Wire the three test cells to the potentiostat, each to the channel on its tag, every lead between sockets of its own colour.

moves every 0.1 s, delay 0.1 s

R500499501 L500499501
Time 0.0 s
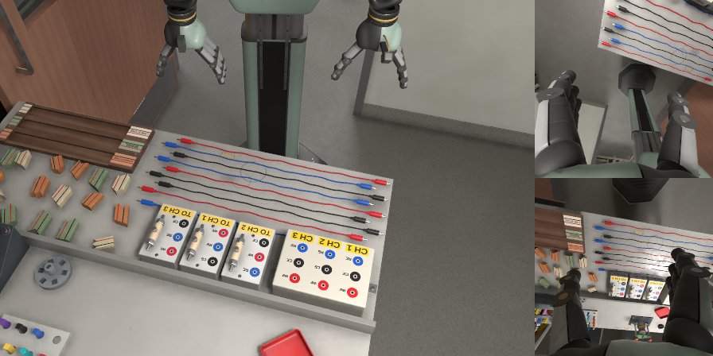C552 R457688476500600500600500496126t500425645i523574647m500574647r477574647e399607523 L559678462500600500400500504126t500576645i523426647m500426647r477426647e607598521

Ri500503499r500503499
Ri500511495r500511495
Ri500517491r500517491
Ri500521487r500521487
Ri500517489r500517489
Ri500511492r500511492
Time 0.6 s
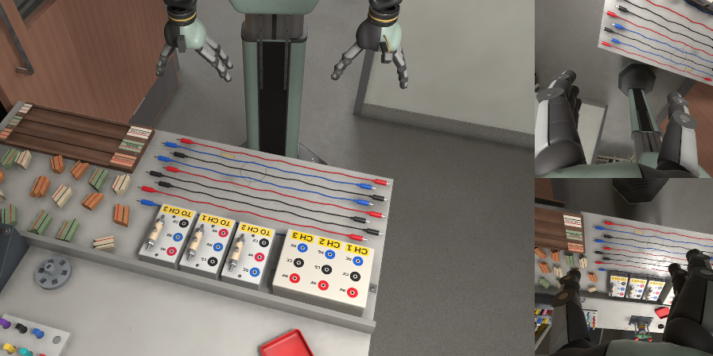C552 R457688476500600500600500496126t500425645i523593637m500574647r477593637e399607523 L559678462500600500400500504126t500576645i523426647m500426647r477426647e607598521

Ri500507494r500507494
hold
hold
Li500498499r500498499
Li500490495r500490495
Li500486493r500486493
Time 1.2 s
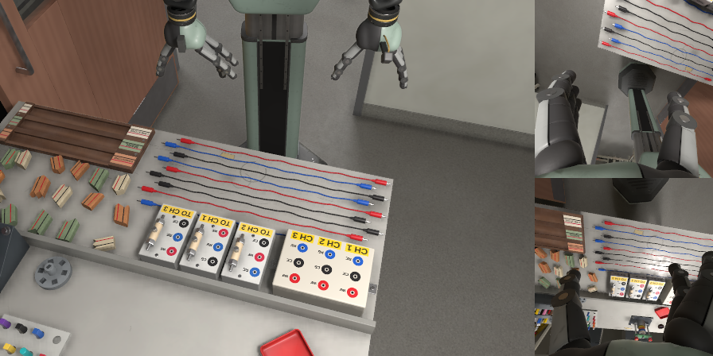C552 R457688476500600500600500496126t500424645i523602629m500574647r477602629e399607523 L559678462500600500400500504126t500576645i523426646m500426647r477426646e607598521

Li500480489r500480489
Li500485491r500485491
Li500487491r500487491
Li500491493r500491493
hold
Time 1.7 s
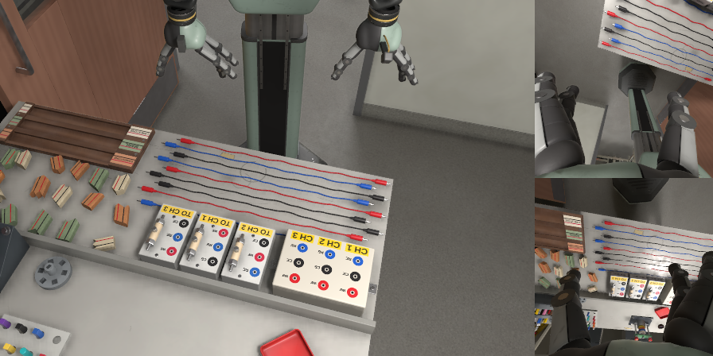C552 R457688476500600500600500496126t500424645i523602629m500574647r477602629e399607523 L559678462500600500400500504126t500576645i523403634m500426647r477403634e607598521

hold
R500497502 L500497502
R500491502e501492499 L500491502e499492498
R500483501e501484498 L500483502e499483498
R500477501e501478499 L500477501e498478498
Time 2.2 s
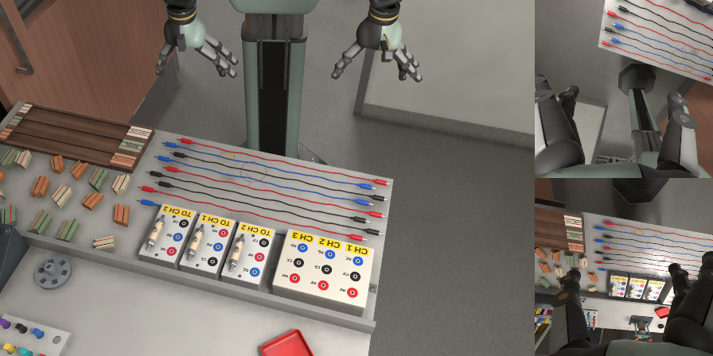C552 R457686476500600500600500496126t500424645i523602629m500574647r477602629e399606523 L559676462500600500400500504126t500576645i523398630m500426647r477398630e607597521

R500473502e502476500 L500473501e497477499
R500474502e502477500 L500474502e497478499
R500479501e501480498 L500479502e498480498
R500479501e501480498 L500479501e498480498
R500479501e501480498 L500479501e498480498
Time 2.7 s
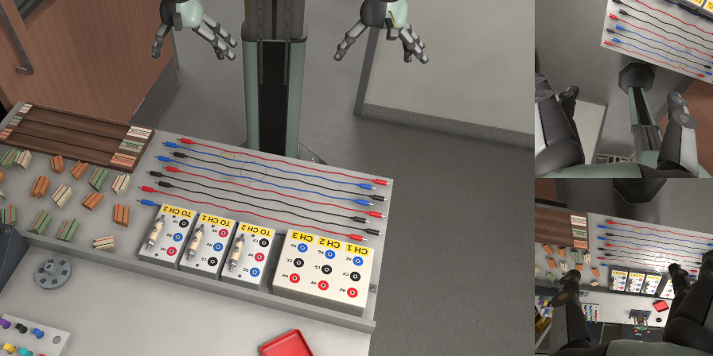C552 R457673476500600500600500496126t500424645i523602629m500574647r477602629e400594523 L559663462500600500400500504126t500576645i523398630m500426647r477398630e606584521

R500480501e501480498 L500479501e498480498
R500484502e501482497 L500484502e500482496
R500491502e500488496 L500491502e500488496
hold
L500500501
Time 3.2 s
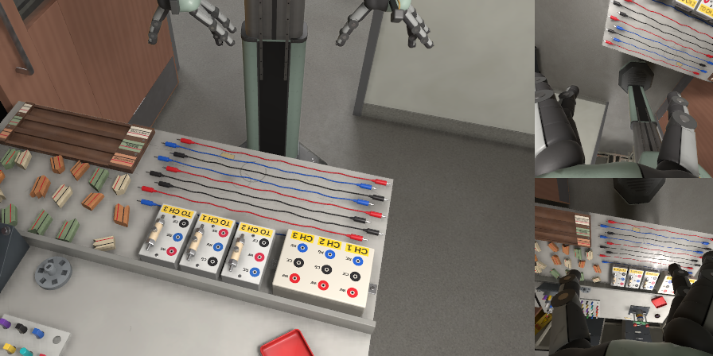C552 R457664476500600500600500496126t500424645i523602629m500574647r477602629e399584523 L559654462500600500400500504126t500576645i523398630m500426647r477398630e607575521

R500499501
hold
hold
B504501495
B514503484
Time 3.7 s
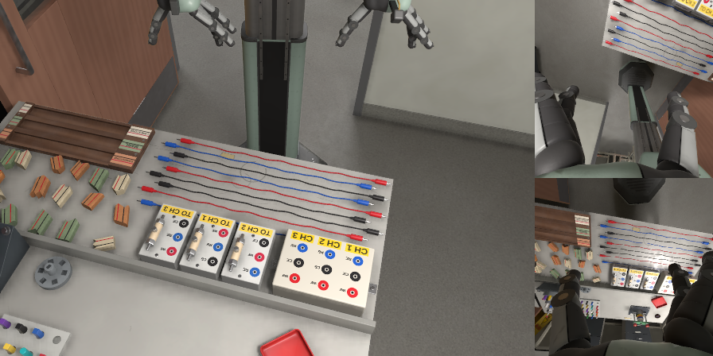C552 R457665476500600500600500496126t500424645i523602629m500574647r477602629e399584523 L559655462500600500400500504126t500576645i523398630m500426647r477398630e607575521

B527505471
B537506461
B542507455
B543507453
B541506455
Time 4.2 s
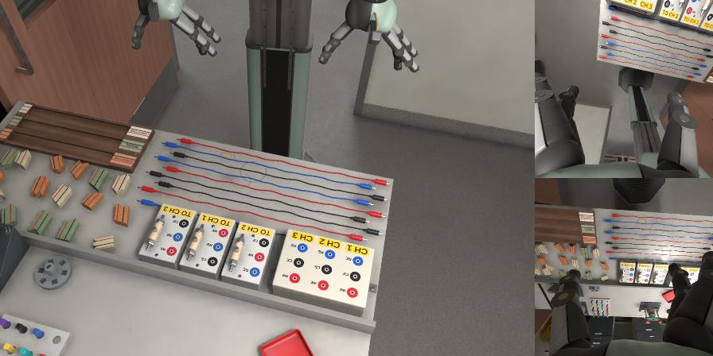C552 R447665468500600500599500485126t500424645i523602629m500574647r477602629e395584520 L547655442500600500401500515126t500576645i523398630m500426647r477398630e600575495

B533505464
B523504474
B510502488
hold
hold
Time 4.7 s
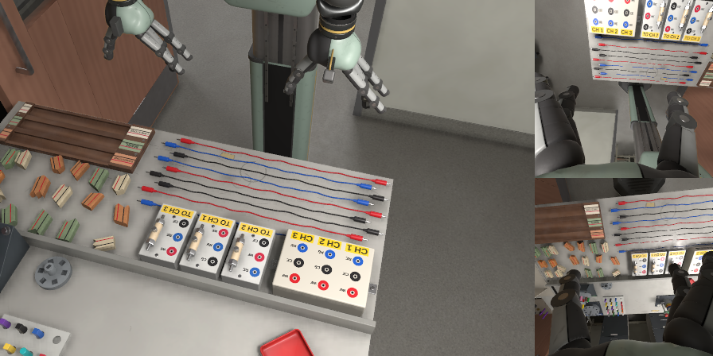C552 R434665459500600500596500473126t500424645i523602629m500574647r477602629e389584520 L530655422500600500404500527126t500576645i523398630m500426647r477398630e591574469

hold
hold
hold
hold
hold
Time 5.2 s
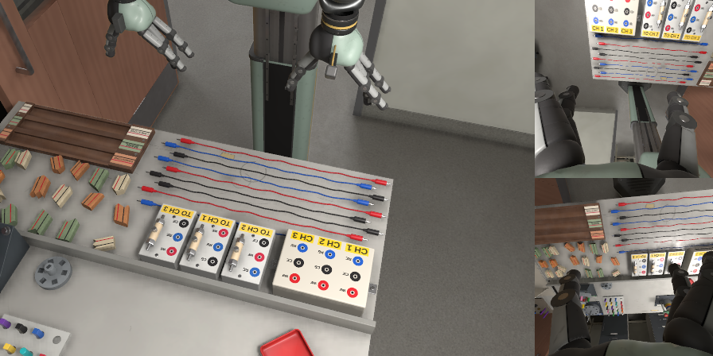C552 R434664460500600500596500473126t500424645i523602629m500574647r477602629e389584519 L531654423500600500404500527126t500576645i523398630m500426647r477398630e590575469

hold
hold
hold
R499500501
R497501501500502500500
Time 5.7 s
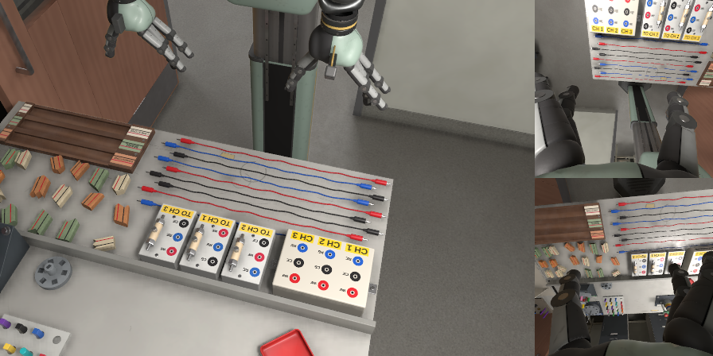C552 R435664461500600499596500473126t500424645i523602629m500574647r477602629e389584519 L531654424500600500404500527126t500576645i523398630m500426647r477398630e591575469

R494501502501504499500
R490501505501506499500e496501506
R487502508501508498500e494501510
R484503511501510498500e492502512
R482505512502512497500e490504513 L500499502
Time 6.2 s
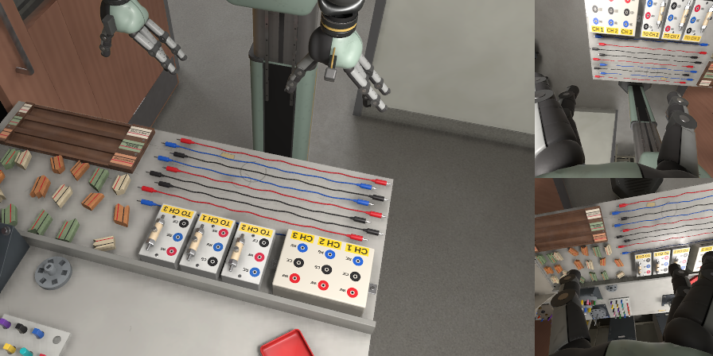C552 R430666462502600501594498465126t500424645i523602629m500574647r477602629e387585522 L531655423500600500404500527126t500576645i523398630m500426647r477398630e591575469

R480506513503514496500e488505516
R478508515504515496500e486507519
R477510518504517495500e486508522
R478512521505519494500e484511525
R480513524505520492500e484513526
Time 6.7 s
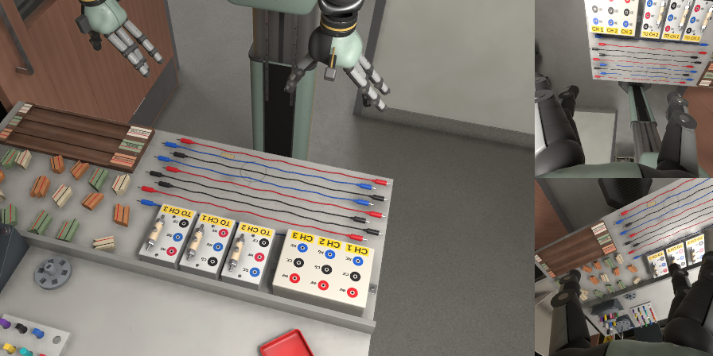C552 R419670469511599505580494441126t500424645i523602629m500574647r477602629e379588533 L530655423500600500404500527126t500576645i523398630m500426647r477398630e591575469

R482514525505521492500e484515528
R484516525506522491500e485518528
R486518524506522490500e486521528
R487519522506522490500e486524529
R489519519505522490500e488526528
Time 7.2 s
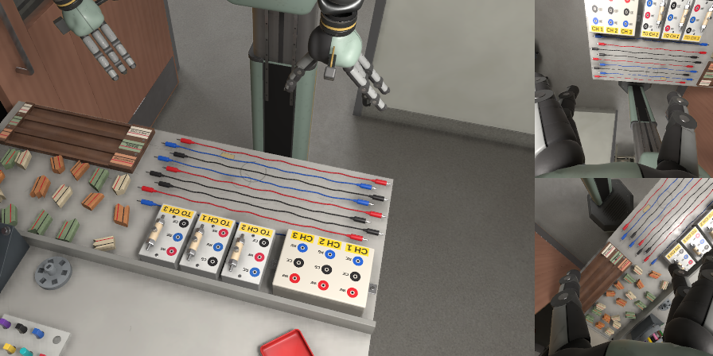C552 R410679482531595507549491413126t500424645i523602629m500574647r477602629e370598550 L530654423500600500404500527126t500576645i523398630m500426647r477398630e591575469

R489519516505522491500e489528528
R489519512504522492500e491529526
R489521508503522493500e492532525
R490522504503520494500e494531518
R492523501503518495500e495531514
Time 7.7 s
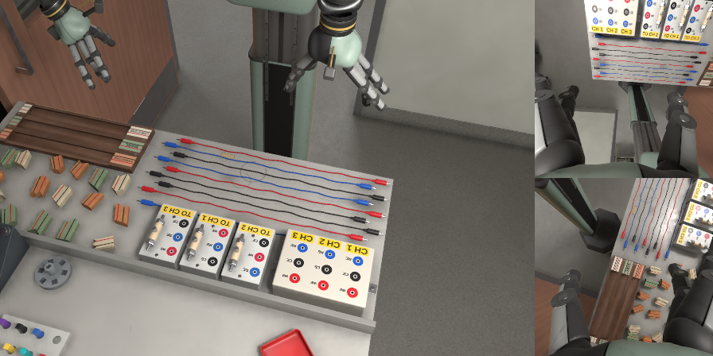C552 R403690489548588497507493401126t500424645i523602629m500574647r477602629e365615566 L530654423500600500404500527126t500576645i523398630m500426647r477398630e590575469

R496524498503517495500e496533510
R500526495503516495500e497536505
R506527494504514495500e497536500
R512528492504512494500e498536496
R517527490505510495500e499537489
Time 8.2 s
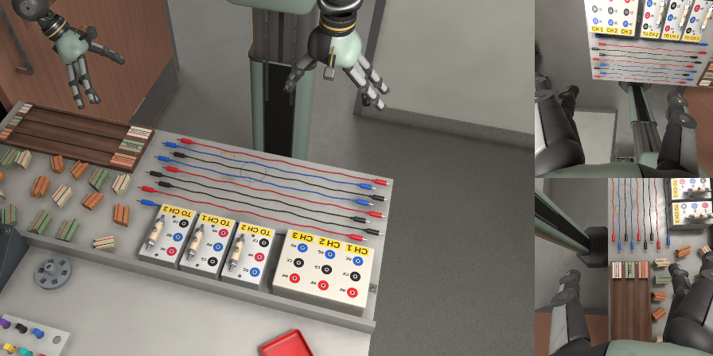C552 R402704486555582486476500403126t500424645i523602629m500574647r477602629e363634571 L530654423500600500404500527126t500576645i523398630m500426647r477398630e590575469

R522526486505508495500e500539482
R526525484506506496500e502537478
R528524483506505497500e502532472
R530521482506503499500e503526468
R532519482506502500500e505524465
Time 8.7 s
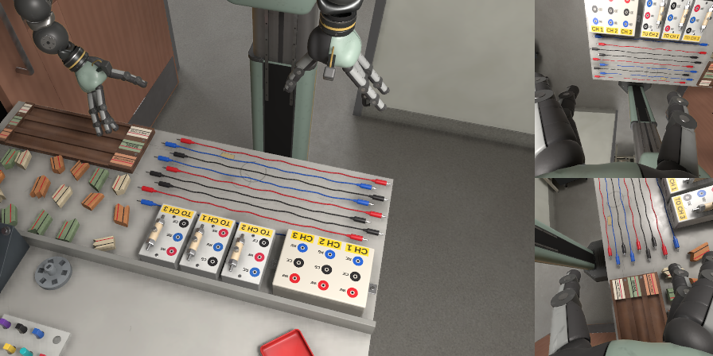C552 R413719478561578487463513408126t500424645i523602629m500574647r477602629e363653561 L530655423500600500404500527126t500576645i523398630m500426647r477398630e590575469

R532517483505500502500e506518463
R531516484505499503500e507513461
R530513485505499505500e508509459
R528512485505498506500e509504458
R523510486504498508500e509498460
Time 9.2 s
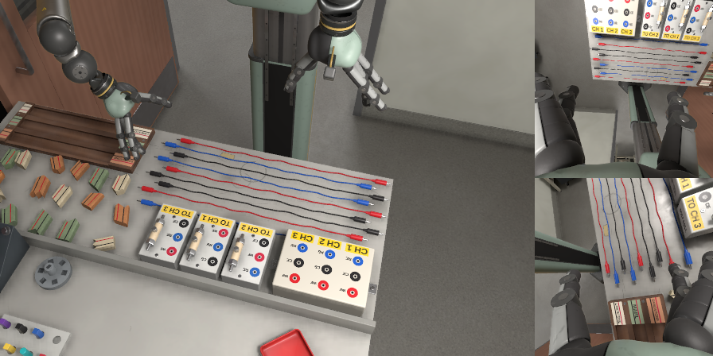C552 R430729468558582496462522410126t500424645i523602629m500574647r477602629e366662541 L530654423500600500404500527126t500576645i523398630m500426647r477398630e591574469

R519509487503498509500e510495461
R516507488502497510500e511492463
R512506489501497511500e512489463
R508505489501498512500e512487466
R504504490501498512500e512487470
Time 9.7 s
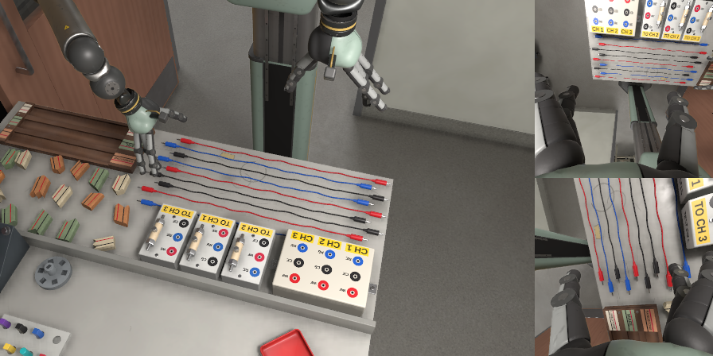C552 R439734460543590503462521410126t500424645i523602629m500574647r477602629e371658521 L530654423500600500404500527126t500576645i523398630m500426647r477398630e591574469

R500502490500498512500e512484472
R497502489499499512500e512482474
R496500490499499512500e513482475
R494499491498499511500e512484479
R493498491498500510500e511484482
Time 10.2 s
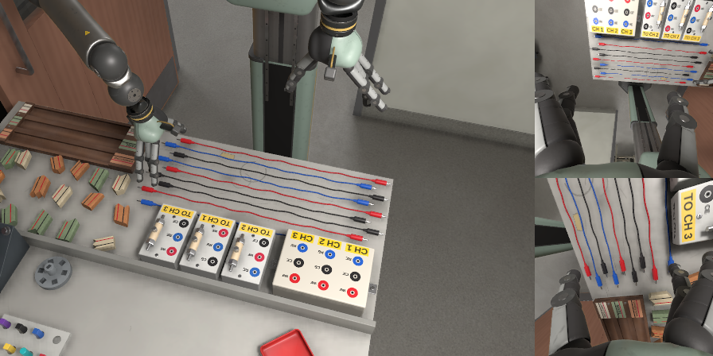C552 R438736454521598504461513409126t500424645i523602629m500574647r477602629e377650506 L530654423500600500404500527126t500576645i523398630m500426647r477398630e591575469

R492498492498500509500e509485486
R492497493498499508500e509487487
R493497494498500507500e508489489
R494497495499500506500e508491490
R495497497499500505500e506494493
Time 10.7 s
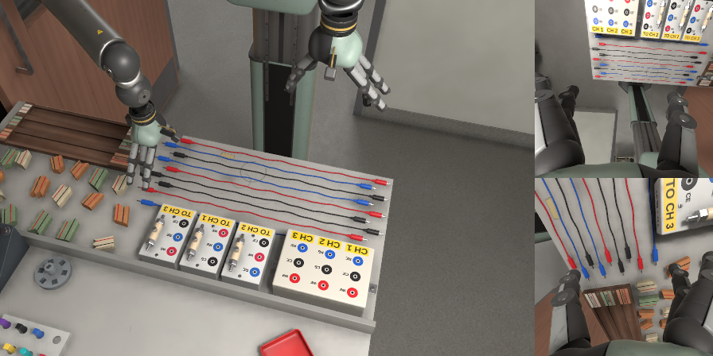C552 R433735449505600501460503408126t500424645i523602629m500574647r477602629e381642499 L531654423500600500404500527126t500576645i523398630m500426647r477398630e591575469

R497497498499500503500e504496495
R498499500e502498498
hold
hold
hold
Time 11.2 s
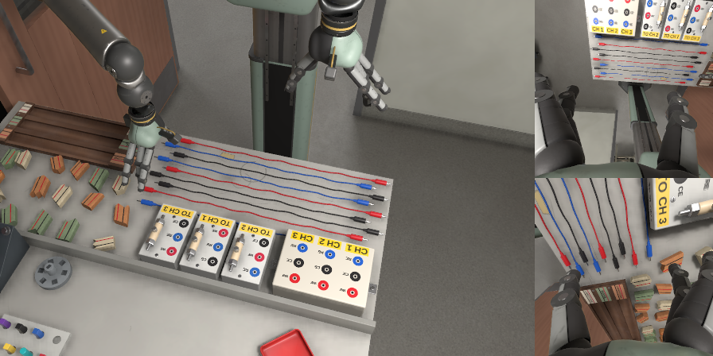C552 R431734448500600500460500408126t500424645i523602629m500574647r477602629e383639497 L531654423500600500404500527126t500576645i523398630m500426647r477398630e591574469

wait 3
R500498501
hold
hold
R501500502
R501503502t500504500m500496500 L500501502500498500500t500496500m500504500
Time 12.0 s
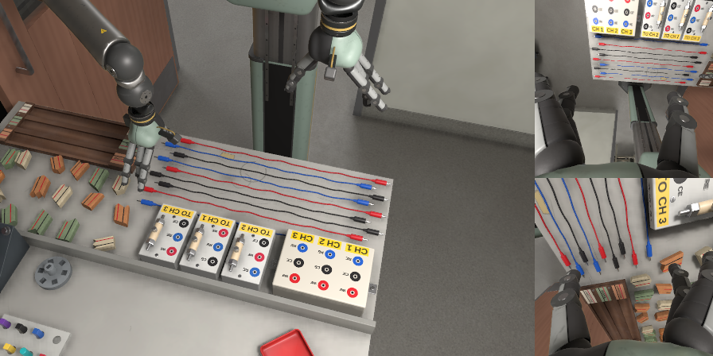C552 R431734448501600500460500408126t500424645i523602629m500574647r477602629e383639497 L531654423500600500404500527126t500576645i523398630m500426647r477398630e591575469

R501507502t500507500m500493500e503500496 L499504503500494501500t500493500m500507500
R500514501t500510500m500490500e504501496 L497509505499489502500t500490500m500510500
R500520501t500511500m500490500 L496512506499486503500t500489500m500510500
R501524502t500509500m500490500 L495514507499484504500t500491500m500511500
R501524502t500508499m500490499 L494515507499482504500t500492500m500511500
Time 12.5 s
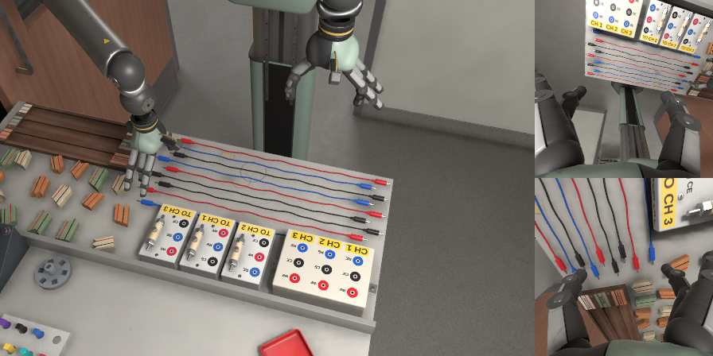C552 R431742448500600501460501408108t500436646i523602629m500561647r477602629e384641496 L529659425497600499401497510108t500564646i523398630m500438647r477398630e593577468

R501518501t500506499m500489499 L494515507499482503500t500494500m500511500
R500511501t500506500m500489500 L494514508499482503500t500494499m500511499
R500505501t500507500m500489498 L494515508499482504500t500494499m500511497
R500501502t500508500m500489494 L494515508499482504500t500493499m500511493
Rt500508499m500489489 L494515508500482504500t500492500m500511489
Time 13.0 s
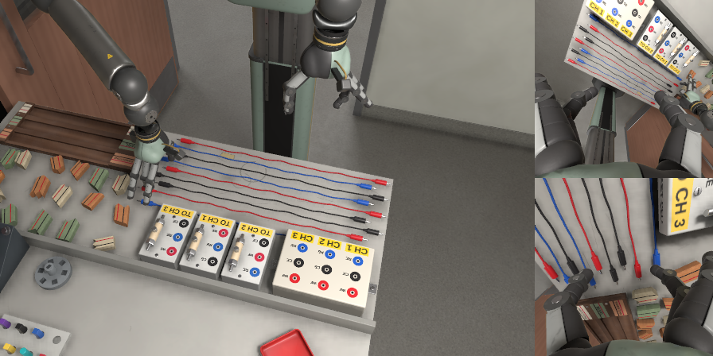C552 R431749448500600500460501408082t500445645i523602629m500545645r477602629e385646496 L525668428491599495404490475081t500555645i523398630m500456645r477398630e599583464

Rt500509499m500490487 L494514507499482504500t500491499m500511487
Rt500509496m500490490 L494515507499482503500t500491496m500510491e501508496
Rt500509493m500490495 L494514507499482503500t500490492m500510495e499506496
Rt500509490m500490498 L494514507499482503500t500491489m500509498e499507495
Rt500509487m500494499 L493515508499482504500t500491487m500506499e499508493
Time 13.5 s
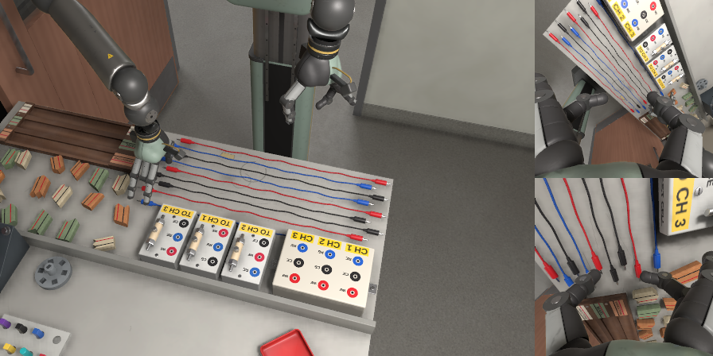C552 R431749448500600500460500408052t500458641i523602629m500528631r477602629e385646496 L522676431487599490418484445051t500541640i523398630m500473631r477398630e601588462

Rt500510490m500494499 L494515508499482504500t500491491
Rt500509494m500496500 L495514507499483504500t500491495
Rt500507498 L494515507499482503500t500492498m500501500
Rt500506500 L494515508499482503500t500493500
Rt500506501 L494514507499482503500t500500501m500504499
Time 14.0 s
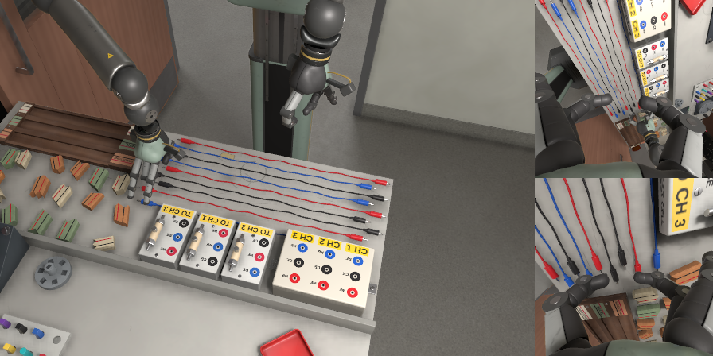C552 R431749448500600500460500408031t500472628i523602629m500521631r477602629e385646496 L519684434485597483443478421033t500528628i523398630m500477630r477398630e600592458

Rt500503500i500500501m500498499r500500501 L494515507500482504500t500498499i500502502m500508497r500502502
Rt500505498i500498502m500492496r500498502 L494515508500482505500t500498500i500500499m500499500r500500499e491504493
Rt500502500i500500501m500501500r500500501 L494515508500483505500m500497501
Rt500501500m500499500 L494514507501483506500i500498498r500498498
Rt500501501i500501499m500504502r500501499 L495515507502483507500i500498498r500498498
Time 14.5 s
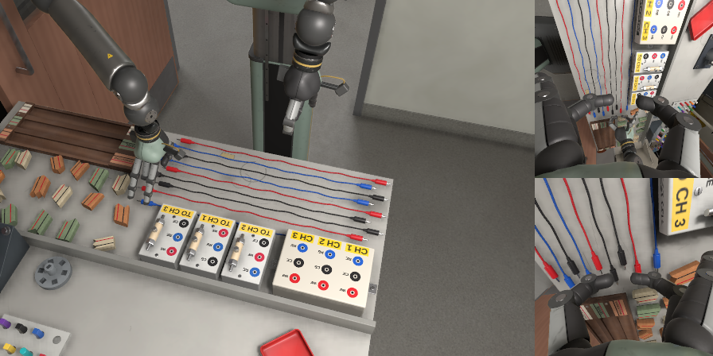C552 R431749448500600500460500408023t500477628i523602629m500517629r477602629e385646496 L515693437484596478474474407029t500525629i523401632m500479630r477401632e595595455

L495515507501483507500
Ri500502498r500502498 L495515507501483507500
L494515507502484507500
L494514507502484507500i500497498r500497498
L494515508502483507500
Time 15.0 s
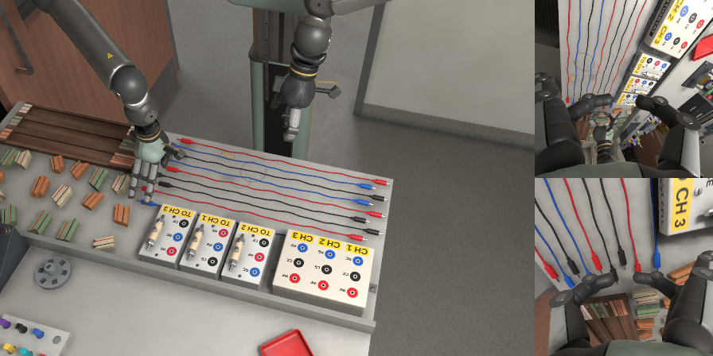C552 R431749448500600500460500408024t500478629i523601631m500520631r477601631e385646496 L512701440478594476508477403029t500525629i523402633m500478630r477402633e594601450

L494515508501483507500i500496496r500496496e492509492
L495515507501484507500e492509493
L495515507501483508500i500498498r500498498
L494515508502483508500
L494515507502484507500
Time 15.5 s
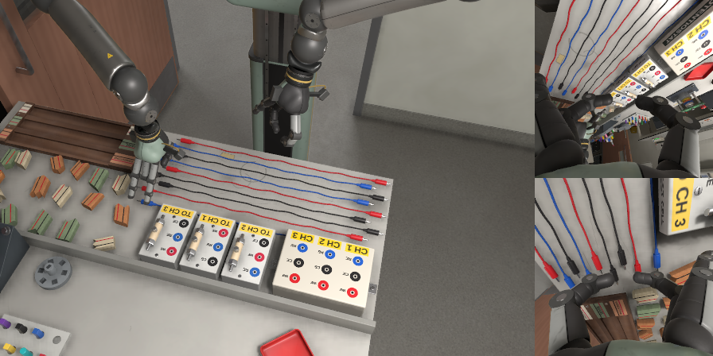C552 R431749448500600500460500408024t500478629i523601631m500520631r477601631e385646496 L508710444473592471541483410029t500525629i523398629m500478630r477398629e589607446

L495515507501484507500
L495515507501483507500
L494515507502483507500
L494514507502484507500e482513492
L494514507501484507500e480512492
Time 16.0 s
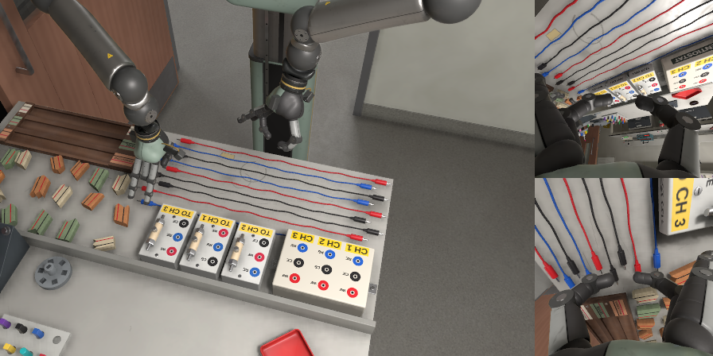C552 R431749448500600500460500408024t500478629i523601631m500520631r477601631e385646496 L505719446471589466569494428029t500525629i523397629m500478630r477397629e582614441

L494514507501483507500e479514492
L495515508501484507500e479516493
L495513507501485507500e480513495
L496510505501489505500
L497505504501493503500
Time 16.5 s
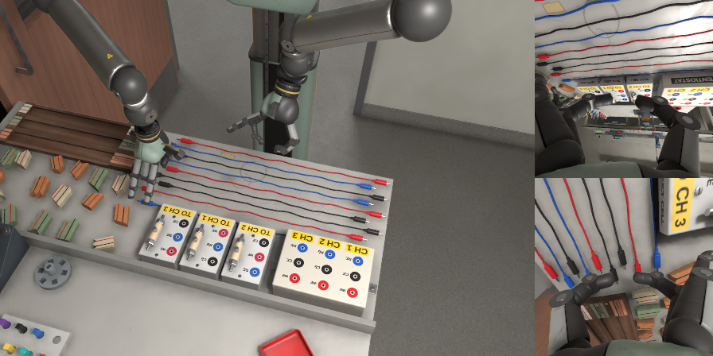C552 R431749448501600500460500408024t500478629i523601631m500520631r477601631e385646496 L502727449471587460587506450029t500525629i523397629m500478630r477397629e570621438

L499502503
L501500502
hold
L501499501
hold
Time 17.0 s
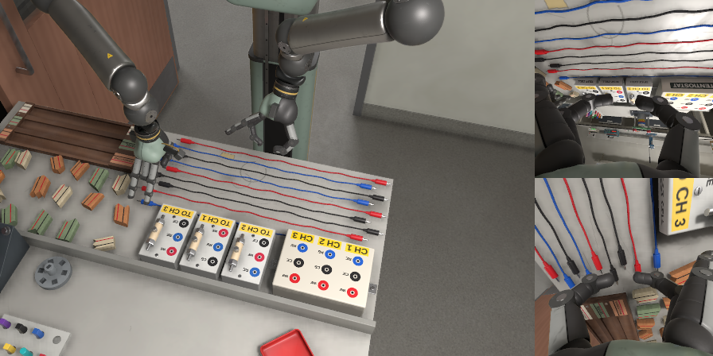C552 R431749448501600500460500408024t500478629i523601631m500520631r477601631e385646496 L501728450471587459588508454029t500525629i523397629m500478630r477397629e567623437

hold
hold
L501499502
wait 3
R499506502
R498514502500500501500
R496525503e504511498
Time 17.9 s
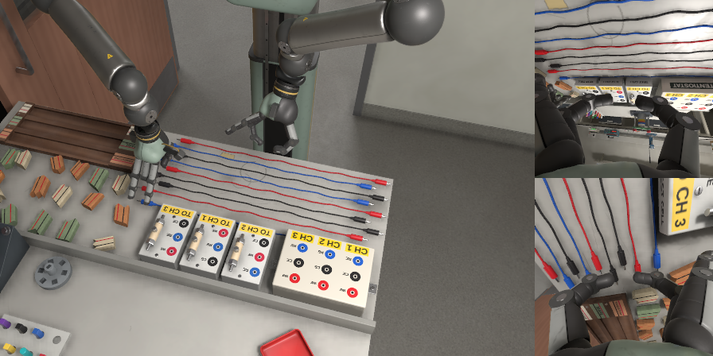C552 R431750448501600500460500408024t500478629i523601631m500520631r477601631e385647496 L501727450471587459588508454029t500525629i523397629m500478630r477397629e567623437

R495532503e504514499
R497531503499500500500
R499526503
R500516502
R500507501
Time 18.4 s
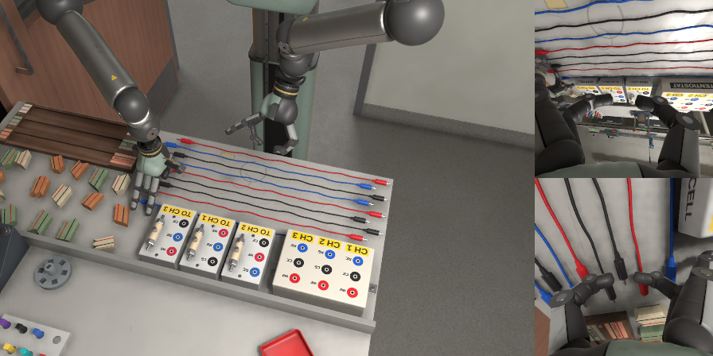C552 R429765449500600500460500408024t500478629i523601631m500520630r477601631e387655495 L501728450471587459588508454029t500525629i523397629m500478630r477397629e567623437

Rm500502501
hold
R499502501
Rm500502501
Ri500502498m500502502r500502498
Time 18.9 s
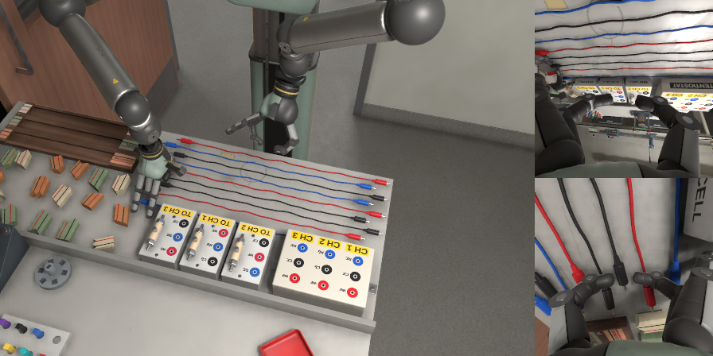C552 R429767449500600500460500408024t500478629i523601631m500520630r477601631e387656495 L501727450471587459588508454029t500525629i523397629m500478630r477397629e567623437

hold
R498501502m500502502
Rt500502500m500500501
R497502502t500505500m500495500
hold
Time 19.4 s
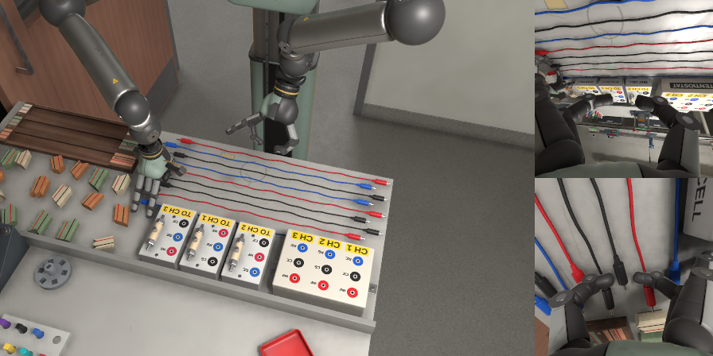C552 R429767449500600499460499408024t500478629i523601631m500520630r477601631e387656496 L501728450471587459588508454029t500525629i523397629m500478630r477397629e567623437

Ri500502498m500495500r500502498
Rt500503500m500495500
Rt500503501
Rm500496501
Rt500504500m500496500
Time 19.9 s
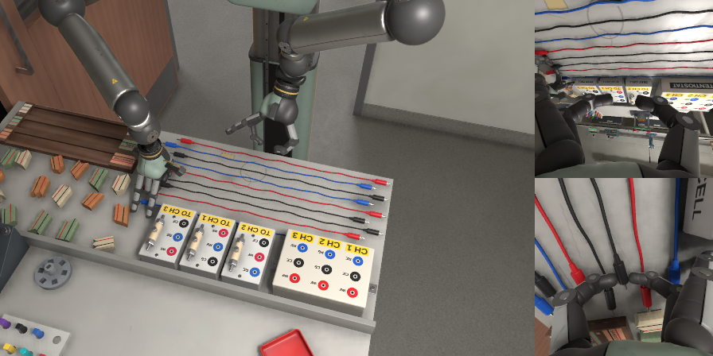C552 R429767449500600499460499408013t500482628i523601631m500513630r477601631e387656496 L501727450471587459588508454029t500525629i523397629m500478630r477397629e567623437

Rt500502499m500495498
Rt500509495i500499501m500486492r500499501
Rt500514491i500496503m500479485r500496503
Rt500515491i500493505m500478484r500493505
Ri500493506r500493506
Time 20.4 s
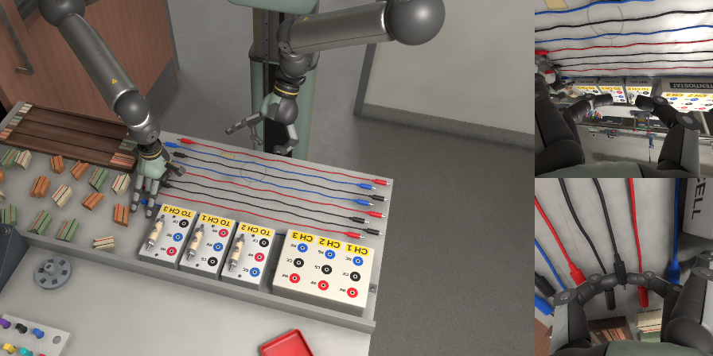C552 R428767449500600499460499408008t500484628i523600632m500510629r477600632e387656496 L501728450471587459588508454029t500525629i523397629m500478630r477397629e567623437

R500501503501500500500m500479486
hold
R500502503i500494505r500494505
Ri500493505m500478486r500493505
Rt500515492i500492506r500492506
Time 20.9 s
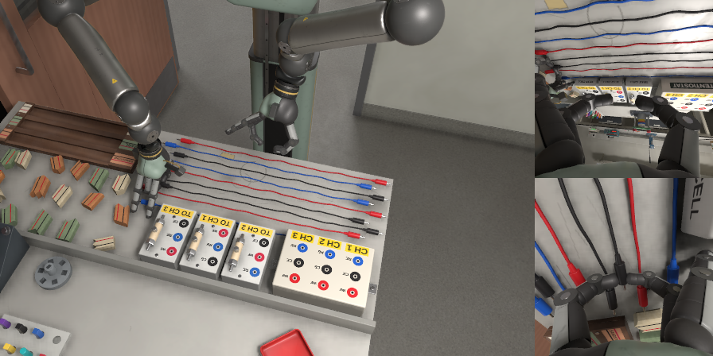C552 R428767449499600498460498408007t500485628i523598633m500510629r477598633e387656496 L501727450471587459588508454029t500525629i523397629m500478630r477397629e567623437

Ri500491506r500491506 L500499501
hold
hold
R501501506
R501498507
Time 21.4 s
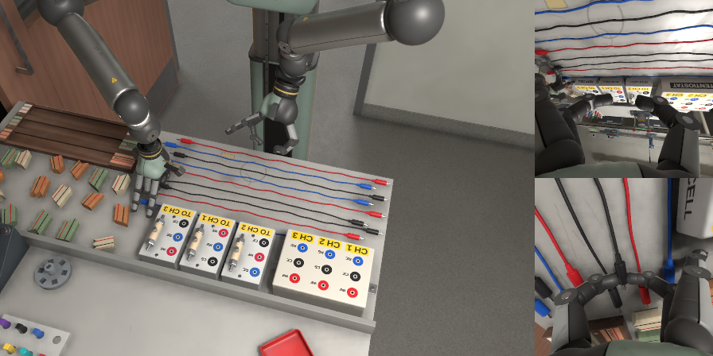C552 R428767448499600497460496408007t500485628i523593637m500510630r477593637e386655496 L501727450471587459588508454029t500525629i523397629m500478630r477397629e567623437

R501493506
R501488505
R501488502
R500491500t500512493i500503498m500481488r500503498
R500495501t500509496i500503498m500486493r500503498
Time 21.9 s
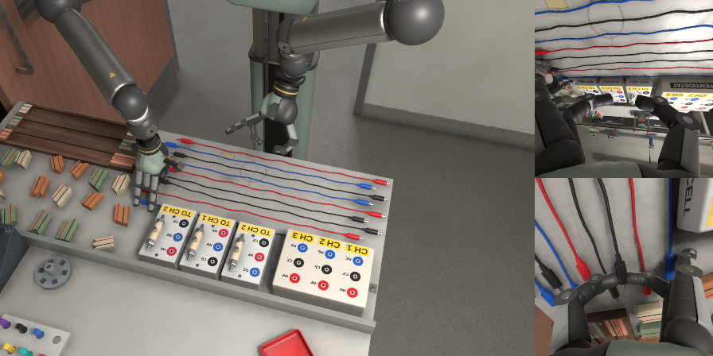C552 R428763449499600499460499408007t500485628i523584643m500510630r477584643e385653497 L501727450471587459588508454029t500525629i523397629m500478630r477397629e567623437

Rt500507496m500488494
R501498501i500504497r500504497
Rt500508496
hold
hold
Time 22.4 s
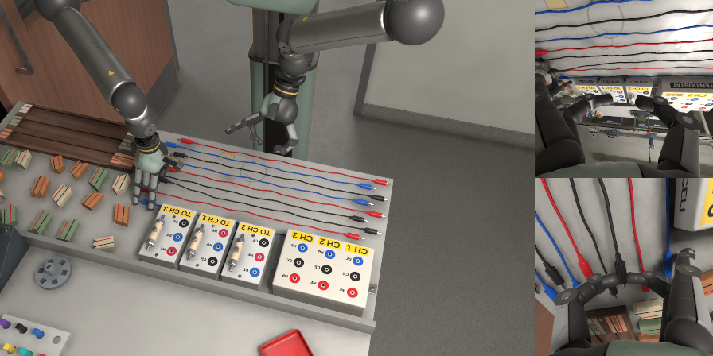C552 R428761449500600500460500408008t500485629i523583644m500510631r477583644e385653497 L501727450471587459588508454029t500525629i523397629m500478630r477397629e567623437

hold
R500495501499499499500 L495501503
R500488500498498497500 L491502504
R498478500497497494500e487488512 L493501503
R497469499496496491500e481482519 L497500502
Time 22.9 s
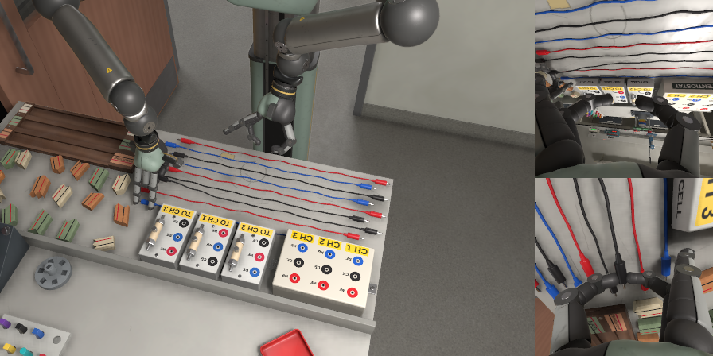C552 R428759449502600498462499408008t500485629i523583644m500510631r477583644e384652498 L499728451471587459588508454029t500525629i523397629m500478630r477397629e564623437

R497459499494495488500t500509495i500506496m500487492r500506496e476481528
R497452498493494486500e475481533
R496449498493493485500t500510494m500485490 L501499502
R496448498493492485500t500512493m500482489
R496449498493492485500t500513492m500480487
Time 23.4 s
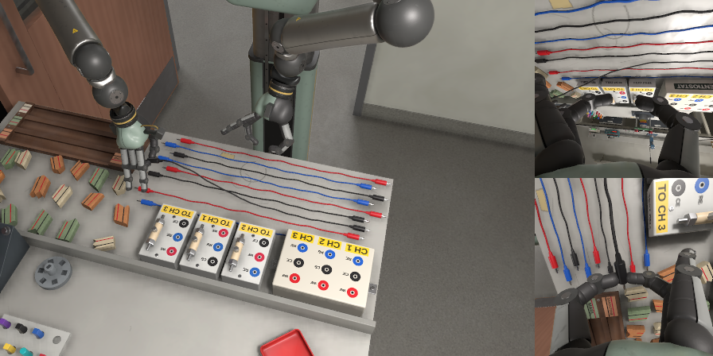C552 R426737448524596488471496404008t500485629i523584643m500510630r477584643e371641515 L498728451471587459588508454029t500525629i523397629m500478630r477397629e563623437

R496449497493493485500t500515491m500479485
R496447496492493484500t500516490m500477483e489488527
R497449497493493485500
R497448497493493485500
R497450498493493485500
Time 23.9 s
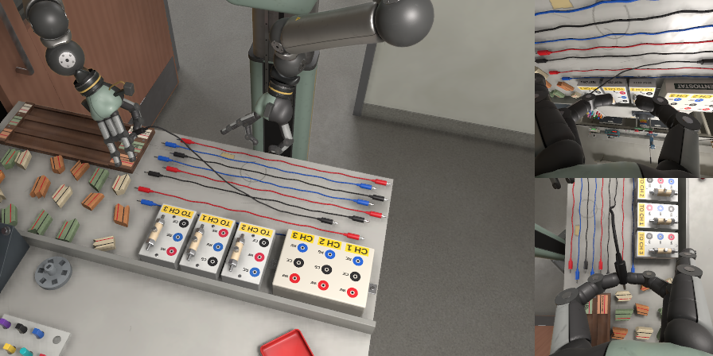C552 R424708446552583480483488402007t500486629i523584643m500510630r477584643e364635531 L498728451471587459588507454029t500525629i523397629m500478630r477397629e563623437

R497448497492492484500
R497449497492492484500
R497449496493493485500
R498450496493493485500e501492499
R498449497493492485500
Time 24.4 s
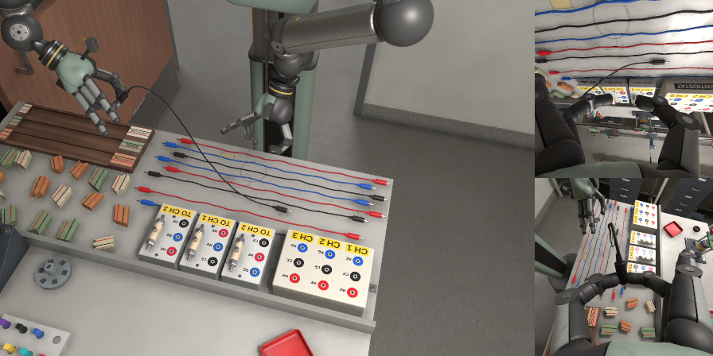C552 R422680444576562479491477403007t500486629i523584643m500510630r477584643e363633538 L498728451471587459588507454029t500525629i523397629m500478630r477397629e563623437

R498451497493493485500
R499457497494494487500
R499466498495495489500
R500476499496496492500t500512493i500504498m500481488r500504497
R501485500498498496500t500509495i500503498m500486492r500503498
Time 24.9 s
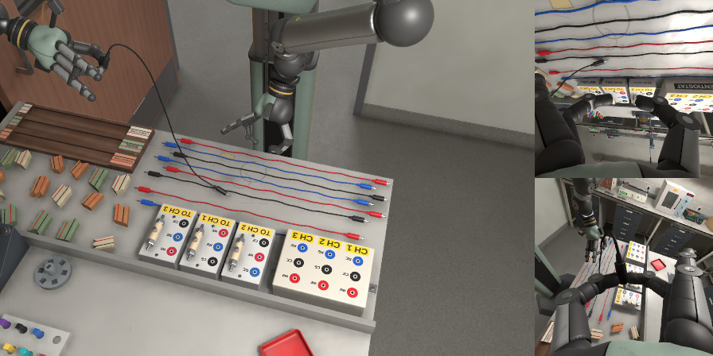C552 R421656442591538483496467406007t500486629i523584643m500510630r477584643e363630536 L498728451471587459588507454029t500525629i523397629m500478630r477397629e563623437

R502493501499499498500t500507496m500488494
Ri500502499r500504497
Ri500499500m500488493r500505497
hold
hold
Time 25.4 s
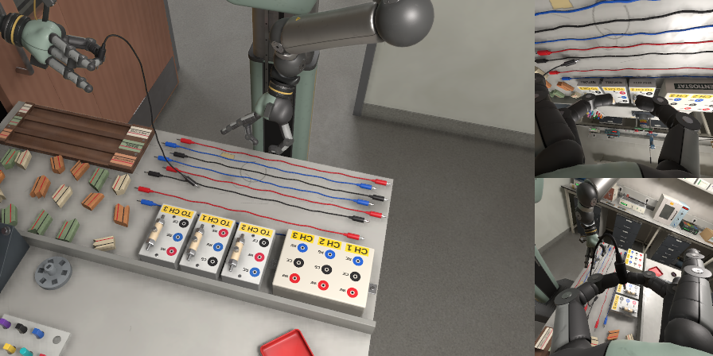C552 R421652442593534484497465407008t500485629i523587641m500510631r477584643e363630536 L498728451471587459588507454029t500525629i523397629m500478630r477397629e563623437

Ri500497502
Ri500496502
R503499501 L502499501
hold
Ri500498501
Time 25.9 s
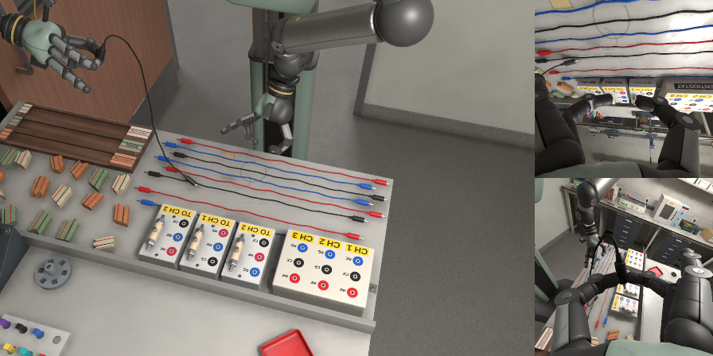C552 R421652442593534484497465407008t500485629i523582644m500510631r477588641e363631536 L498728451471587459588507454029t500525629i523397629m500478630r477397629e563623437

hold
hold
R509497501 L497501502
R519494500 L491503503
R532490500 L481506504
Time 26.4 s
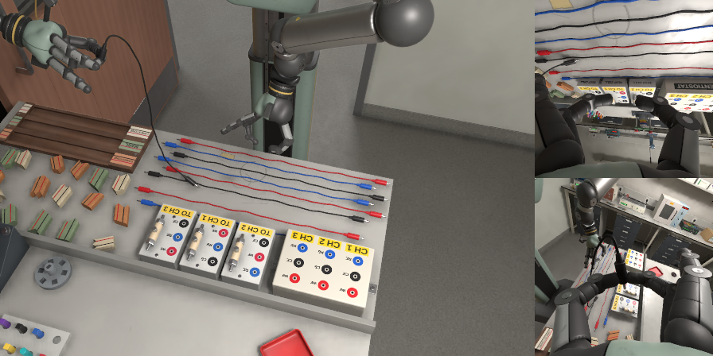C552 R422652442593534484497465407008t500485629i523580645m500510631r477588641e363631536 L498728451471587459588508454029t500525629i523397629m500478630r477397629e562624437

R543487500e501504495 L474509505e467507501
R547485499 L469510506
R542484499500501500500t500509495i500499500m500485491 L467510506
R528484500t500511494m500483489 L468510506
R516483501t500510494i500499500m500484490 L468510507
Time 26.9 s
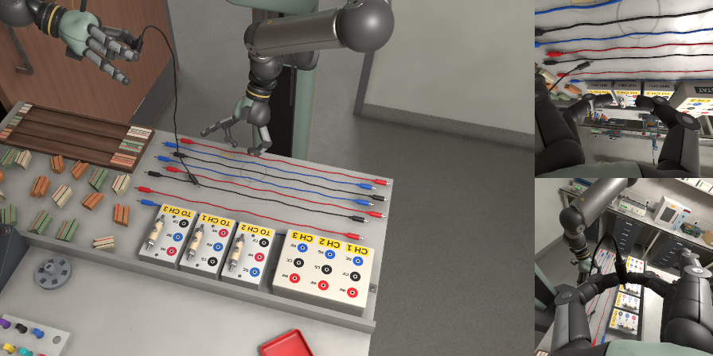C552 R442645441593534484497465406008t500485629i523579645m500510631r477588641e364633533 L483733453472587459589507454029t500525629i523397629m500478630r477397629e545628438

R507481501t500508496i500498501m500488493 L468510507e470510508
R502480501 L469510506
R501480501i500499500 L470511505
R502483501 L474510503
R503488501 L482510499
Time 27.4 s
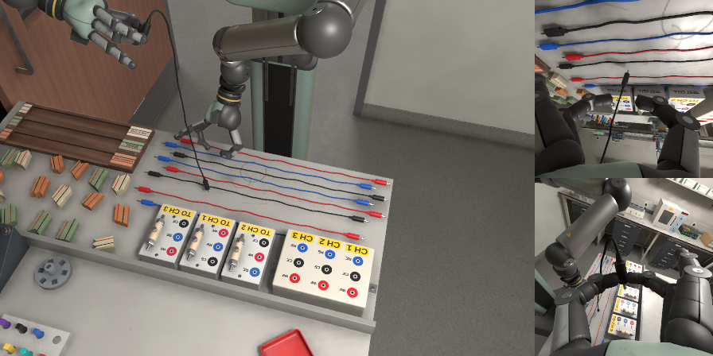C552 R446635440593534483496465406008t500485629i523577646m500510631r477588641e365631530 L465740456472587459589507454029t500525629i523397629m500478630r477397629e528635442

R503493501 L489510496
L494510493499501501500
R502498501 L496509493
L498506494
L499503496
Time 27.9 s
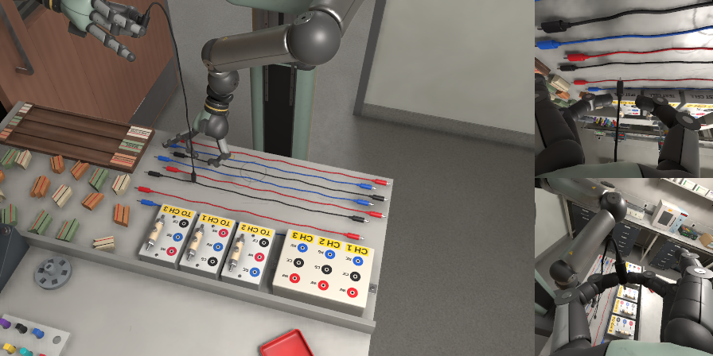C552 R446632440593534484496465406008t500485629i523577645m500510631r477588641e365630530 L458745454471586459588507453029t500525629i523397629m500478630r477397629e525640444

hold
L501500501
hold
hold
hold
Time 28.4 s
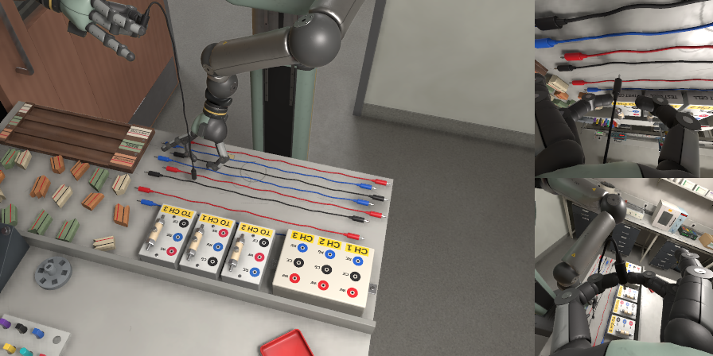C552 R446632440593534484496465406008t500485629i523577645m500510631r477588641e365630530 L457747453471586459588508453029t500525629i523397629m500478630r477397629e526641444

hold
hold
hold
hold
hold
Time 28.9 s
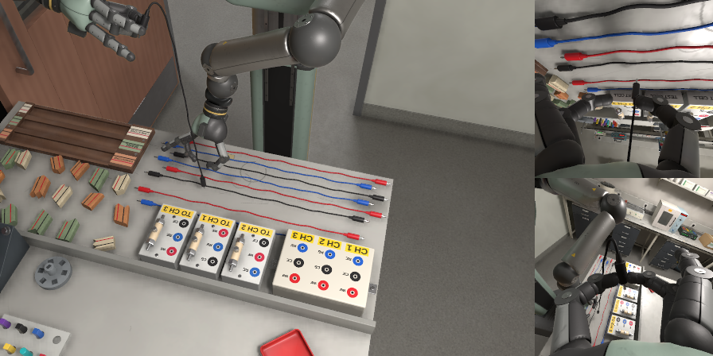C552 R446632440593534484496465406008t500485629i523577645m500510631r477588641e365630530 L457747453471586459588508453029t500525629i523397629m500478630r477397629e526641444

hold
hold
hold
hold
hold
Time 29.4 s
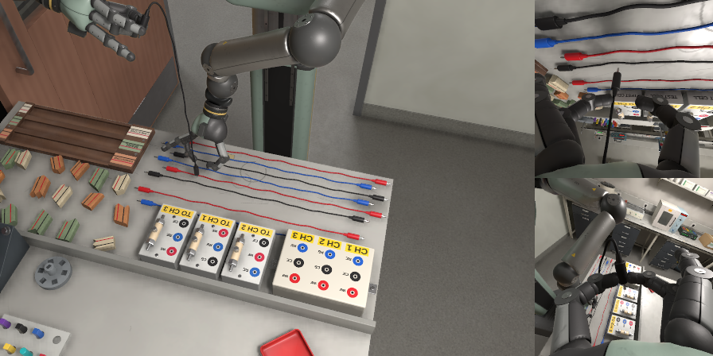C552 R446632440593534484496465406008t500485629i523577645m500510631r477588641e365630530 L457747453471586459588508453029t500525629i523397629m500478630r477397629e526641444

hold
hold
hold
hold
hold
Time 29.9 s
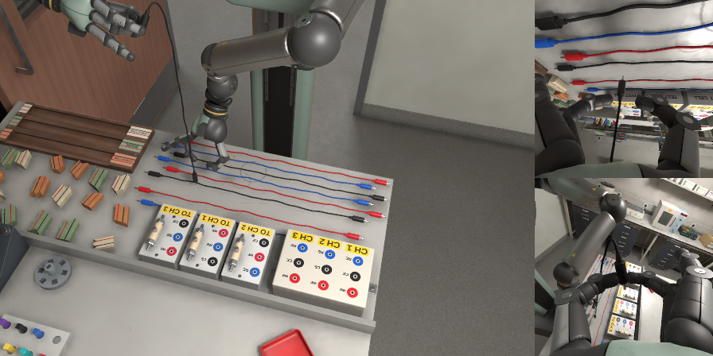C552 R446632440593534484496465406008t500485629i523577645m500510631r477588641e365630530 L457747453471586459588508453029t500525629i523397629m500478630r477397629e526641444

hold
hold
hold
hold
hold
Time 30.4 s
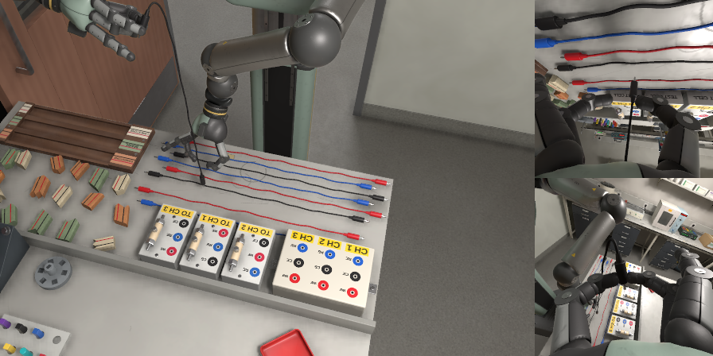C552 R446632440593534484496465406008t500485629i523577645m500510631r477588641e365630530 L457747453471586459588508453029t500525629i523397629m500478630r477397629e526641444

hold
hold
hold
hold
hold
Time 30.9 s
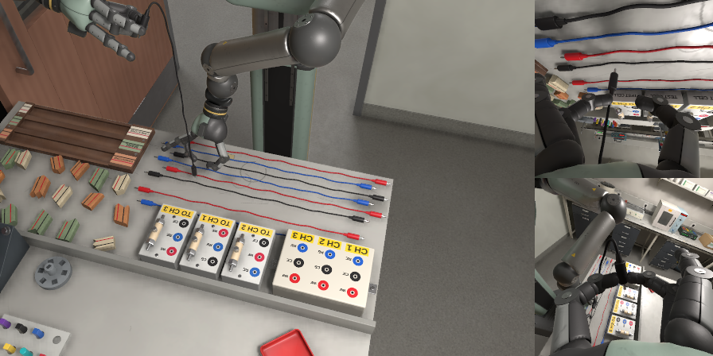C552 R446632440593534484496465406008t500485629i523577645m500510631r477588641e365630530 L457747453471586459588508453029t500525629i523397629m500478630r477397629e526641444

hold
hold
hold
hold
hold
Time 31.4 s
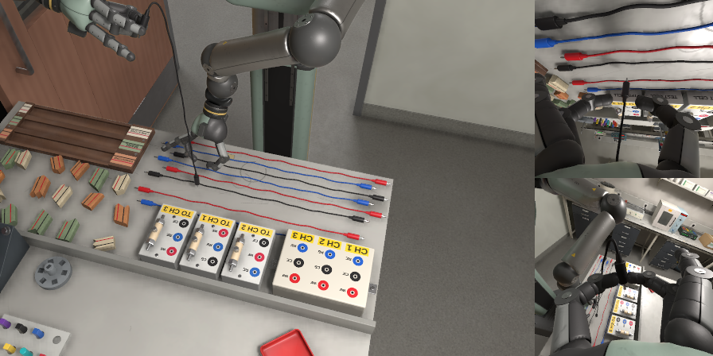C552 R446632440593534484496465406008t500485629i523577645m500510631r477588641e365630530 L457747453471586459588508453029t500525629i523397629m500478630r477397629e526641444

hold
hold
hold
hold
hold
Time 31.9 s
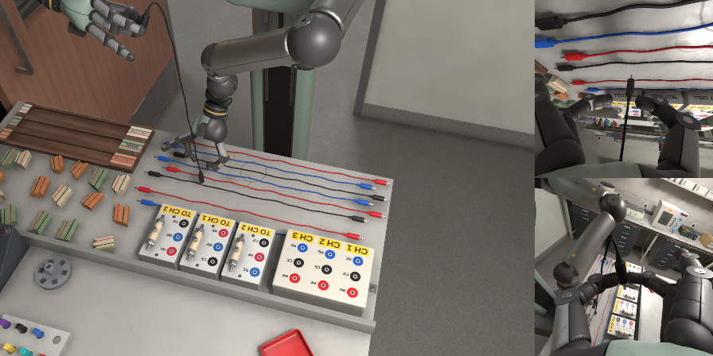C552 R446632440593534484496465406008t500485629i523577645m500510631r477588641e365630530 L457747453471586459588508453029t500525629i523397629m500478630r477397629e526641444

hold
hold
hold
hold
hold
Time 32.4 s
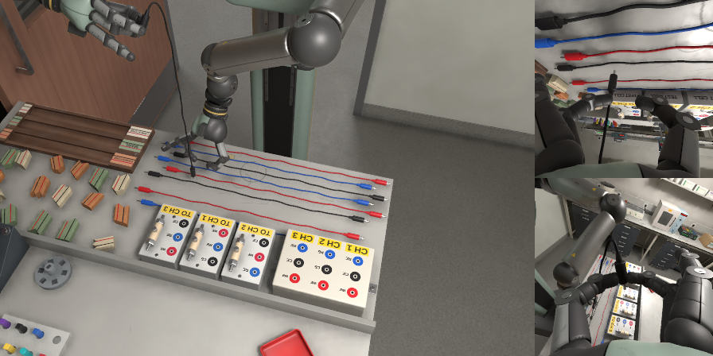C552 R446632440593534484496465406008t500485629i523577645m500510631r477588641e365630530 L457747453471586459588508453029t500525629i523397629m500478630r477397629e526641444

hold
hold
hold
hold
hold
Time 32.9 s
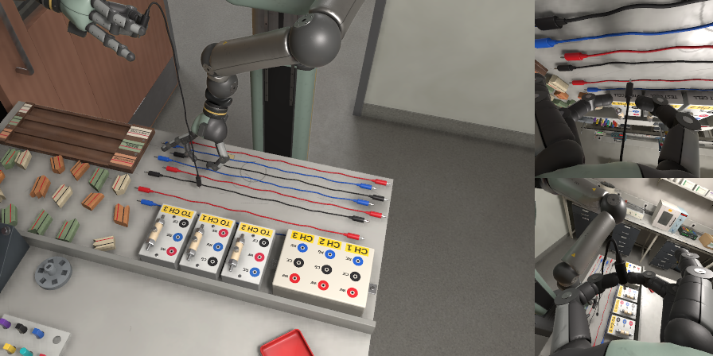C552 R446632440593534484496465406008t500485629i523577645m500510631r477588641e365630530 L457747453471586459588508453029t500525629i523397629m500478630r477397629e526641444

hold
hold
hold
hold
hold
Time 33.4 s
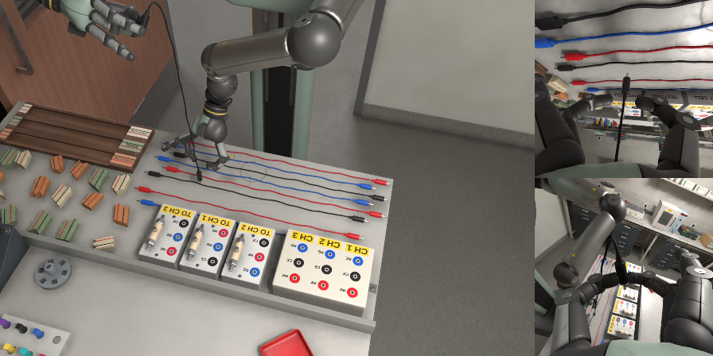C552 R446632440593534484496465406008t500485629i523577645m500510631r477588641e365630530 L457747453471586459588508453029t500525629i523397629m500478630r477397629e526641444

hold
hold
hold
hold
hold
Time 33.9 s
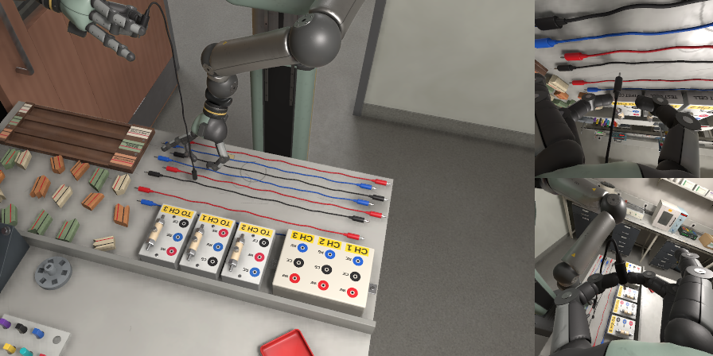C552 R446632440593534484496465406008t500485629i523577645m500510631r477588641e365630530 L457747453471586459588508453029t500525629i523397629m500478630r477397629e526641444

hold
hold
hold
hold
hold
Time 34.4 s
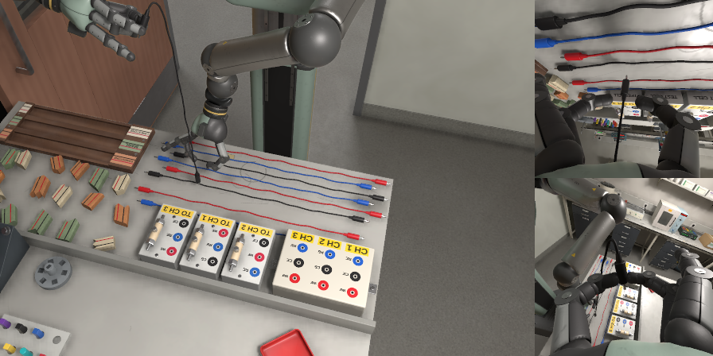C552 R446632440593534484496465406008t500485629i523577645m500510631r477588641e365630530 L457747453471586459588508453029t500525629i523397629m500478630r477397629e526641444

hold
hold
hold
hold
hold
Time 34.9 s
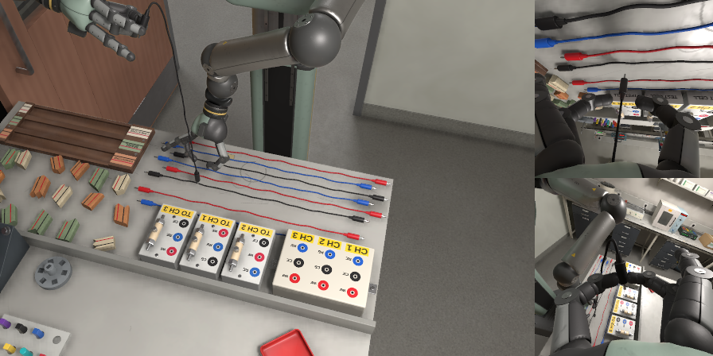C552 R446632440593534484496465406008t500485629i523577645m500510631r477588641e365630530 L457747453471586459588508453029t500525629i523397629m500478630r477397629e526641444

L500502499499499501500t500497500m500503500
L499505496497499502500t500498499i500501501m500503499r500501501
L497509493t500493497i500504504m500510495r500504504e496505503
L496512491t500498500i500499500m500501500r500499500
L495511492t500497499i500502501m500505498r500502501
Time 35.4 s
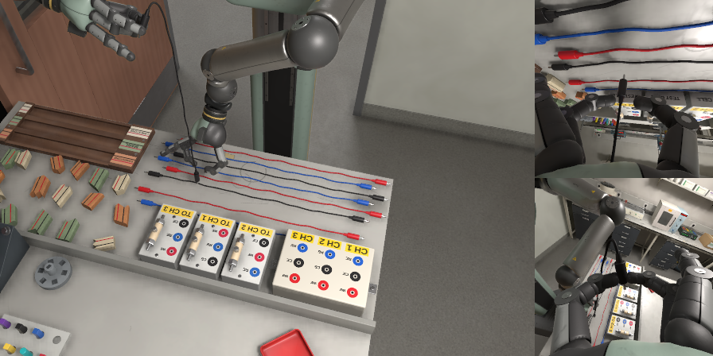C552 R446632440593534484496465406008t500485629i523577645m500510631r477588641e365630530 L456750450470585456589508454020t500521627i523399630m500484628r477399630e525642444

L497508494t500501502i500499499m500496503r500499499
L499504497t500501501i500497498m500497502r500497498
Li500496496r500496496
hold
Lt500498500i500499499m500501500r500499499
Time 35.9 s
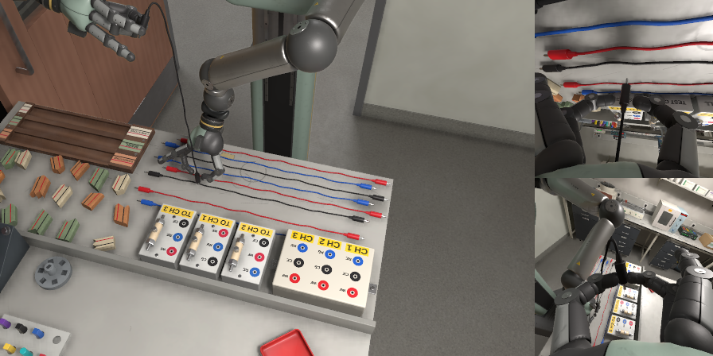C552 R446632440593534484496465406008t500485629i523577645m500510631r477588641e365629530 L454753448470585457588508454023t500521629i523398630m500481630r477398630e524645445

Lt500494500m500505500
hold
Lm500505500
Lt500497500m500505500
Lt500497500m500505500
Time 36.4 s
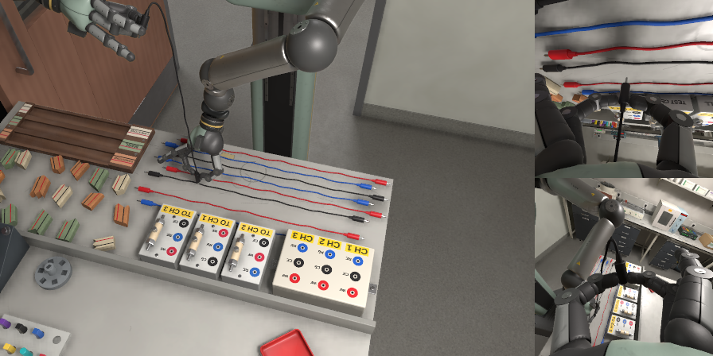C552 R446632440593534484496465406008t500485629i523577645m500510631r477588641e365629530 L454753448470585457588508454013t500516629i523397629m500486630r477397629e524645445

Lt500501500m500501500
Lt500496496i500503503m500509494r500503503
Lt500490493i500506505m500517488r500506505
Lt500486490i500506505m500522484r500506505
Lt500487492i500506505m500520487r500506505
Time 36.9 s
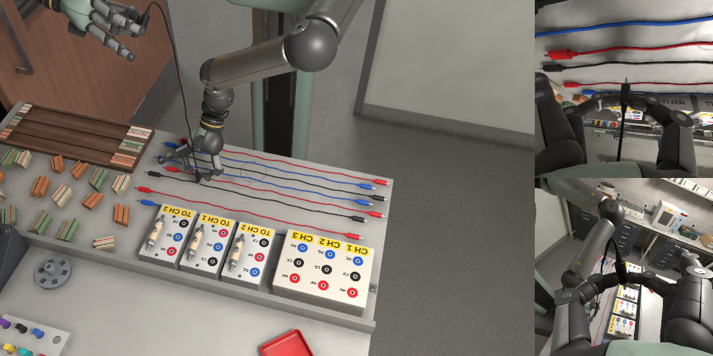C552 R446632440593534484496465406008t500485629i523577645m500510631r477588641e365629530 L454753448470585457588508454008t500515628i523401632m500489629r477401632e524645445

Lt500486492i500506505m500522486r500506505
Li500507505r500507505
R502500501 Lt500486491i500507505r500507505
R503501500 L501498501m500522485
R507506495 L501495501i500504503r500505503
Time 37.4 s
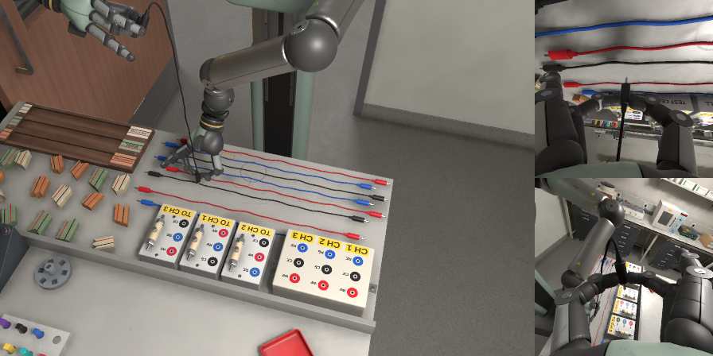C552 R446632440593534484496465406008t500485629i523577645m500510631r477588641e365630530 L454753448470585457588508454008t500515628i523410639m500489630r477410639e524645445

R512512488 L502489500
R517519481 L507478494i500501500r500502501
R521524476 L513471487i500499499r500502501e517477491
R524526474 L523475477r500503501e529476490
R524526475 L532486469501500500500e539480488
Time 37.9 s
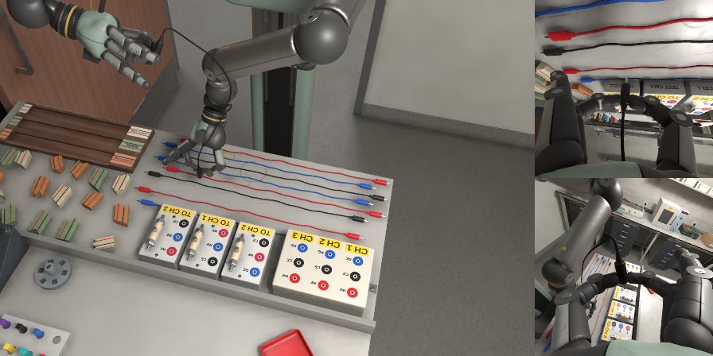C552 R453642431593534484497465406008t500485629i523577645m500510631r477588641e368632521 L458743444469585456588508454008t500515628i523415643m500489630r477415642e529638442

R524526475 L536493464r500503501
R523527475 L536497462r500504502
R521525476e516506474 L537499461501501499500r500505502e550500492
R518521479e515504478 L537500462e552504495
R514514486 L538500462e552508499
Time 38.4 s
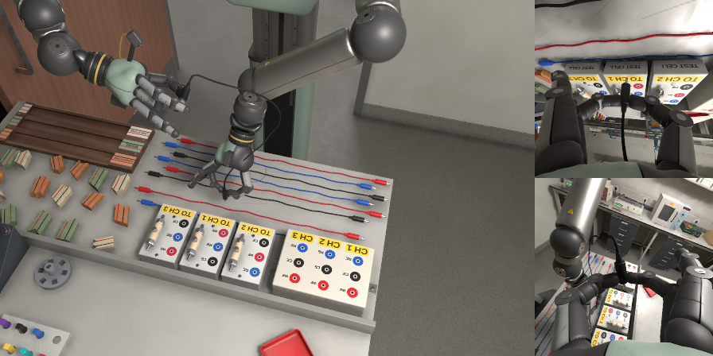C552 R464656416593534484497465406008t500485629i523577645m500510631r477588641e375636507 L476741423470586458588508453008t500515628i523416643m500489630r477421645e553632436

R509508494 L538500463501500500500e549509502
R503502499 L537499463e541505503
R501500501 L534500465e535507504
L528505471500500499500e527514504
L520510480
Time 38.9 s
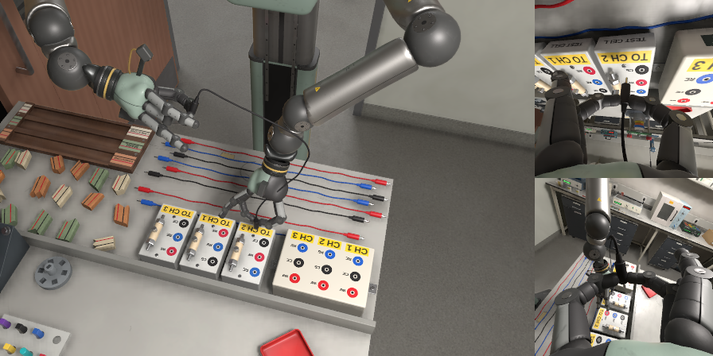C552 R467660413593534484496465406008t500485629i523577645m500510631r477588641e378637503 L495741402470586459588508453008t500515628i523416643m500489630r477423645e578635437

L511511489
L503508496
L501504501
hold
L500499502
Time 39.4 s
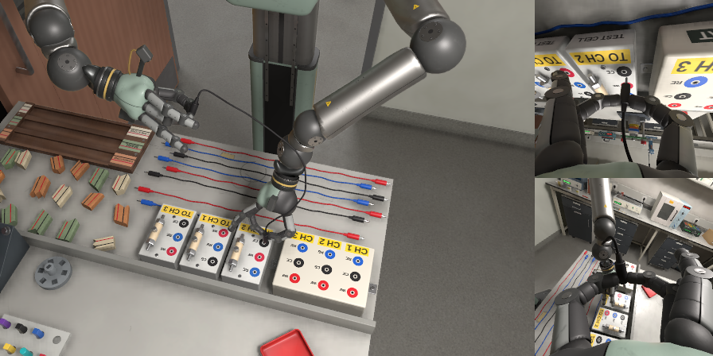C552 R467660413593534484496465406008t500485629i523577645m500510631r477588641e378637503 L499746397471586459588508453008t500515628i523416643m500489630r477423645e582639438

R501499502
hold
hold
R500499501
R499499502 L500499501
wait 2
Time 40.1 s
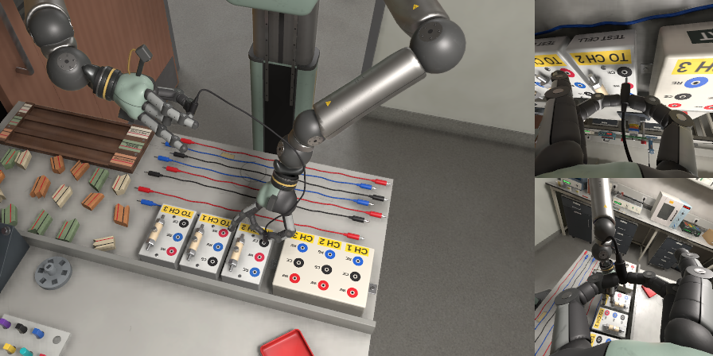C552 R467660413593534484496465406008t500485629i523577645m500510631r477588641e378637503 L499746397471586459588508453008t500515628i523416643m500489630r477423645e582640438

L500499501
hold
L500500501
L499502502500500499500
L499503503500500498500
L499504502
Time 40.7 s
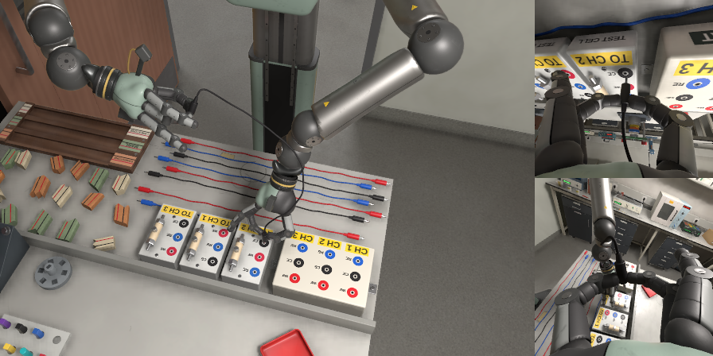C552 R467660413593534484496465406008t500485629i523577645m500510631r477588641e378637503 L498747398471587459588507453008t500515628i523416643m500489630r477423645e581640438

L500505502
L501507502
L501507502
L501508502
L502509502
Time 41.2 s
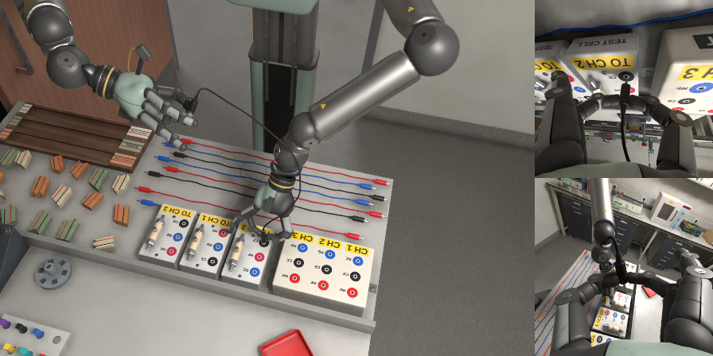C552 R467660413593534483496465407008t500485629i523577645m500510631r477588641e378637503 L498748398472587459588506453008t500514628i523416643m500489630r477423645e579641438

hold
L501502500
hold
hold
hold
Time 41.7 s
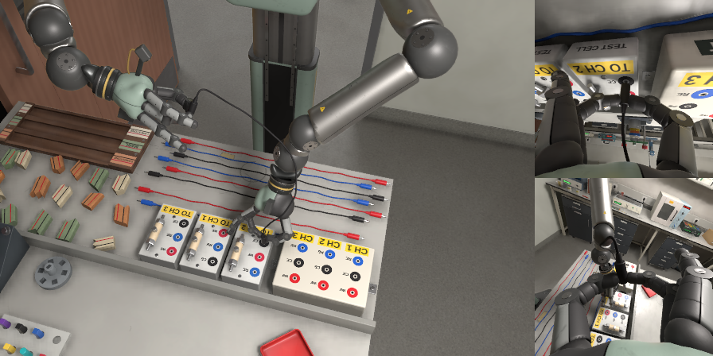C552 R467660413593534484496465406008t500485629i523577645m500510631r477588641e378637503 L498750398472587459588506453008t500514628i523416643m500489630r477423645e579642438

hold
Lt500493496i500498499m500512493
Lt500500501i500499500m500501500
Lt500501500m500500501
Lm500499500
Lt500501500i500501500
L500500501t500502500i500499500m500499500r500498499
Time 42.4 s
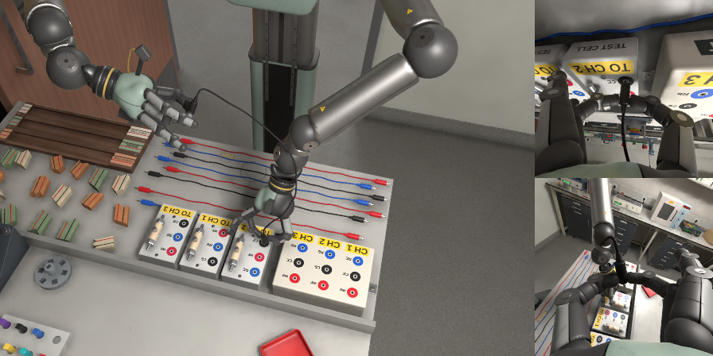C552 R467660413593534484496465406008t500485629i523577645m500510631r477588641e378637503 L498750398472587459588506453011t500516628i523415643m500488630r477423645e579642438

Lt500504500i500498499m500496500r500495498
Lt500504500i500499500m500496500
Lt500502500i500497498r500496498
Lt500500501i500491494m500499500r500488493
L501499501501500500500t500499500i500489492r500486492
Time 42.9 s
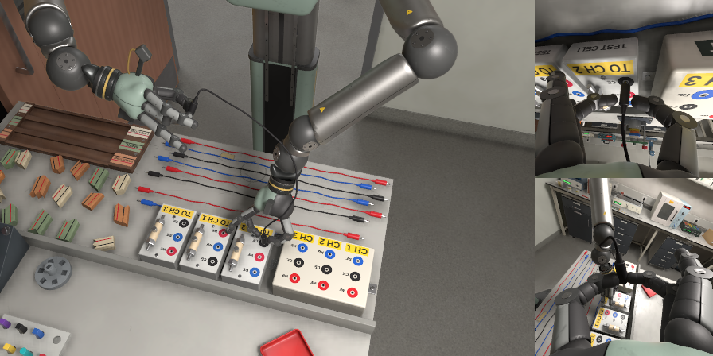C552 R467660413593534484496465406008t500485629i523577645m500510631r477588641e378637503 L498751398472587459588506453018t500519628i523414642m500484630r477418643e579643438

L500498500501501499500i500489491r500487491
L500496500504502498500t500499500i500493494r500490492
L501493500509504496500i500493494r500495496
L501490500513505494500r500496497
L501489499514506492500
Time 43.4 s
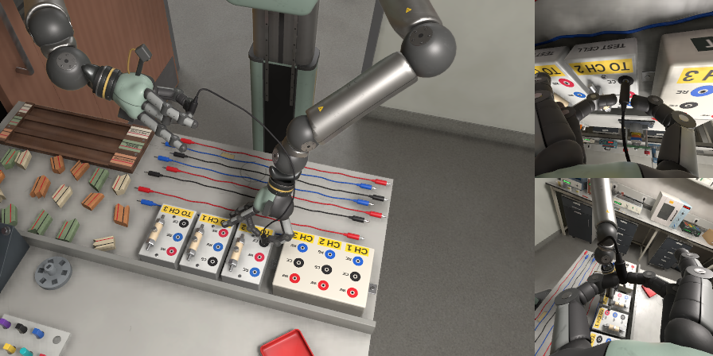C552 R467660413593534484496465406008t500485629i523577645m500510631r477588641e378637503 L498750398474591466587507451017t500518629i523401632m500483630r477404635e577641437

L502491500513506493500t500497500m500503500r500495496
L501493501509504495500t500495500m500505500
L501496501505502497500
Lt500496500m500505500
Lt500497500m500505500
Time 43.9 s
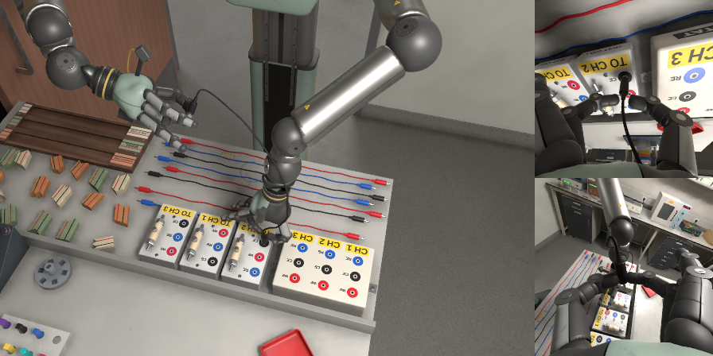C552 R467660413593534484496465406008t500485629i523577645m500510631r477588641e378637503 L499746398482597487583508445010t500515629i523398629m500487630r477399631e570637436

L501500501t500497500m500505500
L501503501t500496500m500505500e495501499
L501508501t500496500m500499500e494504499
L502512502t500498499m500504498r500499499e495508500
L503515502t500493495i500505504m500514491r500501501
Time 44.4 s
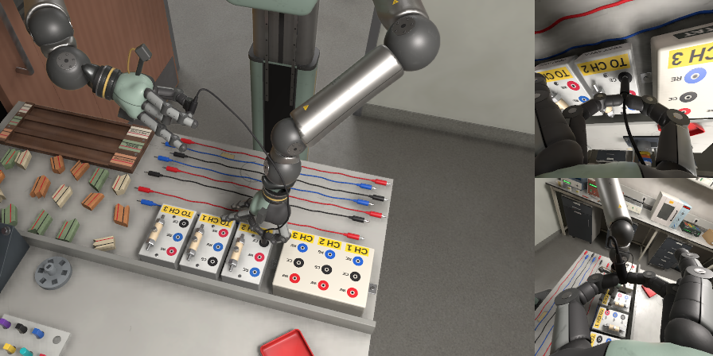C552 R467660413593534483496465406008t500485629i523577645m500510631r477588641e378638503 L498747398482597487583508445003t500511629i523398629m500491631r477399631e569637436

L503515502t500489492i500506505m500523485r500504504
L503517503501500500500t500487492i500506505m500525484r500507505
Li500506505m500525485r500508506
L503512500i500506505r500507505
Li500507505r500507504
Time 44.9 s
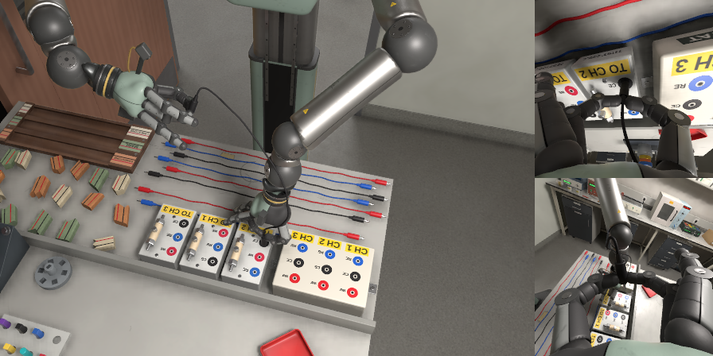C552 R467660414593534483496465407008t500485629i523577645m500510631r477588641e378638503 L498750399481597487583508445004t500511626i523404635m500489629r477406636e568639436

Li500507504r500507504
Li500504503r500507504
L503511500t500489495i500499500m500522488r500502502
L502509501t500499499i500493495m500510495r500493496
L502507501t500509503i500490492m500494501r500487491
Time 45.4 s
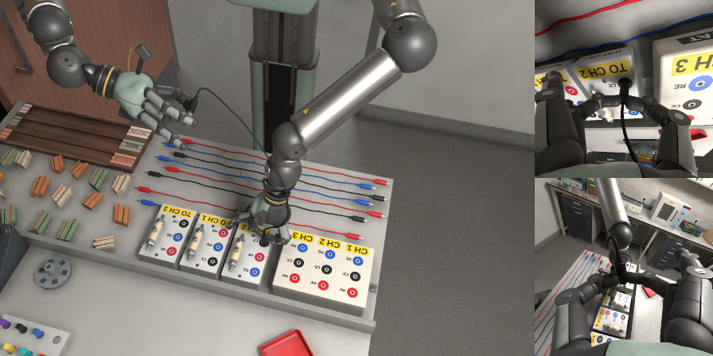C552 R467660413593534483496465407008t500485629i523577645m500510631r477588641e378638503 L498750399481597487583508445004t500511626i523410640m500489629r477415642e568639436

L501503500t500514504m500488502
L502498501t500515505m500485503r500490492
L502493503m500485504r500493494
L506485506t500504500m500495501
L512476510m500500501
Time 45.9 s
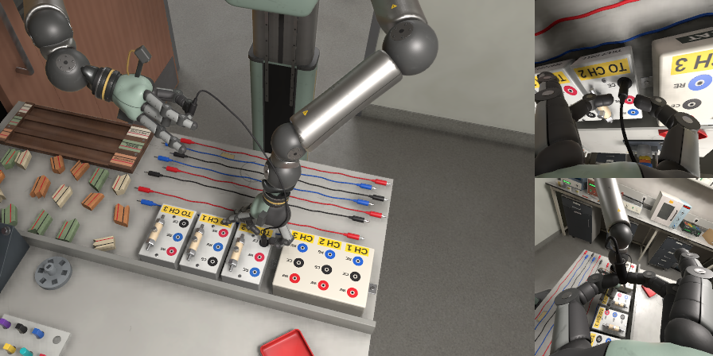C552 R467660412593534484496465406008t500485629i523577645m500510631r477588641e378638503 L499749398482598487583508445029t500524630i523405635m500477630r477400632e569638436

L519469510m500502500
L526466507m500502500e526476506
L531466505500501500500
L533466505499504501500
L531469510497508502500
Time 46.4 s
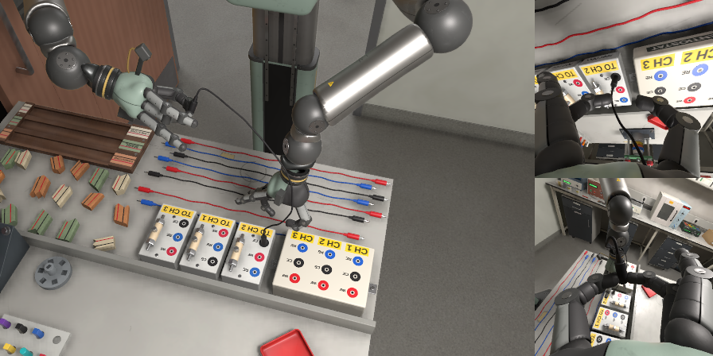C552 R467660413593534483496465407008t500485629i523577645m500510631r477588641e378637503 L510733402482597486583508444030t500525629i523405635m500477631r477398629e583627439

L527470517494512504500
R502500502 L523471522493514505500
R503501502 L521471524492515505500
R509508503502500498500 L519472524492516505500
R519518504504500496500 L519472524492516505500e543506533
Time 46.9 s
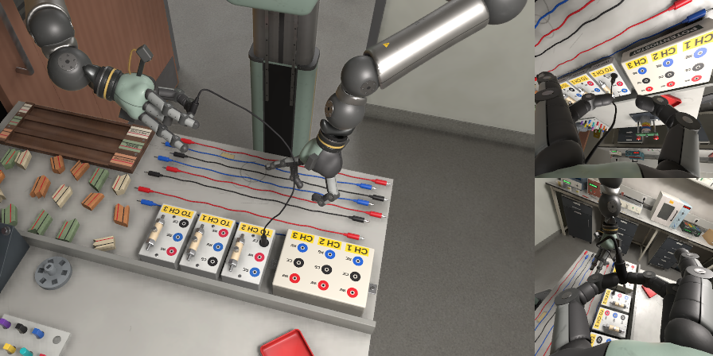C552 R468660413593534484496465406008t500485629i523577645m500510631r477588641e378638503 L524716410471594481568506427030t500525629i523404635m500477631r477398629e609620451

R528527506505500495500 L520472523493516504500e541510535
R534533507506500494500 L521472523493516504500e539511538
R537537507507501492500 L520472523492516505500e536512541
R539538508507501492500 L519472524492515505500
R538537509507500492500 L516475521494513504500
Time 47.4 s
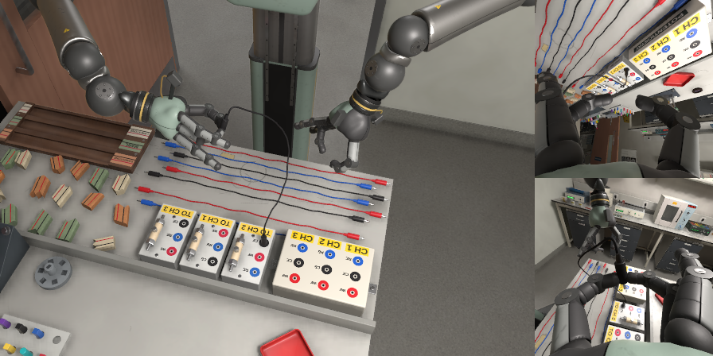C552 R483675415596526487493475403008t500485629i523577645m500510631r477588641e383651499 L535701422457587478543498410030t500525629i523404635m500477631r477398629e632625472

R536535508507500493500 L512482515496510503500
R537538507507501493500 L507489509497507502500
R536536506506501492500 L502495504
R537538508507501492500t500509494m500487492e527532494
R537538508507501493500t500508495m500488493 L497500501
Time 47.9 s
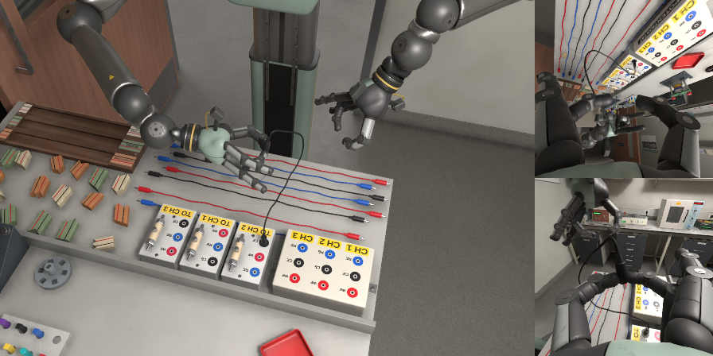C552 R504695418598514489490489401008t500485629i523577645m500510631r477588641e394670495 L541693429449583478528492404030t500525629i523404635m500477631r477398629e640632486

R536536508507500493500 L492504500
R535533508507500493500 L486509498
R528527507505501494500 L480513495
R518518505503501496500 L477516494
R508509503 L479514496
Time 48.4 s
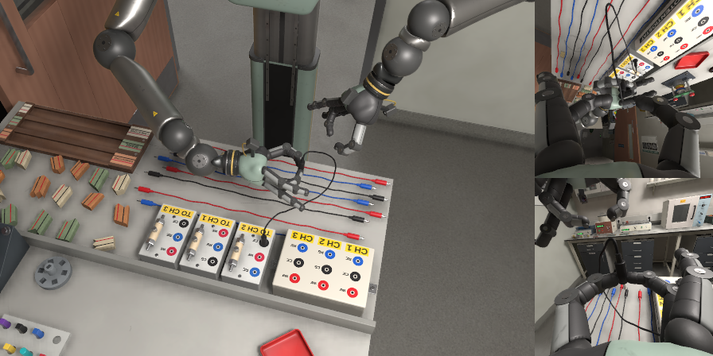C552 R524714421599502490489503401008t500485629i523577645m500510631r477588641e410686493 L536697427449583479528493404030t500525629i523404635m500477631r477398629e637629480

R502503502501500500500 L485509498
L491504500
L497501501
hold
hold
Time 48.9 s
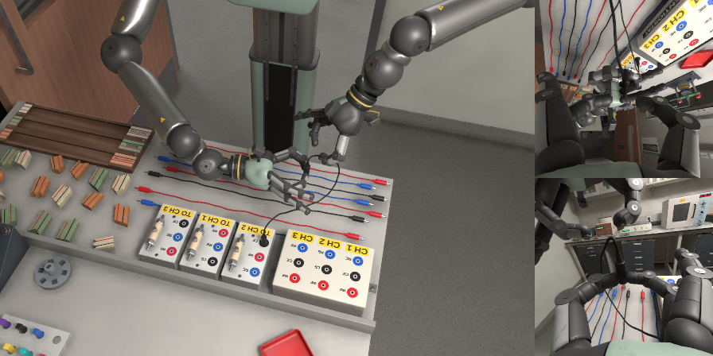C552 R526717422599501489489505401008t500485629i523577645m500510631r477588641e413688493 L529702425449583479528493404030t500525629i523404635m500477631r477398629e632627473

hold
hold
hold
R498498501 L498499502
R498498502
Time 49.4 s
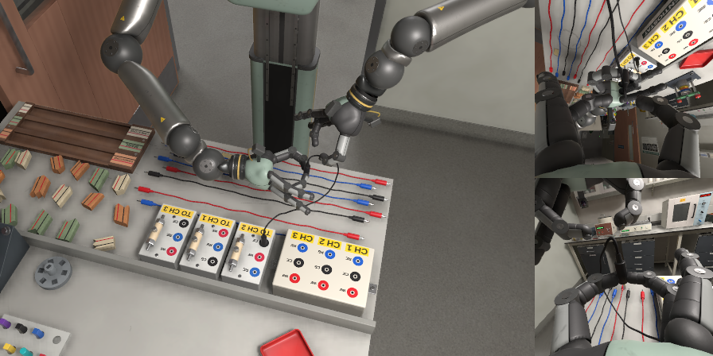C552 R526717422599501489489505401008t500485629i523577645m500510631r477588641e413688493 L529702425449583479528493404030t500525629i523404635m500477631r477398629e632627473

R498499502
hold
hold
hold
L496501499
L493503496
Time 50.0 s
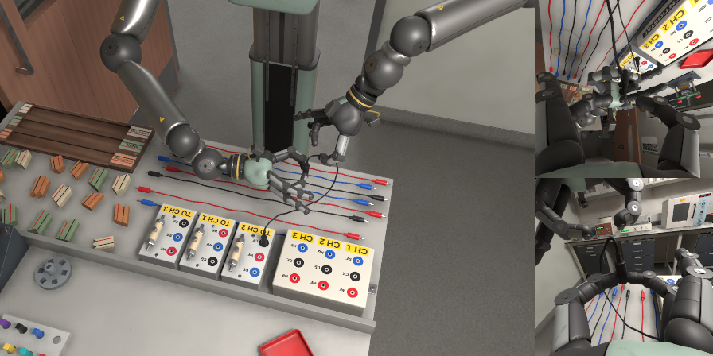C552 R525717422599501489489505401008t500485629i523577645m500510631r477588641e413688494 L529702425449583479528493404030t500525629i523404635m500477631r477398629e632627473

L489506492499500500500
L486509489
L487510491e486495484
L489510494
L491509497499500501500
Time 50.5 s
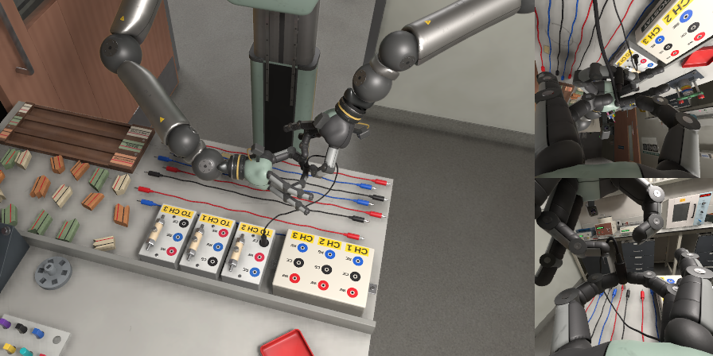C552 R525717422599501489489505401008t500485629i523577645m500510631r477588641e413688494 L523707420449583478528492404030t500525629i523404635m500477631r477398629e627626466

L493508500
L496505500
L498502500
hold
hold
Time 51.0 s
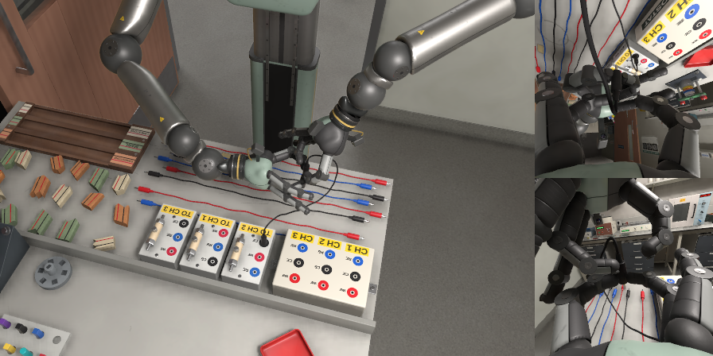C552 R525717422599501489489505401008t500485629i523577645m500510631r477588641e412688494 L520710419448582478528492404030t500525629i523404635m500477631r477398629e624627463

Lt500499500i500493494m500502500
Lt500495500m500505500
Lm500505500
Lm500505500
Lt500497500m500505500
Lt500497500m500505500
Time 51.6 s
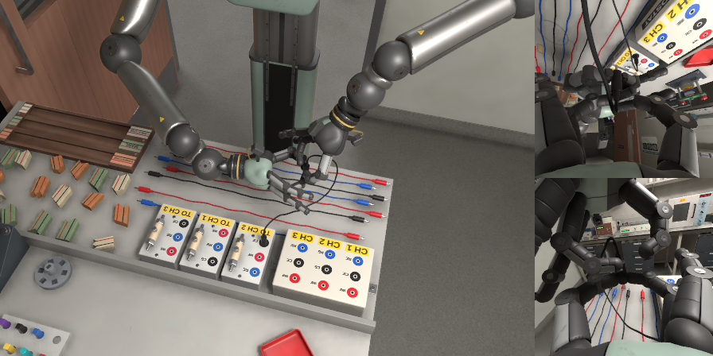C552 R525717422599501489489505401008t500485629i523577645m500510631r477588641e412688494 L520710419448582478528492404021t500521629i523400631m500482631r477398629e624627463

Lt500497500m500505500
Lt500496500m500505500
Lt500496500m500505500
Lt500496500m500505500
Lt500495500m500505500
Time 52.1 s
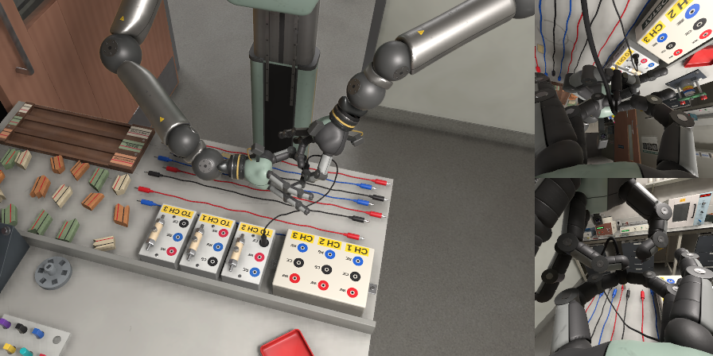C552 R525717422599501489489505401008t500485629i523577645m500510631r477588641e412688494 L520710419448582478528492404010t500517630i523399631m500489631r477398629e624627463

Lt500495499m500505499
Lt500495499
Lt500495499m500502500
Lt500495499
Lt500495500m500501500
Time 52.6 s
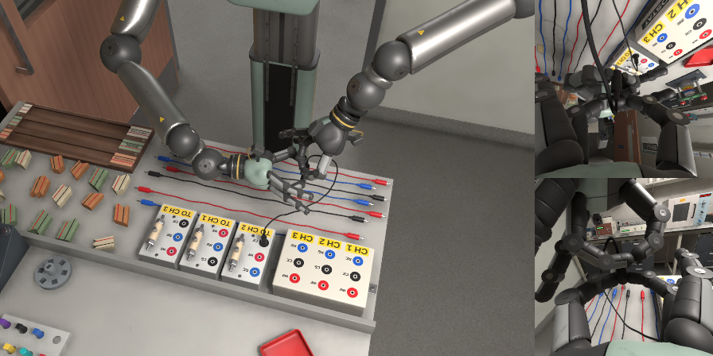C552 R525717422599501489489505401008t500485629i523577645m500510631r477588641e412688494 L520710419448582478528492404000t500511629i523399631m500495631r477398629e624627463

Lt500499499m500503499
Lt500499498i500501500m500505497r500504503
Lt500499498i500502502r500505504
Li500503502m500504498r500505504
Li500501501r500504503
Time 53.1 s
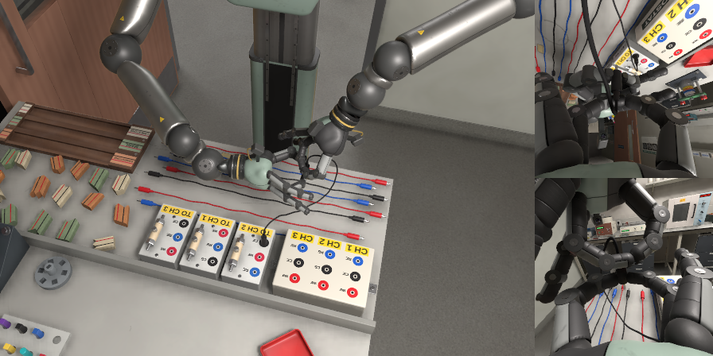C552 R525717422599501489489505401008t500485629i523577645m500510631r477588641e412688494 L520710419448582478528492404000t500509629i523402634m500495631r477401632e624627463

Lr500504503
Li500499499r500504503
Lm500503498
Lt500503499i500498498m500498499r500499500
Lt500510500i500495496m500488500r500494496
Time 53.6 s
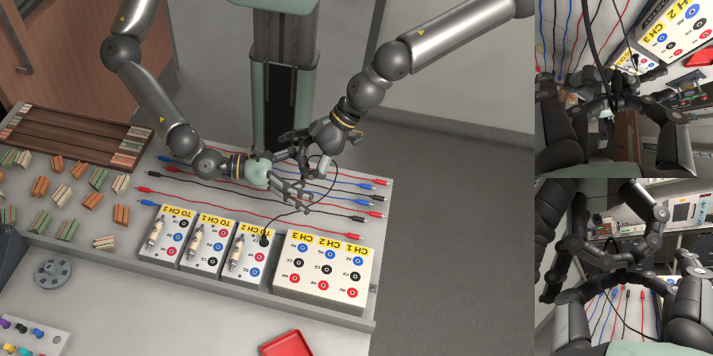C552 R525717422599501489489505401008t500485629i523577645m500510631r477588641e412688494 L520710419448582478528492404000t500510629i523404635m500495631r477406636e624627463

Lt500514500i500494495m500483500r500492494
Lt500513501i500495496m500484501r500494495
Lt500508500m500491500
hold
hold
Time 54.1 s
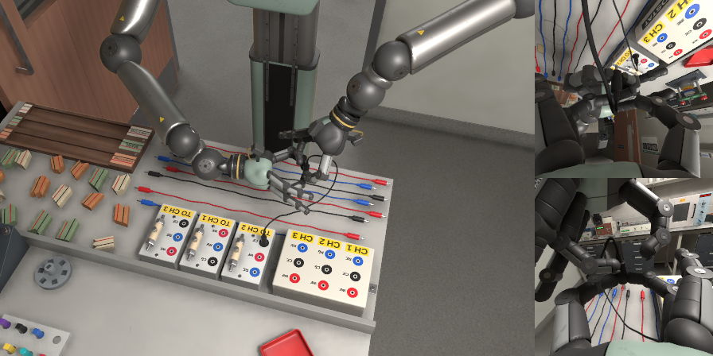C552 R525717422599501489489505401008t500485629i523577645m500510631r477588641e412688494 L520710419448582478528492404028t500523629i523398630m500478631r477398630e624627463

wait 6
L500499502
L502495503
L505490504
L509483506
L511479507
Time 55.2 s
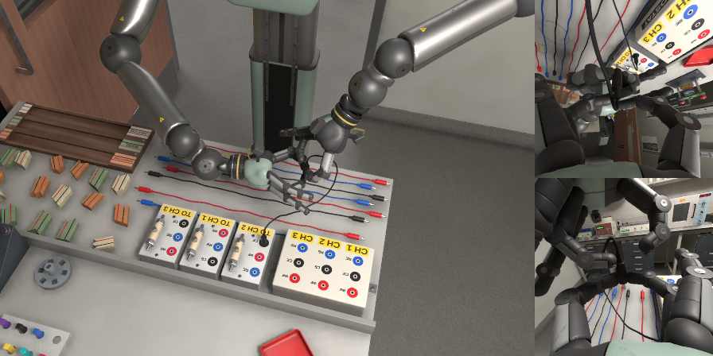C552 R525717422599501489489505401008t500485629i523577645m500510631r477588641e412688494 L521708419448582478528492404029t500525629i523397629m500478630r477398630e625626464

L509482506
L506488504
L503494503
L500497502
hold
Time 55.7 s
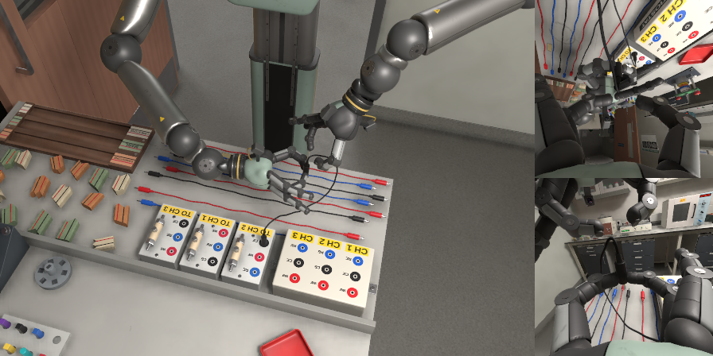C552 R525717422599501489489505401008t500485629i523577645m500510631r477588641e412688494 L526701422448582478528492404029t500525629i523397629m500478630r477398630e630626470

hold
L498504502
L496510503
L494517504501501499500
R499499501 L492520504
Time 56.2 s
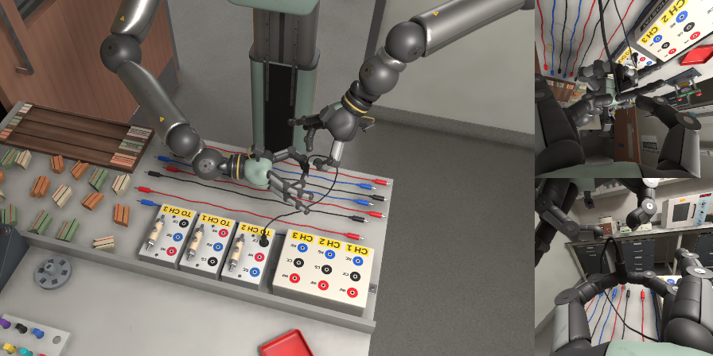C552 R526717422599501489489505401008t500485629i523577645m500510631r477588641e412688494 L525703422448582478528492404029t500525629i523397629m500478630r477398630e629626469

L491518502
L492515500e491500489
L494510500
L495505500
L497503501
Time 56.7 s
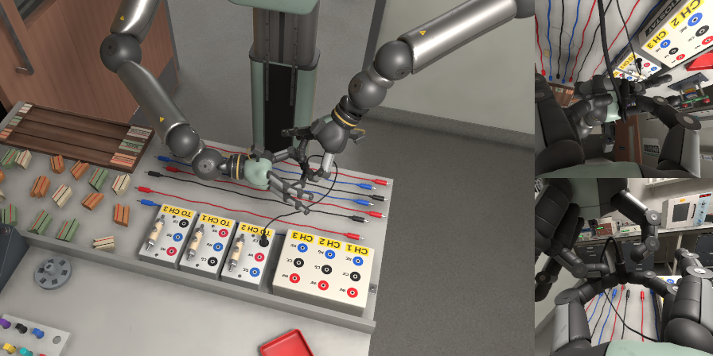C552 R525717421599501489489505401008t500485629i523577645m500510631r477588641e413687493 L522712422448583479527493404029t500525629i523397629m500478630r477398630e625627464

hold
hold
Lt500497500m500502500
Lt500494500m500505500
hold
Lm500505500
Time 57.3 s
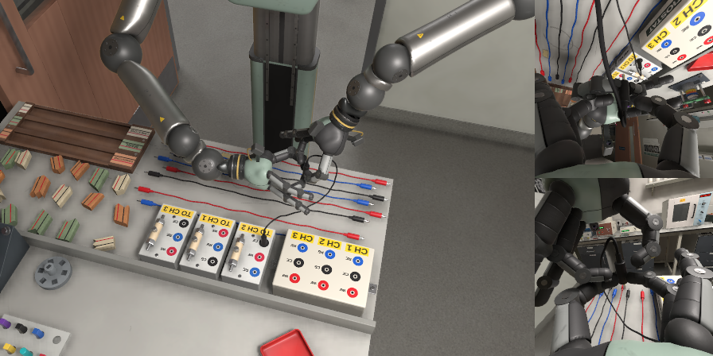C552 R525717422599501489489505401008t500485629i523577645m500510631r477588641e413687494 L521713422448583479527493404024t500521629i523397629m500480630r477398630e624628463

Lt500497500m500505500
Lm500505500
Lt500497500m500505500
Lt500497500m500505500
Lt500496500m500505500
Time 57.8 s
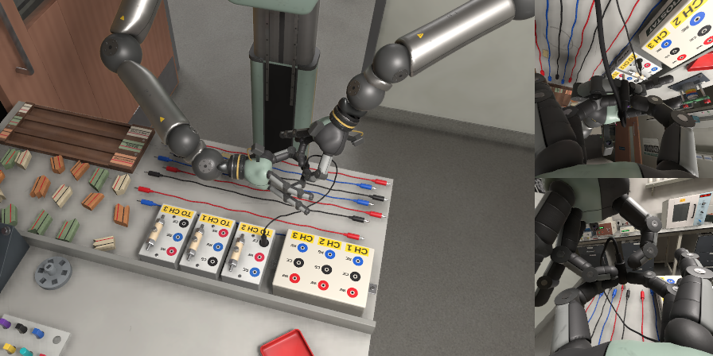C552 R525717422599501489489505401008t500485629i523577645m500510631r477588641e413687494 L521713422448583479527493404013t500517629i523397629m500487631r477398630e624628463

Lt500496500m500505500
Lt500496500m500500499
Lt500500499m500501499
Lt500495496i500502501m500510494r500501501
Lt500490493i500505504m500519488r500504504
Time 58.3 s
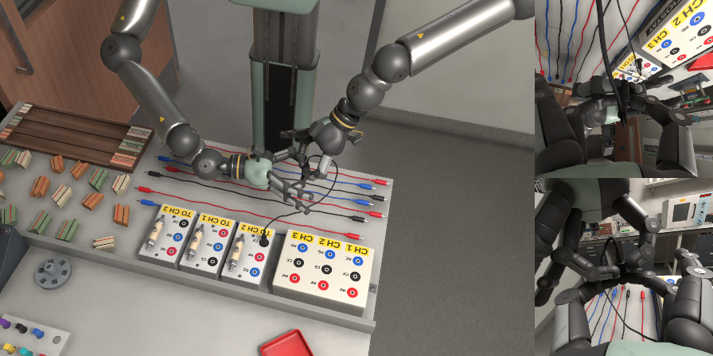C552 R526717422599501489489505401008t500485629i523577645m500510631r477588641e413687493 L521713422448583479527493404008t500514629i523397629m500489631r477398630e624628463

Lt500487491i500506505m500523483r500507506
Li500506505m500521485r500507506
Rt500509495m500485491 Lt500487492i500506505m500519487r500507505
Rt500511494m500483489 Lt500489494i500507505m500517489r500507505
Rt500512493m500481487 Lt500504503i500492494m500497504r500492493
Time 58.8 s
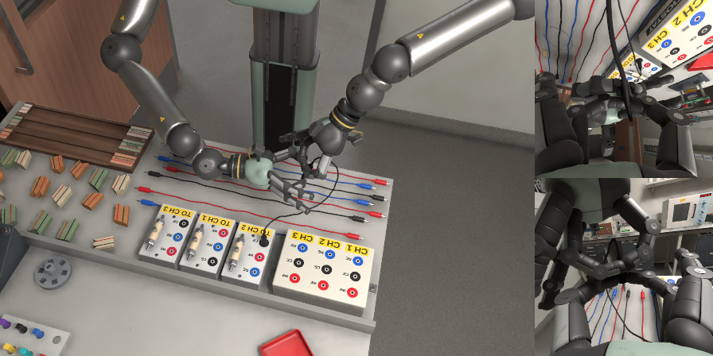C552 R526717422599501489489505401008t500485629i523577645m500510631r477588641e413687493 L521713422448583479527493404000t500510626i523406636m500497627r477407637e624628463

Rt500514491m500479485 Lt500501502m500500502
Rt500515490m500478483 Lt500495498i500496496m500508496r500495496
Rt500514491m500479485 Lt500488493i500503502m500517488r500505503
Rt500511493i500498501m500483489r500499500 Lt500486491i500506505m500519485
Ri500499501m500483488 Lt500488492i500502501m500518486r500505504
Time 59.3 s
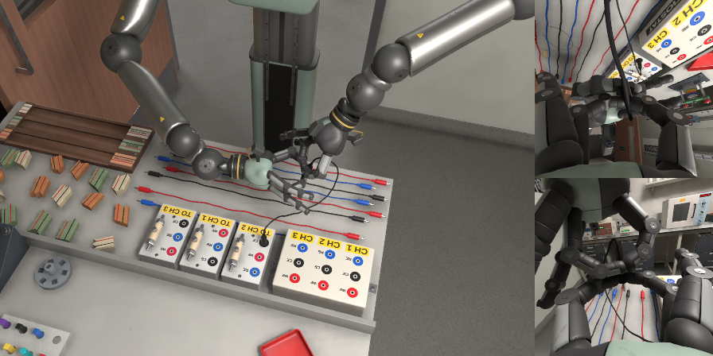C552 R526717422599501489489505401007t500485629i523577645m500510631r477588641e413687493 L521713422448583479527493404000t500510627i523405636m500498628r477404634e624628463

Rt500513492m500481486r500501499 Lt500494495i500497498m500510491r500499500
Rt500514491i500501500m500479485 Lt500505501m500493499r500495496
Rt500516489m500477482 Lt500514502i500489491m500482502r500492494
Lt500514502i500491493m500481503
Rt500514491m500479485 Lt500513502m500485503
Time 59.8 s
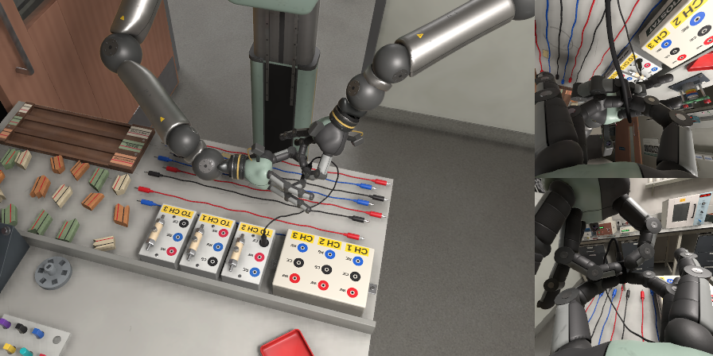C552 R525717422599501489489505401007t500486629i523577646m500510630r477584643e413687493 L521713422448583479527493404011t500516628i523402633m500488629r477400631e624628463

Rt500510494i500498500m500483489r500504498 Lt500506500i500497497m500492501
Rt500507496m500488493 Lm500495501
Ri500499500 Lm500496500
Ri500501500
Ri500502500 Lm500498500
hold
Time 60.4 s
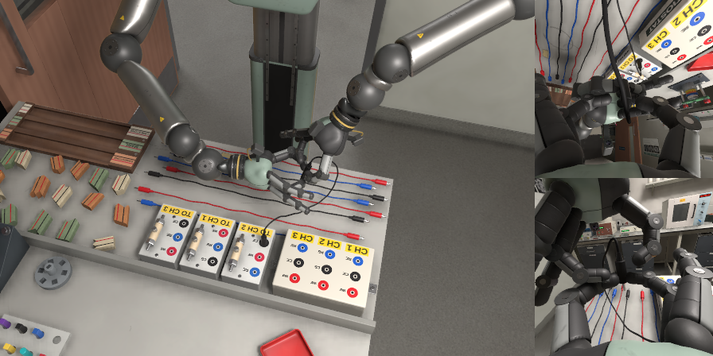C552 R525717422599501489489505401007t500485629i523577646m500510631r477588641e413687494 L521713422448583479527493404032t500525628i523397629m500475630r477398629e624628463

Lm500500501
hold
L500498502m500501501
L502495503m500501500
L504490504m500501500
L508483505m500501499
L512479507500500500500
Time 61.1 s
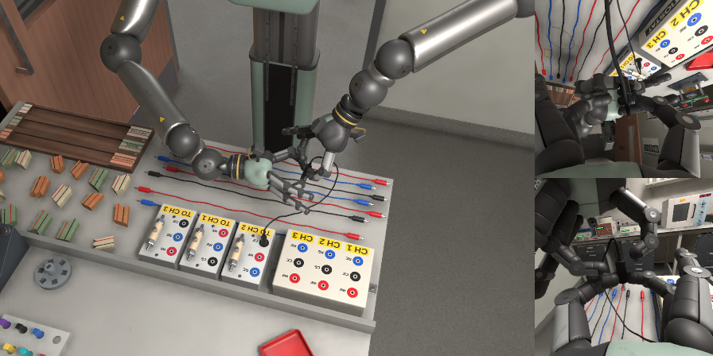C552 R525717422599501489489505401007t500485629i523577646m500510631r477588641e413687494 L523710422448583479527493404031t500525628i523397629m500476631r477398629e626627464

L510482506
L506487505m500501500
L502494502
hold
L499499501
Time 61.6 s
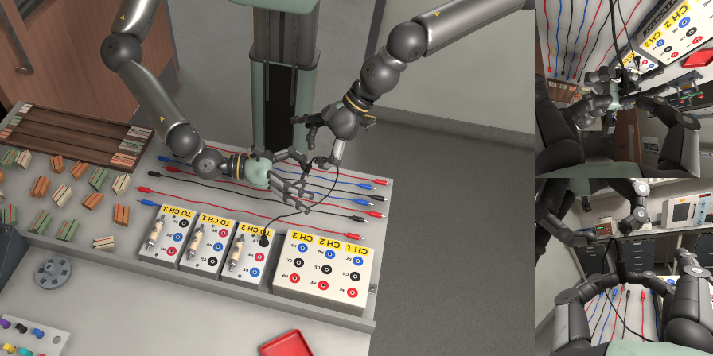C552 R526717422599501489489505401007t500485629i523577646m500510631r477588641e413687494 L527704424448583479527493404030t500525629i523397629m500478630r477398629e630627470

hold
hold
hold
hold
L500499502
hold
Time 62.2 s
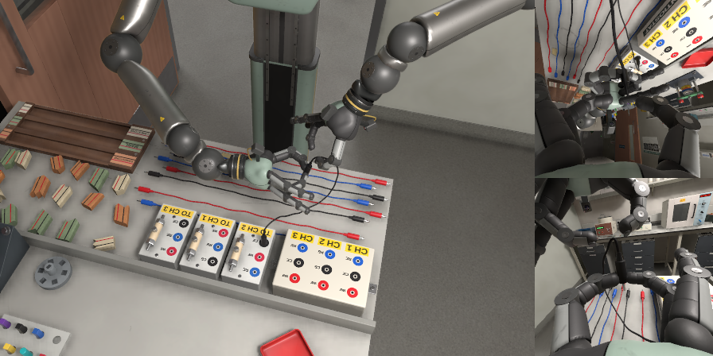C552 R525717422599501489489505401007t500485629i523577646m500510631r477588641e413687494 L527704424448583479527493404029t500525629i523397629m500478630r477398629e631627470

hold
hold
L495502500
L491506498
L488511496
L487513496
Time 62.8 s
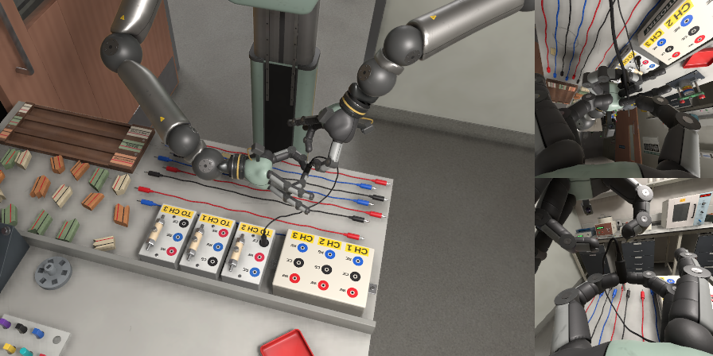C552 R526717422599501489489505401007t500485629i523577646m500510631r477588641e413687494 L525706423448583479527493404029t500525629i523397629m500478630r477398629e629627468

L489513497499500501500
L491511498
L494508499e492498492
L497504501e493497494
L498500501e496499497
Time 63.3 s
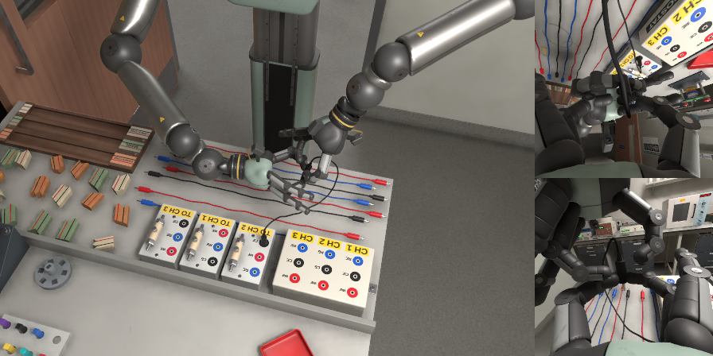C552 R526717422599501489489505401007t500485629i523577646m500510631r477588641e413688494 L520712421447582479527493404029t500525629i523397629m500478630r477398629e624627463

Le498500498
hold
Lt500499500m500502500
Lt500495500m500505500
hold
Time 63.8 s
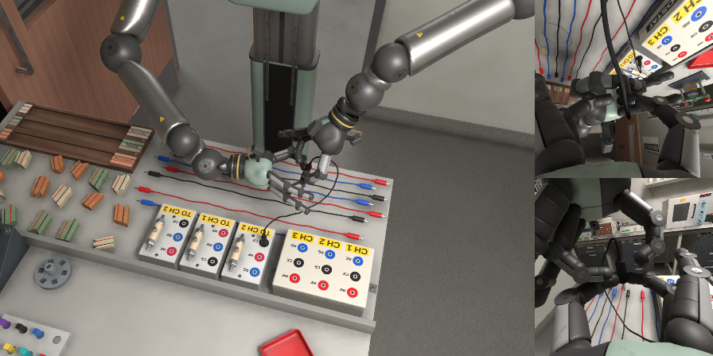C552 R525717422599501489489505401007t500485629i523577646m500510631r477588641e413688494 L520712421447582479527492404028t500524629i523397629m500479630r477398629e624627463

Lm500505500
Lt500497500m500505500
Lt500497500m500505500
Lt500497500m500505500
Lt500496500m500505500
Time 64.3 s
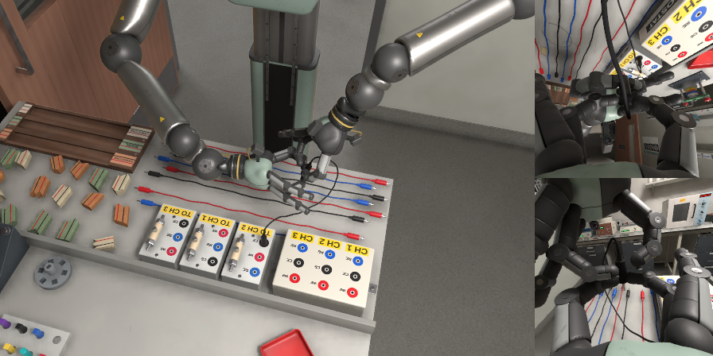C552 R525717422599501489489505401007t500485629i523577646m500510631r477588641e413688494 L520712421447582479527492404015t500519629i523397629m500486631r477398629e624627463

Lt500496500m500505500
Lt500496500m500505500
Lt500496500m500505500
Lt500495500m500505500
Lt500495499
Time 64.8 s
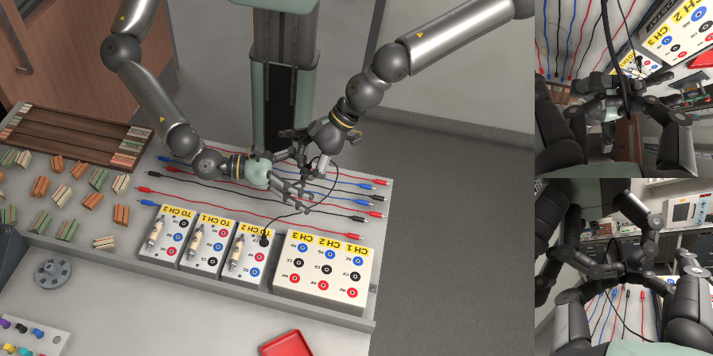C552 R525717422599501489489505401007t500485629i523577646m500510631r477588641e413688494 L520712421447582479527492404003t500514630i523397629m500493631r477398629e624627463

Lt500495499
Lt500495499
Lt500495500
Lt500499499m500502499
Lt500499498i500504504m500505497r500502502
Lt500499498i500506505r500504503
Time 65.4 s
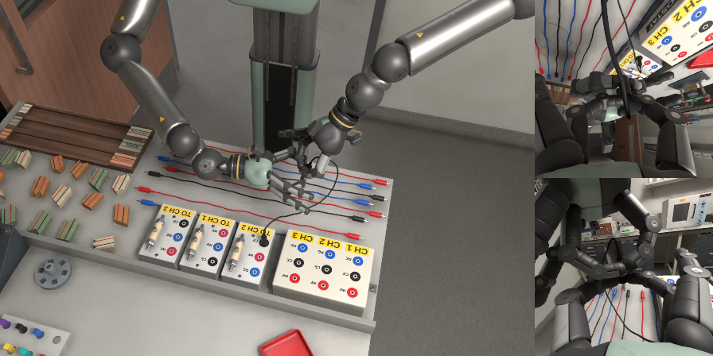C552 R525717422599501489489505401007t500485629i523577646m500510631r477588641e413688493 L520712421447582479527492404000t500509630i523397629m500495631r477398629e624627463

Li500506505m500504498r500505504
Lr500504503
Li500505504r500506504
Li500505504r500506504
Li500504503
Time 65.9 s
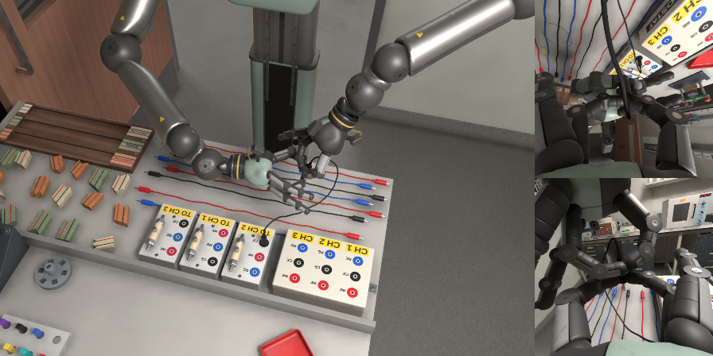C552 R525717422599501489489505401007t500485629i523577646m500510631r477588641e413688494 L520712421447582479527492404000t500510629i523405635m500496631r477405635e624627463

Lt500502499i500499499m500498499r500499500
Lt500509500i500494495m500488500r500494496
Lt500513500i500490492m500483500r500491493
Lt500512501m500485501r500493494
Lt500508500m500491500
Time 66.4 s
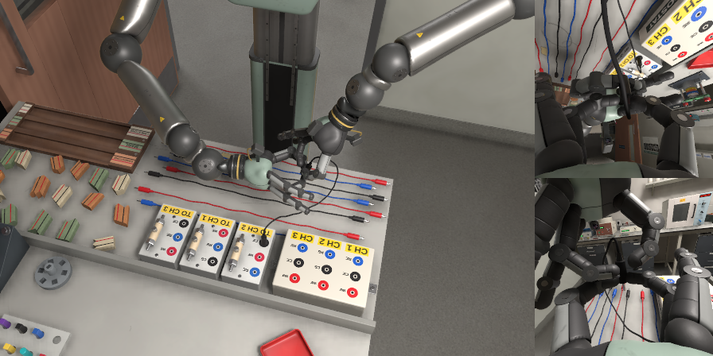C552 R525717422599501489489505401007t500485629i523577646m500510631r477588641e413688493 L520712421447582479527492404017t500518629i523400632m500484630r477401632e624627463

hold
Lt500502500
hold
hold
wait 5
L502495503
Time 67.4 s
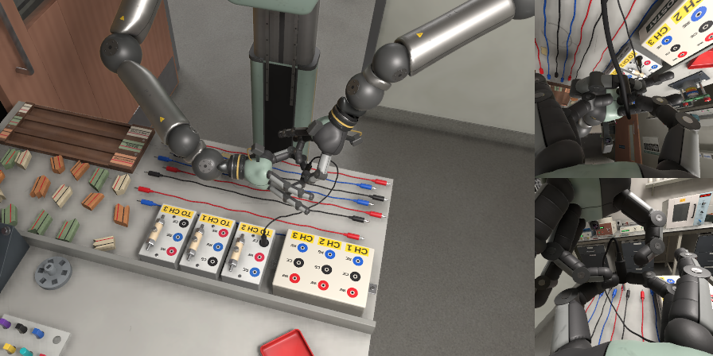C552 R525717422599501489489505401007t500485629i523577646m500510631r477588641e413688494 L520712421447582479527492404029t500524629i523397629m500478630r477398629e624627463

L505490504
L509484506
L511479507
L510482506
L506487504
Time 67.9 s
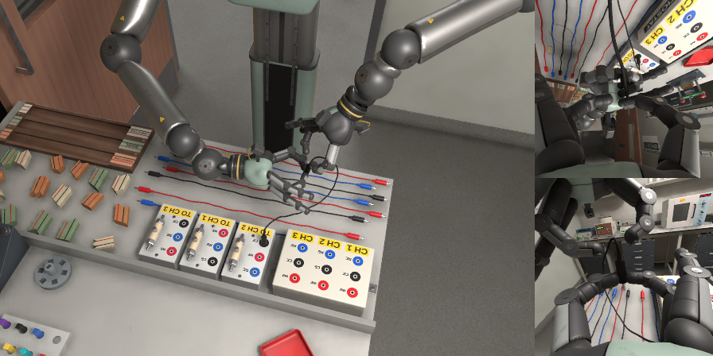C552 R526717422599501489489505401007t500485629i523577646m500510631r477588641e413688493 L524705423447582479527492404029t500524629i523397629m500478630r477398629e628627468

L502493502
hold
hold
hold
L501502501502500502500
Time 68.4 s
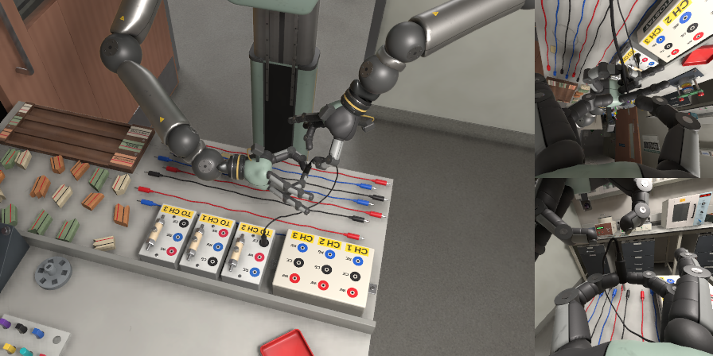C552 R525717421599501489489505401007t500485629i523577646m500510631r477588641e413688493 L526703423447582479527492404029t500524629i523397629m500478630r477398629e630626470

L502505500505500505500
L503509498508500508500
L502511498510500511500
L500512498509500510500
L498512498506501507500
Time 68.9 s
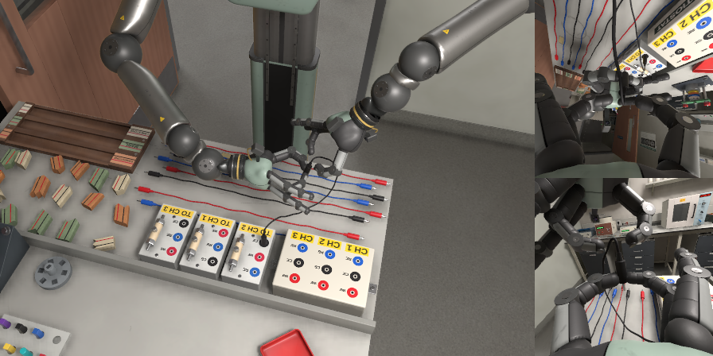C552 R526717422599501489489505401007t500485629i523577646m500510631r477588641e413688493 L527707422437577490527509404029t500524629i523397629m500478630r477398629e632630472

L494511500
L491509501501500501500
L492506501
L495502501
hold
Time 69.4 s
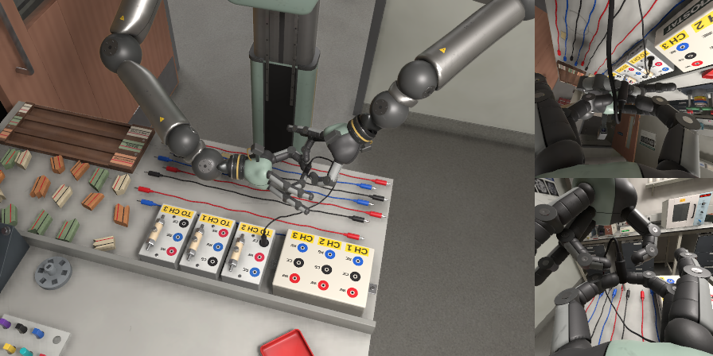C552 R525717422599501489489505401007t500485629i523577646m500510631r477588641e413688494 L523712422433574494525515404029t500524629i523397629m500478630r477398629e630632469

hold
Lt500497500m500502500
Lt500494500m500505500
hold
L499500501m500505500
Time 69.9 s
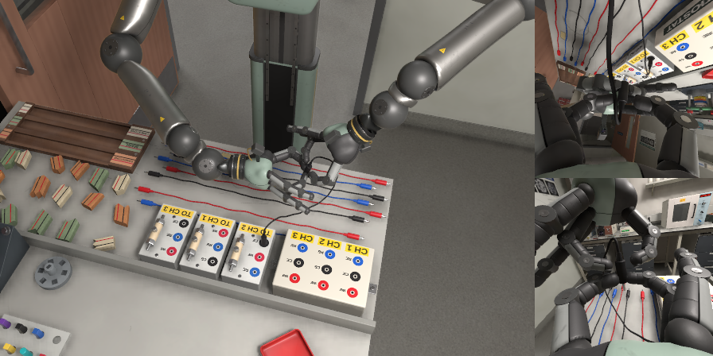C552 R526717422599501489489505401007t500485629i523577646m500510631r477588641e413688494 L524712422433574493526514404023t500521629i523397629m500481630r477398629e630632469

Lt500497500m500505500
Lm500505500
Lt500497500m500499500
Lt500496500m500499500
Lt500496500
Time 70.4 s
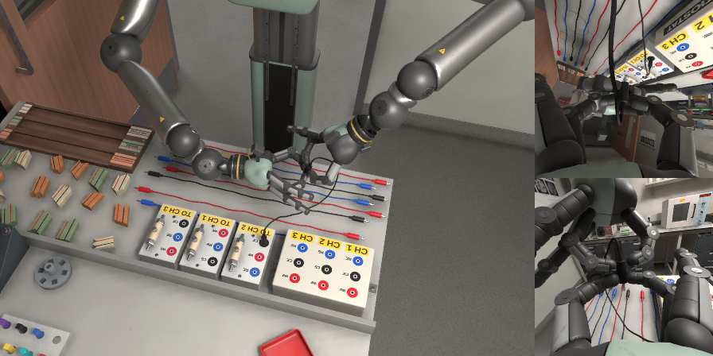C552 R525717422599501489489505401007t500485629i523577646m500510631r477588641e413688493 L523713422433574493525514404015t500517629i523397629m500484631r477398629e630632469

Lt500496500
Lt500496500
Lt500496500
Lt500501499m500501499
Lt500496496i500502501m500511495r500503502
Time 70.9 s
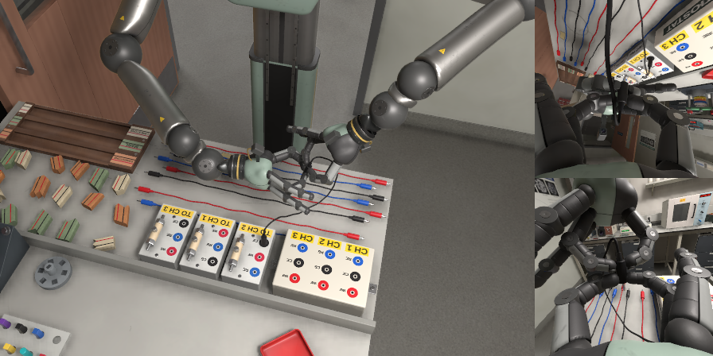C552 R525717422599501489489505401007t500485629i523577646m500510631r477588641e413688493 L524713422433574493526514404012t500512630i523397629m500483631r477398629e630632469

Lt500491493i500505504m500519489r500506505
Lt500486490i500506505m500523485r500506505
Lt500487491i500506505m500521486r500506505
Lt500486491i500506505m500522486r500506505
Li500507505r500507505
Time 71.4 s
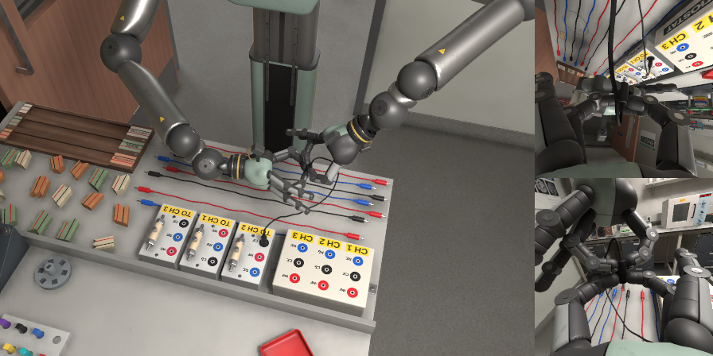C552 R526717422599501489489505401007t500485629i523577646m500510631r477588641e413688493 L523713422433574493526514404008t500512628i523404635m500486630r477405635e630632468

Li500507505r500507504
Li500507504r500507504
Li500506504r500507504
Li500505503r500507504
Li500505503r500507504
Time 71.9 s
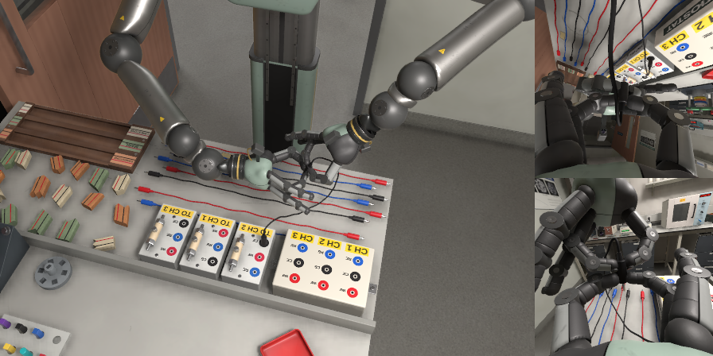C552 R526717422599501489489505401007t500485629i523577646m500510631r477588641e413688494 L523713422433574493526514404008t500512629i523414641m500486630r477415642e630632469

Li500503501
Rt500506497m500491494
Rt500502499m500497498 Li500502501r500502501
Rt500499500m500499500 Li500504502
Rm500501500
Rt500499500
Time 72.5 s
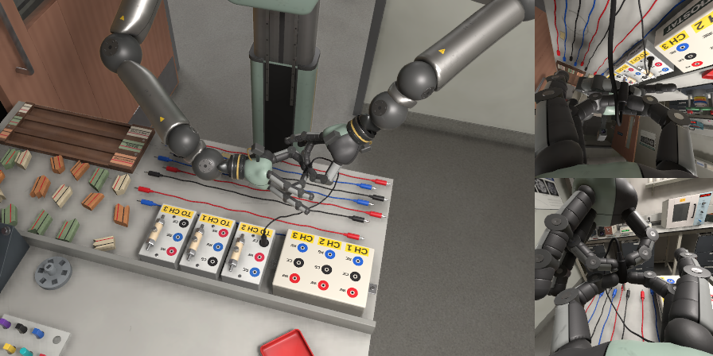C552 R525717422599501489489505401009t500484629i523577646m500511631r477588641e413688494 L523713422433574493526514404008t500512629i523419644m500486630r477421645e630632469

Rt500499500
Rt500497499m500502499
Rt500493499i500508496m500508499r500505497
Rt500492499i500514492m500510499r500508495
Rt500496500i500517489m500507500
Rt500499500i500516489r500505496
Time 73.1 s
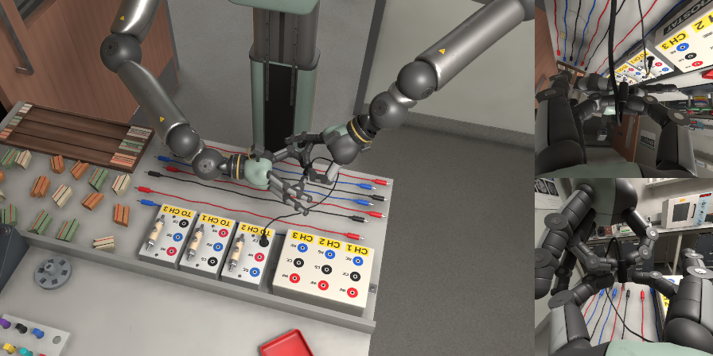C552 R525717422599501489489505401025t500477629i523586641m500519630r477592638e413688494 L523713422433574493525514404008t500512629i523421645m500486630r477421645e630632469

Ri500511492m500500501r500508493
Rt500501500i500507495r500508493
R499500502i500505496
hold
R499500501
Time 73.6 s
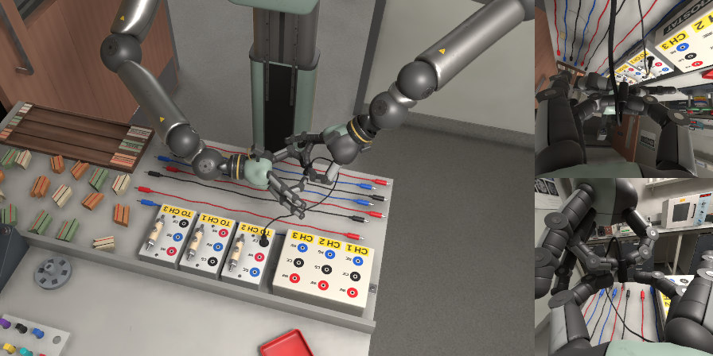C552 R525717422599501489489505401026t500477628i523601630m500521631r477602630e413688494 L523713422433574493525514404008t500512629i523421645m500486630r477421645e630632469

R498500501 L500498501
R492500502 L500496500500499500500
R484500503 L501494496500497499500
R473500504 L502496488500493498500
R464501506500500501500 L504499480501489497500
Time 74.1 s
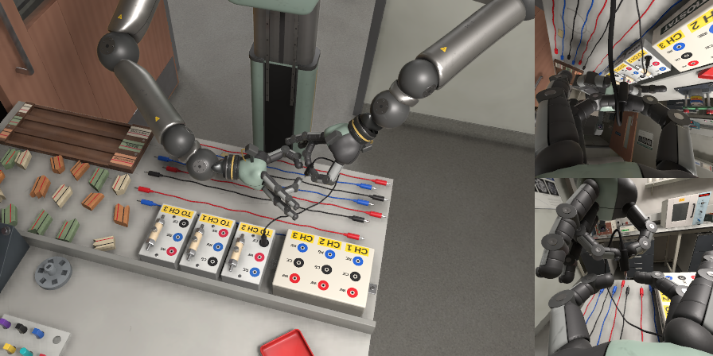C552 R521718422599501489489505401025t500478628i523602629m500520631r477602629e411687495 L524711420434575491529514405008t500512629i523421645m500486630r477421645e630632469

R460502508500500506500e471486508 L506505474501485496500e490495489
R460502511499500510500e467479508 L507510469501483495500
R463502513499500514500 L507511468501483495500
R464503515499500517500 L508513468502483495500
R465502515500500517500 L508512469502483495500
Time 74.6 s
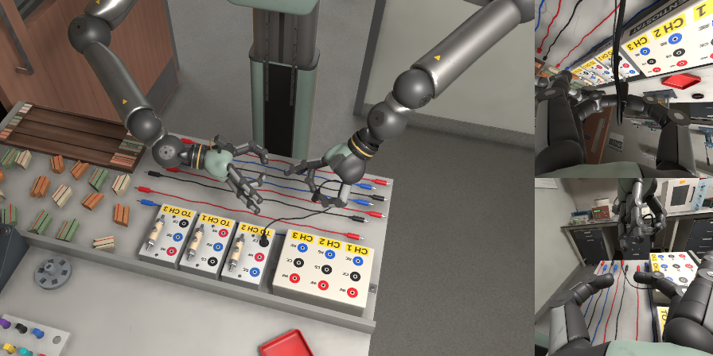C552 R500720427598518488488503401025t500478628i523602629m500520631r477602629e394679501 L528716403445580476556514418008t500512629i523421645m500486630r477421645e625630464

R465502515500500518500 L508512469501483495500
R464502515499499518500e478469507 L508511468501483495500
R465503515499499518500e481469506 L508512468501483496500
R465503514500500518500 L507512470501483496500
R466503515500500518500 L506513474501485496500
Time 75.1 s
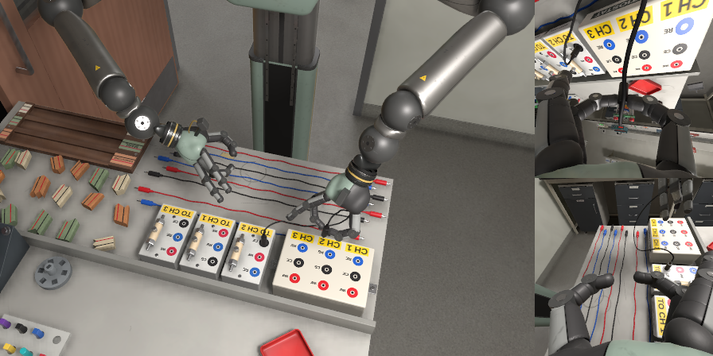C552 R481722435586549488487498401025t500478628i523602629m500520631r477602629e381664507 L532723384461585464580511440008t500512629i523421645m500486630r477421645e616631455

R465502515500500518500 L505517481500489496500
R465502515499500518500 L504520489500493498500e483507488
R466503515499500519500 L502523496500497499500
R467503515500500518500 L501522500
R467504515500500518500 L501519502
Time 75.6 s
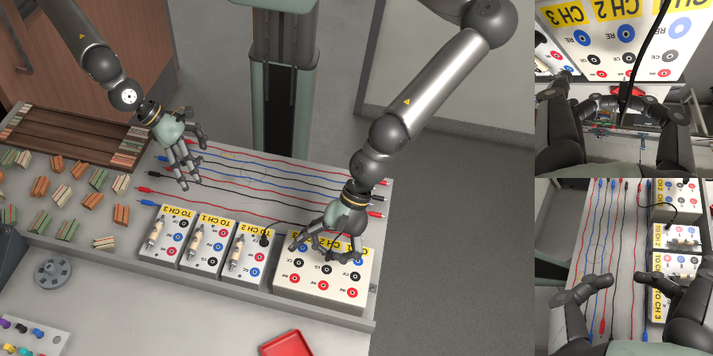C552 R461725443565575486488493401025t500478628i523602629m500520631r477602629e373651513 L534735376471587460588508453008t500512629i523421645m500486630r477421645e607634448

R467503514500500518500 L500514502
R467503514500500518500e497484502 L500508501
R466504514500500518500e498483500
R466504515500500518500
R466504515499500518500
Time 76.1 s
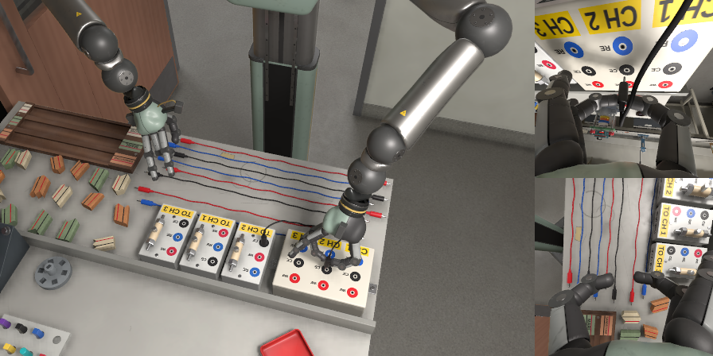C552 R442728450537592486490489401025t500478628i523602629m500520631r477602629e370643516 L534740376471587460588508453008t500512629i523421645m500486630r477421645e605638447

R466509515499500519500
R467516514500500518500
R472527513500500516500
R475537512500500514500
R483540508500500510500e506515491
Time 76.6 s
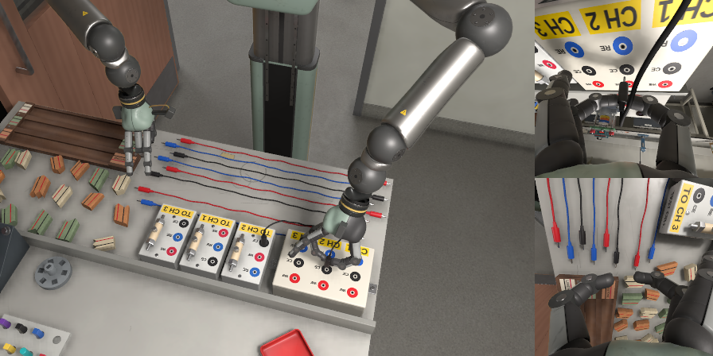C552 R424737457506599486494486401025t500478628i523602629m500520631r477602629e370642517 L534740376471587460588508453008t500512629i523421645m500486630r477421645e605638447

R491538505500500505500e506515492
R498527503e505511494 L500499502
R500517502e503509497
R500507501
hold
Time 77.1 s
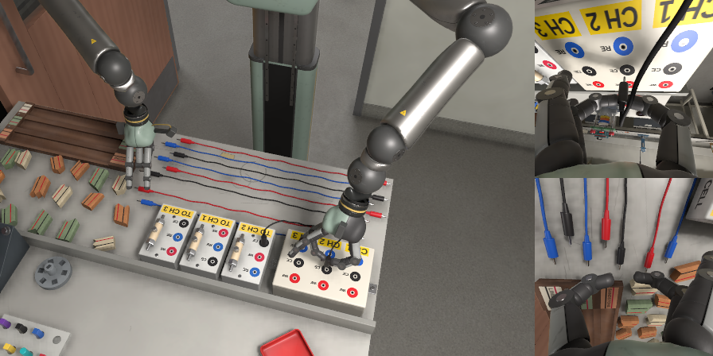C552 R420753459499599486495486401025t500478628i523602629m500520631r477602629e372648514 L534740376471587460588508453008t500512629i523421645m500486630r477421645e605638448

hold
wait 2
R501500501
R502500501 L500499500
R502499501
hold
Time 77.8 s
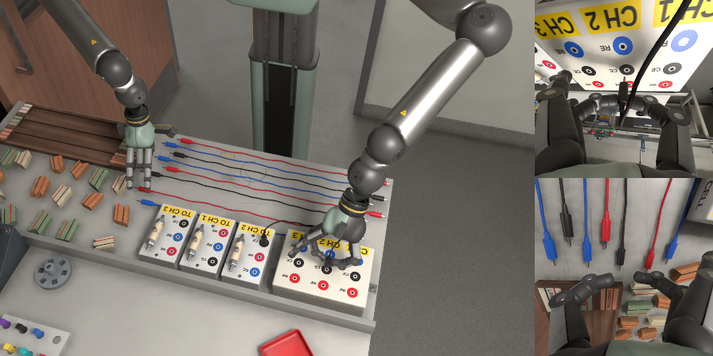C552 R421753459499599486495486401025t500478628i523602629m500520631r477602629e372649514 L534740376471587460588508453008t500512629i523421645m500486630r477421645e605638447

hold
hold
R500505501 L501501501500500499500
R500511500500500501500 L502503501501500498500
R499521500 L501505501502500497500
R498528499 L501505500502500496500
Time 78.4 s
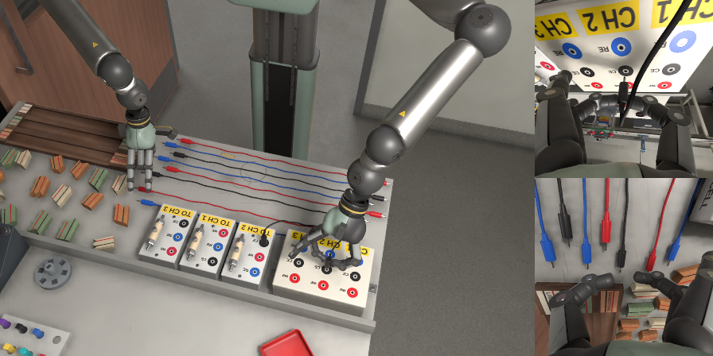C552 R421756459499599486495486401025t500478628i523602629m500520631r477602629e373650513 L534741376472587460588507453008t500512629i523421645m500486630r477421645e604638447

R499525501 L501505500
R500516501 L500504501
R500509501 L501504502e495499497
R500505502e502501497 L501505503e494500497
Rt500500501 Le496503498
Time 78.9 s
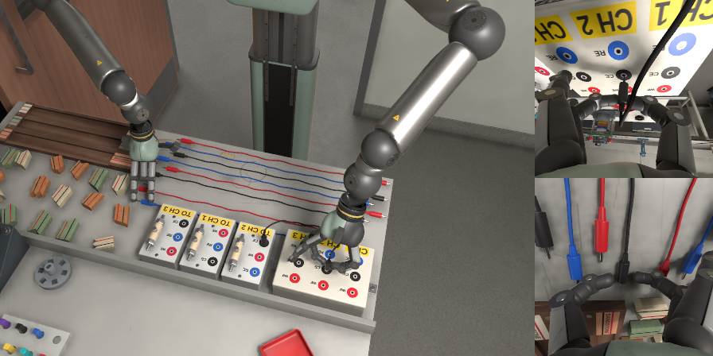C552 R421767458499599486495486401025t500478628i523602629m500520631r477602629e375656512 L535743376475589461588505453008t500512628i523421645m500486630r477421645e601638445

Rt500499502
R500501500
Rt500499503 L501504502
Rt500498503
hold
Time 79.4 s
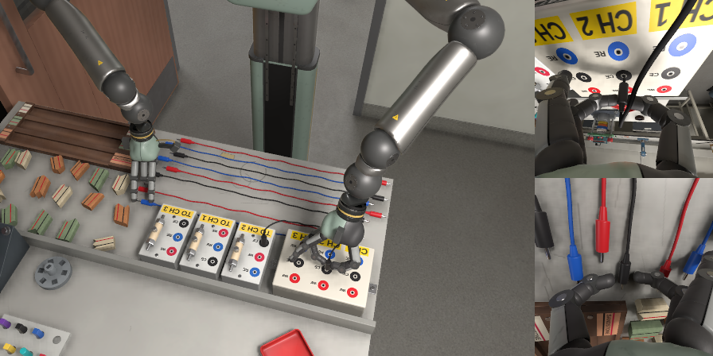C552 R421767458499599486495486401024t500479628i523602629m500520631r477602629e375656511 L535743376475589461588505453008t500512628i523421645m500486630r477421645e601638445

Rt500498503
L501501502
L501497502
Rt500498503 L501494501
L500491501
Rt500498503
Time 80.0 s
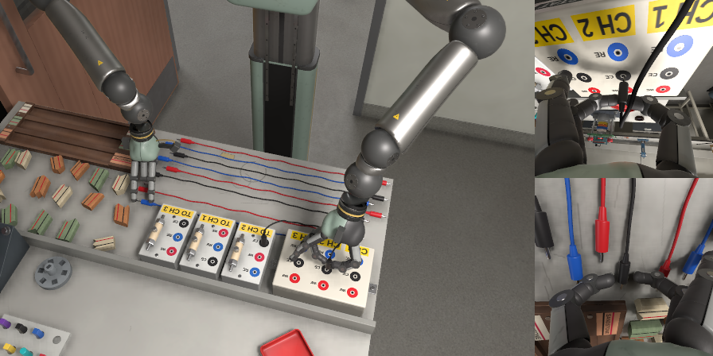C552 R421767458499599486495486401025t500478628i523602629m500520631r477602629e375655511 L535742376475589462588504453008t500512628i523421645m500486630r477421645e602638445

hold
Rt500498503
L500499500
Rt500500502m500498500
Rt500504501m500495500 L499502500500500499500
R500503501t500504500m500495499 L499504500
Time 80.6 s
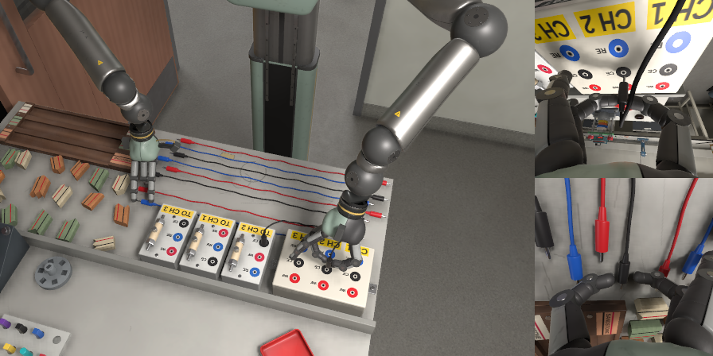C552 R421766458499599486495486401024t500478629i523602629m500520631r477602629e375655511 L535741376475589462588505453008t500512628i523421645m500486630r477421645e602637446

Rm500495499 L499506500501499499500
Rt500503501m500495500 L500505500
Rt500502501m500495500 L500504500
Rt500502501m500495500 L501504501
Rt500500501m500499500
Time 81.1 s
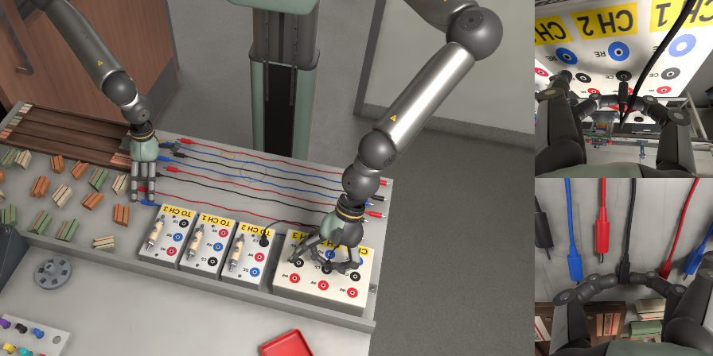C552 R421767458499599486495486401012t500483628i523602629m500513631r477602629e375656511 L534744376476590462589504454008t500512628i523421645m500486630r477421645e600638445

Rt500503498i500498502m500492495r500498502
R500500500t500509495i500494505m500483489r500496504 L501501500
R500497500t500513493m500478484r500494505
R500490501i500494505m500480486r500494505
R500485501t500514493i500494505m500479486r500494505
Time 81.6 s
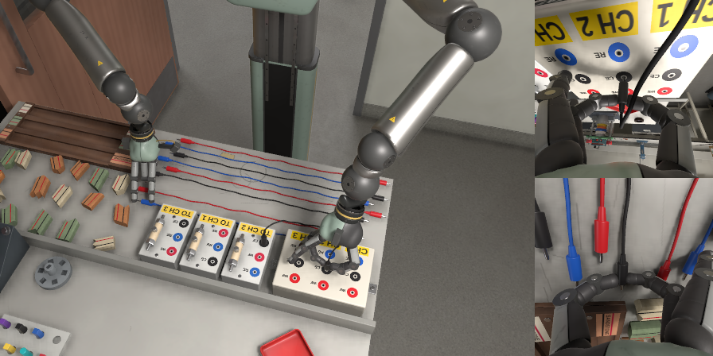C552 R421767458499599486495486401007t500484627i523599633m500509629r477599632e375656511 L534744375476590462589504454008t500512628i523421645m500486630r477421645e600639445

R501486501i500494505r500493505
R501490501i500493505
Rt500513492m500478485r500494504
R500498500r500493504
hold
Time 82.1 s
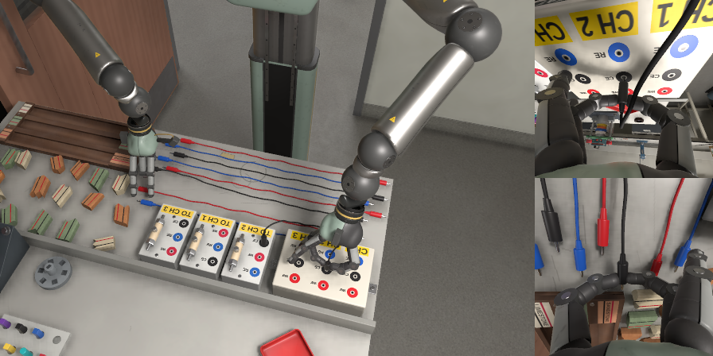C552 R420761458499599486495486401007t500485628i523590639m500510630r477590639e374653512 L534744376476590462589504454008t500512628i523421645m500486630r477421645e600639445

Ri500498501r500495503
Rr500495502
Ri500497501r500496502
Ri500497502
Ri500496502r500496502
Ri500496502r500497501 L502502501
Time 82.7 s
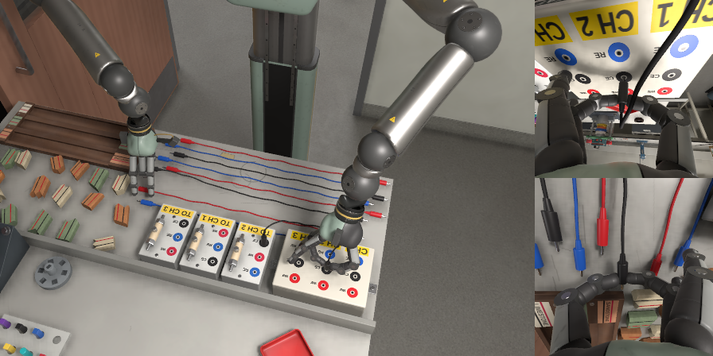C552 R420761458499599486495486401007t500485628i523586642m500510630r477581644e374653512 L534744375476590462589504454008t500512628i523421645m500486630r477421645e600639445

L502504501
Ri500497501 L502505501
L502506501
Ri500497501
L502505502
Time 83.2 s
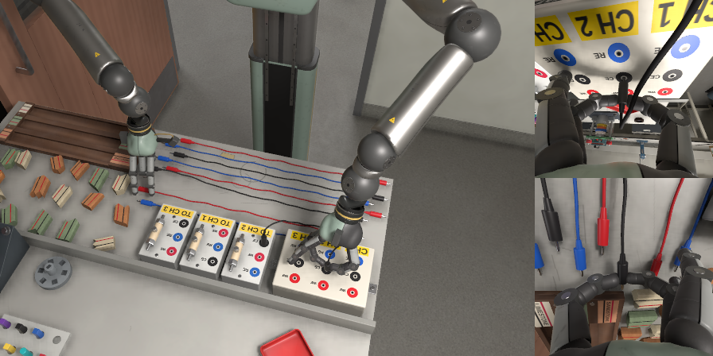C552 R420761458499599486495486401007t500485628i523580644m500510630r477578645e374653512 L534745375476589462589504454008t500512628i523421645m500486629r477421645e600639444

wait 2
L502504501t500493496m500512494
L501503501t500500501m500501500
L500501501501501499500t500501500m500500501
L500498501502502499500
L501495501506503497500t500501500m500499500
L501491502511505496500t500501500
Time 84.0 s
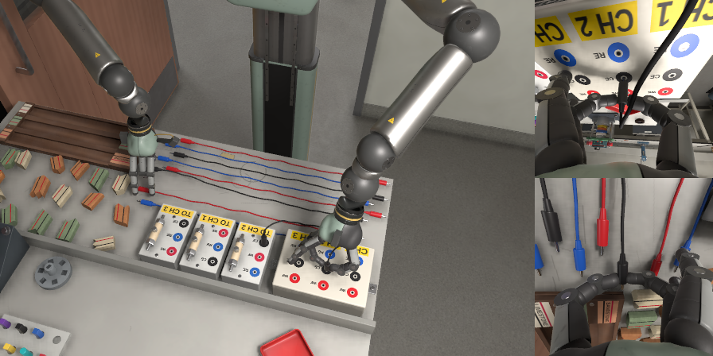C552 R420761458499599486495486401007t500485628i523578645m500510630r477578645e374653512 L534745375477590464588504453011t500513628i523421645m500484630r477421645e599639444

L501488503513506495500t500502499m500499499
L501487503513506495500t500499499i500476484m500503499r500476484
L500491503509504496500t500492496i500481488m500513494r500481488
L500495502504502498500t500487493i500491494m500520488r500491494
Lt500486492i500506504m500521487r500505504
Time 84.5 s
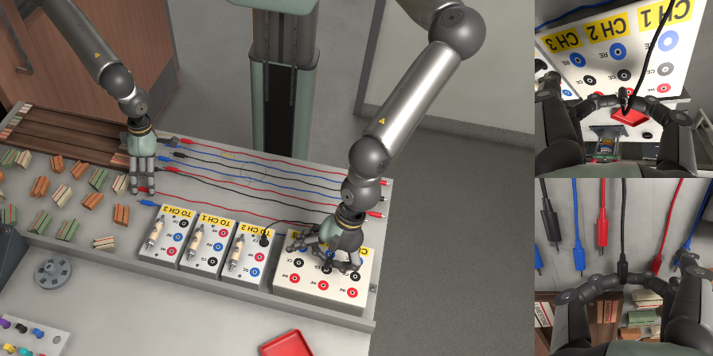C552 R420761458499599486495486401007t500485628i523578645m500510630r477578645e374653512 L535740377482597485584507446010t500513628i523406636m500486629r477406636e589634440

L501499502501500500500i500507504r500507504
L501502502i500507504r500507504
L500505501i500507504m500522486r500505503
L500508501t500487491i500506503r500507504
L501509502i500505503r500507504
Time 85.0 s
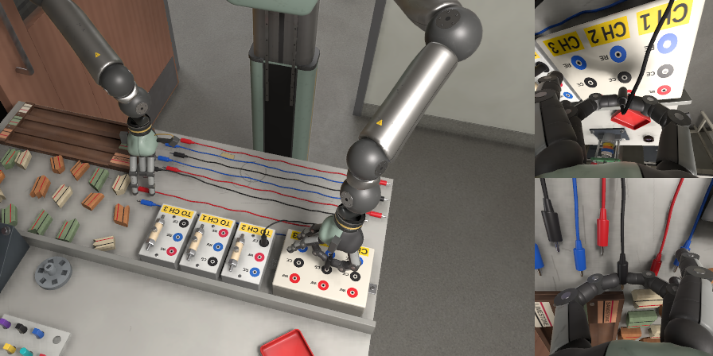C552 R420761458499599486495486401007t500485628i523578645m500510630r477578645e374653512 L535741377482598487583508445008t500512628i523413640m500486630r477413640e588635440

L501511502i500505503e494506497
L501511502i500504502r500504502e493506498
L501511503t500487492i500504502r500503501e494508497
L501510502e495508497
L500505500e495504499
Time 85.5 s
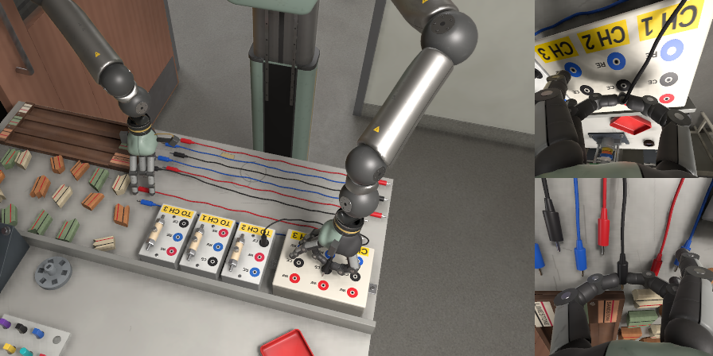C552 R420761458499599486495486401007t500485628i523578645m500510630r477578645e374653512 L535746378483598487583508445008t500512628i523421644m500486630r477421644e587637439

hold
R501499502
hold
hold
hold
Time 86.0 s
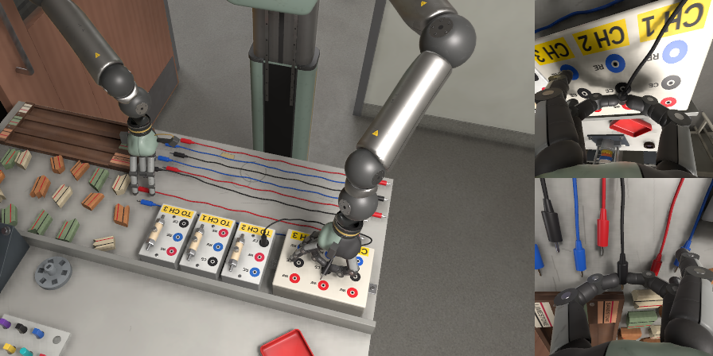C552 R421761458499599486495486401007t500485628i523578645m500510630r477578645e374653512 L535748377482598487583508445008t500512628i523422645m500486630r477422645e586638439

hold
hold
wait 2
Lt500492495m500514492
Lt500499499m500503499
L500499501t500501500m500499500
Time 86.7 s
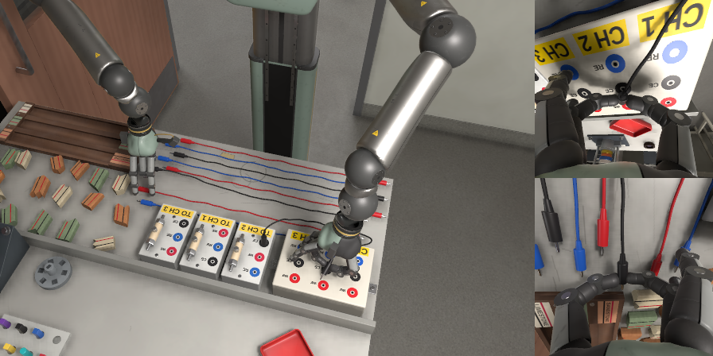C552 R421761458499599486495486401007t500485628i523578645m500510630r477578645e374653512 L535748377482598487583508445008t500512628i523422645m500486630r477422645e586638439

hold
Lt500501500m500499500
Lt500502500m500499500
Lt500503500m500498500
Lt500503500
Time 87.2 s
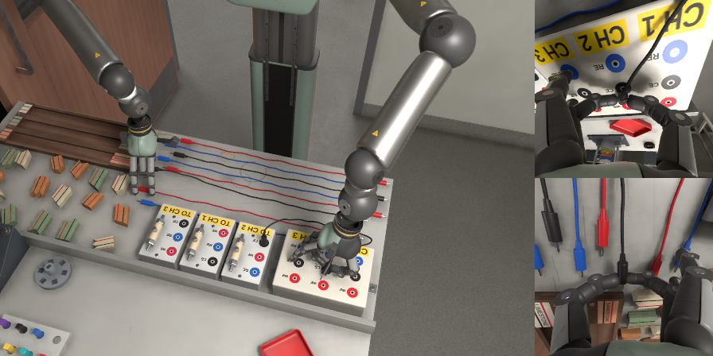C552 R421761458499599486495486401007t500485628i523578645m500510630r477578645e374653512 L535748377483598487583508445011t500513628i523422645m500485630r477422645e586638439

Lt500503500i500494497r500494497
Rt500514491i500499500m500478486 Lt500503500i500485492m500501500r500485492
L500498501t500502501i500483490m500501500r500483490
L500497501i500485490r500485490
L500494500i500489492r500489492
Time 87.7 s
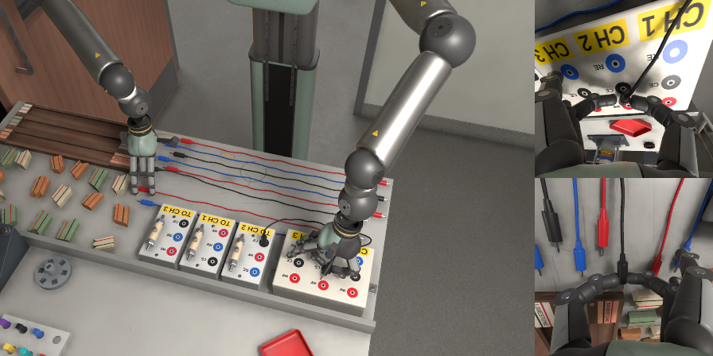C552 R421761458499599486495486401007t500485628i523577645m500510630r477578645e374653512 L535748377483598487583508445016t500517628i523410639m500484630r477409638e586638439

L501489500i500493494r500493494
L502486501t500497500i500495496m500502500r500495496
L502487501t500495500m500505500
L501490501t500495500
Lt500496500m500505500
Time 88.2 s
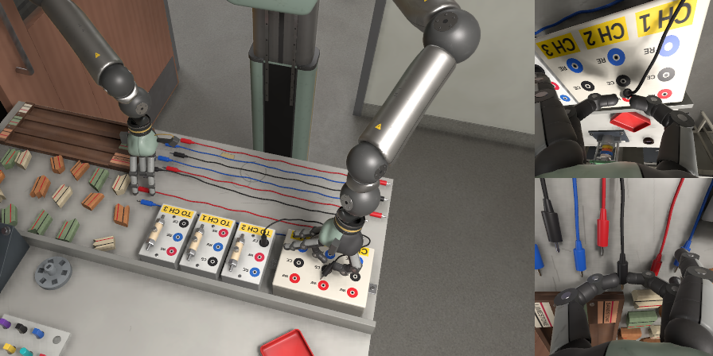C552 R421761458499599486495486401007t500485628i523577645m500510630r477578645e374653512 L535743377482598487583508445013t500516629i523399631m500486630r477399630e588635440

Lt500496500m500505500
L500500502m500505500
L500502502t500496500m500505501
L500505502t500496499m500504500
L500508502t500496500m500503500
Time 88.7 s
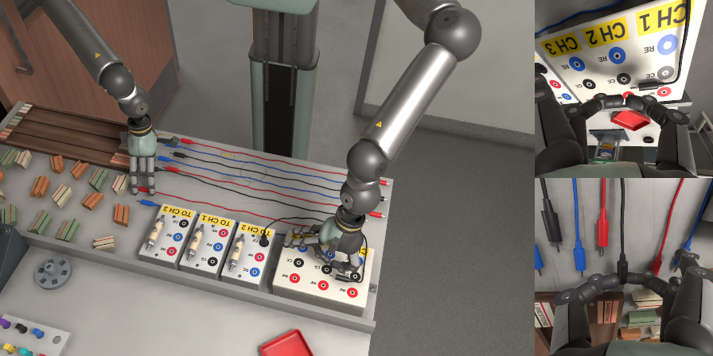C552 R421761458499599486495486401007t500485628i523577645m500510630r477578645e374653512 L535742377483598487583508445000t500511629i523397629m500493631r477397629e588635440

L500510503t500499499m500503499
L500511503t500497497i500503503m500507496r500504503
L500508502t500498498i500505505m500505497r500506505
L500505502i500506505m500504498
Lr500506505
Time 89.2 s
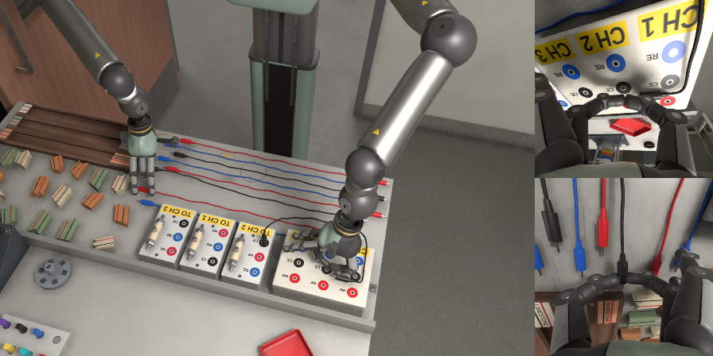C552 R421761458499599486495486401007t500485628i523577645m500510630r477578645e374653512 L535747377483598487583508445000t500509629i523400631m500495631r477401632e587638439

Lr500505504
hold
Lt500499499m500503498r500501501
L501498501t500500499i500496497m500502498
L500494501t500505500m500496500r500497497
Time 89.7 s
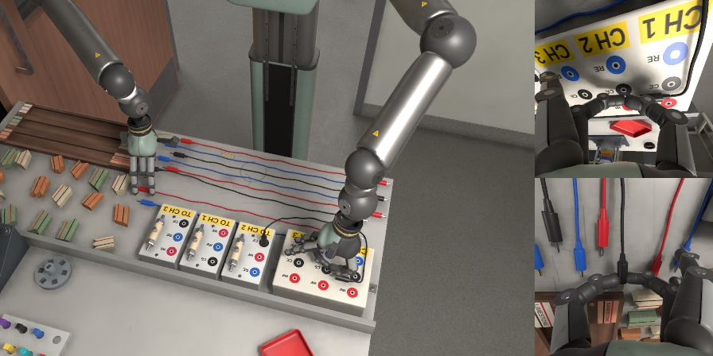C552 R421761458499599486495486401007t500485628i523577645m500510630r477578645e374653512 L535748378483598487583508445000t500509629i523406637m500495631r477406636e587639439

L500490501t500511501m500487500r500495496
L500484501t500512501i500496496m500484501
L501483501501498501500t500510500i500496496m500488500r500495496
L502487500503494501500t500505500m500494500r500496496
L502492500505490502500i500497498r500496496
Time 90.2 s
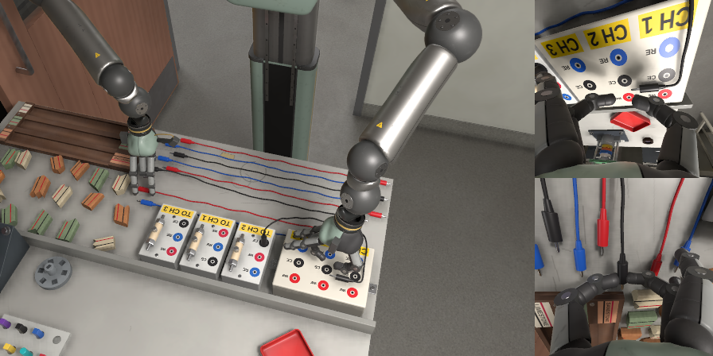C552 R421761458499599486495486401007t500485628i523577645m500510630r477578645e374653512 L535742377482598488585509447023t500521629i523403634m500481631r477401633e588636440

L502496499507487503500t500501500
L503500498508485503500i500496497r500498498
L504500498509484503500i500496496
L504499498509484504500r500495496
L503499499508485504500i500497497
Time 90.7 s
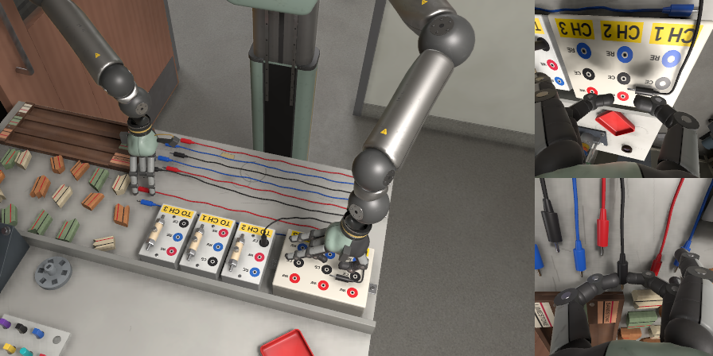C552 R421761458499599486495486401007t500485628i523577645m500510630r477578645e374653512 L537741376479598497594519473025t500522629i523400632m500480631r477403634e586638439

L504500499508485503500i500498498
L504500499508485503500
L503500499509484503500r500498498
L503499498509484504500
L504499499508485504500i500497498e486508497
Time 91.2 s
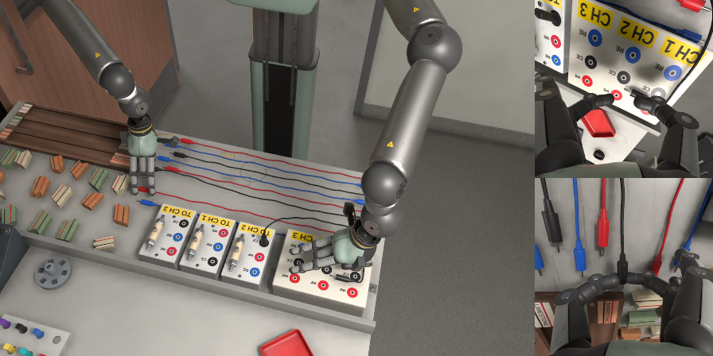C552 R421761458499599486495486401007t500485628i523577645m500510630r477578645e374653512 L538741375472596506596528506025t500522629i523402633m500480631r477399631e581642438

L504499500508485503500r500497498e485507498
L504499499508484503500i500496496e483510498
L503500499508485503500i500497497r500498498e480511498
L504500500508485503500
L503499500508485504500
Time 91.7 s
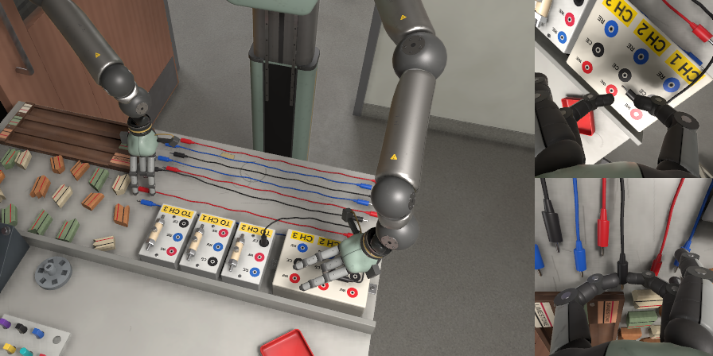C552 R421761458499599486495486401007t500485628i523577645m500510630r477578645e374653512 L540741373463592512588530538025t500522629i523399630m500480631r477397629e575646437

L504500500508485504500
L504499500509484503500
L504498501508484503500
L503499501508485503500
L504500501508485504500
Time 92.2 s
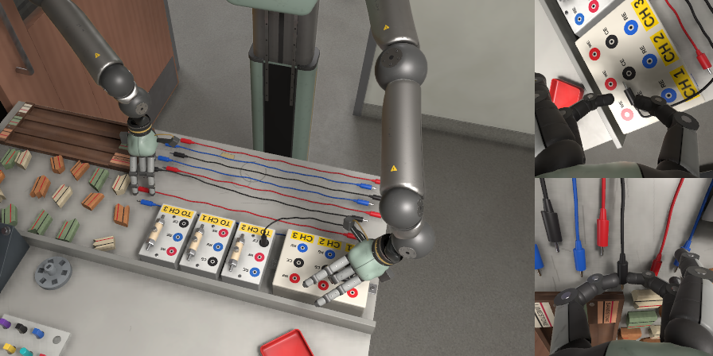C552 R421761458499599486495486401007t500485628i523577645m500510630r477578645e374653512 L542741372454587515570526566025t500522629i523398629m500480631r477397629e568653437

L503500501508485504500
L504500501508484504500
L504499501508484503500e505507503
L504500501509484503500e508505502
L503499501508485504500
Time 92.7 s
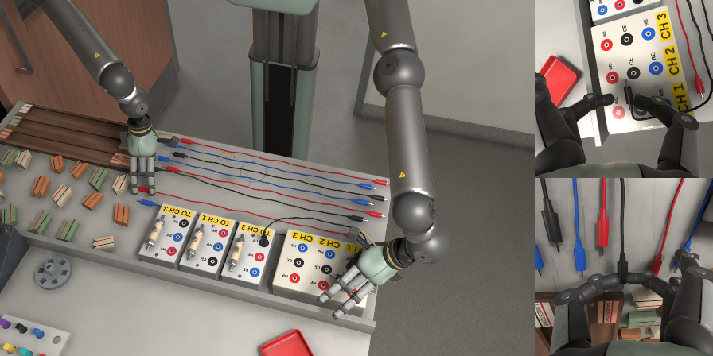C552 R421761458499599486495486401007t500485628i523577645m500510630r477578645e374653512 L543742370444582514546517587025t500522629i523398629m500480631r477397629e568657438

L504500501508485504500
L504500501507486503500e507505502
L502502502507487503500e509503501
L501504502504492502500
L501507503502496501500
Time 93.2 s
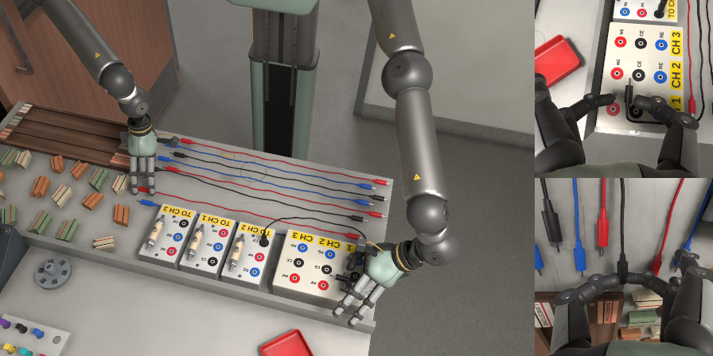C552 R421761458499599486495486401007t500485628i523577645m500510630r477578645e374653512 L545743369436576510522505597025t500522629i523398629m500480631r477397629e572659439

L500506503
L499504503
hold
L500499503
hold
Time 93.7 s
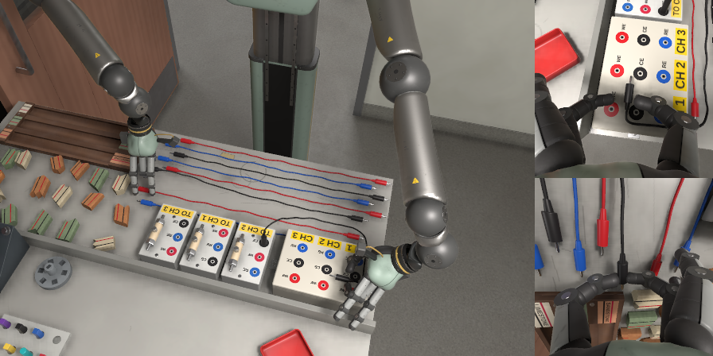C552 R421761458499599486495486401007t500485628i523577645m500510630r477578645e374653512 L545746369436576510520504598025t500522629i523398629m500480631r477397629e572662440

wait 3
L500498504
hold
L500497504
hold
hold
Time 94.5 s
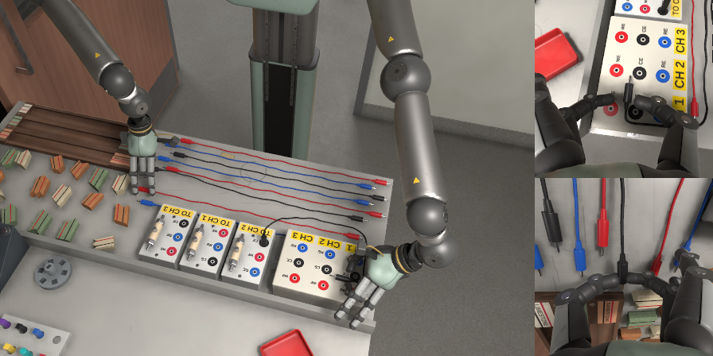C552 R421761458499599486495486401007t500485628i523577645m500510630r477578645e374653512 L545746370436576510520504598025t500522629i523398629m500480631r477397629e572662440

L499502504
L499505506499500500500
L499508507499499500500
L500508507
L500507506
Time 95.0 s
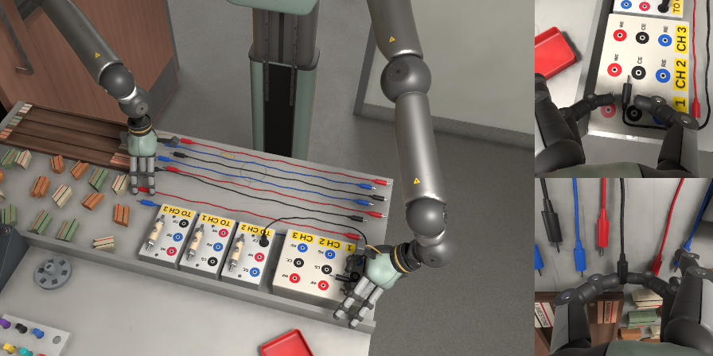C552 R421761458499599486495486401007t500485628i523577645m500510630r477578645e374653512 L544748371435576509519505598025t500522629i523398629m500480631r477397629e573663440

L500505504
L499504503
L500504503
hold
Lt500500501
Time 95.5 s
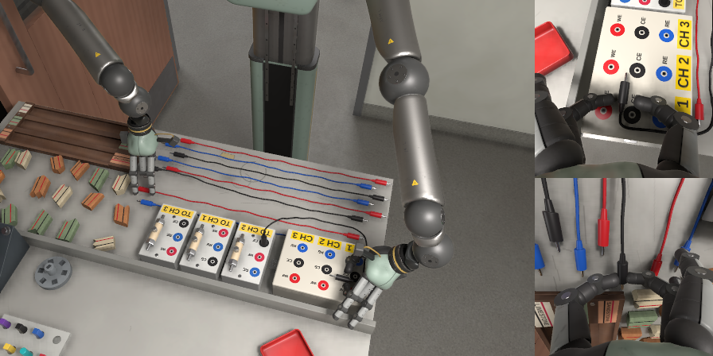C552 R421761458499599486495486401007t500485628i523577645m500510630r477578645e374653512 L544751371435576509519505598025t500522628i523398629m500480631r477397629e572665441

L500503502
L500503502499500500500
Lt500500502
hold
Lm500502500
L500503502500500499500t500496501m500505500
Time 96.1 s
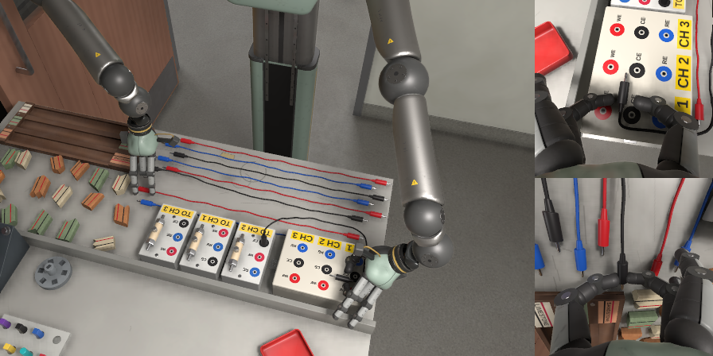C552 R421761458499599486495486401007t500485628i523577645m500510630r477578645e374653512 L544751372435576508519505598025t500522628i523398629m500480631r477397629e572665441

L500503501501500499500m500505500
L500503500501500500500m500505500
L500503501502500500500t500497501m500505500
Lm500505500e502502501
Lt500497501m500505500
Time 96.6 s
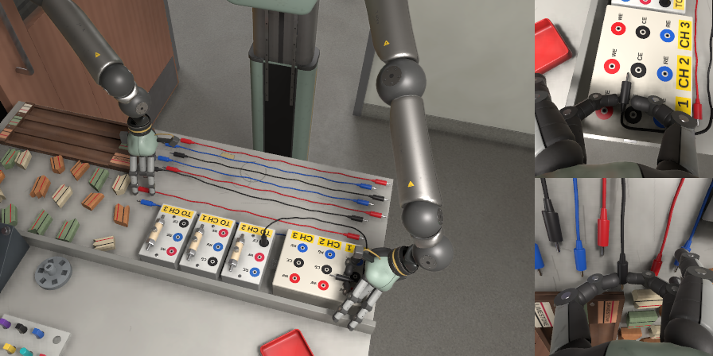C552 R421761458499599486495486401007t500485628i523577645m500510630r477578645e374653512 L544751371436576511519502598014t500518628i523398629m500487631r477397629e571666441

Lt500502501m500505500
Lt500501501m500501500
Lt500495498i500502502m500508495r500503503
L500501502t500489495i500506505m500516489r500506505
L500498502t500485492m500521484r500506505
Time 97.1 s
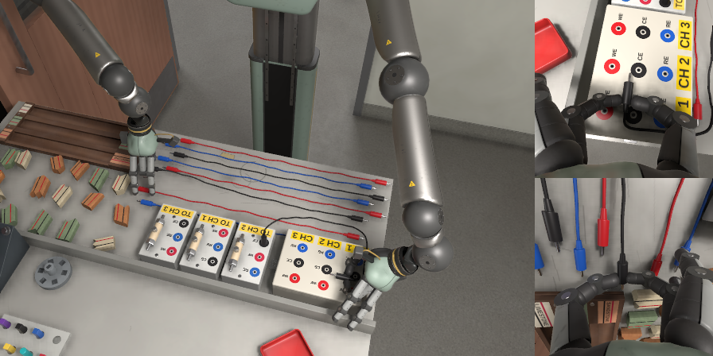C552 R421761458499599486495486401007t500485628i523577645m500510630r477578645e374653512 L544751371436576511519502598009t500518627i523399630m500491629r477398630e572665441

L500493502i500506505m500519486r500506505
L500487502t500485493i500506505m500519488r500506505
L500483503t500489495i500507505m500514492r500506505e509486497
L500486504t500493497i500507505m500510495r500507505
L500490504i500507504
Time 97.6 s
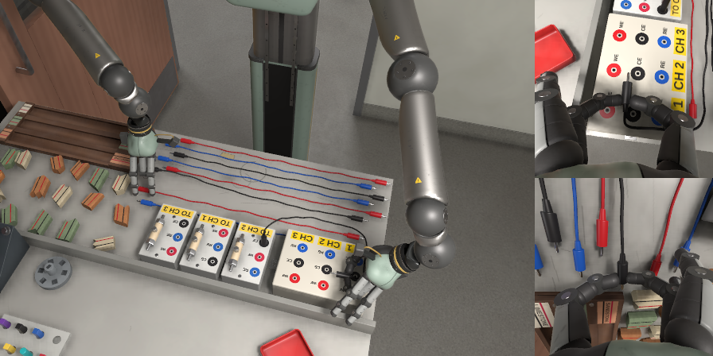C552 R421761458499599486495486401007t500485628i523577645m500510630r477578645e374653512 L544746371436576511519502598008t500516628i523408638m500491630r477407637e575660440

Li500507504
L500498502r500503502
Li500506503
hold
L500498504
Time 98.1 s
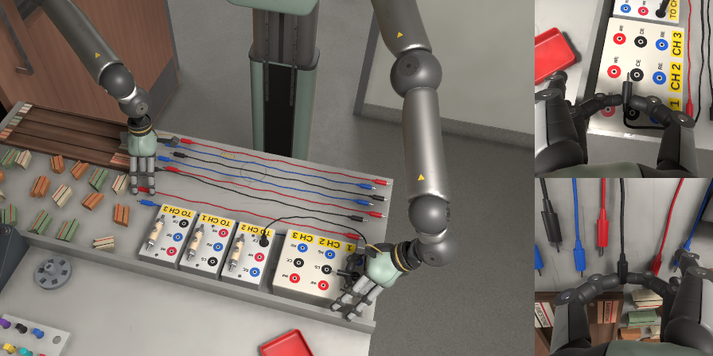C552 R421761458499599486495486401007t500485628i523577645m500510630r477578645e374653512 L544745371436576511519502598008t500517629i523417643m500491630r477413641e577659440

L499496505i500504501
L497494507
L495490511
L494487514
L493483516498501499500
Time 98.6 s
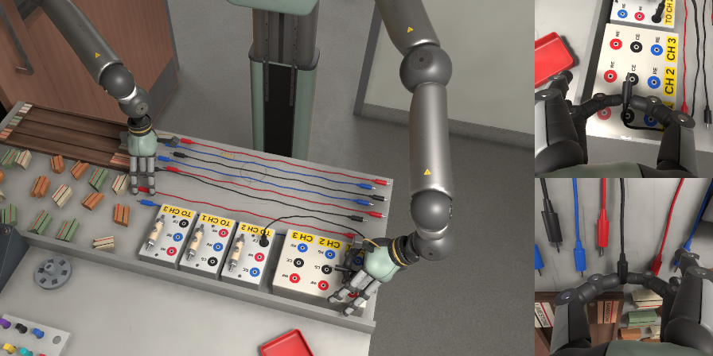C552 R421761458499599486495486401007t500485628i523577645m500510630r477578645e374653512 L543742373436576511519502598008t500517629i523422645m500491630r477413641e581656440

L492482517496504497500
L492482516492507496500
L490483515489510495500
L492486513488511494500
L494490509488511494500
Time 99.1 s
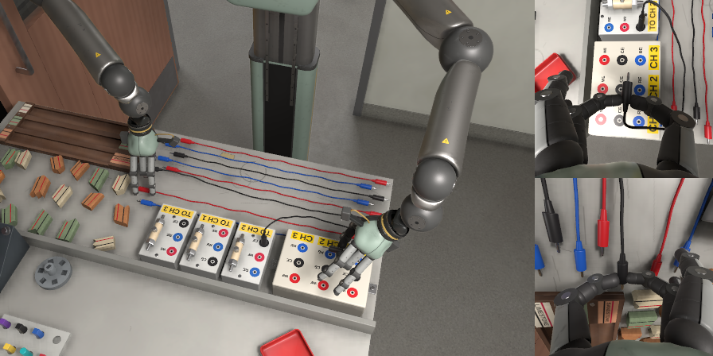C552 R421761458499599486495486401007t500485628i523577645m500510630r477578645e374653512 L539733380443582506531514594008t500517629i523422645m500491630r477413641e600649445

L496494506487512494500
L498497504487512494500
L499498502487511494500
L499499502487511494500
L500499502487511493500
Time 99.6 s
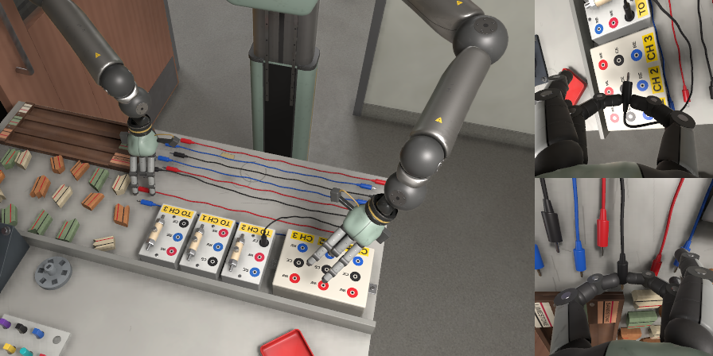C552 R421761458499599486495486401007t500485628i523577645m500510630r477578645e374653512 L538731382453588496552531579008t500517629i523422645m500491630r477413641e606645449

L500499502487511493500
L499499503487511494500
L499499503487511494500e505494504
L500499502487511494500
L499498502486511493500
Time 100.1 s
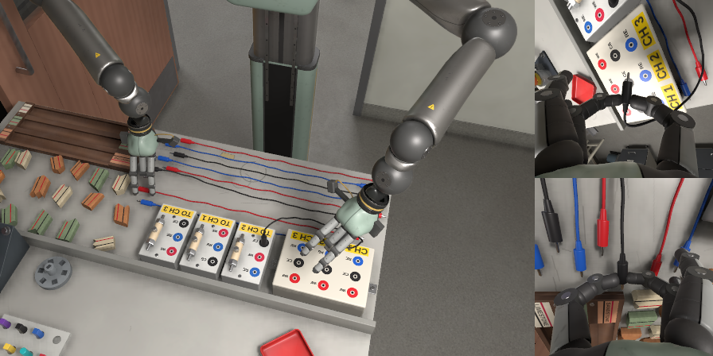C552 R421761458499599486495486401007t500485628i523577645m500510630r477578645e374653512 L538732382462591482571541557008t500517629i523422645m500491630r477413641e610643451

L500499502487511493500
L500499502487511494500
L500500502487511494500
L500500503487511493500
L500499502487511493500
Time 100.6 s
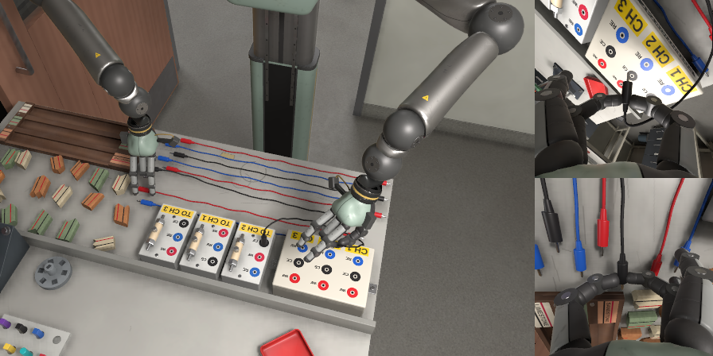C552 R421761458499599486495486401007t500485628i523577645m500510630r477578645e374653512 L538732382467588467586543529008t500517629i523422645m500491630r477413641e614642453

L499499502487511494500
Rt500514490m500479487 L500500502487511494500
L500500503486511494500
L500499503486511494500
L501499502487511494500
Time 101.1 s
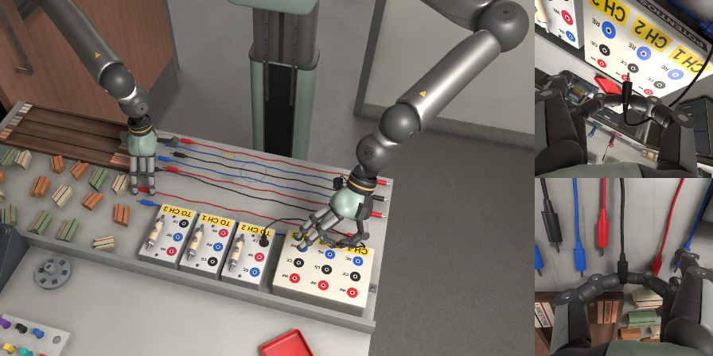C552 R421761458499599486495486401007t500486628i523577645m500510631r477578645e374653512 L538732383469582451593536500008t500517629i523422645m500491630r477413641e618642457

L500499502487512493500
L500500502487511493500
L499502501486511494500t500492496i500500501m500512493r500499499e503502503
L498503499486511494500
L496505496487512494500r500500499
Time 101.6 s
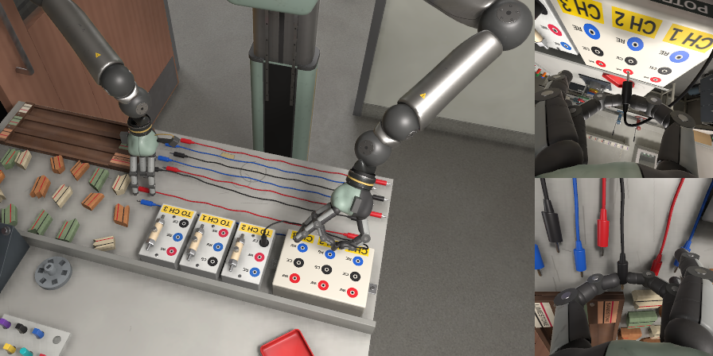C552 R421761458499599486495486401007t500486628i523577645m500510631r477578645e374653512 L538732382467571439594521473008t500517629i523422645m500491630r477413641e621644460

L495509494488511494500r500503501
L494510493490508495500r500505502
L494510493492506496500r500506503
L495507495r500506503
L496504497
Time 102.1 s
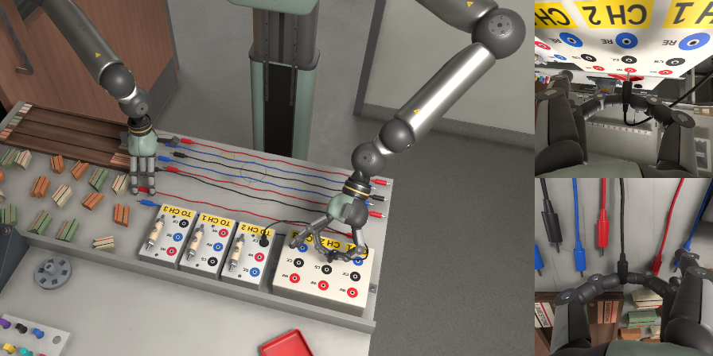C552 R421761458499599486495486401007t500486628i523577645m500510631r477578645e374653512 L535737378463563432590506456008t500516629i523422645m500491630r477418643e619648458

L498501499
hold
hold
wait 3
L500499500
hold
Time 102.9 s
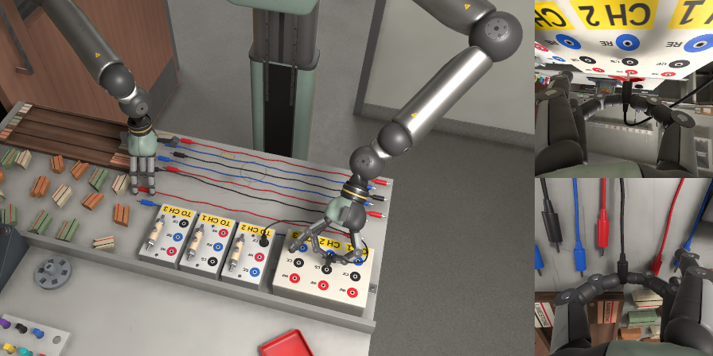C552 R421761458499599486495486401007t500486628i523577645m500510631r477578645e374653512 L534738377462563432590506456008t500516629i523422645m500491630r477421645e618649457

L500499500
hold
hold
L500501502
L500504502500500499500
L500506503501501498500
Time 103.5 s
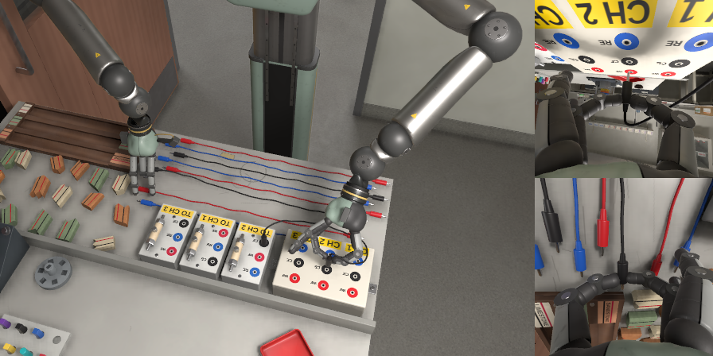C552 R421761458499599486495486401007t500486628i523577645m500510631r477578645e374653512 L534738377462563432590506456008t500516629i523422645m500491630r477421645e618649457

L499507503
L500506502
L500505501
L501504501
L500502501
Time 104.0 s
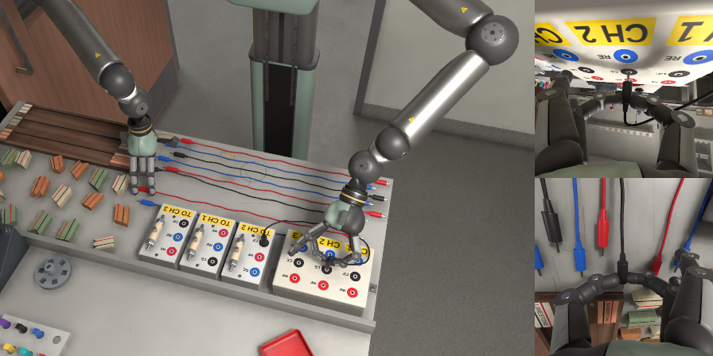C552 R421761458499599486495486401007t500486628i523577645m500510631r477578645e374653512 L534742377463564433589505456008t500516629i523422645m500491630r477421645e616651456

L500501502
hold
Lt500491496m500513492r500501500
L500500501t500490495m500516491
Lt500488494m500519488
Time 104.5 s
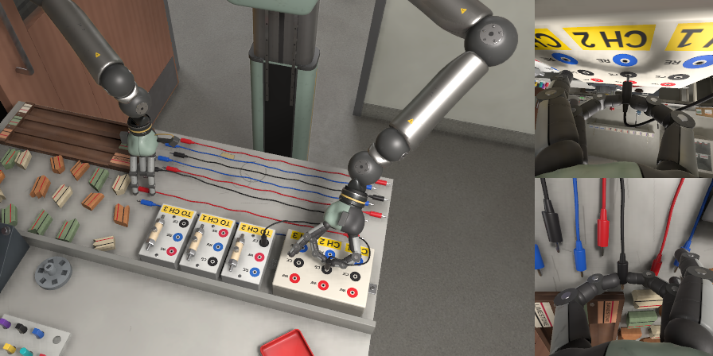C552 R421761458499599486495486401007t500486628i523577645m500510631r477578645e374653512 L534743377463564433589505456008t500516629i523422645m500491630r477422645e616651456

L500501501t500486492m500521485
L500503501t500484491m500523483
L500504501t500484490m500524482
L500504502
L500504502
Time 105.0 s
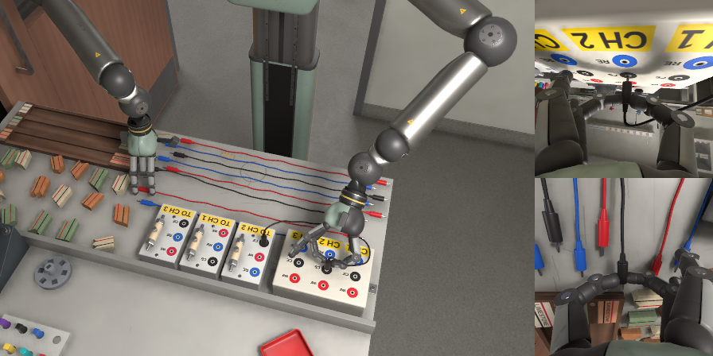C552 R421761458499599486495486401007t500486628i523577645m500510631r477578645e374653512 L534743377463564432589505456008t500516629i523422645m500491631r477423645e616652456

hold
hold
hold
Rm500478485 L500499501
hold
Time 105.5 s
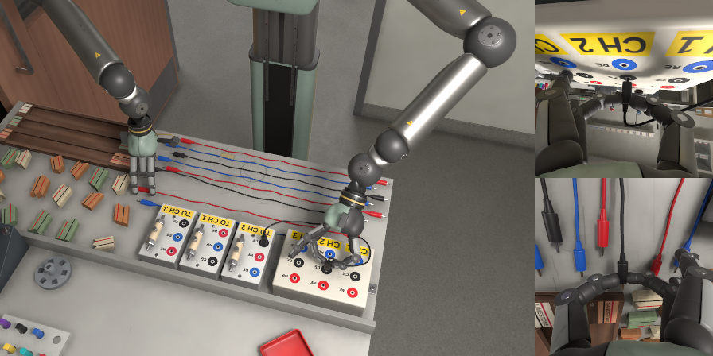C552 R421761458499599486495486401007t500486628i523577645m500510631r477578645e374653512 L534744377463564432589505456008t500516629i523422645m500491631r477423645e616652456

hold
hold
Lt500484490
Lt500487492i500495497m500520486r500495498
L499500501t500494496i500487493m500507494r500487493
Lt500501500i500483490m500495499r500482489
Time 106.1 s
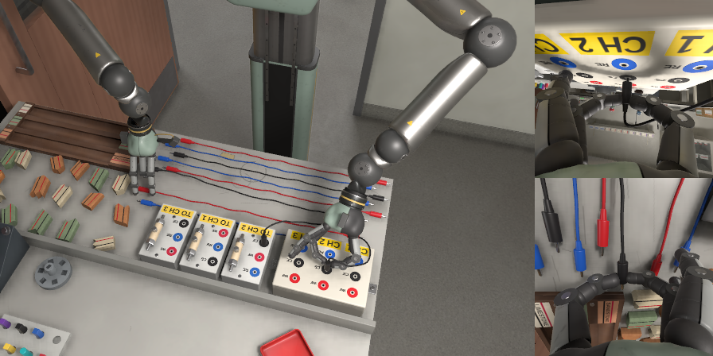C552 R421761458499599486495486401007t500486628i523577645m500510631r477578645e374653512 L534744377463564433589505456008t500516629i523422645m500491631r477422645e616652456

Lt500502500m500492500r500486491
Li500487491m500492500r500489492
L500500501t500502501i500490492r500493495
Lt500502501m500499500r500495496
Lr500496497
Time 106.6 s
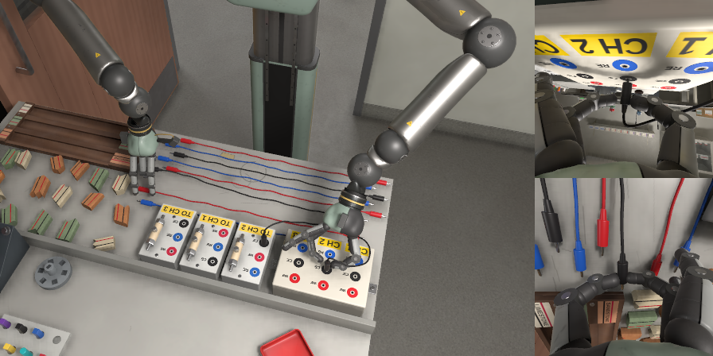C552 R421761458499599486495486401007t500486628i523577645m500510631r477578645e374653512 L534745377463564433589505456017t500518629i523401632m500483630r477402632e615652456

Lr500497498
L500498501501500499500
L500497501505500497500
L499495500510501496500
L500494500513502495500t500499499
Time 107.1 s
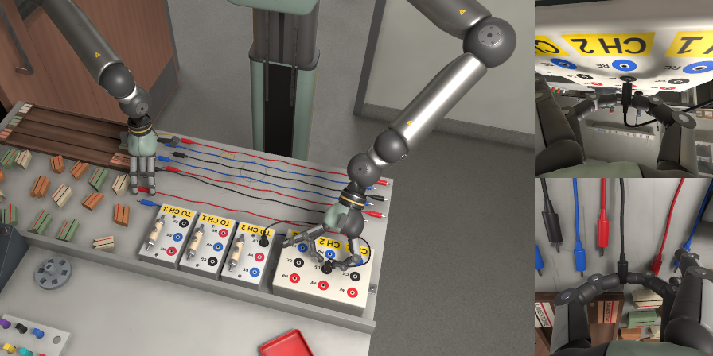C552 R421761458499599486495486401007t500486628i523577645m500510631r477578645e374653512 L534744377464567435590505456018t500519629i523397629m500483630r477397629e615651455

L501494500515502493500
L501494500516502492500
L500494500516502493500
L500494500517502493500
L501494500517502492500e468486481
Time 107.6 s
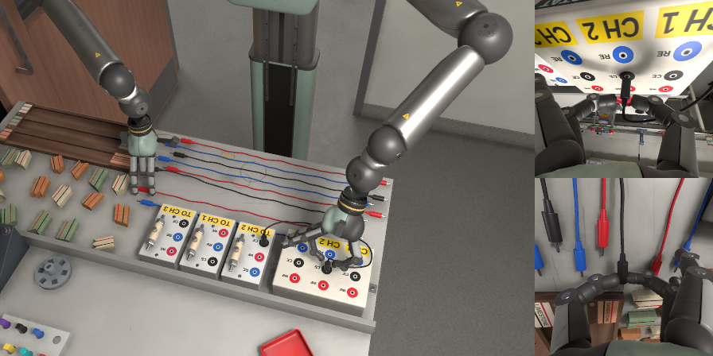C552 R421761458499599486495486401007t500486628i523577645m500510631r477578645e374653512 L534742377471585457588506453018t500518629i523397629m500483630r477397629e608644449

L501494499516502492500
L500494500515502493500m500501500
L500496501511501495500t500496500m500504500
L500497501506501497500m500505500
L501498501t500496500m500505500
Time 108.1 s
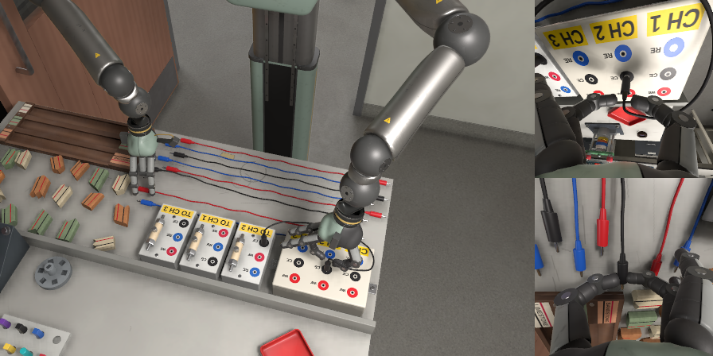C552 R420761458499599486495486401007t500486628i523577645m500510631r477578645e374653512 L534741378482597483588508452016t500518628i523397629m500484630r477397629e593639442

Lt500496500m500505500
L501501501m500505500
L500502501t500497500m500505500
L500505501t500496500m500505500
L500508502t500496500m500499500
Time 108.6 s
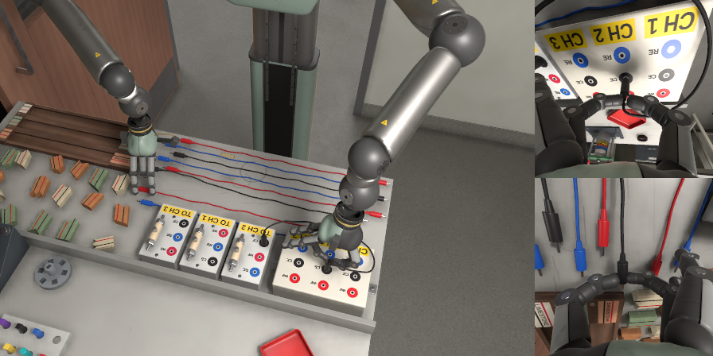C552 R421761458499599486495486401007t500486628i523577645m500510631r477578645e374653512 L535741378483597485587508452003t500513629i523397629m500492630r477397629e591639441

L501511503t500499499m500503498
L501513503t500493496i500503502m500513492r500502502
L502515503501500499500t500489493i500506505m500522486r500505505
L502515503t500487492i500506505m500525484r500508506
L502515503i500506505r500507506
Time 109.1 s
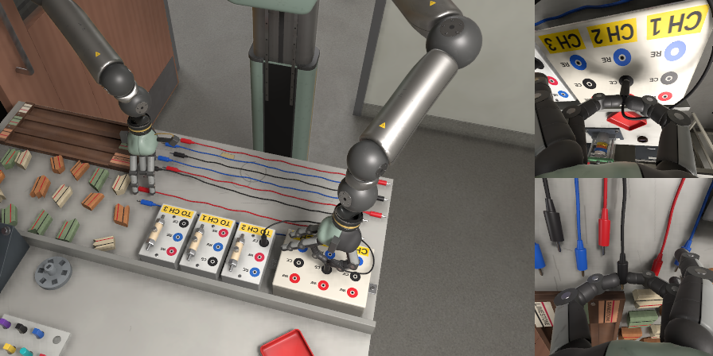C552 R421761459499599486495486401007t500486628i523577645m500510631r477578645e374653512 L534743378483597484587508452003t500511627i523400631m500490629r477399631e590641441

Li500506505r500506505
Li500507505r500507505
Li500507505
Lr500503502
R500495499500499499500 L501509501t500491495i500499500m500519489r500496497
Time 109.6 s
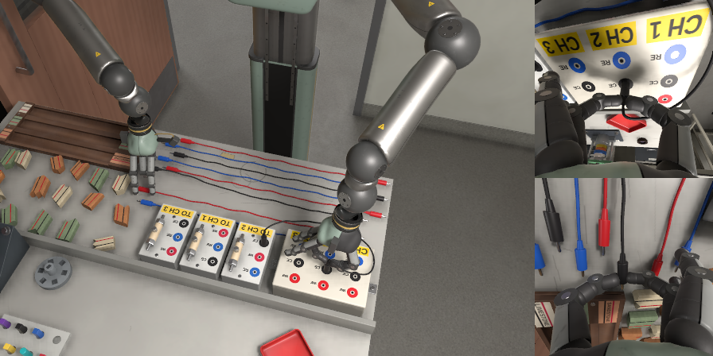C552 R421761459499599486495486401007t500486628i523577645m500510631r477578645e374653512 L535744378483597484588508452003t500511627i523410639m500490629r477412641e590641441

R500490498499499497500 L501508501t500502500i500492494m500504497r500489492
R500481497499499494500 L500505501t500511502m500490501r500484487
R500470496498498491500 L500501501t500513503i500488490m500486502
R499459494498497488500 L501496502t500515505m500484504r500489491
R499453495497496486500 L502491504t500510503m500492502
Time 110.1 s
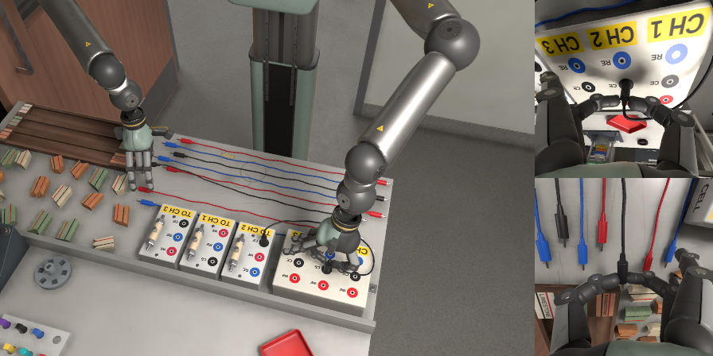C552 R420753457507598484496484401007t500486628i523577645m500510631r477578645e370649518 L534745378483598485587508452015t500517627i523405636m500485629r477404635e590641440

R499448495497496485500e488480526 L507482508t500505501i500496496m500498500r500496496
R499447495497496484500e491483523 L512474511i500497497r500498498
R499447494497496484500e492486520 L520469510t500500499
R499448493497496484500e494488518 L526466508t500498500e524483511
R500447492497495483500e496490515 L525470510500500501500i500496496e525483513
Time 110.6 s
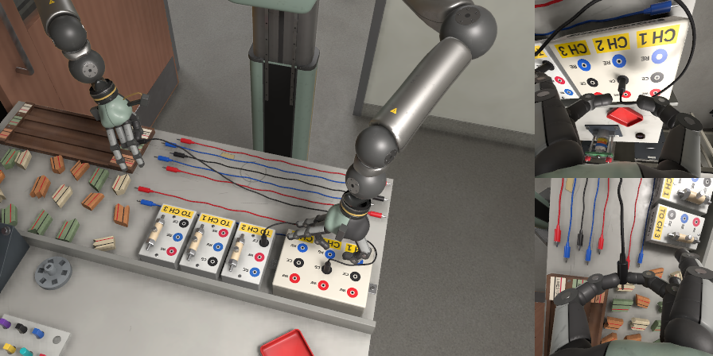C552 R420726453535591480498479402007t500486628i523577645m500510631r477578645e364640533 L539734381483597485587507452032t500526629i523400632m500477631r477398630e598635444

R500447492497495483500 L517475513499500501500e522488513
R499450494497496484500 L501487524498500501500e519496512
R499449494497496484500 L483495534497499502500
R498448494497496484500 L472500542496499503500
R499449493497496484500 L468501542495500503500
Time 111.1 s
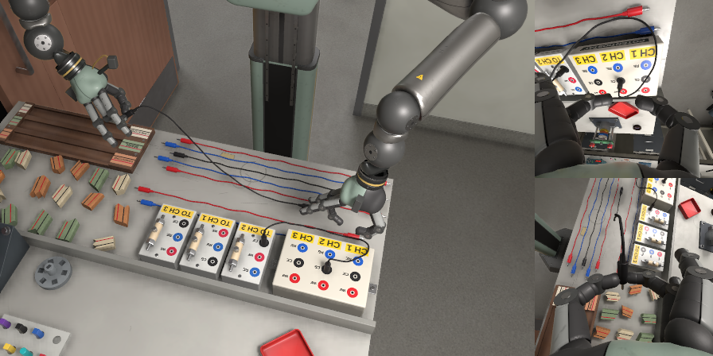C552 R420697449563575478499473404007t500486628i523577645m500510631r477578645e362635540 L544724392481596481588508452030t500524629i523400631m500477630r477398629e611631451

R500449493497496484500 L468503543495500502500
R500448492497495483500 L466503544496499503500
R500450493497495484500e502492491 L467502542496499503500e491502492
R501450493497496484500 L467503543495500503500e485502489
R501457495498497486500 L468502543495500503500e480503486
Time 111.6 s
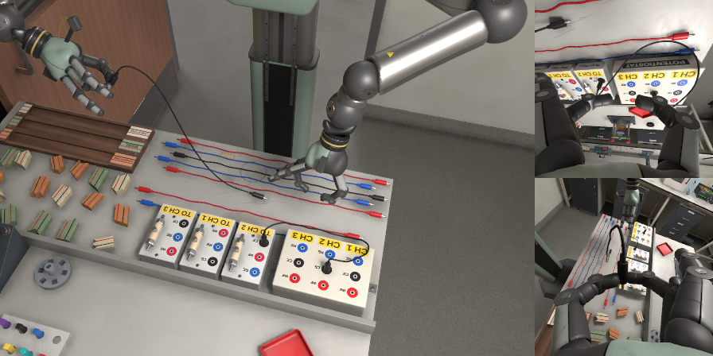C552 R420669445584551481498468405007t500486628i523577645m500510631r477578645e363632539 L526726414477593473588508453029t500524629i523400631m500477630r477398629e611633451

R501466497498497489500 L468502543496500503500e474504484
R501476498498498493500 L468503544495500502500
R501485499499499496500 L468502543495499502500
R501494500 L469502541496499503500
R501498500500500499500 L470502540496500503500
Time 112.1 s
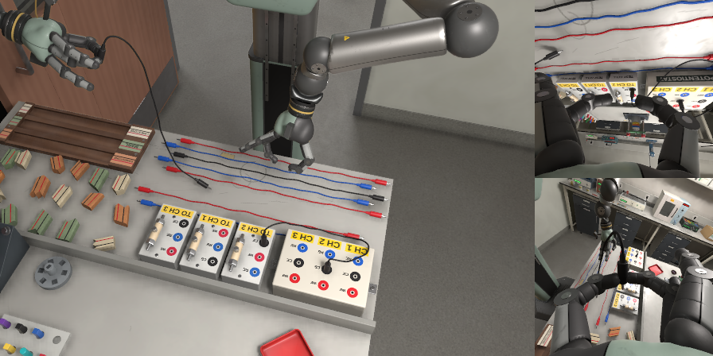C552 R420652443592535483497465406007t500486628i523577645m500510631r477578645e363631536 L509727437473589464588507453029t500524629i523400631m500477630r477398629e594635442

L478502531496500502500e446502487
L486501521
R502499502 L494500510
hold
hold
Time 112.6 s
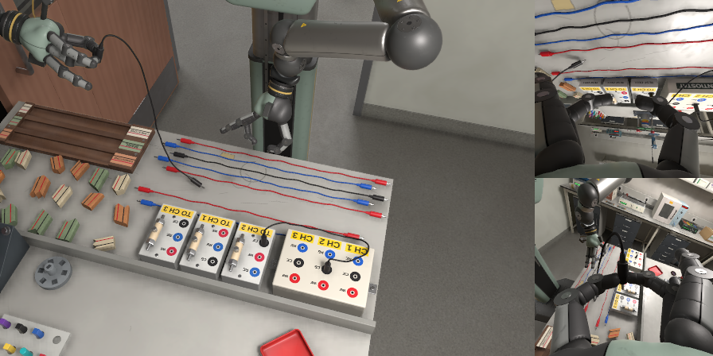C552 R420651443592534483496465406007t500486628i523577645m500510631r477578645e363631536 L497728451470586459588508453029t500524629i523400631m500477630r477398629e570636436

hold
L501499501
hold
hold
R502499502
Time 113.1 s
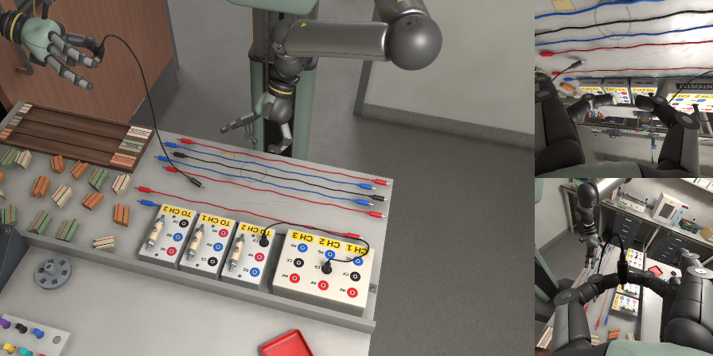C552 R420651443592534483496465406007t500486628i523577645m500510631r477578645e363631536 L498728451470586459588508453029t500524629i523400631m500477630r477398629e570636436

hold
hold
hold
hold
R508498501 L498500502
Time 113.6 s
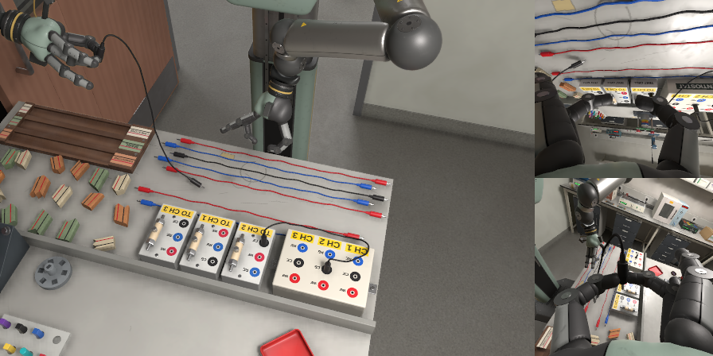C552 R420651443592535483496465406007t500486628i523577645m500510631r477578645e363631536 L498728451470586459588508453029t500524629i523400631m500477630r477398629e570636436

R516496501 L493502503
R529492501 L487505504
R540489500 L481507505
R546488500 L477508506e470506501
R548486500 L475509506e465498501
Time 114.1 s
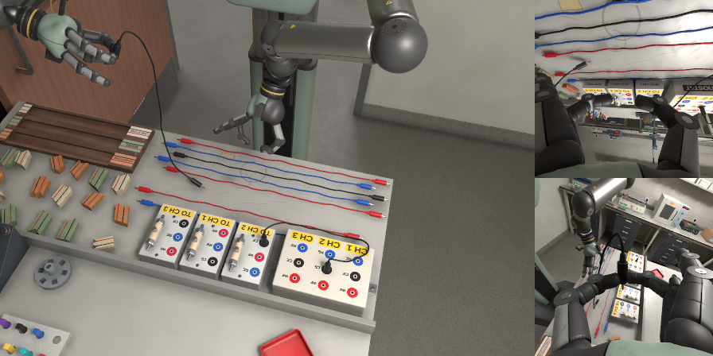C552 R431649442592535483496465406007t500486628i523577645m500510631r477578645e363634536 L492730453471587459588508453029t500524629i523400631m500477630r477398629e562638436

R540486501 L476509506e465494503
R530486501 L475508506499500501500e467499504
R517485501 L475508507
R507482501 L475508507
R503481501 L475508506
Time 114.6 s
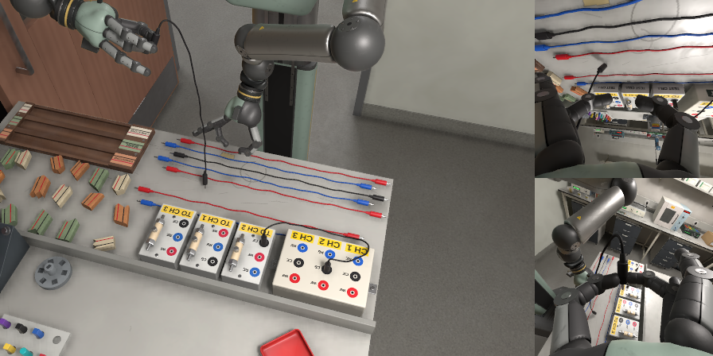C552 R449642442592535483496465406007t500486628i523577645m500510631r477578645e364635531 L478736456470586459588508453029t500524629i523400631m500477630r477398629e543639438

R502480501 L476509506
R502483501 L479509504
R502486501 L482509502
R502491501 L488509498
R502494501 L492509494
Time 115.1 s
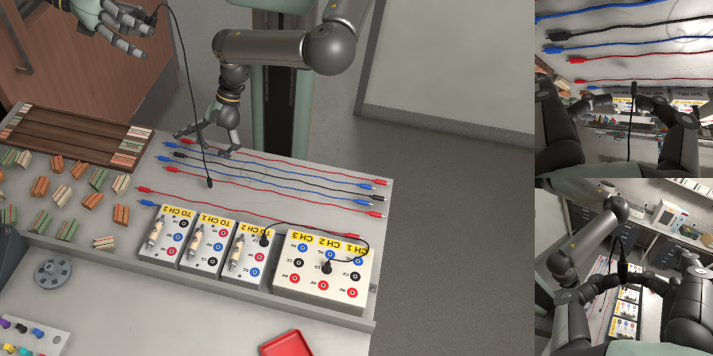C552 R449633442592535483496465406007t500486628i523577645m500510631r477578645e365632529 L465741458470586459588508453029t500524629i523400631m500477630r477398629e532644441

L496509493
L498508494e505509500
L499506495e505508500
L499503497e503504500
Le501502501
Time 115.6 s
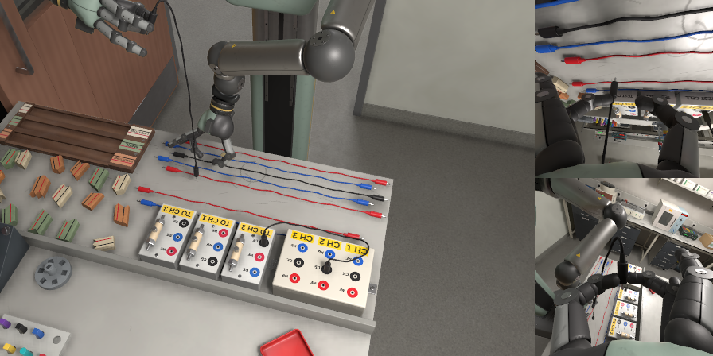C552 R449631442592534483496465406007t500486628i523577645m500510631r477578645e365631529 L461746454470586459588508453029t500524629i523400631m500477630r477398629e533648441

hold
L502499501500500500500
hold
hold
L501499501
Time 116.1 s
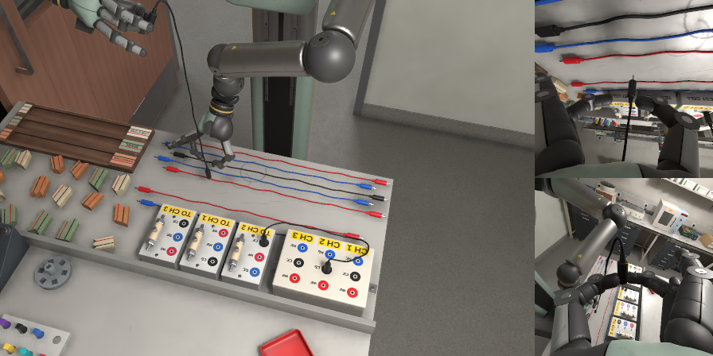C552 R449631442592534483496465406007t500486628i523577645m500510631r477578645e365631529 L461746454470586459588508453029t500524629i523400631m500477630r477398629e533649441

hold
R503499501 L502499501
hold
hold
hold
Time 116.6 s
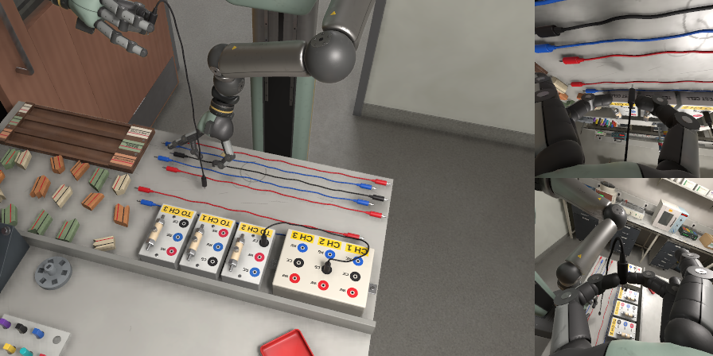C552 R450631442592534483496465406007t500486628i523577645m500510631r477578645e365631529 L461746454470586459588508453029t500524629i523400631m500477630r477398629e533649441

hold
hold
hold
hold
hold
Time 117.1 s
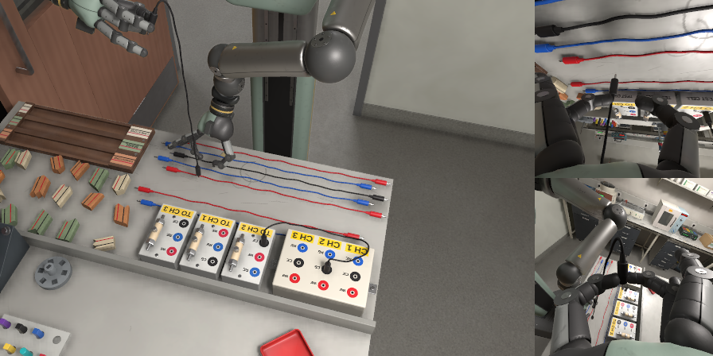C552 R450631442592534483496465406007t500486628i523577645m500510631r477578645e365631529 L461746454470586459588508453029t500524629i523400631m500477630r477398629e533649441

hold
hold
hold
hold
hold
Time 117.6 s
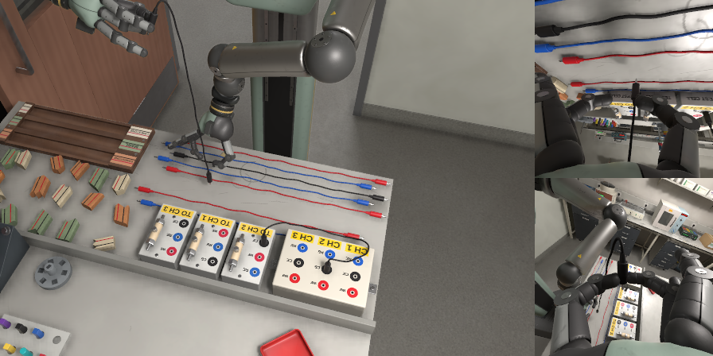C552 R450631442592534483496465406007t500486628i523577645m500510631r477578645e365631529 L461746454470586459588508453029t500524629i523400631m500477630r477398629e533649441

hold
hold
Rt500513491m500478484
hold
hold
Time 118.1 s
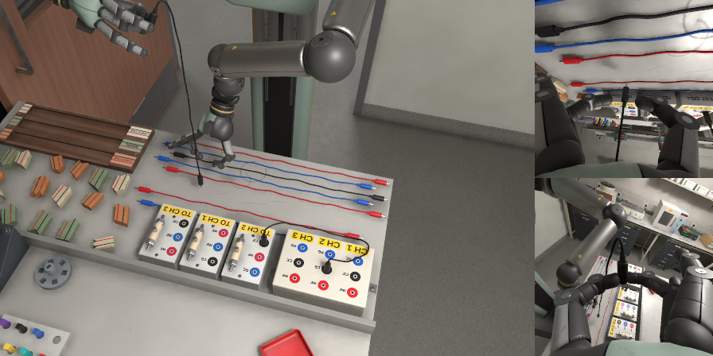C552 R450631442592534483496465406007t500486628i523577645m500510631r477578645e365631529 L461746454470586459588508453029t500524629i523400631m500477630r477398629e533649441

hold
hold
hold
hold
hold
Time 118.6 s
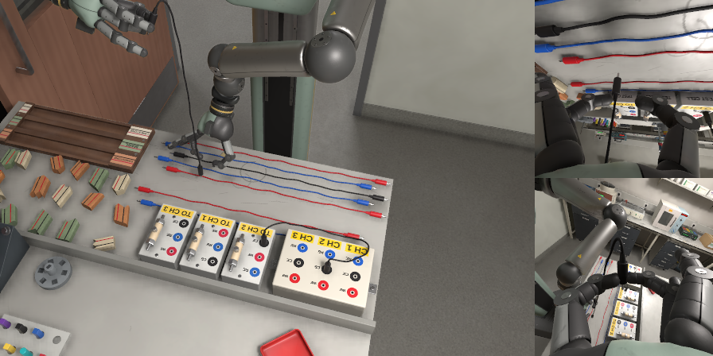C552 R450631442592534483496465406007t500486628i523577645m500510631r477578645e365631529 L461746454470586459588508453029t500524629i523400631m500477630r477398629e533649441

hold
hold
hold
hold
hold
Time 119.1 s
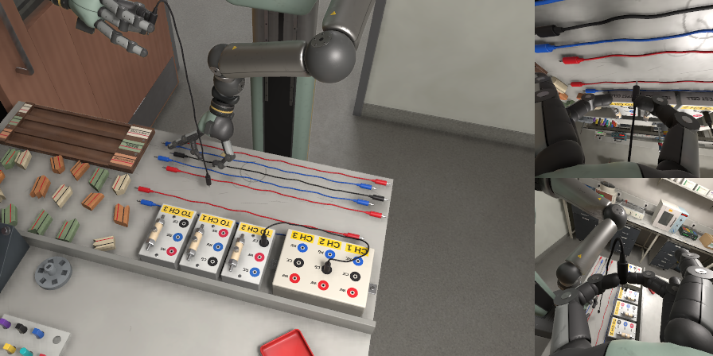C552 R450631442592534483496465406007t500486628i523577645m500510631r477578645e365631529 L461746454470586459588508453029t500524629i523400631m500477630r477398629e533649441

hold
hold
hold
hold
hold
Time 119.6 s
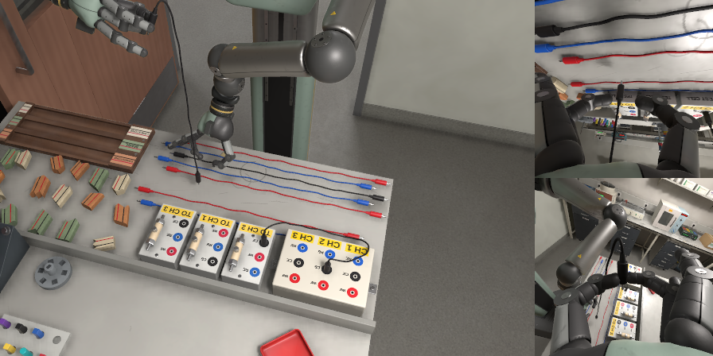C552 R450631442592534483496465406007t500486628i523577645m500510631r477578645e365631529 L461746454470586459588508453029t500524629i523400631m500477630r477398629e533649441

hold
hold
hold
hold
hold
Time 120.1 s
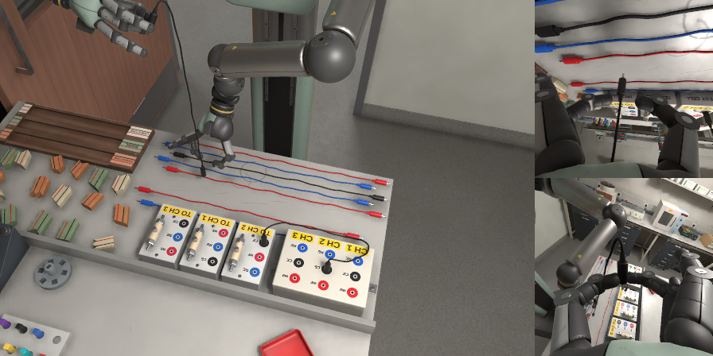C552 R450631442592534483496465406007t500486628i523577645m500510631r477578645e365631529 L461746454470586459588508453029t500524629i523400631m500477630r477398629e533649441

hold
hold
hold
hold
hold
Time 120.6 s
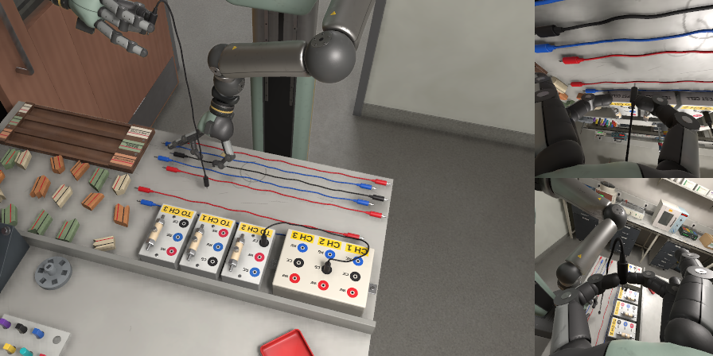C552 R450631442592534483496465406007t500486628i523577645m500510631r477578645e365631529 L461746454470586459588508453029t500524629i523400631m500477630r477398629e533649441

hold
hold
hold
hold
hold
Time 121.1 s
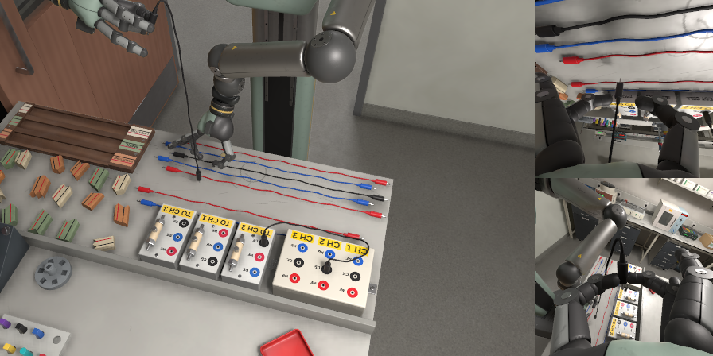C552 R450631442592534483496465406007t500486628i523577645m500510631r477578645e365631529 L461746454470586459588508453029t500524629i523400631m500477630r477398629e533649441

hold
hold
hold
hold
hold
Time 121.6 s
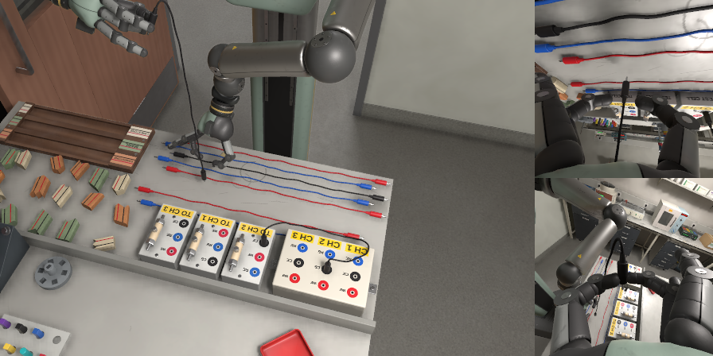C552 R450631442592534483496465406007t500486628i523577645m500510631r477578645e365631529 L461746454470586459588508453029t500524629i523400631m500477630r477398629e533649441

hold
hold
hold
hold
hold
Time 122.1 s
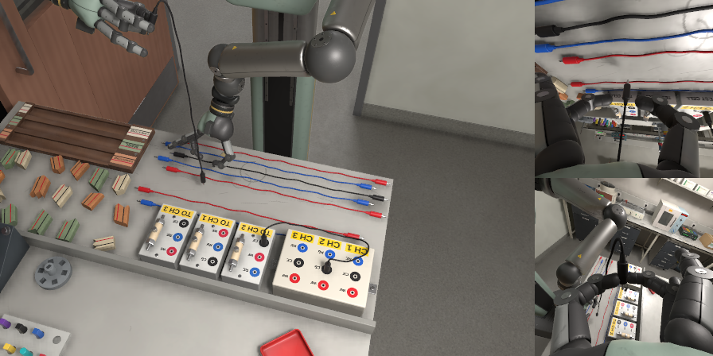C552 R450631442592534483496465406007t500486628i523577645m500510631r477578645e365631529 L461746454470586459588508453029t500524629i523400631m500477630r477398629e533649441

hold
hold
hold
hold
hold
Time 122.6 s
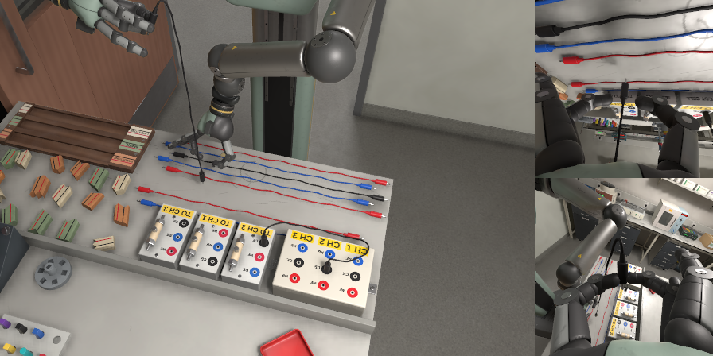C552 R450631442592534483496465406007t500486628i523577645m500510631r477578645e365631529 L461746454470586459588508453029t500524629i523400631m500477630r477398629e533649441

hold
L501502498498500501500t500498500i500498498m500503500
L501504494497500502500t500499499m500503499
L498506490t500494497i500500499m500510496r500504503
L495508487499500501500t500498500i500497497m500501500r500499500
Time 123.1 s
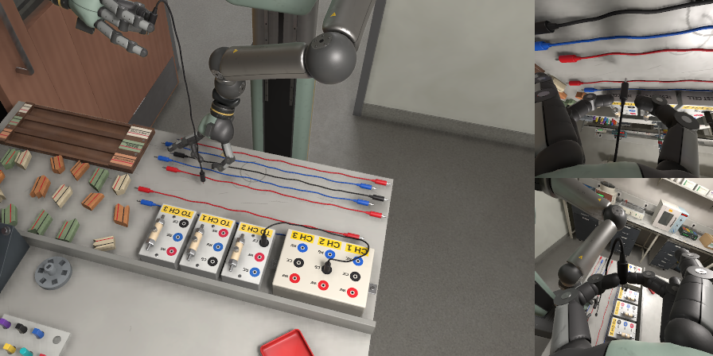C552 R450631442592534483496465406007t500486628i523577645m500510631r477578645e365632529 L461747452469585457588508453026t500523629i523401632m500480630r477398629e534650441

L494508488t500497499i500497497m500505499r500501501
L496506491t500500501i500498498m500497502r500498498
L498503496i500498498
hold
Lr500499499
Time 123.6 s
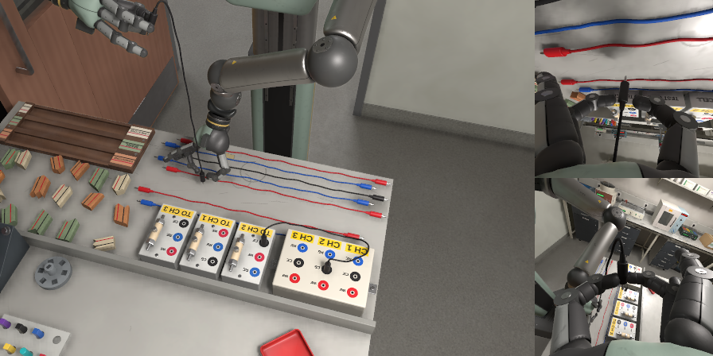C552 R450631442592534483496465406007t500486628i523577645m500510631r477578645e365631529 L458751447469584457588508453022t500521629i523404635m500482630r477398630e535651441

Lt500498500i500494494m500501500
Lt500495500m500504500
R502499501
Lt500496500m500504500
Lt500497500m500504500
Lt500497500m500504500
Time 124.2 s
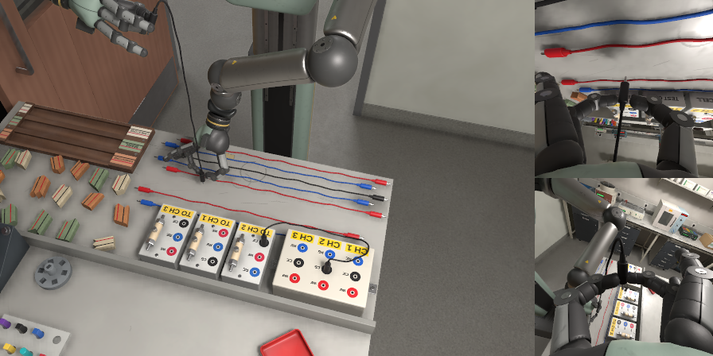C552 R450631442592534483496465406007t500486628i523577645m500510631r477578645e365631529 L458751447469584457588508453014t500517629i523402634m500485630r477398629e535651441

Lt500497500m500504500
Lt500499499m500503499
Lt500496497i500498498m500509495r500502502
Lt500492494i500501501m500515490r500505504
Lt500490493i500504503m500516489r500506505
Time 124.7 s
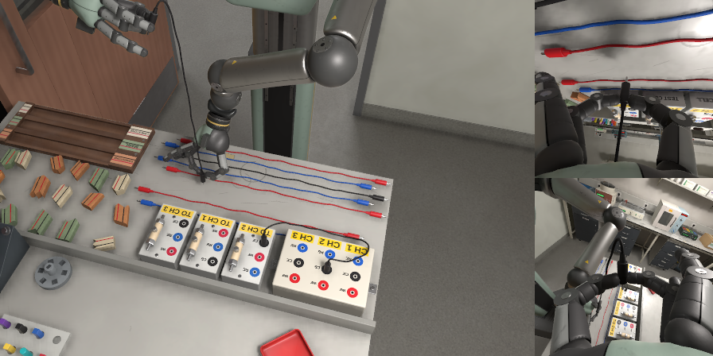C552 R450631442592534483496465406007t500486628i523577645m500510631r477578645e365631529 L458751447469584457588508453009t500515629i523403634m500488630r477398629e535651441

Lt500489494i500505503m500517490r500506505
Lt500490495i500505504m500515492r500506505
Lt500494497i500507504m500510495r500507505
R500501500 Li500507504r500507504
R494506498 L501495500r500507504
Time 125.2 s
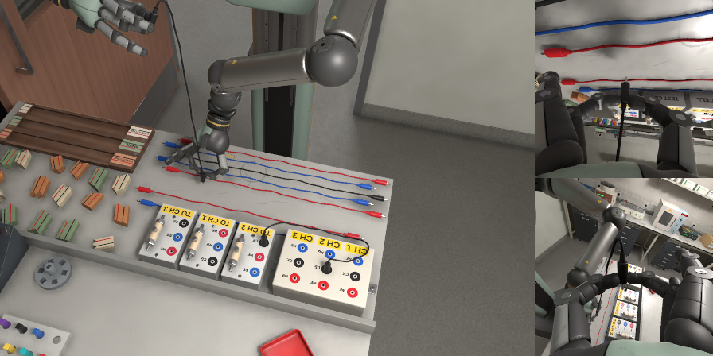C552 R450631442592534483496465406007t500486628i523577645m500510631r477578645e365631529 L458751447469584457588508453008t500514629i523410639m500489630r477407637e535651441

R487512495 L500489498i500506503r500507504
R478518491 L498479489i500506503r500507504
R471524488e501497498 L495473478e505479497
R469526487 L491479464501500499500i500505502r500506503e507481495
R468526487 L488489453e506489497
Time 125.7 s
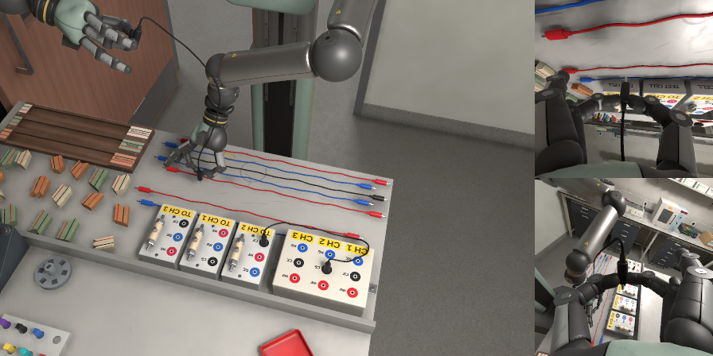C552 R440639438592534483496465406007t500486628i523577645m500510631r477578645e365632529 L457743442468584457588508453008t500514629i523419644m500489630r477417642e536646440

R468527486 L487495448502500499500e503496499
R470527486 L487499450t500493496m500512494r500502501e497499501
R472525488 L490505461t500491495m500514492e494504502
R474522490 L493509472500501500500t500490494m500516490e492508503
R482514493 L497509486t500488493m500518488
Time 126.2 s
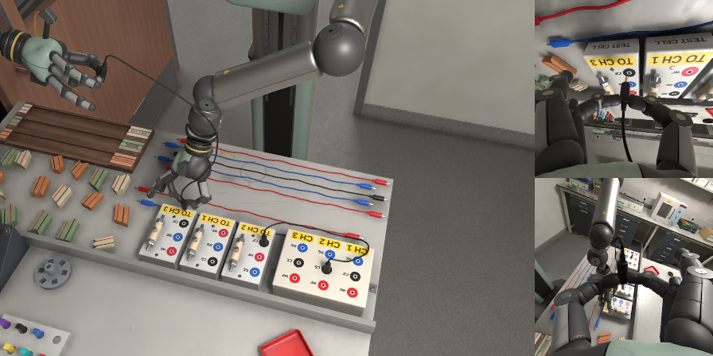C552 R422655430593534483496465406007t500486628i523577645m500510631r477578645e367630524 L449742417470586459588508453008t500514629i523423645m500489630r477421645e537643440

R491508497 L500507496t500491495i500501501m500514492r500502501
R498503500 L502504501t500494496m500511494
hold
hold
Li500500499r500499500
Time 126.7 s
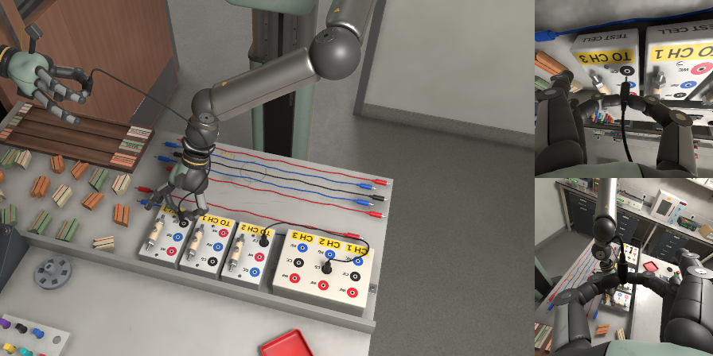C552 R415659428592534483496465407007t500486628i523577645m500510631r477578645e369628521 L448745413470586459587508452008t500514629i523423646m500489630r477423645e535646440

hold
hold
hold
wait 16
L502501502501500499500
L502503504502500498500
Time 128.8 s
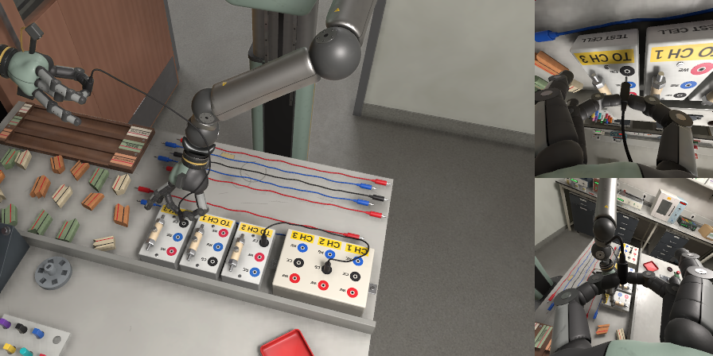C552 R415659427592535483496465406007t500486628i523577645m500510631r477578645e369628521 L448745413470586459587508452008t500514629i523423645m500489630r477422645e535646440

L502503504502500498500
L502504503
L501505501
L501506501
L502507501t500493496i500499500m500512493
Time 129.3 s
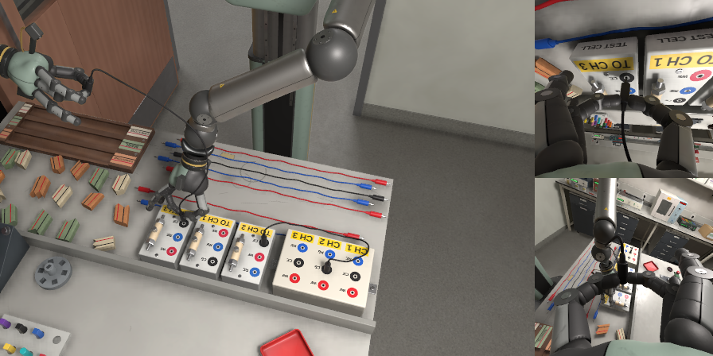C552 R415659427592535483496465406007t500486628i523577645m500510631r477578645e369628521 L448748414472588461588507452008t500514628i523423645m500489630r477422645e534647441

L503507501t500491495m500514492
L502506501t500489495m500516491
Lt500490495i500501501m500515491r500501500
Lt500490494m500516490
Lt500488493m500518488
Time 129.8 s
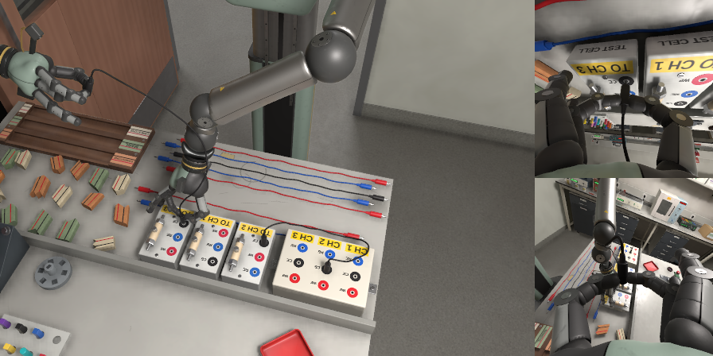C552 R415659427592534483496465406007t500486628i523577645m500510631r477578645e369628520 L448750413472588461588507452008t500514628i523422645m500489630r477422645e534648441

Lt500487492m500520487
Lt500485491m500522485r500499500
Li500499500
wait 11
Rt500513492m500477483
hold
hold
hold
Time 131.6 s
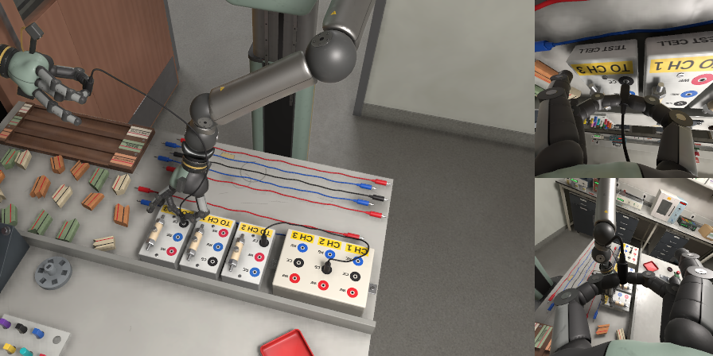C552 R416659428592535483496465406007t500485628i523577645m500510631r477578645e369628520 L448750414472588461588507452008t500514628i523422645m500489630r477422645e534648441

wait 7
L502500501
L502498500
hold
Lt500487492m500521486r500501500
L502501501t500491494i500501500m500516490r500502500
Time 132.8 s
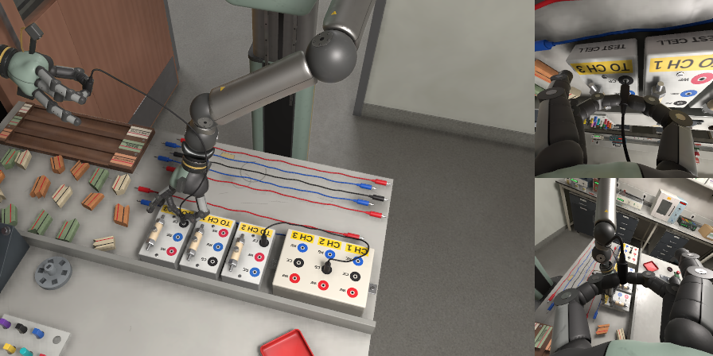C552 R415659427592534483496465406007t500485628i523577645m500510631r477578645e369628521 L448749413472588461588507452008t500514629i523422645m500489630r477422645e534648441

L502503501t500494497m500511494r500502501
L502504501t500493496m500512493
L502505501t500492495m500514491r500499500
Lt500490494m500516490
Lt500489493m500519488r500499499
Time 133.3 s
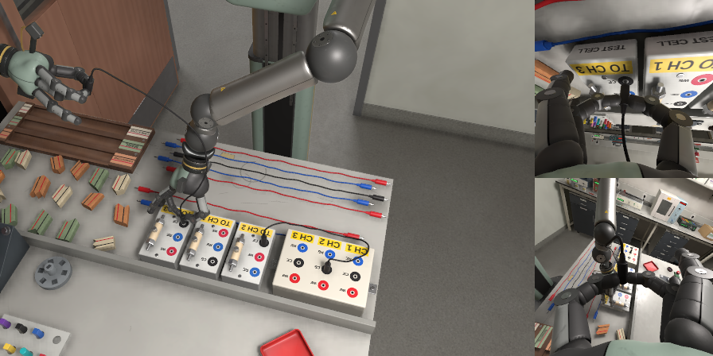C552 R416659428592535483496465407007t500485628i523577645m500510631r477578645e369628521 L448750413472588461588507452008t500514628i523423646m500489630r477424646e534649441

Lt500487492m500521486
Lt500486491m500522485
L501499501
hold
hold
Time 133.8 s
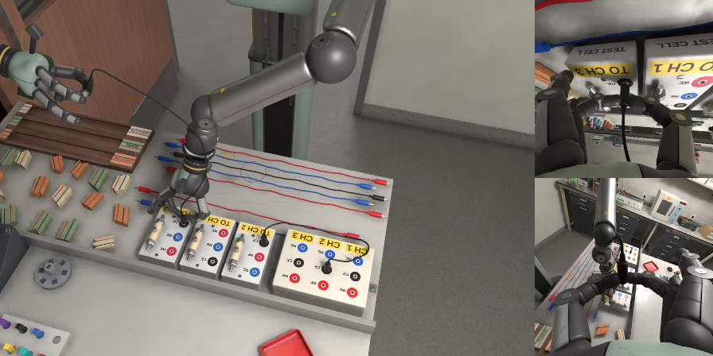C552 R416659427592535483496465406007t500485628i523577645m500510631r477578645e369628520 L448751413472588461588507452008t500514629i523423646m500489630r477423645e534649441

hold
Lt500488492m500520487
L502500501t500495497m500509495
L502501501t500501500m500501500
Lm500499500
Lt500501500
L501501500t500501500m500499500
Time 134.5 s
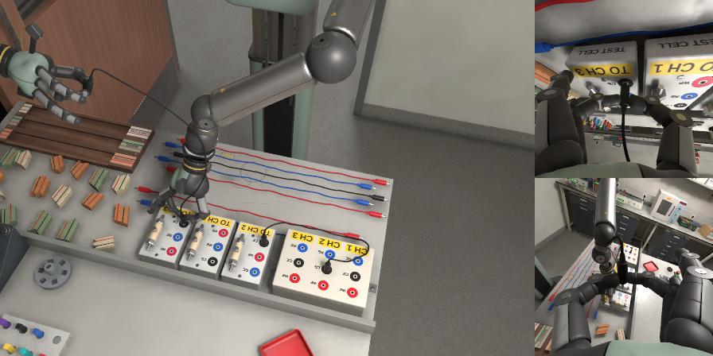C552 R416659428592535483496465406007t500485628i523577645m500510631r477578645e369628521 L448751414472588461588507452009t500515628i523423646m500488630r477423645e534649441

L501500500t500503500m500498500
Lt500504500m500496500
Lm500497500
Lt500501500i500488494r500489494
Li500486492r500483491
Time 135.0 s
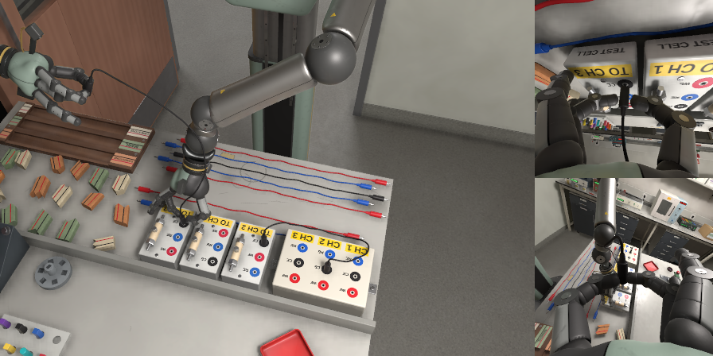C552 R415659427592535483496465406007t500485628i523577645m500510631r477578645e369628521 L448751413472588461588507452016t500518628i523423646m500485630r477423645e534649441

L501498501501500500500i500483489
Li500487491r500488492
L501495500505503497500i500488491r500490492
L501492499509506494500i500492494
L500490499512507493500r500495495
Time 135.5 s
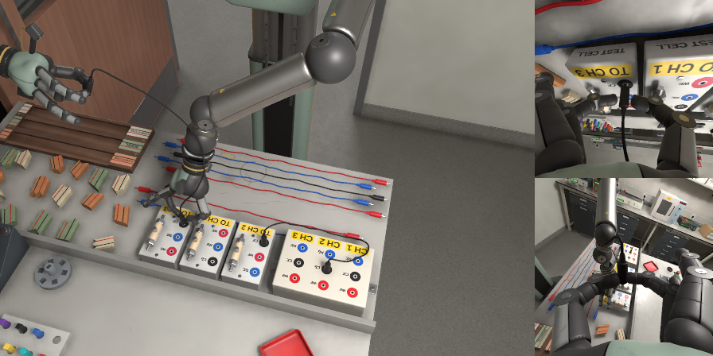C552 R416659427592535483496465406007t500485628i523577645m500510631r477578645e369628521 L448750413473590465587507451017t500518628i523402633m500484630r477403634e533649441

L501490500513508493500t500499501r500497497
L501490501511506494500t500496500i500499499m500504500
L501493501508504496500t500495500
Lt500495500m500504500r500499500
Lt500496500m500504500
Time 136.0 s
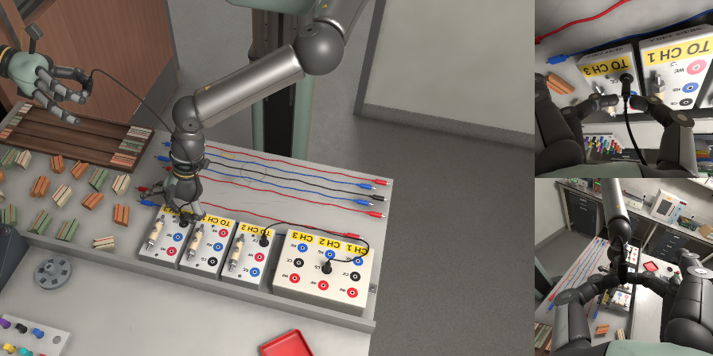C552 R415659427592534483496465406007t500485628i523577645m500510631r477578645e369628521 L448746413481597487581508442012t500516629i523398629m500486630r477398629e527645443

Lt500497500m500504500
L502501501500500500500t500497500m500504500
L502504501t500496500m500504500
L502508502t500499500m500500501
L502511502t500496497i500502502m500507496r500501501
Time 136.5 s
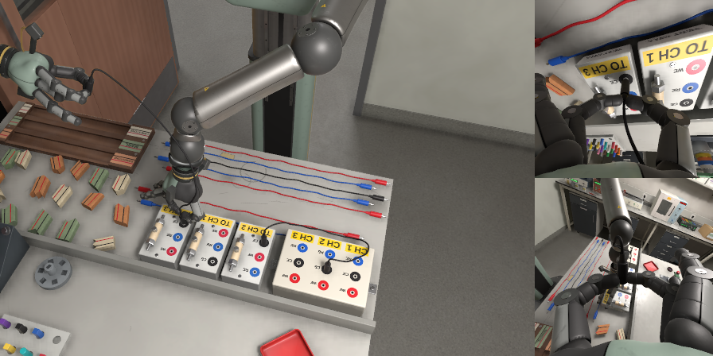C552 R416659427592535483496465406007t500485628i523577645m500510631r477578645e369628521 L448747413482597488581508442002t500511629i523398629m500491630r477397629e527646444

L502513502t500491494i500505504m500517489r500504504
L503515502t500486491i500506505m500524483r500507506
L504515501i500506505m500524484r500507506
L502512501t500487493i500506505r500506505
Li500507505r500507505
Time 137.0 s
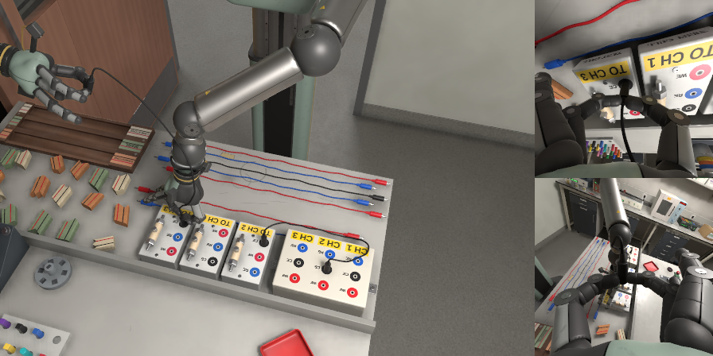C552 R416659428592535483496465407007t500485628i523577645m500510631r477578645e369628520 L448750414481597487581508442003t500510627i523403634m500490629r477403634e526648444

Li500507505m500524485r500506504
Li500507504
Li500506504r500504503
L502510501t500491495i500501501m500519489r500500501
L502509501t500502500i500492494m500504497r500493495
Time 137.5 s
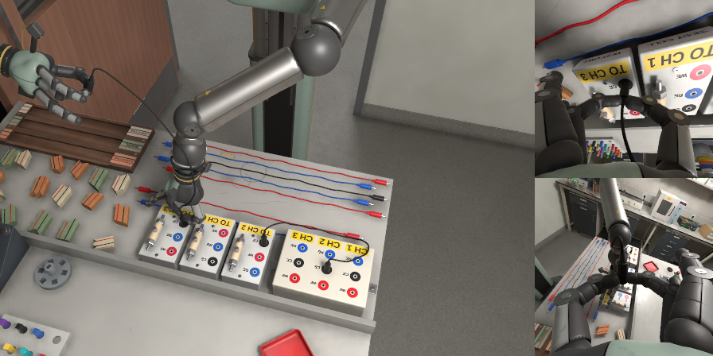C552 R416659428592535483496465407007t500485628i523577645m500510631r477578645e369628520 L448750414481597487581508442004t500511626i523413640m500490629r477410639e526648444

L502506501t500511502i500485489m500491501
L502502501t500513503i500486489m500487502r500488490
L503497501t500515505m500484504
L504492502500500500500m500492502r500492493
L508483506t500504501m500498501r500493494
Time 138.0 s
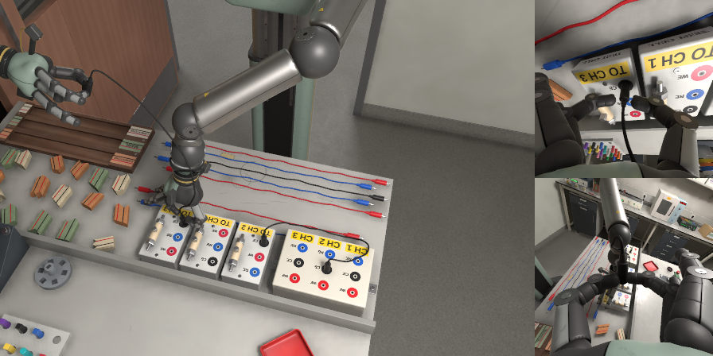C552 R415660427592534483496465406007t500485628i523577645m500510631r477578645e369628520 L448750414482598488581508442024t500521628i523399630m500479630r477403634e526648444

L513476509r500496496e513481493
L520471507t500499500r500497497
L527467506r500499499
L532466504500501500500
L535466503500503501500
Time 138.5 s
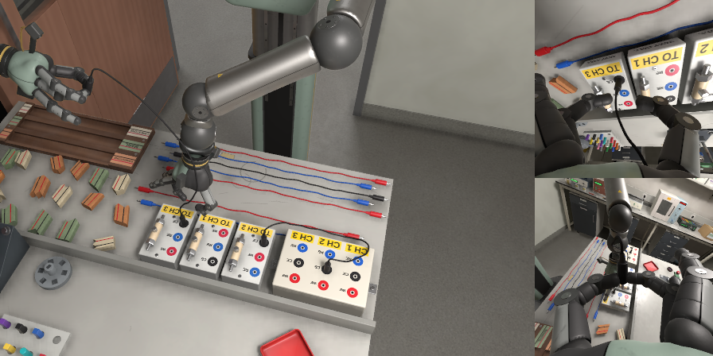C552 R415659428592534483496465406007t500485628i523577645m500510631r477578645e369628521 L456737417482597487581508442030t500525629i523397629m500477631r477397629e537638439

L534468508499508503500
L532467515497512505500
L529468520496514506500
R503500502 L527468522496515506500
R509506502501500499500 L527468524496516506500e547484507
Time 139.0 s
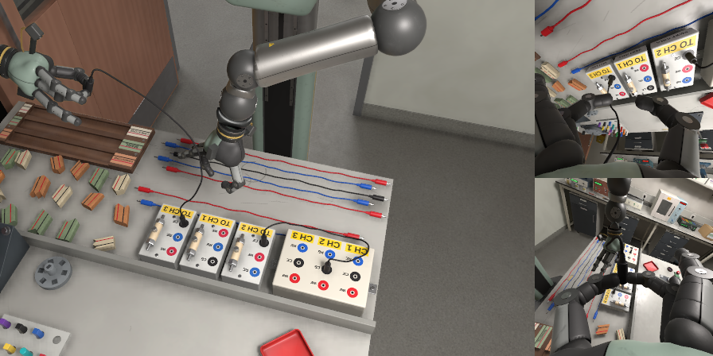C552 R416659427592534483496465406007t500485628i523577645m500510631r477578645e369628521 L473719422473595486570510429030t500525629i523397629m500477631r477397629e563627436

R517513503502500497500 L528468524496516506500e548483511
R527522504503500495500 L527469523496516507500
R534529506504500494500 L527470522497516506500
R538533506505500494500 L526470521497515506500
R539534506505500494500 L524472519497514506500
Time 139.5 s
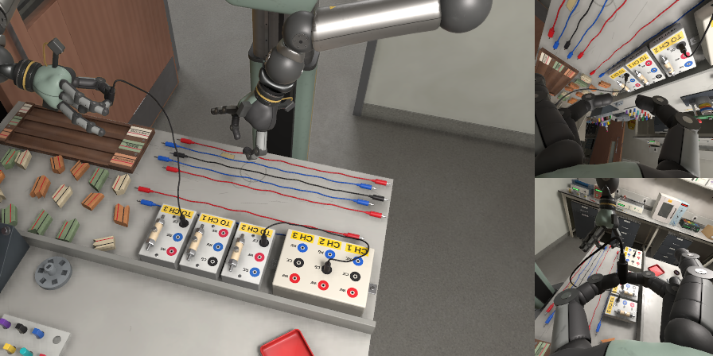C552 R426669429595529485495469405007t500485628i523577645m500510631r477578645e368639522 L488702434458590489544510411030t500525629i523397629m500477631r477397629e590619443

R540534507505500493500 L518479515497510504500
R540534507505500493500 L511487510498506503500
R538534506505501493500e507528495 L504494505
R537534505505501493500e509526494 L501498501500501500500
R538534506505500493500e513530494
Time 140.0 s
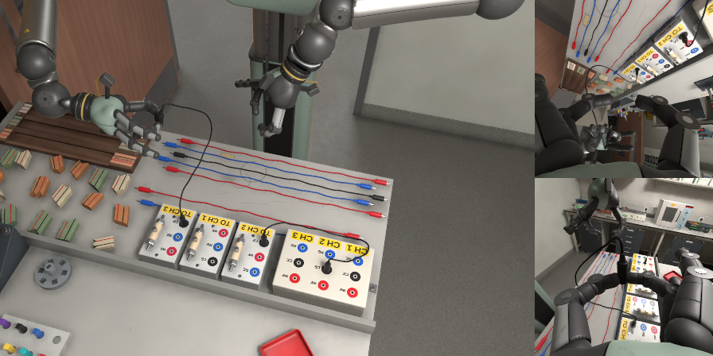C552 R448687431598518488492480402007t500485628i523577645m500510631r477578645e370656521 L496693440450586492528508404030t500525629i523397629m500477631r477397629e605618450

R539534507505500494500
R539533507505500494500 L500501501
R540534507505500493500 L498502500
R537532506505500494500 L491507498
R533530506505500495500 L484511496
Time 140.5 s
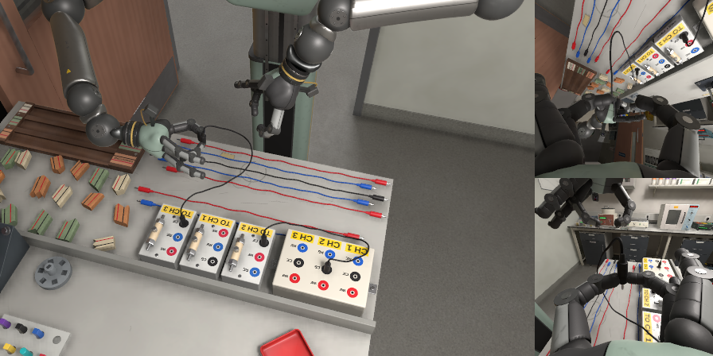C552 R469706434599507489490491401007t500485628i523577645m500510631r477578645e378673517 L495693440450586492528508404030t500525629i523397629m500477631r477397629e604618449

R525523505503501496500 L480515495
R514513503502501497500 L479515495
R507505502 L482512497
L488507498e486500494
L495503500e493499497
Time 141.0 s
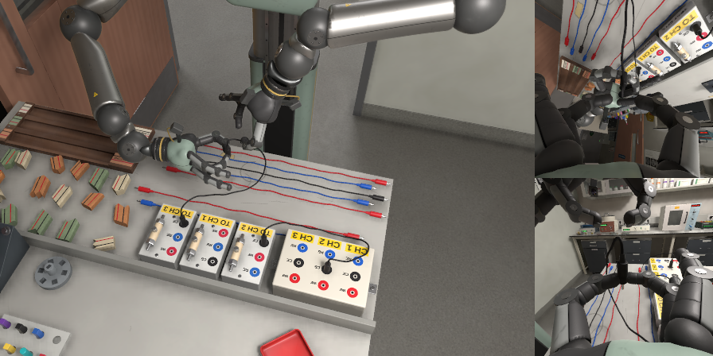C552 R480717435599500489489497401007t500485628i523577645m500510631r477578645e385683515 L485701437450586493528508404030t500525629i523397629m500477631r477397629e594622443

R500499502
hold
hold
hold
hold
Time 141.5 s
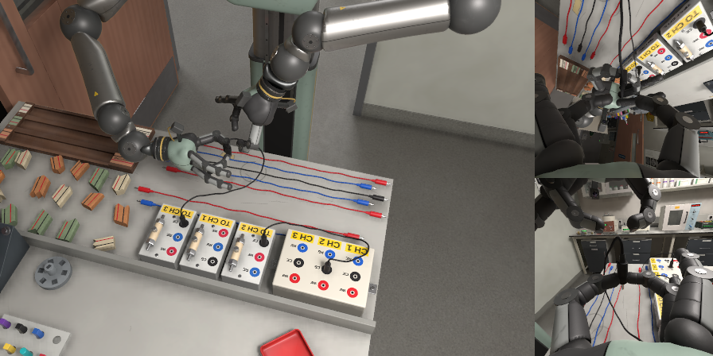C552 R480717435599500489489497401007t500485628i523577645m500510631r477578645e385682515 L484701437450586492528508404030t500525629i523397629m500477631r477397629e592621443

R500499501
R499499501
hold
hold
R500499501
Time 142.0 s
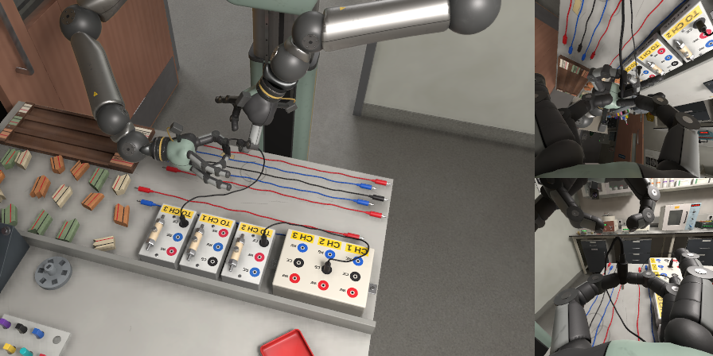C552 R480717435599500489489497401007t500485628i523577645m500510631r477578645e385682515 L484701437450586492528508404030t500525629i523397629m500477631r477397629e592621443

hold
L500501501
L497505500501500501500
L494511500
L491516500501501501500
L489517500501501501500
L490515500
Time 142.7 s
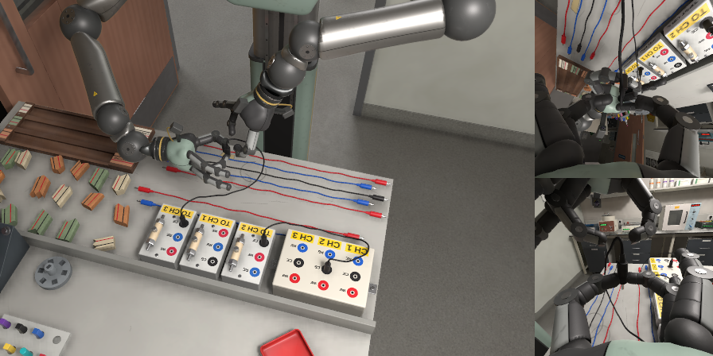C552 R480717435599501489489497401007t500485628i523577645m500510631r477578645e385682515 L481706436449586494527510404030t500525629i523397629m500477631r477397629e590625441

L493512500500500501500
L496507501
R501499502 L498504501
L499501501
hold
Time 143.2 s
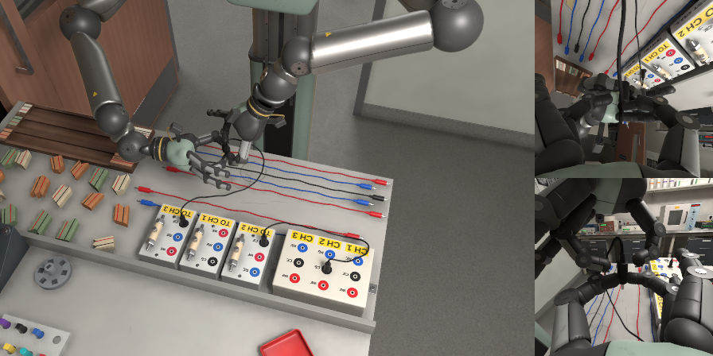C552 R480717435599500489489497401007t500485628i523577645m500510631r477578645e385682515 L477712436448585495527511404030t500525629i523397629m500477631r477397629e586629440

Lt500499500m500501500
Lt500496500m500505500
Lt500495500m500505500
Lm500505500
Lt500496500m500505500
Lm500505500
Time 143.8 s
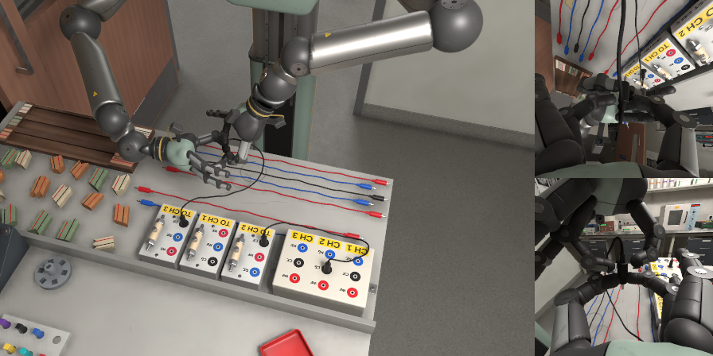C552 R480717435599500489489497401007t500485628i523577645m500510631r477578645e385682516 L477712436448585495527510404020t500520629i523397629m500483631r477397629e586629440

Lt500497500m500505500
Lt500496500m500505500
Lt500496500m500500499
Lt500496499m500499499
Lt500495499
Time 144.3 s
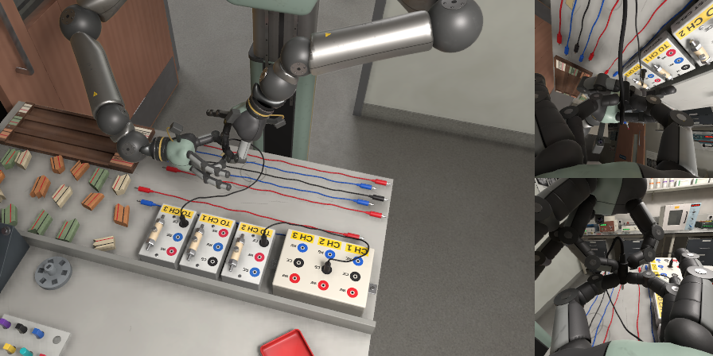C552 R480717435599500489489497401007t500485628i523577645m500510631r477578645e385682515 L477712436448585495527510404012t500516630i523397629m500486631r477397629e586629440

Lt500499499m500504499
Lt500495496i500504504m500514493r500504503
Lt500490492i500506505m500522486r500506505
Lt500487491i500506505m500523484r500506505
Li500506505r500506505
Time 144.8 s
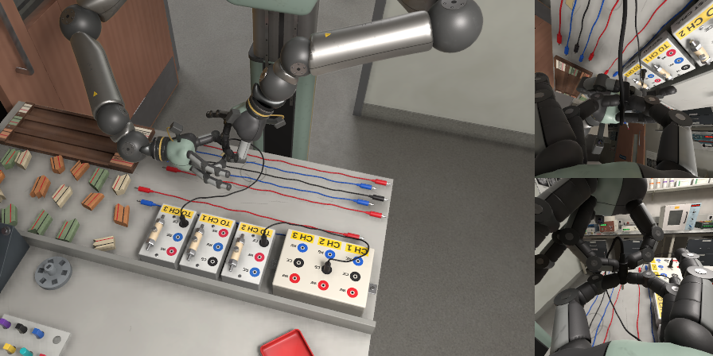C552 R480716435599500489489497401007t500485628i523577645m500510631r477578645e385682515 L477712436448585495527510404008t500514628i523401633m500488630r477401632e586629440

Lt500486491i500506505m500523484r500506505
Li500507505r500507505
Li500507505r500507504
Lr500507504
Li500505503r500507504
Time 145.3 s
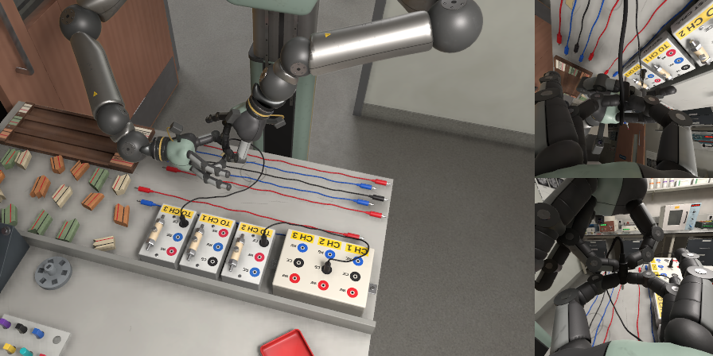C552 R480717435599501489489497401007t500485628i523577645m500510631r477578645e385682515 L477712436448585495527511404008t500514628i523410639m500488630r477411639e586629440

Li500503502r500507504
Lr500507504
Rt500511493m500480486 Li500502501
Rt500505497m500491495 Li500501500r500503501
Rt500499500m500499500 L501499501
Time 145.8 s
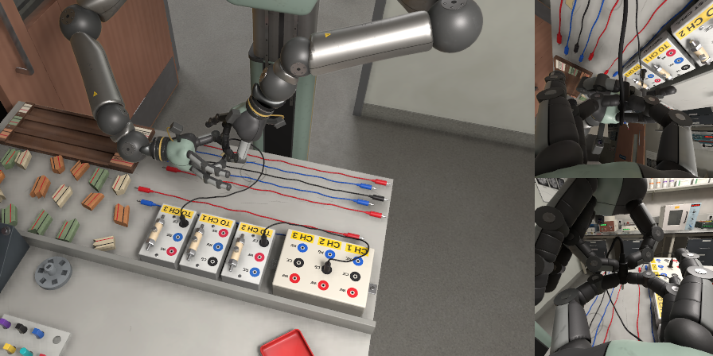C552 R480717435599501489489497401007t500485628i523577645m500510631r477578645e385682515 L477712436448585495527511404008t500514628i523415642m500488630r477420644e586629440

Rm500501500 Li500502501r500502500
Rt500499500 Li500504502
Rm500500499
Rt500498499i500503499m500502499r500503499
Rt500493500i500508496m500507499r500508496 Li500503501
Rt500491500i500513493m500510499r500514492
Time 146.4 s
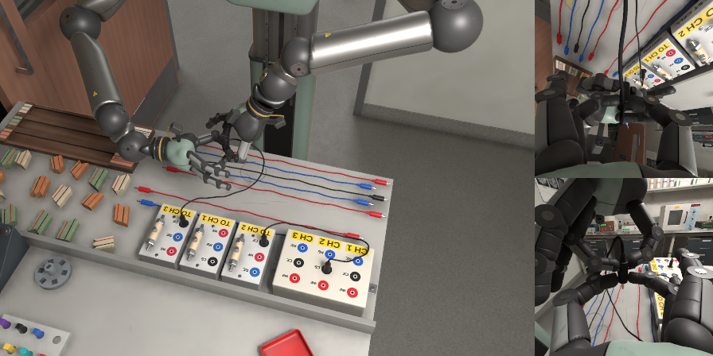C552 R480717435599501489489497401012t500483628i523578645m500513631r477578645e385682515 L477712436448585495527510404008t500514628i523418644m500488630r477422645e586629440

Rt500494501i500514492m500507500r500514492
Rt500498501i500512492r500513491 Li500502501
Rt500501501i500510493r500511492
Ri500508494r500508494
R501500501r500505496
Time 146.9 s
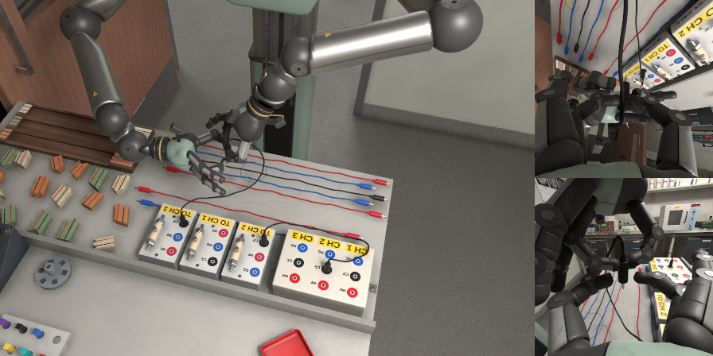C552 R480717435599500489489497401026t500477629i523595635m500521630r477597634e385682516 L477712436448585495527510404008t500514628i523422645m500488630r477422645e586629440

Ri500504497r500502498
R500500501i500503498
hold
R495500502r500503497 L502497499500499500500
R487500503 L504495496500497500500
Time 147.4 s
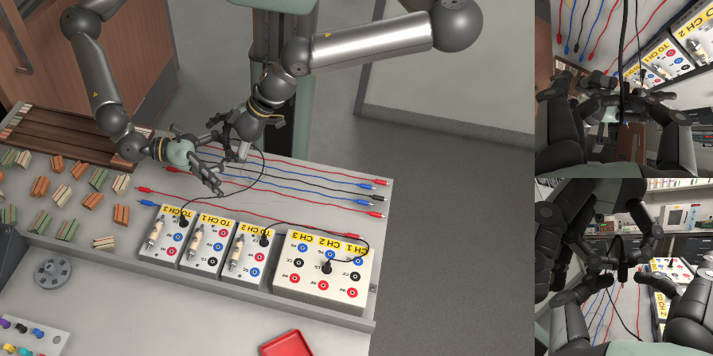C552 R480717435599500489489497401025t500478629i523603629m500521630r477600631e385682515 L477712436448585495527510404008t500514628i523422645m500488630r477422645e586629440

R477501504 L510495489500493500500
R469502505500500501500 L517497481500489499500
R467502507501500505500 L523502474500486499500e514499505
R472501508503499509500 L526508470499484500500e513503505
R479500510504499513500 L527511469499482499500e512506504
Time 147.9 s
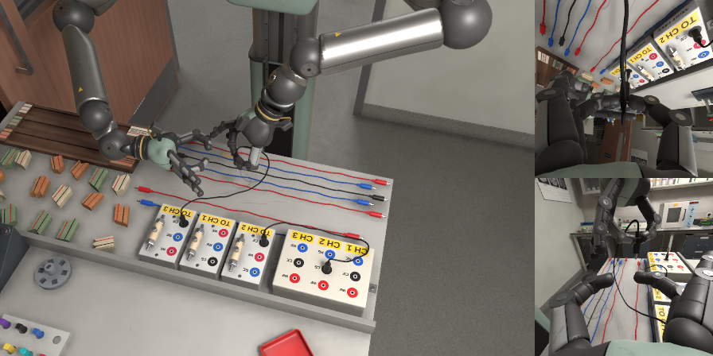C552 R466718437599504489489497401026t500478629i523602629m500521630r477600631e380678519 L484711427450586487542510410008t500514628i523422645m500488630r477422645e591628441

R483500511504499516500 L529511468500482499500e511507504
R485501512505499517500 L528510468500483500500e510506504
R484500512505500517500 L528511467499482499500
R484500512505500517500e490474501 L527510468499482499500
R484501513505499518500 L527511468499482499500
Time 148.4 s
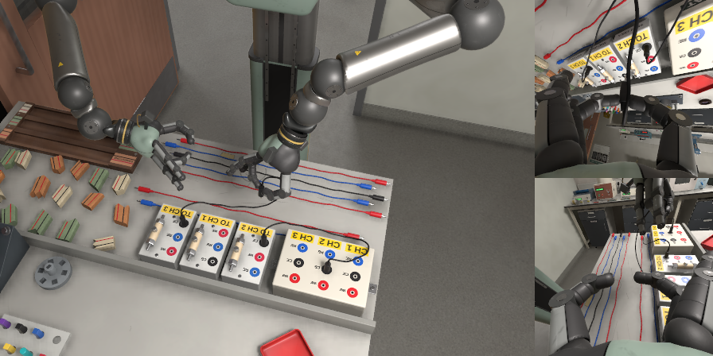C552 R456719443594532491489503401026t500478629i523602629m500521630r477600631e372665523 L498718408458586471569510428008t500514628i523422645m500488630r477422645e598631444

R485501512505499518500 L527511468499482499500
R485501512505500518500 L528510467499482499500
R485500512505499517500 L526510468500483500500
R485501512505499517500 L525512471500484500500e495505497
R486501512505499517500 L520515477499487499500
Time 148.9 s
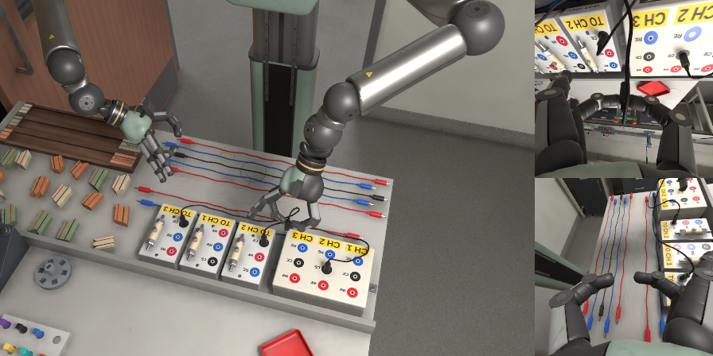C552 R447721449579561496488510401026t500478629i523602629m500521630r477600631e369654524 L513724389471586459589509455008t500514628i523422645m500488630r477422645e600635444

R485501512505500518500 L513518485499491499500
R485501512505500518500 L506521493
R485501512506499517500 L502523499
R486501512506499517500 L501520502499499500500
R486501512505499518500e506485484 L501517502
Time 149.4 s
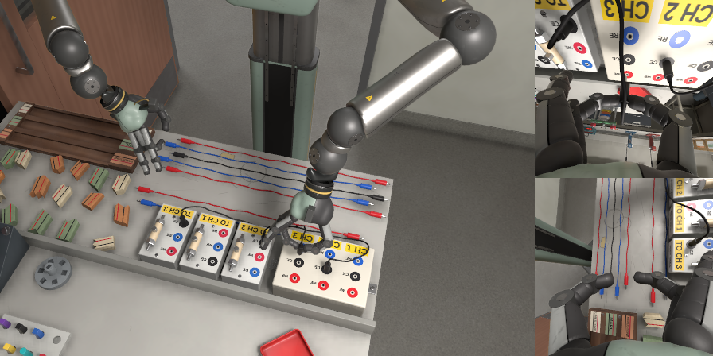C552 R438723456556583504484515402026t500478629i523602629m500521630r477600631e369647520 L519735381477587455594508468008t500514628i523422645m500488630r477422645e597640443

R486502512505499518500e508483482 L501511501500500500500
R486502511505500517500e508482480 L501504501
R487507512505500517500e510482480
R486512512505499517500e511485478
R487521510505499516500e515488475
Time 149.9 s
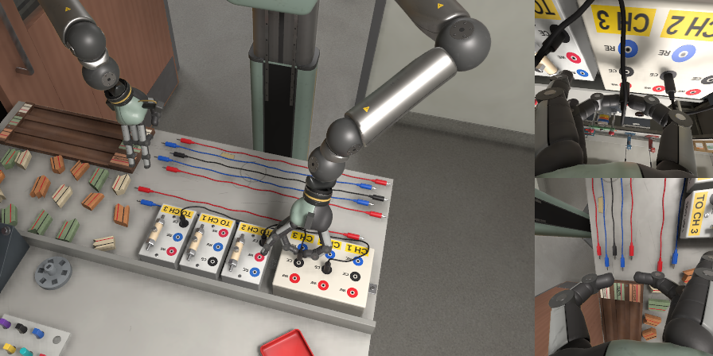C552 R429725462526596513479519404026t500478629i523602629m500521630r477600631e372638512 L519740382478587455595508469008t500514628i523422645m500488630r477422645e596643443

R489533509504500514500e517490474
R492539507503500510500e515499477
R495538505501500505500e512511484 Le499502499
R498530504500500502500
R500519502
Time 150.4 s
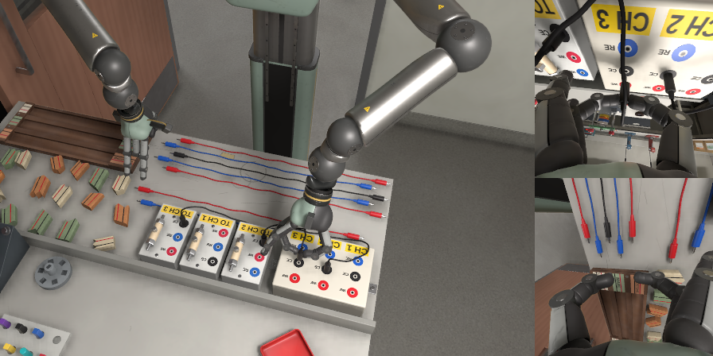C552 R423743466505598520475521406026t500478629i523602629m500521630r477601631e379637502 L519740381478586455595508469008t500514628i523422645m500488630r477422645e596643443

R501509502
hold
R500499501
hold
hold
hold
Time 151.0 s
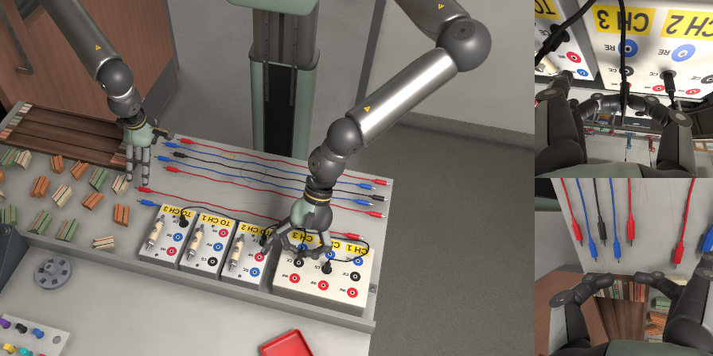C552 R423748466505598520475520405026t500478629i523602629m500521630r477601631e380640501 L519740381478586455595508469008t500514628i523422645m500488630r477422645e596643443

hold
L499499502
hold
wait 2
R501506500 L500501500
R501512499 L501504500500500501500
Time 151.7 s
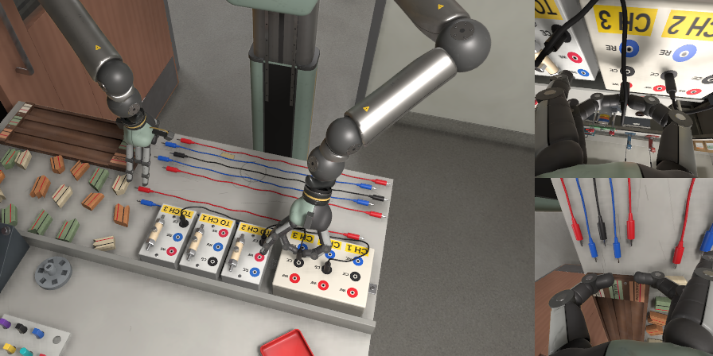C552 R423748466505598520475520405026t500478629i523602629m500521630r477601631e380640501 L518740382478586455595508469008t500514628i523422645m500488630r477422645e596643443

R501516500 L501506501
R501517500500499500500 L501506501
R501516500 L500504501e495501498
R500515501 L500503501e496500498
R500513501 L500501501e497502499
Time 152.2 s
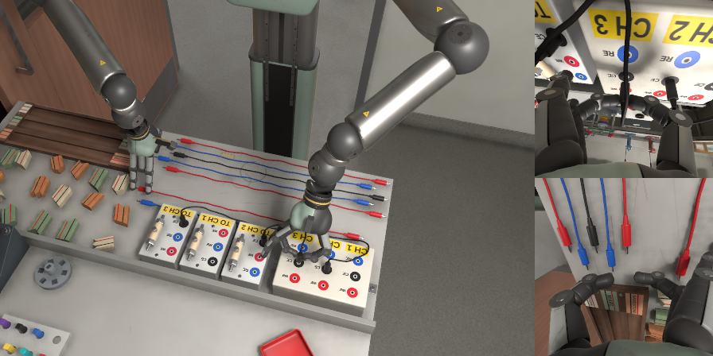C552 R423757465505598520476521405026t500478629i523602629m500521630r477601631e382644499 L519743381477586455595509469008t500514628i523422645m500488630r477422645e595644443

R500512502 Le498501499
R501507503 L500500501
R502503505
R503500510
R505500515r500502498
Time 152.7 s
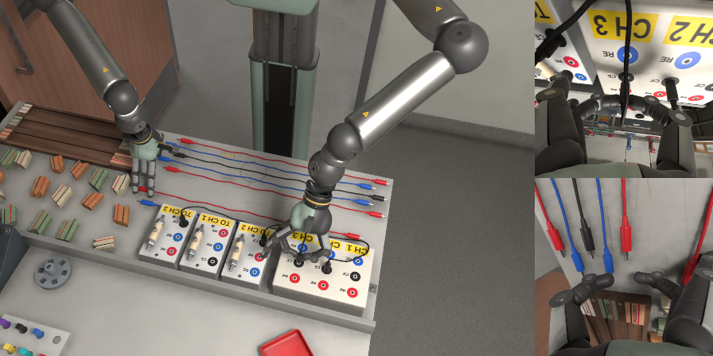C552 R424762466505598520476520405026t500478629i523602629m500521630r477601631e383648498 L519743381477586455595509469008t500514628i523422645m500488630r477422645e595644443

R506499519r500503497
R506499521e495499506
R506499519e496500505
R505499516i500499501e497501504
R504498511e499499501
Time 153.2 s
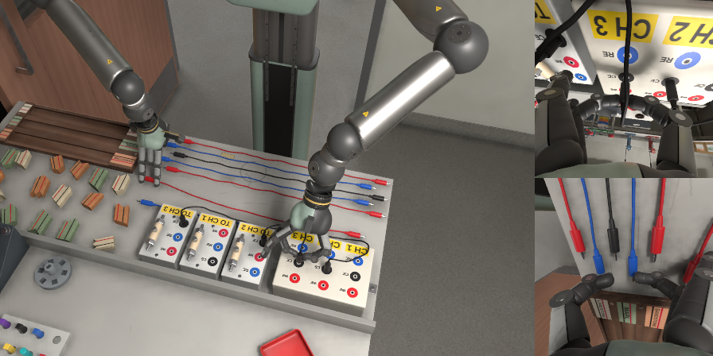C552 R427762476505598520476520405026t500478629i523603629m500521630r477601631e380648502 L519743381477586455595509469008t500514628i523422645m500488630r477422645e595644443

R502494505
R500485499i500500499
R498478496
R497481493498499500500 Lt500487492m500524483
R496488490496496500500
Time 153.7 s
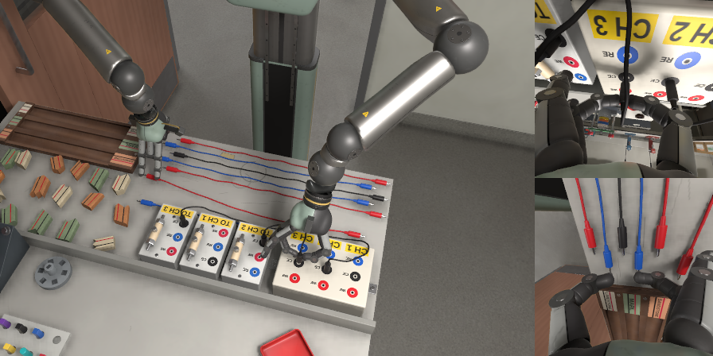C552 R427755476505598519476520405026t500478629i523599632m500521630r477601631e378645503 L519743381477586455595509469008t500514628i523422645m500488630r477422645e595644443

R494494484493493500500i500502498
R493498480490491501500
R491499477487489501500i500502498
R490499476487488501500e496494505
R490499476487489501500i500502498
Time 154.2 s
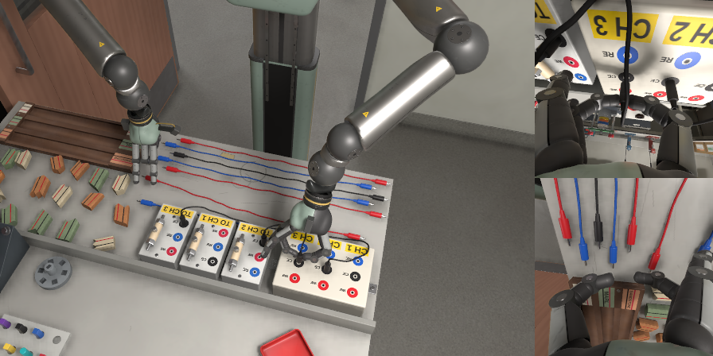C552 R423753466502600503491503400026t500478629i523597634m500521630r477601631e376642506 L519743381477586455595509469008t500514628i523422645m500488630r477422645e595644443

R491499478488490501500
R493500485491493501500
R496500491494496501500
hold
R500499500499499500500
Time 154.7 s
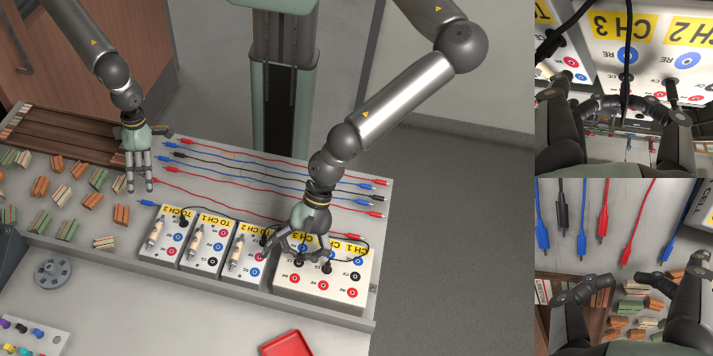C552 R419753456500599487505487401026t500478629i523595635m500521630r477601631e374641509 L519743381477586455595509469008t500514628i523422645m500488630r477422645e595644443

hold
hold
R500505500500499500500 L500501501
R499511498500498500500 L500503501
R498521497500497500500 L500504501
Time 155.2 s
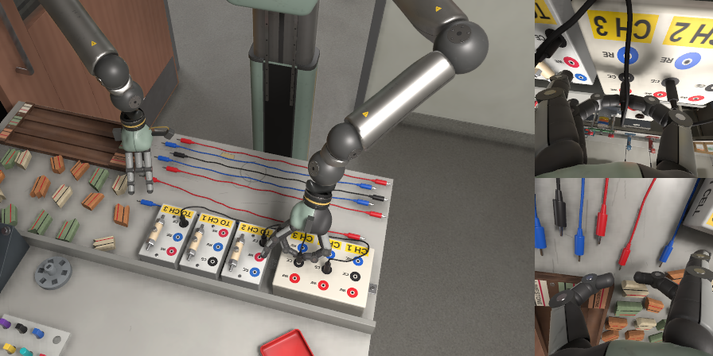C552 R419754456501599487507486401026t500478629i523595635m500521630r477601631e374641509 L519744381477586455595509469008t500514628i523422645m500488630r477422645e595644443

R498527497499497499500 L500504501
R499524499 L500504501
R500516500e506507493
R501509500e505504494
R501504500
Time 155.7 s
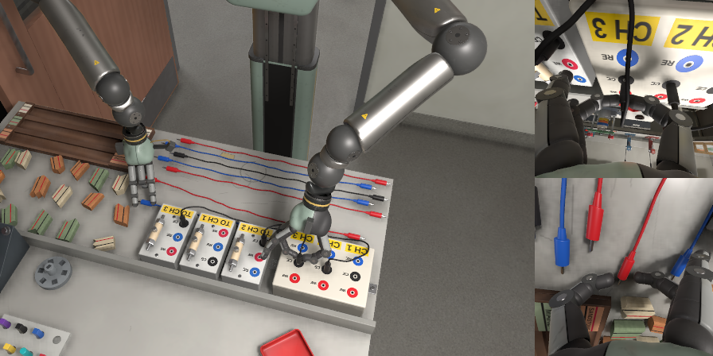C552 R419766454502599486510486401026t500478629i523595635m500521630r477601631e376648507 L519745381477586455595509469008t500514628i523422645m500488630r477422645e595645443

R500502502
hold
hold
Rt500499501
hold
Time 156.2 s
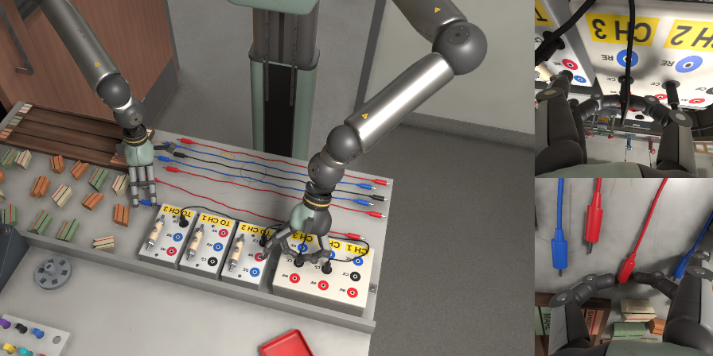C552 R419766454502599486510486401025t500479628i523595635m500521630r477601631e376648507 L519745381477586455595509469008t500514628i523422645m500488630r477422645e595645443

hold
hold
Rt500498502 L500499501
hold
hold
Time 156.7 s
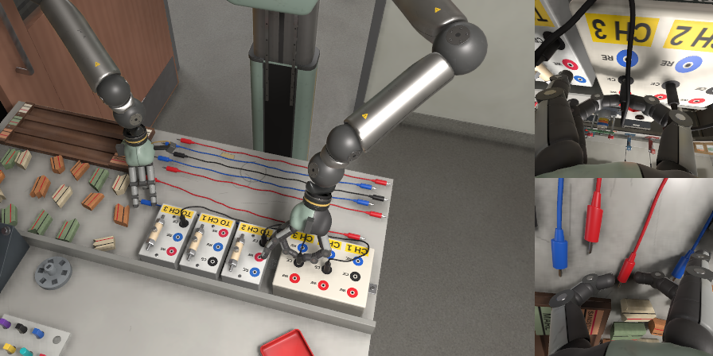C552 R419766454502599486510486401025t500479628i523595635m500521630r477601631e376648507 L519745381477586455595509469008t500514629i523422645m500488630r477422645e595645443

hold
Rt500498502
Rt500502501i500507494m500497500r500502498 Lt500493496m500513492
Rt500504501m500495500 L500500501t500500499m500501500
Lt500501500m500500501
Rt500503500m500495500 Lt500501500m500499500
Rt500503500m500495500 Lt500501500
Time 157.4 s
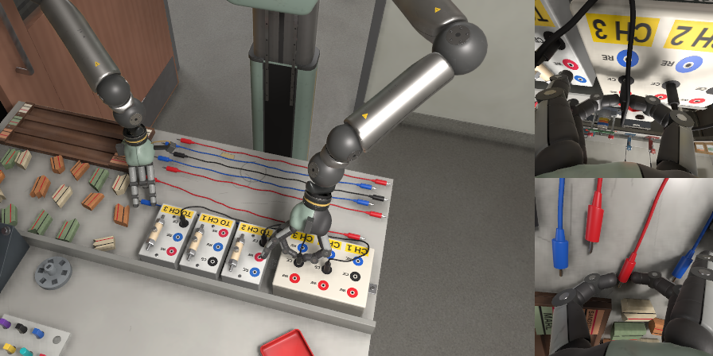C552 R419766455502599486510486401017t500482629i523600632m500517630r477600632e376648507 L519745381477586455595509469011t500515629i523422645m500487631r477422645e595645443

Rm500495500 Lt500501500i500498499m500499499r500498499
Rt500503500m500498500 Lt500503500i500497499m500497500r500497499
Rt500501499m500495497r500502498 Lt500503500m500497500
Rt500506496i500499500m500487492r500499500 Li500498499
Rt500511493i500496503m500479486r500497503 Lt500501500i500490494r500490494
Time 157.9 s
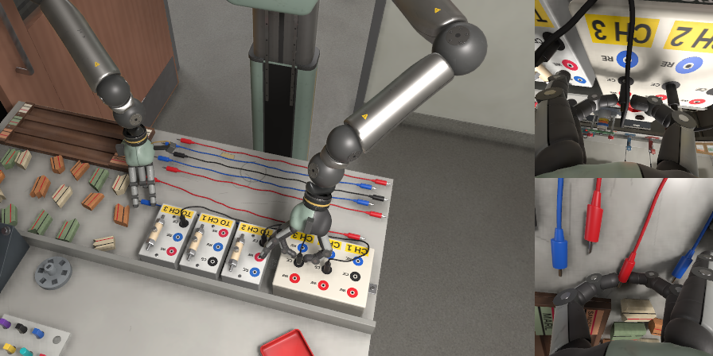C552 R419767454502599486510486401012t500484628i523600632m500513630r477599632e376648507 L519745381477586455595509469016t500518628i523419644m500484630r477420644e595645443

Rt500513492i500494505m500479485r500495504 Li500484490r500486492
Rt500514493i500495504m500478486r500495504 L501498501501501500500i500484490r500486492
Ri500496503r500495504 L501497501503503499500i500488491r500490493
Ri500496503r500495503 L500495501506506497500i500493494r500491493
R500500501m500478485 L500494500509509495500i500496496
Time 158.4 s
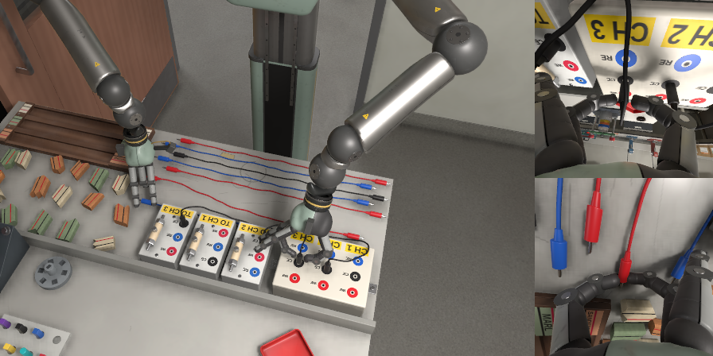C552 R419767454502599486510485402008t500486627i523593637m500511630r477592638e376648507 L519745382477588459594509466018t500519628i523402633m500484630r477404634e595644443

Ri500496502m500478484r500497502 L500493500511511494500i500498498r500495496
R500500501r500495503 L500493501512512494500
R500499501 L500493502512512494500i500497497
R500495501i500493504r500497502 L500493501510510495500t500497500i500493494m500503500
R500489502r500497501 L500494502506507497500t500495500m500505500
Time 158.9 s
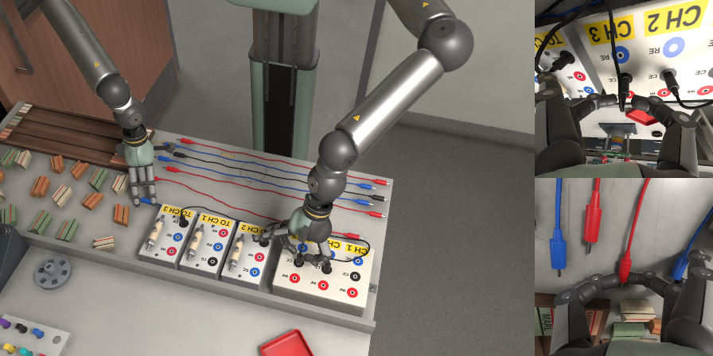C552 R419766454502599486510485402007t500486627i523591638m500511630r477585642e376648507 L519742382481596482585507449017t500519628i523405635m500484630r477397629e586640439

R500487501i500493504r500498501 L501496502503503499500
R501486501i500494503 L501498501501501499500t500496500m500505500
R501490501i500495503r500497501 L501500501t500497500m500505500
R500494500i500495502r500498501 L501501501t500497500m500505500
L501504501t500496500m500505500
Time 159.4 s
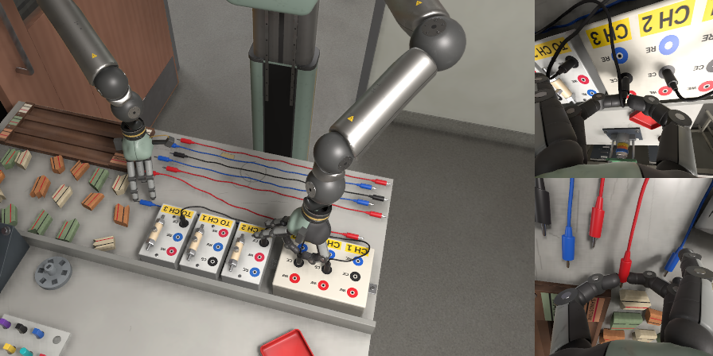C552 R418761454502599486510486402007t500486627i523581644m500511630r477581644e375645508 L519741382482598487583508445005t500513629i523399630m500491630r477397629e581638438

Rr500497501 L501507501t500496500m500502500
R501500501 L501511502t500498499i500499499m500505498r500501501
L501514503t500492495i500502502m500514491r500503503
L501515503t500487491i500505504m500523484r500506505
L502516503t500486491i500508507m500524483r500507506
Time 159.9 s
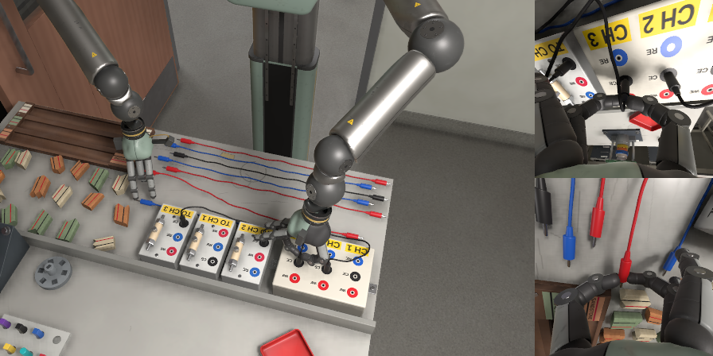C552 R419760455502599486510486402007t500486627i523578645m500511630r477578645e375645508 L519743382482597486583508445003t500512627i523399630m500491630r477399631e581640438

L502514502r500507505
Li500506505r500506505
Li500506505r500507505
Li500506504r500507504
hold
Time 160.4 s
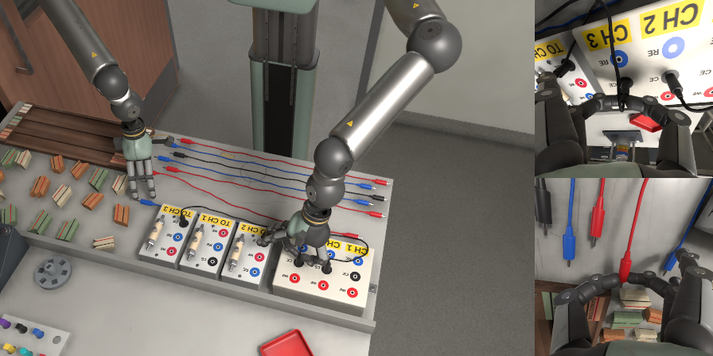C552 R418761455502599486510486402007t500486627i523578645m500511630r477578645e375645508 L518744382481597487583508445003t500511627i523407637m500491630r477409639e581641438

Li500505503r500504503
Li500506504r500506503
R501499499
Li500506503r500501500
Li500503502r500502501
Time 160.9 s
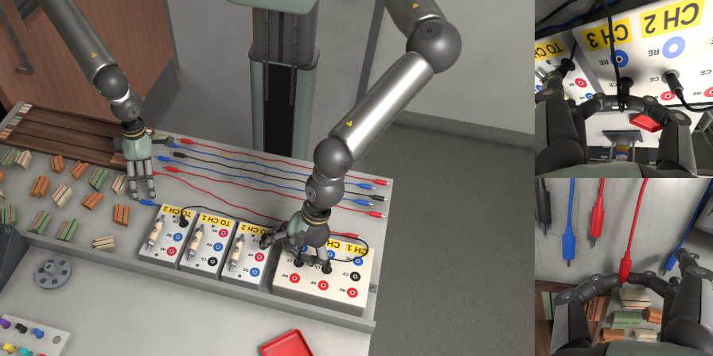C552 R418761454502599486510486402007t500486627i523578645m500511630r477578645e375645508 L518744382482597486583508445003t500511627i523412640m500491630r477419644e580641438

Li500503502r500503501
Li500504502
Li500502501r500503501
R501499499 Lt500487493m500524484
R501495499500499499500 L503510503t500492496i500495497m500516490r500494497
R501488498500499497500 L502508502t500504501i500489492m500500498r500484491
R501478498500499494500 L502505502t500512502i500485489m500488501r500482489
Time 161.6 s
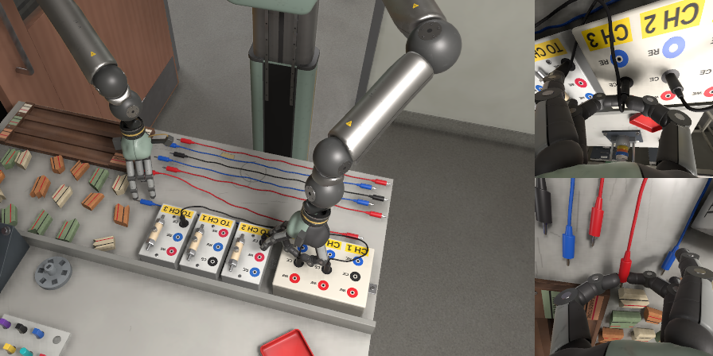C552 R418759454503599486510485402007t500486627i523578645m500511630r477578645e375645508 L518744382482597487583508445003t500511627i523412641m500491629r477419643e580641438

R501468497499499491500e488483518 L501500502t500514504i500486489m500486502
R500458496498498487500 L502495502t500515505i500489490m500484503r500489492
R500450496498498485500 L503489503t500507502i500496496m500492502r500492494
R500448497498498484500 L508481508t500502500i500499499m500498500e509486501
R500447496498498484500 L514473510m500501500
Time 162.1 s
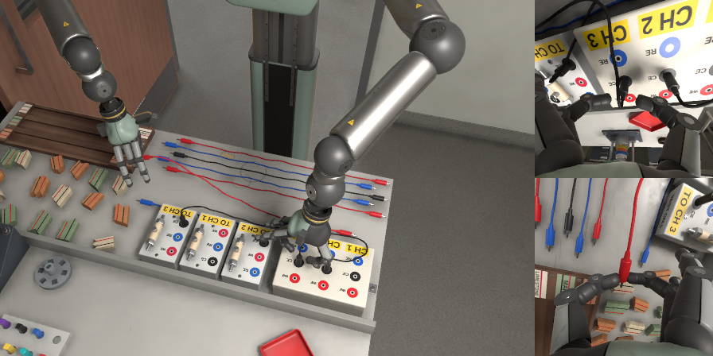C552 R419738451525595483510480402007t500486627i523578645m500511630r477578645e368637521 L519742383482598487583508445032t500525630i523397628m500476631r477398630e582640438

R501446495498497483500 L522467508m500502500
R501448494499497484500e495489515 L528468506
R501449494499498484500e497488512 L525472508500500501500m500501500
R501449494499498484500 L516479514499499502500
R500448495498497483500 L500488527497498502500
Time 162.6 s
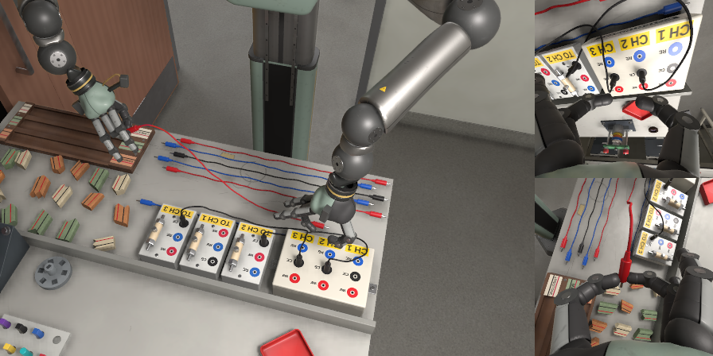C552 R420710448553583482507474404007t500486627i523578645m500511630r477578645e364631533 L531726387481597486583508445030t500525629i523397629m500477631r477397629e595630443

R500448495498497483500 L485496539496498502500
R500448495498498483500 L476501546495498503500
R500448495498498483500 L474502548495498503500
R500448495498498484500m500477483 L474503548495498503500e499505499
R501448494498497484500 L474503548495497504500e493502496
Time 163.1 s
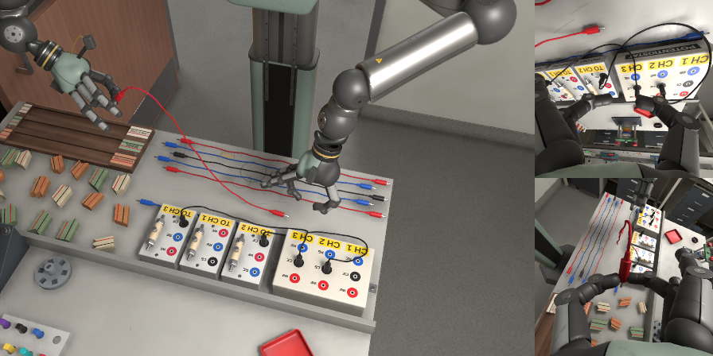C552 R420681445576562481502468405007t500486627i523578645m500511630r477578645e363629538 L522725408478595477585507448030t500525629i523397629m500477631r477397629e604630447

R502449494498497484500e502494495 L473503548494497504500
R502452495499498484500 L474503548494498503500
R501460497499498487500 L474503548495498503500
R501469498499498490500 L474503548495498503500
R501481498499499493500 L475503544495498503500
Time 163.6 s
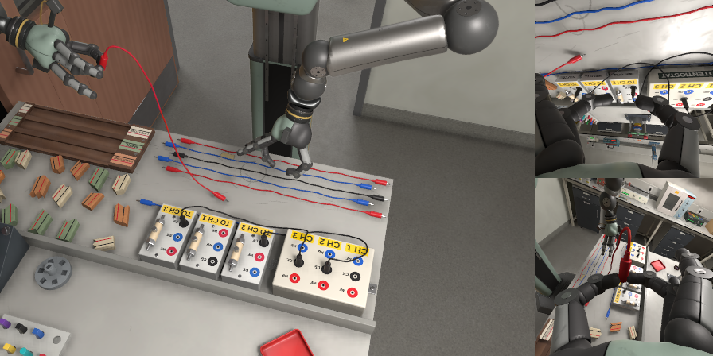C552 R420656442591539484498465406007t500486627i523578645m500511630r477578645e363627537 L507727434473590466587507451030t500525629i523397629m500477631r477397629e595632443

R502489499499500496500 L477503542495498503500
L483502532496498502500e450503489
R501498502 L490500520498499502500e468499494
L497500510
hold
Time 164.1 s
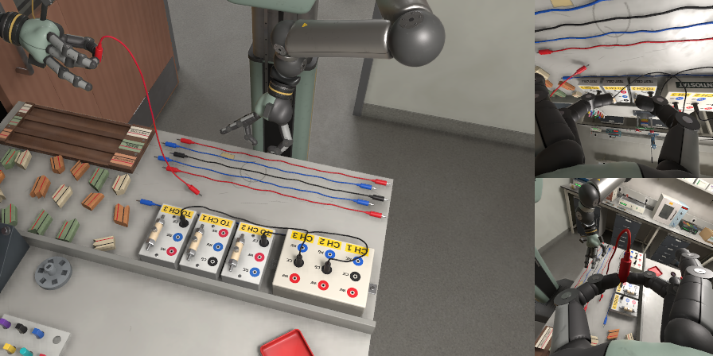C552 R420652442593534484496465406007t500486627i523578645m500511630r477578645e363627537 L498728451470586459588508453030t500525629i523397629m500477631r477397629e571634436

hold
L501500501
R501500501
hold
hold
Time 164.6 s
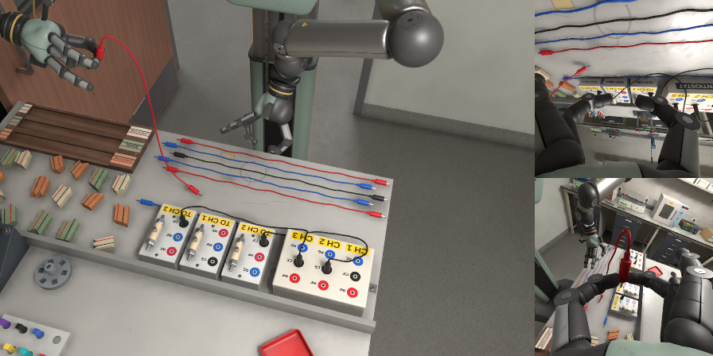C552 R420651442593534484496465406007t500486627i523578645m500511630r477578645e363628537 L498728451470586459588508453030t500525629i523397629m500477631r477397629e570635436

R502499502 L502500501
R503499502 L503500501
R503499502
hold
hold
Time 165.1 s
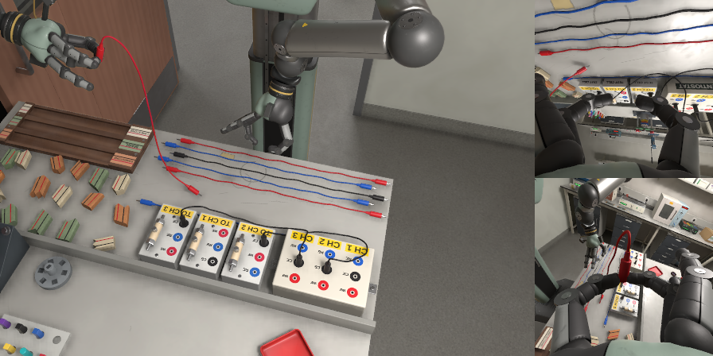C552 R420651442593534484496465407007t500486627i523578645m500511630r477578645e363628537 L498728451470586459588508453030t500525629i523397629m500477631r477397629e570635436

hold
R508497500 L498500501
R516495498 L493502501
R528493495 L486505501
R538490493 L480507501
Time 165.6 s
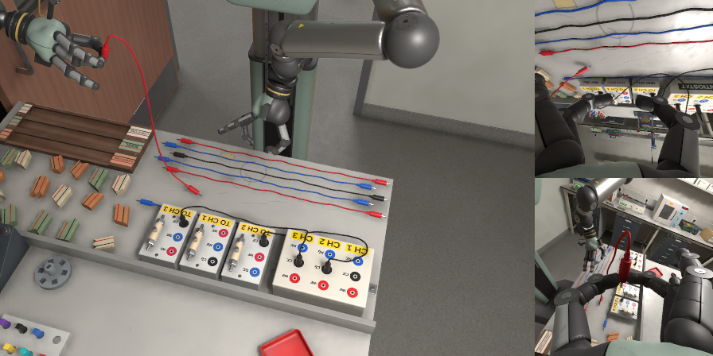C552 R425650441593534484496465406007t500486627i523578645m500511630r477578645e363629537 L495729451470586459588508453030t500525629i523397629m500477631r477397629e568635436

R545488492e504502485 L476508501
R545488491e505501482 L474509501
R538487493e506499483 L473509501
R527487496 L474508501
R515484499 L473508502
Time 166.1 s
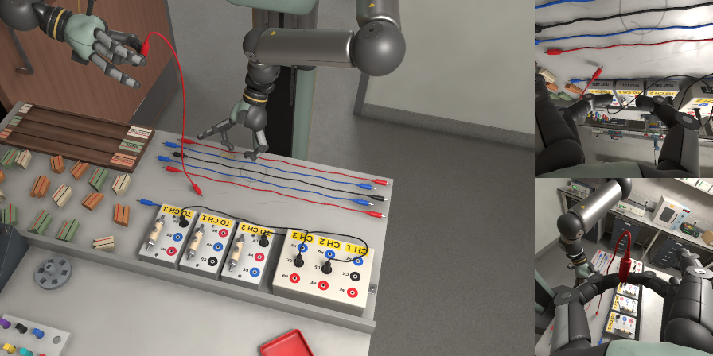C552 R446644436593534484497465406007t500486627i523578645m500511630r477578645e365630530 L481734451470586459588508453030t500525629i523397629m500477631r477397629e554640436

R506482501 L473509502
R502481501 L474509501499500500500e476507504
R502481501t500512494m500477482 L475508501e476506506
R502484501 L478508499e483507504
R502486501 L481509498e487508504
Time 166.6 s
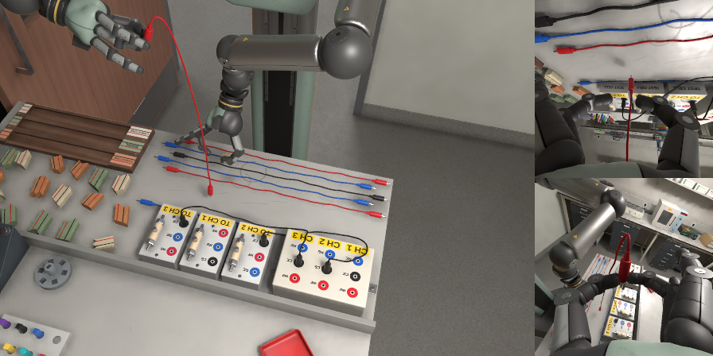C552 R448635436593534484496465407007t500486628i523578645m500511630r477578645e366627527 L466739451471586459588508453030t500525629i523397629m500477631r477397629e540644439

R502491501 L487509495
R502495501 L492509494
L496509493
L498508493
L499506494
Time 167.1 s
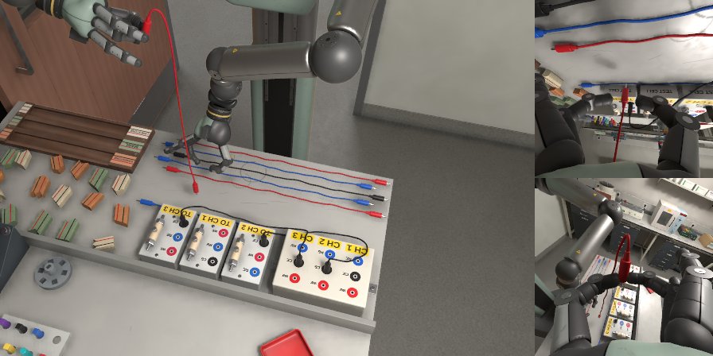C552 R448632436593534484496465406007t500486628i523578645m500510630r477578645e366626527 L460745448471586459588508453030t500525629i523397629m500477631r477397629e536648440

L499503497
hold
hold
hold
hold
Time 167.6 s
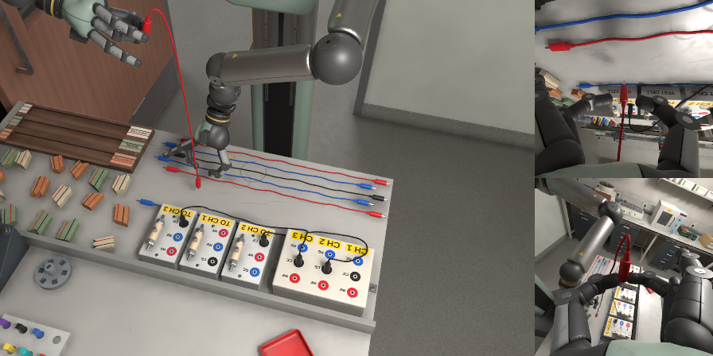C552 R448632436593534484496465407007t500486628i523578645m500510630r477578645e366626527 L459746447470586459588508453030t500525629i523397629m500477631r477397629e536649440

hold
R503499501
L502499501
hold
hold
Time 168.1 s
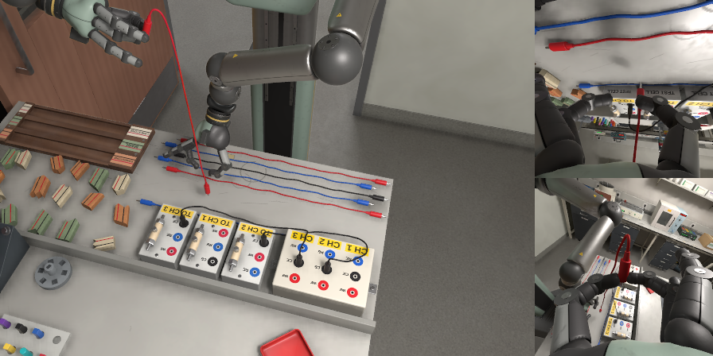C552 R448632436593534484496465406007t500486628i523578645m500510630r477578645e366626527 L459746447470586459588508453030t500525629i523397629m500477631r477397629e537649440

hold
hold
hold
hold
hold
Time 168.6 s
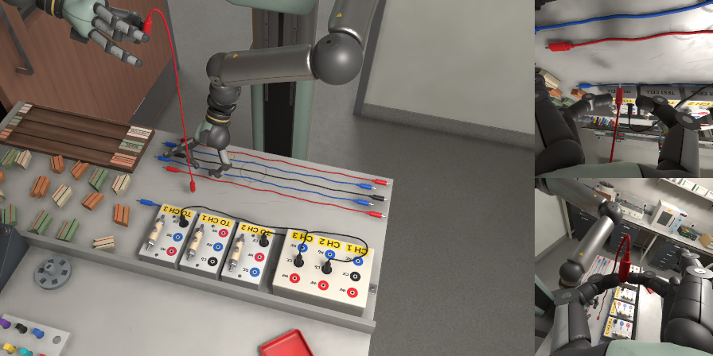C552 R448632436593534484496465406007t500486628i523578645m500510630r477578645e366626527 L459746447470586459588508453030t500525629i523397629m500477631r477397629e537649440

hold
hold
hold
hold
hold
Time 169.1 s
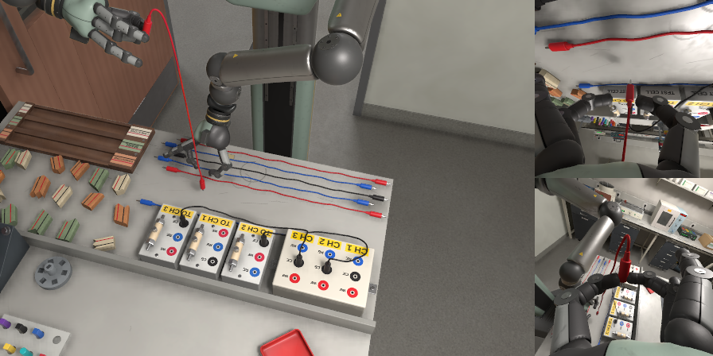C552 R448632436593534484496465406007t500486628i523578645m500510630r477578645e366626527 L459746447470586459588508453030t500525629i523397629m500477631r477397629e537649440

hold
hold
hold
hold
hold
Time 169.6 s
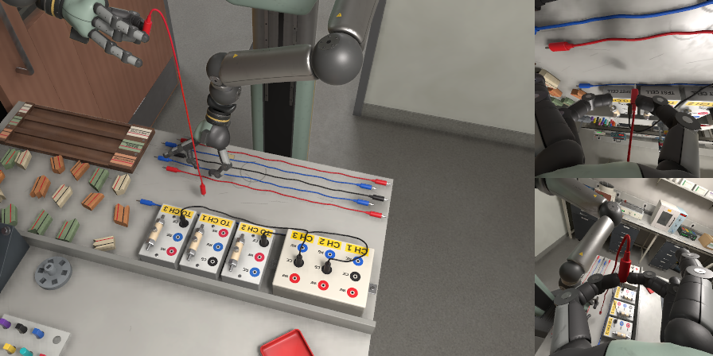C552 R448632436593534484496465407007t500486628i523578645m500510630r477578645e366626527 L459746447470586459588508453030t500525629i523397629m500477631r477397629e537649440

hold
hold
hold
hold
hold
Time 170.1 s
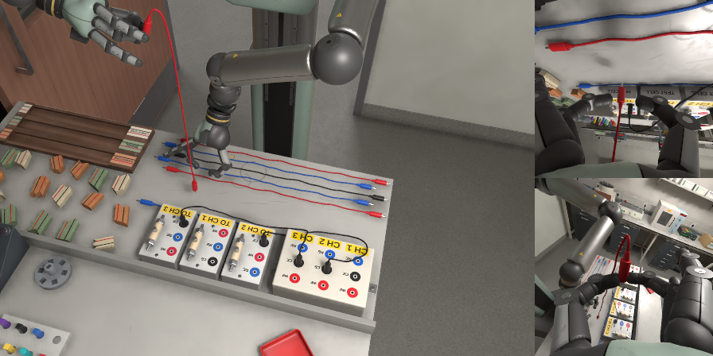C552 R448632436593534484496465406007t500486628i523578645m500510630r477578645e366626527 L459746447470586459588508453030t500525629i523397629m500477631r477397629e537649440

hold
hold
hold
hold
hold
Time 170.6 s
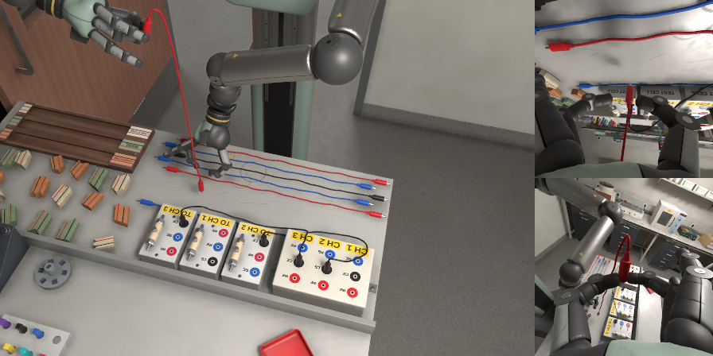C552 R448632436593534484496465406007t500486628i523578645m500510630r477578645e366626527 L459746447470586459588508453030t500525629i523397629m500477631r477397629e537649440

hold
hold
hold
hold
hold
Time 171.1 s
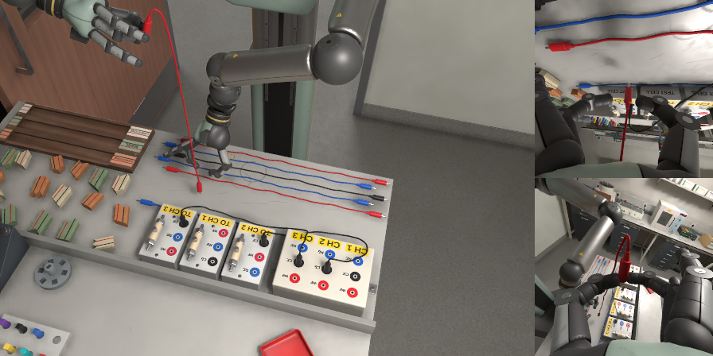C552 R448632436593534484496465407007t500486628i523578645m500510630r477578645e366626527 L459746447470586459588508453030t500525629i523397629m500477631r477397629e537649440

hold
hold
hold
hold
L503501496500500502500t500497500m500503500
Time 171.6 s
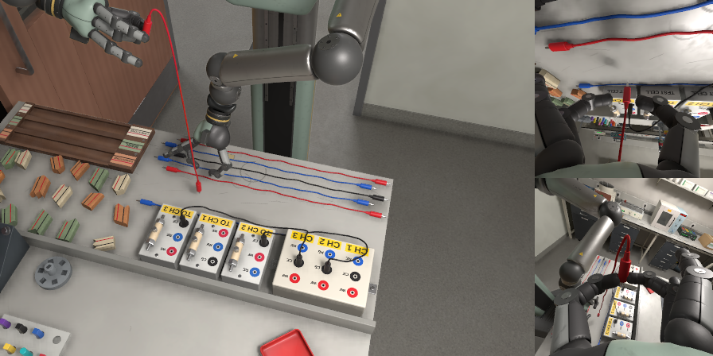C552 R448632436593534484496465407007t500486628i523578645m500510630r477578645e366626527 L459746447470586459588508453030t500525629i523397629m500477631r477397629e537649440

L503503490499500504500t500498499i500501501m500504499
L501505486499500504500t500493497i500505504m500511495r500503502
L496506486t500498500i500500501m500501500r500501500
L493505487t500497499i500501501m500505498r500501500
L494504489t500502501i500498498m500499502r500498498
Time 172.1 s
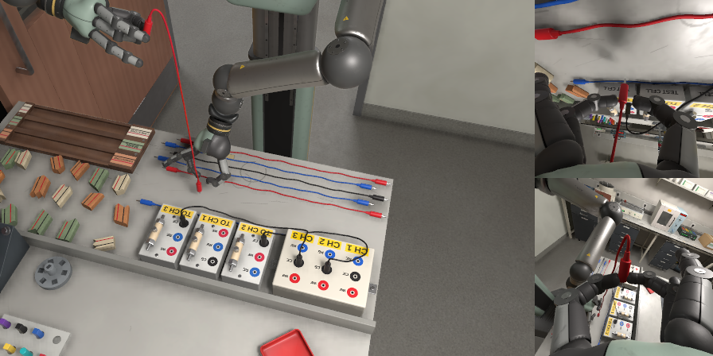C552 R448632436593534484496465406007t500486628i523578645m500510630r477578645e366626527 L458749440467585458588512453019t500521628i523399631m500484629r477400631e541650439

L497502494t500498501m500503502
L500501498t500496501m500503502
Lt500495500m500504501
Lt500495500m500505500
L501499501t500495500m500505500
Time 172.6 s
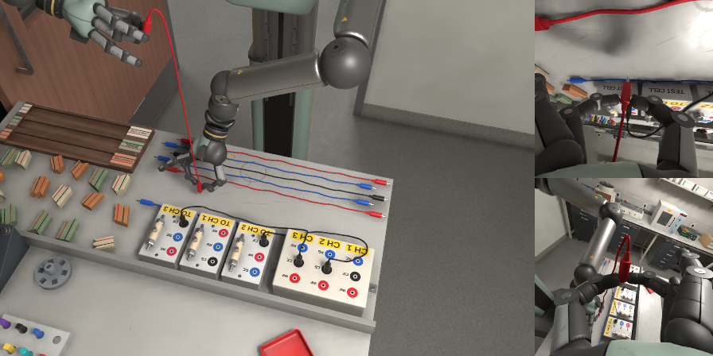C552 R448632436593534484496465407007t500486628i523578645m500510630r477578645e366626527 L456750438467585458588511453012t500517629i523398629m500487631r477398629e541651440

R502500500 Lt500499499m500504498
R504504495 L500496501t500493495i500502502m500513491r500502502
R508510488 L501490501t500488491i500504504m500521484r500504504e498491499
R513517479 L502477500t500486491i500506505m500522484r500506505
R516522473 L504466497t500485491i500506505m500523485r500506505
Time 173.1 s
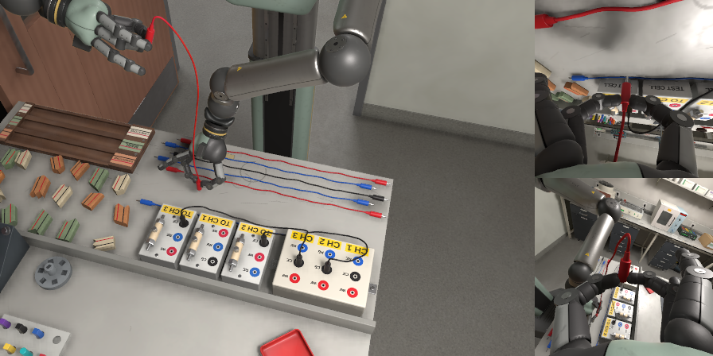C552 R450635432593534484497465407007t500486628i523578645m500510630r477578645e367626524 L456747438467585458588511453008t500515629i523400631m500490630r477400631e540649439

R518526469 L511463489i500506505r500506505
R518527468 L519466479500500499500i500507505m500523484r500507505
R518526469 L527479469t500485490i500507505r500507505
R517526469 L533491462500500499500i500507504r500507504e539489495
R516525471e520503472 L536498460501500499500i500507504r500507504e538492498
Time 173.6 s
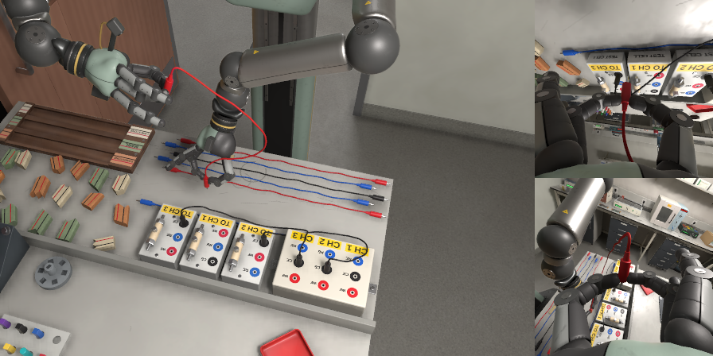C552 R458650414593534484497465406007t500486628i523578645m500510630r477578645e375630508 L465732426467585458588511453008t500515629i523410639m500490630r477410639e551639436

R515523473e521504473 L536498458500500499500i500507504r500507504e537493500
R511515482e516506480 L535499459500500499500i500507504r500507504
R507510490e511504487 L535499460500500499500
R503503497 L535499460500500499500
L534500461500501499500i500503501r500503501
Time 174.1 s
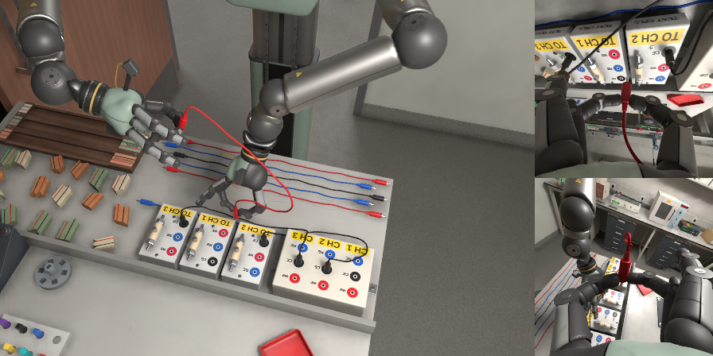C552 R464659402593534484497465406007t500486628i523578645m500510630r477578645e383632497 L484732403469586459588509453008t500515629i523419644m500490630r477419644e571635436

L529504466
L522509474500500499500
L513515486
R500500501 L505519495e495509498
L502517500
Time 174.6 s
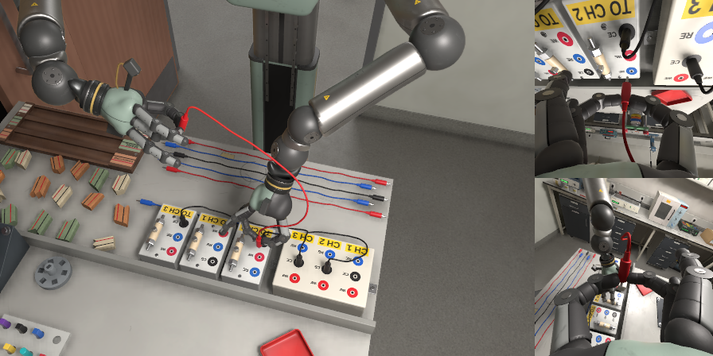C552 R464659402593534484496465406007t500486628i523578645m500510630r477578645e383632497 L495737388470586460587508452008t500515629i523422645m500490630r477422645e581637438

L500510502
hold
hold
hold
hold
hold
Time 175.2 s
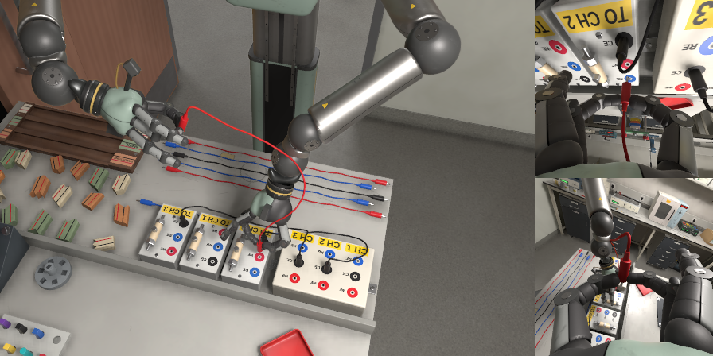C552 R464659402593534484496465407007t500486628i523578645m500510630r477578645e383632497 L496741388470586459588508452008t500515629i523422645m500490630r477422645e579640438

hold
R500499502 L500499501
R499499502
hold
L500499501
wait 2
L500502502
L500506503500500499500
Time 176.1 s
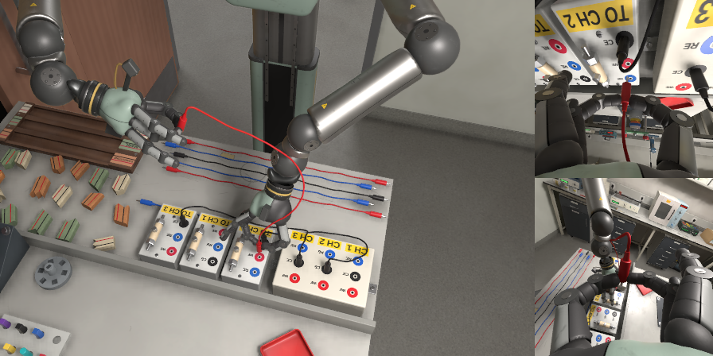C552 R463659403593534484496465406007t500486628i523578645m500510630r477578645e383632497 L495741388470586459588508452008t500515629i523422645m500490630r477422645e579640438

L500510503
L500512503501500499500
L500510503
L500506502500500499500
L501506502
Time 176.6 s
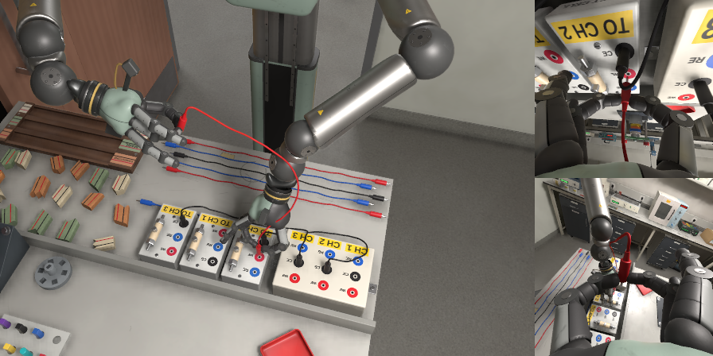C552 R463659402593534484496465406007t500486628i523578645m500510630r477578645e383632497 L495746389471587460588507452008t500515629i523422645m500490630r477422645e577643437

L501507502
L501506502
L501505502
R501499501
hold
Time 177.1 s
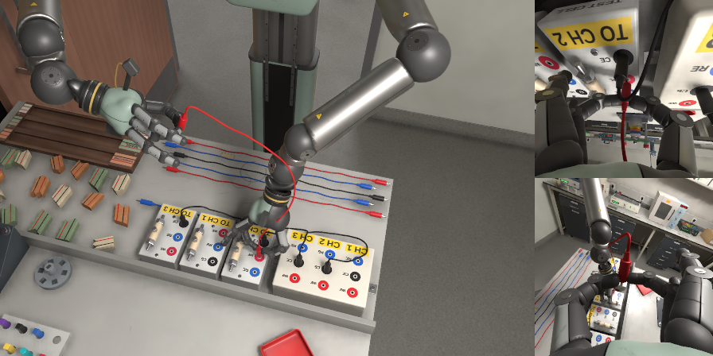C552 R463659403593534484496465407007t500486628i523578645m500510630r477578645e383632497 L495749389472587460588506453008t500515629i523422645m500490630r477422645e576644437

hold
Rm500477481
L500500502
hold
hold
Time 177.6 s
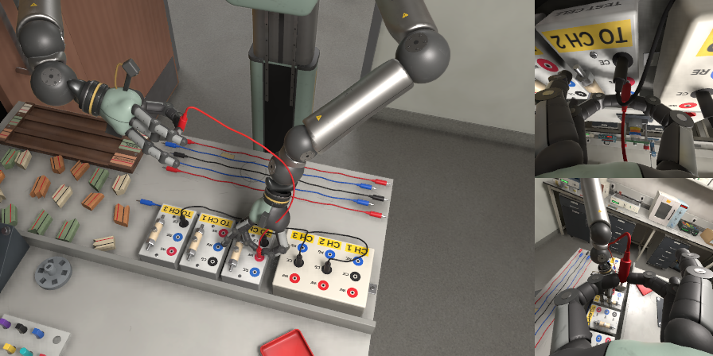C552 R463659402593534484496465406007t500486628i523578645m500510630r477578645e383632497 L495750389472587460588506453008t500515629i523422645m500490630r477422645e576645437

hold
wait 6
Lt500487492i500501500m500520487r500501500
Lt500494497m500509496
Lt500501500i500499500m500501500r500499500
Li500499500m500499500r500499500
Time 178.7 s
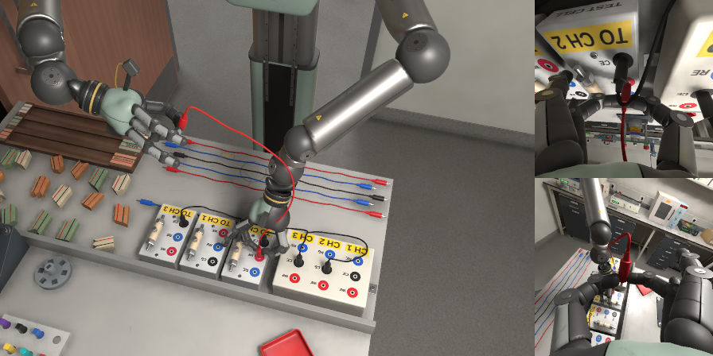C552 R463659403593534484496465407007t500486628i523578645m500510630r477578645e383632497 L495750389472587460588506452008t500515629i523423645m500490631r477423645e576645437

Lt500501500
Lt500501500m500499500
Lt500503500m500498500
Lt500505500m500496500
hold
Lt500501500i500492496m500497500r500492496
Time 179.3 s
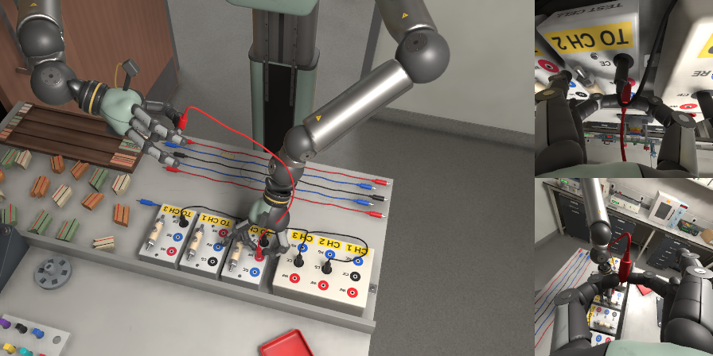C552 R463659402593534484496465406007t500486628i523578645m500510630r477578645e383632497 L495750389472587460588506452015t500519629i523421645m500487631r477421645e576645437

Lt500498500i500486492r500486492
Li500484491r500482489
L501498500501501500500i500487491r500487491
L501496500505503497500i500490492r500490492
L501494499509505495500i500496496r500493495
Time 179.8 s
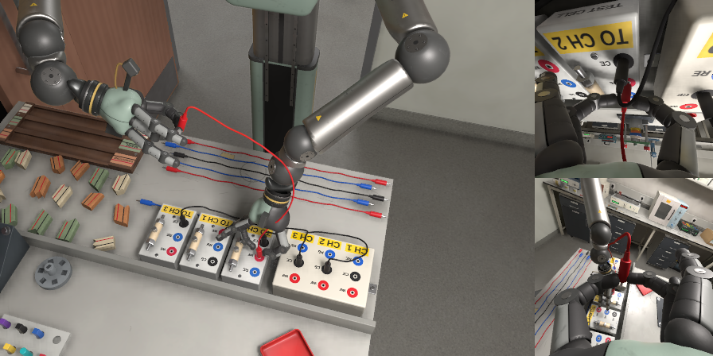C552 R463659403593534484496465407007t500486628i523578645m500510630r477578645e383632497 L495750389472588461587507452018t500519629i523404635m500484631r477405635e576645437

L500492499512507493500i500497497
L501492499514508492500t500499500i500493494m500502499r500497498
L500492500512507493500t500496500m500505499
L500493500509505495500t500495500m500505500
Lm500505500
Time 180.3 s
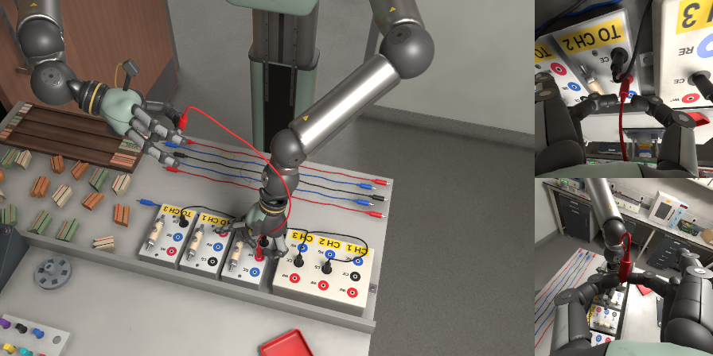C552 R463659402593534484496465406007t500486628i523578645m500510630r477578645e383632497 L495747389479596483582507443015t500518629i523401633m500485630r477397629e566641436

L502498501502501499500t500496500m500505500
Lt500497500m500505500
L501500501t500496500m500505500e493498500
L501504501t500496500m500505500e494503500
L501507502t500499499i500499499m500503498e494507499
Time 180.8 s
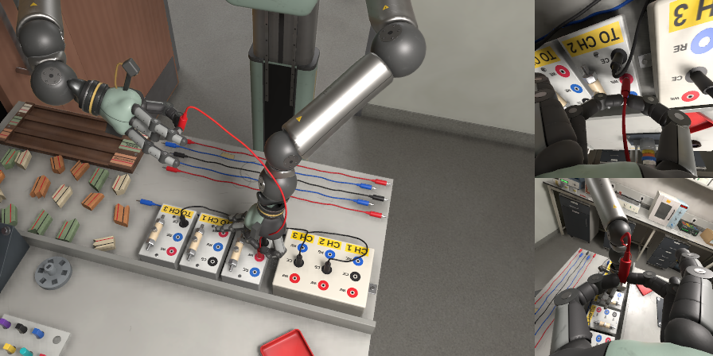C552 R463659403593534484496465407007t500486628i523578645m500510630r477578645e383632497 L496746389482598488580508441003t500512629i523399630m500492631r477397629e563639436

L502512503t500493495i500501501m500513492r500503502
L502514502t500487491i500504504m500521484r500506505
L502515502t500485491i500507506m500525482r500506505
L503516503i500508506m500525483r500506505
L503514503i500507505r500506505
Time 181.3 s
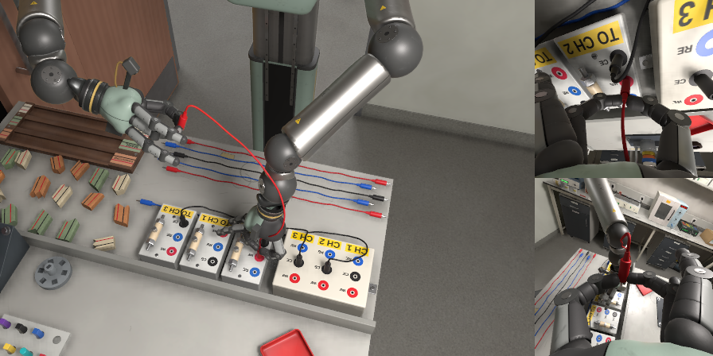C552 R463659403593534484496464407007t500486628i523578645m500510630r477578645e383632497 L495749389481597488581508441003t500512628i523402634m500491630r477402633e562641436

Li500506504r500507505
Li500506504r500507505
Li500507504r500504503
Lm500525483r500504502
L503511504t500490494i500499500m500519487r500500499
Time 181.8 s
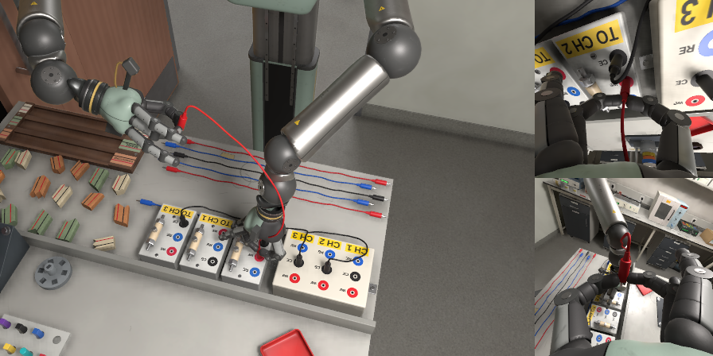C552 R463659403593534484496465407007t500486628i523578645m500510630r477578645e384632497 L495749389481597488581508441003t500512627i523413641m500491630r477411640e562642436

L503509504t500501500i500490493m500504496r500493495
L502506503t500510501i500485489m500489500r500488491
L501502502t500513503m500486501r500488491
L501497502t500515505i500489491m500484503r500491493
L503492503t500514505i500493494m500491502
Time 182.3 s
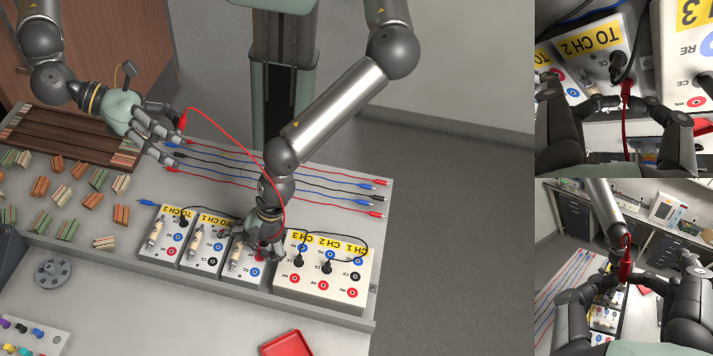C552 R463659402593534484496465406007t500486628i523578645m500510630r477578645e383632497 L495750389482598488580508441013t500516626i523405636m500485629r477403634e561642436

L507484505t500505501i500494495m500497501
L512477508t500500499i500497497m500501500
L519470508
L525466506t500498500i500499499
L532465505500501501500e531476506
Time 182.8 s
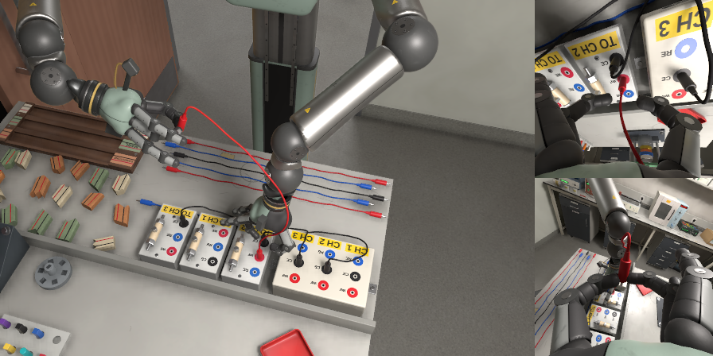C552 R463659403593534484496465407007t500486628i523578645m500510630r477578645e383632497 L500740391482598488580508441031t500526629i523398630m500477631r477397629e570635436

L534467506499503502500
L533467514498507503500
L530467524497512504500
L526468530497514506500
R501500502 L526467533496515507500
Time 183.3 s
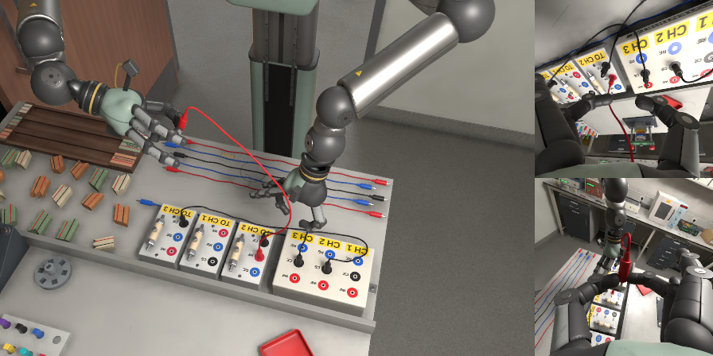C552 R463659402593534484496465406007t500486628i523578645m500510630r477578645e383632497 L517722397476596486573509433029t500524629i523397629m500478631r477397629e593624443

R508506504500500499500 L525468533496516506500
R515514507501500497500 L525468534496516506500
R524523509502500496500 L524468534496516507500e542498537
R531529511501499495500 L523469532496516507500
R536534514502499493500 L522470531496516506500
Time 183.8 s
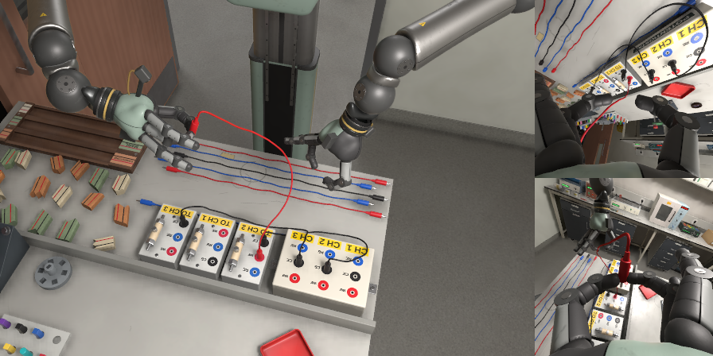C552 R470665404594531484495466406007t500486628i523578645m500510630r477578645e383637496 L531705414460591488549510414029t500524629i523397629m500478631r477397629e621621462

R536534514502500493500 L521473529497514505500
R536534513502500494500 L515479521498510504500
R536533513501499494500 L508487513499506502500
R535535513502499493500 L503494506500503501500
R534534513502500493500e517530494 L500498502
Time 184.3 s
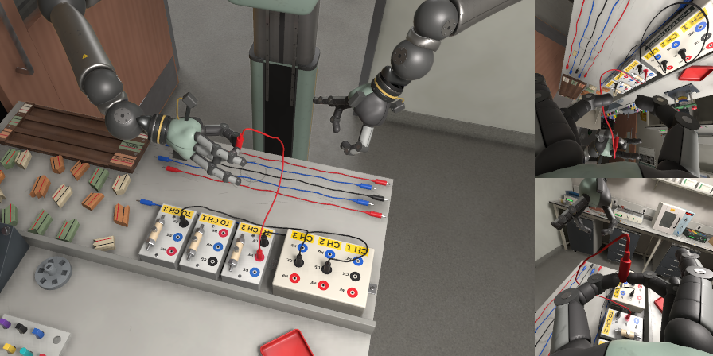C552 R490684411597520487493470405007t500486628i523578645m500510630r477578645e388655494 L541692427450586492528507404029t500524629i523397629m500478631r477397629e636626478

R535535514502500493500
R536533514501500494500
R536533514501500494500 L498500501
R536533514502499494500 L496502501
R534533513502499494500 L490506499
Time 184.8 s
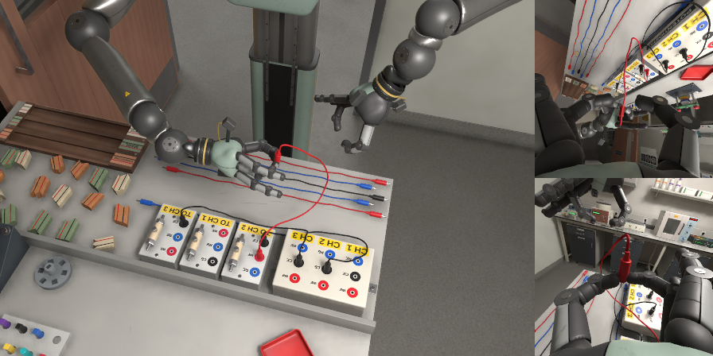C552 R510703417599509488491474404007t500486628i523578645m500510630r477578645e399672492 L541692427450586493528508404029t500524629i523397629m500478631r477397629e636626478

R531530512502500494500 L483511496
R522522509501500496500 L479514495
R513512506501500498500 L478515495
R506505504500500499500 L481512497
L487507499
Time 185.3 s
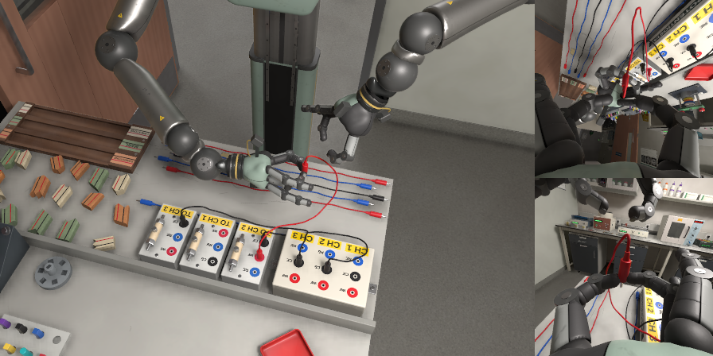C552 R525716422599500490490478403007t500486628i523578645m500510630r477578645e411685492 L532698425450586493528508404029t500524629i523397629m500478631r477397629e630624470

L494503500
hold
hold
hold
Rt500512495m500477480
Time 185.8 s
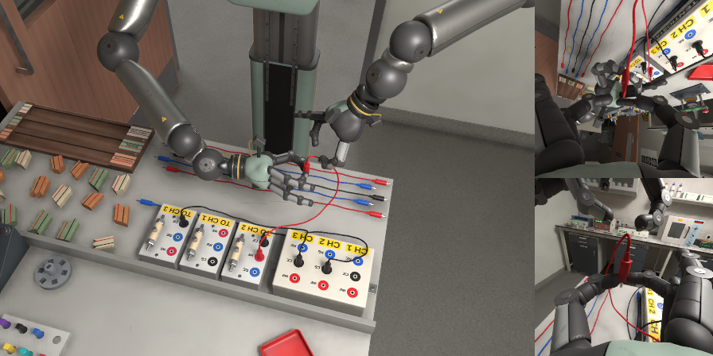C552 R526717422599500490490478403007t500486628i523578645m500510630r477578645e412685492 L529701424450586493528508404029t500524629i523397629m500478631r477397629e628624468

hold
R498499501
R497499501 L498499502
hold
hold
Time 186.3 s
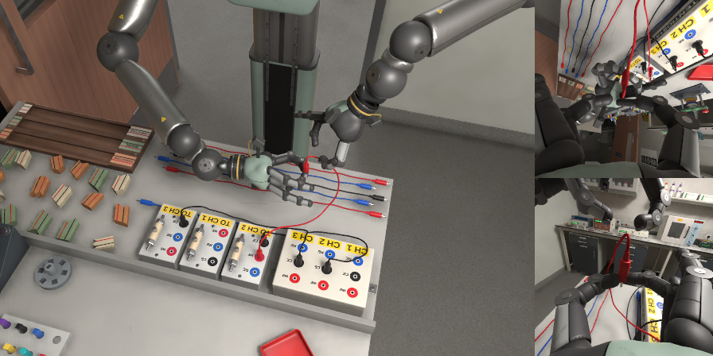C552 R525717422599500490490478403007t500486628i523578645m500510630r477578645e411685492 L529701424450586493528508404029t500524629i523397629m500478631r477397629e628624468

hold
hold
L496504501500500498500
L493509500500500497500e489494488
L490514499500500497500e483494484
L488516498500500496500
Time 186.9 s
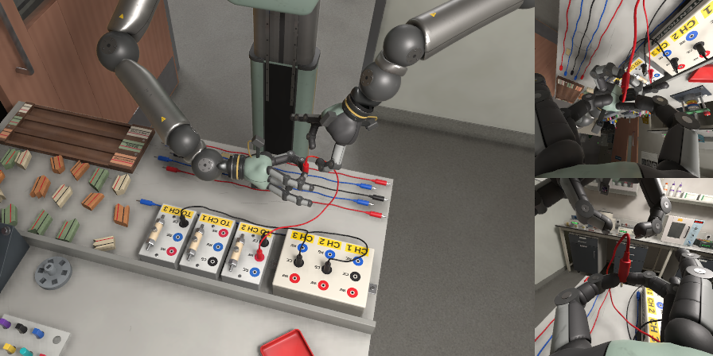C552 R525717422599500490490478403007t500486628i523578645m500510630r477578645e411685492 L527704423452588493528507404029t500524629i523397629m500478631r477397629e626623465

L489517499
L492513500
L495509501
L496506502
hold
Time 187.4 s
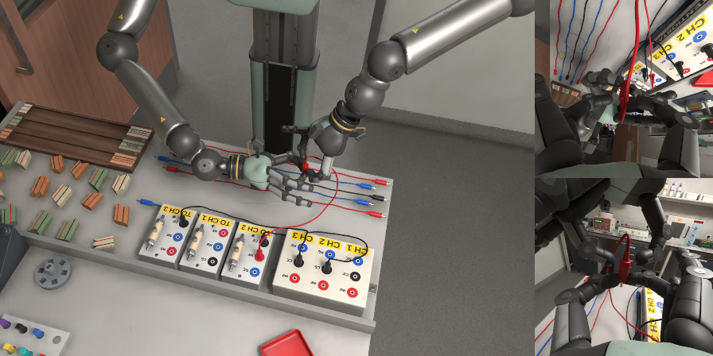C552 R525717422599500490490478403007t500486628i523578645m500510630r477578645e411685492 L522711422455589493528507404029t500524629i523397629m500478631r477397629e619623459

hold
hold
Lt500497500m500504500
Lt500496500m500505500
Lt500496500m500505500
Lt500496500m500505500
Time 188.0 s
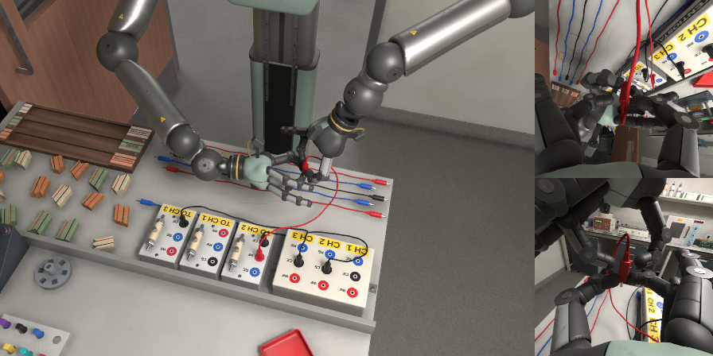C552 R525717422599500490490478403007t500486628i523578645m500510630r477578645e411685492 L522712423455589493528507404025t500523629i523397629m500480631r477397629e619623459

Lm500505500
L499499501t500497500m500505500
Lt500496499m500505500
Lt500496499m500505500
Lt500496499m500500499
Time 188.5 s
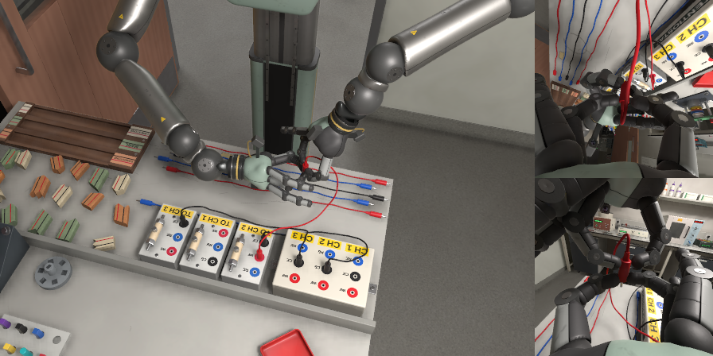C552 R525717422599500490490478403007t500486628i523578645m500510630r477578645e411685492 L522712422455589493528507404014t500518630i523397629m500487631r477397629e619623458

Lt500496500
Lt500498498i500501501m500506496
R499499502 Lt500493495i500505504m500517491r500503503
Lt500488492i500506505m500524485r500506505
Lt500487491i500506505m500524484r500507506
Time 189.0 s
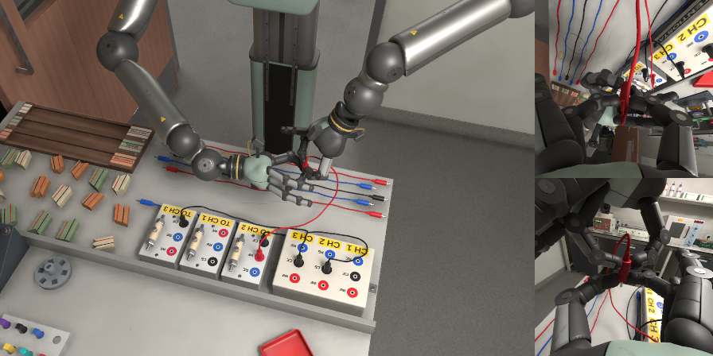C552 R525717422599500490490478403007t500486628i523578645m500511630r477578645e411685492 L522712423455589493528507404009t500515628i523398630m500488630r477398630e619623458

Lt500486491i500506505r500506505
Li500506505r500506505
Li500507505r500507505
Li500506504
hold
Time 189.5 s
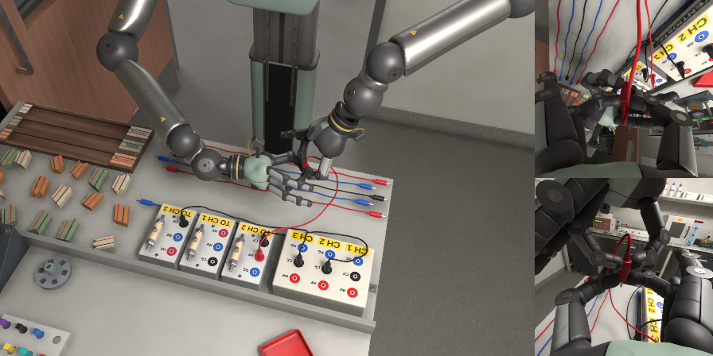C552 R525717422599500490490478403007t500486628i523578645m500511630r477578645e411685492 L522712423455589493528507404008t500515629i523408638m500489630r477408638e619623458

Li500504503r500503502
Li500504503r500504502
hold
Li500499499r500503502
Rt500506497m500487491 Lr500504502
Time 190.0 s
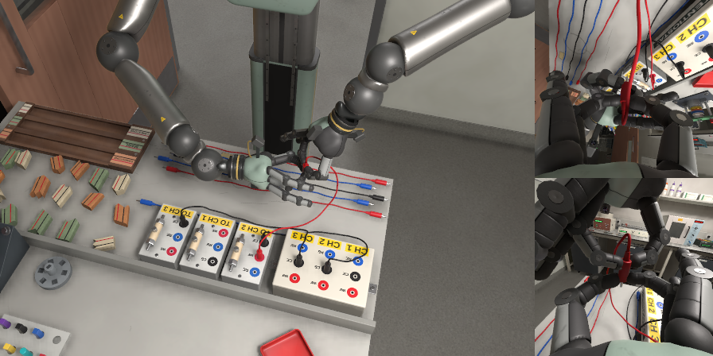C552 R525717422599500490490478403007t500486628i523578645m500511630r477578645e411685492 L522712423455589493528507404008t500515629i523414642m500489630r477414641e619623458

Rt500499500m500499500
Rm500501500 Lr500502501
Rt500499500 Lr500502501
Rt500499500m500500499
Rt500499500m500500499
Rt500495500i500502499m500504499r500502499
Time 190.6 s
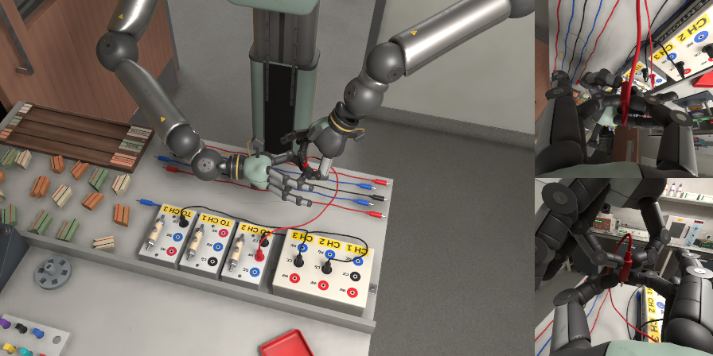C552 R525717422599500490490478403012t500484628i523578645m500513631r477578645e411685492 L522712422455589493528507404008t500515629i523416643m500489630r477418644e619623458

Rt500491501i500512494m500509499r500512493
Rt500493501i500517491m500508500r500517491
Rt500497500i500516490m500504500r500516490
Ri500512492m500501501r500513491
Rt500501500i500507494r500505496
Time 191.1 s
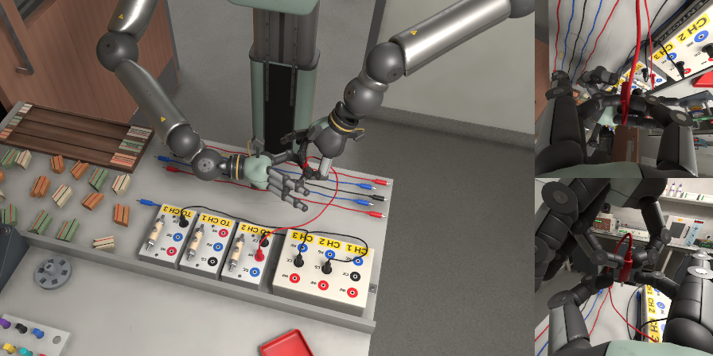C552 R525717422599500490490478403026t500477629i523595636m500521630r477595635e411685492 L522712422455589493528507404008t500515629i523416643m500489630r477419644e619623458

R499500501i500508493r500508493
Rr500504496
R499500502i500504496r500503497
Ri500504496r500503497
R495500502r500503498 L500497500
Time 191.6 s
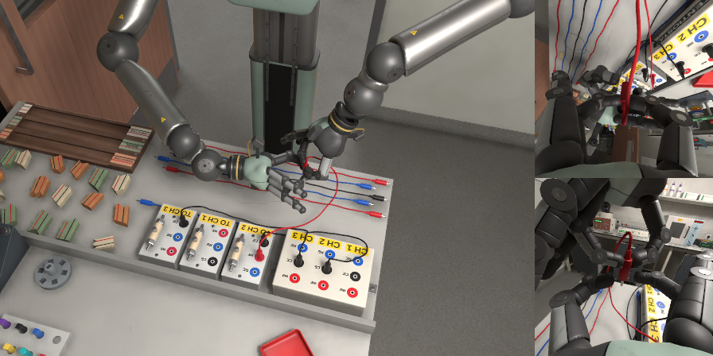C552 R525717422599500490490478403025t500478629i523599632m500521631r477599632e412685492 L522712422455589493528507404008t500515629i523416643m500489630r477419644e619623458

R488500503i500502498 L500494498500498500500
R477500504r500503497 L501494493499494500500
R466501505501500501500e479492507 L502496486499489500500
R460502507502500504500e473486508 L503500481499485500500
R461501509503501508500i500503498e470481509 L504505477499483500500
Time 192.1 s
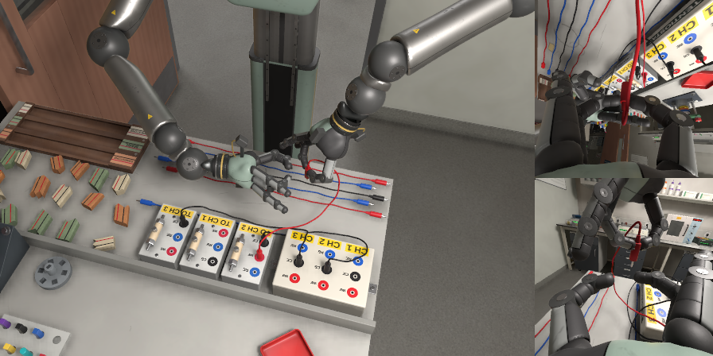C552 R514718423599502489490479403025t500478629i523598633m500521631r477602629e405684495 L523710417455589487539506408008t500515629i523416643m500489630r477419644e619623459

R463500511505501512500 L505508475499482500500
R465500513506501515500i500504496 L505508475499482500500
R467500513506501517500i500503497 L505508476499482501500
R468500513507501517500 L505508475499482501500
R468501513507501517500 L506508475499481500500e488501490
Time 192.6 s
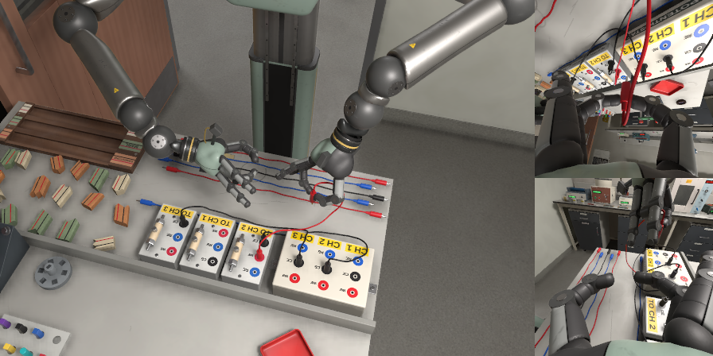C552 R495720429595528488492486401025t500478629i523602630m500521631r477603629e389671501 L526715403461588473567506426008t500515629i523416643m500489630r477419644e616625456

R468501513507501517500 L505508475499482500500e486500489
R467500513507501517500 L504508474499482500500
R468500512507501517500 L504508475499482500500
R468500512507501517500e492471501 L505507475499482500500
R468501513507501517500 L505508475499482501500
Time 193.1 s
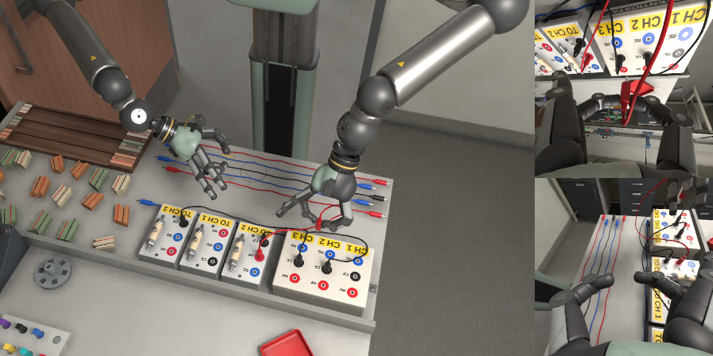C552 R477721436582557491491498400025t500478629i523602629m500521631r477603629e379656505 L528720388473588460588506453008t500515629i523416643m500489630r477419644e609627451

R468501513507501517500 L505508475499482501500
R468501513507501517500 L505508474499482500500t500486490m500523485r500501500
R469501512507500517500 L505508475499482500500
R469501512507500517500 L504508477498483500500e475505487
R469501512507501518500 L504511481499486500500r500502501
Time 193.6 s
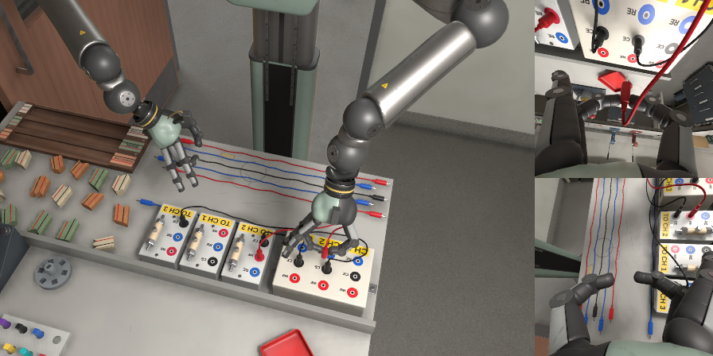C552 R459722442560580499488508401025t500478629i523602629m500521631r477603629e377643505 L531725373486587453599507485008t500515629i523416643m500489630r477420644e600630445

R469501513507501518500e506478490 L503515486499490500500
R470501512507501517500 L502520494499494500500
R470501512507501517500 L501523499
R470504512507501517500 L501522501
R470509512506501517500 L501517501
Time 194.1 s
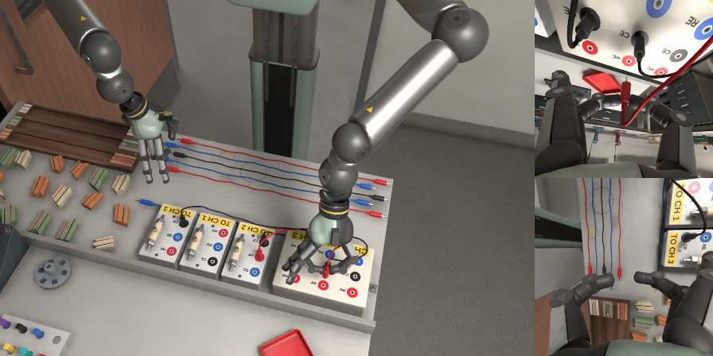C552 R441724449532594509481516403025t500478629i523602629m500521631r477603629e379633502 L532735367493587450600507499008t500515629i523416643m500489630r477422645e592636441

R471519512506501517500 L500512502
R474530510506501515500 L500505502
R480538509505501511500e514511483 L500501501
R488540506503501507500
R495533503
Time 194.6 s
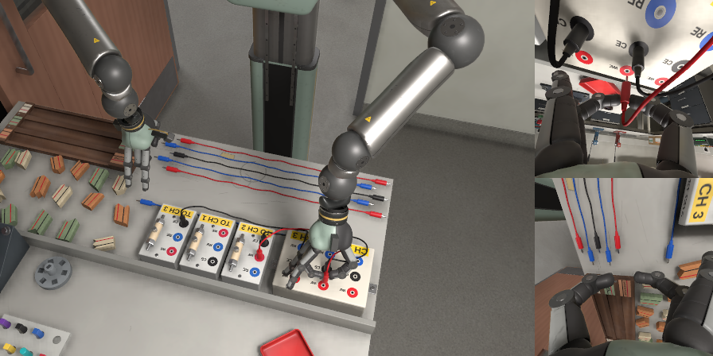C552 R427739454507598520474521406025t500478629i523602629m500521631r477603629e384634496 L532740367493586450600507498008t500515629i523416643m500489630r477422645e591639441

R499523502
R500513502
hold
hold
hold
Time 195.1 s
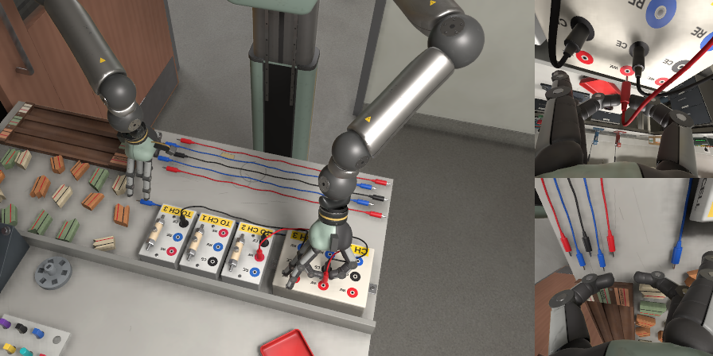C552 R426748455506598520474521406025t500478629i523602629m500521631r477603629e386640493 L532740367493586450600507498008t500515629i523416643m500489630r477422645e591639441

hold
hold
R501499501
R502499501 L501499501
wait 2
L500499502
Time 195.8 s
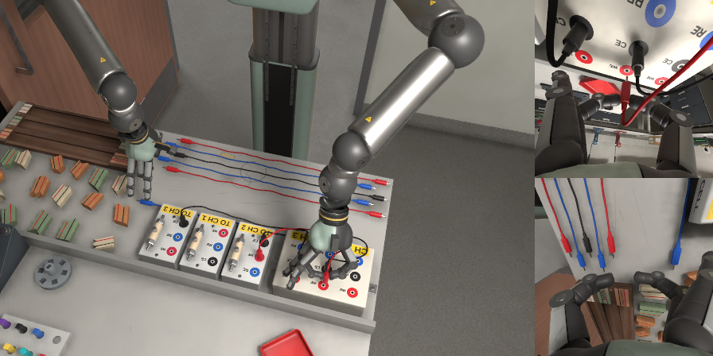C552 R427748454506598520474521406025t500478629i523602629m500521631r477603629e387640493 L532740367493586450600507498008t500515629i523416643m500489630r477422645e591639441

R500500501
R499506502 L499501501501500499500
R499513502500499500500 L499504501503500499500
R499516502 L498505501
R500517502 L500506501501500499500
R500517502 L500507502
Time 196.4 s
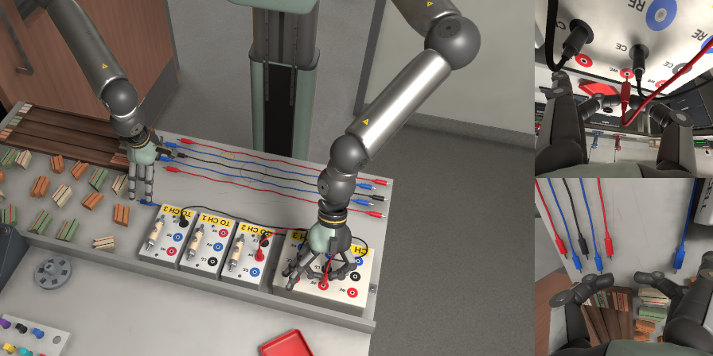C552 R426752455506598520475521406025t500478629i523602629m500521631r477603629e388643492 L532742367493588453600507499008t500515629i523416643m500489630r477422645e589640440

R500515502 L501506502
R500513502 L501505502
R500511501 L501505501
R501506503 L500504501501500500500
R502502505
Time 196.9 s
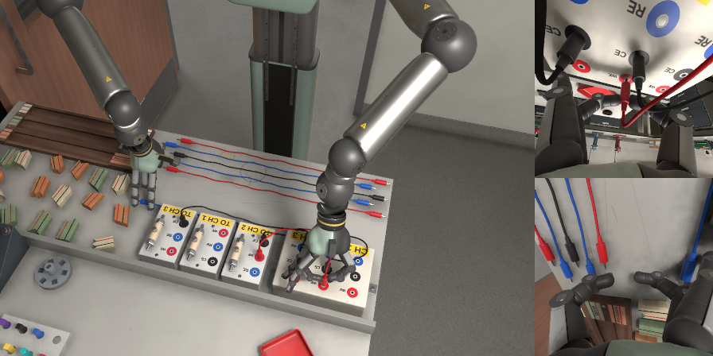C552 R426761455506598520475521406025t500478629i523602629m500521631r477603629e389648492 L532744367494588453600506499008t500515628i523416643m500489630r477422645e588641440

R504500511e498498501
R506499517
R508498521
R508499521
R508500522
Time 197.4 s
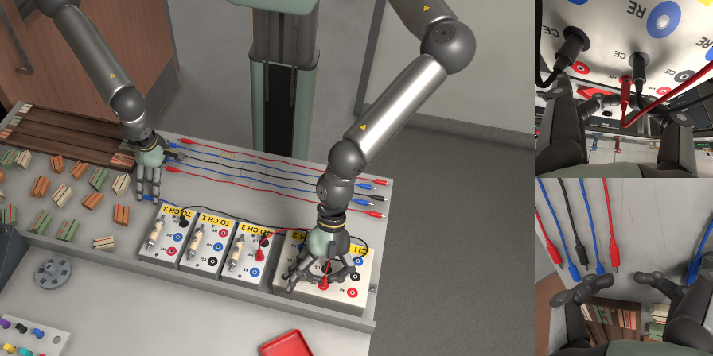C552 R429761461506598520475521406025t500478629i523602629m500521631r477603629e387648494 L532745367494588453600506499008t500515628i523416643m500489630r477422645e588642440

R509499522
R509499522
R508500521
R507500521e498500502
R507499519 Le497500499
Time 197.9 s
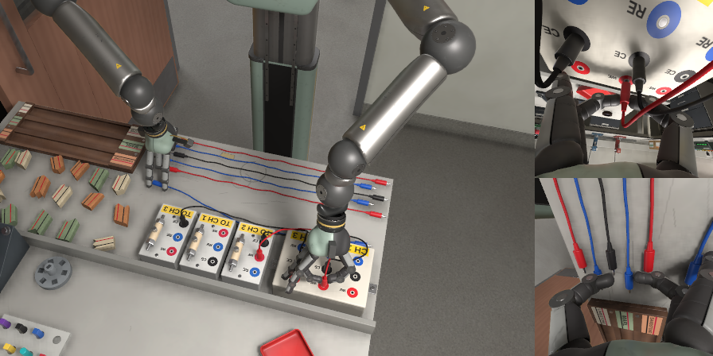C552 R434761472506598520475521405025t500478629i523603629m500521631r477603629e383649498 L532745367494588453600506499008t500515628i523416643m500489630r477422645e588642440

R505498513
R503497508
R501489503
R499481497500500501500
R497480492499500501500
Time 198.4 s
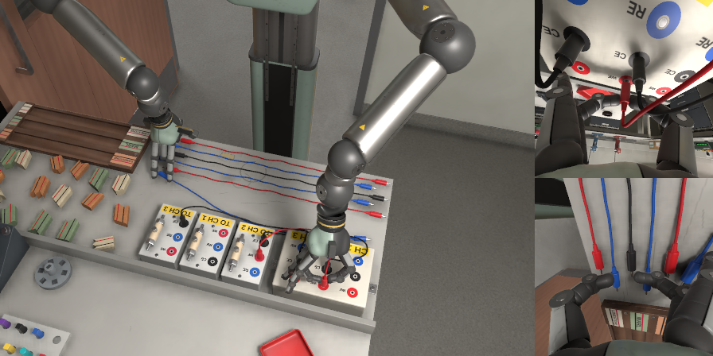C552 R436759478506598520475521406025t500478629i523603629m500521631r477603629e382648499 L532745367494588453600506499008t500515628i523416643m500489630r477422645e587641440

R496484489498499501500
R492491480495498501500
R489497473492497502500
R486500467490496502500
R487500466489496502500e502496497
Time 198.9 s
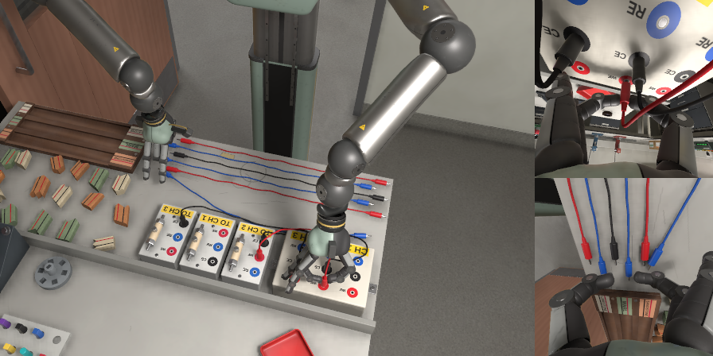C552 R432753469503599513477513404025t500478629i523603629m500521631r477603629e381643499 L532745367494588453600506499008t500515628i523416643m500489630r477422645e587641440

R489500475491498502500
R493500485495499501500
R497499493497499501500
hold
hold
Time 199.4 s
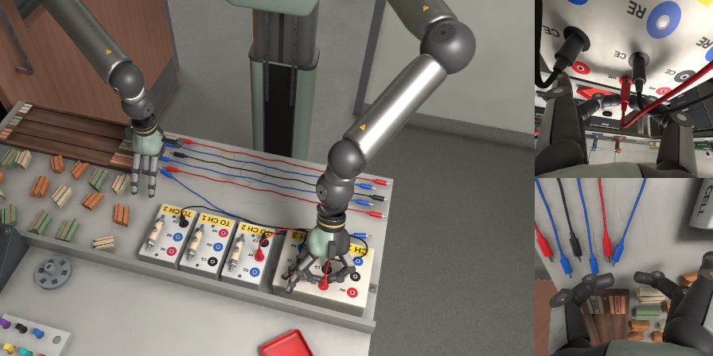C552 R427753457500600500481500402025t500478629i523603629m500521631r477603629e381642499 L532745367494588453600506499008t500515628i523416643m500489630r477422645e588642440

hold
Lt500493496i500497499m500513494
Lt500499500i500499500m500501500
Lt500501500m500500501
Li500502501m500499500
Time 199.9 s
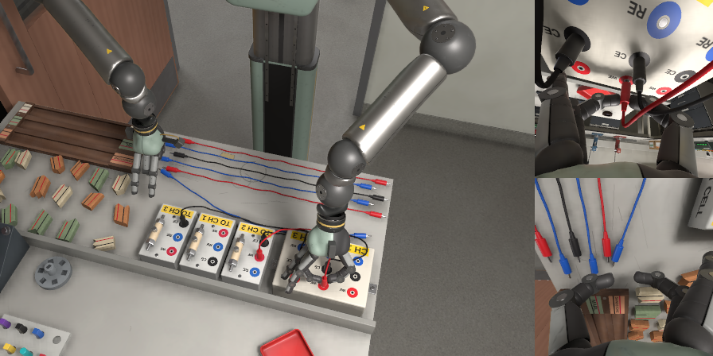C552 R427753457499600500481500402025t500478629i523603629m500521631r477603629e381642499 L531745367494588453600506499009t500515628i523415643m500488631r477422645e588642440

Lt500501500i500501500
Lt500501500i500499500m500499500r500498499
Lt500504500m500496500r500496498
Lt500504500i500499500m500495499r500496498
Li500499499
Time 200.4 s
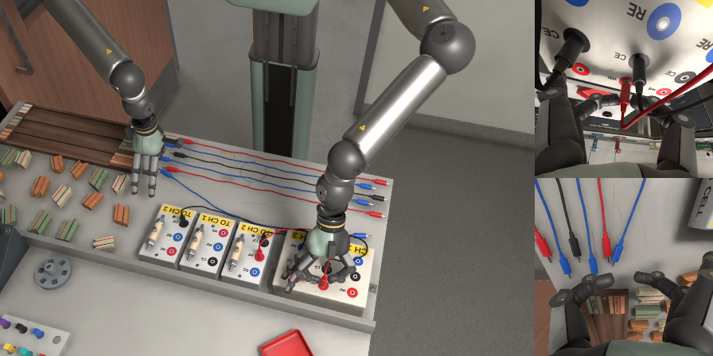C552 R427753457499600500481500402025t500478629i523603629m500521631r477603629e381642499 L532745367494588454600506499015t500518628i523415642m500485631r477420644e587642440

Lt500500501i500491494m500499500r500489494
Li500489492r500486492
L500498501i500490493r500487491
L500496501504501500500t500499500i500489492r500491493
L501493502510502501500r500492494
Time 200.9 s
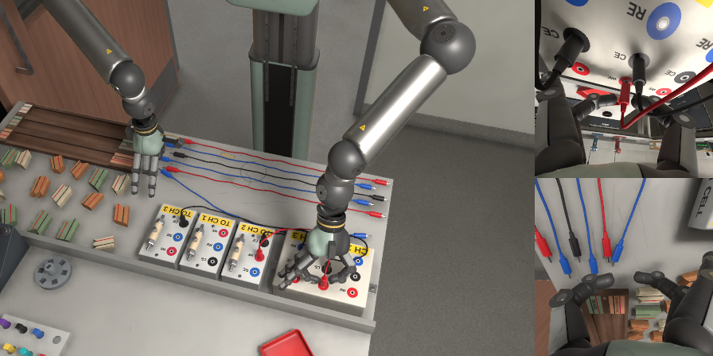C552 R427753457499600500481500402025t500478629i523603629m500521631r477603629e381642499 L532745367494589454600506498018t500519629i523407637m500483631r477405636e588642440

L501491502513503501500i500493494r500494495e485492495
L501490502515504500500i500495496r500496497
L501490501514503500500t500497500m500504500
L500493501510502501500t500495500m500505500
L500496502505501500500m500505500
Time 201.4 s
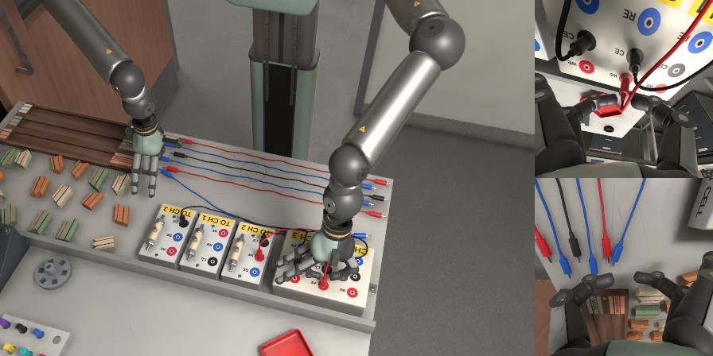C552 R427753457499600500481500402025t500478629i523603629m500521631r477603629e381642499 L532741368491597477600508494015t500518629i523398629m500485631r477398630e581638438

Lt500496500m500505500
L501500502500500500500t500496500m500505500
L501501501m500505500
L501504501t500496500m500505500
L501508502t500500499m500501500
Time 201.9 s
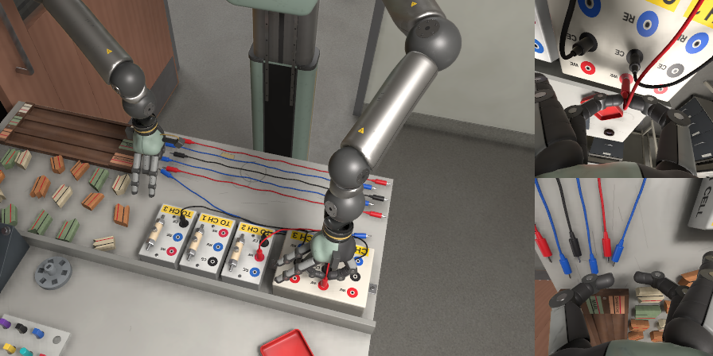C552 R427753457499600500481500402025t500478629i523603629m500521631r477603629e381642499 L532741368491597480599508494003t500512629i523398630m500492631r477398629e579638438

L501511503t500495497i500501500m500509495r500502501
L501513503t500489493i500503503m500518488r500504504
L502515503t500485491i500506505m500524483r500506505
L502516503i500507505r500506505
L502514502i500507505r500506505
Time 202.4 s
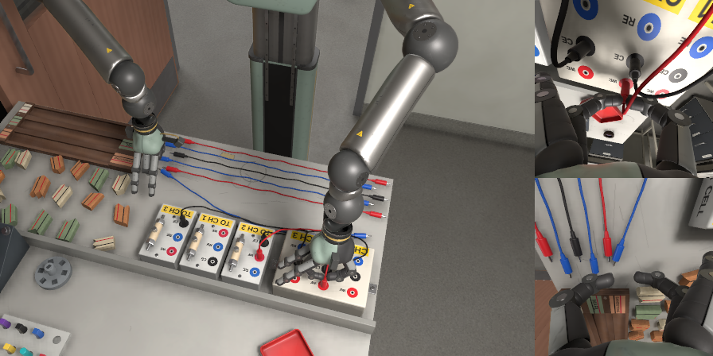C552 R427753457499600500481499402025t500478629i523603629m500521631r477603629e381642499 L532744368491597479599508494003t500512627i523403634m500491630r477402633e579640438

Li500507505r500506505
Li500507504r500507505
Li500507504r500505503
hold
R500499502501500500500 Li500506503r500503502
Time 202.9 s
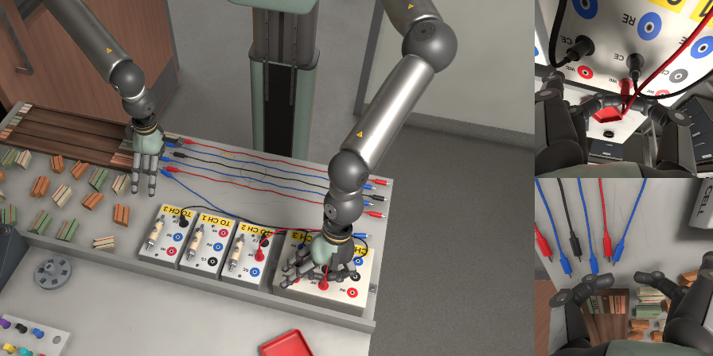C552 R427753457499600500481499402025t500478629i523603629m500521631r477603629e381642499 L532744368491597479599508494003t500512627i523414641m500491630r477411640e578641437

R500499508502499499500 Lr500505503
R499499517504499499500
R497499528507498499500 Li500504502r500503501
R495498536509497499500 Lr500502501
R495498540510497499500 Lr500503501
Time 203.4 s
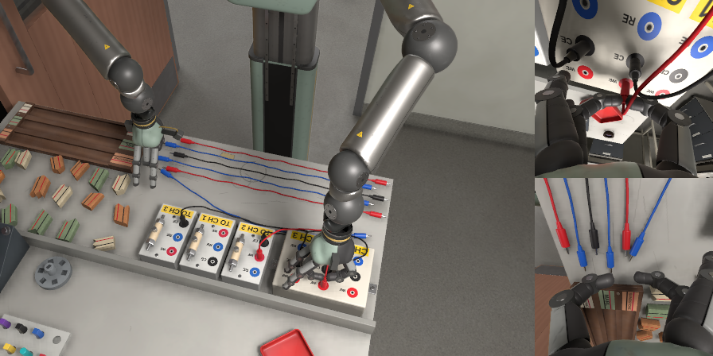C552 R426753467501600507483507402025t500478629i523603629m500521631r477603629e379642502 L532744368491597479599508494003t500512627i523420644m500491630r477416643e578641437

R495498541510497498500e492498511
R495498542510497498500e492496511 Lr500503501
R496500537509497499500e494501509 Lr500504501
R497504529508498499500e496506507
R499505518505499499500e499503502
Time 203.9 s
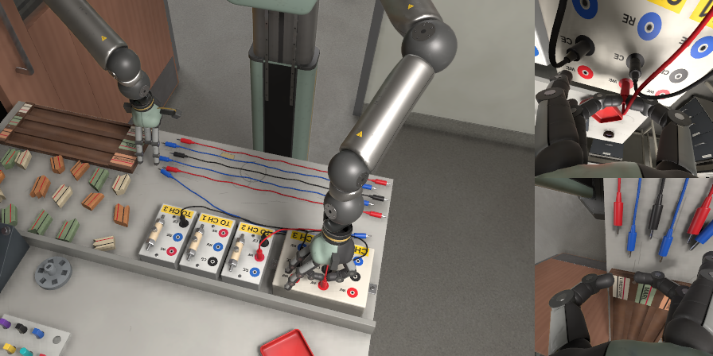C552 R423753489503597524489524404025t500478629i523603629m500521631r477603629e374642509 L532744368491597479599508494003t500512627i523422645m500491630r477422644e578641437

R499506508503500500500e501503499
R500504502
hold
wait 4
R502500498
hold
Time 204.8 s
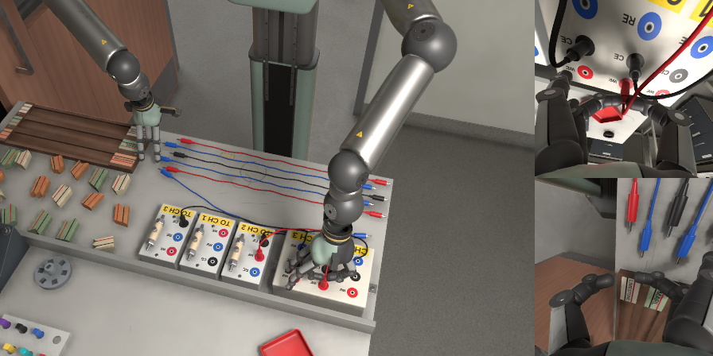C552 R422755492503596528490528405025t500478629i523603629m500521631r477603629e374643510 L532744368491597479599508494003t500512627i523422645m500491630r477423645e578641437

hold
hold
R501504500
R501508500
R502510501
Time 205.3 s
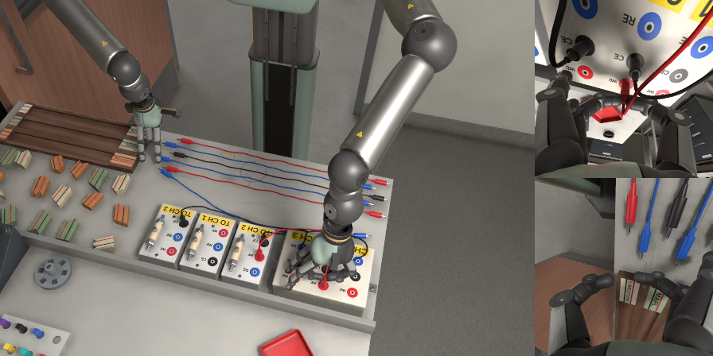C552 R423756492503596528490528405025t500478629i523603629m500521631r477603629e374644509 L532744368491597479599508494003t500512627i523422645m500491630r477423645e578641437

R502510501
R501507497
R500502492
R501500488
R503500487
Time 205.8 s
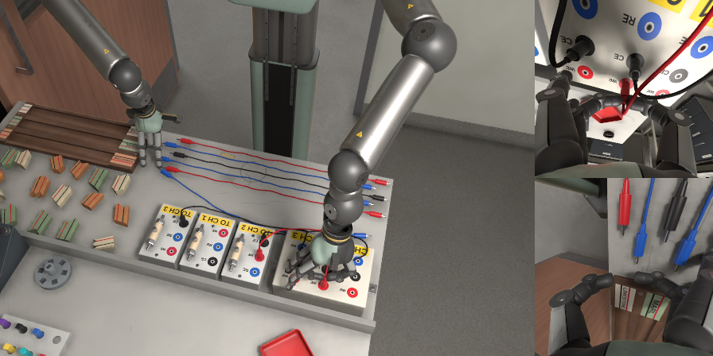C552 R423760490503596528490528405025t500478629i523603629m500521631r477603629e376646508 L532744368491597479599508494003t500512627i523422645m500491630r477423645e578641437

R502500486
R500499487
R499499487
R499498488
R499494493
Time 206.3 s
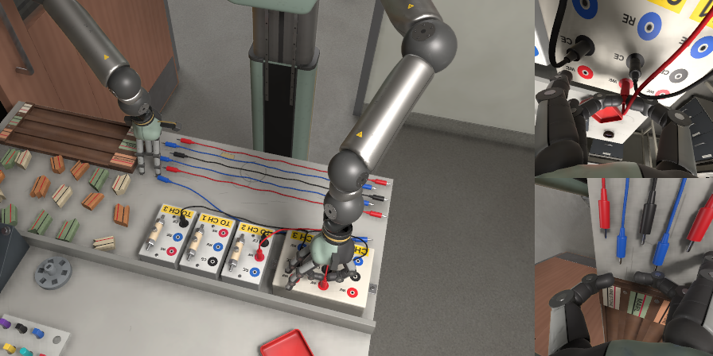C552 R423760483503596528490528405025t500478629i523603629m500521631r477603629e378647504 L532744368491597479599508494003t500512627i523422645m500491630r477423645e578641437

R500489498
R501484499499500500500
R503482496498500500500e498487501
R504488485496500501500
R505496473493500501500
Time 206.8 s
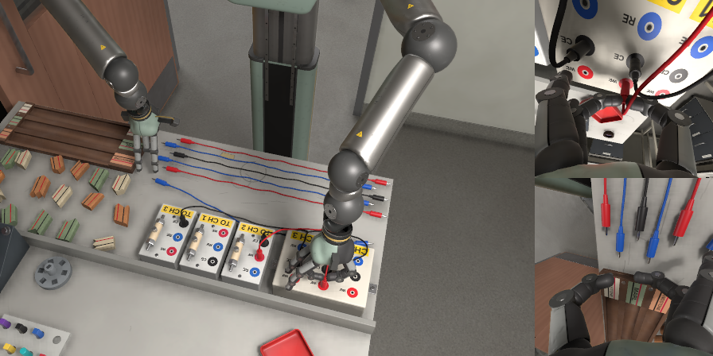C552 R423753481503597525490525404025t500478629i523603629m500521631r477603629e377642505 L532744368491597479599508494003t500512627i523422645m500491630r477423645e578641437

R507500464490500501500
R508501459489500501500
R507501460489501502500
R508501461489501502500e510499488
R506501472492500501500
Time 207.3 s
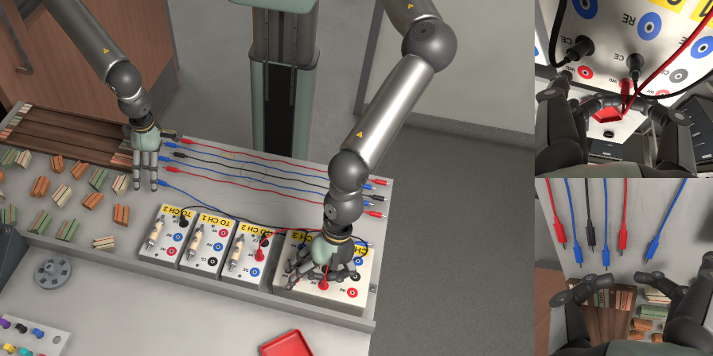C552 R426753460501600507488507401025t500478629i523603629m500521631r477603629e381642500 L532744368491597479599508494003t500512627i523422645m500491630r477423645e578641437

R504500482494500500500
R502500492
hold
hold
hold
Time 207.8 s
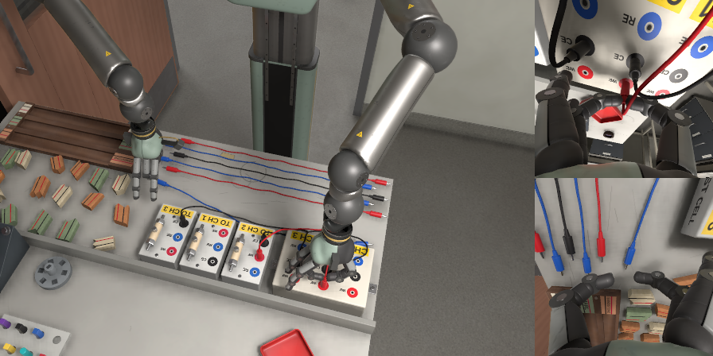C552 R427753454500600500488500401025t500478629i523603629m500521631r477603629e383642498 L532744368491597479599508494003t500512627i523422645m500491630r477423645e578641437

hold
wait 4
R500505498500501501500
R499511496500502501500
R499521495500502500500
R500528494500503500500
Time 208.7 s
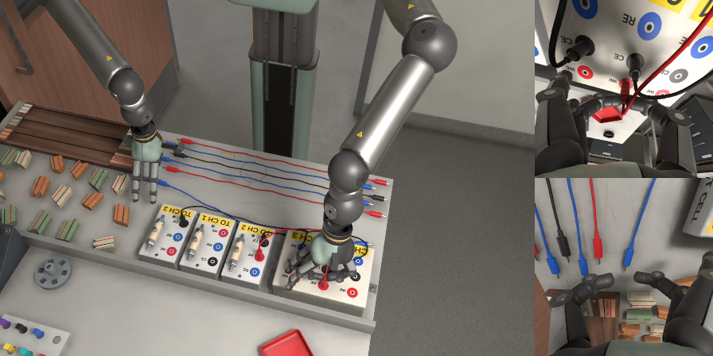C552 R426756453500600500486500401025t500478629i523603629m500521631r477603629e383643497 L532744368491597479599508494003t500512627i523422645m500491630r477423645e578641437

R500525496
R501518498
R501510499
R500505500
R500502500
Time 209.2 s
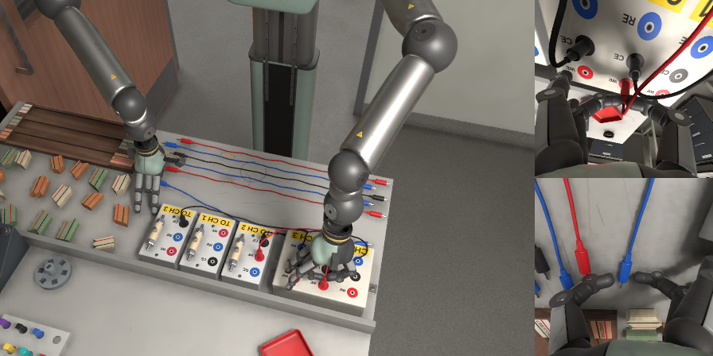C552 R426767451500600500484500401025t500478629i523603629m500521631r477603629e386651495 L532744368491597479599508494003t500512627i523422645m500491630r477423645e578641437

hold
hold
R501500499
hold
Rt500503500m500497500
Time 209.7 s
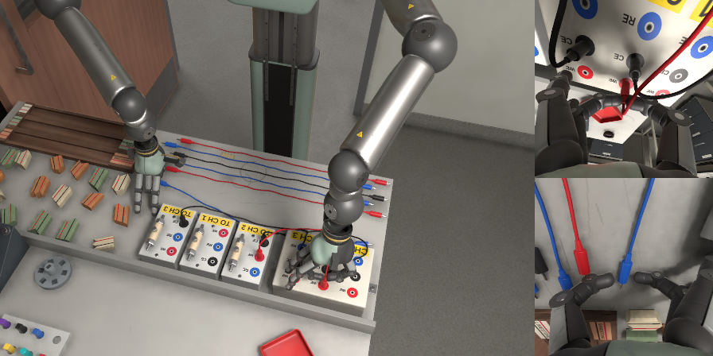C552 R426767451500600500484500401025t500478629i523603629m500521631r477603629e386651495 L532744368491597479599508494003t500512627i523422645m500491630r477423645e578641437

Rt500505500m500495500
Rm500495500
Rt500504500m500495500
Rt500503500m500495500
Rt500503500m500495500
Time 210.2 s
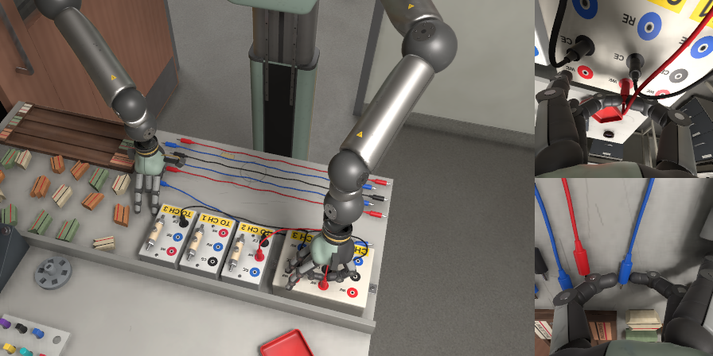C552 R426767451500600500484500401015t500483629i523603629m500515631r477603629e386651495 L532744368491597479599508494003t500512627i523422645m500491630r477423645e578641437

Rt500501500m500498500
Rt500504497i500498502m500492495r500497503
Rt500509493i500494505m500484489r500494505
Rt500513491i500494505m500478484r500494505
Ri500494505m500480487r500494505
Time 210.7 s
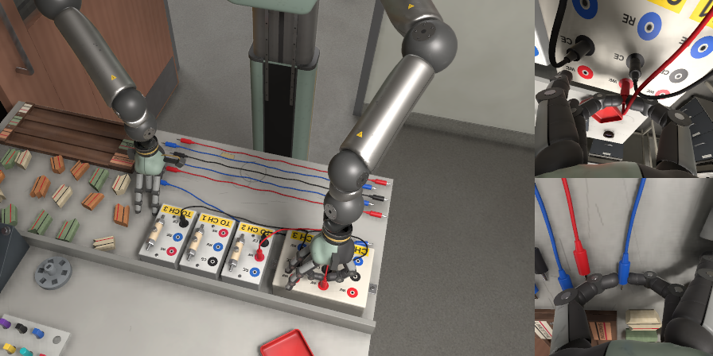C552 R426767451500600500484500401008t500485628i523600631m500511629r477600631e386651495 L532744368491597479599508494003t500512627i523422645m500491630r477423645e578641437

Rt500514492i500494505m500479487r500494505
Ri500494505m500480488r500494505
Ri500494505r500494505
R501502501i500494505r500494505
Ri500494505m500479487r500492506
R501501502i500492506e503497496
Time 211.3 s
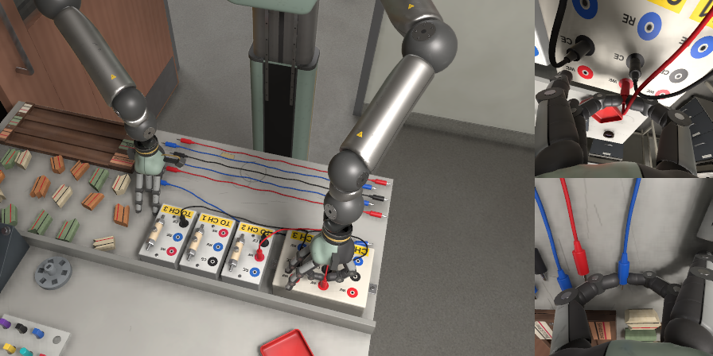C552 R426767451499600499484499401007t500486628i523597634m500511629r477597634e386651495 L532744368491597479599508494003t500512627i523422645m500491630r477423645e578641437

R500499502e502496497
R500495502
R501490501
R501487500
R501488499
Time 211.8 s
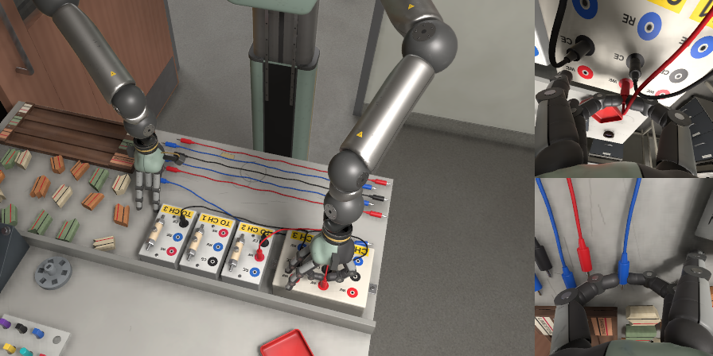C552 R426764452499600499484499401007t500486628i523590639m500510629r477590639e385649495 L532744368491597479599508494003t500512627i523422645m500491630r477423645e578641437

R500493499
hold
hold
hold
R501495500500500498500 L502511502t500488493i500498499m500521486r500497499
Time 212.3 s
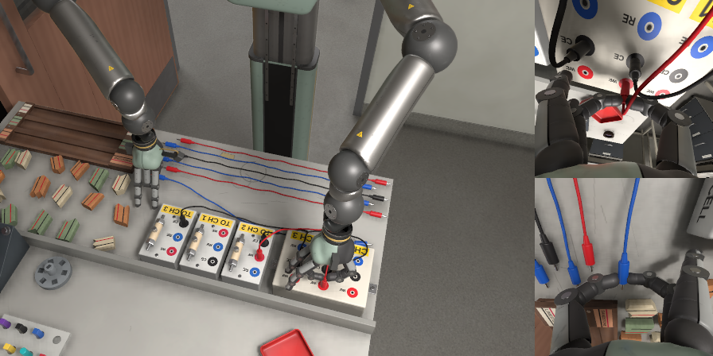C552 R426761451500600500484500401007t500486628i523589640m500510629r477590640e385647496 L532744368491597479599508494003t500512627i523422645m500491630r477423645e578641437

R500488499499499497500 L501509502t500497498i500489494m500509494r500488494
R499478498498498494500 L501505502t500508502i500481488m500493500r500480489
R498469497497497491500 L500501502t500513503i500485490m500486501r500482489
R497459498496497487500e477481528 L501496503t500515504i500487491m500484502r500487491
R497451498495496485500e477479534 L502491506t500513503i500492494m500490501r500492493
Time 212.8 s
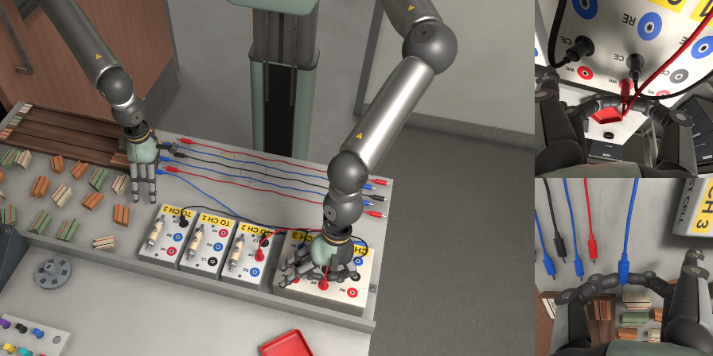C552 R425752450508600497487498401007t500485628i523589640m500510629r477590640e379643502 L532745368491598480599508494011t500515627i523407636m500486629r477405636e578641437

R496448499494496484500e479481536 L504481511t500505500i500494495m500497500r500495496
R496447498494496484500 L508473516t500500499
R496446497494496484500 L515468518i500496497r500497497e523478507
R497448496495495484500 L521467520i500497498r500498498e527477510
R497450496495495484500 L520472522500501500500i500497497
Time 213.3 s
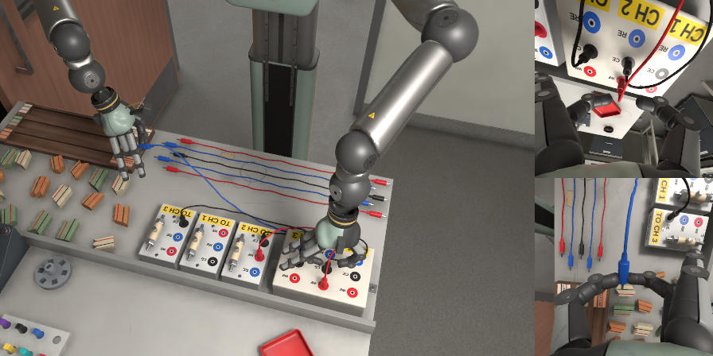C552 R424724448537592488493490401007t500486628i523589640m500510629r477589640e368632522 L536734374491597479600508494030t500525629i523400632m500477630r477399630e588633440

R496449496495496484500 L515479526499502500500r500498498
R497448496494496484500 L498487532497504501500i500498498
R497449496494496483500 L483496540496506502500
R496450497495496484500 L474500544496507502500
R496448496495495484500 L471502546495507501500
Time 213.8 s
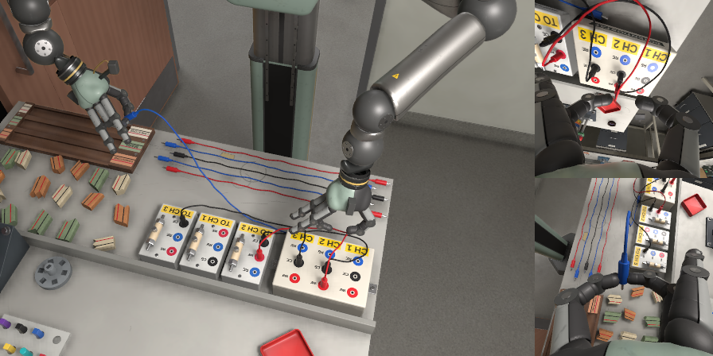C552 R423696446563575483497480402007t500486628i523589640m500510629r477589640e364630534 L538724389488596475599509488030t500524629i523399631m500477630r477399631e603628447

R496449496495495484500e500494503 L471503544495507501500e498501497
R497450496494496484500e499494503 L471503544495507502500e493500497
R498450496494496484500 L471503546495507502500
R498453497495496485500 L472503545495507502500
R498458497496496486500 L471503545495507502500
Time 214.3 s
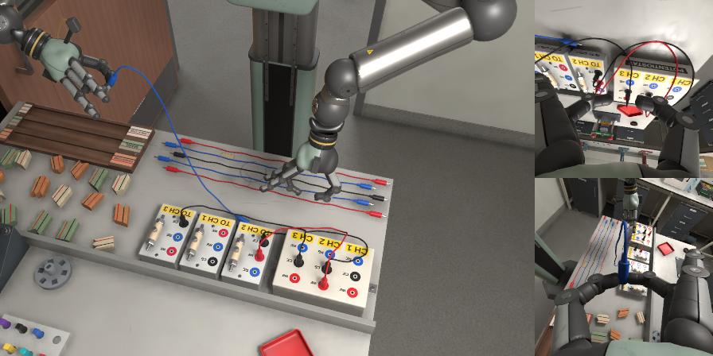C552 R421668443584551482498470405007t500486628i523589640m500510629r477589640e363628538 L522726414482593468596509474030t500524629i523399630m500477630r477399631e603628446

R499467498497497489500 L472503545495507501500
R500479499498498493500 L472503545495507501500e465502485
R501488500498499496500 L472503544495507502500e460503485
L472503544495507502500e454504487
R501498501 L475502540496506501500
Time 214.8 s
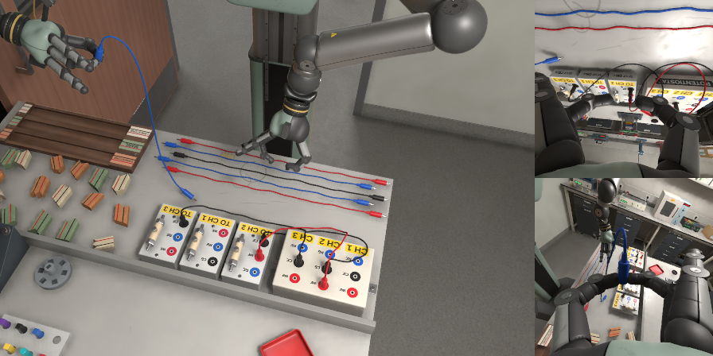C552 R420652442592535484497465406007t500486628i523589640m500510629r477589640e363628537 L507727438475589462591509460030t500524629i523399630m500477630r477399631e587630440

L482501530497505501500
L489501519498503501500
L496500509
hold
hold
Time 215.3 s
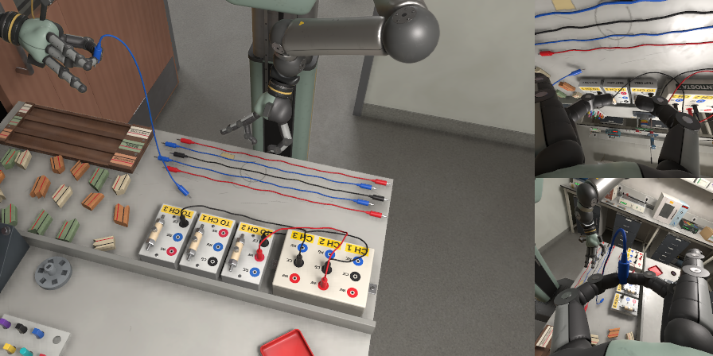C552 R419651442592535484497465406007t500486628i523589640m500510629r477589640e363628537 L498728452471586459588508454030t500524629i523399630m500477630r477399631e568632436

hold
hold
hold
R502498502
hold
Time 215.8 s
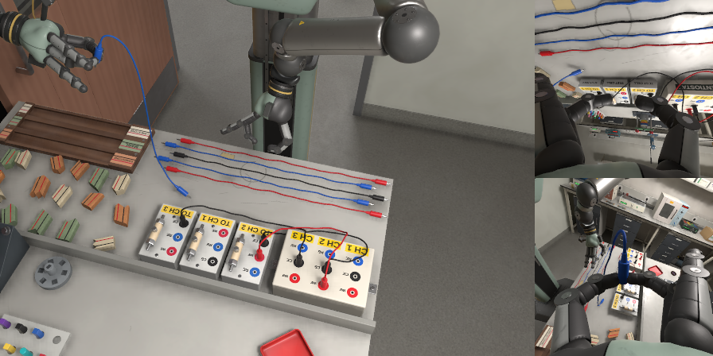C552 R420652442592535484497465406007t500486628i523589640m500510629r477589640e363628537 L498728452471586459588508454030t500524629i523399630m500477630r477399631e567632436

R502499502
hold
Rt500514491m500480488
hold
hold
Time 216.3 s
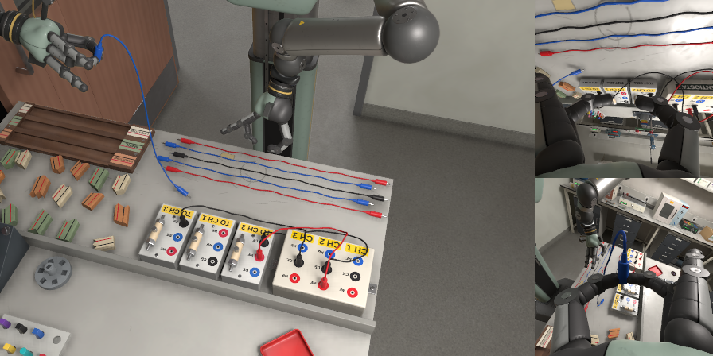C552 R420651442592535484497465406007t500486628i523589640m500510629r477589640e363628537 L498728452471586459588508454030t500524629i523399630m500477630r477399631e567632436

hold
R509497499 L496501501
R517494496 L489503501
R529491491 L479506499
R539489487 L471508498499501500500
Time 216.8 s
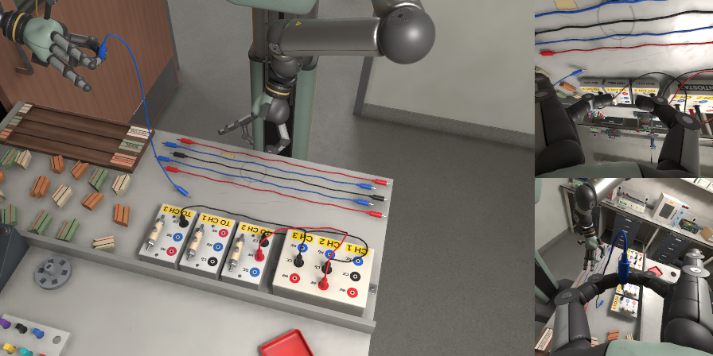C552 R423650441592535484497465406007t500486628i523589640m500511629r477589640e364629536 L495729452471587459588508454030t500524629i523399630m500477630r477399631e565633436

R540488487e505500482 L467510498e466507501
R534486489 L464510498500500500500
R522484494 L463509498
R511483499 L464509499
R504481501 L464510499
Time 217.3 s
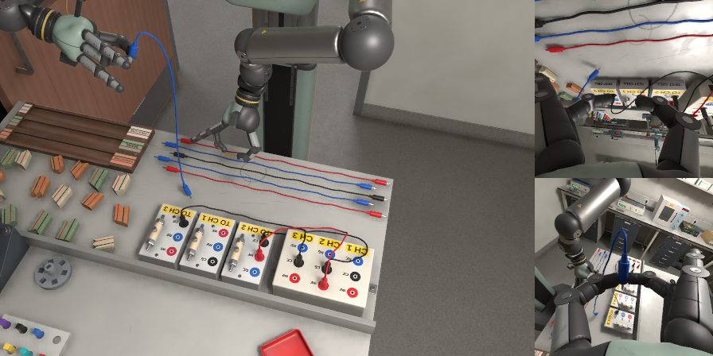C552 R440644434592535484497465406007t500486628i523589640m500511629r477589640e366629528 L476735450471587459588508453030t500524629i523399630m500477630r477399631e547637437

R502480501 L464510498
R502481501 L467510497e476509507
R502484501 L471510496e479507506
R502489501 L481510495
R502494501 L489510493
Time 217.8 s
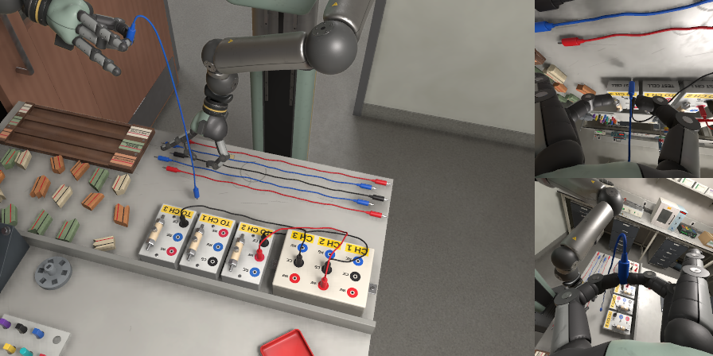C552 R441634434592535484497465406007t500486628i523589640m500511629r477589640e366626527 L457741449471587459588508453030t500524629i523399630m500477630r477399631e532643441

L494509492
L497509492
L498506495
L500503497
hold
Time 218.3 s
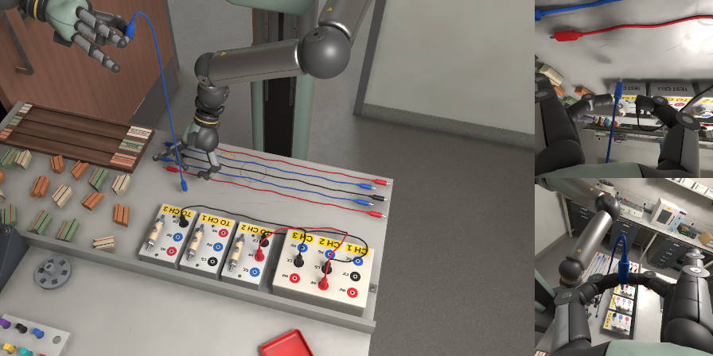C552 R441633434592535484497465406007t500486628i523589640m500511629r477589640e367625527 L452746444471587459588508453030t500524629i523399630m500477630r477399631e531647442

R502499502 L501500500
hold
hold
hold
hold
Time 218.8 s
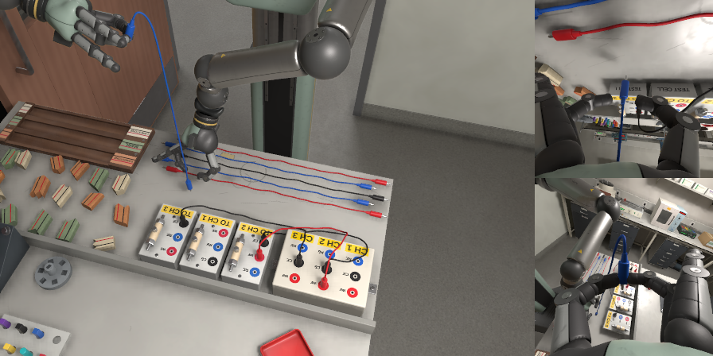C552 R441633434592535484497465406007t500486628i523589640m500511629r477589640e367625527 L452746444471587459588508453030t500524629i523399630m500477630r477399631e531647442

R502499501 L502499501
R503499501 L503499501
hold
hold
hold
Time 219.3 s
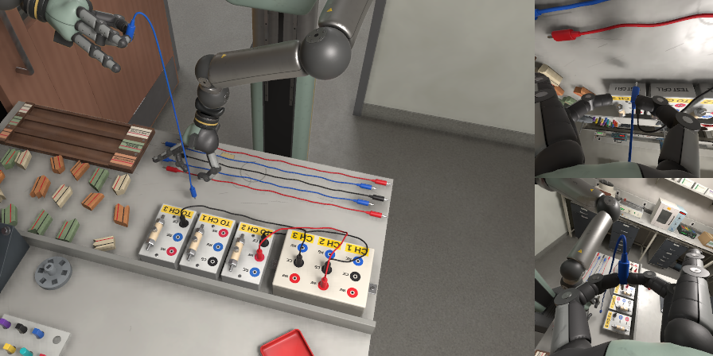C552 R441633434592535484496465406007t500486628i523589640m500511629r477589640e367625527 L452746444471587459588508453030t500524629i523399630m500477630r477399631e531647442

hold
hold
hold
hold
hold
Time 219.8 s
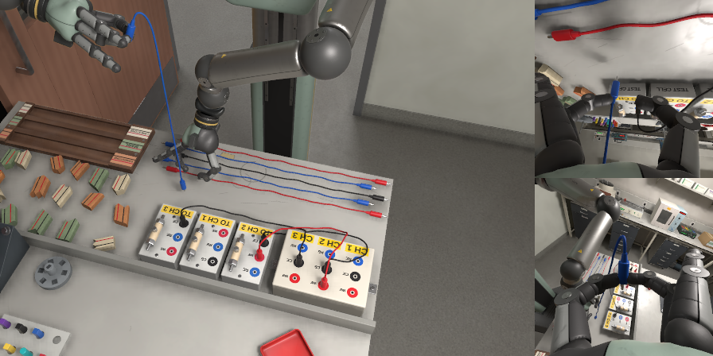C552 R441633434592535484497465406007t500486628i523589640m500511629r477589640e367625527 L452746444471587459588508453030t500524629i523399630m500477630r477399631e531647442

hold
hold
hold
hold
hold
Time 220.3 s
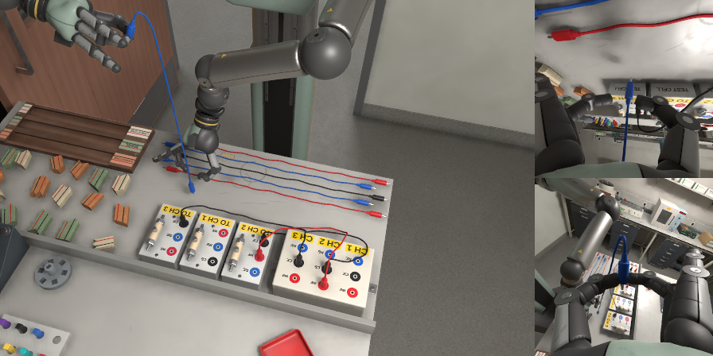C552 R441633434592535484497465406007t500486628i523589640m500511629r477589640e367625527 L452746444471587459588508453030t500524629i523399630m500477630r477399631e531647442

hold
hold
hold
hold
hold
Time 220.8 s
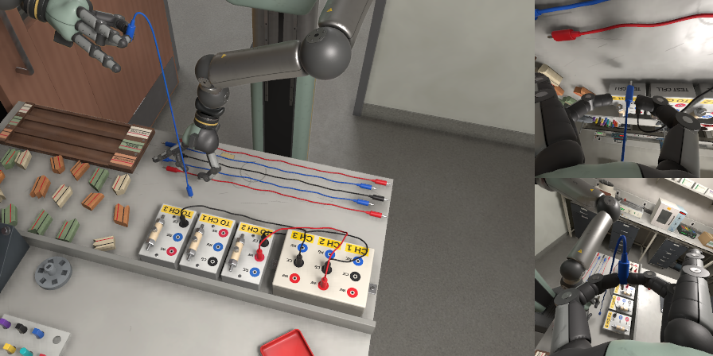C552 R441633434592535484497465406007t500486628i523589640m500511629r477589640e367625527 L452746444471587459588508453030t500524629i523399630m500477630r477399631e531647442

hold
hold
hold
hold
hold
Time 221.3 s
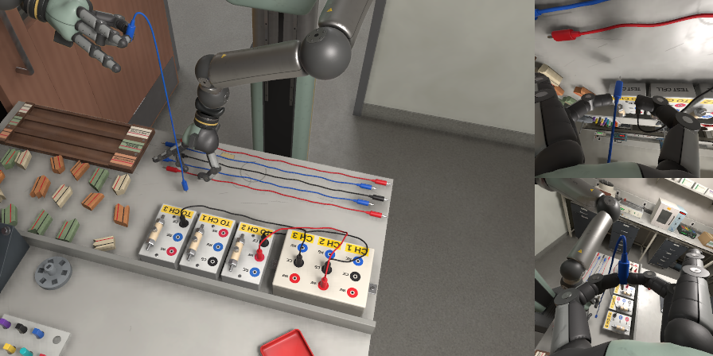C552 R441633434592535484497465406007t500486628i523589640m500511629r477589640e367625527 L452746444471587459588508453030t500524629i523399630m500477630r477399631e531647442

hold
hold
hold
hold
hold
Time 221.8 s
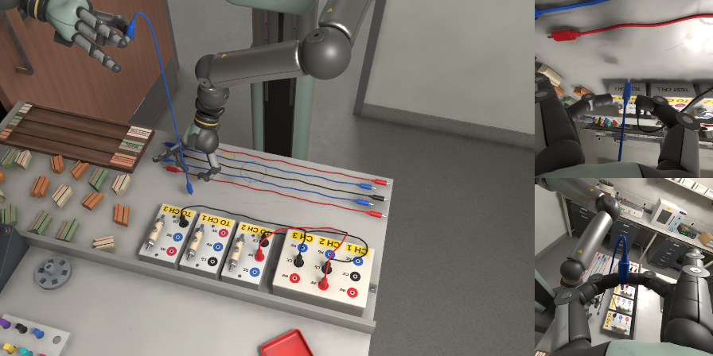C552 R441633434592535484497465406007t500486628i523589640m500511629r477589640e367625527 L452746444471587459588508453030t500524629i523399630m500477630r477399631e531647442

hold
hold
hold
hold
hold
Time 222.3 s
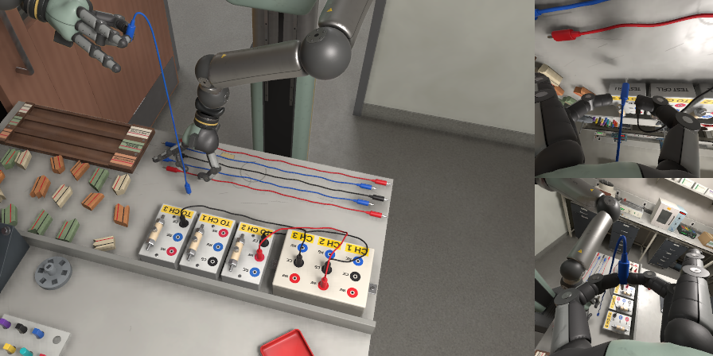C552 R441633434592535484497465406007t500486628i523589640m500511629r477589640e367625527 L452746444471587459588508453030t500524629i523399630m500477630r477399631e531647442

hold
L501501497498500501500t500499500i500499499m500501500r500498498
L500503493496500501500
L497506490t500496499i500500499m500507498r500499499
L494508489t500499500i500498498m500501500r500498498
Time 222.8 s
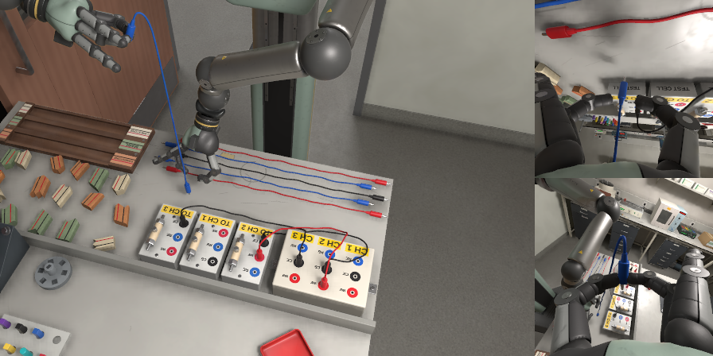C552 R441633434592535484497465406007t500486628i523589640m500511629r477589640e367625527 L452747442470585457588507453029t500524629i523399631m500478630r477400631e531648442

L495507489t500498499m500503499
L496505491t500493497i500499499m500510496r500500499
L498502495t500499501i500497497m500500501r500497497
Lt500497499i500498498m500504499r500498498
Lt500502502i500496496m500495503r500496496
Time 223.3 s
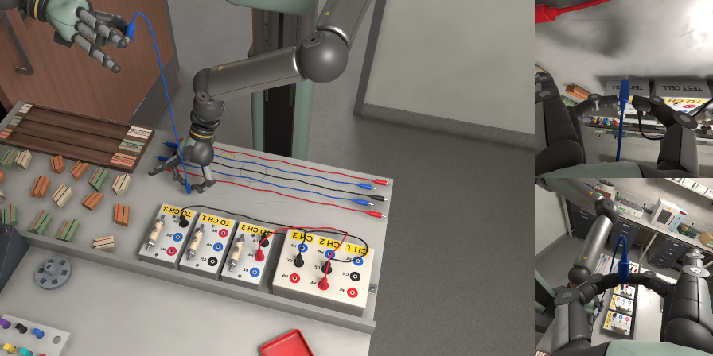C552 R441633434592535484497465406007t500486628i523589640m500511629r477589640e367625527 L449751437470585457588507453016t500519627i523402633m500486628r477402633e530650443

Lt500500501m500500502r500495496
Lt500497501m500503502
L501500501t500495500
Lt500495500m500505500
Lt500495500m500505500
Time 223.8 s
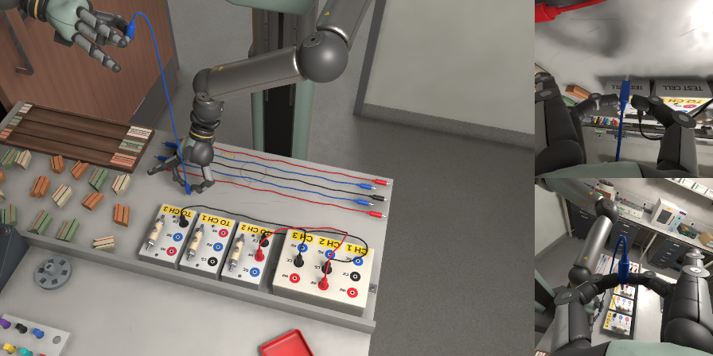C552 R441633434592535484497465406007t500486628i523589640m500511629r477589640e367625527 L449751437470585457588507453014t500518629i523402633m500486631r477399631e530650443

Lt500501500m500501499
Lt500496497i500497497m500510494r500501500
Lt500490493i500499500m500518487r500503503
Lt500486490i500503502m500522484r500506505
Li500505504m500521485r500506505
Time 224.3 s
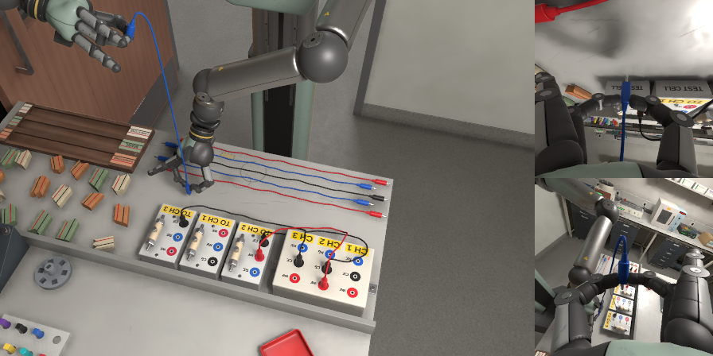C552 R441633434592535484497465406007t500486628i523589640m500511629r477589640e367625527 L449751437470585457588507453008t500515628i523403634m500490630r477401633e530650443

Lt500485491i500506505m500522485r500507505
R502499501 Li500507505r500506504
R503500500 L502498501t500488493m500518489r500505503
R506504494 L502495501t500492495i500505503m500513493r500507504
R509509486 L501489500t500494496i500504503m500511494r500507504e499492499
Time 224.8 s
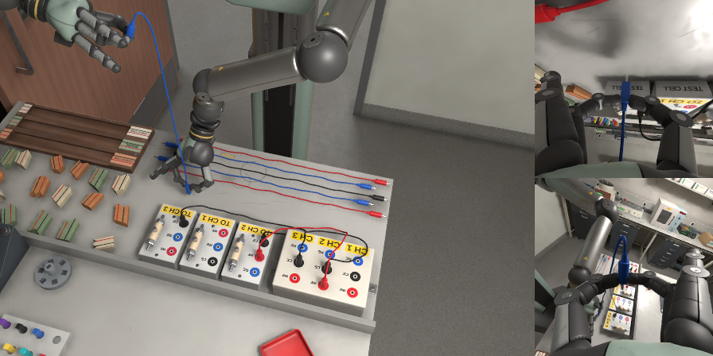C552 R441633434592535484497465406007t500486628i523589640m500511629r477589640e367625527 L449751437470585457588507453008t500515629i523411640m500489630r477410639e530650443

R513514476 L502476499i500504502r500506504e501483497
R517518469 L503464497r500505502e505478496
R519521467 L510461489t500493496i500501500r500502501e514475493
R519522466 L517465480i500502501m500512494e522475491
R519521467 L525478470501499500500t500492496i500503502r500502501
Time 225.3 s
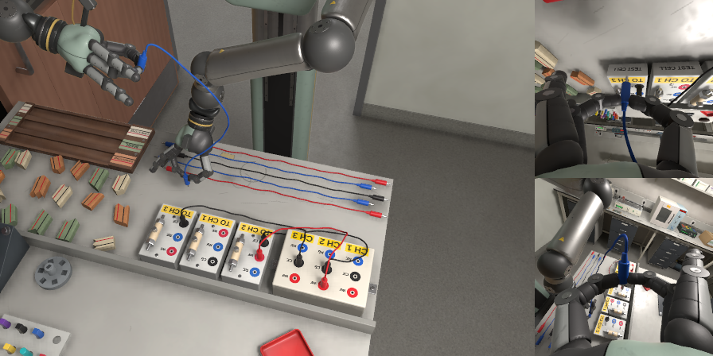C552 R447642420592535484497465406007t500486628i523589640m500511629r477589640e372627514 L451737435470585456588507453008t500515628i523416642m500489630r477419644e533640441

R520522466 L531490462i500504502m500513493r500502501
R519522466 L534498460t500492495i500502501
R518521467 L535499458500499500500t500491495r500501500
R516518471 L534499458i500501500m500514492e533495497
R513516476 L534498458501499500500r500501500
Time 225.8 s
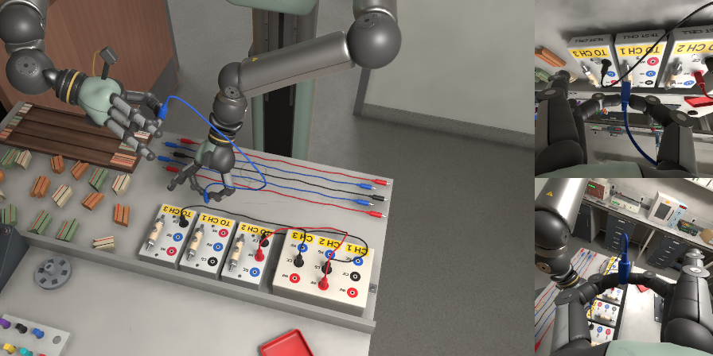C552 R457654401593535484497465406007t500486628i523589640m500511629r477589640e384629496 L466732414470585457589508454008t500515629i523419644m500489630r477420645e553635436

R509510485 L534498460t500490494i500501500m500515491r500502501
R505504494 L534499460500499500500i500502501
L534499459m500516491
R501499502 L532500460500499500500e517500502
L527504467
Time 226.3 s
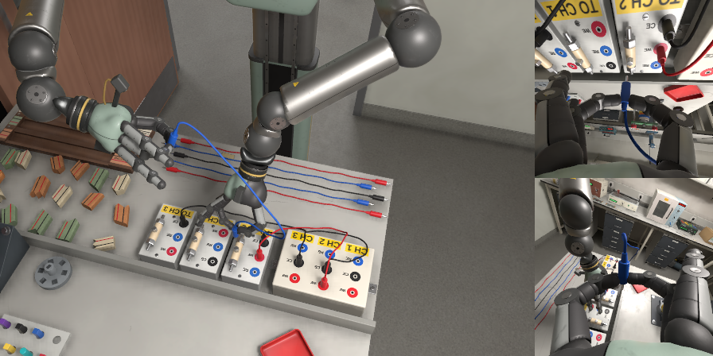C552 R460659393592535484497465406007t500486628i523589640m500511629r477589640e391630489 L484731390471586457589508455008t500515629i523421645m500489630r477422645e570634436

L521509474
L512516487
L505518496
R500499502 L502516500
L500510501
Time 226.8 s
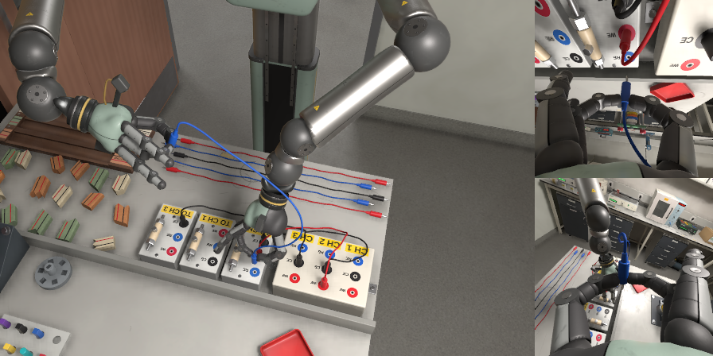C552 R461659393592535484497465406007t500486628i523589640m500511629r477589640e391631489 L493738378471586458589508456008t500515629i523422645m500490631r477423646e573638437

L500504502
hold
hold
hold
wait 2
R500499502 L499499502
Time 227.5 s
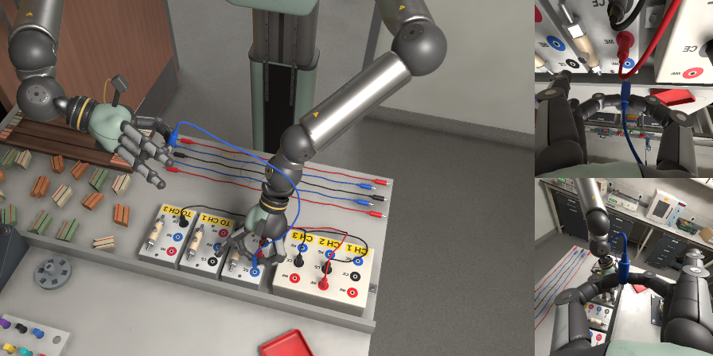C552 R460659393592535484497465406007t500486628i523589640m500511629r477589640e391631489 L493741378471586457589508456008t500515629i523422645m500490631r477423646e573640437

hold
hold
R500499502
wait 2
L501501501
L501504501500500499500
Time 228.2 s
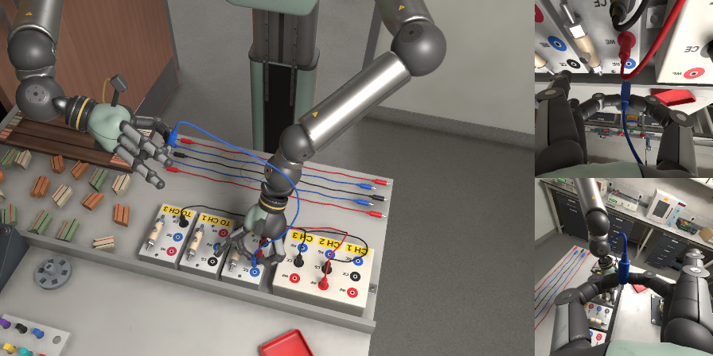C552 R460659393592535484497465406007t500486628i523589640m500511629r477589640e391630489 L492741379471586457589508456008t500515629i523422645m500490631r477423646e573640436

R501499502 L501508502499500499500
L500510503
L501510503499500500500
L501507502e494504500
L501506502499500499500
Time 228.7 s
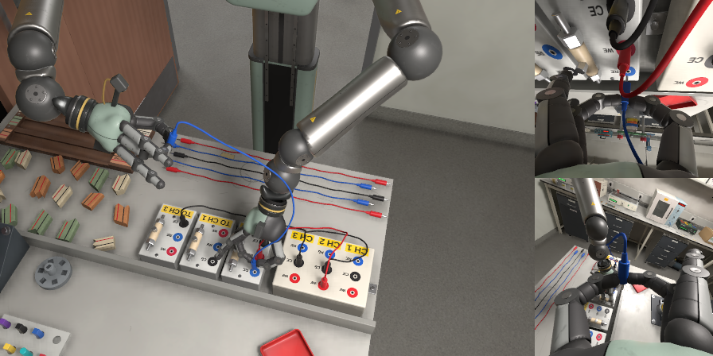C552 R460659393592535484497465406007t500486628i523589640m500511629r477589640e391630489 L492745379472586457590507456008t500515629i523422645m500490631r477423646e571642436

L500504501
L501504502
L501502501
hold
Lt500489493m500516490
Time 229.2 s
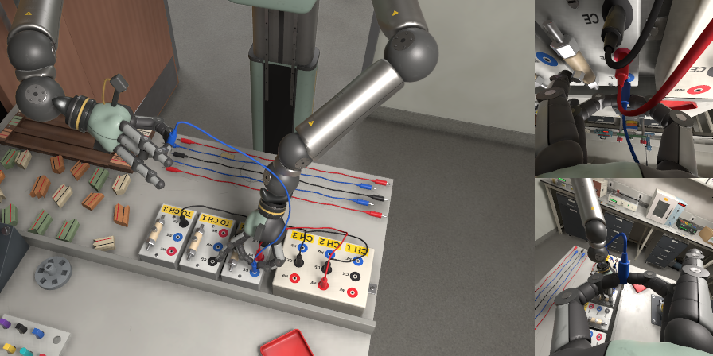C552 R460659393592535484497465406007t500486628i523589640m500511629r477589640e391630489 L493748379473585456590506456008t500515629i523422645m500490631r477423646e570643437

Lt500488492m500517489
Lm500518489
hold
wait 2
L500501501
L500502501
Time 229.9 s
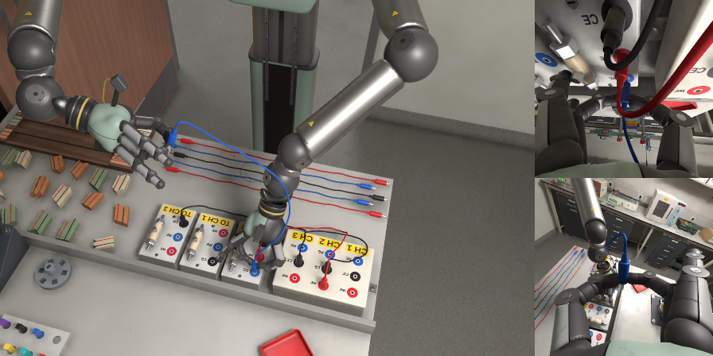C552 R460659393592535484497465406007t500486628i523589640m500511629r477589640e391630489 L493748379473586456590506456008t500515629i523422645m500489631r477423646e570643437

L501504501t500487492m500519488
L501504501t500486491m500521486
L501504502t500485490m500522485
hold
hold
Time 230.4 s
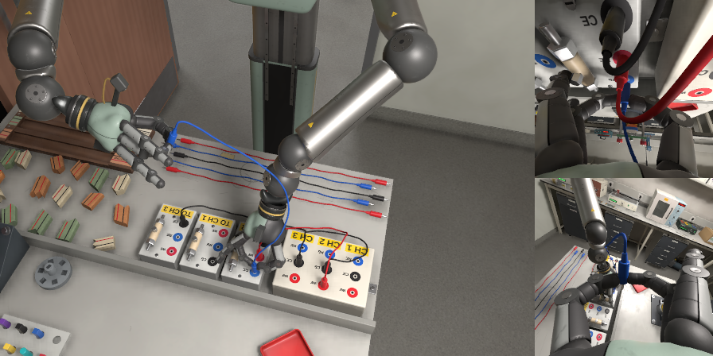C552 R460659393592535484497465406007t500486628i523589640m500511629r477589640e391630489 L493749379473585456590506456008t500515628i523422645m500489631r477423646e570644437

hold
hold
hold
Rt500514490
hold
hold
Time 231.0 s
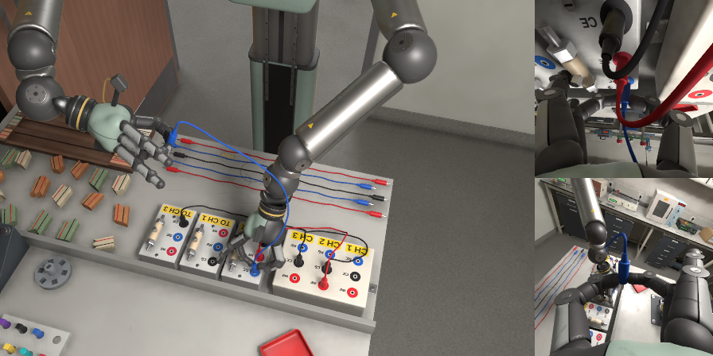C552 R460659393592535484497465406007t500486628i523589640m500511629r477589640e391630489 L493750379473585456590506456008t500515628i523421645m500489631r477423646e570644437

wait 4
Lt500487491m500520487
Lt500494497m500509496
Lt500501500i500500501m500501500
L501500501i500500501m500499500
Lt500501500i500501500
Lt500501500i500503501m500499500
Lt500502500m500498500
Lt500505500i500501500m500496500
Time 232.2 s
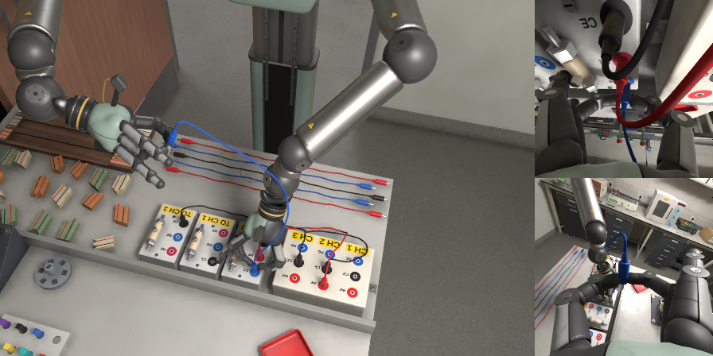C552 R460659393592535484497465406007t500486628i523589640m500511629r477589640e391630489 L493750379473586456590506456011t500516629i523421645m500488631r477423646e570644437

hold
Lt500502500m500498500
Lt500499500
L500498501500500500500i500502501
L500498501502501500500
L500496500506502497500
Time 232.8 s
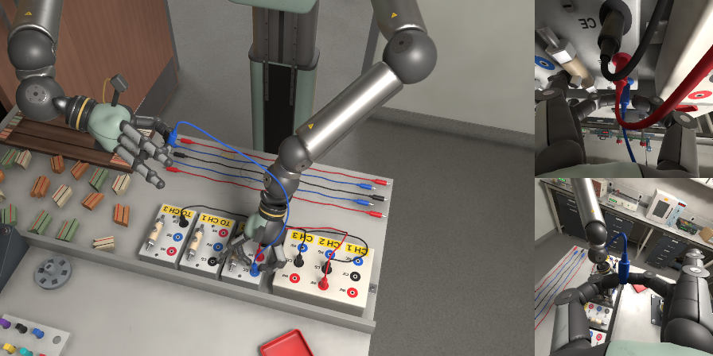C552 R460659393592535484497465406007t500486628i523589640m500511629r477589640e391630489 L493750379473586456590506456017t500519629i523421644m500484631r477423646e570645437

L501493499510504495500
L501491499514505493500
L501491500516505493500t500499500i500477485m500502499r500476485
L500492500514504494500t500496500i500475484m500505499r500475483
L500494501510503495500t500495501m500505500
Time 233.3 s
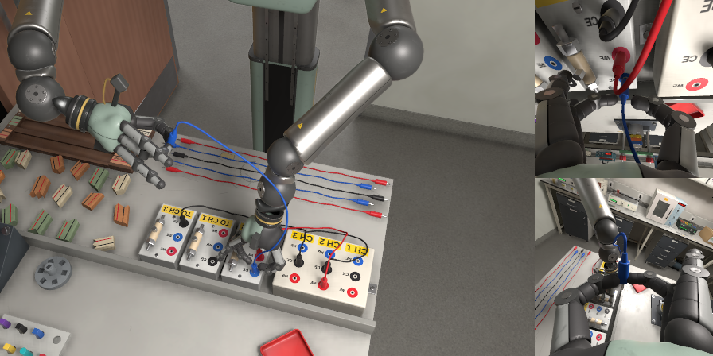C552 R460659393592535484497465406007t500486628i523589640m500511629r477589640e391630489 L493747379479595476587507451016t500519629i523418643m500484631r477418643e561641436

L501496501506502497500t500495500m500505500
Lt500496500m500505500
Lt500496500m500505500
L501501502t500496500m500505500
L501504502t500496500m500505500
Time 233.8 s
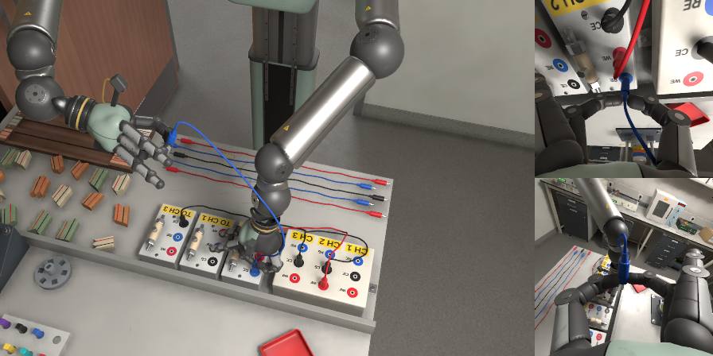C552 R460659393592535484497465406007t500486628i523589640m500511629r477589640e391630489 L493746379483598487586508449003t500513629i523398629m500492631r477402633e554641436

L501508502t500497498i500501501m500506497r500496497
L501513503t500497497i500502502m500507496r500498498
L502516503t500496497i500503503m500508495r500499499
L502514503i500504503m500509495r500502501
L503514503t500495498i500503503m500510495r500505504
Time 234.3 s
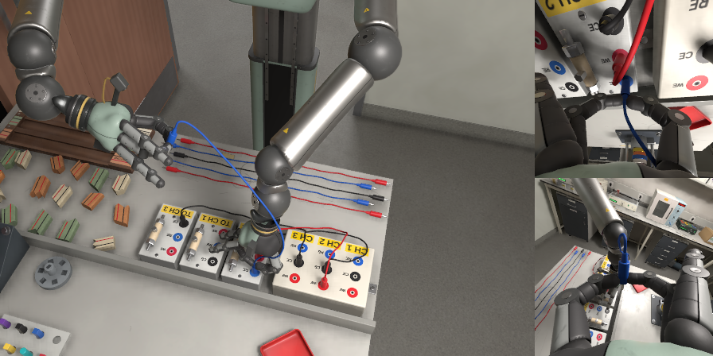C552 R460659393592535484497465406007t500486628i523589640m500511629r477589640e391630489 L493748379483598486586508449003t500512628i523399631m500492630r477400632e553643437

L503512502t500494498i500503502m500511495r500506504
Li500504503m500512496r500506504
Lt500494499i500504503m500513495r500504503
Li500505504m500514495r500503502
L503511503t500493498m500514494
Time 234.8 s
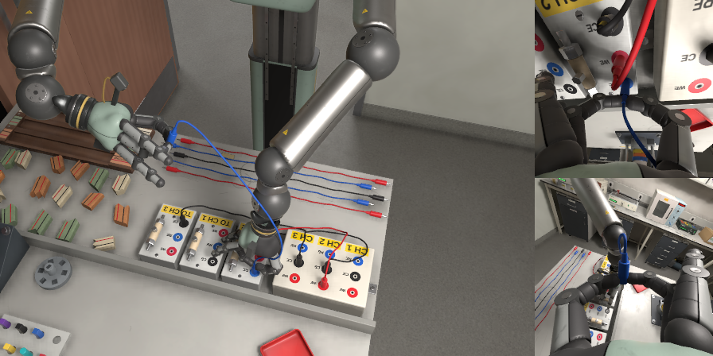C552 R460659393592535484497465406007t500486628i523589640m500511629r477589640e392630489 L493749379483598486586508449003t500512627i523405635m500491629r477407637e552644437

L503510503t500496499i500501501m500510496r500499500
L502508502t500504502i500495496m500499500r500493495
L502505502t500511503i500492494m500489501r500490492
L502501501t500513504i500492494m500486502r500491493
L502496502t500515505i500494494m500485503
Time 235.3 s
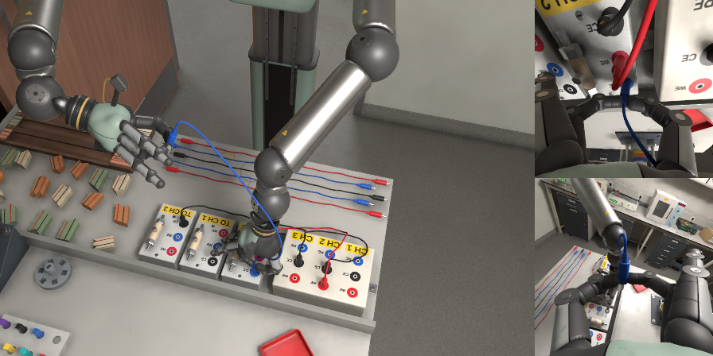C552 R460659393592535484497465406007t500486628i523589640m500511629r477589640e392630489 L493750379483598487586508449006t500513626i523404635m500489628r477403634e552644437

L502490503t500507501m500493501
L508482507i500497497m500498500
L513475511t500500499i500498498m500501500e517480497
L521469510
L528466507t500499500
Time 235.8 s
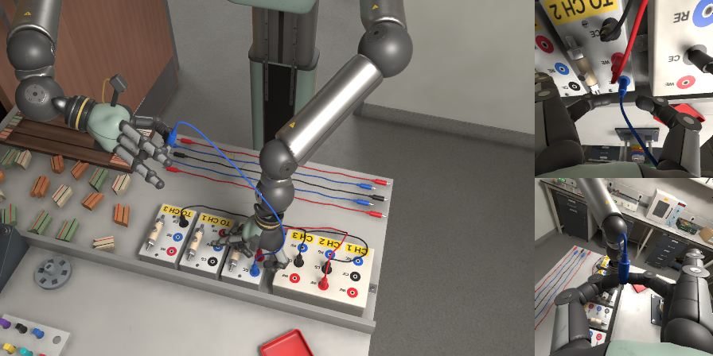C552 R460659393592535484497465406007t500486628i523589640m500511629r477589640e391629489 L496743381483598487586508449031t500525629i523401632m500477631r477397629e559638436

L533465508500502501500
L534467511499505501500i500498498
L532468520498509503500
L528470530497513505500i500495495
R502500503 L526471535497515505500i500494495e552482521
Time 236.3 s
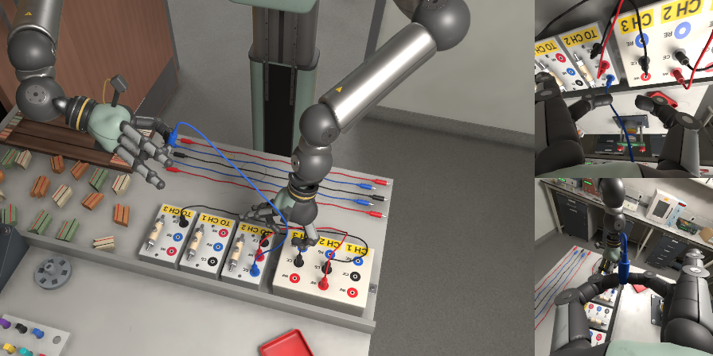C552 R460659392592535484497465406007t500486628i523589640m500511629r477589640e391629489 L512725387479597485581508442029t500524629i523403634m500477631r477397629e583625439

R503501504 L524470537496516505500
R510508507501500498500 L524470538496517506500i500497497
R519517510502500496500 L523471537497517506500i500498498
R528526514502500495500 L523471537497517506500
R533530517502500494500 L524471536496516506500
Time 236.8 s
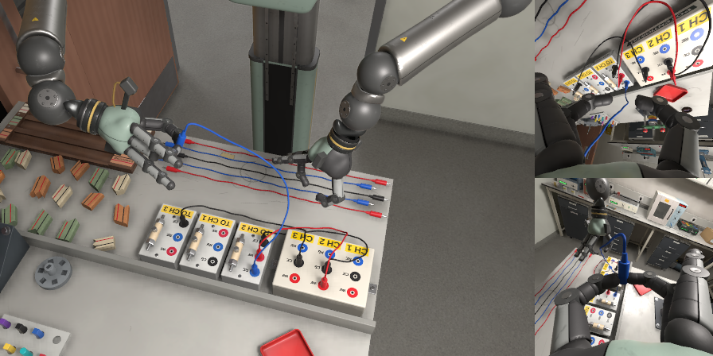C552 R465663395593532484496466406007t500486628i523589640m500511629r477589640e390634489 L526709406465593486559510420029t500524629i523399631m500477631r477397629e612619454

R536533519503499494500 L524471536496516506500i500499499
R537533520503499494500 L523472536496516505500
R537532519502500494500 L517477529497513504500
R536533519502500493500 L511484520499509503500
R536534519503500493500e511532501 L506491511500506502500
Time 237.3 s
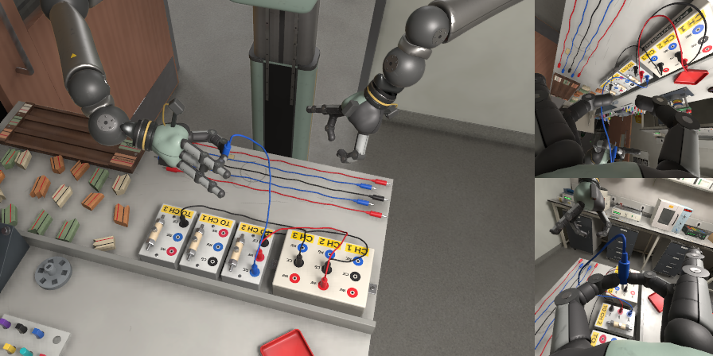C552 R485680404596523486493471404007t500486628i523589640m500511629r477589640e391653491 L539694424452587490532507406029t500524629i523398629m500477631r477397629e633624475

R534532518503500494500
R536535519503499494500
R536533519502499493500 L499499501
R538533520503500493500 L498499502e497494497
R537533520503500494500 L496501501
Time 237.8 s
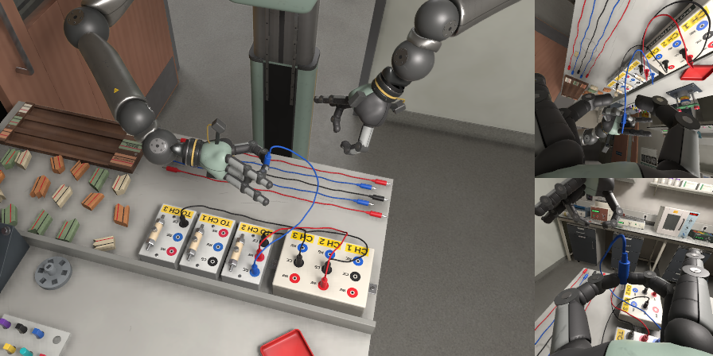C552 R505699413599511489492477403007t500486628i523589640m500511629r477589640e399670492 L540692427450586493527508404029t500524629i523397629m500477631r477397629e636625478

R535532519502500494500 L491505499
R532529516502500494500 L484511497
R524522513502500496500 L479515495
R515514509501500498500 L477516494
R506506504501500499500 L481512496
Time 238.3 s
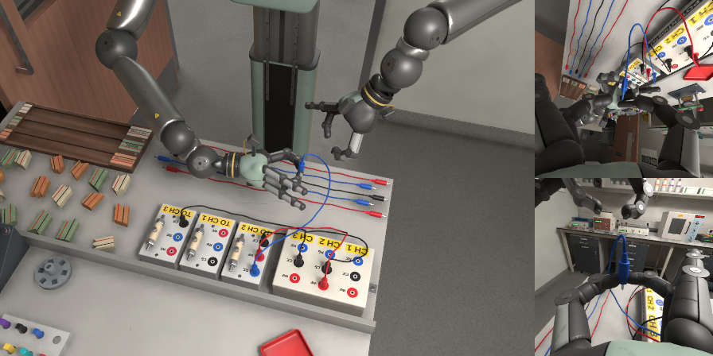C552 R524715421599501489490483402007t500486628i523589640m500511629r477589640e411685493 L534697425450587493527508404029t500524629i523397629m500477631r477397629e631622472

L486507499
R499499502 L494503500
L498500501
hold
hold
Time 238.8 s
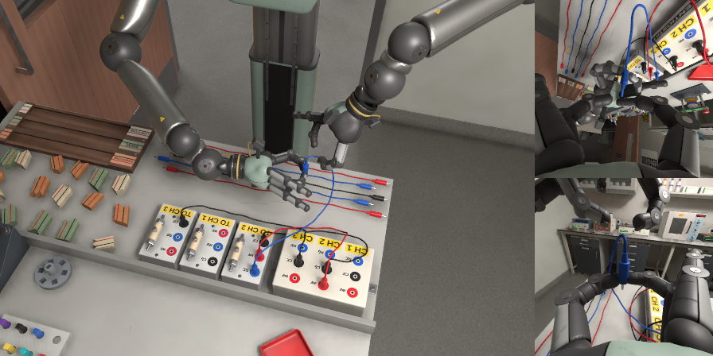C552 R525717422599501490490484402007t500486628i523589640m500511629r477589640e413687493 L528701423450586493527508404029t500524629i523397629m500477631r477397629e627621467

hold
hold
L499499502
R497499501 L499499502
L499499502
hold
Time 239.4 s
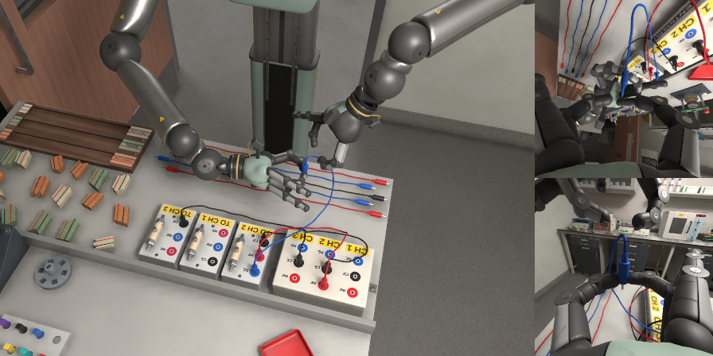C552 R525717422599501489490484402007t500486628i523589640m500511629r477589640e413687493 L528701423450586493527508404029t500524629i523397629m500477631r477397629e627621467

hold
L496504501499500500500
L494510501
L492515501498500501500
L490518500
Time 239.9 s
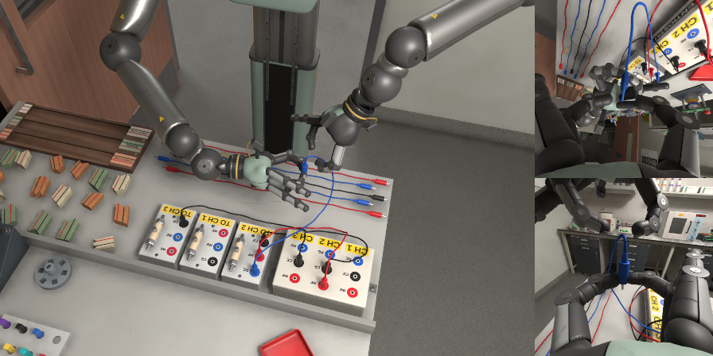C552 R525717422599501489490484402007t500486628i523589640m500511629r477589640e413687493 L527704423450586492527507404029t500524629i523397629m500477631r477397629e626622466

L489517500
L491514500499499500500
L493510500
L495505501
Le495498496
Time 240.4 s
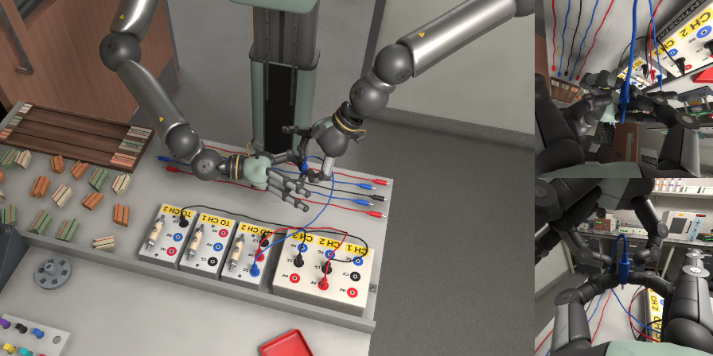C552 R525717422599501490490484402007t500486628i523589640m500511629r477589640e413687493 L522712422449586491528506404029t500524629i523397629m500477631r477397629e622625461

hold
L499499501
Lt500498500m500502500
Lt500495500m500505500
Lm500505500
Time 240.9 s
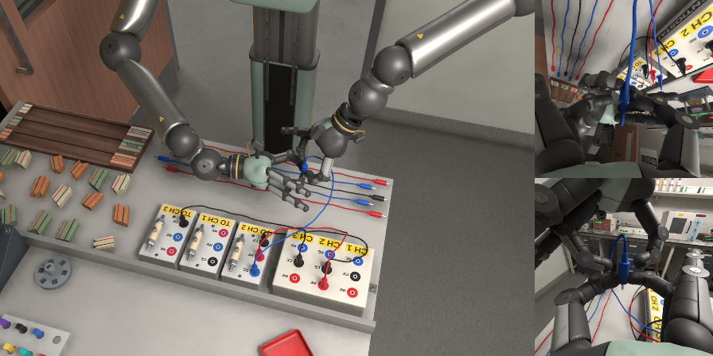C552 R525717422599501489490484402007t500486628i523589640m500511629r477589640e413686494 L522712422449586490528506404028t500523629i523397629m500478631r477397629e622624461

Lt500496500m500505500
Lt500497500m500505500
Lt500497500m500505500
Lt500497500m500505500
Lt500496500m500505500
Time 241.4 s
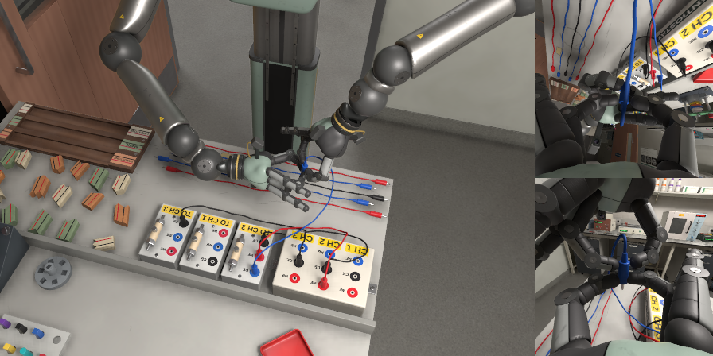C552 R525717422599501489490484402007t500486628i523589640m500511629r477589640e413686494 L522712422449586490528506404015t500518629i523397629m500486631r477397629e622624461

Lt500496500m500501500
Lt500496500m500499500
Lt500496497i500502502m500509495r500502501
Lt500491493i500506505m500519488r500504504
Lt500487490m500525482r500506505
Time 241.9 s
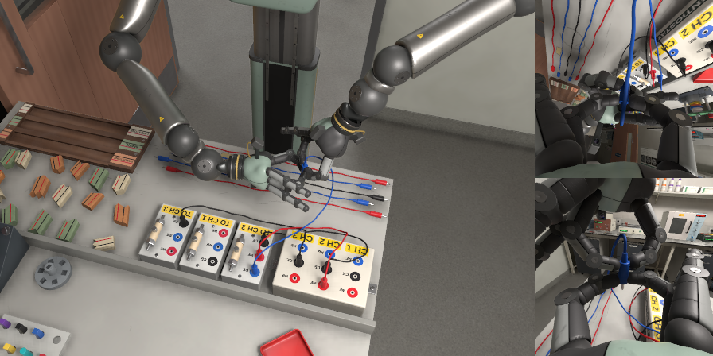C552 R525717422599501490490484402007t500486628i523589640m500511630r477589640e413686493 L522712422449586490528506404009t500515629i523398630m500488631r477399630e622624461

Li500506505m500523484r500506505
Lt500486491i500506505m500524484r500506505
R499499502 Li500507505r500506505
Li500507505r500507505
Li500507504
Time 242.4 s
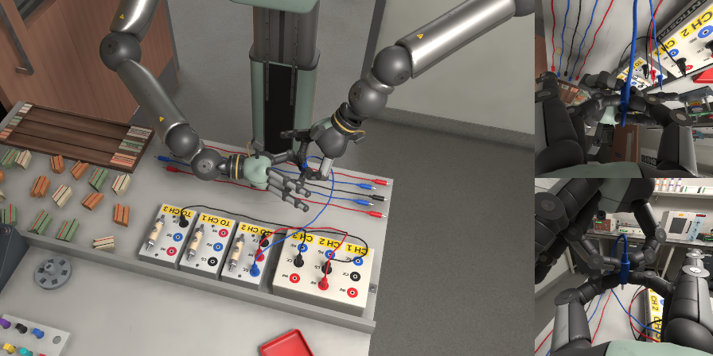C552 R525717422599501489490484402007t500486628i523589640m500511630r477589640e413686493 L522712423449586490528506404008t500515629i523408638m500489630r477407637e622624461

Li500507504
Li500506503r500503502
Li500506503r500503502
Rt500510494m500484491 Li500506503
Rt500504498m500494497
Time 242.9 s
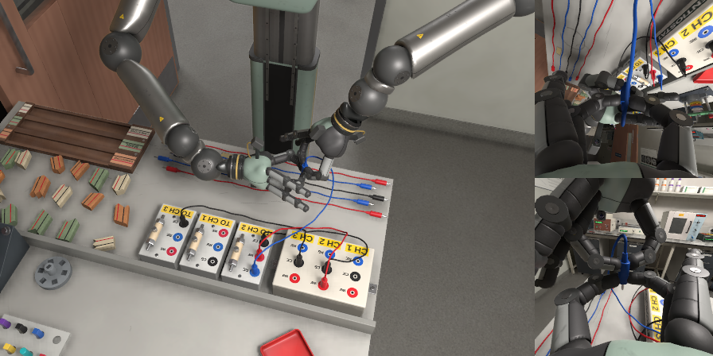C552 R525717422599501490490484402007t500486628i523589640m500511630r477589640e413686493 L522712423449586490528506404008t500515629i523418643m500489630r477413641e622624461

Rt500499500m500499500 Li500504502
Rm500499500
Rt500499499m500500499
Rt500499499m500500499
Rt500497499m500502499
Rt500493500i500504497m500507500r500504497
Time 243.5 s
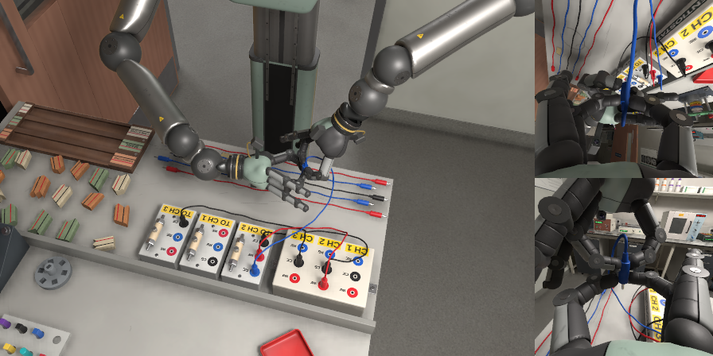C552 R525717422599501490490484402012t500484628i523589640m500513630r477589640e413686494 L522712422449586490528506404008t500515629i523422645m500489630r477414642e622624461

Rt500494501i500509493m500509500r500508494
Rt500496501r500508494
Ri500507495m500502500r500506496
Rr500504496
Rt500500501i500504497r500505496
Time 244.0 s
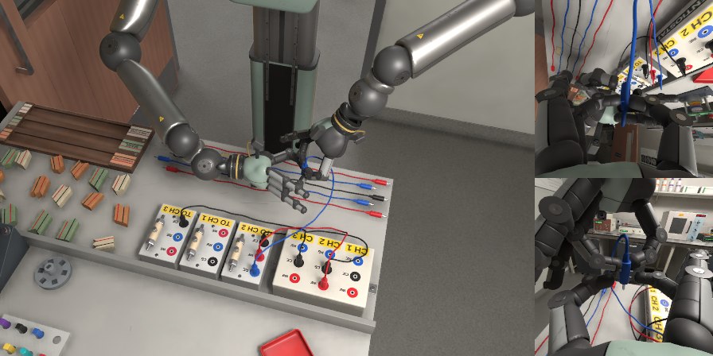C552 R525717422599501490490484402026t500478628i523595636m500522630r477596635e413686494 L522712422449586490528506404008t500515629i523422645m500489631r477414642e622624461

R499500501i500505496m500499501r500506495
Ri500505495
R499500502
R498500502i500504497
R492500502i500502498 L500496500500499500500
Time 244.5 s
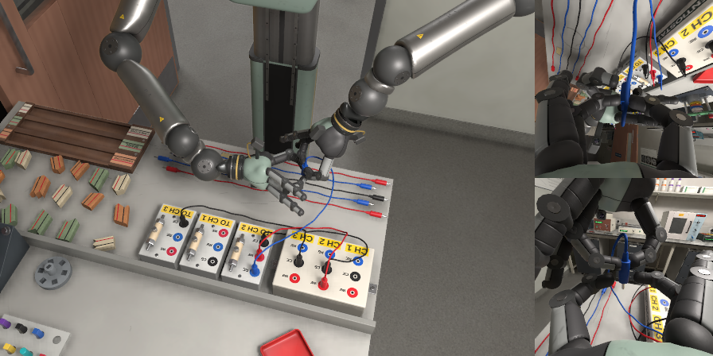C552 R525717422599501490490484402025t500478629i523599632m500520631r477602630e413687494 L522712422449586490528506404008t500515629i523422645m500489631r477414642e622624461

R483500503i500504496 L502494497500497500500
R472501505i500502498e483493505 L505496490500493500500
R464501507500500502500 L507500483500488500500
R461501509501501506500 L510506478500484500500
R464502512502501510500 L511511476500483499500
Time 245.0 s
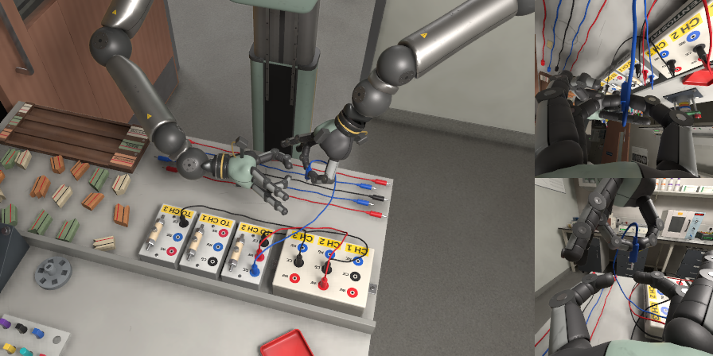C552 R514718423599502489490484402025t500478629i523603629m500520631r477602629e405684497 L524712418450586485538506408008t500515629i523422645m500489631r477414642e623624461

R466503515504502514500 L512513474500482499500
R468502516504503516500 L512513473500481500500
R469502516504502517500 L512512475500482500500e492503492
R469502516505502518500 L512513475500482499500e491501491
R470502516505503517500 L511512474500482499500e487503488
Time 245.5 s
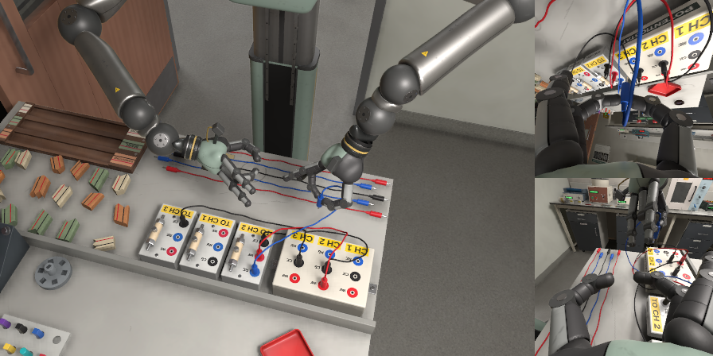C552 R495721430595528486489488401025t500478629i523603629m500520631r477602629e388673504 L530719403458586471566507426008t500515629i523422645m500489631r477414642e621627459

R470503516504503517500 L512513475500483499500e488505489
R469502516504502517500 L511514478500484500500e489507490
R470502516505502517500 L509516482500487500500e488506490
R470503516505502518500e490477503 L506519488500491500500
R471503516505502517500e492477502 L503521495499495499500
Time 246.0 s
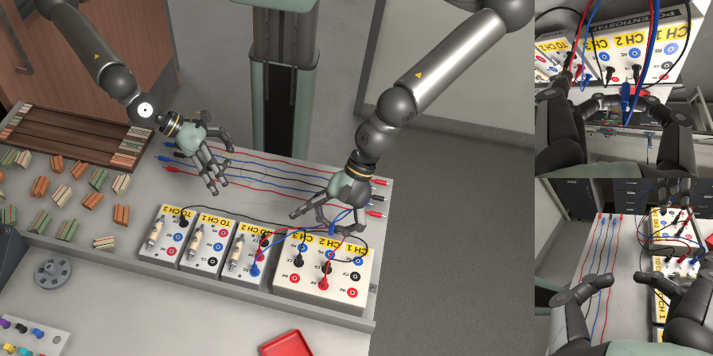C552 R479723439580558485486493401025t500478629i523603629m500520631r477602629e377660510 L536727389469587461586508449008t500515629i523422645m500489631r477414642e615630454

R471502516504502517500e494478501 L501523500e494517495
R471503516504503518500 L500522502500500500500e498522498
R470503516505503518500 L500516501
R471503516505502518500 L500511501
R471503515505502517500 L500504501t500485490m500525483
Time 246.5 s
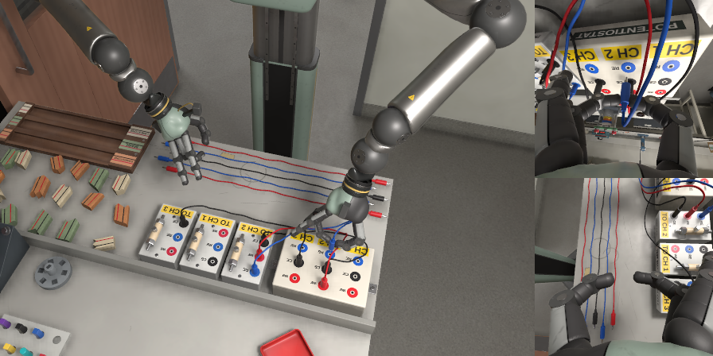C552 R462726447556582487482497402025t500478629i523603629m500520631r477602629e374649512 L537739387471587460588507453008t500515629i523422645m500489631r477414642e613637452

R471504515505503517500
R471504516505503518500
R471504516505502518500
R472508515504502517500e506491489
R472516516504503517500e508495487
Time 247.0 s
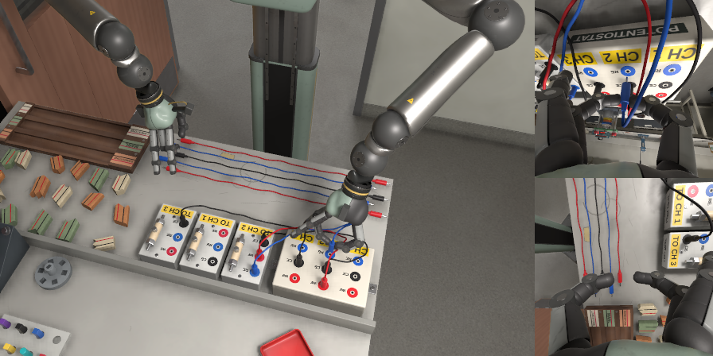C552 R445728455527596493477500403025t500478629i523603629m500520631r477602629e374643510 L537740387471587459588507453008t500515629i523422645m500489631r477414642e612638452

R474526514504503516500e509504487
R478535512504502513500e511511486
R485541509503501509500
R493538505501500505500
R497529503
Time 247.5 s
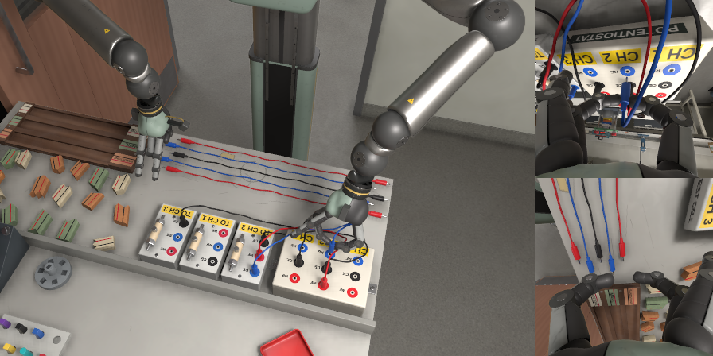C552 R432744462502600500473500404025t500478629i523603629m500520631r477602629e378646504 L537740387471587459588507453008t500515629i523422645m500489631r477414642e613638452

R499517502 L500499502
R500507501
hold
hold
hold
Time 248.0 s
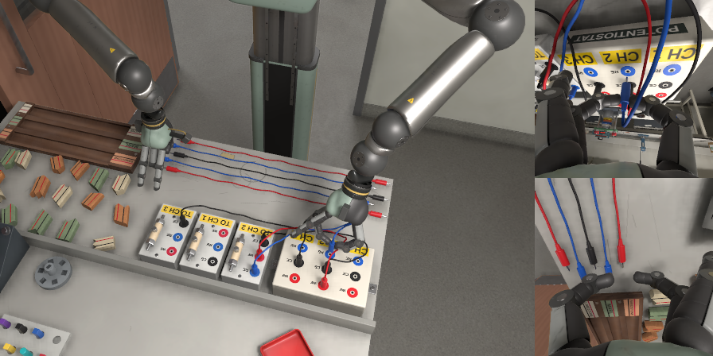C552 R432753462499600500473500404025t500478629i523603629m500520631r477602629e380651503 L537740387471587459588507453008t500515629i523422645m500489631r477414642e613638452

hold
hold
R501499501
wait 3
R501506502 L499501501501500499500
R501515502500501500500 L499504501501500498500
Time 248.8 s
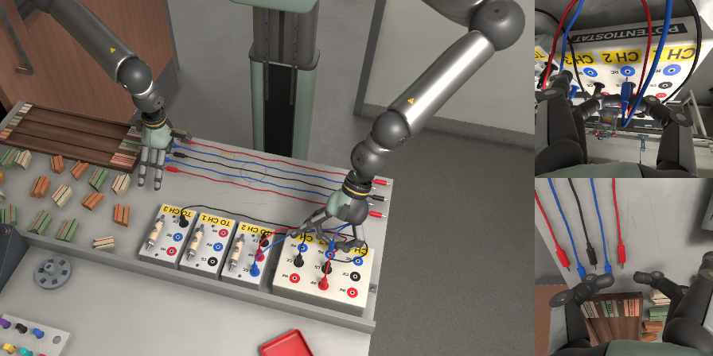C552 R432753462500600500473500404025t500478629i523603629m500520631r477602629e380651503 L537740387471587460588507453008t500515629i523422645m500489631r477414642e613638452

R501524502 L499505501501500498500
R501529502 L500505501
R501524502499500499500 L500506501500500499500
R500514502e503506499 L500507502
R499506502 L500505502
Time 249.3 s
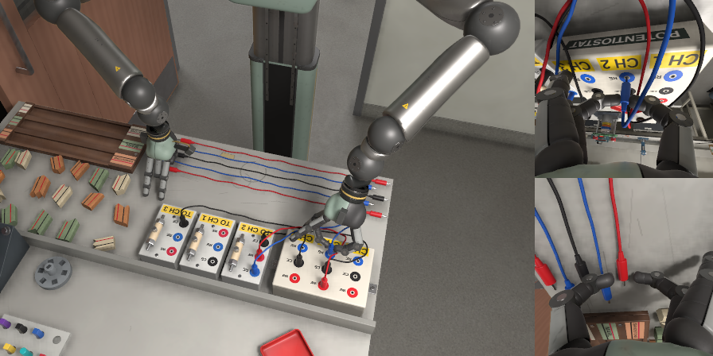C552 R432766463500600500473500404025t500478629i523603629m500520631r477602629e382658503 L537743387473588461588506453008t500515629i523422645m500489631r477414642e610639451

R500503501500500500500 L501505502
L500505501
hold
L500502501
Rt500499501
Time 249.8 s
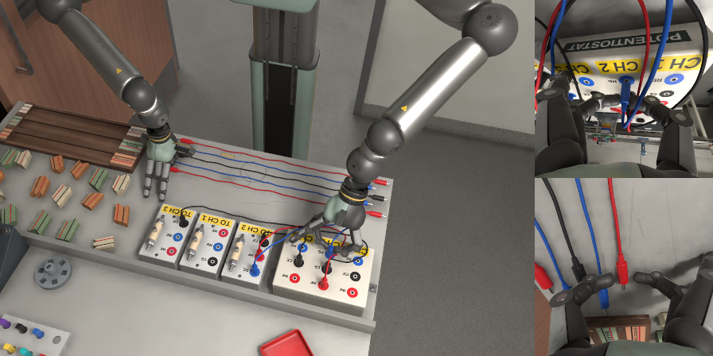C552 R433767463500600500473500404024t500478629i523603629m500520631r477602629e382658502 L537745387473588461588505453008t500515629i523422645m500489631r477414642e609640450

Rm500501500
hold
hold
hold
hold
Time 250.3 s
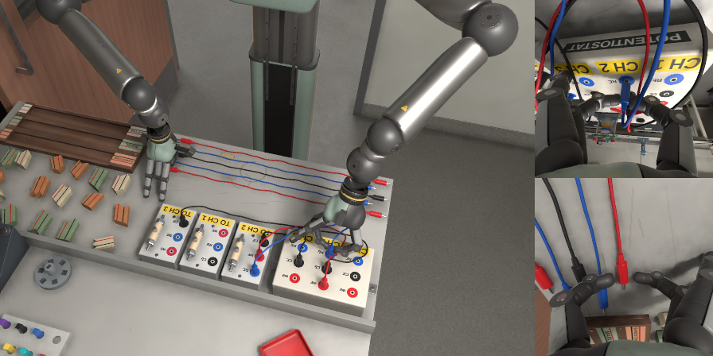C552 R433767463500600500472500404025t500478629i523603629m500521631r477602629e382658502 L537745387473588461588505453008t500515629i523422645m500489631r477414642e610640450

Rt500498501
L500499501
hold
hold
Rt500499500
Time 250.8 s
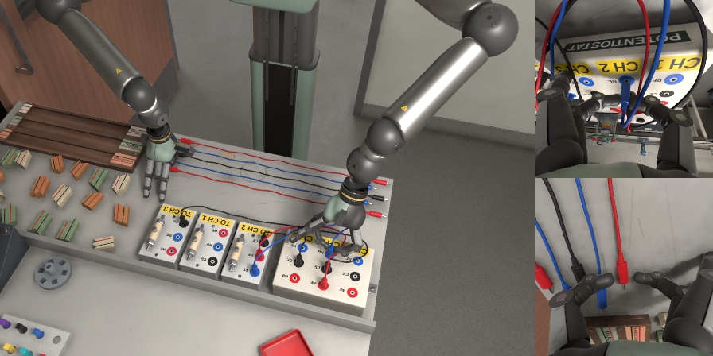C552 R433767463500600500472500404025t500478629i523603629m500521631r477602629e382658502 L537745387473588461588505453008t500515629i523422645m500489631r477414642e610640450

Rt500502500m500498500 Li500499499m500524483r500499499
Rt500505500m500495500 L500500501t500490494i500492496m500516489r500494496
L500501501t500498498i500486492m500503497r500488491
Rt500504500m500495500 Lt500503500i500482489m500495500r500486490
Rt500503500m500495500 Lt500504500i500484489m500494500r500488491
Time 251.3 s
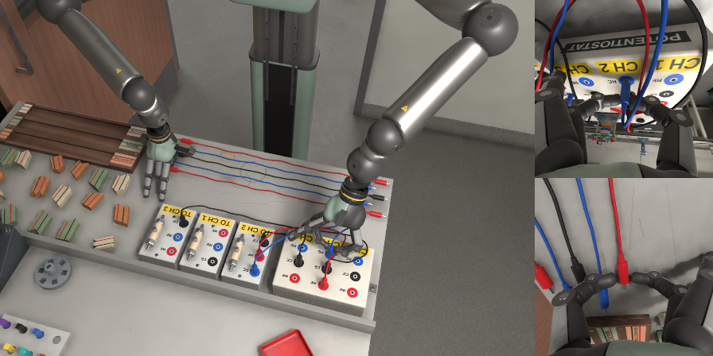C552 R433767463500600500473500404018t500481629i523603629m500516631r477602629e382658502 L537745387473588461588505453009t500515629i523413640m500488630r477407637e610640450

Rt500503500m500495500 Li500488491m500494500
Rt500503500m500495500 Lt500503500m500497500
Rt500504500m500495500 Lm500499500
Rt500504498i500498502m500493497r500499500 Lt500502501m500501500r500498498
Rt500510494i500494505m500484490r500497503 Li500499499
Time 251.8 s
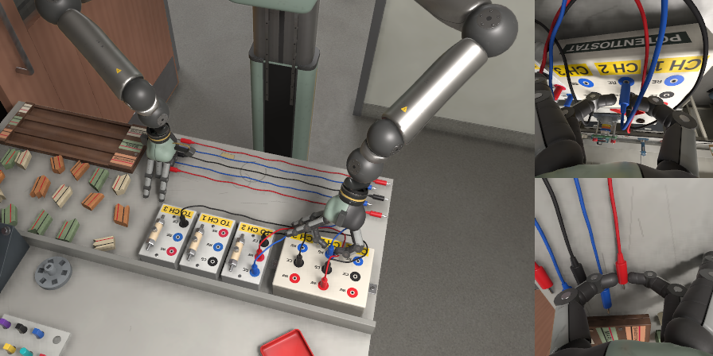C552 R432767463500600500473500404010t500484630i523603629m500512631r477602630e382658502 L537745387473588461588505453019t500519628i523398630m500483630r477399631e610640450

Rt500515490m500476483r500494505
Rt500515490i500494505m500477483r500494505 Lt500500501
Ri500494505m500477484r500494505
Rt500515491i500494505r500494505 L500498501501500500500
Ri500494505r500494505 L500497501503501499500t500499500
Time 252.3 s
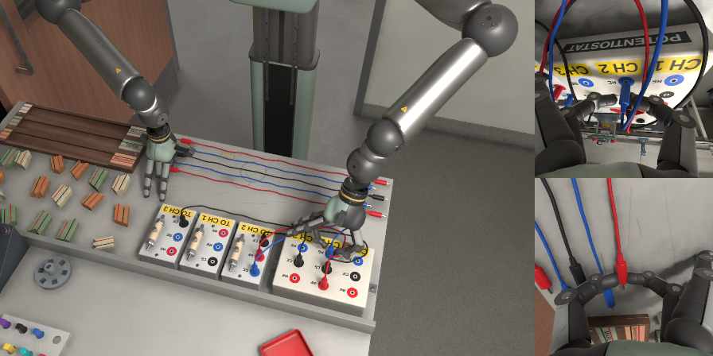C552 R432767462500600499472499404007t500485628i523598633m500510630r477599633e382658502 L537745387473588461588506453018t500519629i523397629m500484630r477399631e610640450

Ri500494505r500493505 L500494501507503497500
Ri500494505r500492506 L500492500511505495500
Ri500492506 L500491500513506493500
L500490500513506493500t500497499m500502500r500498498
R500501503 L500492501510504495500t500495499m500505500
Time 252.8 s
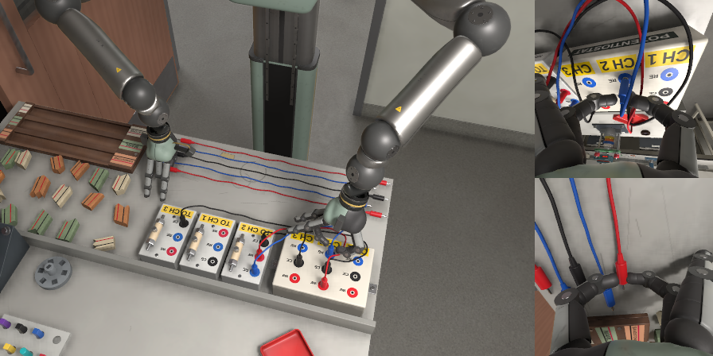C552 R432767462500600499472499404007t500485628i523596635m500510630r477596635e382658503 L537742387479595478585507447018t500519629i523397629m500484630r477399631e603637446

R500498504i500493505r500493505 L500495502506502497500
R500493504 Lt500496500m500505500
R500488503 Lt500497500m500505500
R500487501t500513492m500479486r500496503 Lt500497500m500505500
R500489501t500510495i500497502m500484491r500496503 L500502501t500496500m500505500
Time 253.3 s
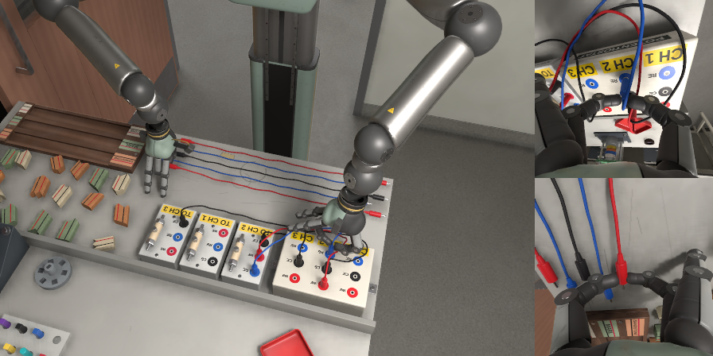C552 R432763463500600500473500404007t500485628i523589640m500510630r477590640e381657503 L538741387482597486583508445006t500513629i523397629m500490630r477400631e598635444

R500493501t500507497m500488494r500497502 L500506501t500496500m500505500
Rr500499500 L500510502t500497498i500501501m500506497r500498498
Rt500508496i500500499r500501499 L501514503t500492494i500505505m500515490r500501501
Ri500501499r500501499 L502515503t500486491i500506505m500523483r500504503
Ri500499500r500497501 L503516503t500485491i500506505m500524483r500506505
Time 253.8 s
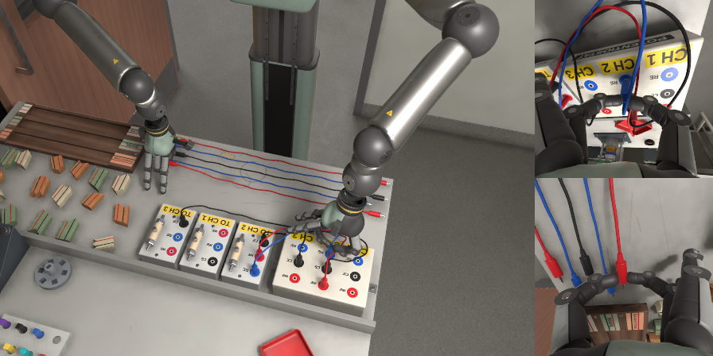C552 R432761463500600500473500404008t500485629i523586641m500510631r477587641e381655503 L537743387482597486583508445003t500512627i523400631m500491630r477401632e597636443

Ri500495502r500496502 L502515502i500506505r500507505
Rr500496502 Lt500486492i500506505r500506505
Ri500495503r500495502 Li500507505r500506504
Ri500495502 Lr500506504
L502512502
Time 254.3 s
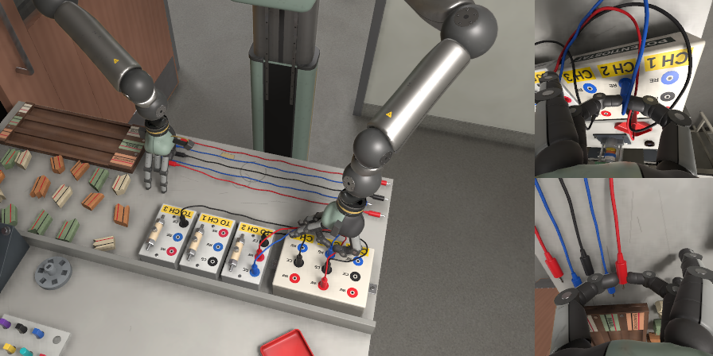C552 R432761463500600500473500404008t500485629i523581644m500510631r477581644e381655503 L537744388482597486583508445003t500512627i523409639m500491629r477410639e597637443

Rr500497501 Li500503502r500504502
Li500504502
R501500498 Lr500503501
Lr500504502
Li500504502r500505502
Li500504502r500505502
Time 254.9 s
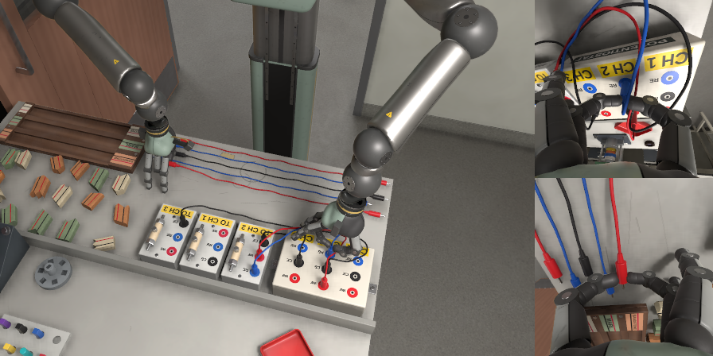C552 R432761463500600500473500404008t500485629i523578645m500510631r477577645e381655503 L537744388482597486583508445003t500512627i523415642m500491629r477416642e597637443

hold
Li500503501r500502501
R500496499500500499500 L501511502t500489495i500499499m500520488r500498499
R499491498499499498500 L501509502t500500499i500488493m500505496r500488494
R498483496498498495500 L501506501t500510502i500483489m500491501r500479487
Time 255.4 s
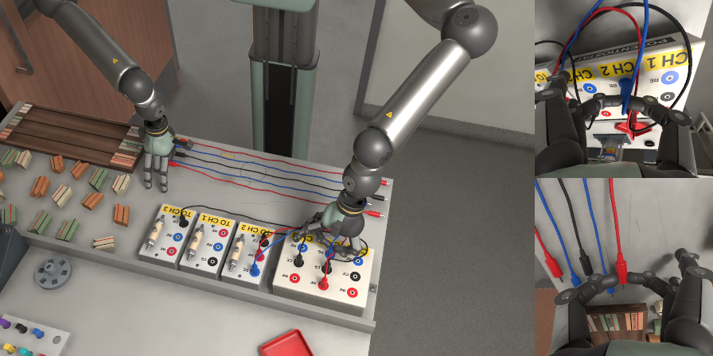C552 R432760463501600500473500404008t500485629i523578645m500510631r477577645e381655503 L537744388482597486583508445003t500512627i523419643m500491629r477420644e597637443

R497474496497497492500 L500503501t500513503i500487491m500486502r500483489
R495463495495496490500m500487492 L501498502t500515504i500488491m500484503r500487490
R494455494494495487500e479478529 L501493503t500510503i500493495e498494499
R494450493494495485500t500510494m500485490e479476533 L506484506i500495496m500497500
R494450494494495485500t500511493m500483488 L510477510t500501500m500501500
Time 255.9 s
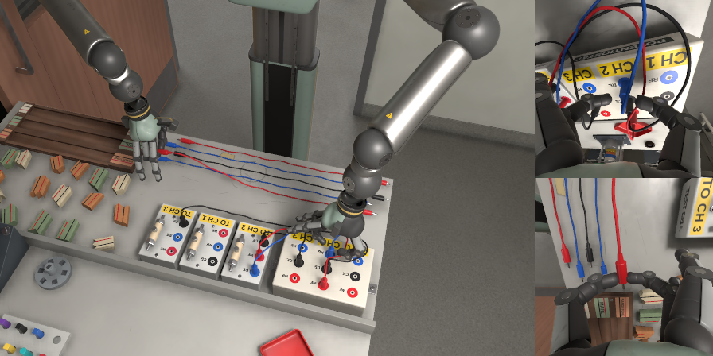C552 R430742459520598492480496402008t500485629i523578645m500510631r477577645e371647515 L538743388482597487583508445032t500525629i523398630m500476630r477399630e597636443

R494449492493495485500t500513492m500480487 L518471509t500499500i500499499
R493451492494495485500t500514491m500479485 L524467507
R493450491494494484500t500516490m500477483 L525468506
R494451491494494485500 L521474507t500499500
R494451491494495485500 L506483515499499501500
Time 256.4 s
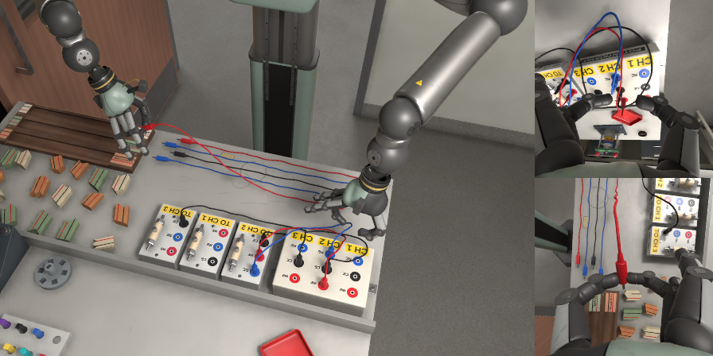C552 R427714454547587484488488401007t500486629i523578645m500510630r477577645e364639533 L549727392482597486583508445030t500525629i523397629m500477630r477398629e609628450

R493451491494495485500t500514492m500478485e496490511 L487492525497498502500
R493451492494494485500t500515490m500476483e498490507 L474499533496498502500
R493451492494494485500t500513492i500499501m500479486e499494503 L467501538495498503500
R493450491494495484500t500512493m500481487e500496501 L464502540495498503500
R494450491493495484500t500511494m500482489r500499501e500494500 L463502539495498503500
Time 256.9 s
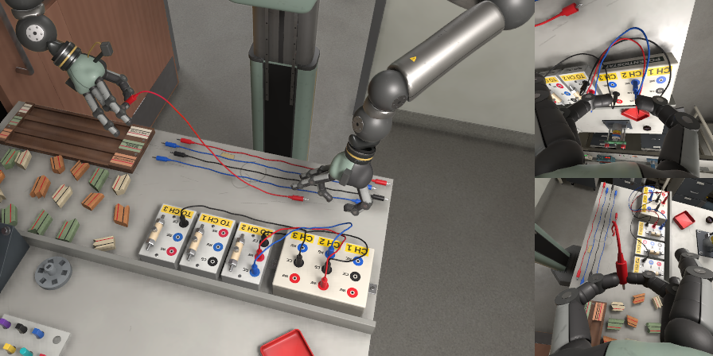C552 R424687449571568481494479402007t500486629i523577645m500510630r477577645e363634539 L539725407479595479585507448029t500524629i523397629m500477630r477398629e615628455

R495451492493494485500t500512493m500480487 L464503539495498503500
R495451491494494485500t500513492m500480486 L465503539495498503500e482501487
R496453492494495485500t500509495i500499500m500485491r500499501 L465502539495498503500e475501483
R496458492495495487500t500507496m500488493r500499500 L465502539495498503500e469502481
R497468495496496490500t500508495i500501500m500486492r500500499 L465503539496498503500e462506479
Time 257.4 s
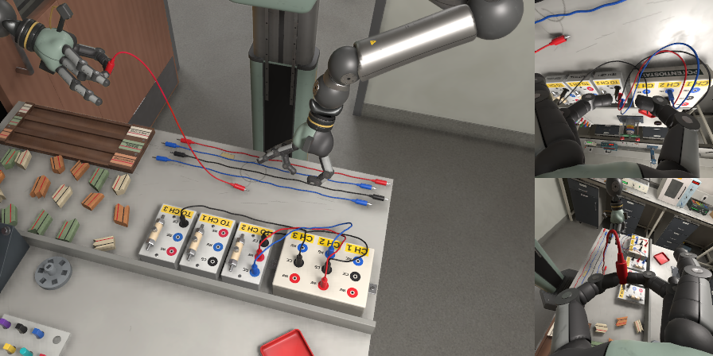C552 R421660444588543482496469405007t500485629i523576646m500510631r477577646e363632538 L519726428475592469587507451029t500524629i523397629m500477630r477398629e607629449

R498477496497497493500t500507496m500487493r500500499 L465503539496498503500e453506478
R499487499498499496500r500501500 L466502537495498503500e444506478
R501493500499500498500r500501500 L467502536495499503500e436503480
R501498502500500499500i500500499r500501500 L476501528496499502500
L484500520498499502500
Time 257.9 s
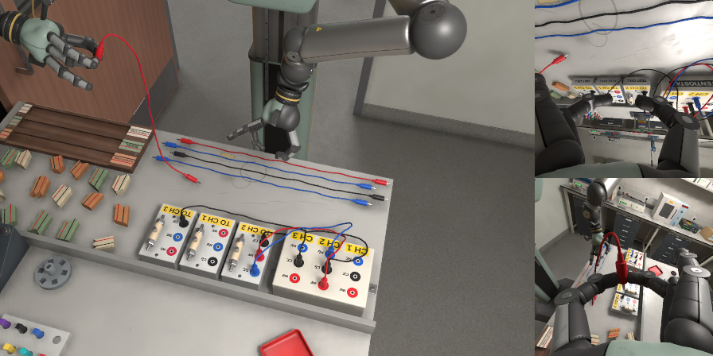C552 R420651442592534484496465406008t500485629i523577646m500510631r477577645e363631536 L501728447471587461588508452029t500524629i523397629m500477630r477398629e580631438

R503500501 L493501511499499501500
hold
hold
L502499500
hold
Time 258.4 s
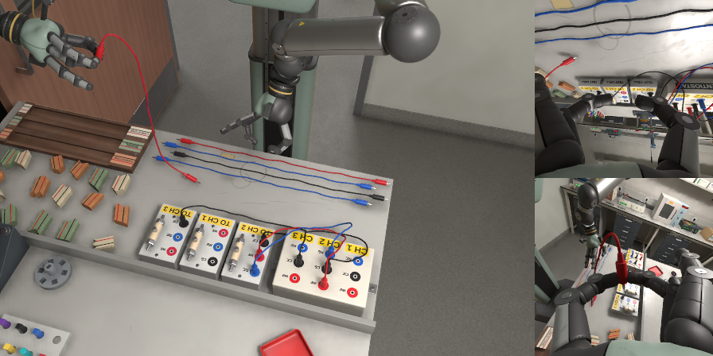C552 R420651442593534484496465406008t500485629i523577645m500510631r477577645e363631535 L498728451471586459588508453029t500524629i523397629m500477630r477398629e568632436

hold
R501499502
R502499503 L502500501
hold
hold
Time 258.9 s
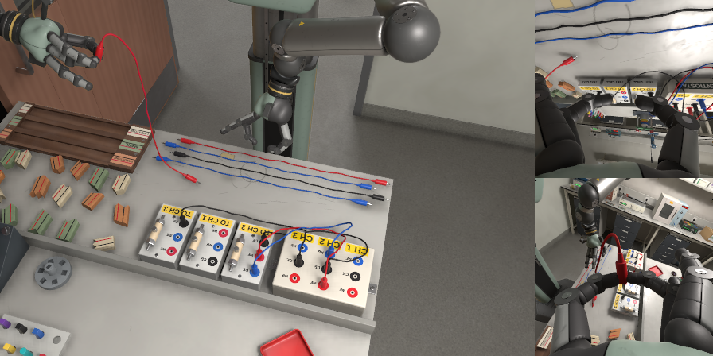C552 R420651443593534484496465406008t500485629i523577645m500510631r477577645e363631536 L498728451471586459588508453029t500524629i523397629m500477630r477398629e568632436

L502499501
hold
R503498502 L500499501
R509497503 L496501503
R517496505 L491503504
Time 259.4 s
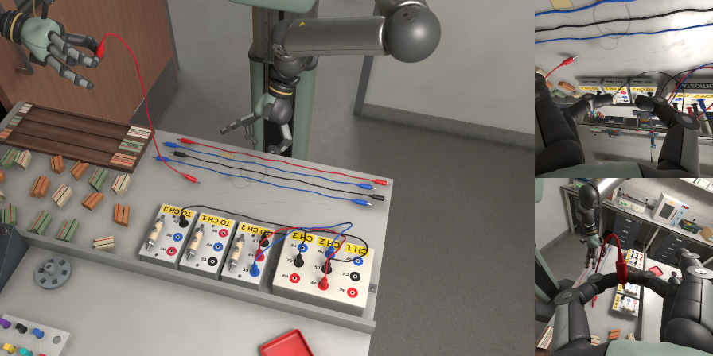C552 R420651443593534484496465406008t500485629i523577645m500510631r477577645e363631536 L498728451471586459588508453029t500524629i523397629m500477630r477398629e568632436

R529493508 L484505506
R539491510 L478507507
R544490511 L474508509
R543489510t500508496m500487492 L472509509
R534488508t500510494m500485490 L472509509e465507504
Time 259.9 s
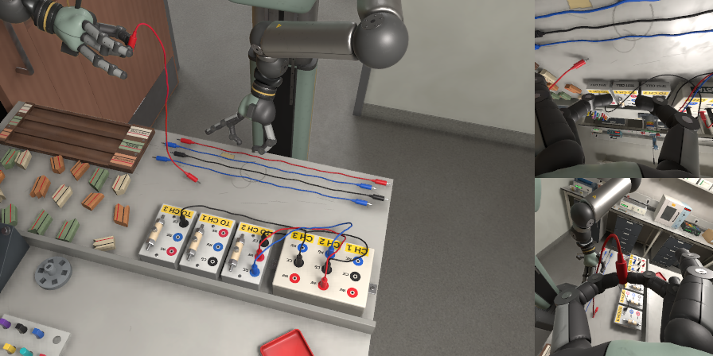C552 R438647447592534484497465406008t500485629i523577645m500510631r477577645e363635539 L486732454471586459588508453029t500524629i523397629m500477630r477398629e554635436

R522487506m500483489 L473509508
R512484504t500508496i500499501m500487493 L472509508
R505482502i500500501 L472509509
R502482501 L473508509
R502482501e500493496 L474508508
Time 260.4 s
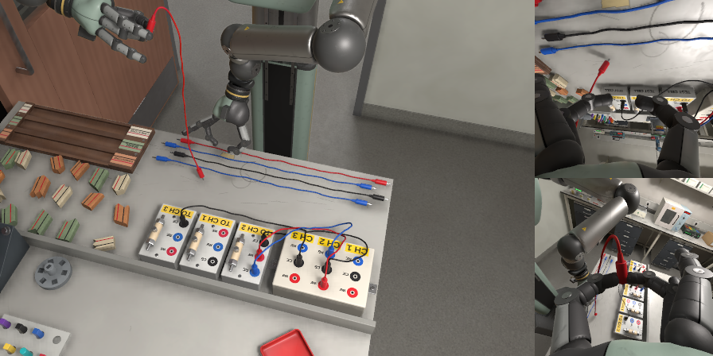C552 R446640448593534484496465406008t500485629i523578645m500510631r477577645e363635538 L470738459471586459588508453029t500524629i523397629m500477630r477398629e537641440

R502484501e502492497 L477509506
R502487501 L482509502
R502493501 L489509498
R502496500 L494509494
L497509493
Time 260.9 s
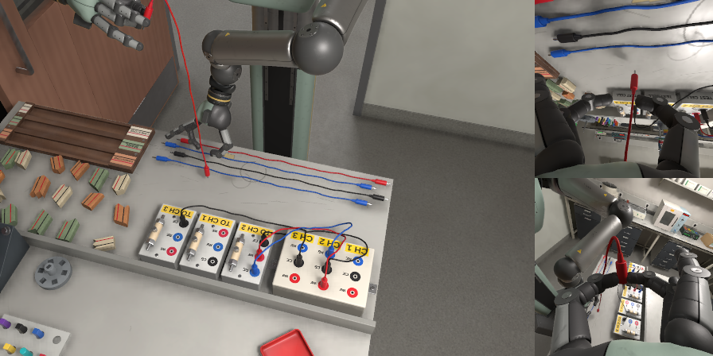C552 R446633448593534484496465406008t500485629i523578646m500510631r477577645e363632537 L459743460471587459588508454029t500524629i523397629m500477630r477398629e527646444

L498508493
L499505496
L499502498
hold
hold
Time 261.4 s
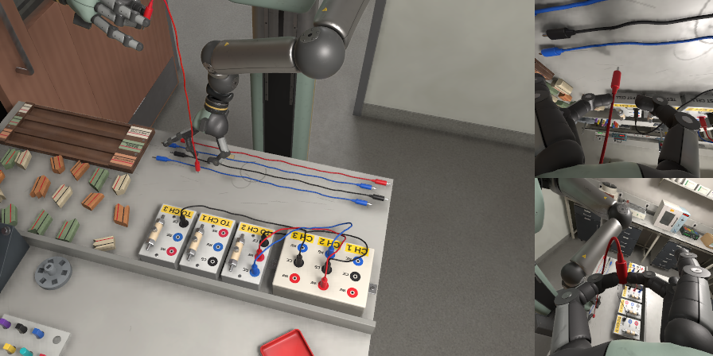C552 R446633448593534484496465406008t500485629i523578646m500510631r477577645e363632537 L458746457471586459588508453029t500524629i523397629m500477630r477398629e528648443

hold
hold
hold
hold
R503499501 L502499500
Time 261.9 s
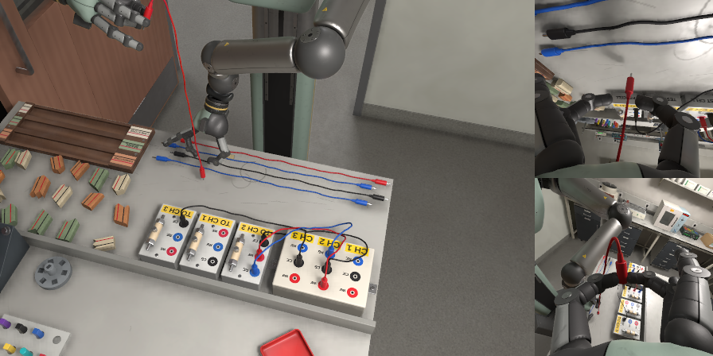C552 R446633448593534484496465406008t500485629i523578646m500510631r477577645e363632537 L458746457471586459588508453029t500524629i523397629m500477630r477398629e528648443

hold
hold
hold
hold
hold
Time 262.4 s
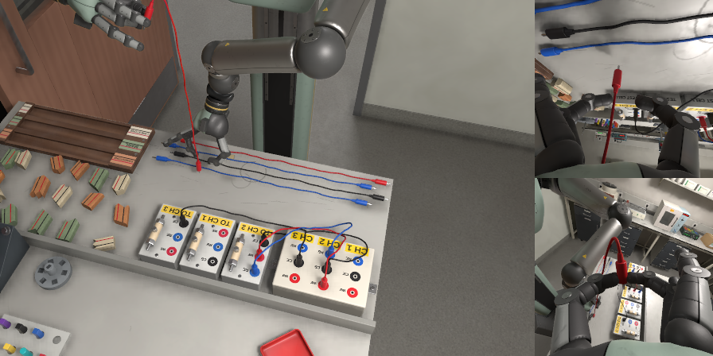C552 R447633448593534484496465406008t500485629i523578646m500510631r477577645e363632536 L458746456471586459588508453029t500524629i523397629m500477630r477398629e529648443

hold
hold
hold
hold
hold
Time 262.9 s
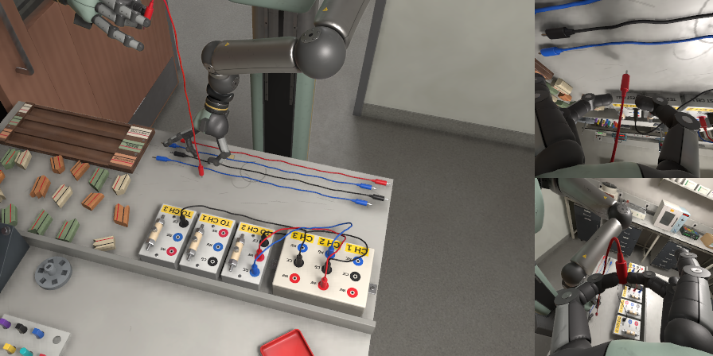C552 R446633448593534484496465406008t500485629i523578646m500510631r477577645e363632536 L458746457471586459588508453029t500524629i523397629m500477630r477398629e529648443

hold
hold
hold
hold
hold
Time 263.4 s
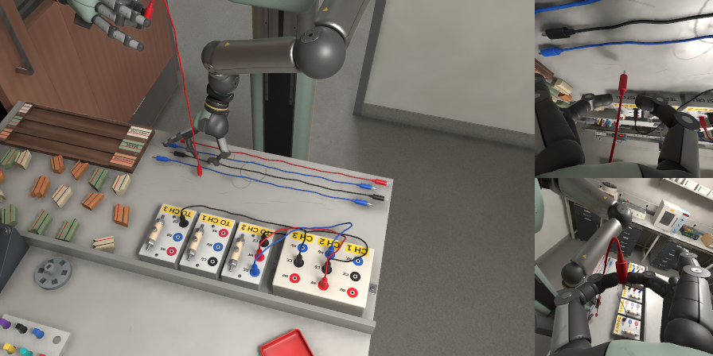C552 R446633448593534484496465406008t500485629i523578646m500510631r477577645e363632536 L458746457471586459588508453029t500524629i523397629m500477630r477398629e529648443

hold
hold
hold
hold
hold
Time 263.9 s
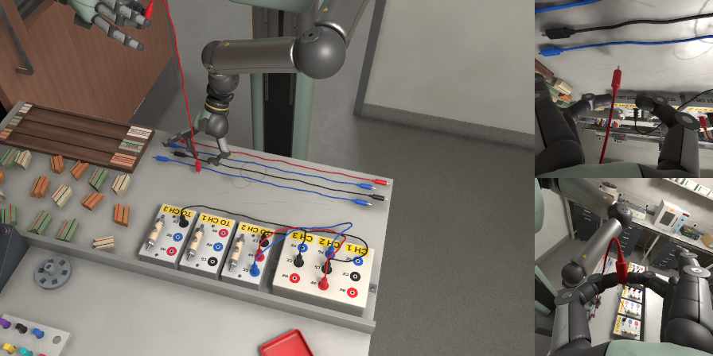C552 R446633448593534484496465406008t500485629i523578646m500510631r477577645e363632536 L458746457471586459588508453029t500524629i523397629m500477630r477398629e529648443

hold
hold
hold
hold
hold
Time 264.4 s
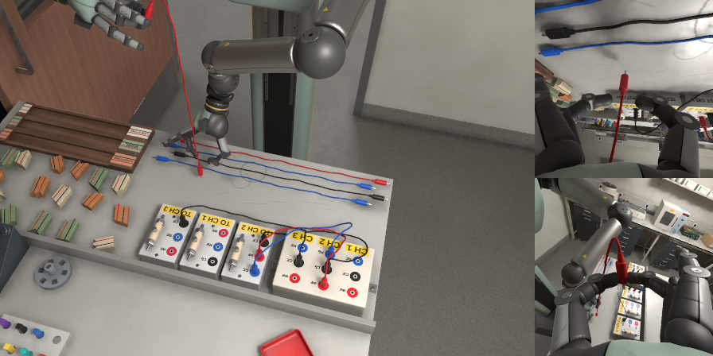C552 R446633448593534484496465406008t500485629i523578646m500510631r477577645e363632536 L458746457471586459588508453029t500524629i523397629m500477630r477398629e529648443

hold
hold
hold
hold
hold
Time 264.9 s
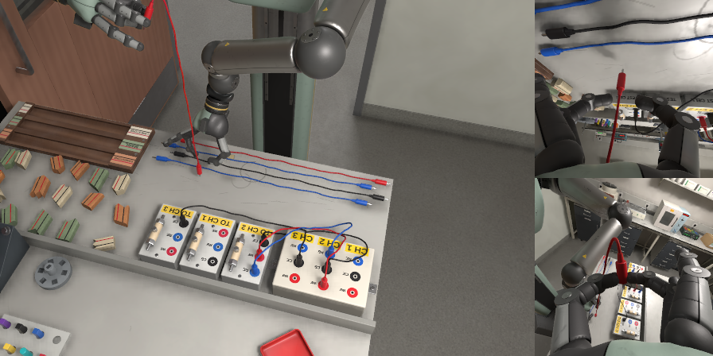C552 R446633448593534484496465406008t500485629i523578646m500510631r477577645e363632536 L458746457471586459588508453029t500524629i523397629m500477630r477398629e529648443

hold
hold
L498502501499500502500t500499500m500501500
L495506500498500503500t500499499m500502499
L495510497t500494497i500504503m500510496r500503503e498506501
L496513495t500497500i500501500m500502501r500499500e499505500
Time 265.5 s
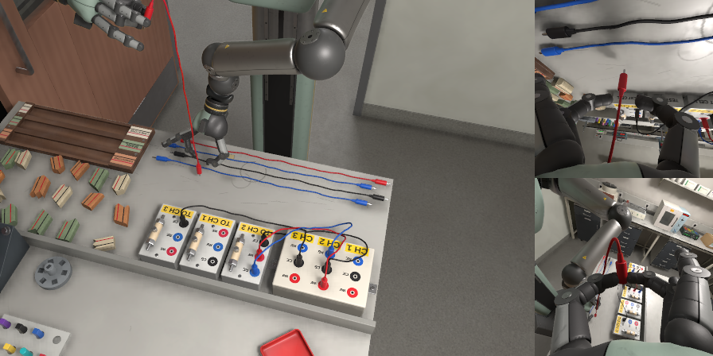C552 R447633448593534484496465406008t500485629i523578646m500510631r477577645e363632536 L457748456469585458588509453028t500524629i523397629m500478630r477398629e528649444

L497511495t500496498i500501501m500506498r500502501e499504501
L499507497t500501501i500497498m500497502r500499499
L500503499t500501501i500498499r500498498
L501500501500501501500
L501499501
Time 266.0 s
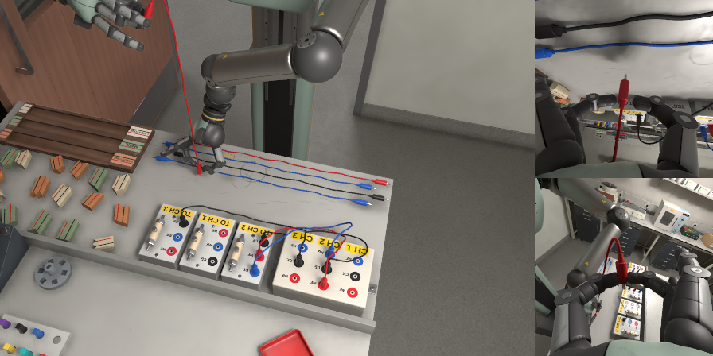C552 R446633448593534484496465406008t500485629i523578646m500510631r477577645e363632536 L455753454469585458588509453022t500521628i523397629m500482630r477400632e528651444

Lt500498500m500501500
Lt500494500m500505500
hold
Lm500505500
Lt500497500m500505500
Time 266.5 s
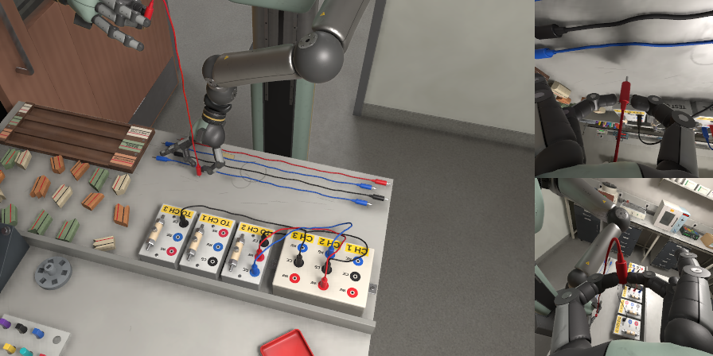C552 R446633448593534484496465406008t500485629i523578646m500510631r477577645e363632536 L455753454468585458587510453016t500518629i523397629m500484630r477400631e528651444

Lt500497500m500505500r500498498
Lt500502500m500501500
Lt500496497i500502501m500508495r500499499
Lt500490493i500505504m500516489r500502501
Lt500486490i500506505m500521484r500505504
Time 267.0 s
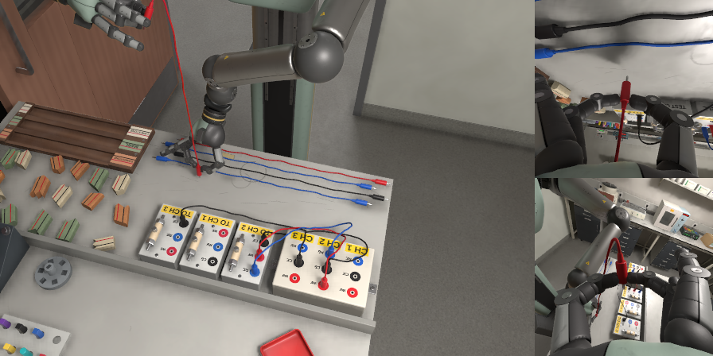C552 R447633448593534484496465406008t500485629i523578646m500510631r477577645e363632536 L455753454468585458587510453011t500516629i523398630m500488630r477400632e528651444

Lt500487491i500506505m500520486r500506505
Lt500485491i500506505m500521486r500504503
Li500507505r500503502
R502500500 Li500507505r500503502
R501502498 L501498501i500507504m500522486
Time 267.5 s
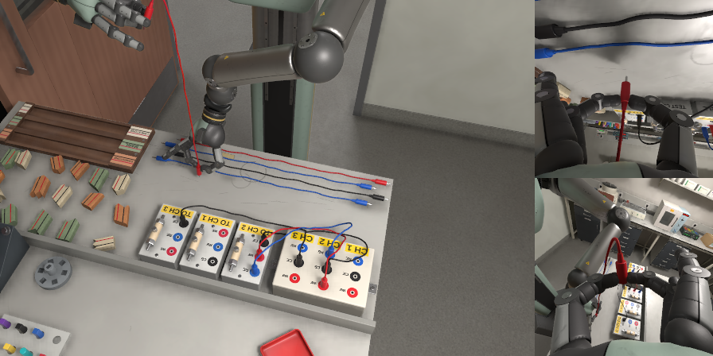C552 R446633448593534484496465406008t500485629i523578646m500510631r477577645e363632536 L455753454468585458588510453008t500515628i523407637m500489629r477409639e528651444

R500509491 L501492501i500507504r500503502
R499516483 L501484501
R497523476 L502470499i500506503m500522485
R496527471 L503460496e504475496
R496529469 L506458487i500505502e512470491
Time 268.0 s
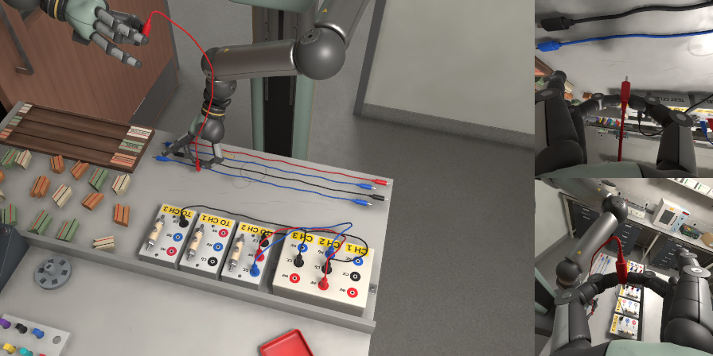C552 R445640441593534484496465406008t500485629i523578646m500510631r477577645e364633531 L455746454468585458587510452008t500514629i523416642m500489630r477412641e529648443

R496529469 L511466476500502499500i500504502e524473489
R496528470t500509495i500501499m500485491 L516479463500503499500e536481488
R497526472t500508496i500500499m500487492 L520491455500503499500e541489490
R498519479 L522497452500504499500e543493493
R499512487 L522499451501504500500e541494493
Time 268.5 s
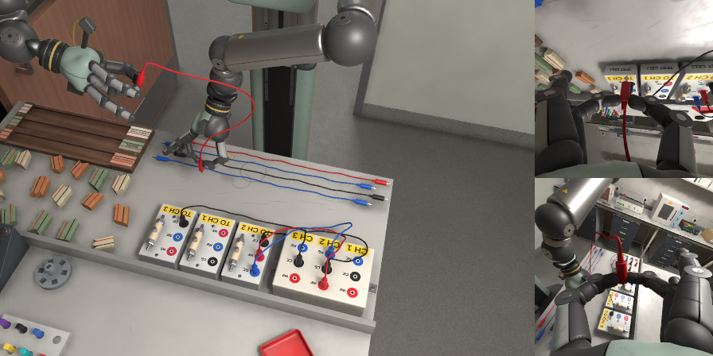C552 R442656424593534484497465406008t500485629i523578645m500510631r477577645e370635517 L460731438467585459586509449008t500514628i523422645m500489630r477413641e543635438

R500505496 L520499453501504500500
L520499453500504499500
R501498502 L519502459500504499500
L516506464500503500500
L511514477500502500500
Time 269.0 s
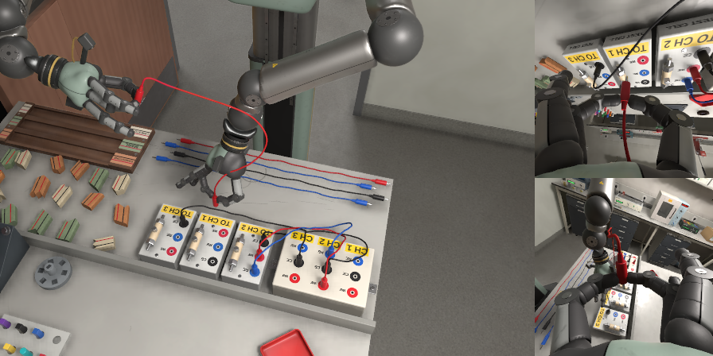C552 R441659420593534484496465406008t500485629i523577645m500510631r477577645e371635514 L470732412466586463582508443008t500514628i523422645m500489630r477413641e562633436

L507520489e499511500
L503522497e495513500
L501522501e494514500
L501516502499500500500
L501510502t500485490m500524484
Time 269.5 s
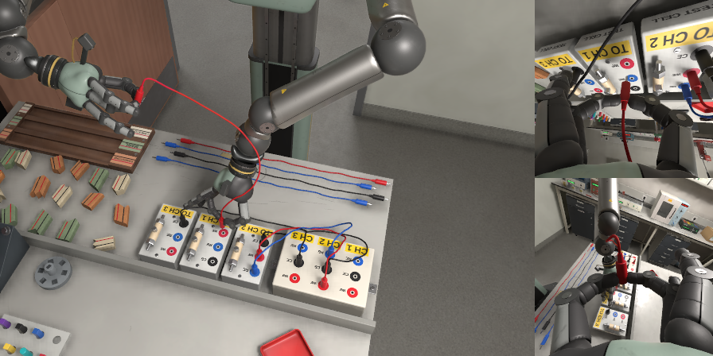C552 R441659420593534484496465406008t500485629i523577645m500510631r477577645e371635514 L473742405465586464581508442008t500514628i523422645m500489630r477413641e563639436

hold
hold
hold
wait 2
L501500501
L500500501
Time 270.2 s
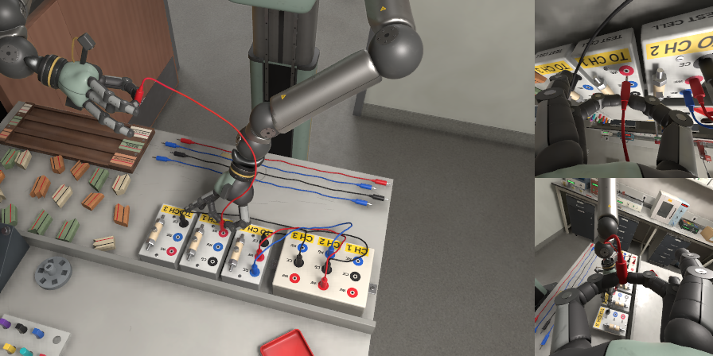C552 R441659420593534484496465406008t500485629i523577645m500510631r477577645e371635514 L473745405465586463581508441008t500515629i523422645m500489630r477413641e562641436

hold
hold
hold
L501501502500500499500
L500503503501500498500
L500504503
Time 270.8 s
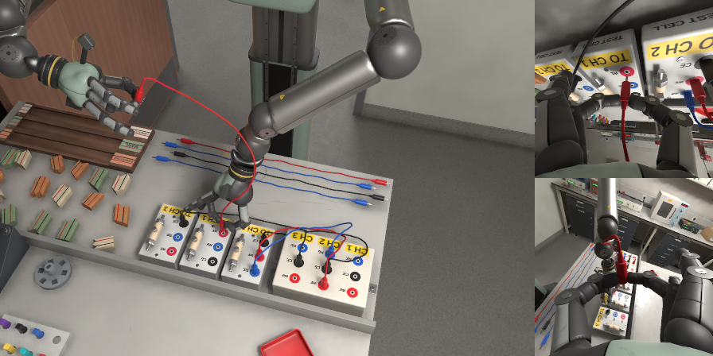C552 R441659420593534484496465406008t500485629i523577645m500510631r477577645e371635514 L473746406465586463581507441008t500515629i523422645m500489630r477413641e562641436

L501505502500500499500
L502506501
L501507500
L501506500
L501505501
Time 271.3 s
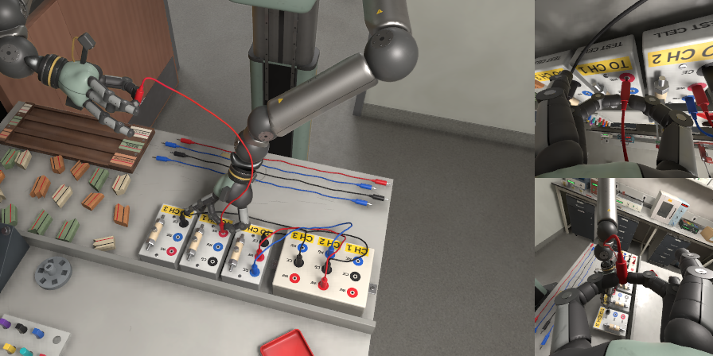C552 R441659420593534484496465406008t500485629i523577645m500510631r477577645e371635514 L473748406466587464581507441008t500515629i523422645m500489630r477412640e561643436

hold
hold
hold
hold
hold
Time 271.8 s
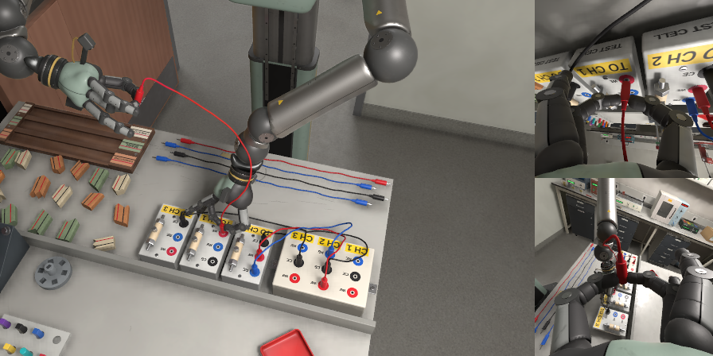C552 R441659420593534484496465406008t500485629i523577645m500510631r477577645e371635514 L473749406466587464581507441008t500515629i523422645m500489630r477412640e561644436

L501499501500500500500
hold
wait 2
Lt500484490
L501500501t500487492i500496498m500519487r500498498
L501501501500500499500t500495497i500486492m500508495r500493495
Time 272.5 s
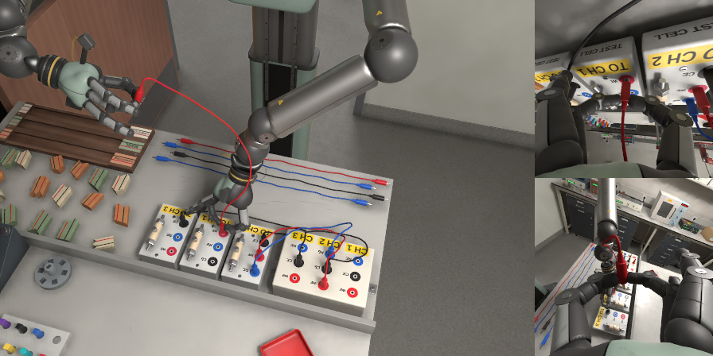C552 R441659420593534484496465406008t500485629i523577645m500510631r477577645e371635514 L473749406466587464580507441008t500515629i523422645m500489630r477412641e561644436

Lt500502500i500483490m500497500r500488491
Lt500504500i500480486m500494500r500487489
Li500487490m500494501r500489491
Lt500504501i500492493m500495501r500490491
Lt500501500m500498500r500492493
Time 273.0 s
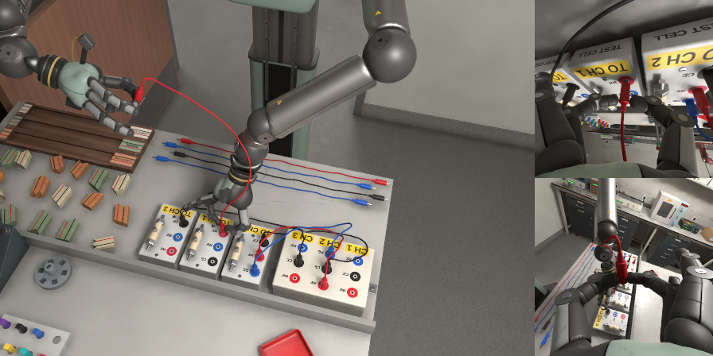C552 R441659420593534484496465406008t500485629i523577645m500510631r477577645e371635514 L473750406467587464581507441015t500517629i523401632m500484630r477401632e560644436

Lm500501500r500498498
L501498501m500501500r500502501
L501498500501500499500r500503503
L501496500505503496500
L501494499509506493500
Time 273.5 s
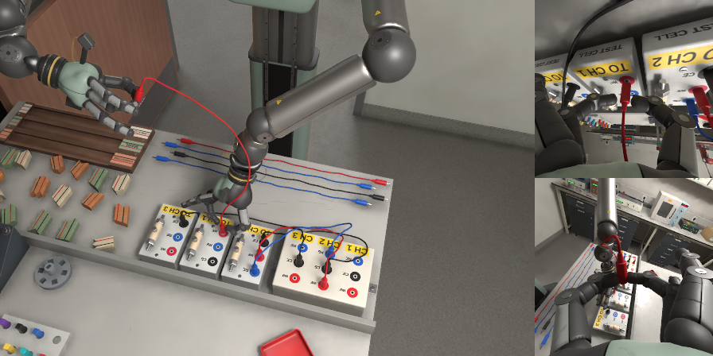C552 R441659420593534484496465406008t500485629i523577645m500510631r477577645e371635514 L473749406467588465581507441018t500518629i523398629m500483631r477396628e560644436

L501493499511507492500
L501492499513508491500t500499500m500501500
L501493500511507492500t500496500m500505500
L501494500508504494500t500495500
L502497501504502497500m500505500
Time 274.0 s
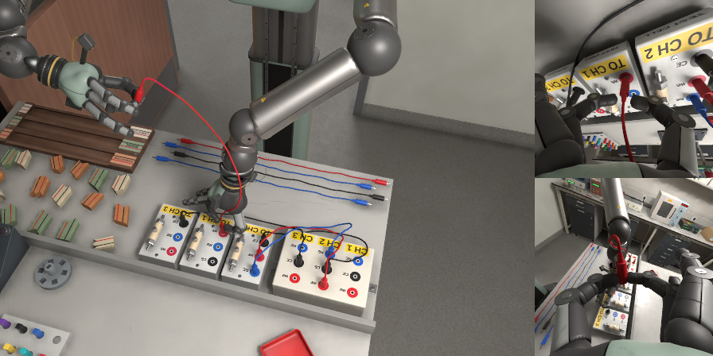C552 R441659420593534484496465406008t500485629i523577645m500510631r477577645e371635514 L473747406477596486573507432015t500517629i523398629m500485631r477397629e551639437

L502498501501501499500t500496500m500505500
L503500501m500505500
L502501501t500497500m500505500
L501504501t500496500m500505500
L501508502t500497498i500501501m500507496r500501501
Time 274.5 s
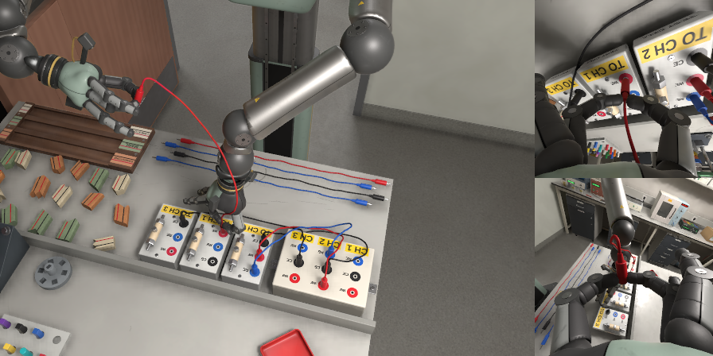C552 R441659420593534484496465406008t500485629i523577645m500510631r477577645e371635514 L473746406480598490572508431003t500512629i523398629m500492631r477397629e549639437

L502512502t500491494i500502502m500516489r500504503
L503514502t500486490i500505504m500524482r500507506
L503515502t500485491i500506505r500506505
L503514502i500506505r500506505
L504514502i500506505r500506505
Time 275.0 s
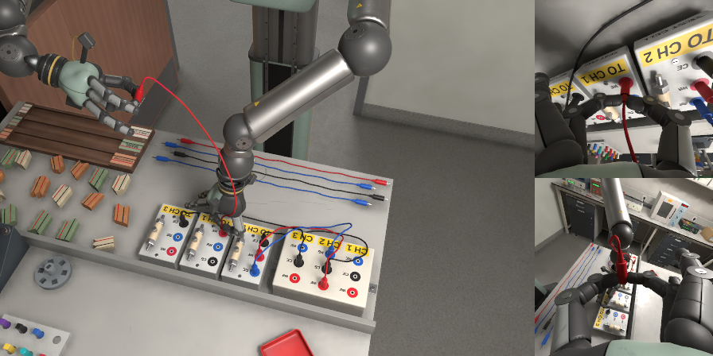C552 R441659420593534484496465406008t500485629i523577645m500510631r477577645e371635514 L473749406480597490572508431003t500512627i523402632m500491630r477403634e548641437

Lt500486492i500507505r500507505
R501500499 Li500507504
Li500507504
Li500506504m500525484r500498499
L503512502t500490495i500501501m500519488r500496497
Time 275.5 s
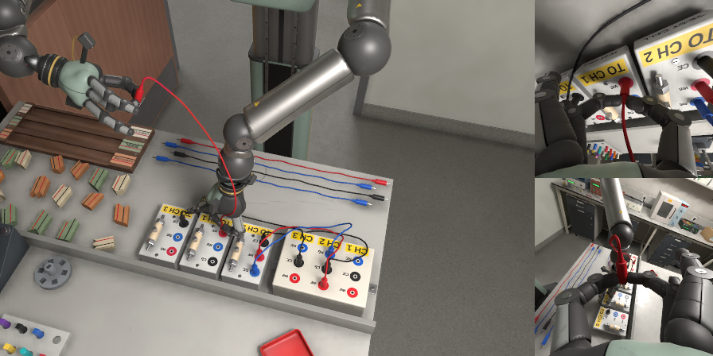C552 R441659420593534484496465406008t500485629i523577645m500510631r477577645e371635514 L473749406480597490572508431003t500511627i523412639m500490629r477413641e548642437

L503510502t500501500i500492495m500504497r500489492
L502506502t500511503i500487491m500490501r500492494
L502502501t500514504i500487491m500487502r500489491
L503497501t500516505i500491493m500484503r500493494
L503492502t500510502i500495496m500492501r500494495e501493500
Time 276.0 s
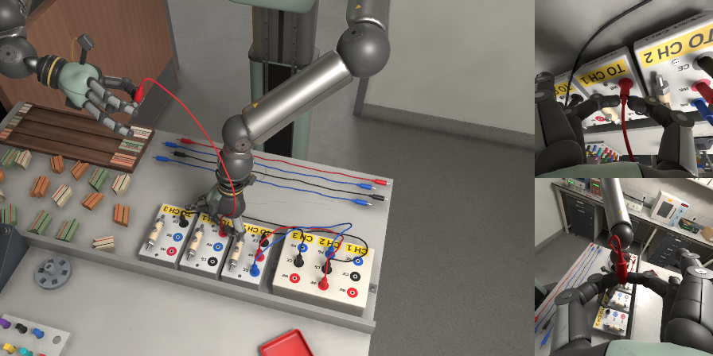C552 R441659420593534484496465406008t500485629i523577645m500510631r477577645e371635514 L473750406481598490572508431015t500517627i523402633m500485629r477403634e548642437

L507483505t500503500
L513476508t500499499i500498498m500501500
L521471506i500499499
L527467502t500499500
L532465500501501501500i500498498
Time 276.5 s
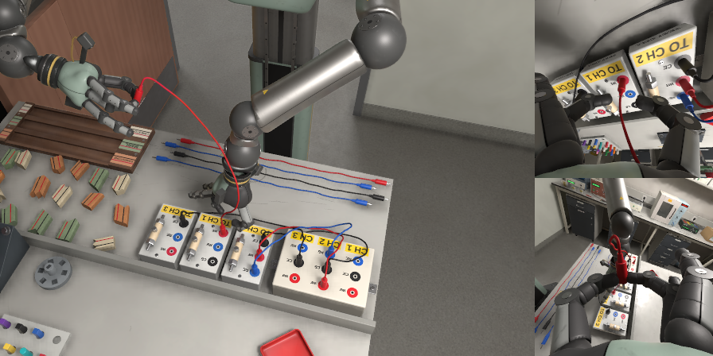C552 R441659420593534484496465406008t500485629i523577645m500510631r477577645e371635514 L478741408480597490572507431030t500525628i523398630m500477630r477397629e555634436

L535466500500503502500i500498498e536477503
L535466508498507503500e544475507
L533466518497510505500
L531465525497512507500
R503500502 L530466527496513507500
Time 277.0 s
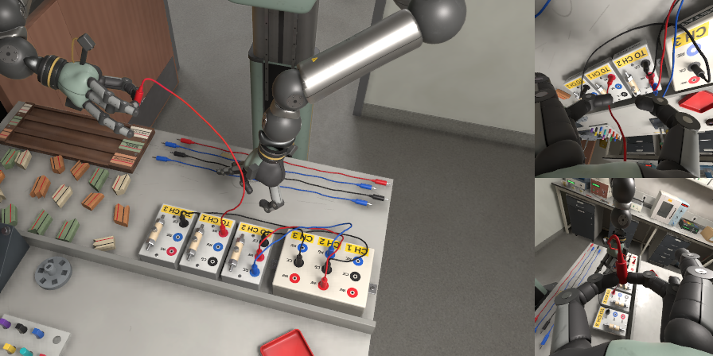C552 R441659420593534484496465406008t500485629i523577645m500510631r477577645e371635514 L496722411474596489565509424029t500524629i523399631m500478630r477397629e580621439

R509506502501500499500 L530466527496514507500
R517514503502500497500 L530466527496514507500
R527522504503500496500 L529466527496514507500
R534530506504500494500 L528467527496514508500
R538533507505500493500 L524471523497512507500e539501533
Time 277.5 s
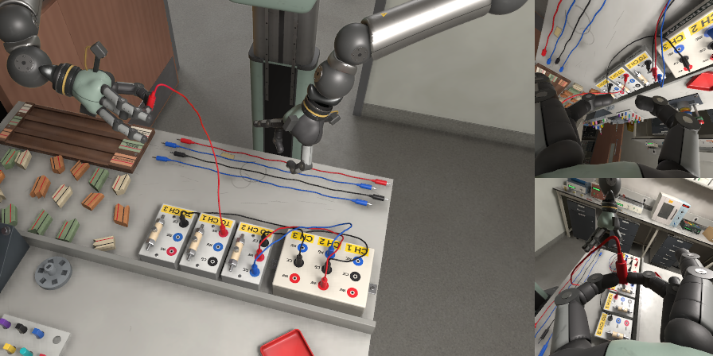C552 R448665421594531485495468405008t500485629i523577645m500510631r477577645e372641513 L512703425459590490542509410029t500524629i523399631m500478630r477397629e611617453

R538533507505500493500 L519477518498509505500
R538534506505500493500 L512486511499506502500
R537535506505500494500 L505494505
R537535506505500494500
R538535506505500493500e517529492 L499499501500500500500
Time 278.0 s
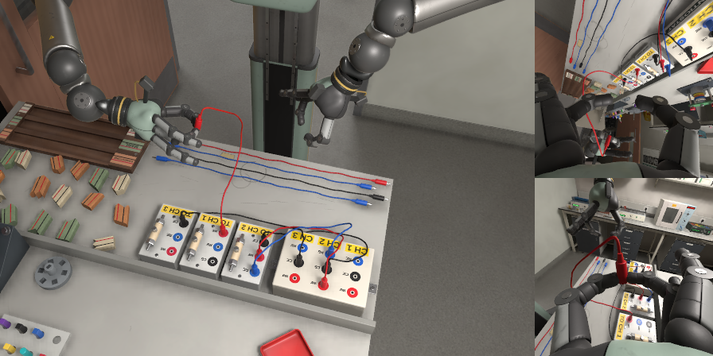C552 R469684423597521488492478403008t500485629i523577645m500510631r477577645e377658510 L521693433451587493527508404029t500524629i523399631m500478630r477397629e625618466

R539534507505501493500e518529492
R539534508505501493500e521530492
R538534508504500493500 L499500501
R539535507505500494500 L497502500
R537533506505500494500 L490507498
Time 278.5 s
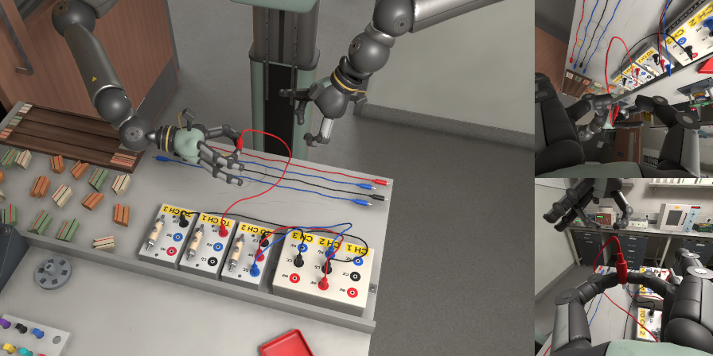C552 R490702426599509489490488401008t500485629i523577645m500510631r477577645e387674506 L521693433450587493527508404029t500524629i523399631m500478630r477397629e625618466

R532529505504500494500 L484512496
R524522505503500496500 L479514495
R515514504502501498500 L477515495
R506505503501501499500 L482512497
L488508499
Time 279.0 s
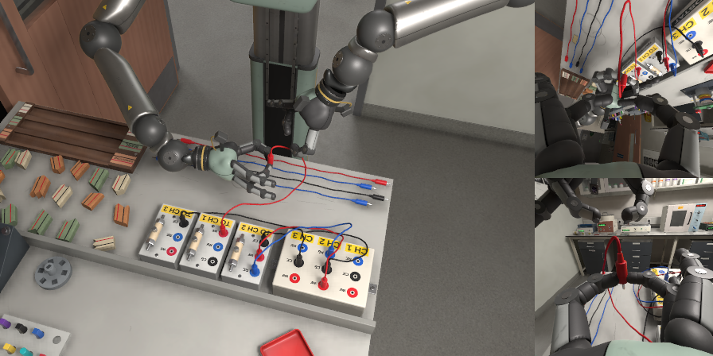C552 R506716428599501490490496401008t500485629i523577645m500510631r477577645e399686503 L512699430450587493527508404029t500524629i523399631m500478630r477397629e617618458

L494502501
L498500501
hold
hold
hold
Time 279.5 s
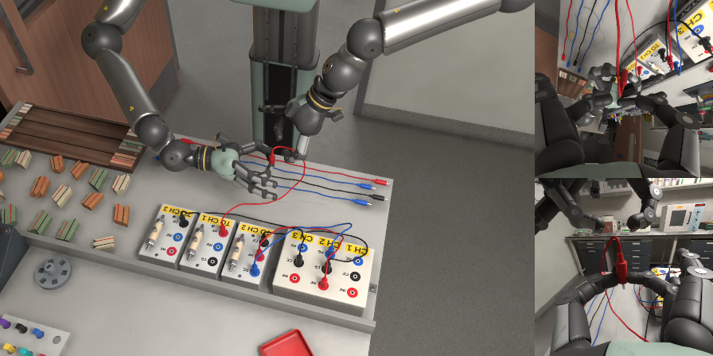C552 R506717428599500489489497401008t500485629i523577645m500510631r477577645e399686503 L509702429450587493527508404029t500524629i523399631m500478630r477397629e614618455

hold
hold
R497499501 L499499502
hold
hold
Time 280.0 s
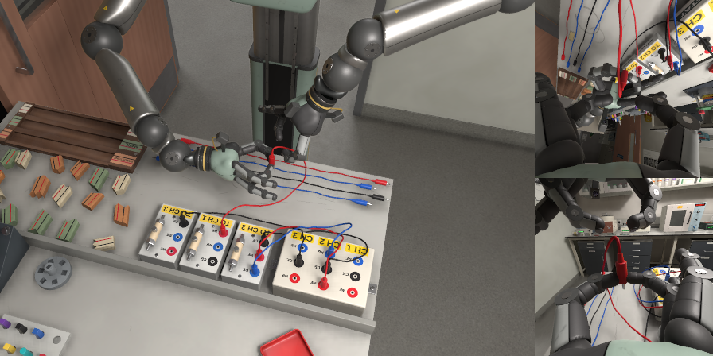C552 R506717428599500489489497401008t500485629i523577645m500510631r477577645e399686504 L509702429450587493527508404029t500524629i523399631m500478630r477397629e614618455

hold
hold
Re500505499 L497503502
L494509502499500500500
L491514501498500500500
R499498501 L489516501
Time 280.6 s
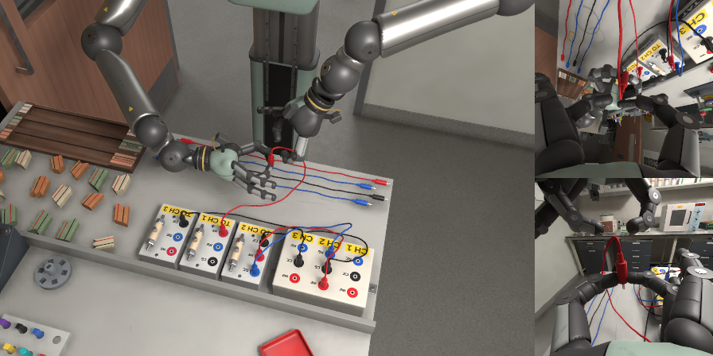C552 R505717428599501489489497401008t500485629i523577645m500510631r477577645e399688504 L508704430450587493527508404029t500524629i523399631m500478630r477397629e613620454

L490515501499500501500
L492513500
L495509500
L497505501
hold
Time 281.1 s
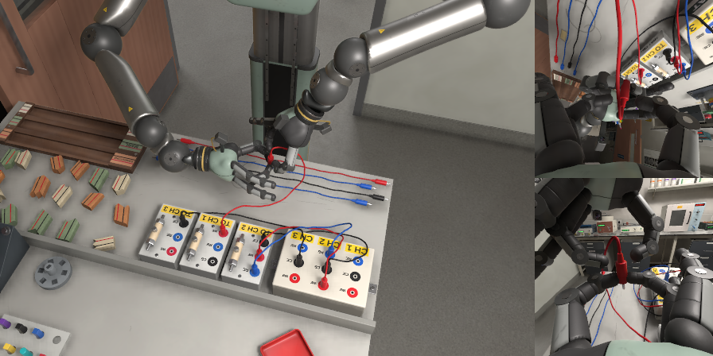C552 R505717428599500489489497401008t500485629i523577645m500510631r477577645e399687504 L503711429450586491527506404029t500524629i523399631m500478630r477397629e608624451

hold
Lt500498500i500498498m500502500
Lt500495500m500505500
hold
Lt500496500m500505500
Lt500497500m500505500
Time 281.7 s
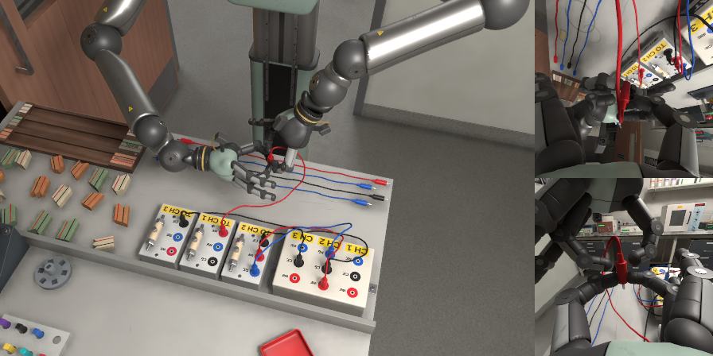C552 R505717428599500489489497401008t500485629i523577645m500510631r477577645e399687504 L503712429449586491527506404021t500521629i523400631m500482630r477397629e608624450

Lt500497500m500505500
Lt500497500m500505500
Lt500496500m500505500
Lt500496500m500499500
Lt500496500m500499500
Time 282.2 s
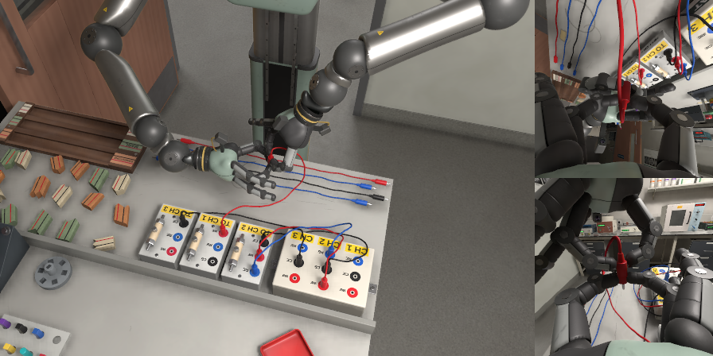C552 R505717428599500489489497401008t500485629i523577645m500510631r477577645e399687504 L503712429449586491527506404012t500517629i523400631m500488631r477397629e608624450

Lt500498498i500498498m500506497
Lt500493495i500501501m500516491r500503503
Lt500489491i500504503m500524484r500506505
Lt500487491i500506505m500523484r500508506
Lt500486491i500507505m500523484r500506505
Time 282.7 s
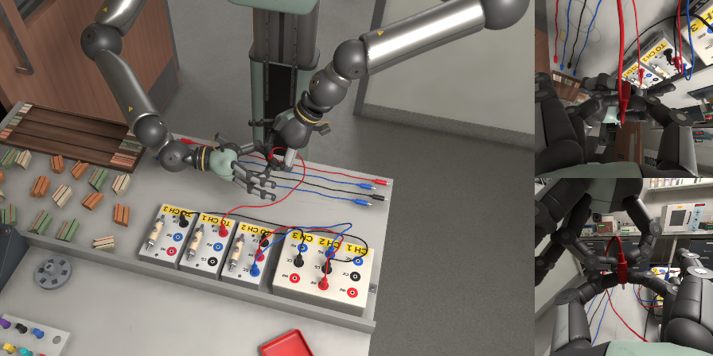C552 R505717428599500489489497401008t500485629i523577645m500510631r477577645e399687504 L503712429449586491527506404008t500515629i523403634m500489630r477401633e608624450

Li500506505r500506505
Li500506504r500507505
Li500506504r500506504
hold
Li500504502r500504502
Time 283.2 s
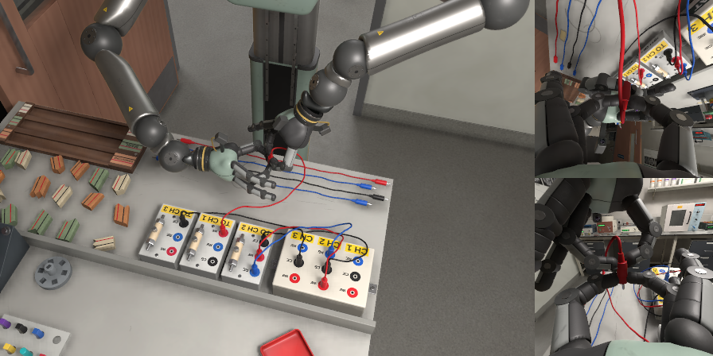C552 R505717428599500489489497401008t500485629i523577645m500510631r477577645e399687504 L503712429450586491527506404008t500515629i523412640m500489630r477411640e608624450

Lr500504503
Li500503501r500505503
Li500504502r500503502
Rt500506497m500490495 Li500505502r500499499
Rt500502499m500496498 Li500505502r500499499
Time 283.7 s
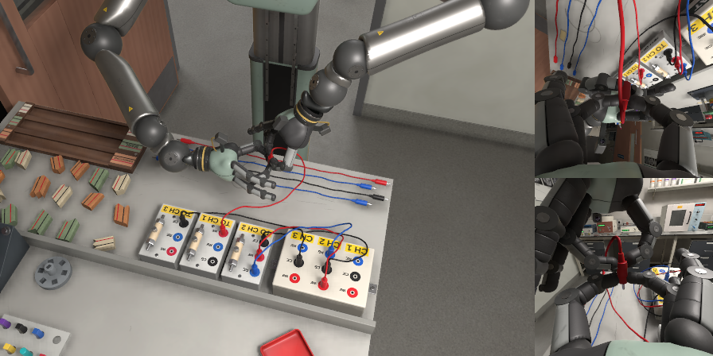C552 R505717428599500489489497401008t500485629i523577645m500510631r477577645e399687504 L503712429449586491527506404008t500515629i523417643m500489630r477416643e608624450

Rt500499500m500499500
Rm500501500 Li500502501r500502501
Rt500499500 Lr500503502
Rm500501499
Rt500497499i500502499m500503499r500502499
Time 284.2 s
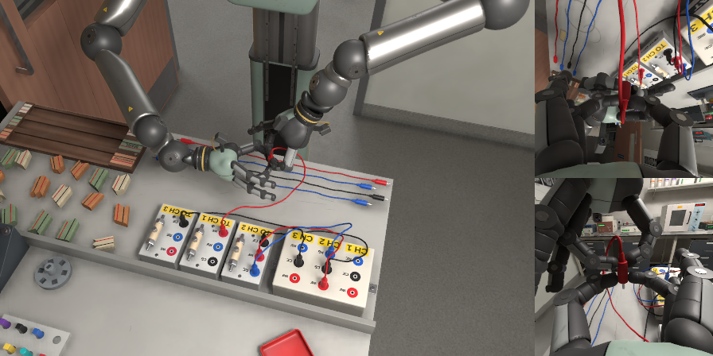C552 R505717428599500489489497401012t500483630i523577645m500512631r477577645e399687504 L503712429450586491527506404008t500515629i523422645m500489630r477417643e608624450

Rt500492500i500509496m500508499r500509495 Lr500500499
Rt500492499i500516491m500509499r500514492
Rt500496500i500514492m500506500r500514492
Rt500499500i500513492m500502500r500512492 Lr500504501
Rt500501500i500509493r500510493
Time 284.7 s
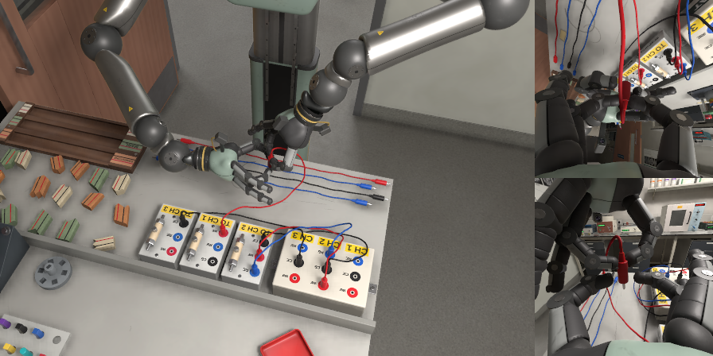C552 R505717428599500489489497401027t500477629i523592637m500521630r477591638e399687504 L503712429449586491527506404008t500515629i523422645m500489630r477418643e608624450

Ri500508494r500508494
R500500502r500506496
Rr500504497
R499500501
R498500501r500501499 L500499501
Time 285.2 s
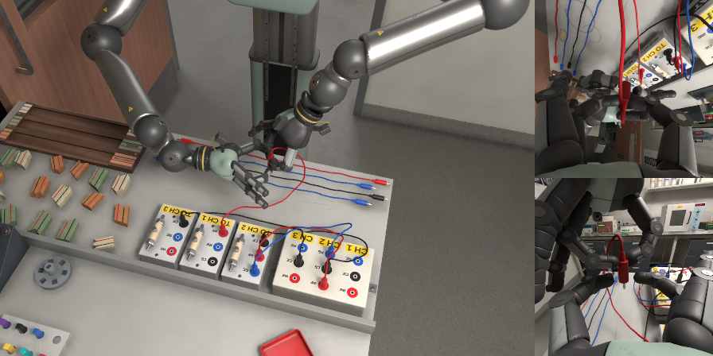C552 R505717428599500489489497401026t500477629i523602630m500521630r477602630e399688504 L503712429449586491527506404008t500515629i523422645m500489630r477422644e608624450

R493500502i500501499r500502498 L501497499500499500500
R485501503 L504494494500497500500
R474501504 L511495485500492500500
R465501506500500501500 L519499476500488499500
R463502510501500506500 L525504468500485499500e509501506
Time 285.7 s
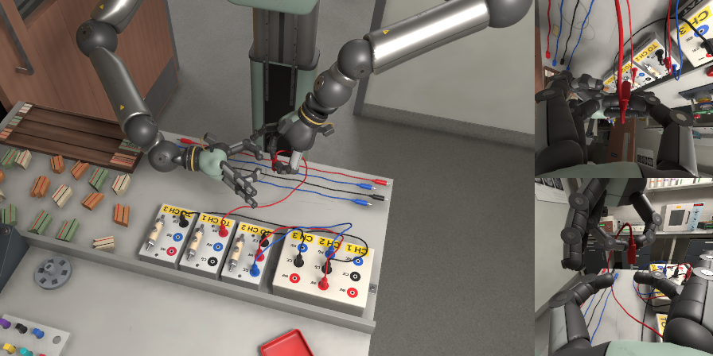C552 R497718429599501489489497401026t500477629i523601630m500521630r477601631e396686506 L506711424450586487535506407008t500515629i523422645m500489630r477422644e610624451

R468502513502500510500 L526508464500483500500
R471502515502501514500e474476512 L528509462500482500500
R473502517503502516500e474473512 L529510462500482500500
R473502518503501517500 L529511462500482500500
R474503518503501518500 L529511462500482500500
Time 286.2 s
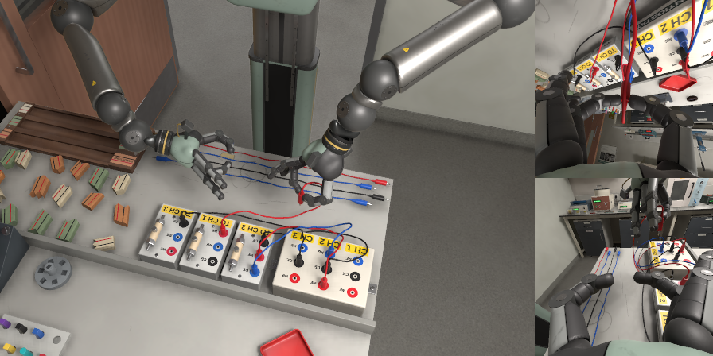C552 R480720436596524487487499401026t500477629i523601630m500521630r477601631e382676514 L521716403457586473563507423008t500515629i523422645m500489630r477422644e614626454

R475503518503501518500 L528509462499482500500
R475503518504501517500 L527509462499482499500
R475502518504502518500 L528510461500482499500e490503492
R475503518503502518500 L528510461500482500500e490503492
R475503517503501517500 L527509463499482500500e488504491
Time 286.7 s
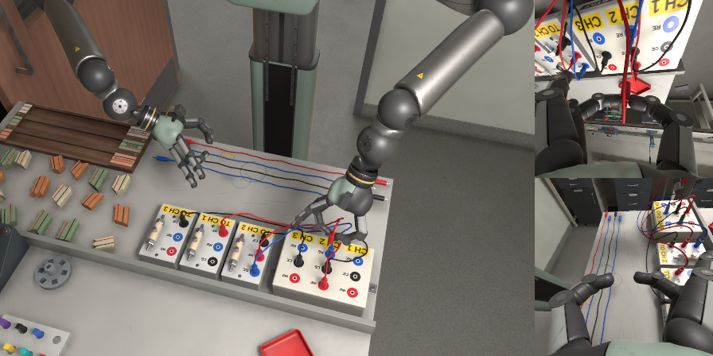C552 R466723446582555487484501401026t500477629i523601630m500521630r477601631e372663521 L536722380468586461585508448008t500515629i523422645m500489630r477422644e613630453

R476503517504501517500 L526511465499483500500
R476503517504501518500 L522513470499486500500
R476502517503501518500 L516515478500490499500
R475503518503501518500 L510520489500494499500
R476503517504501517500 L503522498
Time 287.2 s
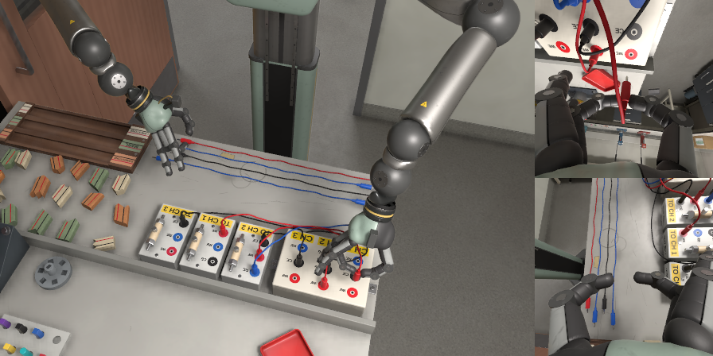C552 R452725455560580489481501402026t500477629i523601630m500521630r477601631e368654524 L547729363479587454596508471008t500515629i523422645m500489630r477422644e607634449

R476503517504501517500e500487494 L501521501
R476504518504502518500e501486492 L500519502
R476504517503502518500e502490492 L500513502
R477505517503501518500 L500506501
R477509517504501517500 L500502501
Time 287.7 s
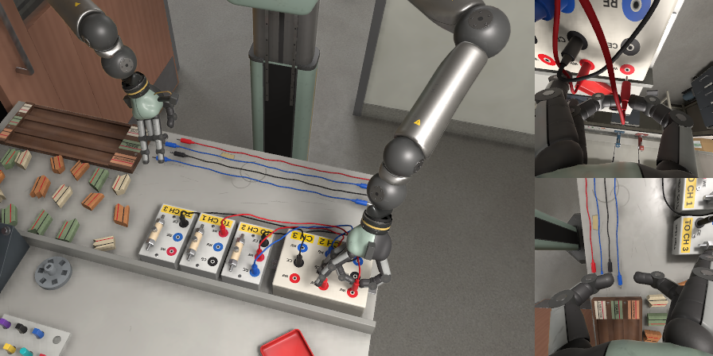C552 R438728464531595494477501403026t500477629i523601630m500521630r477601631e368648523 L548739363480586454596508473008t500515629i523422645m500489630r477422644e605639447

R477515517504501517500e506491484
R479527516503501516500e507489482
R483536513502501514500e509494480
R488539509502501509500e509501482 L501499501
R494537505501501505500
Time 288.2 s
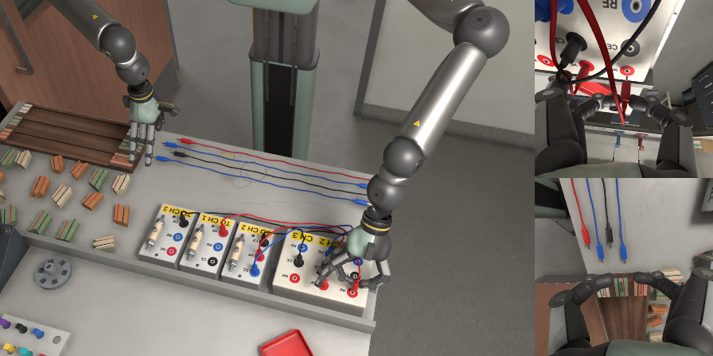C552 R426742472503600499474500403026t500477629i523601630m500521630r477601631e371644516 L548740363480586454596508472008t500515629i523422645m500489630r477422644e604639447

R498528503
R500516502
R500508502
hold
hold
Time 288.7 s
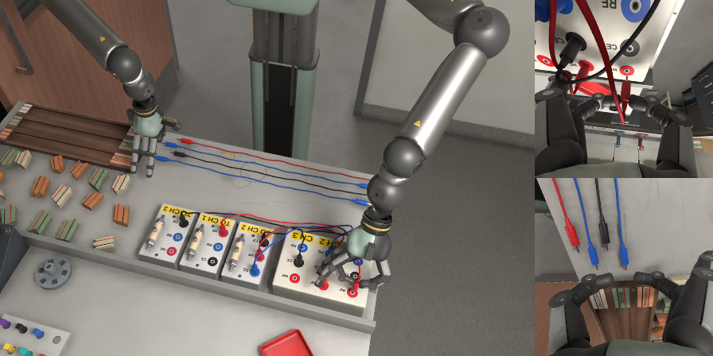C552 R425753473500600500474500403026t500477629i523601630m500521630r477601631e373649513 L548740363480586454596508472008t500515629i523421645m500489630r477422644e605640447

hold
hold
hold
R501499501
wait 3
R499507500500499500500 L499501501501500499500
R498516500500498500500 L498503501503500498500
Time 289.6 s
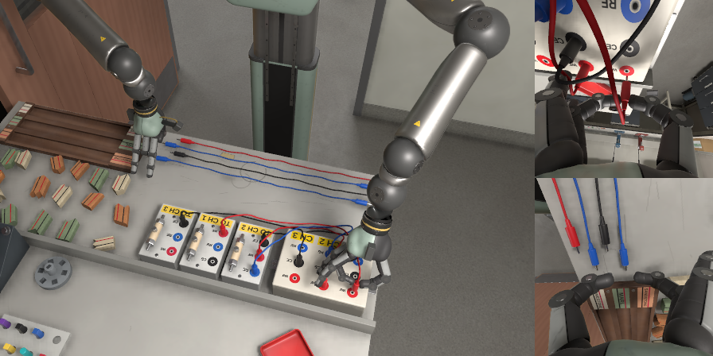C552 R425753473500600500474500404026t500477629i523601630m500521630r477601631e373649513 L548740363480586454596508473008t500515629i523421645m500489630r477422644e605640447

R497526501 L498504501503500498500
R497530500499499500500 L498504501502500498500
R498524501 L500506501
R500514501e503505497 L500507502
R501505501 L501507502
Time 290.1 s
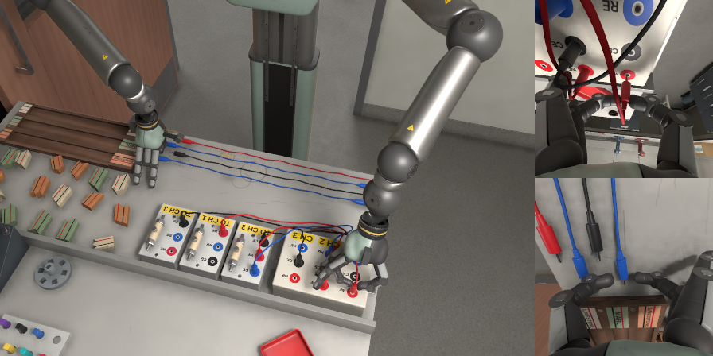C552 R424766472500600500476500403026t500477629i523601630m500521630r477601631e375656512 L547742362482589457596506473008t500515629i523421645m500489630r477422644e601640445

L500507502
R500500501 L500506502
hold
hold
Rr500502498 L500503501
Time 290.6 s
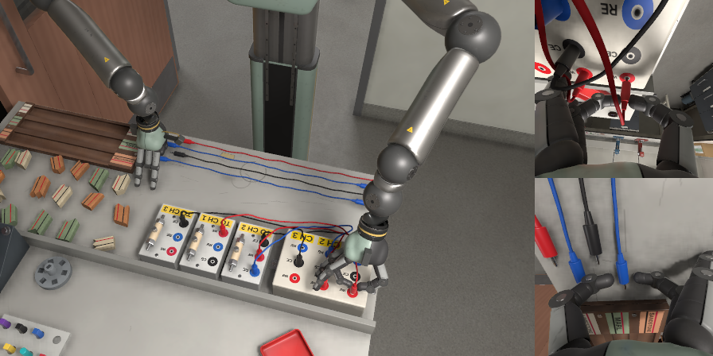C552 R424767472500600499476499403025t500478629i523601630m500521630r477601631e375656511 L547743363482589457596507473008t500515629i523421644m500489630r477422644e600641445

L500502501
L500501501
Rr500503497 L501500502
Rt500501500
L501501503
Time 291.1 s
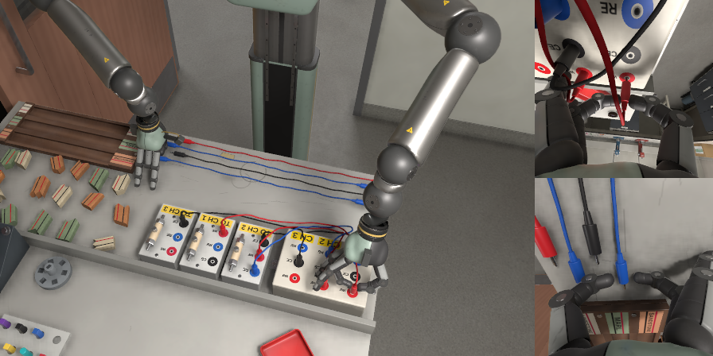C552 R424767472500600500476499403025t500478629i523601630m500520630r477601631e375656511 L547743363482589458596506473008t500515629i523421644m500489630r477422644e600641445

Rr500503496 L500502503
hold
Rt500500501r500504496 L499503502
Rr500502498
Rr500504496 L500505502
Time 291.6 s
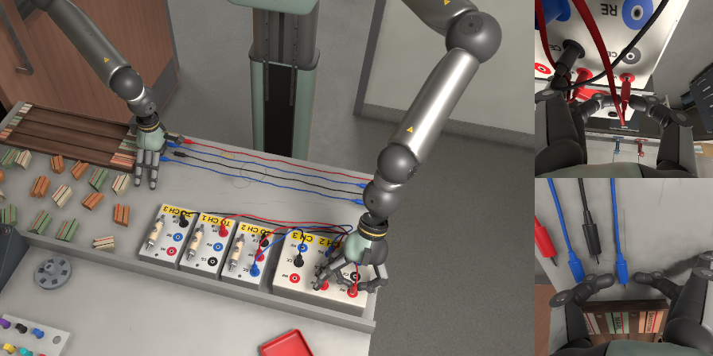C552 R424767472500600499476499403025t500478629i523601630m500521630r477601631e375656512 L547743363482589457596506473008t500515629i523421644m500489630r477422644e601641445

Rr500503497 L500506501
hold
L500504502
hold
hold
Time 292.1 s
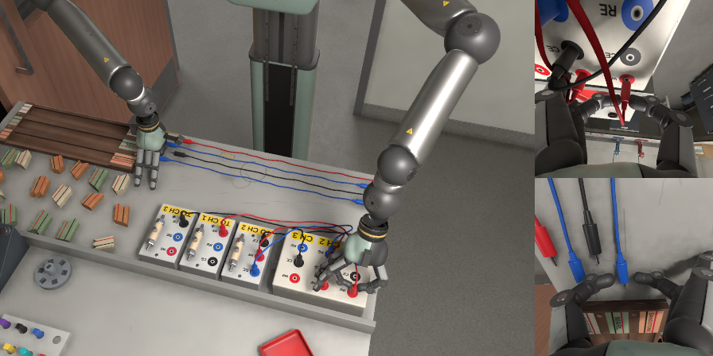C552 R424767472500600500476500403025t500478629i523601630m500521630r477601631e375656511 L547744363482589458596507473008t500515629i523420644m500489630r477422644e600641445

Rt500499500
hold
Rt500501500m500499500r500502498 Lt500485491m500524484
Rt500505500m500495500 L500502502t500489493i500496498m500518489r500494498
L500501502t500497498i500487492m500505497r500483491
Rm500495500 L500500501500500499500t500503500i500482489m500495500r500482490
Rt500503500m500495500 L500499501501500499500i500482488m500494500r500485489
R500501501t500503500m500495500 L500496501506501498500t500503501i500484488m500494501r500490492
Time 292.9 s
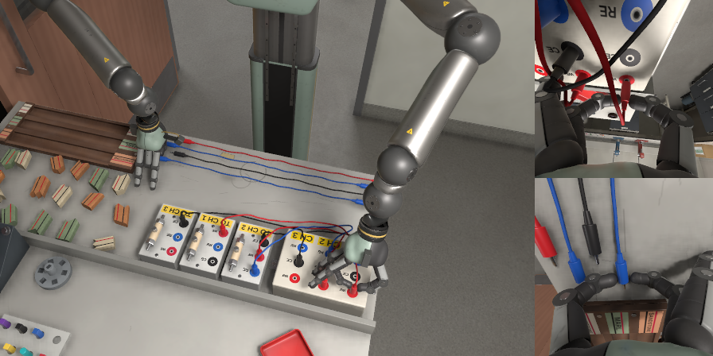C552 R424767472500600500476499403016t500482629i523601630m500516630r477601631e375656512 L547744363482589458596506473010t500516628i523409638m500488630r477408638e600641445

Rt500503500m500495500 L500492501511501498500t500503501i500489490r500496496
Rt500501500m500500501 L500489501514501497500t500501500i500494494m500499500
Rt500504497i500500499m500492495r500501499 L501490502514501497500t500497500i500501500m500502500r500495496
R500500501t500509494i500497502m500484489r500498502 L500492501510501498500t500494500i500503503m500505500
R500498501t500513491i500494505m500478484r500495504 L500495501506500498500m500505500
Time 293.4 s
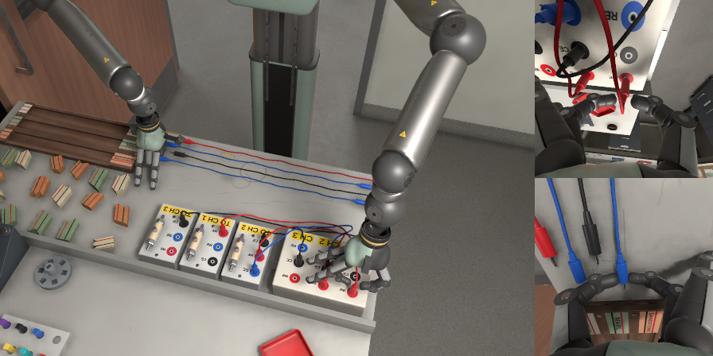C552 R424767472500600499476499403010t500484629i523601631m500512630r477600631e375656512 L548741363485596477596508473017t500518629i523394626m500483631r477402634e590639441

R500493502i500493506m500480486r500493506 Lt500496500m500505500
R500489502t500514492i500493505m500479487r500492506 L501499502t500497500m500505500
R501487501i500495504r500493505 L501501502t500497500i500501501m500505500
R501487501i500497502r500494504 L500503502t500496500m500505500
R500492501i500495503r500495503 L500506502t500496500m500505500
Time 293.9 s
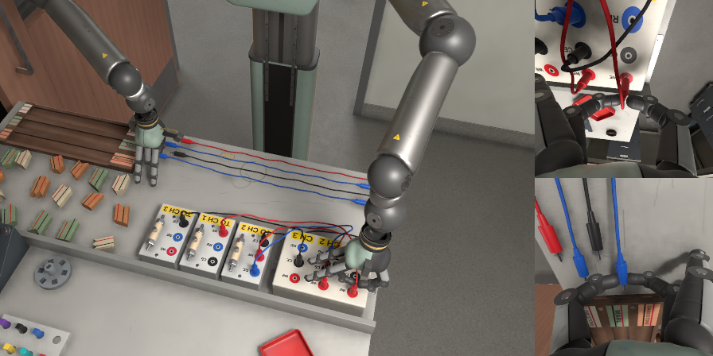C552 R424763472500600499476499403007t500486628i523591638m500510629r477592638e374654512 L548741363487598482596508473004t500512629i523397629m500491631r477399630e586639439

R500497501i500497502r500495503 L500509502t500499498m500504498r500499499
Ri500496502r500496502 L501513503t500496497i500502502m500508496r500501501
R500499500i500497502r500496502 L501515503i500504503m500509495r500502502e492507498
L502516503t500495498i500504504r500503502
Ri500497502r500496502 L502516503i500503503m500511496r500503502
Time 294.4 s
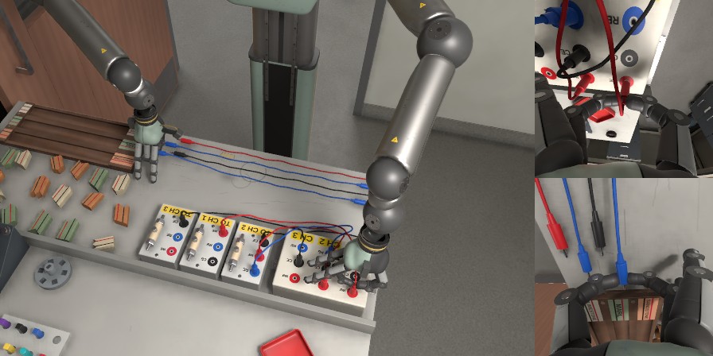C552 R424761473500600499476499403007t500486628i523586642m500510629r477585642e374653512 L548743364487597481596508473003t500511627i523399631m500490630r477400631e585640439

Ri500499500r500496502 L502516502t500494499i500505504m500512496r500502502
L502515502t500494499i500503502m500513496r500505504
hold
Ri500497501r500498501 Lt500493498i500498499m500514494r500503502
Lt500492498i500497498m500515494r500502501
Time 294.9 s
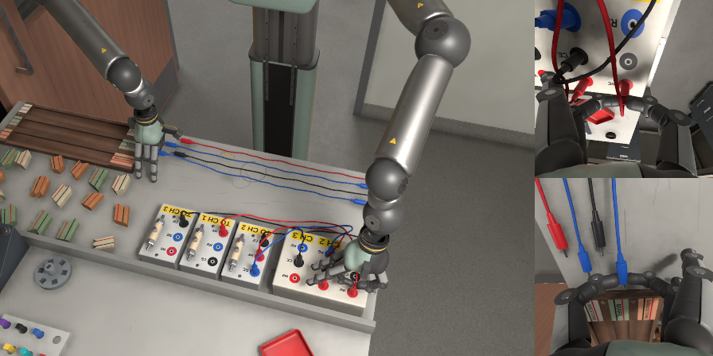C552 R424761473500600499476499403007t500486628i523584642m500510629r477580644e374653512 L548744364487597481596508473003t500511627i523408638m500490629r477406636e585641439

Ri500495502 Lm500515493r500502501
R501500498 Lt500491497m500516493r500504502
Li500501500m500517492r500505503
hold
Lt500490496i500501501m500518491r500503502
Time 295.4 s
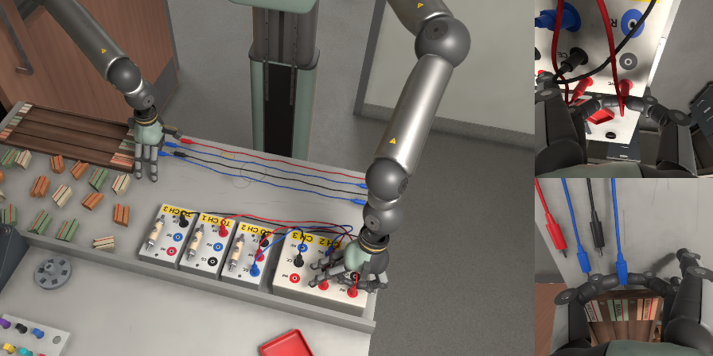C552 R424761472500600499476499403007t500486628i523579644m500510629r477579645e374653512 L548744364487597481596508473003t500511627i523406636m500490629r477411639e585641439

Lt500489496i500506504m500519491r500503502
hold
R501497499500499499500 L501510501t500494498i500502501m500511496r500501500
R501492497499499497500 L501509501t500500499i500496497m500501500r500498499
R500483495498498495500 L500506501t500501500m500500501r500498499
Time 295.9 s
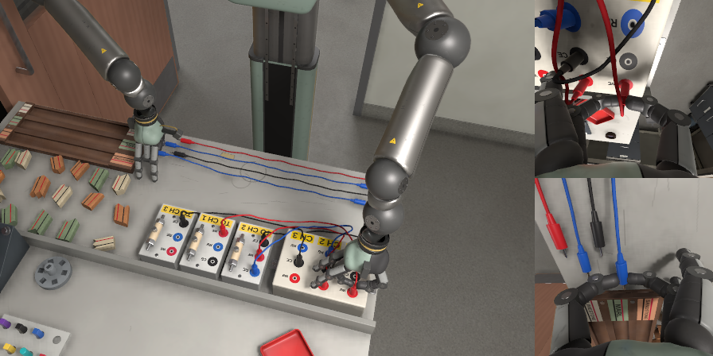C552 R424761472500600499477500403007t500486628i523579644m500510629r477579645e374653512 L548744364487597481596508473003t500511627i523411640m500490629r477415641e585641439

R499473493497497493500 L500502501m500499500
R498462490496497489500 L501497502t500502501i500498499
R498454489495496486500 L502493503m500498501
R497449489494495485500e486479531 L505485508t500506501i500499499m500493501r500499499
R497447489493495484500e488480529 L509475514t500510502i500496497m500490502r500492495
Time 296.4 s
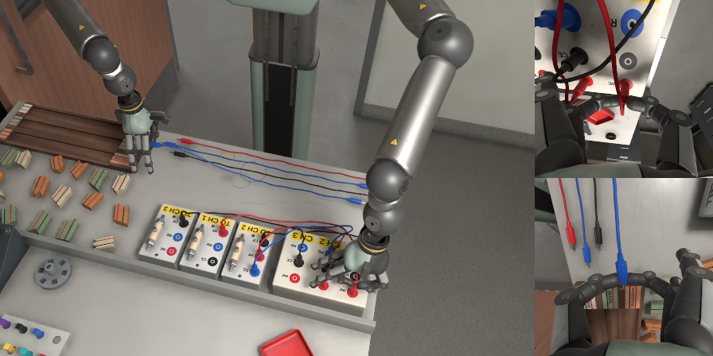C552 R423745467517598493481497402007t500486628i523579644m500510629r477579645e367646525 L548744364487598482596508473006t500513626i523406636m500489629r477412640e586640439

R498448489493494484500 L516468516t500510502i500494495m500490501r500489492
R498447487494494484500 L525465515t500507502i500493495m500493501r500489492
R498448486494495484500 L524468515500501501500t500504501r500492494
R498450486494495484500 L516476519i500497497r500495496
R497449486494495484500 L500486526498501501500e522490514
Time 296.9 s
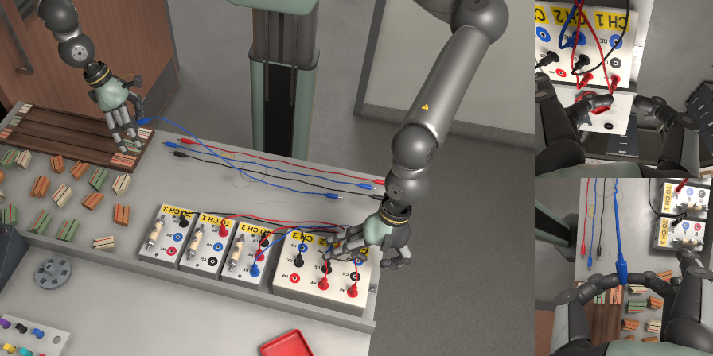C552 R422716460546587485490488401007t500486628i523579644m500510629r477579645e362638540 L558728371487597481596508472027t500523628i523400632m500478630r477400632e602630446

R497449486494495484500 L482495535497502501500i500498498r500499499
R497449487494495484500 L470500541496503502500
R497448487494494484500e500492496 L464501543496503502500
R498449487494494484500e500492493 L464501543496503502500
R498449486493495484500e503494492 L465502543496503502500
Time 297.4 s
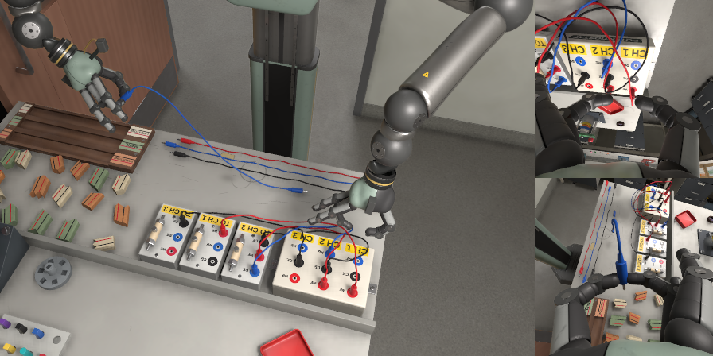C552 R421687452571568481495479402007t500486628i523579644m500510629r477579645e362634543 L548724390484596476594508468029t500524629i523398629m500478630r477398630e612628453

R499450487494495485500e502495489 L466503542496503502500
R499450487494495485500e503494487 L465502543496503502500
R499455488494495486500 L465502543496503502500
R499463490495496488500 L466502542496503502500
R500473493497497491500 L465502544496503502500e477501485
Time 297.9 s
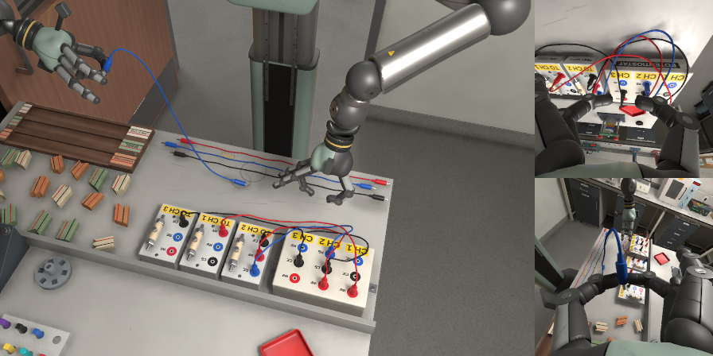C552 R420660445588543482497468405007t500486628i523579644m500510629r477579645e363631538 L529726413479593469592508462029t500524629i523397629m500478630r477398629e611629451

R500483497498498494500 L465502544496503502500e470501482
R500491499 L466502543496503502500e463502480
L466502542495503502500e455503479
L466502542495503502500e447503480
L467502541496503502500e439504481
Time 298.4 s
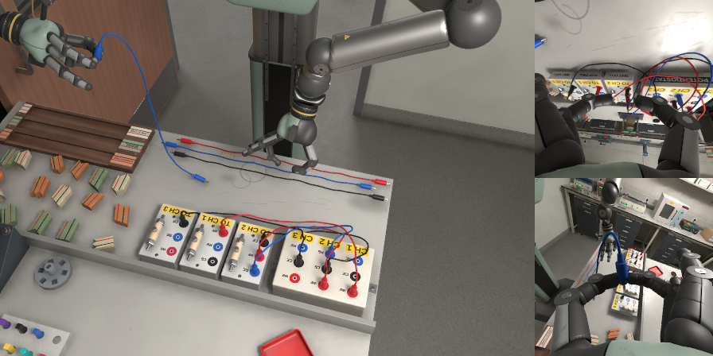C552 R420651442593534484497465406007t500486628i523579644m500510629r477579645e364630536 L510727436474589463590508457029t500524629i523397629m500478630r477398629e593630442

L473501534497502502500e444503487
L482500524498501501500
L491500514
L498500506499500500500
hold
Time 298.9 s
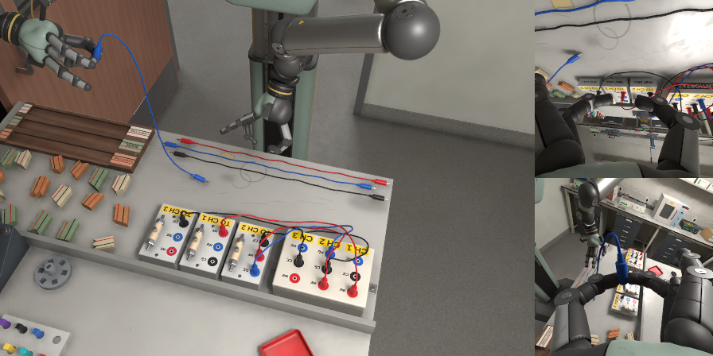C552 R419652442593534484497465406007t500486628i523579644m500510629r477579645e364630536 L498728451471587459588508454029t500524629i523397629m500478630r477398629e567631436

hold
hold
hold
R502499502
R502499503 L502499501
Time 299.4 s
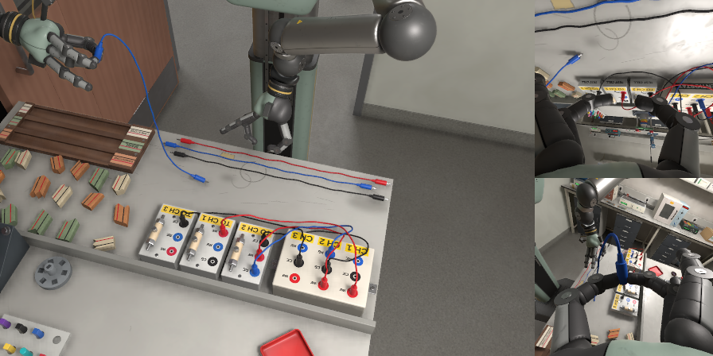C552 R420651442593534484497465406007t500486628i523579644m500510629r477579645e364630536 L498728451471586459588507454029t500524629i523397629m500478630r477398629e566631436

hold
hold
hold
hold
R509497502 L498501501
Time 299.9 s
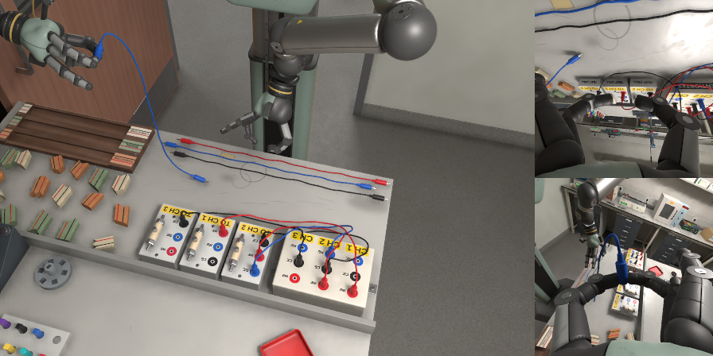C552 R420651443593534484497465406007t500486628i523579644m500510629r477579645e363630536 L498728451471586459588507454029t500524629i523397629m500478630r477398629e566631436

R518496504 L494503503
R530494506 L488505506
R541491507 L482506507
R548489508 L478508508
R549489507 L477508508
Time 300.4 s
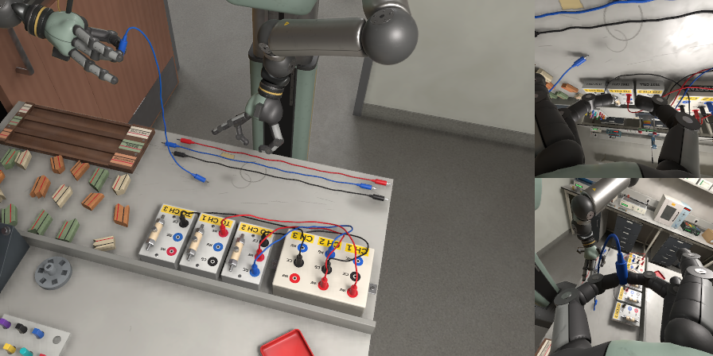C552 R434649445592535484497465406007t500486628i523579644m500510629r477579645e363634538 L491731453471586459588507454029t500524629i523397629m500478630r477398629e558633436

R545489506e501501493 L476509509
R535488505 L477509509
R521486504 L478508508e474507505
R510484503 L477509508e475508505
R503481502 L477509508e477509505
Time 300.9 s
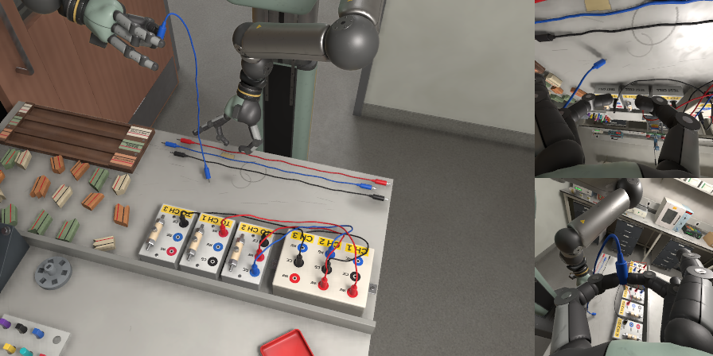C552 R452642446592535484497465406007t500486628i523579644m500510629r477579645e363634535 L478736457471586459588507454029t500524629i523397629m500478630r477398629e542638438

R501480501 L477508508
R501482501 L480508507
R502485501 L483509504
R503489501 L488509499
R503494501 L492510495
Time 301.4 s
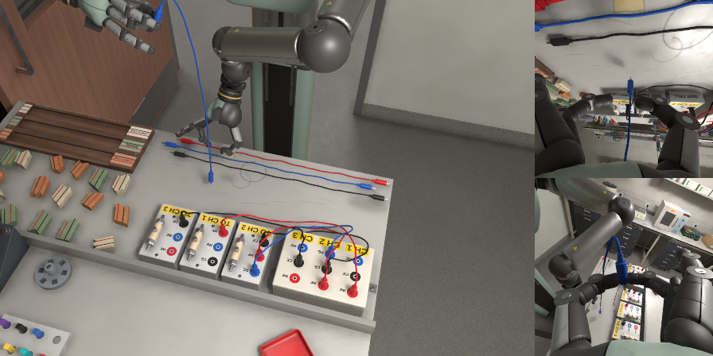C552 R452633447593534484497465406007t500486628i523579644m500510629r477579645e364632534 L466741460471586459588507454029t500524629i523397629m500478630r477398629e530643442

R502498501 L495510493
L497508493
L499505495
L500503497
L500501499
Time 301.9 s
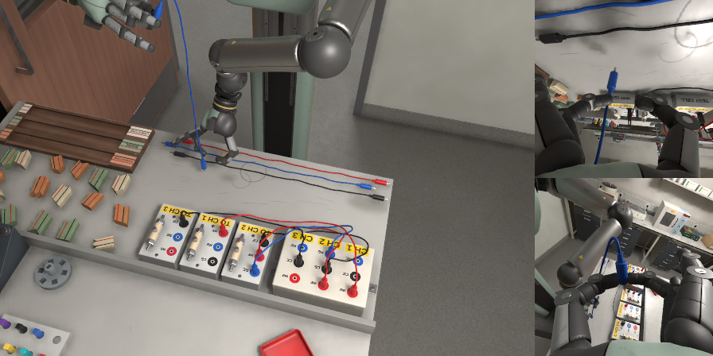C552 R452633447593534484497465406007t500486628i523579644m500510629r477579645e364631533 L463746457471586459588507454029t500524629i523397629m500478630r477398629e531646442

L501500501
hold
hold
hold
hold
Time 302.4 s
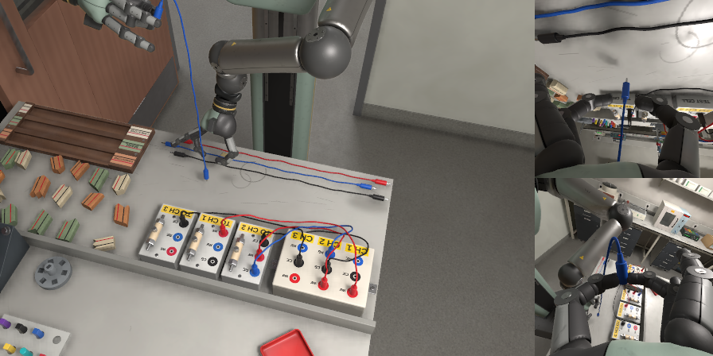C552 R452633447593534484497465406007t500486628i523579644m500510629r477579645e364631533 L463746457471586459588508454029t500524629i523397629m500478630r477398629e531647442

hold
R503499501
hold
hold
hold
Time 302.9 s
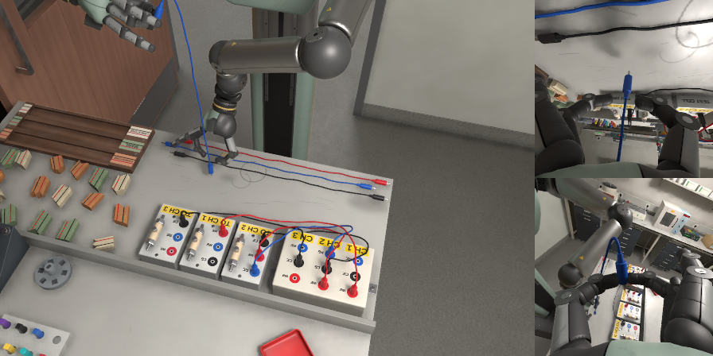C552 R452633447593534484497465406007t500486628i523579644m500510629r477579645e364631533 L463746457471586459588508454029t500524629i523397629m500478630r477398629e531647442

hold
hold
hold
hold
hold
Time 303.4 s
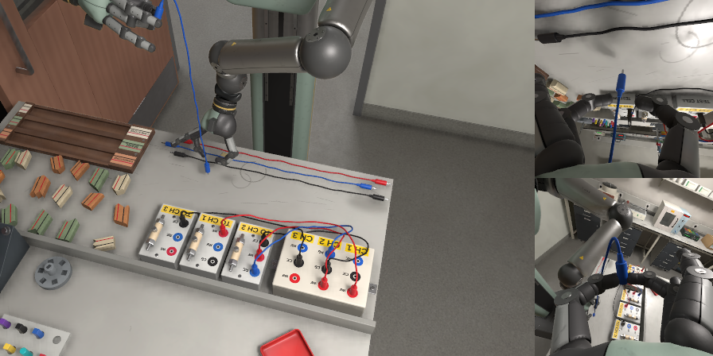C552 R452633447593534484497465406007t500486628i523579644m500510629r477579645e364631533 L463746457471586459588508454029t500524629i523397629m500478630r477398629e531647442

hold
hold
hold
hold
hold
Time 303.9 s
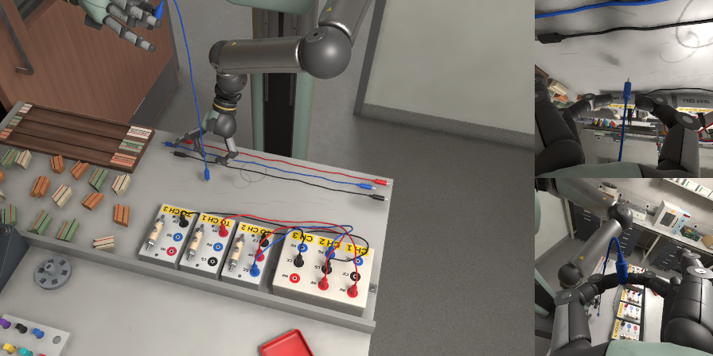C552 R452633447593534484497465406007t500486628i523579644m500510629r477579645e364631533 L463746457471586459588508454029t500524629i523397629m500478630r477398629e531647442

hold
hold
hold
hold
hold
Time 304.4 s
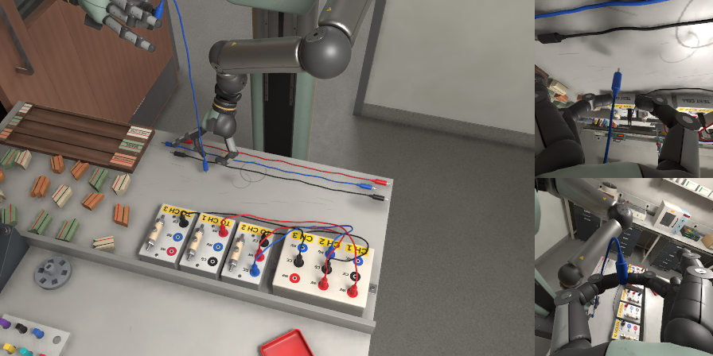C552 R452633447593534484497465406007t500486628i523579644m500510629r477579645e364631533 L463746457471586459588508454029t500524629i523397629m500478630r477398629e531647442

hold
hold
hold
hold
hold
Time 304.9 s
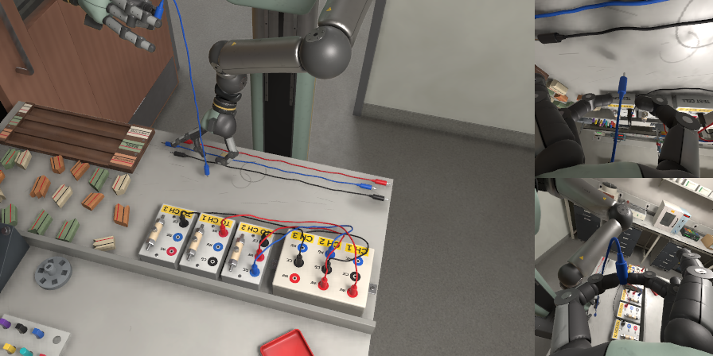C552 R452633447593534484497465406007t500486628i523579644m500510629r477579645e364631533 L463746457471586459588508454029t500524629i523397629m500478630r477398629e531647442

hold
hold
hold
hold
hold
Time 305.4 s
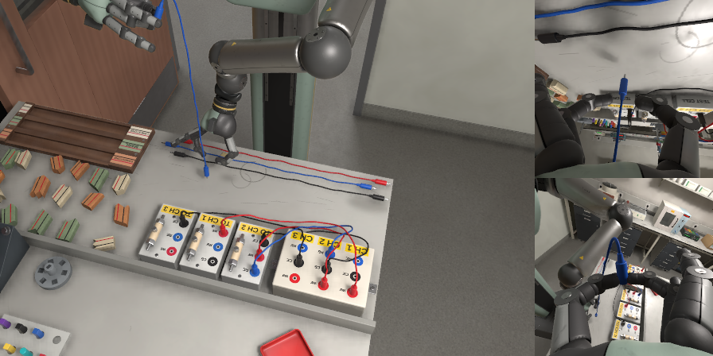C552 R452633447593534484497465406007t500486628i523579644m500510629r477579645e364631533 L463746457471586459588508454029t500524629i523397629m500478630r477398629e531647442

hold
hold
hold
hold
L498502499499501502500t500499500
L495505498498501503500
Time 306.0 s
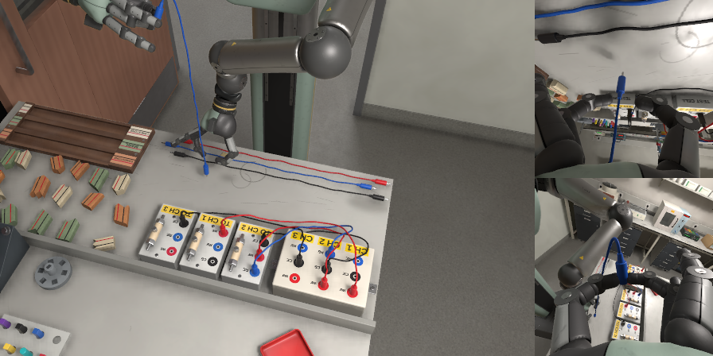C552 R452633447593534484497465406007t500486628i523579644m500510629r477579645e364631533 L463746457471586459588508454029t500524629i523397629m500478630r477398629e531647442

L494509494t500496499i500502502m500506498r500502501
L495511492t500499500i500500501m500501500r500499500
L496510493500500501500t500499500m500502500
L498507495t500494498i500504503m500509497r500503502
L500503498t500501500i500500499m500501500r500499500
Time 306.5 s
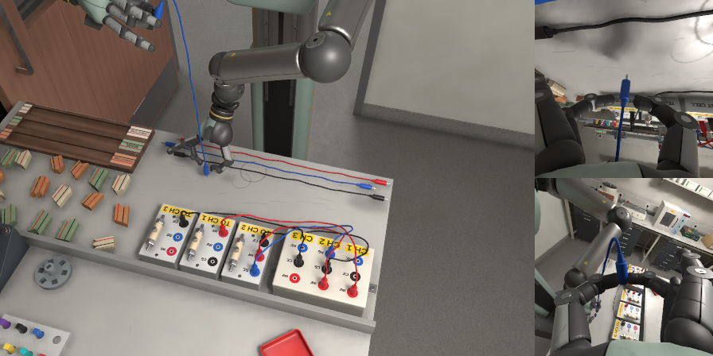C552 R452633447593534484497465406007t500486628i523579644m500510629r477579645e364631533 L460751453468585458588509453024t500522628i523397629m500480630r477398630e532650442

L501500500t500496499i500500499m500506498r500502502
Lt500502501i500495496m500496502r500498498
Lt500500501m500500502
Lt500497501m500502502
Lt500495501m500504501
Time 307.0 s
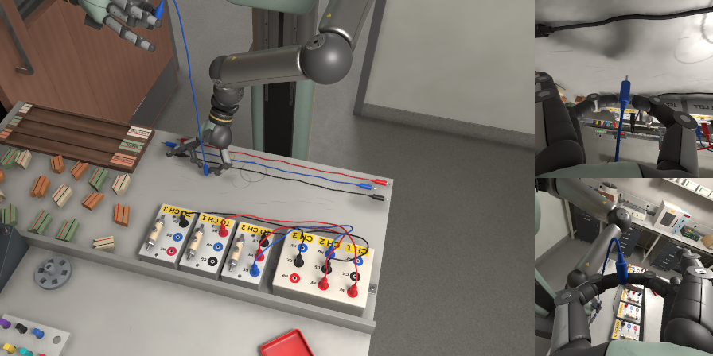C552 R452633447593534484497465406007t500486628i523579644m500510629r477579645e364631533 L459752452468585458588510453019t500520628i523401632m500483630r477399630e532650442

Lt500495500m500505500
Lt500495500m500505500
Lt500499500m500502500
Lt500496497i500501500m500509495r500501501
Lt500491493i500503503m500517488r500503503
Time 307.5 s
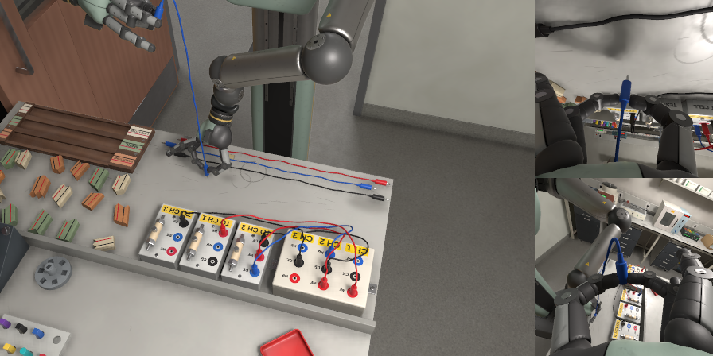C552 R452633447593534484497465406007t500486628i523579644m500510629r477579645e364631533 L459752452468585458588510453011t500516630i523399630m500487632r477398629e532650442

Lt500486490i500506505m500523483r500505504
Li500506505m500521485r500506505
Lt500485491i500507505m500522485r500506505
R501500500 Li500506504r500506505
R498501498 L501498501t500486491i500504503r500507505
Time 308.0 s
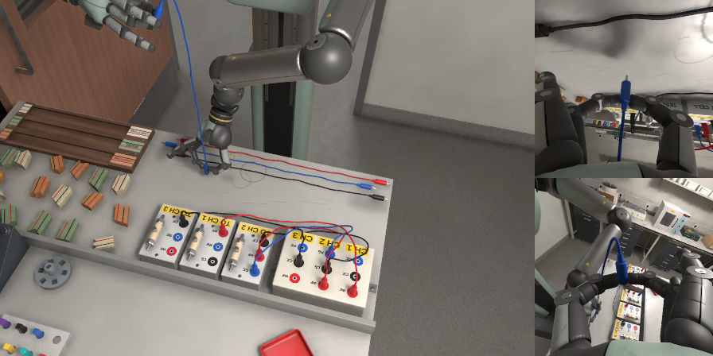C552 R452633447593534484497465406007t500486628i523579644m500510629r477579645e364631533 L459752452468585458588510453008t500515628i523406637m500489629r477404634e532650442

R491506493 L501492501i500505503r500507504e498492499
R484512487 L501483500r500507504
R477517482 L500468498i500502501r500507504
R472519479 L499458495i500503502r500506504
R470520477 L496461483i500503502r500506503e508473495
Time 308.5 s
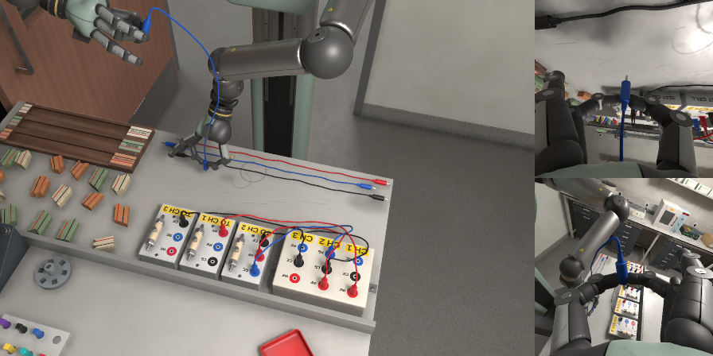C552 R444638441593534484497465406007t500486628i523579644m500510629r477579645e365632531 L459745452468585458588510453008t500514628i523414641m500489630r477414640e532645441

R471521477 L493470470r500507503e511476495
R471521477 L490482458500500499500i500501500e512487496
R471521477 L488493451e510495497
R471520477 L488499449501501499500e507500498
R471519478 L487498448i500503501e502500499
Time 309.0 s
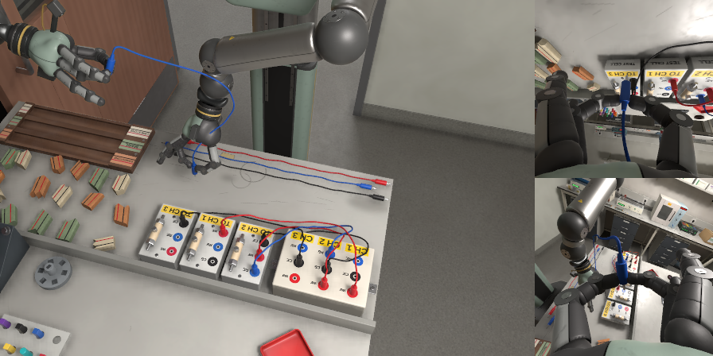C552 R427650428593534484497465406007t500486628i523579644m500510629r477579645e368629522 L454732435469585458588509453008t500514628i523416643m500489630r477422644e537636439

R474518481 L488499450e497503500
R478514484 L488499451500500500500i500504502e491503502
R486510490 L491504458i500504502
R494504495 L493507468
L497516483
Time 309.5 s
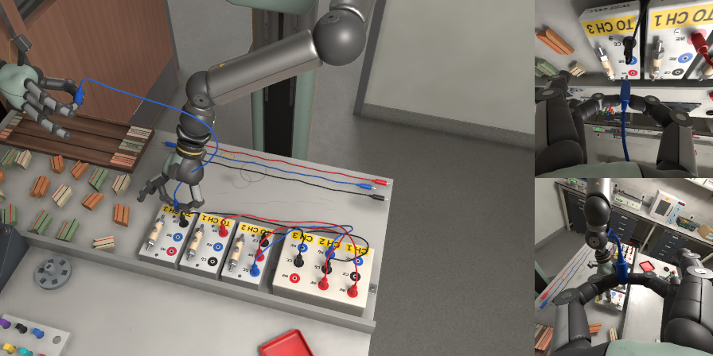C552 R413659418593534484497465406007t500486628i523579644m500510629r477579645e375623510 L446732407470586459587508452008t500514628i523420644m500489630r477422645e536636440

R502499501 L499518495499500500500
L501516501
L501510501
L502504501
L502501501
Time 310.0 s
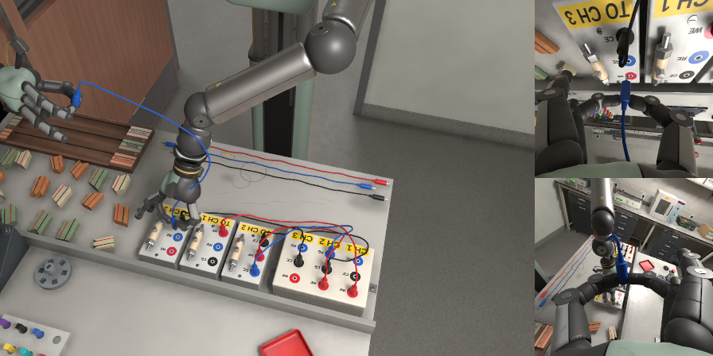C552 R412659417593534484497465406007t500486628i523579644m500510629r477579645e375623509 L445741402470586459587508452008t500514628i523422645m500489630r477422645e533643441

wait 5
L502498501
hold
hold
hold
L502502501501500500500
L501506501
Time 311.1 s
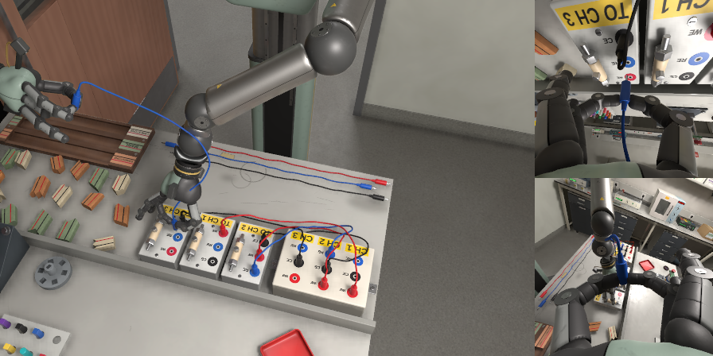C552 R412659417593534484497465406007t500486628i523579644m500510629r477579645e375623509 L445741402470586459587508452008t500514628i523422645m500489630r477422645e533643441

L501510501501500499500
L501512501502500499500
L501511502
L501508501
L501506501
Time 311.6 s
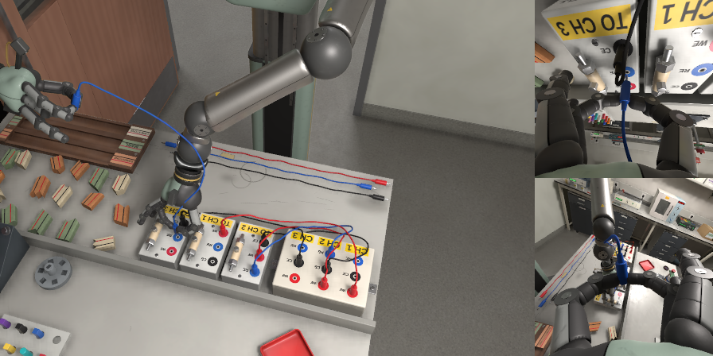C552 R412659417593534484497465406007t500486628i523579644m500510629r477579645e375623509 L445747403471588461588508452008t500514628i523422645m500489630r477422645e531647442

L502507501
L502506501
L502505502
hold
hold
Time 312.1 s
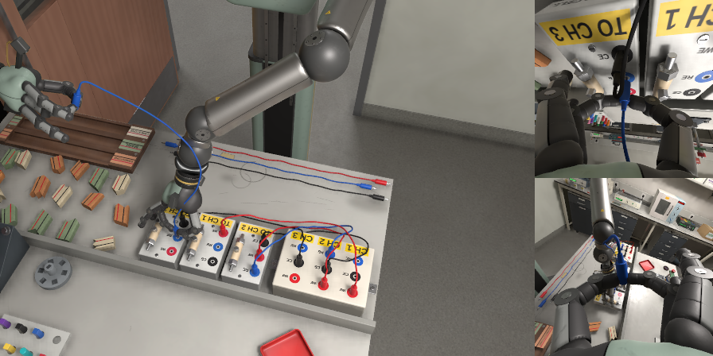C552 R412659417593534484497465406007t500486628i523579644m500510629r477579645e375623509 L445749402471587461588508453008t500514628i523422645m500489630r477422645e531649442

L501501501
hold
hold
hold
hold
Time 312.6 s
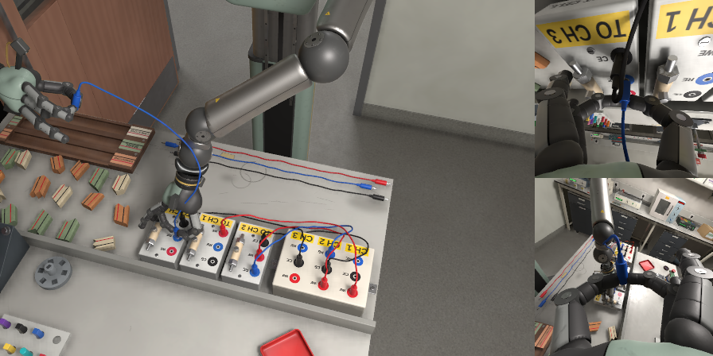C552 R412659417593534484497465406007t500486628i523579644m500510629r477579645e375623509 L445750402471587461588508453008t500514628i523422645m500489630r477422645e530649443

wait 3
Ri500499501m500478485r500499500
hold
hold
Lt500492495m500513493
Lt500499500m500502500
Lt500501500m500500501
Lm500499500
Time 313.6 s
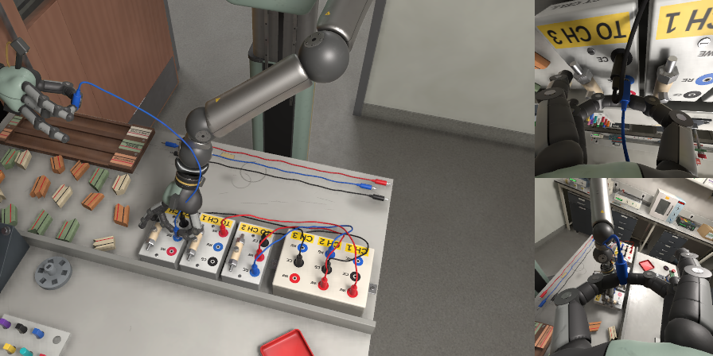C552 R412659417593534484497465406007t500486628i523578645m500510629r477578645e375623509 L445750402471587461588508452008t500515628i523422645m500489630r477422645e530649443

Lt500501500
Lt500501499m500499499
Lt500503500i500497499m500496500r500497499
Lt500504500m500496500
L502500500500500500500
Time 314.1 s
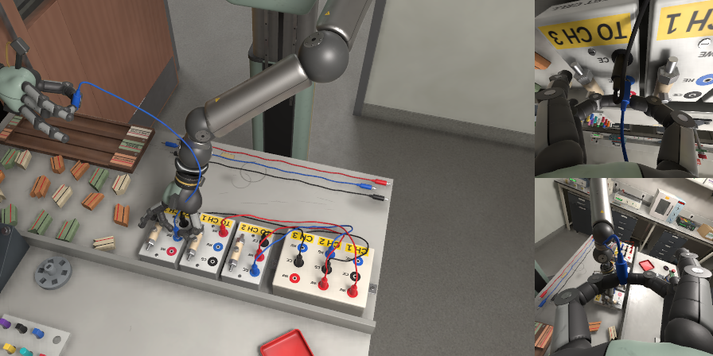C552 R412659417593534484497465406007t500486628i523578645m500510629r477578645e375623509 L444750403471588461588508452014t500517628i523420645m500485630r477421644e530649443

Lt500504501m500499500
L503499500t500504501
L503499500501501500500m500501500e495498501
L504498500503502498500
L504495500507504496500t500504502
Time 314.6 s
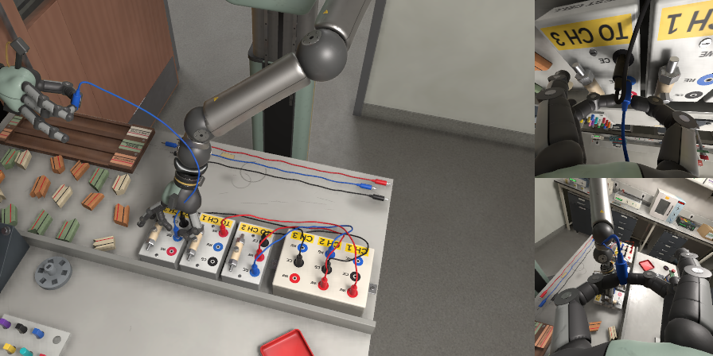C552 R412659417593534484497465406007t500486628i523578645m500510629r477578645e375623509 L444750403471588463587508451017t500518627i523419644m500484630r477419644e530649443

L504493500511506494500
L503491501513508492500
L501490503512508493500t500496501i500478485m500503501r500478485
L501492503509506495500t500494500m500504500
L502495502506503497500t500494500m500505500
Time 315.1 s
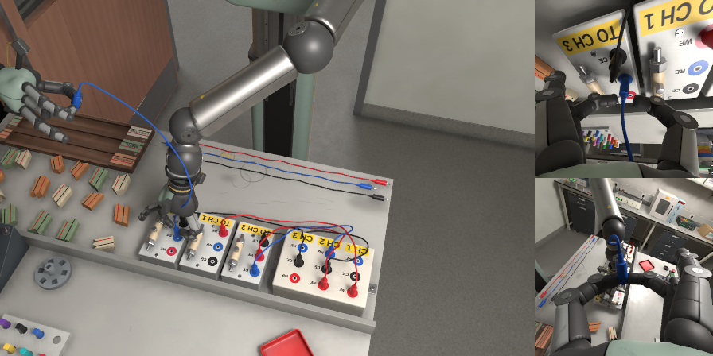C552 R412659417593534484497465406007t500486628i523578645m500510629r477578645e375623509 L445747403479596484582508443017t500520629i523409638m500485631r477409638e523646446

Lt500495500m500505500
Lt500496500m500505500
Lt500496500m500505500
L502502502t500496500m500505500
L502506502t500496499m500501500
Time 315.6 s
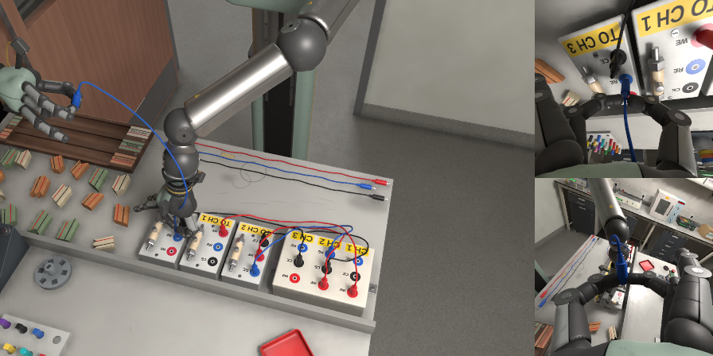C552 R412659417593534484497465406007t500486628i523578645m500510629r477578645e375623509 L446747404481597488581508442004t500513630i523398629m500492631r477398629e520646447

L502509502t500498498m500504498r500500501
L503512502t500492495i500503502m500514491r500502502
L503515503t500488492i500506505m500522485r500506505
L503516503t500486492i500506505m500525483r500506505
L503516502i500506505m500525484r500506505
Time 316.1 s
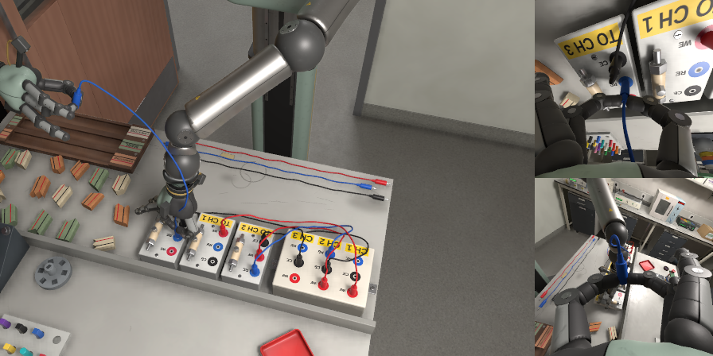C552 R413659418593534484497465407007t500486628i523578645m500510629r477578645e376623509 L445749404481597487581508442004t500512627i523401632m500491629r477401632e519648448

L504516502i500506505r500506505
Li500507505r500507505
Li500507505r500507504
Lr500507504
Li500504503r500507504
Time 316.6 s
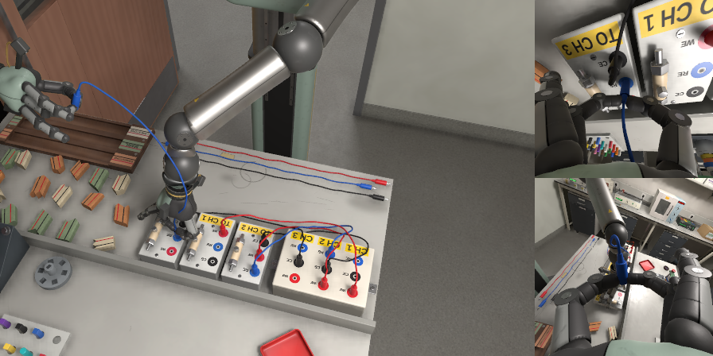C552 R412659417593534484497465406007t500486628i523578645m500510629r477578645e376623508 L445750403481597488581509441003t500512626i523410640m500491629r477411639e518649448

Lt500488494i500502501m500523486r500504502
L504510503t500497498i500495496m500511494r500495497
L503507503t500508503i500491494m500494500r500488492
L503503502t500512503i500482486m500487502r500487491
L503499502t500514504m500485503r500489492
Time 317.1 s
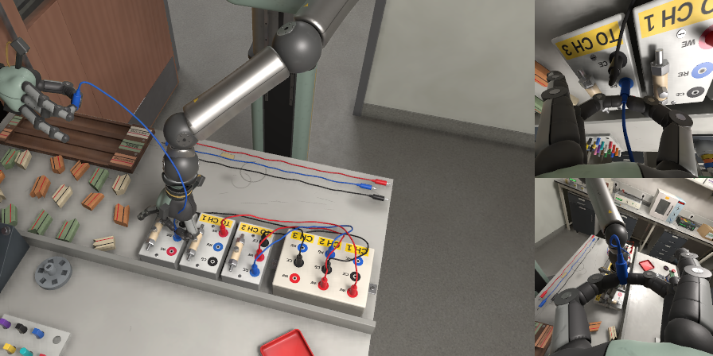C552 R412659417593534484497465406007t500486628i523578645m500510629r477578645e376623508 L445750403481597488581508442005t500513625i523410639m500490628r477407637e518649449

L503494502500500500500t500513504i500490492m500488502r500493494
L506486504t500505501m500496500r500495496
L512478508t500501500
L519471509
L526467507
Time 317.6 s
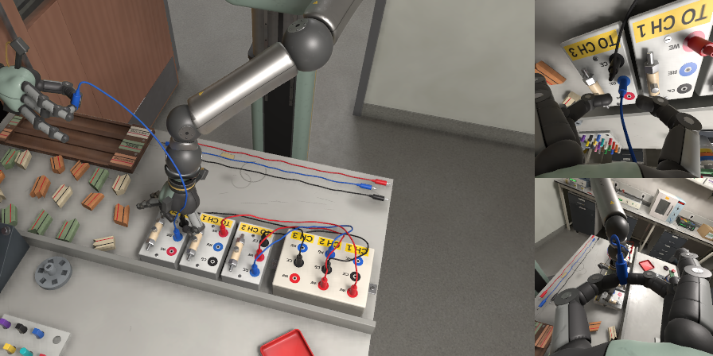C552 R412659417593534484497465406007t500486628i523578645m500510629r477578645e375623509 L448743405481597488581508441030t500525629i523397629m500477630r477397629e523644445

L532465505500501500500e536472486
L536466505500503501500e542471488
L536466511499507503500
L534467521497511505500
L533468529496514505500
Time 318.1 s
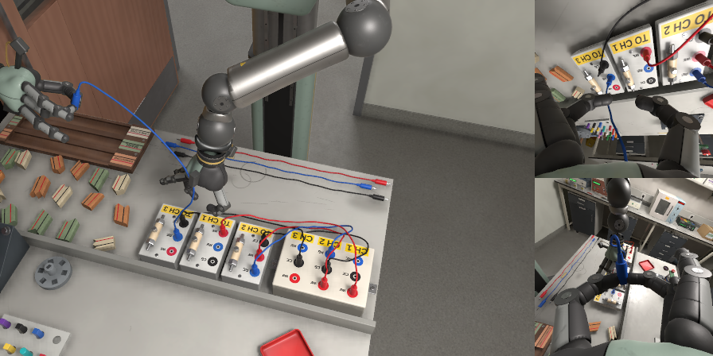C552 R412659417593534484497465406007t500486628i523578645m500510629r477578645e375623509 L465725409477596487576509435030t500525629i523397629m500477630r477397629e546629438

R504500503 L530468532497515506500
R509505504501500499500 L529468532497516506500
R517513505502500497500 L530468533496517506500e552483510
R526522508503500495500 L530468533496517507500e552484514
R534528510504500494500 L530468533496516507500e552490517
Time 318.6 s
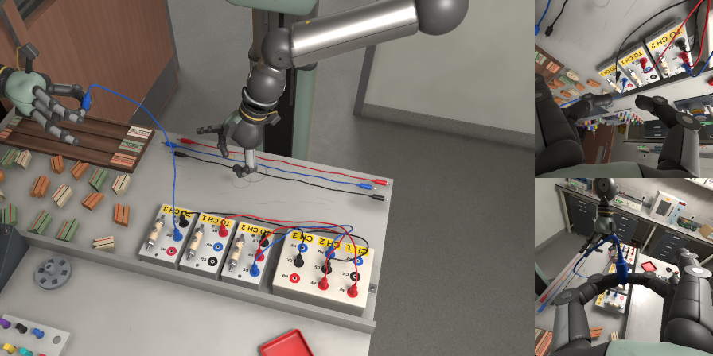C552 R417663418594532485496467406007t500486628i523578645m500510629r477578645e374627510 L482708426462592488552510415030t500525629i523397629m500477630r477397629e577619439

R540532512505500494500e494538508 L528469531496516506500e549494518
R541533512506501494500 L526473528497514505500e543496519
R540533512505501493500 L520478522498511505500
R540534512505500493500 L512487514499507503500
R539533511505500493500 L505494505500503501500
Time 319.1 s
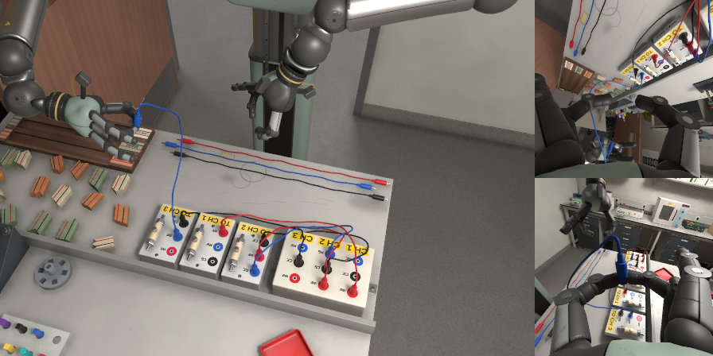C552 R438681424597522487492477403007t500486628i523578645m500510629r477578645e371648515 L495693440450586492529508405030t500525629i523397629m500477630r477397629e602615449

R539534511506500493500 L501498501500501500500
R539535512506500493500
R540533512505500494500
R540532513505500494500
R541534513505500494500 L499501501
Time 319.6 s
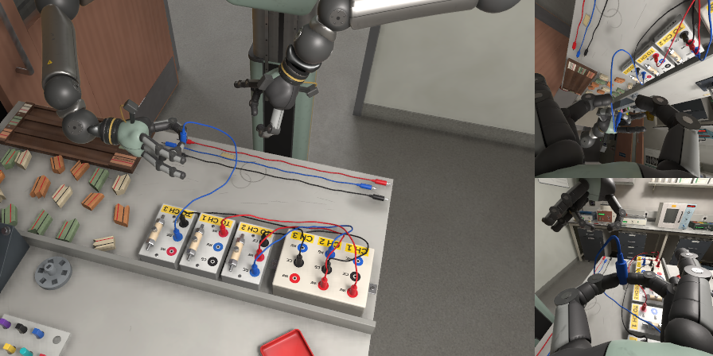C552 R460700429599511489491488401007t500486628i523578645m500510629r477578645e376666516 L495693440450586493527508404030t500525629i523397629m500477630r477397629e604615450

R539533512505501494500 L494504500
R536531511505501494500e517526497 L487509497
R530526509504500495500 L482514495
R519517506502500496500 L479516494
R511509505 L480514495
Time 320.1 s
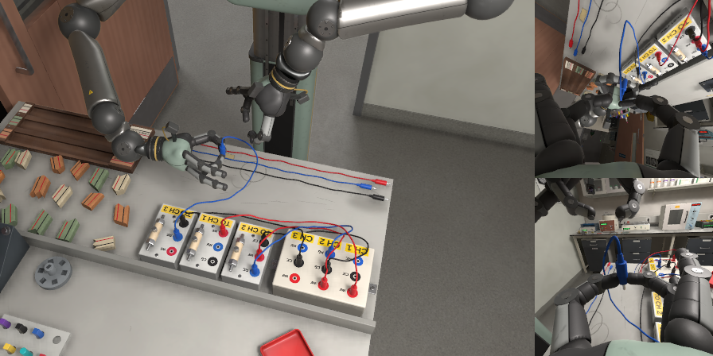C552 R479716434599501490490497401007t500486628i523578645m500510629r477578645e385681515 L489698438450586493528508404030t500525629i523397629m500477630r477397629e599616447

R504502503 L486509498
R502499502500500500500 L493505500
L498501501
hold
R500499501
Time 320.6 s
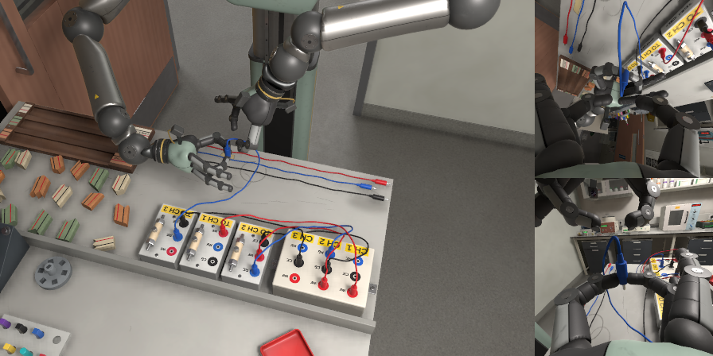C552 R480717435599500490490498401007t500486628i523578645m500510629r477578645e386684515 L483701437450586493528508404030t500525629i523397629m500477630r477397629e591619443

hold
hold
hold
R499499501 L500500501
hold
hold
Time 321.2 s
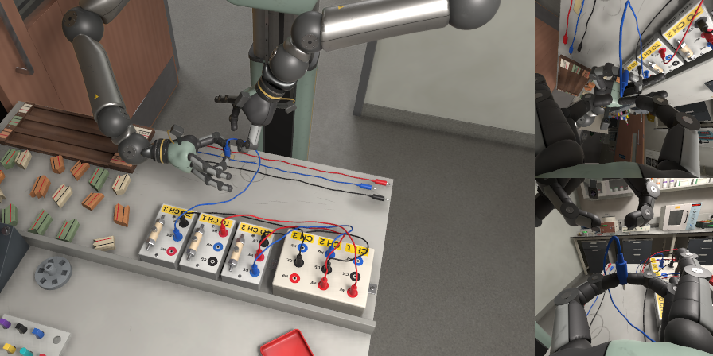C552 R480717435599500490490498401007t500486628i523578645m500510629r477578645e386683515 L483702437450586493528508404030t500525629i523397629m500477630r477397629e591619443

hold
L498504501
L495509501499500500500
R500499501 L492515500498500500500e488507494
L490517500498500501500e487509494
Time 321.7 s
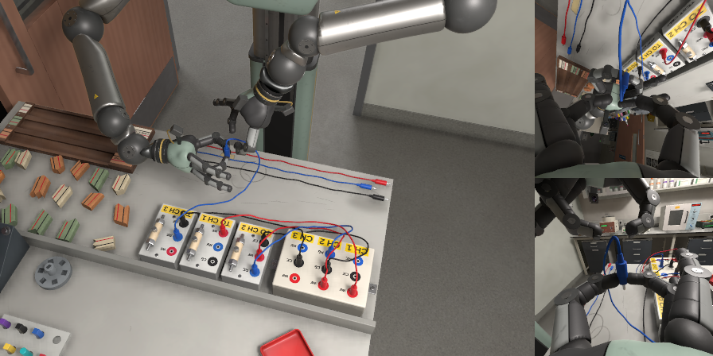C552 R480717435599500490490498401007t500486628i523578645m500510629r477578645e386683515 L482704437450586492527507404030t500525629i523397629m500477630r477397629e590620442

L491517500e488508495
L493514500e490508496
L495509500e492506497
L497505501e495505498
L499502501e496505498
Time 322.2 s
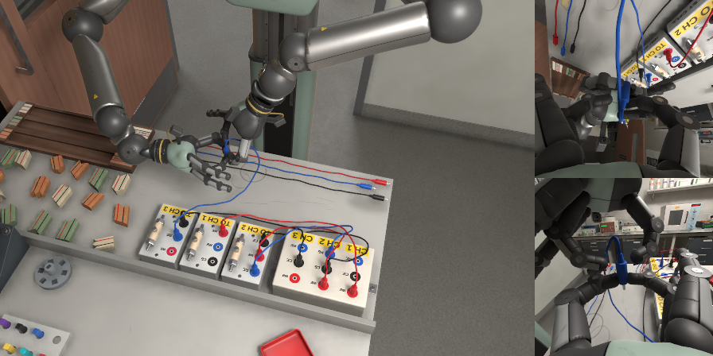C552 R480717435599500490490498401007t500486628i523578645m500510629r477578645e386684515 L477712436449586491527507404030t500525629i523397629m500477630r477397629e584624440

hold
hold
Lt500497500m500502500
Lt500494500m500505500
hold
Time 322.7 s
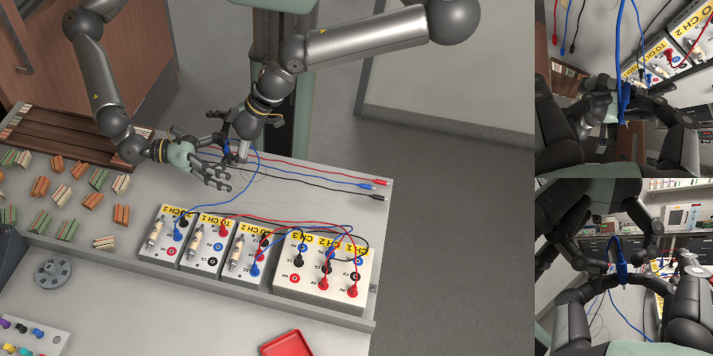C552 R480717435599500490490498401007t500486628i523578645m500510629r477578645e386683515 L477713436449586491527507404028t500523629i523397629m500478630r477397629e584625439

Lm500505500
Lt500497500m500505500
Lm500505500
L501499501t500497499m500505500
Lt500496499m500505500
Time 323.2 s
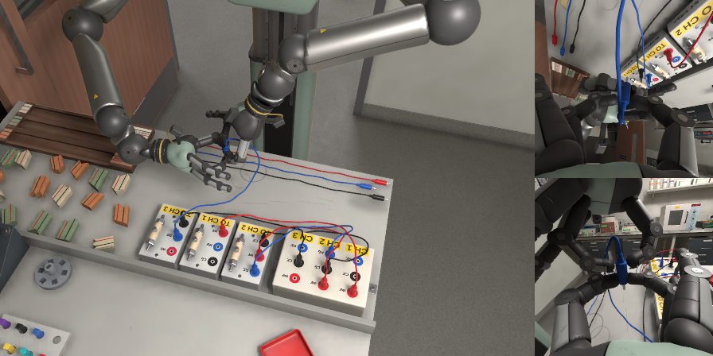C552 R480717435599500490490498401007t500486628i523578645m500510629r477578645e386683515 L477713436449586491527507404015t500518629i523397629m500486630r477397629e584625439

Lm500505500
Lt500496500m500499500
Lt500498498i500501501m500505497r500501501
Lt500493495i500503503m500514491r500505505
Lt500488492i500506505m500522485r500506505
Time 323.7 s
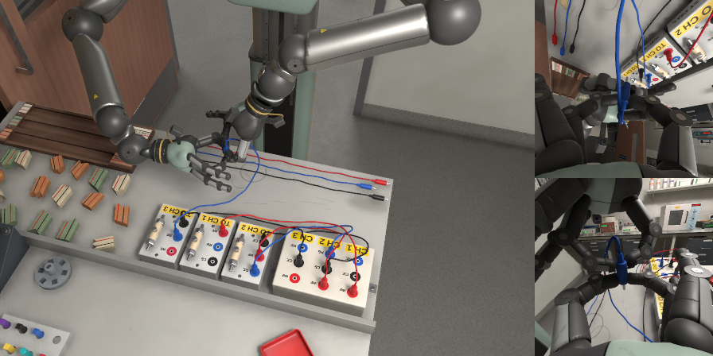C552 R480717435599500490490498401007t500486628i523578645m500510629r477578645e386683515 L477712436449586491527507404010t500515629i523397629m500488631r477398629e584625439

Lt500487491i500507506m500523484r500506505
Lt500486491i500507505m500523484r500506505
Li500506505r500506505
Li500507505r500507505
Li500507504
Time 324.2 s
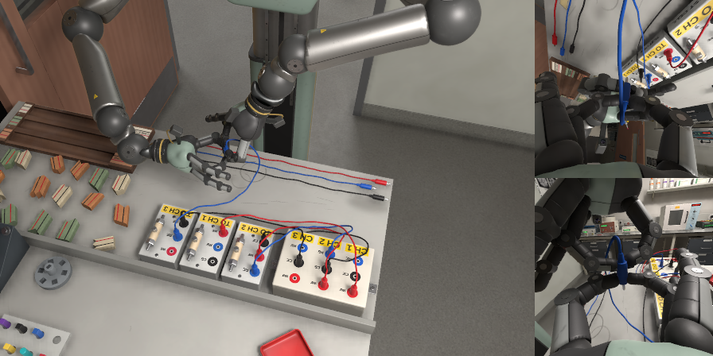C552 R480717434599500490490498401007t500486628i523578645m500510629r477578645e386683515 L477713436449586491527507404008t500515628i523407637m500489630r477406637e584625439

hold
Li500505503r500504502
Li500507504r500504502
Lr500505503
Li500504502r500505503
Rt500510495m500483490
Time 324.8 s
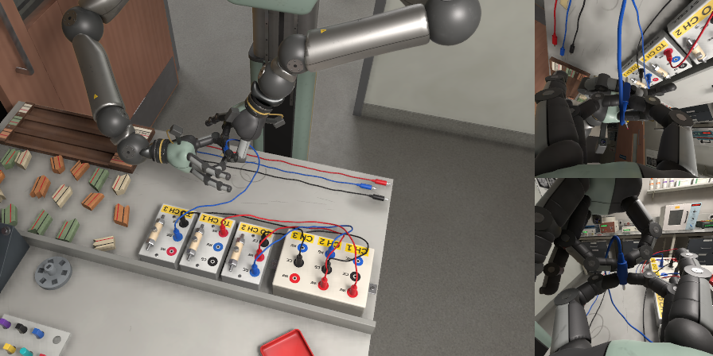C552 R480717434599500490490498401007t500486628i523578645m500510629r477578645e386683515 L477713436449586491527506404008t500515628i523418643m500489630r477415642e584625439

Rt500503498m500493497 Li500502501
Rt500499500m500499500
Rm500500499
R501500502t500500499m500500499
Rt500499499m500500499
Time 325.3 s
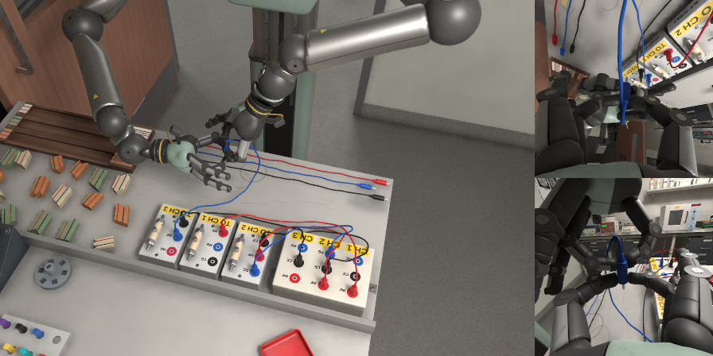C552 R480717435599500490490498401011t500484628i523578645m500512630r477578645e386683515 L477713436449586491527507404008t500515629i523421645m500489630r477418644e584625439

Rt500497500m500502500
Rt500493501i500508496m500508500r500508496
R501499501t500493501i500514492m500509501r500514492
Rt500496501i500517489r500514492
Ri500515489m500503501r500513491
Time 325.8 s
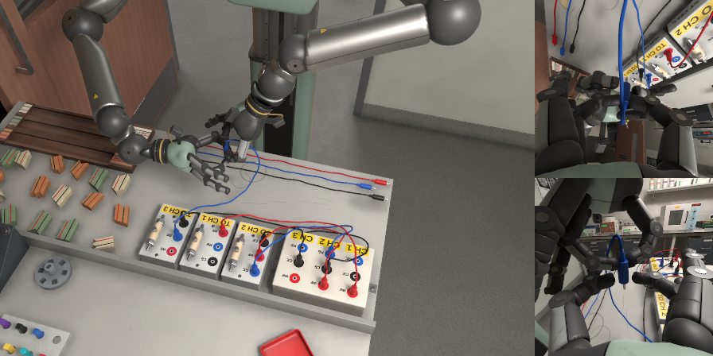C552 R480717435599500490490498401024t500478628i523587641m500520630r477587640e386683515 L477712436449586491527507404008t500515629i523421645m500489630r477418644e584625440

Ri500511492r500511492
Ri500507495m500499500r500509494
Ri500504497m500499500r500506496
R500500501i500502498r500503497
hold
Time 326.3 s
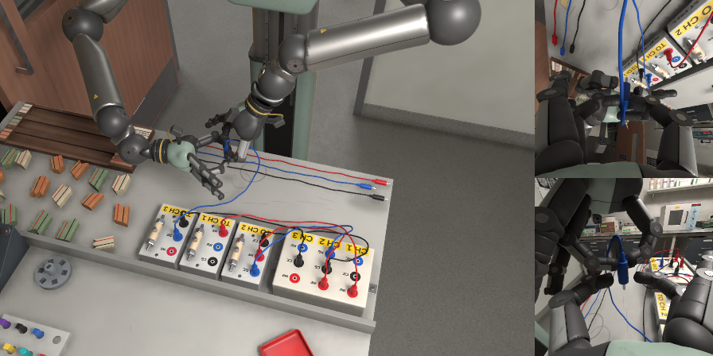C552 R480717435599500490490498401026t500477629i523601630m500521631r477602630e386683515 L477712436449586491527507404008t500515629i523421645m500489630r477418644e584625440

R498500502r500501499 L501498501
R490500502r500502498 L504496498500498500500
R481501503 L509493494500495500500
R472502505500500502500r500504496 L517496486500491500500
R466502508501500504500r500503497 L524502479500486500500
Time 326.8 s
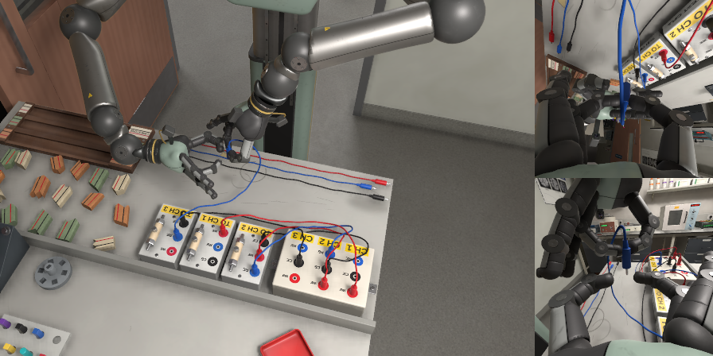C552 R474718435599500490490498401026t500477629i523602629m500520631r477599632e385682516 L479711434450586489532507406008t500515629i523421645m500489630r477418644e586624440

R471502511502500508500r500503498 L530507475500483500500
R479502514502500513500 L532510473500482500500e519505507
R485502516502501517500r500504496 L533511472500481499500e516505506
R488502517502501518500r500502498 L532510473500481499500e513506505
R488502518502500519500 L533511472500481500500e512505505
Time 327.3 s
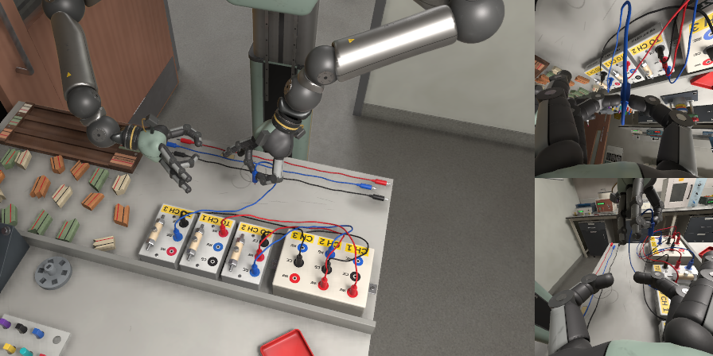C552 R461720442597522488488499401026t500477629i523602629m500520631r477602630e376673523 L495716418456586474561507421008t500515629i523421645m500489630r477418644e596626443

R488503518503500519500 L533512471500481500500e512508505
R489503517503500519500 L532511472500481500500e509507504
R489503517502500519500 L532511472500481500500
R489503518502500519500 L532511472500481500500
R489502518503501519500e494481503 L531511473500482499500
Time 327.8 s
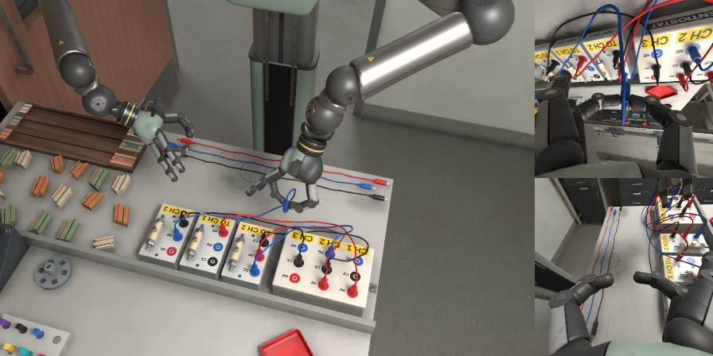C552 R454723451583555489487500401026t500477629i523602629m500520631r477602629e369662528 L513722401468586461585508448008t500515629i523421645m500489630r477418644e603630446

R489503518503501519500 L527513477499484499500
R489503517502500519500 L521516482499488500500
R489503517502500519500 L513521489500492500500
R490503517503500518500 L505523496
R490504517503500519500 L501523501e492509496
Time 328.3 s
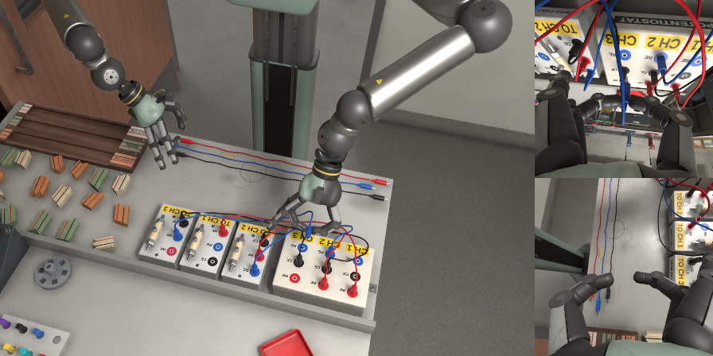C552 R447726460559580492486500401026t500477629i523602629m500520631r477602629e366654530 L524732391478586455595508468008t500515629i523421645m500489630r477418644e604635447

R490504517503501519500 L501521502
R490503518503501519500 L500513501
R490504518503500519500 L501507501
R491508517503500519500e508488476
R491513517502500519500e511483471 L500500502
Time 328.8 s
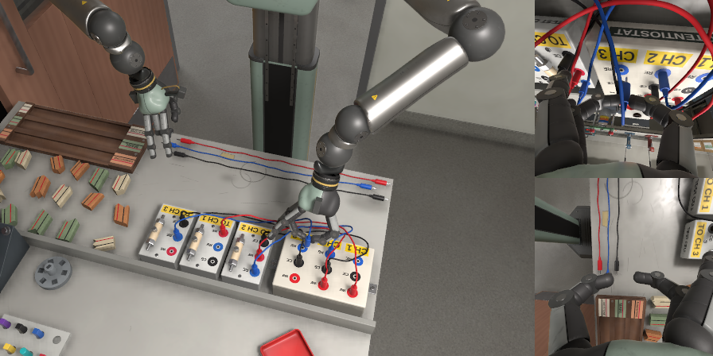C552 R441729469527596496484501401026t500477629i523602629m500520631r477602629e368650523 L524740391478586455595508468008t500515629i523421645m500489630r477418644e602639445

R491524516502501517500e515486469
R492535515502501515500e518489467
R494540510501500510500e516499474
R496540506501500506500e511512484
R499530503e508515491
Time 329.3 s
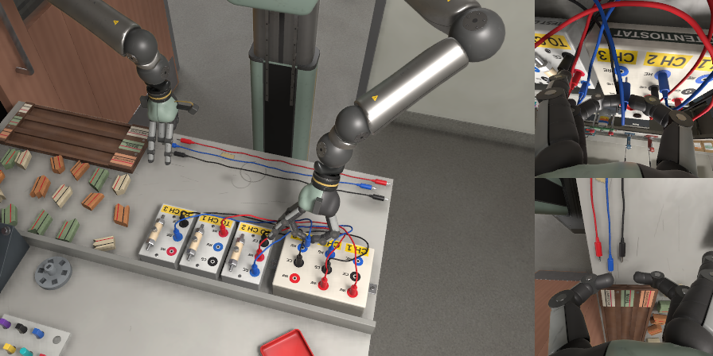C552 R436746476501600500483500401026t500477629i523602629m500520631r477602629e375644508 L524740391478586455595508468008t500515629i523421645m500489630r477418644e602639445

R500519502
R500508502
hold
hold
hold
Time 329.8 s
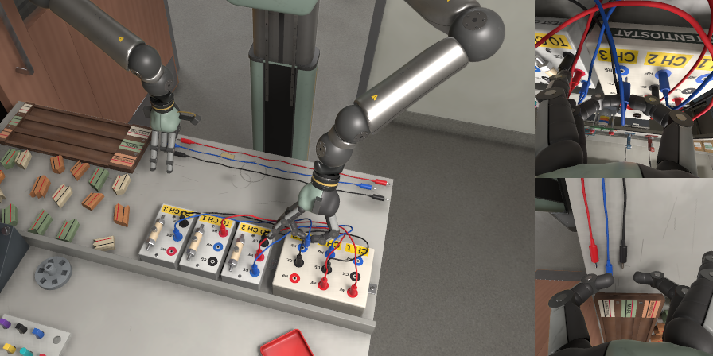C552 R436753476500600500483500402026t500477629i523602629m500520631r477602629e377649506 L524740391478586455595508468008t500515629i523421645m500489630r477418644e602639445

R501507501 L500502501501500498500
R501517501 L498504502501500497500
R500526501 L495503503501500498500
R500529501 L494501503
R500523501 L495500502
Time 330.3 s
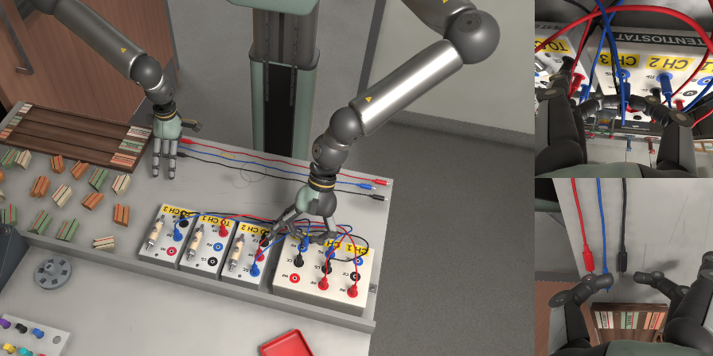C552 R436762476500600501483501402026t500477629i523602629m500520631r477602629e378653506 L522742391480588456595505468008t500515629i523421645m500489630r477418644e599639444

R501513501 L497500502
R501505501
R500503503t500500501 L500502501
L500505501
L499507501500500499500
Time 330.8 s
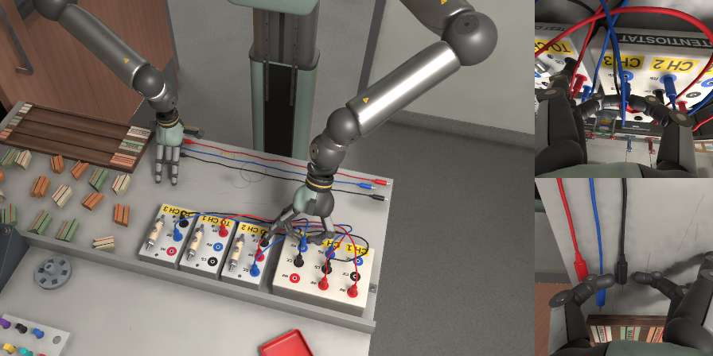C552 R437767476500600500483500402024t500479628i523602629m500520631r477602629e379657505 L522743392480588456595506468008t500515629i523421645m500489630r477418644e598640444

Rt500499502 L500507501
L501506501
Rt500498502
hold
hold
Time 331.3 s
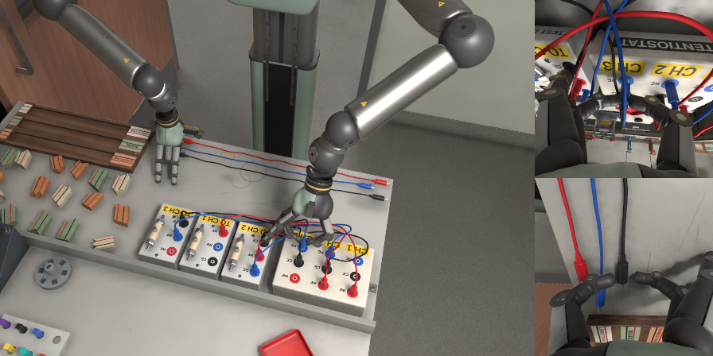C552 R437767476500600500483501402024t500479628i523602629m500520631r477602629e380658505 L521745392480588456595505468008t500515628i523421645m500489630r477418644e597641443

hold
Rt500497502
hold
Rt500502501m500496500 Lt500487492i500498499m500522486r500498499
R498502502t500504501m500495500 Lt500493496i500489494m500512493r500490494
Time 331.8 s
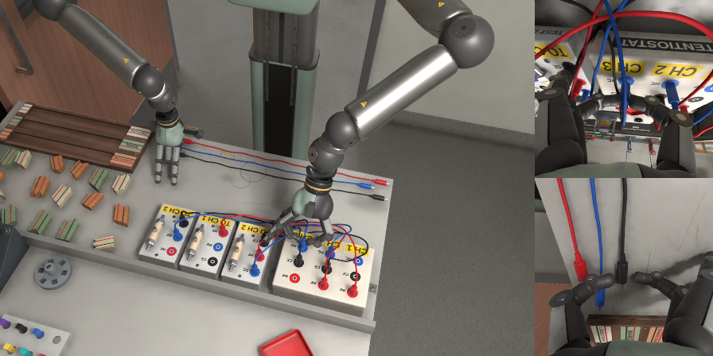C552 R437767476500600500483501402024t500478628i523602629m500520631r477602629e380658505 L521745392480588456595505468008t500515628i523421645m500489630r477418644e597641443

Rt500504501m500495500 Lt500501500i500486492m500499499r500484490
Rt500503501m500495500 Lt500504500i500482487m500495500
Rt500503501m500495500 Lt500504501i500486489m500494501r500488491
Rt500500501m500495500 Lm500494501r500488489
Rt500497500m500495500 Li500495496r500489489
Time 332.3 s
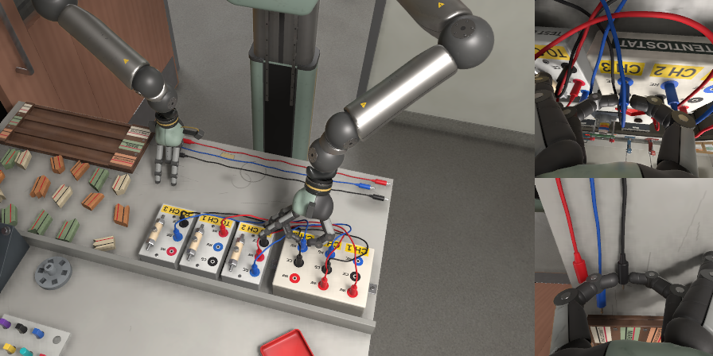C552 R436767476500600500483501402012t500484629i523602629m500513631r477602629e379658505 L521745392481588456595505468015t500518629i523401632m500485630r477402633e597641443

Rt500502499i500499501m500496498 Lm500497501r500495495
Rt500508495i500496504m500488492r500495504 Li500499499r500497497
Rt500514492i500494505m500481486r500494505 Lr500498498
Rt500514491i500494505m500480485r500494505 Lr500498498
Rt500515492i500494505m500479486r500494505 L500498501501501500500t500499500m500500501
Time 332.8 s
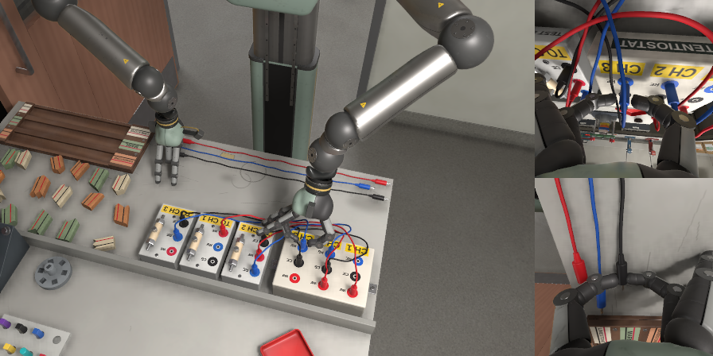C552 R436767476500600500483500402007t500485627i523600631m500510629r477600631e379658505 L521745392481588456595505468020t500519629i523398629m500482631r477398630e597641443

Ri500494505r500494505 L500496501504503499500r500498498
Ri500494505r500494505 L500494500508506497500m500501500
Ri500494505r500494505 L500493500512508496500
L500491500514509496500m500502499
R499500503501500500500i500492506r500494505 L500492500513508496500t500497500m500504500r500499499
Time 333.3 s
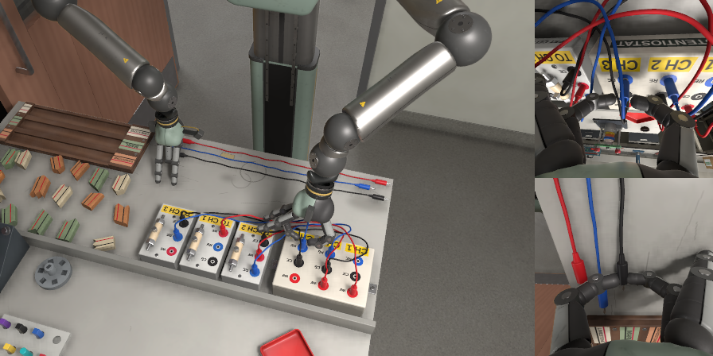C552 R436767476500600499483499402007t500486628i523598633m500510629r477598633e379658506 L522743392481594471591506460018t500518629i523398629m500482631r477398630e594639442

R500499503i500491506r500493505 L500494501510507497500t500496500m500505500
R500495504i500492506r500492506 L500495501506505498500t500496500m500505500
R500489504 L501497501503502499500t500496500m500506500
R500486503t500514492i500493504m500477485r500495503e500490497 Lt500496500m500506500
R500487501t500511494i500497502m500481489 L500500502t500496500m500505500
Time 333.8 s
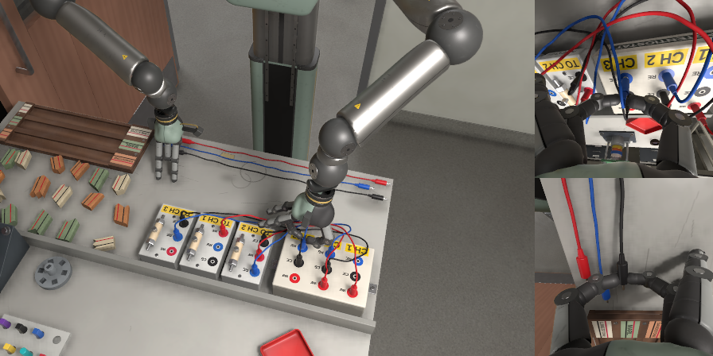C552 R436764476500600499483499402007t500486628i523591639m500510629r477589640e379656506 L522741392483598485587508452007t500514629i523398629m500489631r477399631e589636440

R500492501t500508496i500497502m500486493r500499501 L500503502t500496499m500506499
R500497501t500506497i500495503m500489494 L501507502t500501499m500506499
Ri500498501r500503498 L501511502t500498498i500501501m500506496r500499499
L502515502t500492495i500504504m500515491r500502501
Ri500500499 L502516502t500485491i500506505m500521486r500505504
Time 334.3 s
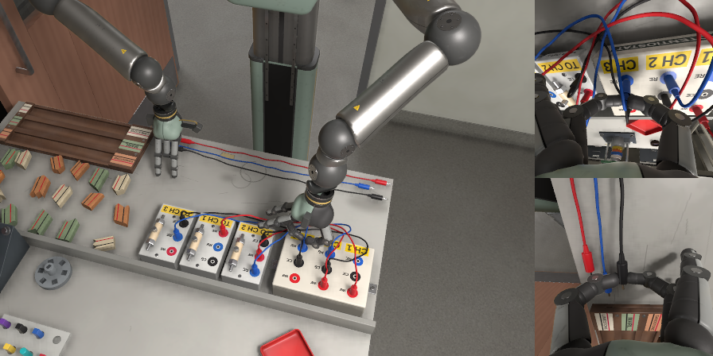C552 R436761477500600500483500402008t500485628i523585643m500511630r477587641e378654506 L521743392483597485588508452003t500513628i523398629m500492629r477399631e588637440

Ri500498501r500499500 L503516503t500485490i500506505m500523484r500506505
L504514503t500485491i500506505r500505504e495505498
Ri500496502r500498501 Li500506505r500504503
Ri500497501r500496502 Li500507505m500524485
Lr500503502
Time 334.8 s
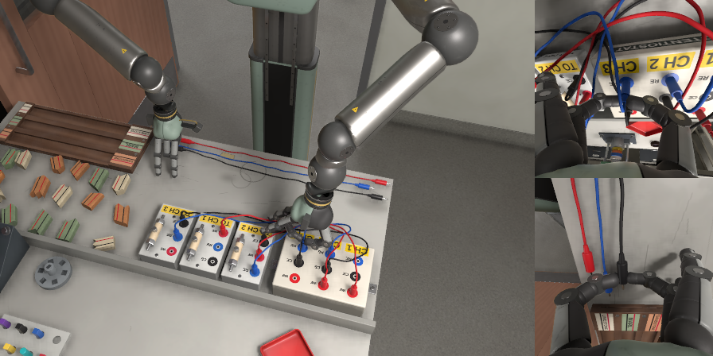C552 R436761477500600500483500402008t500485628i523582644m500511630r477585642e378654505 L521744392483597485588508452003t500512627i523406637m500491629r477409638e587637440

Ri500498501
Ri500497501r500497501 Li500504503
Li500505503r500501501
R502499498r500497501 Li500504502r500502501
Li500501500r500501501
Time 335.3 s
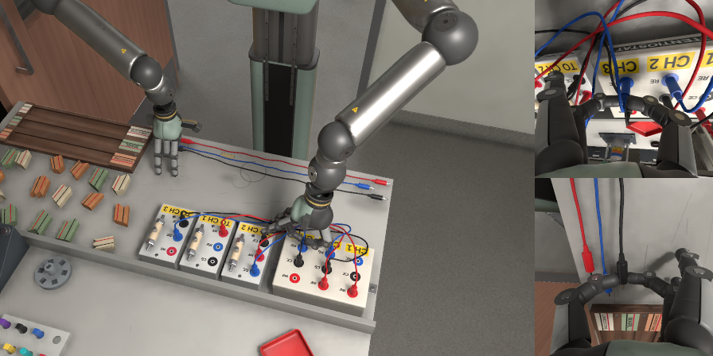C552 R436761477500600500483500402008t500485628i523578645m500511630r477580644e378654505 L521744392483597485588508452003t500512627i523414642m500491629r477410639e587637440

Li500501500
Li500503502
hold
Lt500486492i500504502m500523486r500499499
R500495498499500499500 L503512503t500492495i500497498m500516491r500496497
R499488497499499497500 L502509502t500503501i500490494m500500499r500489492
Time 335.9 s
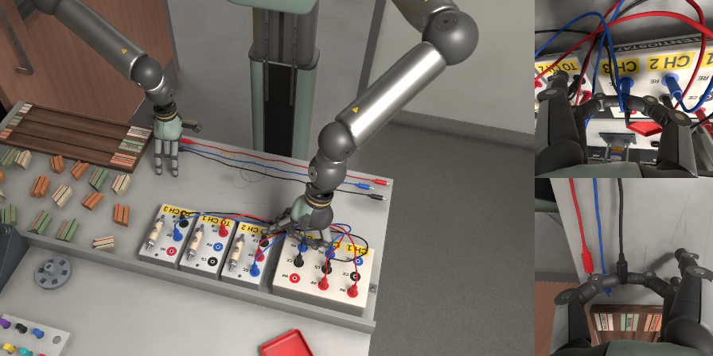C552 R436761476500600500483500402008t500485628i523577645m500511630r477579644e379654505 L521744392483597485587508452003t500512627i523418644m500491629r477412640e587637440

R497478495498498493500 L502505502t500511502i500481487m500488502r500489492
R496468493497497490500 L502501501t500513503m500485503
R494458491495497488500t500508496m500487493r500499501 L502496503t500514504i500489491m500483504
R493450489494496485500e479476539 L503489505t500507501r500496496
R492447489494495484500t500509495m500485491e481476541 L509478509t500502500m500498500r500496496
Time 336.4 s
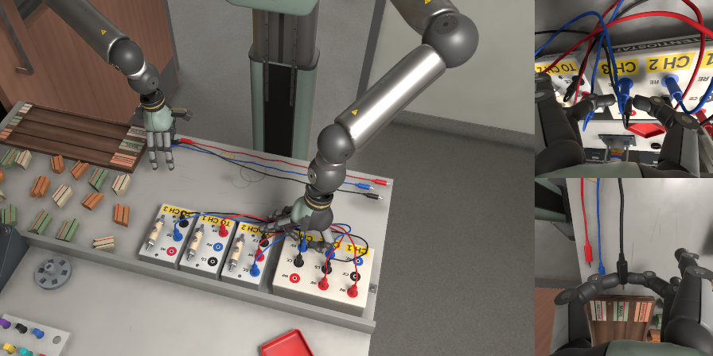C552 R434748472514599495486497401008t500485628i523577645m500511630r477579645e370647517 L521744392483598486588508452026t500523629i523400632m500479630r477402633e588637440

R493447489494495484500t500511494m500483489e485481537 L515470512
R493447488494496484500t500512493m500481487e488486534 L524466510t500499500r500498498
R494449487495496484500t500514492m500479485 L529467508m500502500
R493449486495495484500t500515491m500477483 L522472511499499501500m500501500
R493450487495495484500 L510483519498499501500r500498498
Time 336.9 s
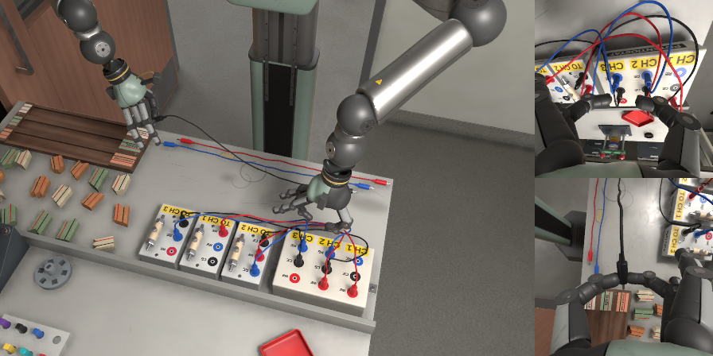C552 R431718465543589486493488401007t500486628i523577645m500510630r477578645e363637538 L531728396483597485588508452030t500524629i523398629m500477630r477403634e600629445

R492449487494496484500t500514491 L492492529496500502500
R492450488494496484500 L476499538494500503500r500497497
R492448488494495484500t500513492m500478485 L469503545494499503500e496503497
R493450488495495484500 L468503545494499503500r500495496e489501493
R493449487495496483500r500499500 L467504546494499504500e483502490
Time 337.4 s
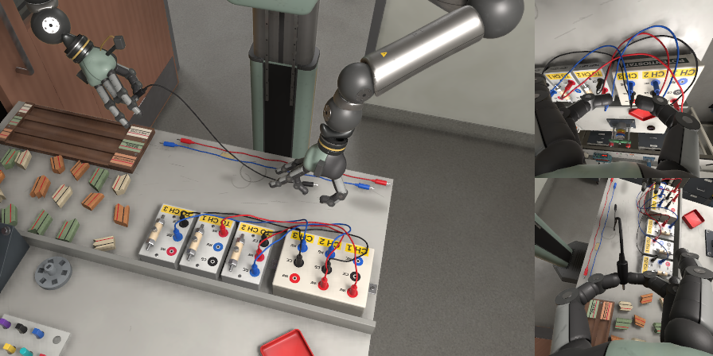C552 R427690458568571482497478402007t500486628i523577645m500511630r477578645e362634547 L526725413479595477588507453029t500524629i523398629m500477630r477405636e607628449

R494449487494496484500e502494496 L468504546494499504500
R494450487494495485500t500514491m500477483 L469504545494499503500r500496496
R495452488494495485500 L469504545493500503500r500496497
R496459490496496486500 L469504544494500503500
R496467492497497489500t500513492m500478485 L471502540494499504500
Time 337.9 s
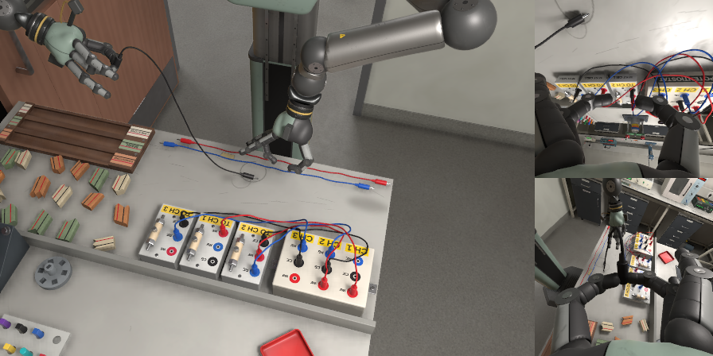C552 R423662451587546482497468405007t500486628i523577645m500511630r477577645e362631545 L508727437474590465588507453029t500524629i523398629m500477630r477401632e591630441

R498479495497499493500t500511493i500499500m500480487 L479502530496499503500
R501487498498499496500t500508496i500498501m500486492r500498501 L487501521497500502500
Rt500506497m500488494r500499500 L496500511
Ri500500501 Le494496500
Ri500501500m500488493r500501500
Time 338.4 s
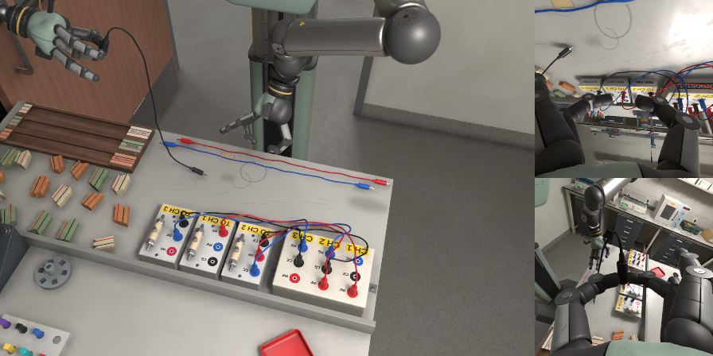C552 R421651448593534484497465407007t500486629i523576646m500511631r477576646e362631542 L498728451470586459588508453029t500524629i523398629m500477630r477398629e568633436

L501500500
hold
R500499501
hold
hold
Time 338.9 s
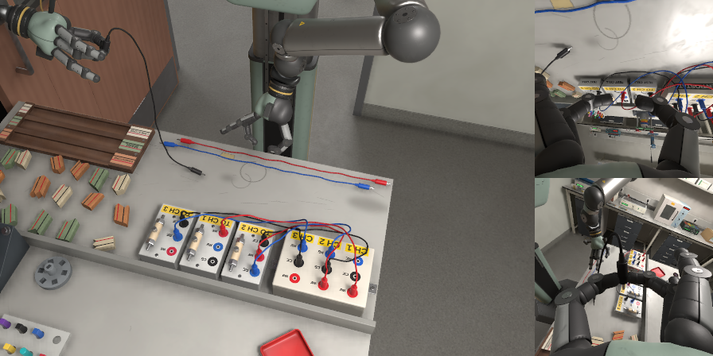C552 R422652448593534484497465407008t500485629i523577646m500511631r477577646e362631542 L498728451470586459588508453029t500524629i523398629m500477630r477398629e568632436

hold
hold
R508498502 L498500503
R516496503 L493502505
R528493505 L486505508
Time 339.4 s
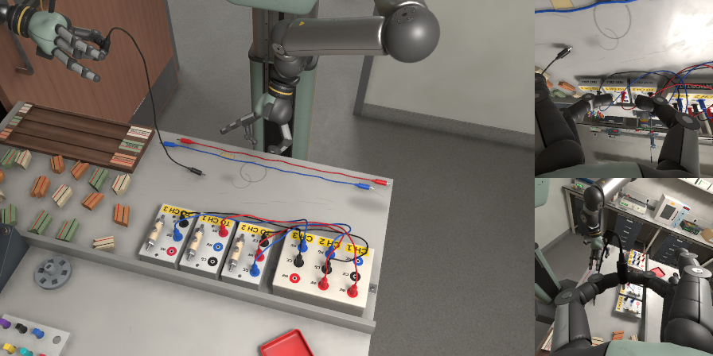C552 R423651448593534484497465407008t500485629i523577646m500511631r477577646e362632542 L497728451470586459588508453029t500524629i523398629m500477630r477398629e567632436

R539491507e500503502 L481507511
R547489508e499501500 L477508513
R548488508t500508495m500486491r500501499 L475508513
R539488506t500510494m500483489 L475509513e461504505
R530487505t500509494m500484490r500500499 L475509514e456495508
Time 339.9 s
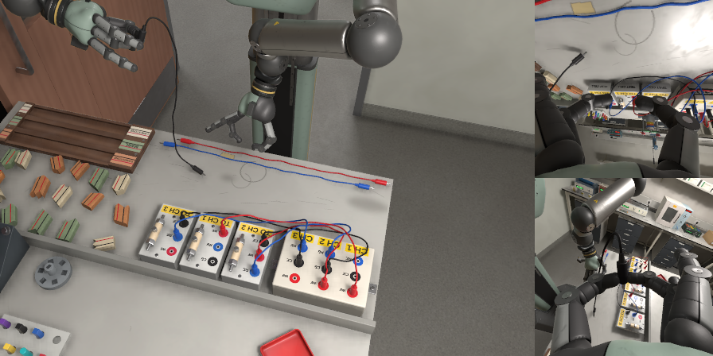C552 R442647451592534484497465406008t500485629i523577646m500511631r477577646e362633543 L486732457471586459588508453029t500524629i523398629m500477630r477398629e550636437

R516485503t500508495i500499500m500487492r500499500 L475509513e461498509
R507483502t500507496m500488493 L474509514e466505510
R502481501i500501500 L475509514e472510510
R502480501r500501500 L476508513
R502483501 L479509510
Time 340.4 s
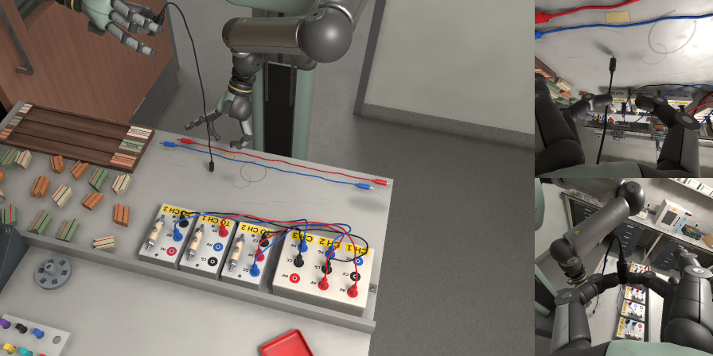C552 R450639452593534484497465407008t500485629i523576646m500511631r477577645e362632541 L472738464471586459588508454029t500524629i523398629m500477630r477398629e529637442

R503487501 L482509506
R502491501 L488509501
R502495501 L492509496
L496509494
L497508493e508512498
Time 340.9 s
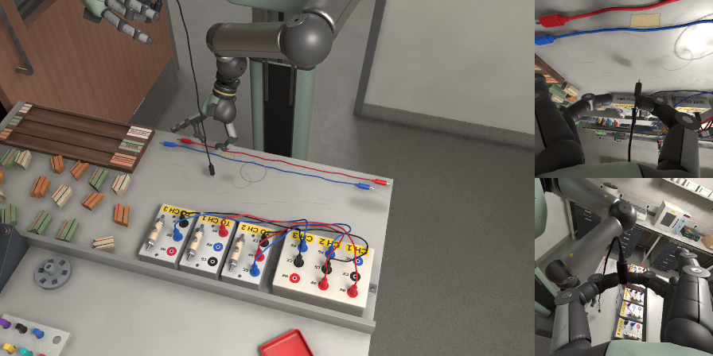C552 R450633452593534484497465407008t500485629i523578646m500511631r477578645e363630540 L462743466471586459588508454029t500524629i523398629m500477630r477398629e522643446

L499506495
L500503497
hold
hold
hold
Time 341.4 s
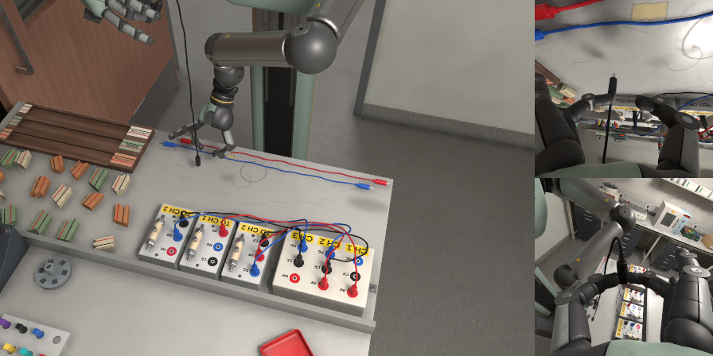C552 R450633452593534484497465407008t500485629i523578646m500511631r477578645e363630540 L461746463471586459588508454029t500524629i523398629m500477630r477398629e524646445

hold
hold
R503499502 L502499500
hold
L502500501
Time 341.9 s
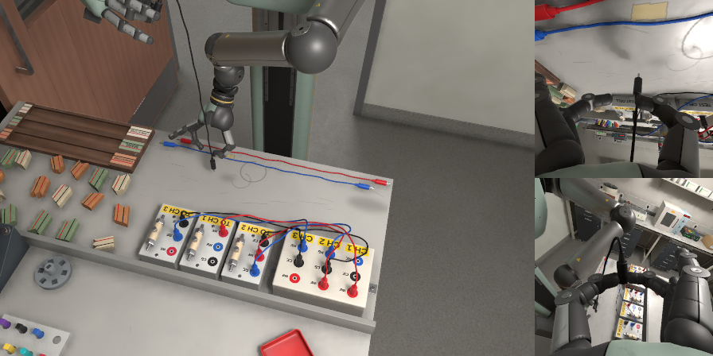C552 R451633452593534484497465407008t500485629i523578646m500511631r477578645e363630540 L461746463471586459588508453029t500524629i523398629m500477630r477398629e524646445

hold
hold
hold
hold
hold
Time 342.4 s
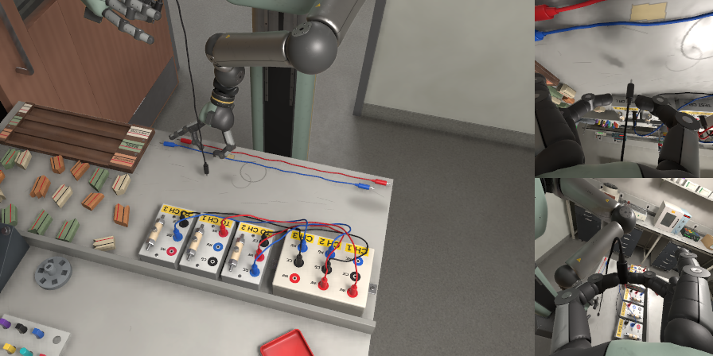C552 R451633452593534484497465407008t500485629i523578646m500511631r477578645e363630540 L461747463471586459588508453029t500524629i523398629m500477630r477398629e525646445

hold
hold
hold
hold
hold
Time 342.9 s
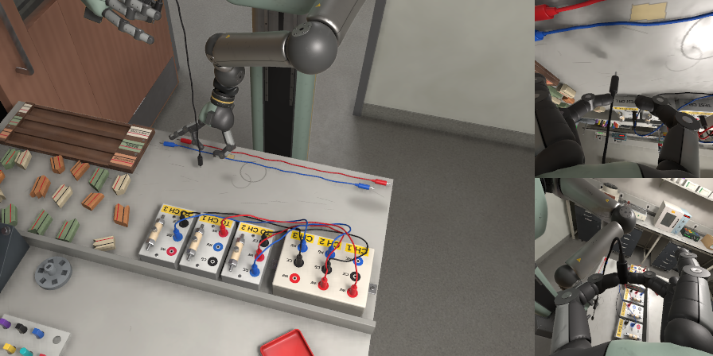C552 R451633452593534484497465407008t500485629i523578646m500511631r477578645e363630540 L461747463471586459588508453029t500524629i523398629m500477630r477398629e525646445

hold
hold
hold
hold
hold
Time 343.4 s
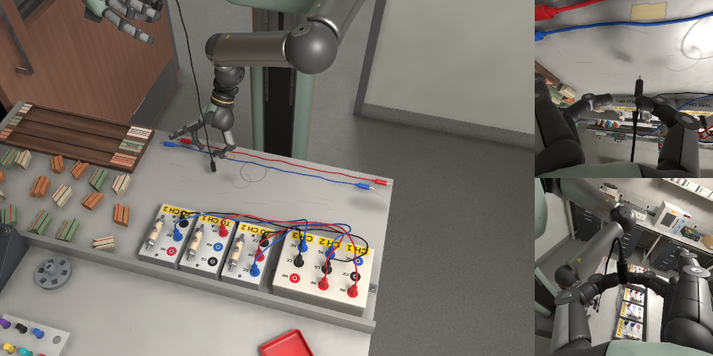C552 R451633452593534484497465407008t500485629i523578646m500511631r477578645e363630540 L461747463471586459588508453029t500524629i523398629m500477630r477398629e525646445

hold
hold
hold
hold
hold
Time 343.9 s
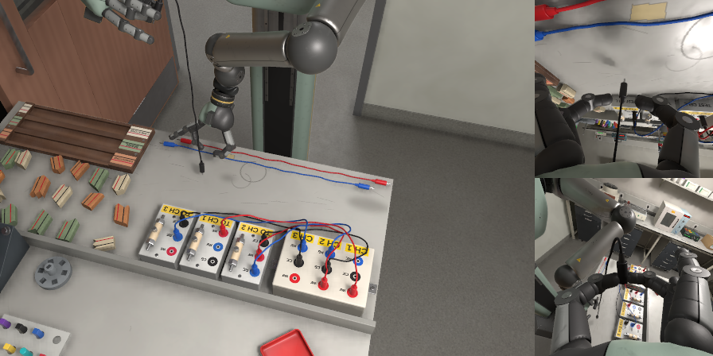C552 R451633452593534484497465407008t500485629i523578646m500511631r477578645e363630540 L461747463471586459588508453029t500524629i523398629m500477630r477398629e525646445

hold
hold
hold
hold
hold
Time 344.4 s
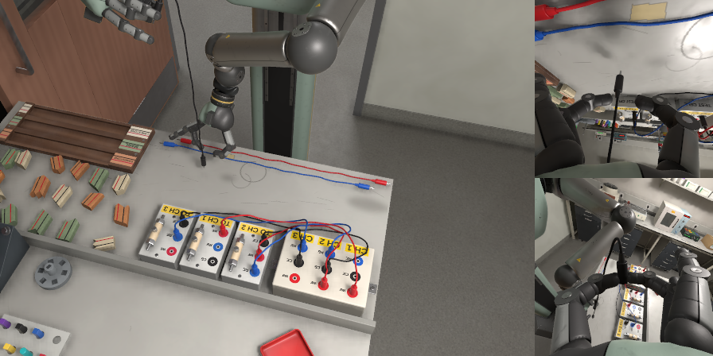C552 R451633452593534484497465407008t500485629i523578646m500511631r477578645e363630540 L461747463471586459588508453029t500524629i523398629m500477630r477398629e525646445

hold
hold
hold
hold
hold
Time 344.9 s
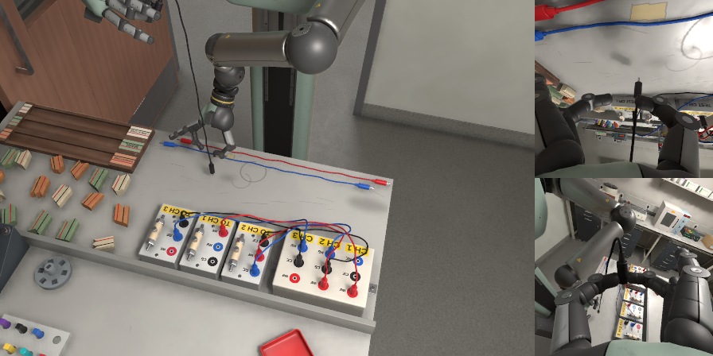C552 R451633452593534484497465407008t500485629i523578646m500511631r477578645e363630540 L461747463471586459588508453029t500524629i523398629m500477630r477398629e525646445

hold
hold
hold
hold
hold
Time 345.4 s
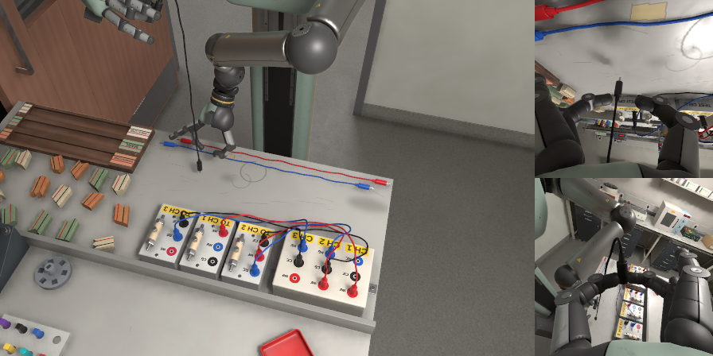C552 R451633452593534484497465407008t500485629i523578646m500511631r477578645e363630540 L461747463471586459588508453029t500524629i523398629m500477630r477398629e525646445

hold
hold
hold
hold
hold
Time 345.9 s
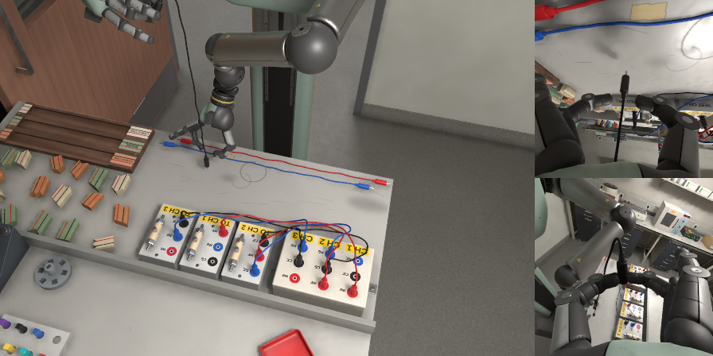C552 R451633452593534484497465407008t500485629i523578646m500511631r477578645e363630540 L461747463471586459588508453029t500524629i523398629m500477630r477398629e525646445

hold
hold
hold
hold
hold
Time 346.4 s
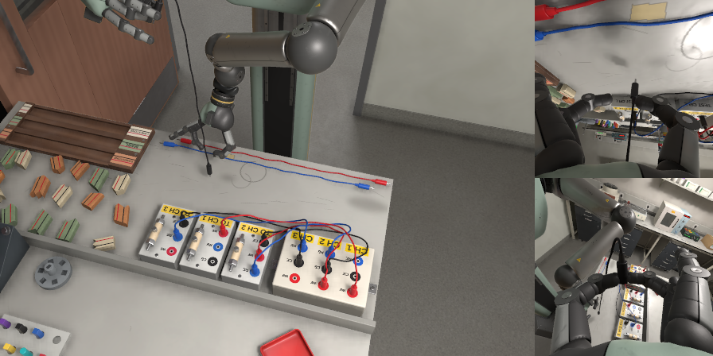C552 R451633452593534484497465407008t500485629i523578646m500511631r477578645e363630540 L461747463471586459588508453029t500524629i523398629m500477630r477398629e525646445

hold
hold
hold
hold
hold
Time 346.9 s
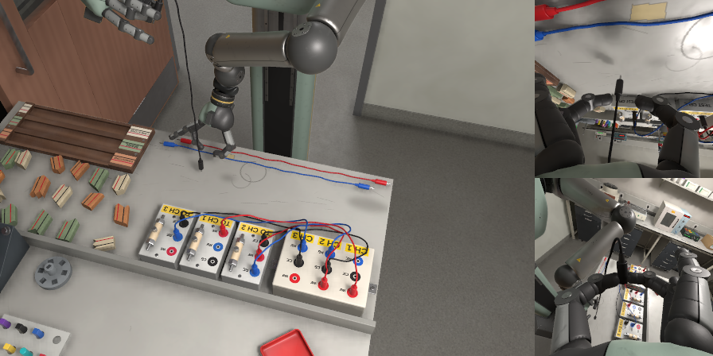C552 R451633452593534484497465407008t500485629i523578646m500511631r477578645e363630540 L461747463471586459588508453029t500524629i523398629m500477630r477398629e525646445

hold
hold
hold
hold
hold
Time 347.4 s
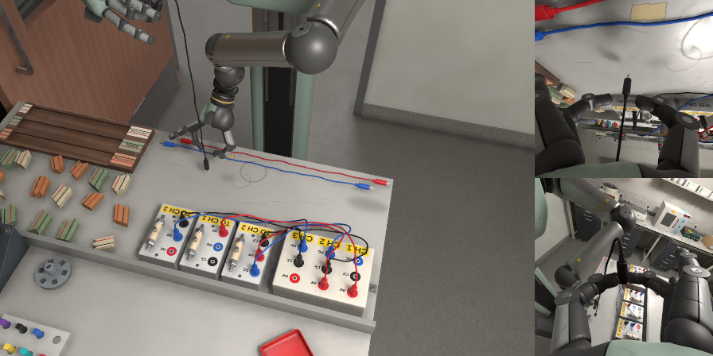C552 R451633452593534484497465407008t500485629i523578646m500511631r477578645e363630540 L461747463471586459588508453029t500524629i523398629m500477630r477398629e525646445

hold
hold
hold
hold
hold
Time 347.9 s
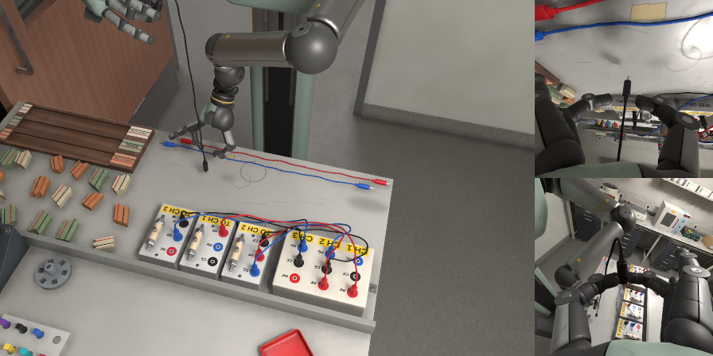C552 R451633452593534484497465407008t500485629i523578646m500511631r477578645e363630540 L461747463471586459588508453029t500524629i523398629m500477630r477398629e525646445

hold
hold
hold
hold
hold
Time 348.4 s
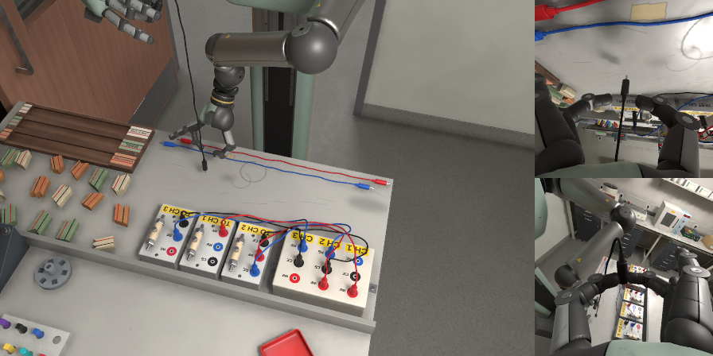C552 R451633452593534484497465407008t500485629i523578646m500511631r477578645e363630540 L461747463471586459588508453029t500524629i523398629m500477630r477398629e525646445

L501501498498500500500t500497500m500503500
L500505495497500501500t500496499i500501501m500506498r500501501
L497508493t500499500i500499500m500501500r500500499
L495510491t500499499m500503499r500501500
L496510491t500494497i500504503m500510496r500504503
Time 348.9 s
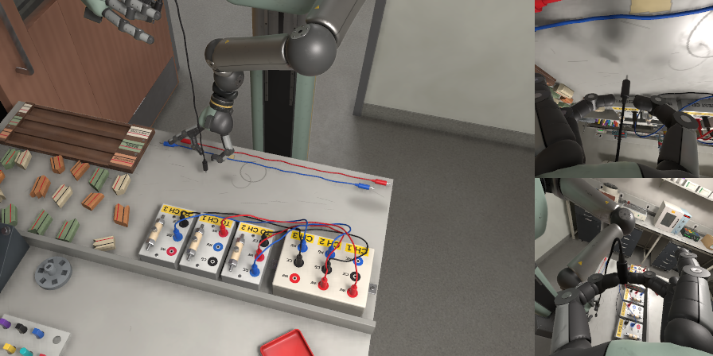C552 R451633452593534484497465407008t500485629i523578646m500511631r477578645e363630540 L460749460470585457588507453024t500522629i523397629m500481630r477398630e524648445

L497508493t500501500i500501500m500500501r500499499
Lt500500501i500498498r500499500
L500500500i500498498r500498499
L501499501r500499499
Lt500497500i500496496m500504500
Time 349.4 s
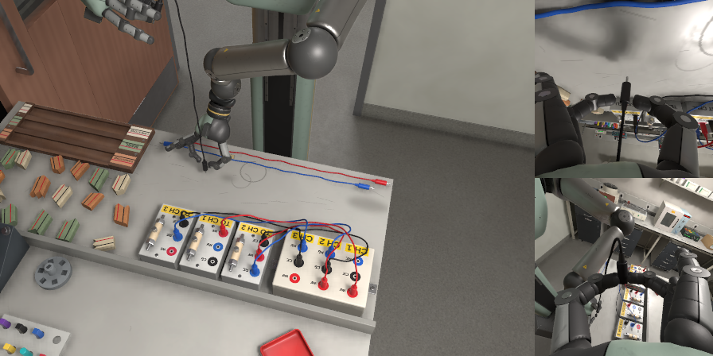C552 R451633452593534484497465407008t500485629i523578646m500511631r477578645e363630540 L458752457470585457588508453022t500521629i523402633m500481630r477398629e525649445

Lt500494500m500505500
Lm500505500
Lm500505500
Lt500497500m500505500
Lt500499500m500502500
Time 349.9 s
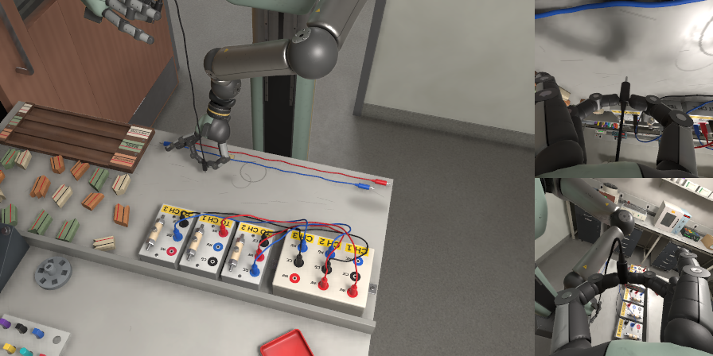C552 R451633452593534484497465407008t500485629i523578646m500511631r477578645e363630540 L458752457470585457588508453012t500516629i523402633m500487631r477398629e525649445

Lt500497497i500497497m500507495r500502502
Lt500492494i500499500m500515490r500504503
Lt500488492i500503502m500520486r500506505
Li500505504r500506505
Lt500487492i500506505m500521487r500506505
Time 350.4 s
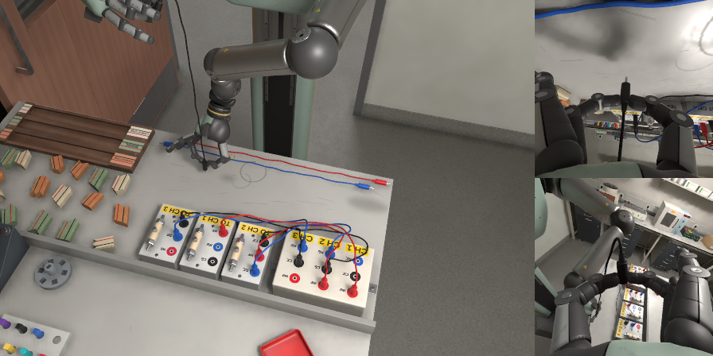C552 R451633452593534484497465407008t500485629i523578646m500511631r477578645e363630540 L458752457470585457588508453008t500515628i523404635m500489629r477402632e525649445

Lt500486492i500507505r500507505
Li500505503r500507504
Li500503502m500521486r500507504
R500502496 L501497501i500504502r500507504
R496507489 L501493501
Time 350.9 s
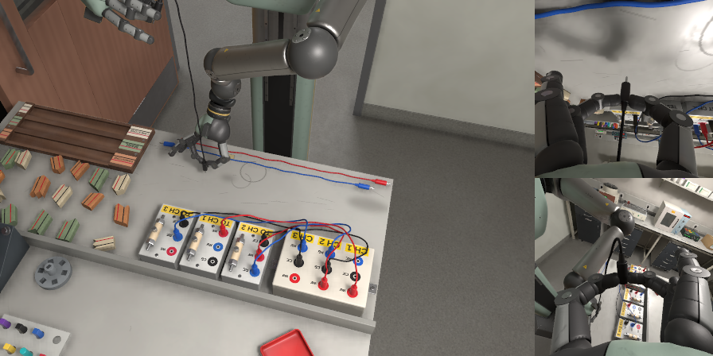C552 R451633452593534484497465407008t500485629i523578646m500511631r477578645e363630540 L458752457470585457588508453008t500515629i523411640m500489630r477412639e525649445

R492512480 L501482500i500504502r500505503
R489517472 L501469500i500504502r500505503e501479496
R487519468 L502461494500499500500i500504502r500505503e504472495
R486520467 L504461485500497500500t500486490i500504502m500522484r500505503
R485520467i500501499 L505468472500495500500i500503502r500504502
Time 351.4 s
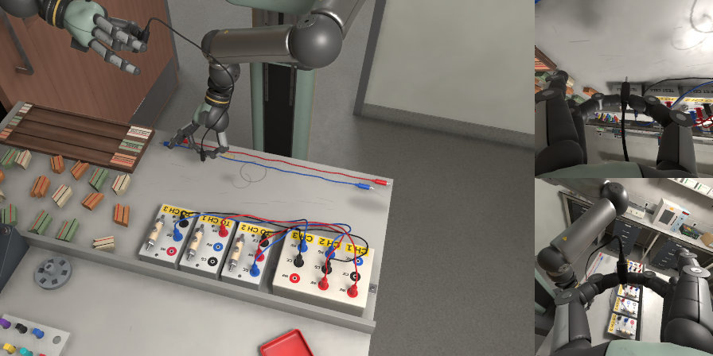C552 R444641438593534484497465406008t500485629i523578646m500511631r477578645e365630531 L459738455470585457589508454008t500515629i523418643m500489630r477419644e526641443

R486520467m500486491 L507483460500493500500i500503501
R486520466i500500499 L508493452500492500500
R486521466m500488493e515493470 L509498449500491500500e520496494
R486521466t500507497 L509499448500491500500e516498495
R485520467 L509499449500491500500e513500496
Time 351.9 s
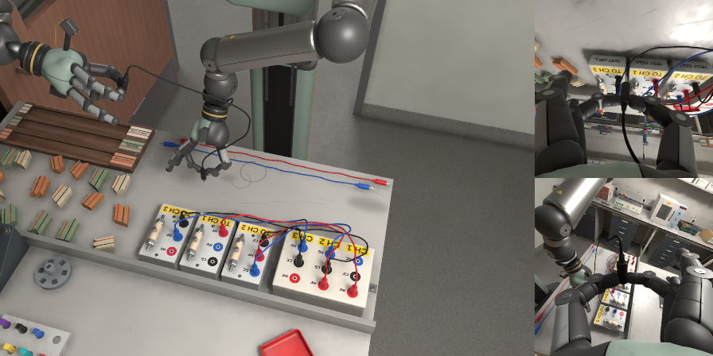C552 R435653419593534484497465406008t500485629i523578645m500511630r477578645e371629516 L462732431477585453594508467008t500515629i523422645m500489630r477422645e537635439

R486519469t500507496m500487492 L509499450501491500500e510501497
R488517471m500488492 L509499449500491500500e506503498
R492513478t500509495m500486491 L508499449500491500500e501505499
R496508487t500508496i500499501m500487492r500499500 L509499449500491500500e498506499
R498503496t500507496m500488493 L508499454500492500500e495506501
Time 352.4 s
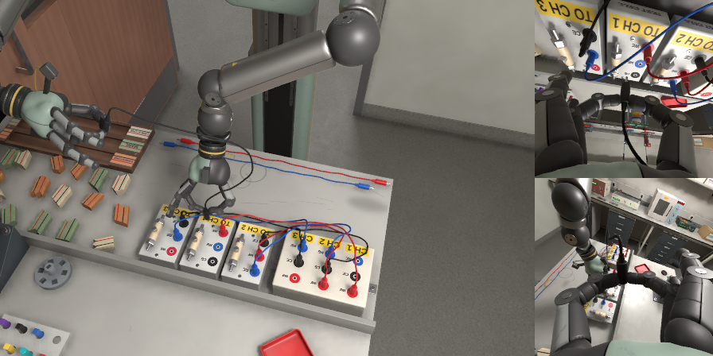C552 R427662403593534484497465406008t500485629i523578645m500510630r477578645e381628500 L465732402486586451598507484008t500515629i523421645m500489630r477422645e542635438

L507502460500493500500e491508501
L505509470500495500500e490512502
L504516483e492514502
R503499501 L503522494499499501500
L503523499
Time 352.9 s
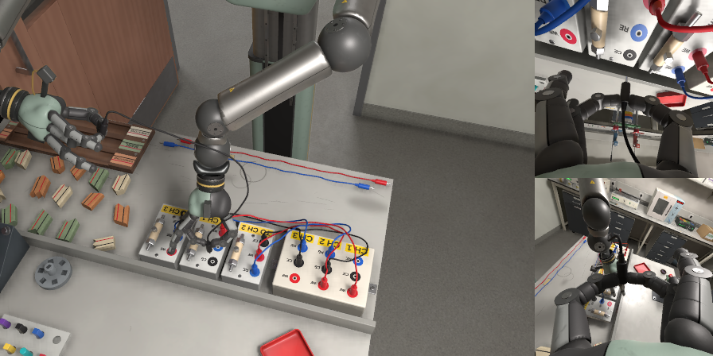C552 R426663403593534484497465407008t500485629i523577646m500510630r477577645e383627498 L467737385491587451600507493008t500515629i523421645m500489630r477422645e539639439

L502519501
L501513502
L501506501
hold
hold
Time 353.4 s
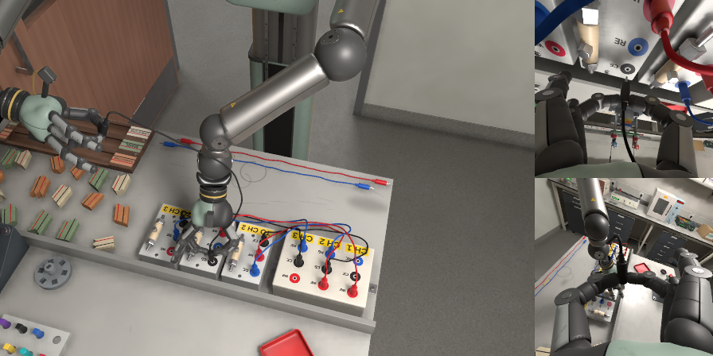C552 R427663402593534484497465407008t500485629i523577646m500510630r477577645e383627498 L468745385490586450600508494008t500515629i523421645m500489630r477422645e538646440

L501499502500500500500
hold
L501500502501500499500
L502502503501500498500
L502503504501500498500
L502504504501500499500
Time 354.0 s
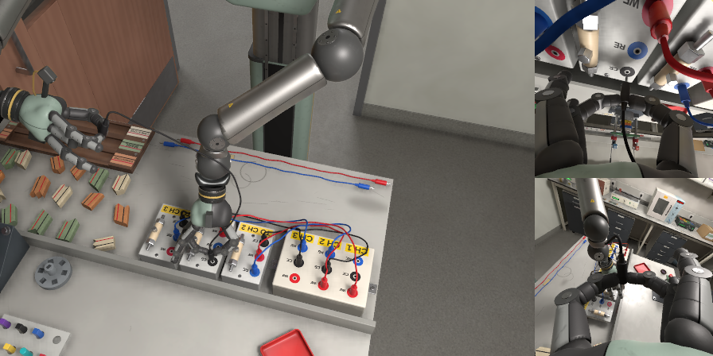C552 R427663402593534484497465407008t500485629i523577646m500510630r477577645e383627498 L468746386492587451600506494008t500515629i523421645m500489630r477422645e536646440

L501505502501500499500
L501506501
L501506501
L502505502
L502504502
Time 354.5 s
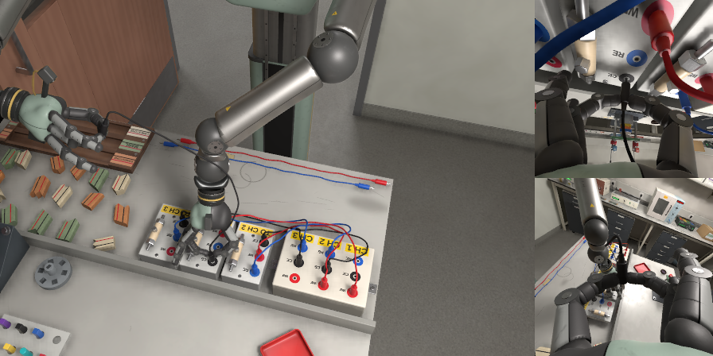C552 R427663402593534484497465407008t500485629i523577646m500510630r477577645e383627498 L467749386493587452600505494008t500514628i523421645m500489630r477422645e534648441

hold
hold
L502502501
hold
hold
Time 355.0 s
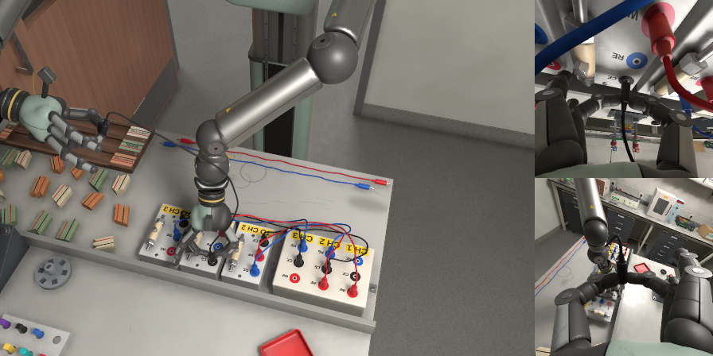C552 R427663402593534484497465407008t500485629i523577646m500510630r477577645e383627498 L468750386493588452600505494008t500514628i523421645m500489630r477422645e534649441

hold
hold
hold
L501499501
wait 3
Lt500489493i500501500m500518489
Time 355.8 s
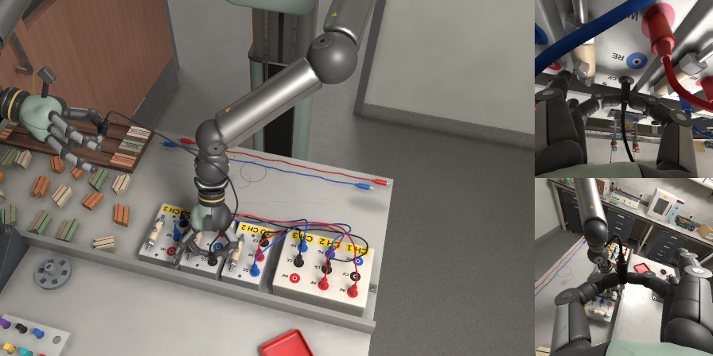C552 R427663402593534484497465407008t500485629i523577646m500510630r477577645e383627498 L467750386493588452600504494008t500514628i523421645m500489630r477422645e534649441

L502500501t500496498m500507497
Lt500501500i500499500m500501500
Li500499500m500499500
Lt500501500
L502500501t500501500m500499500
Lt500503500m500497500
Lt500504500m500497500
hold
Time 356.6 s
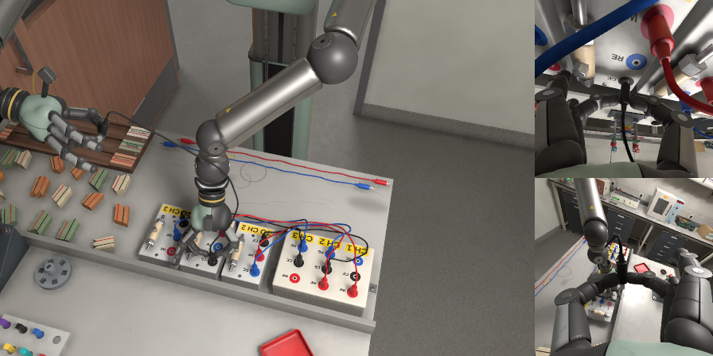C552 R427663402593534484497465407008t500485629i523577646m500510630r477577645e383627498 L468750386493588452600504494013t500517628i523421645m500487630r477422645e534649441

Lt500501500i500490495m500498500r500490495
Lt500499500i500485491r500486492
L501498501501500501500i500485491r500486492
L501497501502500501500i500487491r500487491
L502495500507500500500i500490492r500489492
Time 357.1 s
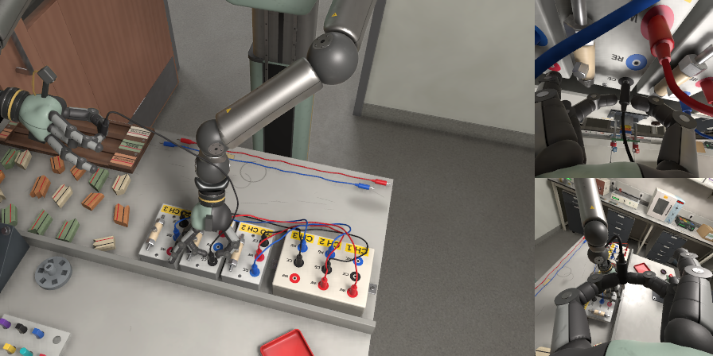C552 R427663402593534484497465407008t500485629i523577646m500510630r477577645e383627498 L468750386493588453600505494017t500519628i523409638m500484630r477410639e535649441

L502493500512501500500i500493494r500491493
L502491501515501501500
L502491501516501501500t500499500i500497498m500502500r500497497
L502493501512501501500t500495500m500505500
L502495502507500500500
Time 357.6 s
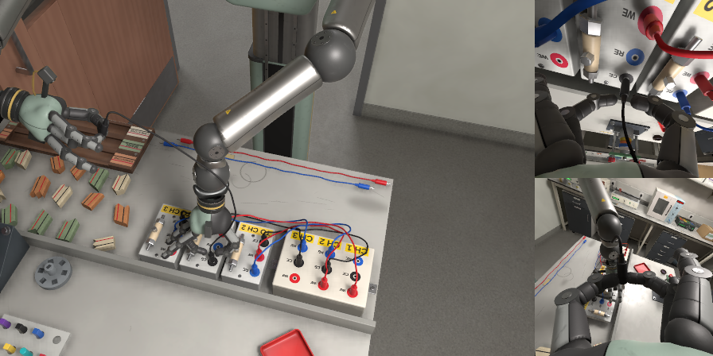C552 R427663402593534484497465407008t500485629i523577646m500510630r477577645e383627498 L468747386492596473600507494017t500518628i523398629m500484630r477399630e532648442

L502497502503500500500m500505500
Lt500497500m500505500
L503500501t500497500m500505500
L503502502t500497500m500505500
L503506502t500496500m500505500
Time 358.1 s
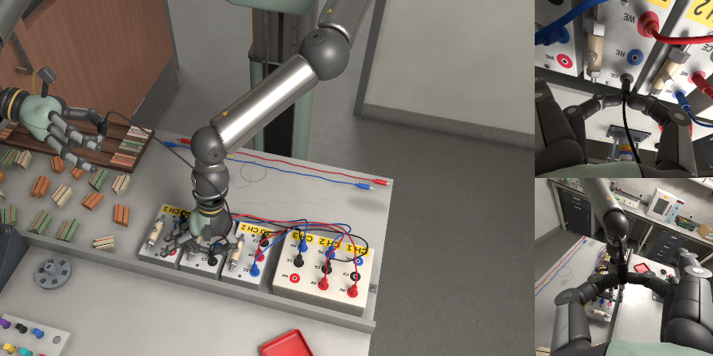C552 R427663402593534484497465407008t500485629i523577646m500510630r477577645e383627498 L468746387491597479600508494004t500513629i523397629m500491631r477398629e530648442

L502509502t500498499m500504498
L502512502t500492495i500503503m500514491r500502502
Ri500501500m500489494r500501500 L503514502t500487491i500506505m500522484r500504504
L503515503t500485491i500507506m500524483r500506505
L503514502i500506505r500506505
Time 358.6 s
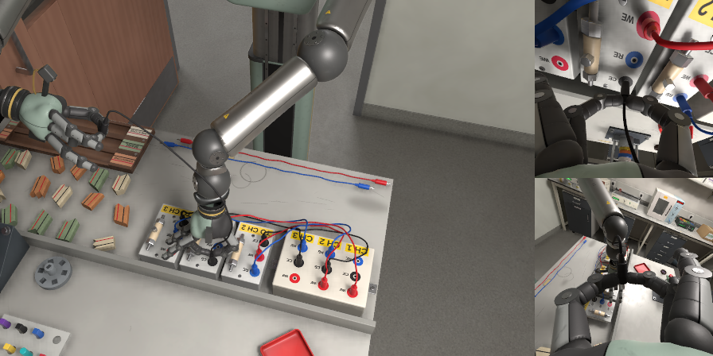C552 R427663403593534484497464407008t500485629i523577646m500510630r477577645e383627498 L468749387491597479600508494003t500512628i523400631m500491630r477399630e530650443

Li500506505r500506505
Li500506505r500507505
hold
Lt500486492i500504503r500507504
Lr500506504
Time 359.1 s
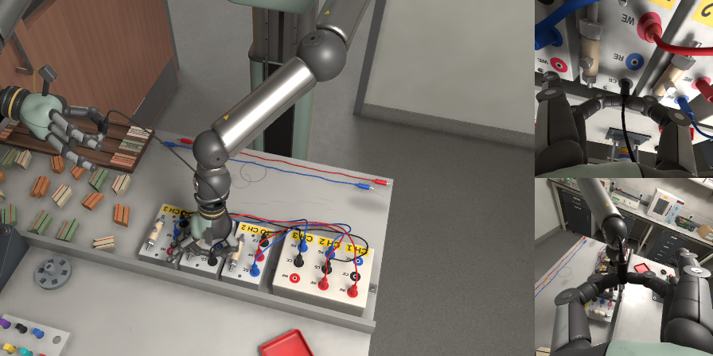C552 R427663403593534484497464407008t500485629i523578646m500511631r477578645e383628497 L468750387491597479599508494003t500511627i523409639m500491630r477409638e529650443

L503511502t500492496i500497497m500517490r500500501
L503508502t500504501i500492494m500500498r500491494
L502505502t500512502m500488501r500488492
L502501502t500514503i500486489m500486502
L502496503t500515505m500484503
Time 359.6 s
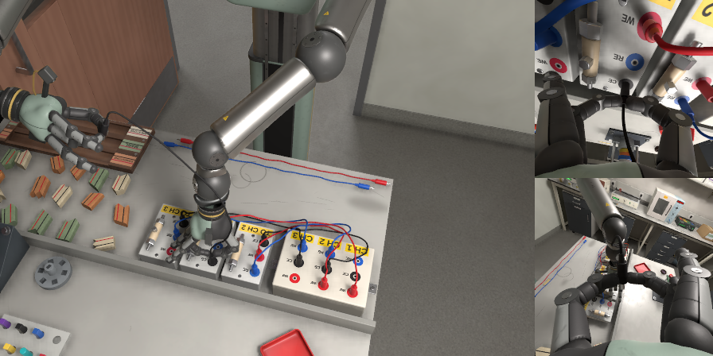C552 R427663402593534484497465407008t500485629i523578646m500511631r477578645e383628498 L468750387491597479600508494006t500513625i523408638m500489628r477406637e529651443

L503489505t500508502i500492493m500493501
L505481511t500502500m500499500r500496497
L509475515
L515470517501500500500t500499500r500496496e523477491
L522467518r500497497
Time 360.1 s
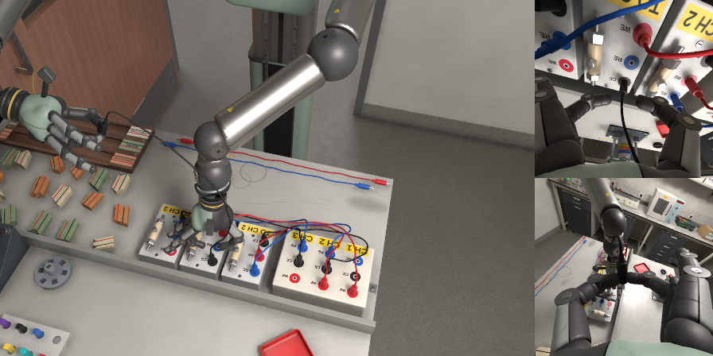C552 R427663402593534484497465407008t500485629i523578646m500511631r477578645e383627498 L469743390491597479600508494031t500525629i523399631m500477631r477400632e536645440

L528467519500502500500
L531470519500505501500
L530474519499509502500
L525479518498513502500
R502500502 L522481519497516502500
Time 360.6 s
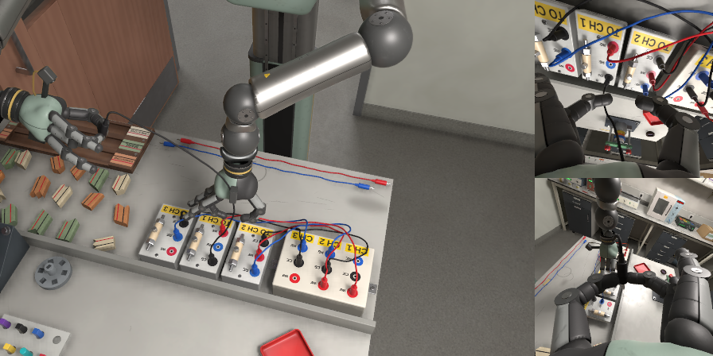C552 R427663402593534484497465407008t500485629i523578646m500511631r477578645e383627498 L483727399488597479599509486030t500524629i523399631m500477631r477398629e559633436

R503502502 L521481519497517503500
R511507504501500499500 L521481519497517503500
R521512508502500497500 L521482519497517503500e536490508
R531520511504501496500 L521482520497517503500e536490510
R538525514504500495500 L521481519497517503500e536493512
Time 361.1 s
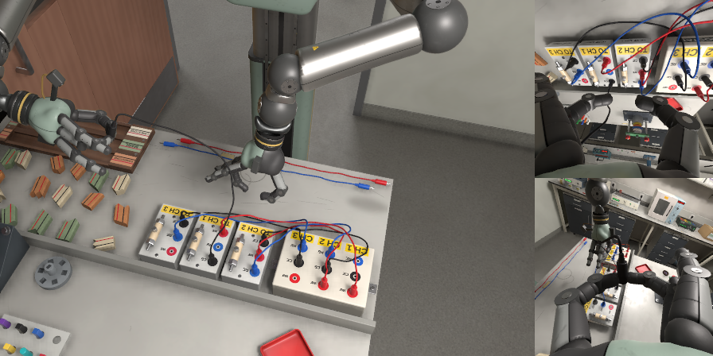C552 R431666404593532484496466406008t500485629i523578646m500511631r477578645e381631499 L494717409476595478589512455029t500524629i523399631m500477631r477398629e581627439

R541527515504500494500 L521482519497517503500e536495514
R542528515504500494500t500508495 L521482519497517503500
R543529515505500494500 L520482519497517503500
R542528515505500494500 L520482518497517503500
R542529515505500494500 L520481518497518503500
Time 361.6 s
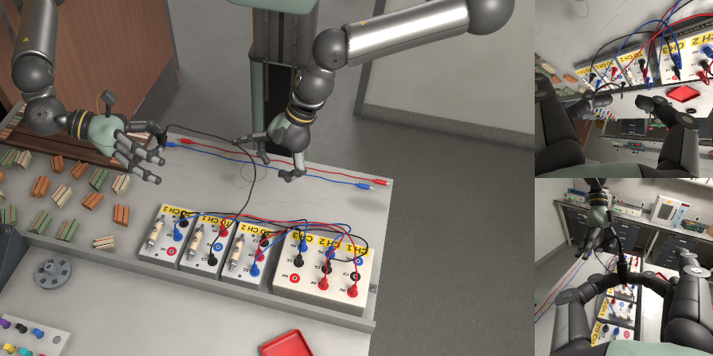C552 R453681410596524487493475404008t500485629i523578646m500511631r477578645e379648502 L505707419465591481569512429029t500524629i523399631m500477631r477398629e602623447

R541527515504500494500 L520481518497517503500
R542529516504500494500 L520481519496517504500
R541528515504501494500 L519482519496517503500
R541528515504500494500e515528498 L518483517497516503500
R541528515504500494500e517526496 L515485514498513502500
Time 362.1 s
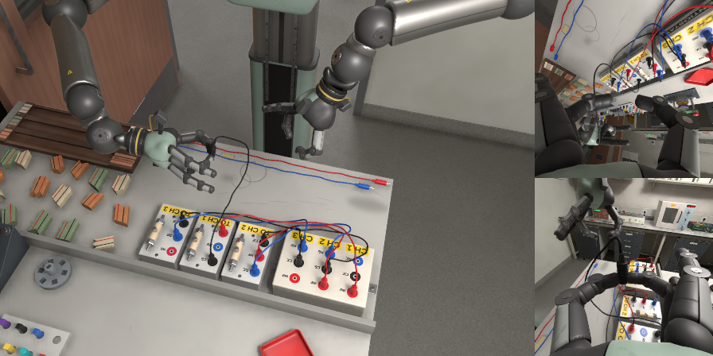C552 R476697418598514488491484402008t500485629i523578646m500511631r477578645e384667503 L516697429454588488542509410029t500524629i523399631m500477631r477398629e620624460

R541529514505500494500 L508492509499509501500
R540528514505500494500 L500498504499505501500
R536527513504500494500 L490506499
R533524513503501495500 L483511497
R524517510503501497500 L478515495
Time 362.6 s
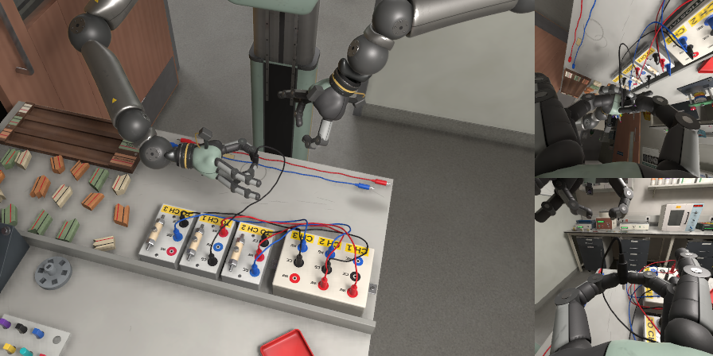C552 R498712424599503490490494401008t500485629i523578646m500511631r477578645e395681502 L519694432450586492528508404029t500524629i523399631m500477631r477398629e625625464

R513509506502500498500 L478515495e479497481
R505503504 L483511497e482499485
R501500503 L489506499e490501491
L495503501
hold
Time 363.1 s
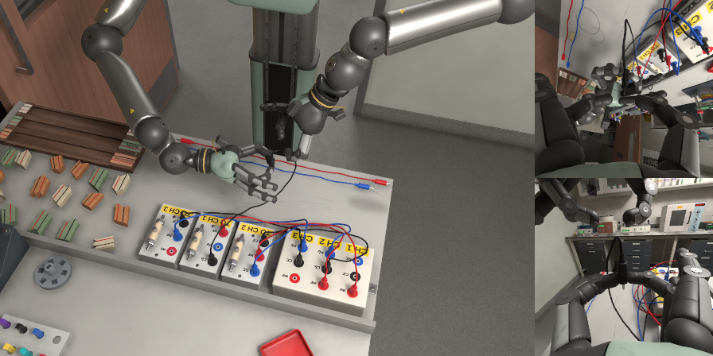C552 R506718427599500489489497401008t500485629i523578646m500511631r477578645e400687503 L510701429450586493528508404029t500524629i523399631m500477631r477398629e616625456

hold
hold
hold
hold
R499499501 L499499502
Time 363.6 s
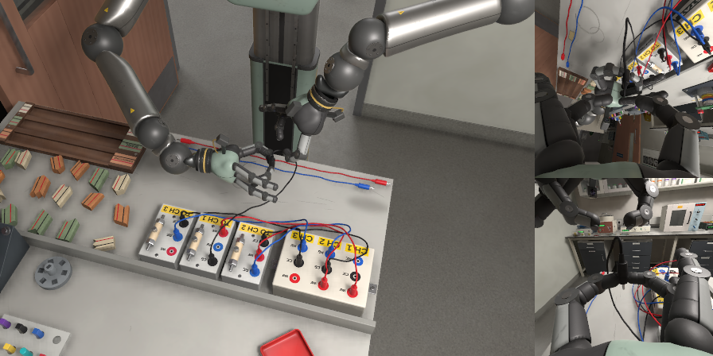C552 R506717427599500489489497401008t500485629i523578646m500511631r477578645e400687503 L509701429450586492528508404029t500524629i523399631m500477631r477398629e616625456

R497499502 L498499502
hold
hold
hold
hold
L497504501
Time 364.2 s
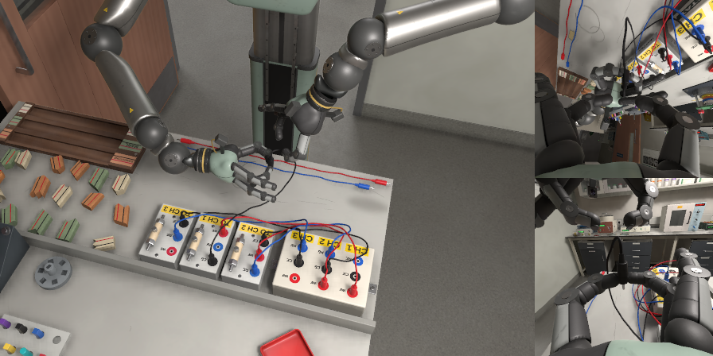C552 R505717427599500489489497401008t500485629i523578646m500511631r477578645e399687503 L509701429450586492528508404029t500524629i523399631m500477631r477398629e616625455

L494509500500500501500
L492515498501500501500
L490518498501501501500
L490516499
L491513500500500501500
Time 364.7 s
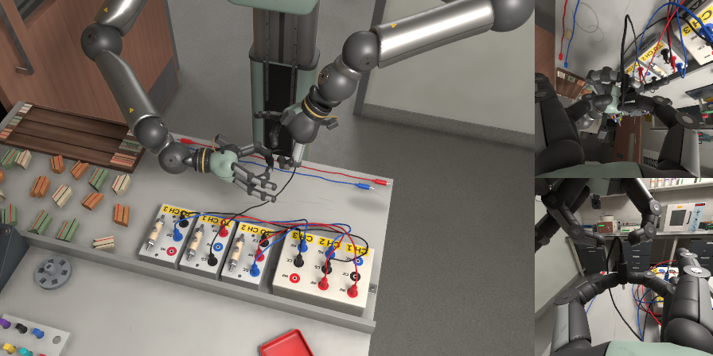C552 R505717427599500489489497401008t500485629i523578646m500511631r477578645e399687503 L506707428449586494527509404029t500524629i523399631m500477631r477398629e613628453

L494510501
L496506501
hold
hold
Lt500498500m500502500
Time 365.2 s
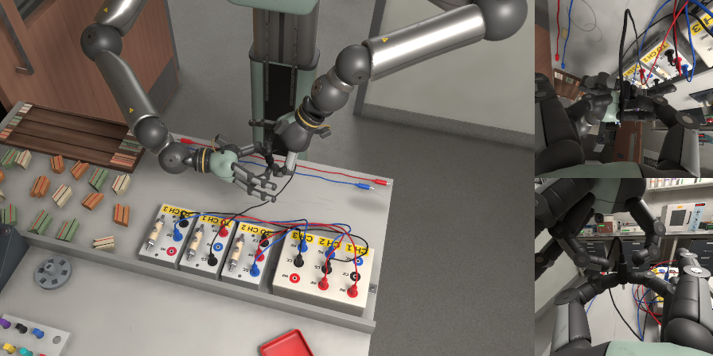C552 R505717427599500489489497401008t500485629i523578646m500511631r477578645e399687503 L503712428448585494527510404029t500524629i523399631m500477631r477398629e610631451

Lt500495500m500505500
hold
Lt500496500m500505500
Lt500497500m500505500
Lt500497500m500505500
Lt500497500m500505500
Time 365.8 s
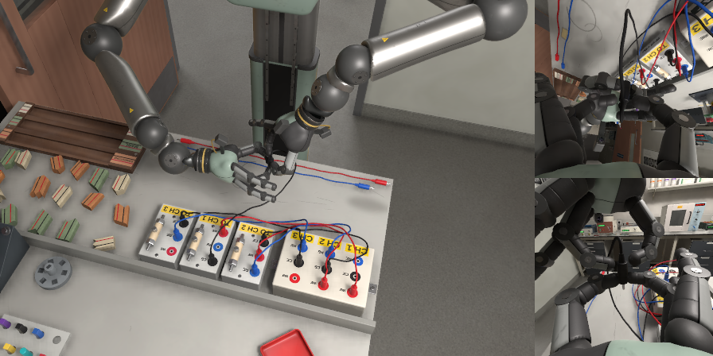C552 R505717427599500489489497401008t500485629i523578646m500511631r477578645e399687503 L503712428448585494527510404017t500519629i523399631m500484631r477398629e610631451

Lt500496499m500505500
Lt500496499m500501500
Lt500496500m500499500
Lt500498498i500499499m500505497
Lt500493495i500501501m500515491r500505504
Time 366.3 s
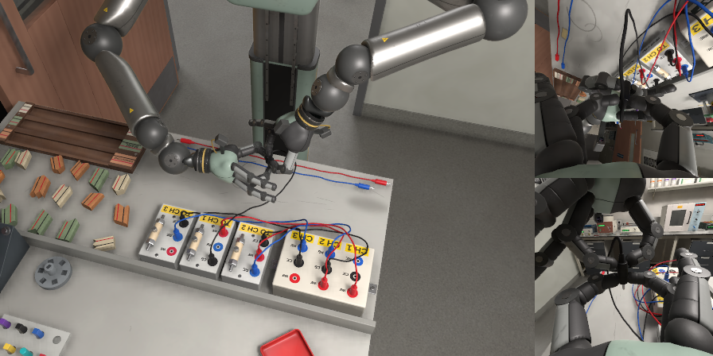C552 R505717427599500489489497401008t500485628i523578646m500511631r477578645e399687503 L503712428448585494527510404011t500515629i523399631m500486631r477398629e610631451

Lt500489492i500504504m500523485r500506505
Lt500487491i500507506m500523484r500506505
Lt500486491i500508506m500523484r500506505
Lr500506505
Li500506504r500507505
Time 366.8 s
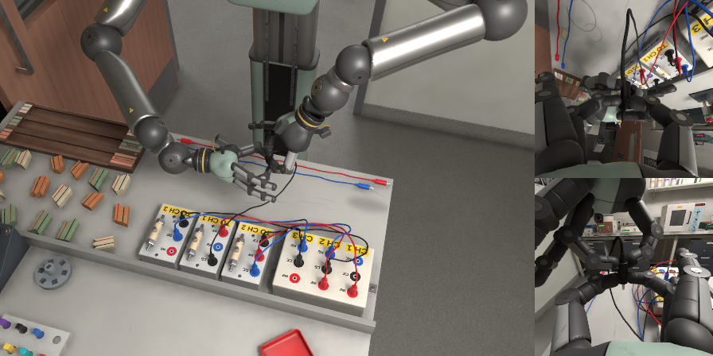C552 R505717427599500489489497401008t500485628i523578646m500511631r477578645e399687503 L503712428448585494527510404008t500515629i523407637m500489630r477405635e610631451

Li500506504r500507504
Li500506504r500507504
Li500505503r500507504
Lr500507504
Lr500507503
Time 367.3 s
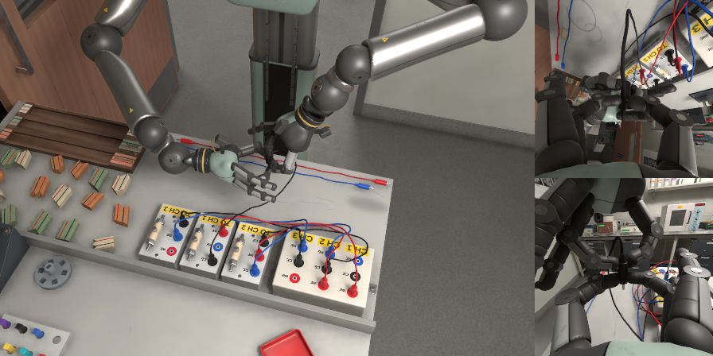C552 R505717427599500489489497401008t500485628i523578646m500511631r477578645e399687503 L503712428448585494527510404008t500515629i523414642m500489630r477415642e610631451

Li500502501r500505502
Rt500505497m500491495 Lr500504502
Rt500502499m500497498
R500500501t500499500m500499500
Rm500501500 Li500502501m500523484
Rt500499500
Rt500499500m500501500 L499499502
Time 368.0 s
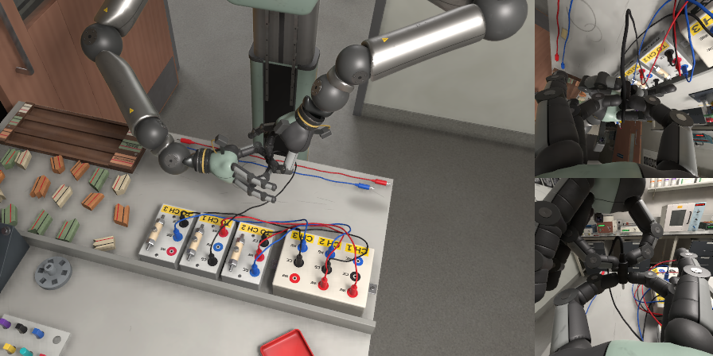C552 R505718427599500489489497401011t500484629i523578646m500512631r477578645e399687503 L503712428448585494527510404008t500515629i523417643m500489630r477422645e610631451

Rt500497500m500503500
Rt500492501i500508496m500508500r500508496
Rt500491501i500514492m500508499r500514492
Rt500495500i500517489m500505499r500514492
Rt500499500i500516489m500502500r500513491
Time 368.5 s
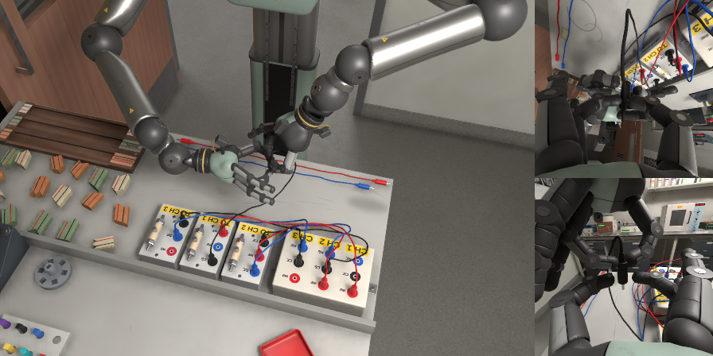C552 R505718427599500489489497401025t500477629i523587641m500520631r477587640e399687503 L503712428448585494527510404008t500515629i523418644m500489630r477423645e610631451

Ri500512491r500511492
Rt500501500r500509494
Rt500501500i500504497
R499500502r500503497
hold
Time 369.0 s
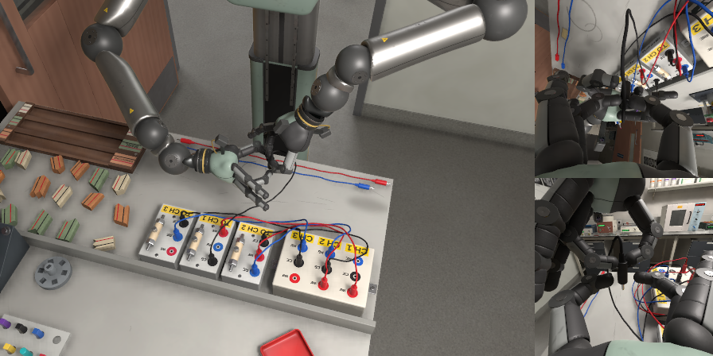C552 R505718427599500489489497401026t500477629i523602629m500521631r477601631e399687503 L503712428448585494527510404008t500515629i523418644m500489630r477423645e610631451

R498500502r500502499 L500498501
R493500502 L500495501
R485500503i500502498 L500492500
R473501504 L501490497500499500500
R465502507500500502500 L505490490500497500500
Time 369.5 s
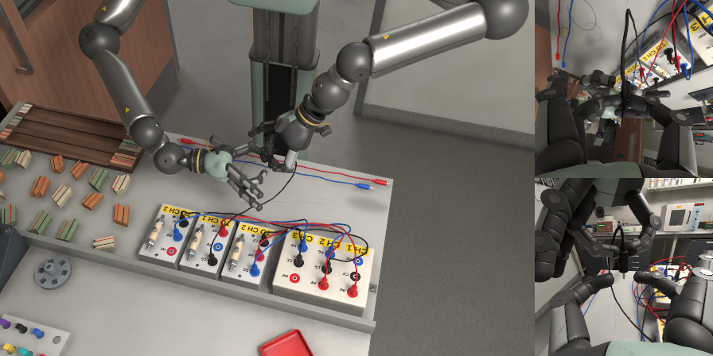C552 R501718428599500489489497401025t500478629i523601631m500521631r477603629e398687504 L503710428448585494527510404008t500515629i523418644m500489630r477423645e610630451

R463502511501500506500e476483511 L511491478500494499500
R467502515501501510500e473478512 L517493467499492499500
R471502519502501514500 L521494459499491499500
R475502523503501516500 L523494456500490499500
R475502524503501518500 L524493455500489499500e498495499
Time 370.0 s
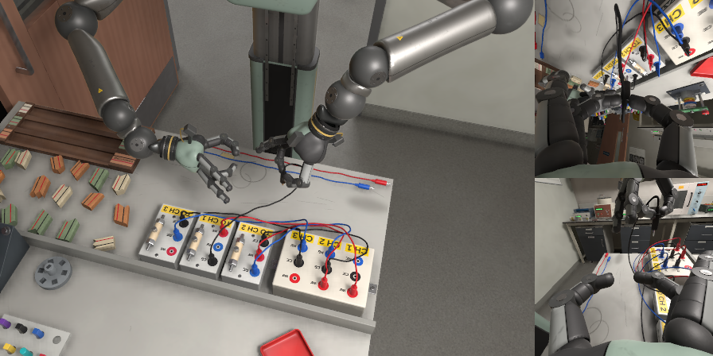C552 R483720435598517488488498401025t500478629i523601631m500521631r477603629e385678512 L511707411450586487539509409008t500515629i523418644m500489630r477423645e612628453

R475503524503500518500 L524494455499489499500e496494498
R475502524503500518500 L523494455499489499500
R476502523503501517500 L523496457499489499500
R475502523503501518500 L528501460499490499500
R476503523503501518500 L532508466499492499500
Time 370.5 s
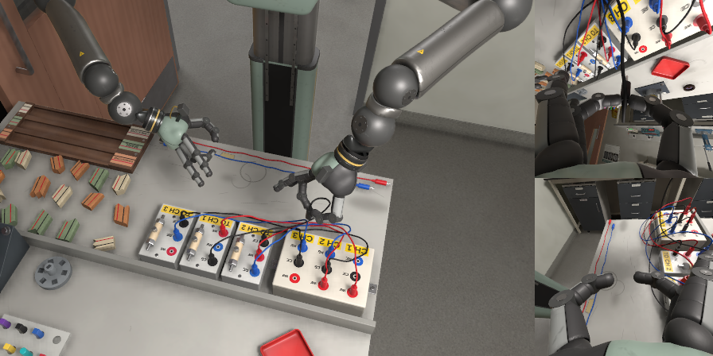C552 R469723447586549488486500401025t500478629i523601631m500521631r477603629e373665521 L523704386455586477557508418008t500515629i523418644m500489630r477423645e611627452

R477503523503501518500 L537519475499495499500
R477503524503500518500 L540528485500497500500
R477502523503500517500 L540532493
R477502523503501518500e495483504 L538532495e507511505
R476503523503501518500e496484502 L532532496
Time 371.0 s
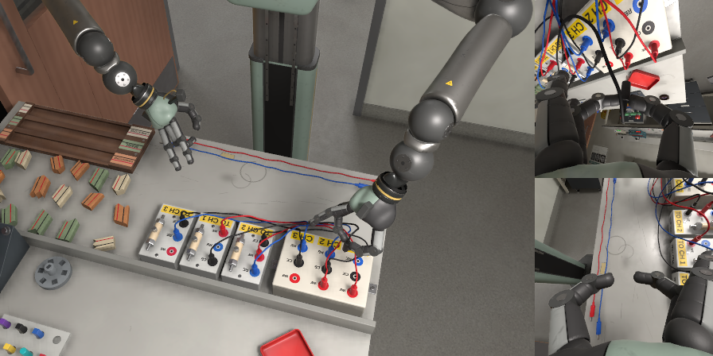C552 R456725460565575490484501401025t500478629i523601631m500521631r477603629e367655528 L543717374457587474563508423008t500515629i523418644m500489630r477423645e614632453

R476504523503501517500e498487500 L524530497499500499500
R476504523503501518500 L515529499
R476503523503501518500 L506526501
R476504523503501518500 L502524502
R477505523503501518500 L501520501
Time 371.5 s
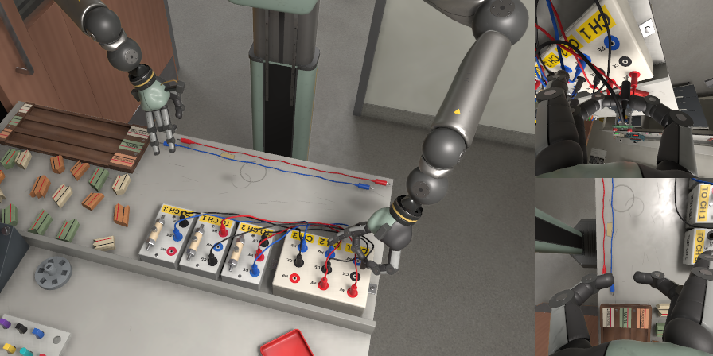C552 R442728472537593493481500402025t500478629i523601631m500521631r477603629e366648529 L553734373457587474563508422008t500515629i523418644m500489630r477423645e615638454

R477509523503500518500e504494487 L499515501t500485490i500501500m500524483
R477516523504501518500e504491484 L500509501
R479526521503501516500e507494481 L500503502
R482536518502501514500e508502481 Li500503501
R489539512502500509500
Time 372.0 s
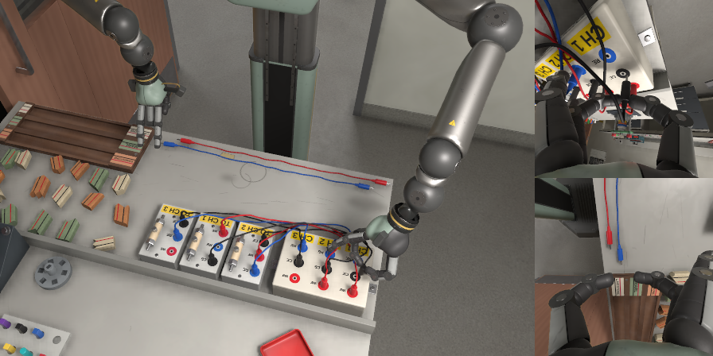C552 R430738484506600498479500402025t500478629i523601631m500521631r477603629e367644524 L553740373457587474563508422008t500515629i523419644m500489630r477423645e614642453

R495538507501500504500
R498528504500500502500
R499518502
R500507501
hold
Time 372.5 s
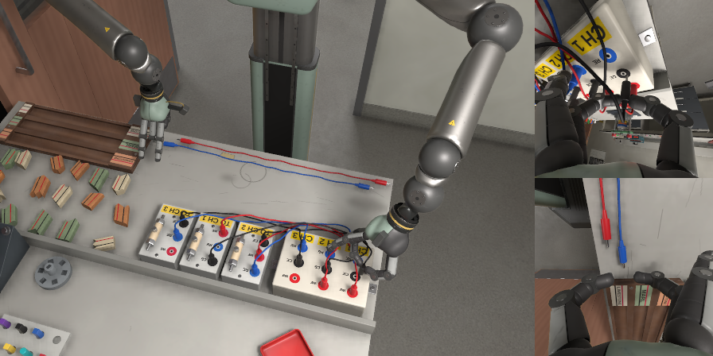C552 R427753486499600500479500402025t500478629i523601631m500521631r477603629e370652520 L553740373457587474563508423008t500515629i523421644m500489630r477423645e614642453

R500499501 L500499501
hold
R500501501
R500508500 L499501501500500499500
R500516500500499499500 L498502502500500497500
R500524501 L496502502500500497500
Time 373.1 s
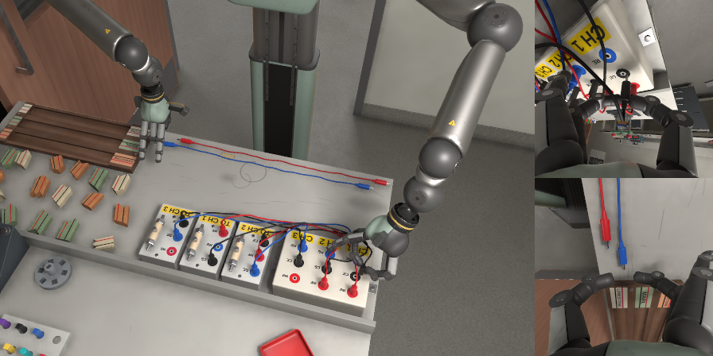C552 R427755486499600500479500402025t500478629i523601631m500521631r477603629e370653520 L553740373458587474563507423008t500515629i523421644m500489630r477423645e613642453

R500529502 L493501502500500498500
R500523502 L494500502
R500512501 L496499501
R500505501 L498500501
L499502502
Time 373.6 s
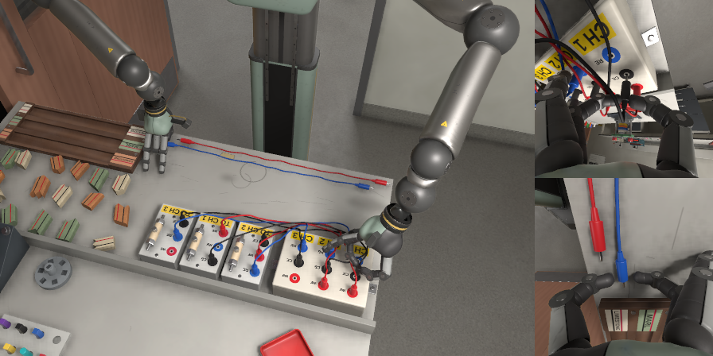C552 R427767486500600500480500402025t500478629i523601631m500521631r477603629e372659519 L550741373461588474563506423008t500515629i523421644m500489630r477423645e611642451

Ri500502498 L500505502
L500507501
Ri500503497 L500506501
Ri500502498 L500505501
Ri500503497 L501505502
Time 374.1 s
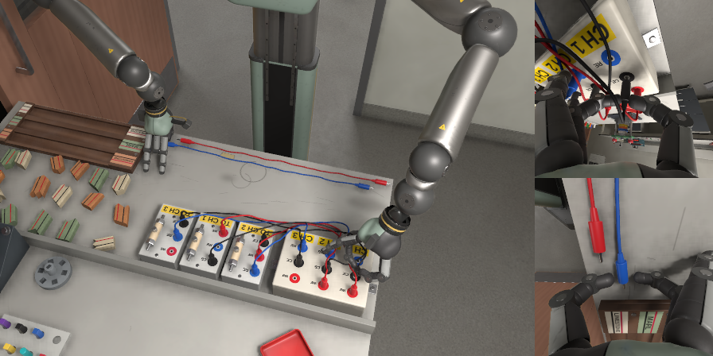C552 R427767486500600500480500402025t500478629i523601631m500520631r477603629e372659520 L550743373460588474563506423008t500515629i523421644m500489630r477423645e611643451

hold
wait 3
R500500500
R501500500
R501500500i500502499
Ri500502498
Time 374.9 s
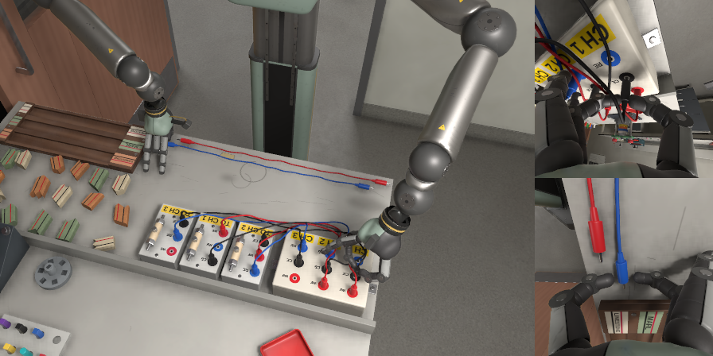C552 R427767486500600500480500402025t500478629i523601631m500520630r477603629e372659519 L550743373460588474563506423008t500515629i523421644m500489630r477423645e611643451

hold
hold
L500503501
L500502501
L501501501
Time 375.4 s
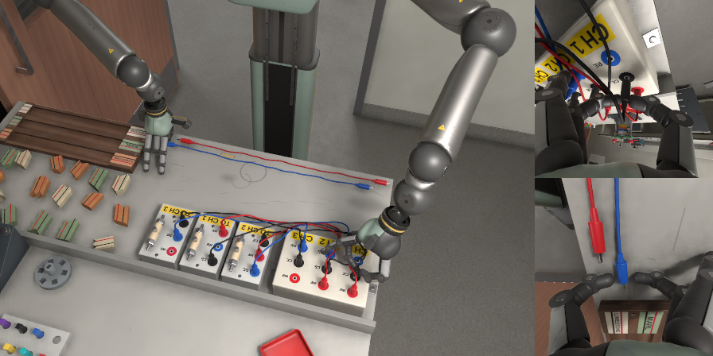C552 R428767486500600500480500402025t500478629i523603629m500520630r477603629e372659519 L550743373460588474563506423008t500515629i523421644m500489630r477423645e610643451

hold
L502501502
Rm500501501
L501501503
L500502503
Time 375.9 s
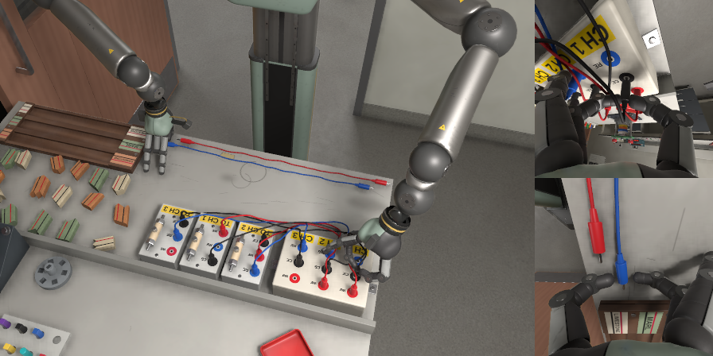C552 R428767486500600500480500402025t500478629i523603629m500520630r477603629e372659519 L550743373460588474563506423008t500515629i523421644m500489630r477423645e611643451

Rt500501500 L499502502
Rm500502501 L499503502
L500504501
Rt500499500 L501505502
Rt500499500 L501505502
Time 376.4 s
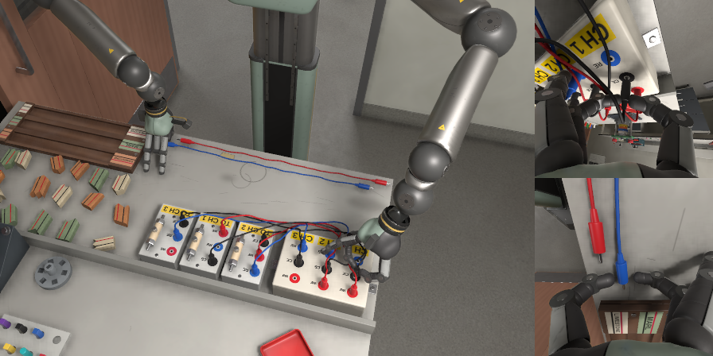C552 R428767486500600500480500402025t500478629i523603629m500520631r477603629e372659519 L550743373460588474563506423008t500515629i523421644m500489630r477423645e611643451

hold
hold
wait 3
Rt500502500m500499500
Rt500505500m500495500 L500500501t500489493i500495498m500518488r500493497
L500500501501500499500t500497498i500484491m500505496r500483490
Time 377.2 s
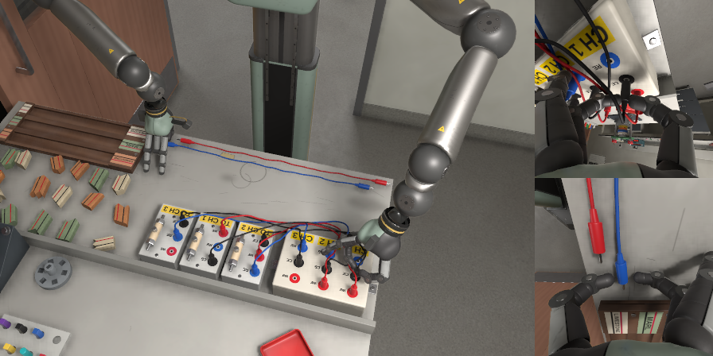C552 R428767486500600500480500402025t500478629i523603629m500520630r477603629e372659519 L550744373460588474563506423008t500515629i523421644m500489630r477423645e610644451

Rt500504500m500495500 L500499501501501498500t500503500i500483489m500495500r500482489
Rt500503500m500495500 L500496501504502495500t500504500i500483487m500494500r500486491
R500500501t500503500m500495500 L500493501507503491500i500485488m500494501r500488491
Rt500503500m500495500 L499491500509504489500i500490492m500495501
Rt500504500m500498500 L500490500510503489500t500497500i500497498m500500501
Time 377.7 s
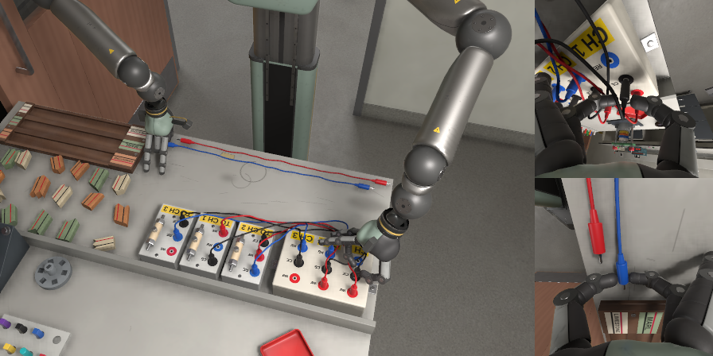C552 R428767486500600500480500402013t500483629i523603629m500513630r477603629e372659519 L550743373466592481561507421016t500518629i523399631m500484630r477402633e605641448

Rt500504497i500498502m500492495r500498502 L500492501508502491500t500494500i500502502m500504500
R499498501t500509494i500494505m500484490r500494505 L500495501505502494500m500505500
R500493501t500513491m500478484e499495498 Lm500505500
R501488501i500494505m500479486r500494505e498492498 Lt500497500m500505500
R501487501t500514492i500494505m500478486r500494505e498493499 L501500502m500505500
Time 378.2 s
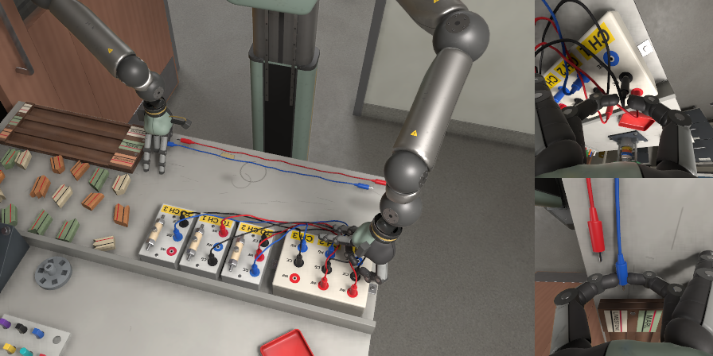C552 R427766486500600500480500402008t500485628i523598633m500510629r477598633e372658519 L550740373478597494559508420009t500513629i523397629m500487631r477398629e593638442

R500487501i500494505r500494505e498494500 L501501502t500497500m500505500
R499492501i500493505r500493505e499497500 L500506502t500496500m500505500
Rt500514491e500497498 L500509502t500501500m500501500
L500513503t500498498i500502501m500506496r500501501
Ri500496502r500497502 L501514503t500496498i500503503m500508496r500503502
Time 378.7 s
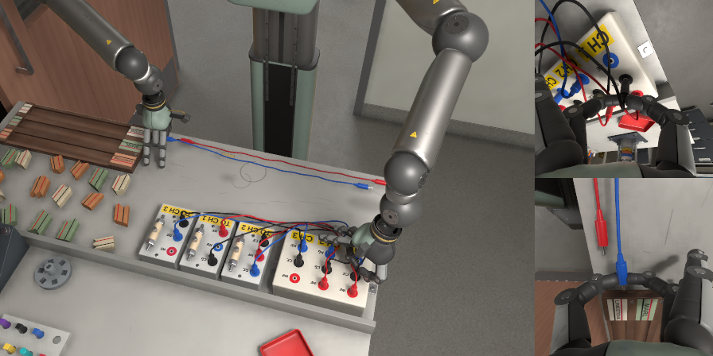C552 R427761486500600500480500402007t500485628i523590639m500510629r477590640e371656519 L551742373478597494559508420003t500511629i523397629m500491631r477398629e593639442

Ri500496502r500496502 L502514503i500505504m500509496r500504503
Ri500496502 L502514503t500495499i500506505r500503503
R501499500i500495502 L501511502i500504503m500511496r500506505
Ri500495502r500497502
Ri500495502r500496502 Lt500494498i500497498m500512495r500504503
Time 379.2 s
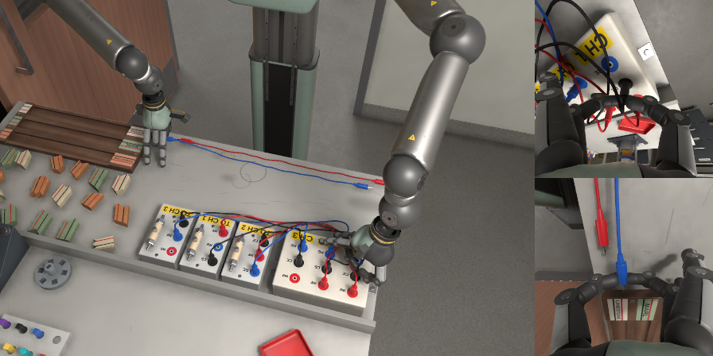C552 R427761486500600500480500402007t500485628i523584642m500510629r477585642e371655519 L551744373478597493559507420003t500511627i523407637m500490629r477402633e592641441

Ri500496502
Lt500493498i500497498m500514494r500501501
Li500499499m500515494r500502501
Rr500498501
R501499499 Lt500492497i500501501m500516493r500501500
Lt500491497i500503502m500517492r500503502
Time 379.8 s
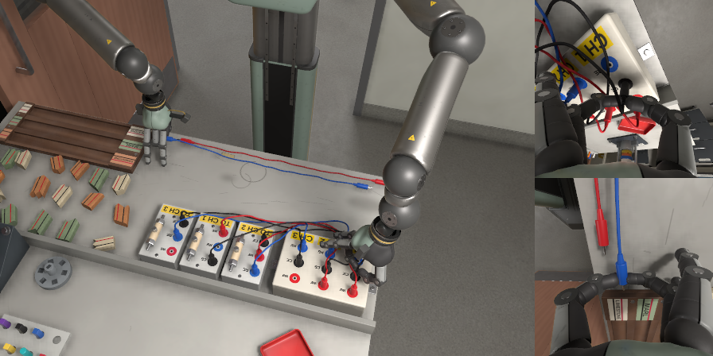C552 R427761486500600500480500402007t500485628i523578645m500510629r477580644e371655519 L551744373478597493559507420004t500511626i523405636m500490629r477409638e592641441

Lm500518492r500505503
hold
Lt500490496i500503502m500519491r500504502
R501497499499500499500 L500509502t500492497i500501501m500516492r500501500
R501493498499499498500 L500508502t500501500i500496497m500505498r500493496
R500486495499498496500 L500505502t500510503i500491493m500492501r500488492
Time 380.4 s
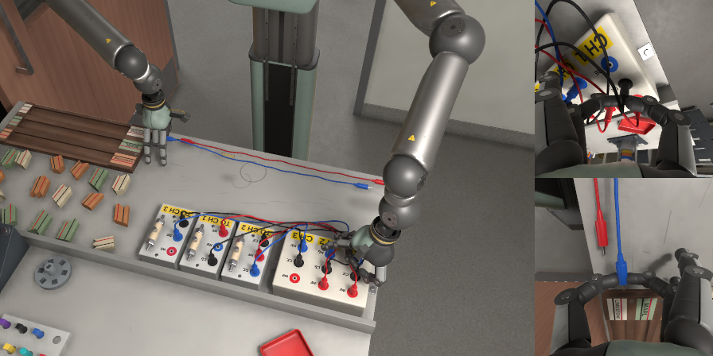C552 R428760486501600499480499402007t500485628i523578645m500510629r477579645e371655519 L551744373478597493559508420004t500511626i523409638m500490629r477414641e592641441

R499476491498498493500 L500502501t500513503i500489491m500487502r500488491
R497466488496497490500 L501498501t500514504m500485503r500490492
R497457488495496487500 L501494502m500488502
R497453488494496486500 L505486504t500504501m500491501e503490501
R497451486494496485500 L511478505t500501500
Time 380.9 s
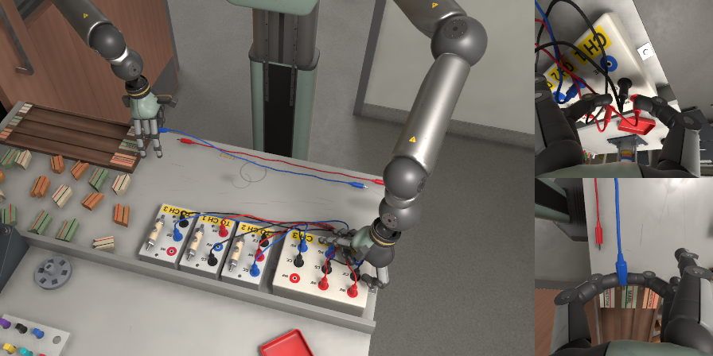C552 R427743479519598493485496401007t500485628i523578645m500510629r477579645e365648531 L551744373478597494559508420031t500524629i523398630m500476631r477398630e593640441

R497451485494495485500 L518471503m500501500
R496452484495495485500 L525468499t500499500m500504500
R497451483495496485500 L526468497500499500500
R497451483495496485500 L521472498m500503500
R497451484494495485500e500489511 L507480507499497501500
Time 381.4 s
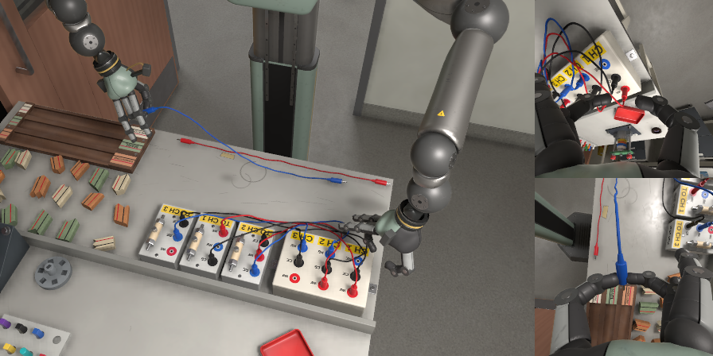C552 R425716470546588485492488401007t500485628i523578645m500510629r477579645e362640547 L562728373478597493560508420030t500524629i523398629m500476631r477398629e600631445

R497453484494495485500 L488490521498495502500
R497452484494496485500 L476497533497494503500
R497451485495496484500 L468500539497494503500e521501514
R497453485495495485500 L466501540497494503500e515500511
R497452483494495485500 L465501541497494503500
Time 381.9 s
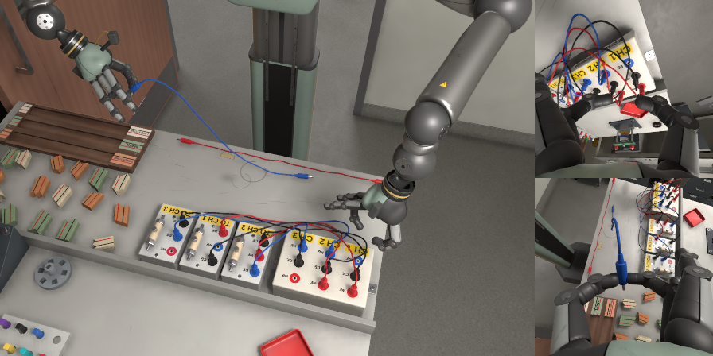C552 R424690461569570482495479402007t500485628i523578645m500510629r477579645e361636551 L553724387476596486567506426029t500524629i523398629m500478631r477398629e612629452

R497453483494496485500 L465502541497493503500
R498451483495496485500 L465502541497493503500
R498454485495495486500 L467501540497494504500
R499457486495496486500e502495486 L467502541497494504500
R499463488495497488500e501495489 L467502540496494503500
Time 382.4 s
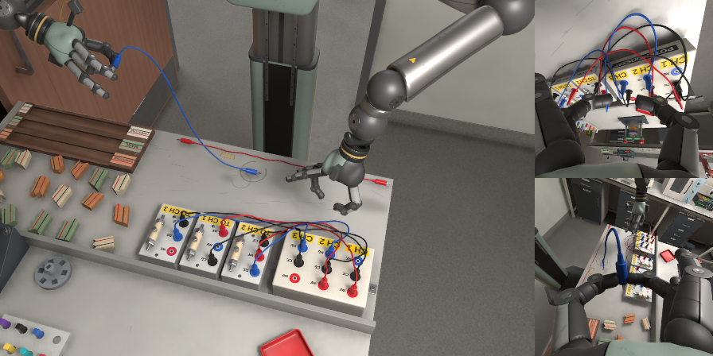C552 R422663452587546482497469405007t500485628i523578645m500510629r477579645e362634546 L534725409473593477575506434029t500524629i523398629m500478631r477398629e617632456

R499471491496497491500 L466502540496494503500
R499481494498498493500 L466502541497494503500
R500490497 L466501540497494503500e471502479
R501496500499500499500 L466501540497494503500e463502477
L467501540497494503500e454502475
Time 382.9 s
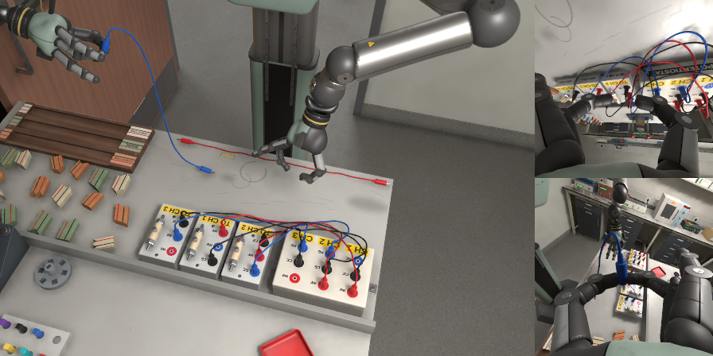C552 R422652448593534484496465406007t500485628i523578645m500510629r477579645e362632542 L515727430471590467582506443029t500524629i523398629m500478631r477398629e608633449

R501499502 L468502540497493503500
L469501538497493503500
L473501532497495502500
L482500522498497501500
L492500512499498501500
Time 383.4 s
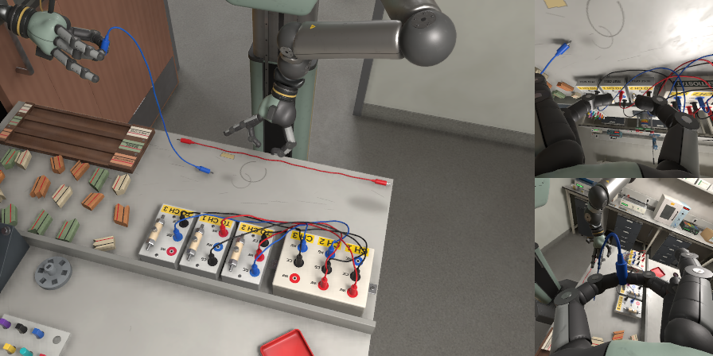C552 R422652448593534484496465407007t500485628i523578645m500510629r477579645e362633542 L499728450470587460587507452029t500524629i523398629m500478631r477398629e576635437

L499500505
hold
hold
L501499501
hold
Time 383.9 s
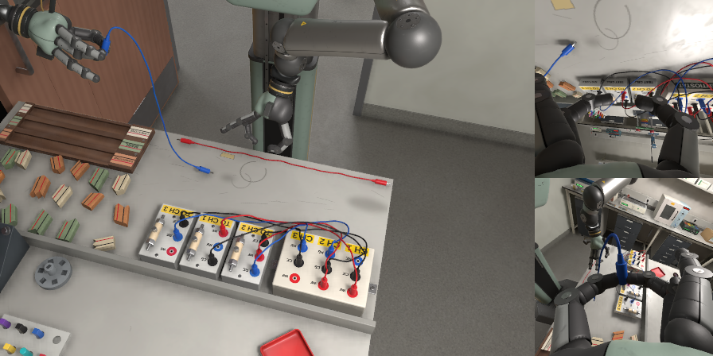C552 R422651448593534484496465407007t500485628i523578645m500510629r477579645e362633542 L498728451470586459588508453029t500524629i523398629m500478631r477398629e569635436

hold
R501499502
hold
hold
hold
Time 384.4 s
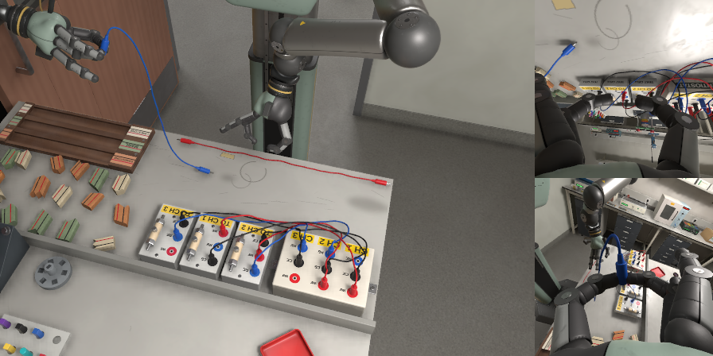C552 R422652448593534484496465407007t500485628i523578645m500510629r477579645e362633542 L498728451470586459588508453029t500524629i523398629m500478631r477398629e569635436

hold
R509498503 L498501503
R518496504 L494503505
R531493506 L489505509
R543490507 L484506512e469503500
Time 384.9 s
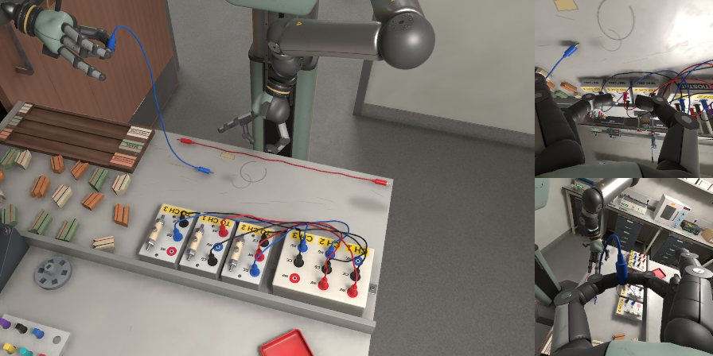C552 R426651449593534484496465407007t500485628i523578645m500510629r477579645e362634543 L496729452470586459588508453029t500524629i523398629m500478631r477398629e566636436

R550489509 L481507513e461496500
R551489509 L480509513e458494502
R546490508 L479509514e462501505
R537488506 L479508513e467505505
R523486504 L480508513e466500507
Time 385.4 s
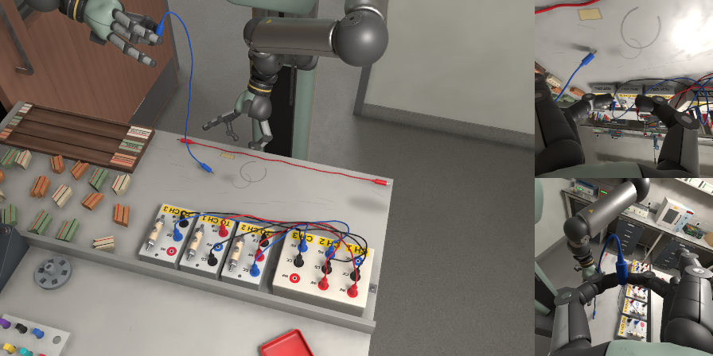C552 R451645452593534484497465406007t500485628i523578645m500510629r477579645e362636541 L484734459471586459588508453029t500524629i523398629m500478631r477398629e546635437

R513483503 L480508514e463495510
R505481502 L480508514e467499510
R502480501 L479508514
R501482501 L482509512
R502484501 L484509508
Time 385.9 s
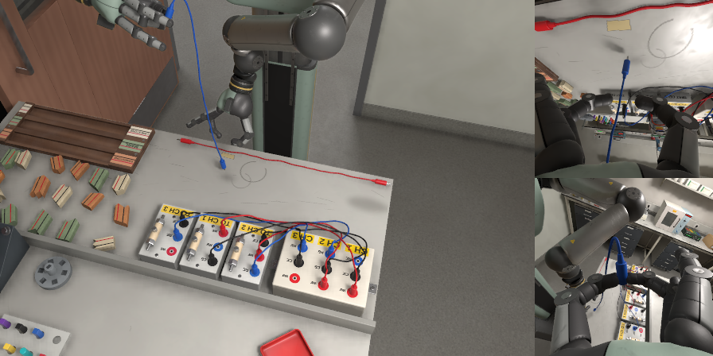C552 R455636453593534484496465406007t500485628i523578645m500510629r477579645e363634539 L473739467471586459588507453029t500524629i523398629m500478631r477398629e527636443

R503489500 L489509502
R503494500 L493510497
R502497501 L495510493
L497509492e509511498
L499506495e509511498
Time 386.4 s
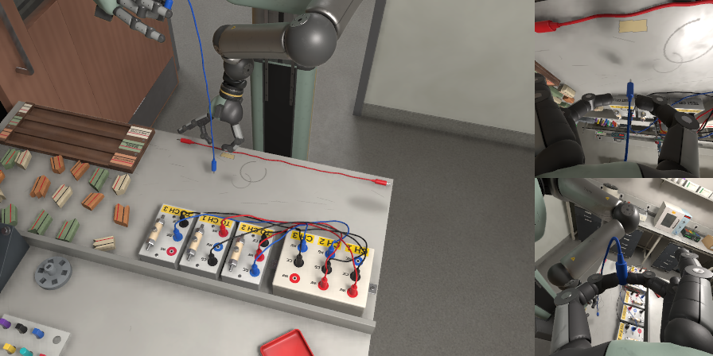C552 R456632453593534484496465406007t500485628i523578645m500510629r477579645e363633538 L467744465471586459588508453029t500524629i523398629m500478631r477398629e524641445

L499503498
L500501499
hold
hold
hold
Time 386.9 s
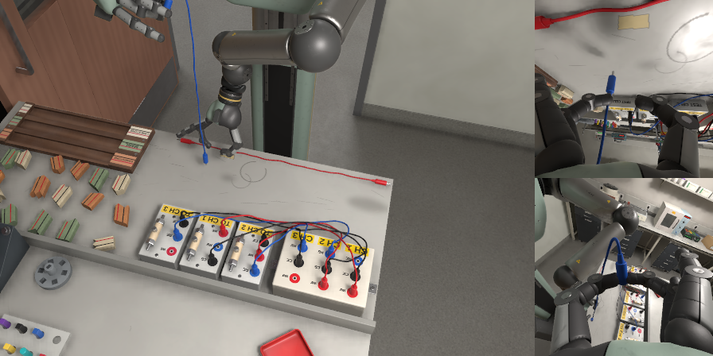C552 R455632453593534484496465407007t500485628i523578645m500510629r477579645e363632538 L466746464471586459588508453029t500524629i523398629m500478631r477398629e526644444

Rt500515490m500479487
L502499501
R503499501 L503499501
hold
R503499501
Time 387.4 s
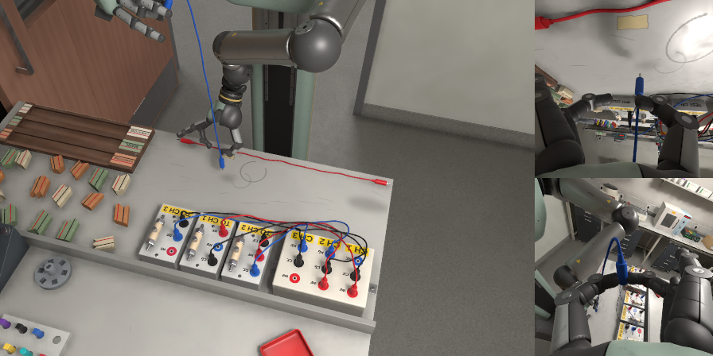C552 R456632453593534484496465407007t500486628i523578645m500510630r477579645e363632538 L467746464471586459588508453029t500524629i523398629m500478631r477398629e526644444

hold
hold
hold
hold
hold
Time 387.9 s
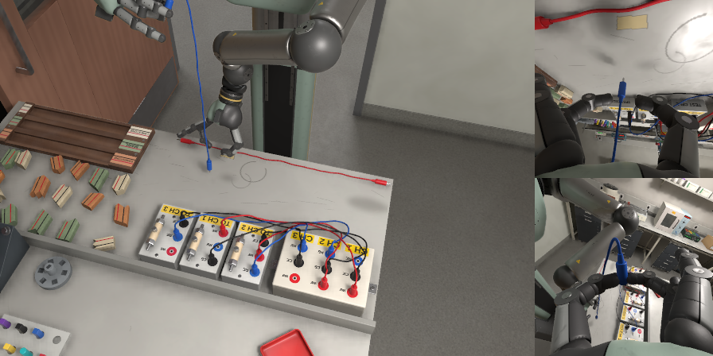C552 R456632453593534484496465407007t500486628i523578645m500510630r477579645e363632537 L467746464471586459588508453029t500524629i523398629m500478631r477398629e526644444

hold
hold
hold
hold
hold
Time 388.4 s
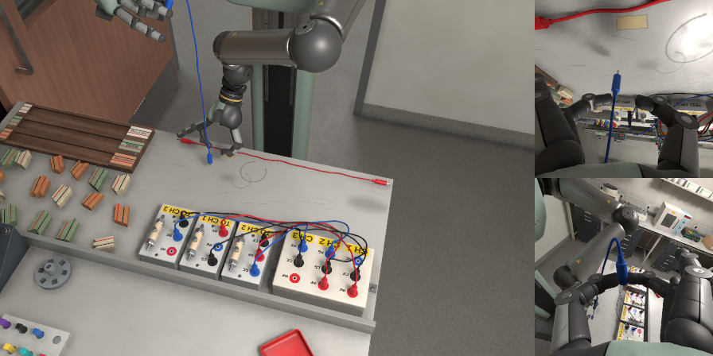C552 R456632453593534484496465407007t500486628i523578645m500510630r477579645e363632537 L467746464471586459588508453029t500524629i523398629m500478631r477398629e526644444

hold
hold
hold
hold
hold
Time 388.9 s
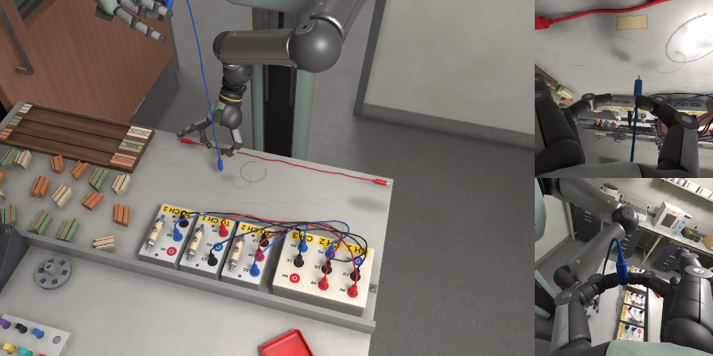C552 R456632453593534484496465407007t500486628i523578645m500510630r477579645e363632538 L467746464471586459588508453029t500524629i523398629m500478631r477398629e526644444

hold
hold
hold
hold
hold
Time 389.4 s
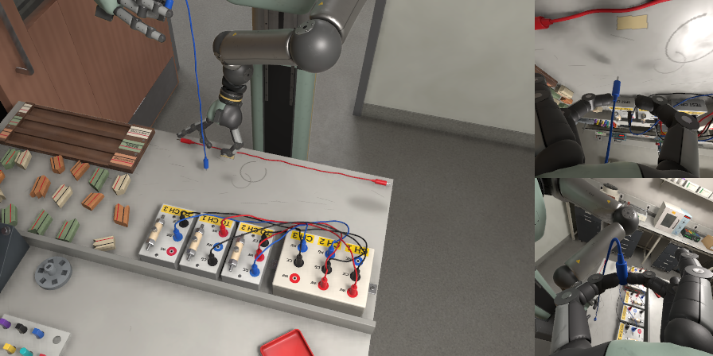C552 R456632453593534484496465407007t500486628i523578645m500510630r477579645e363632538 L467746464471586459588508453029t500524629i523398629m500478631r477398629e526644444

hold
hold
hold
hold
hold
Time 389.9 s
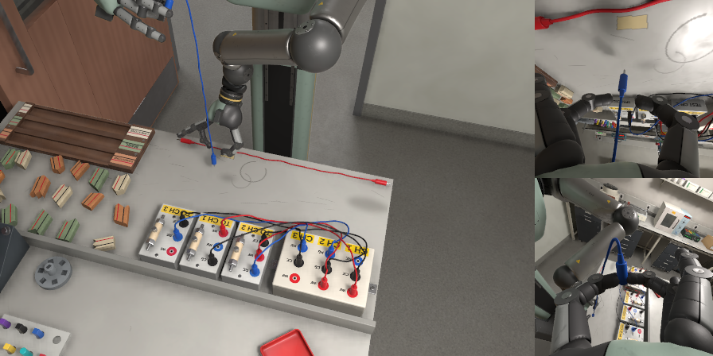C552 R456632453593534484496465407007t500486628i523578645m500510630r477579645e363632538 L467746464471586459588508453029t500524629i523398629m500478631r477398629e526644444

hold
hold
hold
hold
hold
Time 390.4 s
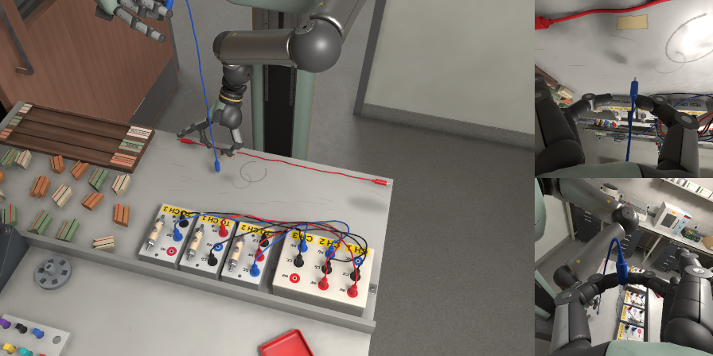C552 R456632453593534484496465407007t500486628i523578645m500510630r477579645e363632538 L467746464471586459588508453029t500524629i523398629m500478631r477398629e526644444

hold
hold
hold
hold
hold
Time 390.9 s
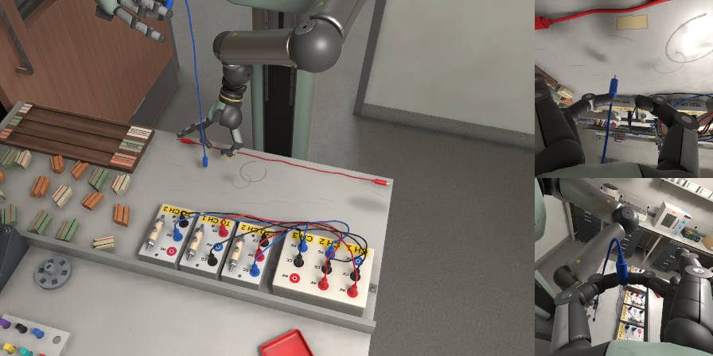C552 R456632453593534484496465407007t500486628i523578645m500510630r477579645e363632538 L467746464471586459588508453029t500524629i523398629m500478631r477398629e526644444

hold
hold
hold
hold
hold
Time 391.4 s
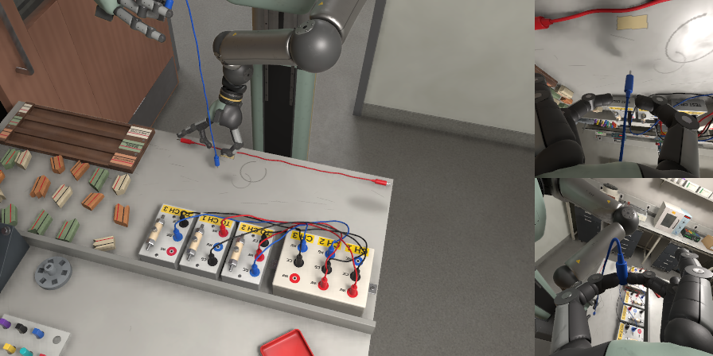C552 R456632453593534484496465407007t500486628i523578645m500510630r477579645e363632538 L467746464471586459588508453029t500524629i523398629m500478631r477398629e526644444

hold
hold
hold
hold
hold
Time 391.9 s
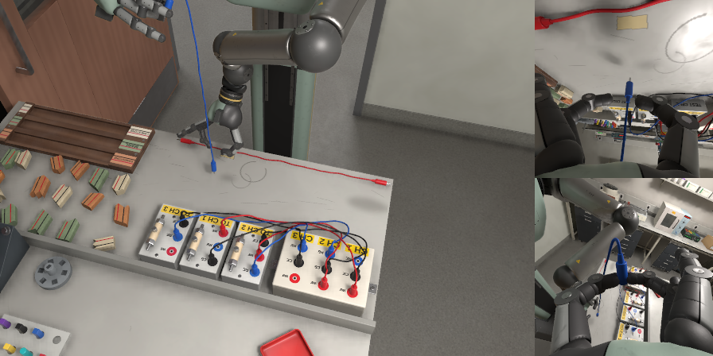C552 R456632453593534484496465407007t500486628i523578645m500510630r477579645e363632538 L467746464471586459588508453029t500524629i523398629m500478631r477398629e526644444

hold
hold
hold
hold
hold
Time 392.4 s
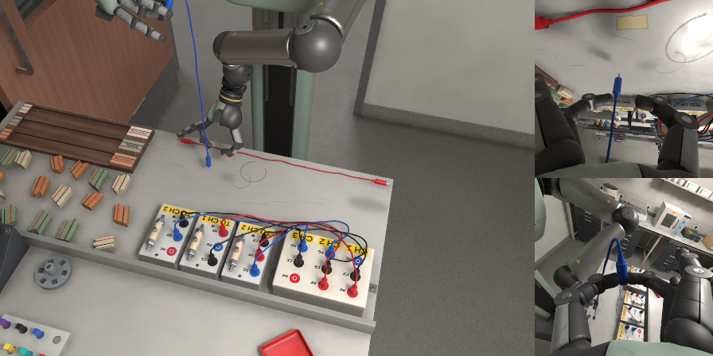C552 R456632453593534484496465407007t500486628i523578645m500510630r477579645e363632538 L467746464471586459588508453029t500524629i523398629m500478631r477398629e526644444

Rt500514491m500478485
hold
hold
hold
hold
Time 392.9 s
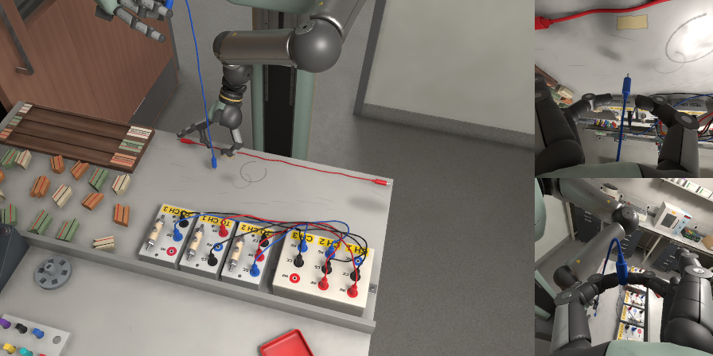C552 R456632453593534484496465407007t500486628i523578645m500510630r477579645e363632538 L467746464471586459588508453029t500524629i523398629m500478631r477398629e526644444

hold
hold
hold
hold
hold
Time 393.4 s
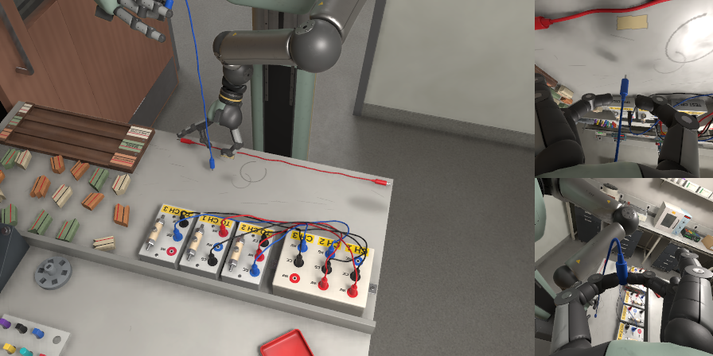C552 R456632453593534484496465407007t500486628i523578645m500510630r477579645e363632538 L467746464471586459588508453029t500524629i523398629m500478631r477398629e526644444

hold
hold
hold
hold
hold
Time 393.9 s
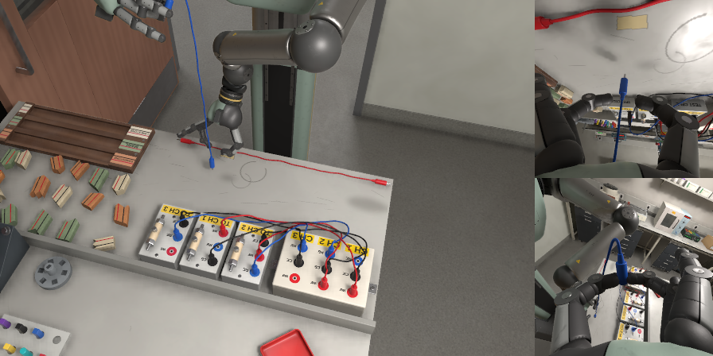C552 R456632453593534484496465407007t500486628i523578645m500510630r477579645e363632538 L467746464471586459588508453029t500524629i523398629m500478631r477398629e526644444

hold
L500502499499500502500t500498500m500503500
L498505496498500503500t500499499m500503499
L496509492498500502500t500494497i500503503m500511495r500504504
L494511490t500498500i500500499m500501500r500499500
L495510491t500497499i500501501m500505499r500501501
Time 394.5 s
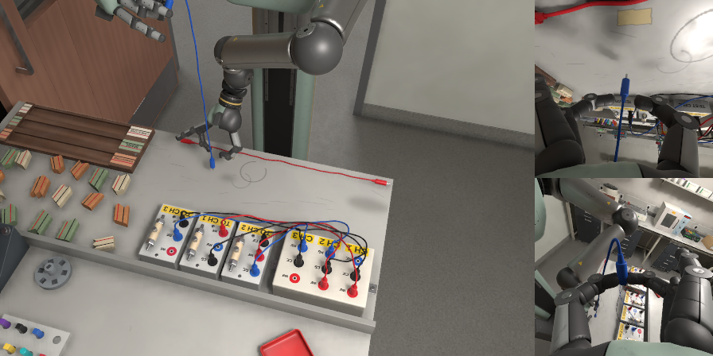C552 R456632453593534484496465407007t500486628i523578645m500510630r477579645e363632537 L465748462468585457588509453023t500522628i523398630m500482629r477398630e527646444

L497507494t500501501i500499499m500496502r500499499
L499503497i500497497r500499499
Lr500498498
L501499501m500498501
Lt500497500i500498498m500501501
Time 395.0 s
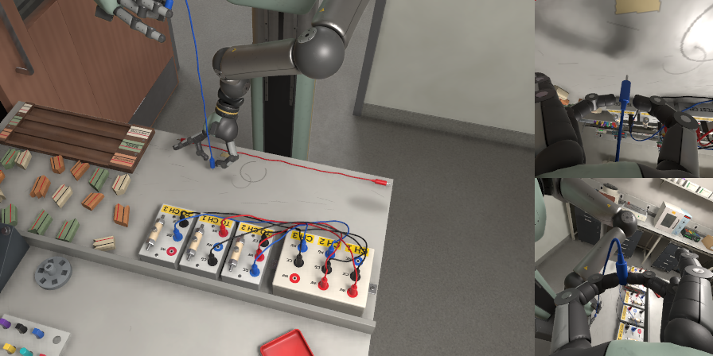C552 R456632453593534484496465407007t500486628i523578645m500510630r477579645e363632538 L463752458468585457588509453023t500521629i523400631m500481630r477399631e528648443

Lt500494500m500504501
Lm500505500
Lm500505500
Lt500497500m500505500
Lt500497500m500505500
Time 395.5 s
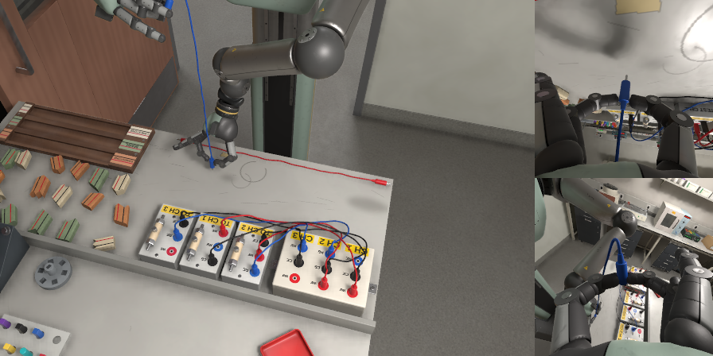C552 R456632453593534484496465407007t500486628i523578645m500510630r477579645e363632538 L463752459468585457588509453013t500516629i523400632m500486631r477400631e528648443

Lt500501500m500501500
Lt500496496i500499499m500509494r500499499
Lt500490493i500502501m500517488r500502502
Lt500486491i500505504m500522484r500505504
Li500506504m500520486r500507506
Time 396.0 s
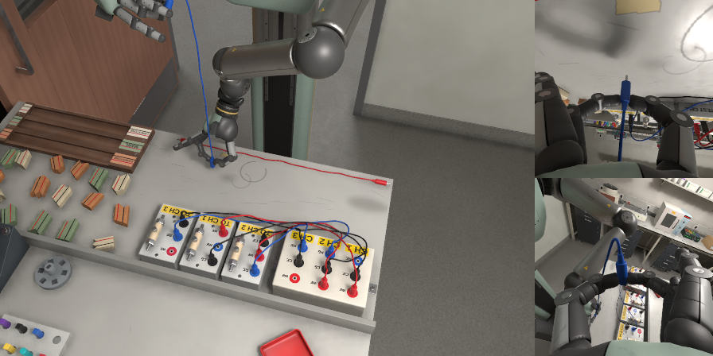C552 R456632453593534484496465407007t500486628i523578645m500510630r477579645e363632538 L463752459468585457588509453008t500515628i523403634m500489629r477401633e528648443

Lt500486492i500504503m500522486r500507505
Li500503502r500507505
R502500500 Lr500506504
R501501498 Lt500486491r500506504
R497506491 L501493501
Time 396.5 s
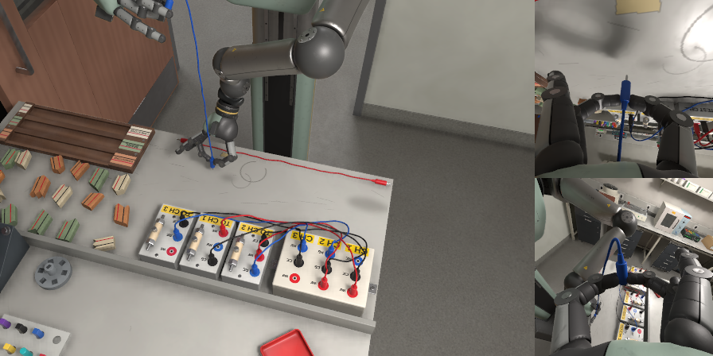C552 R456633452593534484496465407007t500486628i523578645m500510630r477579645e363632537 L463752459468585457588509453008t500515628i523413641m500489630r477411640e528648443

R493512482 L501485501
R490517473 L501470499e501479498
R487521467e506499478 L502459495500499500500e504469497
R486523465e509497476 L503459484500498500500
R486522465 L505467472500496499500
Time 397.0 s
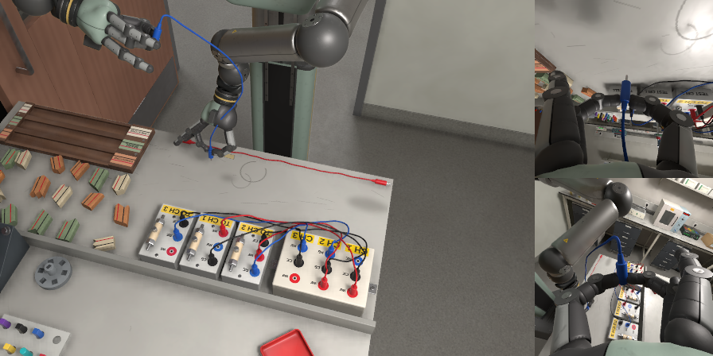C552 R449641439593534484497465406007t500486628i523578645m500510630r477579645e365633530 L463738457468585457588509453008t500515628i523414642m500489630r477414642e529640442

R486523465 L507481459500495499500
R487522466 L509493451501494500500
R487523465 L509498446501494500500
R486522466 L509499445500494500500e522497495
R487519471 L509500446500494500500e516496497
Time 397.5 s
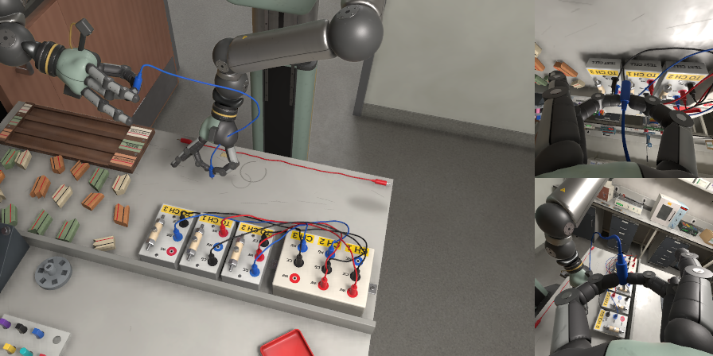C552 R441654420593534484497465406007t500486628i523578645m500510630r477579645e371632515 L466731432474586455592509463008t500515628i523414642m500489630r477414642e543632438

R490515477 L508498447500494500500e513500497
R495509487 L509498449500494499500e509503498
R499503495 L509500450500494500500e504505498
L508504457500494500500
L507508466500496500500
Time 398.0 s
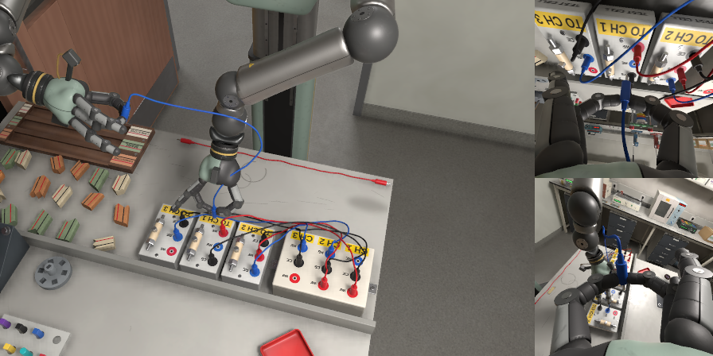C552 R436660410593534484497465407007t500486628i523578645m500510630r477579645e376631506 L470732402480586453596508474008t500515628i523414642m500489630r477414642e549632437

L504514481500498500500
L503519492
L502516499t500485491i500498498m500523484
L502511501
L501505502
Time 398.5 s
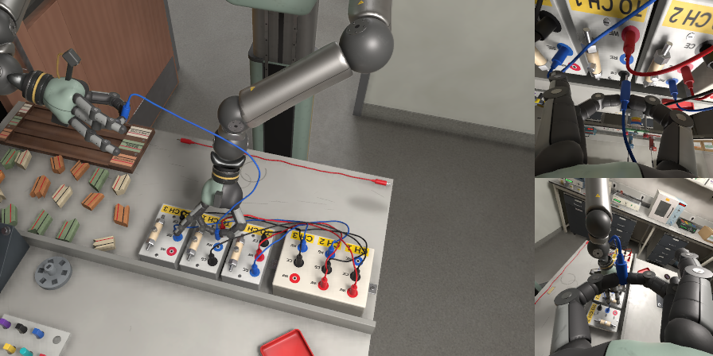C552 R436660410593534484496465407007t500486628i523578645m500510630r477579645e376631506 L471740395482586453597508477008t500515628i523415642m500489630r477414642e548638437

L501501502499500500500
hold
hold
hold
hold
L500502501500500499500
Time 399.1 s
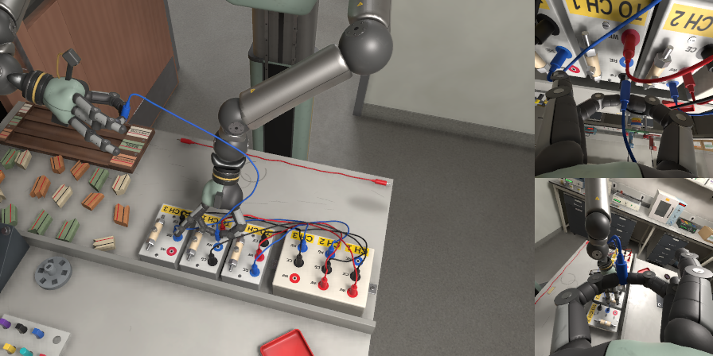C552 R436660410593534484496465407007t500486628i523578645m500510630r477579645e376631506 L471741395482586452597508477008t500514628i523416643m500489630r477414642e548639437

L500506501
L499510502500500498500
L499512502500500497500e485507503
L500511501500500497500
L500508501
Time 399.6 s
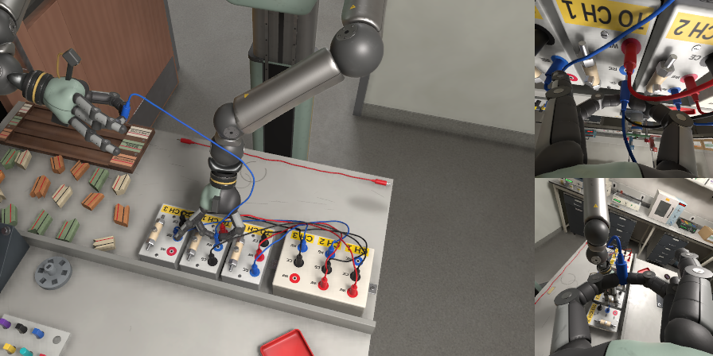C552 R436660410593534484496465407007t500486628i523578645m500510630r477579645e376631506 L470746395484587453597505477008t500514628i523416643m500489630r477414642e545641438

L501507501
L502507501
L502507501
L501505501
hold
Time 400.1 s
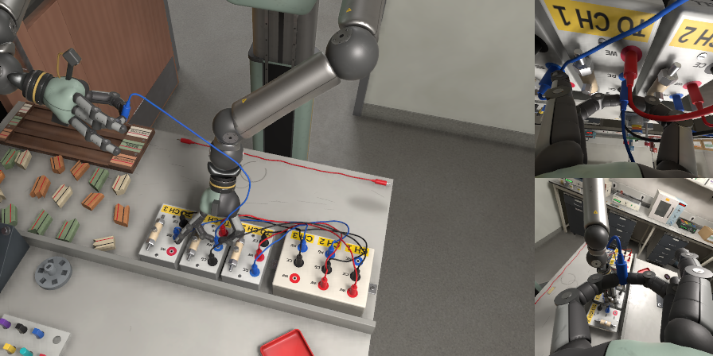C552 R436660410593534484496465407007t500486628i523578645m500510630r477579645e376631506 L470749395485587453597504477008t500514628i523415643m500489630r477414642e543644438

L501504501
hold
hold
hold
hold
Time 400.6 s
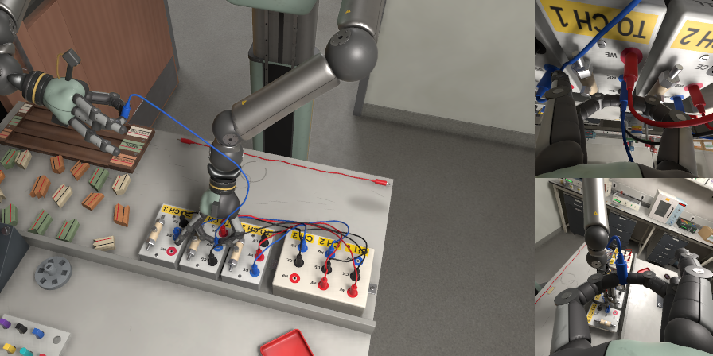C552 R436660410593534484496465407007t500486628i523578645m500510630r477579645e376631506 L470750395485587453597504477008t500514628i523415643m500489630r477414642e543645438

hold
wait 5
L501499501500500500500
hold
hold
hold
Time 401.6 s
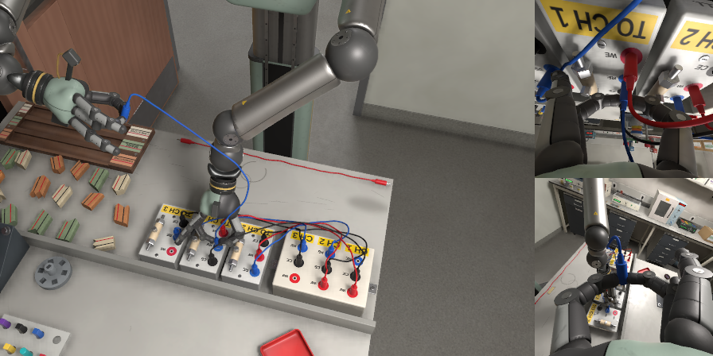C552 R436660410593534484496465407007t500486628i523578645m500510630r477579645e376631506 L470750395485587453597504477008t500514628i523415643m500489630r477414642e543645438

hold
L501499501
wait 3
Lt500486491i500495497m500522485r500499499
L501500502t500492495i500490493m500513492r500493495
Lt500500499i500485489m500500498r500487491
Lt500504501i500488491m500495501r500485489
Lt500504501i500488490m500494501r500490492
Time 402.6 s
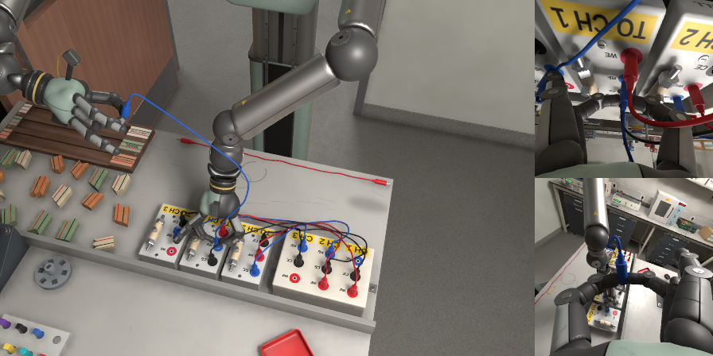C552 R436660410593534484496465407007t500486628i523578645m500510630r477579645e376631506 L470750395485587453597504477009t500515628i523410639m500488630r477408638e543645438

Lt500504501i500492493m500495501r500494495
Li500493493m500497500
Lt500501500i500493493m500499500
Li500492492m500501500
L501498500i500492491
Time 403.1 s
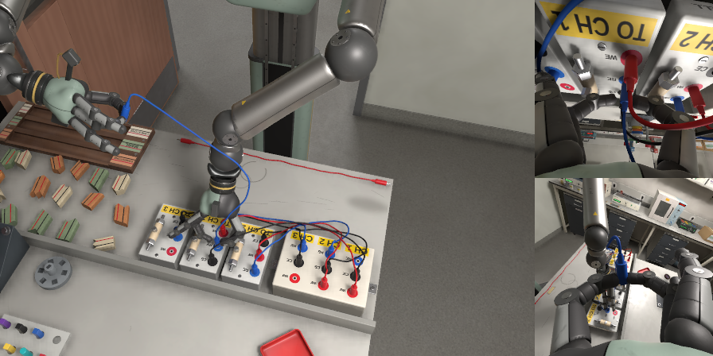C552 R436660410593534484496465407007t500486628i523578645m500510630r477579645e376631506 L470750395485587453597504476019t500519629i523402633m500482631r477397629e543645438

L501497500501502499500t500499500i500491491
L501496500505506498500i500491490
L502495501508510498500i500491489
L503494501509512498500i500497496
L504494502510513497500i500501500
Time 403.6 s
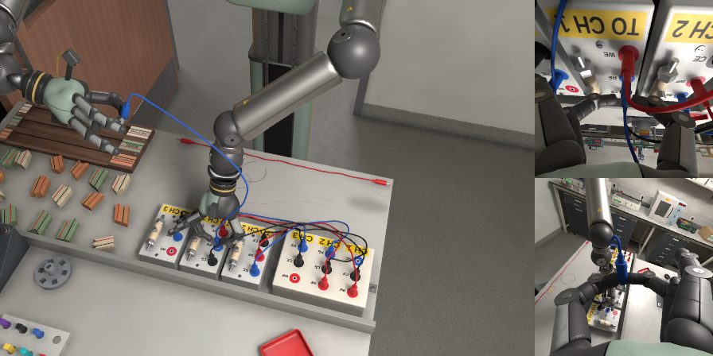C552 R436660410593534484496465407007t500486628i523578645m500510630r477579645e376631506 L470749395483591462594503466017t500518629i523396627m500484631r477397629e544643438

L503495502511514497500i500502502
L502495503511514497500i500503502
L502495503510513497500i500496497
L502495502508511498500t500497500m500503500
L502497501505507499500t500495500m500505500
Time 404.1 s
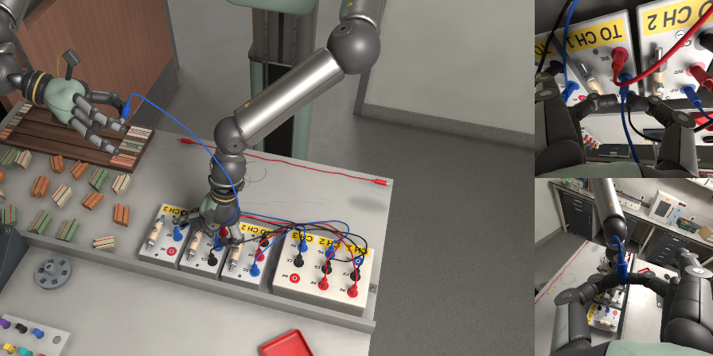C552 R436660410593534484496465407007t500486628i523578645m500510630r477579645e376631506 L470746396482597484583507445017t500518629i523402633m500484631r477397629e543640438

L502498501m500505500
Lt500496500m500505500
L502500501500500500500t500497500m500505500
L502501501t500497500m500505500
L502503501t500496500m500505500
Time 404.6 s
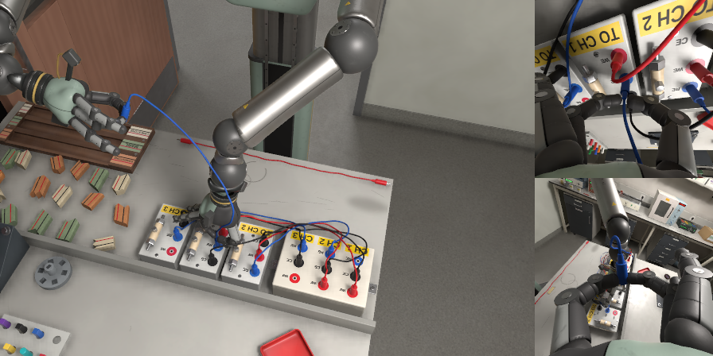C552 R436660410593534484496465407007t500486628i523578645m500510630r477579645e376631506 L471746396482598488581508442004t500513629i523399631m500491631r477397629e542639438

L502507501t500499499m500503498
L502511502t500493495i500501501m500513492r500503502
L502514502t500488491i500504503m500521485r500506505
L503515502t500485491i500507505m500524483r500506505
L503516502i500507505r500506505
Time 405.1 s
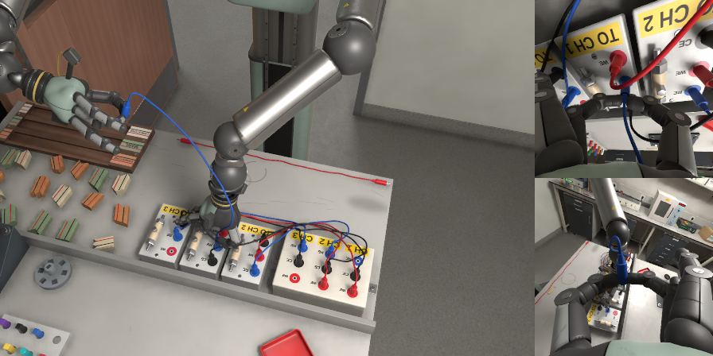C552 R436660411593534484496464407007t500486628i523578645m500510630r477579645e376631506 L470749396481597487581508442003t500512627i523402633m500491630r477401632e541641438

L504514503i500507505r500506505
Lt500486492i500507504r500507505
Li500507504r500507505
Li500507504
Li500507504r500506504
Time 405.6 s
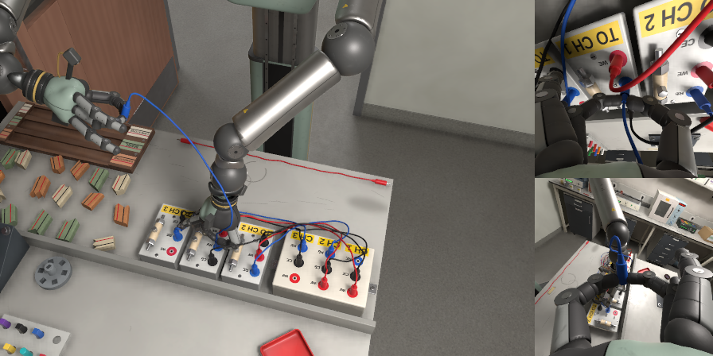C552 R436660411593534484496465407007t500486628i523578645m500510630r477579645e377631505 L470749396481597487581508442003t500512627i523413640m500491630r477409638e541642439

Li500507504r500505503
L504512503t500487493i500503502m500522486r500503502
L504510503t500496497i500493496m500510493r500496497
L503508502t500507501i500484490m500494500r500491493
L502503502t500512502i500483488m500487501r500491493
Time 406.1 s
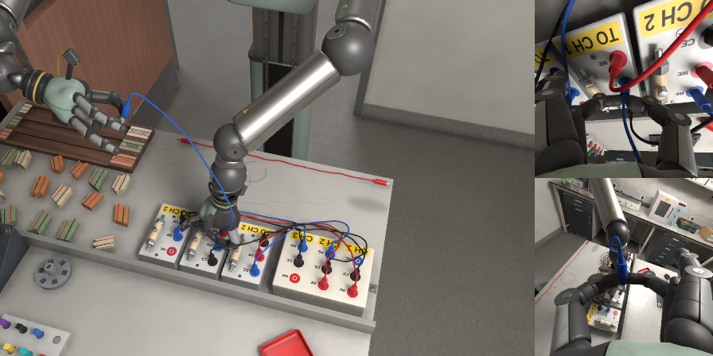C552 R436660411593534484496465407007t500486628i523578645m500510630r477579645e377631505 L470749396481597487581508442003t500512626i523415642m500491629r477409639e541642439

L502498502t500515505i500487491m500485503r500488490e496496501
L502493502t500513504i500491493m500487503r500492493e498494500
L505485504t500505501m500495501r500496496
L512478508m500499500r500499499
L519471509m500501500
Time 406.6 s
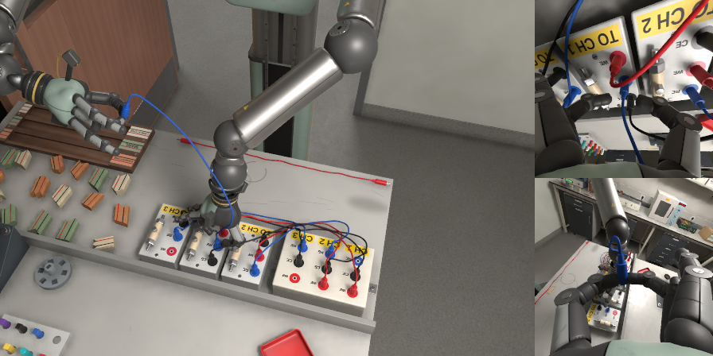C552 R436660410593534484496465407007t500486628i523578645m500510630r477579645e376631506 L471746397482598488581508442031t500525629i523398630m500476631r477398629e542639438

L526467506t500499500
L532466504500501500500
L536465505500504501500
L537466512499507503500e547473504
L534467521497511505500
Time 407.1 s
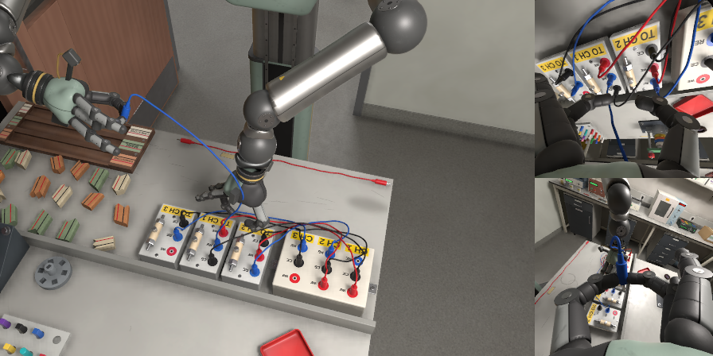C552 R436660410593534484496465407007t500486628i523578645m500510630r477579645e376631506 L487728400480597487579508439030t500524629i523398630m500477631r477397629e561626436

R503499502 L532468529496514506500
R504500502 L530468532496515506500
R508505503501500499500 L530468533496516506500
R517513505503500497500 L529469532496516507500
R527522508504500495500 L530468532497516507500
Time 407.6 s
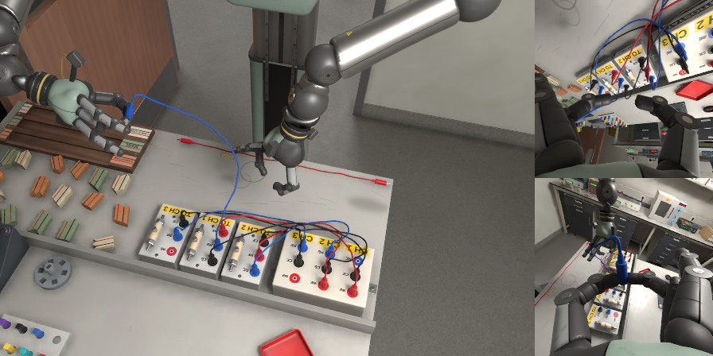C552 R439661411593533484496466406007t500486628i523578645m500510630r477579645e376632506 L504711415466593486558510419029t500524629i523398630m500477631r477397629e592615444

R535528510504500494500 L530468532497516506500e551495532
R539532512505500494500 L528469531496516506500e546498534
R540532512505500494500 L525473528496514506500
R541534512505501493500 L520479523498511504500
R540532511505501493500 L511488513499507502500
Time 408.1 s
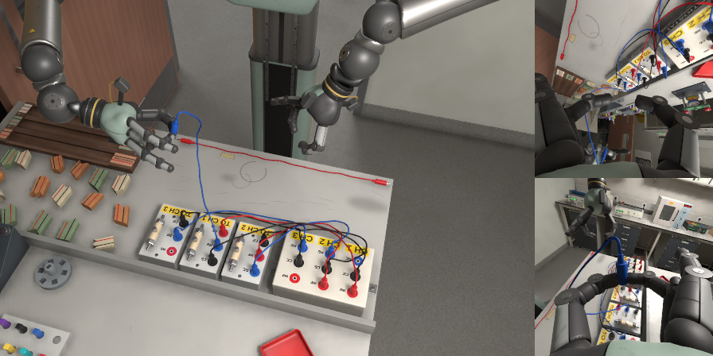C552 R459678416596524487493475403007t500486628i523578645m500510630r477579645e377649506 L519695431452587491532508406029t500524629i523398630m500477631r477397629e621615462

R540534511505500493500 L505494506
R539533510505500493500e514529495
R539533511505500493500 L499499500500500500500
R540533513505500494500
R540533513505500494500 L500500502
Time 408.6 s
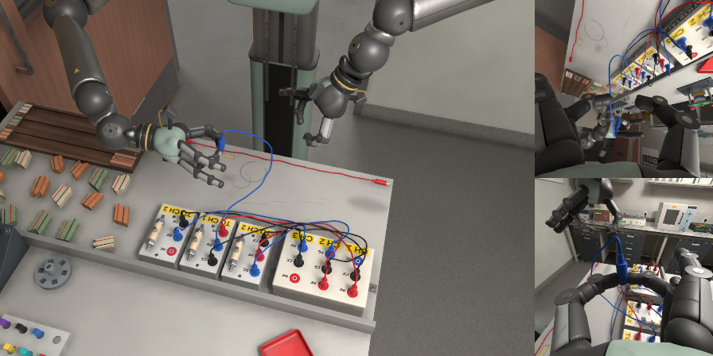C552 R481696420599512489491486401007t500486628i523578645m500510630r477579645e383666505 L521693433450586492528508404029t500524629i523398630m500477631r477397629e625616467

R539531512505500493500 L499501501
R538532512505501494500 L494504499
R537530511505501494500 L486509497
R530525508504500495500 L481513496
R519517506502500497500 L478515495
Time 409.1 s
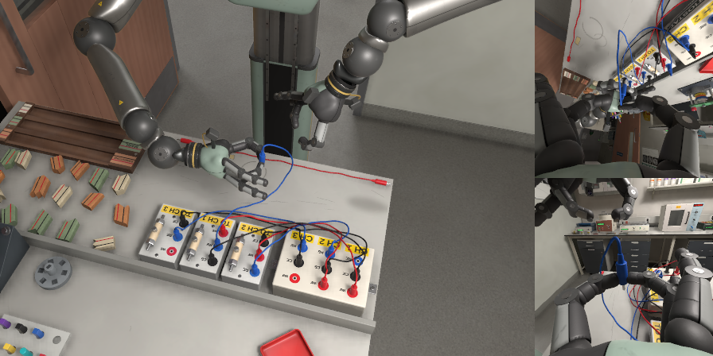C552 R502713426599502489489497401007t500486628i523578645m500510630r477579645e396683503 L517696432450586493528508404029t500524629i523398630m500477631r477397629e622616464

R510508504501500498500 L479514495
R503503503 L484510498
L491505500
hold
hold
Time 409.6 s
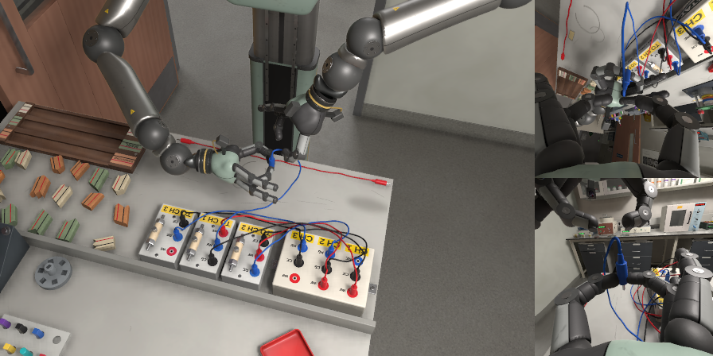C552 R506717427599499490490498401007t500486628i523578645m500510630r477579645e400688503 L509701429450586493528508404029t500524629i523398630m500477631r477397629e614616456

hold
hold
hold
L499499501
R498498502 L498499502
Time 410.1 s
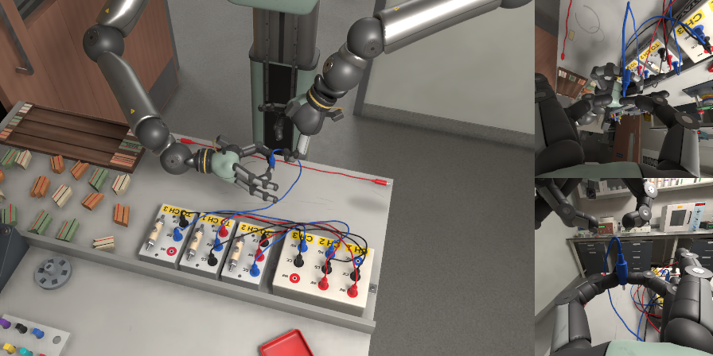C552 R506717427599499490490498401007t500486628i523578645m500510630r477579645e400688503 L509701429450586492528508404029t500524629i523398630m500477631r477397629e614616456

R497498502 L498499502
hold
hold
hold
L497504500e494498496
L495510499501500500500
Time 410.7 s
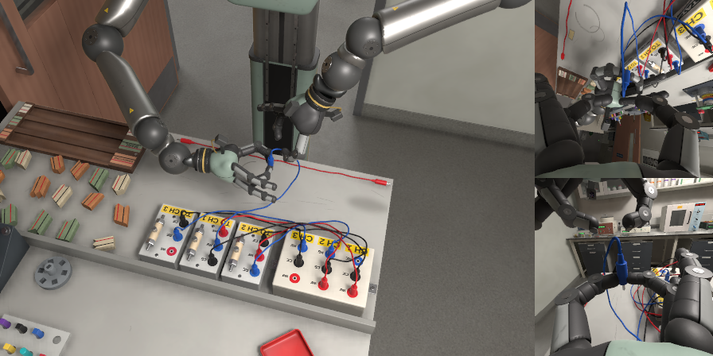C552 R506717427599499490490498401007t500486628i523578645m500510630r477579645e400687503 L508701430450586492528508404029t500524629i523398630m500477631r477397629e613616456

L492515498
L491518498501501501500
L491517499
L492514500
L494509501
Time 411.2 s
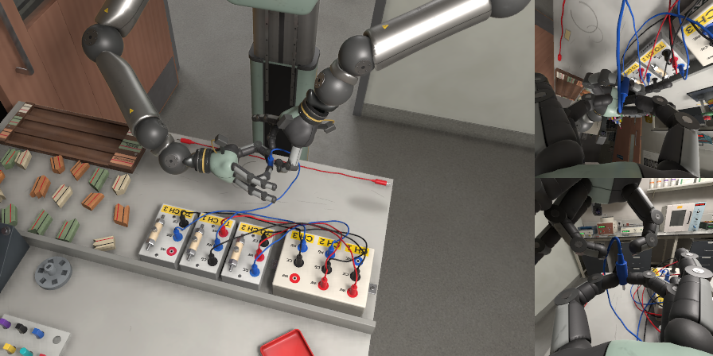C552 R506717427599499490490498401007t500486628i523578645m500510630r477579645e400688503 L504710428449586495527510404029t500524629i523398630m500477631r477397629e608619451

L496505501
L498502502
hold
Lt500499500m500502500
Lt500496500m500505500
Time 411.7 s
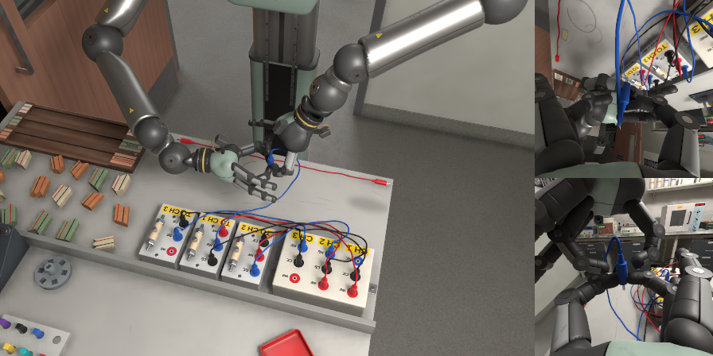C552 R506717427599499490490498401007t500486628i523578645m500510630r477579645e400688503 L503713428449586494527510404029t500524629i523398630m500477631r477397629e606621450

Lm500505500
Lt500496500m500505500
Lt500497500m500505500
Lt500497500m500505500
Lt500497500m500505500
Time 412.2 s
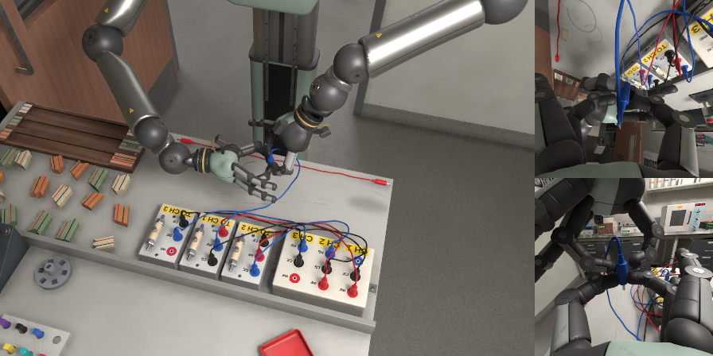C552 R506717427599499490490498401007t500486628i523578645m500510630r477579645e400688503 L503713428449586494527510404018t500520629i523398630m500484631r477397629e606621450

Lt500496500m500505500
Lt500496500m500501500
Lt500496499
Lt500498499m500499499
Lt500496496i500501501m500511494r500503503
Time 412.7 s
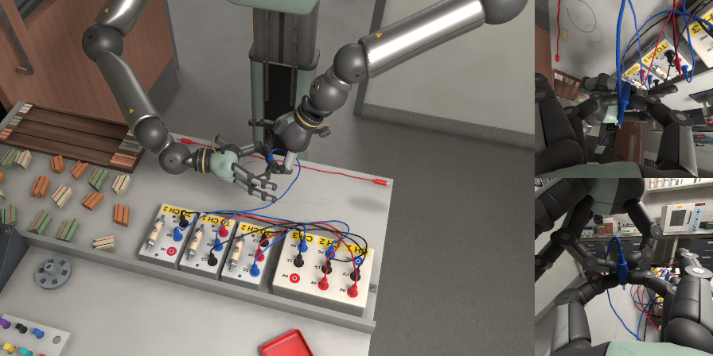C552 R506717427599499490490498401007t500486628i523578645m500510630r477579645e400688503 L503713428449586494527510404012t500516630i523398630m500486631r477397629e606621450

Lt500492494i500504503m500518489r500506505
Lt500493495i500508506m500516491r500506505
Lt500492496m500514492r500506505
Li500506505m500514492r500506505
Lt500491495i500507504m500515492r500507505
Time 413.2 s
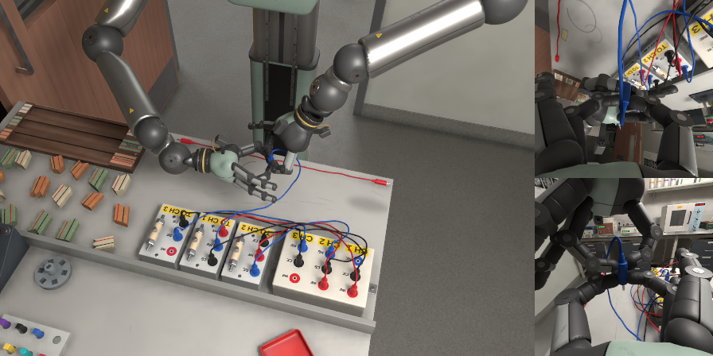C552 R506717427599499490490498401007t500486628i523578645m500510630r477579645e400688503 L503713428449586494527510404009t500515628i523405635m500489630r477404634e606621450

Li500507504r500507505
Li500507504m500516491r500507504
Li500507504m500516490r500507504
Lt500490494i500507504m500517490r500506504
Li500507504r500506503
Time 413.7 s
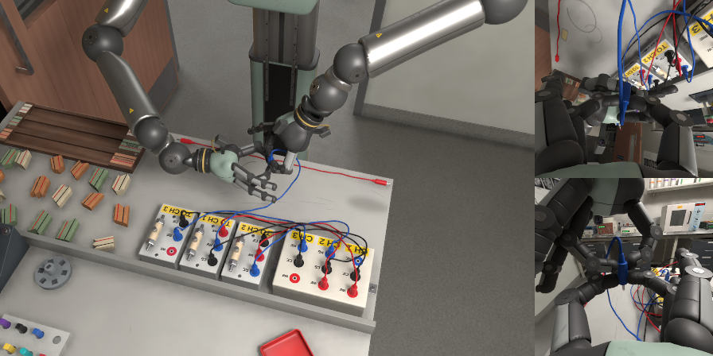C552 R506717427599499490490499401007t500486628i523578645m500510630r477579645e400688503 L503713428449586494527510404008t500515629i523416642m500489630r477414641e606621450

Li500506503m500517489
Rt500510494m500482489 Lt500489493m500518488r500502501
Rt500504498m500493497 Lr500503501
R500500502t500499500m500499500 Lm500519488
Rm500500499 Lt500488493
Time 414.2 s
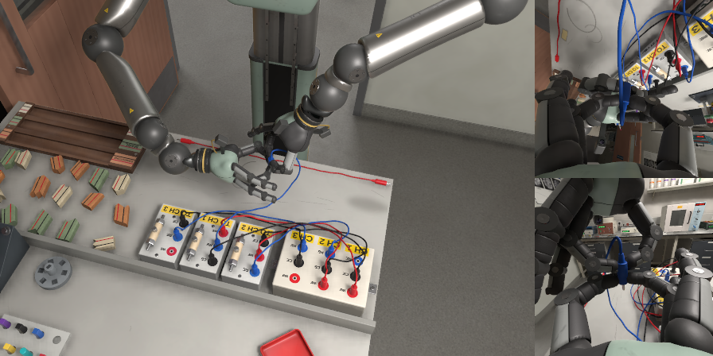C552 R506717427599499490490498401008t500485629i523578645m500511630r477579645e400688503 L503713428449586494527510404008t500515629i523422645m500489630r477420644e606621450

Rt500499499m500500499 Lm500520487r500501500
Rm500500499 Lt500488492
Rt500497500m500502500 Lm500520486
Rt500493500i500508496m500507500r500508496
Rt500493500i500515491m500510500r500514492 Lt500487492m500521486
Rt500496500i500516490m500508500r500514492 Lt500487491m500522485
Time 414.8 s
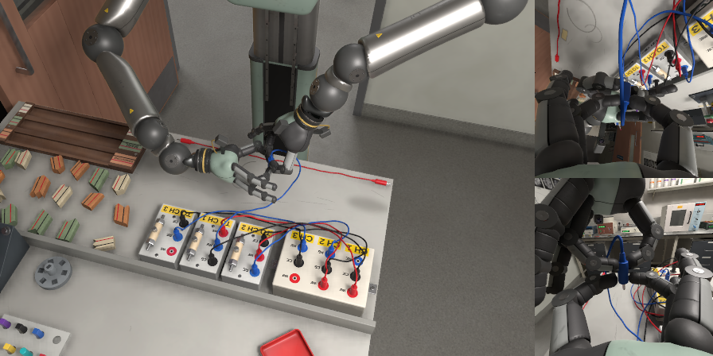C552 R506717427599499490490498401016t500481628i523579645m500515630r477580644e400688503 L503713428449586494527510404008t500515629i523422645m500489630r477422645e606621450

Ri500516490m500503500r500511492 Lt500486491
Rt500500501i500512492r500509493
Rr500507494
Ri500503497r500507494
R499500501
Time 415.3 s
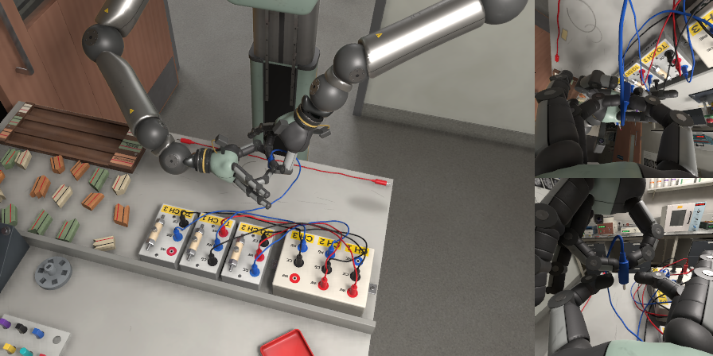C552 R506717427599499490490498401026t500477629i523601631m500521630r477598633e400688503 L503713428449586494527510404008t500515629i523422645m500489630r477422645e606621450

Ri500502498
R498500502i500502498 L500499501
R490500502 L504496498500498500500
R479501503 L510494493500496500500
R469501506500500502500e483489507 L520497484499493499500e511499508
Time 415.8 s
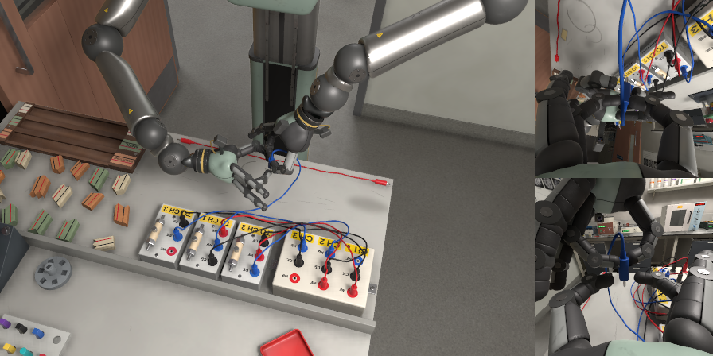C552 R504718427599499490490498401026t500477629i523599633m500521630r477602629e399687504 L503712427449586494528510405008t500515629i523422645m500489630r477422645e607621450

R464502510500500504500i500503498e477485510 L531503476499490499500e516502511
R466502515500500508500 L536508472500488500500e519512512
R471503520501500513500i500504496 L540512469500487500500e519519512
R476502523501499516500 L541514468499487499500
R478503525501499518500 L542514468499486499500
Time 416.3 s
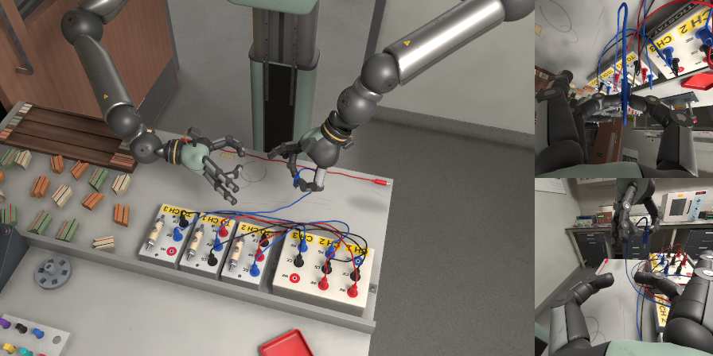C552 R487719433599511489489498401026t500477629i523600631m500521630r477602629e386679511 L519715413452586484545509411008t500515629i523422645m500489630r477422645e617625457

R479503526501499519500 L540513468500487500500
R479503526501499519500 L539513468500487500500
R479502526502499519500 L539513468499487499500
R479503526502499519500 L538513470499487499500
R478503526501499519500 L533516475499489499500
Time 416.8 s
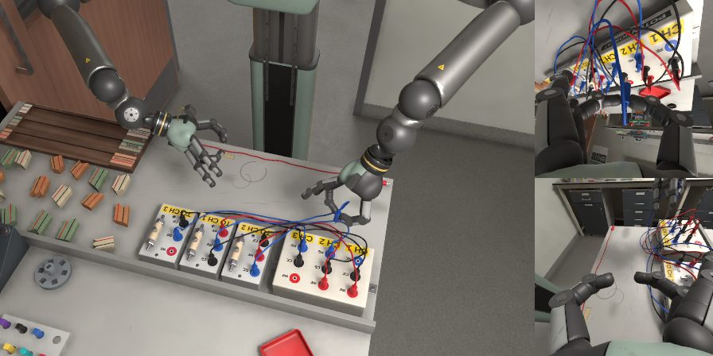C552 R475722447589545491491498400026t500477629i523602629m500521630r477602629e374666519 L541722394457586473566509425008t500515629i523422645m500489630r477422645e623631461

R479503526501498519500 L524518482499492499500
R479503526501498519500 L513522490499495500500
R480503525501499519500e494480502 L504524497
R479503526502499519500 L500523501
R480503526502499519500 L500519502
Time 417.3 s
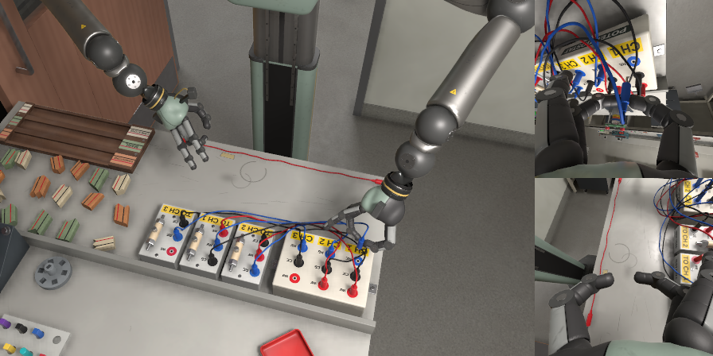C552 R463725460568573493493497400026t500477629i523602629m500521630r477602629e369655523 L552734385461586467575508434008t500515629i523422645m500489630r477422645e623636461

R480504526501499519500 L500512502
R480504526501499519500 L500505501
R480504526502499519500
R481505525502499519500 Lt500485490m500524483
R481508525501499519500e507492483
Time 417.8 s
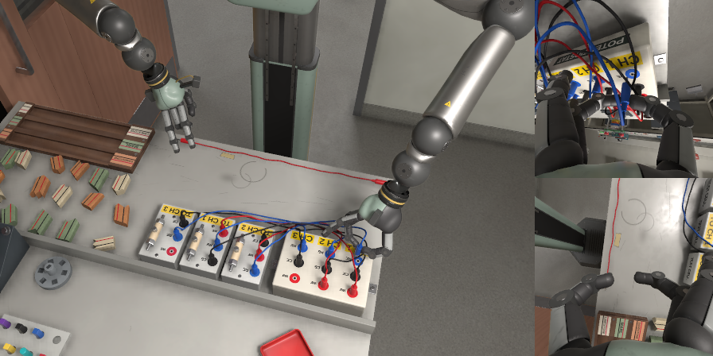C552 R452728474538592496495498400026t500477629i523602629m500521630r477602629e368649523 L552740385462586467575508434008t500515629i523422645m500489630r477422645e621638459

R481513525501499519500e508487479
R482525524501499518500e512487473
R484535521501500515500e516493472
R489540515501500510500e514507479
R494540509501500506500e510519487
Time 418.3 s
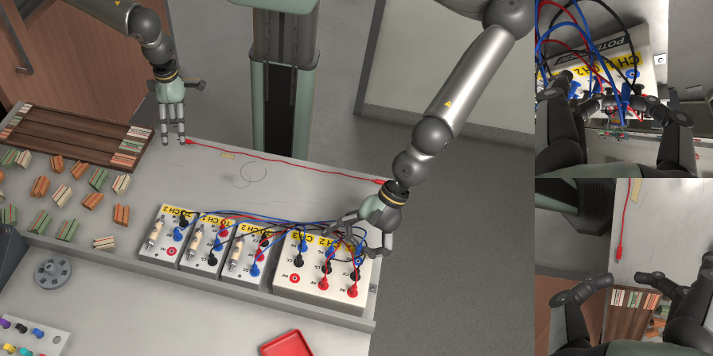C552 R441739487506600499497499400026t500477629i523602629m500521630r477602629e373644512 L552740385462586467575508434008t500515629i523422645m500489630r477422645e621638459

R497531505e507518494
R499518502
R500508502
R500502502
hold
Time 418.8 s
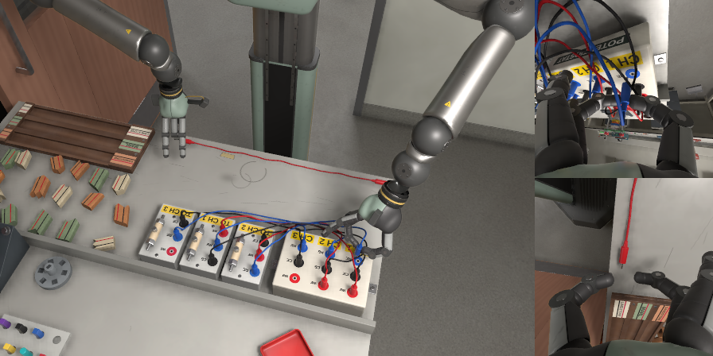C552 R440753489500600500497500400026t500477629i523602629m500521630r477602629e376651509 L552740385462586467575508434008t500515629i523422645m500489630r477422645e621638459

hold
hold
R500507501 L499500502501500498500
R500515501 L498502502501500496500
R500524502 L498502500501500496500
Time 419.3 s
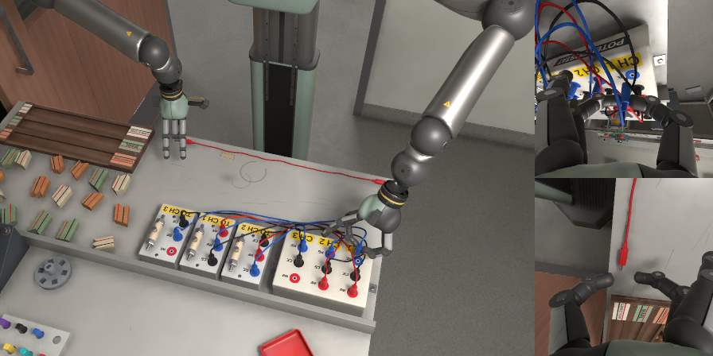C552 R440756489501600500496500400026t500477629i523602629m500521630r477602629e376652509 L552740385463587467575507434008t500515629i523422645m500489630r477422645e621638459

R500529502 L500502499501500496500
R500524502 L501501497
R500514501499500501500 L502500495
R500506501 L503499497
R500502502500500500500 L501499500
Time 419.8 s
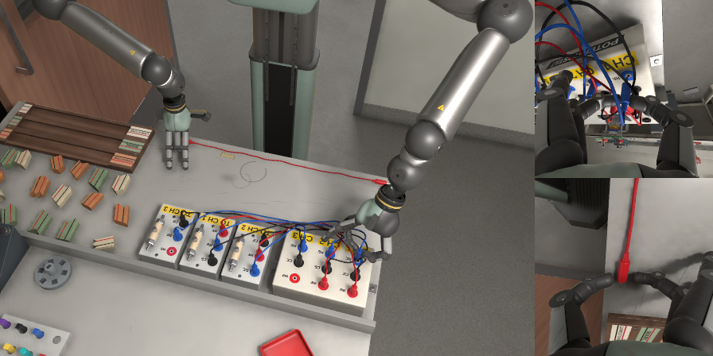C552 R440767489500600500497500400026t500477629i523602629m500521630r477602629e378659509 L553742383467589468575505435008t500515629i523422645m500489630r477422645e618638456

L500501501
L499503501
L499503501
L500502501
L500501501
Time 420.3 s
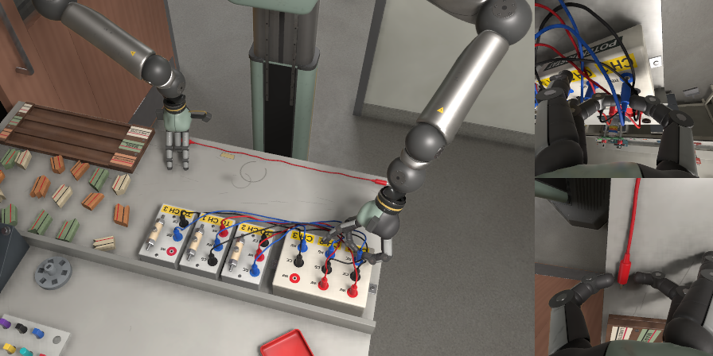C552 R440767489500600500497500400026t500478629i523602629m500521630r477602629e378659509 L553743383467589468575505434008t500515629i523422645m500489630r477422645e617638456

hold
hold
Rt500503500m500497501 L500502502
R500500501t500505500m500496501 L500504502
Rm500495500 L500504502
R500501501t500504500m500495500 L500504502
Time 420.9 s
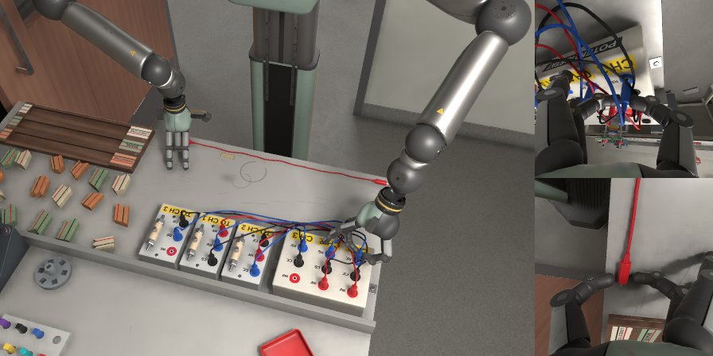C552 R440767489500600500497500400022t500480629i523602629m500519631r477602629e378659509 L553744383467589468575505434008t500515629i523422645m500489630r477422645e617639456

Rt500503500m500495500
Rm500495500
Rt500503500m500495500 L500502501
Rt500499500m500499500
R499499501t500504497i500498502m500492495r500498502
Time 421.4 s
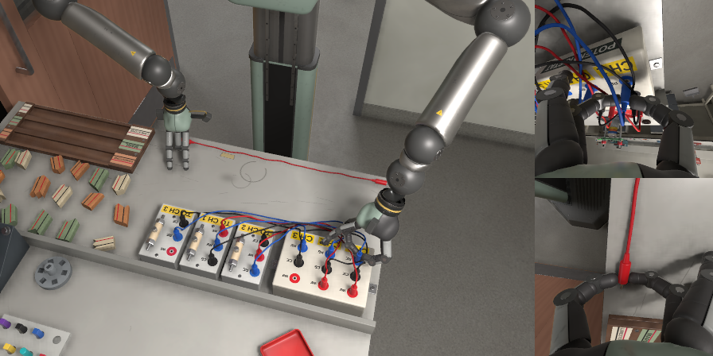C552 R440767489500600500497500400012t500483629i523602629m500513630r477602629e378659509 L553745383467589468575505434008t500515629i523422645m500489630r477422645e617639455

R500496501t500510494i500495504m500484490r500494505
R500490500t500514491i500494505m500479485e499492497
R500486500i500494505m500481487r500494505
R500487501t500514492i500494505m500480488r500494505
R500490501t500514492i500493505r500493505
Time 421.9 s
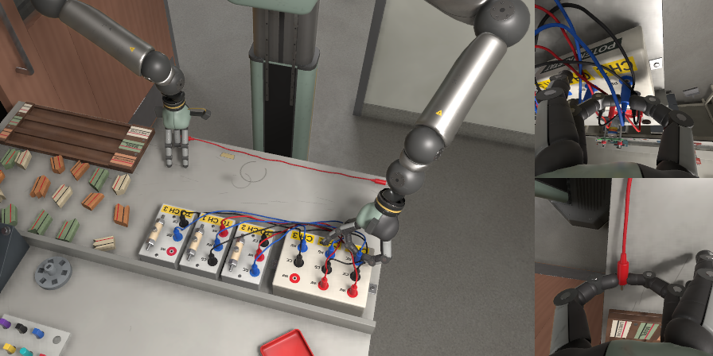C552 R440764489500600500497500400008t500485627i523597634m500510628r477597634e377657508 L553745383467589468575505434008t500515629i523422645m500489630r477422645e617639455

Ri500493504r500493505
Ri500493504m500479487r500494504
Ri500493504r500494504
Ri500493504
Ri500493504m500479486
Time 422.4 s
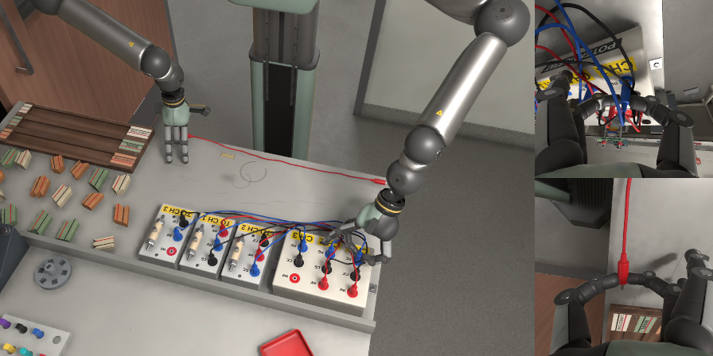C552 R440761489500600500497500400007t500485628i523587640m500510629r477588641e377656508 L553745383467589468575505434008t500515629i523422645m500489630r477422645e617639455

Ri500493503
hold
R501500501
hold
hold
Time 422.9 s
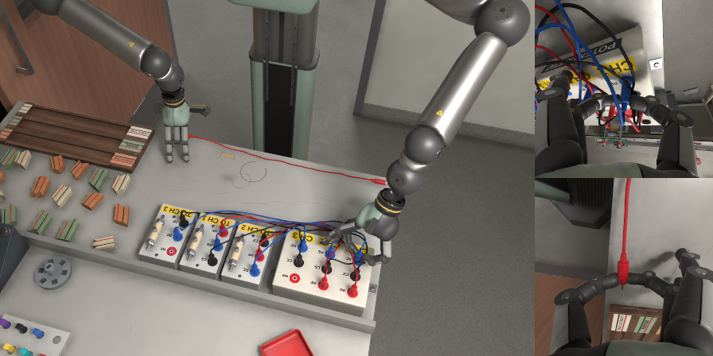C552 R440762489500600500497500400007t500485628i523578645m500510629r477585642e377656508 L553745383467589468575505434008t500515629i523422645m500489630r477422645e617639455

hold
L500499501
hold
hold
R500499501
Lt500485491i500499499m500523485r500499500
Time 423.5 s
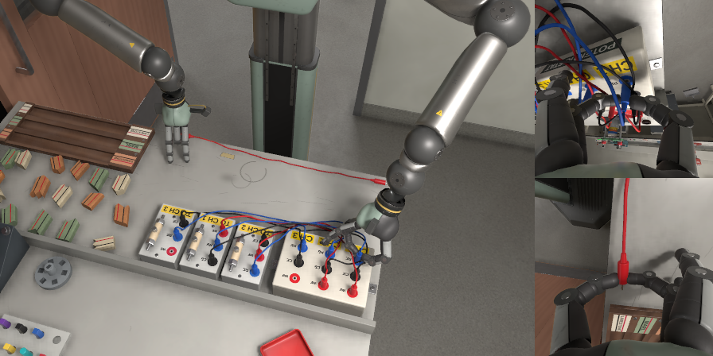C552 R440762489500600500497500400007t500485628i523578645m500510629r477585642e377656508 L553745383467589468575505434008t500515629i523422645m500489630r477422645e617639455

L500500502t500491494i500490495m500514491r500491496
Lt500499499i500483490m500501498r500482490
Lt500503500i500478486m500494500r500482488
Lt500503500i500485490m500494500r500484488
Lt500503501i500490492m500494501
Lt500503501m500497501
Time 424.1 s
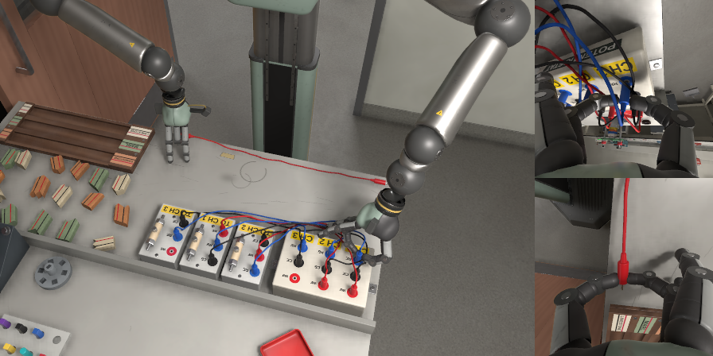C552 R440761489500600500497500400007t500485628i523578645m500510629r477585642e377656508 L553745383467589468575505435014t500517628i523401633m500485630r477403634e617639455

L499499501i500498498m500499500
Lm500501500
L499498501501500499500
L500497501503501498500t500501500
L500494500506503496500
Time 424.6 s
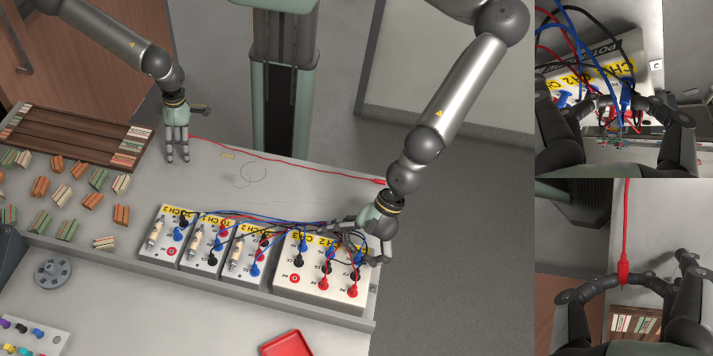C552 R440761489500600500497500400007t500485628i523578645m500510629r477585642e377656508 L553745383468589469575505434018t500519629i523398629m500483631r477398629e616639455

L501491500510505493500
L501489500512506491500t500499500
L501490500511505491500t500497500m500503500
L500492500507503494500t500495500m500505500
L500495501504502496500t500495500m500505500
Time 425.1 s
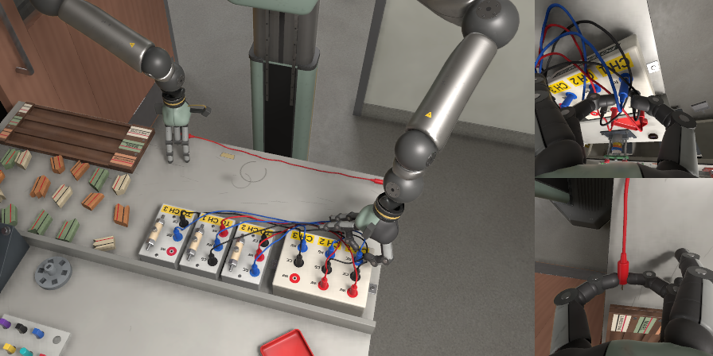C552 R440762489500600500497500400007t500485628i523578645m500510629r477585642e377656508 L553741383477596487570507429017t500519629i523398629m500484631r477398629e606635448

L501497502502501498500t500496500m500505500e493505496
L500499502t500496500m500505500
L501502502m500505500
L500503501t500496500m500505500
L500506501t500496500m500502500
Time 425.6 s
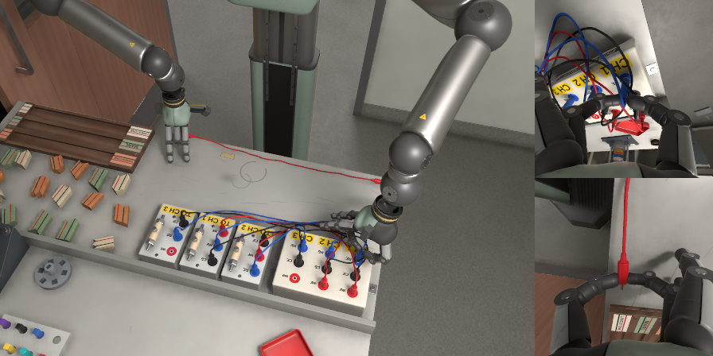C552 R440761489500600500497500400007t500485628i523578645m500510629r477585642e377656508 L554741383480598491569508428004t500513629i523398629m500491631r477398629e603635446

L500510502t500496497i500501501m500507496r500501501
L500514503t500491494i500506505m500516490r500505504
L501514503t500486490m500524482r500506505
L502515504i500506505r500506505
L501512503i500506505r500506505
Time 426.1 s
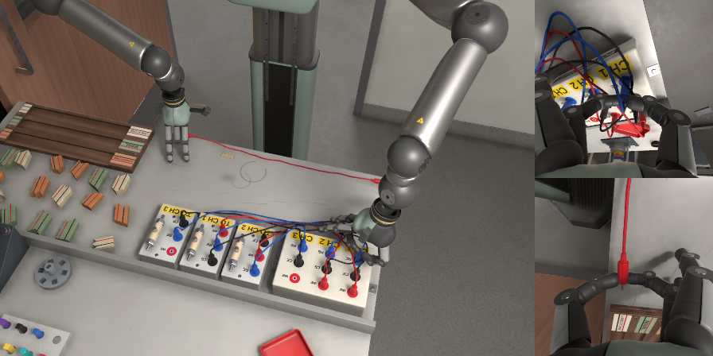C552 R440761489500600500497500400007t500485628i523578645m500510629r477585642e377656508 L553744383480598491569507428003t500511628i523402633m500491630r477401632e603637446

Li500507505r500507505
Li500507505r500507505
Li500507504r500507504
Li500507504r500507504
R500497499 Lt500487493i500504502m500523485r500504503
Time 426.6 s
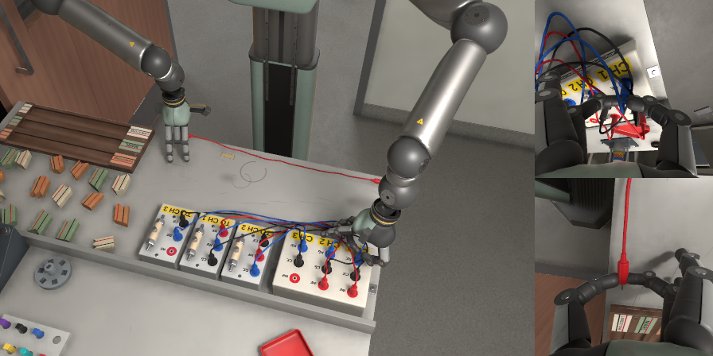C552 R440762489500600500497500400007t500485628i523578645m500510629r477585642e377656508 L553744383480598490569507428003t500512627i523411640m500491629r477411639e603638446

R499493497499500498500 L501509502t500495497i500495497m500512493r500496498
R498487495499499496500 L501506502t500506501i500487491m500496499r500487491
R496477492498498493500 L500503502t500513503i500487491m500487501r500485489
R494467488497498490500 L500498502t500514504i500488491m500485502r500490492
R493459487496498487500 L501493502t500515506r500494494
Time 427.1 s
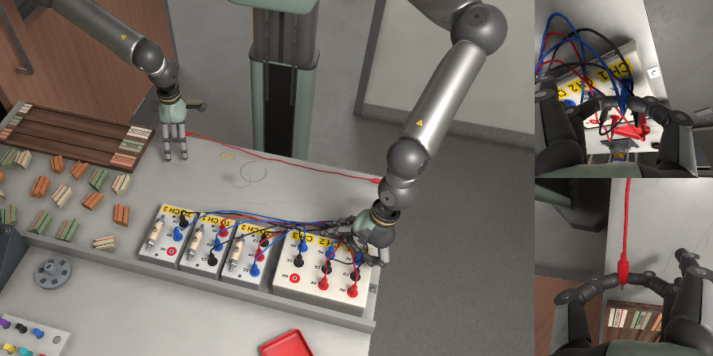C552 R439756487506600498498498400007t500485628i523578645m500510629r477585642e373652514 L553745383480598491569507428008t500514625i523404635m500488628r477404635e602638446

R492452485496498485500 L505486504t500511502m500495501r500497497
R491450484496497485500e484476539 L511478507m500499501
R491451484495497485500e489481534 L518471506t500501499
R491451482495498485500e491485534 L525467501t500497499
R491451482496498484500e494487529 L526467500t500496500
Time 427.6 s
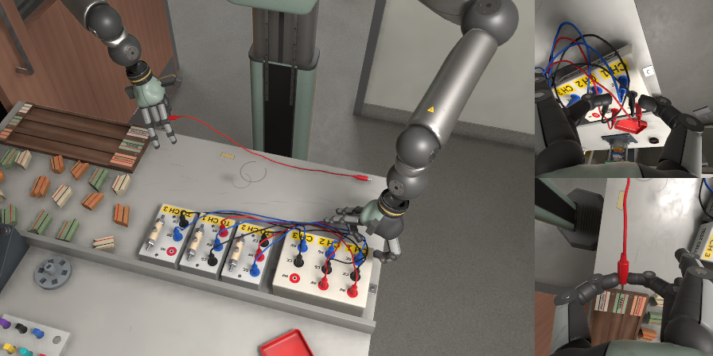C552 R435731478532594491501490401007t500485628i523578645m500510629r477585642e363640536 L558736385480598491569507428034t500529630i523398629m500477631r477397629e608633449

R492452482496497485500 L518474503500499501500t500496500
R490450481496497484500 L505480509499497501500
R491452483496497484500 L485491522497496502500
R491452483496497485500 L470498532496496503500
R491451483496498485500 L463501537496495503500
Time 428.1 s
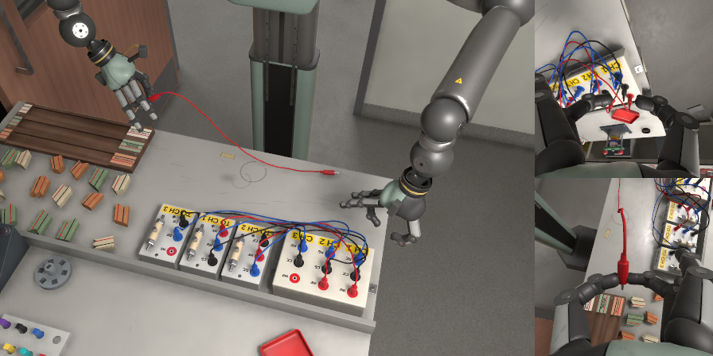C552 R430704468558580486502481402007t500485628i523578645m500510629r477585642e361635548 L563724389479597488572507431030t500524629i523398629m500477631r477397629e617628456

R492452483496498484500 L461501537496495503500e503501503
R492453483495497484500 L461502537497495503500
R492452482495497485500 L461502537497495503500
R492452482496497485500 L461502538496495503500
R493453483496497485500 L461501538496495504500
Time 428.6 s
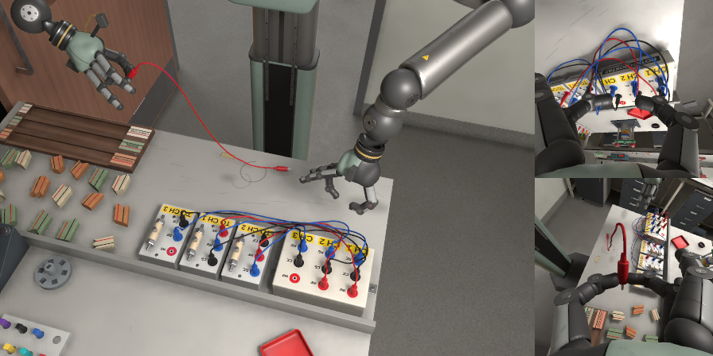C552 R426677458579559483500472404007t500485628i523578645m500510629r477585642e361633549 L542725409476595479578506437029t500524629i523398629m500477631r477397629e620630458

R493456484496498486500e502495489 L462502538496495503500e483501485
R494461486496498487500t500514491m500480487e502495489 L461502538496495503500e474500481
R496470490497498490500 L461502538496495503500e469503477
R497480494498499494500 L462502537497495503500e461503474
R499489497499500497500 L462502538497495503500e451502472
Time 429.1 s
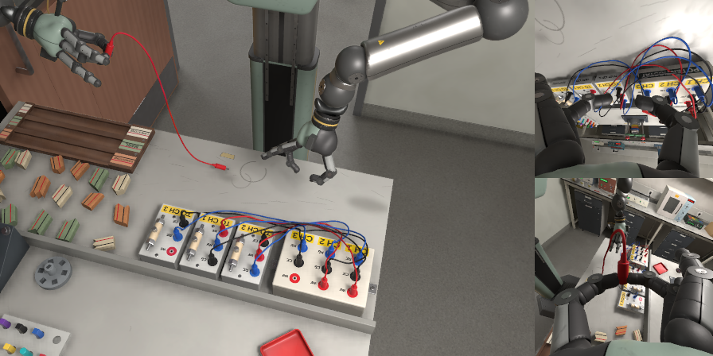C552 R422654449591537483497465406007t500485628i523578645m500510629r477585642e362630544 L521726429473591469583506445029t500524629i523398629m500477631r477397629e609632450

R501495500500500498500 L462502538496495503500e440503472
L463501536496495503500e432504475
R501500501 L468501531497496503500e433502480
L477500523498497502500
L488500514498498501500
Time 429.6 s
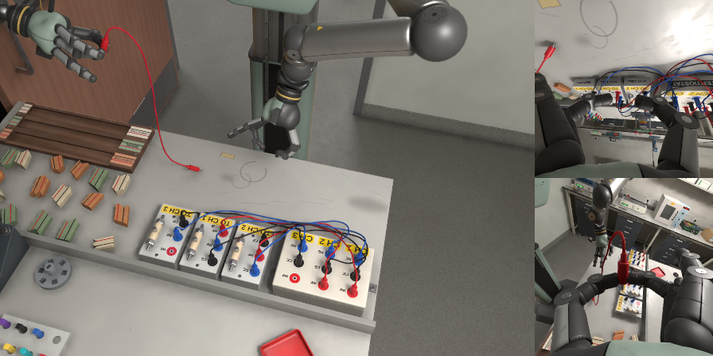C552 R421651448593534484496465406007t500485628i523578645m500510629r477585642e362631543 L501727448471587461587507452029t500524629i523398629m500477631r477397629e577633437

L496500506499499501500
hold
hold
hold
hold
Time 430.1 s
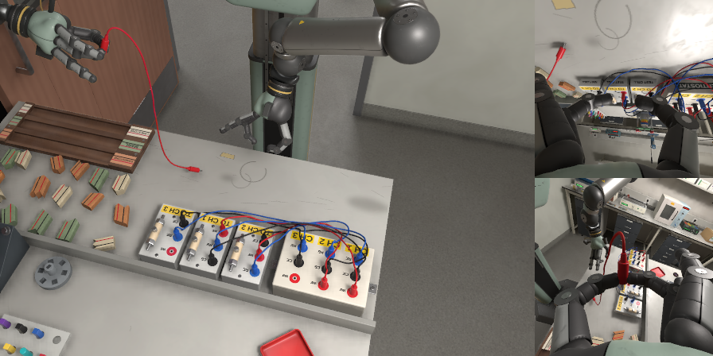C552 R422651448593534484496465407007t500485628i523578645m500510629r477585642e362631543 L498728451471587459588508453029t500524629i523398629m500477631r477397629e568633436

hold
hold
hold
R509497503 L499500503
R517495505 L494502506
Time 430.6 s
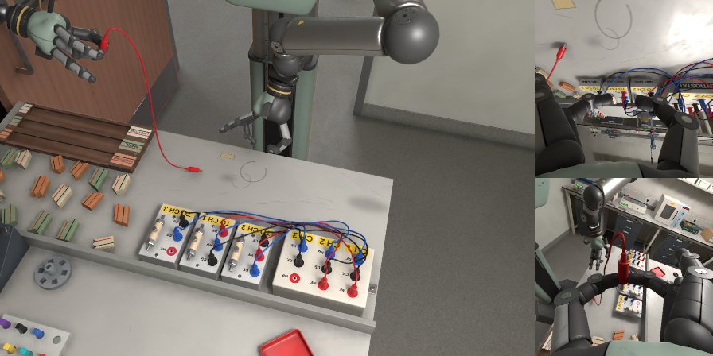C552 R421651448593534484496465406007t500485628i523578645m500510629r477585642e362631543 L497728451471587459588508453029t500524629i523398629m500477631r477397629e568633436

R527493509 L485505510
R537490511 L478506514e462505500
R543488513 L475507516e452496502
R544488513 L474508516e452494506
R538488511 L474509517e455500508
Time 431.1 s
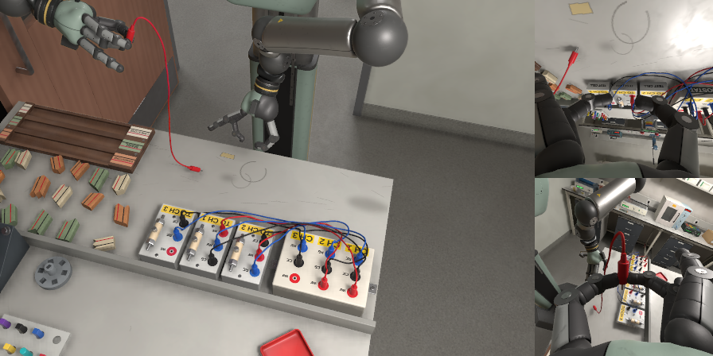C552 R437647452593534484497465406007t500485628i523578645m500510629r477585642e362633546 L488731457471587459588508453029t500524629i523398629m500477631r477397629e551633437

R528486508 L474509517e456499511
R516485504 L474509516e457497513
R507483502 L473508516e461502513
R502481501 L473508517e468508513
R501481501 L474508516
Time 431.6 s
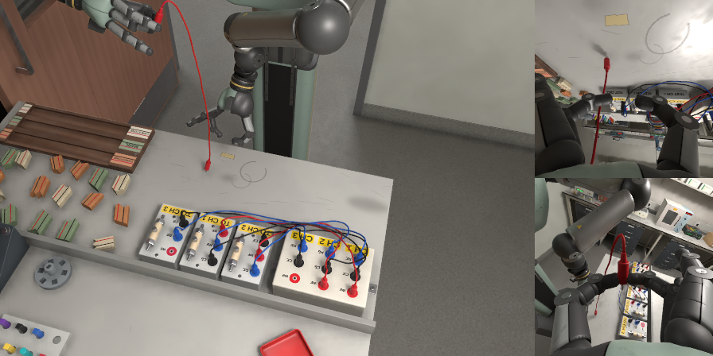C552 R449640455593534484496465406007t500485628i523578645m500510629r477585642e362632545 L473736465471587459588507453029t500524629i523398629m500477631r477397629e526633443

R502483501 L477508513
R502486501 L482509509
R502491501 L488509502
R502495501 L493510497e503514498
L495509493e507513497
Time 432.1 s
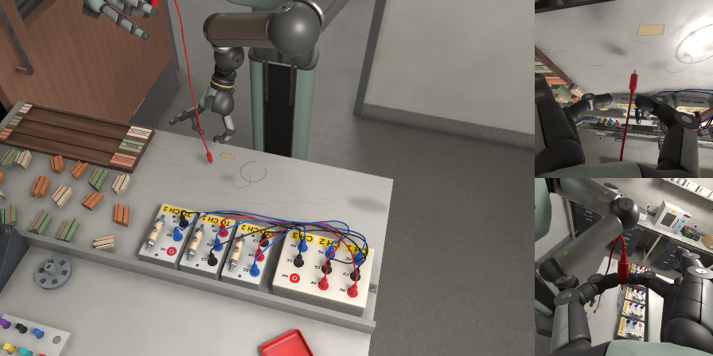C552 R449632455593534483496465407007t500485628i523578645m500510629r477585642e362630544 L461741471471587459588507454029t500524629i523398629m500477631r477397629e516639449

L497508493
L499506495
L500503498
hold
R502499501 L501500501
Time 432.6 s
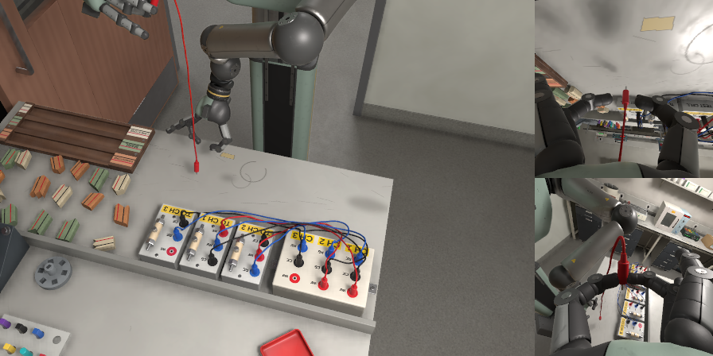C552 R449632455593534484496465406007t500485628i523578645m500510629r477585642e362630544 L459745467471587460588508453029t500524629i523398629m500477631r477397629e518643448

hold
hold
hold
hold
R503499502 L502499501
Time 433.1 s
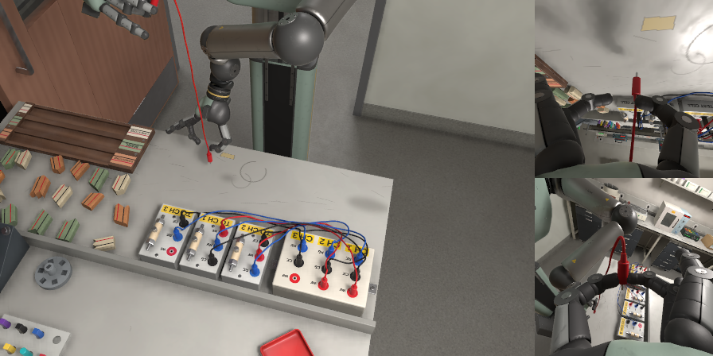C552 R449632455593534484496465406007t500485628i523578645m500510629r477585642e362630544 L459746467471587460588508453029t500524629i523398629m500477631r477397629e518643448

L503499501
R503499501
L502499500
hold
hold
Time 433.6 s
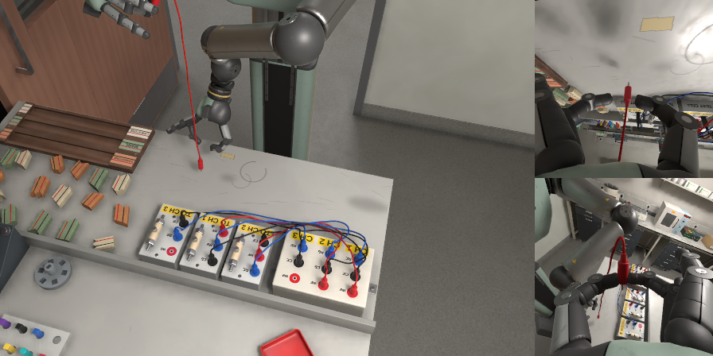C552 R450632455593534484496465407007t500485628i523578645m500510629r477585642e362630543 L459746467471587460588508453029t500524629i523398629m500477631r477397629e518643448

L501499501
hold
hold
hold
hold
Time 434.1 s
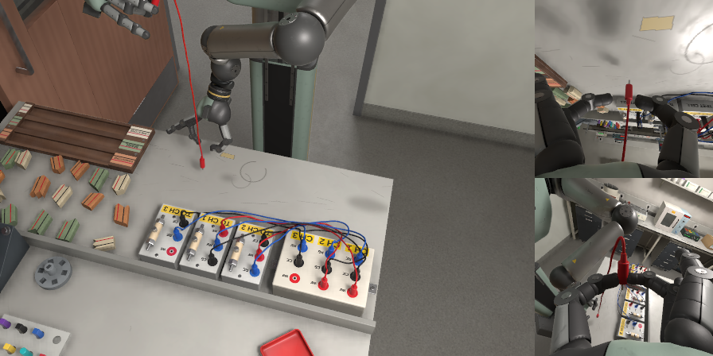C552 R449632455593534484496465406007t500485628i523578645m500510629r477585642e362630543 L459746467471587460588508453029t500524629i523398629m500477631r477397629e518643448

hold
hold
hold
hold
hold
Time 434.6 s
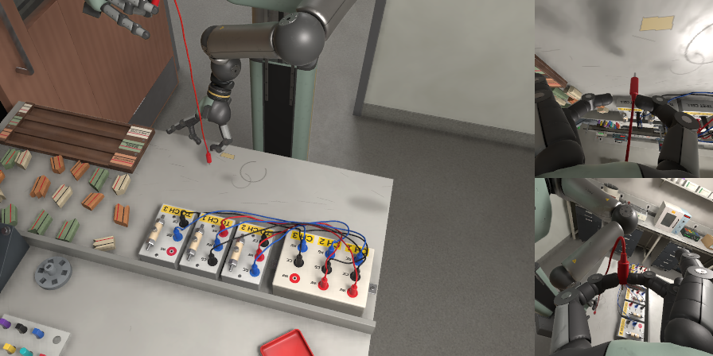C552 R450632455593534484496465406007t500485628i523578645m500510629r477585642e362630543 L459746467471587460588508453029t500524629i523398629m500477631r477397629e518643448

hold
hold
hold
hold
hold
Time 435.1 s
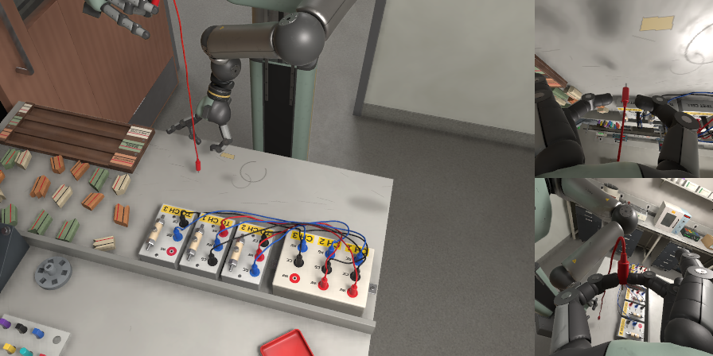C552 R450632455593534484496465406007t500485628i523578645m500510629r477585642e362630543 L459746467471587460588508453029t500524629i523398629m500477631r477397629e518643448

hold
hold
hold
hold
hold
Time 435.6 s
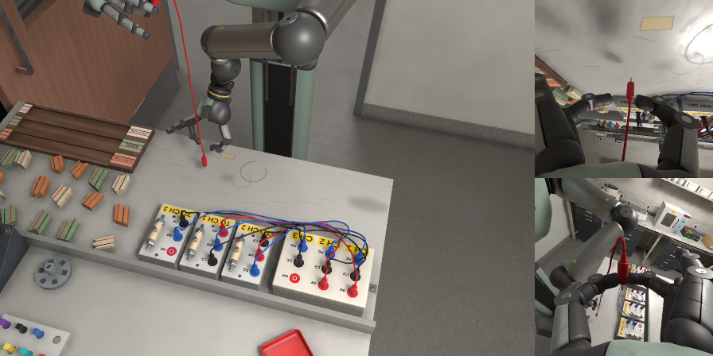C552 R450632455593534484496465406007t500485628i523578645m500510629r477585642e362630543 L459746467471587460588508453029t500524629i523398629m500477631r477397629e518643448

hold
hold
L505502497498500501500t500498500m500503500
L507506492497500502500t500499499m500504498r500501501
L505509489498500502500t500494497i500502502m500511495r500504503
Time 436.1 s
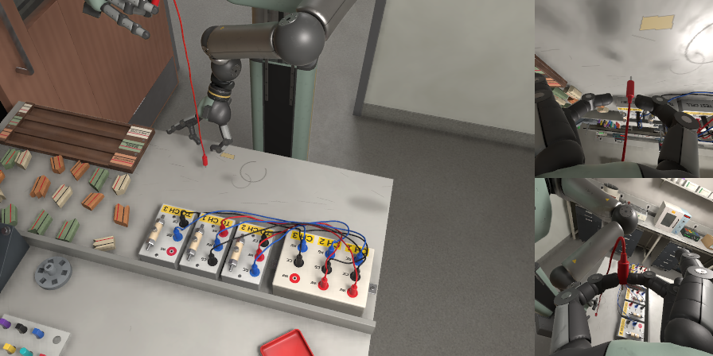C552 R449632455593534484496465406007t500485628i523578645m500510629r477585642e362630543 L460746467471586459588508453029t500524629i523398629m500478631r477397629e519643447

L501510488499500502500t500499500i500500499m500501500r500499500
L499508491t500497499i500501500m500505499r500501501
L499505496t500501501i500499499m500496502r500498499
hold
Li500497498
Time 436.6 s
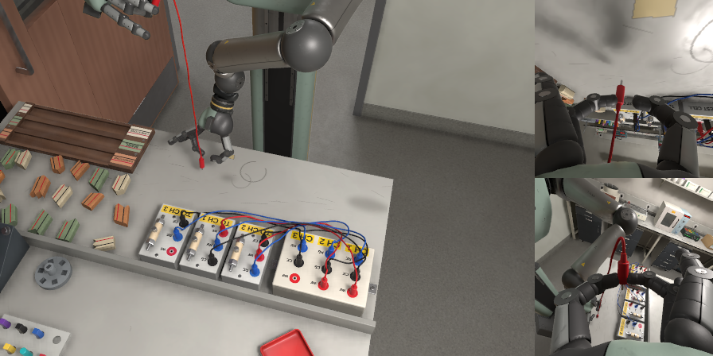C552 R450632455593534484496465406007t500485628i523578645m500510629r477585642e362630543 L460751461469585457588509453019t500521628i523401633m500484629r477398630e522646446

Lt500498500i500497497m500501501
Lt500494500m500504501
hold
R502499501 Lt500495500m500505500
Lm500505500
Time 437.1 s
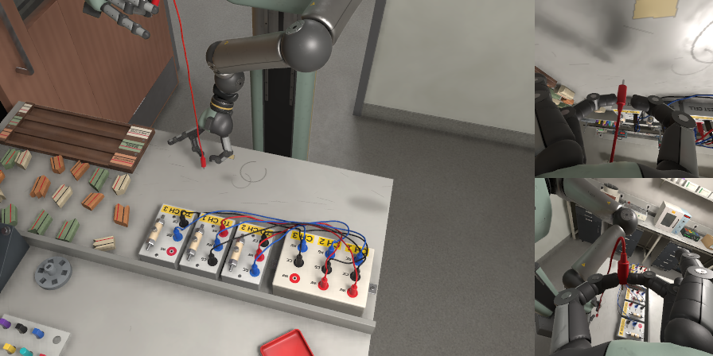C552 R450632455593534484496465406007t500485628i523578645m500510629r477585642e362630543 L460751461469585457588509453016t500518629i523398630m500484631r477397629e522646446

Lt500497500m500505500
Lt500497500m500505500
Lt500496500m500505500
Lt500496500m500505500
Lt500496500m500505500
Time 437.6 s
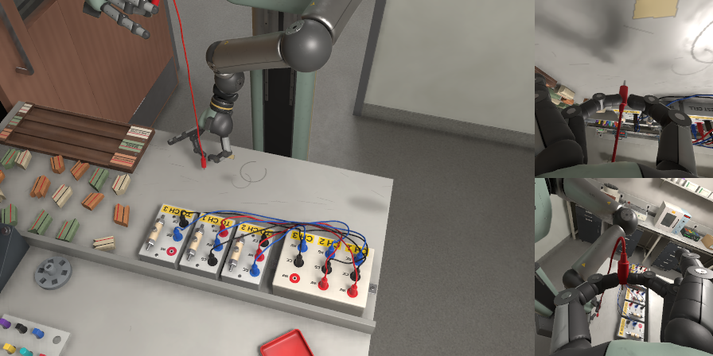C552 R450632455593534484496465407007t500485628i523578645m500510629r477585642e362630543 L460751461469585457588509453005t500513629i523398629m500491631r477397629e522646446

Lt500496500
Lt500495500
L501500501t500500499m500501499
R501500500 Lt500498498i500502502m500505497r500502501
R499501498 L502498501i500505504r500504503
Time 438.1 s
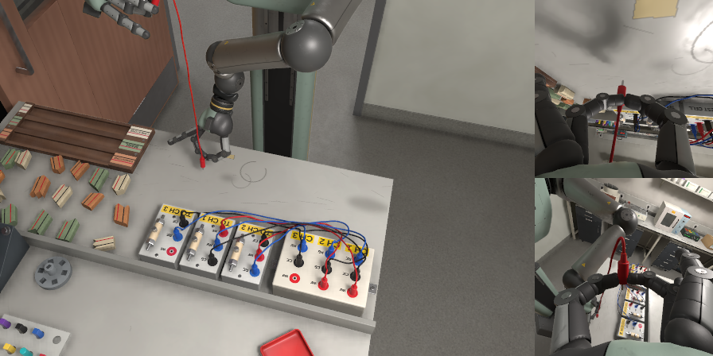C552 R450632455593534484496465406007t500485628i523578645m500510629r477585642e362630543 L460751461469585457588509453000t500509630i523398629m500494631r477397629e522646446

R494505491 L502492501i500506505r500505504
R488509484 L501484500i500506505m500504498r500505504
R482513476 L500471498i500506504r500505504e502480498
R479515472 L499461495i500505504r500506504e504472496
R477516471 L497463485t500499499i500504503m500503498r500505504e510471495
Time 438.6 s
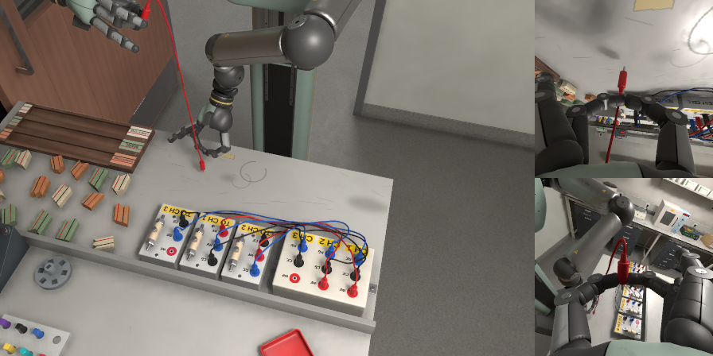C552 R444636448593534484496465406007t500485628i523578645m500510629r477585642e363630539 L460744461468585457588509453000t500509629i523405635m500495631r477404634e523641445

R477516471 L495470473
R478516471 L492482462500499500500
R479516470 L490493454501499499500
R478517470t500514490m500480488 L489498451
R477517470 L489499450500499500500e510498497
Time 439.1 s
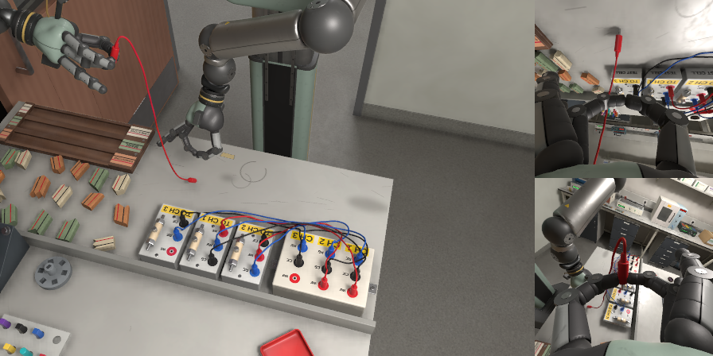C552 R430645432593534484496465406007t500485628i523578645m500510629r477585642e366628526 L455731445470585457588508454000t500510629i523408638m500496630r477409638e531631442

R477516471 L489500451500499500500i500501500r500500499
R477516472e519488467 L488498451
R478516472 L489498451500499500500t500499499r500500499
R480514473 L490499451r500499500
R485511478 L490500452t500493496i500499500m500511493e490507503
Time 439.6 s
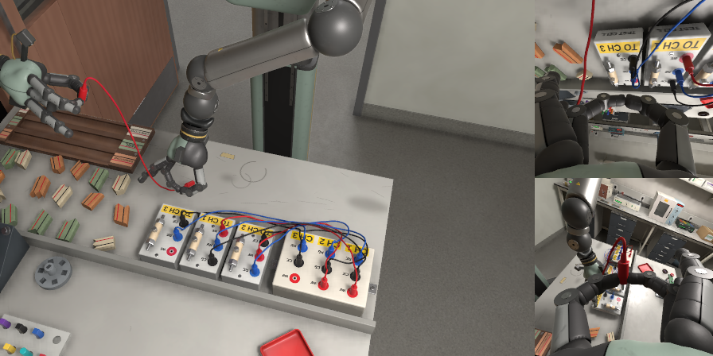C552 R416655415593534484497465406007t500486627i523578645m500511630r477585642e375622509 L448731417471586457589508456000t500510629i523410638m500496630r477409638e534632441

R489509485 L490500453500499500500t500488492i500502501m500519486r500502502e484507506
R495504494 L491503463t500485490i500506504m500522483r500505503
R499500500 L494509474i500507504r500505503
L498515487i500507504r500506503
L501517496i500507504r500506504
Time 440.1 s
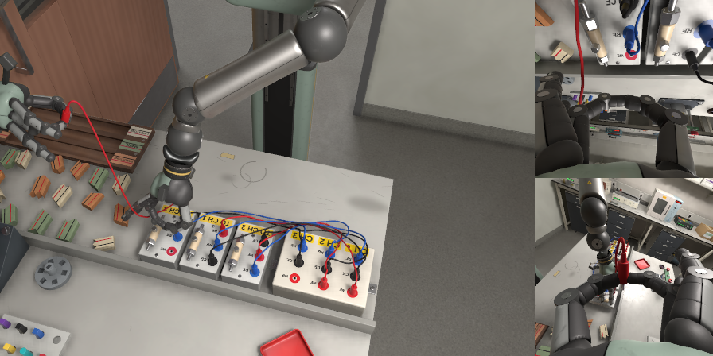C552 R410659407593534484497465406007t500486627i523578645m500511630r477585642e382623499 L442734394472586458590508457000t500508628i523414641m500497629r477412640e527637443

L502515500i500506503r500506503
L502509501r500505503
L502504501i500503501r500503501
Lr500503501
hold
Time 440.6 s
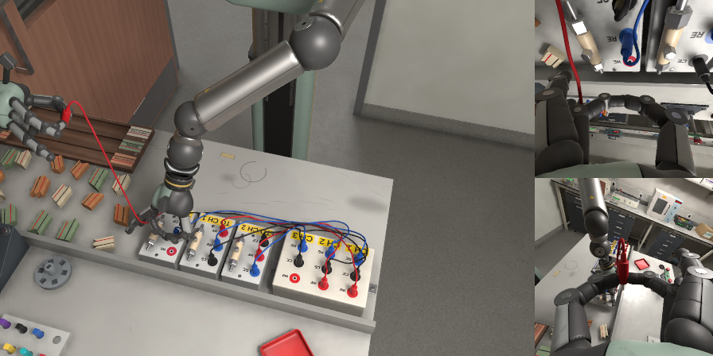C552 R410659407593534484496465407007t500486627i523578645m500511630r477585642e382623499 L442740393472586458590508457000t500508628i523421645m500497629r477419644e526642444

R502499502 Lr500502501
L502499501
Lt500487491
Lt500493495i500493497m500513490r500494497
Lt500506500i500486492m500495498r500486492
Rt500513491m500479486 Lt500515501i500479487m500482501r500482489
Lt500515502m500481501r500484489
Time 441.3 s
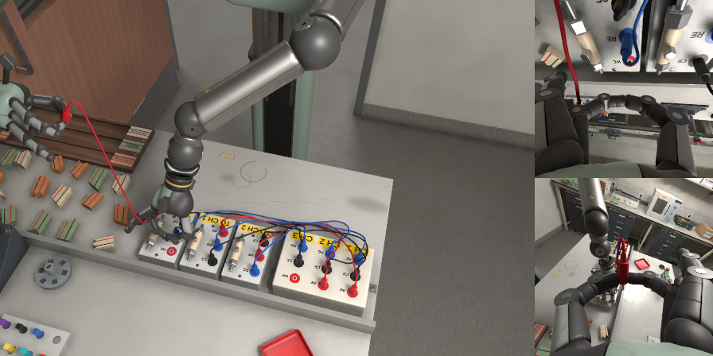C552 R410659407593534484496465407007t500486627i523578645m500511630r477585642e382623499 L442740393472586458590508457000t500511628i523414641m500495628r477413640e526642444

Li500489492m500485502r500488491
Li500494495m500493501
hold
Lt500501500
hold
hold
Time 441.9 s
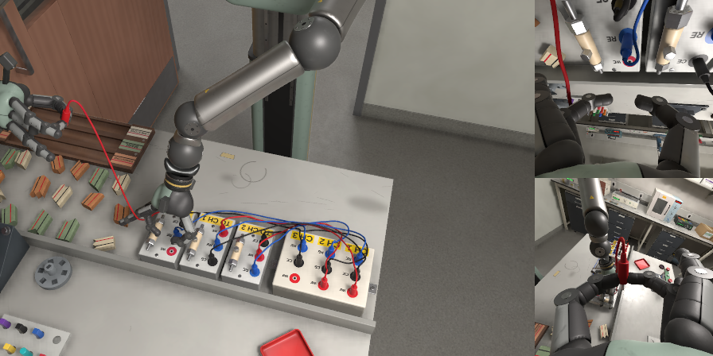C552 R410659407593534484496465407007t500486627i523578645m500511630r477585642e382623499 L442740393472586458590508457029t500524629i523398630m500478631r477398630e526642444

L501498501
hold
L502496502
R502498502 L504492504
R502495502 L507483508
R502490502 L512474512
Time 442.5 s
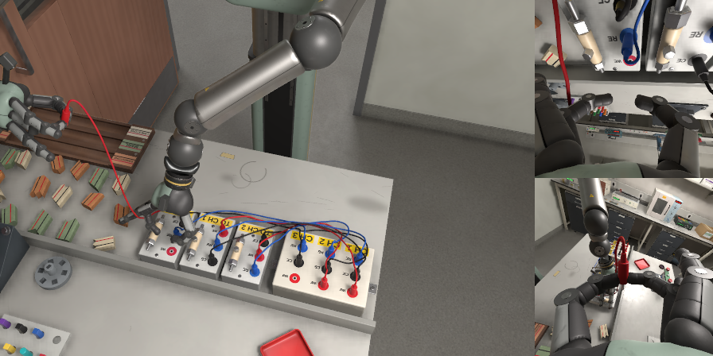C552 R410659407593534484496465407007t500486627i523578645m500511630r477585642e382623499 L442739394472586458590508456029t500524629i523398629m500478631r477398630e526641443

R503481502 L519467514e519472493
R503473502 L526464512e525470493
R503468502 L527466508
R503467501 L525470504
R502466501 L518468503
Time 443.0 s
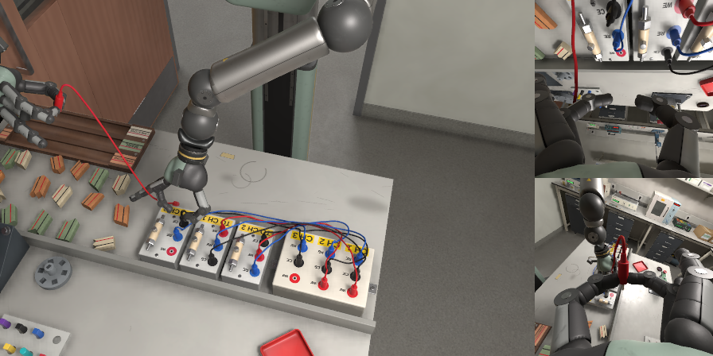C552 R410649407593534483496465407007t500486627i523578645m500511630r477585642e383618500 L452723399471586457590508456029t500524629i523398629m500478631r477398630e539627439

R501467501 L511469506
R501466502 L513477515
R502466502 L519490525e515488500
R503466502 L526502533
R503467502 L531511539501501500500
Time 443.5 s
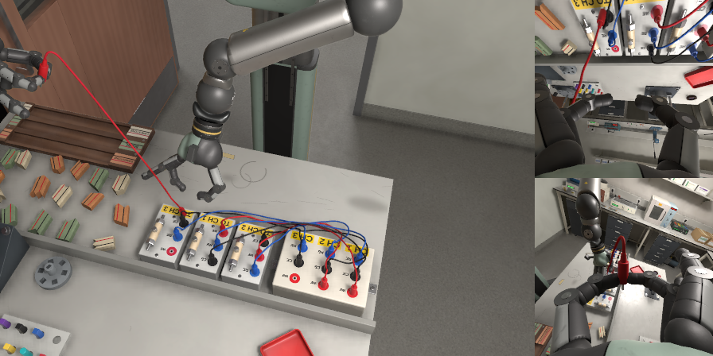C552 R409631407593534483496465406007t500486627i523578645m500511630r477585642e387610499 L461710405472586457590508456029t500524629i523398629m500478631r477398630e550618439

R504472503 L533515541
R505478505t500513492 L533515541500501500500e516503499
R508488512 L532515541
R511496520 L531515542500501499500
R513500527 L531515542
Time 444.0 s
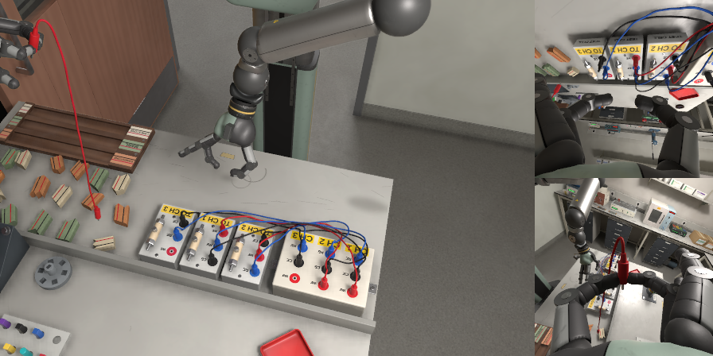C552 R412618409592534484497465406007t500486627i523578645m500511630r477585642e389604500 L478717426471586458589508455029t500524629i523398629m500478631r477398630e561618438

R515502531 L531515542e509509498
R517502532 L531514540501501500500e505507499
R518502531 L529513537
R519503530 L523510528
R518502530 L515507518
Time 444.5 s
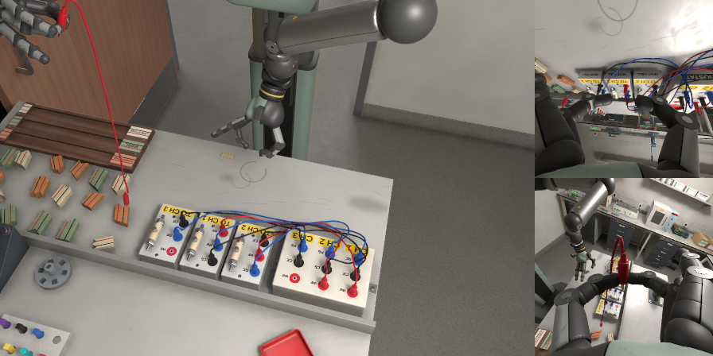C552 R419619424593534483496465407007t500486627i523578645m500511630r477585642e376607517 L494726447470586459588508453029t500524629i523398629m500478631r477398630e564623437

R517502531 L507503509
R517501531e485519525
R517501531e487518524 L501499501
R517502530m500478485
R515504525
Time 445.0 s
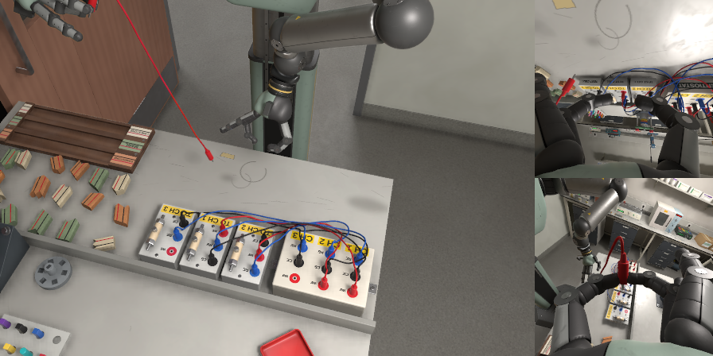C552 R428620440592534483496465407007t500486627i523578645m500511630r477585642e366619531 L498727451471586459588508453029t500524629i523398629m500478631r477398630e563624437

R512506518
R508513510
R504521504
R501528501
R501531501
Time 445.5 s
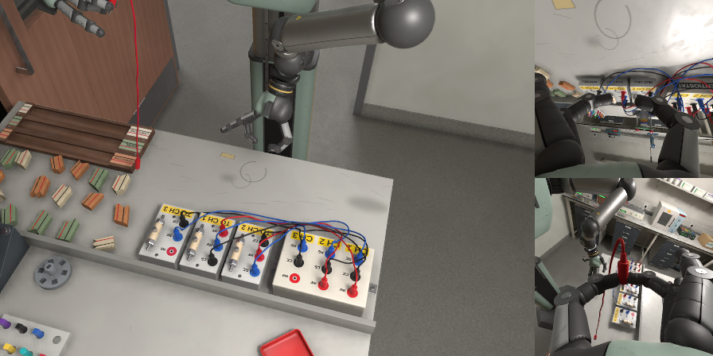C552 R432627448593534483496465407007t500486627i523578645m500510630r477585642e363627539 L498727451471586459588508454029t500524629i523398629m500478631r477398630e563624437

R502532502
R503533502
R502530502
R502528502e499503503
R502520501e501501501
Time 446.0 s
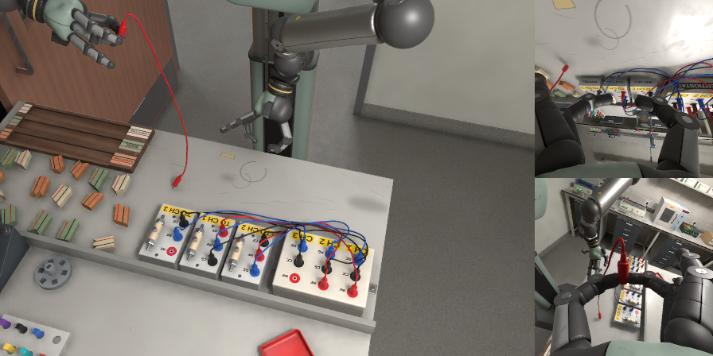C552 R432645448593534484496465406007t500486627i523578645m500510630r477585642e362633542 L498727451471586459588508453029t500524629i523398629m500478631r477398630e563624437

R501513501e500502499
R501506501e501503497
hold
hold
hold
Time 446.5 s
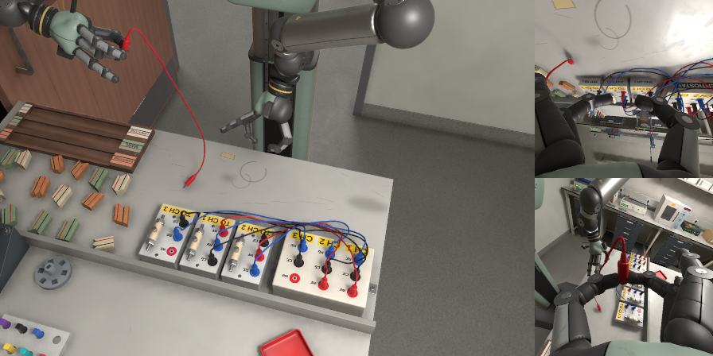C552 R432652448593534484496465406007t500486627i523578645m500510630r477585642e362634543 L498727451471586459588508454029t500524629i523398629m500478631r477398630e563624437

hold
hold
R502499501
hold
hold
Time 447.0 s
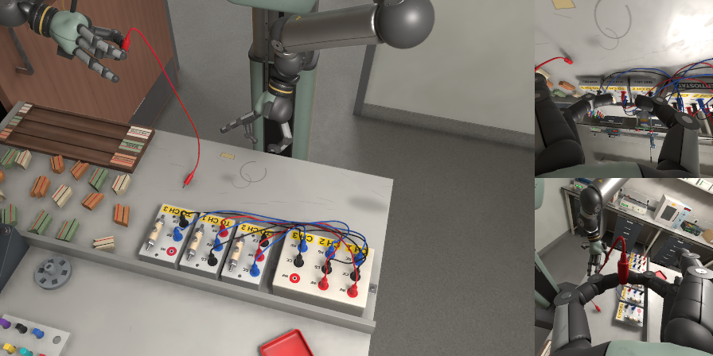C552 R432651448593534484496465406007t500486627i523578645m500510630r477585642e362634542 L498727451471586459588508454029t500524629i523398629m500478631r477398630e563624437

hold
hold
hold
hold
R504494496 L494501502
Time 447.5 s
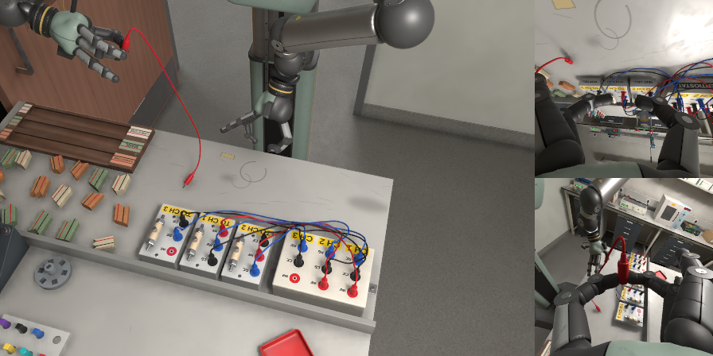C552 R432651448593534484496465406007t500486627i523578645m500510630r477585642e362634542 L498727451471586459588508454029t500524629i523398629m500478631r477398630e563624437

R506488489 L484504503
R506482485 L470508504
R507478484 L458511505e452510503
R505478490 L451512506499500500500e448511507
R503479497 L449513507e452514510
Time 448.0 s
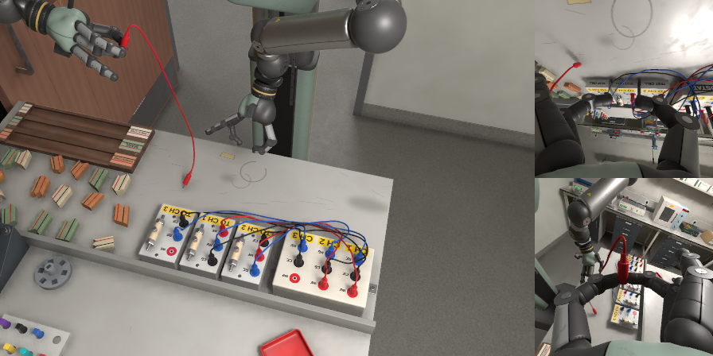C552 R434644442593534484497465406007t500486627i523578645m500510630r477585642e363631535 L485731453471586459588508454029t500524629i523398629m500478631r477398630e548628437

R502479502t500513493m500478484 L449513507e456517511
R502479502 L451512507e460517512
R503482501 L453512506e464516514
R503488501 L459512503e471515514
R503494501 L470511498e482513508
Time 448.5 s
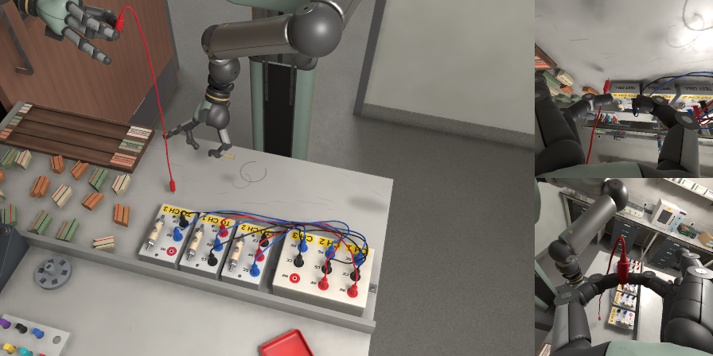C552 R434634441593534483496465407007t500485628i523578645m500510629r477585642e364628533 L457739456472586459588507454029t500524629i523398629m500478631r477398630e524636445

R502497500 L481511496500501501500e491510504
R502498501 L492510493
L496510492
L499506494
R502499501 L500503497
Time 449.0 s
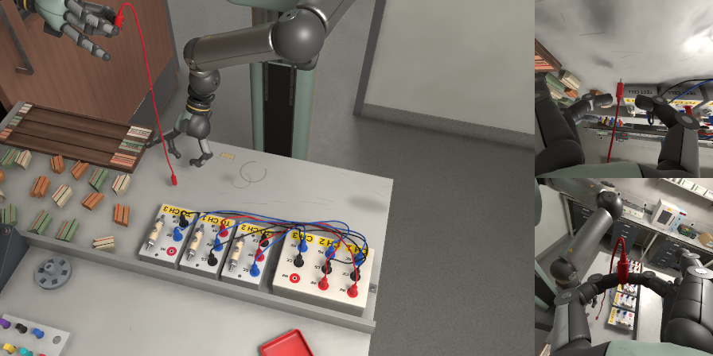C552 R435632441593534484496465406007t500485628i523578645m500510629r477585642e364627533 L447745454471586459588508453029t500524629i523398629m500478631r477398630e518641448

L500501499
hold
hold
hold
hold
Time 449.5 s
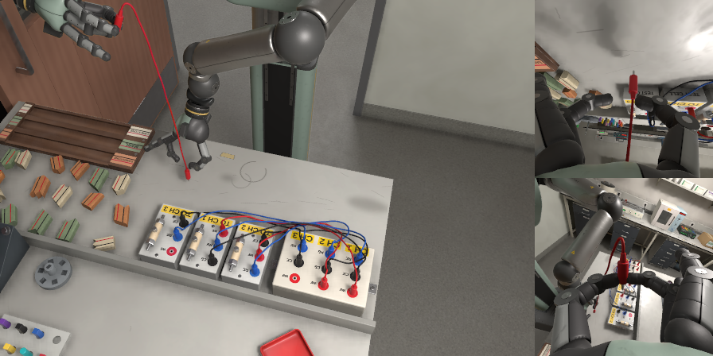C552 R435632441593534484496465406007t500485628i523578645m500510629r477585642e364627533 L446746453471586459588508453029t500524629i523398629m500478631r477398630e519642447

hold
hold
hold
hold
hold
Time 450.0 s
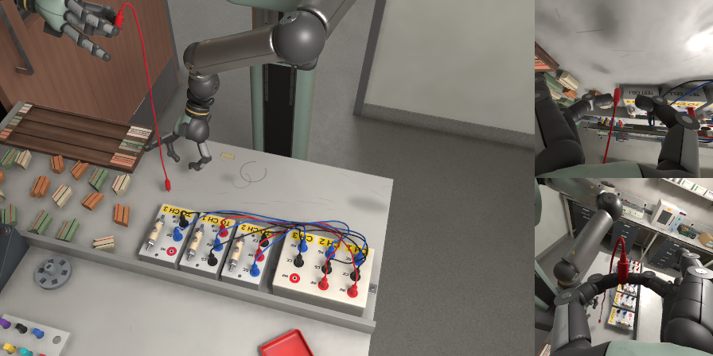C552 R435632441593534484496465406007t500485628i523578645m500510629r477585642e364627533 L446746453470586459588508453029t500524629i523398629m500478631r477398630e519642447

hold
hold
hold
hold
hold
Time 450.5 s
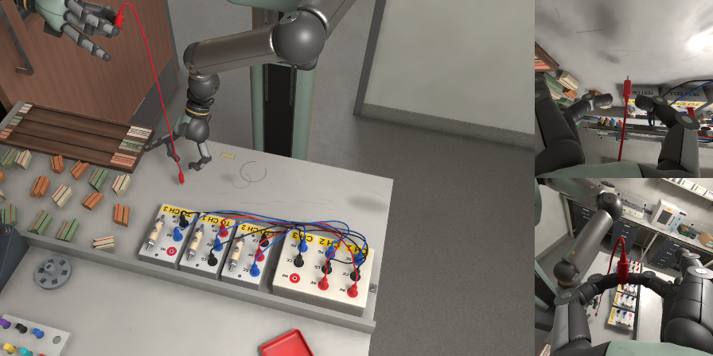C552 R435632441593534484496465406007t500485628i523578645m500510629r477585642e364627533 L446746453470586459588508453029t500524629i523398629m500478631r477398630e519642447

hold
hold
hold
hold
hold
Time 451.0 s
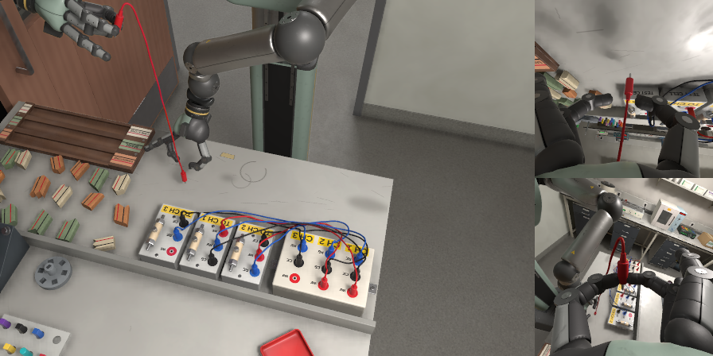C552 R435632441593534484496465406007t500485628i523578645m500510629r477585642e364627533 L446746453470586459588508453029t500524629i523398629m500478631r477398630e519642447

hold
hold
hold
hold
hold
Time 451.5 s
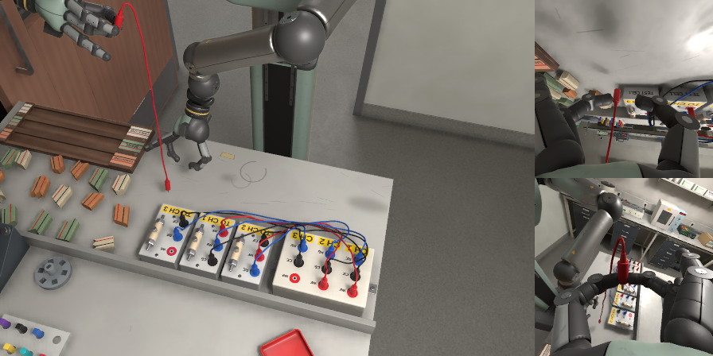C552 R435632441593534484496465406007t500485628i523578645m500510629r477585642e364627533 L446746453470586459588508453029t500524629i523398629m500478631r477398630e519642447

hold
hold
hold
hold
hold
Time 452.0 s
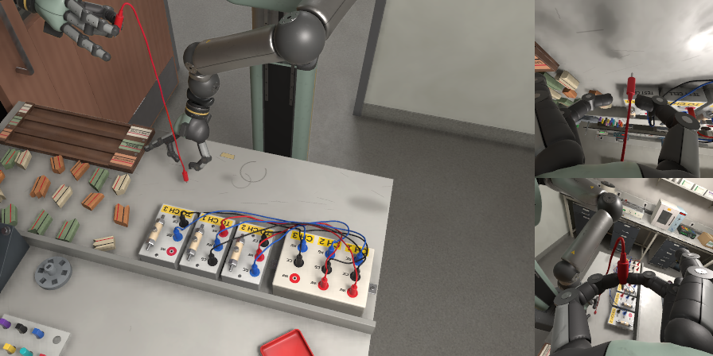C552 R435632441593534484496465406007t500485628i523578645m500510629r477585642e364627533 L446746453470586459588508453029t500524629i523398629m500478631r477398630e519642447

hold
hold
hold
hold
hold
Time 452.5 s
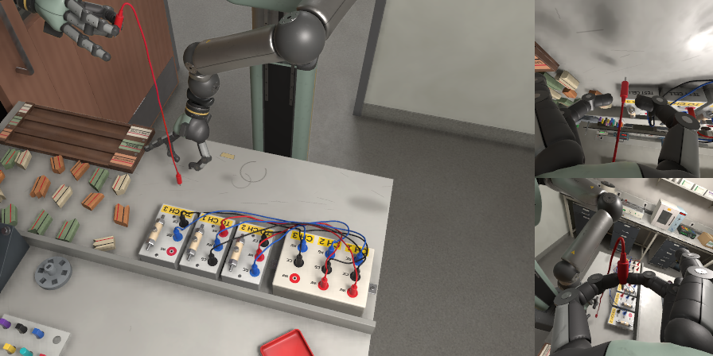C552 R435632441593534484496465406007t500485628i523578645m500510629r477585642e364627533 L446746453470586459588508453029t500524629i523398629m500478631r477398630e519642447

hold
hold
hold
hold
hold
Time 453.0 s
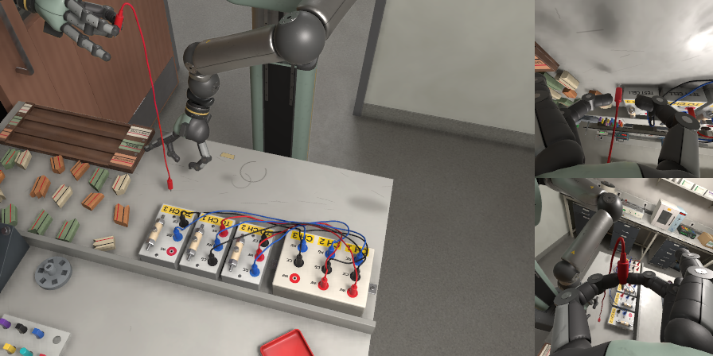C552 R435632441593534484496465406007t500485628i523578645m500510629r477585642e364627533 L446746453470586459588508453029t500524629i523398629m500478631r477398630e519642447

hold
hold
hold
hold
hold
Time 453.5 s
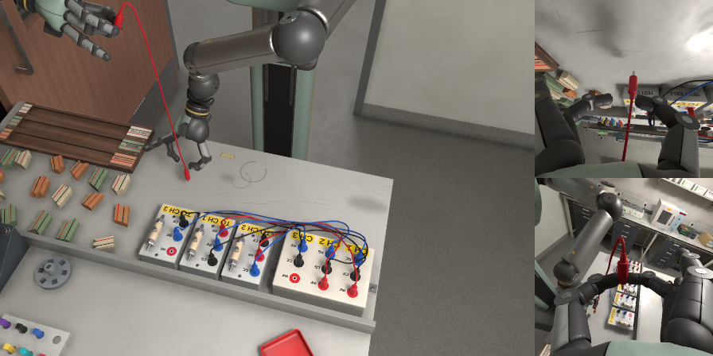C552 R435632441593534484496465406007t500485628i523578645m500510629r477585642e364627533 L446746453470586459588508453029t500524629i523398629m500478631r477398630e519642447

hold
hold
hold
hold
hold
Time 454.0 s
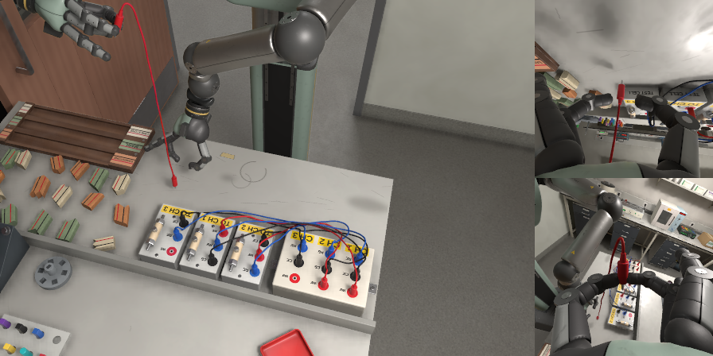C552 R435632441593534484496465406007t500485628i523578645m500510629r477585642e364627533 L446746453470586459588508453029t500524629i523398629m500478631r477398630e519642447

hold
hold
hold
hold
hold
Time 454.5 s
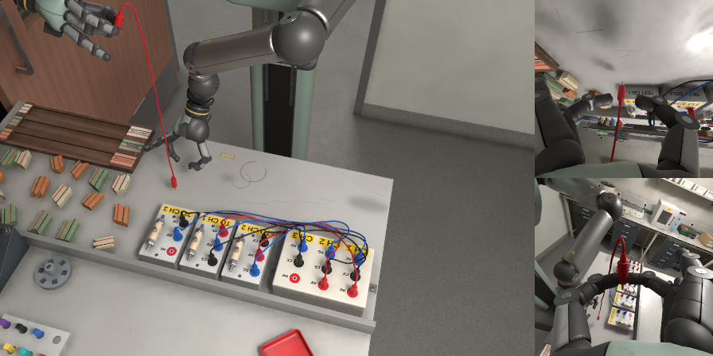C552 R435632441593534484496465406007t500485628i523578645m500510629r477585642e364627533 L446746453470586459588508453029t500524629i523398629m500478631r477398630e519642447

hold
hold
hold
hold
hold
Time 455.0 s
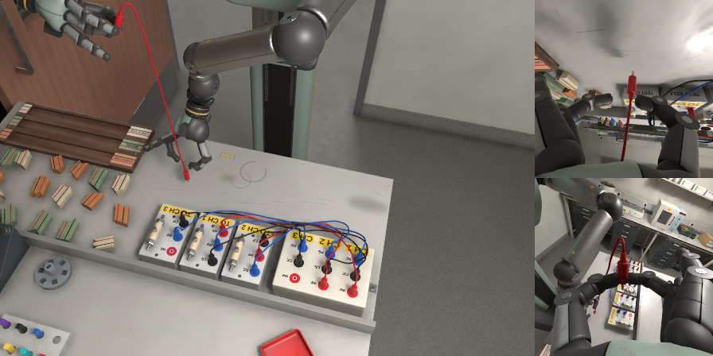C552 R435632441593534484496465406007t500485628i523578645m500510629r477585642e364627533 L446746453470586459588508453029t500524629i523398629m500478631r477398630e519642447

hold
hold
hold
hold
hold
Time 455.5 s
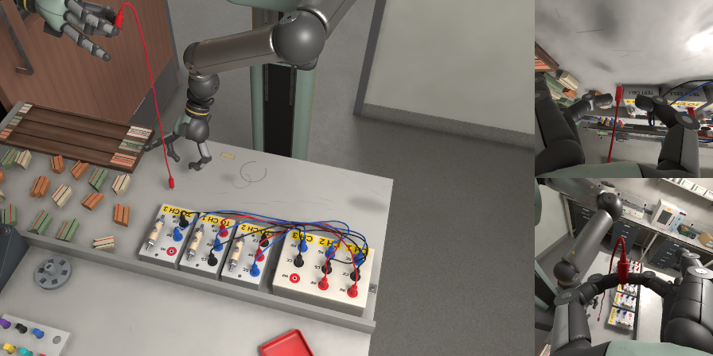C552 R435632441593534484496465406007t500485628i523578645m500510629r477585642e364627533 L446746453470586459588508453029t500524629i523398629m500478631r477398630e519642447

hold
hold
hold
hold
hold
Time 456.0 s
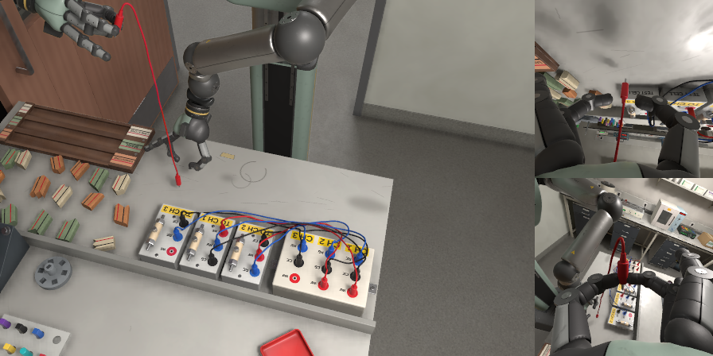C552 R435632441593534484496465406007t500485628i523578645m500510629r477585642e364627533 L446746453470586459588508453029t500524629i523398629m500478631r477398630e519642447

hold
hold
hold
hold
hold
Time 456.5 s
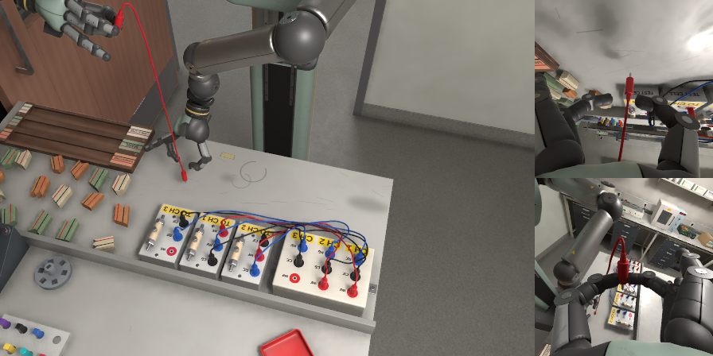C552 R435632441593534484496465406007t500485628i523578645m500510629r477585642e364627533 L446746453470586459588508453029t500524629i523398629m500478631r477398630e519642447

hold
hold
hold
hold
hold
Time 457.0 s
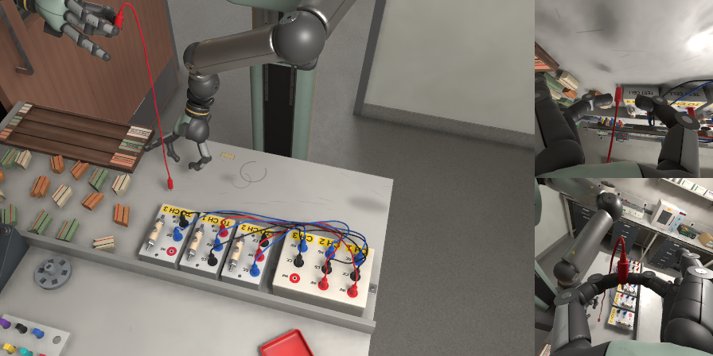C552 R435632441593534484496465406007t500485628i523578645m500510629r477585642e364627533 L446746453470586459588508453029t500524629i523398629m500478631r477398630e519642447

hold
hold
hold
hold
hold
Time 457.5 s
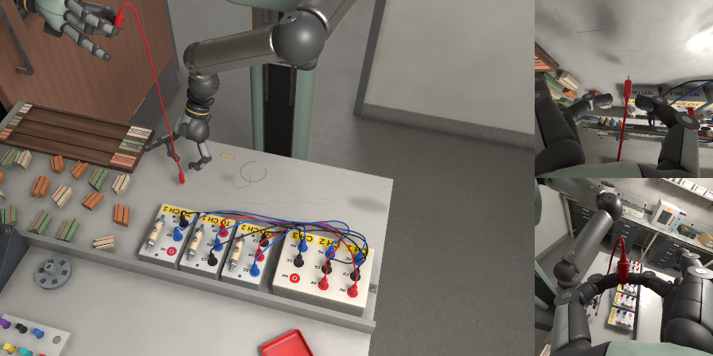C552 R435632441593534484496465406007t500485628i523578645m500510629r477585642e364627533 L446746453470586459588508453029t500524629i523398629m500478631r477398630e519642447

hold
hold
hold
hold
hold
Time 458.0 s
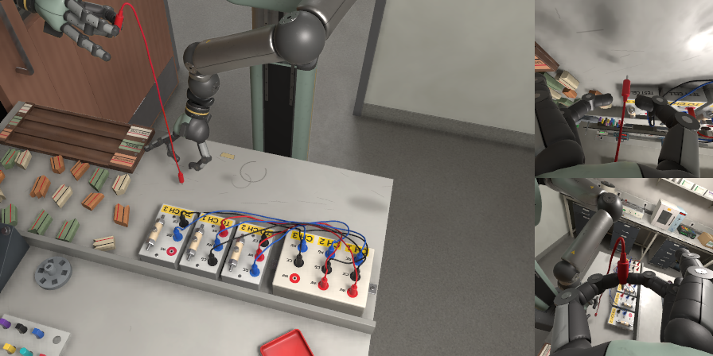C552 R435632441593534484496465406007t500485628i523578645m500510629r477585642e364627533 L446746453470586459588508453029t500524629i523398629m500478631r477398630e519642447

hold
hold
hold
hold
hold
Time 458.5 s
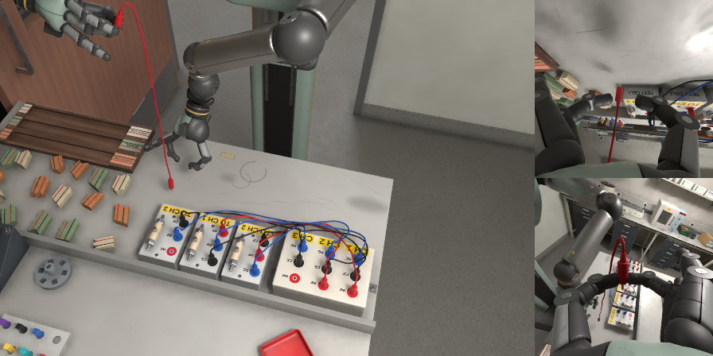C552 R435632441593534484496465406007t500485628i523578645m500510629r477585642e364627533 L446746453470586459588508453029t500524629i523398629m500478631r477398630e519642447

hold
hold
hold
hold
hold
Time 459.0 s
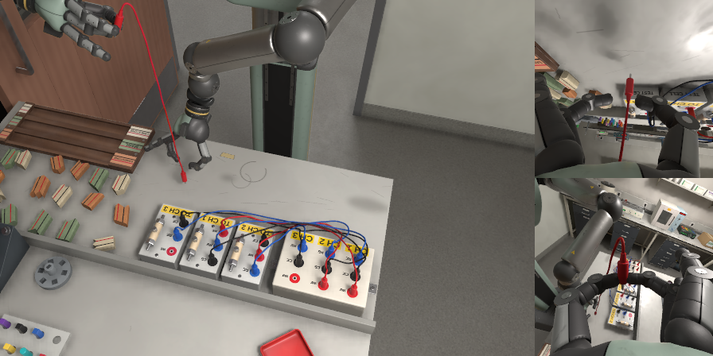C552 R435632441593534484496465406007t500485628i523578645m500510629r477585642e364627533 L446746453470586459588508453029t500524629i523398629m500478631r477398630e519642447

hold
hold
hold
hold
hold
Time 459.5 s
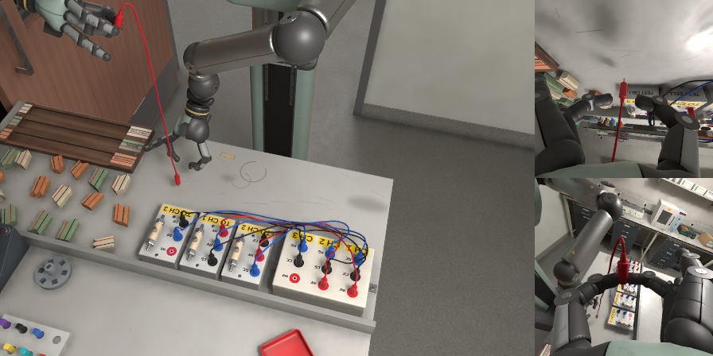C552 R435632441593534484496465406007t500485628i523578645m500510629r477585642e364627533 L446746453470586459588508453029t500524629i523398629m500478631r477398630e519642447

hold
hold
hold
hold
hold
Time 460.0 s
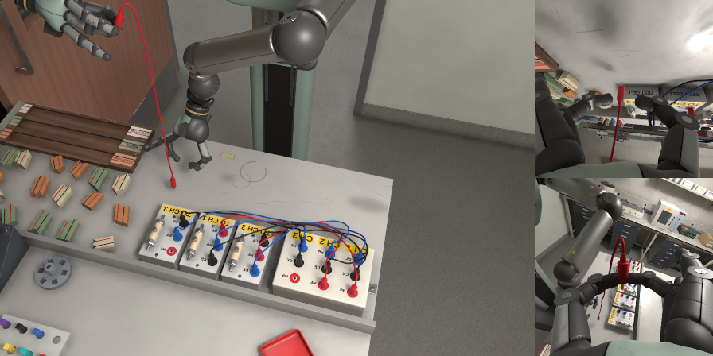C552 R435632441593534484496465406007t500485628i523578645m500510629r477585642e364627533 L446746453470586459588508453029t500524629i523398629m500478631r477398630e519642447

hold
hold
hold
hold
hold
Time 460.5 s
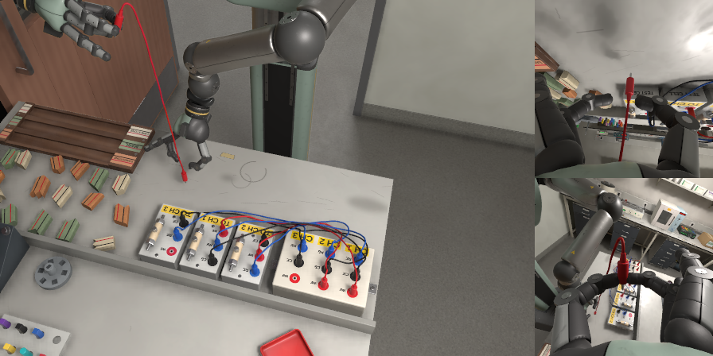C552 R435632441593534484496465406007t500485628i523578645m500510629r477585642e364627533 L446746453470586459588508453029t500524629i523398629m500478631r477398630e519642447

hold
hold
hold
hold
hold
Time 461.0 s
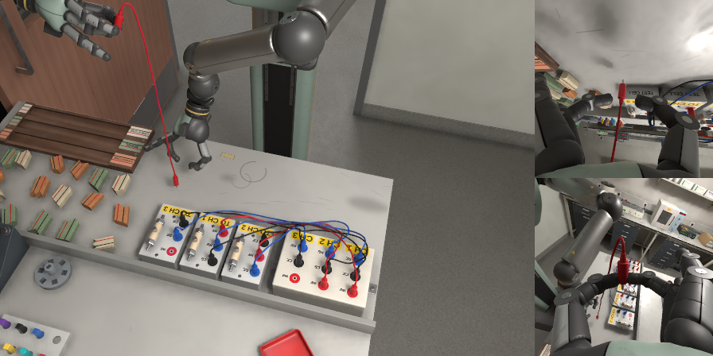C552 R435632441593534484496465406007t500485628i523578645m500510629r477585642e364627533 L446746453470586459588508453029t500524629i523398629m500478631r477398630e519642447

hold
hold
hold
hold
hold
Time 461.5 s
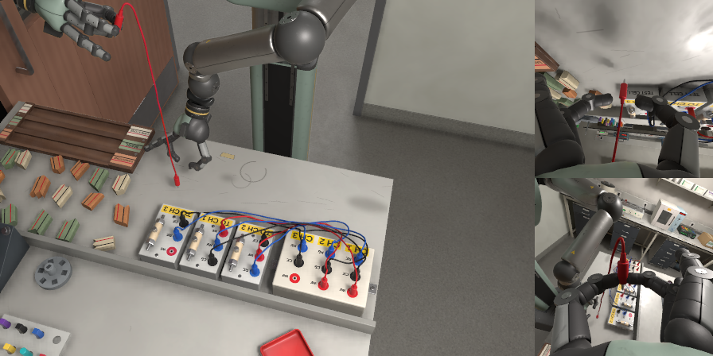C552 R435632441593534484496465406007t500485628i523578645m500510629r477585642e364627533 L446746453470586459588508453029t500524629i523398629m500478631r477398630e519642447

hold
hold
L501501498499500501500t500499500m500501500
L500504494497500502500
L498507490t500496498i500502501m500506498r500501501
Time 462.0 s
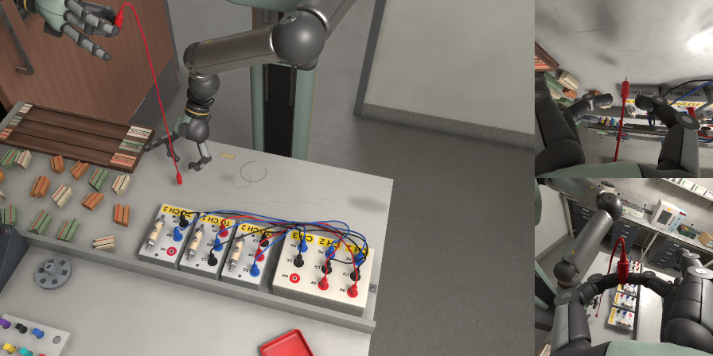C552 R435632441593534484496465406007t500485628i523578645m500510629r477585642e364627533 L446746452470586458588508453029t500524629i523398629m500478631r477398630e519642447

L495508489t500499500i500499500m500501500r500500499e503511499
L494509488t500498499i500499500m500503499r500500499e506518499
L494508489t500494498i500503503m500508497r500503503
L497505493500500501500t500501500i500500501m500501500r500499499
L499502497t500501501i500499499m500498502
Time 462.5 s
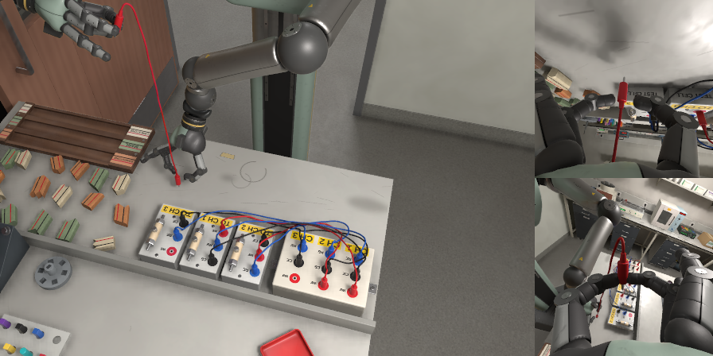C552 R435633441593534484496465406007t500485628i523578645m500510629r477585642e364627533 L443751446469585457588508453021t500521628i523398630m500483629r477398630e520648447

Lt500502501i500497497r500499499
Lm500497501r500496496
Lt500498500m500502500r500496497
Lt500494500m500505500
hold
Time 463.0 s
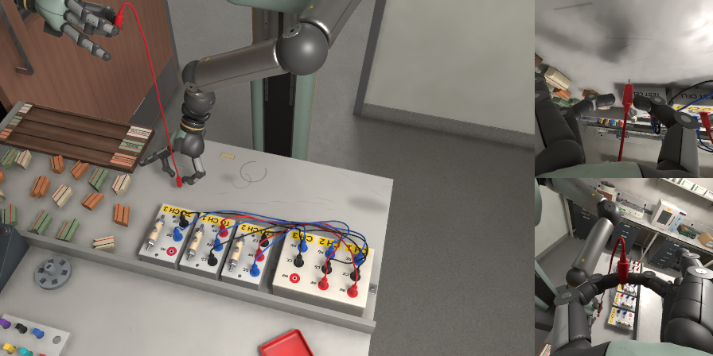C552 R435632441593534484496465407007t500485628i523578645m500510629r477585642e364627533 L442752445469585457588509453022t500521629i523398629m500481631r477400631e521649447

Lm500505500
Lt500497500m500505500
Lt500497500m500505500
Lt500499498i500501501m500504497r500501500
Lt500493495i500505504m500513492r500504503
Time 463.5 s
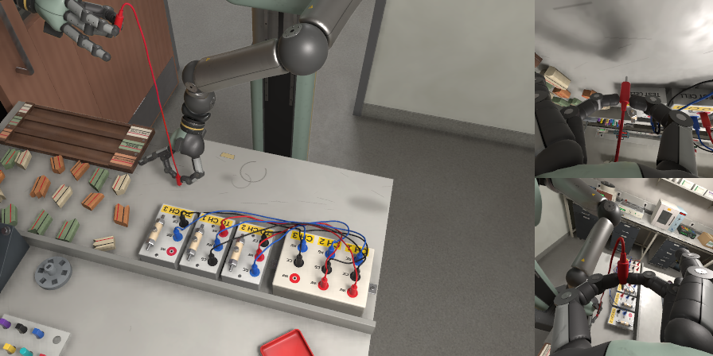C552 R435632441593534484496465406007t500485628i523578645m500510629r477585642e364627533 L442752445469585457588509453011t500516630i523397629m500487631r477397629e521649447

Lt500488491i500506505m500520485r500506505
Lt500487491i500506505m500521485r500506505
Lt500485491i500506505m500522485r500506505
Li500506505r500506505
Li500507505r500507504
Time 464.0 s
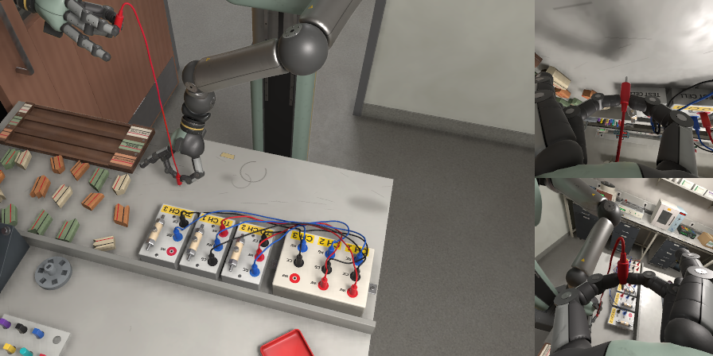C552 R435632441593534484496465406007t500485628i523578645m500510629r477585642e364627533 L442752445469585457588509453008t500515628i523404635m500489630r477404635e521649447

R500501499 Lt500486491i500507504r500507504
R498504495 L501497501i500506504r500507504
R492510488 L501488501i500506504r500507504
R487516480 L501477499i500506504r500507504
R483520474 L501465496i500503502r500507504
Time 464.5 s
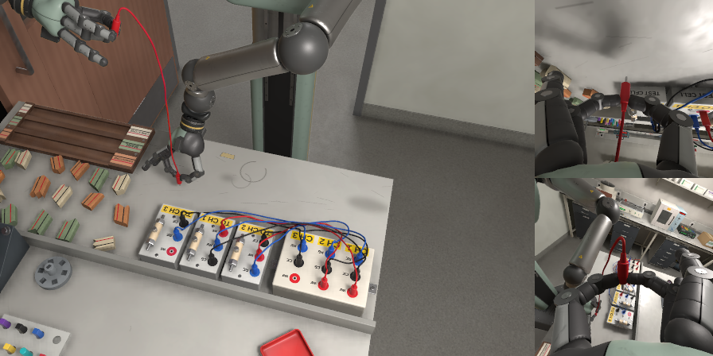C552 R432635438593534484496465406007t500485628i523578645m500510629r477585642e365627531 L442750445469584457588509453008t500514628i523413641m500489630r477414641e521648447

R482522472 L502459490500499500500e506473494
R482523472 L502465478
R481522472 L502476465501499499500i500498499r500502501
R480523472 L502487454
R481523471e521492467 L503495449501499499500e511497495
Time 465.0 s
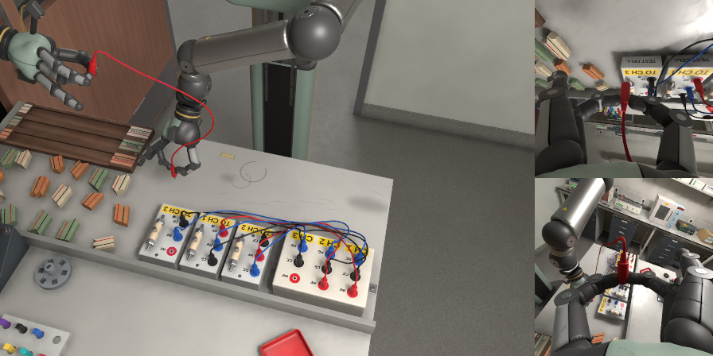C552 R421647423593534484496465406007t500485628i523578645m500510629r477585642e371623516 L442733435469585457588508454008t500514628i523416643m500489630r477421645e526636443

R482522472e524497466 L503499448i500497498e507499497
R483519477 L502499449500499500500e503502498
R488514484 L502498449500499500500e500505499
R494508491 L503500451500499500500i500500499e496506501
R499503497 L503504460500499500500
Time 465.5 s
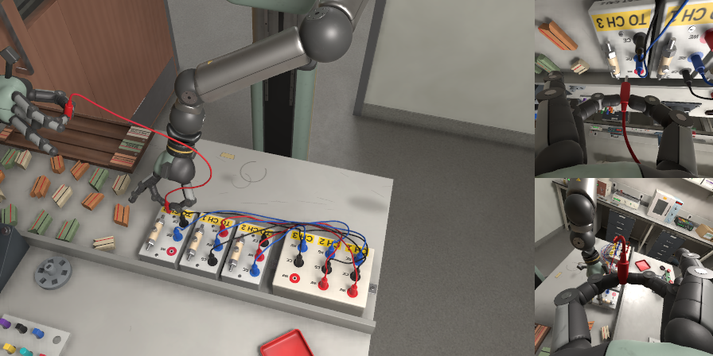C552 R411658408593534484497465407007t500485628i523578645m500510629r477585642e382622500 L442732407471586458589508456008t500514628i523412641m500489630r477422645e530636442

L502508471i500503502
L502515484500500500500i500506503
L502518494
L501515500i500503501
L501510501i500503501
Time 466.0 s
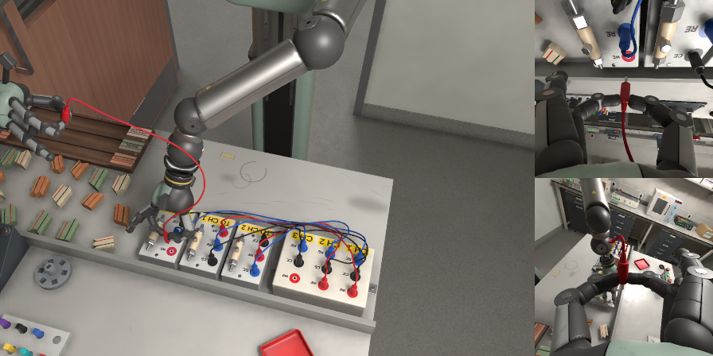C552 R410659407593534484496465407007t500485628i523578645m500510629r477585642e383623499 L442738393472586458590508456008t500514628i523418643m500489630r477422645e527642443

L502504502i500504501
hold
L502499501
hold
hold
L501502502
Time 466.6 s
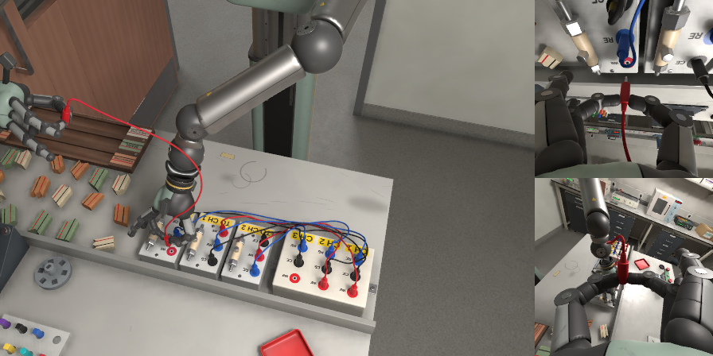C552 R410659407593534484496465407007t500485628i523578645m500510629r477585642e383623499 L442741392472586458590508456008t500514628i523423645m500489630r477422645e527644444

L501505502500500499500
R502499502 L502509503499500498500
L502512504
L502510503499500499500
L501506502
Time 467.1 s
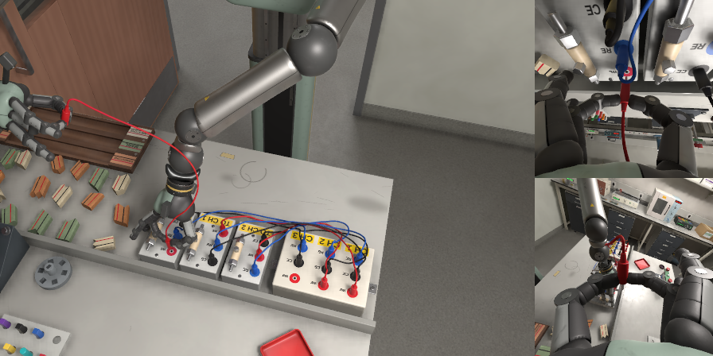C552 R410659407593534484496465407007t500485628i523578645m500510629r477585642e383623499 L442746393474586457590506456008t500514628i523423645m500489630r477422645e525647445

L501506502
L502507501
L502505501
L502504501
L502504501
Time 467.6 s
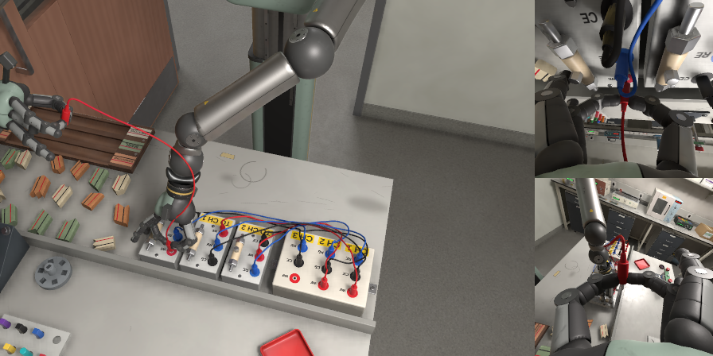C552 R410659407593534484496465407007t500485628i523578645m500510629r477585642e383623499 L442749393474586457590505456008t500514628i523423645m500489630r477422645e524650446

hold
hold
L502502501t500493496m500513493
Lt500500499m500501500
L502498501t500501500m500500501
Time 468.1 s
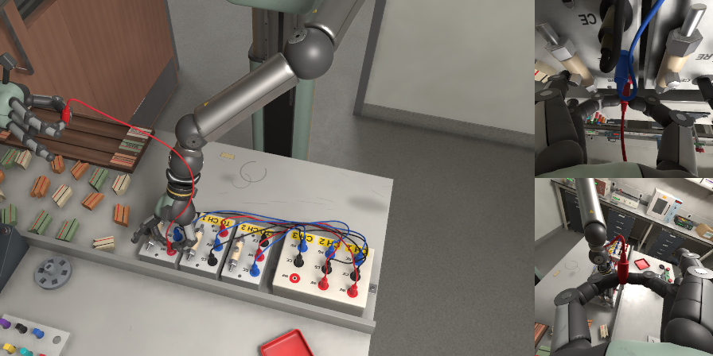C552 R410659407593534484496465406007t500485628i523578645m500510629r477585642e383623498 L442750393474586457590505456008t500515628i523423645m500489630r477422645e523650446

L502496501502501499500t500501500m500499500
L502494500506503497500t500501500
L502491500510505496500t500501500i500499500m500499499r500498499
L502489501513506495500t500503500i500497499m500497499r500497499
L503489501513505495500t500498501i500475485m500501500r500476484
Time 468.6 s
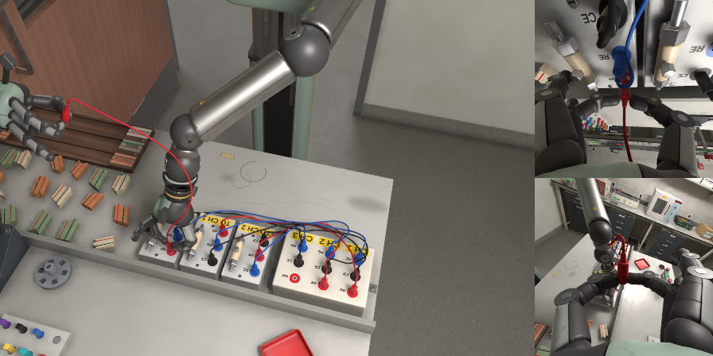C552 R410659407593534484496465407007t500485628i523578645m500510629r477585642e383623499 L442748393476592468588506452012t500517628i523422644m500487630r477421645e521649447

L502492502510504497500t500495501m500504501
L502495502505502498500
Lt500495500m500505500
L504499502500500500500t500496500m500505500
L503501502t500496500m500505500
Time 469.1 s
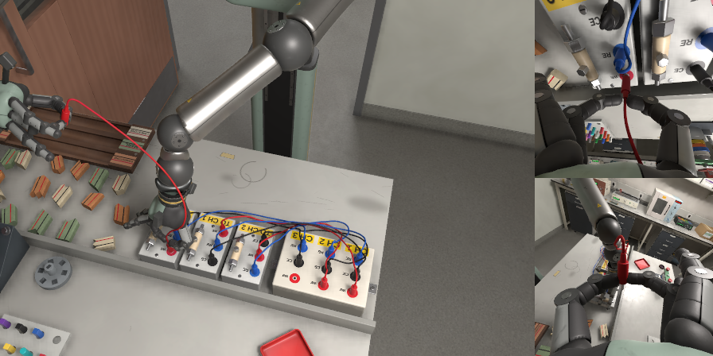C552 R410659407593534484496465407007t500485628i523578645m500510629r477585642e383623499 L442746393480596480586507449004t500512629i523398630m500491631r477398630e513649452

L503502502t500496500m500502500
L503507503t500497498i500501501m500506497r500501501
L503511504i500502502m500507496r500503503
L503514504r500505504
L504516503t500496498i500503502m500508496r500505504
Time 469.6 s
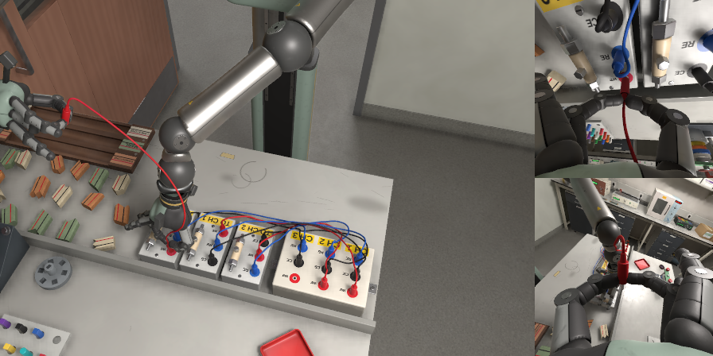C552 R410659408593534484496465407007t500485628i523578645m500510629r477585642e383623498 L443748393479596480585508449002t500511629i523399631m500491631r477399631e513651452

L504515504t500495498i500503502m500510496
L504516504i500502502r500504503
Li500505504m500512496r500504503
L504512502
Lt500494498i500503502m500513495r500503502
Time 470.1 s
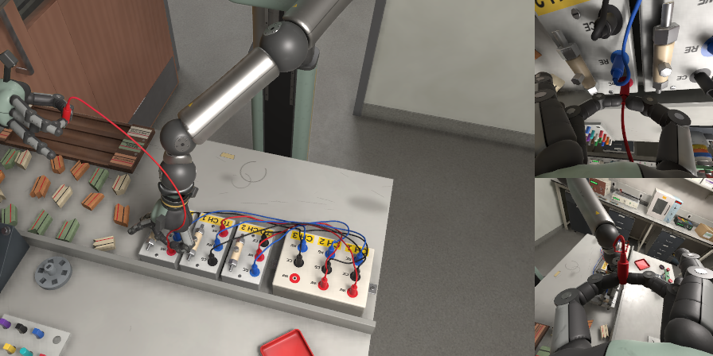C552 R410659408593534483496464407007t500485628i523578645m500510629r477585642e383623498 L443750394479596480585508449003t500511627i523404635m500490629r477406636e511653454

Lt500493498i500502501m500514495r500503502
L504511502i500502501
L503509502t500498500i500499499m500508498r500499499
L503507502t500507503i500494495m500497501r500493495
L503504501t500512503i500491493m500488502r500490492
L503500501t500514503m500486502r500491493
L503495502t500512503i500495496m500486503
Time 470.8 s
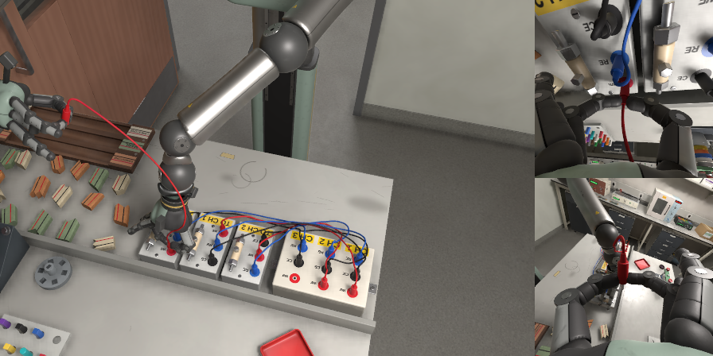C552 R410659407593534484496465407007t500485628i523578645m500510629r477585642e383623498 L443750394480596480585508449009t500514627i523402633m500488628r477403634e511653454

L505488505t500506501m500494501
L511480510t500502500m500499500
L517472513e529471479
L525466511t500499500
L531464510
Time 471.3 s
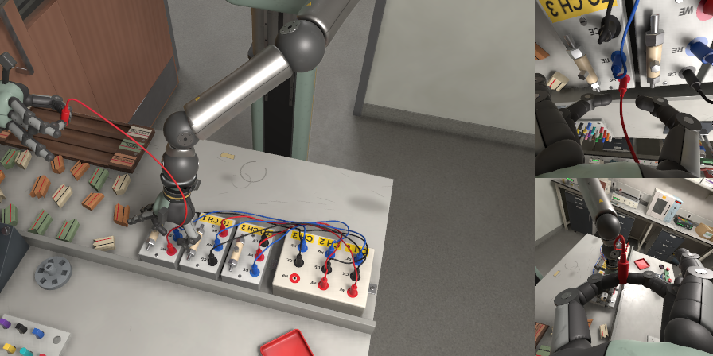C552 R410659407593534484496465407007t500485628i523578645m500510629r477585642e383623499 L446743396479596480585507449031t500525629i523398629m500477631r477397629e521644446

L534466511501503501500
L536467514500507502500
L535469523499511503500
L532470532498514504500
R504501503 L531470535497516504500e552477500
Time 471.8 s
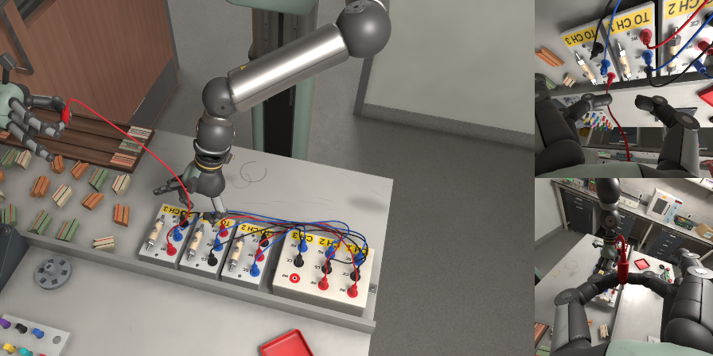C552 R410659407593534484496465406007t500485628i523578645m500510629r477585642e383623499 L463724403475595480580509441029t500524629i523398629m500477630r477398629e549628437

R508504504500500499500 L530469536497517504500
R517512508502500498500 L529471536497517504500
R526521512503500496500 L529471536497518504500
R535527515503500495500 L530471535498518504500
R539531517504500494500 L530471535498517505500e548489517
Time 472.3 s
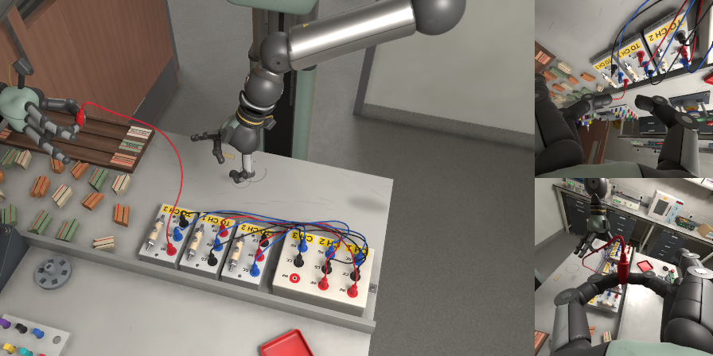C552 R416665410594531485496467406007t500485628i523578645m500510629r477585642e380628501 L480708422461591483557509418029t500524629i523398629m500477630r477398629e578618439

R541532518504500494500 L529471535498516505500
R541531518504500494500 L526474532497516504500
R540531517504500494500 L520480524498512503500
R540533517503500493500 L513487516499508502500
R540533517503500493500 L506494507
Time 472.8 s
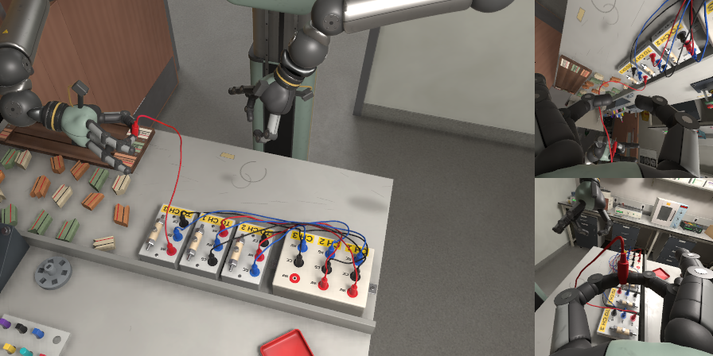C552 R438682418597522487493475404007t500485628i523578645m500510629r477585642e375649509 L494694438451587491531508405029t500524629i523398629m500477630r477398629e602614449

R539532516504500494500
R540532517504500494500e508531506 L500500501
R541533518504500494500e510530504
R540531518504500494500e512530502 L500500501
R541532518504500493500e515531501 L497502500
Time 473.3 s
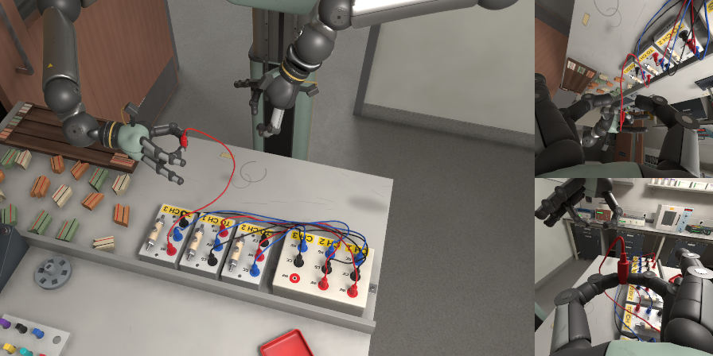C552 R460700426599511488490483402007t500485628i523578645m500510629r477585642e378668514 L495692440450586492528508404029t500524629i523398629m500477630r477398629e604614451

R539531517504500494500 L491507498
R535529515503500495500 L484512496
R525521511502500496500 L479515495
R515513508502500497500 L477516494
R506505504 L483512496
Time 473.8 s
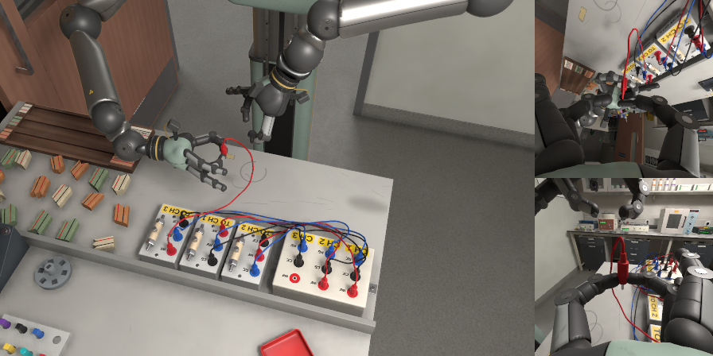C552 R479715434599501489490490401007t500485628i523578645m500510629r477585642e386682515 L489697438450586493528508404029t500524629i523398629m500477630r477398629e597615446

L489507498
hold
L500500501
hold
hold
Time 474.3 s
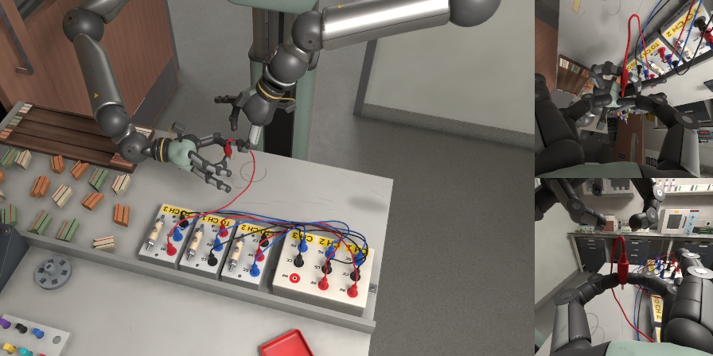C552 R481717435599500489489491401007t500485628i523578645m500510629r477585642e386684515 L483701436450586493528508404029t500524629i523398629m500477630r477398629e591617443

L500499501
hold
R500499501
R499499501 L499499502
hold
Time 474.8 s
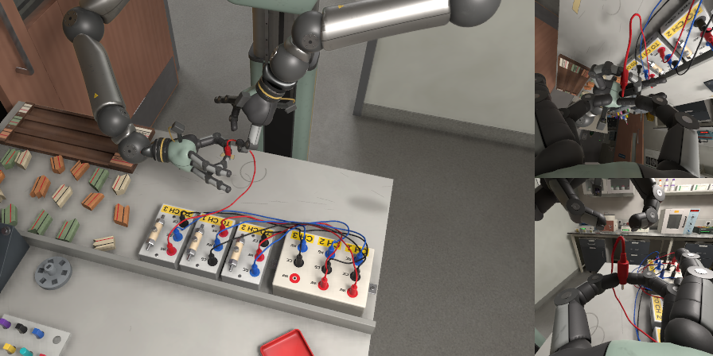C552 R480717435599500489489491401007t500485628i523578645m500510629r477585642e386684515 L483701436450586493528508404029t500524629i523398629m500477630r477398629e591617443

L500499501
Le497497500
hold
L499502501
L498507501501500500500
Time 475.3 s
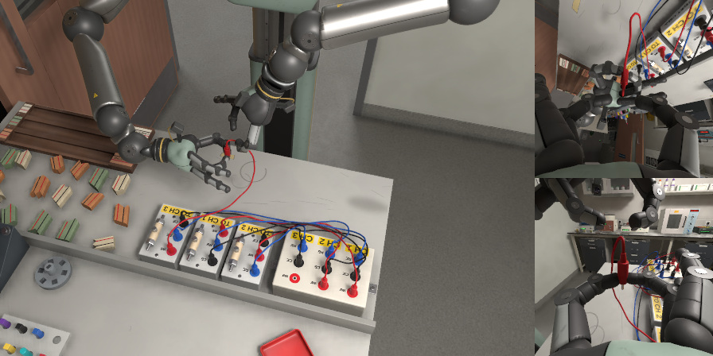C552 R480717435599500489489491401007t500485628i523578645m500510629r477585642e386683515 L483701436450586493528508404029t500524629i523398629m500477630r477398629e591616443

L495512500
L492516499501501500500
L491517499501501500500
L492515500
L494511500
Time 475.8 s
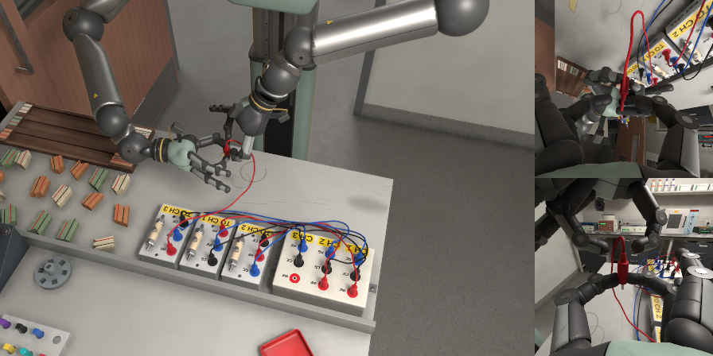C552 R480717434599500489489491401007t500485628i523578645m500510629r477585642e386683515 L479709436450586495527510404029t500524629i523398629m500477630r477398629e586621441

L496507501500500500500
L498503501
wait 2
Lt500499500m500502500
Lt500496500m500505500
L501500501
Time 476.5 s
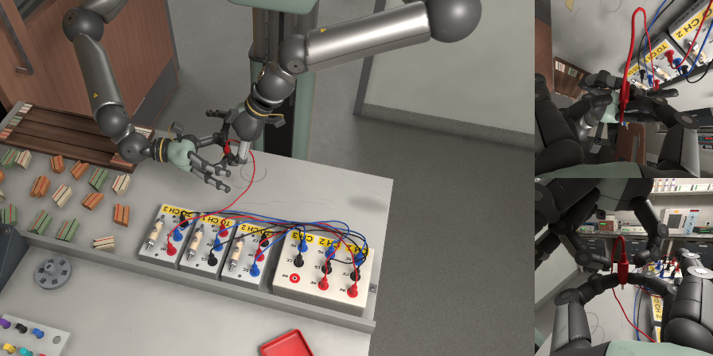C552 R480717435599500489489491401007t500485628i523578645m500510629r477585642e386683515 L477712435450587495527510404028t500524629i523398629m500478630r477398629e584623440

Lt500496500m500505500
Lt500497500m500505500
Lt500497500m500505500
Lt500497500m500505500
Lt500496499m500505500
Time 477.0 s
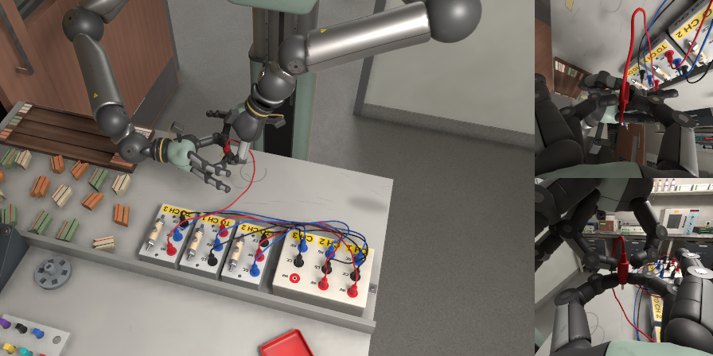C552 R480717435599500489489491401007t500485628i523578645m500510629r477585642e386683515 L477712435450587495527510404016t500519629i523398629m500485631r477398629e584623440

Lt500496499m500499500
Lt500496500m500499500
Lt500496500
Lt500496500
Lt500498498i500501501m500506497r500501501
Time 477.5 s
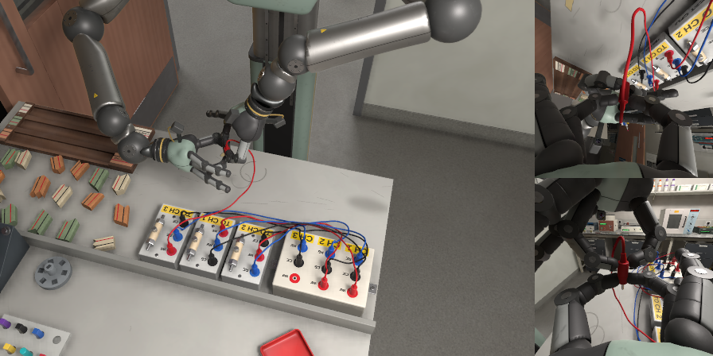C552 R480717435599500489489491401007t500485628i523578645m500510629r477585642e386683515 L477712435450587495527510404012t500514629i523398629m500485631r477398629e584623440

Lt500493495i500505504m500515491r500505504
Lt500489491i500506505m500523485r500506505
Lt500487491i500506505m500523485r500506505
Lt500486491i500506505r500506505
Li500507505r500506505
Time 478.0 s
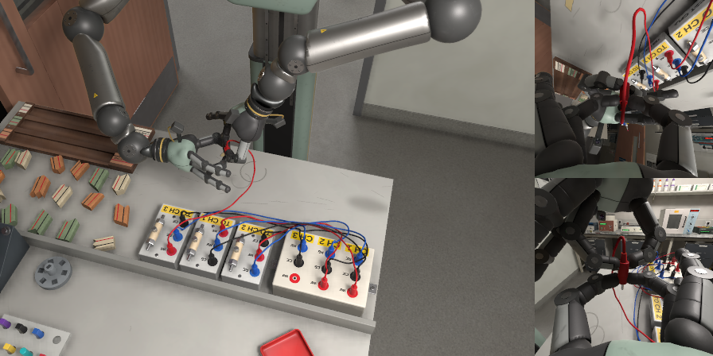C552 R480717435599500489489491401007t500485628i523578645m500510629r477585642e386683515 L477712435450587495527510404008t500514629i523404634m500488630r477403634e584623440

Li500507505r500507505
Li500507504r500506504
Lt500486490i500507504
Li500507504r500504502
Li500507504r500504502
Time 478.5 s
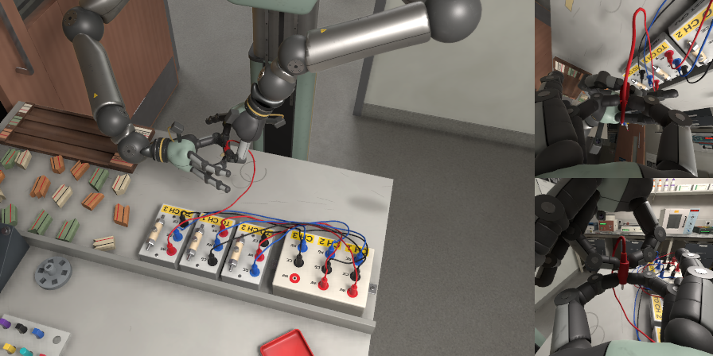C552 R480717435599500489489491401007t500485628i523578645m500510629r477585642e386683515 L477712435450587495527510404008t500513629i523414641m500488630r477412640e584623440

Li500506503r500504502
Lr500505502
Rt500510494m500483490
Rt500504498m500494497 Li500502501r500505502
R501500501t500499500m500499500
Rm500500499
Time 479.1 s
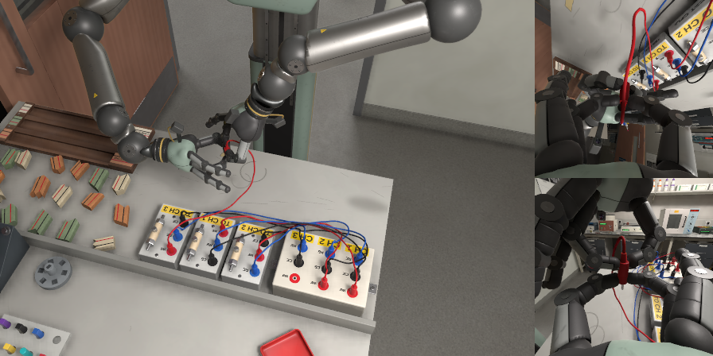C552 R480717435599500489489491401008t500485628i523578645m500511630r477585642e386683515 L477712435450587495527510404008t500513629i523421644m500488630r477419644e584623440

Rt500499500m500500499
Rm500500499
Rt500497500i500503499m500503500r500502499
Rt500493501i500510495m500508500r500507495
Rt500491501i500514493m500510500r500509494
Rt500495500i500514492m500506501r500508494
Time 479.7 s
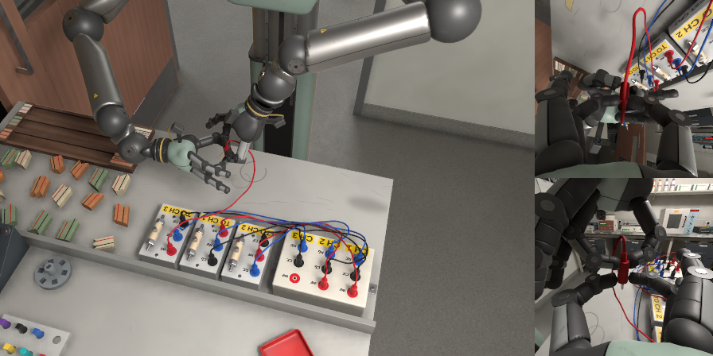C552 R480717434599500489489491401016t500481629i523581643m500515630r477587641e386683515 L477712435450586495527510404008t500513629i523422645m500488630r477421644e584623440

Rt500499500i500512492r500509493
Ri500511492r500507494
Ri500508493r500507494
Rt500501500r500505496
R500500501
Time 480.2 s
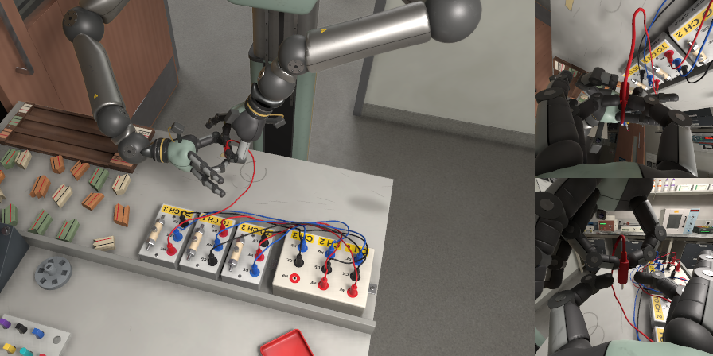C552 R480717434599500489489491401026t500477629i523601631m500521631r477599632e386684515 L477712435450587495527510404008t500513629i523422645m500488630r477421644e584623440

Ri500504496
R500500502i500504496
R494500502 L500496501
R486500503 L501492501
R475500505 L502490497500499500500
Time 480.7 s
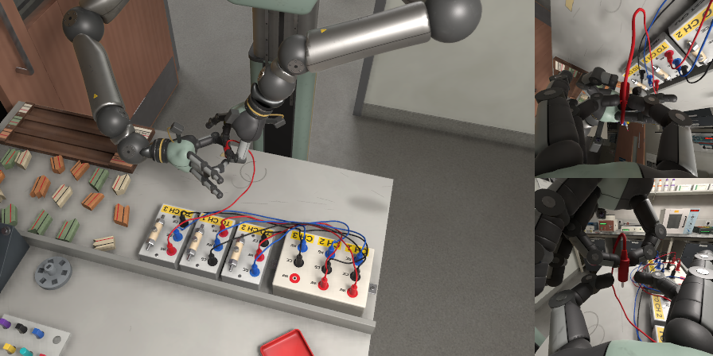C552 R479717435599500489489491401026t500478629i523598633m500521631r477603629e386683515 L477711435450587495527510404008t500513629i523422645m500488630r477421644e584623440

R468500508500500502500 L504490490500497500500
R467496515502502505500i500504496 L508491477500495500500e506493503
R471491523503503509500 L513494465499493500500
R476488532504504513500 L516495457499491500500
R480484538505504515500 L517494453499490500500
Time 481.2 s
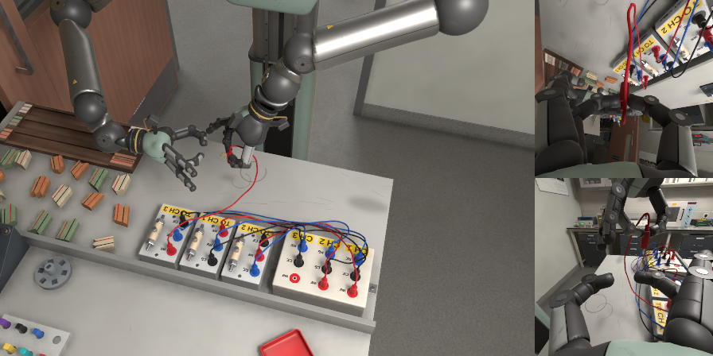C552 R463717441599508487487493401026t500478629i523598633m500521631r477602629e377677525 L480707426451586491534510406008t500513629i523422645m500488630r477421644e587620441

R482484540505505516500i500504496e474464541 L518494453499490499500
R482484539505505516500 L518495453499490499500
R482484539505505516500 L517495453499490500500
R482484538505505515500 L517496453499490500500e494500498
R483484537505504515500i500504496 L520499454499490500500e494500498
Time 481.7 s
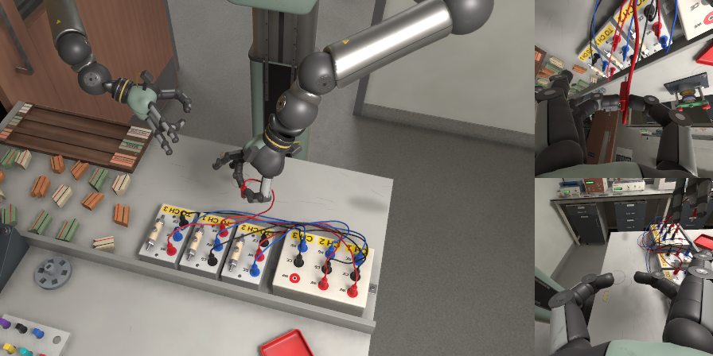C552 R453709461590538479478497402026t500478629i523598634m500521631r477602629e364658549 L489704399454587482551509414008t500513629i523422645m500488630r477421644e589621442

R486486533505503514500 L523504456499490500500
R491491523504502509500 L527514466499492500500
R495494513502502505500 L532525475499494499500
R499497506i500504497 L535533483499496500500
R501498502500500501500 L535537488
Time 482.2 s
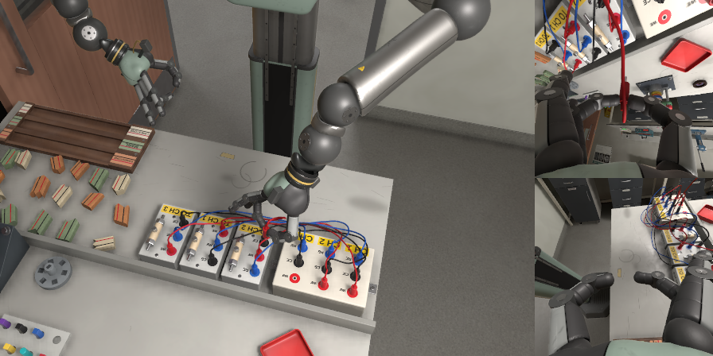C552 R445704476579557477472500404026t500478629i523597634m500521631r477602629e362644563 L501710378458587474563508423008t500513629i523422645m500488630r477421644e589624441

R501499501 L531536492499498500500
Ri500504496 L524533495e502514500
L515530498500499500500e499513498
Ri500504497 L506526499
Ri500503498 L502524501
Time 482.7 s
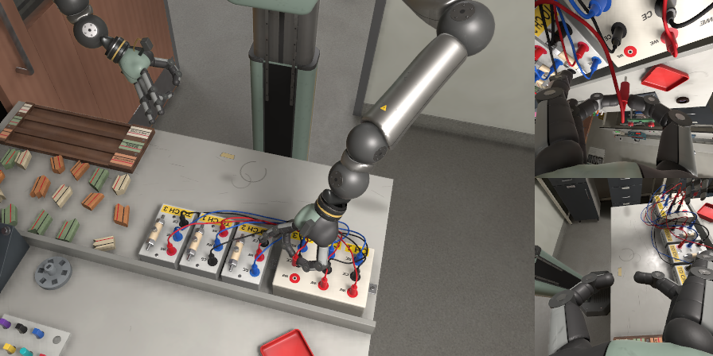C552 R445703476578558477472500404026t500478629i523599632m500521631r477602629e362643564 L515729372458586472566508425008t500513629i523422645m500488630r477421644e593634442

Ri500503497 L501522501
L501515501t500485490m500524484r500501501
Ri500502498 L501509501
L501503502
hold
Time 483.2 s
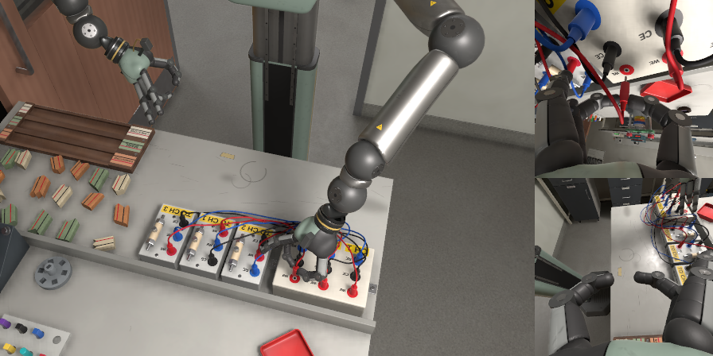C552 R445703476579557477472500404026t500478629i523600631m500521631r477602629e362643564 L516740372458586472566508425008t500513629i523422645m500488630r477422645e591640441

L501499501
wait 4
L501499501
hold
hold
L500502501500500498500
L500504502500500497500
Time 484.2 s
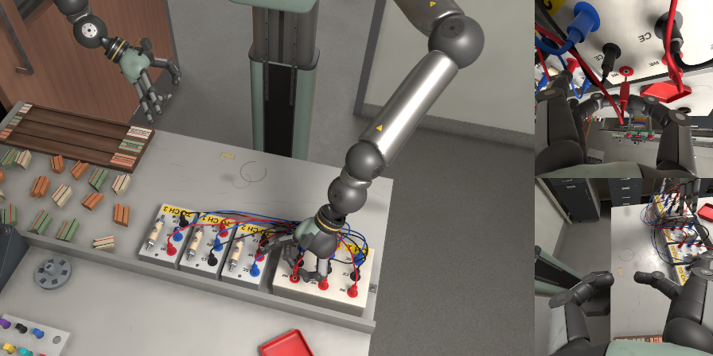C552 R445703476579557477472500404026t500478629i523601631m500521631r477602629e362643564 L516740372458587472566508425008t500513629i523422645m500488630r477422645e591640441

L499505502500500498500
L500505501500500498500
L501506501500500499500
L501507502
L501506501
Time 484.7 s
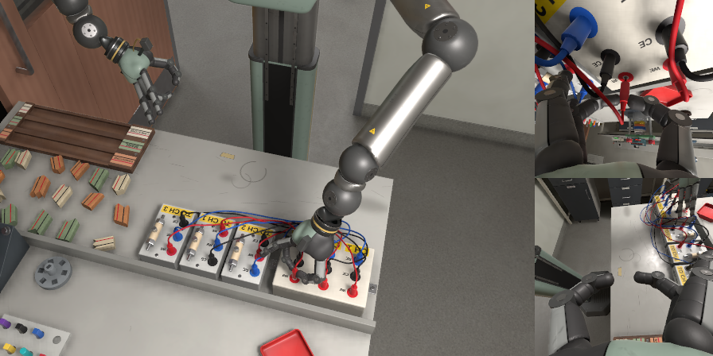C552 R445703476579557477472500404026t500478629i523601631m500521631r477602629e362643564 L515743372461588472566506425008t500513629i523422645m500488630r477422645e589641440

L501506501
R501500500
hold
hold
hold
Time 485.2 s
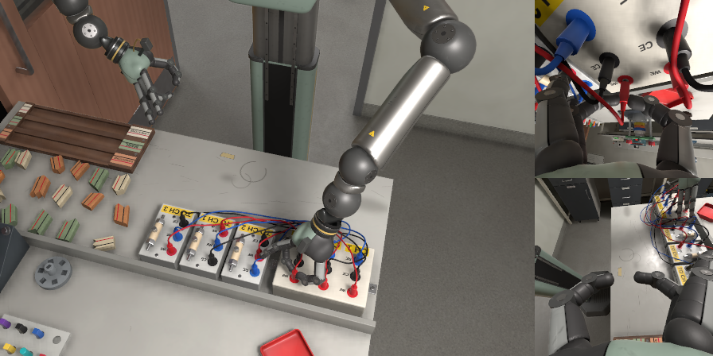C552 R445703476579557477472500404026t500478629i523601631m500521631r477602629e362643564 L515745372461588472566506425008t500513629i523422645m500488630r477422645e588642440

hold
hold
hold
L501499501
hold
hold
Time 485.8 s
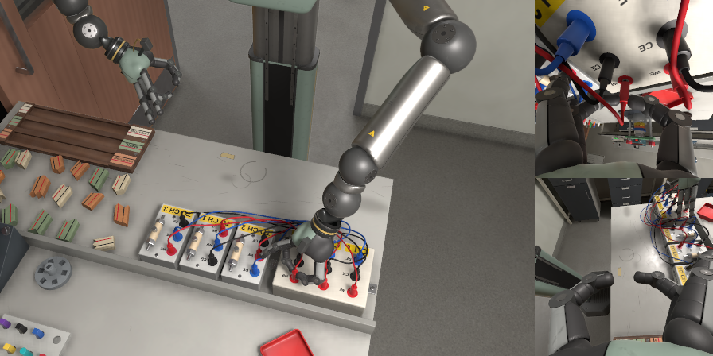C552 R445703476579557477472500404026t500478629i523601631m500521631r477602629e362643564 L515745372461588473566506425008t500513629i523422645m500488630r477422645e588642440

hold
hold
L501500501t500488492i500496498m500520487r500496498
L501501501t500496497i500486492m500508495r500487493
Lt500503500i500482489m500498500r500482489
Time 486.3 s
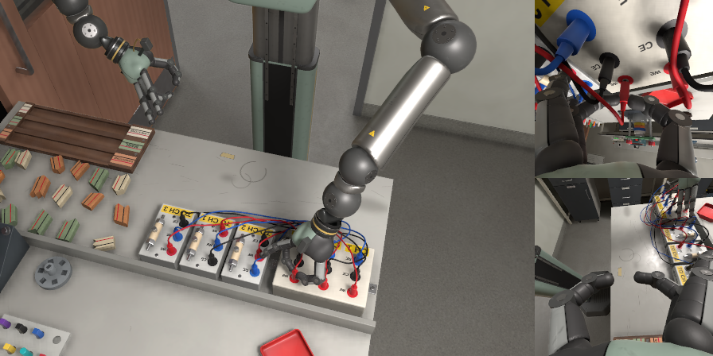C552 R445703476579557477472500404026t500478629i523601631m500521631r477602629e362643564 L515745372461588472566506425008t500513629i523420644m500488630r477420644e588642440

Lt500505500i500483489m500495500r500485490
Lt500505501i500488491m500495501r500488491
Li500492493m500496501r500491493
Lt500501500m500499500
Li500497498
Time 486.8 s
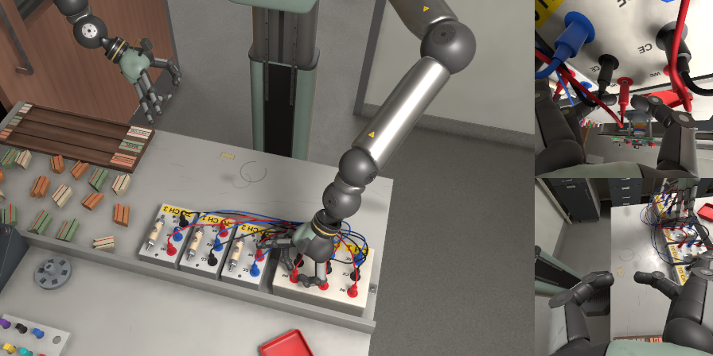C552 R445703476579557477472500404026t500478629i523601631m500521631r477602629e362643564 L515745372461588473566506425018t500518629i523399631m500483631r477399630e588643440

Lm500501500
L501498501501501499500
L501495501504503496500
L500492501507506492500
L501491500509508489500
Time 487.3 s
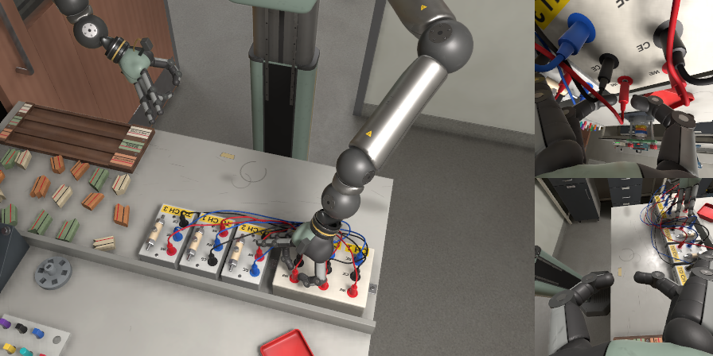C552 R445703476578557477472500404026t500478629i523601631m500521631r477602629e362643564 L516744372464591477564506423017t500518629i523398630m500484631r477397629e586642439

L501491501510508489500t500499500m500501500
L500491501509506491500t500496500m500504500
L501493501506504493500t500495500m500505500
L502496502503502496500m500505500
Lt500496500m500505500
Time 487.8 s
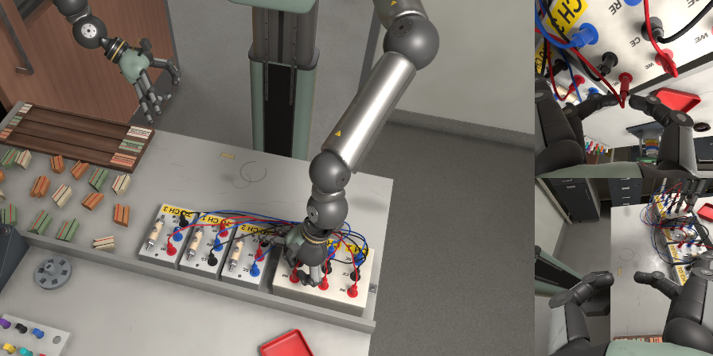C552 R445704476579557477472500404026t500478629i523601631m500521631r477602629e362643564 L516741373478597494556507417010t500515629i523398629m500487631r477397629e569637436

L502501501t500497500m500505500
L501502501t500497500m500505500
L501505502t500496500m500505500
L501508502t500498500m500499500
L502512502t500497498i500501501m500506497r500501501
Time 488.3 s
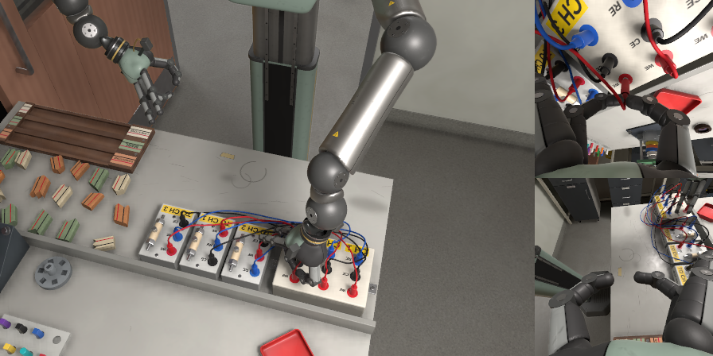C552 R445703476579557477472500404026t500478629i523601631m500521631r477602629e362643564 L516742373479598494556507417002t500512629i523398629m500492631r477397629e567637436

L502514502t500496497i500502502m500508495r500503502
L502515503i500504503m500510496r500504503
L503516503i500504503r500504503
L502515502t500495499i500503502m500511496r500506505
Li500506504m500512496r500506504
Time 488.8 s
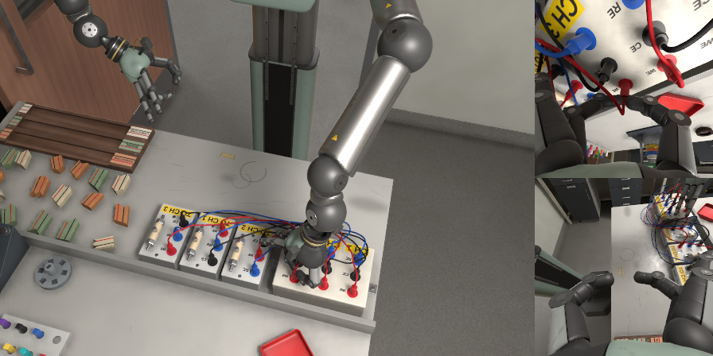C552 R445703477579557477472499404026t500478629i523601631m500521631r477602629e362643563 L516744373478597494556507417003t500511627i523402633m500491629r477400632e566640436

Lt500494498i500506504m500513495r500506505
Li500505504r500506505
Lt500493498i500503503m500514494r500505504
L502510501t500497499i500499500m500509496r500503502
L502508501t500505502i500495496m500498500r500497498
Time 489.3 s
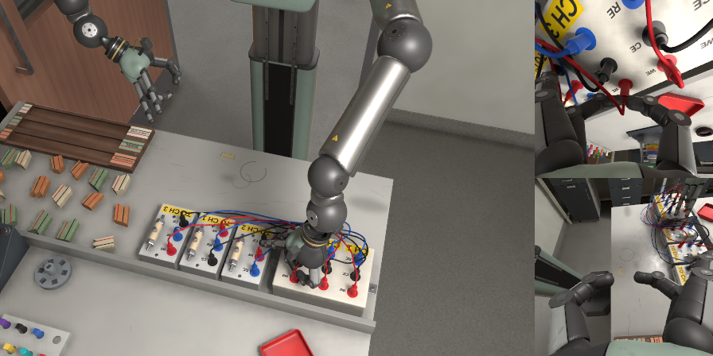C552 R445703477579557477472499404026t500478629i523601631m500521631r477602629e362644563 L516744373478597494556508417003t500511627i523408637m500491629r477405636e566640436

L501505501t500511503i500492493m500489501r500492494
L501501501t500513504i500491493m500487502r500493494
L502496502t500515505m500485503r500495495
L505490503t500507501m500493501r500496496
L511481504t500502500i500499499m500498501r500495495
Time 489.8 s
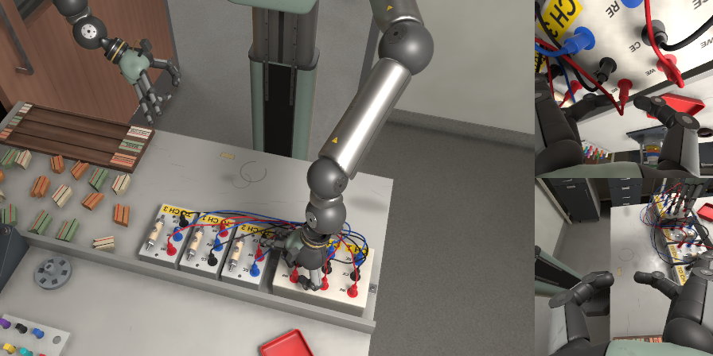C552 R445704476579557477472500404026t500478629i523601631m500521631r477602629e362644564 L516744373479598495556508417029t500524630i523398630m500477630r477399631e567640436

L517472504m500501500r500496496
L524466500r500498498
L529466495
L528469498500498501500r500498498
L522476509499495502500
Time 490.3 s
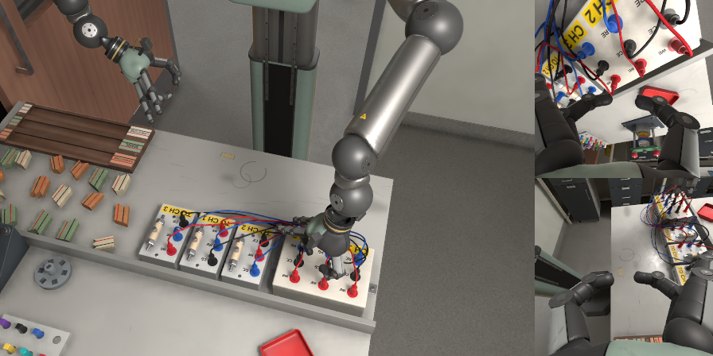C552 R445703476579557477472500404026t500478629i523601631m500521631r477602629e362643564 L528728372479597494556507418030t500524629i523397629m500477631r477399630e577630437

L513485527496492504500e550501516
L506490544494489505500t500500499e561509523
L501492553494488506500e556509526
L498492556494488506500e545505526
L496495558494487506500e539505526
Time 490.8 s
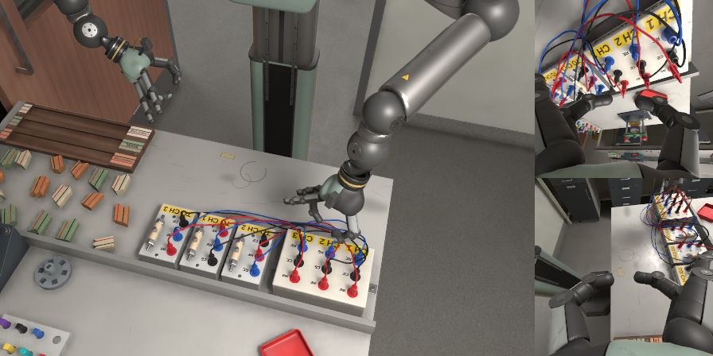C552 R445703476578557477472499404026t500478629i523601631m500521631r477602629e362643564 L532721391473594481570505428029t500524629i523397629m500477631r477399630e605629447

L495496557494487507500
L495494555494488507500
L497495553495489506500
L498496541496492504500
L499498527497494503500
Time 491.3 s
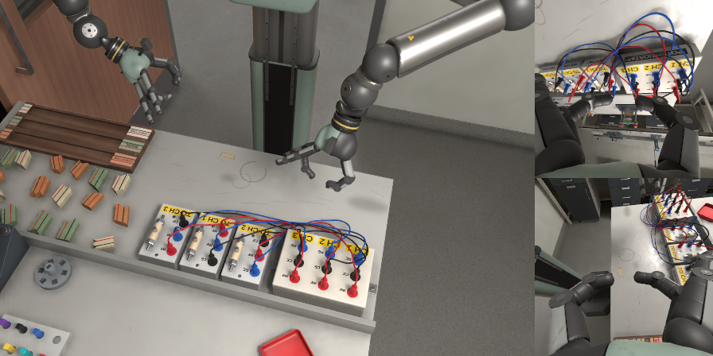C552 R445703476579557477472500404026t500478629i523601631m500521631r477602629e362644564 L531719419469588463584507446029t500524629i523397629m500477631r477399630e622633460

L499499513
L500500505
hold
L501499501500500500500
hold
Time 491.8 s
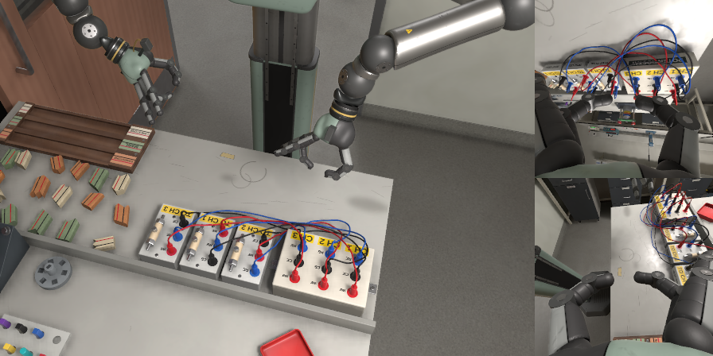C552 R445703476579557477472500404026t500478629i523601631m500521631r477602629e362644563 L531718424469586461586507449029t500524629i523397629m500477631r477399630e624634462

hold
hold
L500500501
hold
hold
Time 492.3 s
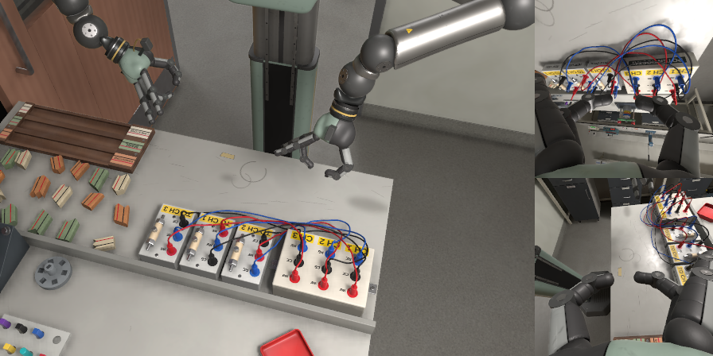C552 R445703476578557477472500404026t500478629i523601631m500521631r477602629e362644564 L531718424469586460586507449029t500524629i523397629m500477631r477399630e624634462

hold
hold
hold
hold
hold
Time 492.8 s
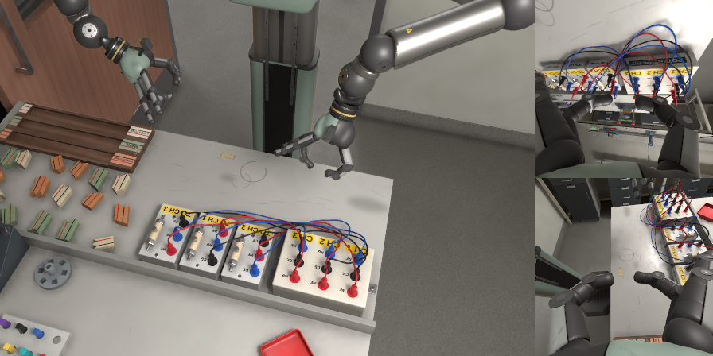C552 R445703476578557477472500404026t500478629i523601631m500521631r477602629e362644564 L531718424469586461586507449029t500524629i523397629m500477631r477399630e624634462

hold
hold
hold
hold
hold
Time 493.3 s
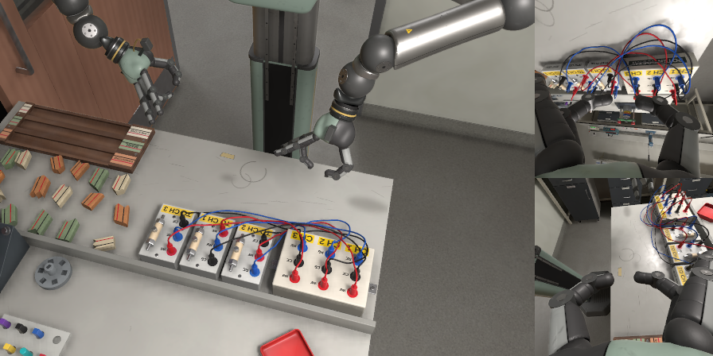C552 R445703476578557477472500404026t500478629i523601631m500521631r477602629e362644564 L531718424469586461586507449029t500524629i523397629m500477631r477399630e624634462

done
